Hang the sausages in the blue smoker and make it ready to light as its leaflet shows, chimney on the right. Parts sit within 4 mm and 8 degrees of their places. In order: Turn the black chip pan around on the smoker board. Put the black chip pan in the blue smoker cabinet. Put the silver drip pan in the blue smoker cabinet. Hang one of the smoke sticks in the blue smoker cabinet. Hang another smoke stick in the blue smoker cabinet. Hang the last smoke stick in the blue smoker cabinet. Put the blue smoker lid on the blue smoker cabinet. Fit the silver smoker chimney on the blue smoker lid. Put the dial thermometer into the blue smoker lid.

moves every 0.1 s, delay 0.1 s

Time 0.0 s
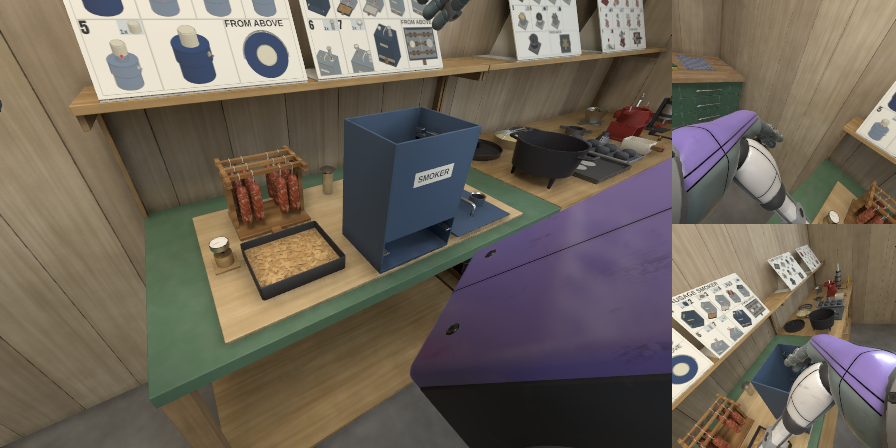C536 R515493337449568553577507564096t515488623i521606624m504606625r487607622e590484291 L440507288504564577600497498096t515512623i521394624m504394625r487393622e411493202 E448536

hold
R500498500 L500497500e498503504
R501491499e502490495 L501491499e496507511
R501483499e503481491 L501483499e496505515
R501476499500500501500e502475489 L501476500501500501500e498501516
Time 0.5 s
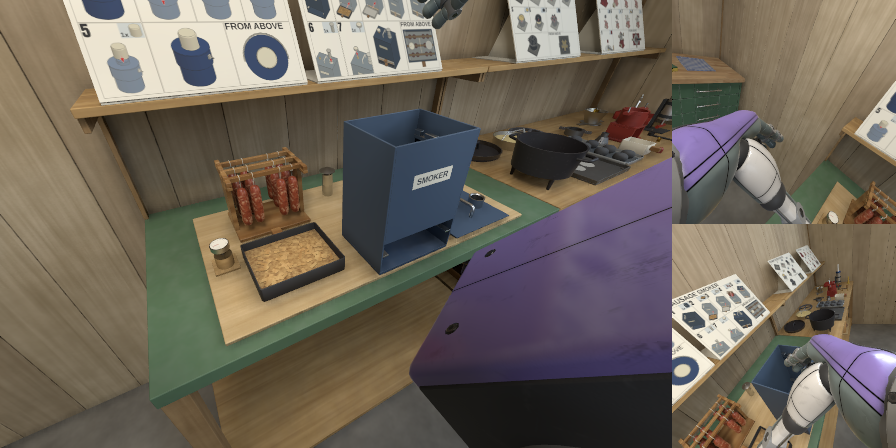C536 R515493337449567553577508564096t515488623i521606624m504606625r487607622e590485290 L440507288504564577600497498096t515512623i521394624m504394625r487393622e410496204 E448536

R501472499e501473490 L501472500e500497516
R501475500501500500500e501475493 L501476500e501495512
R501477500e501475494 L500477500e502493509
R500479500e502475495 L500478500e502492508
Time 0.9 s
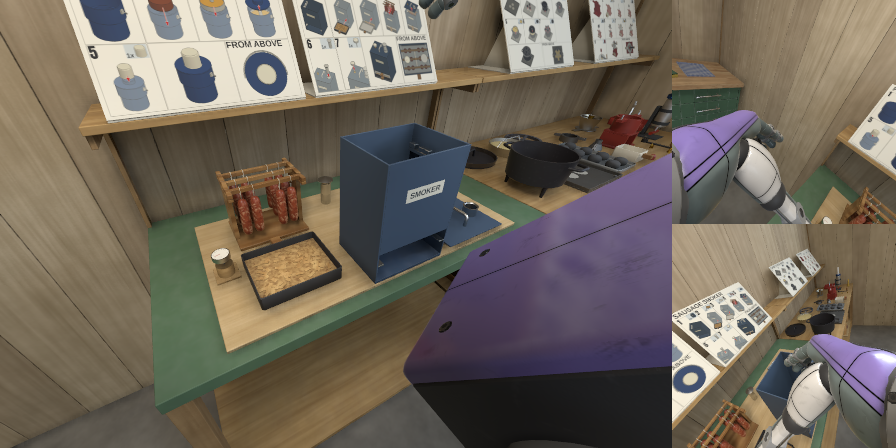C536 R514491338449567554577507564096t515488623i521606624m504606625r487607622e589483288 L439505289503563577600498498096t515512623i521394624m504394625r487393622e408504211 E448536

R500479499e502474495 L500479500e503492507
R500480500e502473495 L500480500e503492507
R500479500e502472494 L500479500e504492506
R499482501e501472495 L499483501e504491503
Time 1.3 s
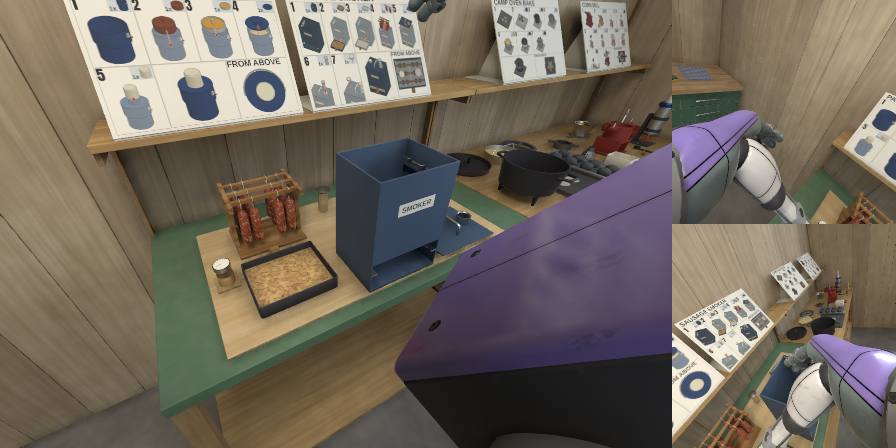C536 R511492340449567554577507564096t515488623i521606624m504606625r487607622e587482287 L436505291503563577600498498096t515512623i521394624m504394625r487393622e406511216 E448536

R498489501499500500500e501473497 L499491502499500499500e503492498
R498497502 L498498502e501497498
R498502502 L498502501
hold
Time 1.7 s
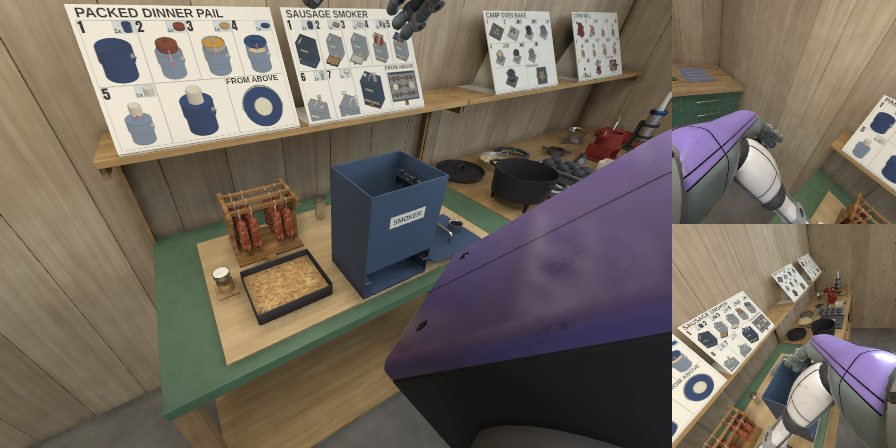C536 R508496342449567553577508564096t515488623i521606624m504606625r487607622e585479288 L433510294504564577600497498096t515512623i521394624m504394625r487393622e405515218 E448536

R501497499500500500500
hold
hold
Rr500498500 L500500500
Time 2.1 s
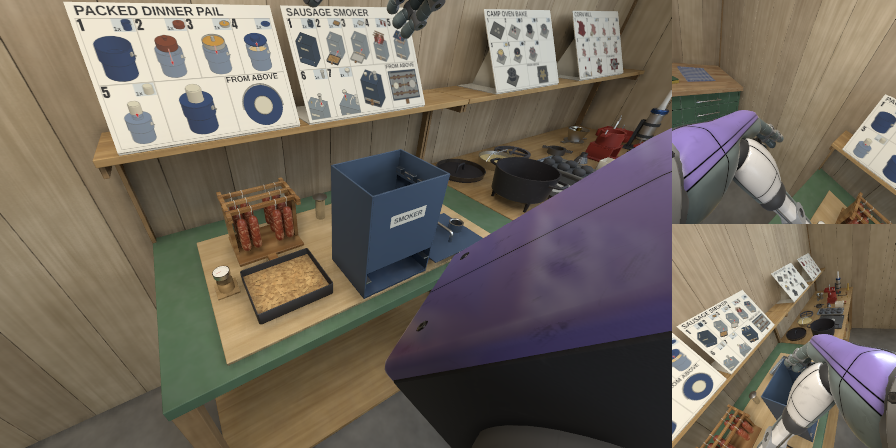C536 R508496342449568553577508564096t515488623i521606624m504606625r487607622e584479288 L433509293504564577600497498096t515512623i521394624m504394625r487393622e405516218 E448536

Ri501500500m501500500r500475500
Ri502500500m502500500r501445484
Rr502441459
Ri502500500r503462446
Rr502488464
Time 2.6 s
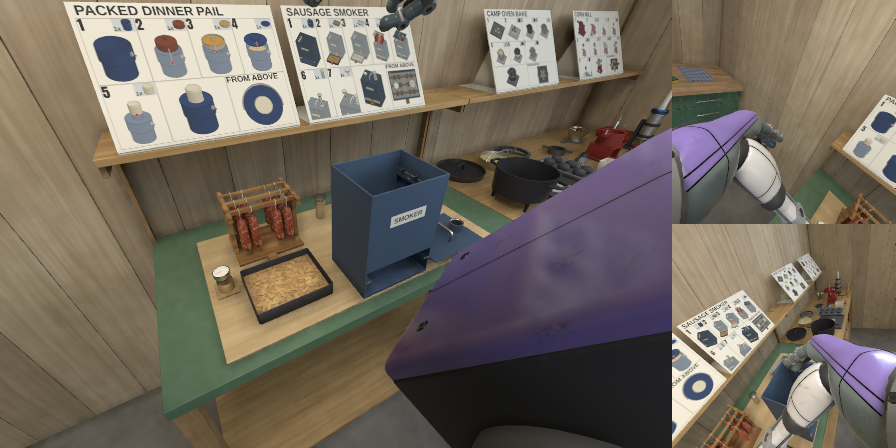C536 R508496342449568553577508564096t515488623i523605624m506606625r488553605e585479288 L433509293504564577600497498096t515512623i521394624m504394625r487393622e405516218 E448536

Rr501498484
Rr500500495
R500503502500499500500t500503501i500494501m500497500
R499513509499496498500t500509501i500488501m500491500e504512516
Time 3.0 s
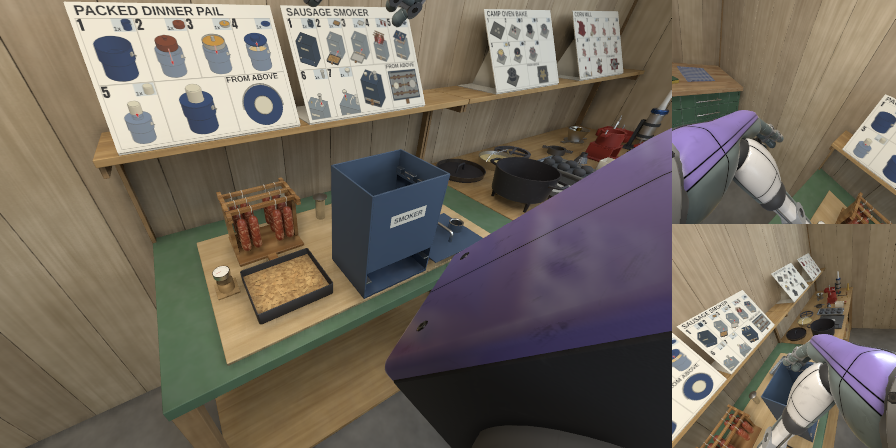C536 R508496342449568553577508564096t515488623i524605624m506606625r490540568e585479288 L433509293504564577600497498096t515512623i521394624m504394625r487393622e405516218 E448536

R498525517498492497500t500512501i500486501m500488500e507522526
R495537524497488496500t500512500i500488500m500488500
R492545526496485495500t500511500i500489500m500488500
R489548524496484494500t500513500i500489500m500488500e504539536
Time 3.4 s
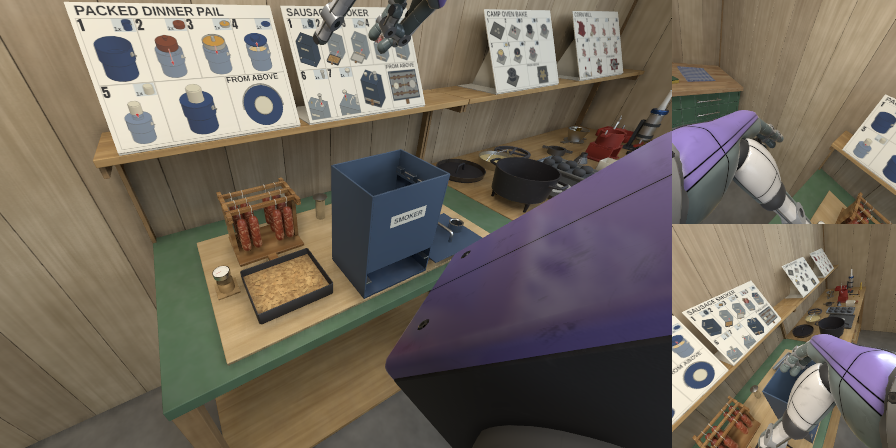C536 R508503347447570548571507570081t515498624i524592626m506596625r490541566e587487297 L433509293504564577600497498096t515512623i521394624m504394625r487393622e405516218 E448536

R487548522497484493500t500513500i500490500m500488500e501538533
R484550520497484492500t500505500i500495500m500495500
R482549518497484492500t500503500i500497500m500495500
R482548515497484492500t500499500m501500500
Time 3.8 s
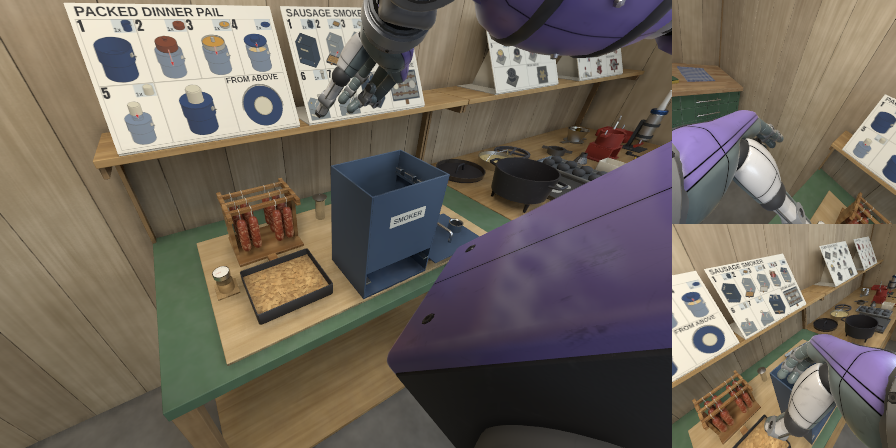C536 R501526357445579528552505586051t515513624i524578626m506581625r490541566e588502310 L433510293504564577600497498096t515512623i521394624m504394625r487393622e405516218 E448536

R481550514498483492500t500511499i499494499m500494499r500500499
R481551514498483491500t500502500i500500499m500498500r500499500
R481551513498484491500t500509499i500497499m500495499r500500499
R481550512499484491500t500497500i500503500m500501500r500500501
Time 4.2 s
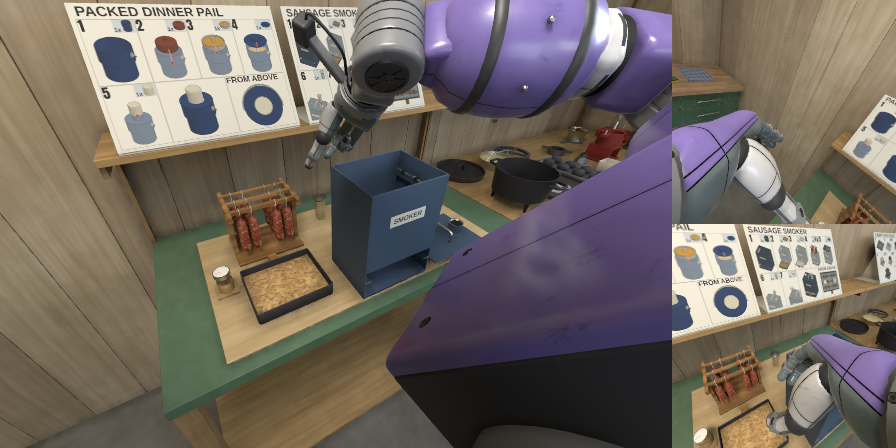C536 R495545362449585514532504595044t515518624i523575625m506578625r490541566e584512319 L433510293504564577600497498096t515512623i521394624m504394625r487393622e405516218 E448536

R481551511500484490500t500498500m500501500
R482551511500484490500
R482551511500484491500
R482553510501484491500e480567510
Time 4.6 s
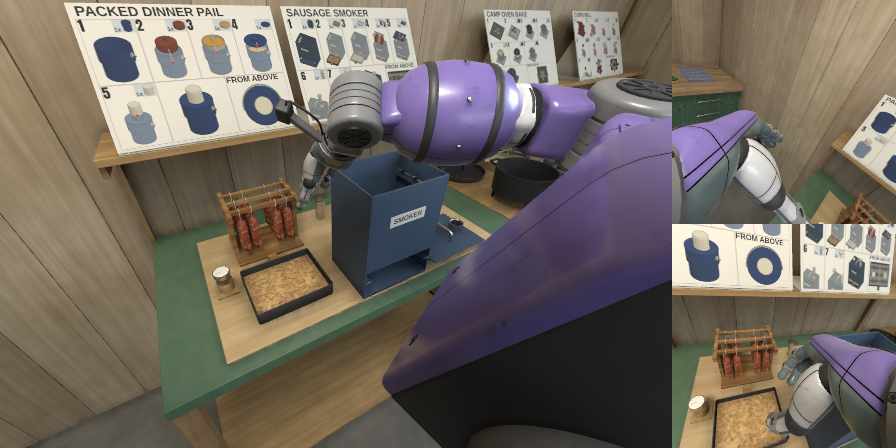C536 R486569367462592500507503600045t515517624i523577625m506577625r490540566e578527327 L433510293504564577600497498096t515512623i521394624m504394625r487393622e405516218 E448536

R483552509502485490500e477561506
R484554508502485490500
R484553507503484490500
R486553506504485490500
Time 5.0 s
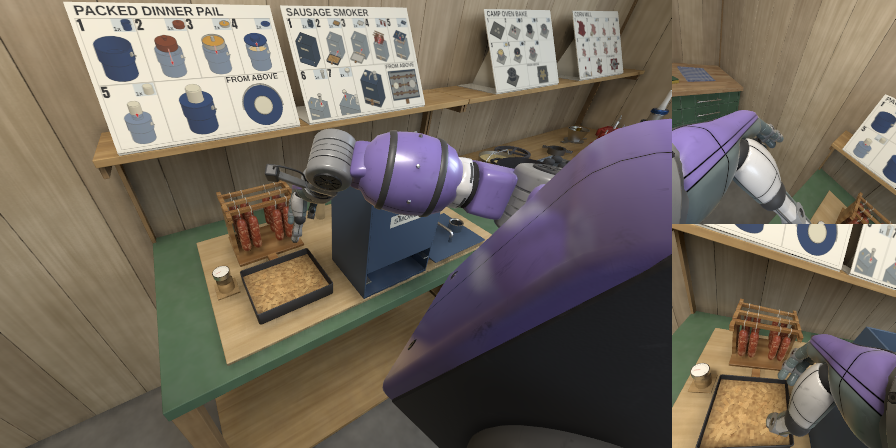C536 R480591370476597494484502599046t515517624i523577625m506578625r490540567e569551330 L433509293504564577600497498096t515512623i521394624m504394625r487393622e405516218 E448536

R487552505504485491500
R489553504505485491500
R492550503505487491500
R495542501505489493500
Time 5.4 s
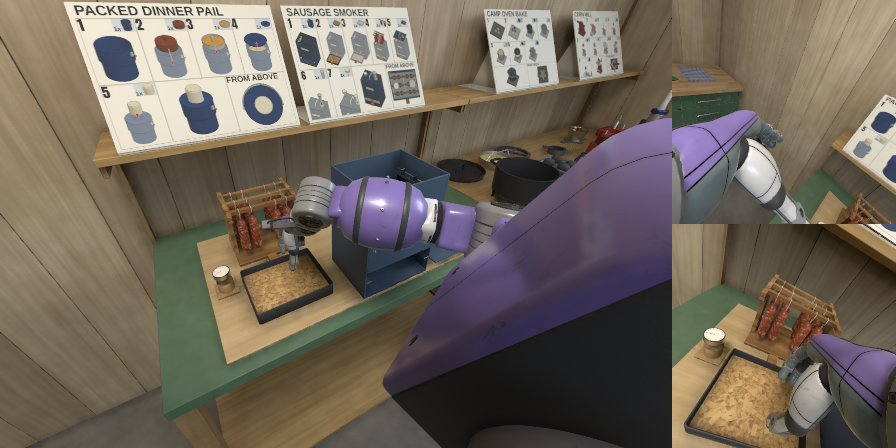C536 R475613372491599495463501593046t515517624i523577625m506578625r490540567e561564329 L433509293504564577600497498096t515512623i521394624m504394625r487393622e405515218 E448536

R497531500504492495500
R499516500
R500506500501499499500
hold
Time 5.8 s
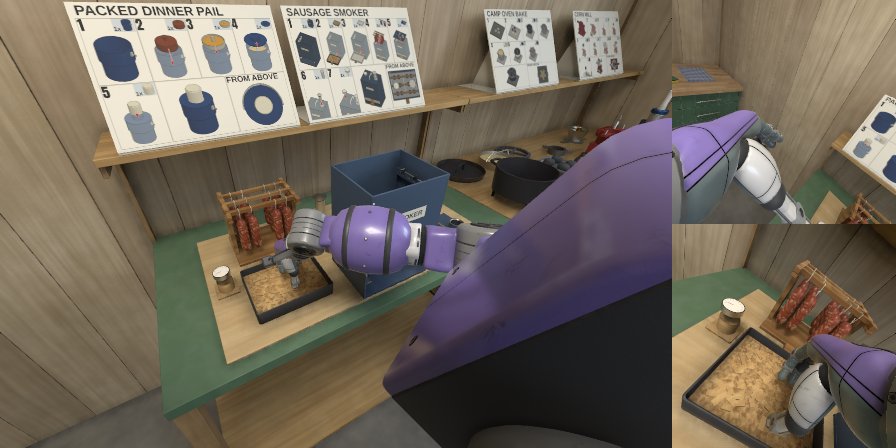C536 R473627372500600500452500588046t515517624i523577625m506578625r490540567e557570328 L433509293504564577600497498096t515512623i521394624m504394625r487393622e405515218 E448536

hold
R500509501
R499518502
R499521501
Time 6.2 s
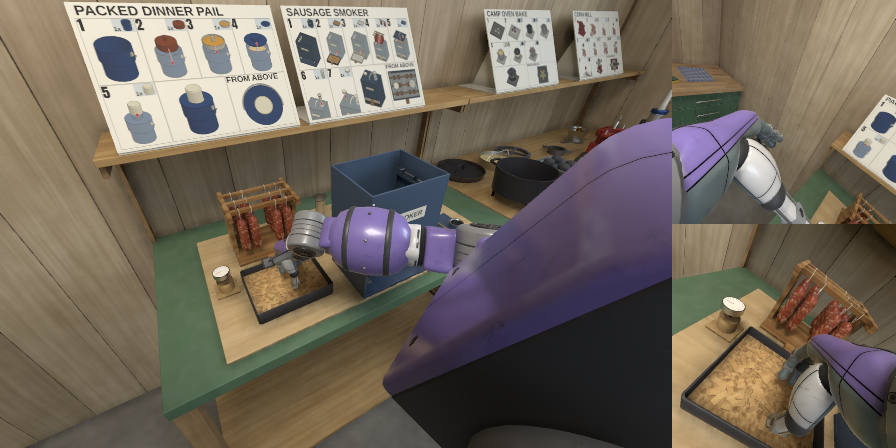C536 R474628373500600500452500588046t515517624i523577625m506578625r490540567e557571327 L433509293504564577600497498096t515512623i521394624m504394625r487393622e405515218 E448536

R499517501
R500510500
R500504500
hold
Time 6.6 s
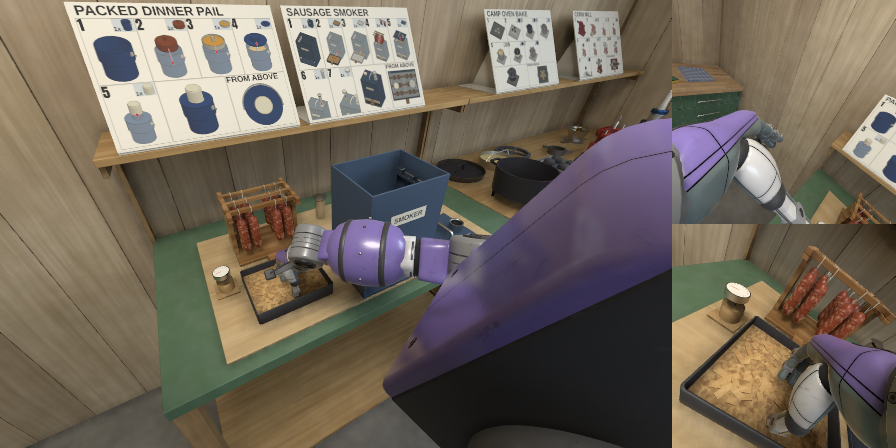C536 R473635373500600500452500588046t515517624i523577625m506578625r490540567e555574326 L433509293504564577600497498096t515512623i521394624m504394625r487393622e405515218 E448536

hold
R502500495
R505500490
R506500489501501500500
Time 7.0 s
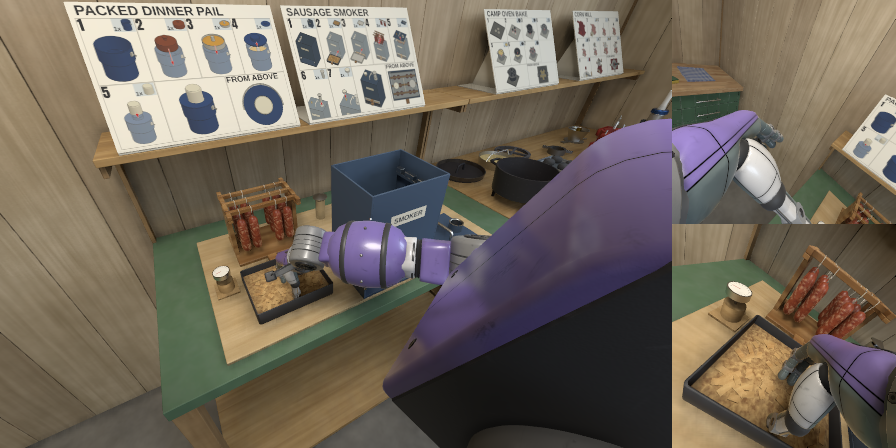C536 R473635372500600500452500588046t515517624i523577625m506578625r490540567e556574326 L433509293504564577600497498096t515512623i521394624m504394625r487393622e405515218 E448536

R506500489e508495500
R506500489t500498500
R506500489
R506501488t500496501
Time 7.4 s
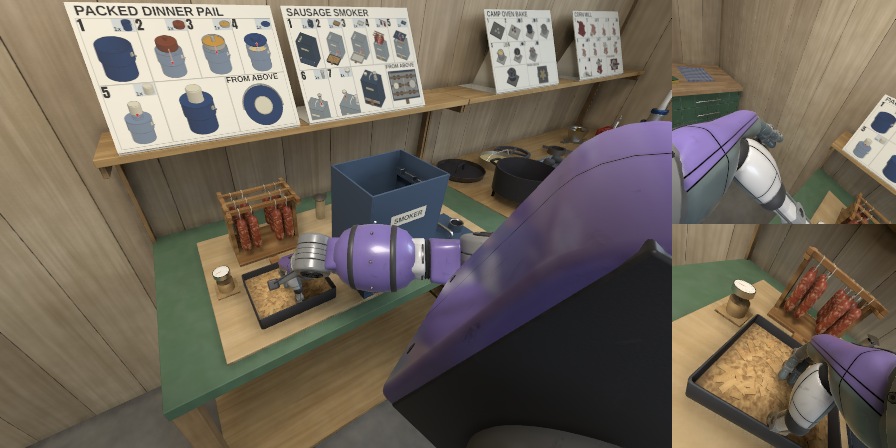C536 R476635367500600501453499588044t515519624i523577625m506578625r490540567e559572325 L433509293504564577600497498096t515512623i521394624m504394625r487393622e405516218 E448536

R506501489
R506501489
R505501490t500496500
R504500494
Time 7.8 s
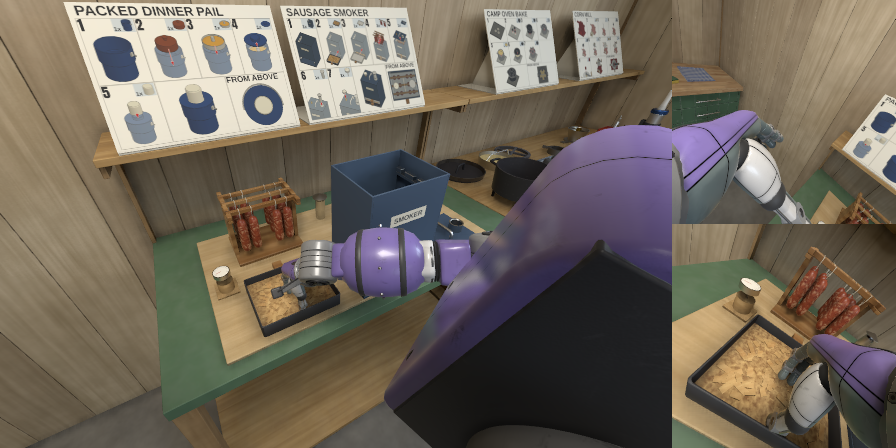C536 R479635363500600501453499588046t515517625i523577625m506578625r490540567e563571325 L433510293504564577600497498096t515512623i521394624m504394625r487393622e405516218 E448536

R502500497
hold
hold
R499491501t499491500i500506501m500506501
R498481503t499489500i500507501
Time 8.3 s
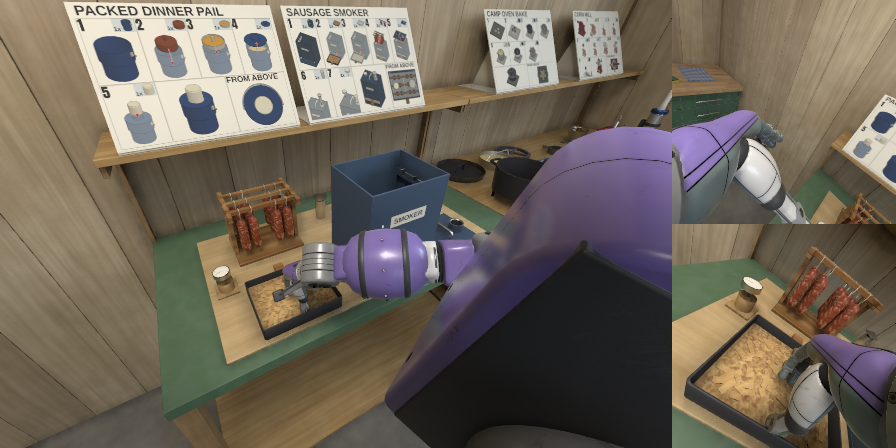C536 R479635362500600501453499588047t515516624i523577625m506578625r490540567e564571324 L433509293504564577600497498096t515512623i521394624m504394625r487393622e405516218 E448536

R497475506499499500500m500505500
R496477508498499499500t500499500
R489481519498500499500t501503500
R483487531498501498500
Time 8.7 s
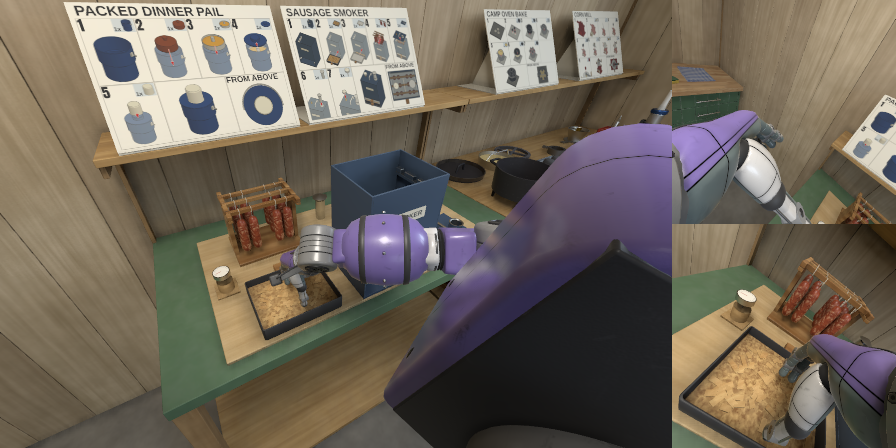C536 R478628363500600500452500588063t514506625i523584626m506583626r490540567e564567327 L433509293504564577600497498096t515512623i521394624m504394625r487393622e405516218 E448536

R478495538497500498500
R476499541497500498500
R477504541497500499500
R480508538498501499500
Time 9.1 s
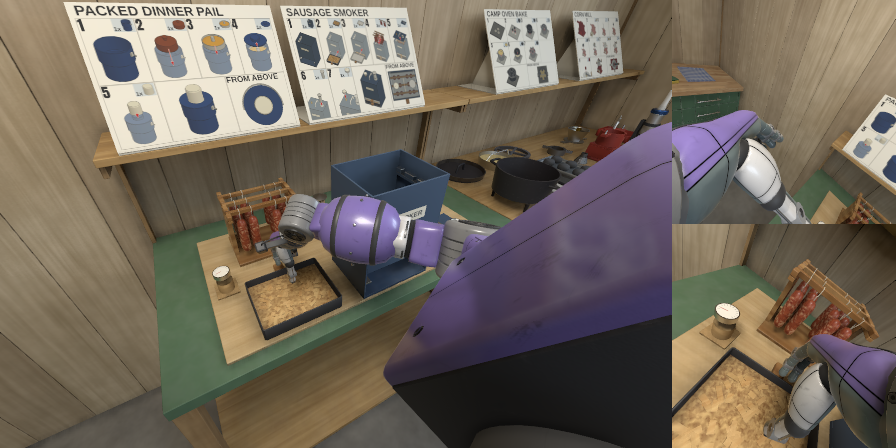C536 R471624376503600496452505588060t515509625i523584626m506584625r490540567e550571329 L433509293504564577600497498096t515512623i521394624m504394625r487393622e405515218 E448536

R485512528498501499500
R490513518499500499500
R496509509500500499500
hold
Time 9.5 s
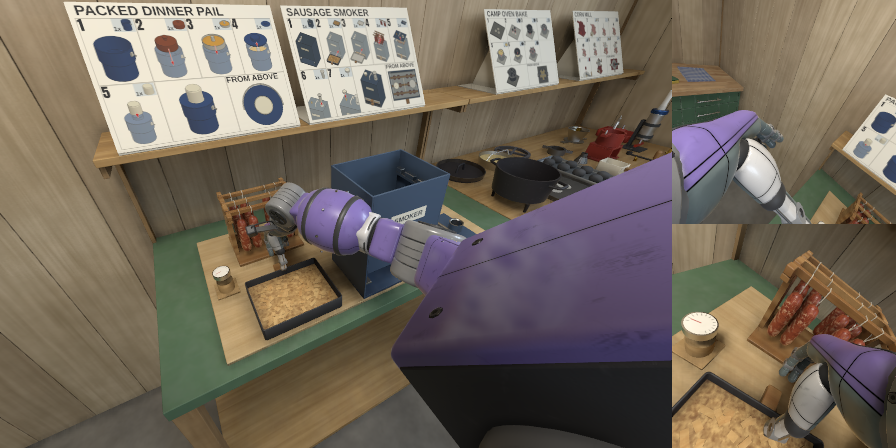C536 R464628390505599491453511588060t515509625i523584626m506584625r490540567e535572330 L433509293504564577600497498096t515512623i521394624m504394625r487393622e405515218 E448536

hold
hold
R501508500
R501516500
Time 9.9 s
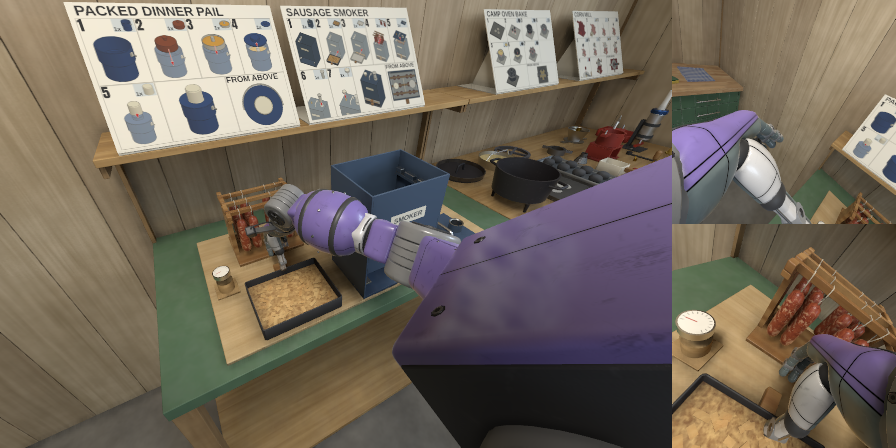C536 R463629391505599491453510588060t515509625i523584626m506584625r490540567e534572330 L433509293504564577600497498096t515512623i521394624m504394625r487393622e405516218 E448536

R501519499
R501515499500500501500
R500509498
R500504499
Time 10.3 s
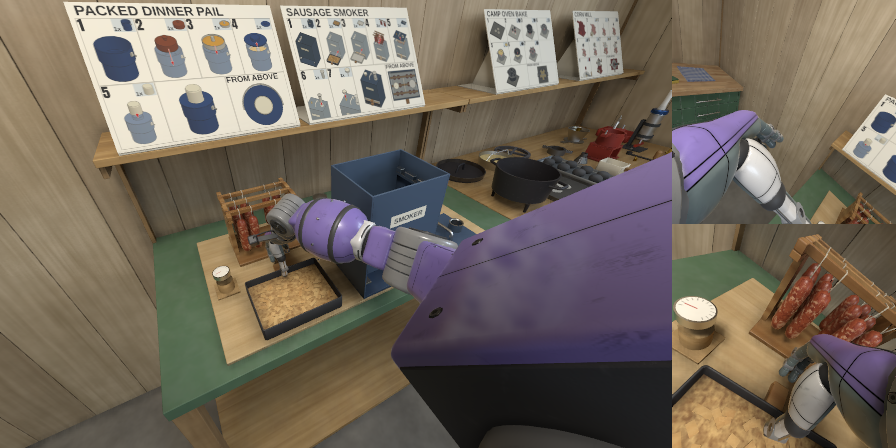C536 R464635391505599491453510588060t515509625i523584626m506584625r490540567e533575329 L433509293504564577600497498096t515512623i521394624m504394625r487393622e405516218 E448536

R500500500
hold
Rt500502500i500499500m500497500
Rt500504500i500496500m500495500
Rt500504500m500495500
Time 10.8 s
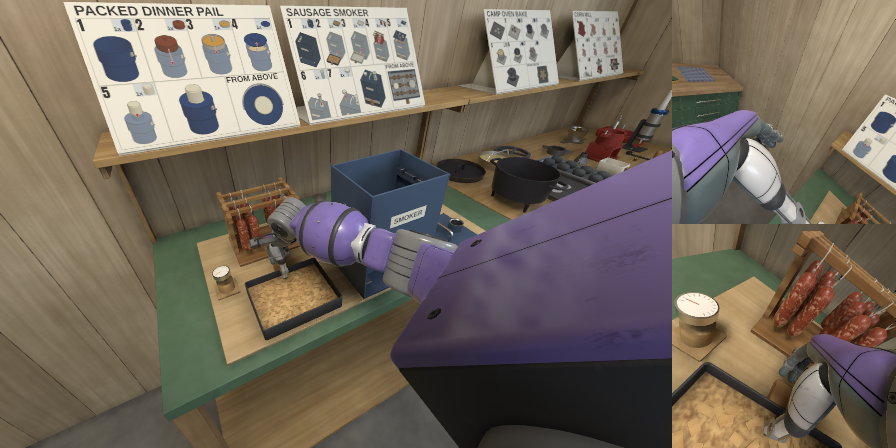C536 R464636390504599491453510588058t515510625i523584626m506582625r490540567e533575329 L433509293504564577600497498096t515512623i521394624m504394625r487393622e405516218 E448536

Rt500504500i500496500m500495500
Rt500504500i500495500m500495500
Rt500504500i500495500m500495500
Rt500504500i500494500m500495500
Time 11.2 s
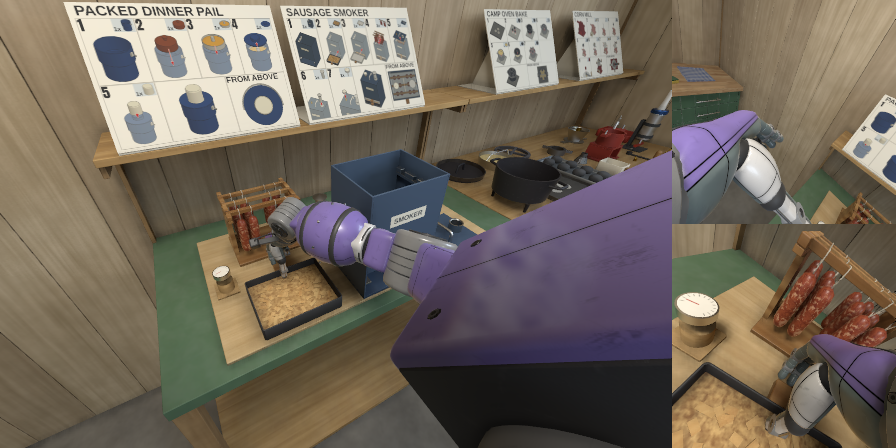C536 R464636390505599491453510588047t515515625i523578626m506576625r490540567e533575329 L433509293504564577600497498096t515512623i521394624m504394625r487393622e405516218 E448536

Rt500504500i500494500m500495500
Rt500504500i500493500m500495500
Rt500504500i500493500m501500500
Rt500505500i500498500m500501500
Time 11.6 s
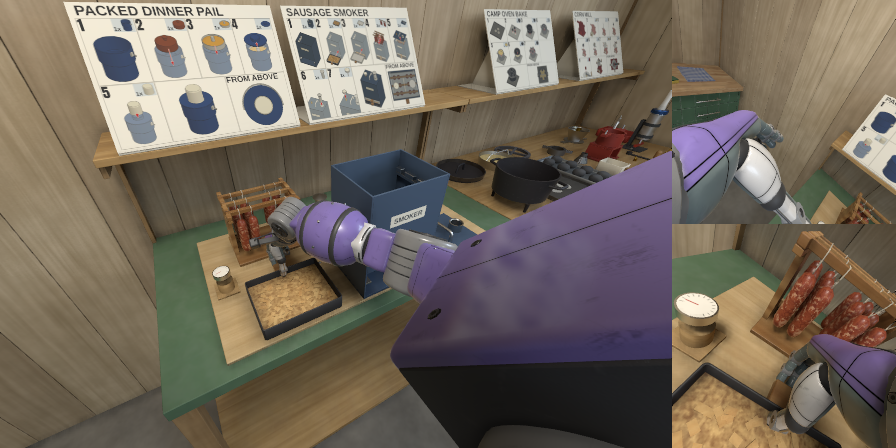C536 R464636390504599491453510588037t515519625i523571626m506571626r490540567e533575329 L433509293504564577600497498096t515512623i521394624m504394625r487393622e405516218 E448536

Rt500505500i500500499
Rt501516496i499489497m499491497r500500498
Rt503531490i498479494m499482494r500500497
Rt505543480i497472490m499477490
Rr500500497
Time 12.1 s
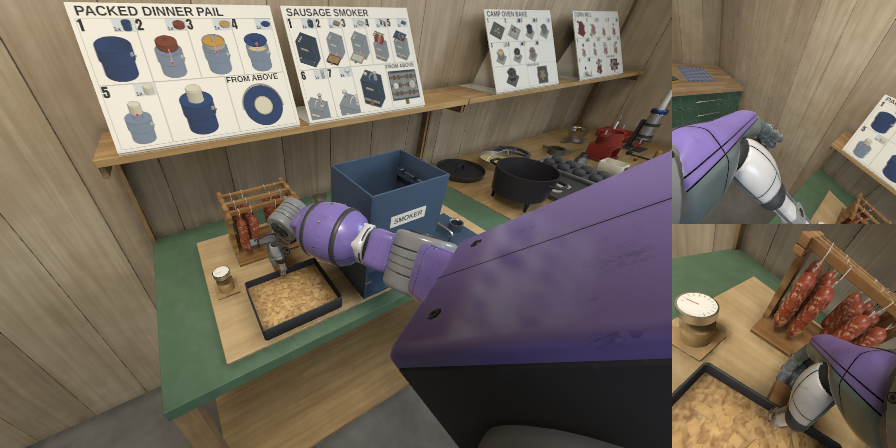C536 R464636390504599491453510588032t515523624i524570626m506570625r490541565e533575329 L433509293504564577600497498096t515512623i521394624m504394625r487393622e405516218 E448536

R500499500t505544480i497473490m500478491r500500497
R500496500
R500492500500500499500r500500497
R499490500
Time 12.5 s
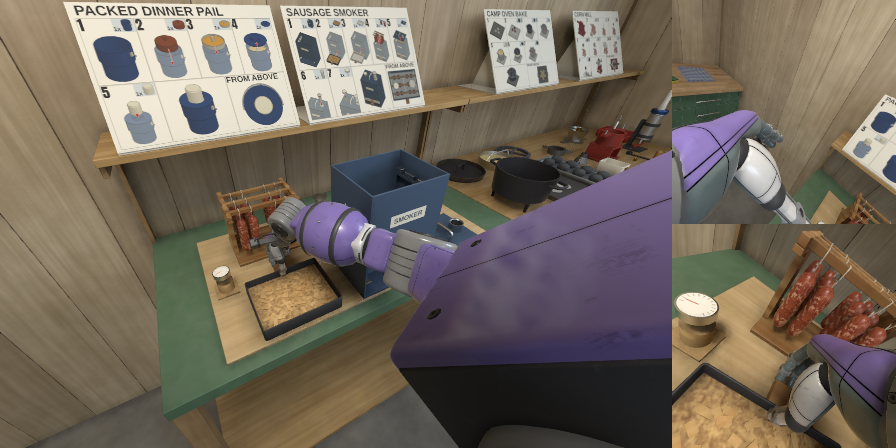C536 R464636390504600491453510588031t516523624i526568626m508569625r490541561e533575329 L433509293504564577600497498096t515512623i521394624m504394625r487393622e405516218 E448536

R499490500
R500493500t504545479i494475491m497480491r500501497
hold
R500497500
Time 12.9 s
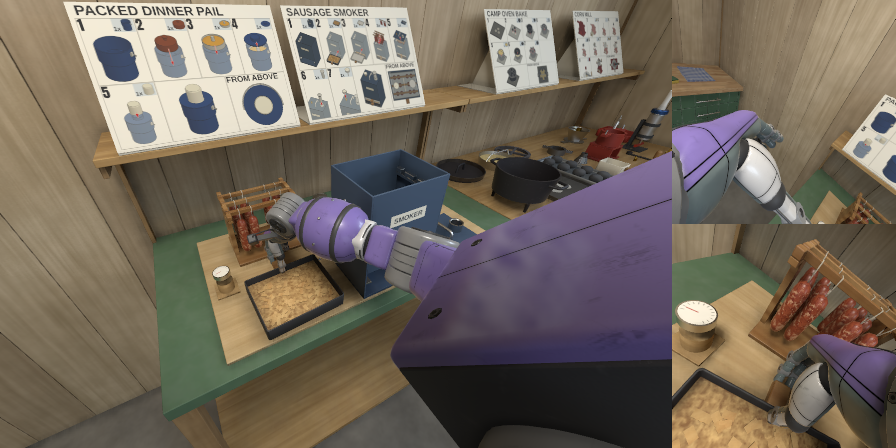C536 R464633390505600492453509588031t516522625i527567625m508568625r490541559e534574329 L433509293504564577600497498096t515512623i521394624m504394625r487393622e405515218 E448536

R500497500498500499500t507546479m498480492r500501499
hold
hold
R499492499498497499500
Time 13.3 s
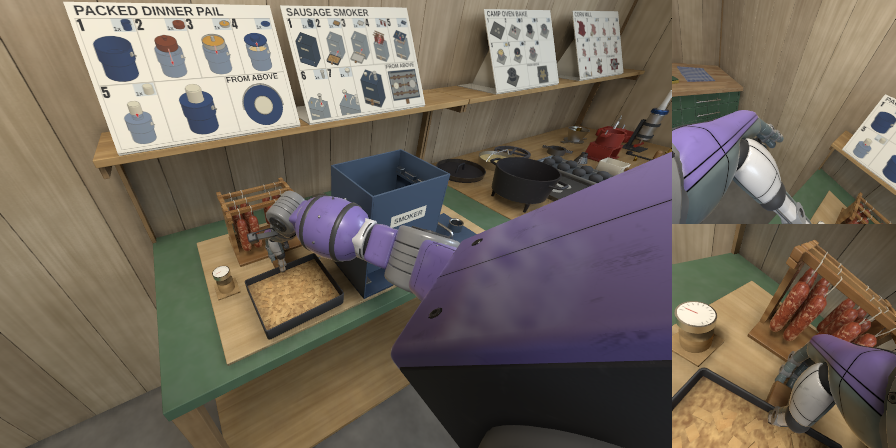C536 R464632390505600491453510588031t515521625i524567625m506568624r490542556e534574329 L433509293504564577600497498096t515512623i521394624m504394625r487393622e405515218 E448536

R498485497498492499500
R496482493498487499500e507490505
R494486487498483499500e507492503
R492490482498482499500e506495502
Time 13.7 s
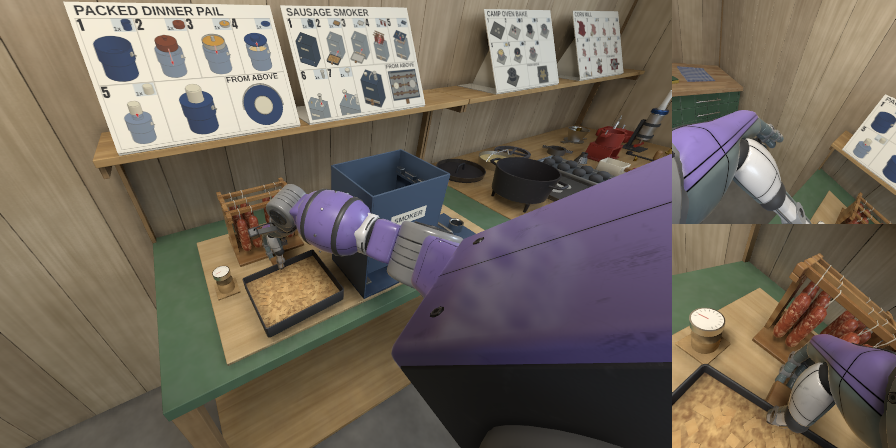C536 R463628389506599491444511582031t517521625i524567625m505567624r490542556e536572331 L433509293504564577600497498096t515512623i521394624m504394625r487393622e405515218 E448536

R490492479498481499500t504546479m500482493r500501499e505496501
R490495477498481499500e504498500
R490495477498481499500e503498500
R491497477498481499500e502499499
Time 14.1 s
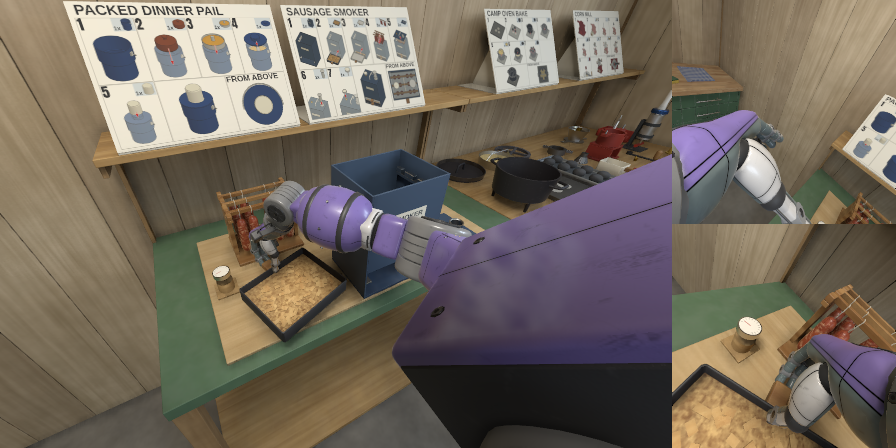C536 R459625381509599493424511565031t516521625i524567625m506567624r490543556e538571331 L433509293504564577600497498096t515512623i521394624m504394625r487393622e405515218 E448536

R492499477498481499500
R492498478498482499500
R493500477498481498500
R493499478499481498500
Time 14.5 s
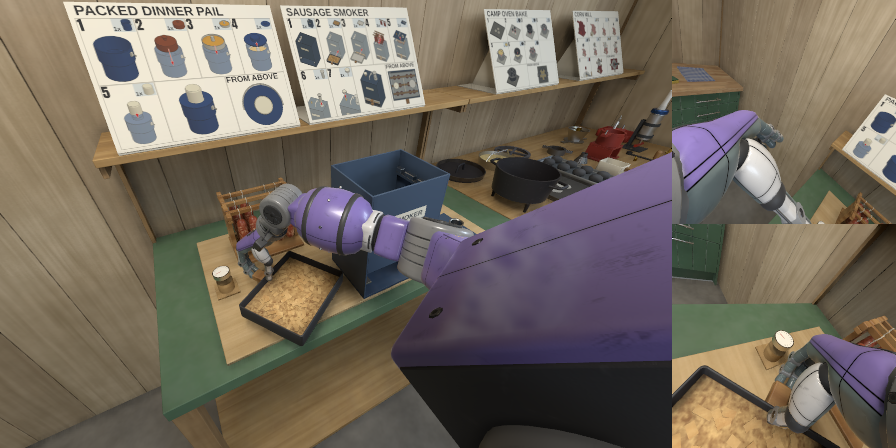C536 R456625372510599495410512542031t516521625i524567625m507567624r490543555e539571331 L433509293504564577600497498096t515512623i521394624m504394625r487393622e405515218 E448536

R494499480499482499500
R494499481499482499500
R495500482499481498500
R496500483499481498500
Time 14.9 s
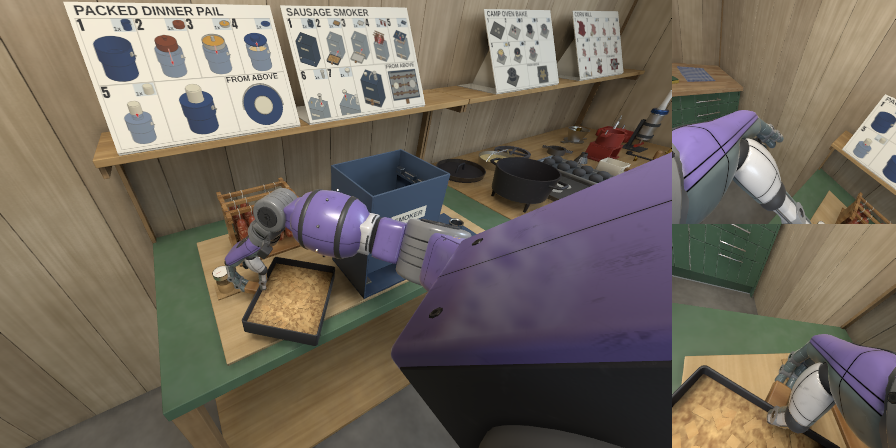C536 R453625363512599497402512516031t516521625i524567625m507567624r490543555e538571331 L433509293504564577600497498096t515512623i521394624m504394625r487393622e405515218 E448536

R497500483499481498500
R499499484499481498500
R500499486500481498500
R500500488500482499500
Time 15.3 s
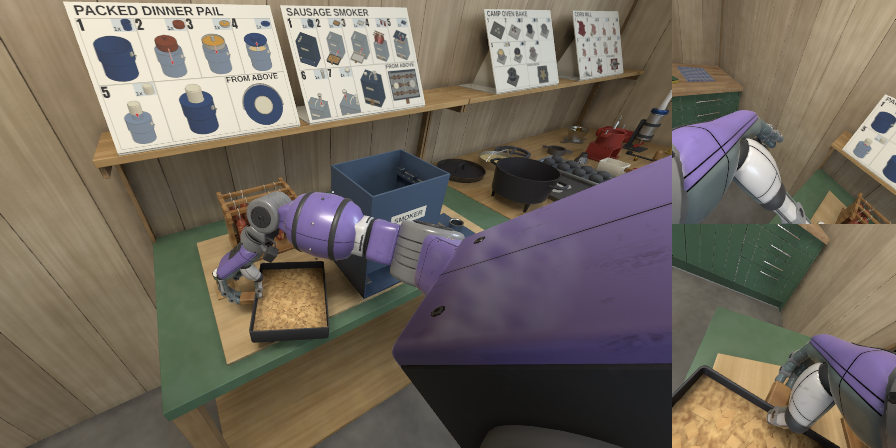C536 R452625357513599500401513492031t516521625i524567625m507567624r490543555e535572331 L433509293504564577600497498096t515512623i521394624m504394625r487393622e405515218 E448536

R501500489500482499500
R502499489500481498500
R503499490500481498500
R504499491500482498500
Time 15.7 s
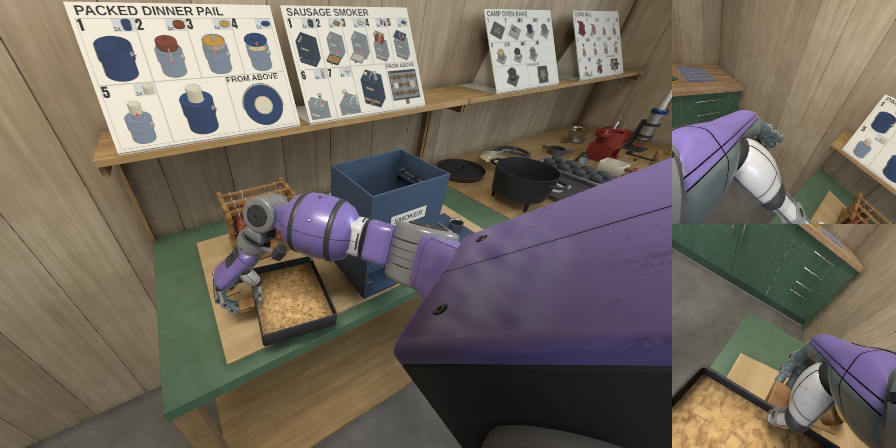C536 R452626352512599504408513462031t516521625i524567625m507567624r490543555e533572331 L433509293504564577600497498096t515512623i521394624m504394625r487393622e405515218 E448536

R506499492500482498500
R507499494501481498500e496495502
R507499495501481498500e496494502
R508499496501482499500
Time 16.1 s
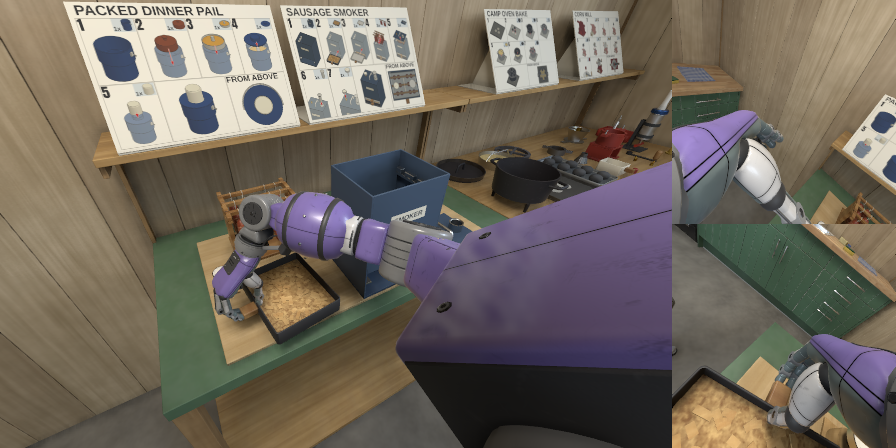C536 R454626349511599506420513442031t516521625i524567625m507567624r490543555e531571331 L433509293504564577600497498096t515512623i521394624m504394625r487393622e405516218 E448536

R509499497501482499500
R511499498501481498500
R511498499501481498500
R512499499501481499500
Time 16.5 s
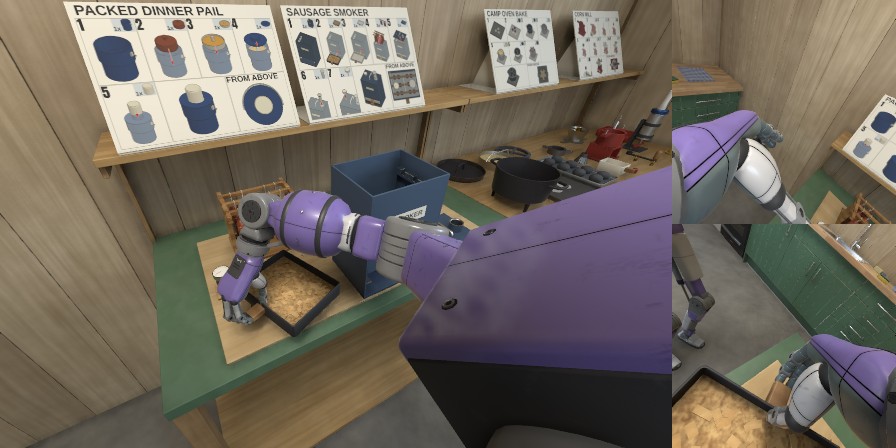C536 R458626347509599510441513420031t516521625i524567625m507567624r490543555e530570331 L433509293504564577600497498096t515512623i521394624m504394625r487393622e405515218 E448536

R514499500501481499500
R515499502502482499500
R516498503502481499500
R517499504502481499500
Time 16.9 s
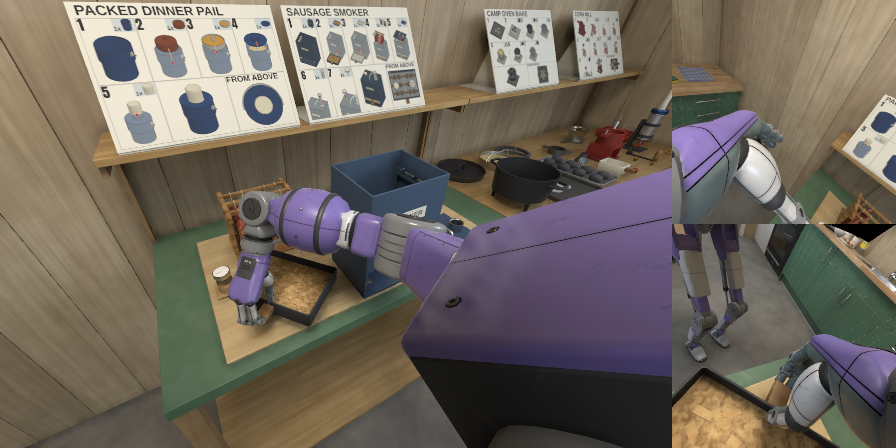C536 R463626347506599512465513407031t516521625i524567625m507567624r490543555e529569332 L433509293504564577600497498096t515512623i521394624m504394625r487393622e405515218 E448536

R517499505502482499500
R518499506502482499500
R519499506502481499500
R519500506502481499500
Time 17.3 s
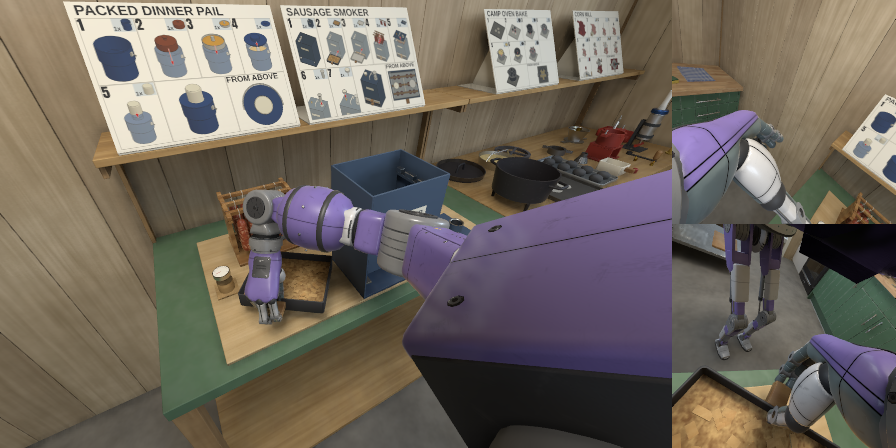C536 R471626349503599514491514401031t516521625i524567625m507567624r490543555e530568333 L433509293504564577600497498096t515512623i521394624m504394625r487393622e405515218 E448536

R519500507502481500500
R518500507502481500500
R517501507502482500500
R514503506502482500500t505546478m499483494
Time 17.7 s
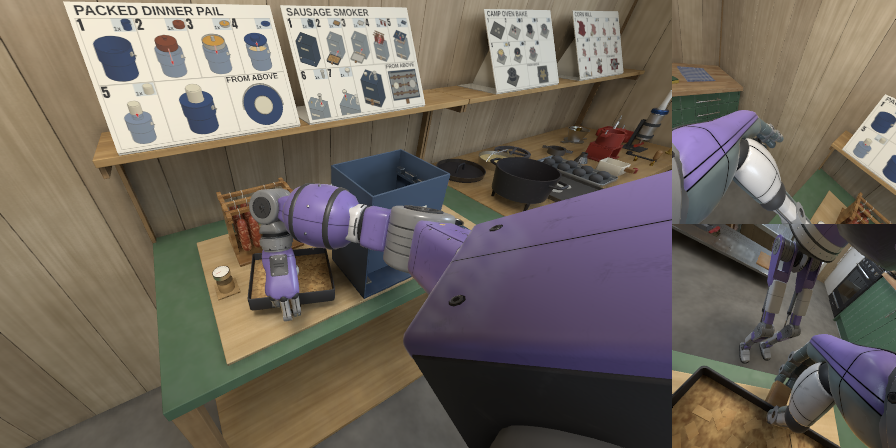C536 R477627352499599515515515402031t516521625i524567625m507567624r490543555e533566333 L433509293504564577600497498096t515512623i521394624m504394625r487393622e405515218 E448536

R510504504502483500500
R506509502502486500500
R502513501502491500500
R500517500503496501500
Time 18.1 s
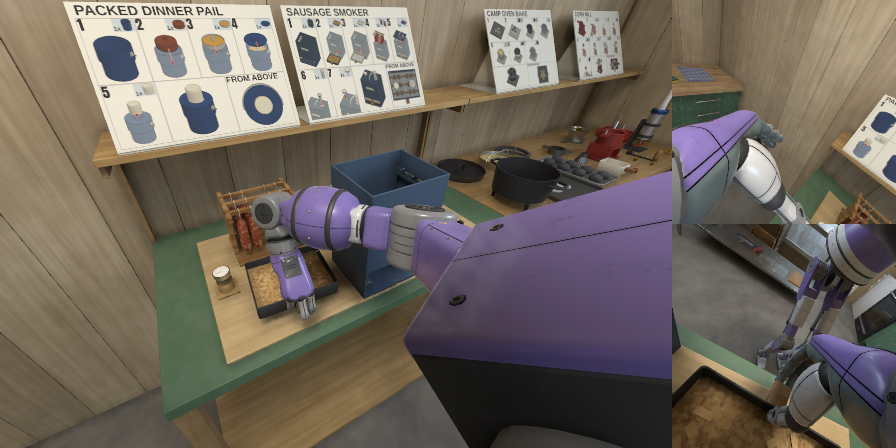C536 R483629354495599514541515410031t516522625i524567625m507568625r490543555e533566334 L433509293504564577600497498096t515512623i521394624m504394625r487393622e405515218 E448536

R500516500503499501500
R500510500
hold
hold
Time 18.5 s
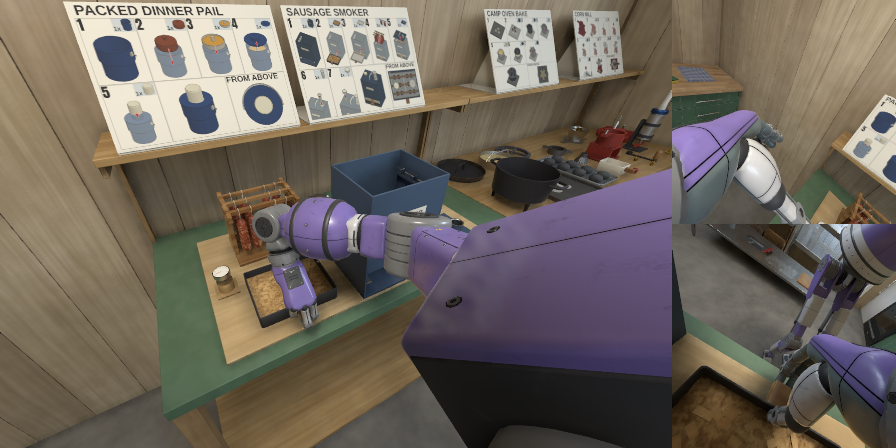C536 R483636354495599515544516412031t516522625i524567625m507568625r490543555e532569332 L433509293504564577600497498096t515512623i521394624m504394625r487393622e405515218 E448536

hold
R500501500t502526493i498487497m500490497
Rt500499500i500499500m500499500
Ri500501500m500501500
Rt500499500i500502500m500502500
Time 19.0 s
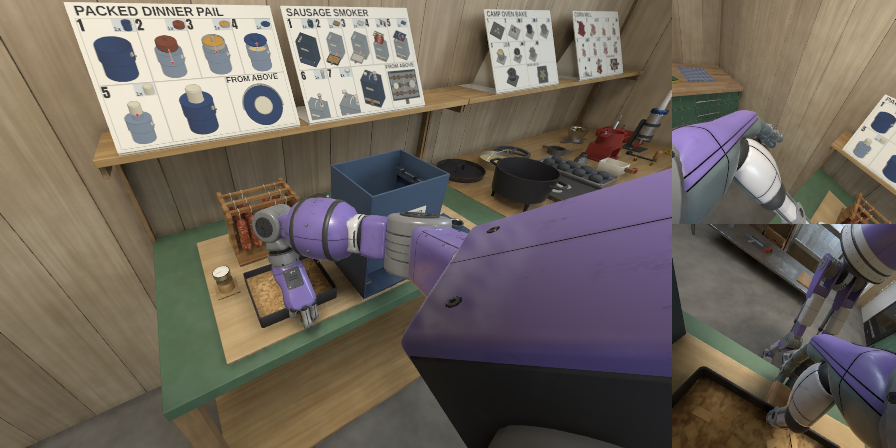C536 R483636354494599516544517412034t516519625i524568626m507568625r490543555e532569333 L433509293504564577600497498096t515512623i521394624m504394625r487393622e405516218 E448536

Rt500500499i500502500m500502500
Rt500499500i500502500m500502500
Rt500494499i500508499m500509500r500498504
Rt500493500i499510500m499511500r500497506
Rt500496500i499507500m499508500r500498508
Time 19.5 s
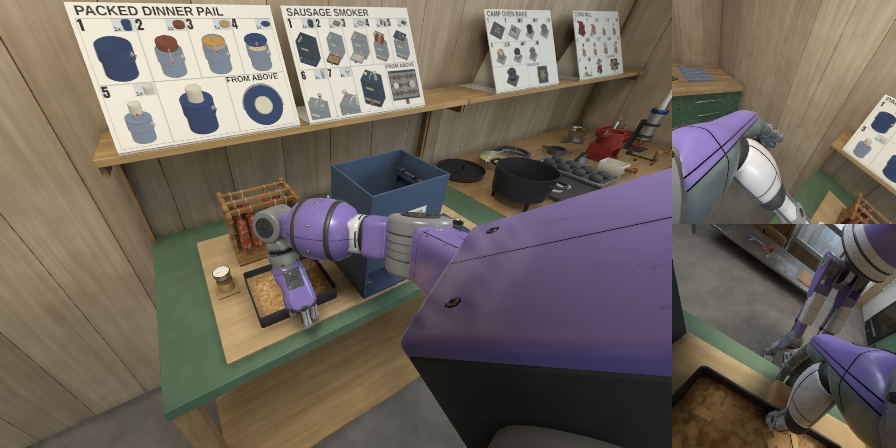C536 R483636354494598517544518412041t516517625i525572626m507573625r490543556e532569333 L433509293504564577600497498096t515512623i521394624m504394625r487393622e405516218 E448536

Rm500502500
Rt500501500m500499500r500500504
hold
Rr500500502
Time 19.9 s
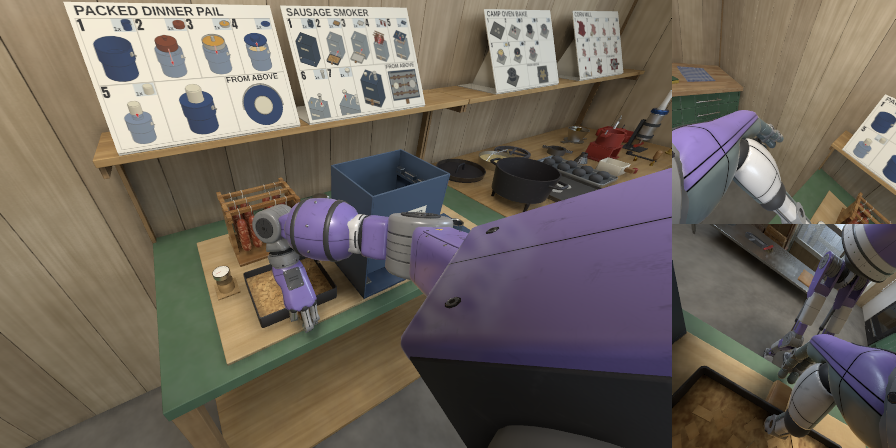C536 R483636354494598517544518412052t515513624i524579626m506580625r490541565e532569333 L433509293504564577600497498096t515512623i521394624m504394625r487393622e405516218 E448536

hold
hold
R500492499e503494503
R501484497
R501477496501499500500
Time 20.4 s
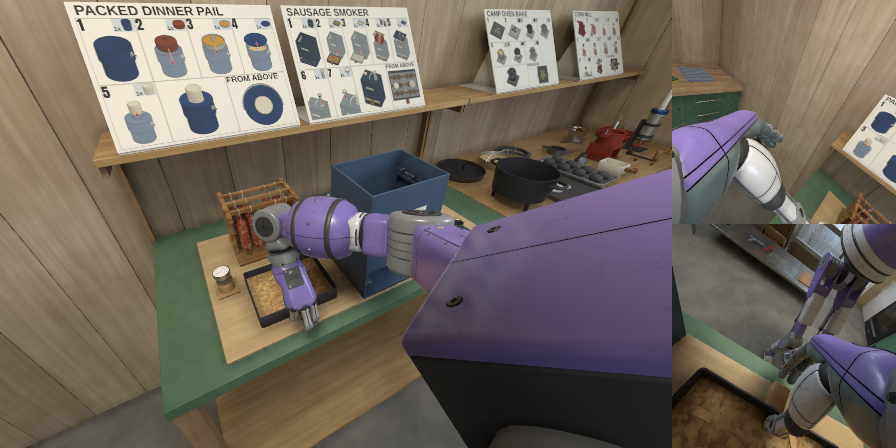C536 R483634354494598517544518412051t515513624i524579626m506580625r490541566e533568333 L433509293504564577600497498096t515512623i521394624m504394625r487393622e405515218 E448536

R503477495502498500500
R507483495505495500500
R514491493509491500500
R527498489511488499500
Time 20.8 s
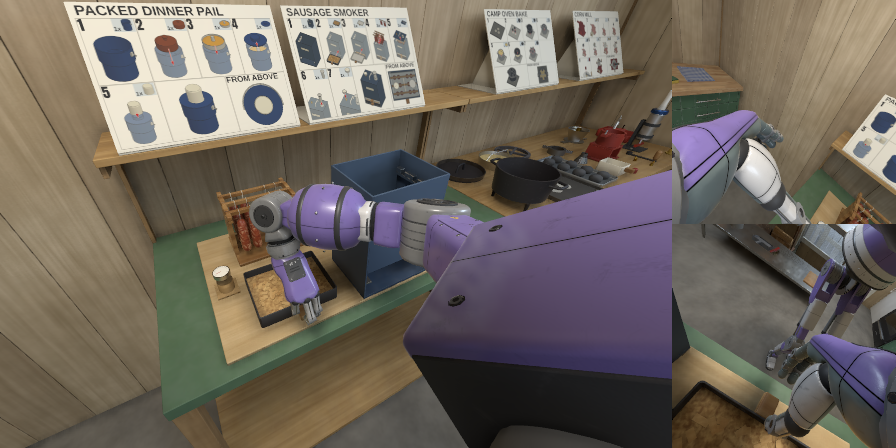C536 R485626352493597522549523416051t515513624i524579626m506580625r490541566e538564334 L433509293504564577600497498096t515512623i521394624m504394625r487393622e405515218 E448536

R540501487511488498500
R548503487509488497500t500501500
R550503489508488496500
R552503491507488495500
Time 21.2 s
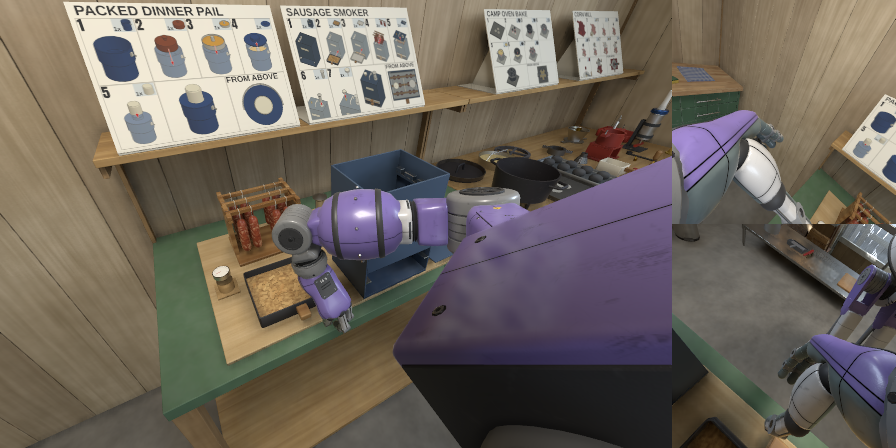C536 R501626347490593535563533430051t515514624i524579626m506580625r490541566e554559334 L433509293504564577600497498096t515512623i521394624m504394625r487393622e405516218 E448536

R552503494506489494500
R552502498506489494500
R552502502505489494500
R551501506504489494500
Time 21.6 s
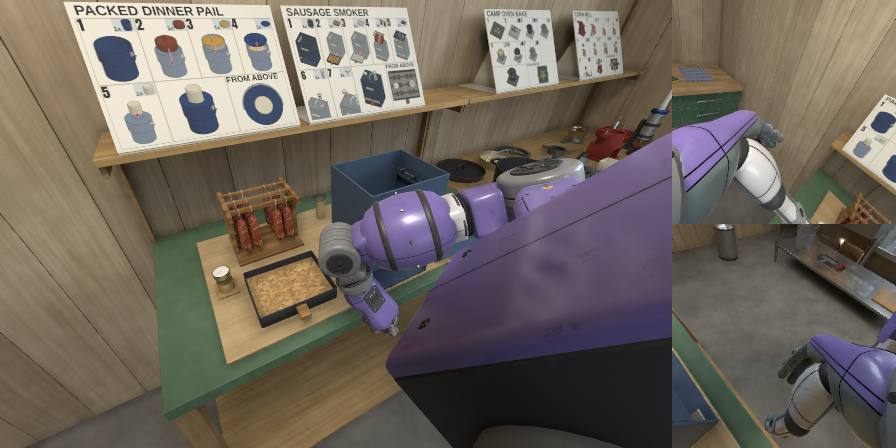C536 R523627346491590543576534445050t516514624i524579626m506580625r490541566e570548331 L433509293504564577600497498096t515512623i521394624m504394625r487393622e405516218 E448536

R551501509504489493500
R550500512504489493500
R551500514503489494500
R550500515502489494500
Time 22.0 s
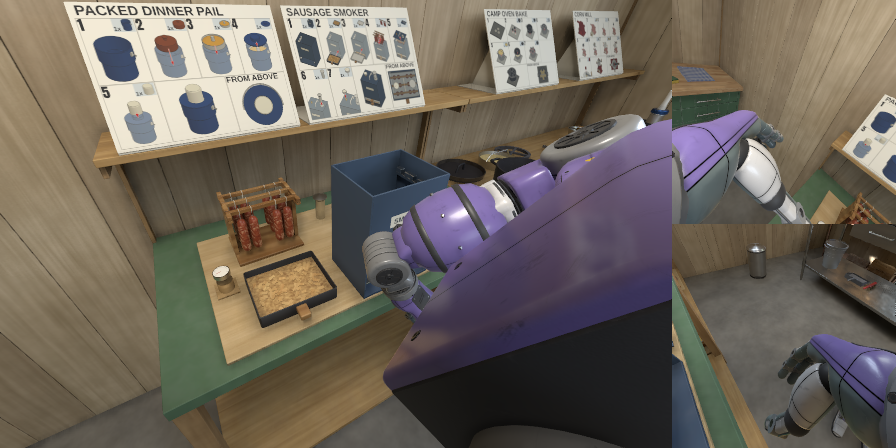C536 R545627350492588547587529460050t516514624i524579626m506580625r490541566e579535327 L433509293504564577600497498096t515512623i521394624m504394625r487393622e405516218 E448536

R550500516502489494500
R550500517502490495500e509475490
R549499517502491496500e508478490
R550499517502491496500
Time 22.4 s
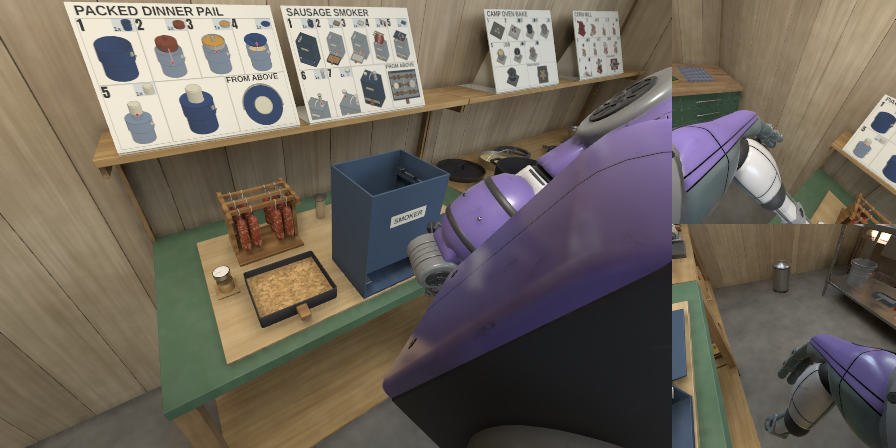C536 R563628356491588547593524473050t516514624i524579626m506580625r490541566e583523323 L433509293504564577600497498096t515512623i521394624m504394625r487393622e405516218 E448536

R549499515502491496500
R541498513502492497500
R533497511501494497500
R519498506
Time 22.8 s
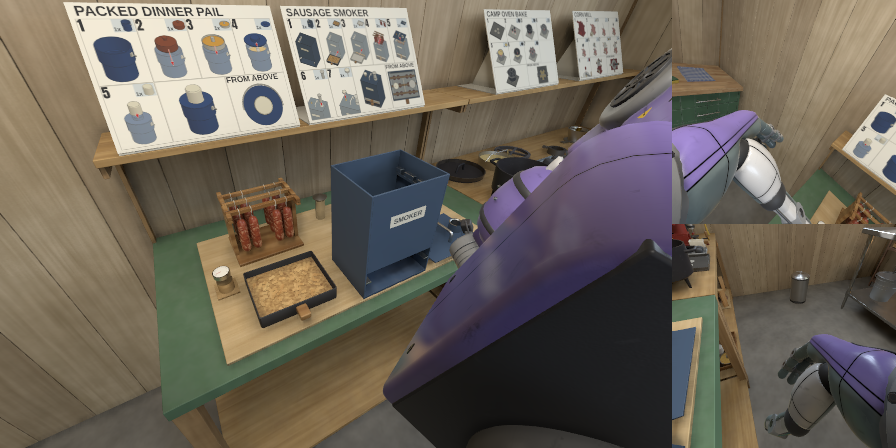C536 R584627363489587549597519487050t516514624i524579626m506580625r490541566e584516320 L433510293504564577600497498096t515512623i521394624m504394625r487393622e405516218 E448536

R507499502500499499500
hold
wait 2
B499499500
B498496499
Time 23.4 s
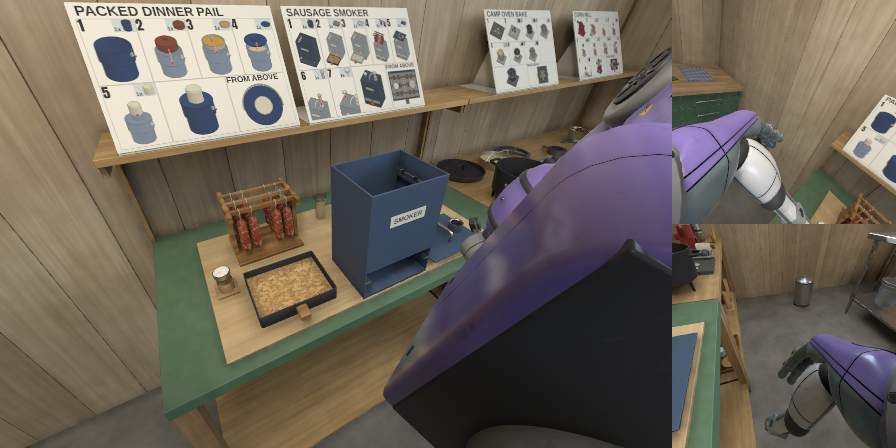C536 R587627364490587548598518489050t516514624i524579626m506580625r490541566e584515320 L433510293504564577600497498096t515512623i521394624m504394625r487393622e405516218 E448536

B497493499
B495489498
B494486498
B492484497
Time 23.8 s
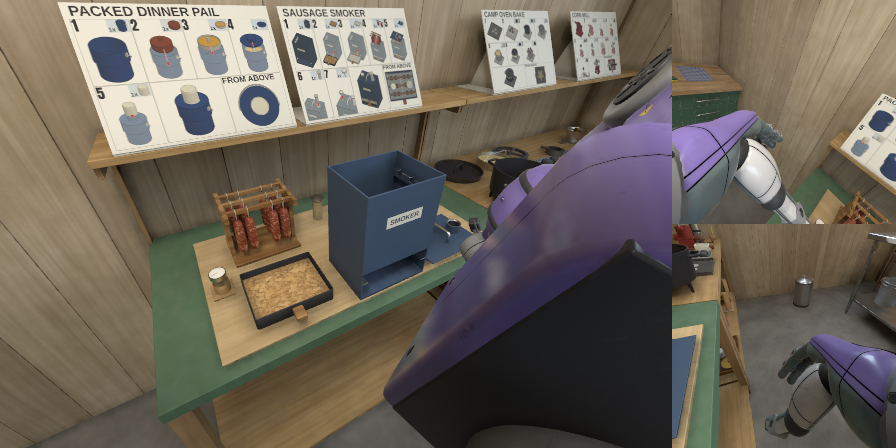C536 R587627364490587549598518489050t516514624i524579626m506580625r490541566e585515320 L433510293504564577600497498096t515512623i521394624m504394625r487393622e405516218 E448536

B491481497
B489478496
B489476495
B487473495
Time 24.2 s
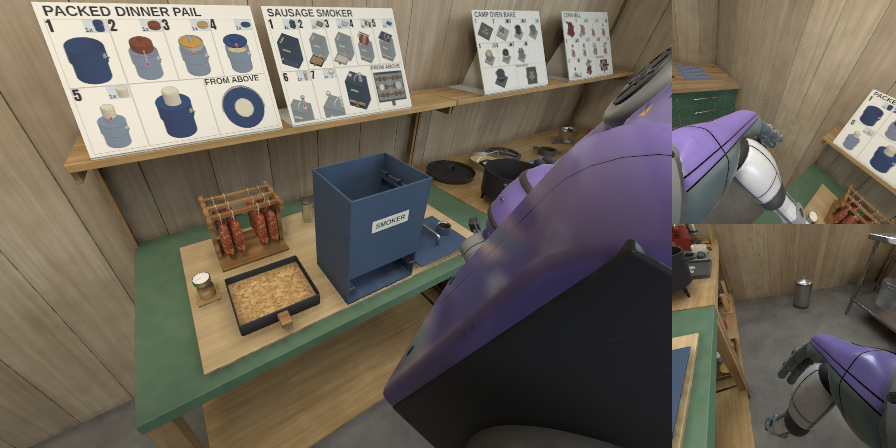C536 R587627364490587549598518489050t516514624i524579626m506580625r490541566e585515320 L433510293504564577600497498096t515512623i521394624m504394625r487393622e405516218 E448536

B486472495
B485469495
B484467494
B483465494
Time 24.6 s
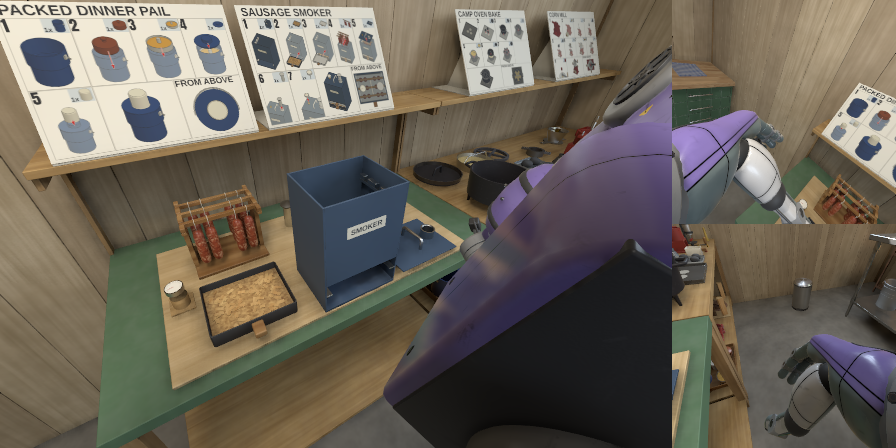C536 R587627364490587549598518489050t516514624i524579626m506580625r490541566e586515320 L433510293504564577600497498096t515512623i521394624m504394625r487393622e407516219 E448536

B483463493
B482462493
B481462493
B480460493
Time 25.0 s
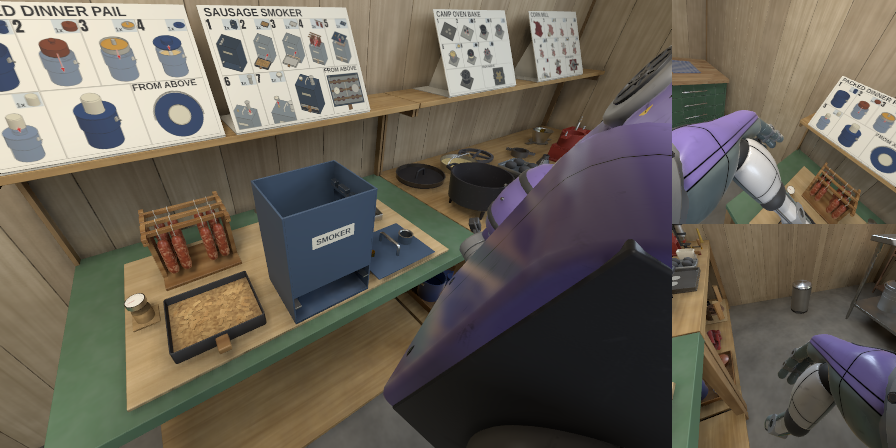C536 R587627364490587548598518489050t516514624i524579626m506580625r490541566e584515320 L433510293504564577600497498096t515512623i521394624m504394625r487393622e405516218 E448536

B480459493
B481459493
B480458492
B480458492
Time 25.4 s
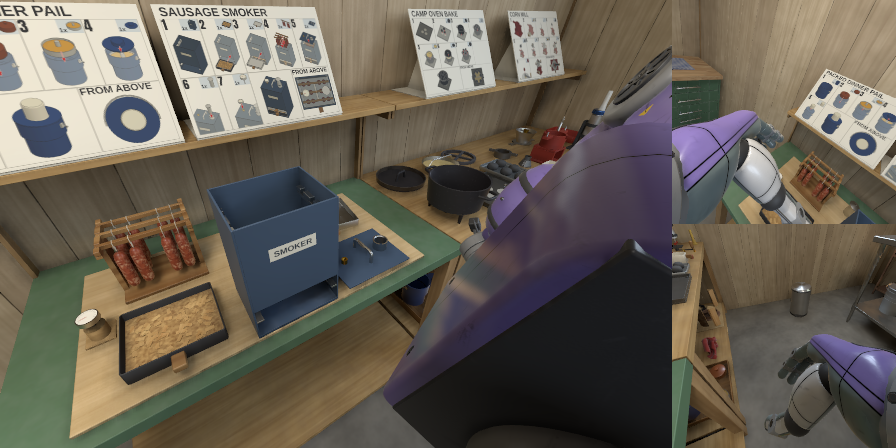C536 R587627364490587548598518489050t516514624i524579626m506580625r490541566e584515320 L433510293504564577600497498096t515512623i521394624m504394625r487393622e404516218 E448536

B480459493
B480459493
B481459493
B481460492
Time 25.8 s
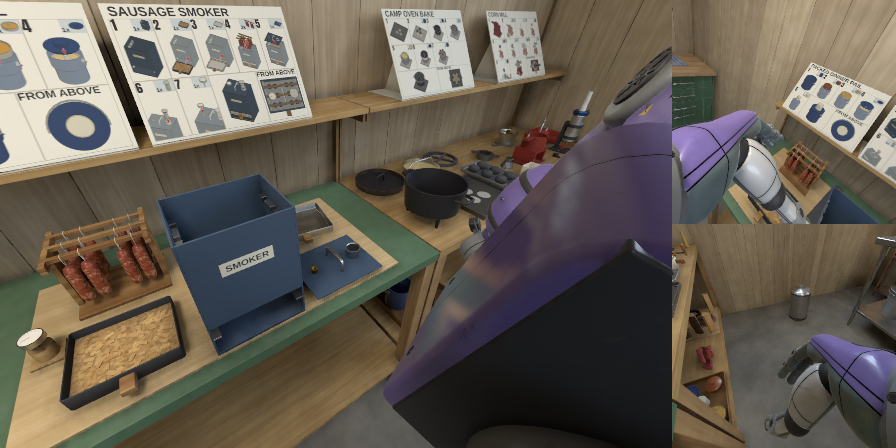C536 R587627364490587549598518489050t516514624i524579626m506580625r490541566e584515320 L433510293504564577600497498096t515512623i521394624m504394625r487393622e405516218 E448536

B482462493
B482463493
B483465494
B484467494
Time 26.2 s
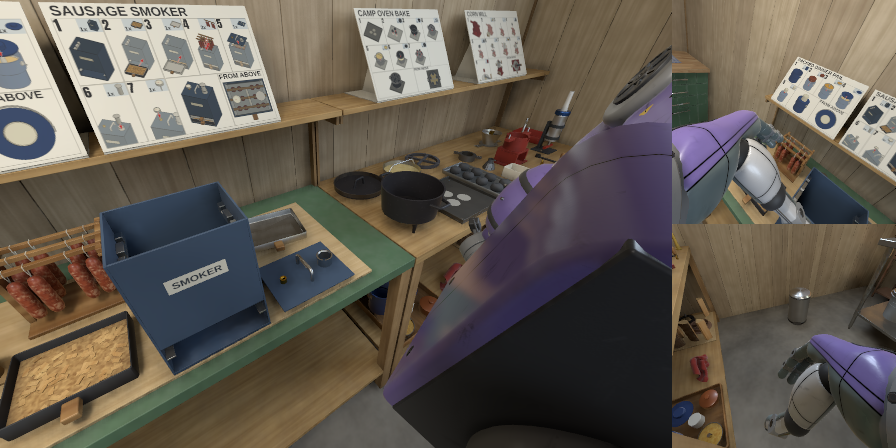C536 R587627364490587548598518489050t516514624i524579626m506580625r490541566e584515320 L433510293504564577600497498096t515512623i521394624m504394625r487393622e405516218 E448536

B485469494
B486470495
B487472495
B488474496
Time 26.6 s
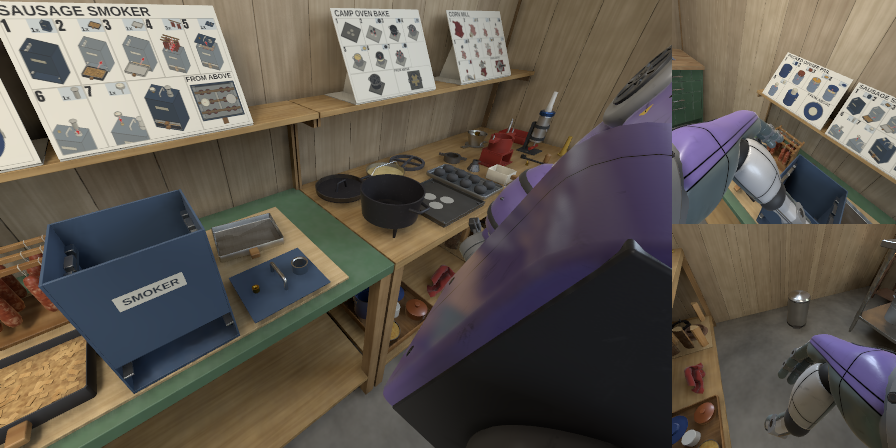C536 R587627364490587548598518489050t516514624i524579626m506580625r490541566e584515320 L433510293504564577600497498096t515512623i521394624m504394625r487393622e405516218 E448536

B489477496
B490480496
B492483497
B493486497
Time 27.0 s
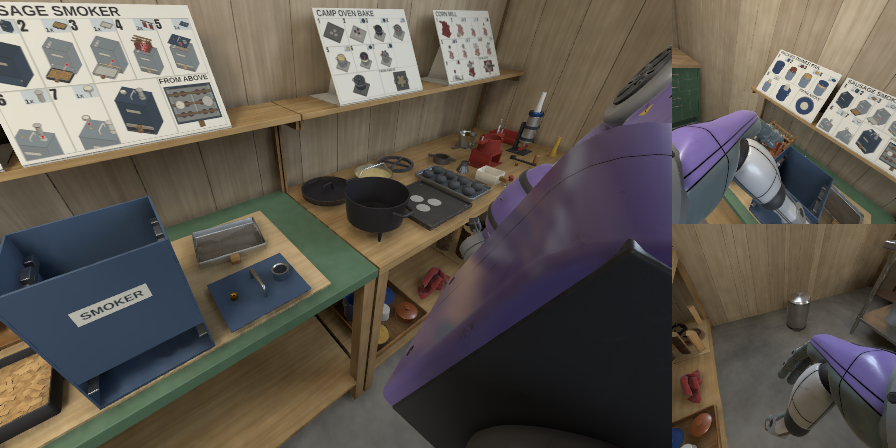C536 R587627363490587548598518489050t516514624i524579626m506580625r490541566e585515320 L433510293504564577600497498096t515512623i521394624m504394625r487393622e405516218 E448536

B495489498
B496492498
B497494499
hold
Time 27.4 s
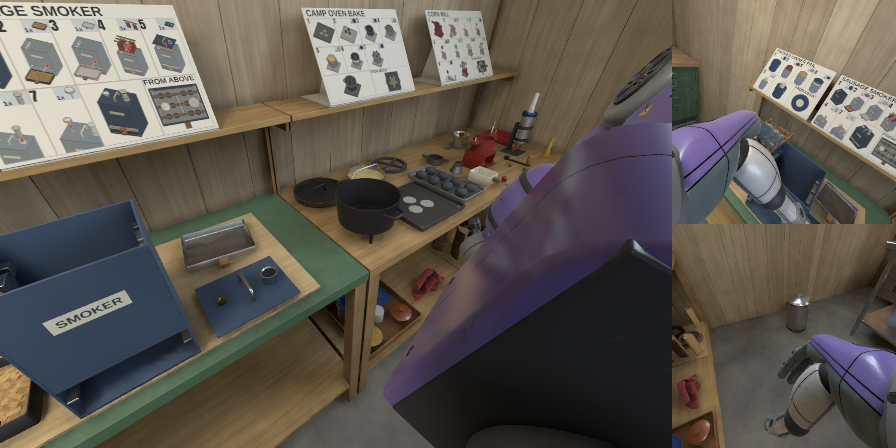C536 R587627364490587548598518489050t516514624i524579626m506580625r490541566e584515320 L433510293504564577600497498096t515512623i521394624m504394625r487393622e405516218 E448536

hold
R500500500
hold
hold
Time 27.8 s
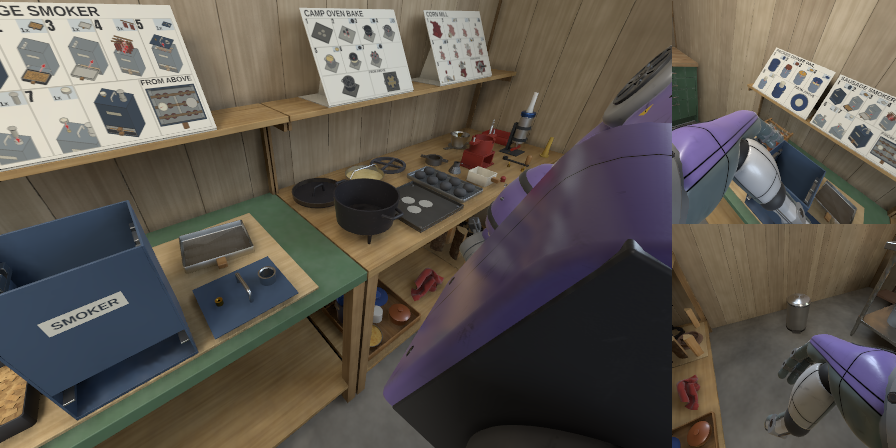C536 R587627364490587548598518489050t516514624i524579626m506580625r490541566e584515320 L433510293504564577600497498096t515512623i521394624m504394625r487393622e405516218 E448536

hold
E507500
E529500
E562500
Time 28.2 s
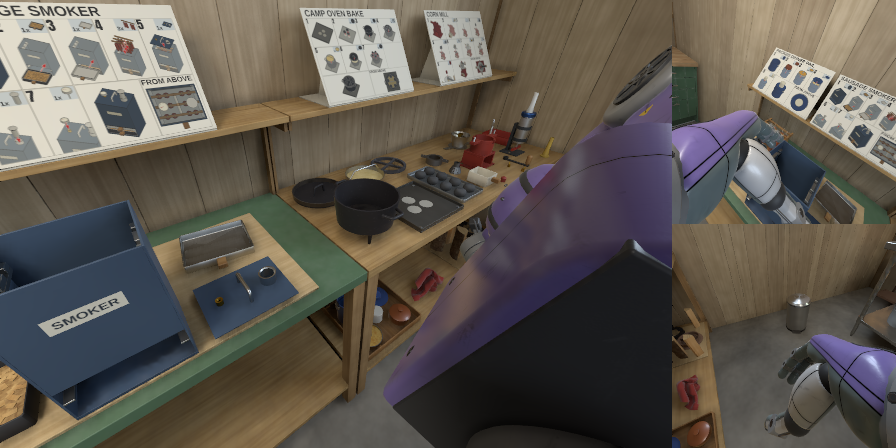C536 R587627364490587549598518489050t516514624i524579626m506580625r490541566e584515320 L433510293504564577600497498096t515512623i521394624m504394625r487393622e405516218 E448536

E593500
E610500
E606500
E581500
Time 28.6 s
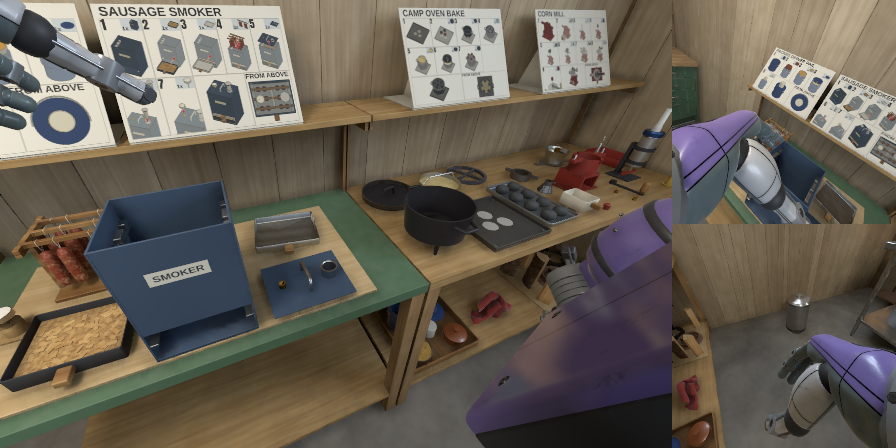C536 R619627338502587550592518465050t516514624i524579626m506580625r490541566e605515296 L452510308523564573596497473096t515512623i521394624m504394625r487393622e405516243 E462536

hold
hold
hold
hold
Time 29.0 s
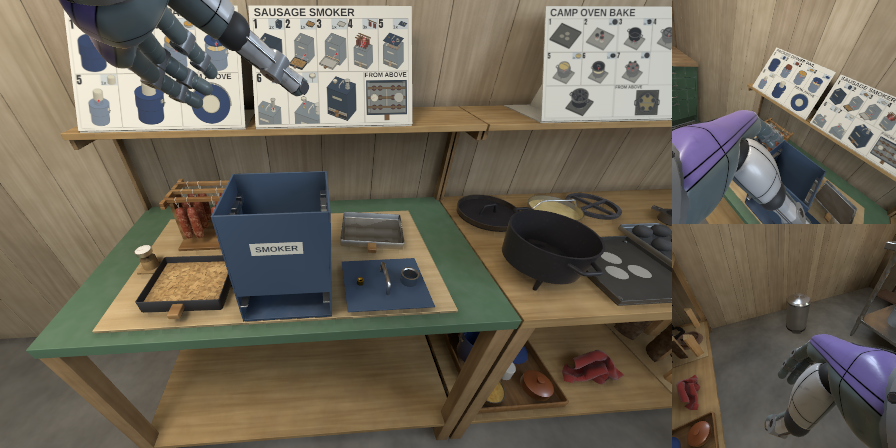C536 R648627293518587546575518437050t516514624i524579626m506580625r490541566e621515258 L481510320545564562582497443096t515512623i521394624m504394625r487393622e416516273 E481536

hold
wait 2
L493508508500503501500t500495501i500505501m500505500r500505500e488504493
L485517516500506502500t500490501i500510501m500511500r500511500e478513488
L476527522500508504500t500489501i500512501m500512500r500512500
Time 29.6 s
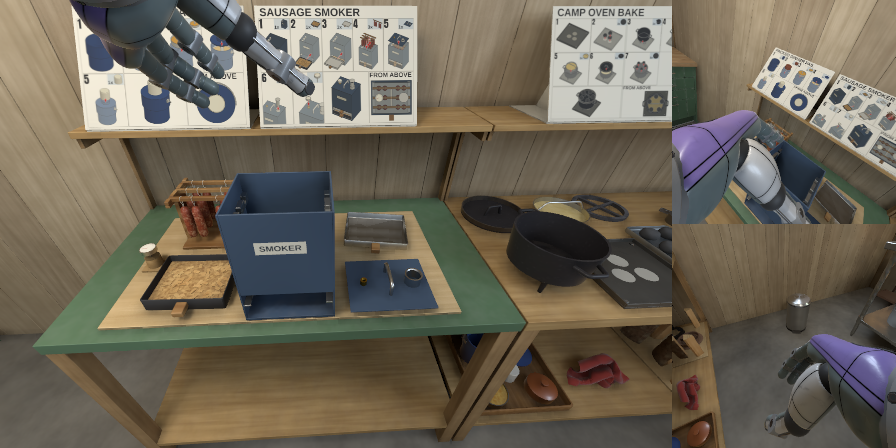C536 R649627291519587546574518436050t516514624i524579626m506580625r490541566e622515257 L482511321547564561580498440096t515511623i521396625m504395625r487394622e414516273 E482536

L472533524500510505500t500488500i500512500m500512500r500512500
L469537522500511506500t500488500i500511500m500512500r500512500
L469539518500511507500t500494500i500502500m500502500r500506500
L469541514500511508500t501479499i500511500m500507500r500505500e473528471
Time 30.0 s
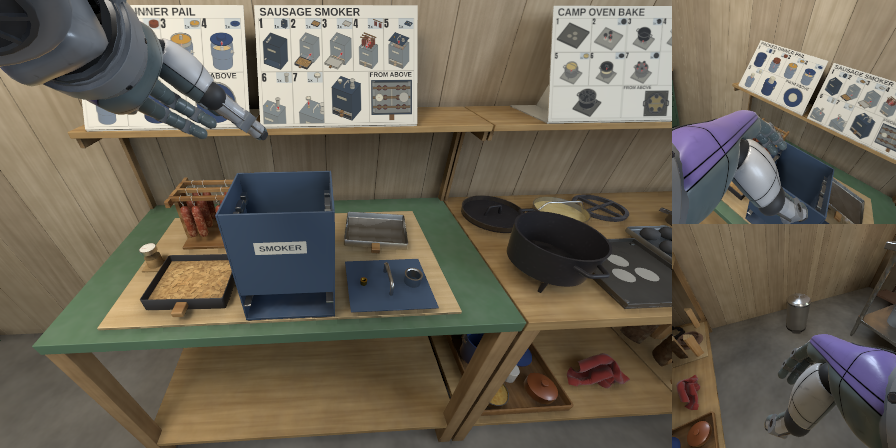C536 R649627291519587546575518436050t516514624i524579626m506580625r490541566e622514256 L471523330550568554572503430070t515496624i521412626m504410625r488410622e403528266 E482536

L470541512499511508500t500497500i500503500m500503500e477523471
L471542510499510508500t500486499i500508500m500506500e480521471
L472544509499509509500t499507500i500498500m500501500e483520473
L473543508499508509500
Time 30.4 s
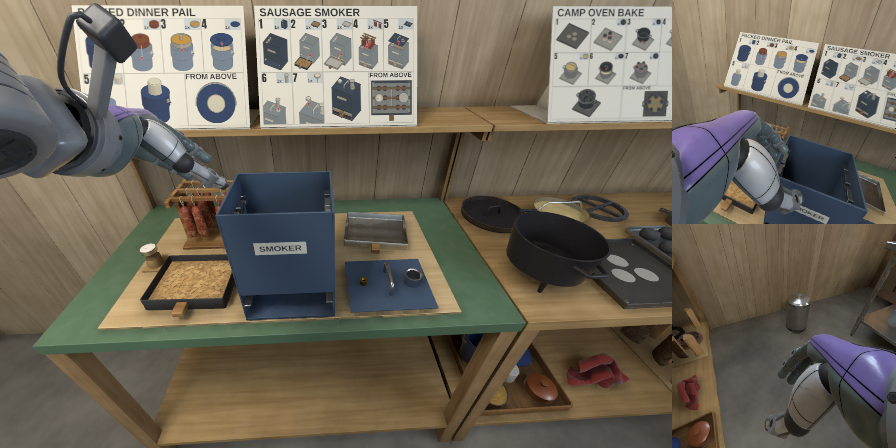C536 R649627291519587546575518436050t516514624i524579626m506580625r490541566e622515257 L459541335550574545559510420052t515484624i521418626m504416625r488415622e392539254 E482536

L473544509498508509500
L473542510498507509500
L473543510498507510500
L473542510499507510500
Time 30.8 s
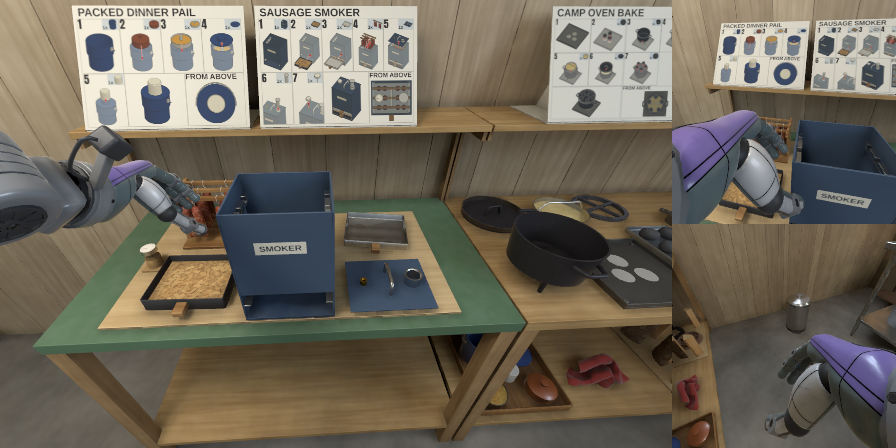C536 R649627291519587546575518436050t516514624i524579626m506580625r490541566e622515257 L449557338545581538548514414058t515489624i521417626m504416625r488415622e388546246 E482536

L473542511499506509500e497507491
L471543512498506509500
L471542513498506509500
L471541512498506510500
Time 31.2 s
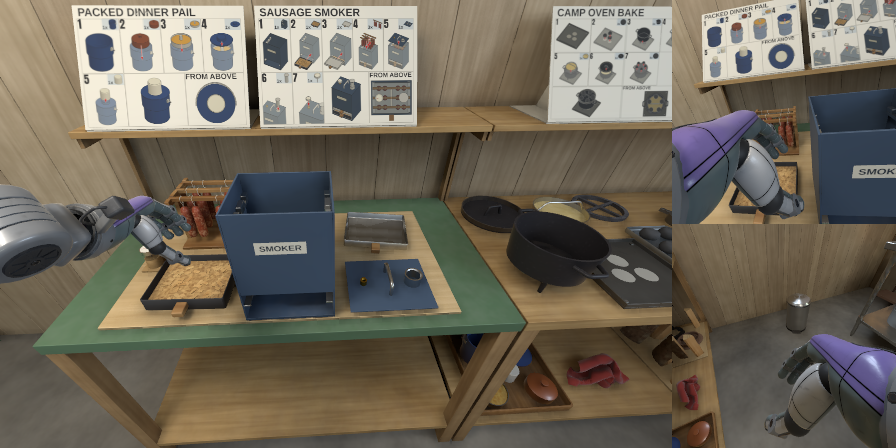C536 R649627291519587546575518436050t516514624i524579626m506580625r490541566e622515257 L437575343537587533538518409059t515490624i521417626m504416625r488415622e387549242 E482536

L470541512498506510500
L471541511498506509500
L472541511499506509500
L473542511499506510500e506506508
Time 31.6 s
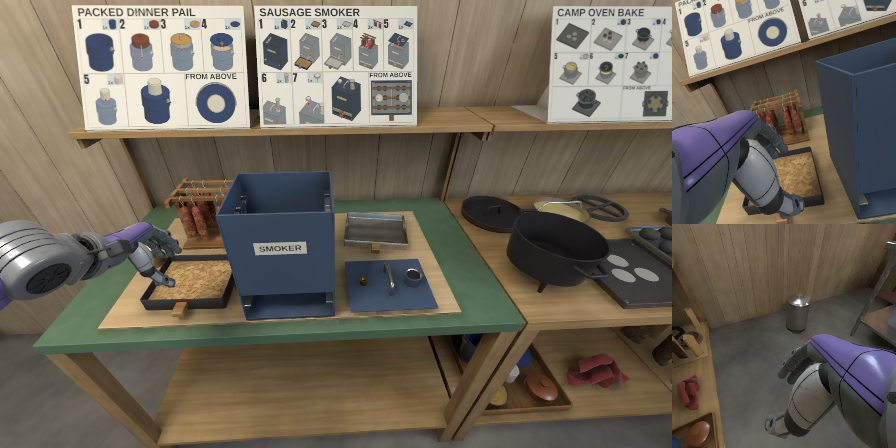C536 R649627291519587546575518436050t516514624i524579626m506580625r490541566e622515257 L424593348527593527526520406059t515490624i521417626m504416625r488415622e388553242 E482536

L474545510499507510500e508506511
L479544510499507510500
L485544508499508509500
L492539507499507508500
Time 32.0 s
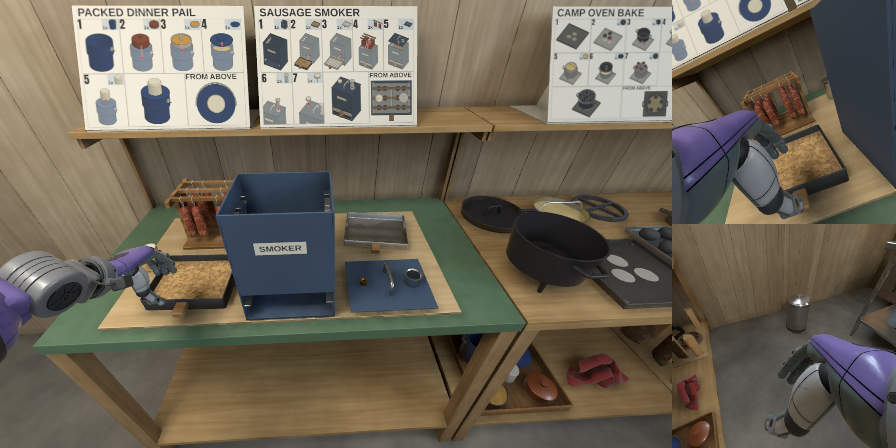C536 R649627291519587546574518436050t516514624i524579626m506580625r490541566e622515257 L412613353515596523512521403059t515490624i521416626m504416625r488415622e392556247 E482536

L497528506500506506500
L500515504500503504500
L500505501
hold
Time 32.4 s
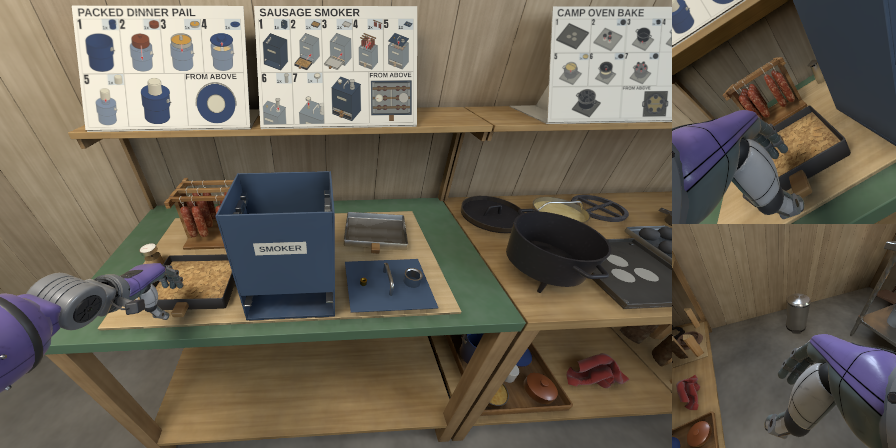C536 R649627291519587546574518436050t516514624i524579626m506580625r490541566e622515257 L410626355509597521502520402059t515490624i521416626m504416625r488415622e396560251 E482536

L500500500
L500502501
L500511503
L501520505501500500500
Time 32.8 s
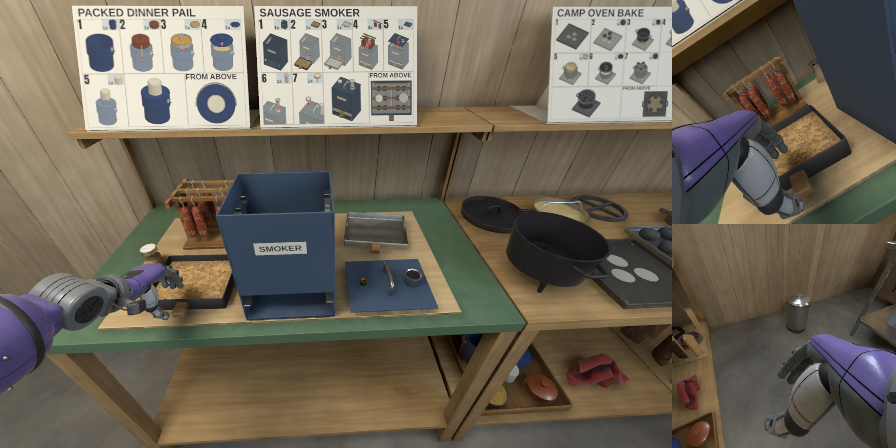C536 R649627291519587546575518436050t516514624i524579626m506580625r490541566e622515257 L410626355508597521502521402059t515490624i521416626m504416625r488415622e396560252 E482536

L501524506
L502522505
L501513503500500500500
hold
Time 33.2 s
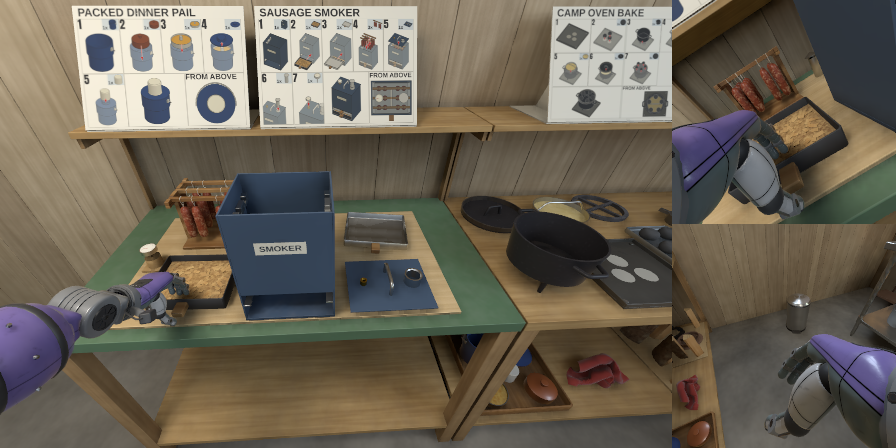C536 R649627291519587546574518436050t516514624i524579626m506580625r490541566e622515257 L410635357508597521502521402059t515490624i521416626m504416625r488415622e401565255 E482536

hold
hold
Lt500494500i500505500m500505500r500505500
hold
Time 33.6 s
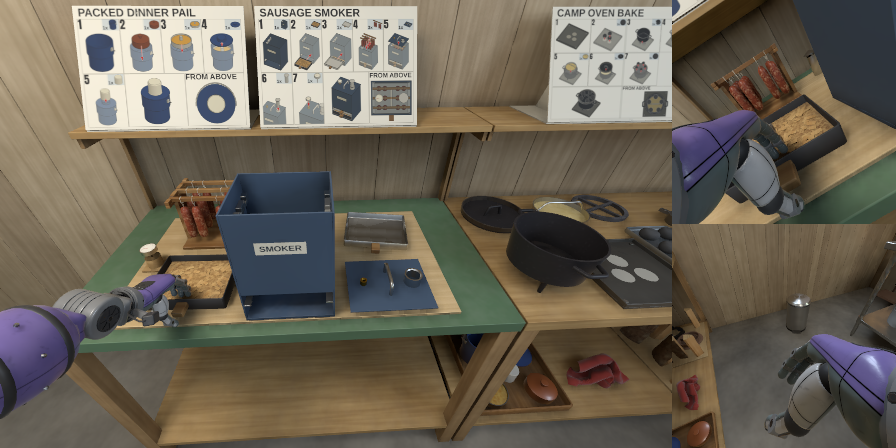C536 R649627291519587546575518436050t516514624i524579626m506580625r490541566e622515257 L410636358508597521502521402058t515490624i521417626m504416625r488415622e402565256 E482536

Lm500505500r500505500
Lt500496500i500505500m500505500r500505500
Lt500496500i500505500m500505500r500505500
Li500506500m500505500r500505500
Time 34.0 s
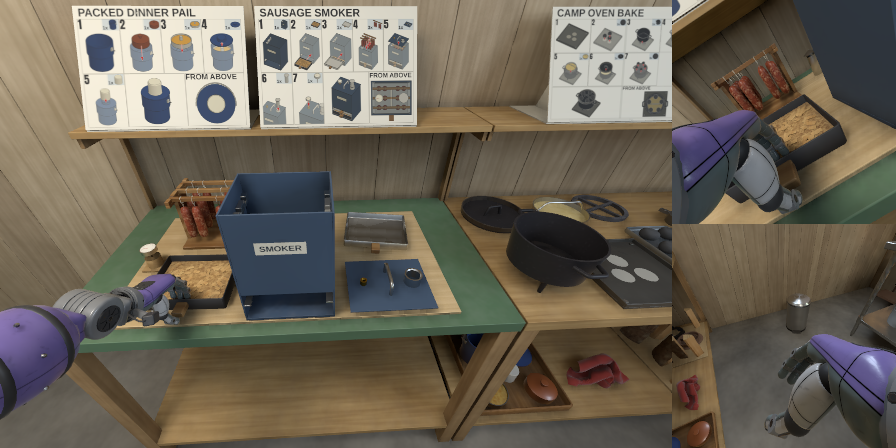C536 R649627291519587546575518436050t516514624i524579626m506580625r490541566e622515257 L410636358508597521502521402047t515484624i521422626m504422625r488421622e402565256 E482536

Lt500496500i500506500m500505500r500505500
Lt500496500i500506500m500505500r500505500
Lt500496500i500503500m500505500r500505500
Lt500496500i500501500m500501500r500505500
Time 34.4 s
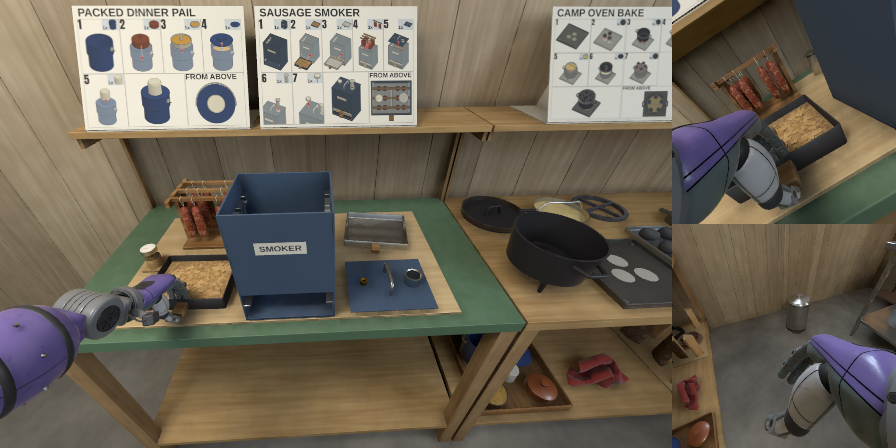C536 R649627291519587546575518436050t516514624i524579626m506580625r490541566e622515257 L410636358508597521502521402036t515479624i521429626m504429626r488428622e402565255 E482536

Lt501484496i500511497m500505498r500502499
Lt503468489i499521493m500509496r500505499
Lt505456481i499528490m500514495r500507498
hold
Lt505457481i499528490m501515495
Lr501507498
L499497501
L499491501
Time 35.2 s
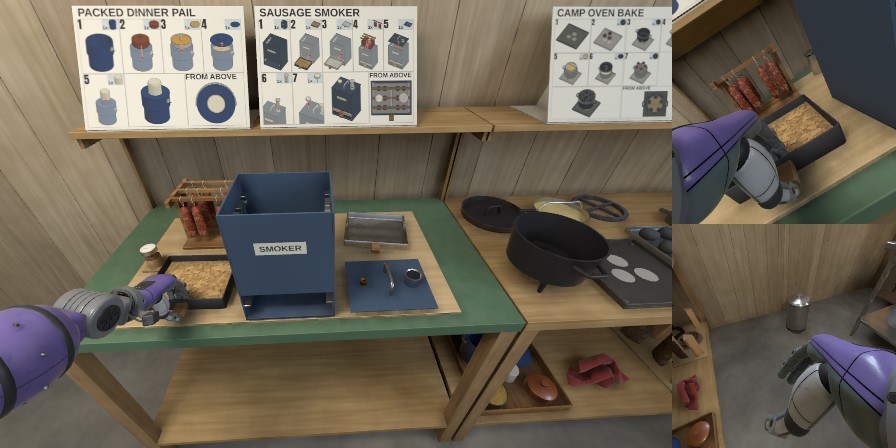C536 R649627291519587546575518436050t516514624i524579626m506580625r490541566e622515257 L410636357508597521502521402031t515476624i520430625m504430625r487429622e402565256 E482536

L499485501
L499480501e491489497
L500483501
L500489500t502458481i501530489
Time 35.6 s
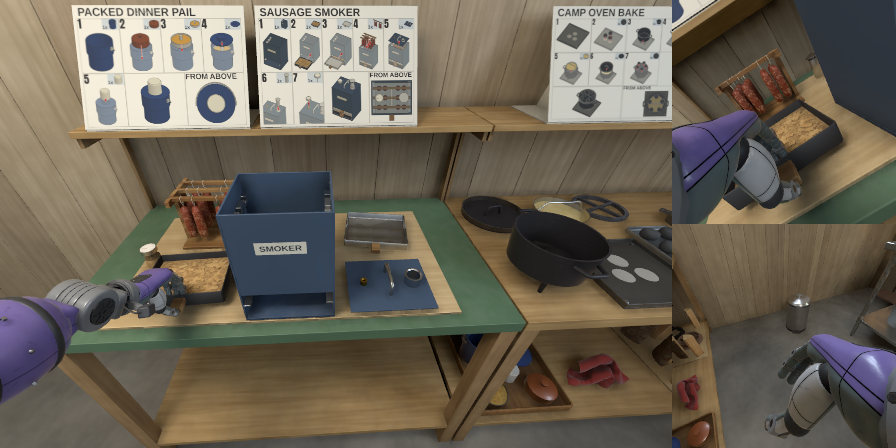C536 R649627291519587546575518436050t516514624i524579626m506580625r490541566e622515256 L410630357508598520502520402031t517476624i519429626m504430625r487431621e400562255 E482536

hold
hold
L499498501502500500500
E500506
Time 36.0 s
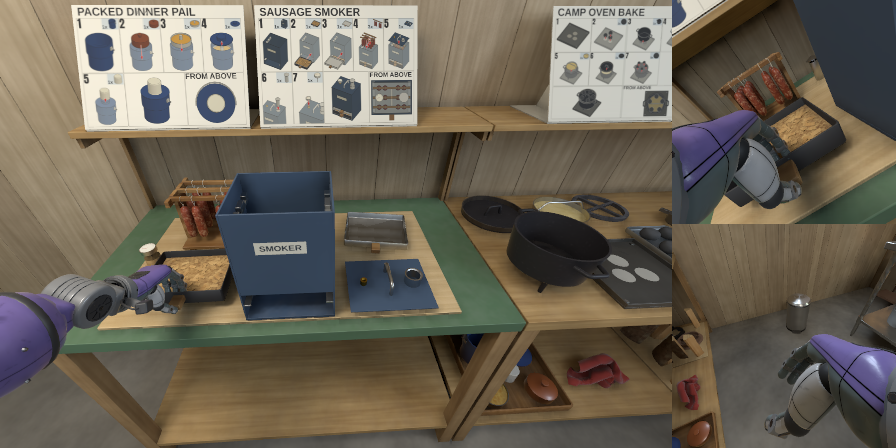C536 R649627291519587546575518436050t516514624i524579626m506580625r490541566e622515256 L410629357508598520502520402031t517476624i523430626m505430626r488430621e399561254 E482536

E500522
L500499500502500500500 E500536
Lt500458481 E500537
hold
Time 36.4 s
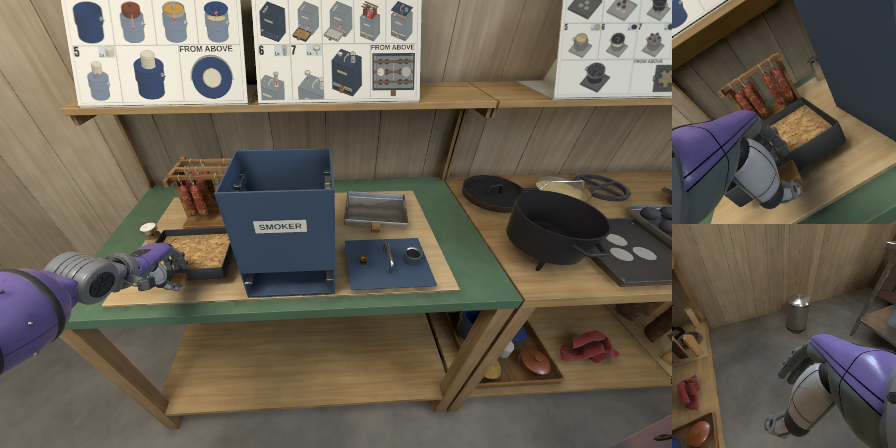C541 R649625292519587546575518436050t516514624i524579626m506580625r490541566e622513257 L410627358508597521502521402031t517476624i523430626m505430626r488430621e399559255 E482541

hold
hold
hold
hold
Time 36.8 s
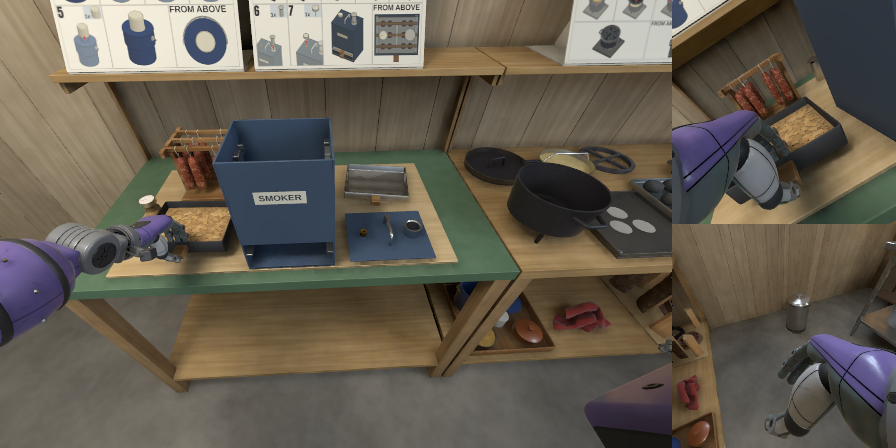C545 R649624293519587546575518436050t516514624i524579626m506580625r490541566e622511258 L410626359508597521502521402031t516477624i523431626m505430626r488430621e399558256 E482544

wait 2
L502491491
L505484480501499500500
L507485465502498500500
L509492453502498500500
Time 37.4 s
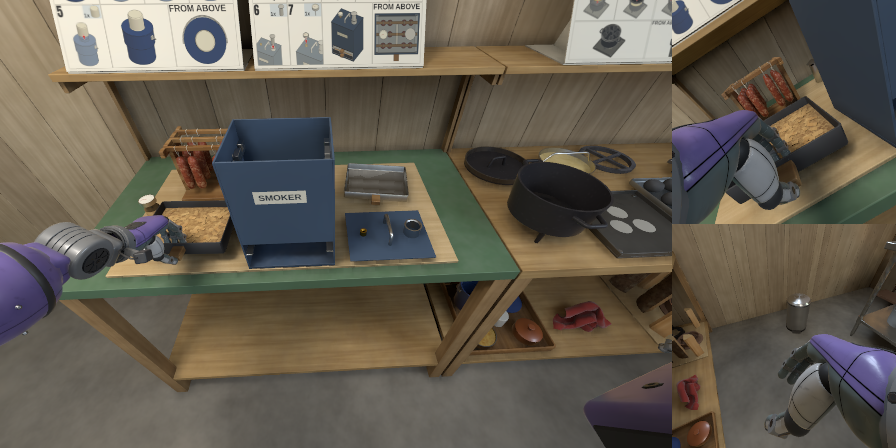C545 R649624293519587546575518436050t516514624i524579626m506580625r490541566e622511258 L411623355508598521503520402031t515477624i523431626m505430626r488429622e395557251 E482544

L509498446502498500500
L509500446502498500500e483501454
L511502445502498500500
L512503446502498499500
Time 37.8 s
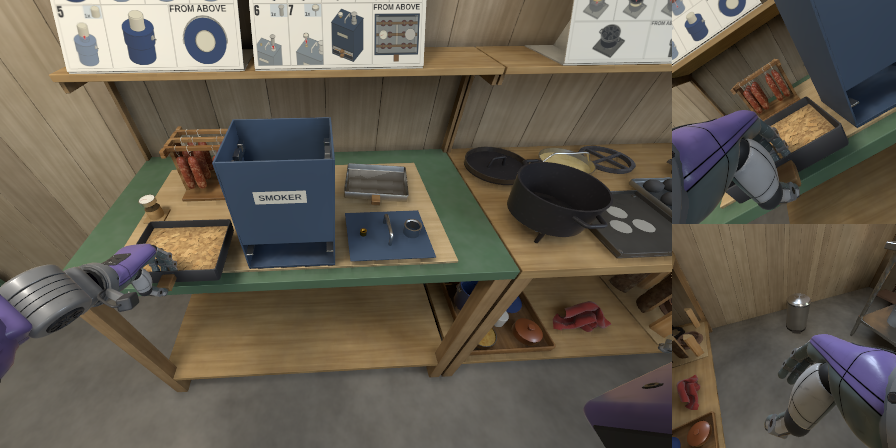C545 R649624293519587546575518436050t516514624i524579626m506580625r490541566e622511258 L415621334507597522506522403031t515477624i523431626m505430626r488429622e387558232 E482544

L515505447
L519505449501498500500
L527505454
L535504458502498500500
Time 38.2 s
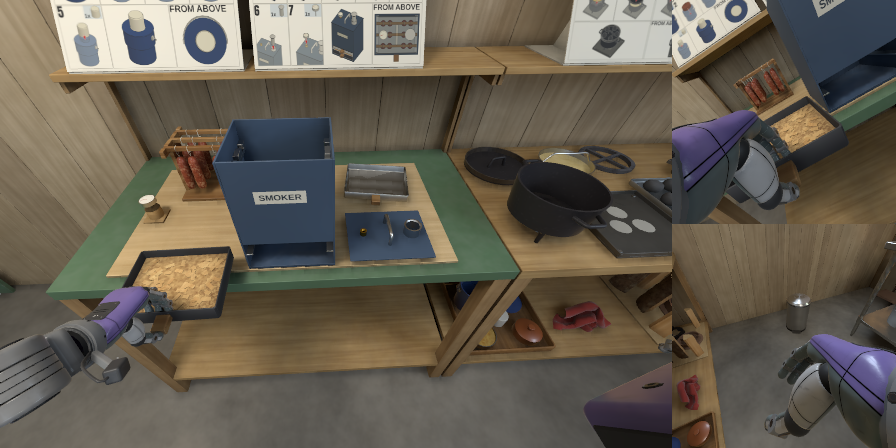C545 R649624293519587546575518436050t516514624i524579626m506580625r490541566e622511258 L422623310506597523510523403031t515477624i523431626m505430626r488429622e384558215 E482544

L542503469e506512493
L550502476502499500500t504457481r501507498
L554500486502499500500
L555500491
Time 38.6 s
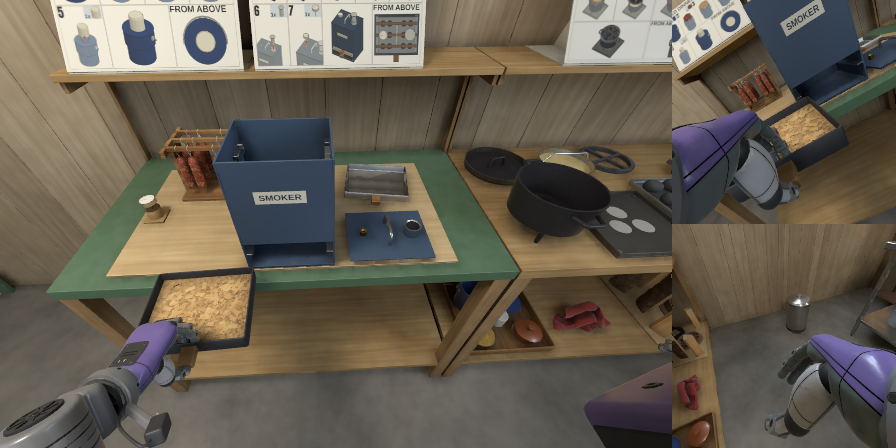C545 R649624293519587546575518436050t516514624i524579626m506580625r490541566e622511258 L440625298506597525512524404031t515477624i523431626m505430626r488429622e386564211 E482544

L556499495
L555498497502501501500e530537525
L556498499
L554499500
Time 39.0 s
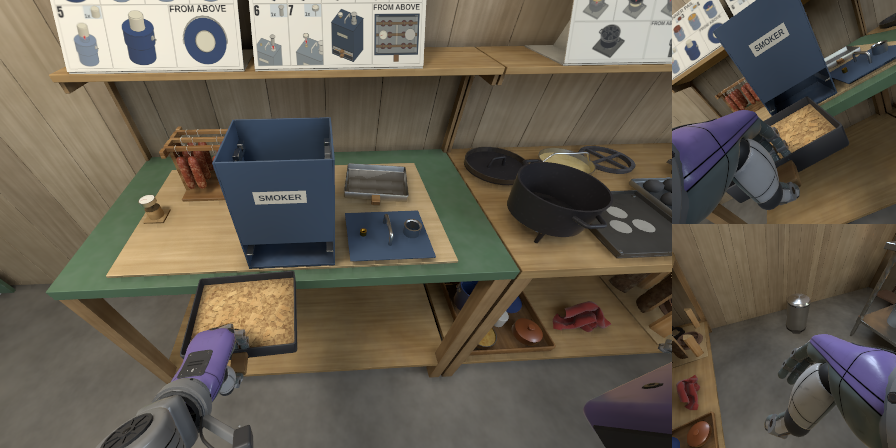C545 R649624293519587546575518436050t516514624i524579626m506580625r490541566e622511258 L463625296506597525512525404031t515477624i524431626m505430626r489429621e396579219 E482544

L546501503502502500500
L536502508502504500500e526516519
L519505515
L506508521t505457481
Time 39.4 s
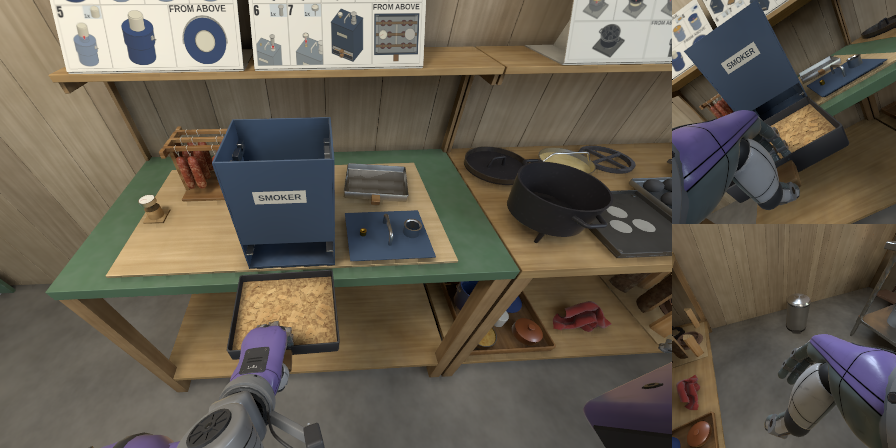C545 R649623293519587546575518436050t516514624i524579626m506580625r490541566e622511258 L480626298506596526509525404031t515477624i524431626m505430626r489429621e410591227 E482544

L499509522
L499507520
L499504512
hold
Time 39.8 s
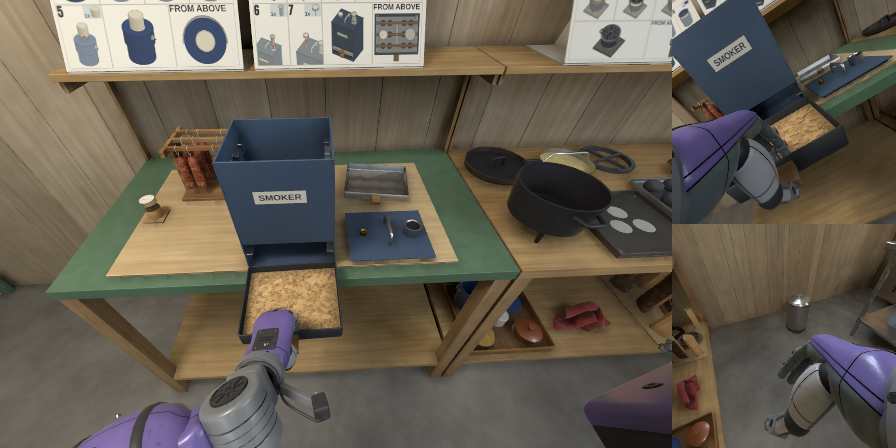C545 R649624293519587546575518436050t516514624i524579626m506580625r490541566e622511258 L481630306506596526509525404031t516477624i524431626m505430626r489429621e413591232 E482544

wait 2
L500498500
hold
L500498501502497500500
L500497501502495499500
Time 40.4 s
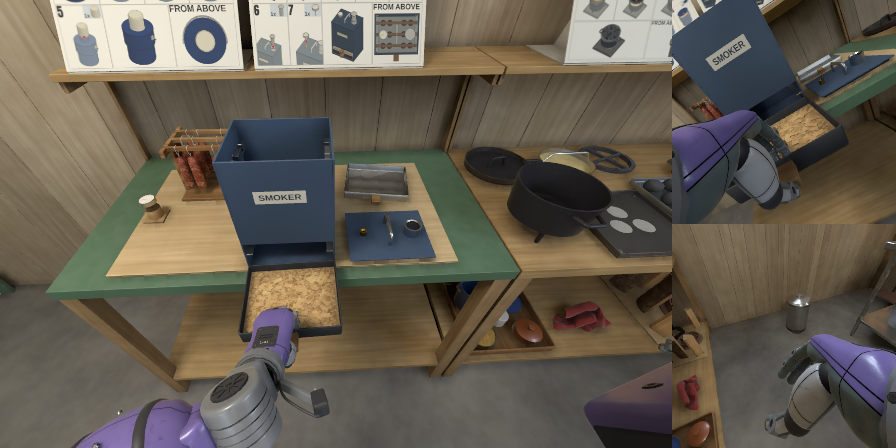C545 R649624293519587546575518436050t516514624i524579626m506580625r490541566e622511258 L480630307506596526509525404031t516477624i524431626m505430626r489429621e413591233 E482544

L500497505502495499500
L500498509502496500500
L499498512e504498510
L501498514
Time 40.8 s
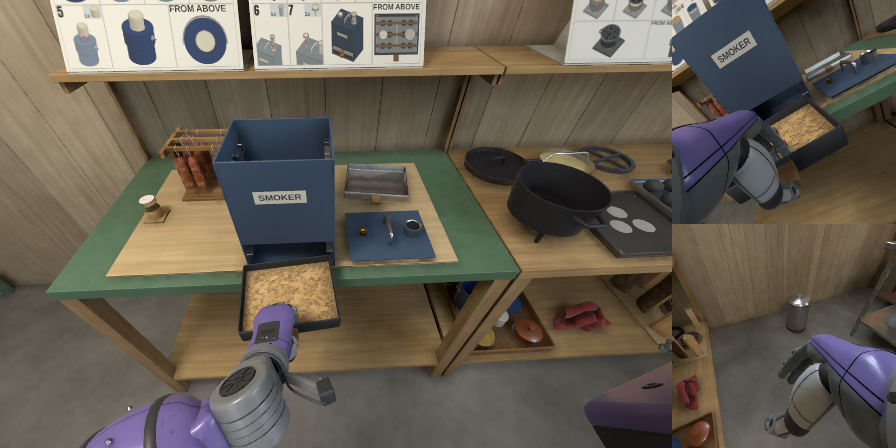C545 R649624293519587546575518436050t516514624i524579626m506580625r490541566e622511258 L480630310505596527516526405031t516477624i524431626m505430626r489429621e416593233 E482544

L504498514501501500500
L505499513501502500500
L501499514502503500500
L495499516502504500500
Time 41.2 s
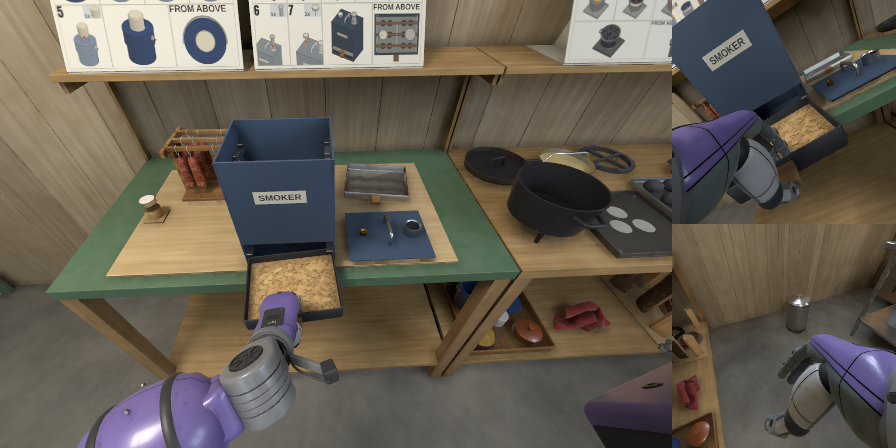C545 R649624293519587546575518436050t516514624i524579626m506580625r490541566e622511258 L482630315506596526514525404031t516477624i524431626m505431626r489430621e417592238 E482544

L491499519502504500500t504457481i496529488r500506499
L491498522502504500500
L491498526502504500500
L490499528i503527490r501506498
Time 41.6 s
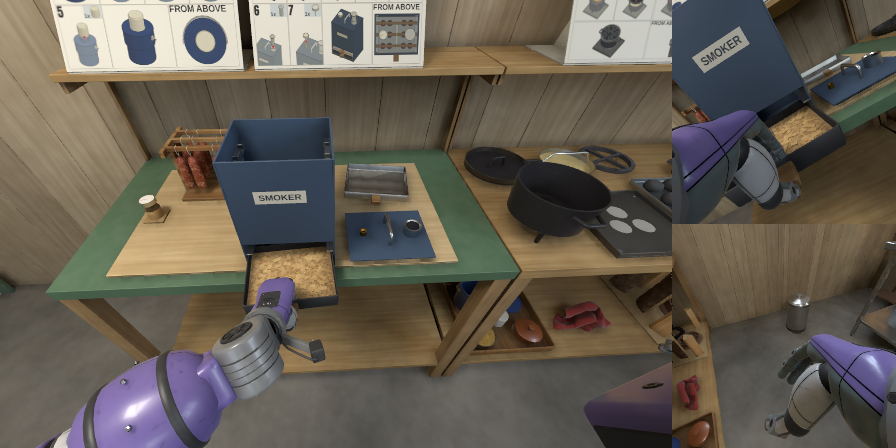C545 R649624293519587546575518436050t516514624i524579626m506580625r490541566e622511258 L479630324508596526508526404031t515477624i516431625m504431626r488430622e416589241 E482544

L491499530501501501500e501490518
L494499530501501501500
L495499529
L497500524
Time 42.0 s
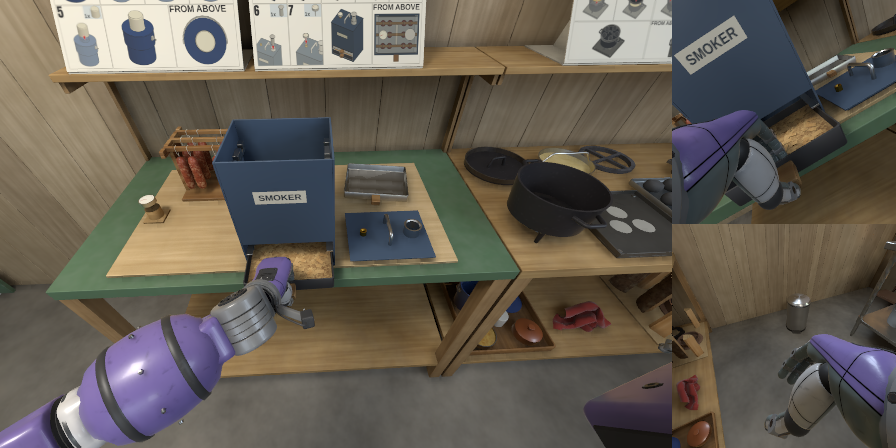C545 R649624293519587546575518436050t516514624i524579626m506580625r490541566e622511258 L476630336508596526505525403031t516477624i518431626m505431626r489430621e416585248 E482544

L498500515
hold
hold
hold
L499501500500499500500t501476493i501515496m500507497r500503499
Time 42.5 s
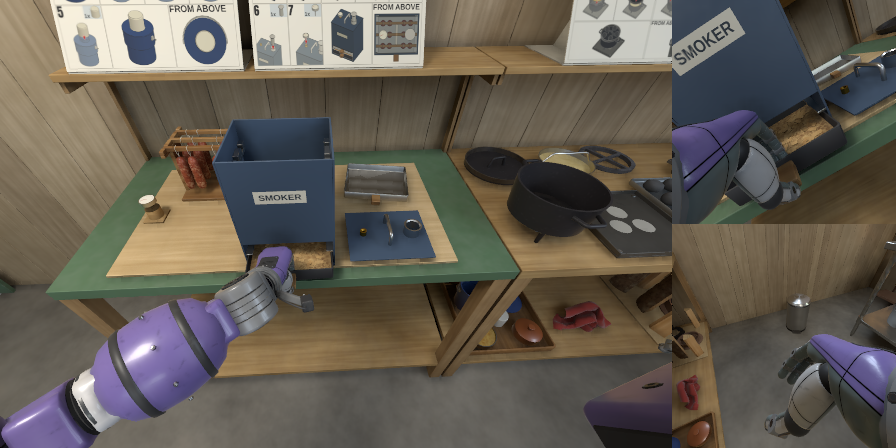C545 R649624293519587546575518436050t516514624i524579626m506580625r490541566e622511258 L476630341508596526505526403031t516477624i518431626m505431626r489430621e418584252 E482544

Lt500501500i500501500m500501500r500501500
Li500499500m500499500r500499500
Lt500501500i500498500m500498500r500498500
Lt500501500i500498500m500498500r500497500
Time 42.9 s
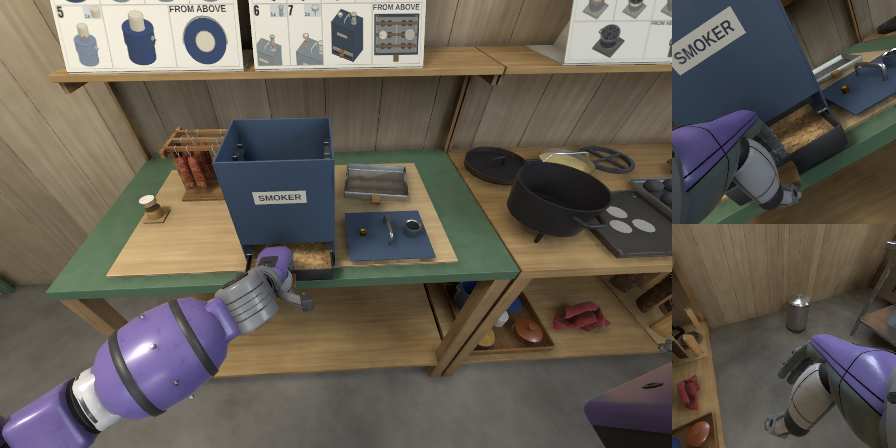C545 R649624293519587546575518436050t516514624i524579626m506580625r490541566e622511258 L476630341508596526505525403036t516480624i518429626m505429626r489429622e419584252 E482544

Lt500501500i499498500m500497500r500497500
Lt500507500i501492500m500492500r500492500
Lt499505500m500495500r499494500
Lt499503500i503496500r499497500
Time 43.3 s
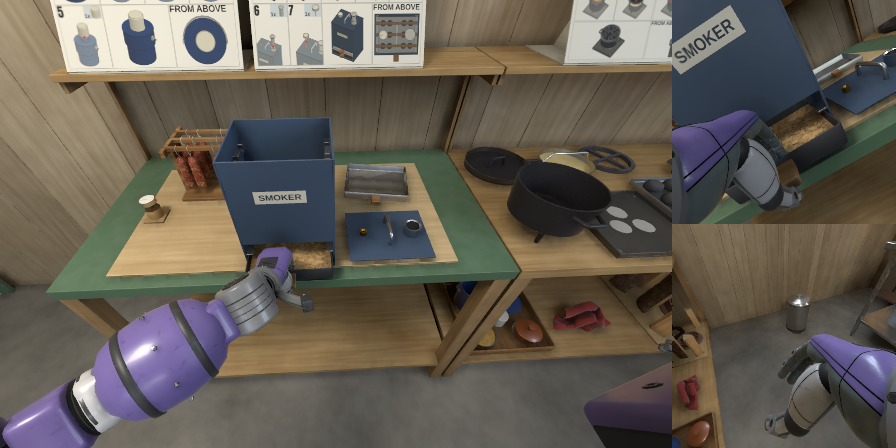C545 R649624293519587546575518436050t516514624i524579626m506580625r490541566e622511258 L476631341508596526506526404045t516484624i518424626m504423626r489423622e419585252 E482544

Li502501499m500500499
L500496500t500499500
L500489500t500499500i501501500
L499486497
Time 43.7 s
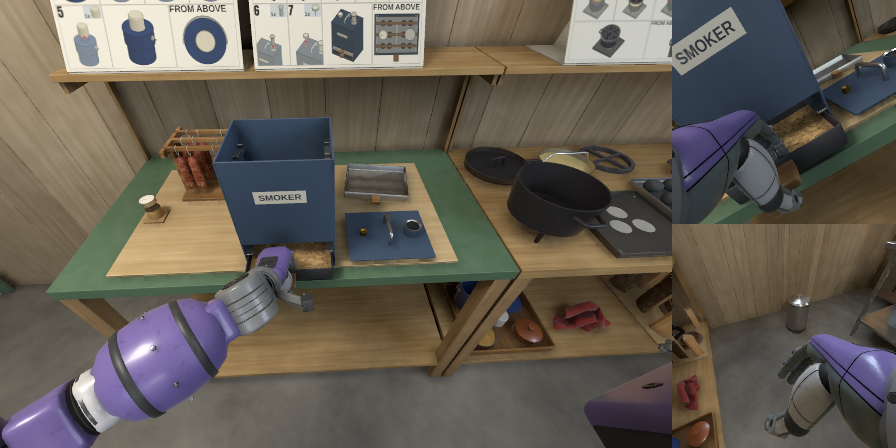C545 R649624293519587546575518436050t516514624i524579626m506580625r490541566e622511258 L476630341508596526506526404047t515485624i520423625m504423625r488422622e419584252 E482544

L499488492501500501500
L498492485502500502500
L498497477504499503500
L497502472505499505500e491506481
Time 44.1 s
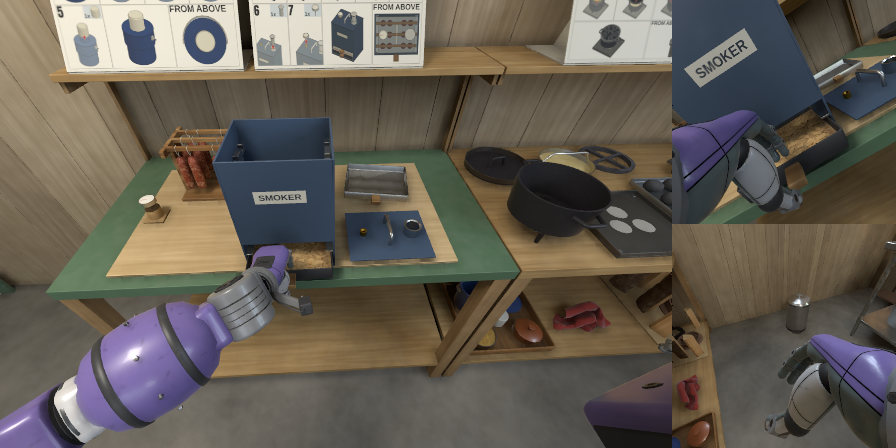C545 R649624293519587546575518436050t516514624i524579626m506580625r490541566e622511258 L475625337506596528505528404047t515484624i521423626m504422625r488422622e416584250 E482544

L497504470505499505500
L497507476504499504500
L499513484503499502500
L500517492502500502500
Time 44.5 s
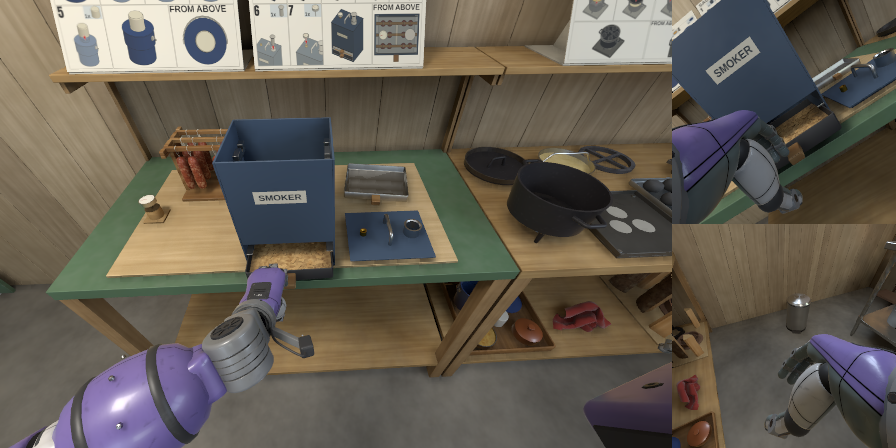C545 R649624293519587546575518436050t516514624i524579626m506580625r490541566e622511258 L474627326500594535505535406047t515484624i521423626m504422625r488422622e413587242 E482544

L499517496
L499513504
L499507516
L499501525e507496517
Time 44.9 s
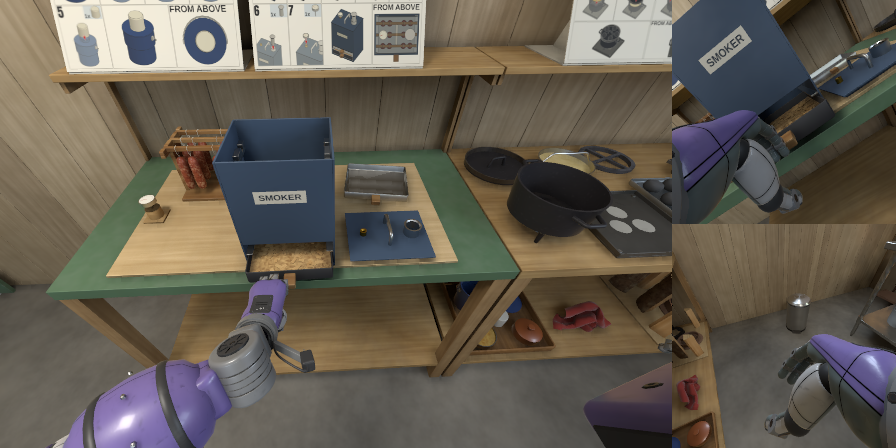C545 R649624293519587546575518436050t516514624i524579626m506580625r490541566e622511258 L473633326499593536504536407047t515484624i521423626m504422625r488422622e414589239 E482544

L499499528e507494519
L499499525i500497500e507495517
L499500520i500496500e506497513
L499500513i500496500
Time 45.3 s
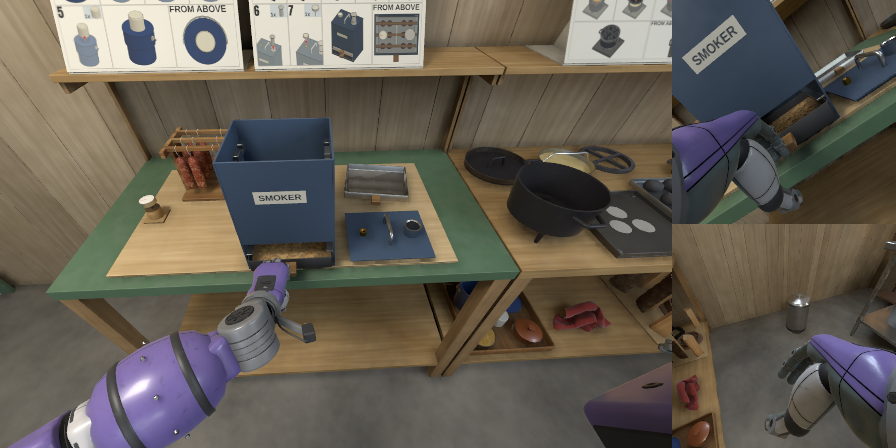C545 R649624293519587546575518436050t516514624i524579626m506580625r490541566e622511258 L473633337499593536504536407046t515484624i521425625m504422625r488422622e417588246 E482544

L499500507i500496500
hold
hold
hold
L500494490
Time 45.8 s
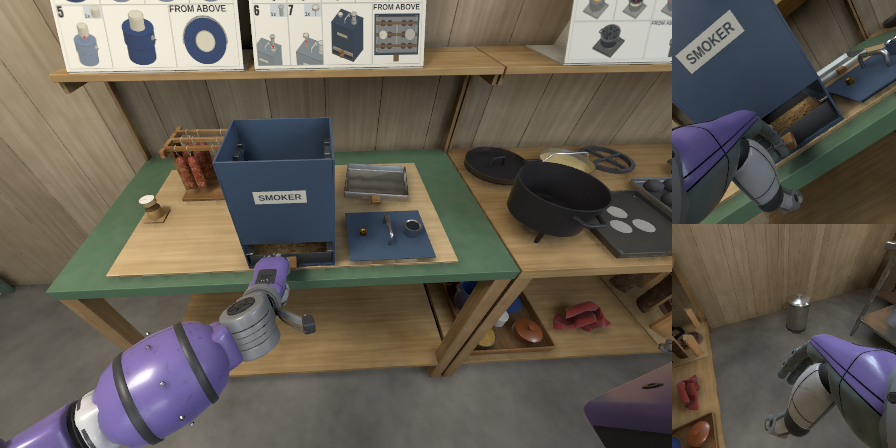C545 R649623293519587546575518436050t516514624i524579626m506580625r490541566e622511258 L473633339499593536504536407047t515484624i521423625m504422625r488422622e418587248 E482544

L499488480500499500500
L493485473502497499500i500501500
L483485471504494497500
L470487468505492496500e474496466
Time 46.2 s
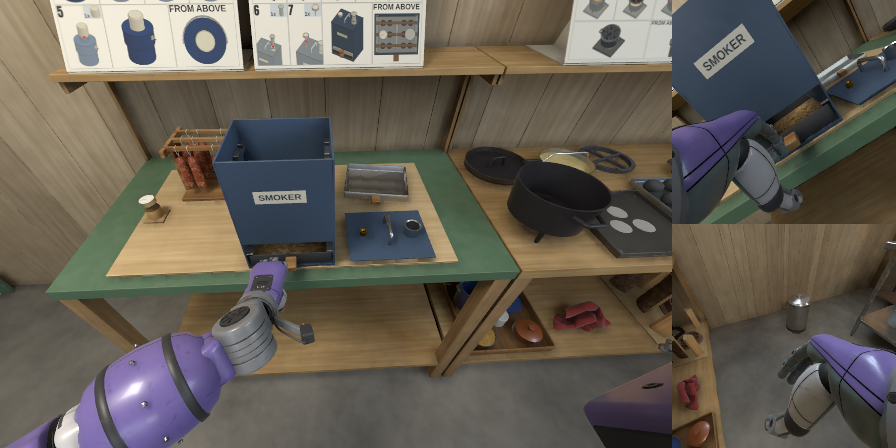C545 R649624293519587546575518436050t516514624i524579626m506580625r490541566e622511258 L472629333499593537506537407048t515484624i521421625m504422625r488422622e415588244 E482544

L460488468505492496500i500501500e469490462
L455488467506492496500e468487458
L456488466506491496500e471485457
L458488467505491496500e474481459
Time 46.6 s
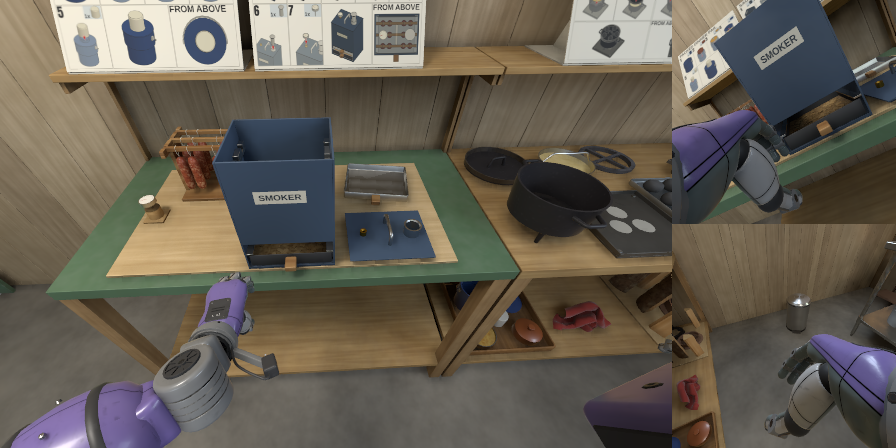C545 R649624293519587546575518436050t516514624i524579626m506580625r490541566e622511258 L457624319500590544519543412047t515484624i521422625m504422625r488422622e403584228 E482544

L458488468505492497500e476477459
L464491472505493498500e480477465
L471493477504494498500
L483495487
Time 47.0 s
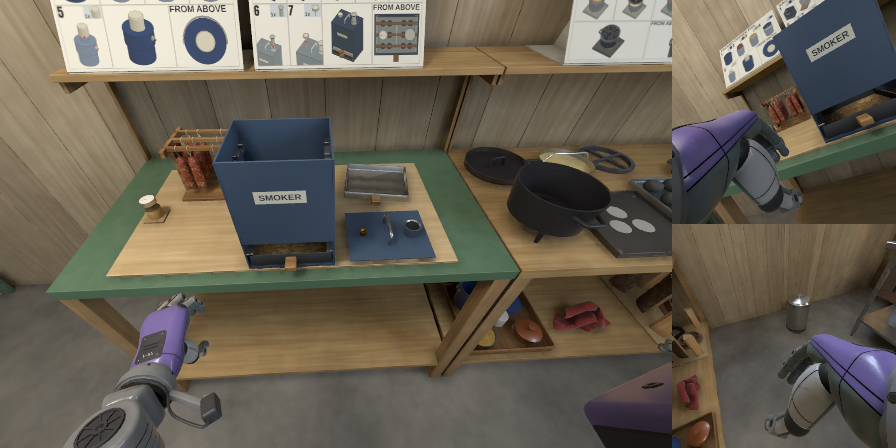C545 R649624293519587546575518436050t516514624i524579626m506580625r490541566e622511258 L440619307498586551531549418047t515484624i521423625m504422625r488422622e393576212 E482544

hold
hold
hold
hold
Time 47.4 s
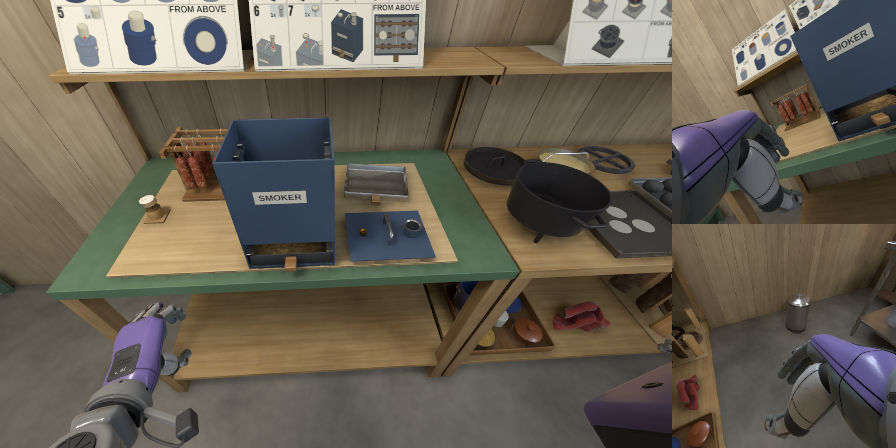C545 R649624293519587546575518436050t516514624i524579626m506580625r490541566e622512258 L435617303498585552534550420047t515484624i521423625m504422625r488422622e391572208 E482544

hold
B502503497
B506507492
B511512485
B516517479
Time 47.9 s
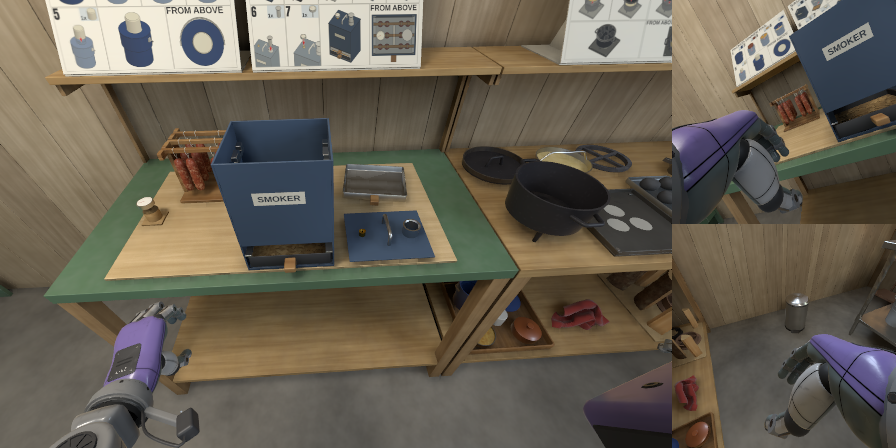C545 R649624293519587546575518436050t516514624i524579626m506580625r490541566e622512259 L435617303498585552534550420047t515484624i521423625m504422625r488422622e391573207 E482544

B520522473
B523525469
B527529463
B530531460
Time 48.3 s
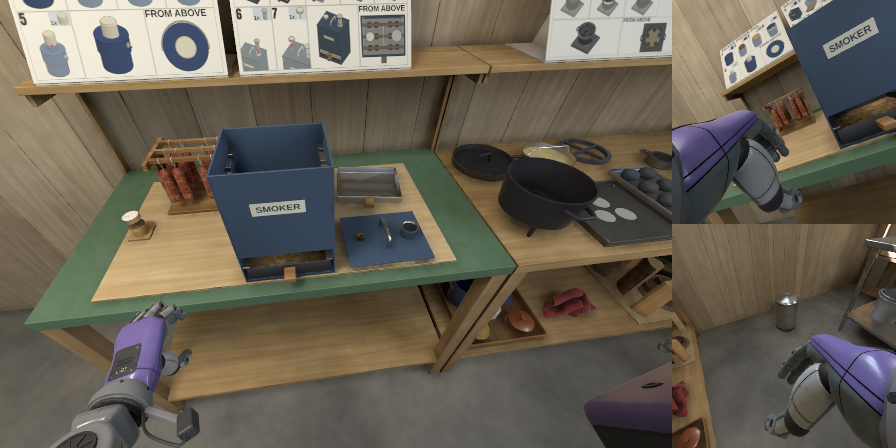C545 R649624293519587546575518436050t516514624i524579626m506580625r490541566e623512259 L435617303498585552534550420047t515484624i521423625m504422625r488422622e392573206 E482544

B532534457
B533535456
L500500500 B535537453
B536538452
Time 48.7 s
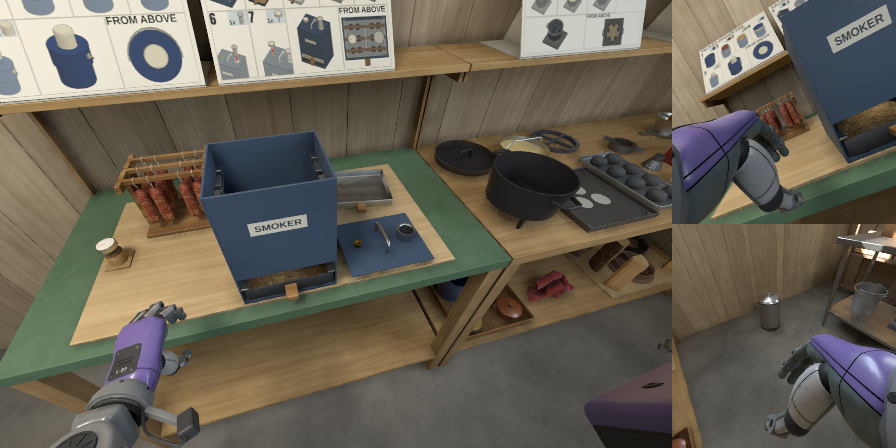C545 R649624293519587546575518436050t516514624i524579626m506580625r490541566e623511259 L435618303498585552534550420047t515484624i521423625m504422625r488422622e393573205 E482544

B536538452
B534536454
B534535454
B531532458
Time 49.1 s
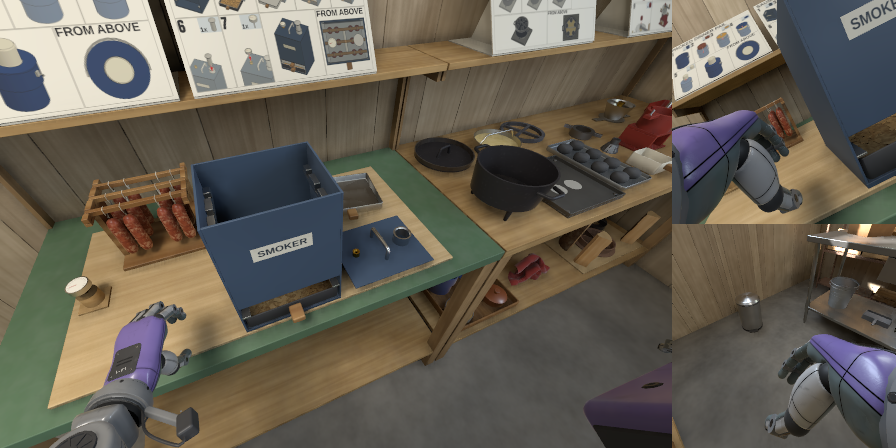C545 R649624293519587546575518436050t516514624i524579626m506580625r490541566e624511259 L435618303498585552534549420047t515484624i521423625m504422625r488422622e393572205 E482544

B529530461
B525527466
B521523471
B517519476
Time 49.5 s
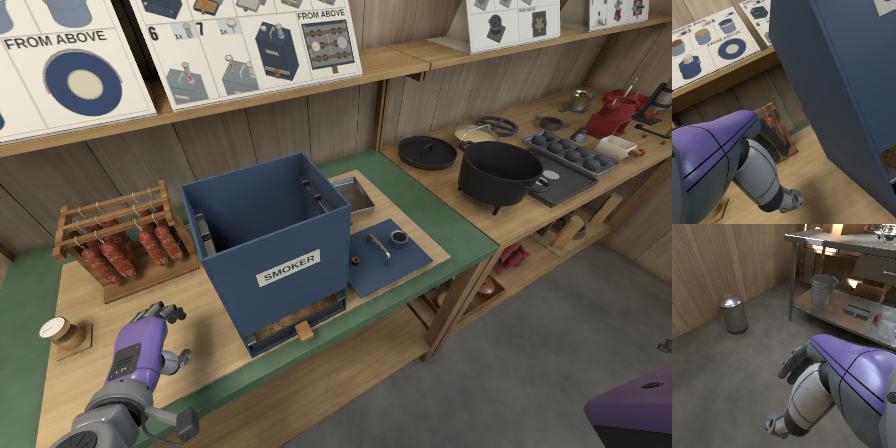C545 R649624293519587546575518436050t516514624i524579626m506580625r490541566e623511259 L436618303498586552534549420047t515484624i521423625m504422625r488422622e393572206 E482544

B513515482
B509510488
B504505494
hold
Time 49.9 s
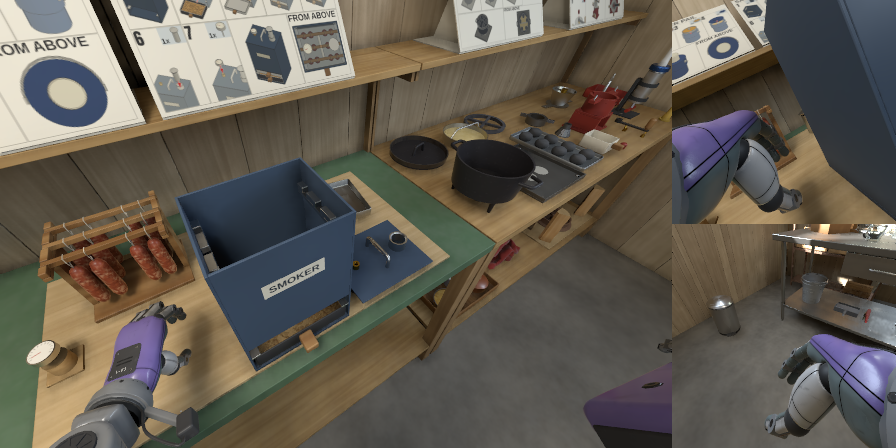C545 R649624293519587546575518436050t516514624i524579626m506580625r490541566e623511258 L436618303498586552534549420047t515484624i521423625m504422625r488422622e391572207 E482544

hold
hold
hold
hold
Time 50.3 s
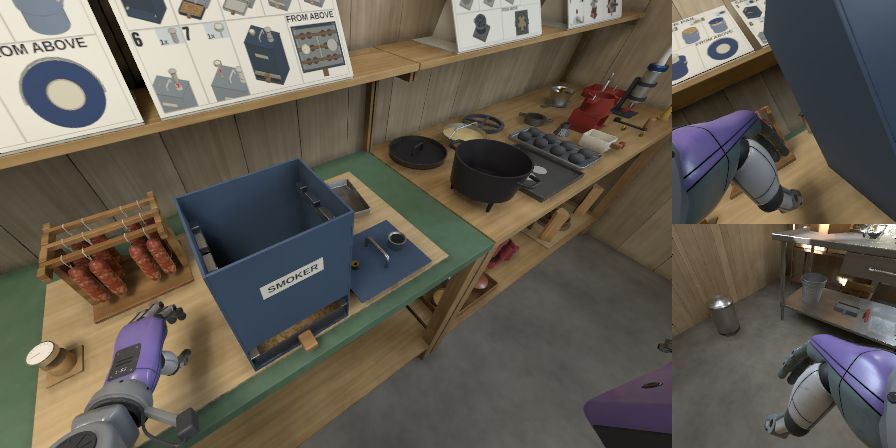C545 R649624293519587546575518436050t516514624i524579626m506580625r490541566e622512258 L435618303498585552534549420047t515484624i521423625m504422625r488422622e390572208 E482544

Rt499499500i500502500
Rt499492501i500510501m500506501r500498508
Rt500483501i498516501m499515501r499505532
Rt500477499i498521499m498522500r497536553
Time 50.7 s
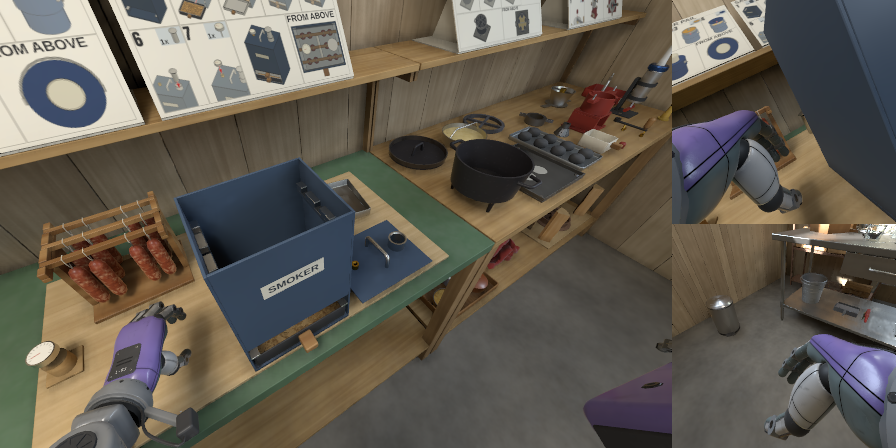C545 R649624293519587546575518436060t515510625i524586626m506583626r490539571e622512258 L435618303498585552534549420047t515484624i521423625m504422625r488422622e391572208 E482544

Rt500481497i498514498m498520499r498564545
Ri499510498m499513499r498560522
Rt500496499r499528503
Rr500512498
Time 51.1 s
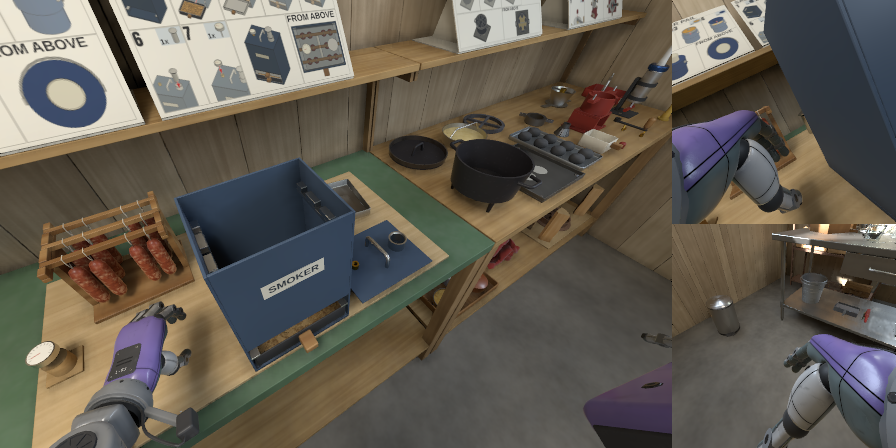C545 R649624293519587546575518436096t515489623i521603625m504605626r488595623e622512258 L435618303498585552534549420047t515484624i521423625m504422625r488422622e391572208 E482544

hold
Rt500506502i500499501m500499500r500502499
R492499505501505501500t500511502i500493501m500493500r500493500
R481499513502512502500t500511501i500488501m500488500r500488500
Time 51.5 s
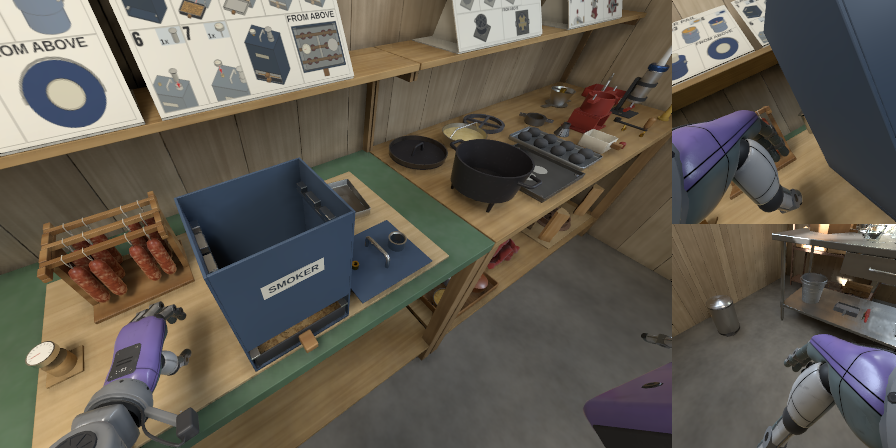C545 R649624293519587546575518436096t515489623i521604625m504606625r488606622e622512258 L435618303498585552534549420047t515484624i521423625m504422625r488422622e391572208 E482544

R469498522502520504500t500511500i500487500m500488500r500488500
R461497528502525505500t500509500i500490500m500488500r500489500
R456496531502528505500t500509500i500491500m500488500r500490500
R454496532502528506500t500508500i500496500m500497500r500494500
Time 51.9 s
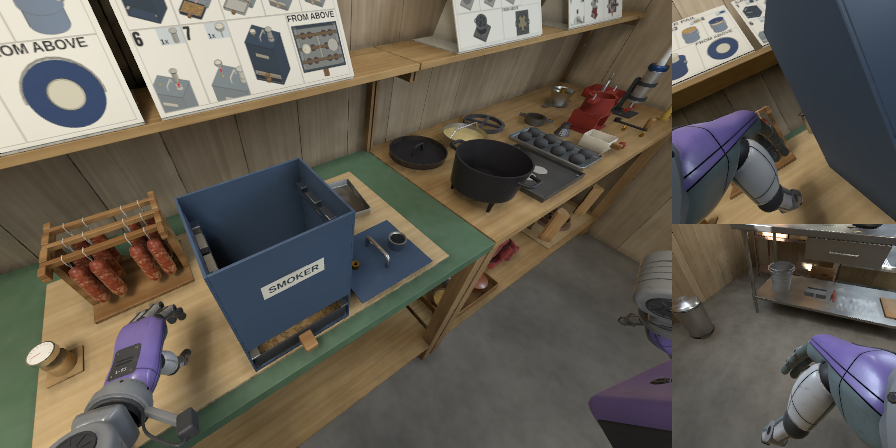C545 R636622302528587542551524417070t515504625i521588626m504591625r488590622e622517261 L435618303498585552534549420047t515484624i521423625m504422625r488422622e391572208 E482544

R455496532501528506500t500499500i500501500m500499500r499500500
R456496532500528506500t500501500i500499500m500498500r500499500
R456497532500528506500t501515498i500491499m500493499
R457497532500528506500t500498500i500501500m500499500r500499500
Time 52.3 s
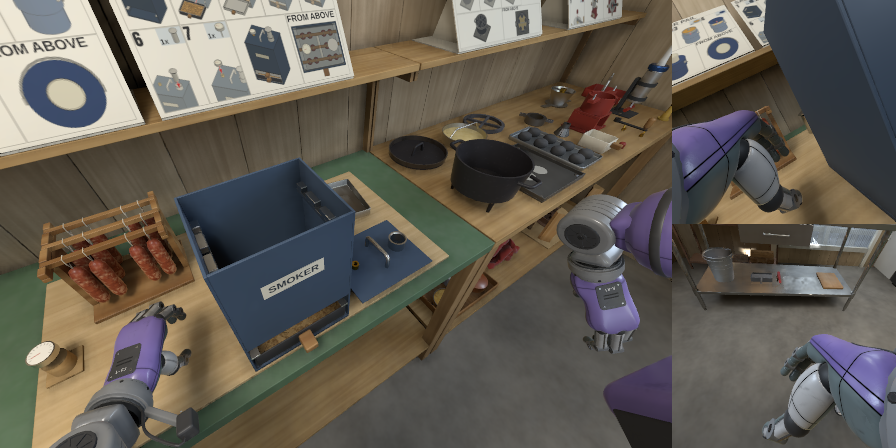C545 R617621315535589529512527404063t515508625i521585626m504586625r487586622e621532268 L435618303498585552534549420047t515484624i521423625m504422625r488422622e391572208 E482544

R456498532500529507500t500498500i500501500m500499500r500499500
R458498531501528507500i500503500e478529528
R459498529501528506500e477523527
R459498530501528506500e475520526
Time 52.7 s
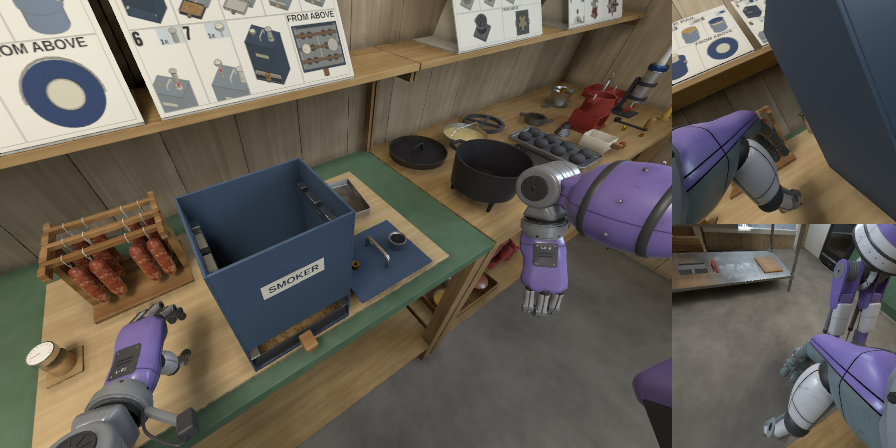C545 R602620326536592517475527407060t515509625i521584626m504584625r488585622e613547279 L435618303498585552534549420047t515484624i521423625m504422625r488422622e391572208 E482544

R460499529501528506500
R460499529501528506500
R459499529501528507500
R459498529502528507500
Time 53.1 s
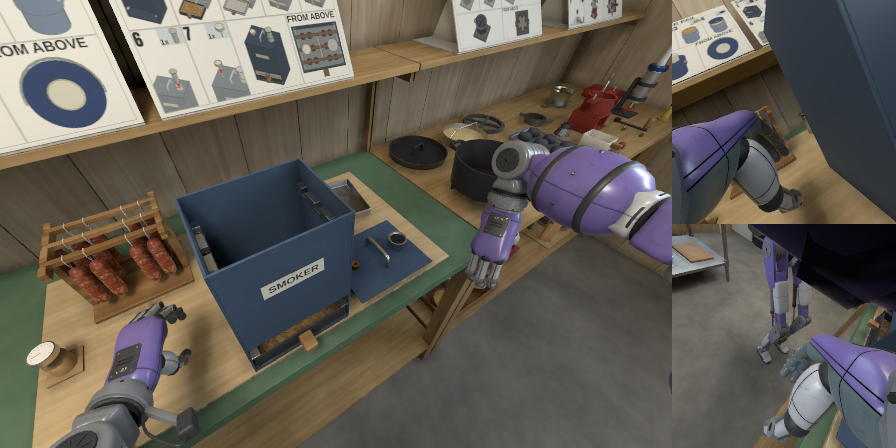C545 R582619340531595501433523429059t515509625i521584625m504584625r488585622e602555290 L435618303498585552534549420047t515484624i521423625m504422625r488422622e391573208 E482544

R459497529503528506500
R458497530503528506500
R457497530504528506500
R457496530504528506500
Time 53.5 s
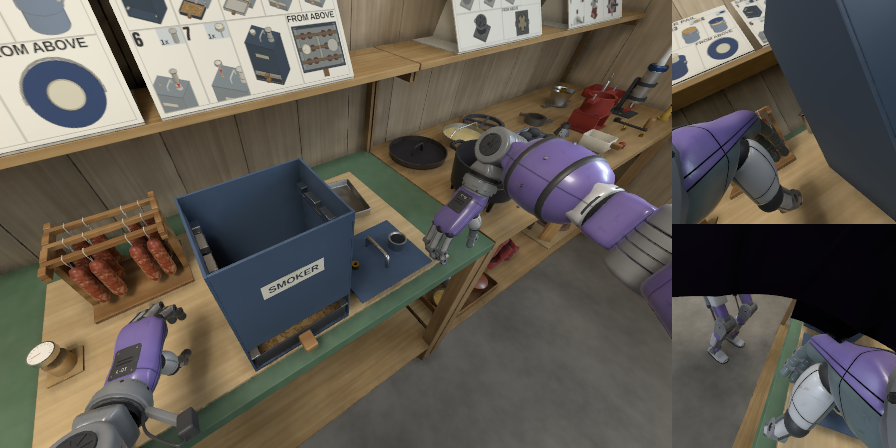C545 R564618352521598494409517463059t515509625i521584625m504584625r488585622e593559297 L435618303498585552534549420047t515484624i521423625m504422625r488422622e391573208 E482544

R458495529504527506500
R458495530505527506500
R457494530505527505500e489504505
R456494530505528505500e489504505
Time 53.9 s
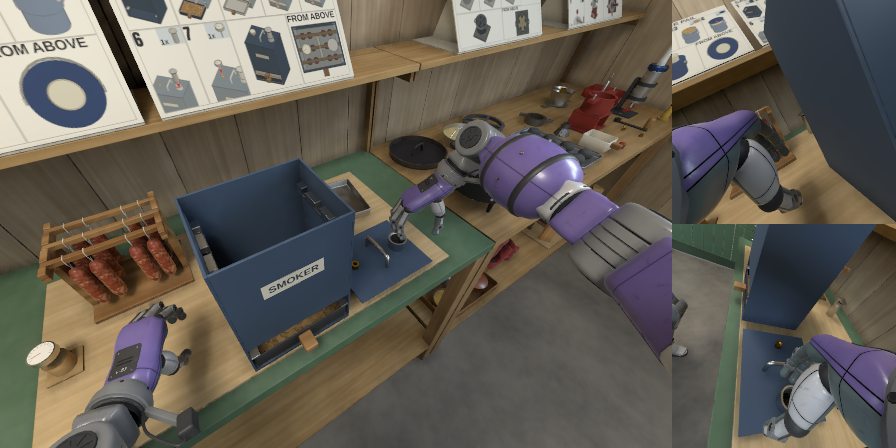C545 R546616364510599493401510502059t515509625i521584625m504584625r488585622e586562300 L435618303498585552534549420047t515484624i521423625m504422625r488422622e391573208 E482544

R457495528505527505500e488505504
R458496528506527505500
R458498528506528506500
R459500527506529506500
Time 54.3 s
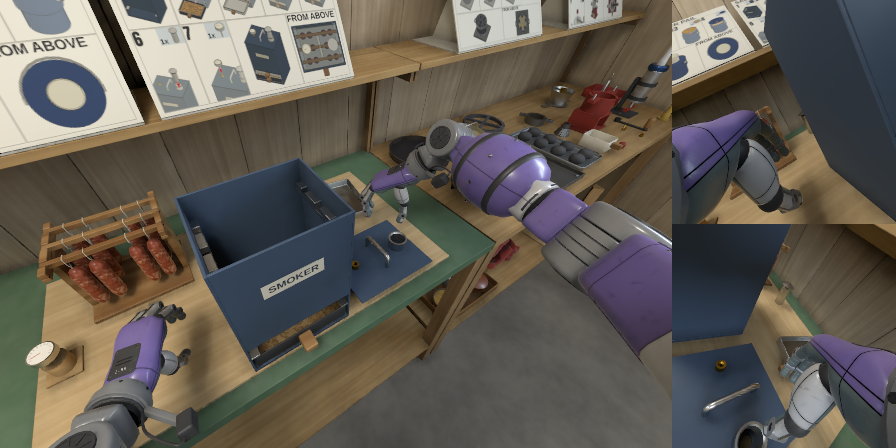C545 R528614376501600497409502541059t515509625i521584625m504584625r488585622e580564303 L435617303498585552534550420047t515484624i521423625m504422625r488422622e390572208 E482544

R464504523505528506500
R467508520504528506500
R474514516504527506500
R480520512503527506500
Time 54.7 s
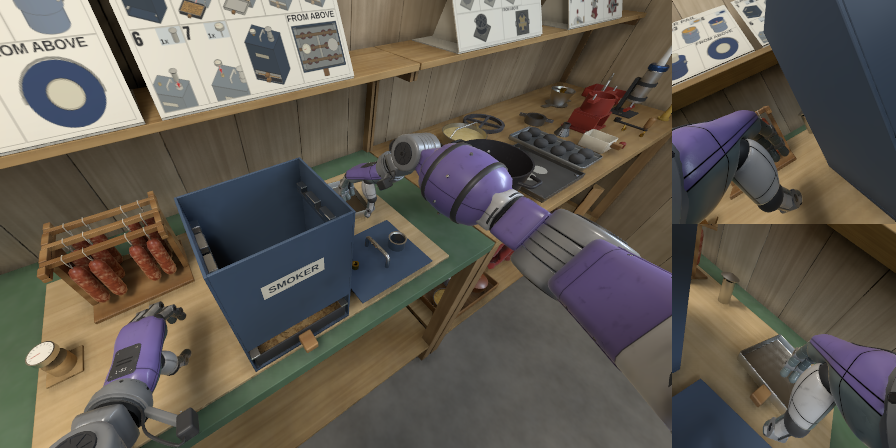C545 R513616386492600503433492574059t515509625i521584625m504584625r488585622e572567304 L435618303498585552534549420047t515484624i521423625m504422625r488422622e391572208 E482544

R488522507503524505500
R495520503502518504500
R498514500501511502500
hold
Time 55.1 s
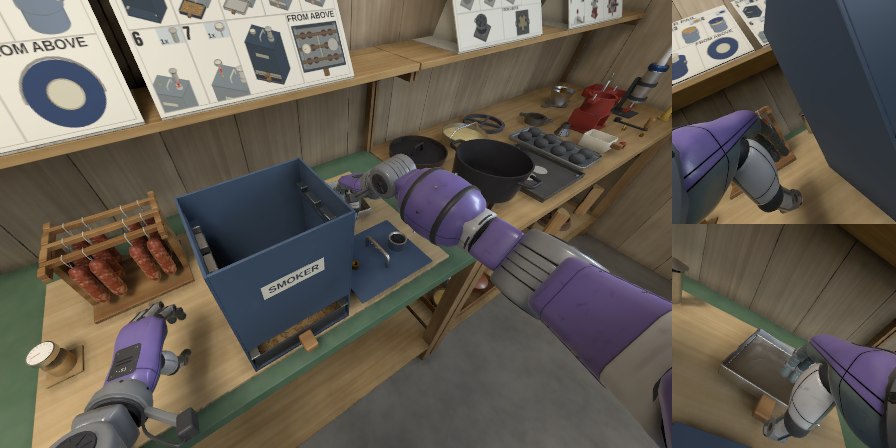C545 R508624389486599508460487591059t515509625i521584625m504584625r488585622e567574302 L435618303498585552534549420047t515484624i521423625m504422625r488422622e391572208 E482544

hold
hold
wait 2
R501501500
hold
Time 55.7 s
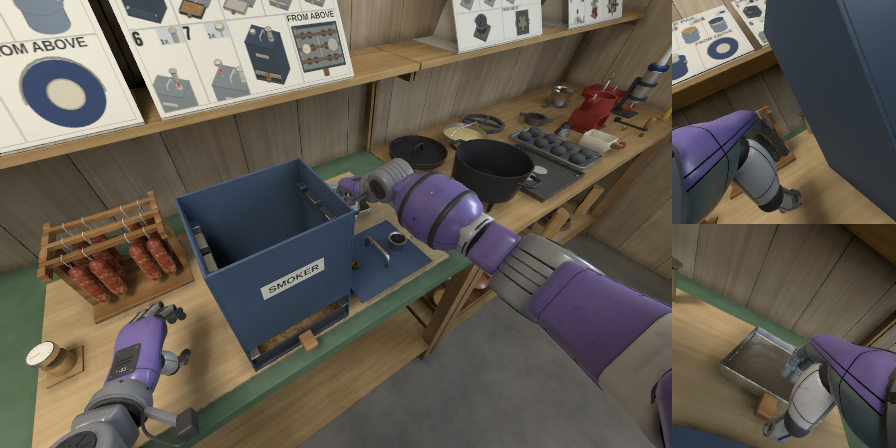C545 R508625389487599509461486591059t515509625i521584625m504584625r488585622e566575301 L435618303498585552534549420047t515484624i521423625m504422625r488422622e391572208 E482544

hold
hold
R499511501
R497522501
R496526501500500501500
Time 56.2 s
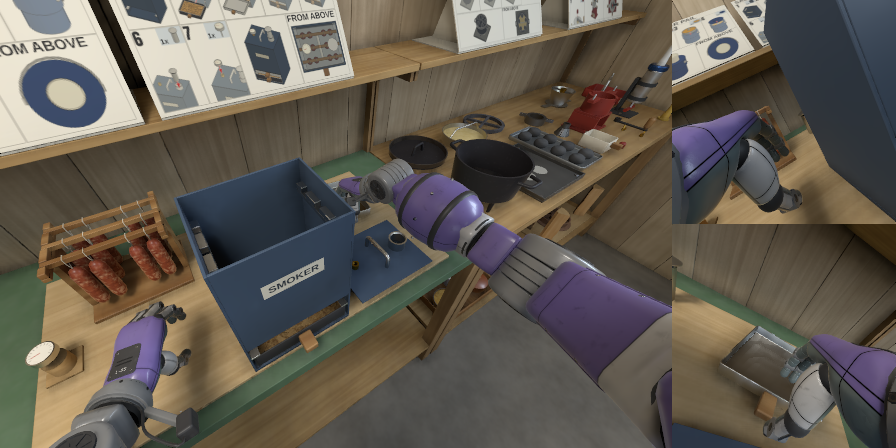C545 R508626389487599509461486591059t515509625i521584625m504584625r488585622e566575301 L435617303498585552534550420047t515484624i521423625m504422625r488422622e391572208 E482544

R497521502
R498513501501500500500
hold
R500500500
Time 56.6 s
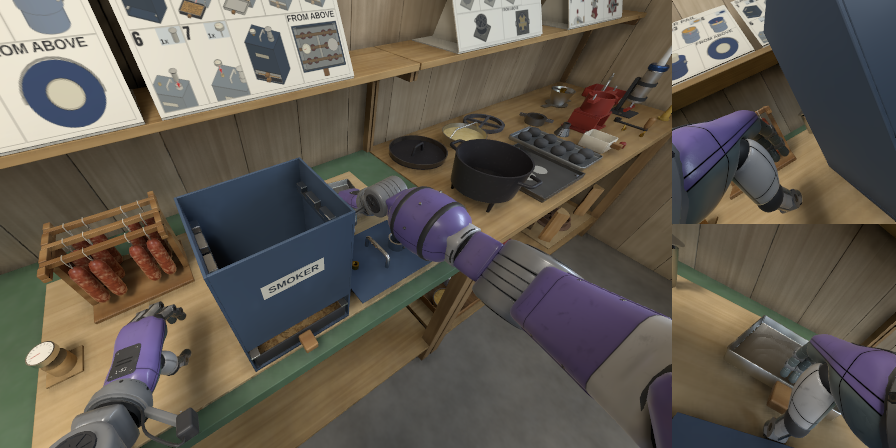C545 R507635389486599509461486591059t515509625i521584625m504584625r488585622e561577300 L435618303498585552534549420047t515484624i521423625m504422625r488422622e391572208 E482544

hold
Rt500502500i500497500m500497500r500497500
Rt500504500i500495500m500495500r500495500
Ri500495500m500495500r500495500
Rt500504500i500495500m500495500r500495500
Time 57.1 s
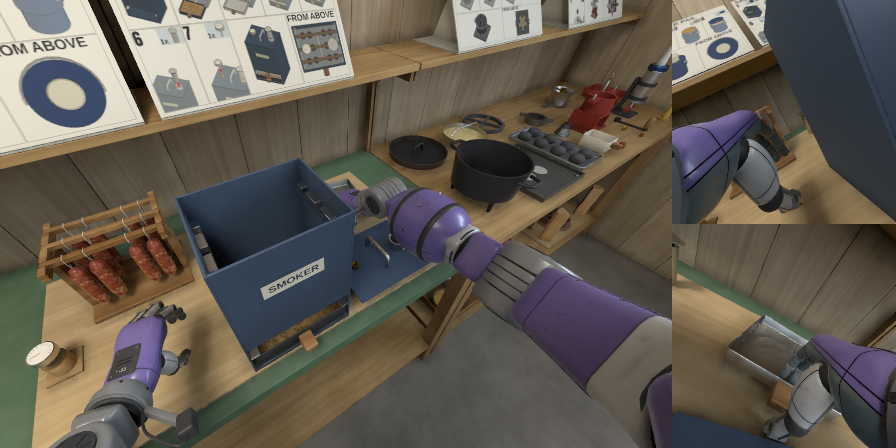C545 R507635389486599510461486591057t515510625i521582625m504582625r488583622e561577300 L435618303498585552534549420047t515484624i521423625m504422625r488422622e391572208 E482544

Rt500504500i500495500m500495500r500495500
Rt500504500i500495500m500495500r500495500
Rt500504500i500495500m500495500r500495500
Rt500504500i500495500m500495500r500495500
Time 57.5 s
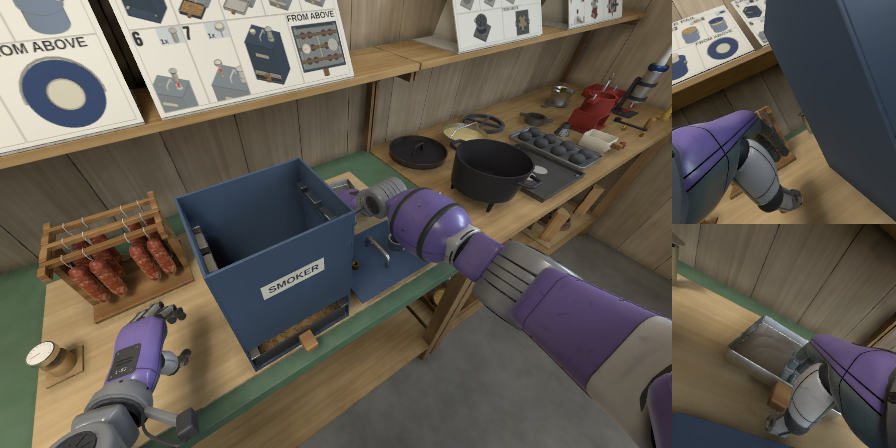C545 R507635389486599510461486591046t515515625i521576625m504576625r488577622e561577300 L435618303498585552534549420047t515484624i521423625m504422625r488422622e391572208 E482544

Rt500505500i500501500m500501500r500495500
Rt500505500i500502500r500495500
Rt500505500r500499500
Rt500505500
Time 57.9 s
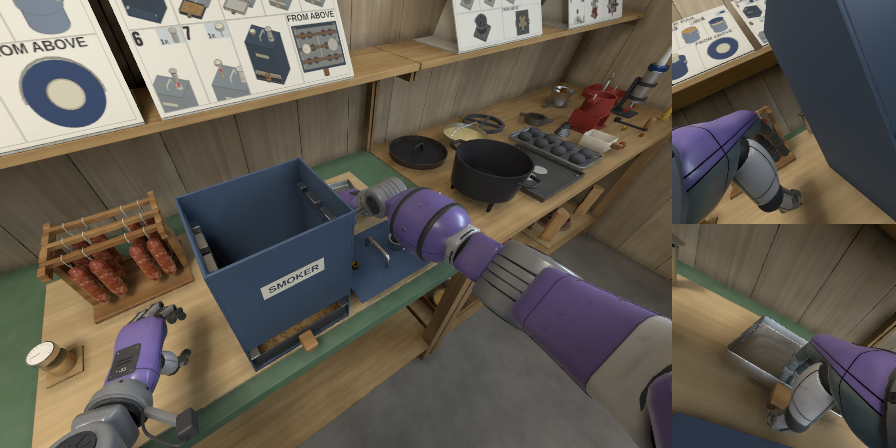C545 R507635390486599510461486591038t515521625i521574625m504574625r488571622e561577300 L435618303498585552534549420047t515484624i521423625m504422625r488422622e391572208 E482544

Rt500510498i500494499m500496499r500497499
Rt502526492i499485497m500491498r500495499
Rt504541482i499477493m500487496r500493498
Rt505543480i499476492m500488496r501492498
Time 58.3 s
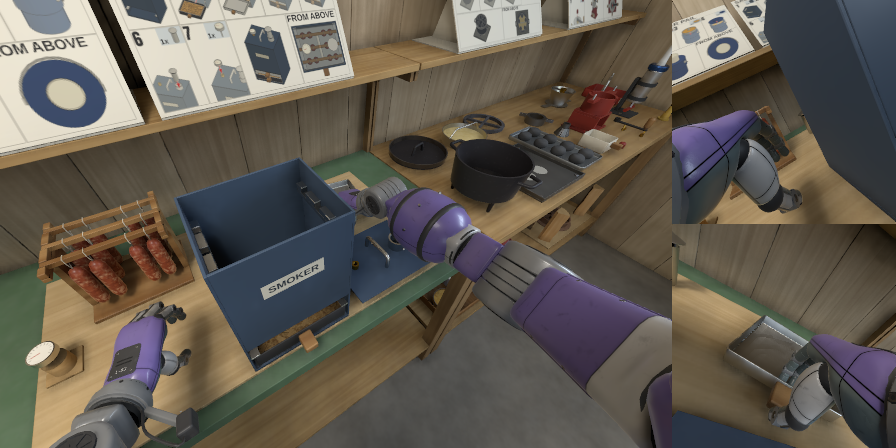C545 R507635389487599510461486591033t515524625i521572625m504572625r487572622e561577300 L435618303498585552534549420047t515484624i521423625m504422625r488422622e391572208 E482544

Rt505543480i500474492m500486496
hold
R500499500t504542480
R499494500i498474491r500492498
R499488501499500500500
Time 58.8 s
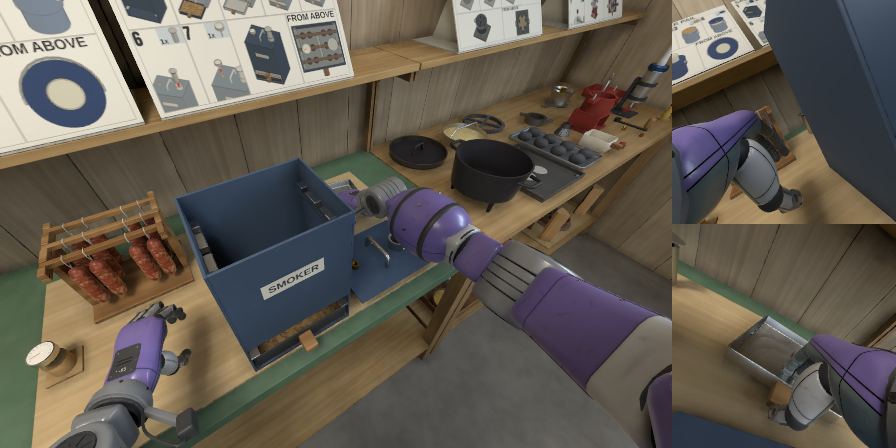C545 R507635389487599510461486591031t517526624i522571625m504571625r488571622e561577300 L435618303498585552534549420047t515484624i521423625m504422625r488422622e391572208 E482544

R500482501
R500482501
R500487500t500542480i501473491
hold
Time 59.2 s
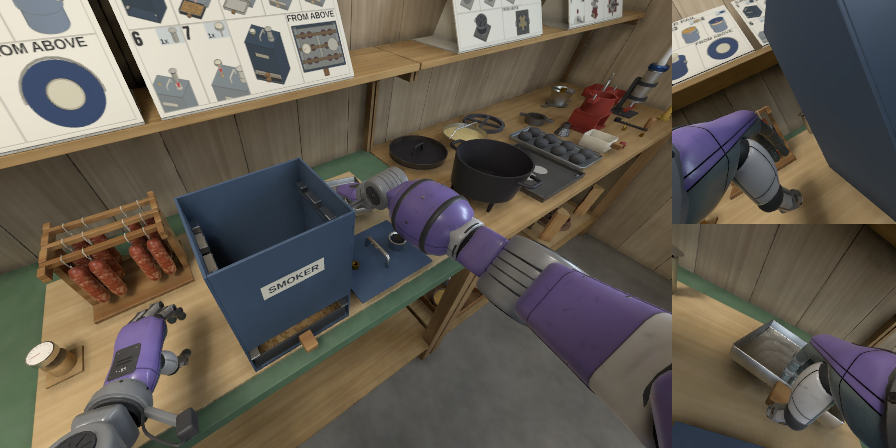C545 R507630390487599508461487591030t519526624i519572625m503571625r487569621e563576301 L435617303498585552534549420047t515484624i521423625m504422625r488422622e391572208 E482544

R500499500501500501500
hold
hold
R503487496501498500500
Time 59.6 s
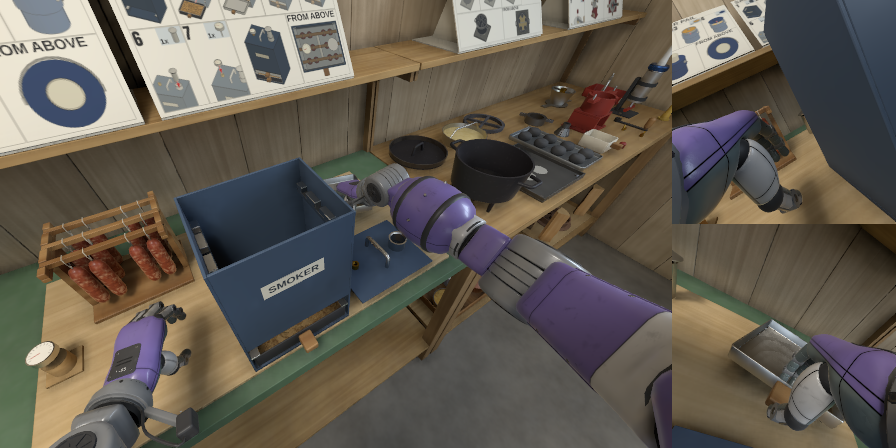C545 R506628390486599508461487591031t518526624i520572625m504571625r487569621e563576301 L435618303498585552534549420047t515484624i521423625m504422625r488422622e391572208 E482544

R508476491501496500500t499542480m501487495e522493499
R520473481502496500500e539493492
R530478470501495500500
R537484462500495501500
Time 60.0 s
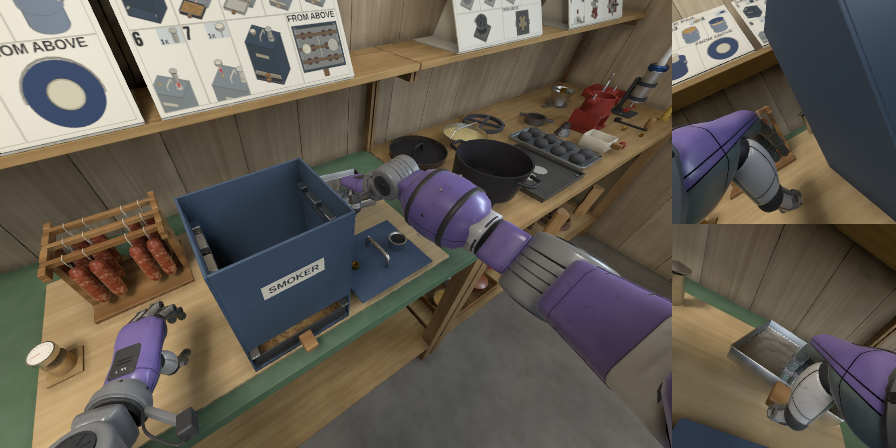C545 R509622387486599508458486590031t518526624i520572625m504571625r487570622e572574300 L435618303498585552534550420047t515484624i521423625m504422625r488422622e391572208 E482544

R538486460500495501500t499542480
R538490459500496500500
R538491459500496500500
R538492459500495501500
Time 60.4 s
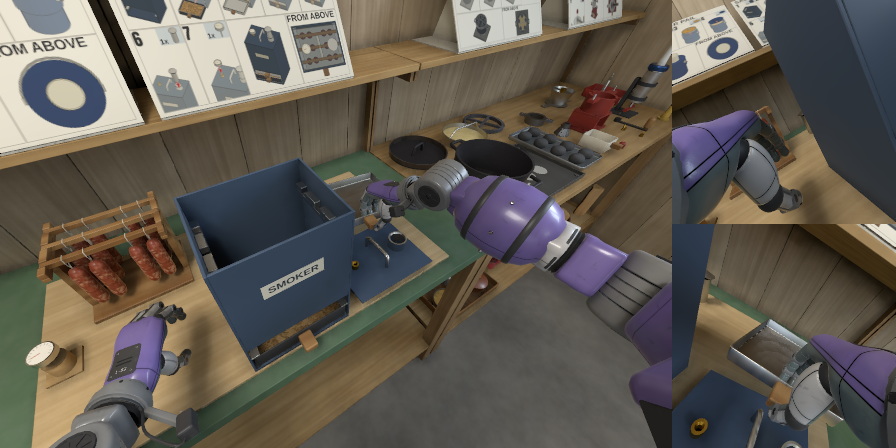C545 R525616370486599508452486587031t517526624i520572625m504571625r487570622e594570289 L435618303498585552534549420047t515484624i521423625m504422625r488422622e391572208 E482544

R539493459500495501500
R538494459500496500500
R537494458500496500500t499542480
R536495458500496501500
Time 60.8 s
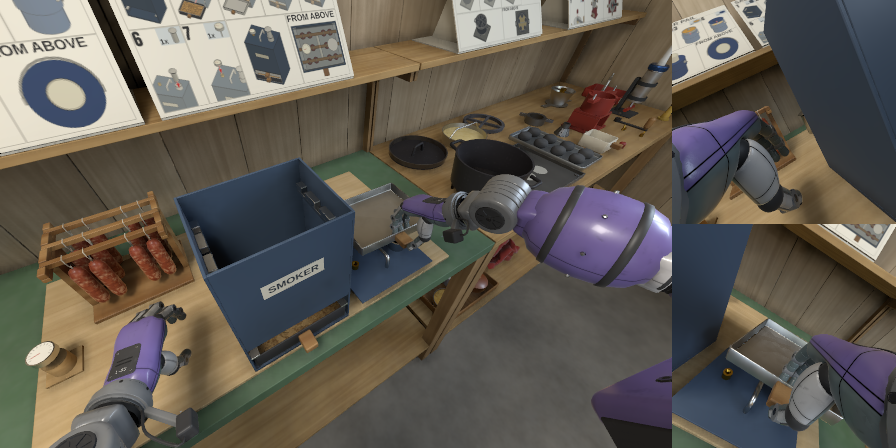C545 R539613355485599507447486584031t516526624i520572625m504571625r487571622e612556276 L435618303498585552534549420047t515484624i521423625m504422625r488422622e390572208 E482544

R536496458500496501500
R534498458500496500500
R533499457500496500500
R532502458500497501500
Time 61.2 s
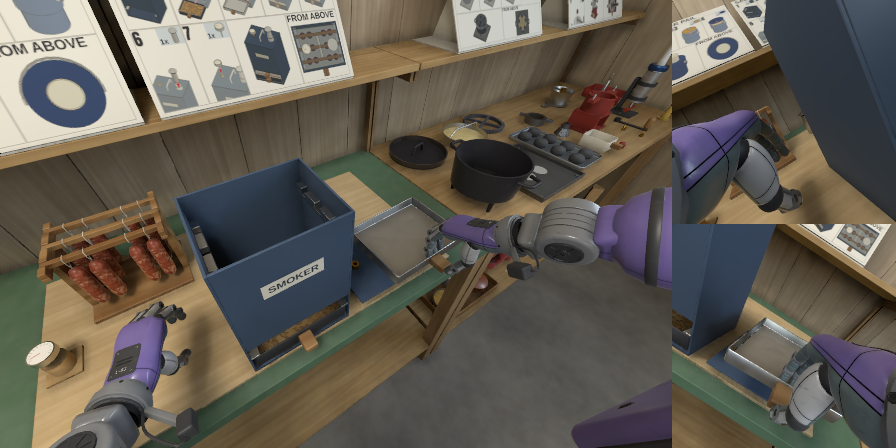C545 R555612336485599507442486580031t515526624i520572625m504571625r487571622e621528269 L435618303498585552534550420047t515484624i521423625m504422625r488422622e390572208 E482544

R531504459500498501500
R530508458500498500500
R530512457500498500500
R527514460
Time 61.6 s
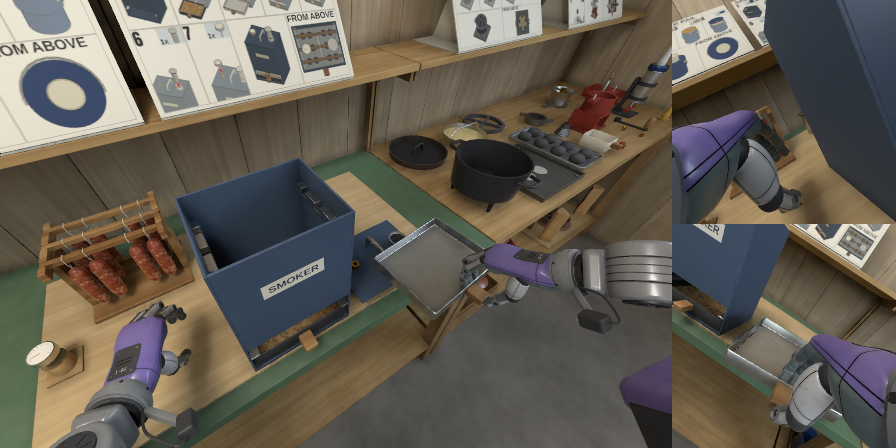C545 R568613318485599506440486578031t514526624i520571625m504571625r487572622e624518256 L435618303498585552534549420047t515484624i521423625m504422625r488422622e390572208 E482544

R521515466
R513511478
R506505489
hold
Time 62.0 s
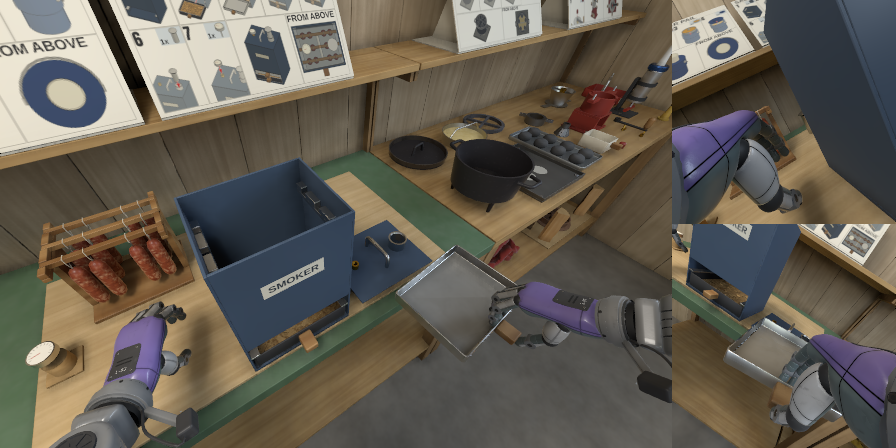C545 R577619304485599506439486578031t514526624i520571625m504571625r487572622e625519244 L435618303498585552534549420047t515484624i521423625m504422625r488422622e390572208 E482544

R500500500
hold
R500499501500499501500
B499501500
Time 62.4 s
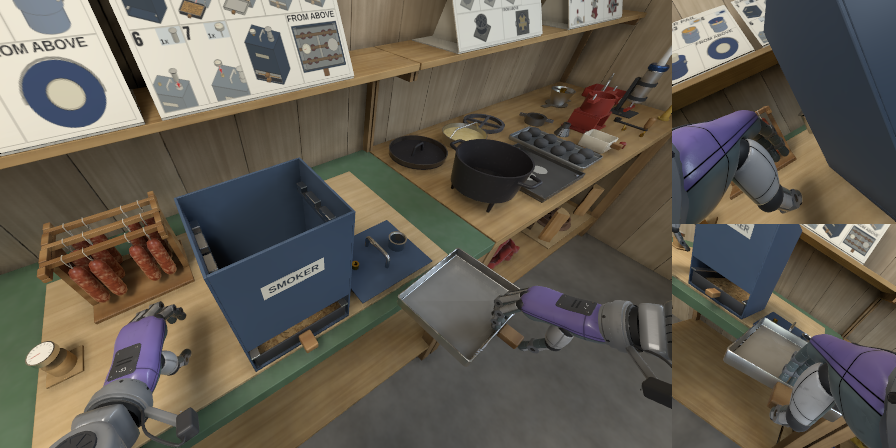C545 R577620304485599506439486578031t514526624i520571625m504571625r487572622e626519244 L435618303498585552534549420047t515484624i521423625m504422625r488422622e391572208 E482544

R500499500 B497505500
B494511500
B491517499
B488522499
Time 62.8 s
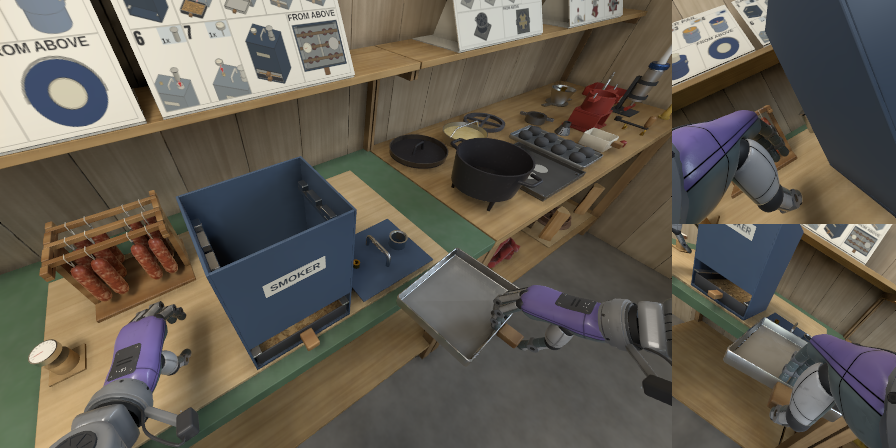C545 R577620304484599505438486577031t514526624i520571625m504571625r487572622e624518244 L435618303498586552534549420047t515484624i521423625m504422625r488422622e389572207 E482545

Rt502542481 B485526499
B483530499
B482533499
B481536498
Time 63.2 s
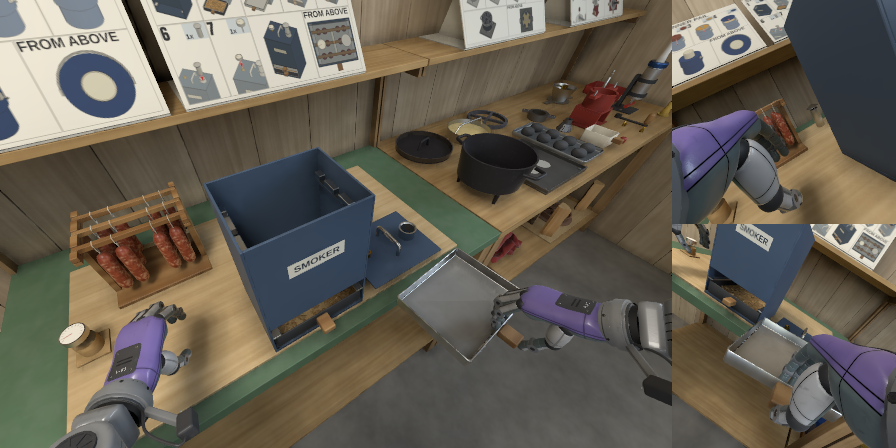C545 R577620304484599505438486577031t514526624i520571625m504571625r487572622e625518245 L435618303498585552534549420047t515484624i521423625m504422625r488422622e390572208 E482544

B480537498
B479538498
B479538499
B479538499
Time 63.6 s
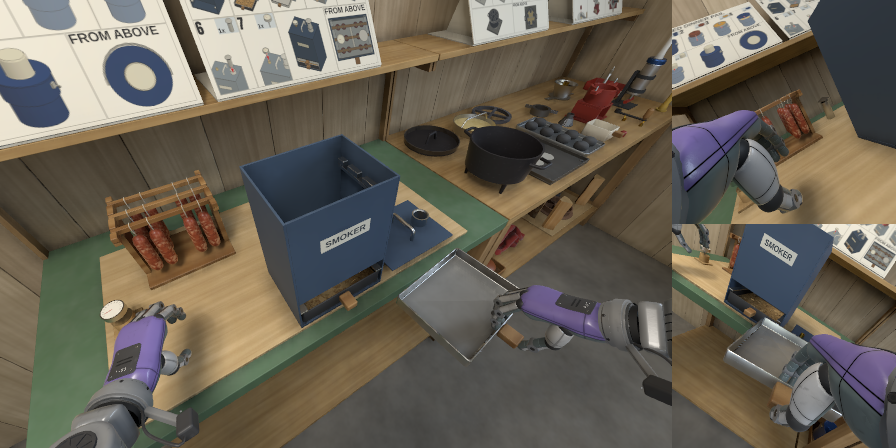C545 R577620304484599505438486577031t514526624i520571625m504571625r487572622e626518245 L435618303498585552534549420047t515484624i521423625m504422625r488422622e391572208 E482544

B481535499
B482532498
B484529499
Rt503542481m501485494r501492498 B486525499
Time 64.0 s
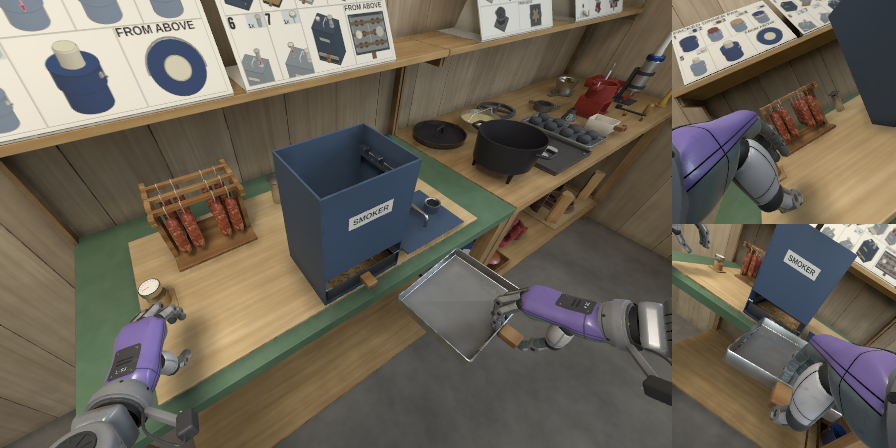C545 R577620304484599505438486577031t514526624i520571625m504571625r487572622e626518245 L435618303498585552534549420047t515484624i521423625m504422625r488422622e391572208 E482544

B489521499
B492515499
B495510500
hold
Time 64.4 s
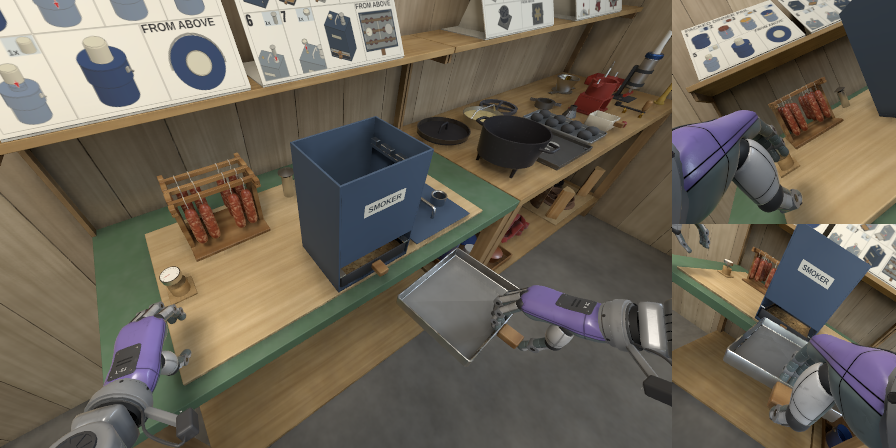C545 R577619304484599505438486577031t514525624i520571625m504571625r487572622e625518244 L435618304498585552534550420047t515484624i521423625m504422625r488422622e390572208 E482544

hold
hold
R490496500501498501500
R479491500502495501500
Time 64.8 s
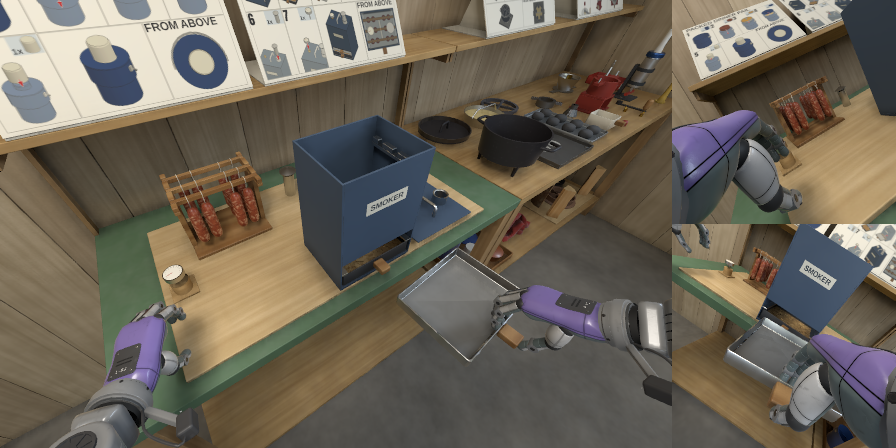C545 R577620304484599505438486577031t514525624i520571625m504571625r487572622e625518244 L435618303498585552534549420047t515484624i521423625m504422625r488422622e390572208 E482544

R468489500502493502500
R465491501502493502500
R470497506502495502500
R478503512502497502500
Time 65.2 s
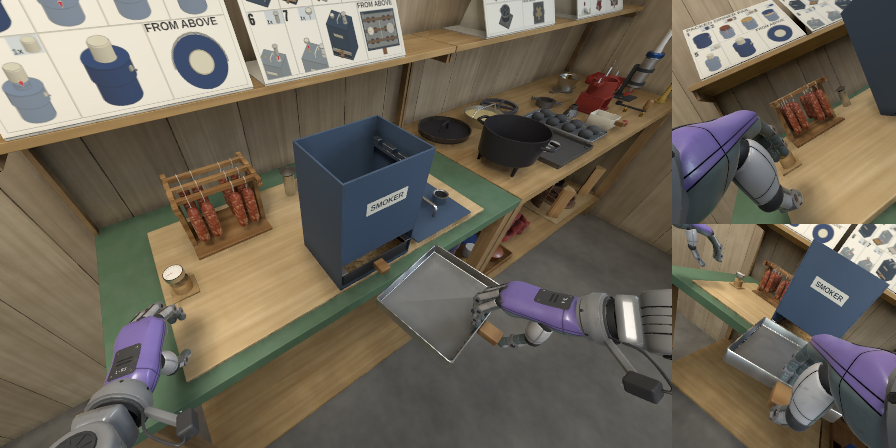C545 R566617304482598505432484572031t515525624i521571625m504571625r487572622e625519248 L435618303498585552534549420047t515484624i521423625m504422625r488422622e391572208 E482544

R485507516
R489508517
R490507516
R491506515
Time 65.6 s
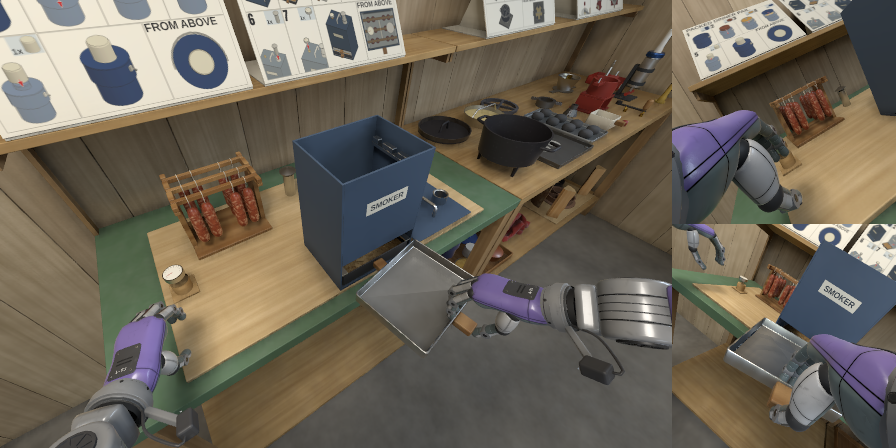C545 R558619310481598506430482570031t515525624i521571625m504571625r487572622e625526254 L435618303498585552534549420047t515484624i521423625m504422625r488422622e391572208 E482544

R495503509
hold
Rt504542481
hold
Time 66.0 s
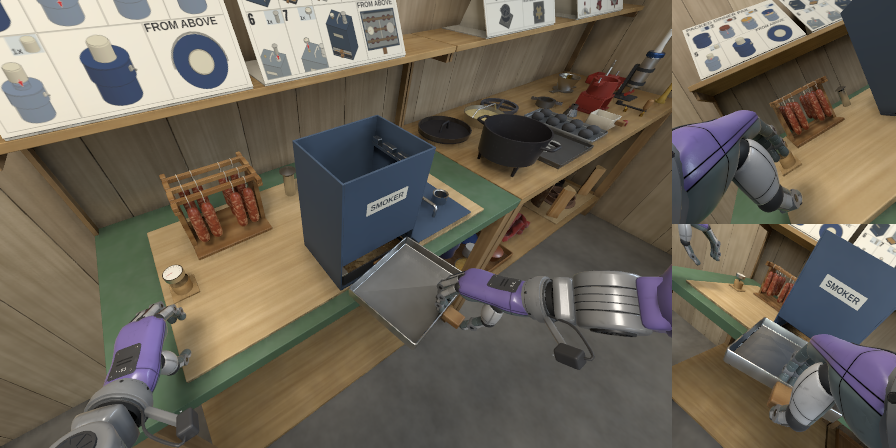C545 R556621314481598506430482570031t515525624i521571625m504571625r487572622e624529258 L435618303498585552534549420047t515484624i521423625m504422625r488422622e391572208 E482544

R500498501
hold
R500498500501501501500
R501498500501503501500
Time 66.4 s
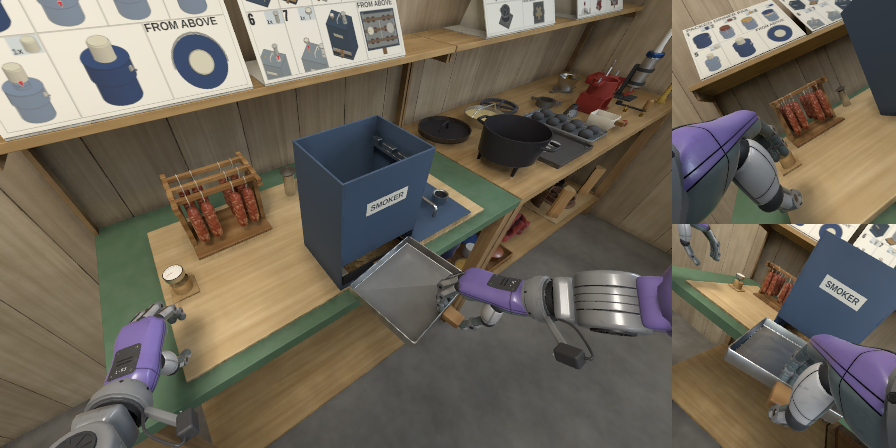C545 R556621314481598506431482570031t516525624i521571625m504571625r487571622e624529258 L435618303498585552534549420047t515484624i521423625m504422625r488422622e391572208 E482544

R501498500500504502500
R501499500500504503500
hold
R501498501501502501500
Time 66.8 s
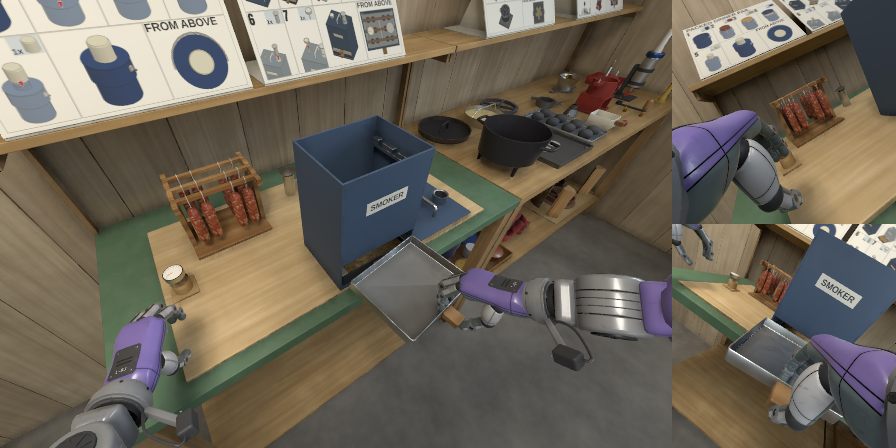C545 R556621314480598507434481572031t516525624i521571625m504571625r487571622e625531256 L435618303498585552534549420047t515484624i521423625m504422625r488422622e391572208 E482544

hold
R500498500501500501500
hold
hold
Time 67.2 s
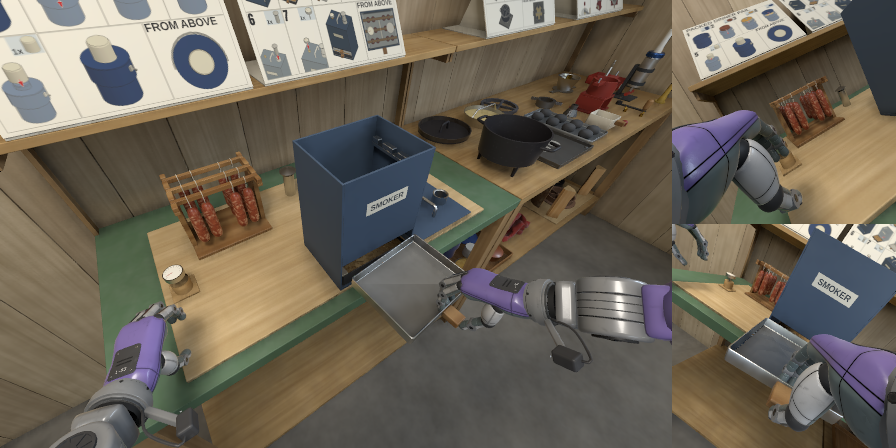C545 R556621314479597507436480574031t516525624i521571625m504571625r487571622e625532254 L435618303498585552534549420047t515484624i521423625m504422625r488422622e391572208 E482544

R500498502499500499500
R498498503498500497500
R494499506
R493498510t501542481
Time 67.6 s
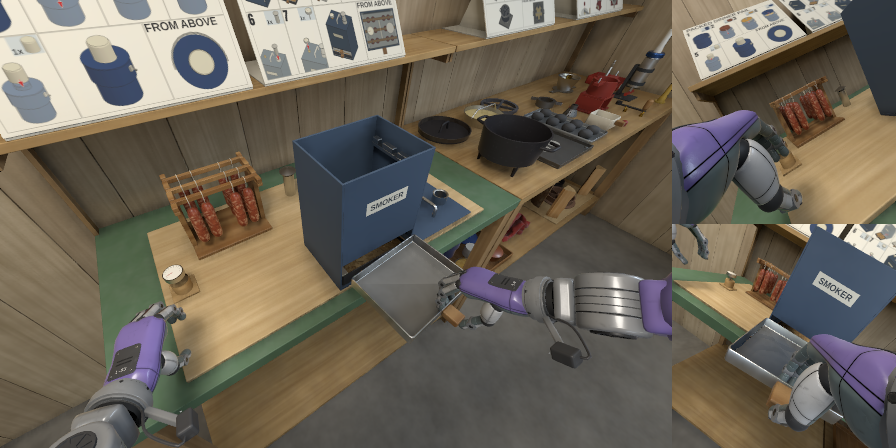C545 R556621314480598506435482574031t516525624i521571625m504571625r487571622e624531257 L435618303498585552534549420047t515484624i521423625m504422625r488422622e390572208 E482544

R494498513
R496498513501501501500
R497499513501502501500
R497498514501503500500
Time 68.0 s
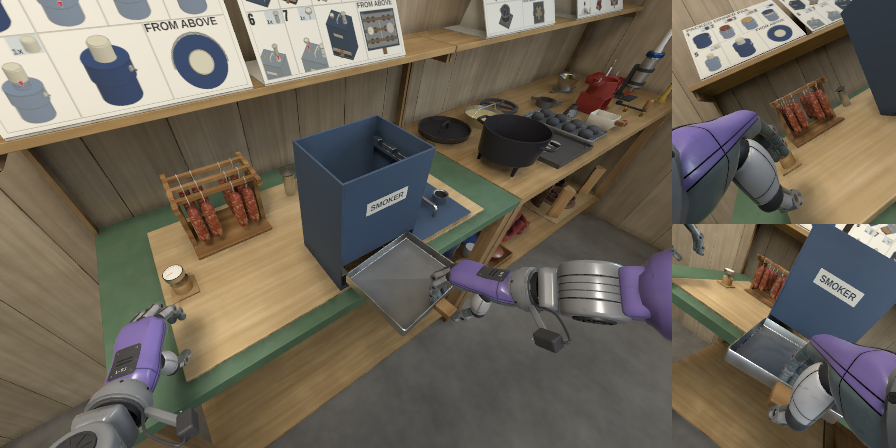C545 R553621319481598505435484574031t515525624i521571625m504571625r487571622e623532261 L435618303498585552534549420047t515484624i521423625m504422625r488422622e391572208 E482544

R492499512501503500500
R487499511501503500500
R483498513501504501500
R481498515501504501500
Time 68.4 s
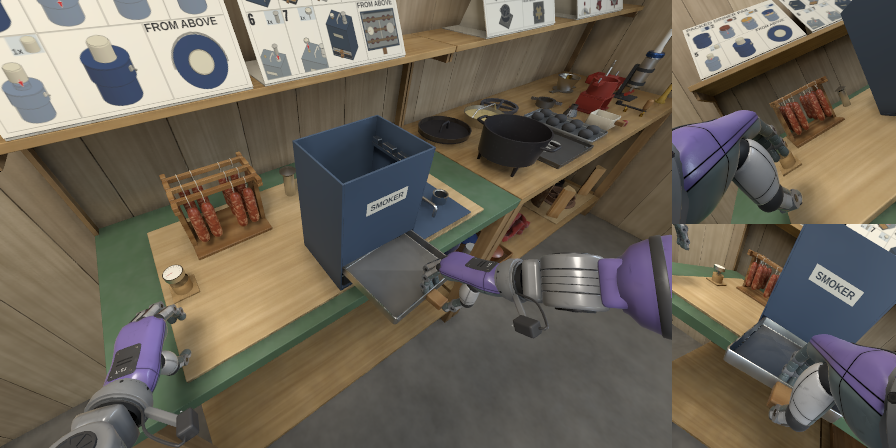C545 R550621324482598506438484577031t515525624i521571625m504571625r487571622e622534266 L435618303498585552534549420047t515484624i521423625m504422625r488422622e391572208 E482544

R480498518501503500500
R480499520500503500500
R481499522
R483499522501501501500
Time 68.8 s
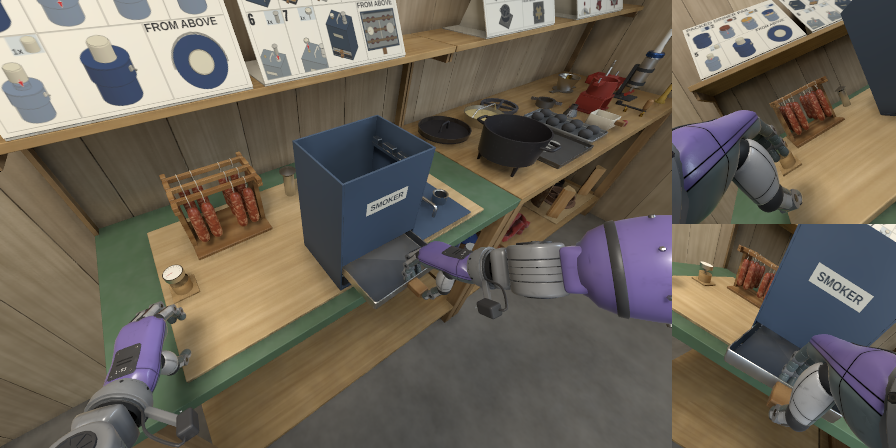C545 R542621331482598507442484580031t515525624i521571625m504571625r487571622e617536276 L435618303498585552534549420047t515484624i521423625m504422625r488422622e391572208 E482544

R485499522
R488500518
R492499511
R497499504
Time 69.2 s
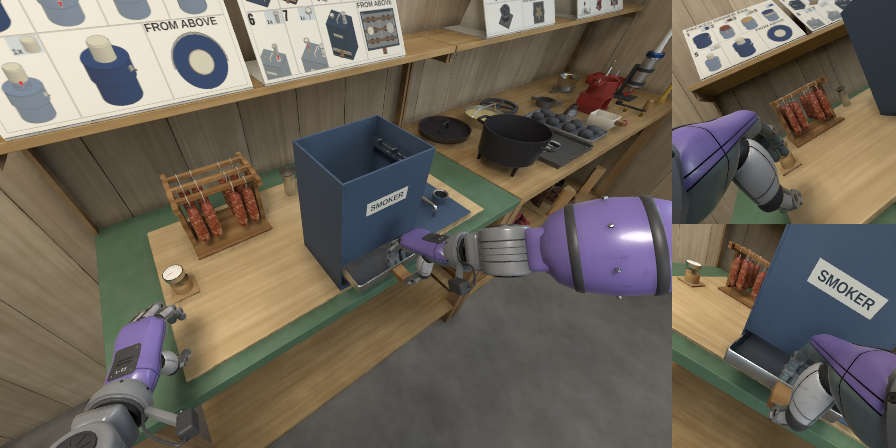C545 R536622339482598507443484581031t515525624i521571625m504571625r487571622e612538284 L435618303498585552534549420047t515484624i521423625m504422625r488422622e391572208 E482544

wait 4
R500499500
hold
hold
R500499500500500500500t501522493i500486496m500492497r500497499
Rt501500500i500499500m500499500r500499500
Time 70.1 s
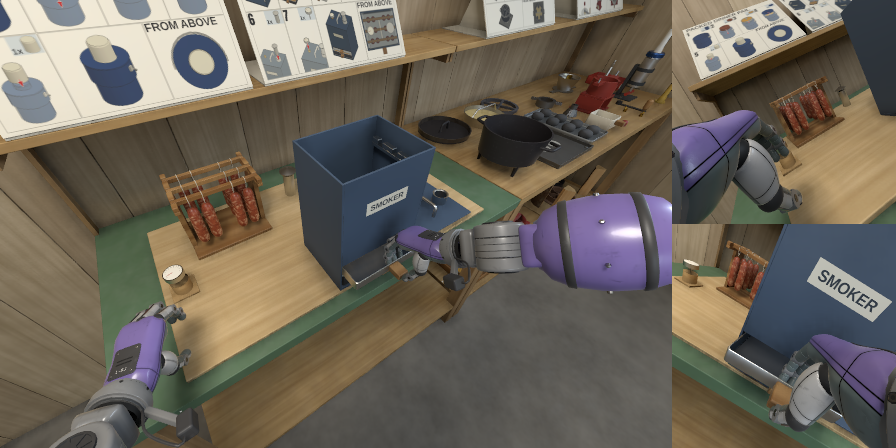C545 R535622341482598507443483581031t515525624i521571625m504571625r487571622e612538285 L435618303498585552534549420047t515484624i521423625m504422625r488422622e391572208 E482544

Rt500499500i500501500m500501500r500501500
R500500500500500500500t500499500i500502500m500502500r500502500
Rt499499500i500502500m500502500r500503500
Rt499499500i500503500m500503500r500503500
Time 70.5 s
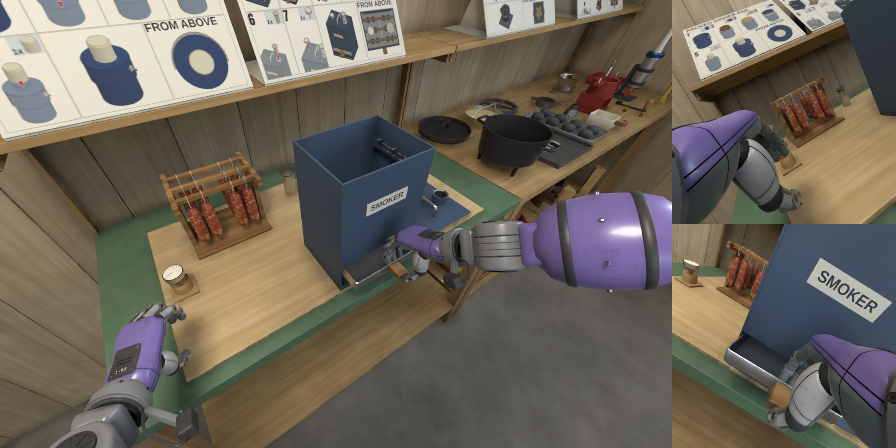C545 R535621341482598507443484581036t516522624i521573625m504573625r487573622e611538285 L435618303498585552534549420047t515484624i521423625m504422625r488422622e391572208 E482544

Rt499491499i500507500m500507500r500507500
Ri500505500m500505500r500504500
Rt500495500i500502500m500502500r500502500
Rt501500500i500498500m500499500
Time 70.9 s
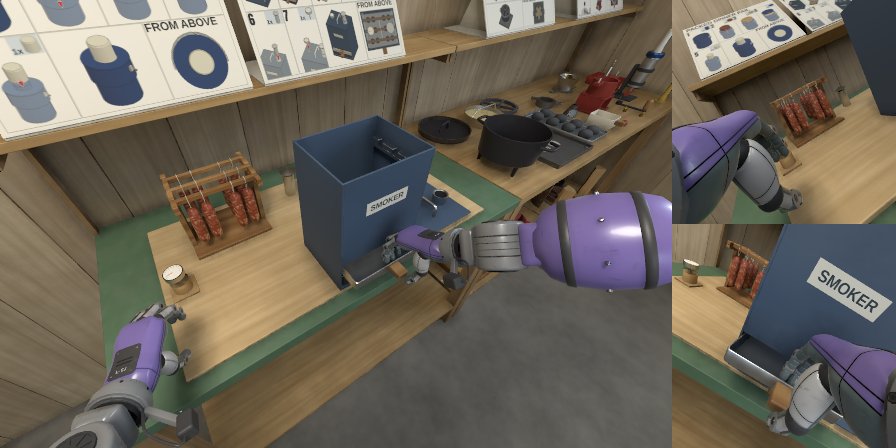C545 R535621341482598507443484581045t515518624i521578625m504578625r487578622e611538285 L435618303498585552534549420047t515484624i521423625m504422625r488422622e391572208 E482544

R500496500
R500490500
R502487497501500500500
R506490493503501500500
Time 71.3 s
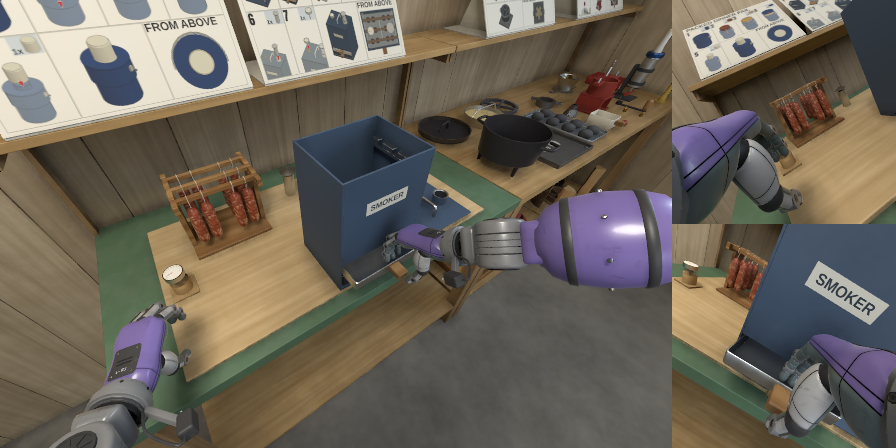C545 R535620341482598507443484581047t515515624i521577625m504578625r487578622e612537284 L435618303498585552534549420047t515484624i521423625m504422625r488422622e391572208 E482544

R512495487506502501500
R517500481509503501500
R519502477510503501500
R519504478510503501500
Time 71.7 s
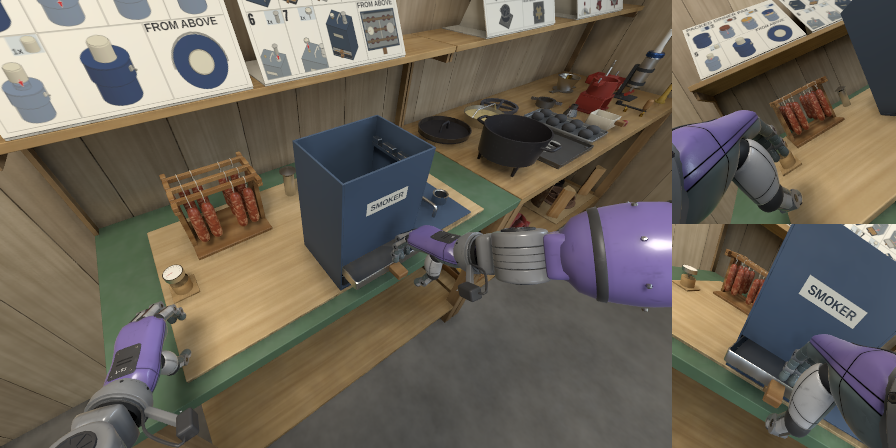C545 R539617336482597515445477581047t515515624i521577625m504578625r487578622e617537277 L435618303498585552534549420047t515484624i521423625m504422625r488422622e391572208 E482544

R514507483509502501500
R509513489506501501500
R504516495503501501500
R501515500502501501500
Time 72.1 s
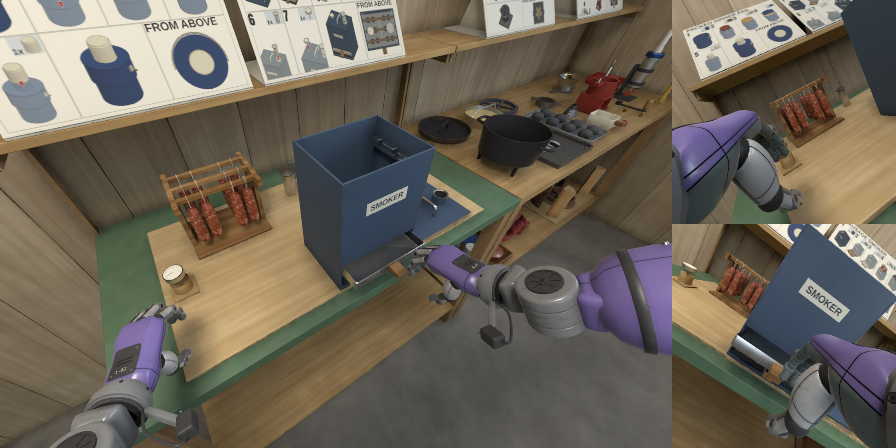C545 R545619329481594527448467579047t515515624i521577625m504578625r487578622e620537270 L435618303498585552534549420047t515484624i521423625m504422625r488422622e391572208 E482544

R496510506
R490504515
R486501521
R485500523
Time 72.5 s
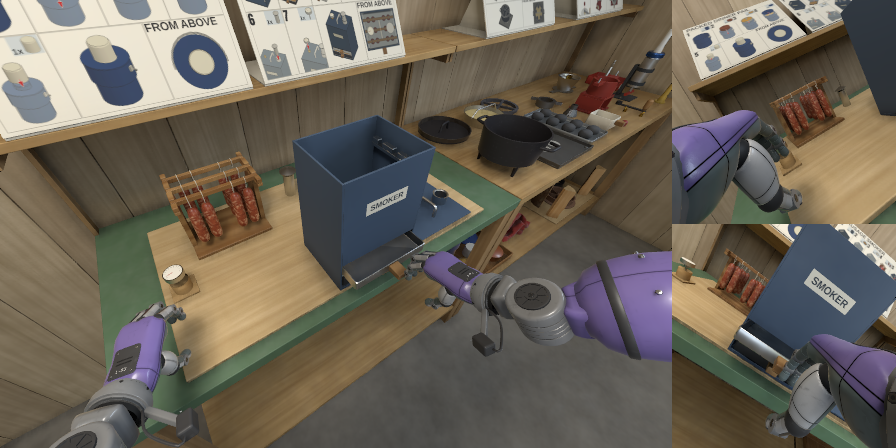C545 R544624330480593530450464579047t515515624i521577625m504578625r487578622e618540274 L435618303498585552534549420047t515484624i521423625m504422625r488422622e391572208 E482544

R487499520i501502500
R489499517i501503500
R492500511
R496500505i500503500
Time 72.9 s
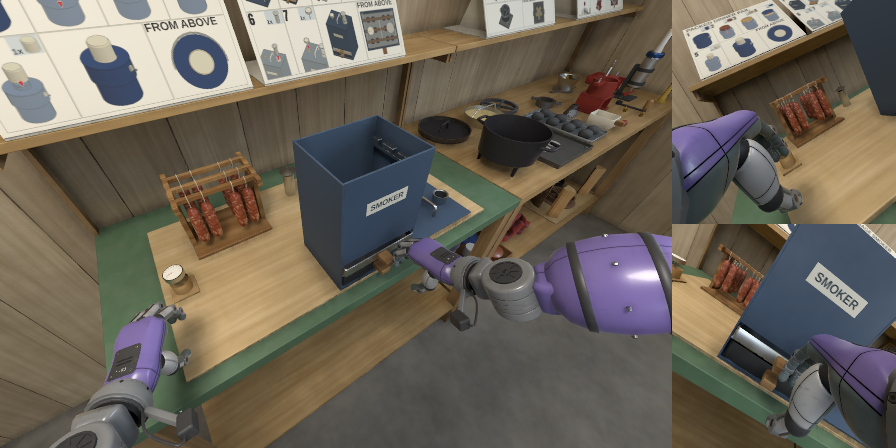C545 R538624340480594530449465579046t515516624i521576625m504578625r487578622e614543280 L435618303498585552534549420047t515484624i521423625m504422625r488422622e391572208 E482544

Ri500503500
hold
hold
R505495492 L510500503
R508490485 L522500507
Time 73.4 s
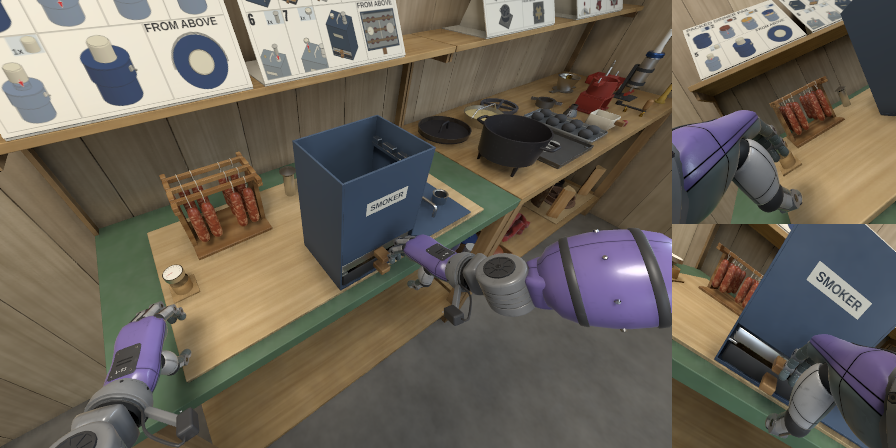C545 R537624341481593530449464579047t515516624i521578625m504578625r487578622e613543281 L435618303498585552534549420047t515484624i521423625m504422625r488422622e391572208 E482544

R502489479500498500500i500499500 L534500510
R489492477501496501500 L540500512
R473496475501496501500 L542500514e528529527
R461498475500497501500 L541500514e529525527
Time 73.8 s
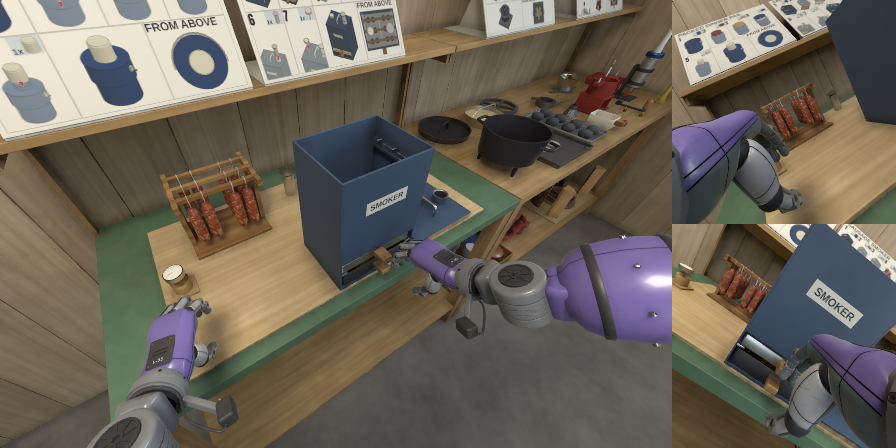C545 R537620333479593530447464577047t515516624i521578625m504578625r487578622e616541277 L448618307498585552534549420047t515484624i521423625m504422625r488422622e398582214 E482544

R455498476499497500500 L535500512e527520523
R454497478 L528500509
R452494481499498500500e473517529 L516500505
R450491485499497501500e468516531 L506499502
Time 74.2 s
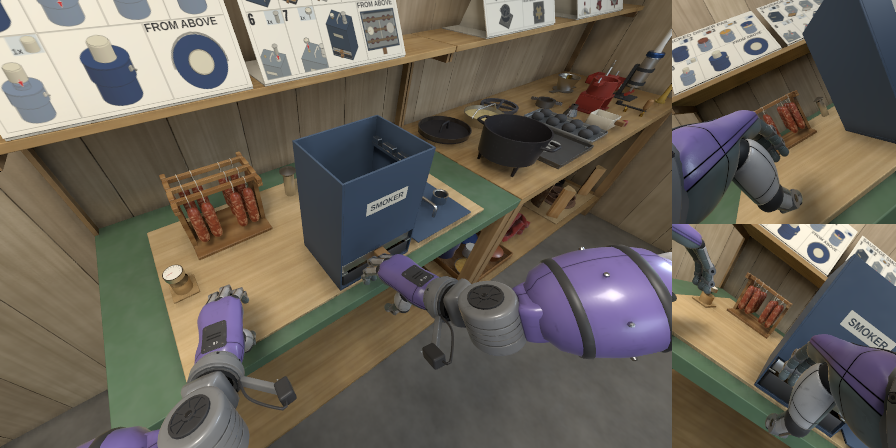C545 R520619323478593529445464575047t515516624i521578625m504578625r487578622e610547284 L462618312498585552534549420047t515484624i521423625m504422625r488422622e409591223 E482544

R451487494e466512531
R453485503499498500500e464508530
R455480514499498500500e463500530
R459480523498499500500
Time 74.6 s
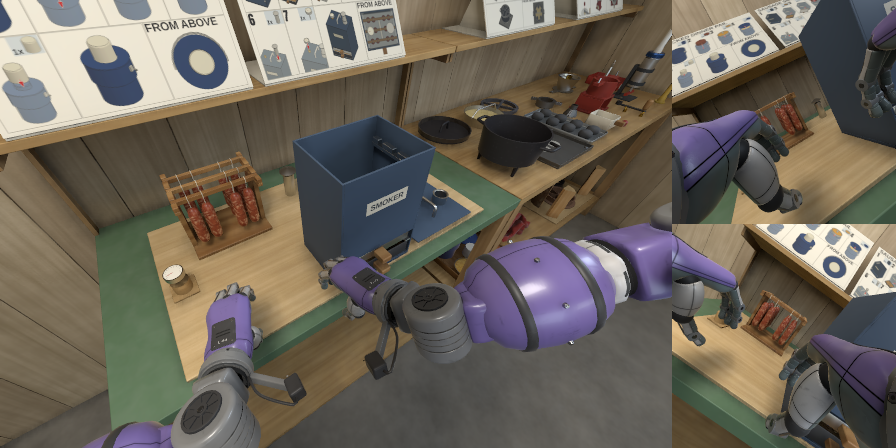C545 R499614321476593527443464574047t515516624i521578625m504578625r487578622e596552297 L464618313498585552534550420047t515484624i521423625m504422625r488422622e411592225 E482544

R462480529
R463480532499500500500
R464483532499500499500e466487519
R465484531499501499500e465486518
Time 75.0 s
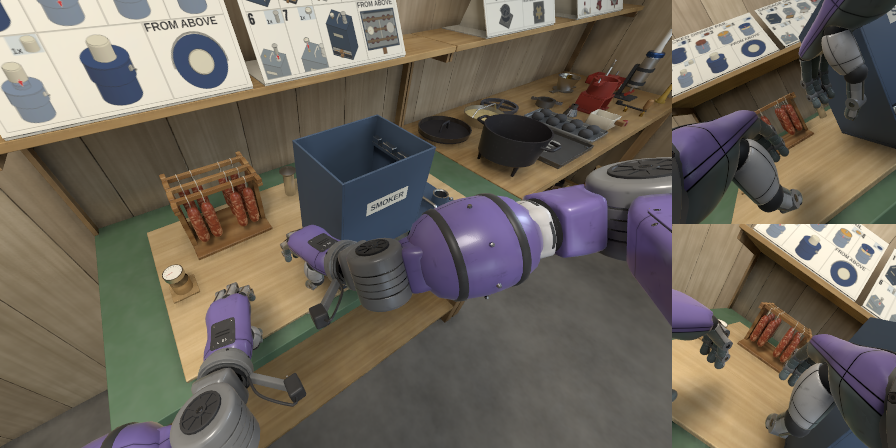C545 R483606331476594525442466574047t515516624i521578625m504578625r487578622e582549307 L464617312498585552534550420047t515484624i521423625m504422625r488422622e411592224 E482544

R467486527e467490514
R474490519499501500500e473494510
R484493511500501500500e484495505
hold
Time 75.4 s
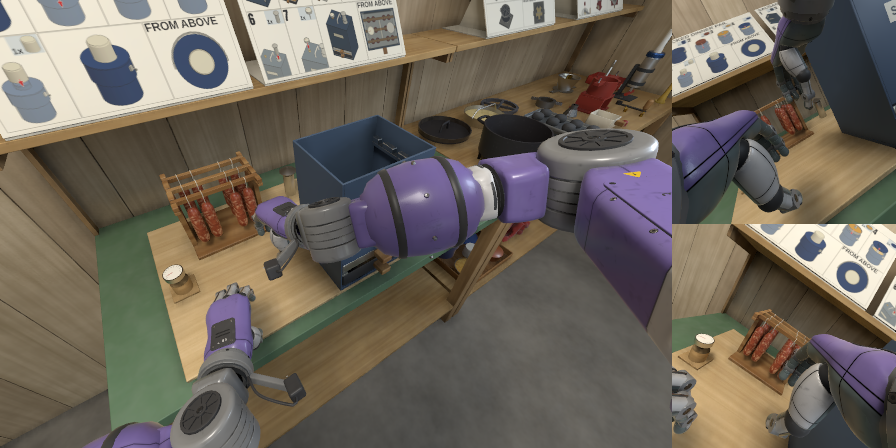C545 R470600343478595523442468575047t515516624i521578625m504578625r487578622e569545314 L464617312498585552534549420047t515484624i521423625m504422625r488422622e411592224 E482544

hold
R501501500
hold
hold
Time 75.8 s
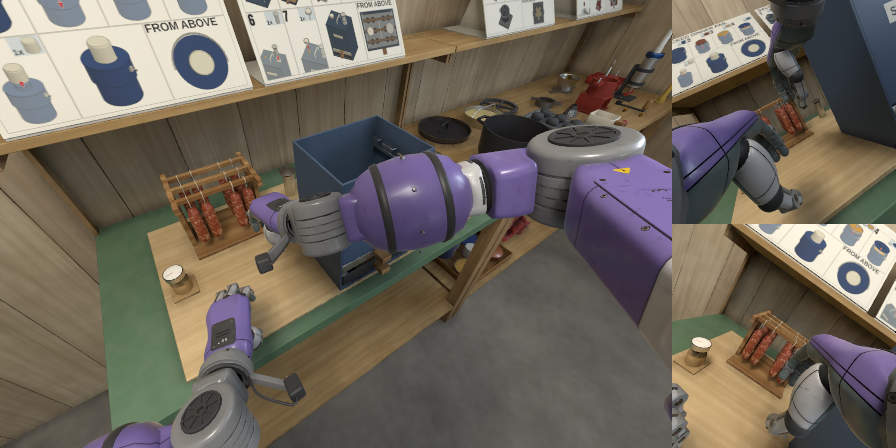C545 R468600344478595524443468576047t515516624i521578625m504578625r487578622e567545314 L464618312498585552534549420047t515484624i521423625m504422625r488422622e411592224 E482544

L499500500
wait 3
B500502500
B501507500
B503514501
B504521501
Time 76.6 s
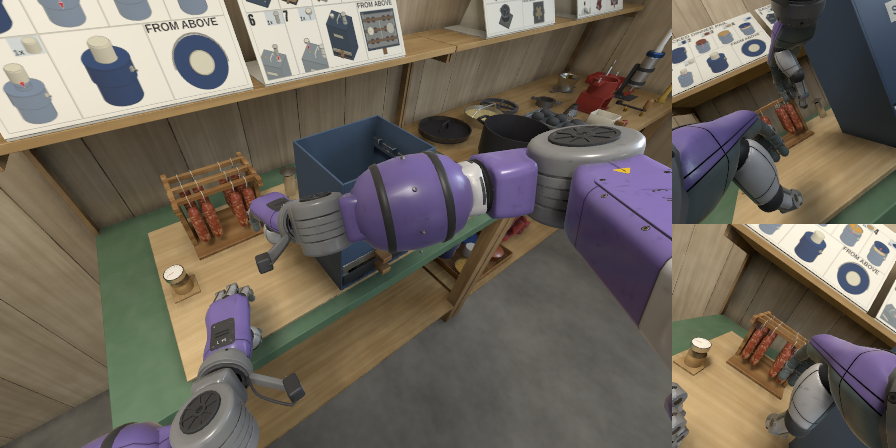C545 R468600344478595524443468575047t515516624i521578625m504578625r487578622e566545314 L463618312498585552534549420047t515484624i521423625m504422625r488422622e410592224 E482544

B506527501
B507532501
B507534502
B507536502
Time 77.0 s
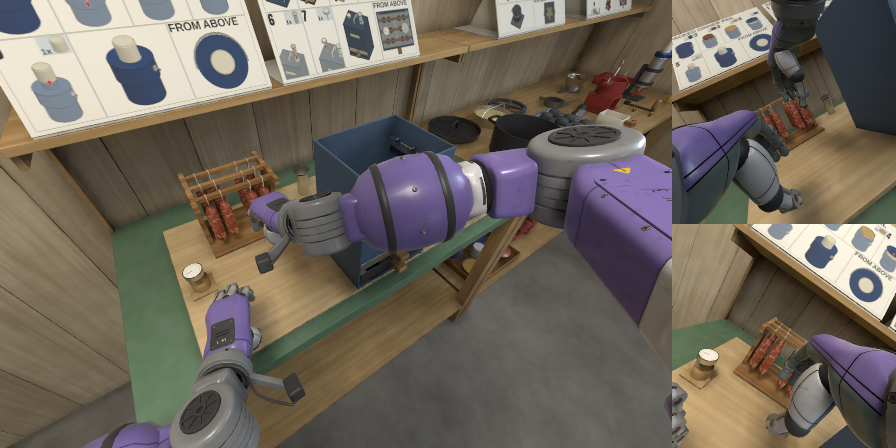C545 R468600344478595524443468575047t515516624i521578625m504578625r487578622e567545314 L464618313498585552534549420047t515484624i521423625m504422625r488422622e410592224 E482544

B507534501
B506531501
B506527501
B505522501
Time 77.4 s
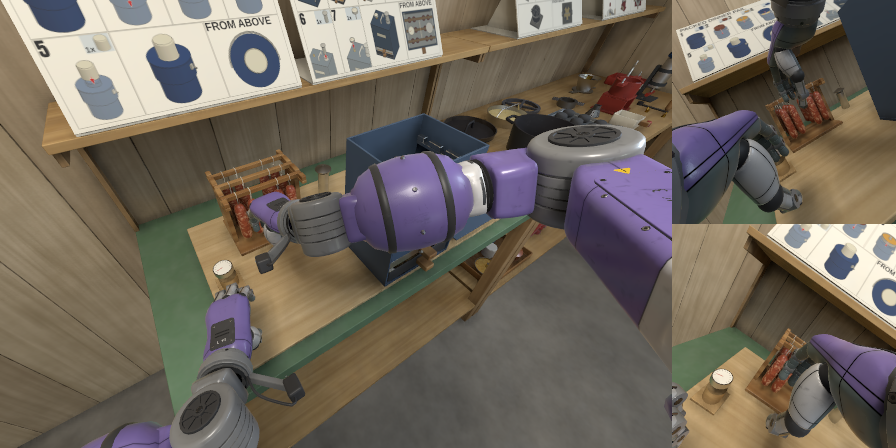C545 R469600344478595524443468575047t515516624i521578625m504578625r487578622e566545314 L464618313498585552534549420047t515484624i521423625m504422625r488422622e409592224 E482544

B503516501
hold
hold
hold
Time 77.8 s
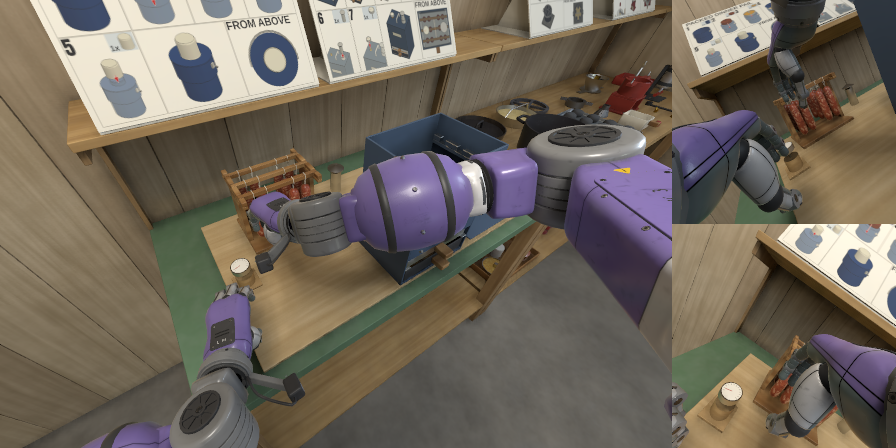C545 R469601344478595524443468576047t515516624i521578625m504578625r487578622e567544314 L464618312498585552534549420047t515484624i521423625m504422625r488422622e411592224 E482544

hold
hold
hold
hold
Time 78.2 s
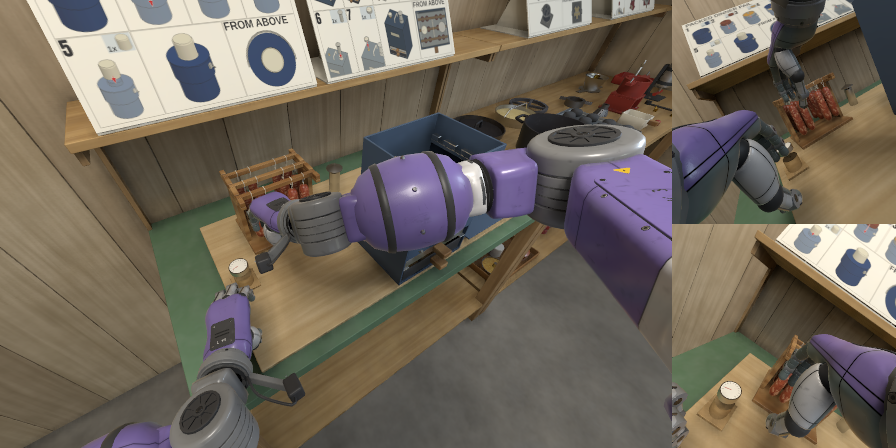C545 R468600344478595524443468575047t515516624i521578625m504578625r487578622e567545314 L464618312498585552534549420047t515484624i521423625m504422625r488422622e410592224 E482544

hold
R501496512t500503500i500497500m500497500r500496500
R501491525t500509500i500491500m500491500r500491500
R502486537499499500500t500511500i500488500m500489500r500489500
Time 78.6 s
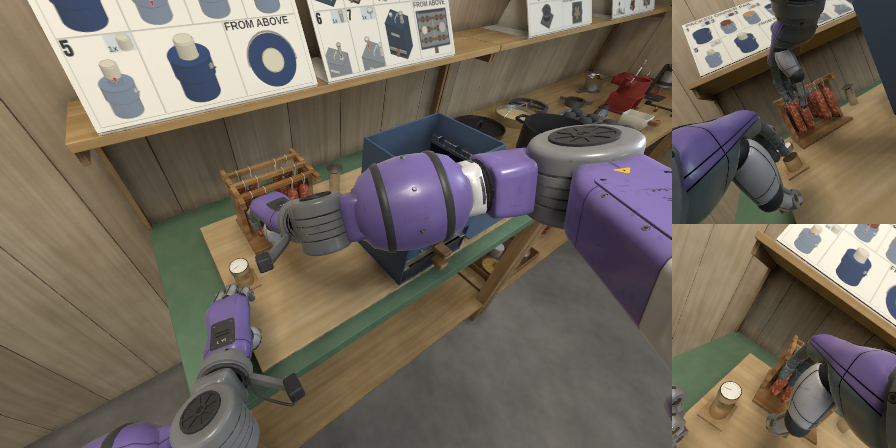C545 R468600345478595524443468575046t515516624i521577625m504577625r487577622e567544314 L464618312498585552534549420047t515484624i521423625m504422625r488422622e410592224 E482544

R503484543t500503500i500498500m500499500r500495500e498482503
R504482547500499501500t501517497i499491498m500496499r500496500e495480504
R503483548500499501500t500501500i500497500m500497500e492481504
R503487547t499501501e487484504
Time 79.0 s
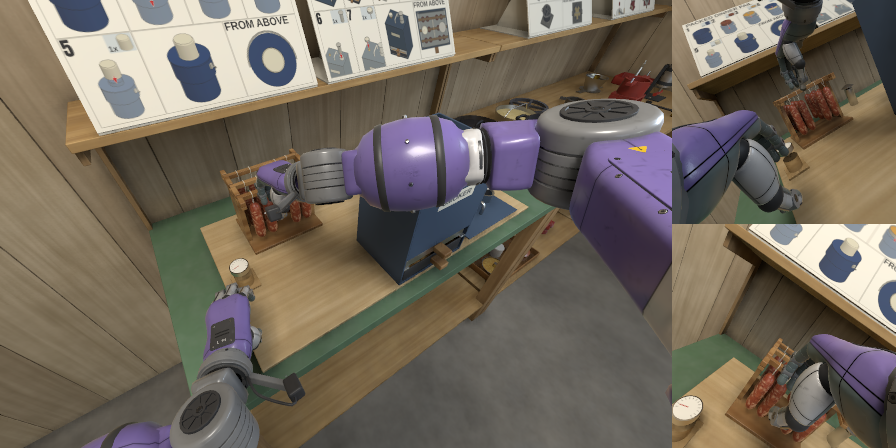C545 R469595360478595523442469575031t515524624i521569625m504570625r487568622e566537316 L464618313498585552534550420047t515484624i521423625m504422625r488422622e410592224 E482544

R502491545499499500500t500505499i500497499m500498499
R501498537t502524492i499487496m500493498
R499504526t500499500i500501500m500500501
R499505513500500501500i500505502m500501501
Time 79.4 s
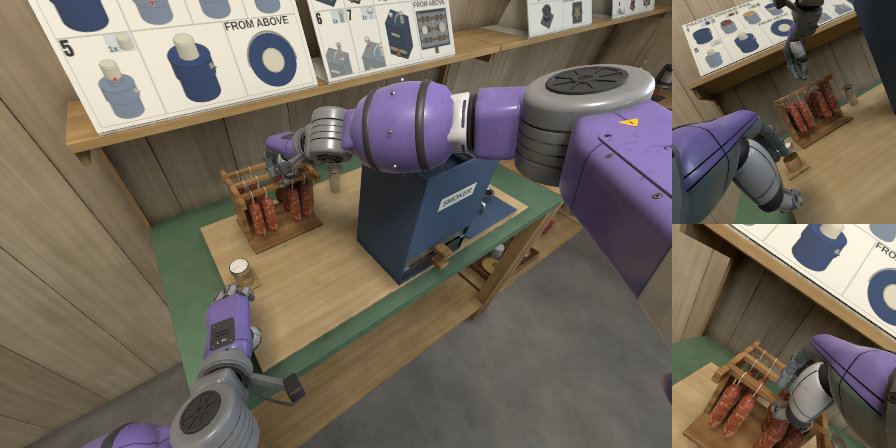C545 R471590380477595521441470575010t516537622i521560623m504564624r487566622e559531317 L464618312498585552534549420047t515484624i521423625m504422625r488422622e410592224 E482544

hold
hold
Rt500498501
R500502500
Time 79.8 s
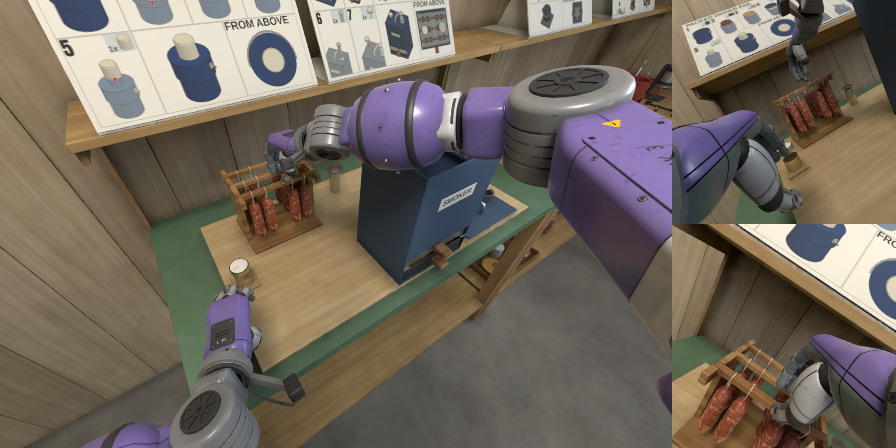C545 R470591383476595521441469574021t515529624i521565625m504565625r487566622e557532317 L464618312498585552534549420047t515484624i521423625m504422625r488422622e410592224 E482544

R499509502
R497516503501500499500
R496518503
R495515503500500500500
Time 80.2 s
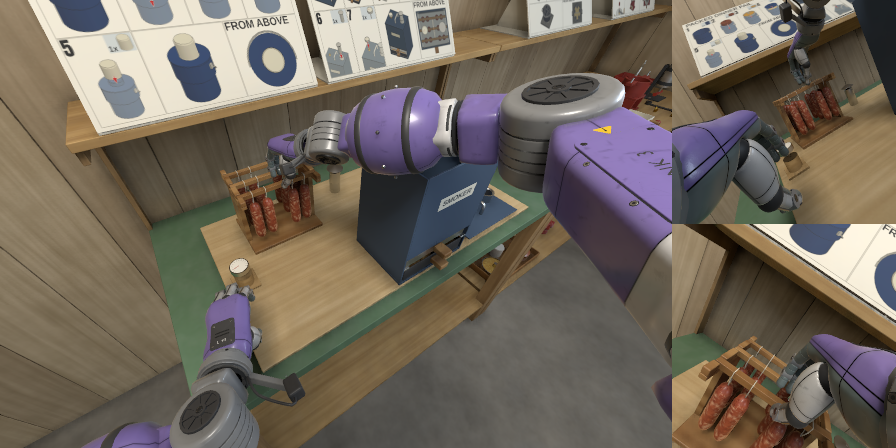C545 R470595384477595521441469574022t515528625i521565625m504565625r487566622e556534317 L464618312498585552534549420047t515484624i521423625m504422625r488422622e410592224 E482544

R498509502
R499504500
hold
hold
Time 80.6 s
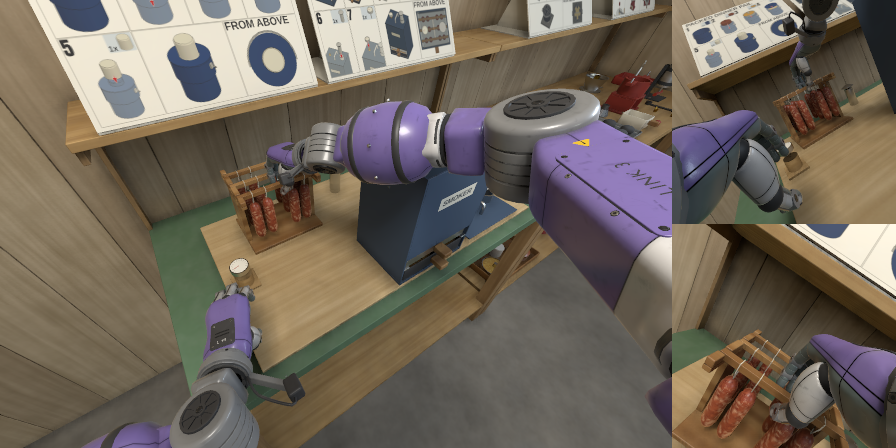C545 R469599385477595521441469574022t515528625i521565625m504565625r487566622e554537317 L464618312498585552534549420047t515484624i521423625m504422625r488422622e410592224 E482544

Rt500504500i500497500m500498500r500497500
Rt500506500i500495500m500495500r500494500
Ri500495500
Rt500505500i500494500m500495500r500494500
Rt500505500i500494500m500495500r500494500
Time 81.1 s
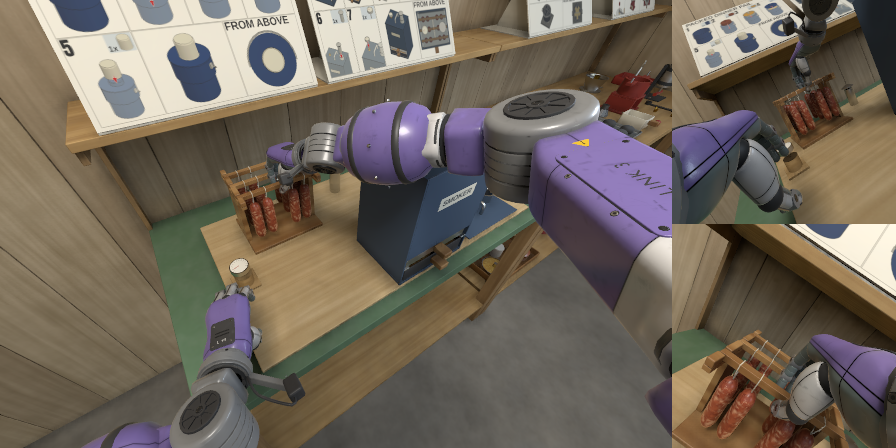C545 R469599385477595521441469574014t515533625i521561626m504561625r487561622e554537317 L464618312498585552534549420047t515484624i521423625m504422625r488422622e410592224 E482544

Rt500505500i500499500m500495500r500494500
Rt500500499i500500499m500497500r500494500
Rt500506498i500494498m500499499r500498499
Rt501512496i500490497m500498498r501497499
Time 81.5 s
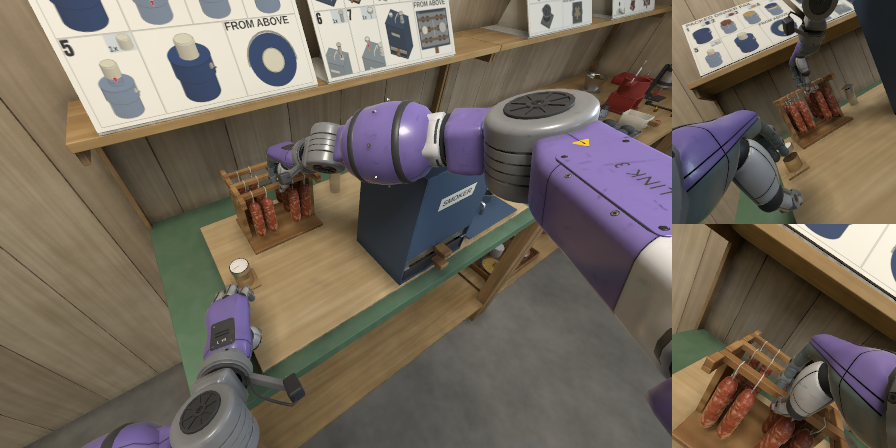C545 R469599385477595521441469574009t515535625i521560626m504558626r487556623e554537317 L464618312498585552534549420047t515484624i521423625m504422625r488422622e410592224 E482544

Rt501517495i499489497m500497498r501496498
Ri499490497r501497499
hold
R500499501t501515495
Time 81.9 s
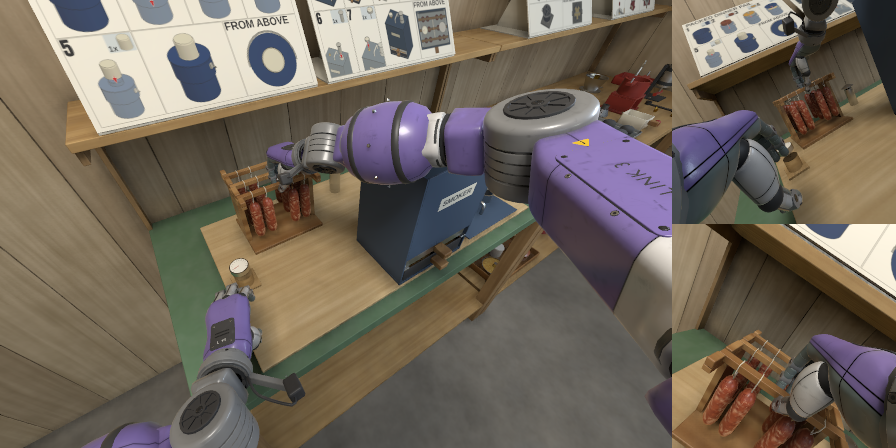C545 R469599385477595521441469574007t515536625i521558626m504557625r487556622e554537317 L464618312498585552534549420047t515484624i521423625m504422625r488422622e410592224 E482544

R500495501
R500490501
R499486501
R500486500
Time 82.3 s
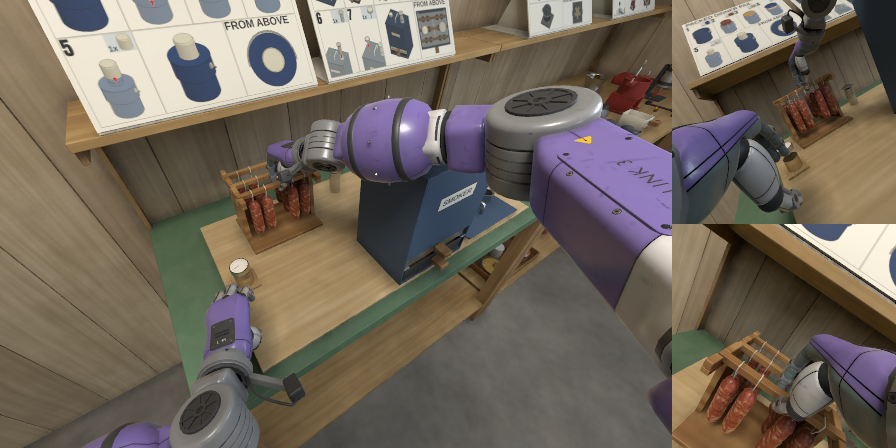C545 R469598385477595521441469574007t515536625i521558626m504557625r488556622e554536317 L464618312498585552534549420047t515484624i521423625m504422625r488422622e410592224 E482544

R500490499
hold
hold
R500499500
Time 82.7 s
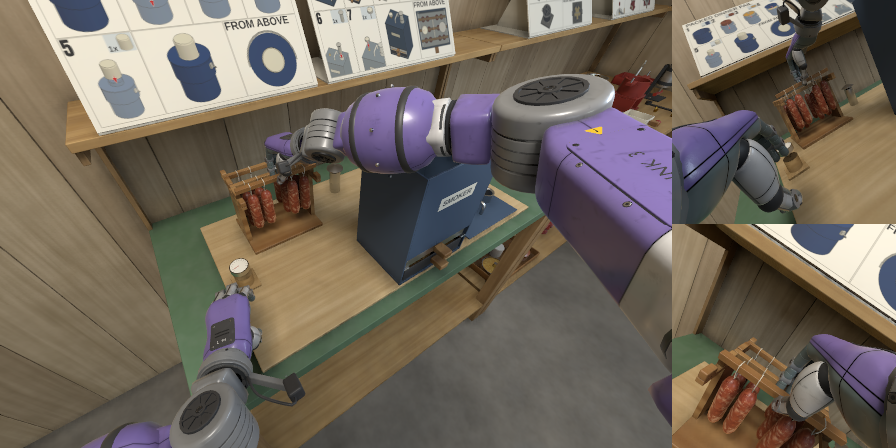C545 R469594385477595521441469574007t515536625i521558626m504557625r488555622e554534318 L464618312498585552534549420047t515484624i521423625m504422625r488422622e410592224 E482544

R501498499
R506495491e511495499
R512491482e523494498
R517487475e531494496
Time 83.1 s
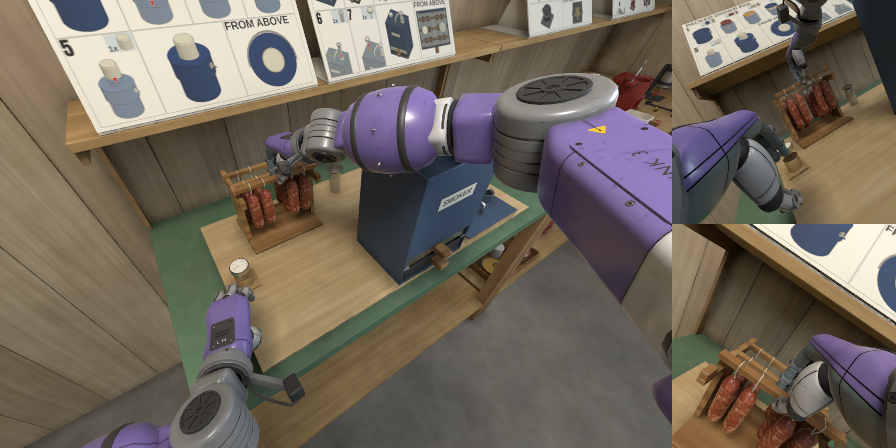C545 R469593385477595521441469574007t515536625i521558626m504557625r488555622e556533317 L464618312498585552534549420047t515484624i521423625m504422625r488422622e410592224 E482544

R518484474e532493494
R521474480500500501500e532486492
R525466489500500501500e530480491
R527457500e526474491
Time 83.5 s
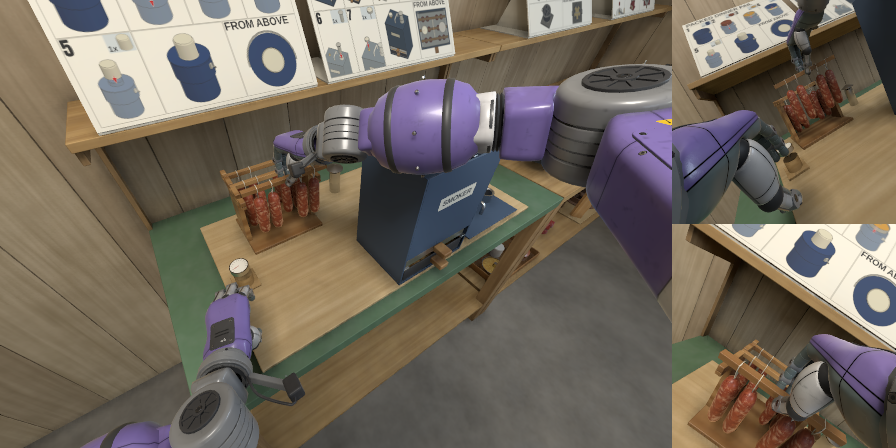C545 R477586374476595522441468574007t515536625i521558626m504557625r488555622e569530315 L464618313498585552534549420047t515484624i521423625m504422625r488422622e410592224 E482544

R525454507500500500500e520471491
R523452512e515471491
R521450514501499501500e512473491
R521451516
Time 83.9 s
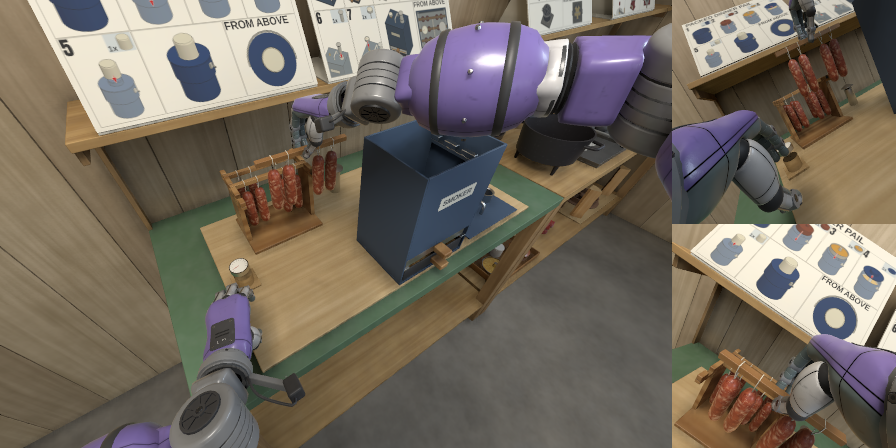C545 R487568376476595522442468575007t515536625i521558626m504557625r488555622e578519311 L464618312498585552534549420047t515484624i521423625m504422625r488422622e410592224 E482544

R521452517
R521453516500499500500
R522453515
R525455513501499501500
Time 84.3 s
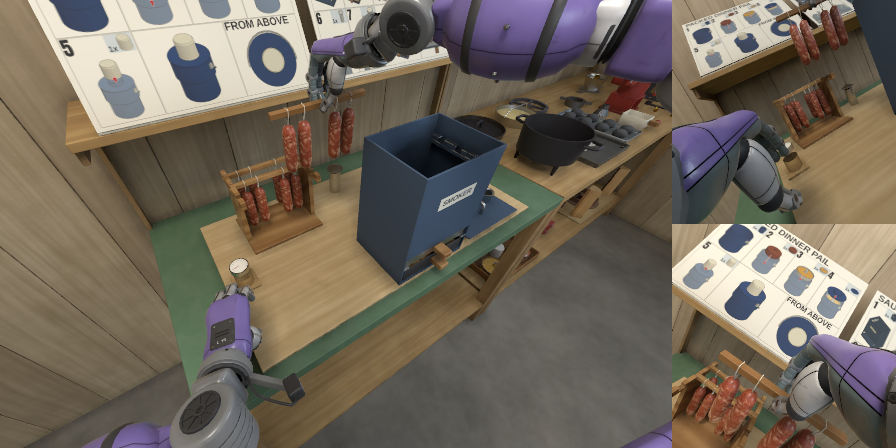C545 R496548383475594522441467574007t515536625i521558626m504557625r488555622e582512308 L464618312498585552534549420047t515484624i521423625m504422625r488422622e410592224 E482544

R529458511501499501500e507492493
R536460507501499501500e512491491
R541466502501499500500
R547475496501499500500
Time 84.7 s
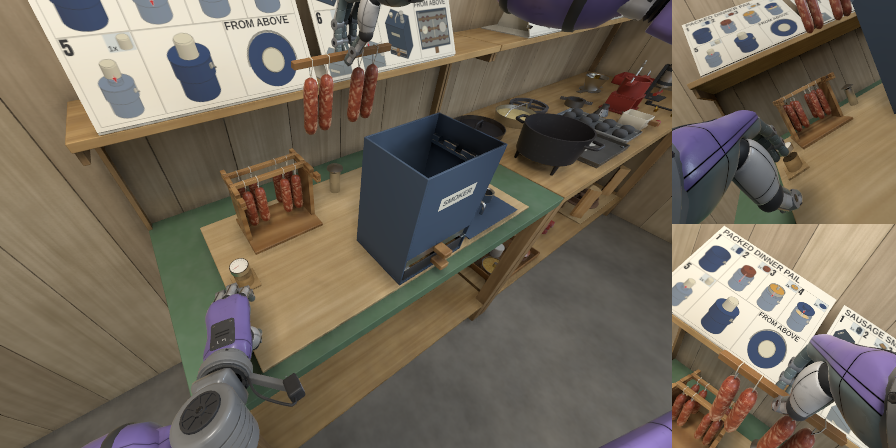C545 R506532387474594523440466572007t515536625i521558626m504557625r488555622e585508305 L464618312498585552534549420047t515484624i521423625m504422625r488422622e410592224 E482544

R549485492501499501500
R551492488
R551499484
R550505482
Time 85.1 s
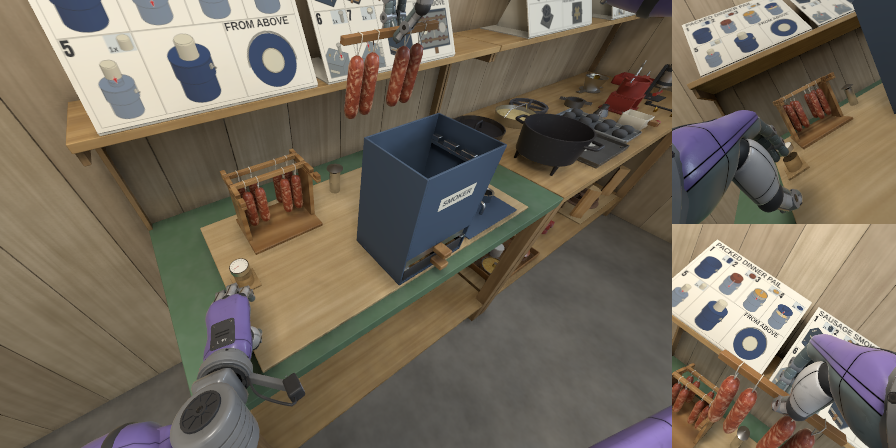C545 R528523385472593524440464571007t515536625i521558626m504557625r488555622e596511298 L464618313498585552534549420047t515484624i521423625m504422625r488422622e410592224 E482544

R547511483501500501500
R534524488e524517476
R518537494502501502500e518516482
R505545499e512515488
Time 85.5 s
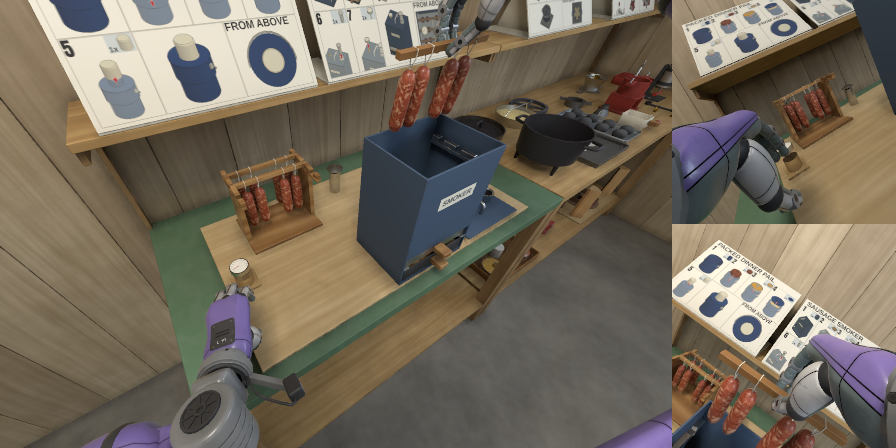C545 R546529378471592525440462571007t515536625i521558626m504557625r488555622e608518288 L464618313498585552534549420047t515484624i521423625m504422625r488422622e410592224 E482544

R500548501502500502500e508515492
R497544505503500502500e503513497
R495542509504500503500e500510502
R492538511505500503500
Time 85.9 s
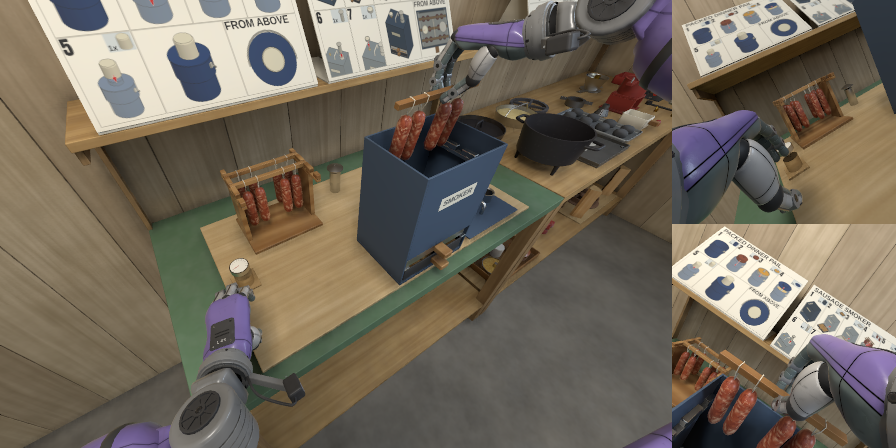C545 R547547378469591528442458570007t515536625i521558626m504557625r488555622e612524284 L464618312498585552534549420047t515484624i521423625m504422625r488422622e410592224 E482545

R492538512505500503500
R493535510504500503500
R495534508503500502500t500515494m500498499r500497498
R497529504
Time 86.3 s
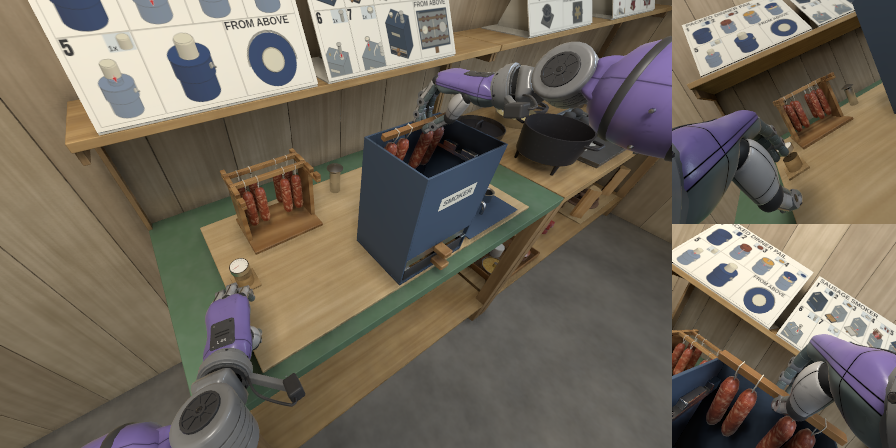C545 R544561383466588533443452567007t515536625i521558626m504557625r488555622e610528287 L464618312498585552534549420047t515484624i521423625m504422625r488422622e410592224 E482544

R500522502
R501513500
hold
hold
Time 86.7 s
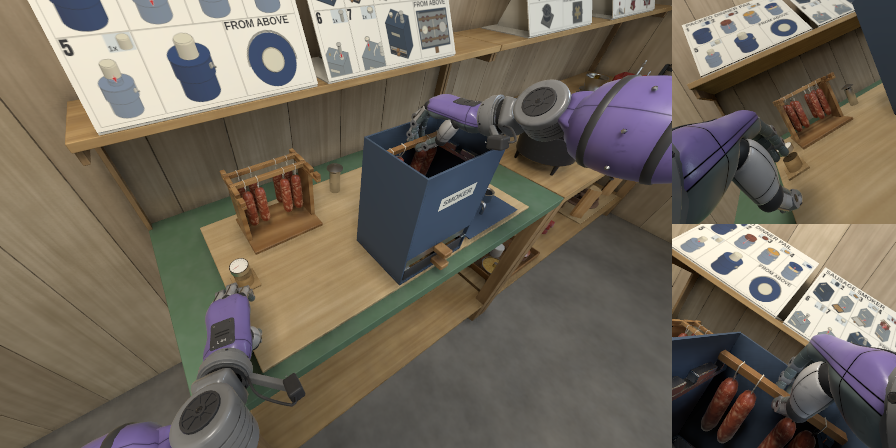C545 R544573384465587535444450566007t515536624i521558626m504557625r487555622e609532288 L464618312498585552534549420047t515484624i521423625m504422625r488422622e410592224 E482544

R500499500501501500500
hold
hold
R500500500499499501500
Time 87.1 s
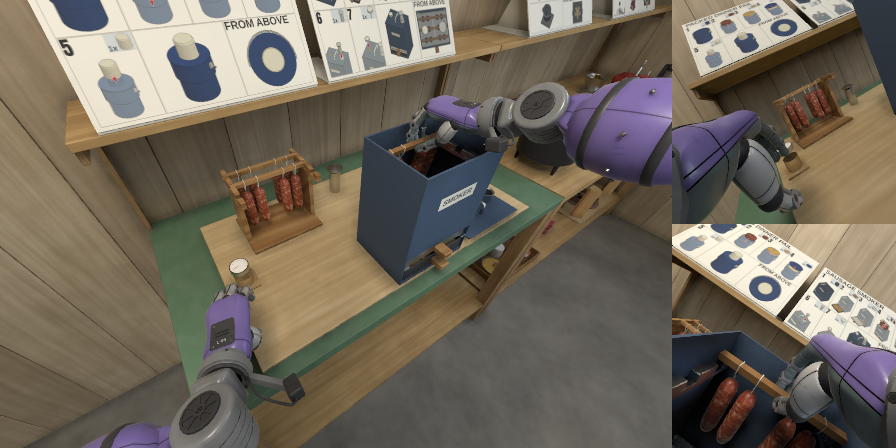C545 R543573384465587536444450566007t515536624i521558626m504557625r487555622e609532288 L464618312498585552534549420047t515484624i521423625m504422625r488422622e410592224 E482544

R500500500499499502500
R500504500
R500507500
R500507500
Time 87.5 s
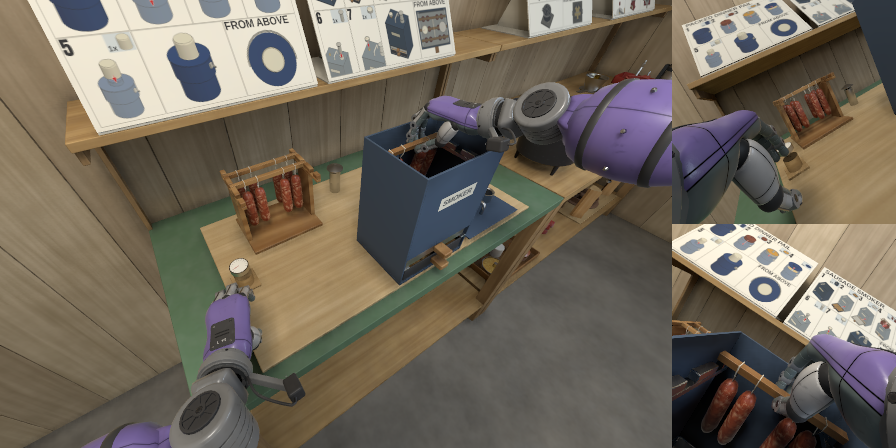C545 R543574384463586535444450566007t515536624i521558626m504557625r487555622e609533288 L464618312498585552534549420047t515484624i521423625m504422625r488422622e410592224 E482544

R499506500
R499505500t500514495r500498499
R500505500
R500503500
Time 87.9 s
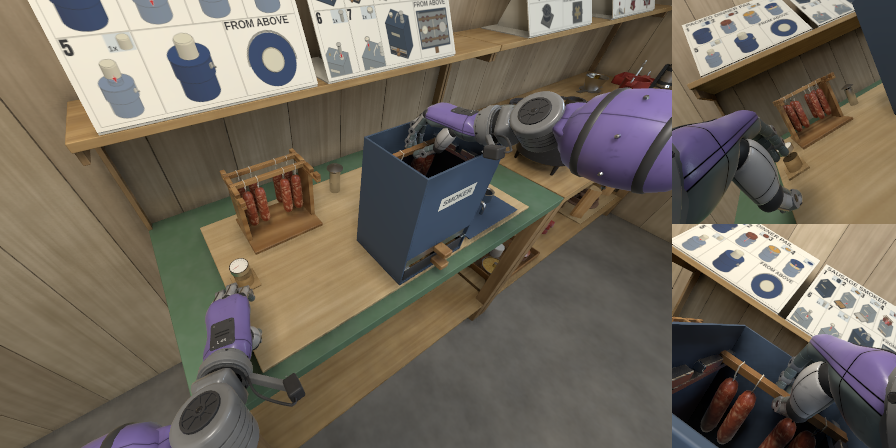C545 R543576384463586535444450566007t515536624i521558626m504557625r487555622e609534289 L464618312498585552534549420047t515484624i521423625m504422625r488422622e410592224 E482544

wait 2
Rt500511497i500492497m500498499
Rt500504499i500497499m500499500r500499500
Rt500499500i500501500m500501500r500501500
Rt500499500i500501500m500502500r500502500
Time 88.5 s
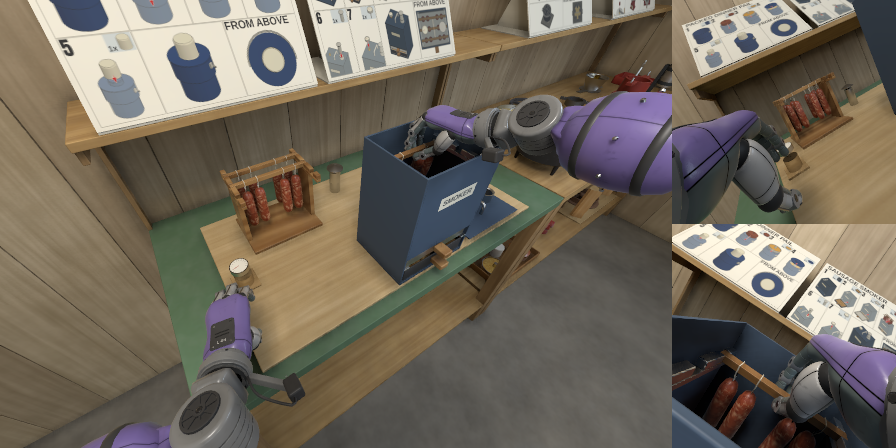C545 R543578385463586535444450566008t515535624i521559626m504558625r487556622e609534289 L464618312498585552534549420047t515484624i521423625m504422625r488422622e410592224 E482544

Rt500498500i500502500m500502500r500502500
Rt500498500i500502500m500503500r500503500
R500501500499500500500t500497500i500503500m500503500r500503500
hold
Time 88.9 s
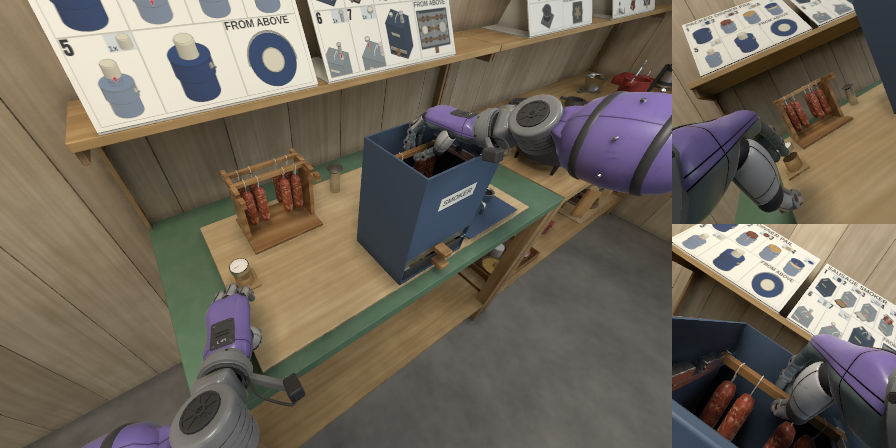C545 R543578384463586535444450566014t515533624i521562626m504561625r487559622e609534289 L464618312498585552534549420047t515484624i521423625m504422625r488422622e410592224 E482544

R500500500t500499500
Ri500500499r500503500
hold
Ri500499499
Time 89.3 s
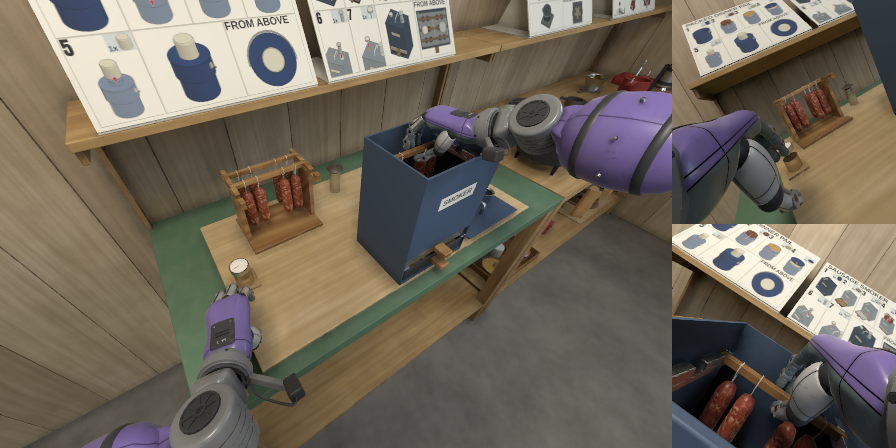C545 R543578384463587534444450567017t515531624i521564626m504563625r487562622e609534289 L464618312498585552534549420047t515484624i521423625m504422625r488422622e410592224 E482544

hold
hold
hold
hold
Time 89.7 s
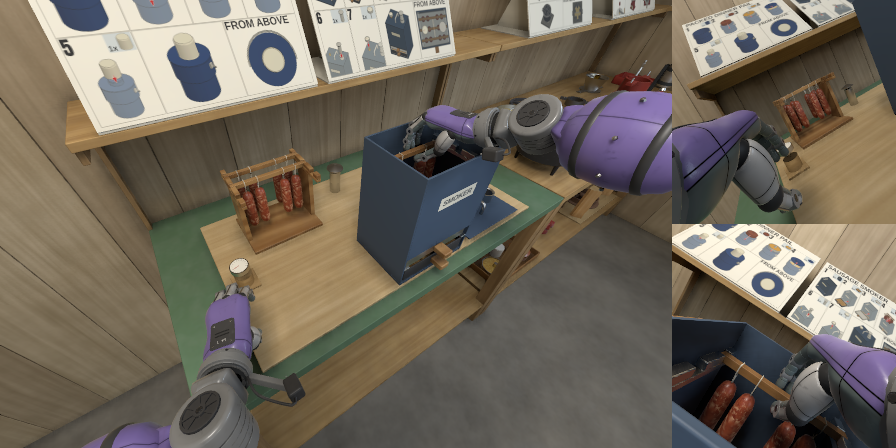C545 R543578384463587534444450567017t515531624i521563625m504563625r487563622e609534289 L464618312498585552534549420047t515484624i521423625m504422625r488422622e410592224 E482544

hold
hold
hold
hold
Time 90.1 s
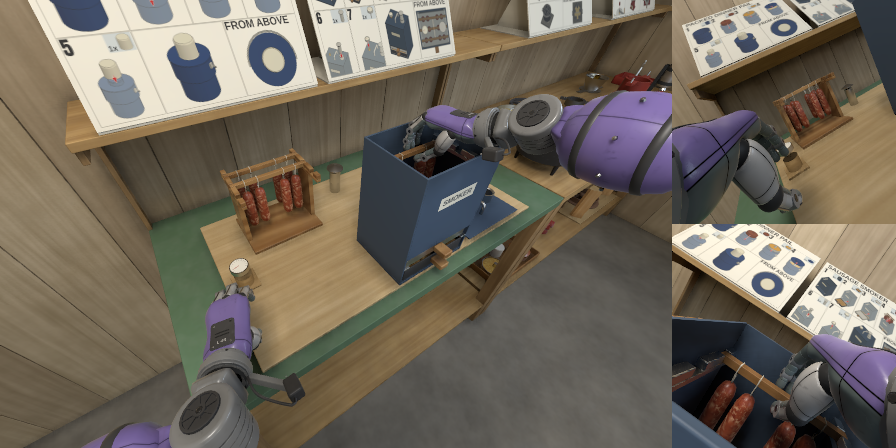C545 R543578384463587534444450567017t515531624i521563625m504563625r487563622e609534289 L464618312498585552534549420047t515484624i521423625m504422625r488422622e410592224 E482544

R503493497t500497500i500502500m500503500r501503500
R506486494
R509480492i500502500
R511477490
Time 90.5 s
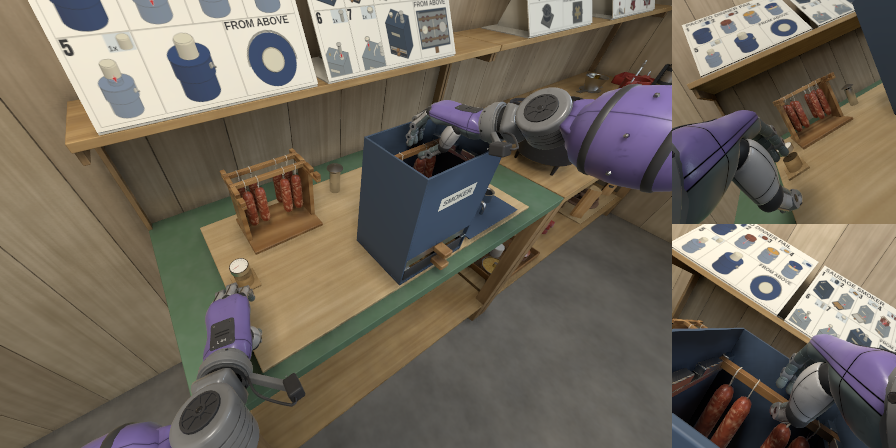C545 R545574383463587534444450567021t515529624i521565625m504565625r488566622e610533287 L464618312498585552534549420047t515484624i521423625m504422625r488422622e410592224 E482544

R512472489
R508470489499500499500
R488474491498500498500e501488499
R466480494497501498500
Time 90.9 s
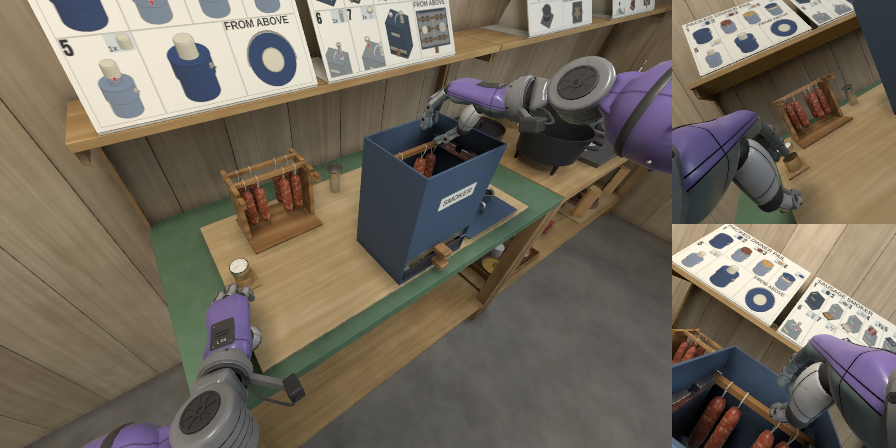C545 R549564379464587534444451567022t515528624i521565625m504565625r488566622e614530282 L464618312498585552534549420047t515484624i521423625m504422625r488422622e410592224 E482544

R451483496
R447488496498501499500
R448492497498501499500
R449496498
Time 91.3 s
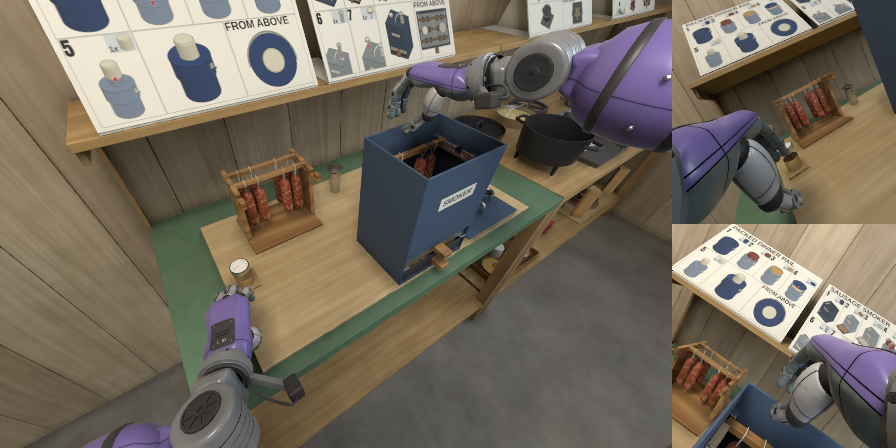C545 R529557377467589531444455569022t515528624i521565625m504565625r488566622e609525288 L464618313498585552534549420047t515484624i521423625m504422625r488422622e410592224 E482544

R449502500499501500500e473490526
R448509501499501499500e471494526
R452516505499501499500
R455523508498501500500
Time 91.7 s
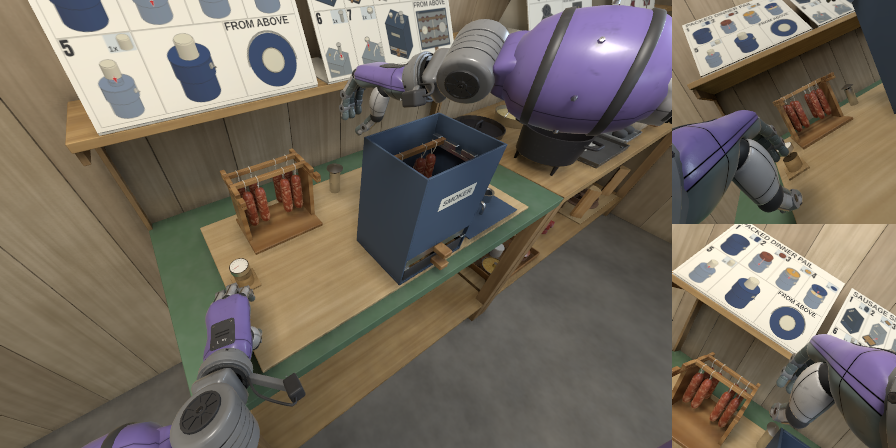C545 R510557377468590530444456570022t515528624i521565625m504565625r488566622e598522299 L464618312498585552534549420047t515484624i521423625m504422625r488422622e410592224 E482544

R458527511499501500500
R460532513499501499500
R462533515499501499500
R463534516499500499500
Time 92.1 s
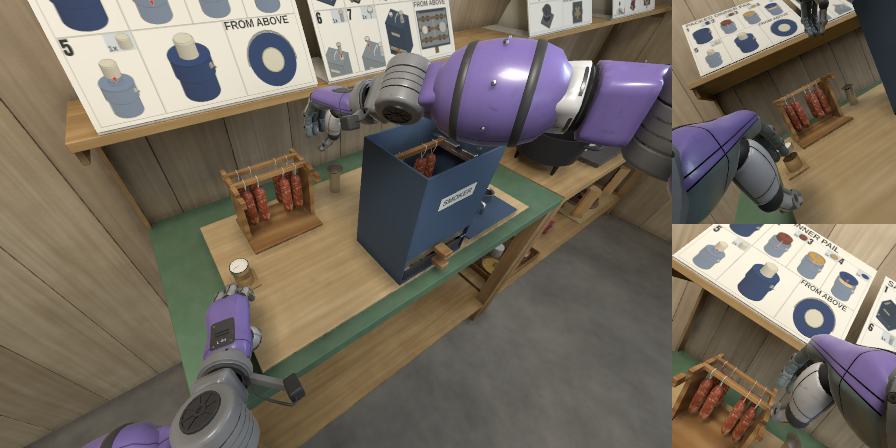C545 R492568381469591529444458572022t515528624i521565625m504565625r488566622e584526309 L464618312498585552534549420047t515484624i521423625m504422625r488422622e410592224 E482544

R463532517499500499500e456513515
R463531517499500498500
R462529517498500497500
R464527517497500497500
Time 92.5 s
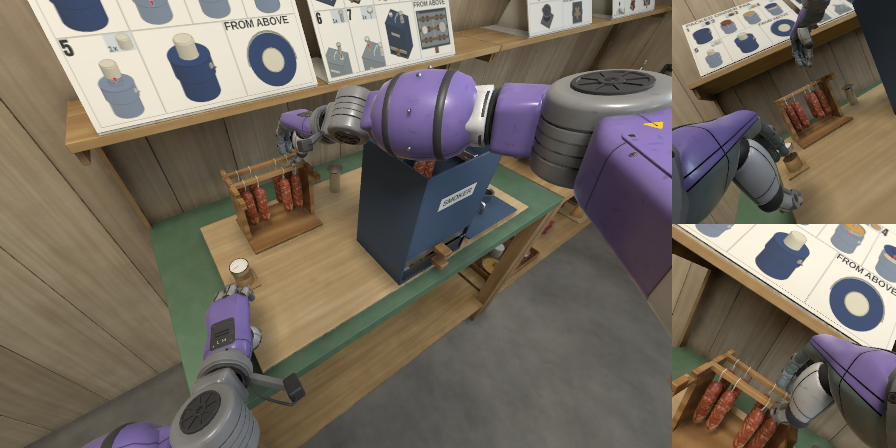C545 R475584388472592526443462573022t515528624i521565625m504565625r488566622e565532316 L464618312498585552534549420047t515484624i521423625m504422625r488422622e410592224 E482544

R471520514497500496500
R482514510497500496500
R492506506
R498502502500500499500
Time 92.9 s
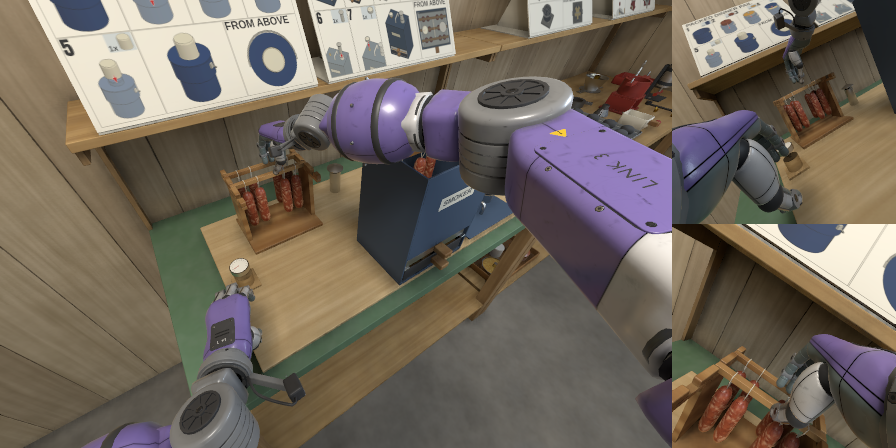C545 R464591393476595521441469575022t515528624i521565625m504565625r488566622e546535318 L464618312498585552534549420047t515484624i521423625m504422625r488422622e411592224 E482544

hold
hold
R500500501
hold
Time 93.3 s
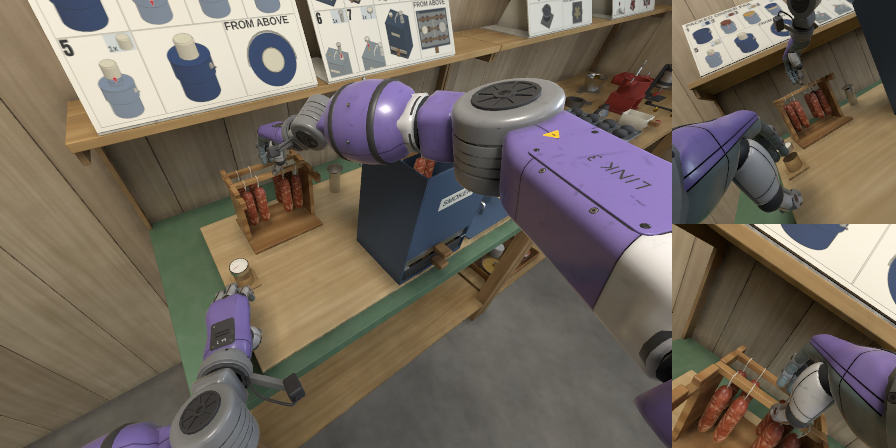C545 R464591393477595521441469574022t515528624i521565625m504565625r488566622e544535318 L464618312498585552534549420047t515484624i521423625m504422625r488422622e410592224 E482544

R500504501
R498512503
R496518505
R495519504
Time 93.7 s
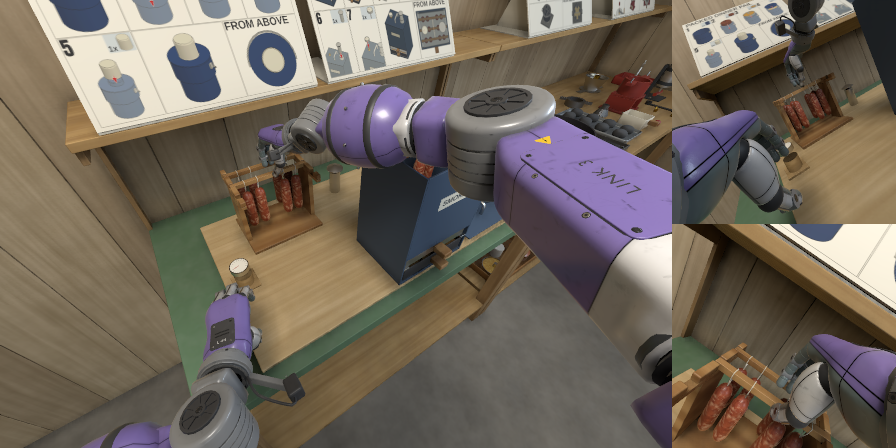C545 R463595394477595521441469574022t515528624i521565625m504565625r488566622e543537318 L464618312498585552534549420047t515484624i521423625m504422625r488422622e410592224 E482544

R497513503
R499506502
hold
hold
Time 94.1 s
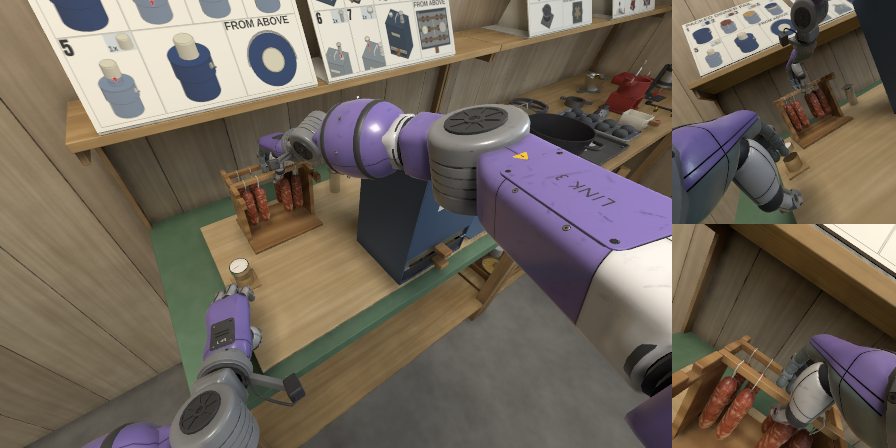C545 R462599395477595521441469574022t515528624i521565625m504565625r488566622e539541317 L464618312498585552534549420047t515484624i521423625m504422625r488422622e410592224 E482544

hold
Rt500506500i500495500m500495500r500494500
hold
Ri500495500m500495500r500494499
Rt500505500i500495500m500494500r500494499
Rt500502500i500495500m500495500r500494500
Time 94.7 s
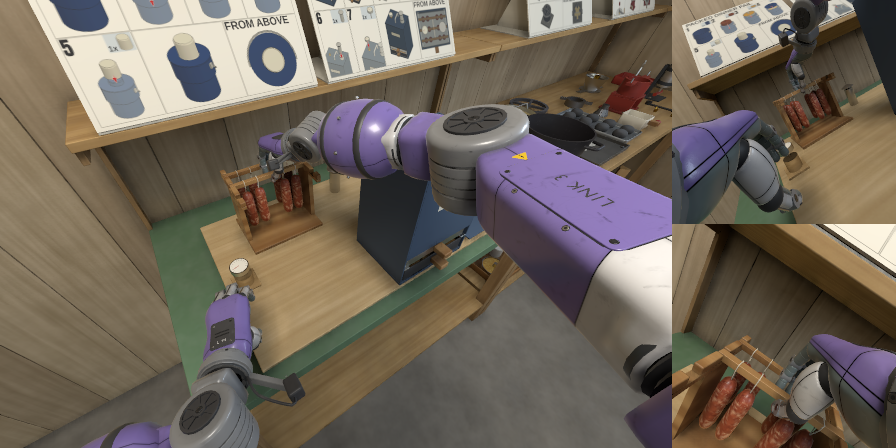C545 R462599395477595521441469574013t515533625i521561625m504561625r488561622e539541317 L464618312498585552534549420047t515484624i521423625m504422625r488422622e410592224 E482544

Rt500499500m500494500
Rt500503499i500498499m500499499r500495500
Rt501509498i500496499m501499499
Rt501515496i500494498m501498499r500498499
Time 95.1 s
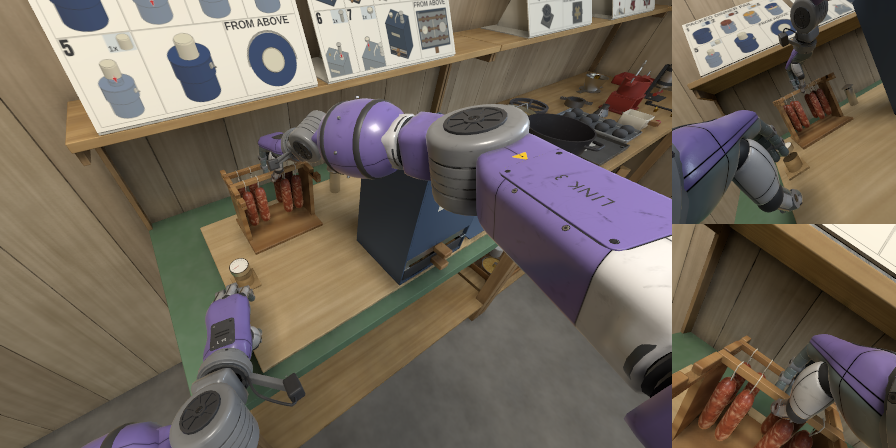C545 R462599395477595521441469574010t515533625i521558626m504556626r488556622e539541317 L464618312498585552534549420047t515484624i521423625m504422625r488422622e410592224 E482544

Rt501518494i499492497m500496498r500497499
Rt501516495m500496498
Rt501516495i499491497m500495498r500496498
R500498500
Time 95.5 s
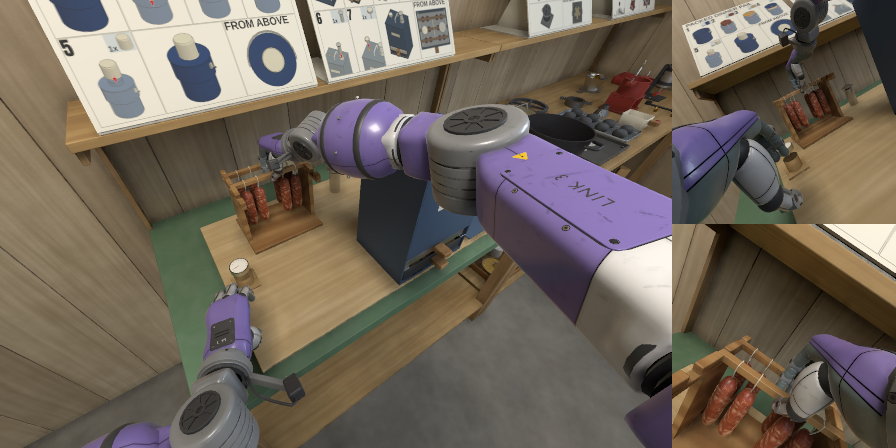C545 R462599395477595521441469574007t515535625i521558626m504556625r487555622e539541317 L464618312498585552534549420047t515484624i521423625m504422625r488422622e410592224 E482544

R500493499499501500500
R499488499m500496498
R499485500
R500488500e502490501
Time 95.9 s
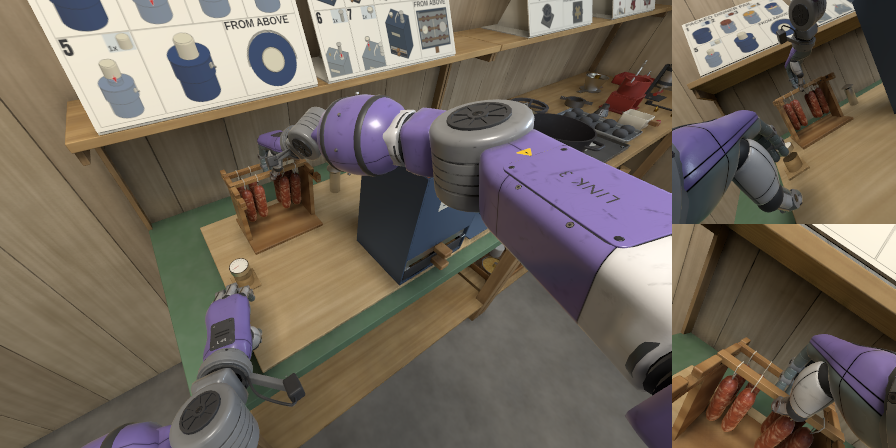C545 R462597395477595521441470575007t515535625i521557626m504556625r487554622e540539317 L464618312498585552534549420047t515484624i521423625m504422625r488422622e410592224 E482544

R501493500
R500497500r501499500
hold
hold
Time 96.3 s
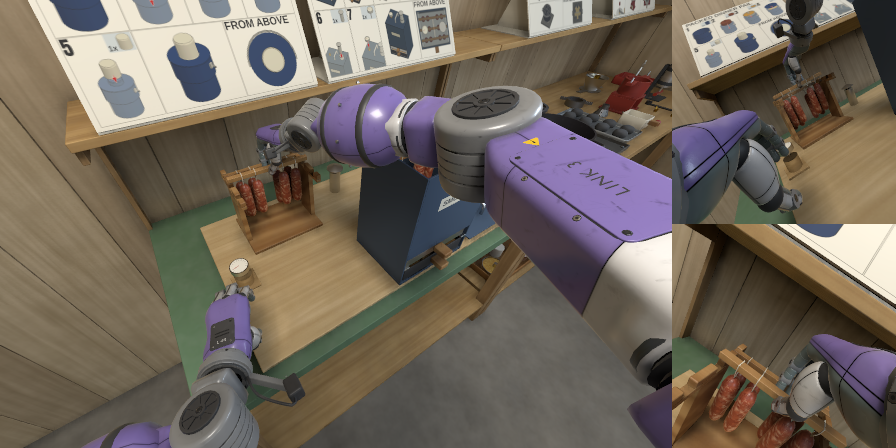C545 R462594395477595521441470575007t515535625i521557626m504555625r487553621e540537317 L464618312498585552534549420047t515484624i521423625m504422625r488422622e410592224 E482544

R506494490
R513490480
R518486474
R519487471
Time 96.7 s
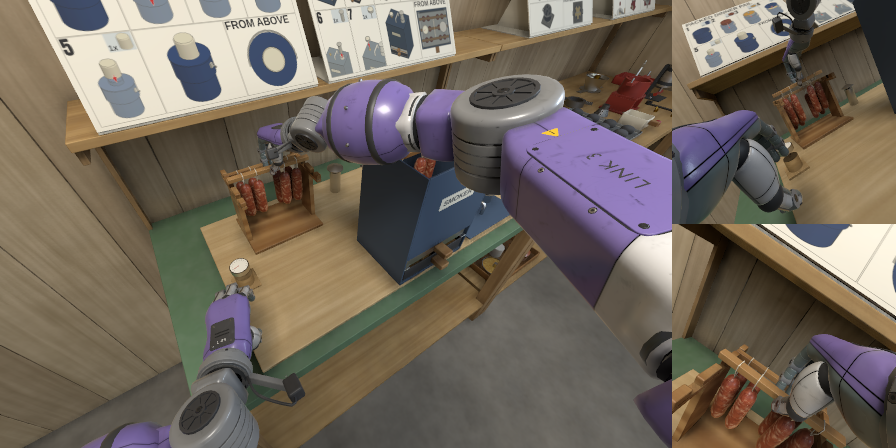C545 R464592391477595521441469575006t515535625i521557626m504555625r488554622e546534318 L464618312498585552534549420047t515484624i521423625m504422625r488422622e411592224 E482544

R517485471
R518485471
R519484472499500500500
R521479474498500499500e530485493
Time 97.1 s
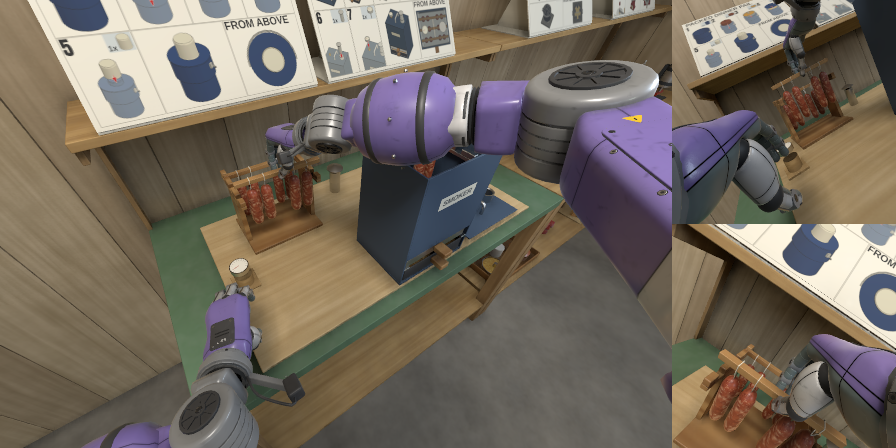C545 R472586379477595521442469575006t515535625i521557626m504555625r488554622e562530317 L464618312498585552534549420047t515484624i521423625m504422625r488422622e410592224 E482544

R523468481497500499500e526475492
R524457490496500499500
R524449498496499498500t500516494m501497499r500498499
R523448503496498498500
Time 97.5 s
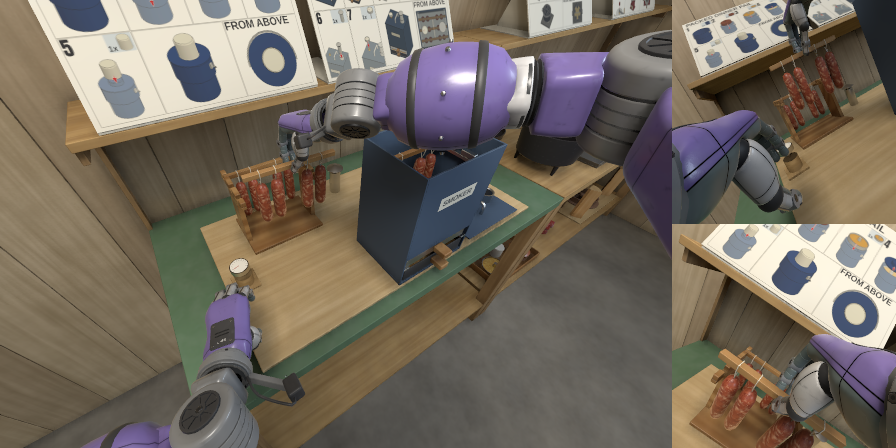C545 R480577372478596519442471576006t515535625i521557626m504555625r488554622e574522313 L464618313498585552534549420047t515484624i521423625m504422625r488422622e410592224 E482544

R522447507497498499500
R521448510497498499500e508479492
R522449512497498499500e504481494
R524450513497498499500e502485496
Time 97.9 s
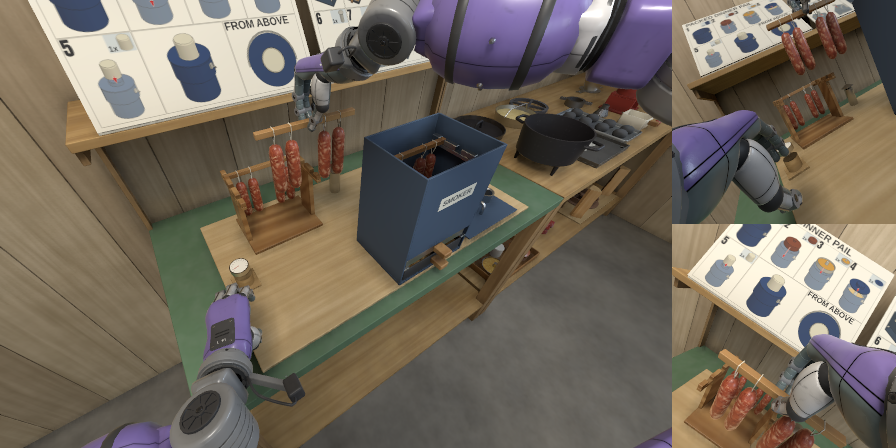C545 R489556373479597514440476576006t515535625i521557626m504556625r488554622e579513309 L464618312498585552534549420047t515484624i521423625m504422625r488422622e410592224 E482544

R528453514497498498500e500488496
R532455513497498498500e500488496
R538461511497498498500e504490494
R544466508497498499500
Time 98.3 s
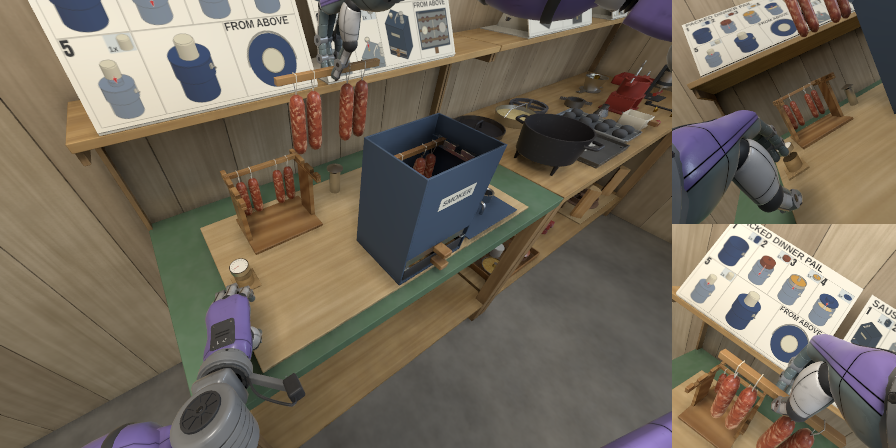C545 R502534379481598509437481575006t515535625i521557626m504556625r488554622e580507307 L464618312498586552534549420047t515484624i521423625m504422625r488422622e410592224 E482544

R549476503497498498500
R552485497497498498500
R554493492497498498500
R554498488497499498500
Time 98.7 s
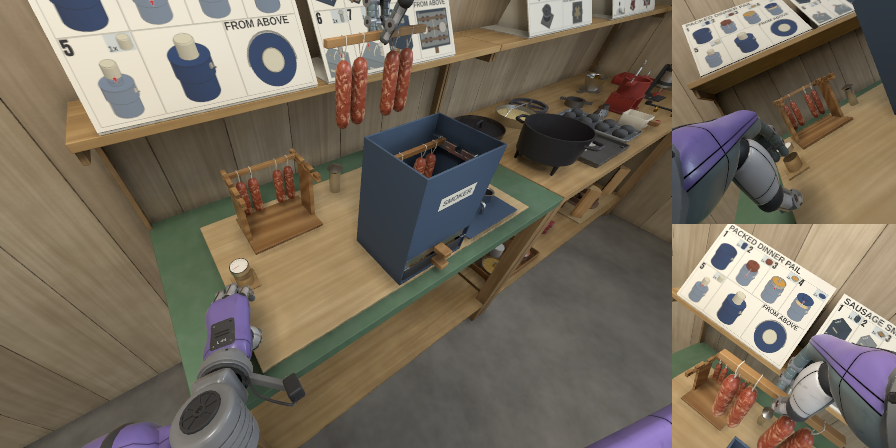C545 R522523380483598504434486574006t515535624i521557626m504556625r488554622e585506304 L464618312498585552534549420047t515484624i521423625m504422625r488422622e410592224 E482544

R554504485497499498500e529507482
R549509484497500498500e528508481
R543520485496501498500e526511482
R531530488495501497500
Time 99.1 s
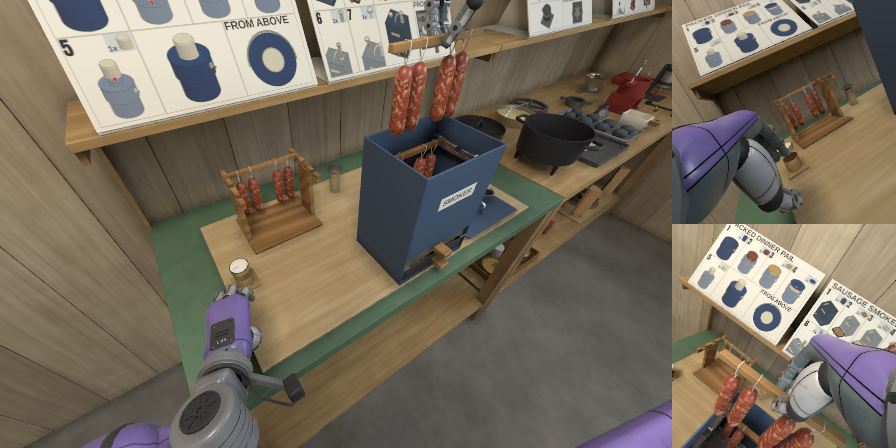C545 R544524374485599500433490574006t515535624i521557626m504556625r488554622e597509297 L464618313498585552534549420047t515484624i521423625m504422625r488422622e410592224 E482545

R517541492494501496500
R506544496494501496500
R502546497493500496500
R502546496493500496500
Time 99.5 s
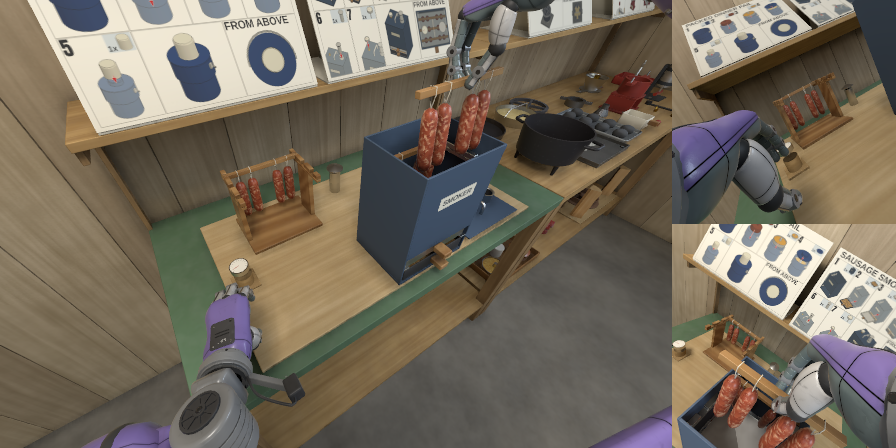C545 R553540370490599493434499575006t515535624i521558626m504556625r488554622e603515293 L464618312498585552534549420047t515484624i521423625m504422625r488422622e410592224 E482544

R504544494492500495500t499516495e501508501
R505541492492500495500e501506500
R505539492493500495500
R504537493494500496500
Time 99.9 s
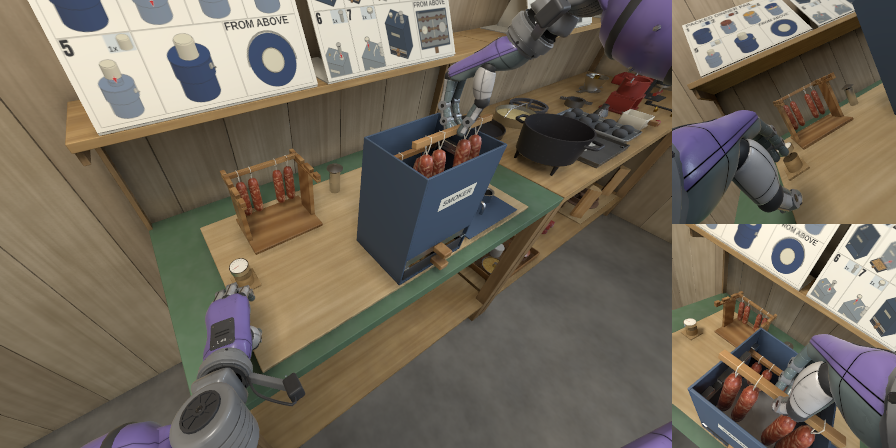C545 R554556368495598483434510575006t515535625i521557626m504556625r488554622e604519293 L464618313498585552534549420047t515484624i521423625m504422625r488422622e410592224 E482544

R503532495496500497500
R502524498498500499500
R501513499
R500505500
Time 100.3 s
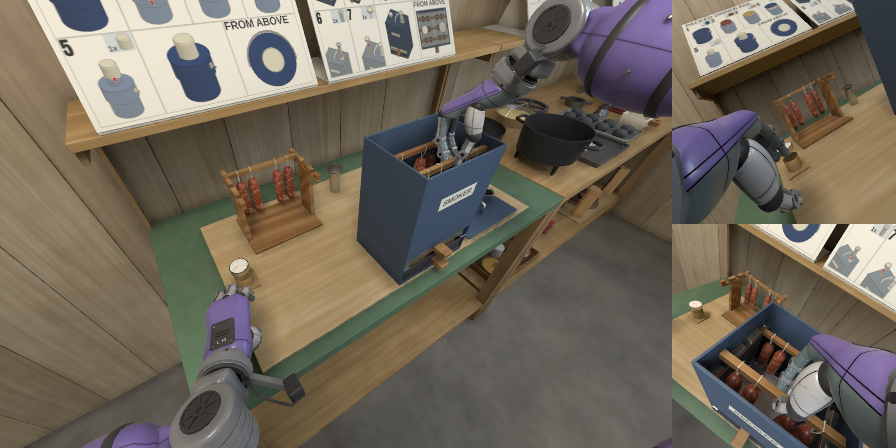C545 R556572365500597476435518574006t515535625i521557626m504556625r488553622e604523294 L464618312498585552534549420047t515484624i521423625m504422625r488422622e410592224 E482544

hold
hold
R499498501
R499499502
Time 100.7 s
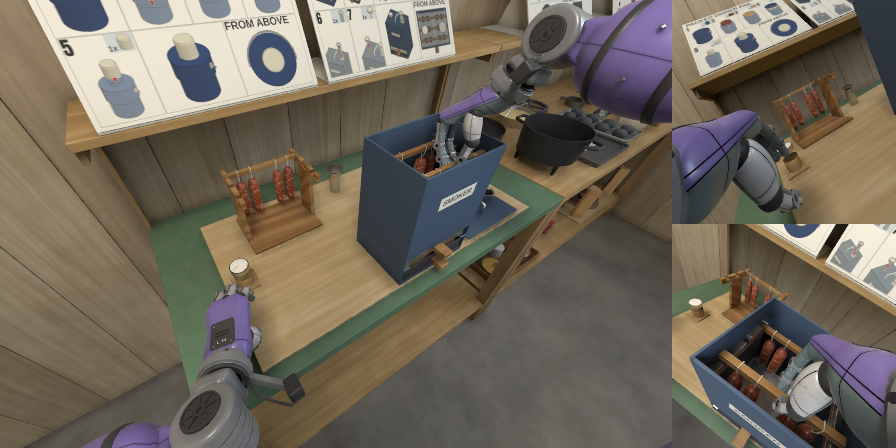C545 R556573365500597476435518574006t515535625i521557626m504556625r488553622e604523294 L464618312498585552534549420047t515484624i521423625m504422625r488422622e410592224 E482544

R499502502
R499506500
R500507500
R500506500
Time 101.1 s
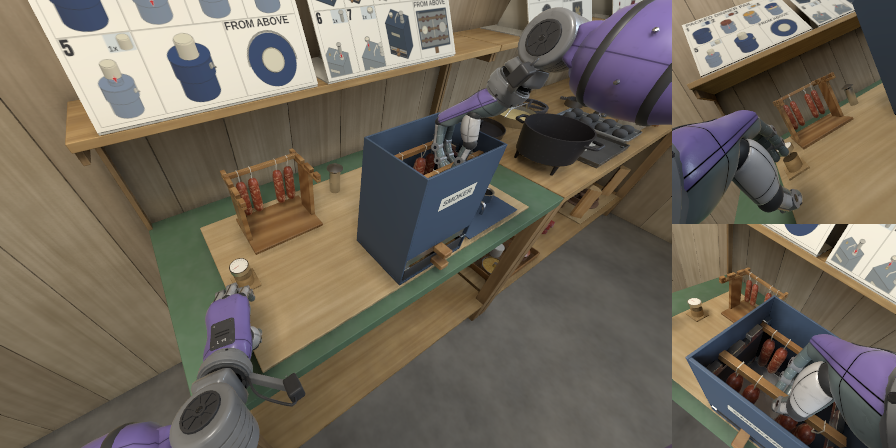C545 R555575366500597476435518574006t515535625i521557626m504556625r488553622e604524294 L464618312498585552534549420047t515484624i521423625m504422625r488422622e410592224 E482544

R500505500
R500505500
R500503500
hold
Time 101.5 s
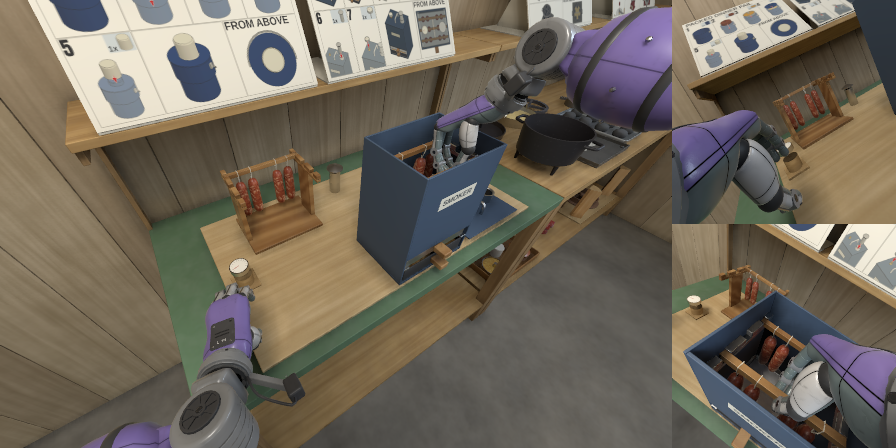C545 R556577366500597476435518574006t515535625i521557626m504556625r488553621e604525294 L464618312498585552534549420047t515484624i521423625m504422625r488422622e410592224 E482544

hold
R500500500t500508497i500495498m500499499r500499500
Rt501500500i500499500m500499500r500499500
Rt500499500i500501500m500501500r500501500
Rt500499500i500502500m500502500r500502500
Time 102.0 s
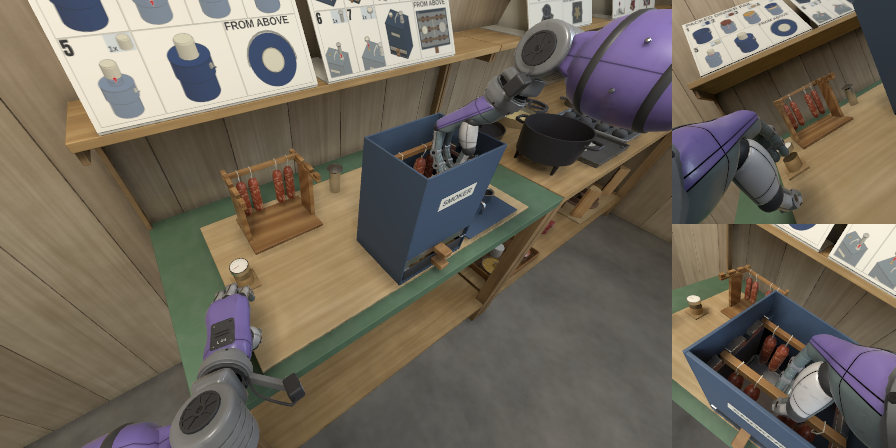C545 R556577366500597476435518574008t515533625i521558626m504556625r487553622e604525294 L464618312498585552534549420047t515484624i521423625m504422625r488422622e410592224 E482544

Rt500499500i500503500m500503500r500503500
Rt500498499i500503500m500503500r500504500
Rt500497499i500504500m500505500r500508500
hold
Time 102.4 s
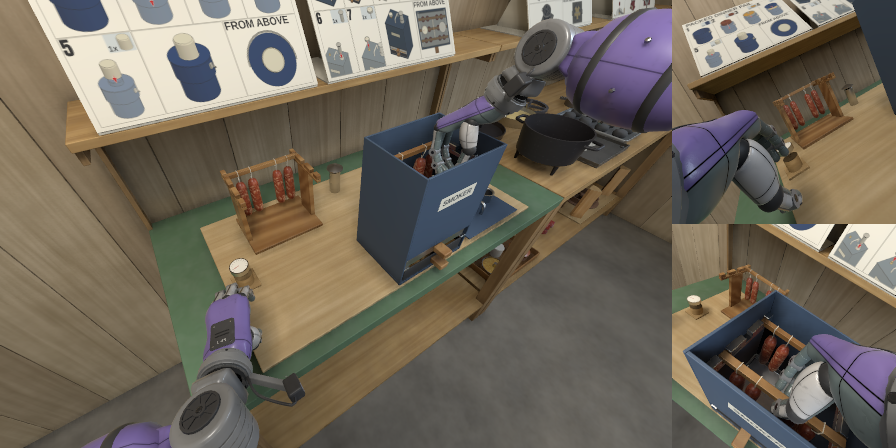C545 R556577366500597476435518574014t515531625i521561626m504559625r488557621e604525294 L464618312498585552534549420047t515484624i521423625m504422625r488422622e410592224 E482544

Rt500499500
Rt500501500
hold
Ri500499500
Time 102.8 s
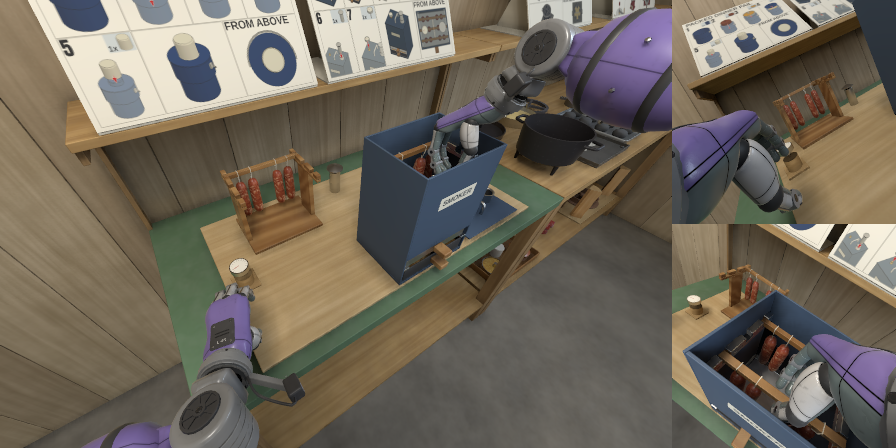C545 R556577366500597476435518574018t515530624i521563626m504563625r487563622e604525294 L464618312498585552534549420047t515484624i521423625m504422625r488422622e410592224 E482544

hold
hold
hold
hold
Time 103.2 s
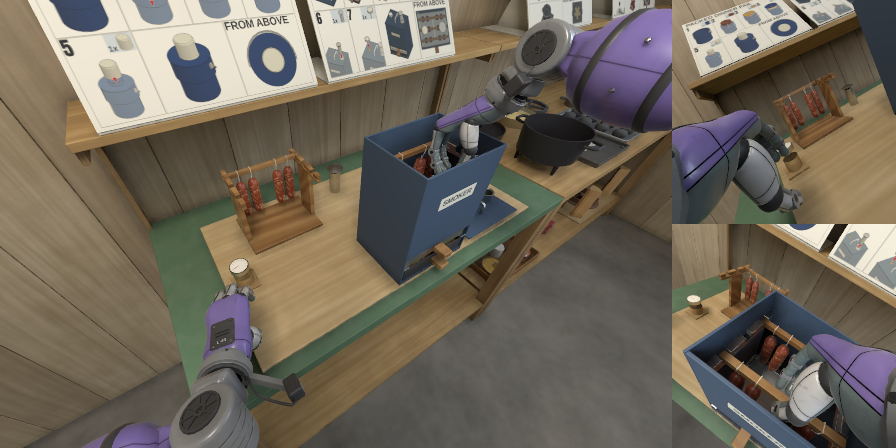C545 R556577366500597476435518574017t515531624i521562626m504563625r487563622e604525294 L464618312498585552534549420047t515484624i521423625m504422625r488422622e410592224 E482544

hold
hold
hold
hold
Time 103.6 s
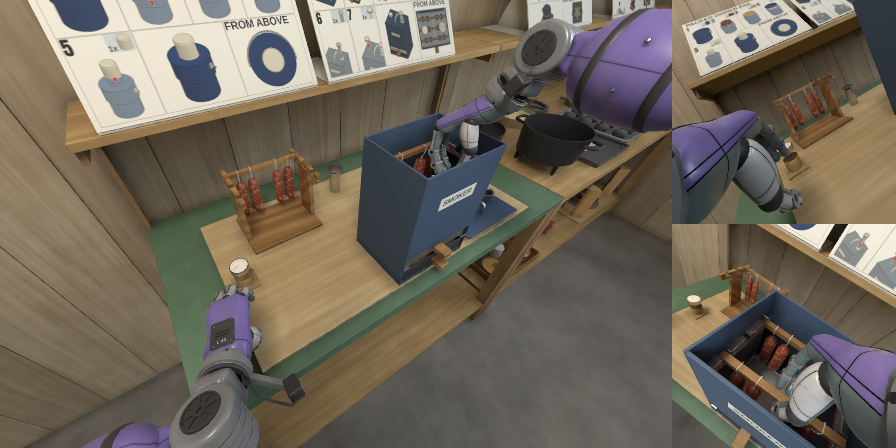C545 R556577366500597476435518574017t515531624i521562626m504563625r487563622e604525294 L464618312498585552534549420047t515484624i521423625m504422625r488422622e410592224 E482544

hold
hold
hold
hold
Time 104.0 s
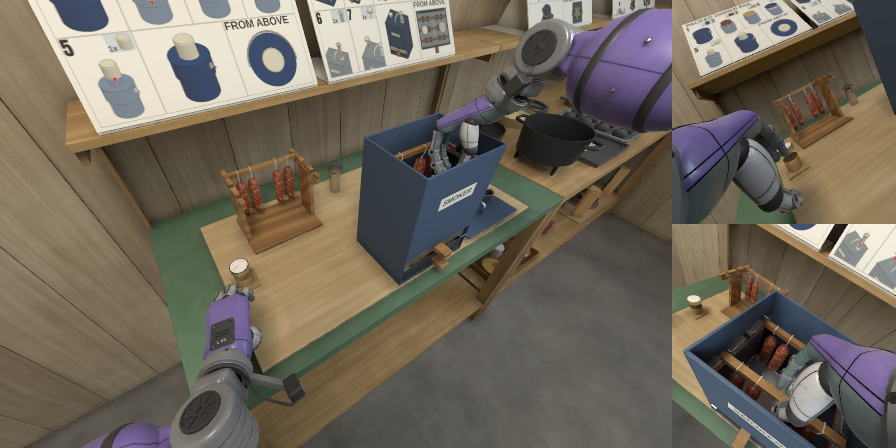C545 R556577366500597476435518574017t515531624i521562626m504563625r487563622e604525294 L464618312498585552534549420047t515484624i521423625m504422625r488422622e410592224 E482544

hold
R500493502 L492493491500501499500
R500486503 L483486481499502498500
R499480504 L472478477498502497500
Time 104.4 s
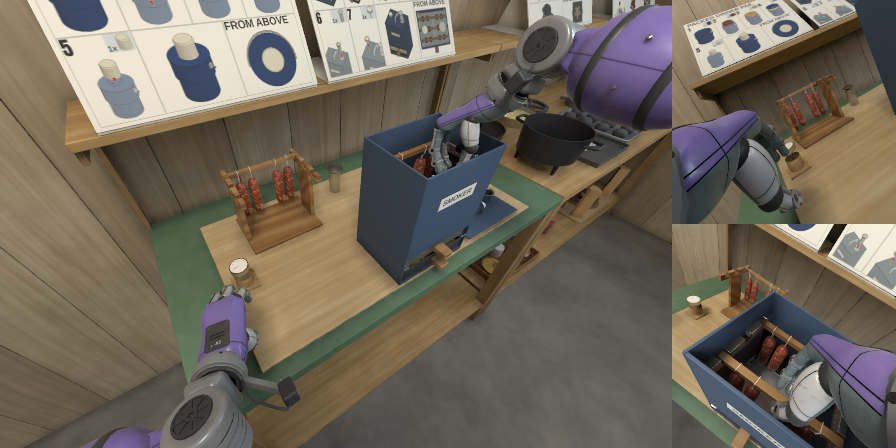C545 R556577366500597476435519574017t515531624i521562626m504563625r487563622e604524294 L463617311498585552534549420047t515484624i521423625m504422625r488422622e409591223 E482544

R499479505e494490504 L466474481498502497500e462465479
R500474507 L461470492498502497500
R500470508 L458469504497502498500
R500465506 L458469514497502498500
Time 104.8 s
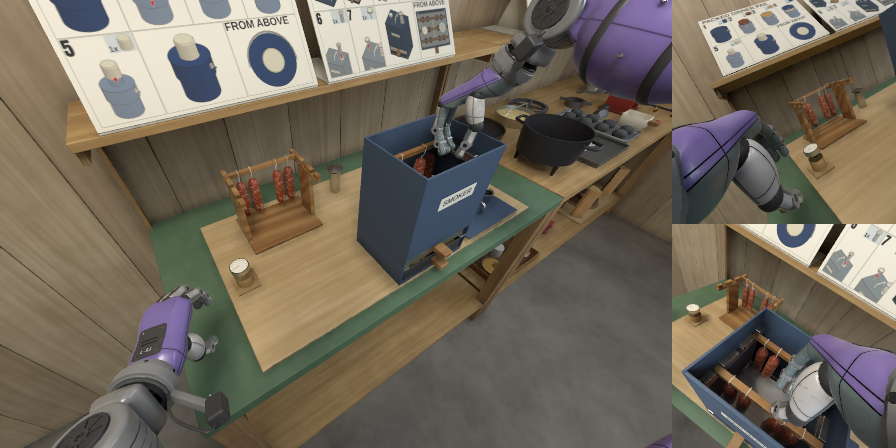C545 R556567368500597476435518574017t515531624i521562626m504563625r487563622e602521296 L450607304504587550533546418047t515484624i521423625m504422625r488422622e394578215 E482544

R500462504 L460469521497501499500
R500465501 L463470527497500499500
R500471500 L465470530497499499500
R500483500 L467468531496499500500e492477516
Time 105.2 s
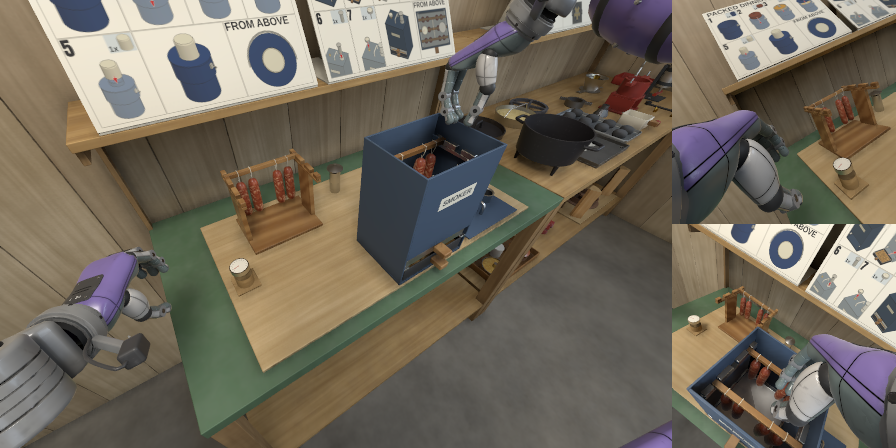C545 R555551370500597476435518574017t515531624i521562626m504563625r487563622e599516298 L431593313506589545533541415047t515484624i521423625m504422625r488422622e385563214 E482544

L469465530495498501500e494479521
L473460525494497503500e496481524
Re500496499 L477457518494495504500e498483524
L479452511494494504500
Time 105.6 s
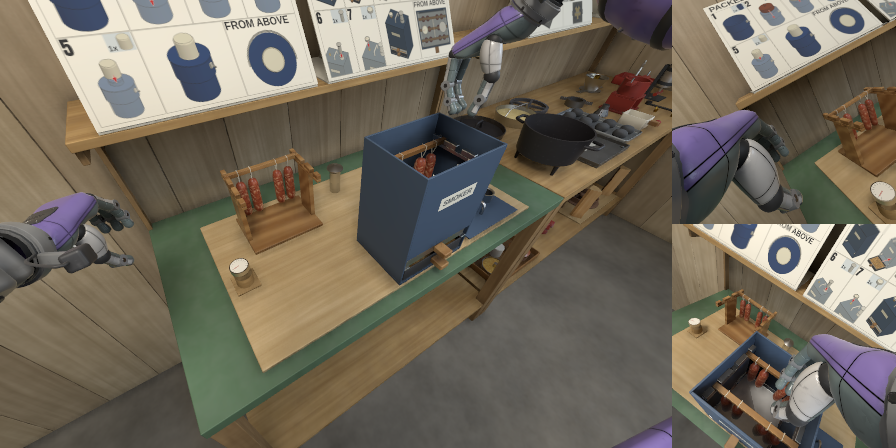C545 R556548370500597476435519574017t515531624i521562626m504563625r487563622e598515298 L419577324503592538535535413047t515484624i521423625m504422625r488422622e383554222 E482544

L480452506495494504500
L478453506496495504500
R500500500 L477454508497495504500
L479460508498496503500
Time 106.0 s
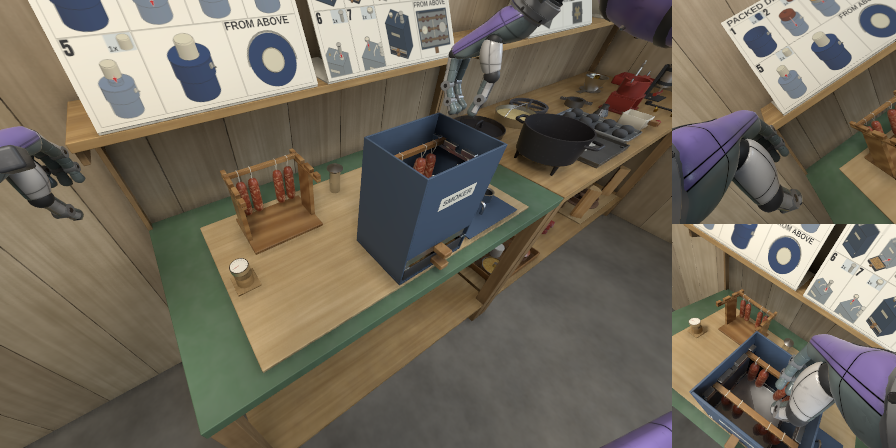C545 R556548370500597476435518574017t515531624i521562626m504563625r487563622e598514298 L410557328495595532540531414047t515484624i521423625m504422625r488422622e382546230 E482544

L483467507499497502500
L490481504
hold
hold
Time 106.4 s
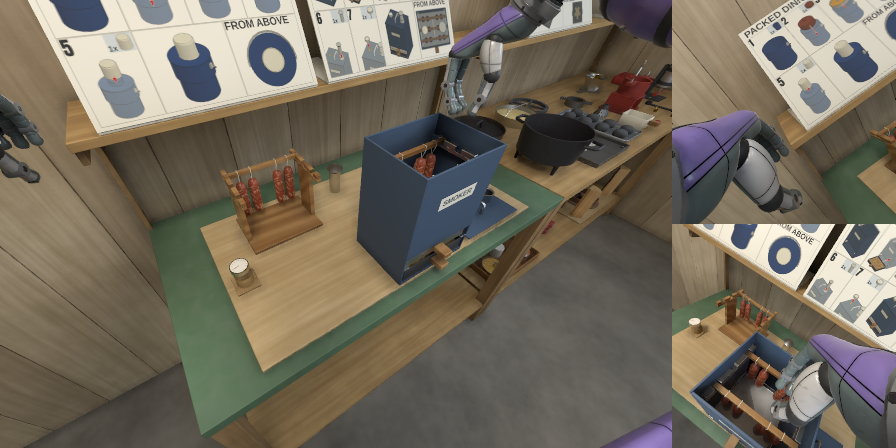C545 R556548370500597476435518574017t515531624i521562626m504563625r487563622e598514298 L404546330492595530542531415047t515484624i521423625m504422625r488422622e383541236 E482544

hold
hold
hold
L501501500
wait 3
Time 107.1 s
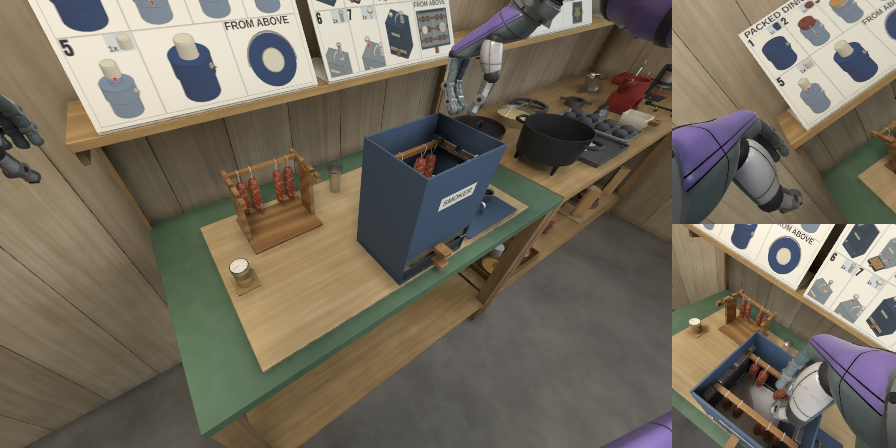C545 R556548370500597476435518574017t515531624i521562626m504563625r487563622e598514298 L404547330491595530542531415047t515484624i521423625m504422625r488422622e383541236 E482544

B500499500
B501496500
B502492500
B503487500
B505482500
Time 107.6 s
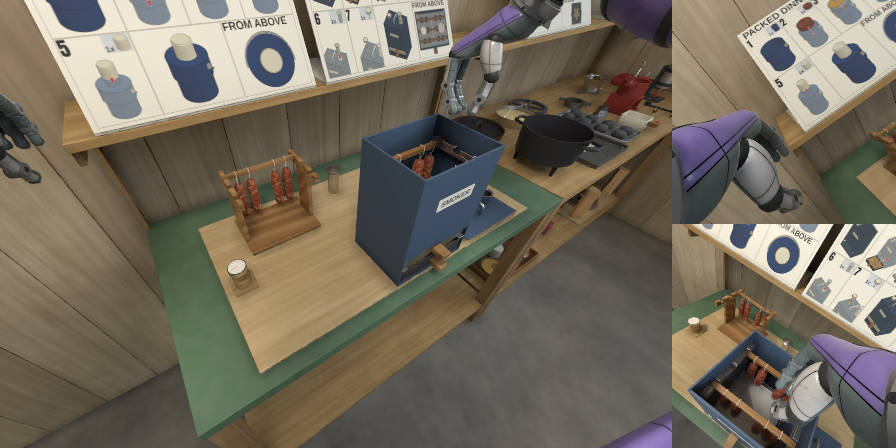C545 R556548370500597476435518574017t515531624i521562626m504563625r487563622e597514298 L404547330491595530542531415047t515484624i521423625m504422625r488422622e383541236 E482544

B506478500
B507475500
B507472500
B508469500
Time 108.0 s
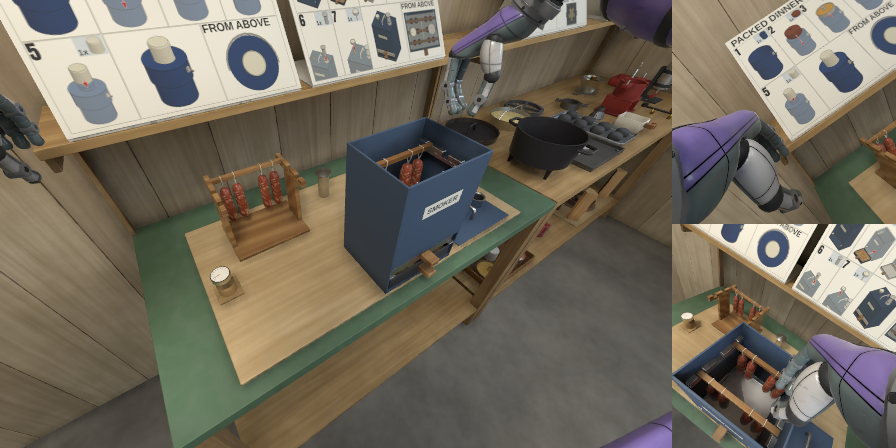C545 R556548370500597476435518574017t515531624i521562626m504563625r487563622e598514298 L404547330491595530542531415047t515484624i521423625m504422625r488422622e383541236 E482544

B509465500
B509463499
B509463499
B510461500
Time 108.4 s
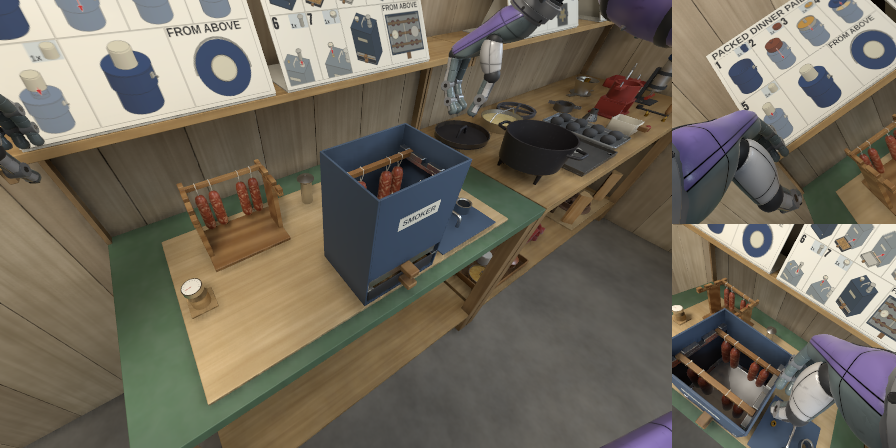C545 R556548370500597476435518574017t515531624i521562626m504563625r487563622e598514298 L404547330491595530542531415047t515484624i521423625m504422625r488422622e383541236 E482544

B510461500
B510461500
L500500501 B510461500
B510462500
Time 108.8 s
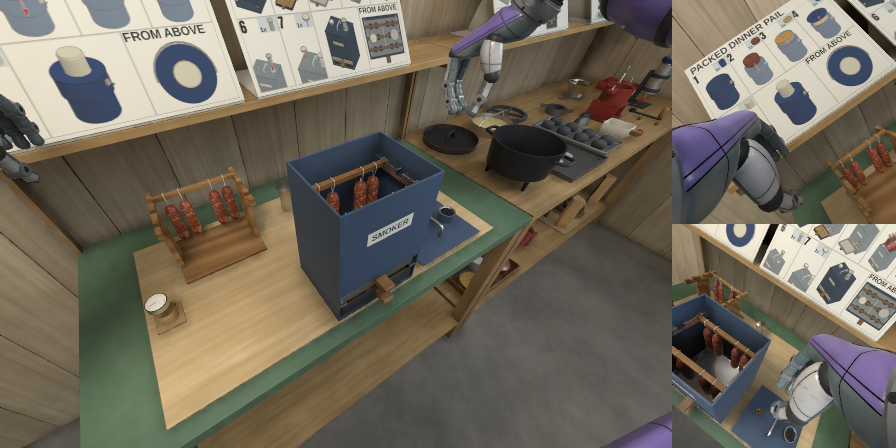C545 R556548370500597476435518574017t515531624i521562626m504563625r487563622e596514297 L404547330491595530542531415047t515484624i521423625m504422625r488422622e381541235 E482544

B510463500
B509465500
B509467500
B508471499
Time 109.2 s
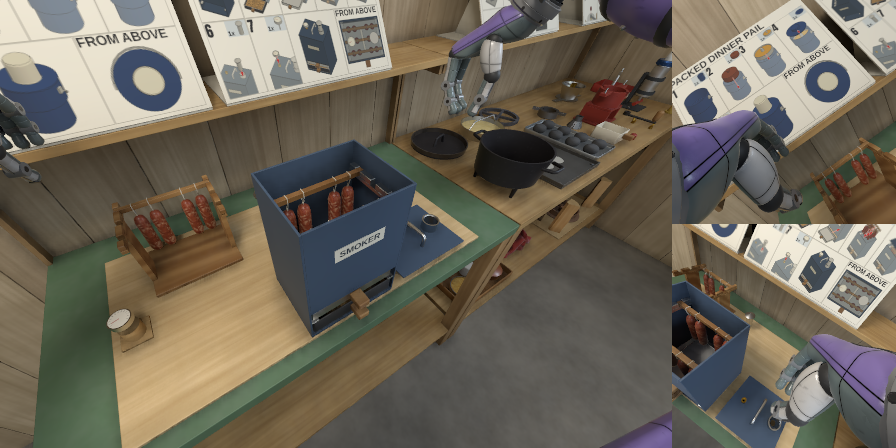C545 R556548370500597476435518574017t515531624i521562626m504563625r487563622e596514297 L404547330491595530542531415047t515484624i521423625m504422625r488422622e381541235 E482544

B507474499
B505478500
B504482500
B504486500
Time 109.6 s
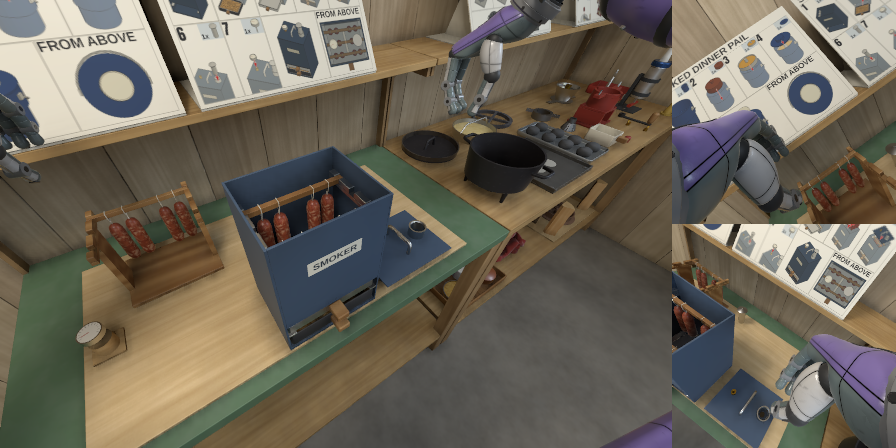C545 R555549370500597476435518574017t515531624i521562626m504563625r487563622e597514297 L404547330491595530542531415047t515484624i521423625m504422625r488422622e382541235 E482544

L499500499 B503490500
B501495500
hold
hold
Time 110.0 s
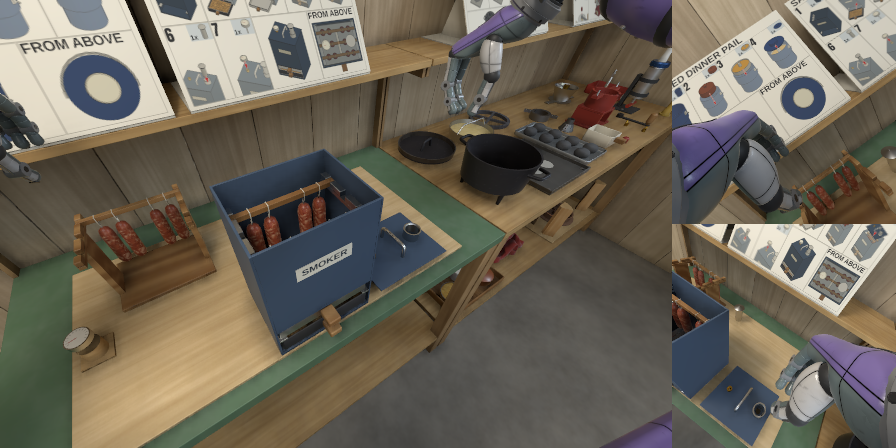C545 R556549370500597476435518574017t515531624i521562626m504563625r487563622e597514298 L404547330491595530542531415047t515484624i521423625m504422625r488422622e383541235 E482545

hold
hold
hold
hold
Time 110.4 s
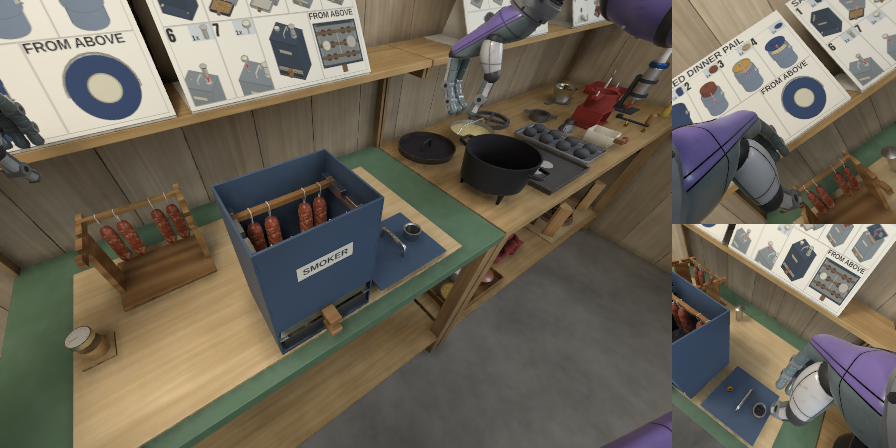C545 R556548370500597476435518574017t515531624i521562626m504563625r487563622e598514298 L404547330491595530542531415047t515484624i521423625m504422625r488422622e383541236 E482544

hold
L499514503501500501500t500497500i500503500m500502500r500503500
L498529508502501501500t500492500i500508500m500508500r500508500
L496542512504501501500t500488500i500511500m500511500r500512500
L494548514505500502500t500495500i500502500m500501500r500505500
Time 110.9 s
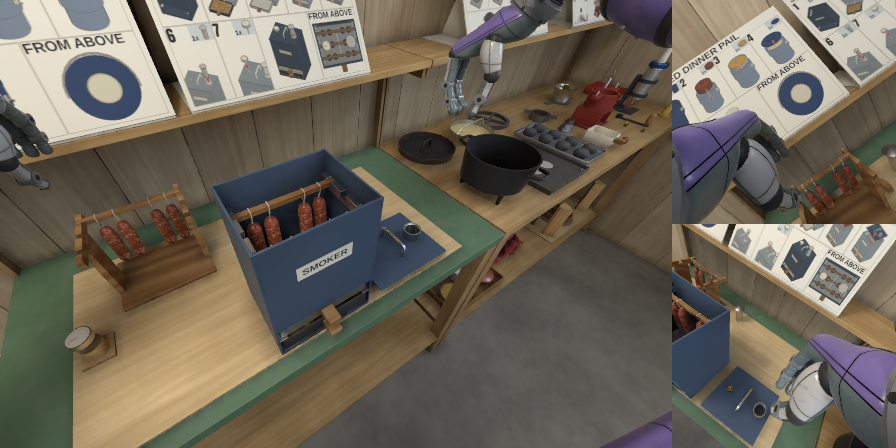C545 R556548370500597476435518574017t515531624i521562626m504563625r487563622e598514298 L404550331491595531542532415044t515483624i521424625m504423625r488423622e383544235 E482544

L494552513506500502500t501481496i500510498m500504499r500505500
L496554514507500502500t500499500i500503500m500504500e505524492
L496552517507500502500t500492498i500506499m500504500e507523498
L495549523506500501500t502480492i499513496m500508498e511524506
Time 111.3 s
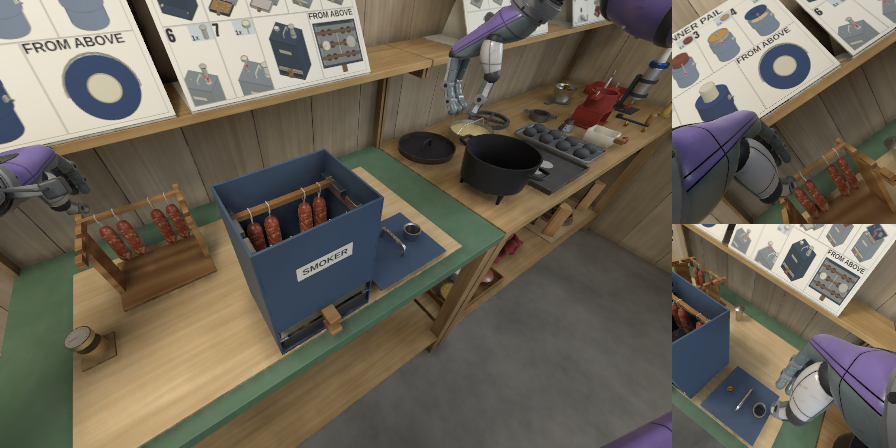C545 R556548370500597476435518574017t515531624i521562626m504563625r487563622e598514298 L401573337488591539541540418018t516466623i521436624m505432625r488433622e384554231 E482544

L492540532t500501500i500499500m499500500e515521518
L488530541501499500500t500494498i500504499m500503499e518515530
L484516546496499499500t498516505i501492503m500497502e518502540
L483506545492499498500
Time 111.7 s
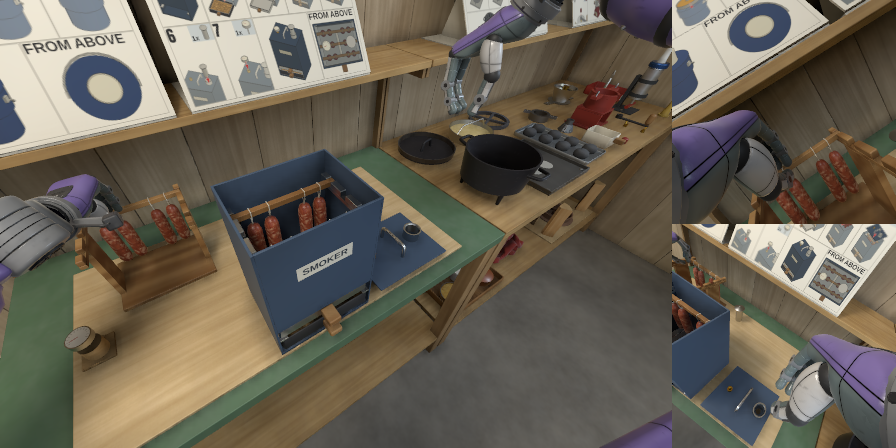C545 R556548370500597476435518574017t515531624i521562626m504563625r487563622e598514298 L398590350488589543540544420009t516462621i521439624m504436624r488434622e390562238 E482544

L487497532491500497500
L494497516491500497500t500504501
L498497505494500499500
hold
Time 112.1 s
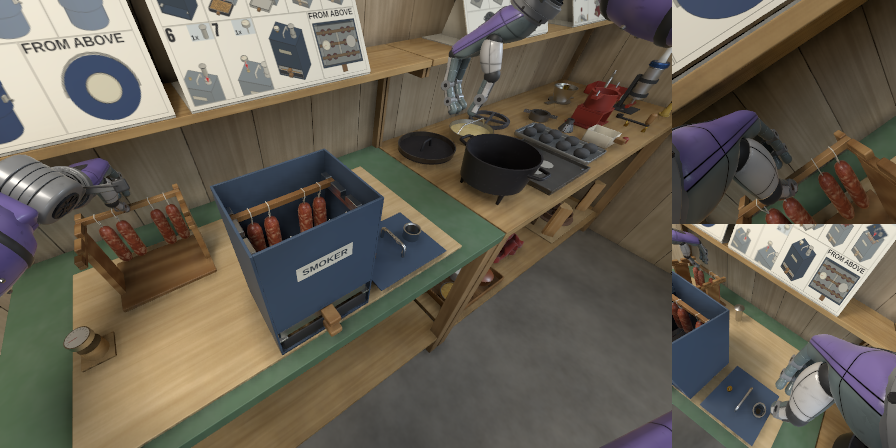C545 R556548370500597476435518574017t515531624i521562626m504563625r487563622e598514298 L393592363491594532542533415022t515472624i521435626m504434626r488434622e396558252 E482544

L500499500500500500500
hold
hold
hold
L498508502
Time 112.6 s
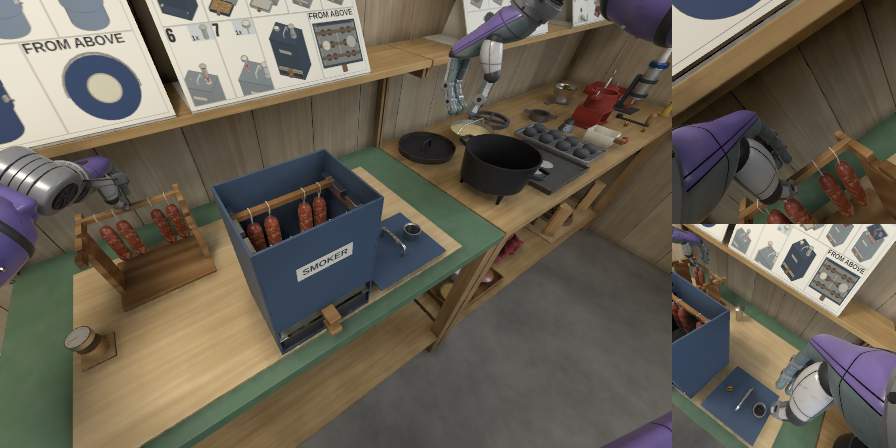C545 R556548370500597476435518574017t515531624i521562626m504563625r487563622e598514298 L393591363491595530542531415023t515472624i521435626m504434626r488434622e396557253 E482544

L497516505500499500500
L498519506
L499515506
L499510503
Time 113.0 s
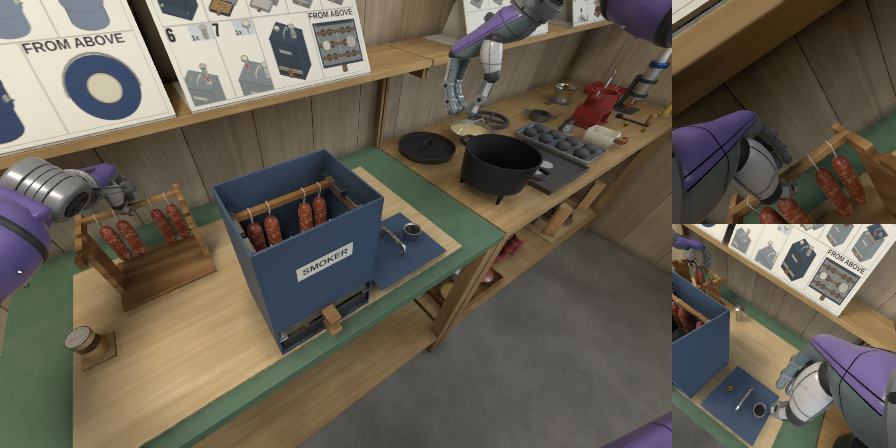C545 R556548370500597476435518574017t515531624i521562626m504563625r487563622e598514298 L392597365491595530543531415023t515472624i521435626m504434626r488434622e398559254 E482544

hold
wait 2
Lt500494500i500506500m500506500r500505500
hold
Li500506500m500506500r500505500
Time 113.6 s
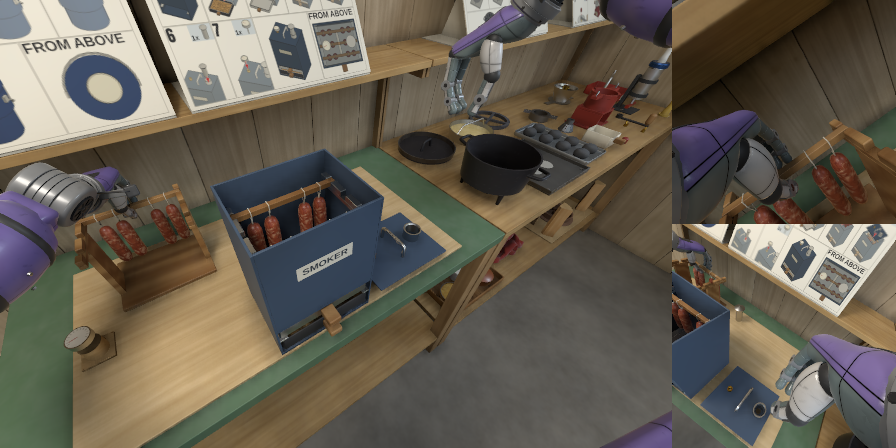C545 R556548370500597476435518574017t515531624i521562626m504563625r487563622e598514298 L392599366491595530543531415021t515471624i521436626m504435626r488435622e399560255 E482544

Lt500495500i500506500m500506500r500505500
Lt500496500i500501500m500506500r500505500
Lt500501500m500506500r500505500
Lt500497499i499505499m500502499r500507500
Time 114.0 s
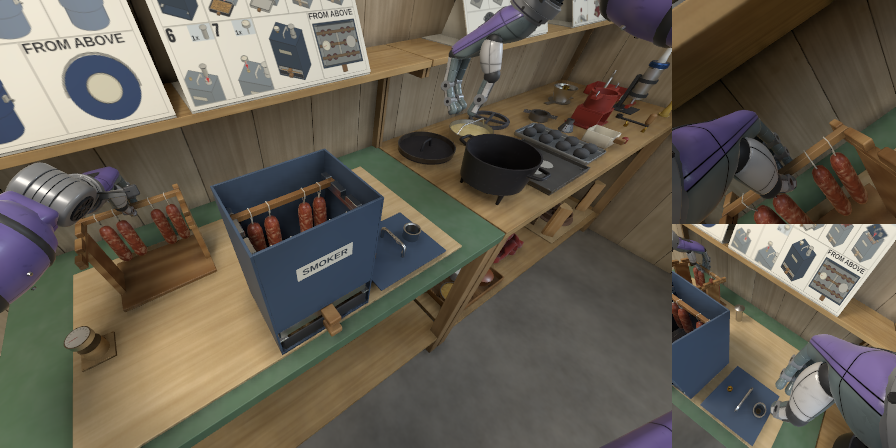C545 R556548370500597476435518574017t515531624i521562626m504563625r487563622e598514298 L392599366491595530543531415009t515466625i521441626m504443626r488442622e399560255 E482544

Lt501491497i499509498m500502498r500507500
Lt501485495i499510497m500503497r500502499
Lt502483495i500510497m500504498r500504498
hold
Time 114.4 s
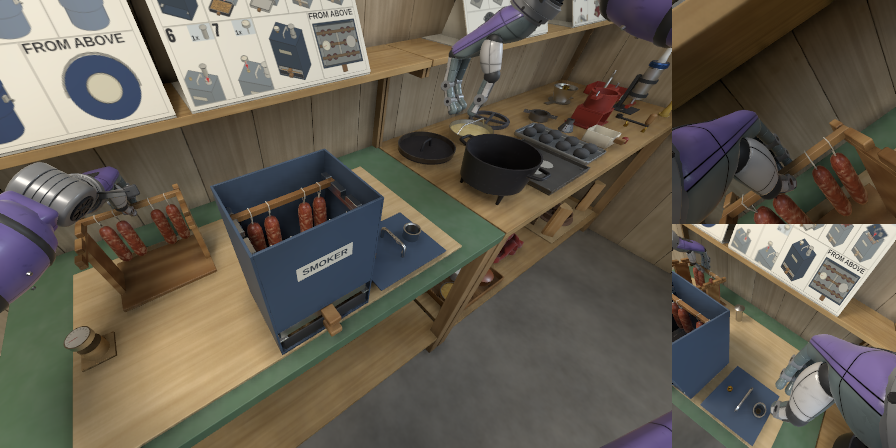C545 R556548370500597476435518574017t515531624i521562626m504563625r487563622e598514298 L392599366491595530543531415008t515466625i521443626m504444626r487446623e399560255 E482544

Lt501484495r500503499
L500497500t501485495i499509496
L500493500r501504498
L500487500
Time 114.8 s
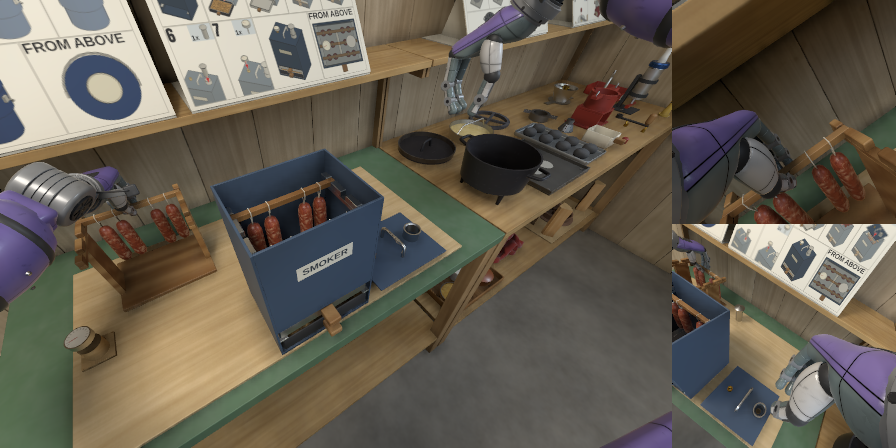C545 R556548370500597476435518574017t515531624i521562626m504563625r487563622e598514298 L392598366491595530543531415007t515465625i522443626m504444625r487446622e399560255 E482544

L501484500
L501486500
L500492500
Lt500485495m500502499r500501499
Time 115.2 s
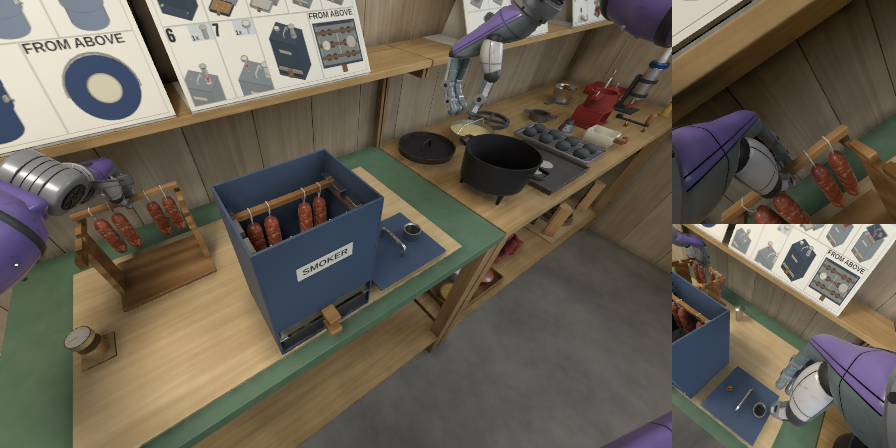C545 R556548370500597476435518574017t515531624i521562626m504563625r487563622e598514298 L392593366491595530543531415006t515466625i521443626m504445625r487447621e398558255 E482544

hold
hold
L506495490
L512490481e488498484
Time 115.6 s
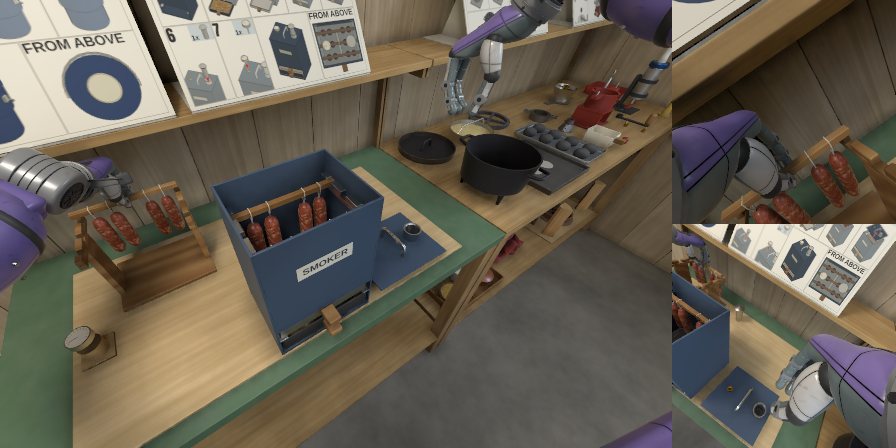C545 R556548370500597476435518574017t515531624i521562626m504563625r487563622e598514298 L392593365491595530543531415007t515465625i521443626m504445625r487446621e398558255 E482544

L516487475e486497481
L517487474e487497481
L518488473
L517488474
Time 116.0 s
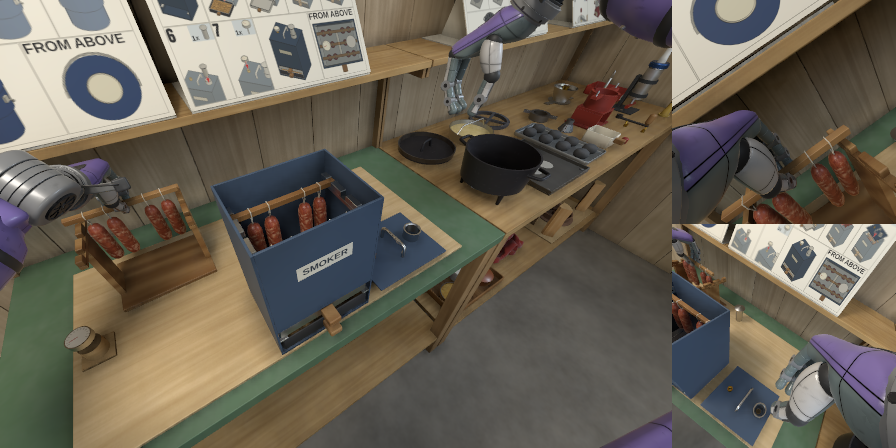C545 R556548370500597476435518574017t515531624i521562626m504563625r487563622e598514298 L399588355490595530543531415006t515466625i521443626m504445625r487446621e393558248 E482544

L517486474
L518486473
L518487473
L517487473t500484495
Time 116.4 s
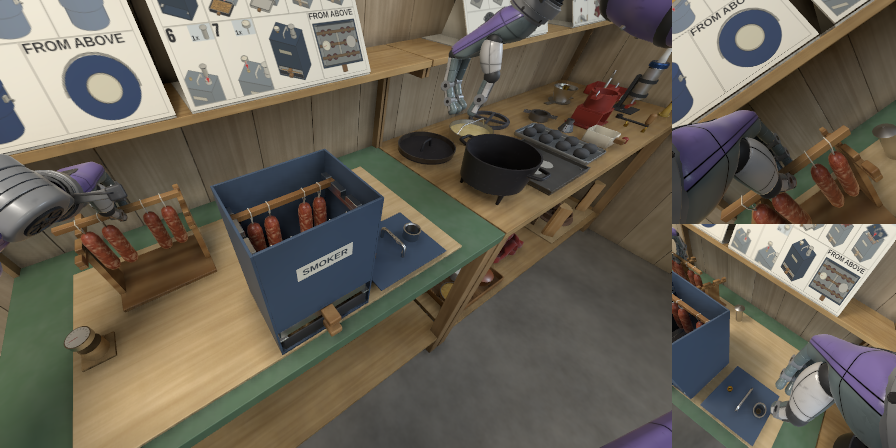C545 R556548370500597476435518574017t515531624i521562626m504563625r487563622e598514298 L406583344490595531543532415006t515466625i521443626m504445625r487446621e389557241 E482544

L517484473
L515480474e492490490
L507468479500499500500e493484495
L500456486e494480500
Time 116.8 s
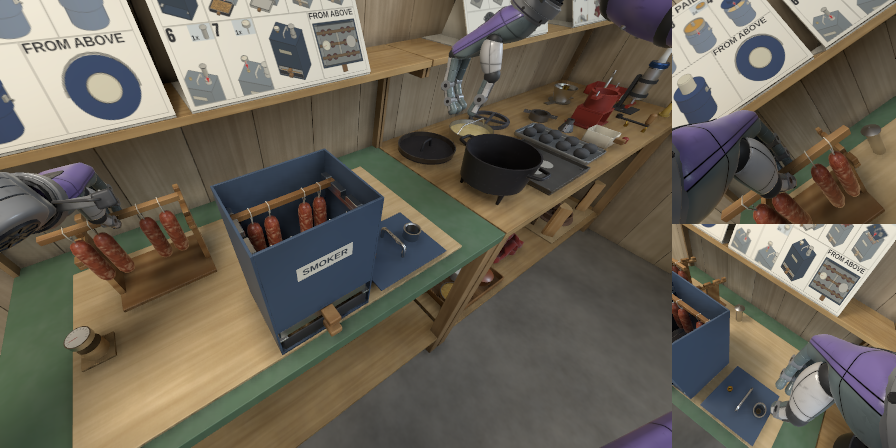C545 R556548370500597476435518574017t515531624i521562626m504563625r487563622e598514298 L412575333490595531543532415006t515465625i521443626m504445625r487446621e386555236 E482544

L496448496e497478508
L495447503e499478513
L496446508
L498449511499501500500
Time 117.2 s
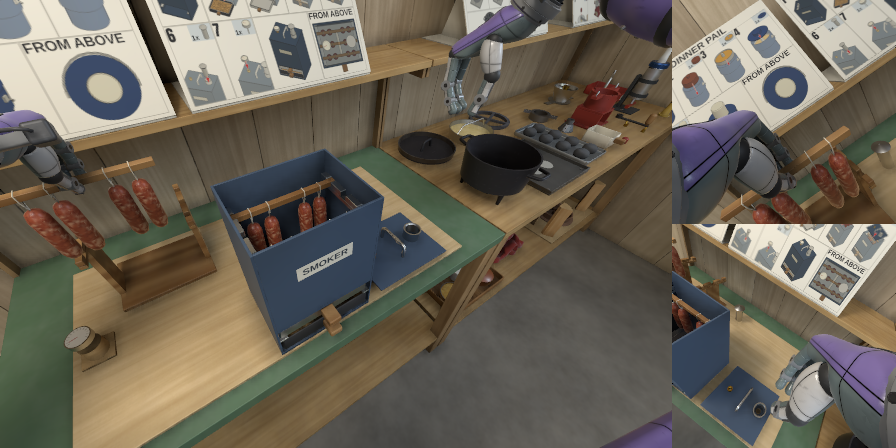C545 R556548370500597476435518574017t515531624i521562626m504563625r487563622e598514298 L410555332490595531544532416006t515465625i521443626m504444625r487446621e385546238 E482544

L499448513499502500500
L499448514500502500500
L499447513501502500500
L499450512t499485494r501502499e510472520
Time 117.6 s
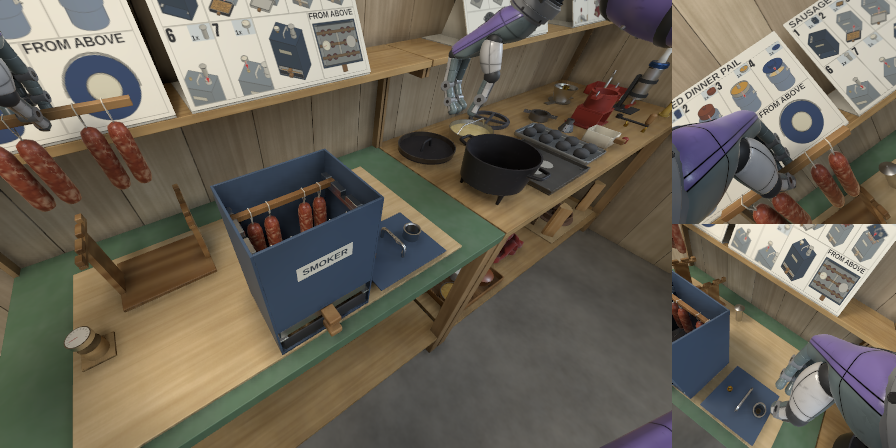C545 R556548370500597476435519574017t515531624i521562626m504563625r487563622e598514298 L410534338491595530542531414006t515465625i521443626m504444625r487446621e388537248 E482544

L499455510501502500500e510473517
L499464508e509478513
L499480505
hold
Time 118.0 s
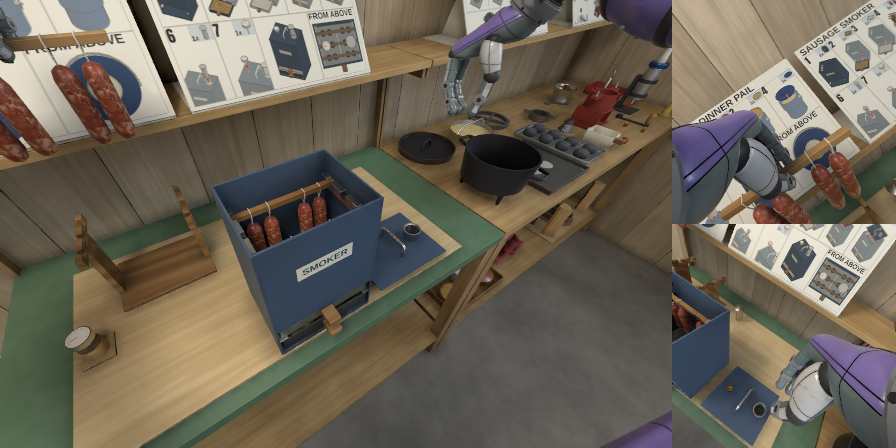C545 R556548370500597476435518574017t515531624i521562626m504563625r487563622e598514298 L409518341492595530540531414006t514466624i521443626m504444625r488446621e392527255 E482544

hold
hold
hold
B499498500
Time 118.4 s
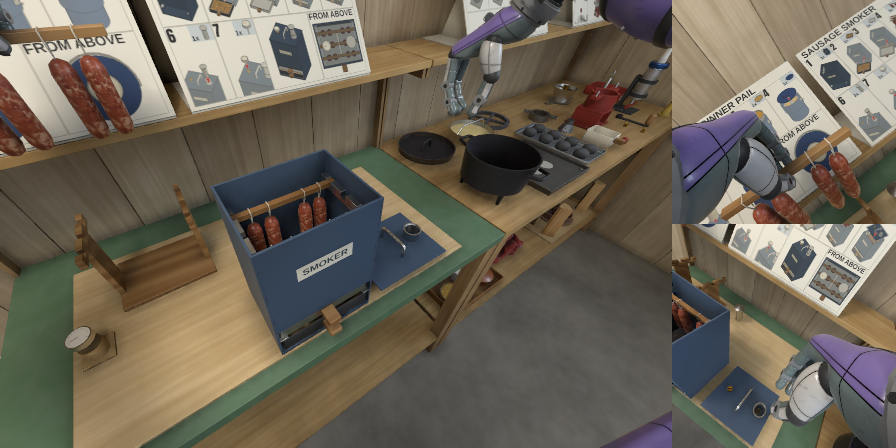C545 R556549370500597476435518574017t515531624i521562626m504563625r487563622e598514298 L409516342492595531540531414006t514466624i521444626m504444625r488446621e392526256 E482544

B497494500
B495489500
B493485500
B491481500
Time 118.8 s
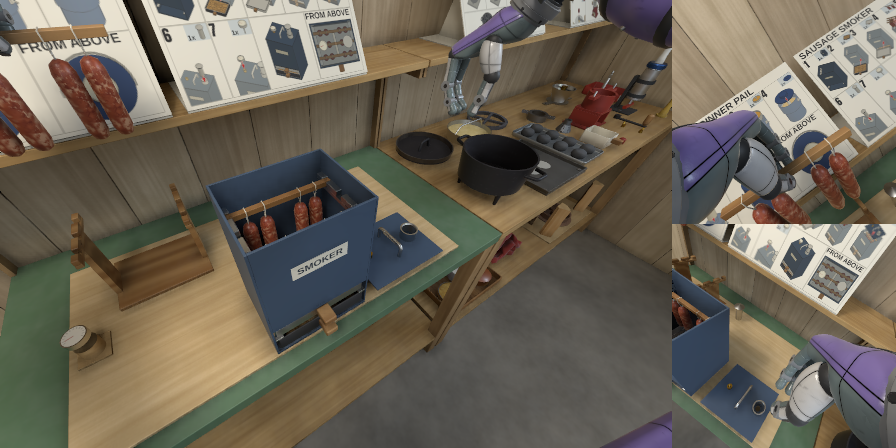C545 R556549370500597476435519574017t515531624i521562626m504563625r487563622e597514298 L409517342492595531540531414006t514466624i521444626m504444625r488446621e392526256 E482544

B490477500
B488473500
B486470499
B485467499
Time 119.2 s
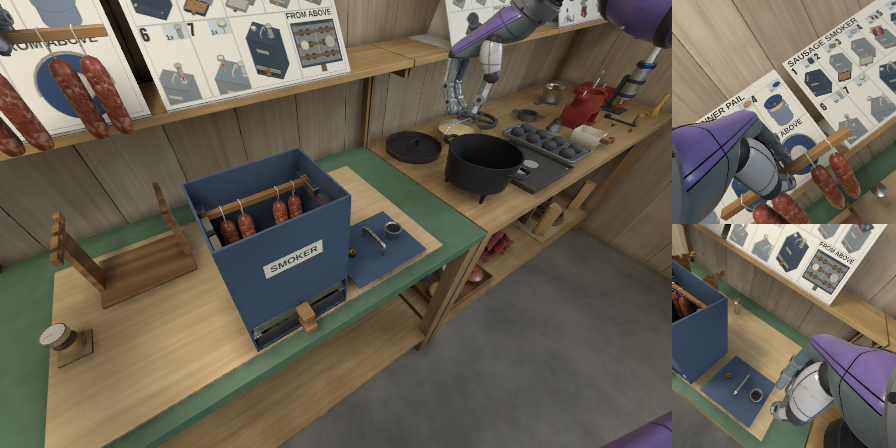C545 R556549370500597476435519574017t515531624i521562626m504563625r487563622e596514298 L409517342492595531540531414006t514466624i521444626m504444625r488446621e391526256 E482544

L501498499 B484465500
B483463500
B483462500
B483461500
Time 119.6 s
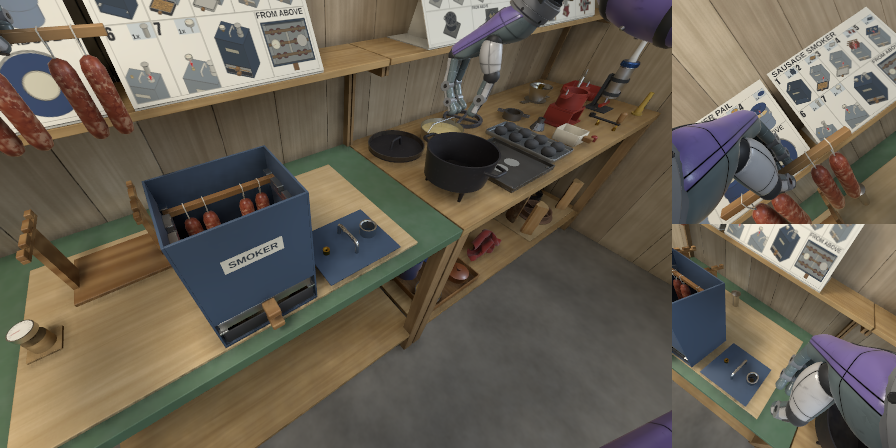C545 R556549370500597476435518574017t515531624i521562626m504563625r487563622e596514298 L409516342492595531540531414006t514466624i521444626m504444625r488446621e390526256 E482544

B482460500
B481460499
B482461499
B483462500
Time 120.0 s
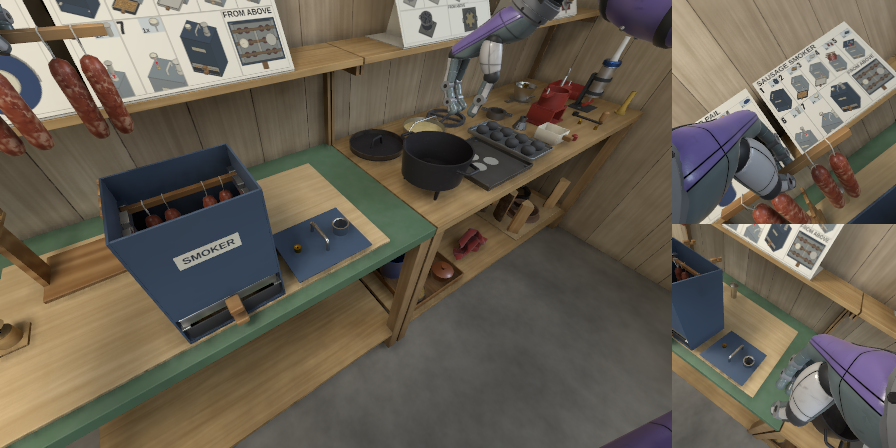C545 R556549370500597476435518574017t515531624i521562626m504563625r487563622e595514298 L409516342492595531540531414006t514466624i521444626m504444625r488446621e390526256 E482544

B484464500
B485466500
B486469499
Lt500484495i499508497 B487472500
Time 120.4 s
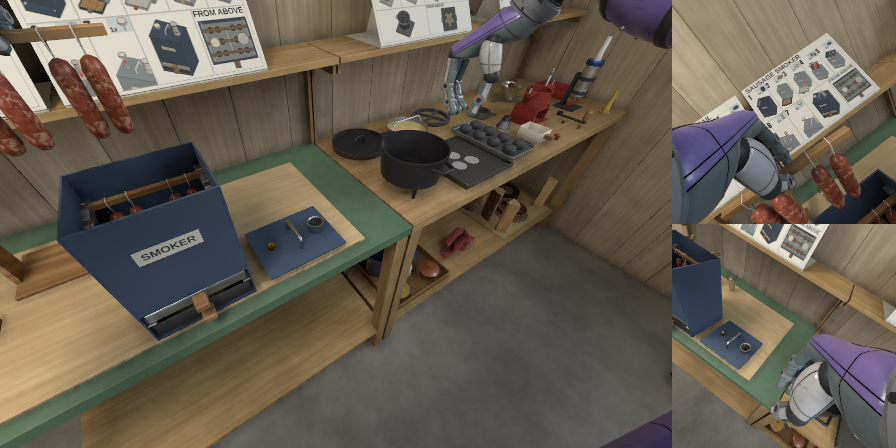C545 R556549370500597476435518574017t515531624i521562626m504563625r487563622e596514298 L409516342492595531540531414006t514466624i521444626m504444625r488446621e391526256 E482544

B488476500
B490479500
B493483500
B495487500
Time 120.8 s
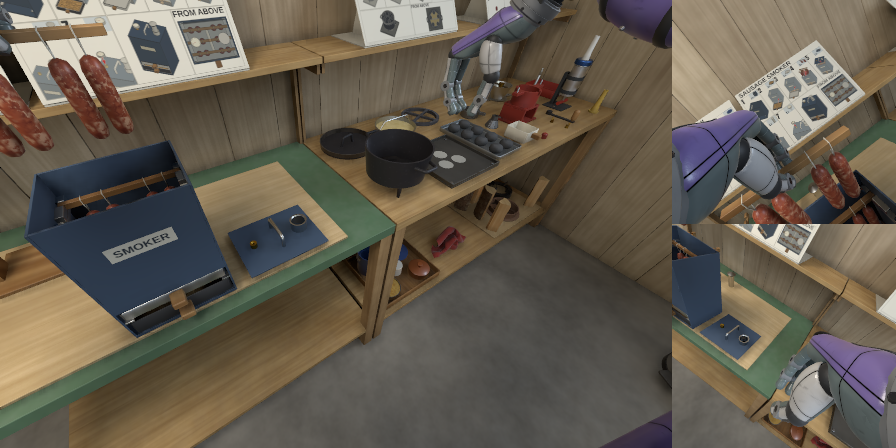C545 R555549370500597476435518574017t515531624i521562626m504563625r487563622e596514298 L409516342492595531540532414006t514465624i521443626m504444625r488446621e391526256 E482544

B497492500
hold
hold
hold
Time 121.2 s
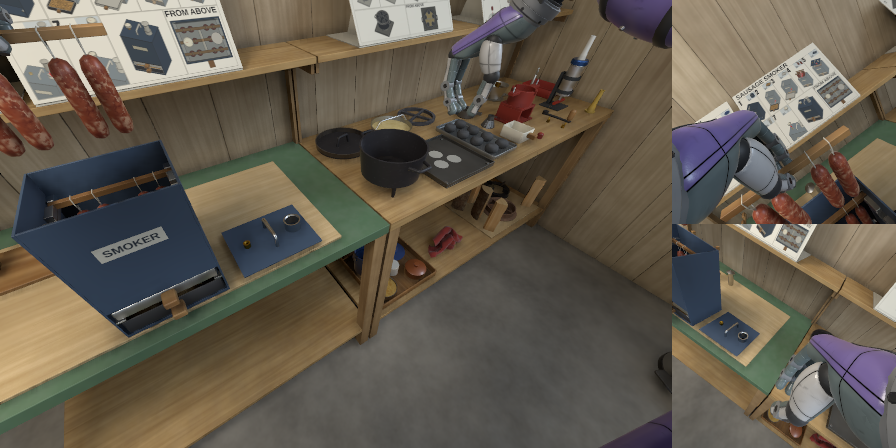C545 R555549370500597476435518574017t515531624i521562626m504563625r487563622e597514298 L409516342492595531540531414006t514465624i521443626m504444625r488446621e392526256 E482544

hold
hold
hold
hold
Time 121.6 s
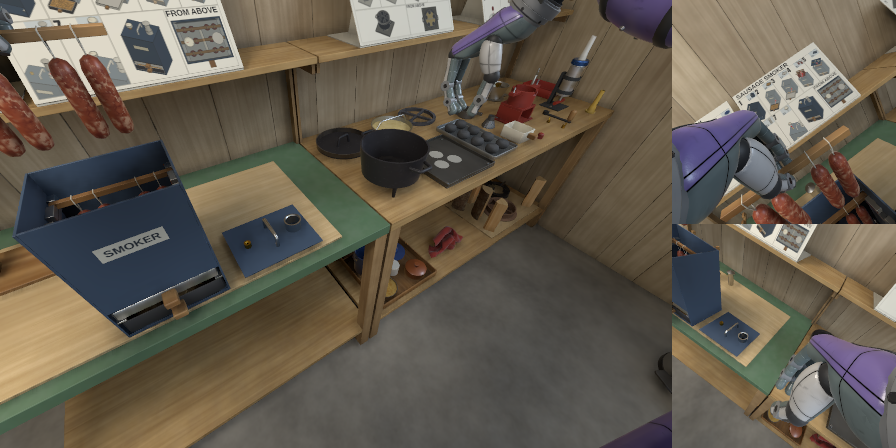C545 R556549370500597476435518574017t515531624i521562626m504563625r487563622e598514298 L409516342492595531540531414006t514465624i521443626m504444625r488446621e392526256 E482544

hold
L498512502
L497527504
L496540504
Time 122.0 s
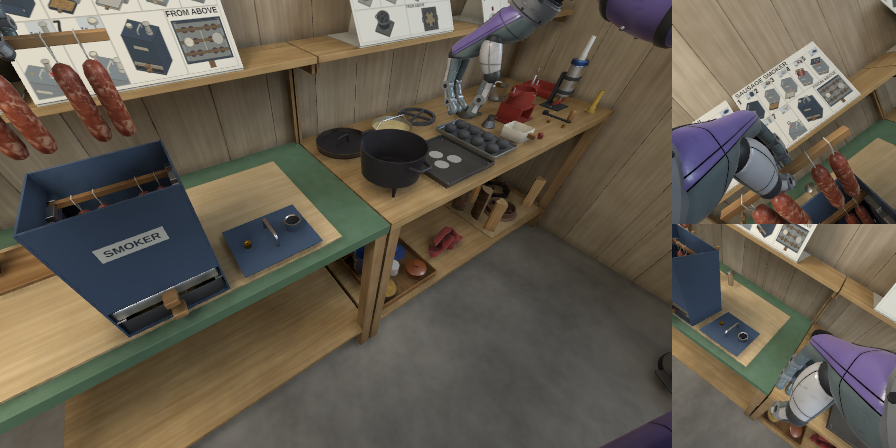C545 R556549370500597476435518574017t515531624i521562626m504563625r487563622e598514298 L409520342492595531540531414006t514465624i521443626m504444625r488446621e392527256 E482544

L497546503
L498548502
L500549501499501500500
L500544501e495519487
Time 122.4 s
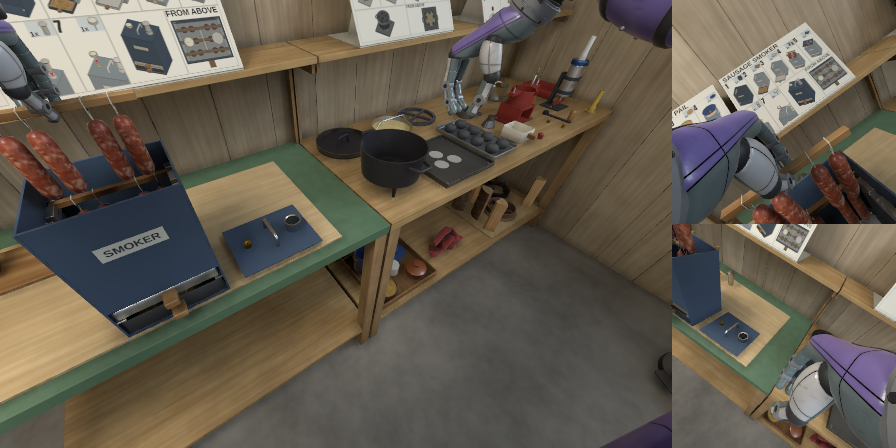C545 R556549370500597476435518574017t515531624i521562626m504563625r487563622e598514298 L408539344492595531540531414006t514465624i521443626m504444625r488446621e390538251 E482544

L499544501e496518487
L498542502e498517489
L499540502
L499538502
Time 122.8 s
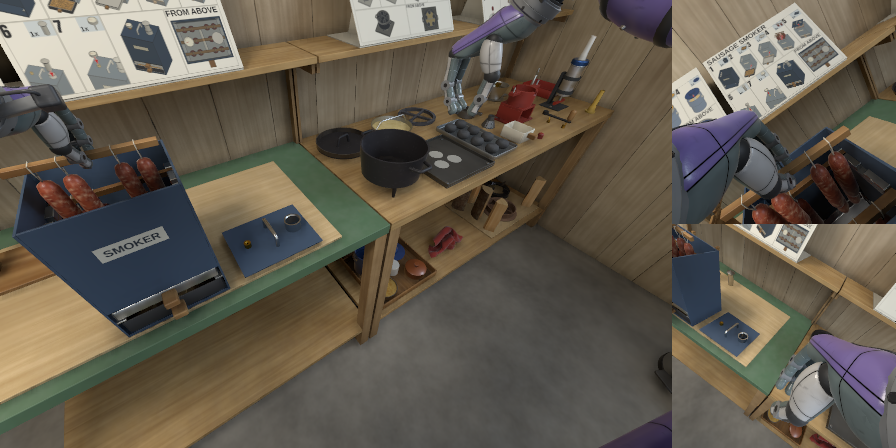C545 R556548370500597476435518574017t515531624i521562626m504563625r487563622e598514298 L407557345492595530539531413006t514465624i521443626m504444625r488446621e388546246 E482544

L499536501
L499530501
L500524500
L501513499
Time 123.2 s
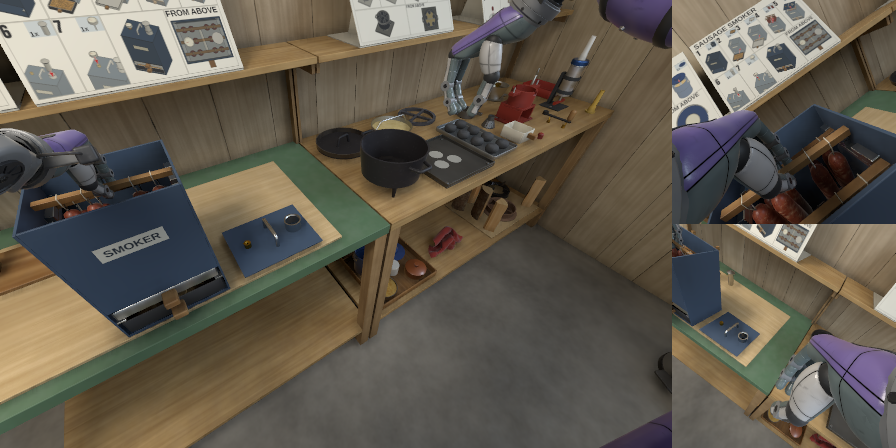C545 R556549370500597476435518574017t515531624i521562626m504563625r487563622e598514298 L407571345492595530539531413006t514465624i521443626m504444625r488446621e389552243 E482544

hold
hold
L500499500
hold
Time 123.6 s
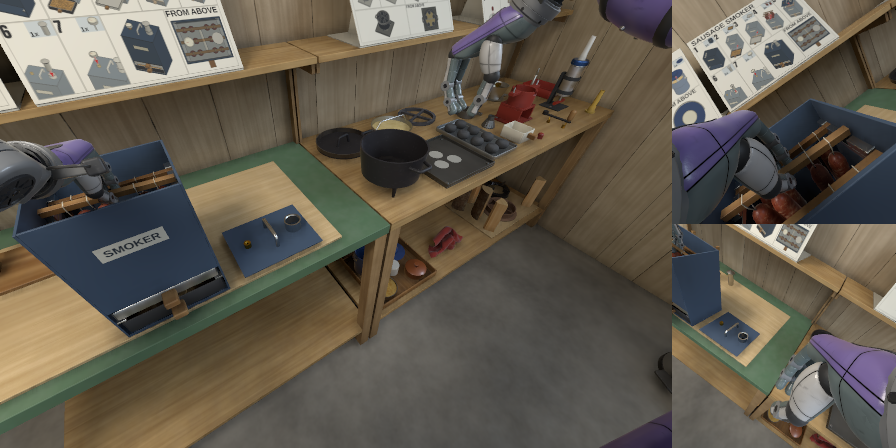C545 R556549370500597476435518574017t515531624i521562626m504563625r487563622e598514298 L407573345492595530539531413006t514465624i521443626m504444625r488446621e389554242 E482544

hold
hold
L500498500
hold
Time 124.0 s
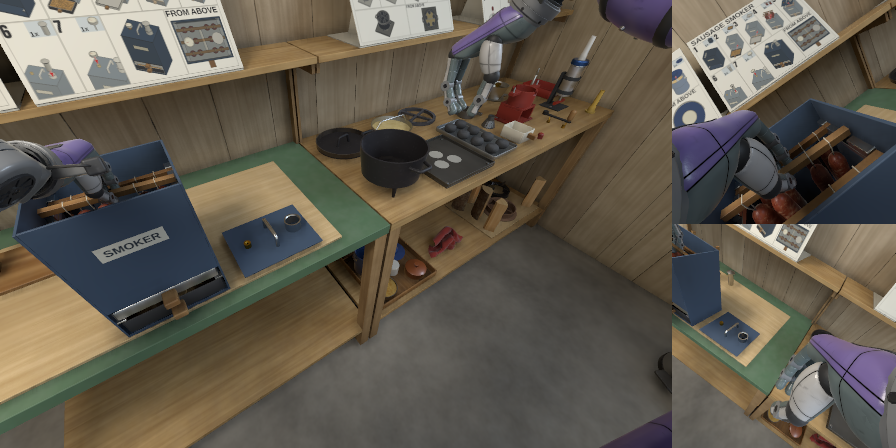C545 R556549370500597476435518574017t515531624i521562626m504563625r487563622e598514298 L407573345492595530539531413006t514465624i521443626m504444625r488446621e389554242 E482544

L500499500
hold
hold
L500500499501498499500
L500501499502497498500
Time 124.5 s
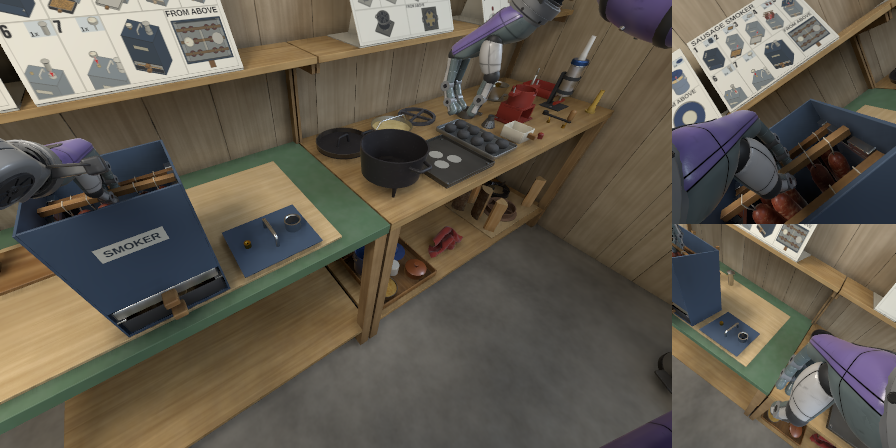C545 R556549370500597476435518574017t515531624i521562626m504563625r487563622e598514298 L407573345492595530539531413006t514465624i521443626m504444625r488446621e389554242 E482544

L500504499
L500506499500499500500
L500506500500499500500
L500506500
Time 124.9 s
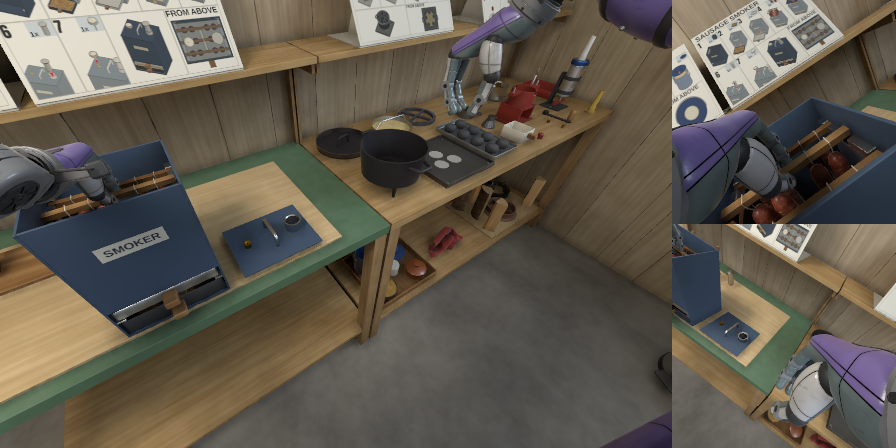C545 R556549370500597476435518574017t515531624i521562626m504563625r487563622e598514298 L407575345493595531542531415006t514465624i521443626m504444625r488446621e389555242 E482544

L500506500
L500505499
hold
L501500500
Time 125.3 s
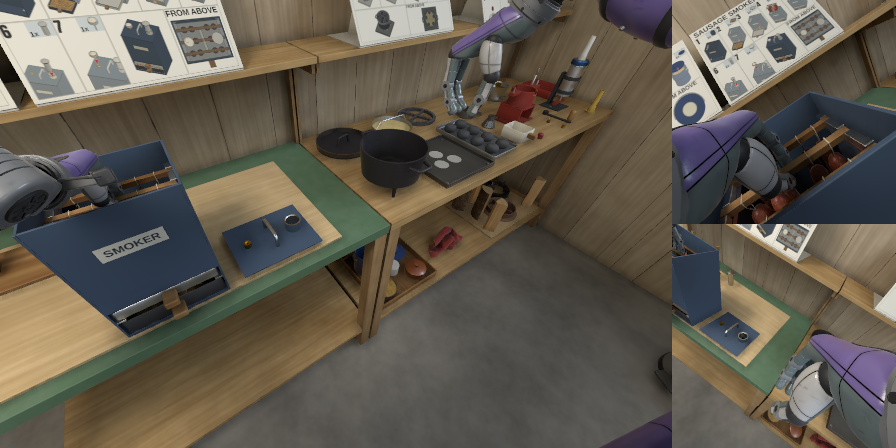C545 R556549370500597476435518574017t515531624i521562626m504563625r487563622e598514298 L407578345493595531543531415006t514465624i521443626m504444625r488446621e389556241 E482544

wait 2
L500500500t500488496i500506498m500502499r500501499
Lt500496499i500502500m500501500r500501500
Lt500501500i500499500m500499500r500499500
Lt500501500i500499500m500499500r500499500
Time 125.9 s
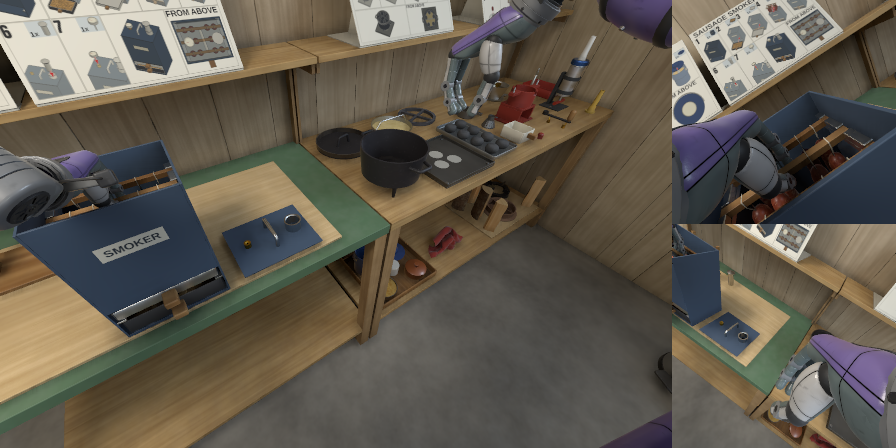C545 R556549370500597476435518574017t515531624i521562626m504563625r487563622e598514298 L407578345493595531543531415008t514466624i521442626m504444626r488445622e389557241 E482544

Lt500502500i500498500m500498500r500498500
Lt500502500i500498500m500497500r500497500
Lt500504500i500496500m500496500r500496500
Lt500503500m500496500r500496500
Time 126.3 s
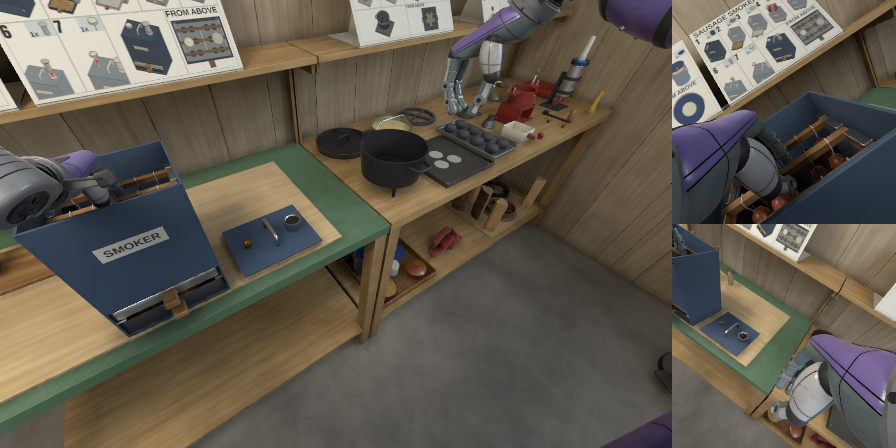C545 R556549370500597476435518574017t515531624i521562626m504563625r487563622e598514298 L407578345493595531543531415013t514468625i521440626m504441626r488442622e389557241 E482544

Lt500501500r500496500
Lr500497500
Lt501499500i500500499
Lr500499500
hold
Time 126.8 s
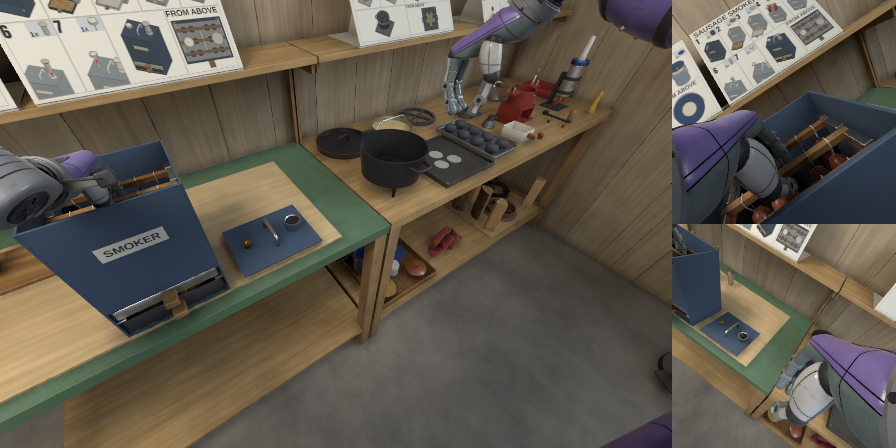C545 R556549370500597476435518574017t515531624i521562626m504563625r487563622e598514298 L407578345493595531543531415018t514470625i521437626m504438626r488438622e389557241 E482544

hold
R503500491 L501494498
R506500481 L501487495e496491499
R510499472 L501480493
R511500469 L502479492
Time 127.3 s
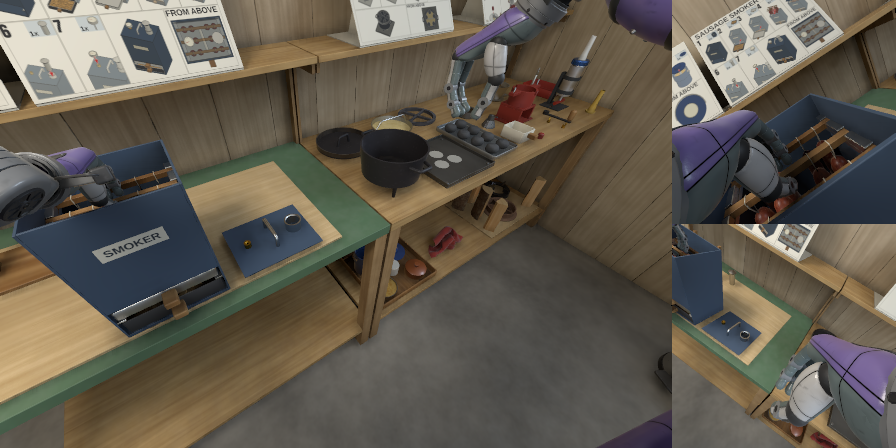C545 R557549366500597476435518574017t515531624i521562626m504563625r487563622e601515295 L407575344493595532543532415017t515470625i521437625m504438626r488437622e389555241 E482544

R510500470 L502474492
R508500476 L502470491
R505500486 L501465492
L501464495
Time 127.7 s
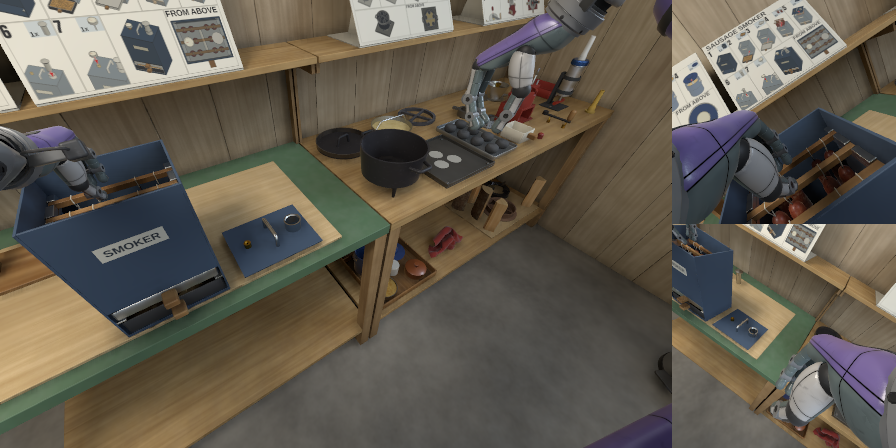C545 R561549355500597476435518574017t515531624i521562626m504563625r487563622e610518286 L408564340493595532543532415017t515469625i521437625m504438626r488437622e387551241 E482544

L500466499
L500472501
L500483501
hold
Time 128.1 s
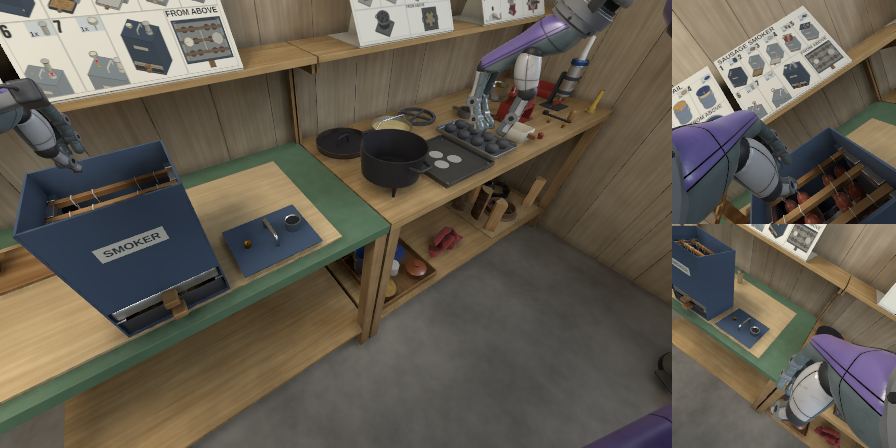C545 R561549353500597476435518574017t515531624i521562626m504563625r487563622e610519286 L408551339493595531543531415017t515469625i521437625m504438626r488437622e387545244 E482544

L500500500
hold
hold
B503498506
B507494516
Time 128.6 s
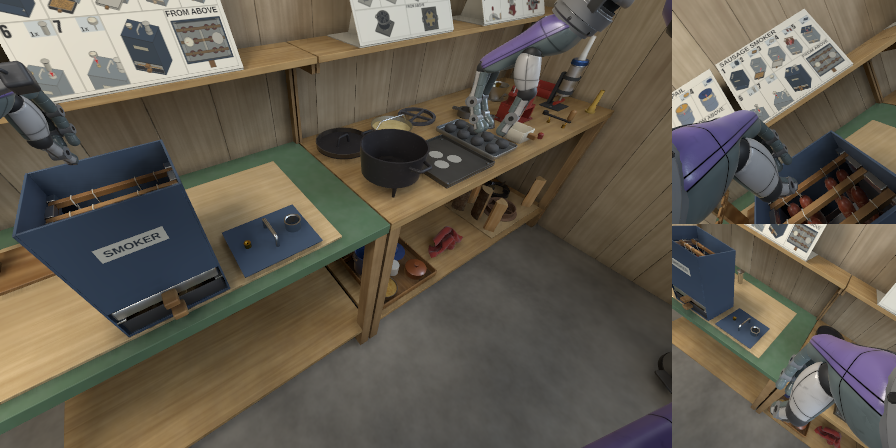C545 R561549353500597476435518574017t515531624i521562626m504563625r487563622e610519286 L408549339493595531543531415017t515469625i521437625m504438626r488437622e387545245 E482544

B513490529
B518487541
R500501502 B523483551
B528480561
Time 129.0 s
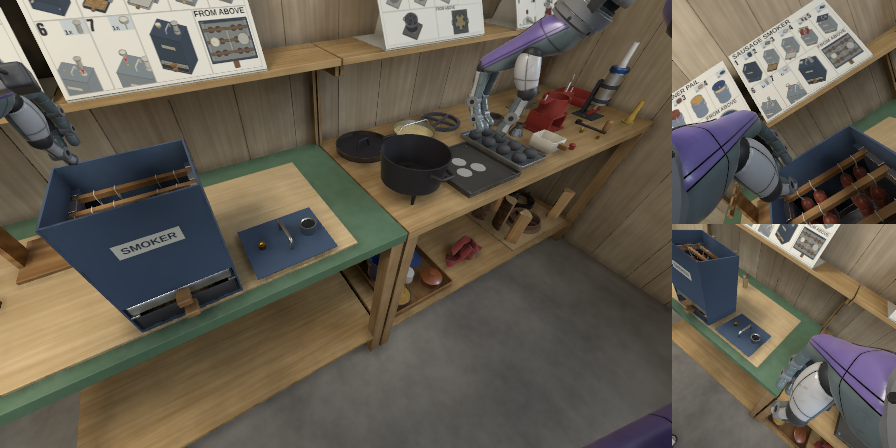C545 R561548353500597476435518574017t515531624i521562626m504563625r487563622e610519286 L408549339493595532543532415017t515469625i521437625m504438626r488437622e387545245 E482544

B531478568
B533477573
B535475577
B537474580
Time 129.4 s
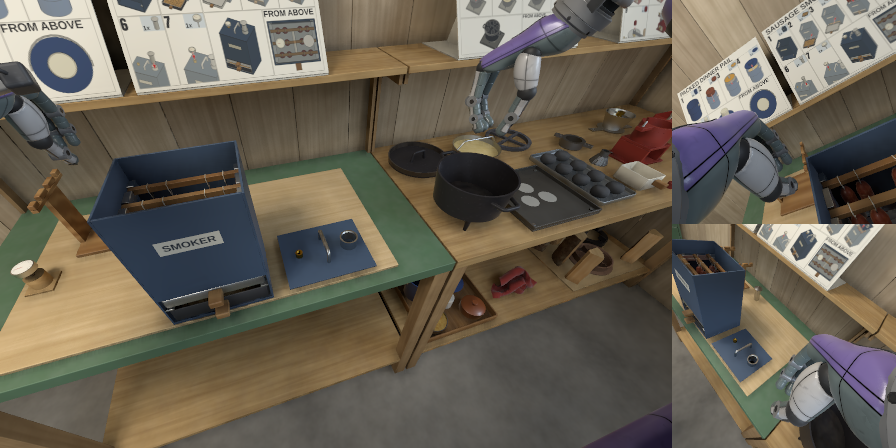C545 R561549353500597476435518574017t515531624i521562626m504563625r487563622e611519281 L408549339493595532543531415017t515469625i521437625m504438626r488437622e387545246 E482544

B537475581
B537475581
B535476576
B533477571
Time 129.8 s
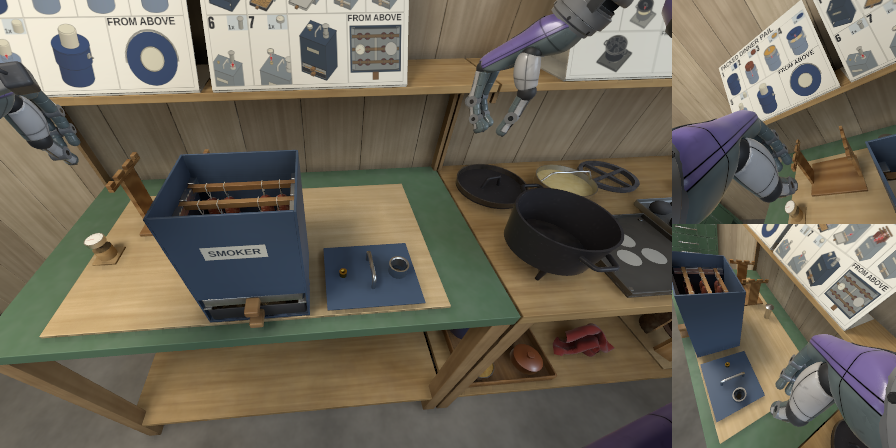C545 R561549353500597475435519574017t515531624i521562626m504563625r487563622e611518281 L408549339493595531543531415017t515469625i521437625m504438626r488437622e387545245 E482545

B529479565
B524482555
B520485547
B516489535
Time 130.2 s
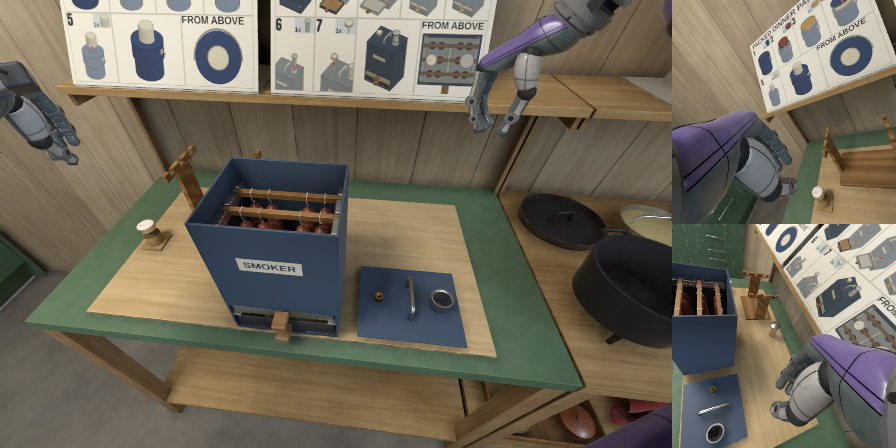C545 R561549353500597475435519574017t515531624i521562626m504563625r487563622e611518282 L408549339493595531543531415017t515469625i521437625m504438626r488437622e387545245 E482545

B510492523
B505496511
hold
hold
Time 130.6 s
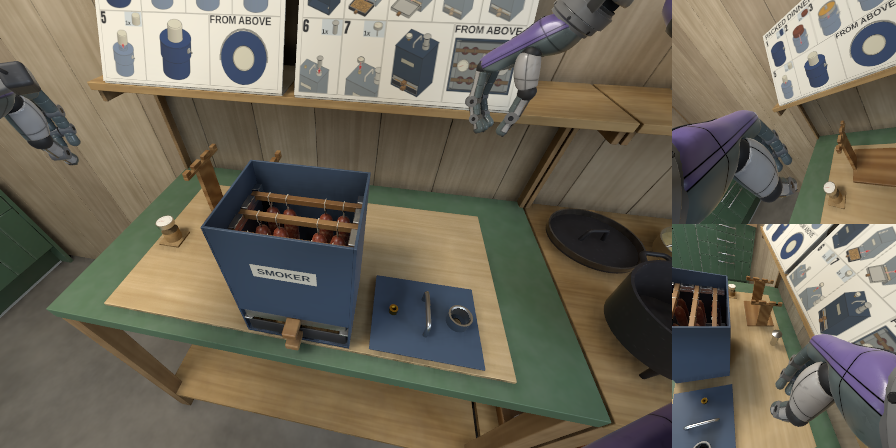C545 R561549353500597475435519574017t515531624i521562626m504563625r487563622e610518285 L408549339493595531543531415017t515469625i521437625m504438626r488437622e387545244 E482545

hold
hold
hold
hold
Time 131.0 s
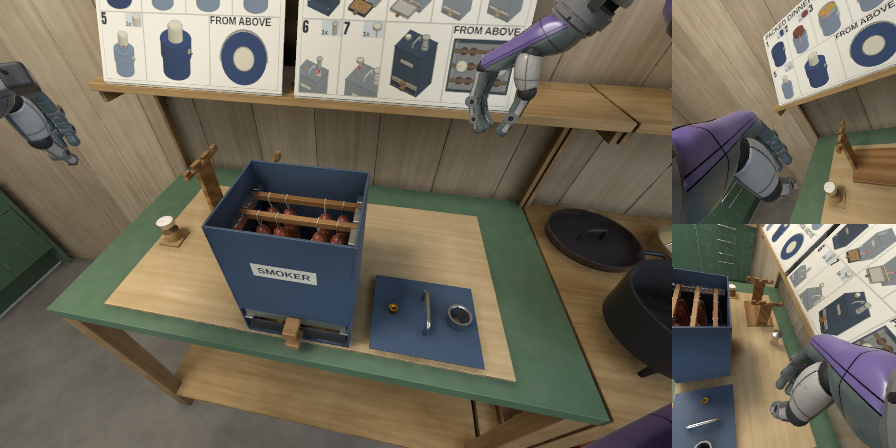C545 R561549353500597476435518574017t515531624i521562626m504563625r487563622e610519286 L408549339493595531543531415017t515469625i521437625m504438626r488437622e387545244 E482544

hold
R496509489504498500500t500496500i500505500m500504500r500505500
R493521479508497501500t500494500i500506500m500506500r500506500
R491535474511496501500
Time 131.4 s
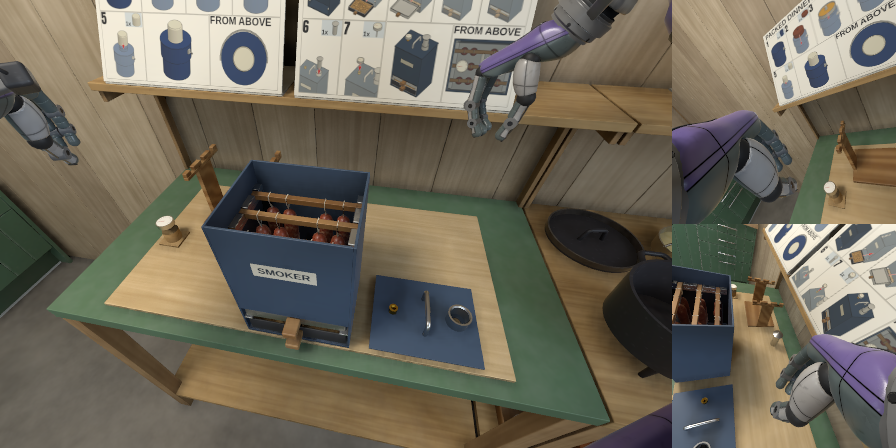C545 R560551351500598479434516573021t515529624i521565626m504565625r487565622e612519284 L408549339493595531543531415017t515469625i521437625m504438626r488437622e387545244 E482544

R490544475513495502500
R489550480514494502500r500501500
R489554485515494501500
R489554490515494501500
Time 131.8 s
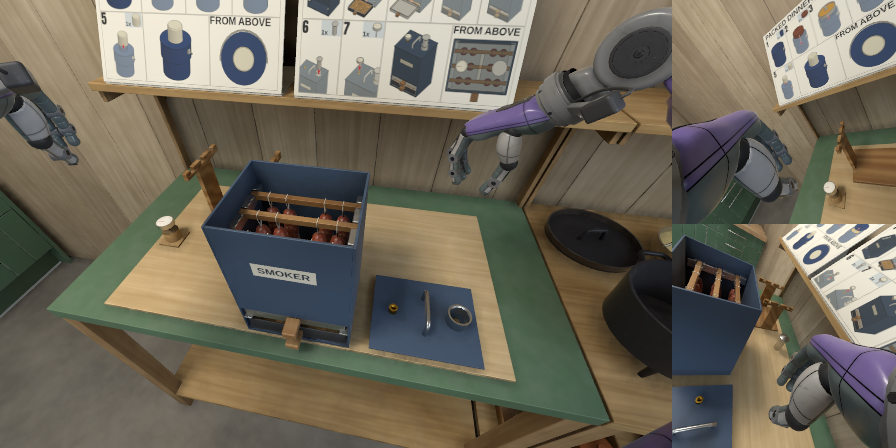C545 R555570342499600498428501570028t515525624i521568626m504569625r487569622e620528271 L408549339493595531543531415017t515469625i521437625m504438626r488437622e387545245 E482544

R490554492514494501500
R490553490515492502500
R490551486515491502500
R493546478515489502500e503507485
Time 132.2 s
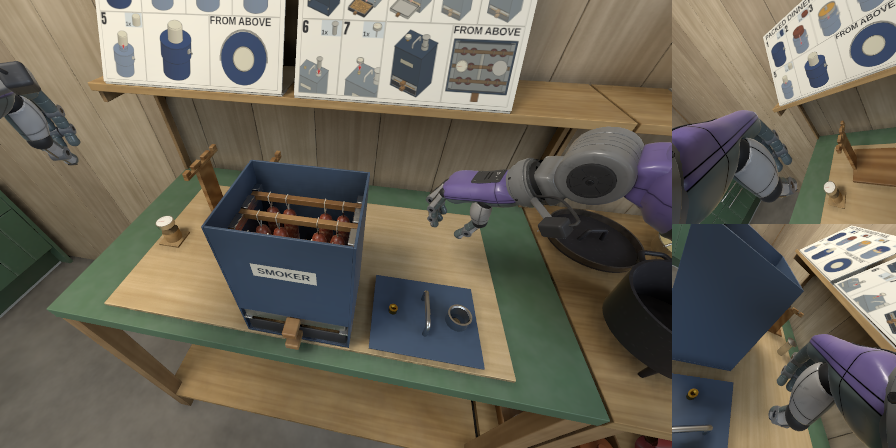C545 R551591339497598519422486561029t515525624i521568626m504569625r487569622e622532264 L408549339493595531543531415017t515469625i521437625m504438626r488437622e387545245 E482544

R496539472514488502500e504507482
R499524478509491502500e503505486
R501512487504494502500
R502507493502497501500
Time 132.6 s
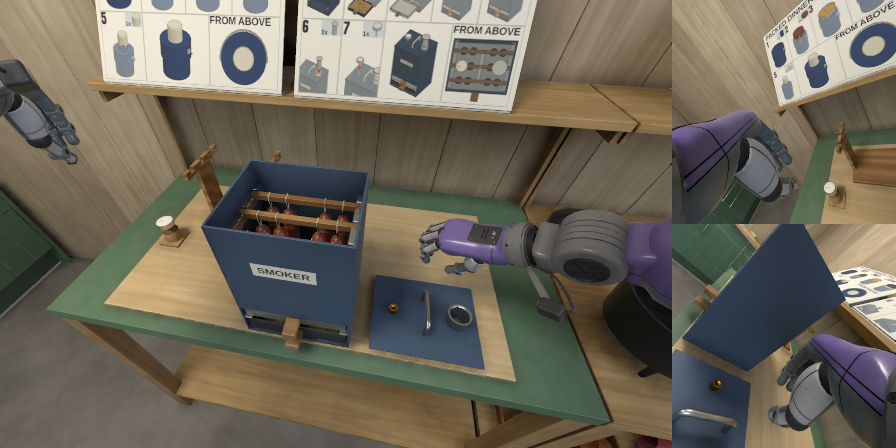C545 R549604331491594534415475547029t515525624i521568626m504569625r487569622e624534259 L408549339493595532543531415017t515469625i521437625m504438626r488437622e387545245 E482544

R501506494501497500500
R501505494501497500500
R502505493501497501500
R502505494502498501500
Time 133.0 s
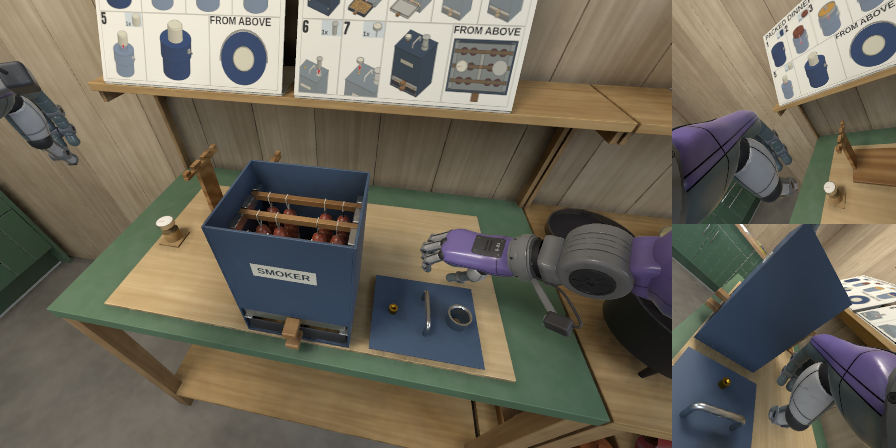C545 R550607328488593536413473541029t515525624i521568626m504569625r487569622e624534257 L408549339493595531543531415017t515469625i521437625m504438626r488437622e387545245 E482544

R501505494502498501500
R502504494502497501500
R503505493501497500500e499488505 Le500499500
R502506493501497500500e498485509 Le500499500
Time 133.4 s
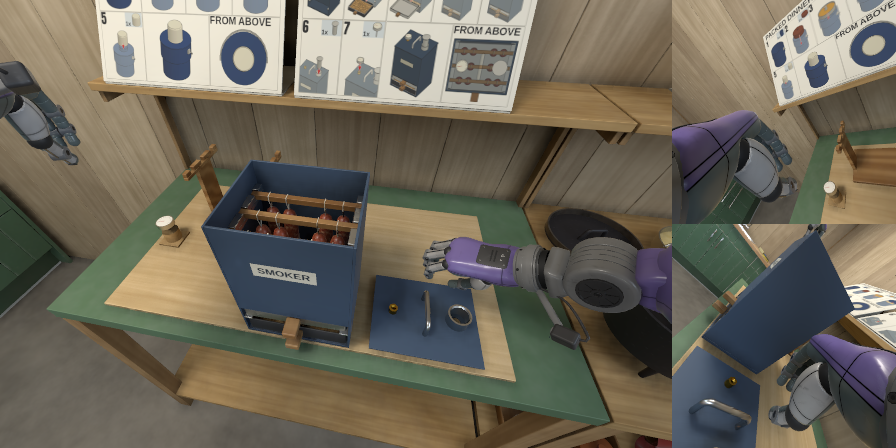C545 R550608325486591538412471538029t515525624i521568626m504569625r487569622e625532256 L408549339493595531543531415017t515469625i521437625m504438626r488437622e387545245 E482544

R502506494502497501500e497486511 Le500500500
R502508493502495502500e496488511
R502509491502494502500e497493509
R502510489501493502500
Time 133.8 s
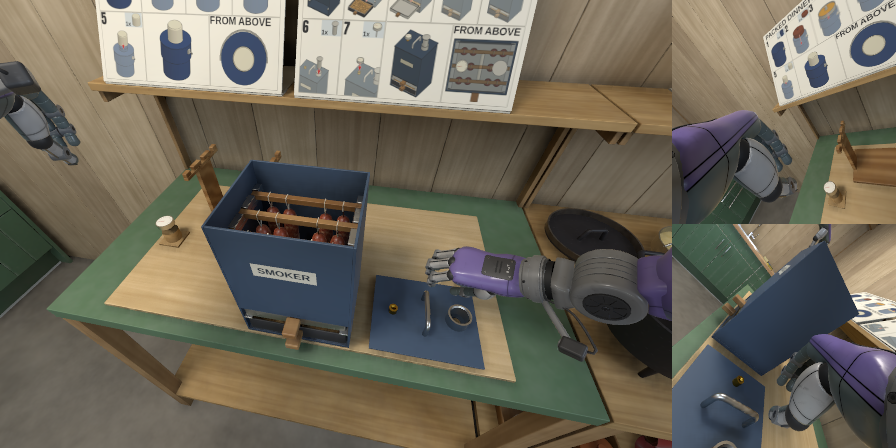C545 R551611322482590540410468531029t515525624i521568626m504569625r487569622e624527260 L408549339493595531543531415017t515469625i521437625m504438626r488437622e387545245 E482544

R503509490502494502500
R503511491502493502500
R502515492503489504500
R501518493503486505500
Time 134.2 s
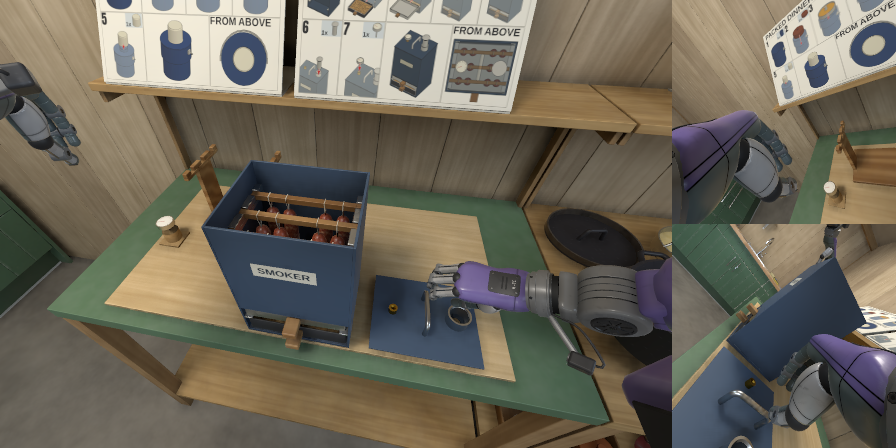C545 R552616319475588540409464521029t515525624i521568626m504569625r487569622e623526262 L408549339493595531543531415017t515469625i521437625m504438626r488437622e387545245 E482544

R499517497502487505500
R497513501501490504500
R497507502500494502500
R499502501500498500500
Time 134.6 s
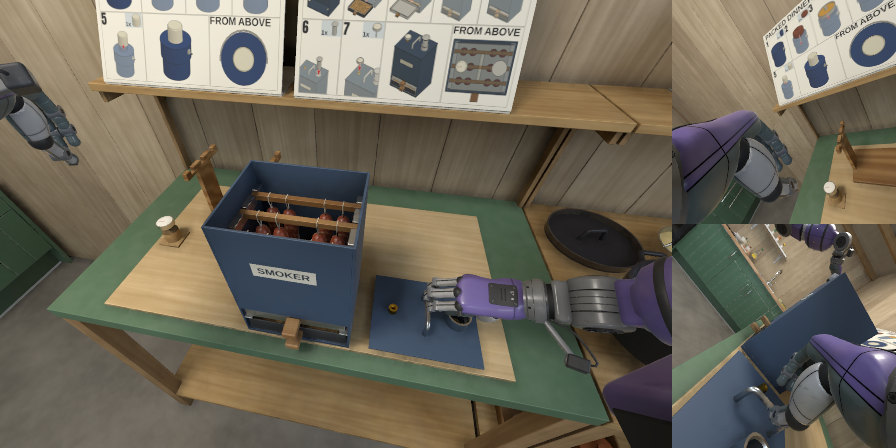C545 R551622317462585537409458504029t515525624i521568626m504569625r487569622e622533266 L408549339493595531543531415017t515469625i521437625m504438626r488437622e387545245 E482544

hold
hold
R497506504500502500500
R495512508500504500500
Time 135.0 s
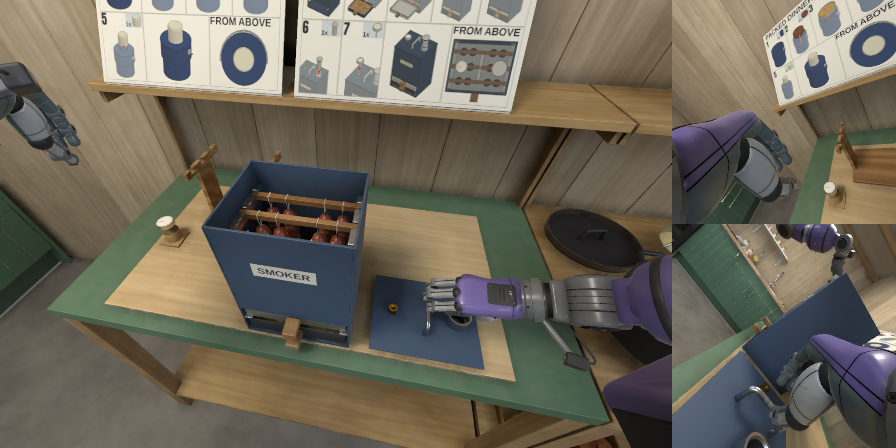C545 R551622318462585537409458504029t515525624i521568626m504569625r487569622e621534267 L408549339493595532543531415017t515469625i521437625m504438626r488437622e387545245 E482544

R494516509
R494516508
R494513506
R495510505
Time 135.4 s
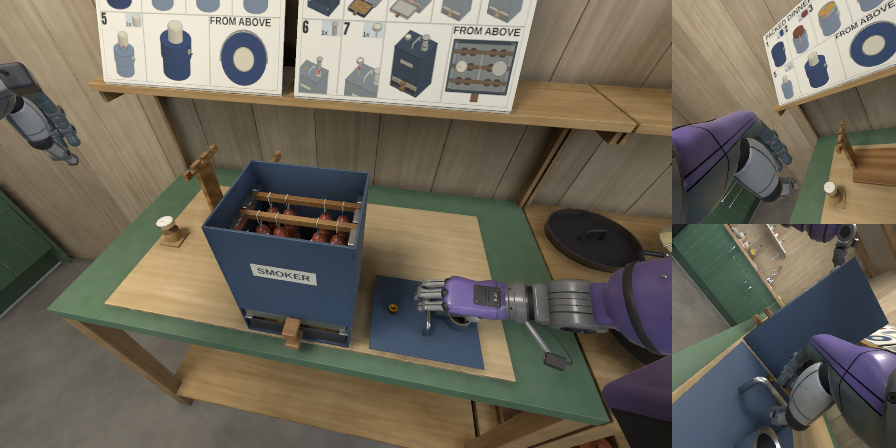C545 R548628321463585538410458507029t515525624i521568626m504569625r487569622e620540269 L408549339493595531543531415017t515469625i521437625m504438626r488437622e387545245 E482544

hold
R499502501
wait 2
Rt500505500i500494500m500495500r500495500
hold
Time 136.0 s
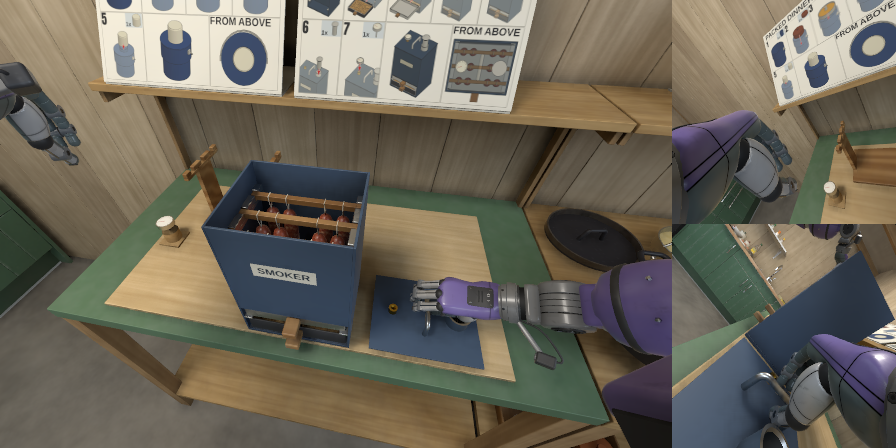C545 R547630322463585538409458507029t515525624i521568626m504569625r487569622e619543270 L408549339493595531543531415017t515469625i521437625m504438626r488437622e387545245 E482544

Rt500505500i500493500m500495500r500495500
Rt500504500i500493500m500495500r500495500
Rt500504500i500493500m500495500r500495500
Rt500504500i500493499m500495500r500495500
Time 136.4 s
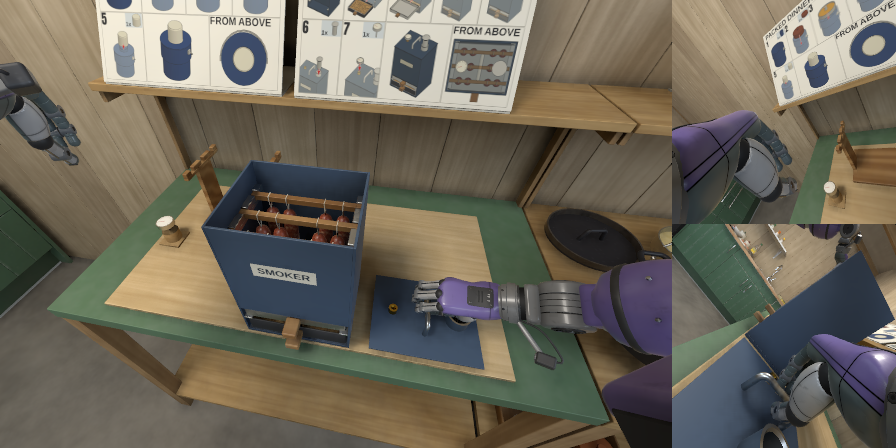C545 R547630322463585538409458507016t515531624i521561626m504563625r487563622e619543270 L408549339493595531543531415017t515469625i521437625m504438626r488437622e387545245 E482544

Rt500504500i500493499m500495500r500495500
Rt500504500i500494500m500495500r500495500
Rt500504500i500499500m500495500r500495500
Rt500499500i500500499m500495500r500495500
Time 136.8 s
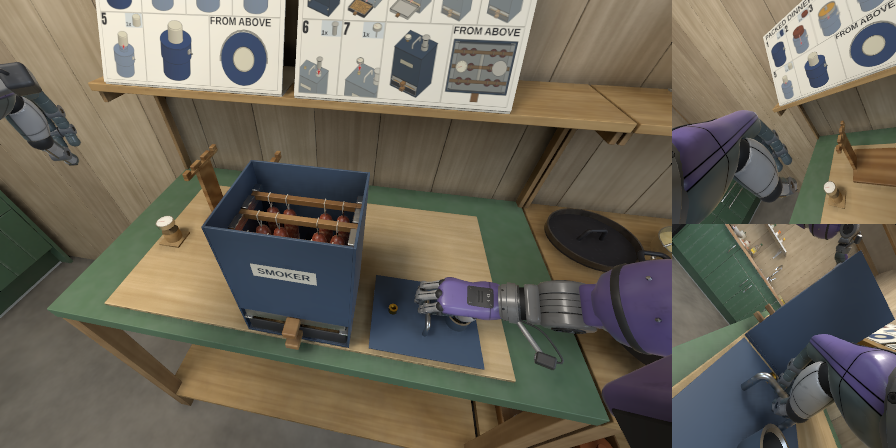C545 R547630322463585538409458507006t515535624i521554626m504556626r487557622e619543270 L408549339493595531543531415017t515469625i521437625m504438626r488437622e387545245 E482544

Rt500506498i500493498m500499499r500492500
Rt501515494i499488496m500496497
Rt502524491i498483494m500494496r501495498
Rt502526489i498484493m500493496r501495497
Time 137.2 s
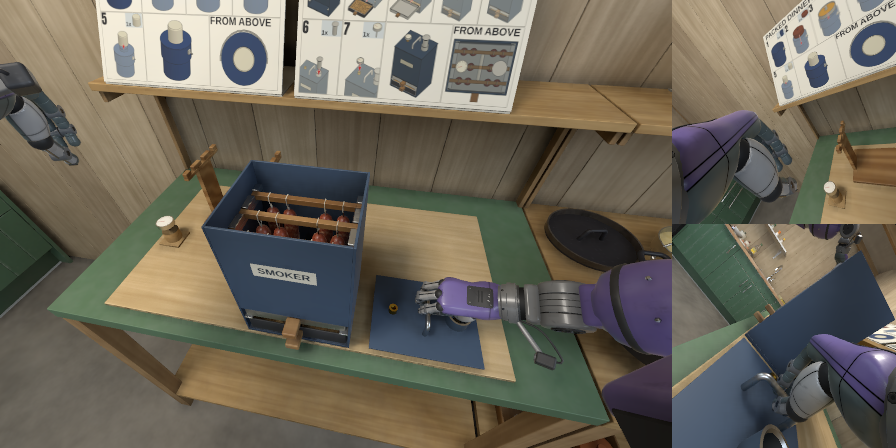C545 R547630322463585538409458507003t515536624i521553626m504554625r487550623e619543270 L408549339493595531543531415017t515469625i521437625m504438626r488437622e387545245 E482544

Rm500494497
Ri501485493r501497498
R500496500
R500491499i499486494
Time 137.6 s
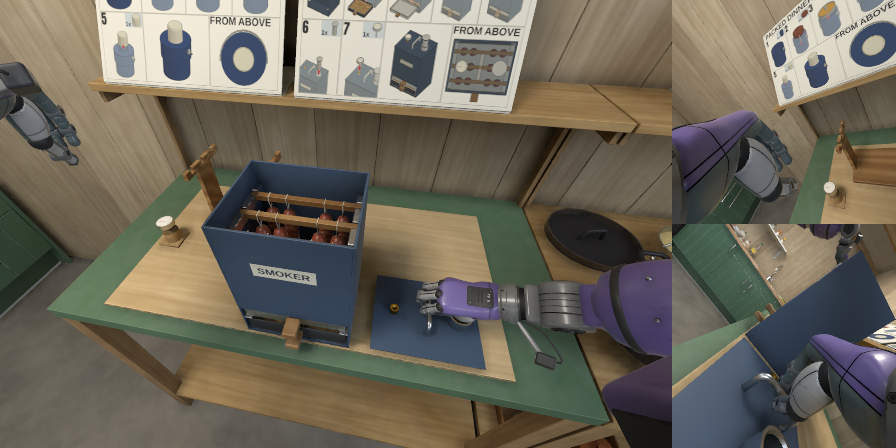C545 R547630322464585538409458507000t516537624i520551625m504553624r487550621e619543270 L408549339493595531543531415017t515469625i521437625m504438626r488437622e387545245 E482544

R500486499
R500483500
R500485500r500499500
R500491500i503484494
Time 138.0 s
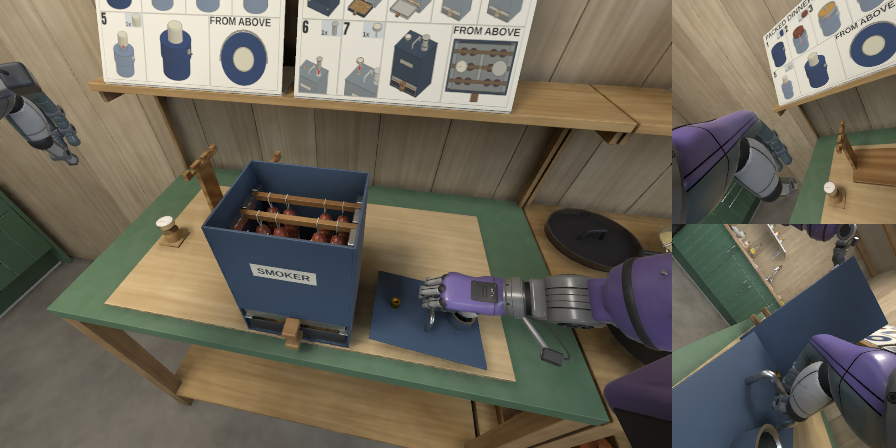C545 R547625322464585538409458507000t516537624i517551625m504552624r488548620e620539269 L408549339493595531543531415017t515469625i521437625m504438626r488437622e387545245 E482544

hold
hold
Rt500525490i503483493m501496498
R499491499
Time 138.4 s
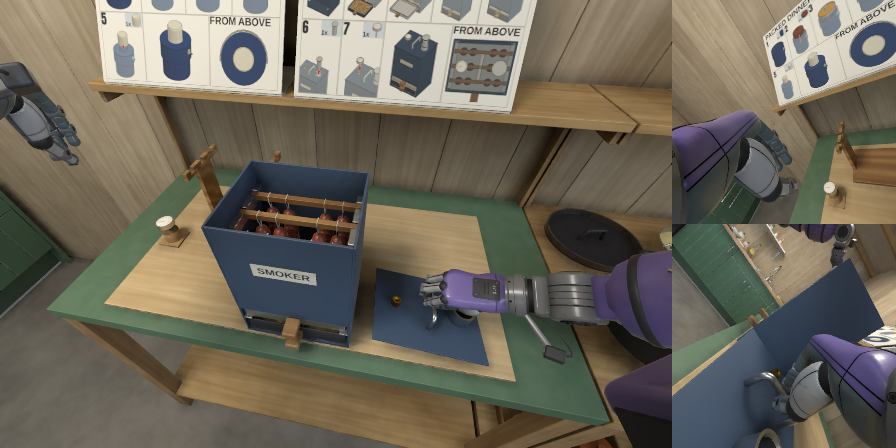C545 R547624322464585538409458507000t516537624i517551625m504552624r488549621e620538269 L408549339493595531543531415017t515469625i521437625m504438626r488437622e387545244 E482544

R499478498500501500500
R500464497501503500500t500526489i502486494
R502452496501503500500
R503446495501503500500i499488495
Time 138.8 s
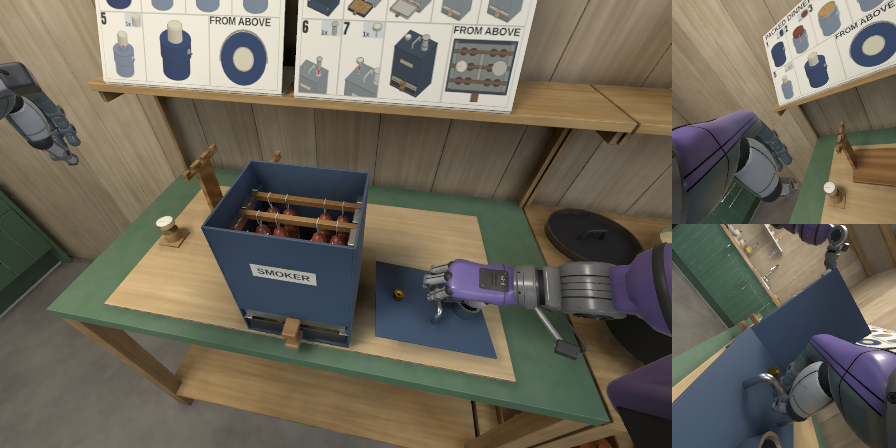C545 R547614321465585540410458509000t516536624i524548625m505553624r488549621e622532266 L408549339493595531543531415017t515469625i521437625m504438626r488437622e387545244 E482544

R503444495501502500500i495495498r500498499
R504445495501501500500i495497498m500493497r501495498
R504443496501501500500t502526489i497492496r501496498
R503443498501501500500t502525489i498489495
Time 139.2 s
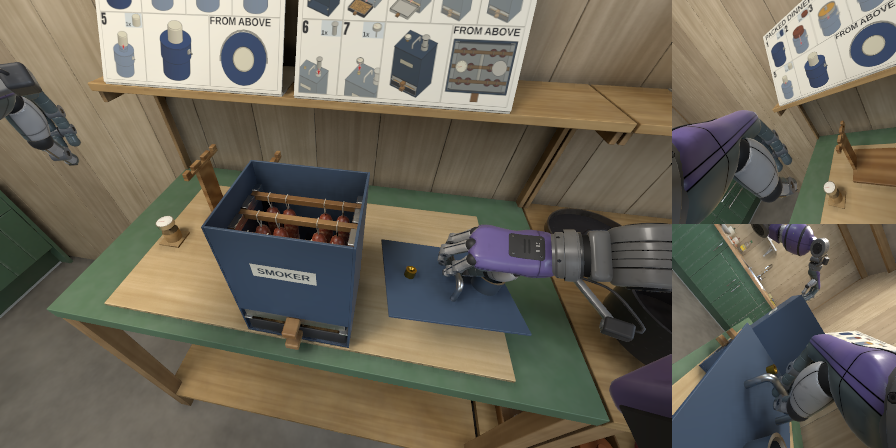C545 R549591320466584542410458511000t514538624i521550625m504554625r487550621e623514257 L408549339493595531543531415017t515469625i521437625m504438626r488437622e387545244 E482544

R502443499501500500500
R500444500501499500500
R496443502502498500500
R489447505502498500500
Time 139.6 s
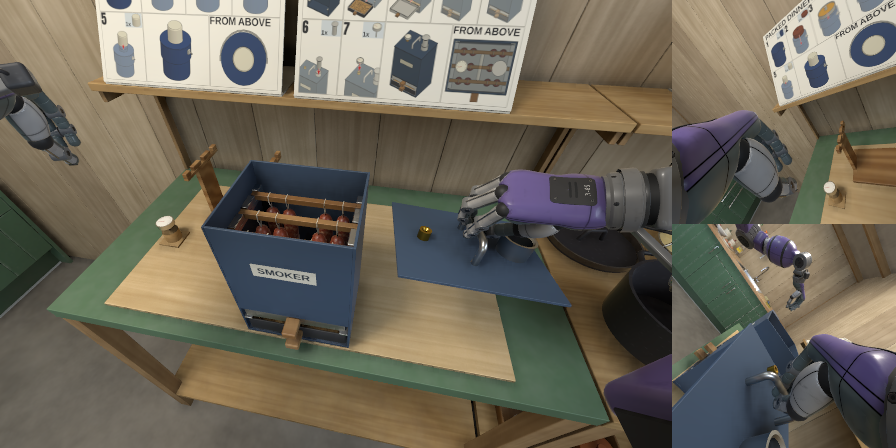C545 R550571319467584543409459510000t515538624i522549625m504554625r488549621e618496248 L408549339493595531543531415017t515469625i521437625m504438626r488437622e387545244 E482544

R480449508502498500500
R471457509501498500500
R461464511502497500500
R454474511
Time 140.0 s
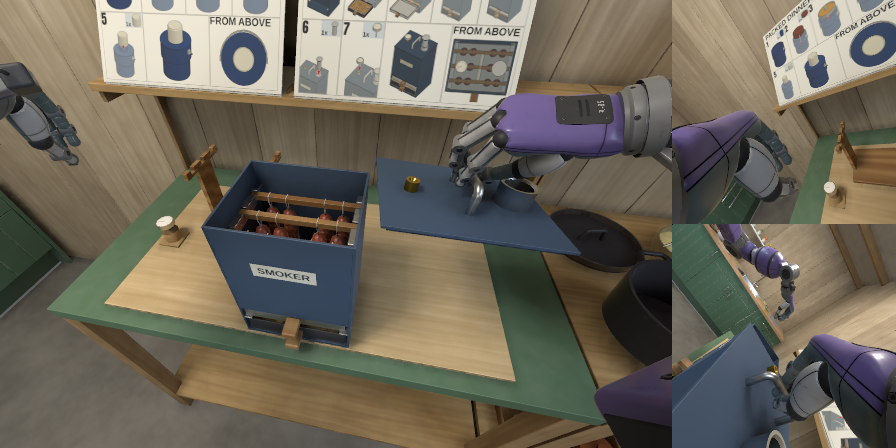C545 R540548323466583544409459506000t515538624i522549625m504554625r488549621e611483246 L408549339493595531543531415017t515469625i521437625m504438626r488437622e387545245 E482544

R450482512502498501500
R447489511502498501500
R446494510502498501500
R445498509
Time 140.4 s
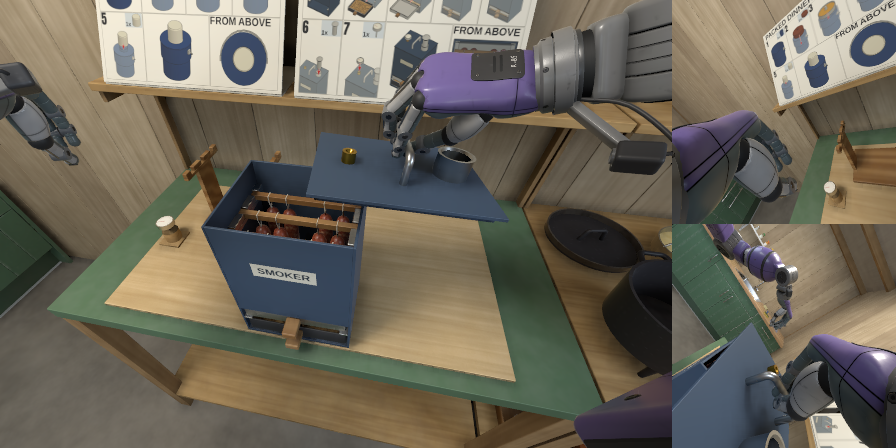C545 R518542328465582544409460502000t515538624i522549625m504554625r488549621e607481259 L408549339493595531543531415017t515469625i521437625m504438626r488437622e387545245 E482544

R446501508502499501500
R447504508
R449507507502500501500
R459512505502501500500t503524489m500493496r500498499
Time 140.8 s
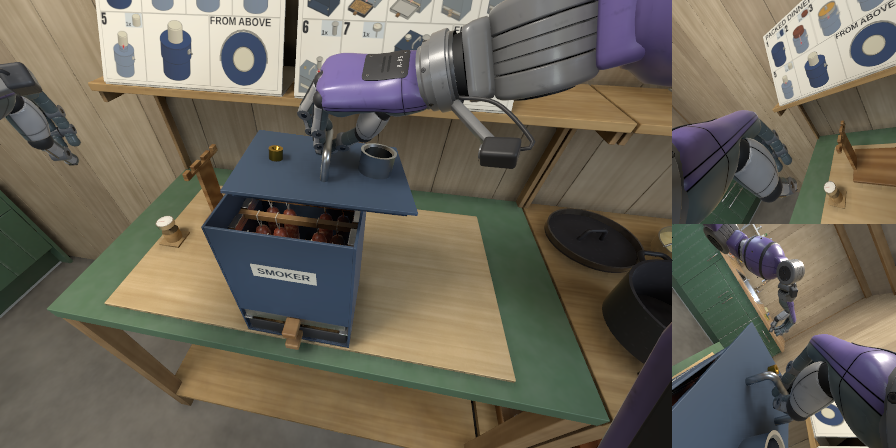C545 R496544331464582545408460501000t515538624i522549625m504554625r488549621e599485279 L408549339493595531543531415017t515469625i521437625m504438626r488437622e387545245 E482544

R475517503503501500500
R491514503
R499508502
R501501501
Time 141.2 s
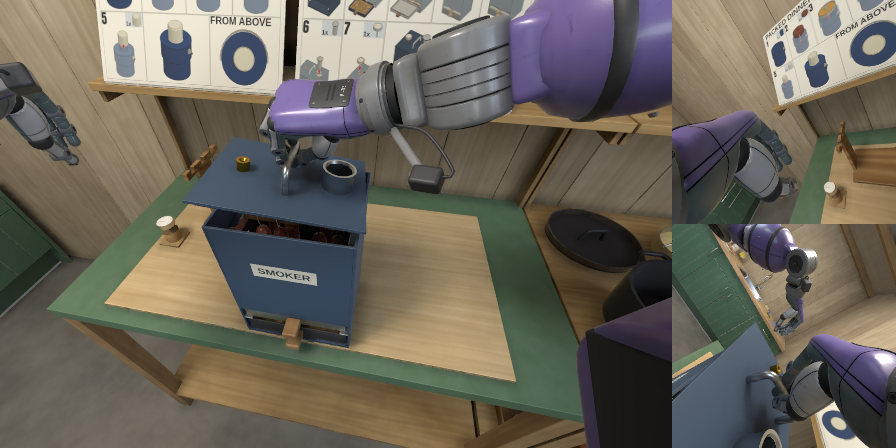C545 R486549332465581547408460500000t516538624i522549625m504553625r488549621e594495293 L408549339493595531543531415017t515469625i521437625m504438626r488437622e387545244 E482544

hold
hold
R501499500501503500500
R501500500503505500500
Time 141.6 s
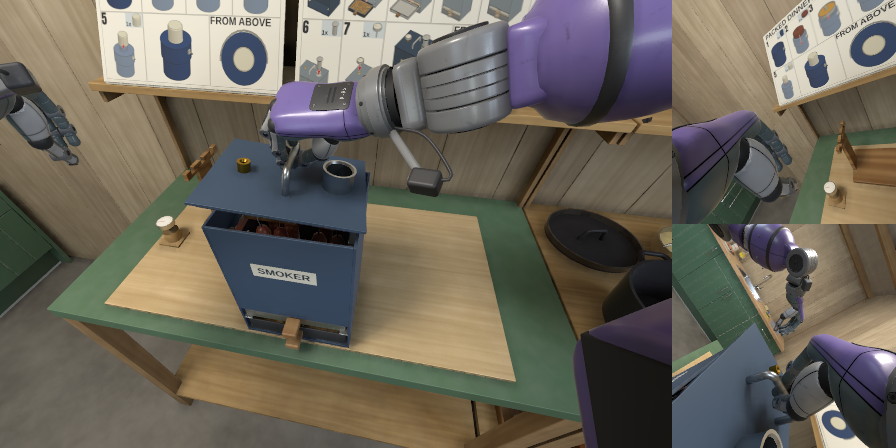C545 R486550332465581548408460501000t516538624i522549625m504553625r488549621e594496294 L408549339493595531543531415017t515469625i521437625m504438626r488437622e387545245 E482544

R501500499503506500500
R501499499503505500500
R500499500503505500500
R500499500503505499500
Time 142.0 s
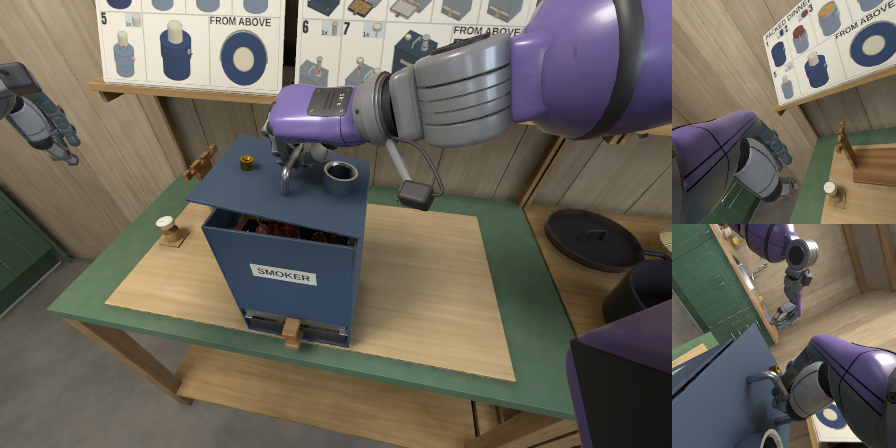C545 R487550333469579554409460506000t516538624i522549625m504553625r488549621e595499295 L408549339493595531543531415017t515469625i521437625m504438626r488437622e387545244 E482544

R500499499502503499500
R500498499
hold
hold
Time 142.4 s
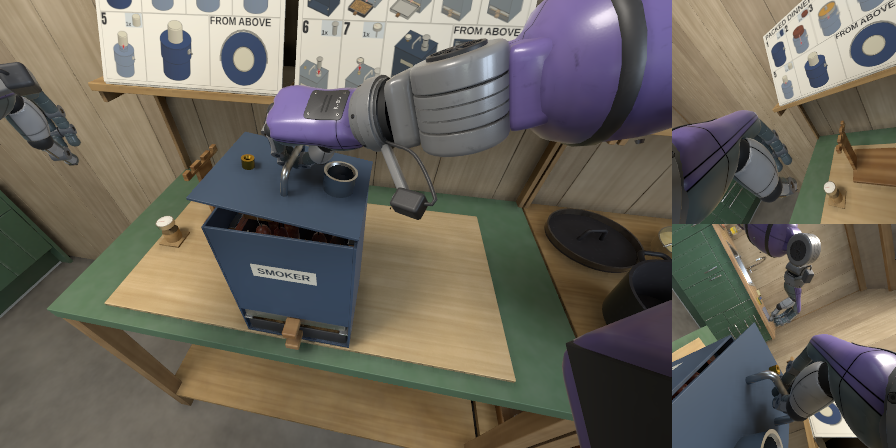C545 R487550333472577556409460509000t516538624i522549625m504553625r488549621e594500296 L408549339493595531543531415017t515469625i521437625m504438626r488437622e387545245 E482544

R500503500
R500507499501500500500
R501508499
R501506499
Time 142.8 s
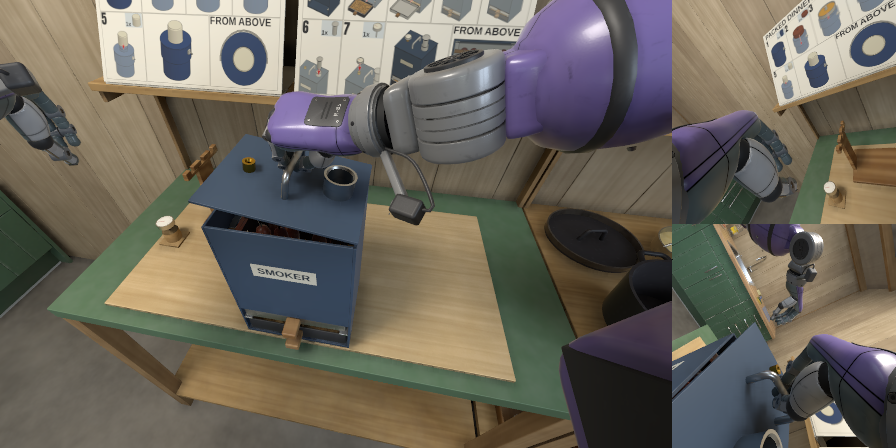C545 R487552333472577557409460508000t516538624i522549625m504553625r488549621e594501296 L408549339493595531543531415017t515469625i521437625m504438626r488437622e387545245 E482544

R500505500
R499505500
R498505500
R498505500t501524489m501492496r500499500
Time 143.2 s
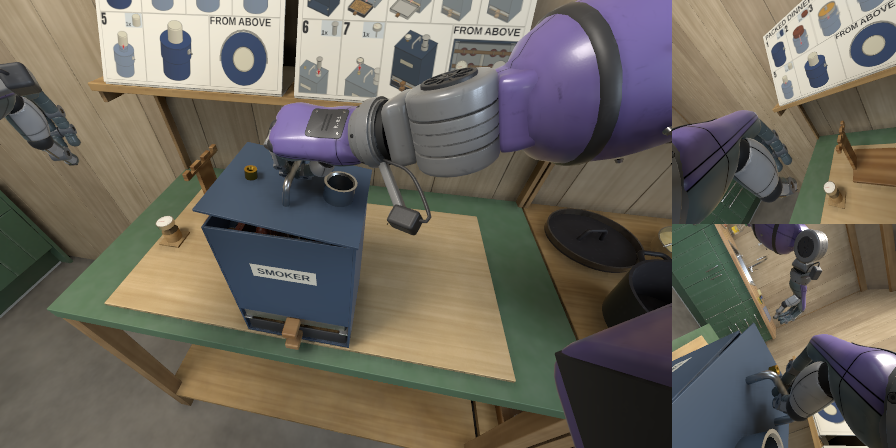C545 R487555333472577557409460508000t516538624i522549625m504553625r488549621e594503297 L408549339493595531543531415017t515469625i521437625m504438626r488437622e387545244 E482544

R498505500
R498504500
R498504499
R498504499
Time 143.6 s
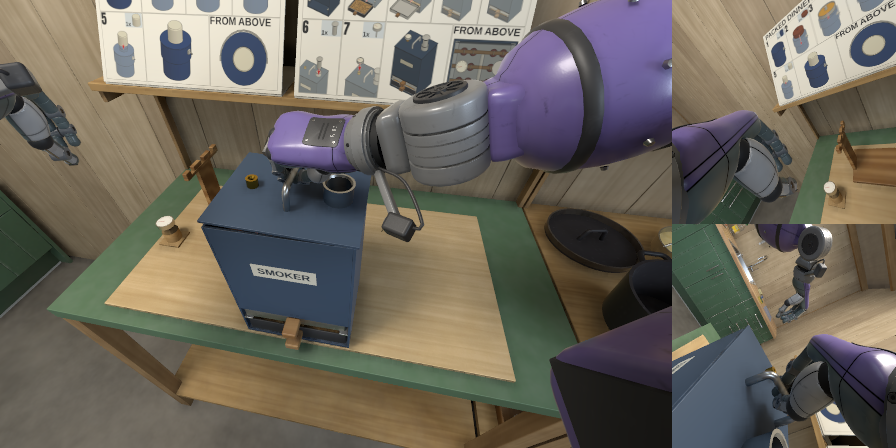C545 R486557333472577557409460508000t516539624i522549625m504553625r487549621e593505299 L408549339493595531543531415017t515469625i521437625m504438626r488437622e387545244 E482544

hold
R499500500
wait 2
R500500500t501518493i498492497m500494497
Rt500506498i499497499m500498499r500499500
Rt500499500i500501500m500501500r500501500
Rt500499500r500502500
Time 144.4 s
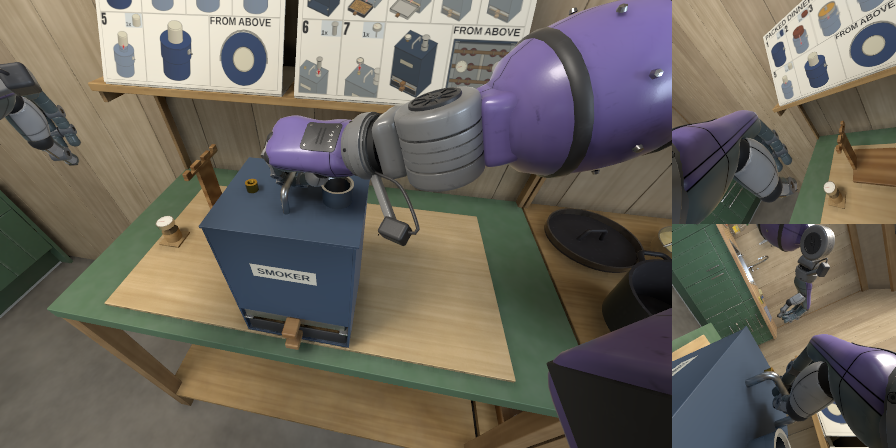C545 R485558333471577557409460508000t515538624i522550625m504553625r487549621e592506300 L408549339493595531543531415017t515469625i521437625m504438626r488437622e387545245 E482544

Rt500499500i501502500m500502500r500503500
Rt500498500i500502500m500503500r500503500
Rt500495500i500507500m500506500r500507500
Rt500489500i500516500m500511500r500511500
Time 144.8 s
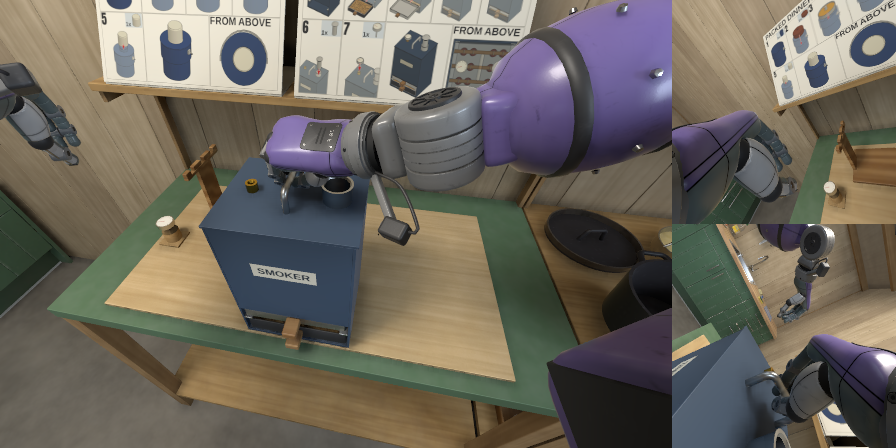C545 R485558333472577557409460508002t516536624i522551625m504555625r487551621e592506300 L408549339493595531543531415017t515469625i521437625m504438626r488437622e387545245 E482544

Ri499514500m500510500r500515501
Rt499495500i499510500
hold
hold
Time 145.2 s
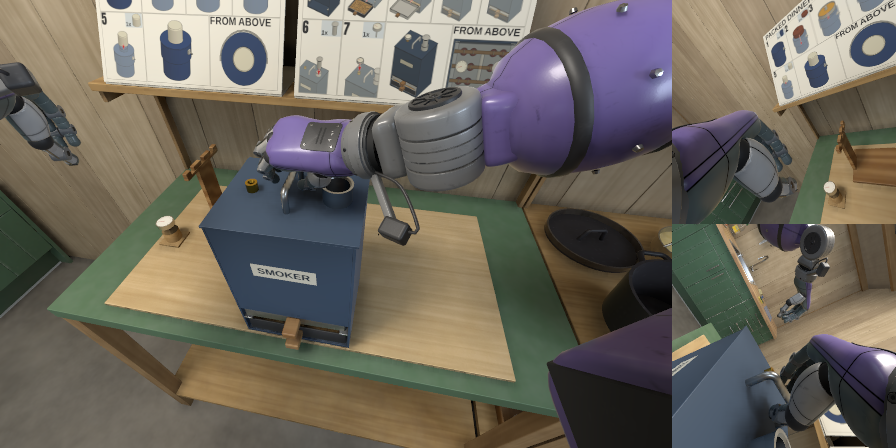C545 R485558333472577557409460508026t515526624i522566625m504567625r487566622e592506300 L408549339493595531543531415017t515469625i521437625m504438626r488437622e387545245 E482544

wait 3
Rt500504500i500496500m500496500r500494500
hold
Ri500496500m500496500r500494500
Rt500503500i500495500m500496500r500494500
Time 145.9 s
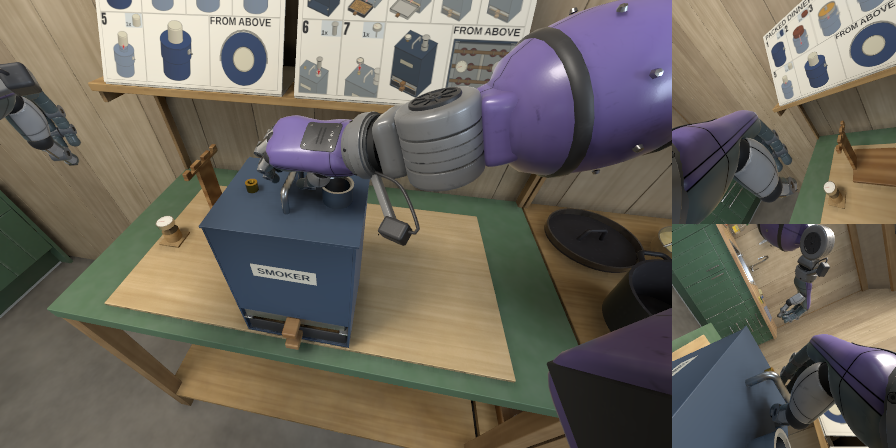C545 R485558333472577557409460508021t515529624i521565625m504565625r487564622e592506300 L408549339493595531543531415017t515469625i521437625m504438626r488437622e387545245 E482544

Rt500503500m500496500r500494500
Rt500503500i500495500m500496500r500494499
Rt500503500i500495500m500496500r500494499
Rt500503500i500495500m500496500r500494500
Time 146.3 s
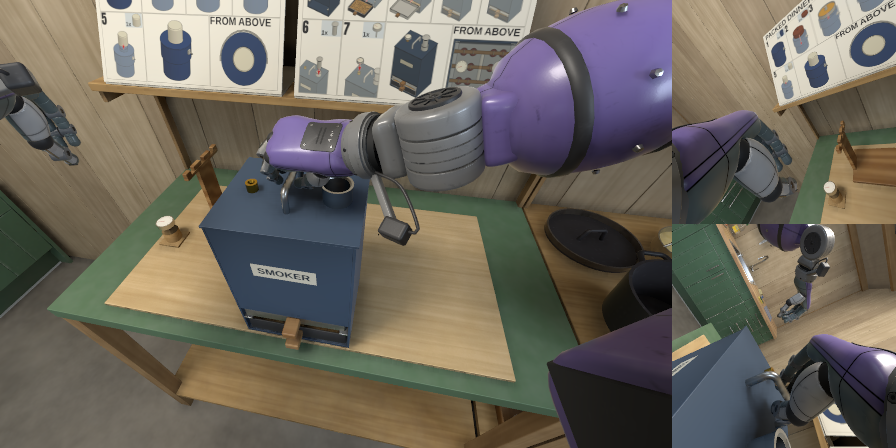C545 R485558333472577557409460508013t515532624i521560625m504560625r487557622e592506300 L408549339493595531543531415017t515469625i521437625m504438626r488437622e387545245 E482544

Rt500503500i500495500m500495500
Rt500504500i500495500m500495500
Rt500504500i500495500m500495500
Rt500504500m500498500
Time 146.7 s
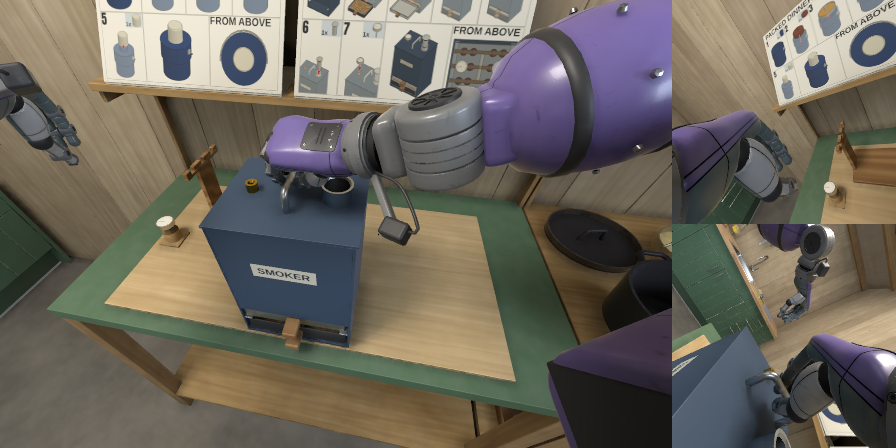C545 R485558333472577557409460508004t515536624i521554626m504555625r487551622e592506300 L408549339493595531543531415017t515469625i521437625m504438626r488437622e387545245 E482544

Rt500505499i499497499m500499499r500497499
Rt501514495i499492496m501496497
Rt502522490i499488494m501493496r501496498
Rt503523489i499489494r501496498
Rt502523490i498489495m500492496
Ri498490496
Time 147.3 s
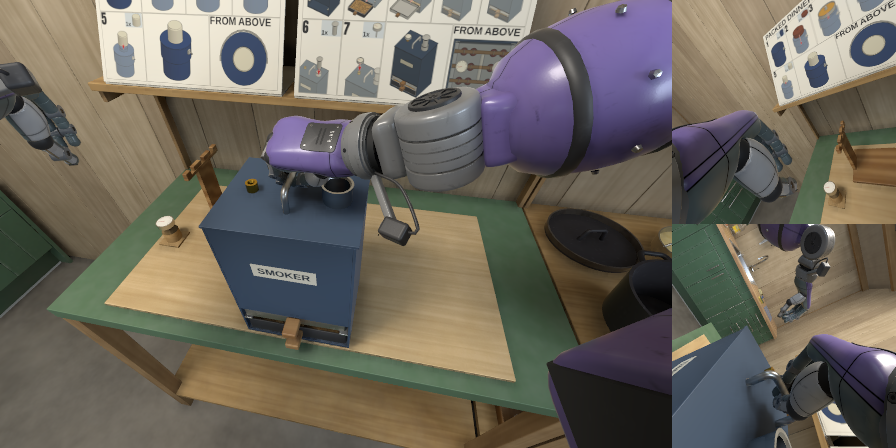C545 R485559333472577557409460508000t516539623i522548624m505553625r487550621e592506300 L408549339493595531543531415017t515469625i521437625m504438626r488437622e387545244 E482544

hold
hold
hold
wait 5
R501493499
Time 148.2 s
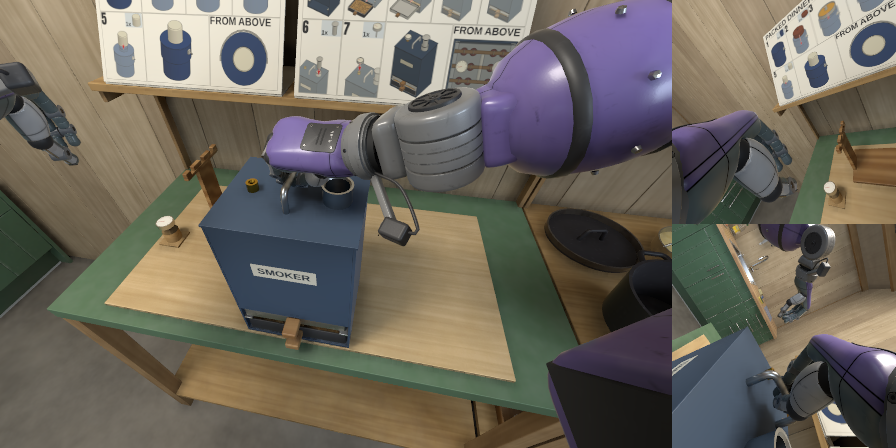C545 R485559333471577557409460508000t515539623i520549625m504553625r487549621e592506300 L408549339493595531543531415017t515469625i521437625m504438626r488437622e387545244 E482544

R501487499
R500484499
R499485499t501523490
R500484499
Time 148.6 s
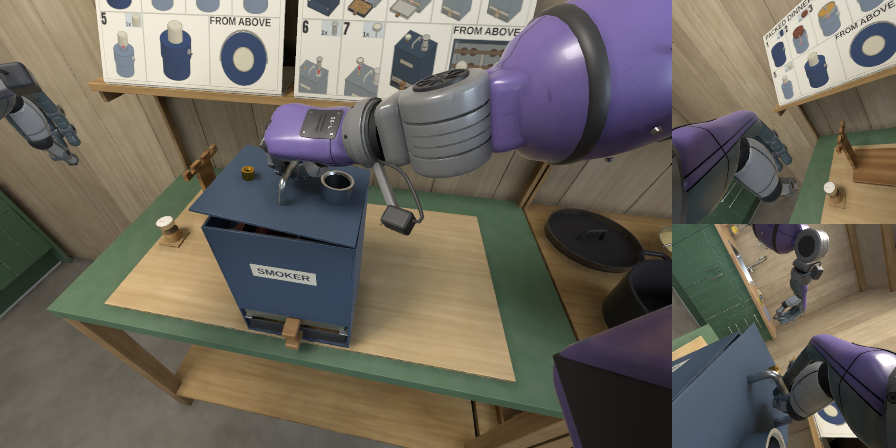C545 R485554333471577557409460508000t516539624i520549624m504552625r487549621e592503298 L408549339493595531543531415017t515469625i521437625m504438626r488437622e387545245 E482544

R501486500
R500490500r501499500
R500496499
hold
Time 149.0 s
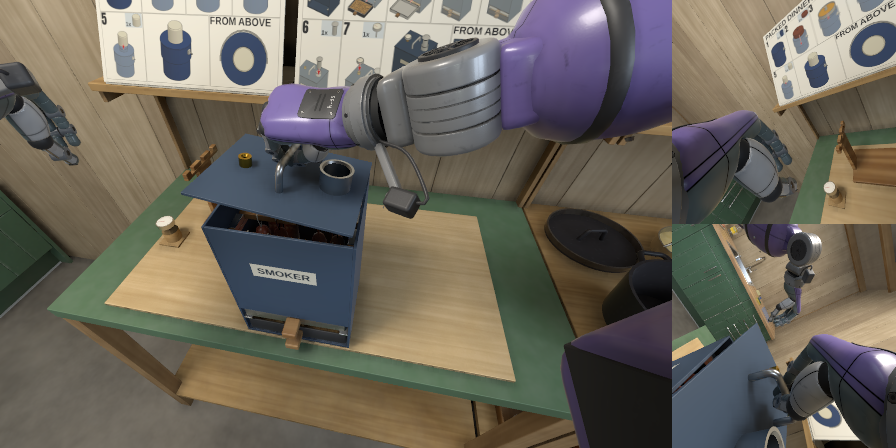C545 R485550333471577557409460508000t516539623i520549625m504552624r488548621e592499297 L408549339493595531543531415017t515469625i521437625m504438626r488437622e387545245 E482544

hold
hold
hold
R500500500
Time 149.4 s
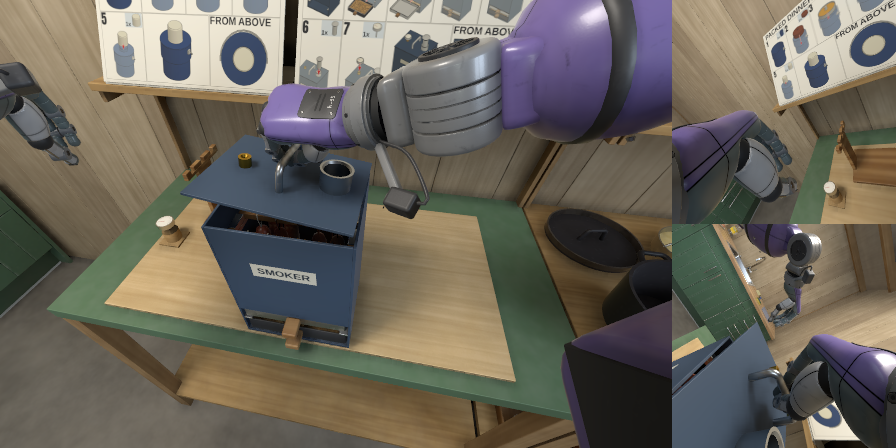C545 R485550333472577557409460508000t516539623i520549625m504552624r488548621e592499296 L408549339493595531543531415017t515469625i521437625m504438626r488437622e387545244 E482544

hold
hold
hold
R501501499502499500500
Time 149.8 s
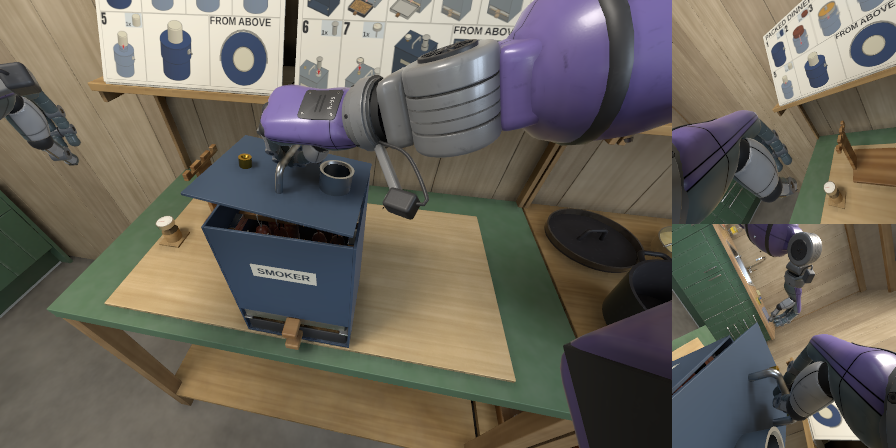C545 R485550333472577557409460508000t516539623i520549625m504552624r488548621e592499297 L408549339493595531543531415017t515469625i521437625m504438626r488437622e387545244 E482544

R502503499504498499500
R502503499504498499500
R502502499504498499500
hold
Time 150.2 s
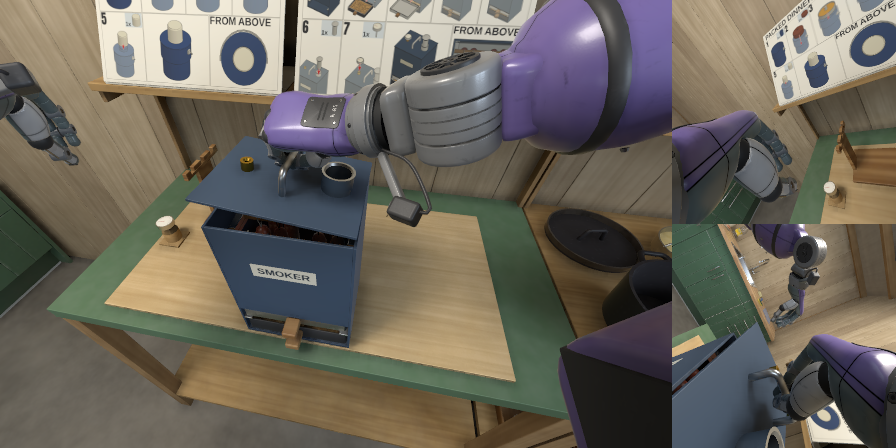C545 R486551333471574560408461504000t516539623i520549625m504552624r488548621e593501297 L408549339493595531543531415017t515469625i521437625m504438626r488437622e387545244 E482544

hold
Rt500523490
hold
R500499499501500500500
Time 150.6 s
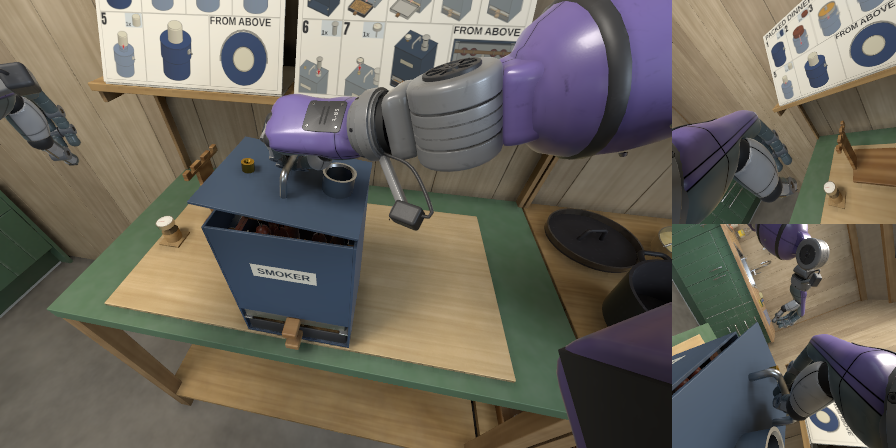C545 R486552333471574561408461503000t516539623i520549625m504552624r488548621e594502297 L408549339493595531543531415017t515469625i521437625m504438626r488437622e387545244 E482544

R501499499
R501499499502500499500
R501502500
R500506499
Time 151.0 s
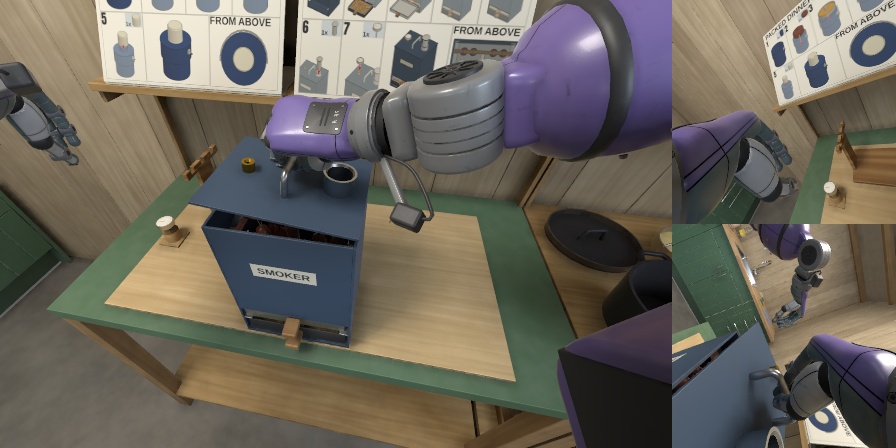C545 R486552333471573563408462502000t516539623i520549625m504552624r488548621e594502297 L408549339493595531543531415017t515469625i521437625m504438626r488437622e387545244 E482544

R500508499
R500507499
R500506500
R499505500
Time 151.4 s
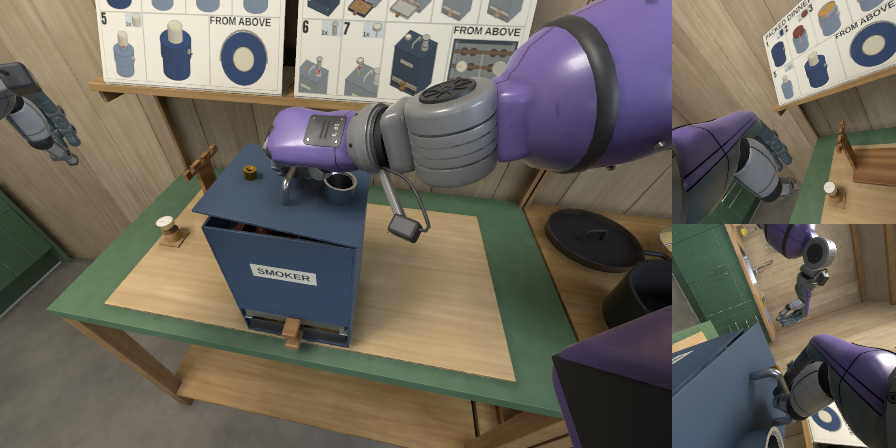C545 R486555333471573563408462502000t516539623i520549625m504552624r488548621e594505298 L408549339493595531543531415017t515469625i521437625m504438626r488437622e387545244 E482544

R498505500
R498505500
R498505500
R498504500
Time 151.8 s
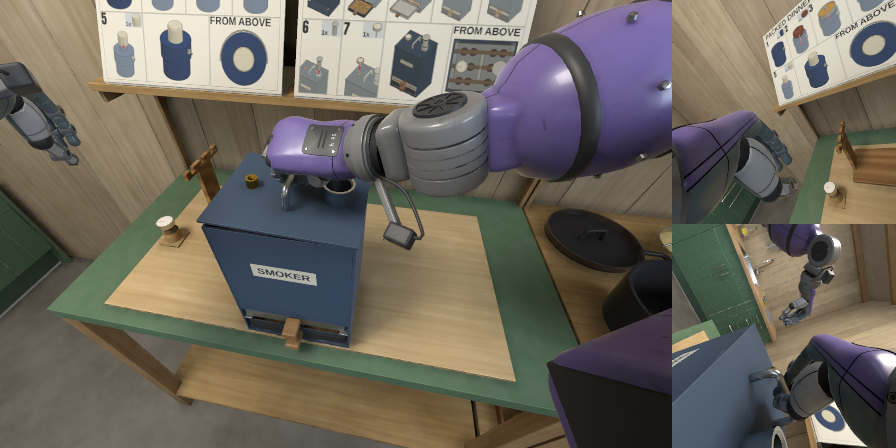C545 R485558333471573563408462502000t515539623i520549625m504552624r488548621e593506299 L408549339493595531543531415017t515469625i521437625m504438626r488437622e387545244 E482544

hold
hold
R500500499
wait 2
R500500500t499517493i500493497m501494498r500499499
Rt500506498i500497499m500498499r500499500
Rt500499500i500501500m500501500r500501500
Rt500499500m500502500r500501500
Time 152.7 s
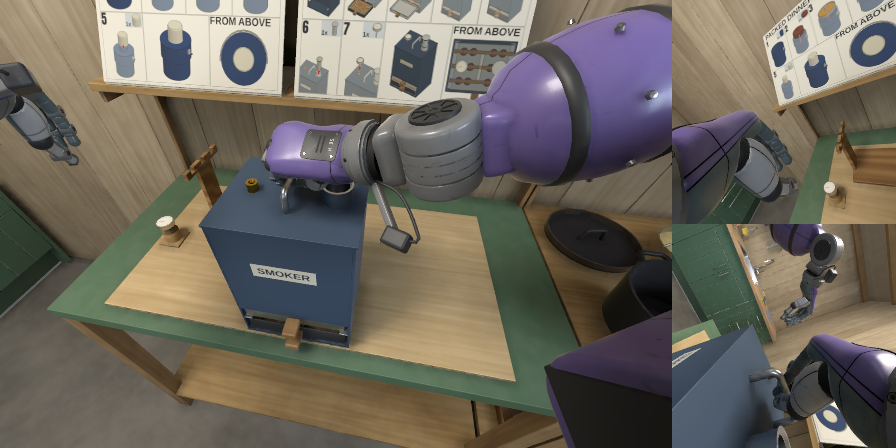C545 R485559333471572563408462502000t515540623i521549625m504552625r488549621e592507300 L408549339493595531543531415017t515469625i521437625m504438626r488437622e387545245 E482544

Rt500498500i500502500m500502500r500502500
Rt500498500i500502500m500503500r500503500
Rt500494500i500508500m500506500r500509501
Rt500488500i500515500m500512500r500514500
Rt500490500i500514500m500511500r500511500
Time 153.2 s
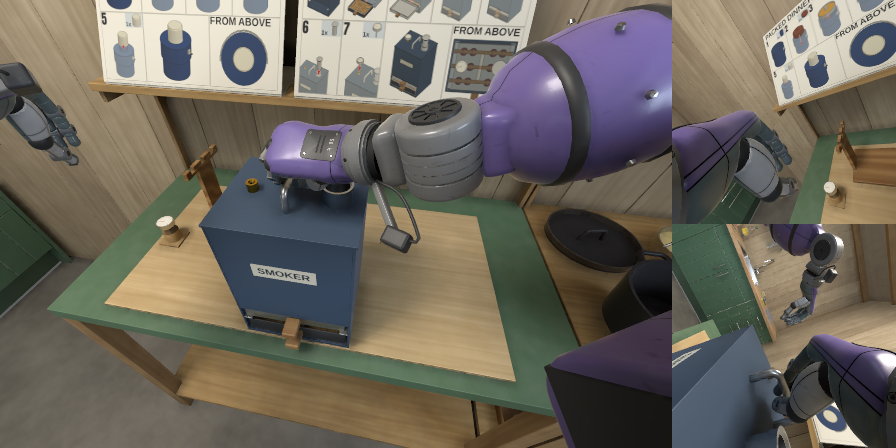C545 R485559333471573563408462502004t515535624i521553625m504556625r488553621e592507300 L408549339493595531543531415017t515469625i521437625m504438626r488437622e387545245 E482544

Rt500494501r500510500
hold
hold
hold
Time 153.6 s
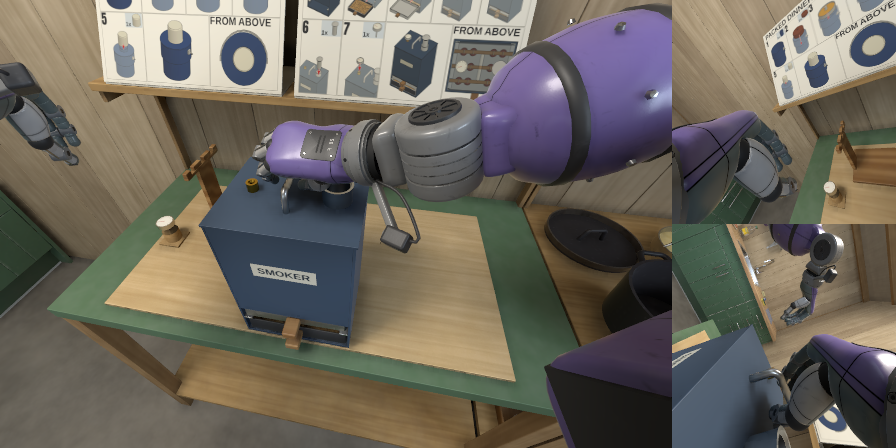C545 R485559333471573562408462502026t515526624i521567625m504567625r488567622e592507300 L408549339493595531543531415017t515469625i521437625m504438626r488437622e387545245 E482544

Ri500501501
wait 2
R502495495
R505488489
R507483485
R508482485499500500500
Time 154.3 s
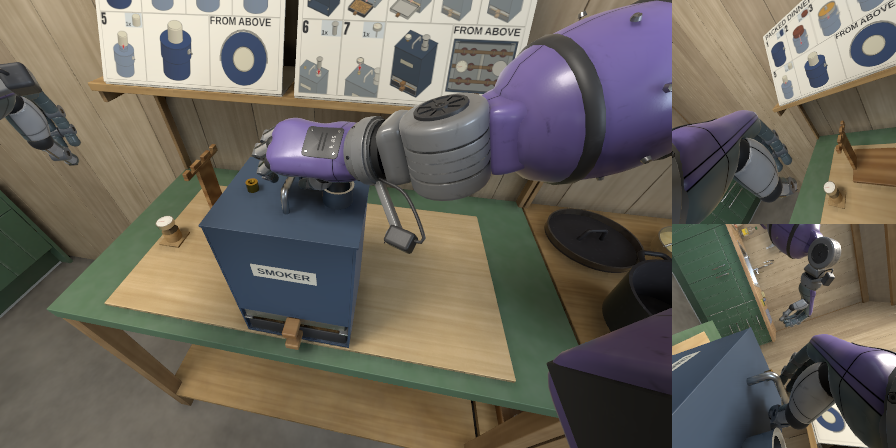C545 R486557331471573563408462502027t515526625i521568626m504567625r488568622e593506299 L408549339493595531543531415017t515469625i521437625m504438626r488437622e387545244 E482544

R506487491493499501500
R505492498487498502500
R509493507484499503500
R516491512483501504500
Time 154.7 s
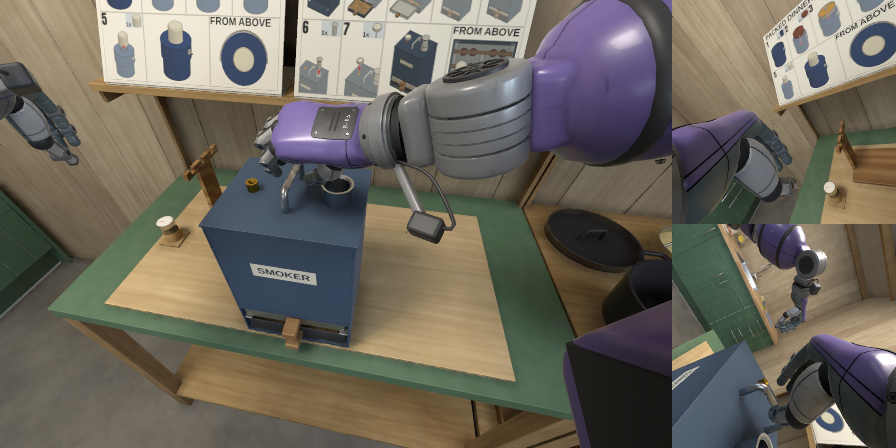C545 R488551327469578555408461504027t515526625i521568626m504567625r488568622e597501294 L408549339493595532543531415017t515469625i521437625m504438626r488437622e387545245 E482544

R524490517483503505500
R530490520484506506500
R535492522486509507500
R539495521488511507500
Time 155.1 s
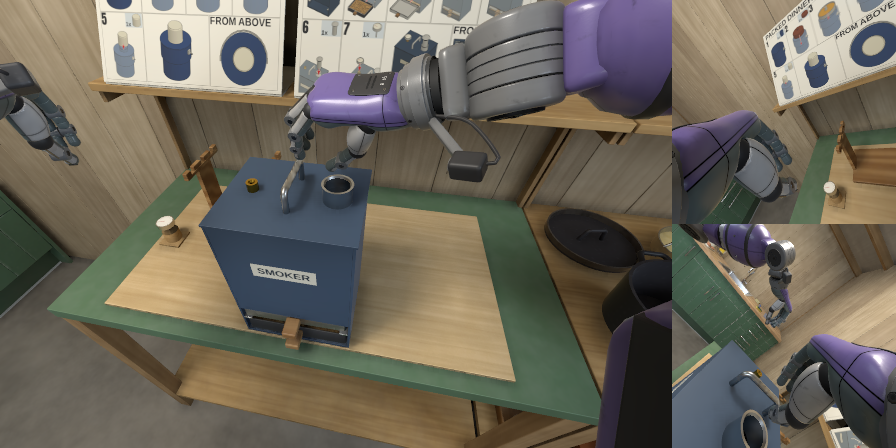C545 R497548333465586537412456517027t515526625i521568626m504567625r488568622e600492284 L408549339493595532543531415017t515469625i521437625m504438626r488437622e387545245 E482544

R539501519490513508500
R537505516491513508500
R535510515491514509500
R532512514493514509500
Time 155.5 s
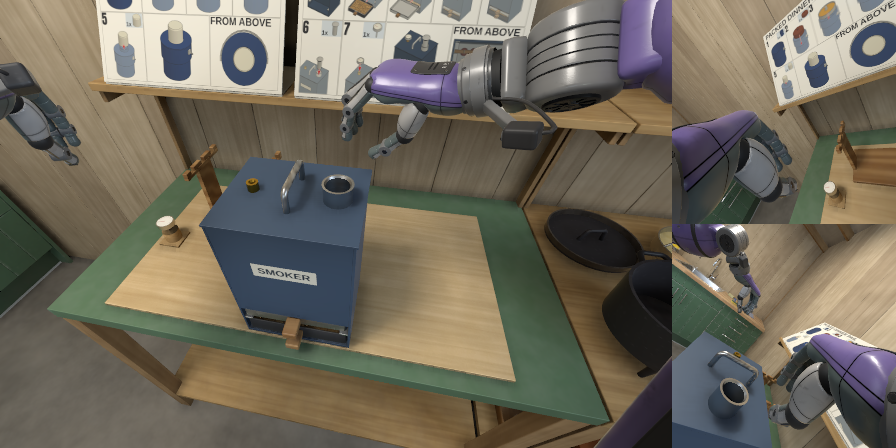C545 R513548340460586530422450539027t515526625i521568626m504567625r488568622e605490275 L408549339493595531543531415017t515469625i521437625m504438626r488437622e387545245 E482544

R527517512493514509500
R523520511494514509500
R519524512493514509500
R515526513493513509500
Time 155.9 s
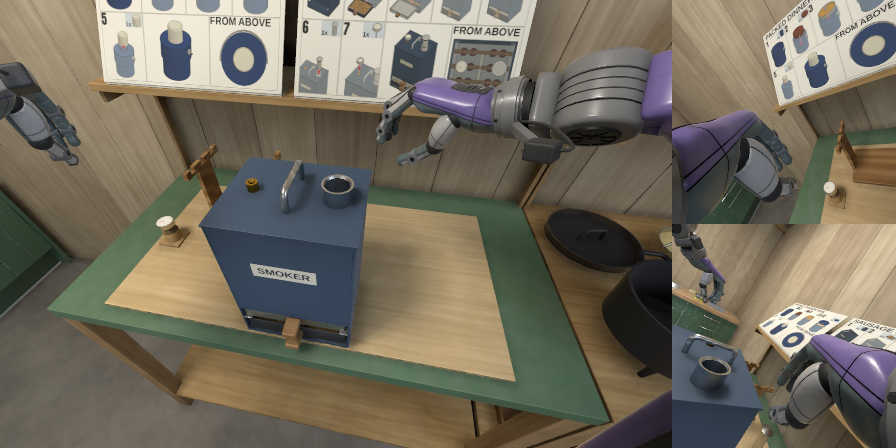C545 R525554345454583530440446558027t515526625i521568626m504567625r488568622e616507271 L408549339493595532543531415017t515469625i521437625m504438626r488437622e387545245 E482544

R510529516493513510500
R505532518493513510500e501577500
R502536524491513510500e491578504
R497535530490512509500e482569511
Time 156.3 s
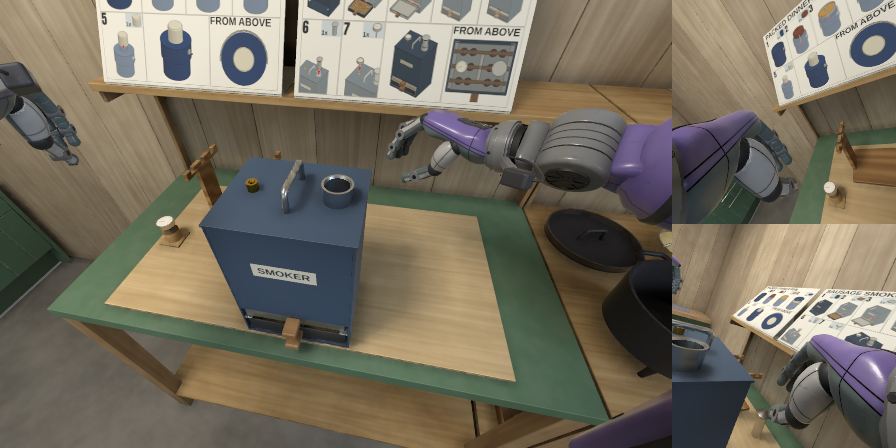C545 R529564350448580530457445572027t515526625i521568626m504567625r488568622e620535270 L408549339493595532543531415017t515469625i521437625m504438626r488437622e387545245 E482544

R493534534489510507500
R491532537488509506500
R492526535489507504500
R495520529491505502500
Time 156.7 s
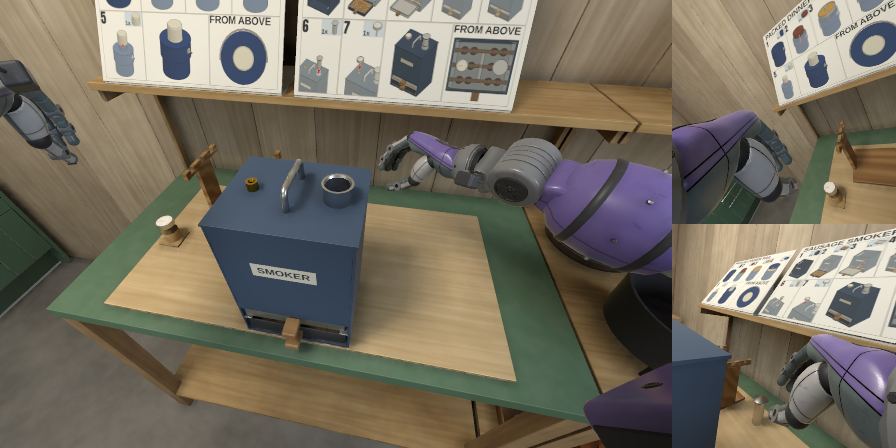C545 R526580365443578526478455586027t515526625i521568626m504567625r488568622e610559277 L408549339493595532543531415017t515469625i521437625m504438626r488437622e387545245 E482544

R498511518495503501500
R500504507498501501500
hold
R501499500
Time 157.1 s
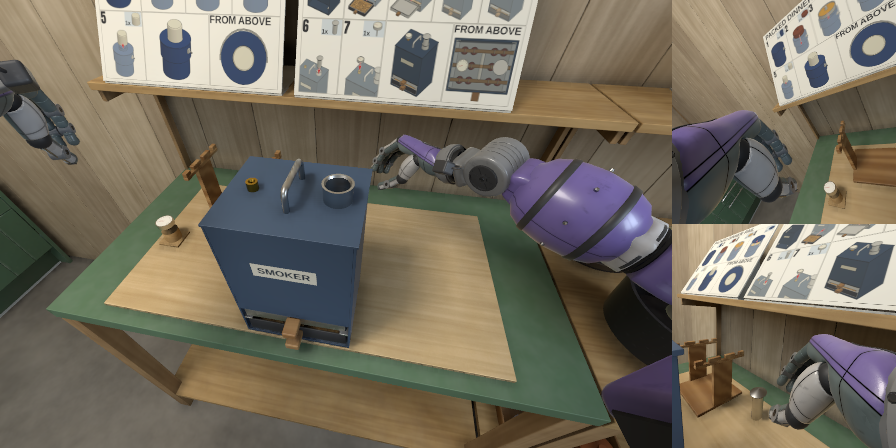C545 R525585372442579521482463591027t515526625i521568626m504567625r488568622e604564282 L408549339493595531543531415017t515469625i521437625m504438626r488437622e387545244 E482544

R500501500 L500501500
R500508500499500499500e499509499 L500509501499500500500e504516504
R500518500e498521499 L500519501e507536510
R500527499e498531499 L500528501e508549513
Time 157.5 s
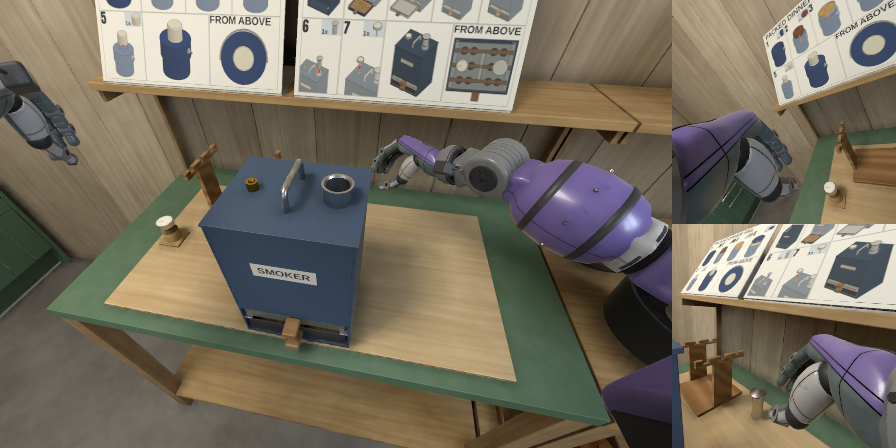C545 R525586372442579521482463591027t515526625i521568626m504567625r488568622e604565282 L408549339493595531543531415017t515469625i521437625m504438626r488437622e388546245 E482544

R500528500e498534499 L500527500e508550512
R500523500e498532499 L500523500500500500500e509545512
R500519500e498529499 L500520500e509540511
R500514501e499526500 L500514500501500500500e508534512
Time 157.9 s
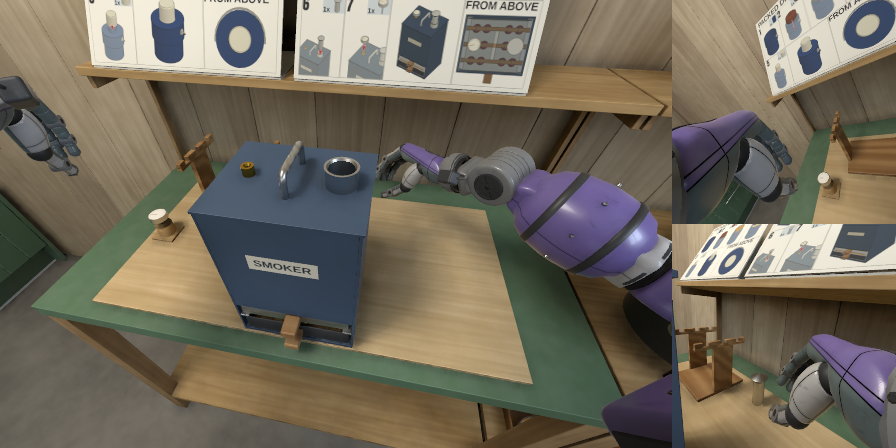C545 R526587369442579520482464591027t515526625i521568626m504567625r488568622e604569278 L409551336493595531543530415017t515469625i521437625m504438626r488437622e392557246 E482544

R500508501501500501500e499522501 L500507499e508529513
R500501500e499514501 L500502499e508518511
Re499504500
L500499500500500501500
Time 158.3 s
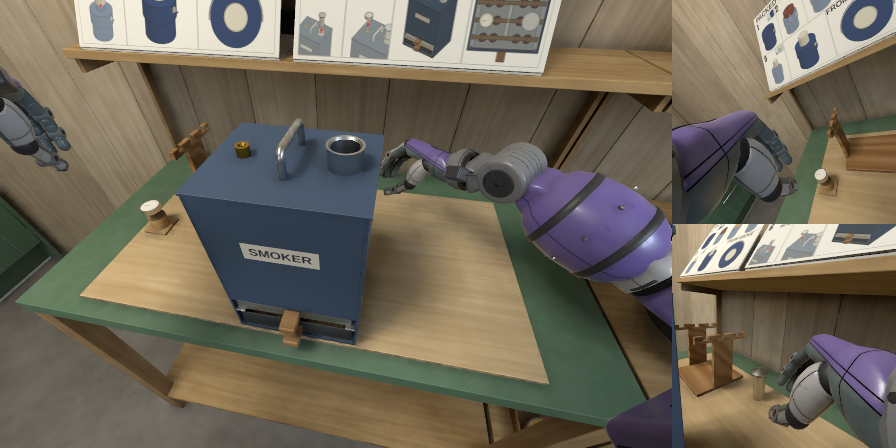C545 R527584366442579521482463591027t515526625i521568626m504567625r488568622e605569276 L410547333494595531543531415017t515469625i521437625m504438626r488437622e397560248 E482545

hold
hold
R496505509497502502500t500496500i500504500m500505501r500504500
R491508519494504504500t500490500i500509500m500510501r500510500
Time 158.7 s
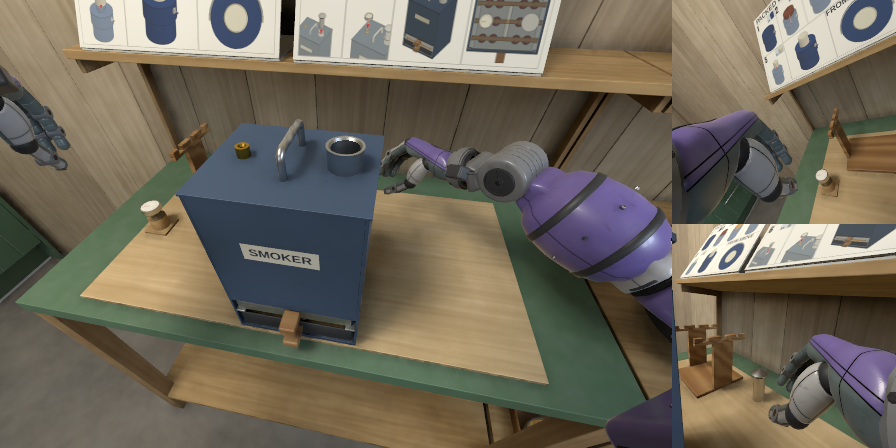C545 R527583366442578521482462591027t515526625i521568626m504567625r488568622e604569276 L410547333493595531543531415017t515469625i521437625m504438626r488437622e397560248 E482544

R485511529492506506500t500486500i500513500m500514501r500513500
R482512533491507508500m500510500r500511500
R480514535489508509500
R480514535489509508500r500502500
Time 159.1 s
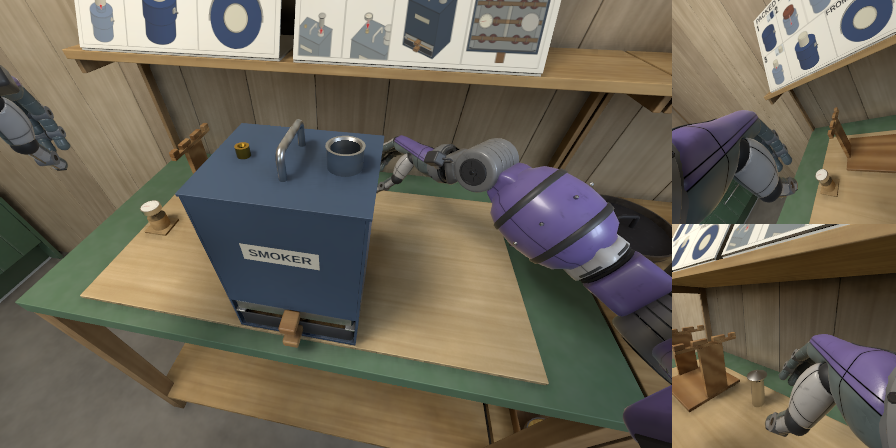C545 R521587377437575517492471596052t515513625i521580626m504580626r488581622e594574283 L410547333493595531543531415017t515469625i521437625m504438626r488437622e397560248 E482544

R479514535490510508500
R479514535490510508500
R479515533490510508500
R480514529491509507500
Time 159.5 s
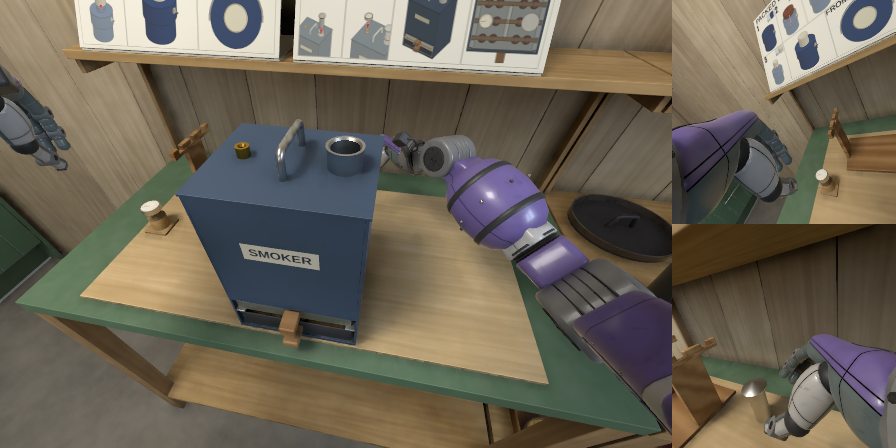C545 R512592391429569514507487599055t515511625i521582626m504582626r488583622e577577293 L410547333493595531543531415017t515469625i521437625m504438626r488437622e397560248 E482544

R483513519493508505500
R488510511495507504500
R494507504497504502500
R498502502
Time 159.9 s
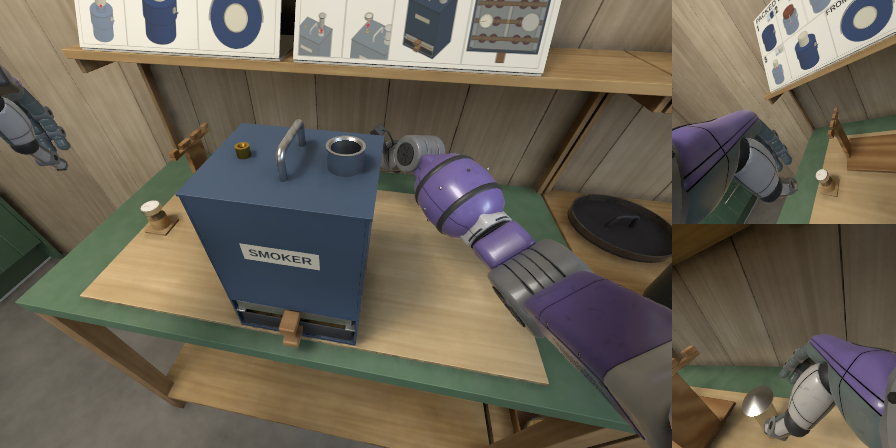C545 R505597400425565514518499598056t515511625i521582626m504582626r488583622e564575299 L410547333493595531543531415017t515469625i521437625m504438626r488437622e397560248 E482544

hold
R500500500
R499502500
R493507500
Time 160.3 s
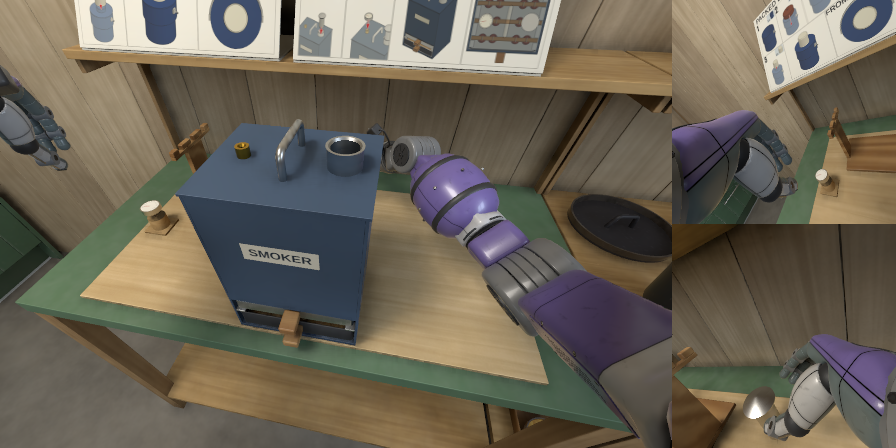C545 R504598400425565514519500598056t515511625i521582626m504582626r488583622e563575299 L410547333493595531543531415017t515469625i521437625m504438626r488437622e397560248 E482544

R486512501
R482515502
R482515503500501501500
R484514503
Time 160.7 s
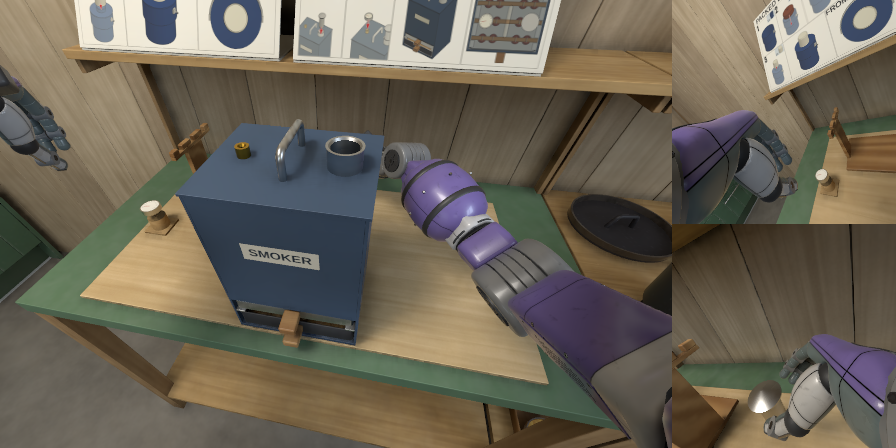C545 R501601400425565514519500598056t515511625i521582626m504582626r488583622e559576300 L410547333493595531543531415017t515469625i521437625m504438626r488437622e397560248 E482544

R488511502
R493506501
hold
hold
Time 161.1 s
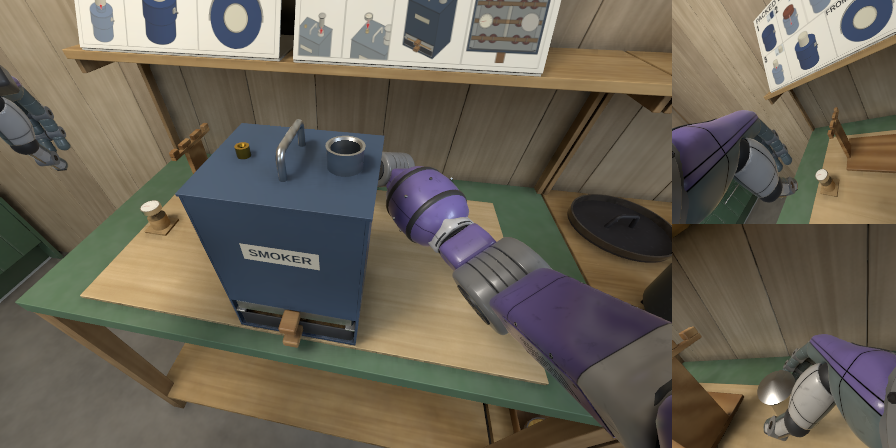C545 R494607401425564515520500598056t515511625i521582626m504582626r488583622e554576300 L410547333493595531543531415017t515469625i521437625m504438626r488437622e397560248 E482544

hold
Rt500505500i500495500m500495500r500495500
hold
Rt500505500i500495500m500495500r500495500
Rt500505500i500494500m500494500r500495500
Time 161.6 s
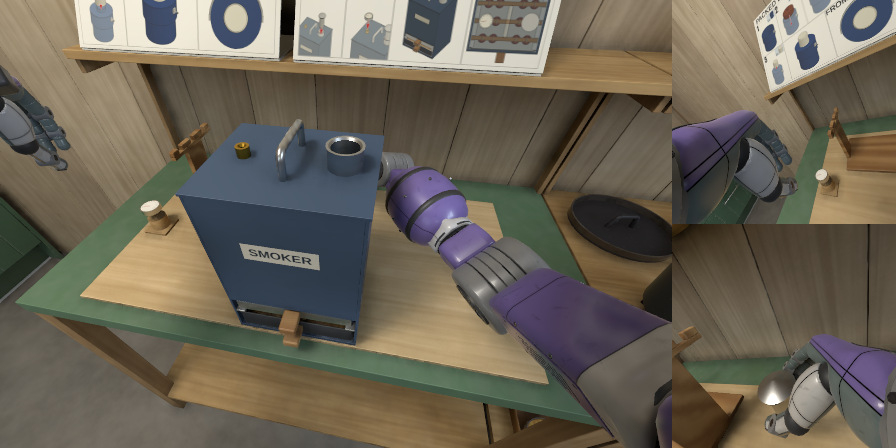C545 R494607401425564515520500598049t515514625i521578626m504578626r488579622e554576300 L410547333493595531543531415017t515469625i521437625m504438626r488437622e397560248 E482544

Ri500494500m500494500r500495500
Rt500504500i500493500m500494500r500494500
Rt500505500i500493500m500494500r500494500
Rt500505500i500493500m500494500r500494500
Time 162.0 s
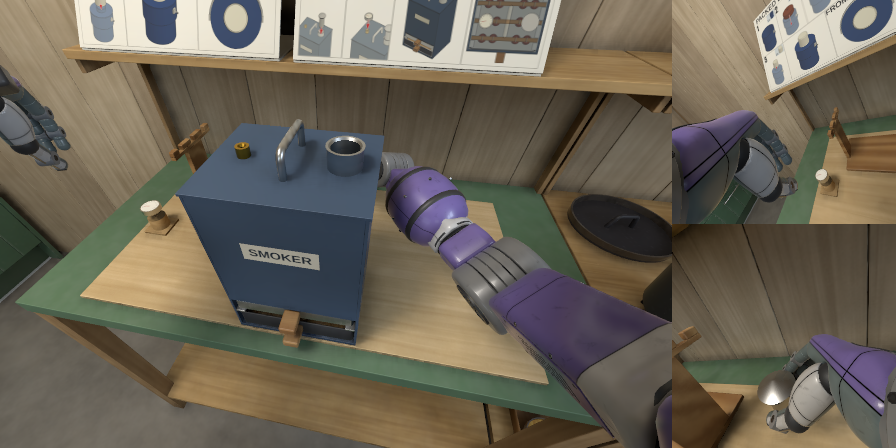C545 R494607401425564515520500598036t515520625i521570626m504571626r488572622e554576300 L410547333493595531543531415017t515469625i521437625m504438626r488437622e397560248 E482544

Rt500505500i500493500m500494500r500494500
Rt500502499i500497499m500499499r500493500
Rt500509498i500495498m500498499r500493500
Rt501517496i500492497m500497498
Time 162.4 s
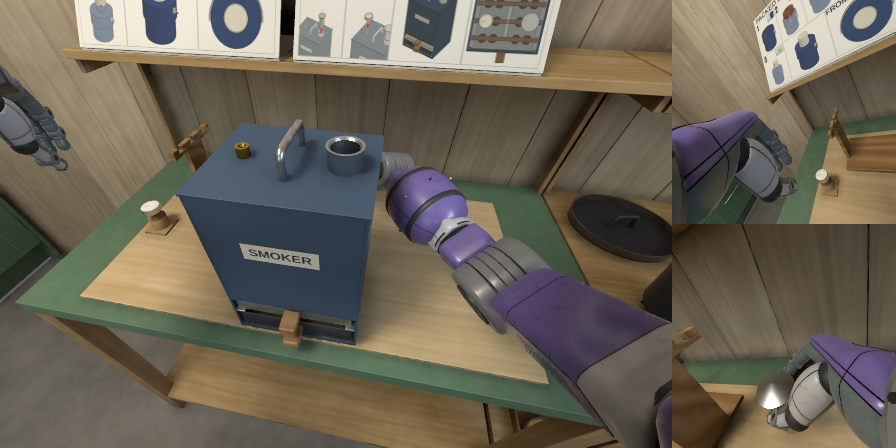C545 R494607401425564515520500598031t515521625i521566626m504567626r488564622e554576300 L410547333493595531543531415017t515469625i521437625m504438626r488437622e397560248 E482544

Rt501520495i500490497m500495498
hold
Ri499489497m500494498
Rt502517496i499488497
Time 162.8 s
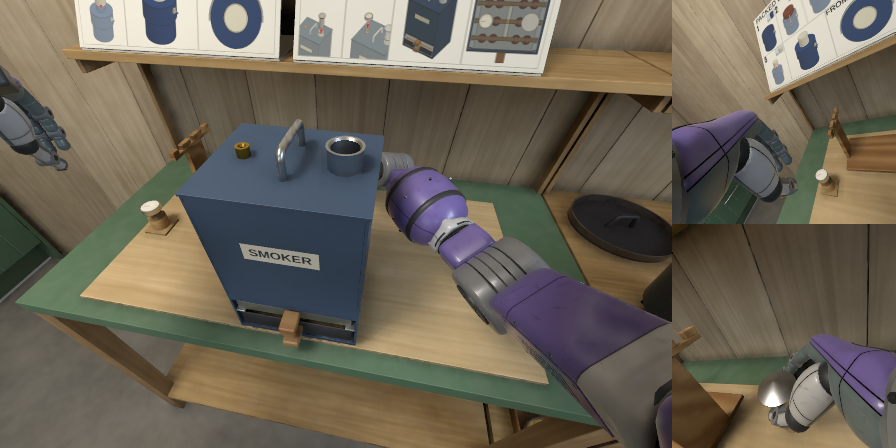C545 R494607401425564515520500598028t515524624i522566626m504567625r488561622e554576300 L410547333493595531543531415017t515469625i521437625m504438626r488437622e397560248 E482544

R500497500
R500491500500499499500
R500486500
R500484500
R500486500
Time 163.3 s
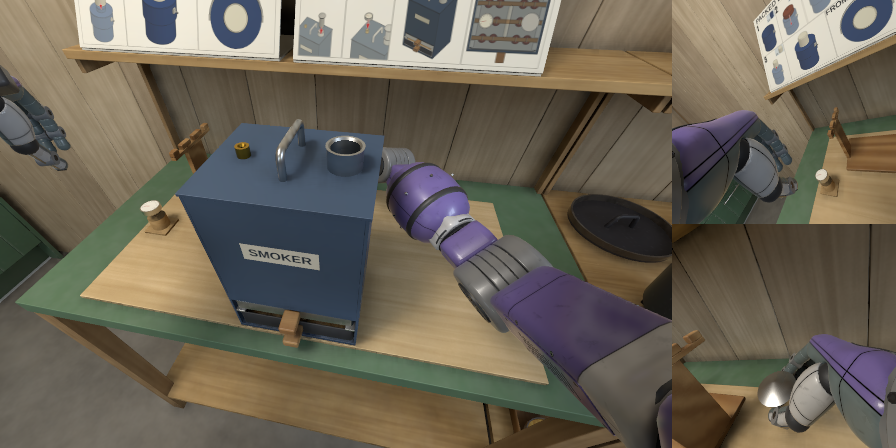C545 R494604401425565515519500598028t515524624i521566626m504567625r488561622e555575301 L410547333493595531543531415017t515469625i521437625m504438626r488437622e397560248 E482544

hold
hold
hold
R500487499500498500500
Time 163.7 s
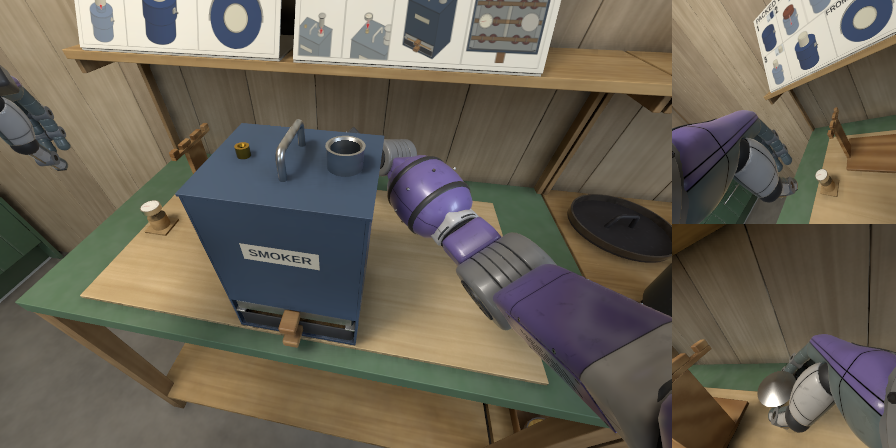C545 R494600401425565515519500598028t515524624i521566626m504567625r488561622e555575301 L410547333493595531543531415017t515469625i521437625m504438626r488437622e397560248 E482544

R500473495500496500500
R501463485500493500500e519494501
R501462473499492500500e526498497
R501462465499491500500
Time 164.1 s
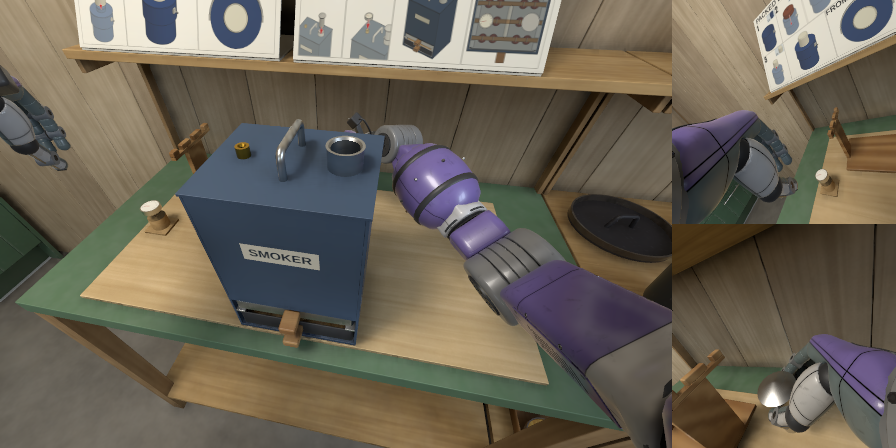C545 R494593400425565512515500599028t515524624i521566626m504567625r488561622e559573302 L410547333493595531543531415017t515469625i521437625m504438626r488437622e397560248 E482544

R502462460499490500500
R503461461500490500500
R503461464499490500500
R504458468499490500500
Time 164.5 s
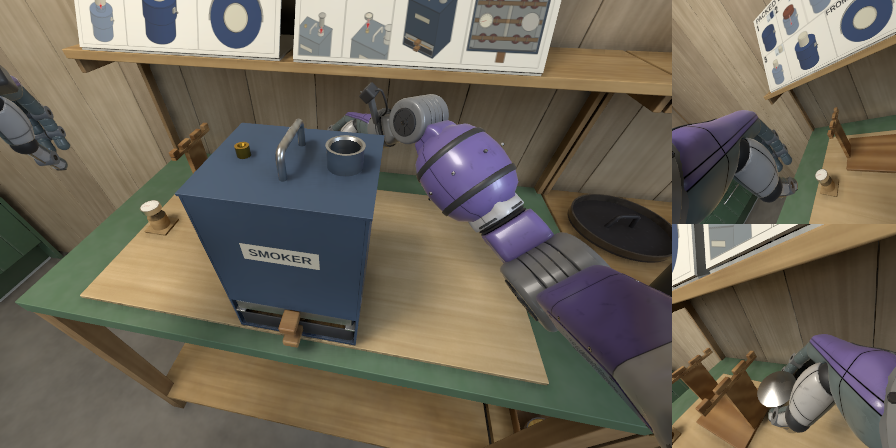C545 R495575383424565501502500600028t515524624i521566626m504567625r488561622e570573299 L410547333493595531543531415017t515469625i521437625m504438626r488437622e397560248 E482544

R505454471499489500500
R506451476499489500500
R507449480499488500500
R507448483500488500500
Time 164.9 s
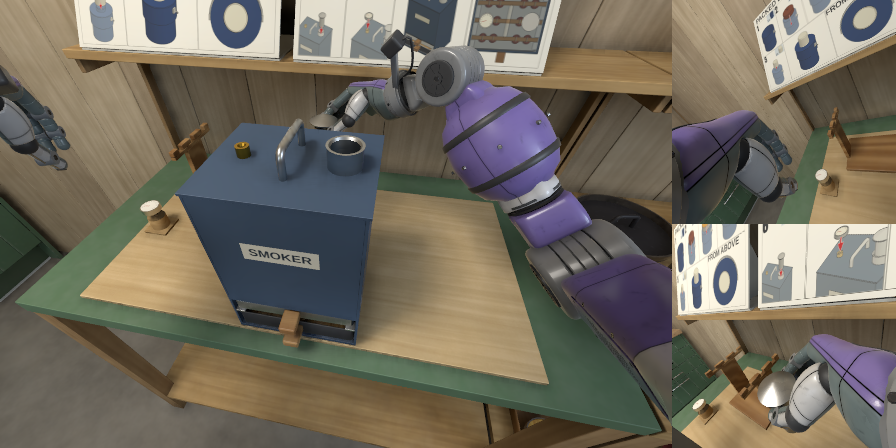C545 R497557370425565490488501599028t515524624i521566626m504567625r488561622e575567301 L410547333493595531543531415017t515469625i521437625m504438626r488437622e397560248 E482544

R507449484500488500500
R508450482499488500500
R508451477499487499500
R508456470500487499500
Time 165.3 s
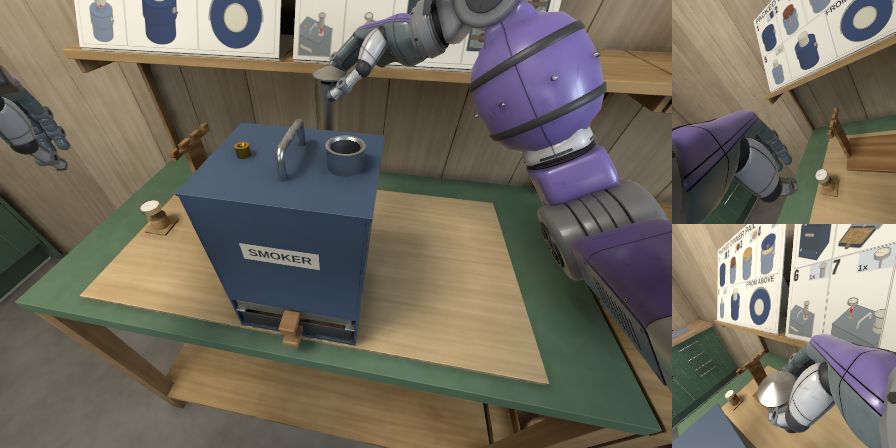C545 R500538364427565479473501596028t515524624i521566626m504567625r488561622e575556306 L410547333493595531543531415017t515469625i521437625m504438626r488437622e397560248 E482544

R506463464500487500500
R505470457500487500500
R504478453499488500500
R503485450499488499500
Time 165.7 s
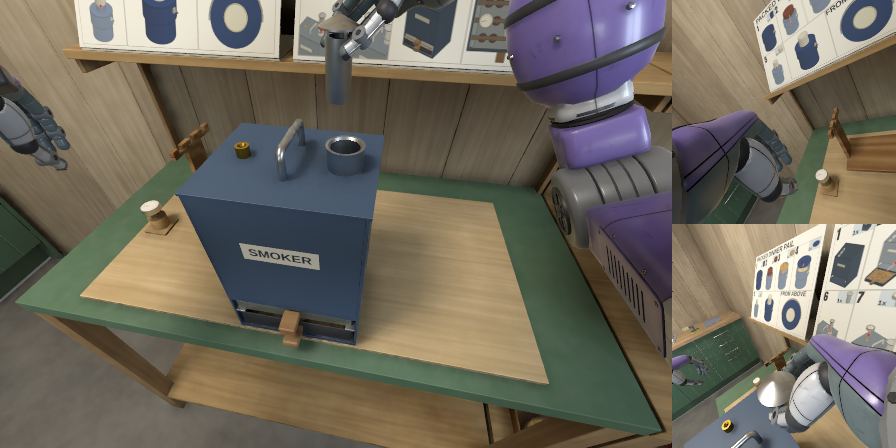C545 R503520347434566464454502589028t515524624i521566626m504567625r488561622e576548309 L410547333493595531543531415017t515469625i521437625m504438626r488437622e397560248 E482544

R502491450499487499500
R501498460500486500500
R500504475500486500500
R499513488499491500500
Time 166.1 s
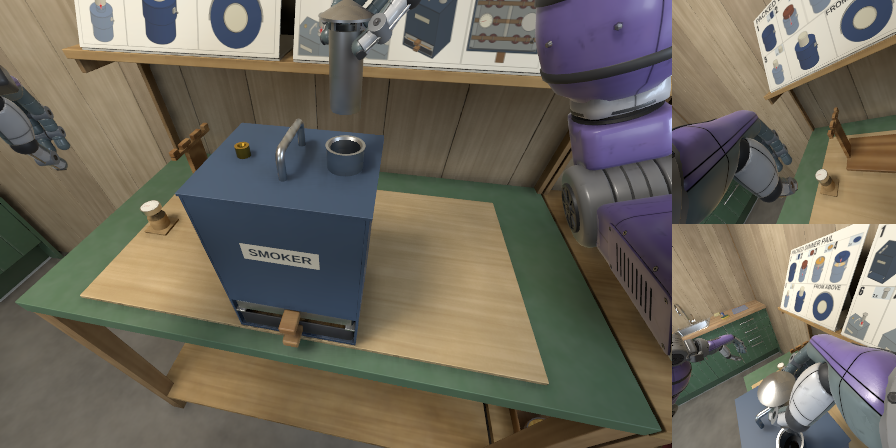C545 R504515328442566453439502579028t515524624i521566626m504567625r488561622e578548308 L410547333493595531543531415017t515469625i521437625m504438626r488437622e397560249 E482544

R499518496
R500514500t503517496m501494498
R500506500
hold
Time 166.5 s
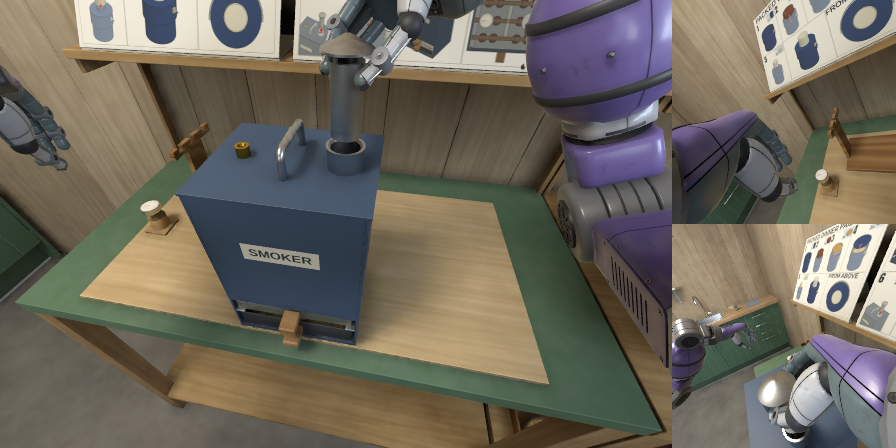C545 R504521324446566448433503574028t515524624i521566626m504567625r488561622e578552306 L410547333493595531543531415017t515469625i521437625m504438626r488437622e397560248 E482544

L500500500
hold
R500502501
R501505501
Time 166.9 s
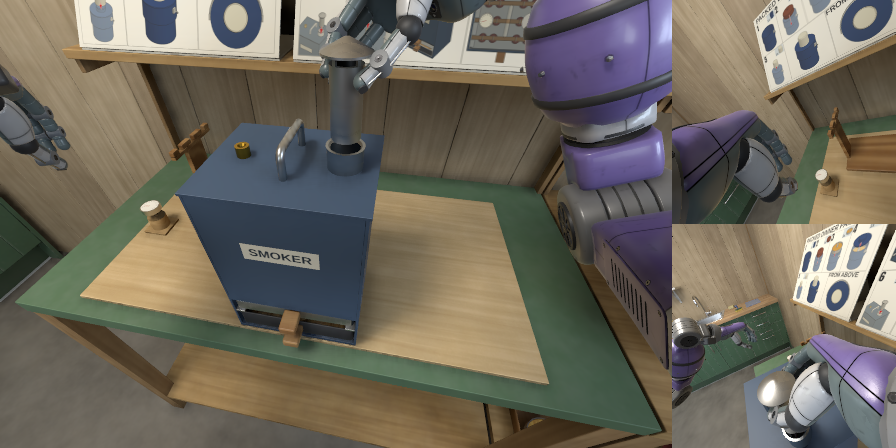C545 R504521324446566448433503574028t516523624i521566626m504567625r488561622e578553306 L410547333493595531543531415017t515469625i521437625m504438626r488437622e397560248 E482544

R501506501500499501500
R500506500
R500506500
R500506500
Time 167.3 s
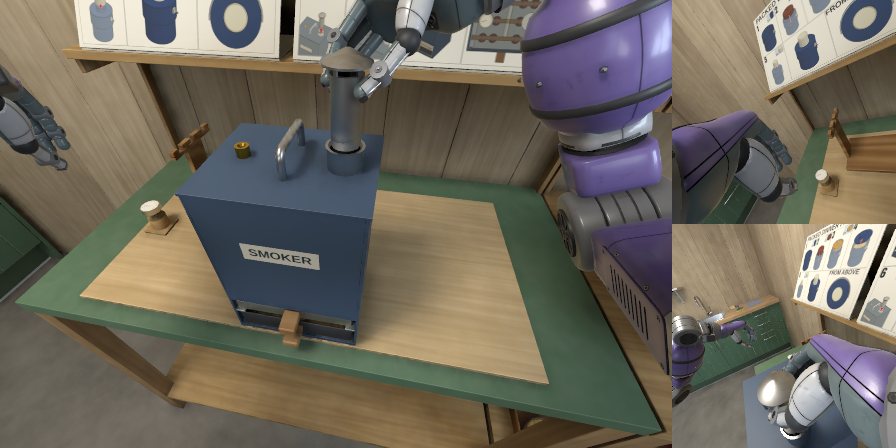C545 R504524324445566448432502574028t516523624i521566626m504567625r488561622e579554305 L410547333493595531543531415017t515469625i521437625m504438626r488437622e397560248 E482544

R500506500
R500506500
R500506500
R500505500
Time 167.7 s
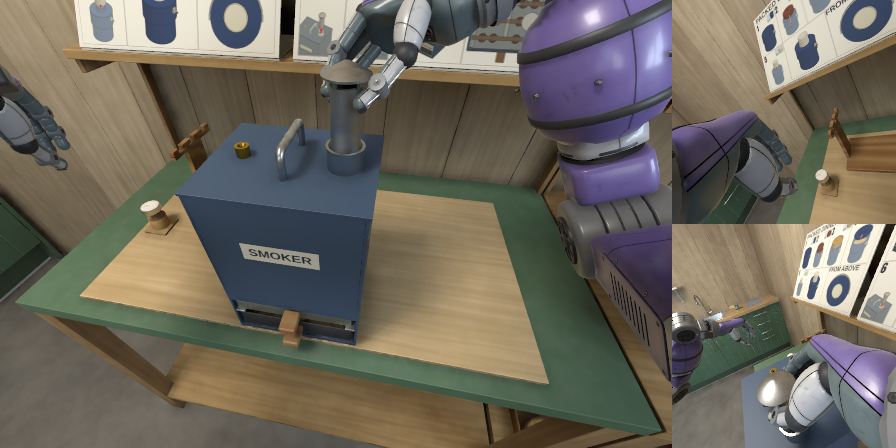C545 R504526324445565448432502574028t516523624i521566626m504567625r488561622e580556304 L410547333493595531543531415017t515469625i521437625m504438626r488437622e397560248 E482544

R500506500
R500506500
R500506500
R500506500
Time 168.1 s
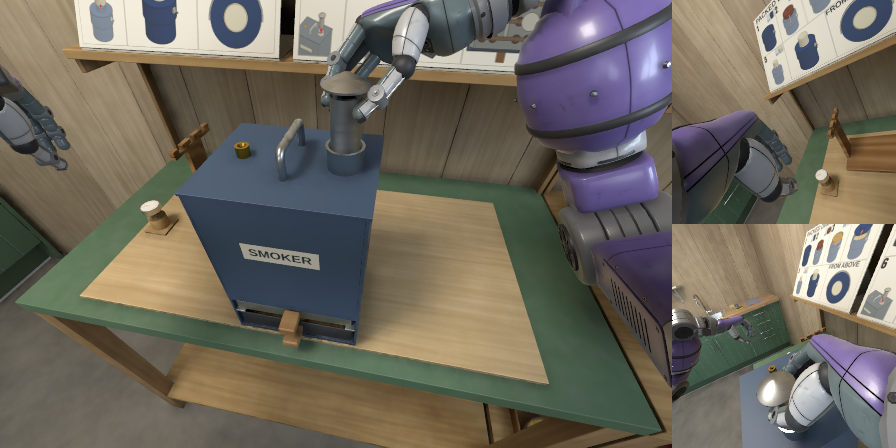C545 R504529324445566448432502574028t516523624i521566626m504567625r488561622e580558303 L410547333493595531543531415017t515469625i521437625m504438626r488437622e397560248 E482544

R500506500
R500505500
hold
hold
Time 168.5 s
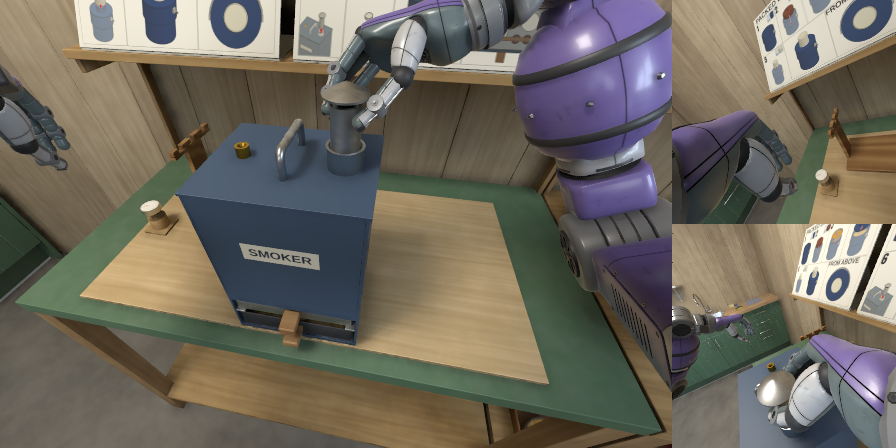C545 R504531324445565448432502574028t516523624i521566626m504567625r488561622e581560302 L410547333493595531543531415017t515469625i521437625m504438626r488437622e397560248 E482544

Rt501515497i499490497m500495499
Rt500506499i499496499m500498500
Rt500499500i500501500m500501500
Rt500499500r500501500
Rt500499500i500502500m500502500r500503500
Rt500498500i500502500m500502500r500504500
Rt500496500i500505500m500505500r500506500
Rt500491500i500512500m500510500r500511500
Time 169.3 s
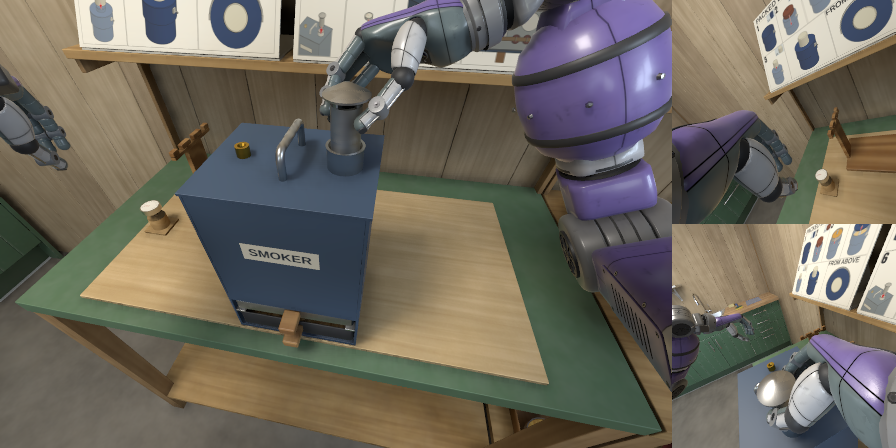C545 R504531324445566448432502574034t516520625i521569626m504569626r488564622e581560302 L410547333493595531543531415017t515469625i521437625m504438626r488437622e397560248 E482544

Rt499493500r500512500
Rt499497500r500512500
Ri500502500
hold
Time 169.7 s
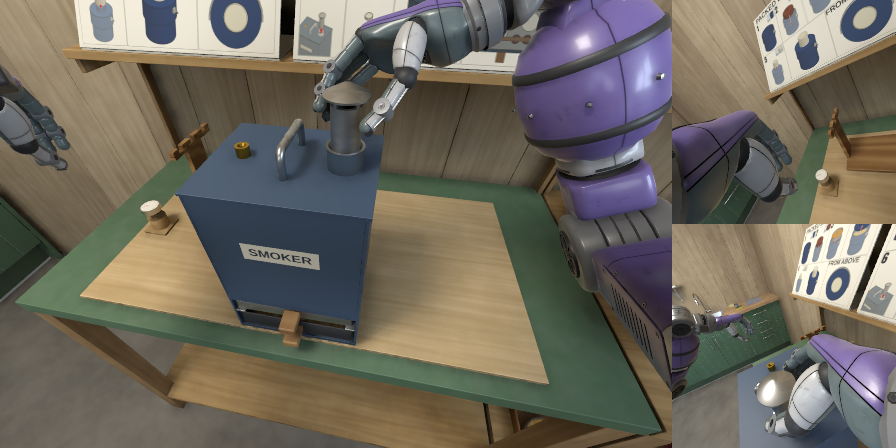C545 R504531324445566448432502574051t515514625i521580626m504579626r488578622e581560302 L410547333493595531543531415017t515469625i521437625m504438626r488437622e397560248 E482544

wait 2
Li500499501
Lt500507501i500490502m500504497r500502499
Lt500522502i498476502m501517479r501515488
Lt500535500i496465499m502520462r502524468
Lt500535497i495468496m501513458r502518456
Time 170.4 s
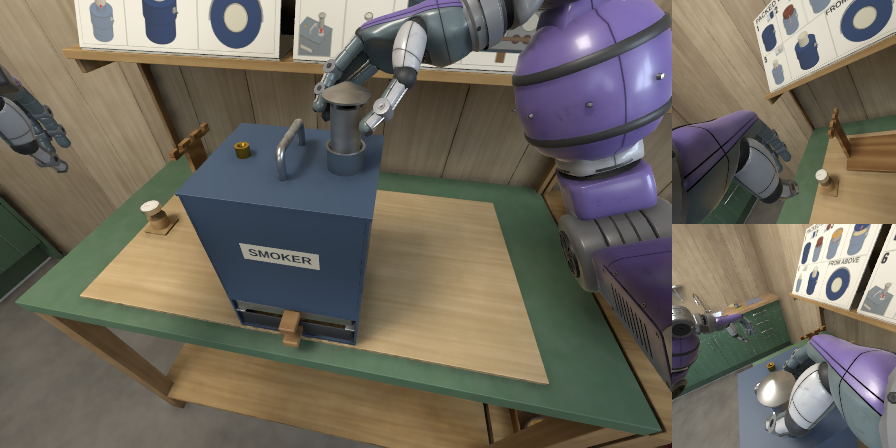C545 R504531324445566448432502574050t515514625i521580626m504579626r488580622e581560302 L410547333493595531543531415022t515473625i521431627m504440624r488438621e397560248 E482544

Li496480496m501502472r501508462
Lm501500488r500500480
Lt500504499i499498499m500499495r500501492
Lr500499495
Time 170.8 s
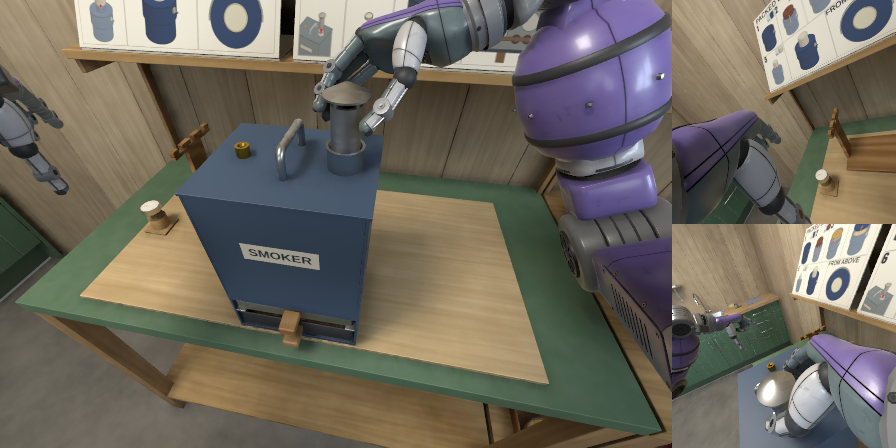C545 R504531324445566448432502574050t515514625i521580626m504579626r488580622e581560302 L410547333493595531543531415070t515511623i516394624m506457577r490461571e397560248 E482544

Lm500499498
hold
hold
Li500496499
hold
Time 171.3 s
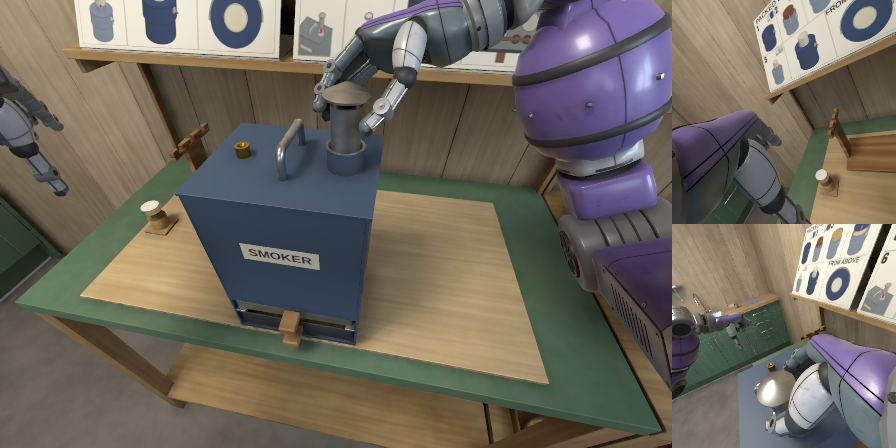C545 R504531324445566448432502574050t515514625i521580626m504579626r488580622e581560302 L410547333493595531543531415070t515512623i515398625m506456575r490460567e397560248 E482544

hold
hold
hold
R504495504 L496510506502497496500t500490501i500504501
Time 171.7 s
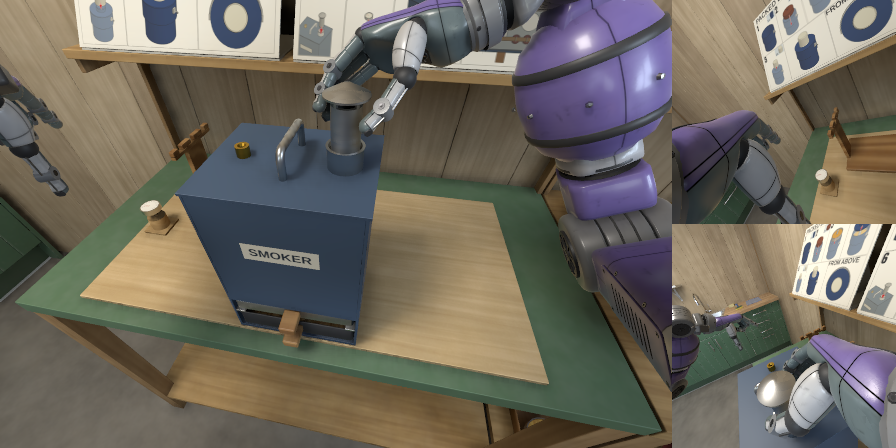C545 R504531324445566448432502574050t515514625i521580626m504579626r488580622e581560302 L410547333493595531543531415072t515512623i515394624m506456575r490460567e397560248 E482544

R509490509 L491520512504495492500t500485502i500509502
R512485513 L486530517505493488500t500484501i500513501
R515483515 L483535520506491486500t500488500i500514500
R521489518 L483537521507490486500t500496500i500511500
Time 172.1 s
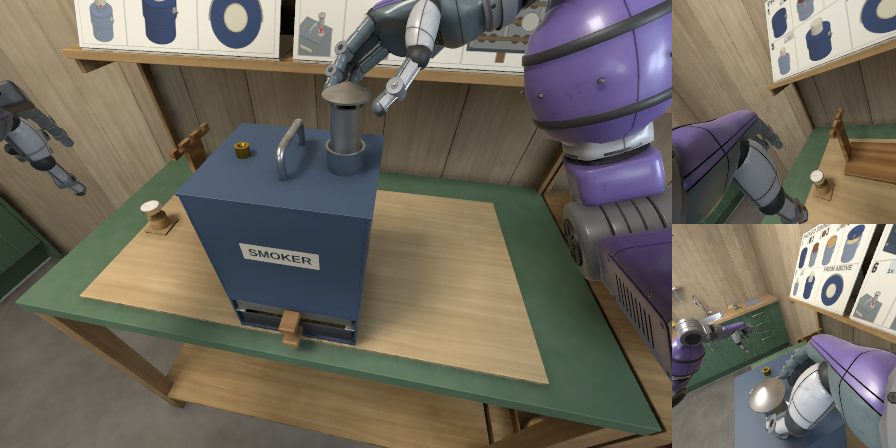C545 R508526328445565448432503574050t515514625i521580626m504579626r488580622e581557304 L407556338502593536553529420051t515497625i515406626m506456575r490460567e398565246 E482544

R530496522501501499500 L483538521508491485500t500497500i500505500
R539504523502503500500 L484538521508491485500t500495500i500504500r500500499
R544509520503504502500 L484538521507490485500t500490500i500507500m500500498r500500498
R548510514503504503500 L483538521507490485500t500499500i500502500m500500499r501500500
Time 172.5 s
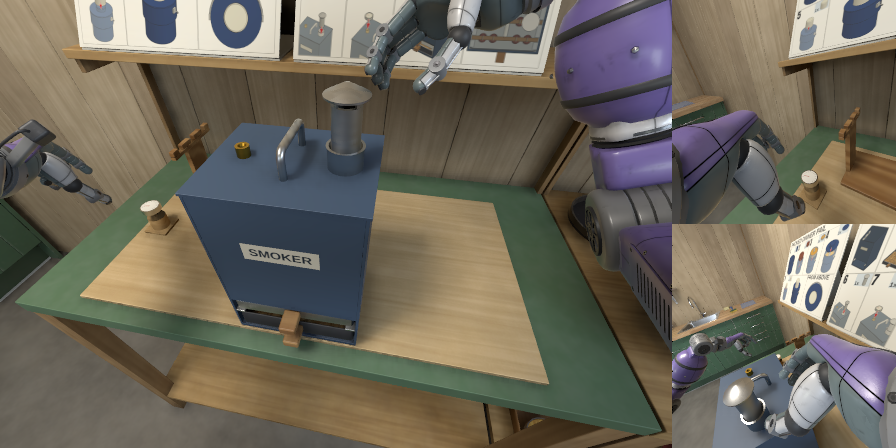C545 R521526337444566450434501575050t515514625i521580626m504579626r488580622e585553303 L400571348517587546569523431040t515491624i515415625m506456574r490460566e403574244 E482544

R549507510502503502500 L483537521507491486500i500498500m501500500r500500501
R548501508500500500500e526487486 L482537521508491486500m500500501r500500501
R547496508498497499500e525474490 L482539521508490485500
R540491508497496498500e518469495 L485537521507490485500t500501500
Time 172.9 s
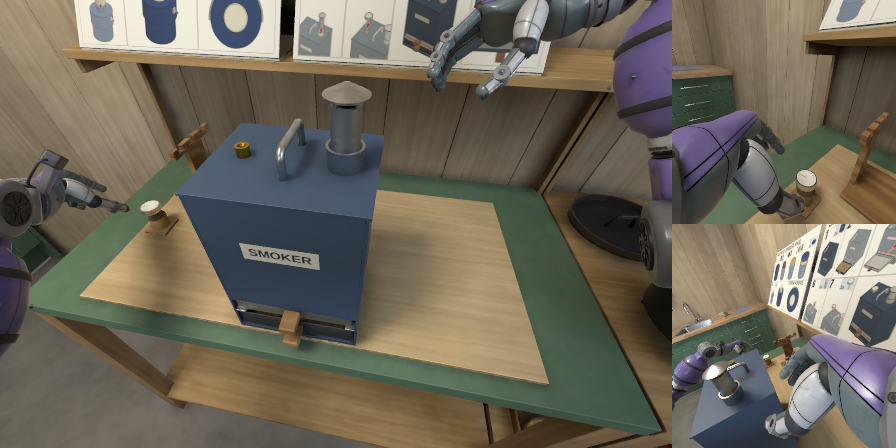C545 R539528341441566453436498577050t515514625i521580626m504579626r488580622e595552297 L394585356527579556579515441040t515491624i515415625m507456574r490460566e410580245 E482544

R531490507498496498500e510472499 L489534521507491486500
R518493505499498498500e505481500 L495526518506493489500
L500516513504494492500
L502507507503496495500
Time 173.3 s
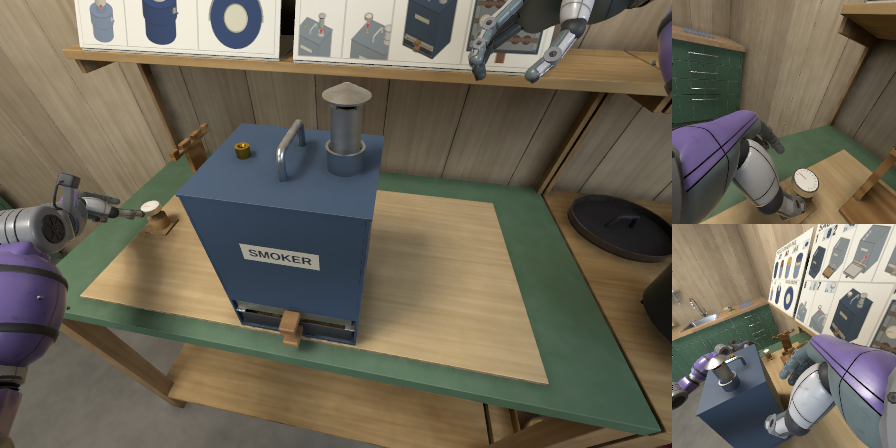C545 R553525344445566448433502574050t515514625i521580626m504579626r488580622e600542295 L390599365535566567588502453041t515492624i515415625m506456574r490460566e416582249 E482544

hold
L500500500
hold
L500501501
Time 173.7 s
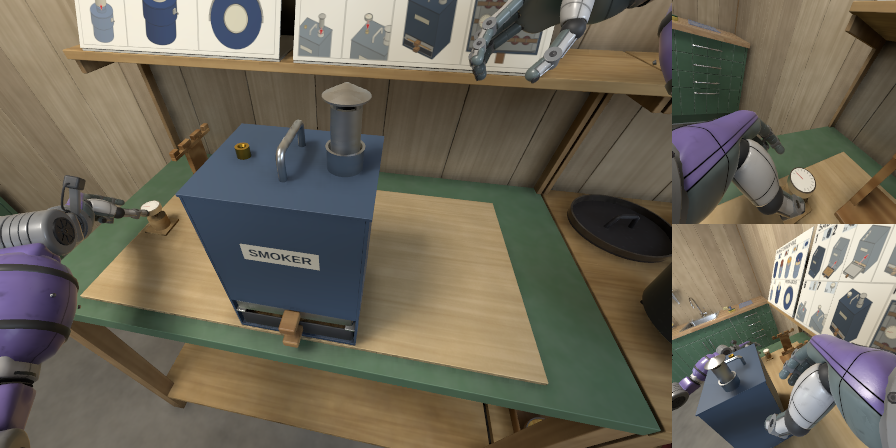C545 R552525344445566448433502574050t515514625i521580626m504579626r488580622e600541295 L391600366535564569589500455041t515492624i515415625m506456574r490460566e418583251 E482544

L502505506
L505509511499501501500
L507512513
L507512513
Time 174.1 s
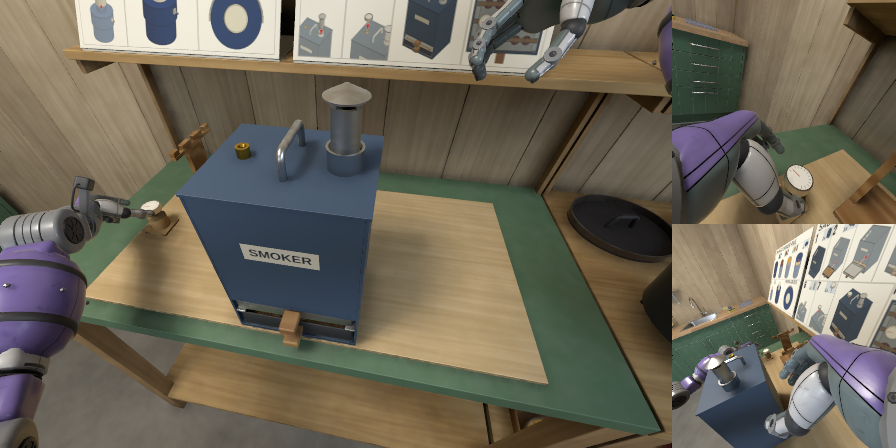C545 R552525344445566448433502574050t515514625i521580626m504579626r488580622e600541295 L392603369535565568589500454041t515492624i515415625m506456574r490460566e419582253 E482544

L506512512
L505509510
L502505506
hold
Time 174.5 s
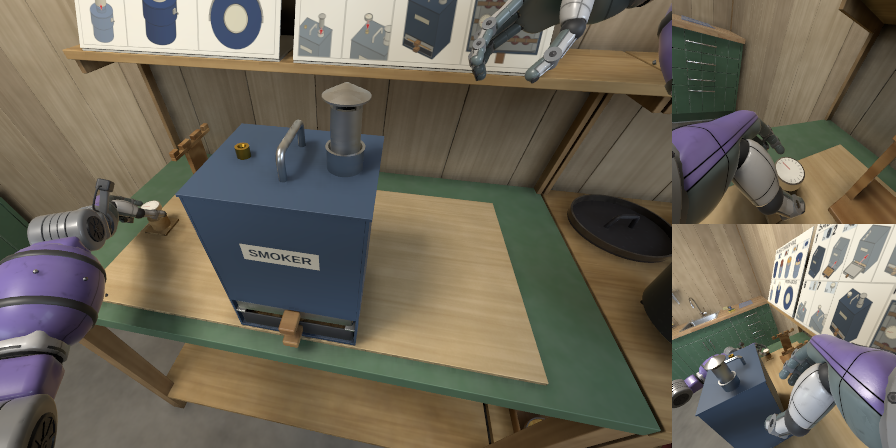C545 R552525344445566448433502574050t515514625i521580626m504579626r488580622e600541295 L394607373535565568589500454041t515492624i515415625m506456574r490460566e422580258 E482544

L500500500
hold
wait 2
Lt500495500i500505500
hold
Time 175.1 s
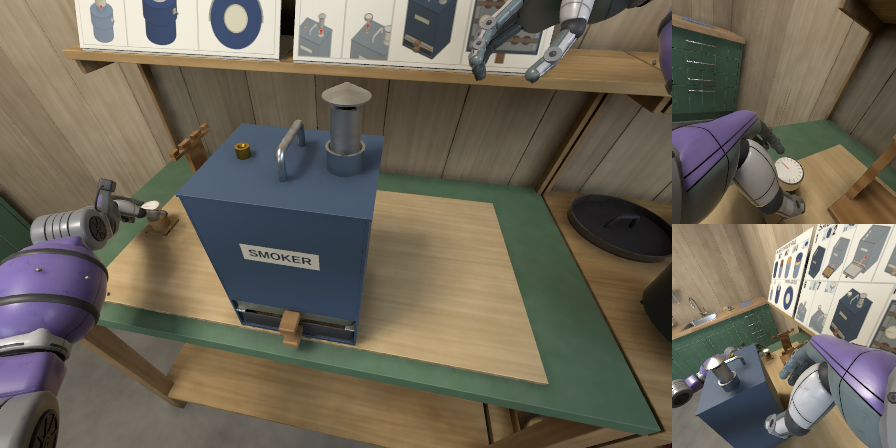C545 R552525344445566448433502574050t515514625i521580626m504579626r488580622e600541295 L394608374535565568589500454041t515492624i515415625m506456574r490460566e422579258 E482544

Li500505500
Lt500497500i500505500
Lt500497500i500505500
Lt500497500i500505500
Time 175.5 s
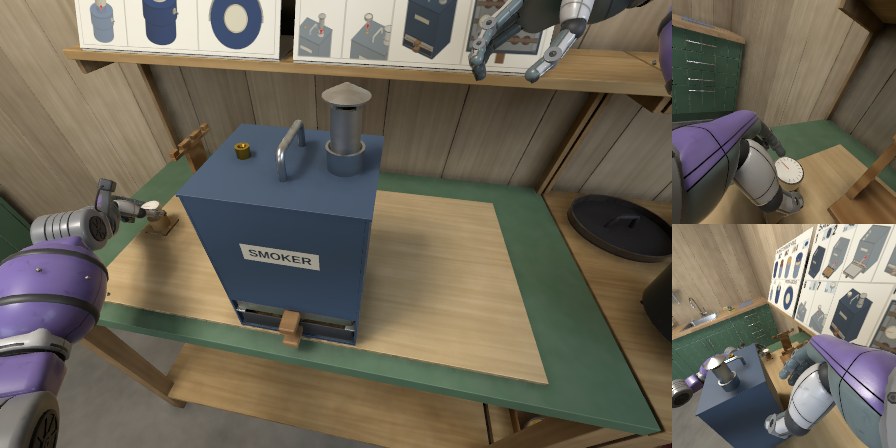C545 R552525344445566448433502574050t515514625i521580626m504579626r488580622e600541295 L394608374535565568589500454034t515487624i515420625m506456574r490460566e422579258 E482544

Lt500496500i500505500
Lt500496500i500505500
Lt500496500i499505500
Lt500496500i500505500
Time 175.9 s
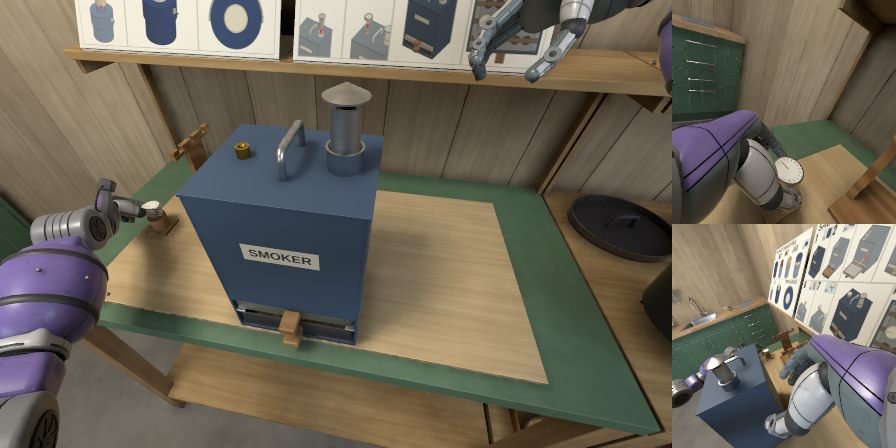C545 R552525344445566448433502574050t515514625i521580626m504579626r488580622e600541295 L394608374535565568589500454026t515483624i516427625m506456574r490460566e422579258 E482544

Lt500498500i500502500
Lt501494499i501506499m500500498r500500498
Lt501489498i501510498m500500497r500500497
Lt501489498i501511498m500500497r500500497
Lt500488498i501513497m500500497r500500497
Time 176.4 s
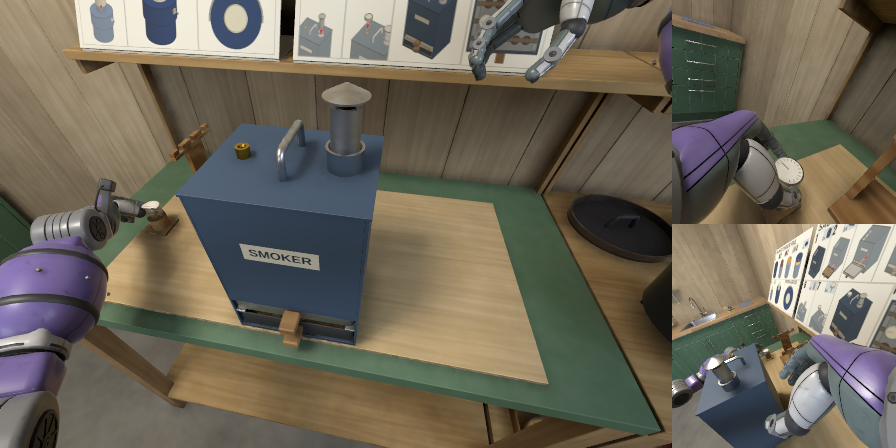C545 R552525344445566448433502574050t515514625i521580626m504579626r488580622e600541295 L394608374535565568589500454023t515481624i515428626m506456572r490460564e422579258 E482544

Lt500488498m500500497r500500497
L500497500m500500497r500500497
L500493500501499499500m500500497r500500497
L500489499
L501488500m500500497r500499497
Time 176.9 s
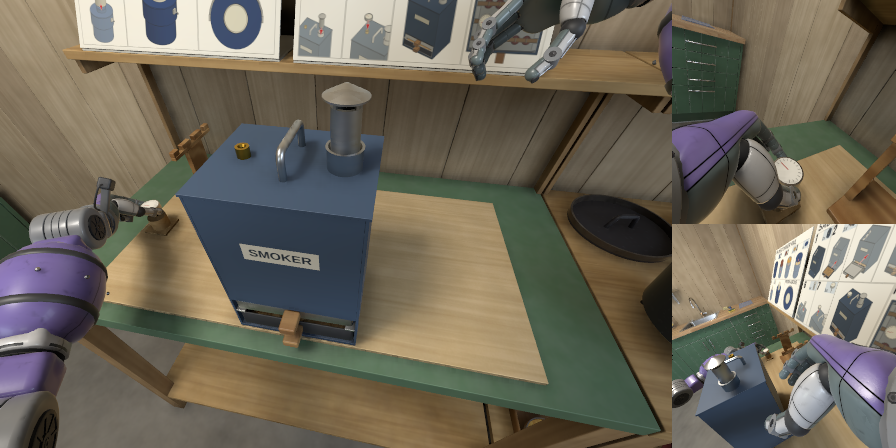C545 R552525344445566448433502574050t515514625i521580626m504579626r488580622e600541295 L394606374535564568589500455023t515481624i515429625m506456568r490460560e422579258 E482544

L500486500
L500485500m500500497r500499498
L500485500
L500485500m500499498r500499499
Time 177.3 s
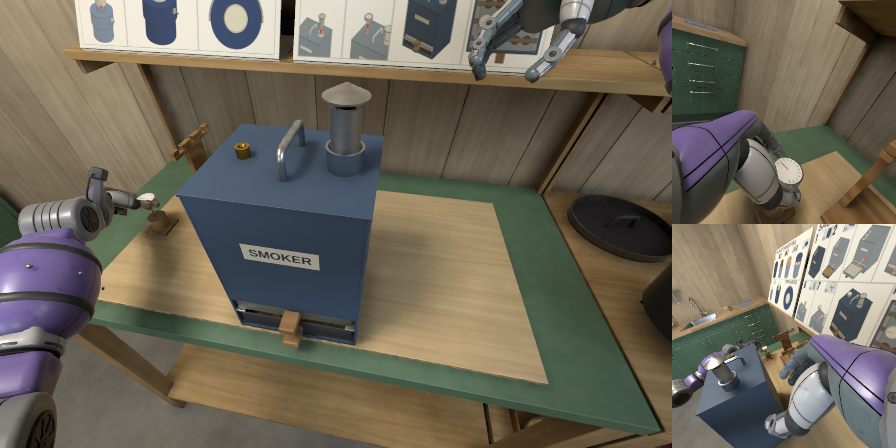C545 R552525344445566448433502574050t515514625i521580626m504579626r488580622e600541295 L394601374535564569589500455023t515481624i515429625m506456565r490458557e422579258 E482544

L500488500
L500494500
hold
hold
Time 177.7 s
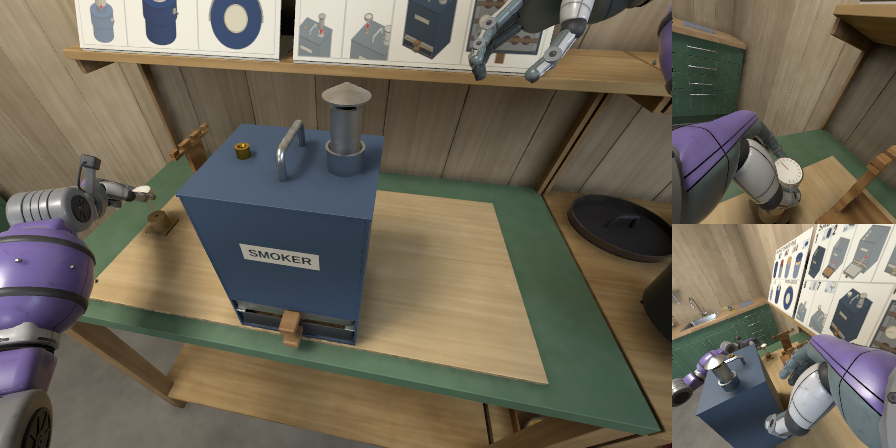C545 R552525344445566448433502574050t515514625i521580626m504579626r488580622e600541295 L394596374535564569589500455024t515481624i515429625m506455563r490458556e421578258 E482544

L498489498
L495478495e490496497
L489468489
L483464483500501500500
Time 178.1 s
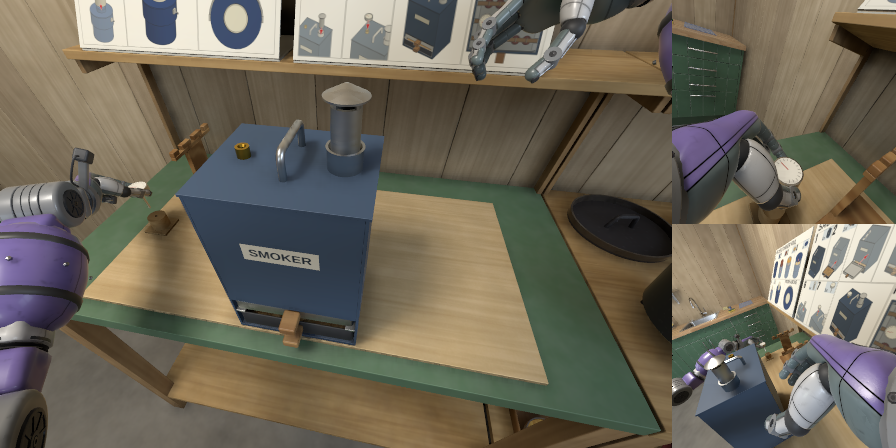C545 R552525344445566448433502574050t515514625i521580626m504579626r488580622e600541295 L393592373535564569589500455024t515481624i515429625m506455563r490458556e420578258 E482544

L480461480
L480462480
L483467482
L486474486
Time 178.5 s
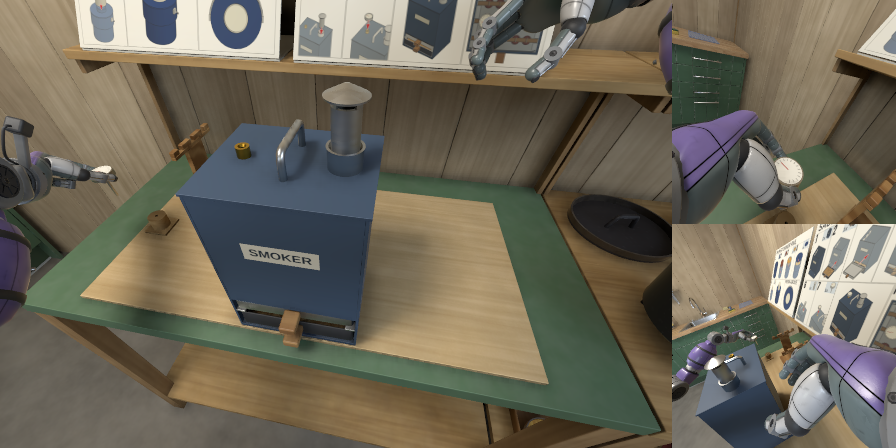C545 R552525344445566448433502574050t515514625i521580626m504579626r488580622e600541295 L387578366535564569589500455023t515481624i515429625m506455563r490458556e412575254 E482544

L492485492
hold
L500500500
hold
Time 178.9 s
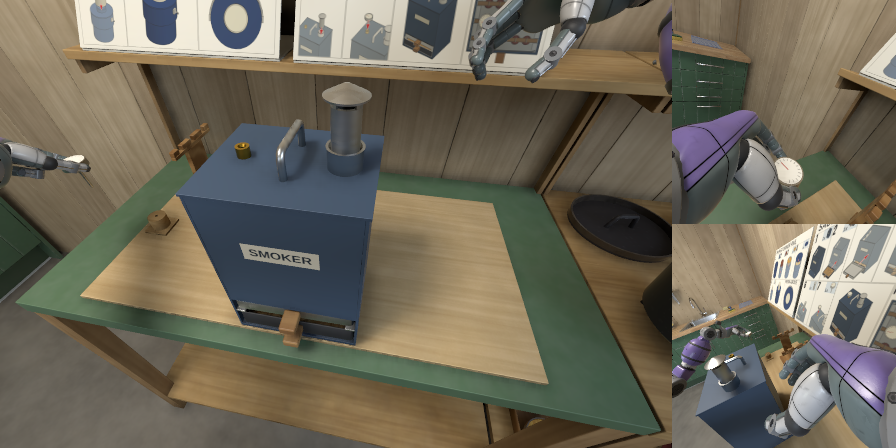C545 R552525344445566448433502574050t515514625i521580626m504579626r488580622e600541295 L382570361535564568589500454023t515481624i515429625m506455563r490458556e409573253 E482544

hold
B497497500
B491492500
B484485501
B479479502
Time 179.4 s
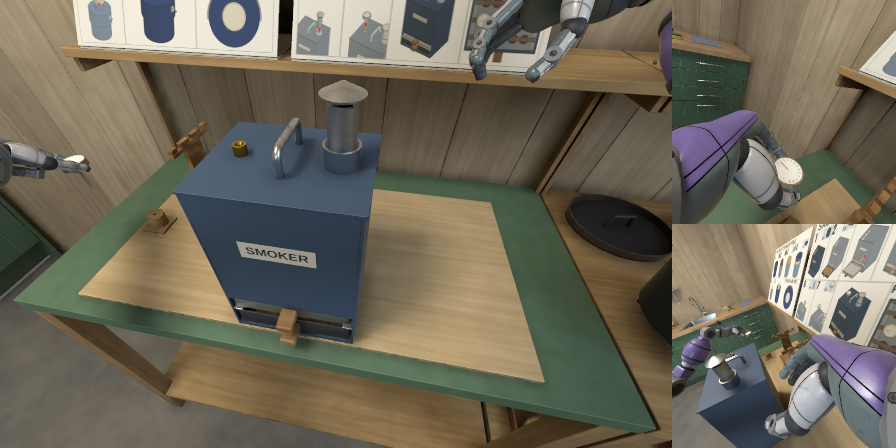C545 R552525343445566448433502574050t515514625i521580626m504579626r488580622e601541295 L382570361536564568589499454023t515481624i515429625m506455563r490458556e410573252 E482545

B474473502
B470469502
B467466503
B464465503
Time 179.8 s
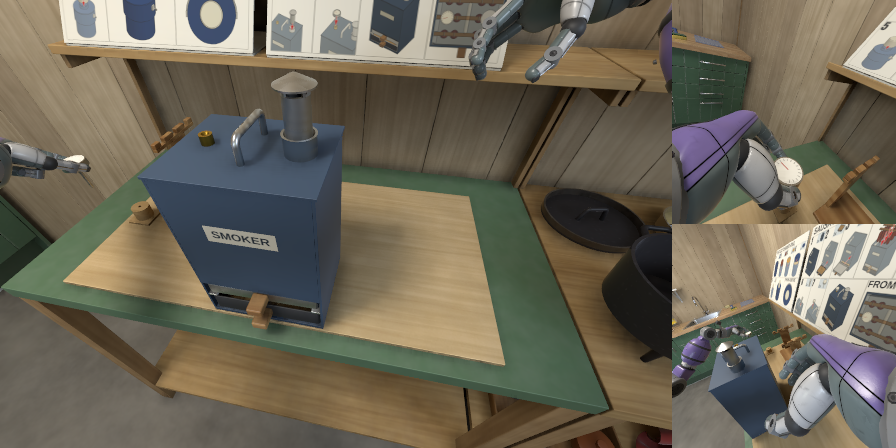C545 R552525344445566448433502574050t515514625i521580626m504579626r488580622e600541295 L382570361535564568589500454023t515481624i515429625m506455563r490458556e409573252 E482544

B463463503
B463463503
B465465503
B468468502
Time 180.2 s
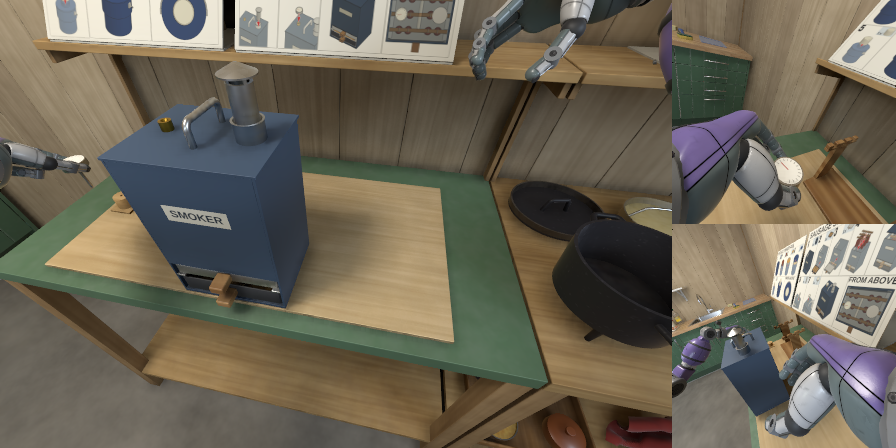C545 R552525344445566448433502574050t515514625i521580626m504579626r488580622e600541296 L382569361535564569589500454023t515481624i515429625m506455563r490458556e409573253 E482544

B471471502
B476476502
B482481501
B488487501
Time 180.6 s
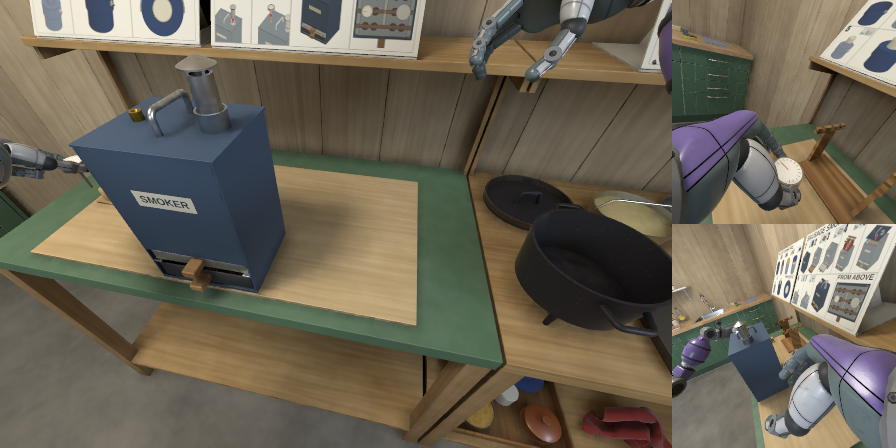C545 R552525344445566448433502574050t515514625i521580626m504579626r488580622e599541296 L382569361535564569589500454023t515481624i515429625m506455563r490458556e407573253 E482544

B494494500
hold
hold
hold
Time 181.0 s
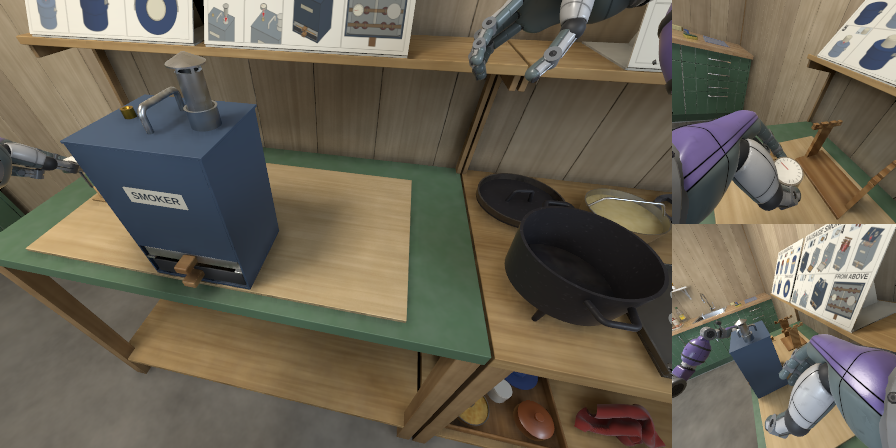C545 R552525344445566448433502574050t515514625i521580626m504579626r488580622e600541295 L382570361535564568589500454023t515481624i515429625m506455563r490458556e409573253 E482544

hold
hold
hold
hold
L505489500
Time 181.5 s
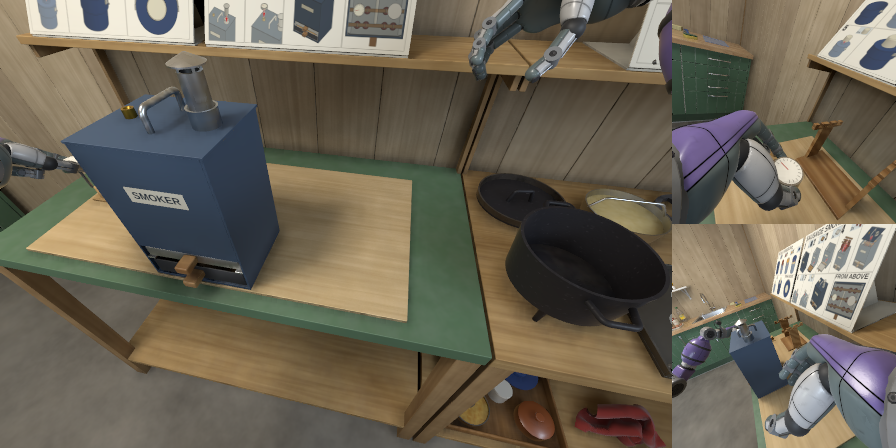C545 R552525344445566448433502574050t515514625i521580626m504579626r488580622e600541295 L382570361535564568589500454023t515481624i515429625m506455563r490458556e409573253 E482544

L512477500
L519465499
L522460499499500501500
L522456499
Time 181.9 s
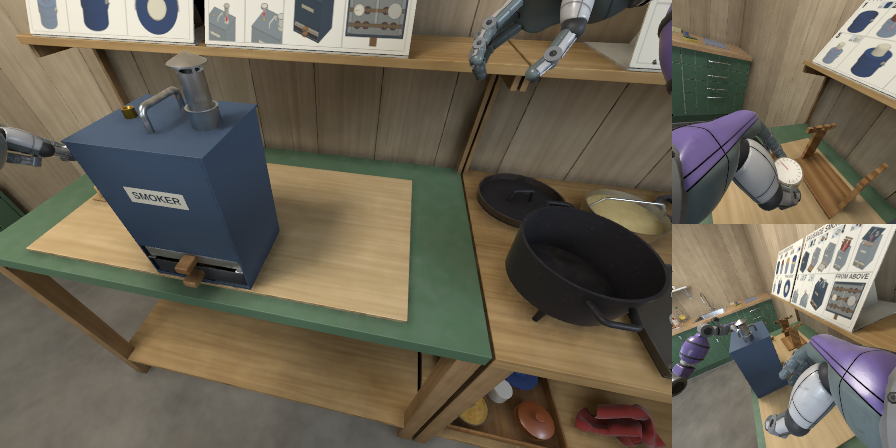C545 R552525344445566448433502574050t515514625i521580626m504579626r488580622e600541295 L386561361535564569589500454023t515481624i515429625m506455563r490458556e409571255 E482544

L522454500
L522455500500501501500
L522455500
L525456499
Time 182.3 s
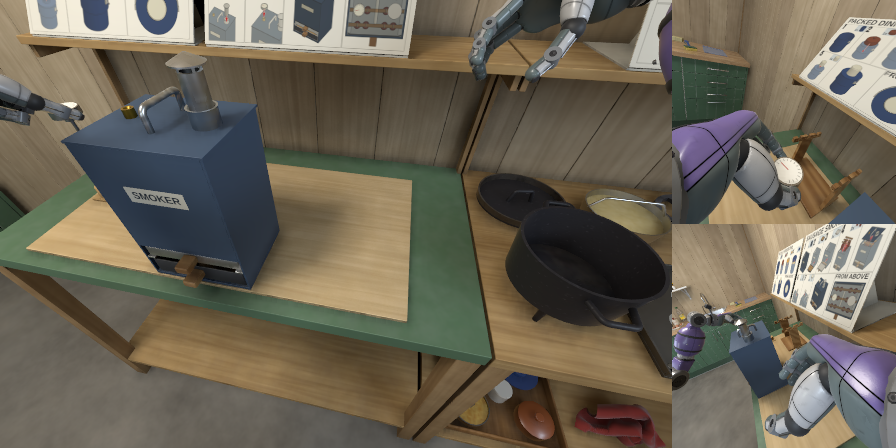C545 R552525344445566448433502574050t515514625i521580626m504579626r488580622e600541295 L394545361534565568589500455023t515481624i515429625m506455563r490458556e410564261 E482544

L529460498499500500500
L535467497499500501500
L540473497e509485513
L540485496e510493510
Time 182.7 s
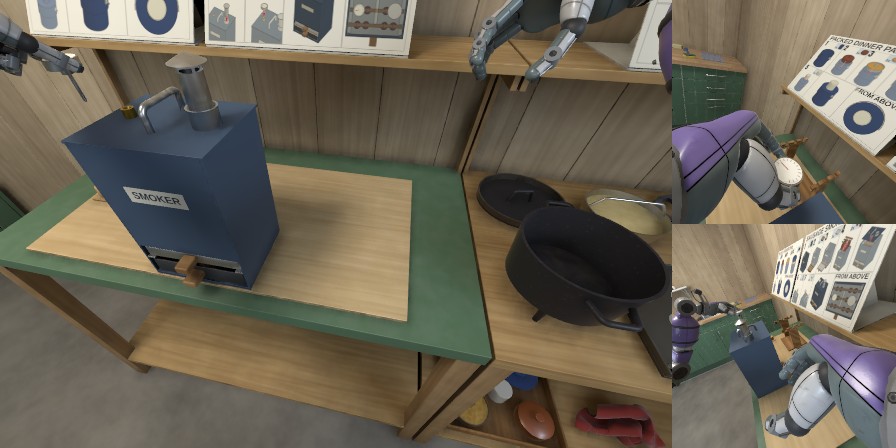C545 R552525344445566448433502574050t515514625i521580626m504579626r488580622e600541295 L407526360534565568589501454023t515481624i515429625m506455563r490458556e414555269 E482544

L533497496
L520509498
L507516500
L500513500499500501500
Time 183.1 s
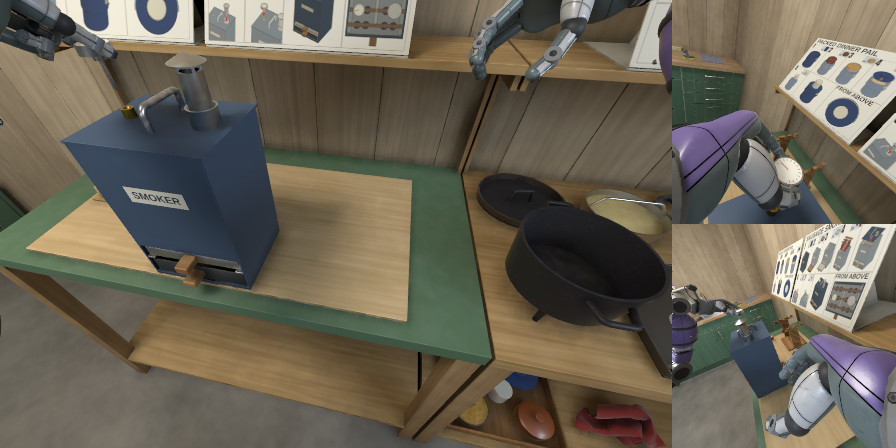C545 R552525344445566448433502574050t515514625i521580626m504579626r488580622e600541295 L421524358534565568589502454023t515481624i515429625m506455563r490458556e417555271 E482544

hold
L500500499500500500500
hold
hold
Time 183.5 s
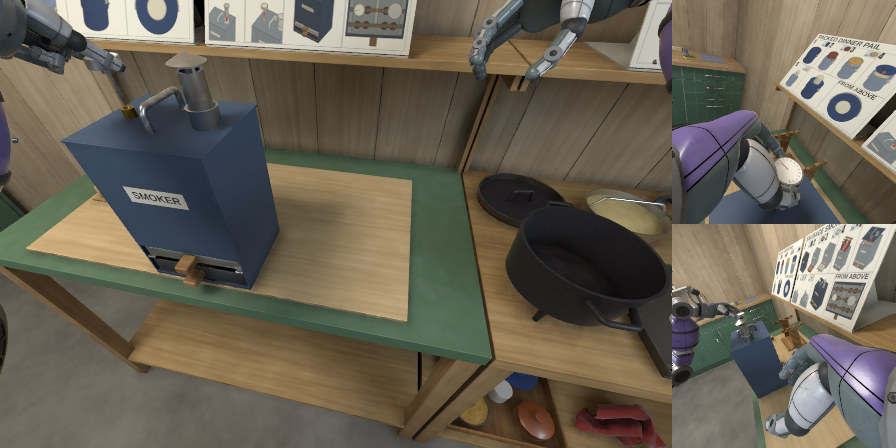C545 R552525344445566448433502574050t515514625i521580626m504579626r488580622e600541295 L421527358533566567589502454023t515481624i515429625m506455563r490458556e417557270 E482544

L500502500
L500505500501500499500
L500506500
L500506499
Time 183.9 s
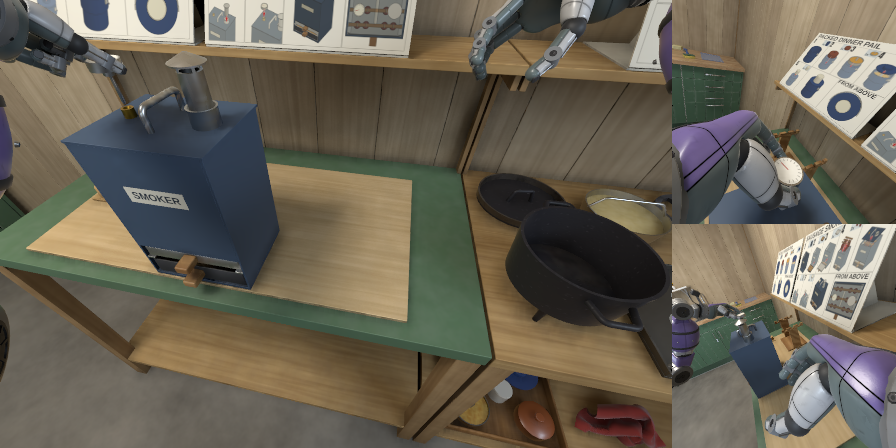C545 R552525344445566448433502574050t515514625i521580626m504579626r488580622e600541295 L421528358534565568589502454023t515481624i515429625m506455563r490458556e418558270 E482544

L500506499
L500506500
L500506500
L500506500
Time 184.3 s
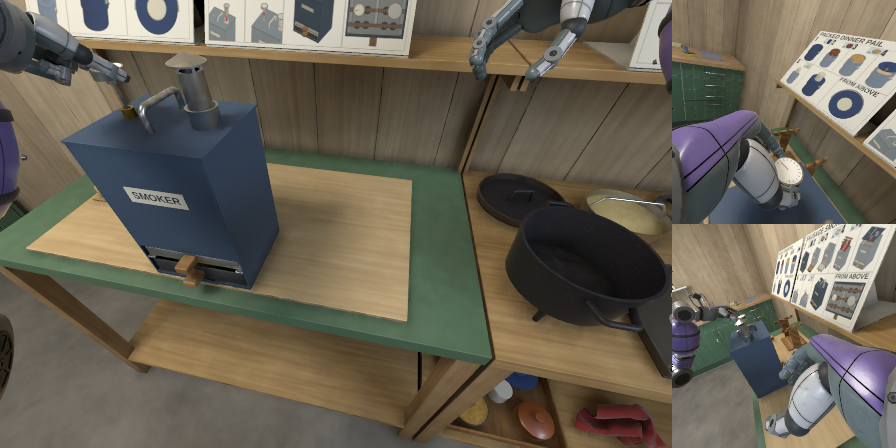C545 R552525344445566448433502574050t515514625i521580626m504579626r488580622e600541295 L421531358534565568589501454023t515481624i515429625m506455563r490458556e418560269 E482544

L500506500
L501506500
L501506500
L500506500
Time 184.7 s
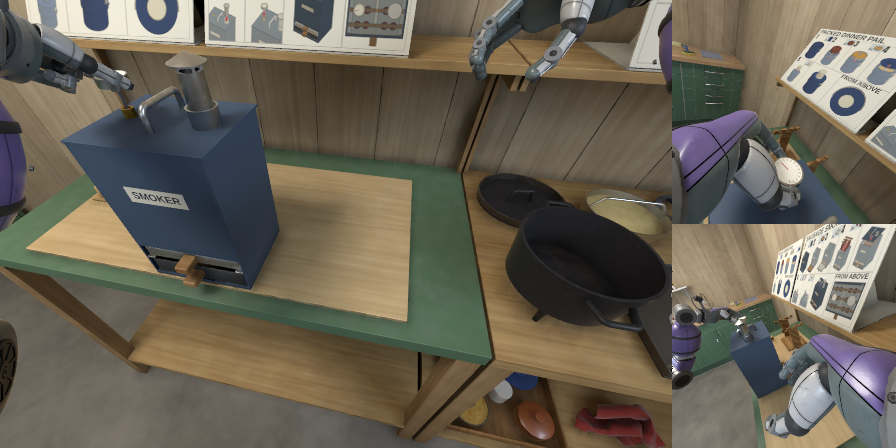C545 R552525344445566448433502574050t515514625i521580626m504579626r488580622e600541295 L421533358534565568589502454023t514481624i515429625m506455563r490458556e418562268 E482544

L500506500
L500506500
L500506500
L500506500
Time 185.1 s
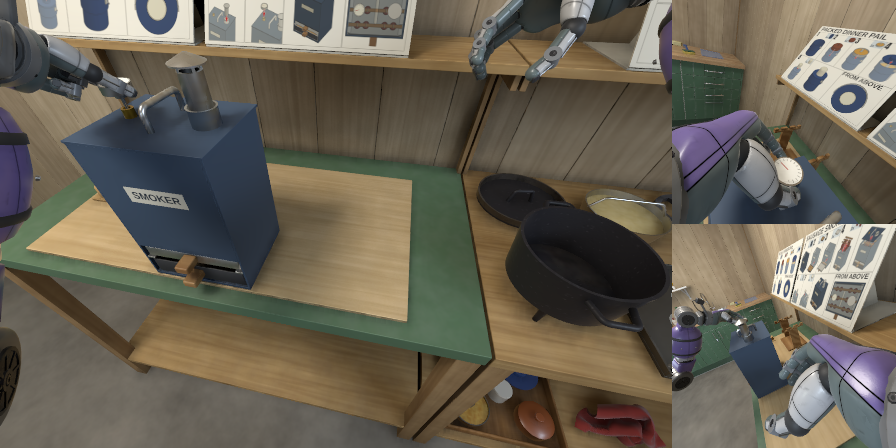C545 R552525344445566448433502574050t515514625i521580626m504579626r488580622e600541295 L421536358534565568589501454023t514481624i515429625m506455563r490458556e418564267 E482544

L500506500
L500506500
L500506500
L500505500
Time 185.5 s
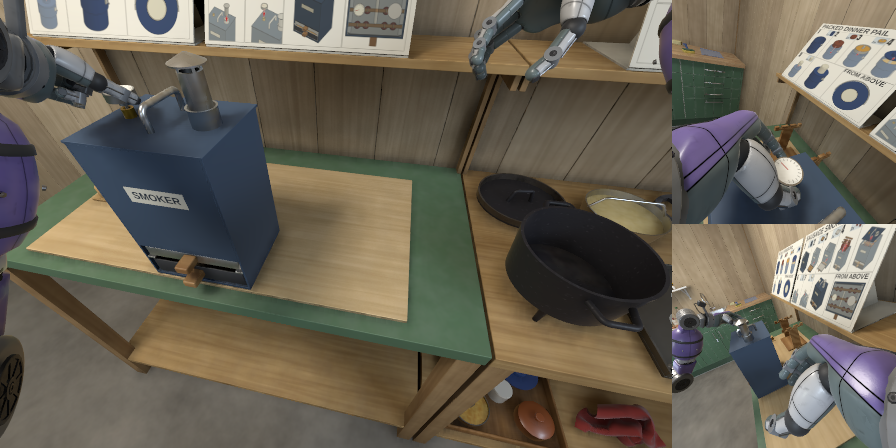C545 R552525344445566448433502574050t515514625i521580626m504579626r488580622e600541295 L421538358534565568589501454023t514481624i515429625m506455563r490458556e418566266 E482544

L500503500
hold
L500501500
hold
Lt500490498i501510498r500499500
Lt500496500i501504500r500499500
Lt500501500i500499500r500501500
Lt500501500i500499500r500501500
Lt500502500i500498500
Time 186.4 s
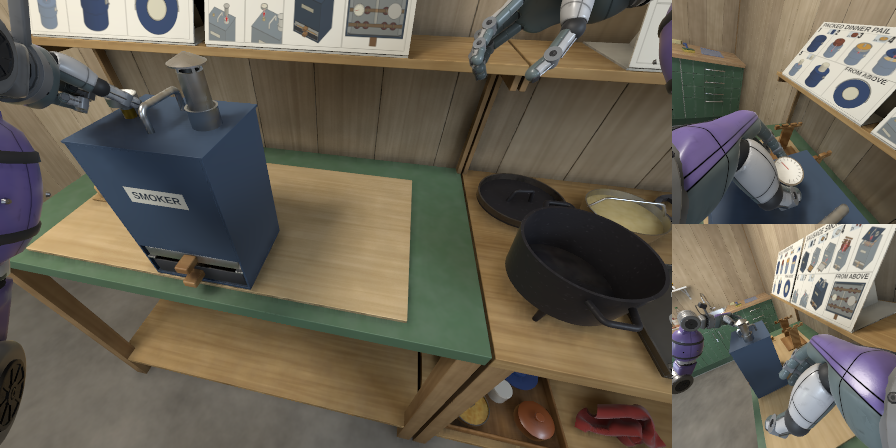C545 R552525344445566448433502574050t515514625i521580626m504579626r488580622e600541295 L421540358534565568589501454026t515482624i515427626m506455563r490458556e418567265 E482544

Lt500502500i500498500
Lt500505500i500494500m500500501r500500501
Lt500507500i500492500m500501505r500501505
Lt500505500i500493500m500500506
Lt500502500m500500506r500501505
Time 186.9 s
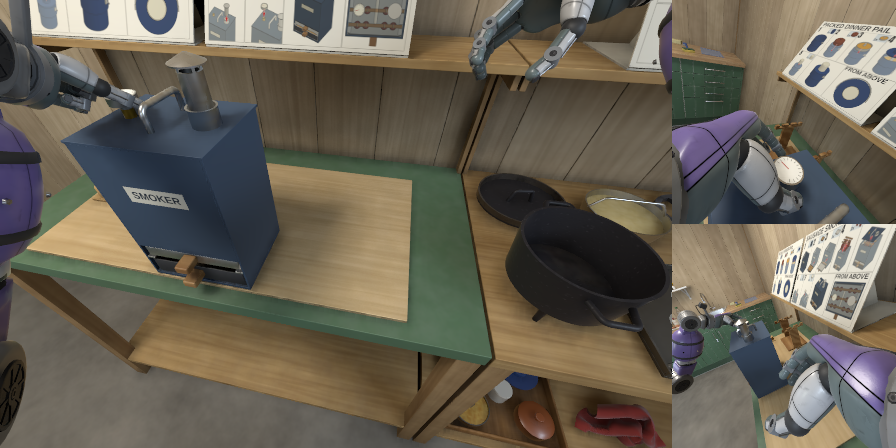C545 R552525344445566448433502574050t515514625i521580626m504579626r488580622e600541295 L421540358534565568589501454035t515488624i515420626m506456566r490459559e418567265 E482544

Lm500500506r500501505
Lm500501505r500501505
Lm500501504
hold
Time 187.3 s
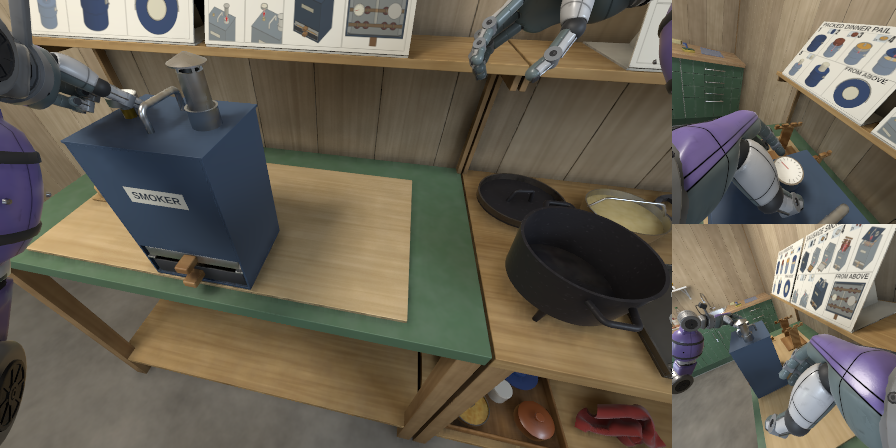C545 R552525344445566448433502574050t515514625i521580626m504579626r488580622e600541295 L421540358534565568589501454037t515489624i515418626m506456573r490460565e418567265 E482544

Lm500500501
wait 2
L498495495
L495490489
L492486484
L490484483500500501500
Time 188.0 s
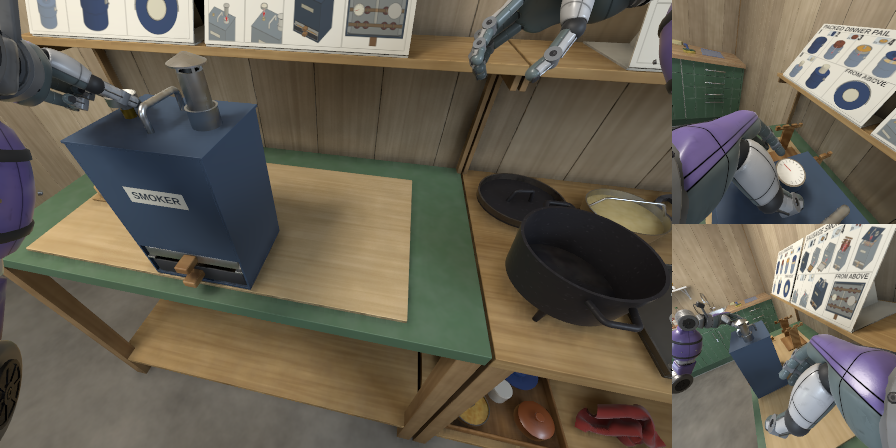C545 R552525344445566448433502574050t515514625i521580626m504579626r488580622e600541295 L420538356534565568589502454036t515489624i515418626m506457574r490460566e417566265 E482544

L483486482500499505500
L474489482501498509500e480495486
L463495483501498512500
L456500485501498512500
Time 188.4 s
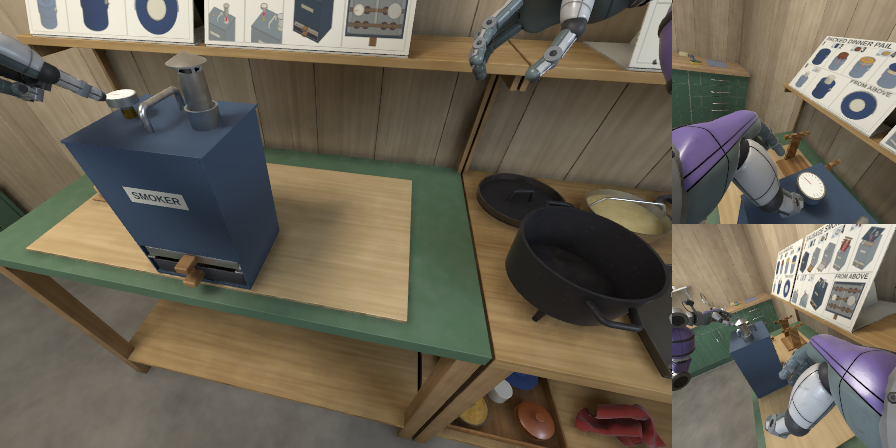C545 R552525344445566448433502574050t515514625i521580626m504579626r488580622e600541295 L413532349528567569589508456036t515489624i515418626m506457574r490460566e411564262 E482544

L453503486501497512500
L453502486502497513500
L455501486502497513500
L455501486501497513500
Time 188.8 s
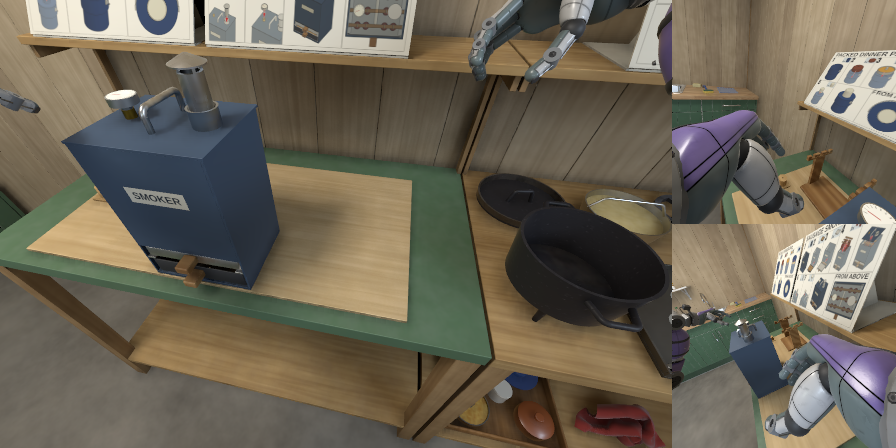C545 R552525344445566448433502574050t515514625i521580626m504579626r488580622e600541295 L394533343514569571588525459036t515489624i515418626m506457574r490460566e402565252 E482544

L461502488501497511500
L469502491501497509500e488500480
L483501495501498505500
hold
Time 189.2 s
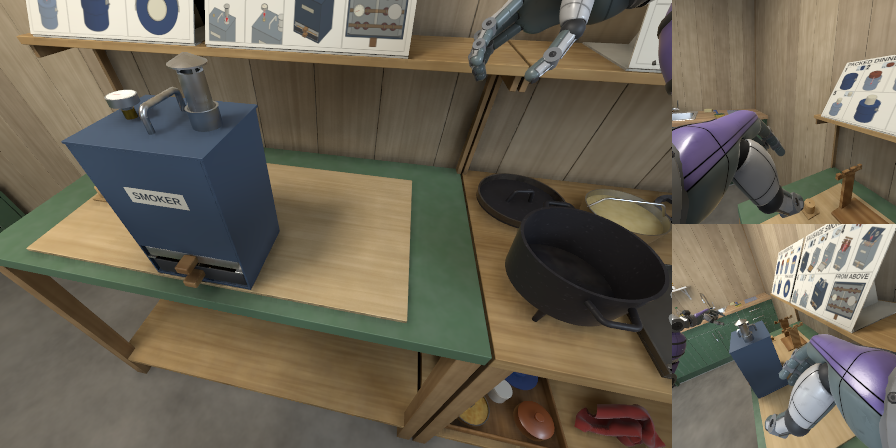C545 R552525344445566448433502574050t515514625i521580626m504579626r488580622e600541295 L377533338500569572584539463036t515489624i515418626m506457574r490460566e396566243 E482544

hold
hold
hold
hold
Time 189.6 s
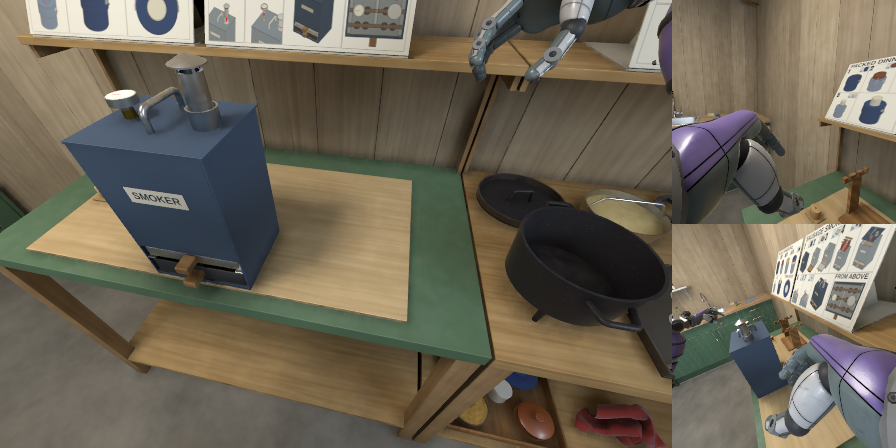C545 R552525344445566448433502574050t515514625i521580626m504579626r488580622e600541295 L375533338498569573584541464036t515489624i515418626m506457574r490460566e396566241 E482544

hold
hold
hold
hold
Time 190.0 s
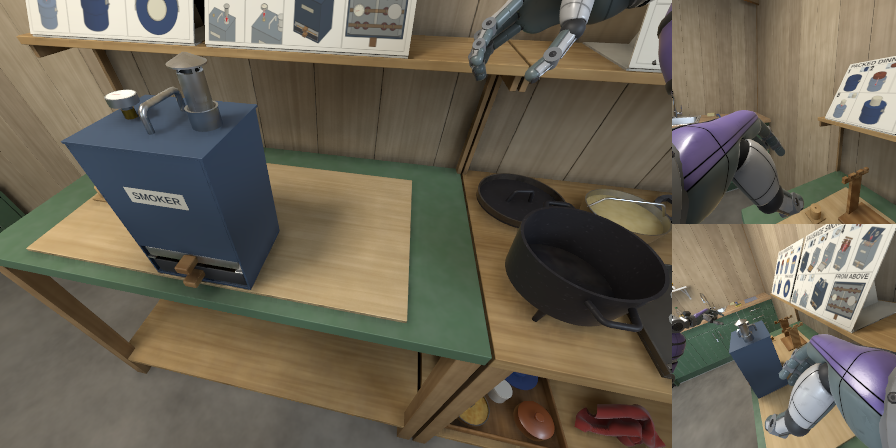C545 R552525344445566448433502574050t515514625i521580626m504579626r488580622e600541295 L375533338498569573584541464036t515489624i515418626m506457574r490460566e396566241 E482544

done
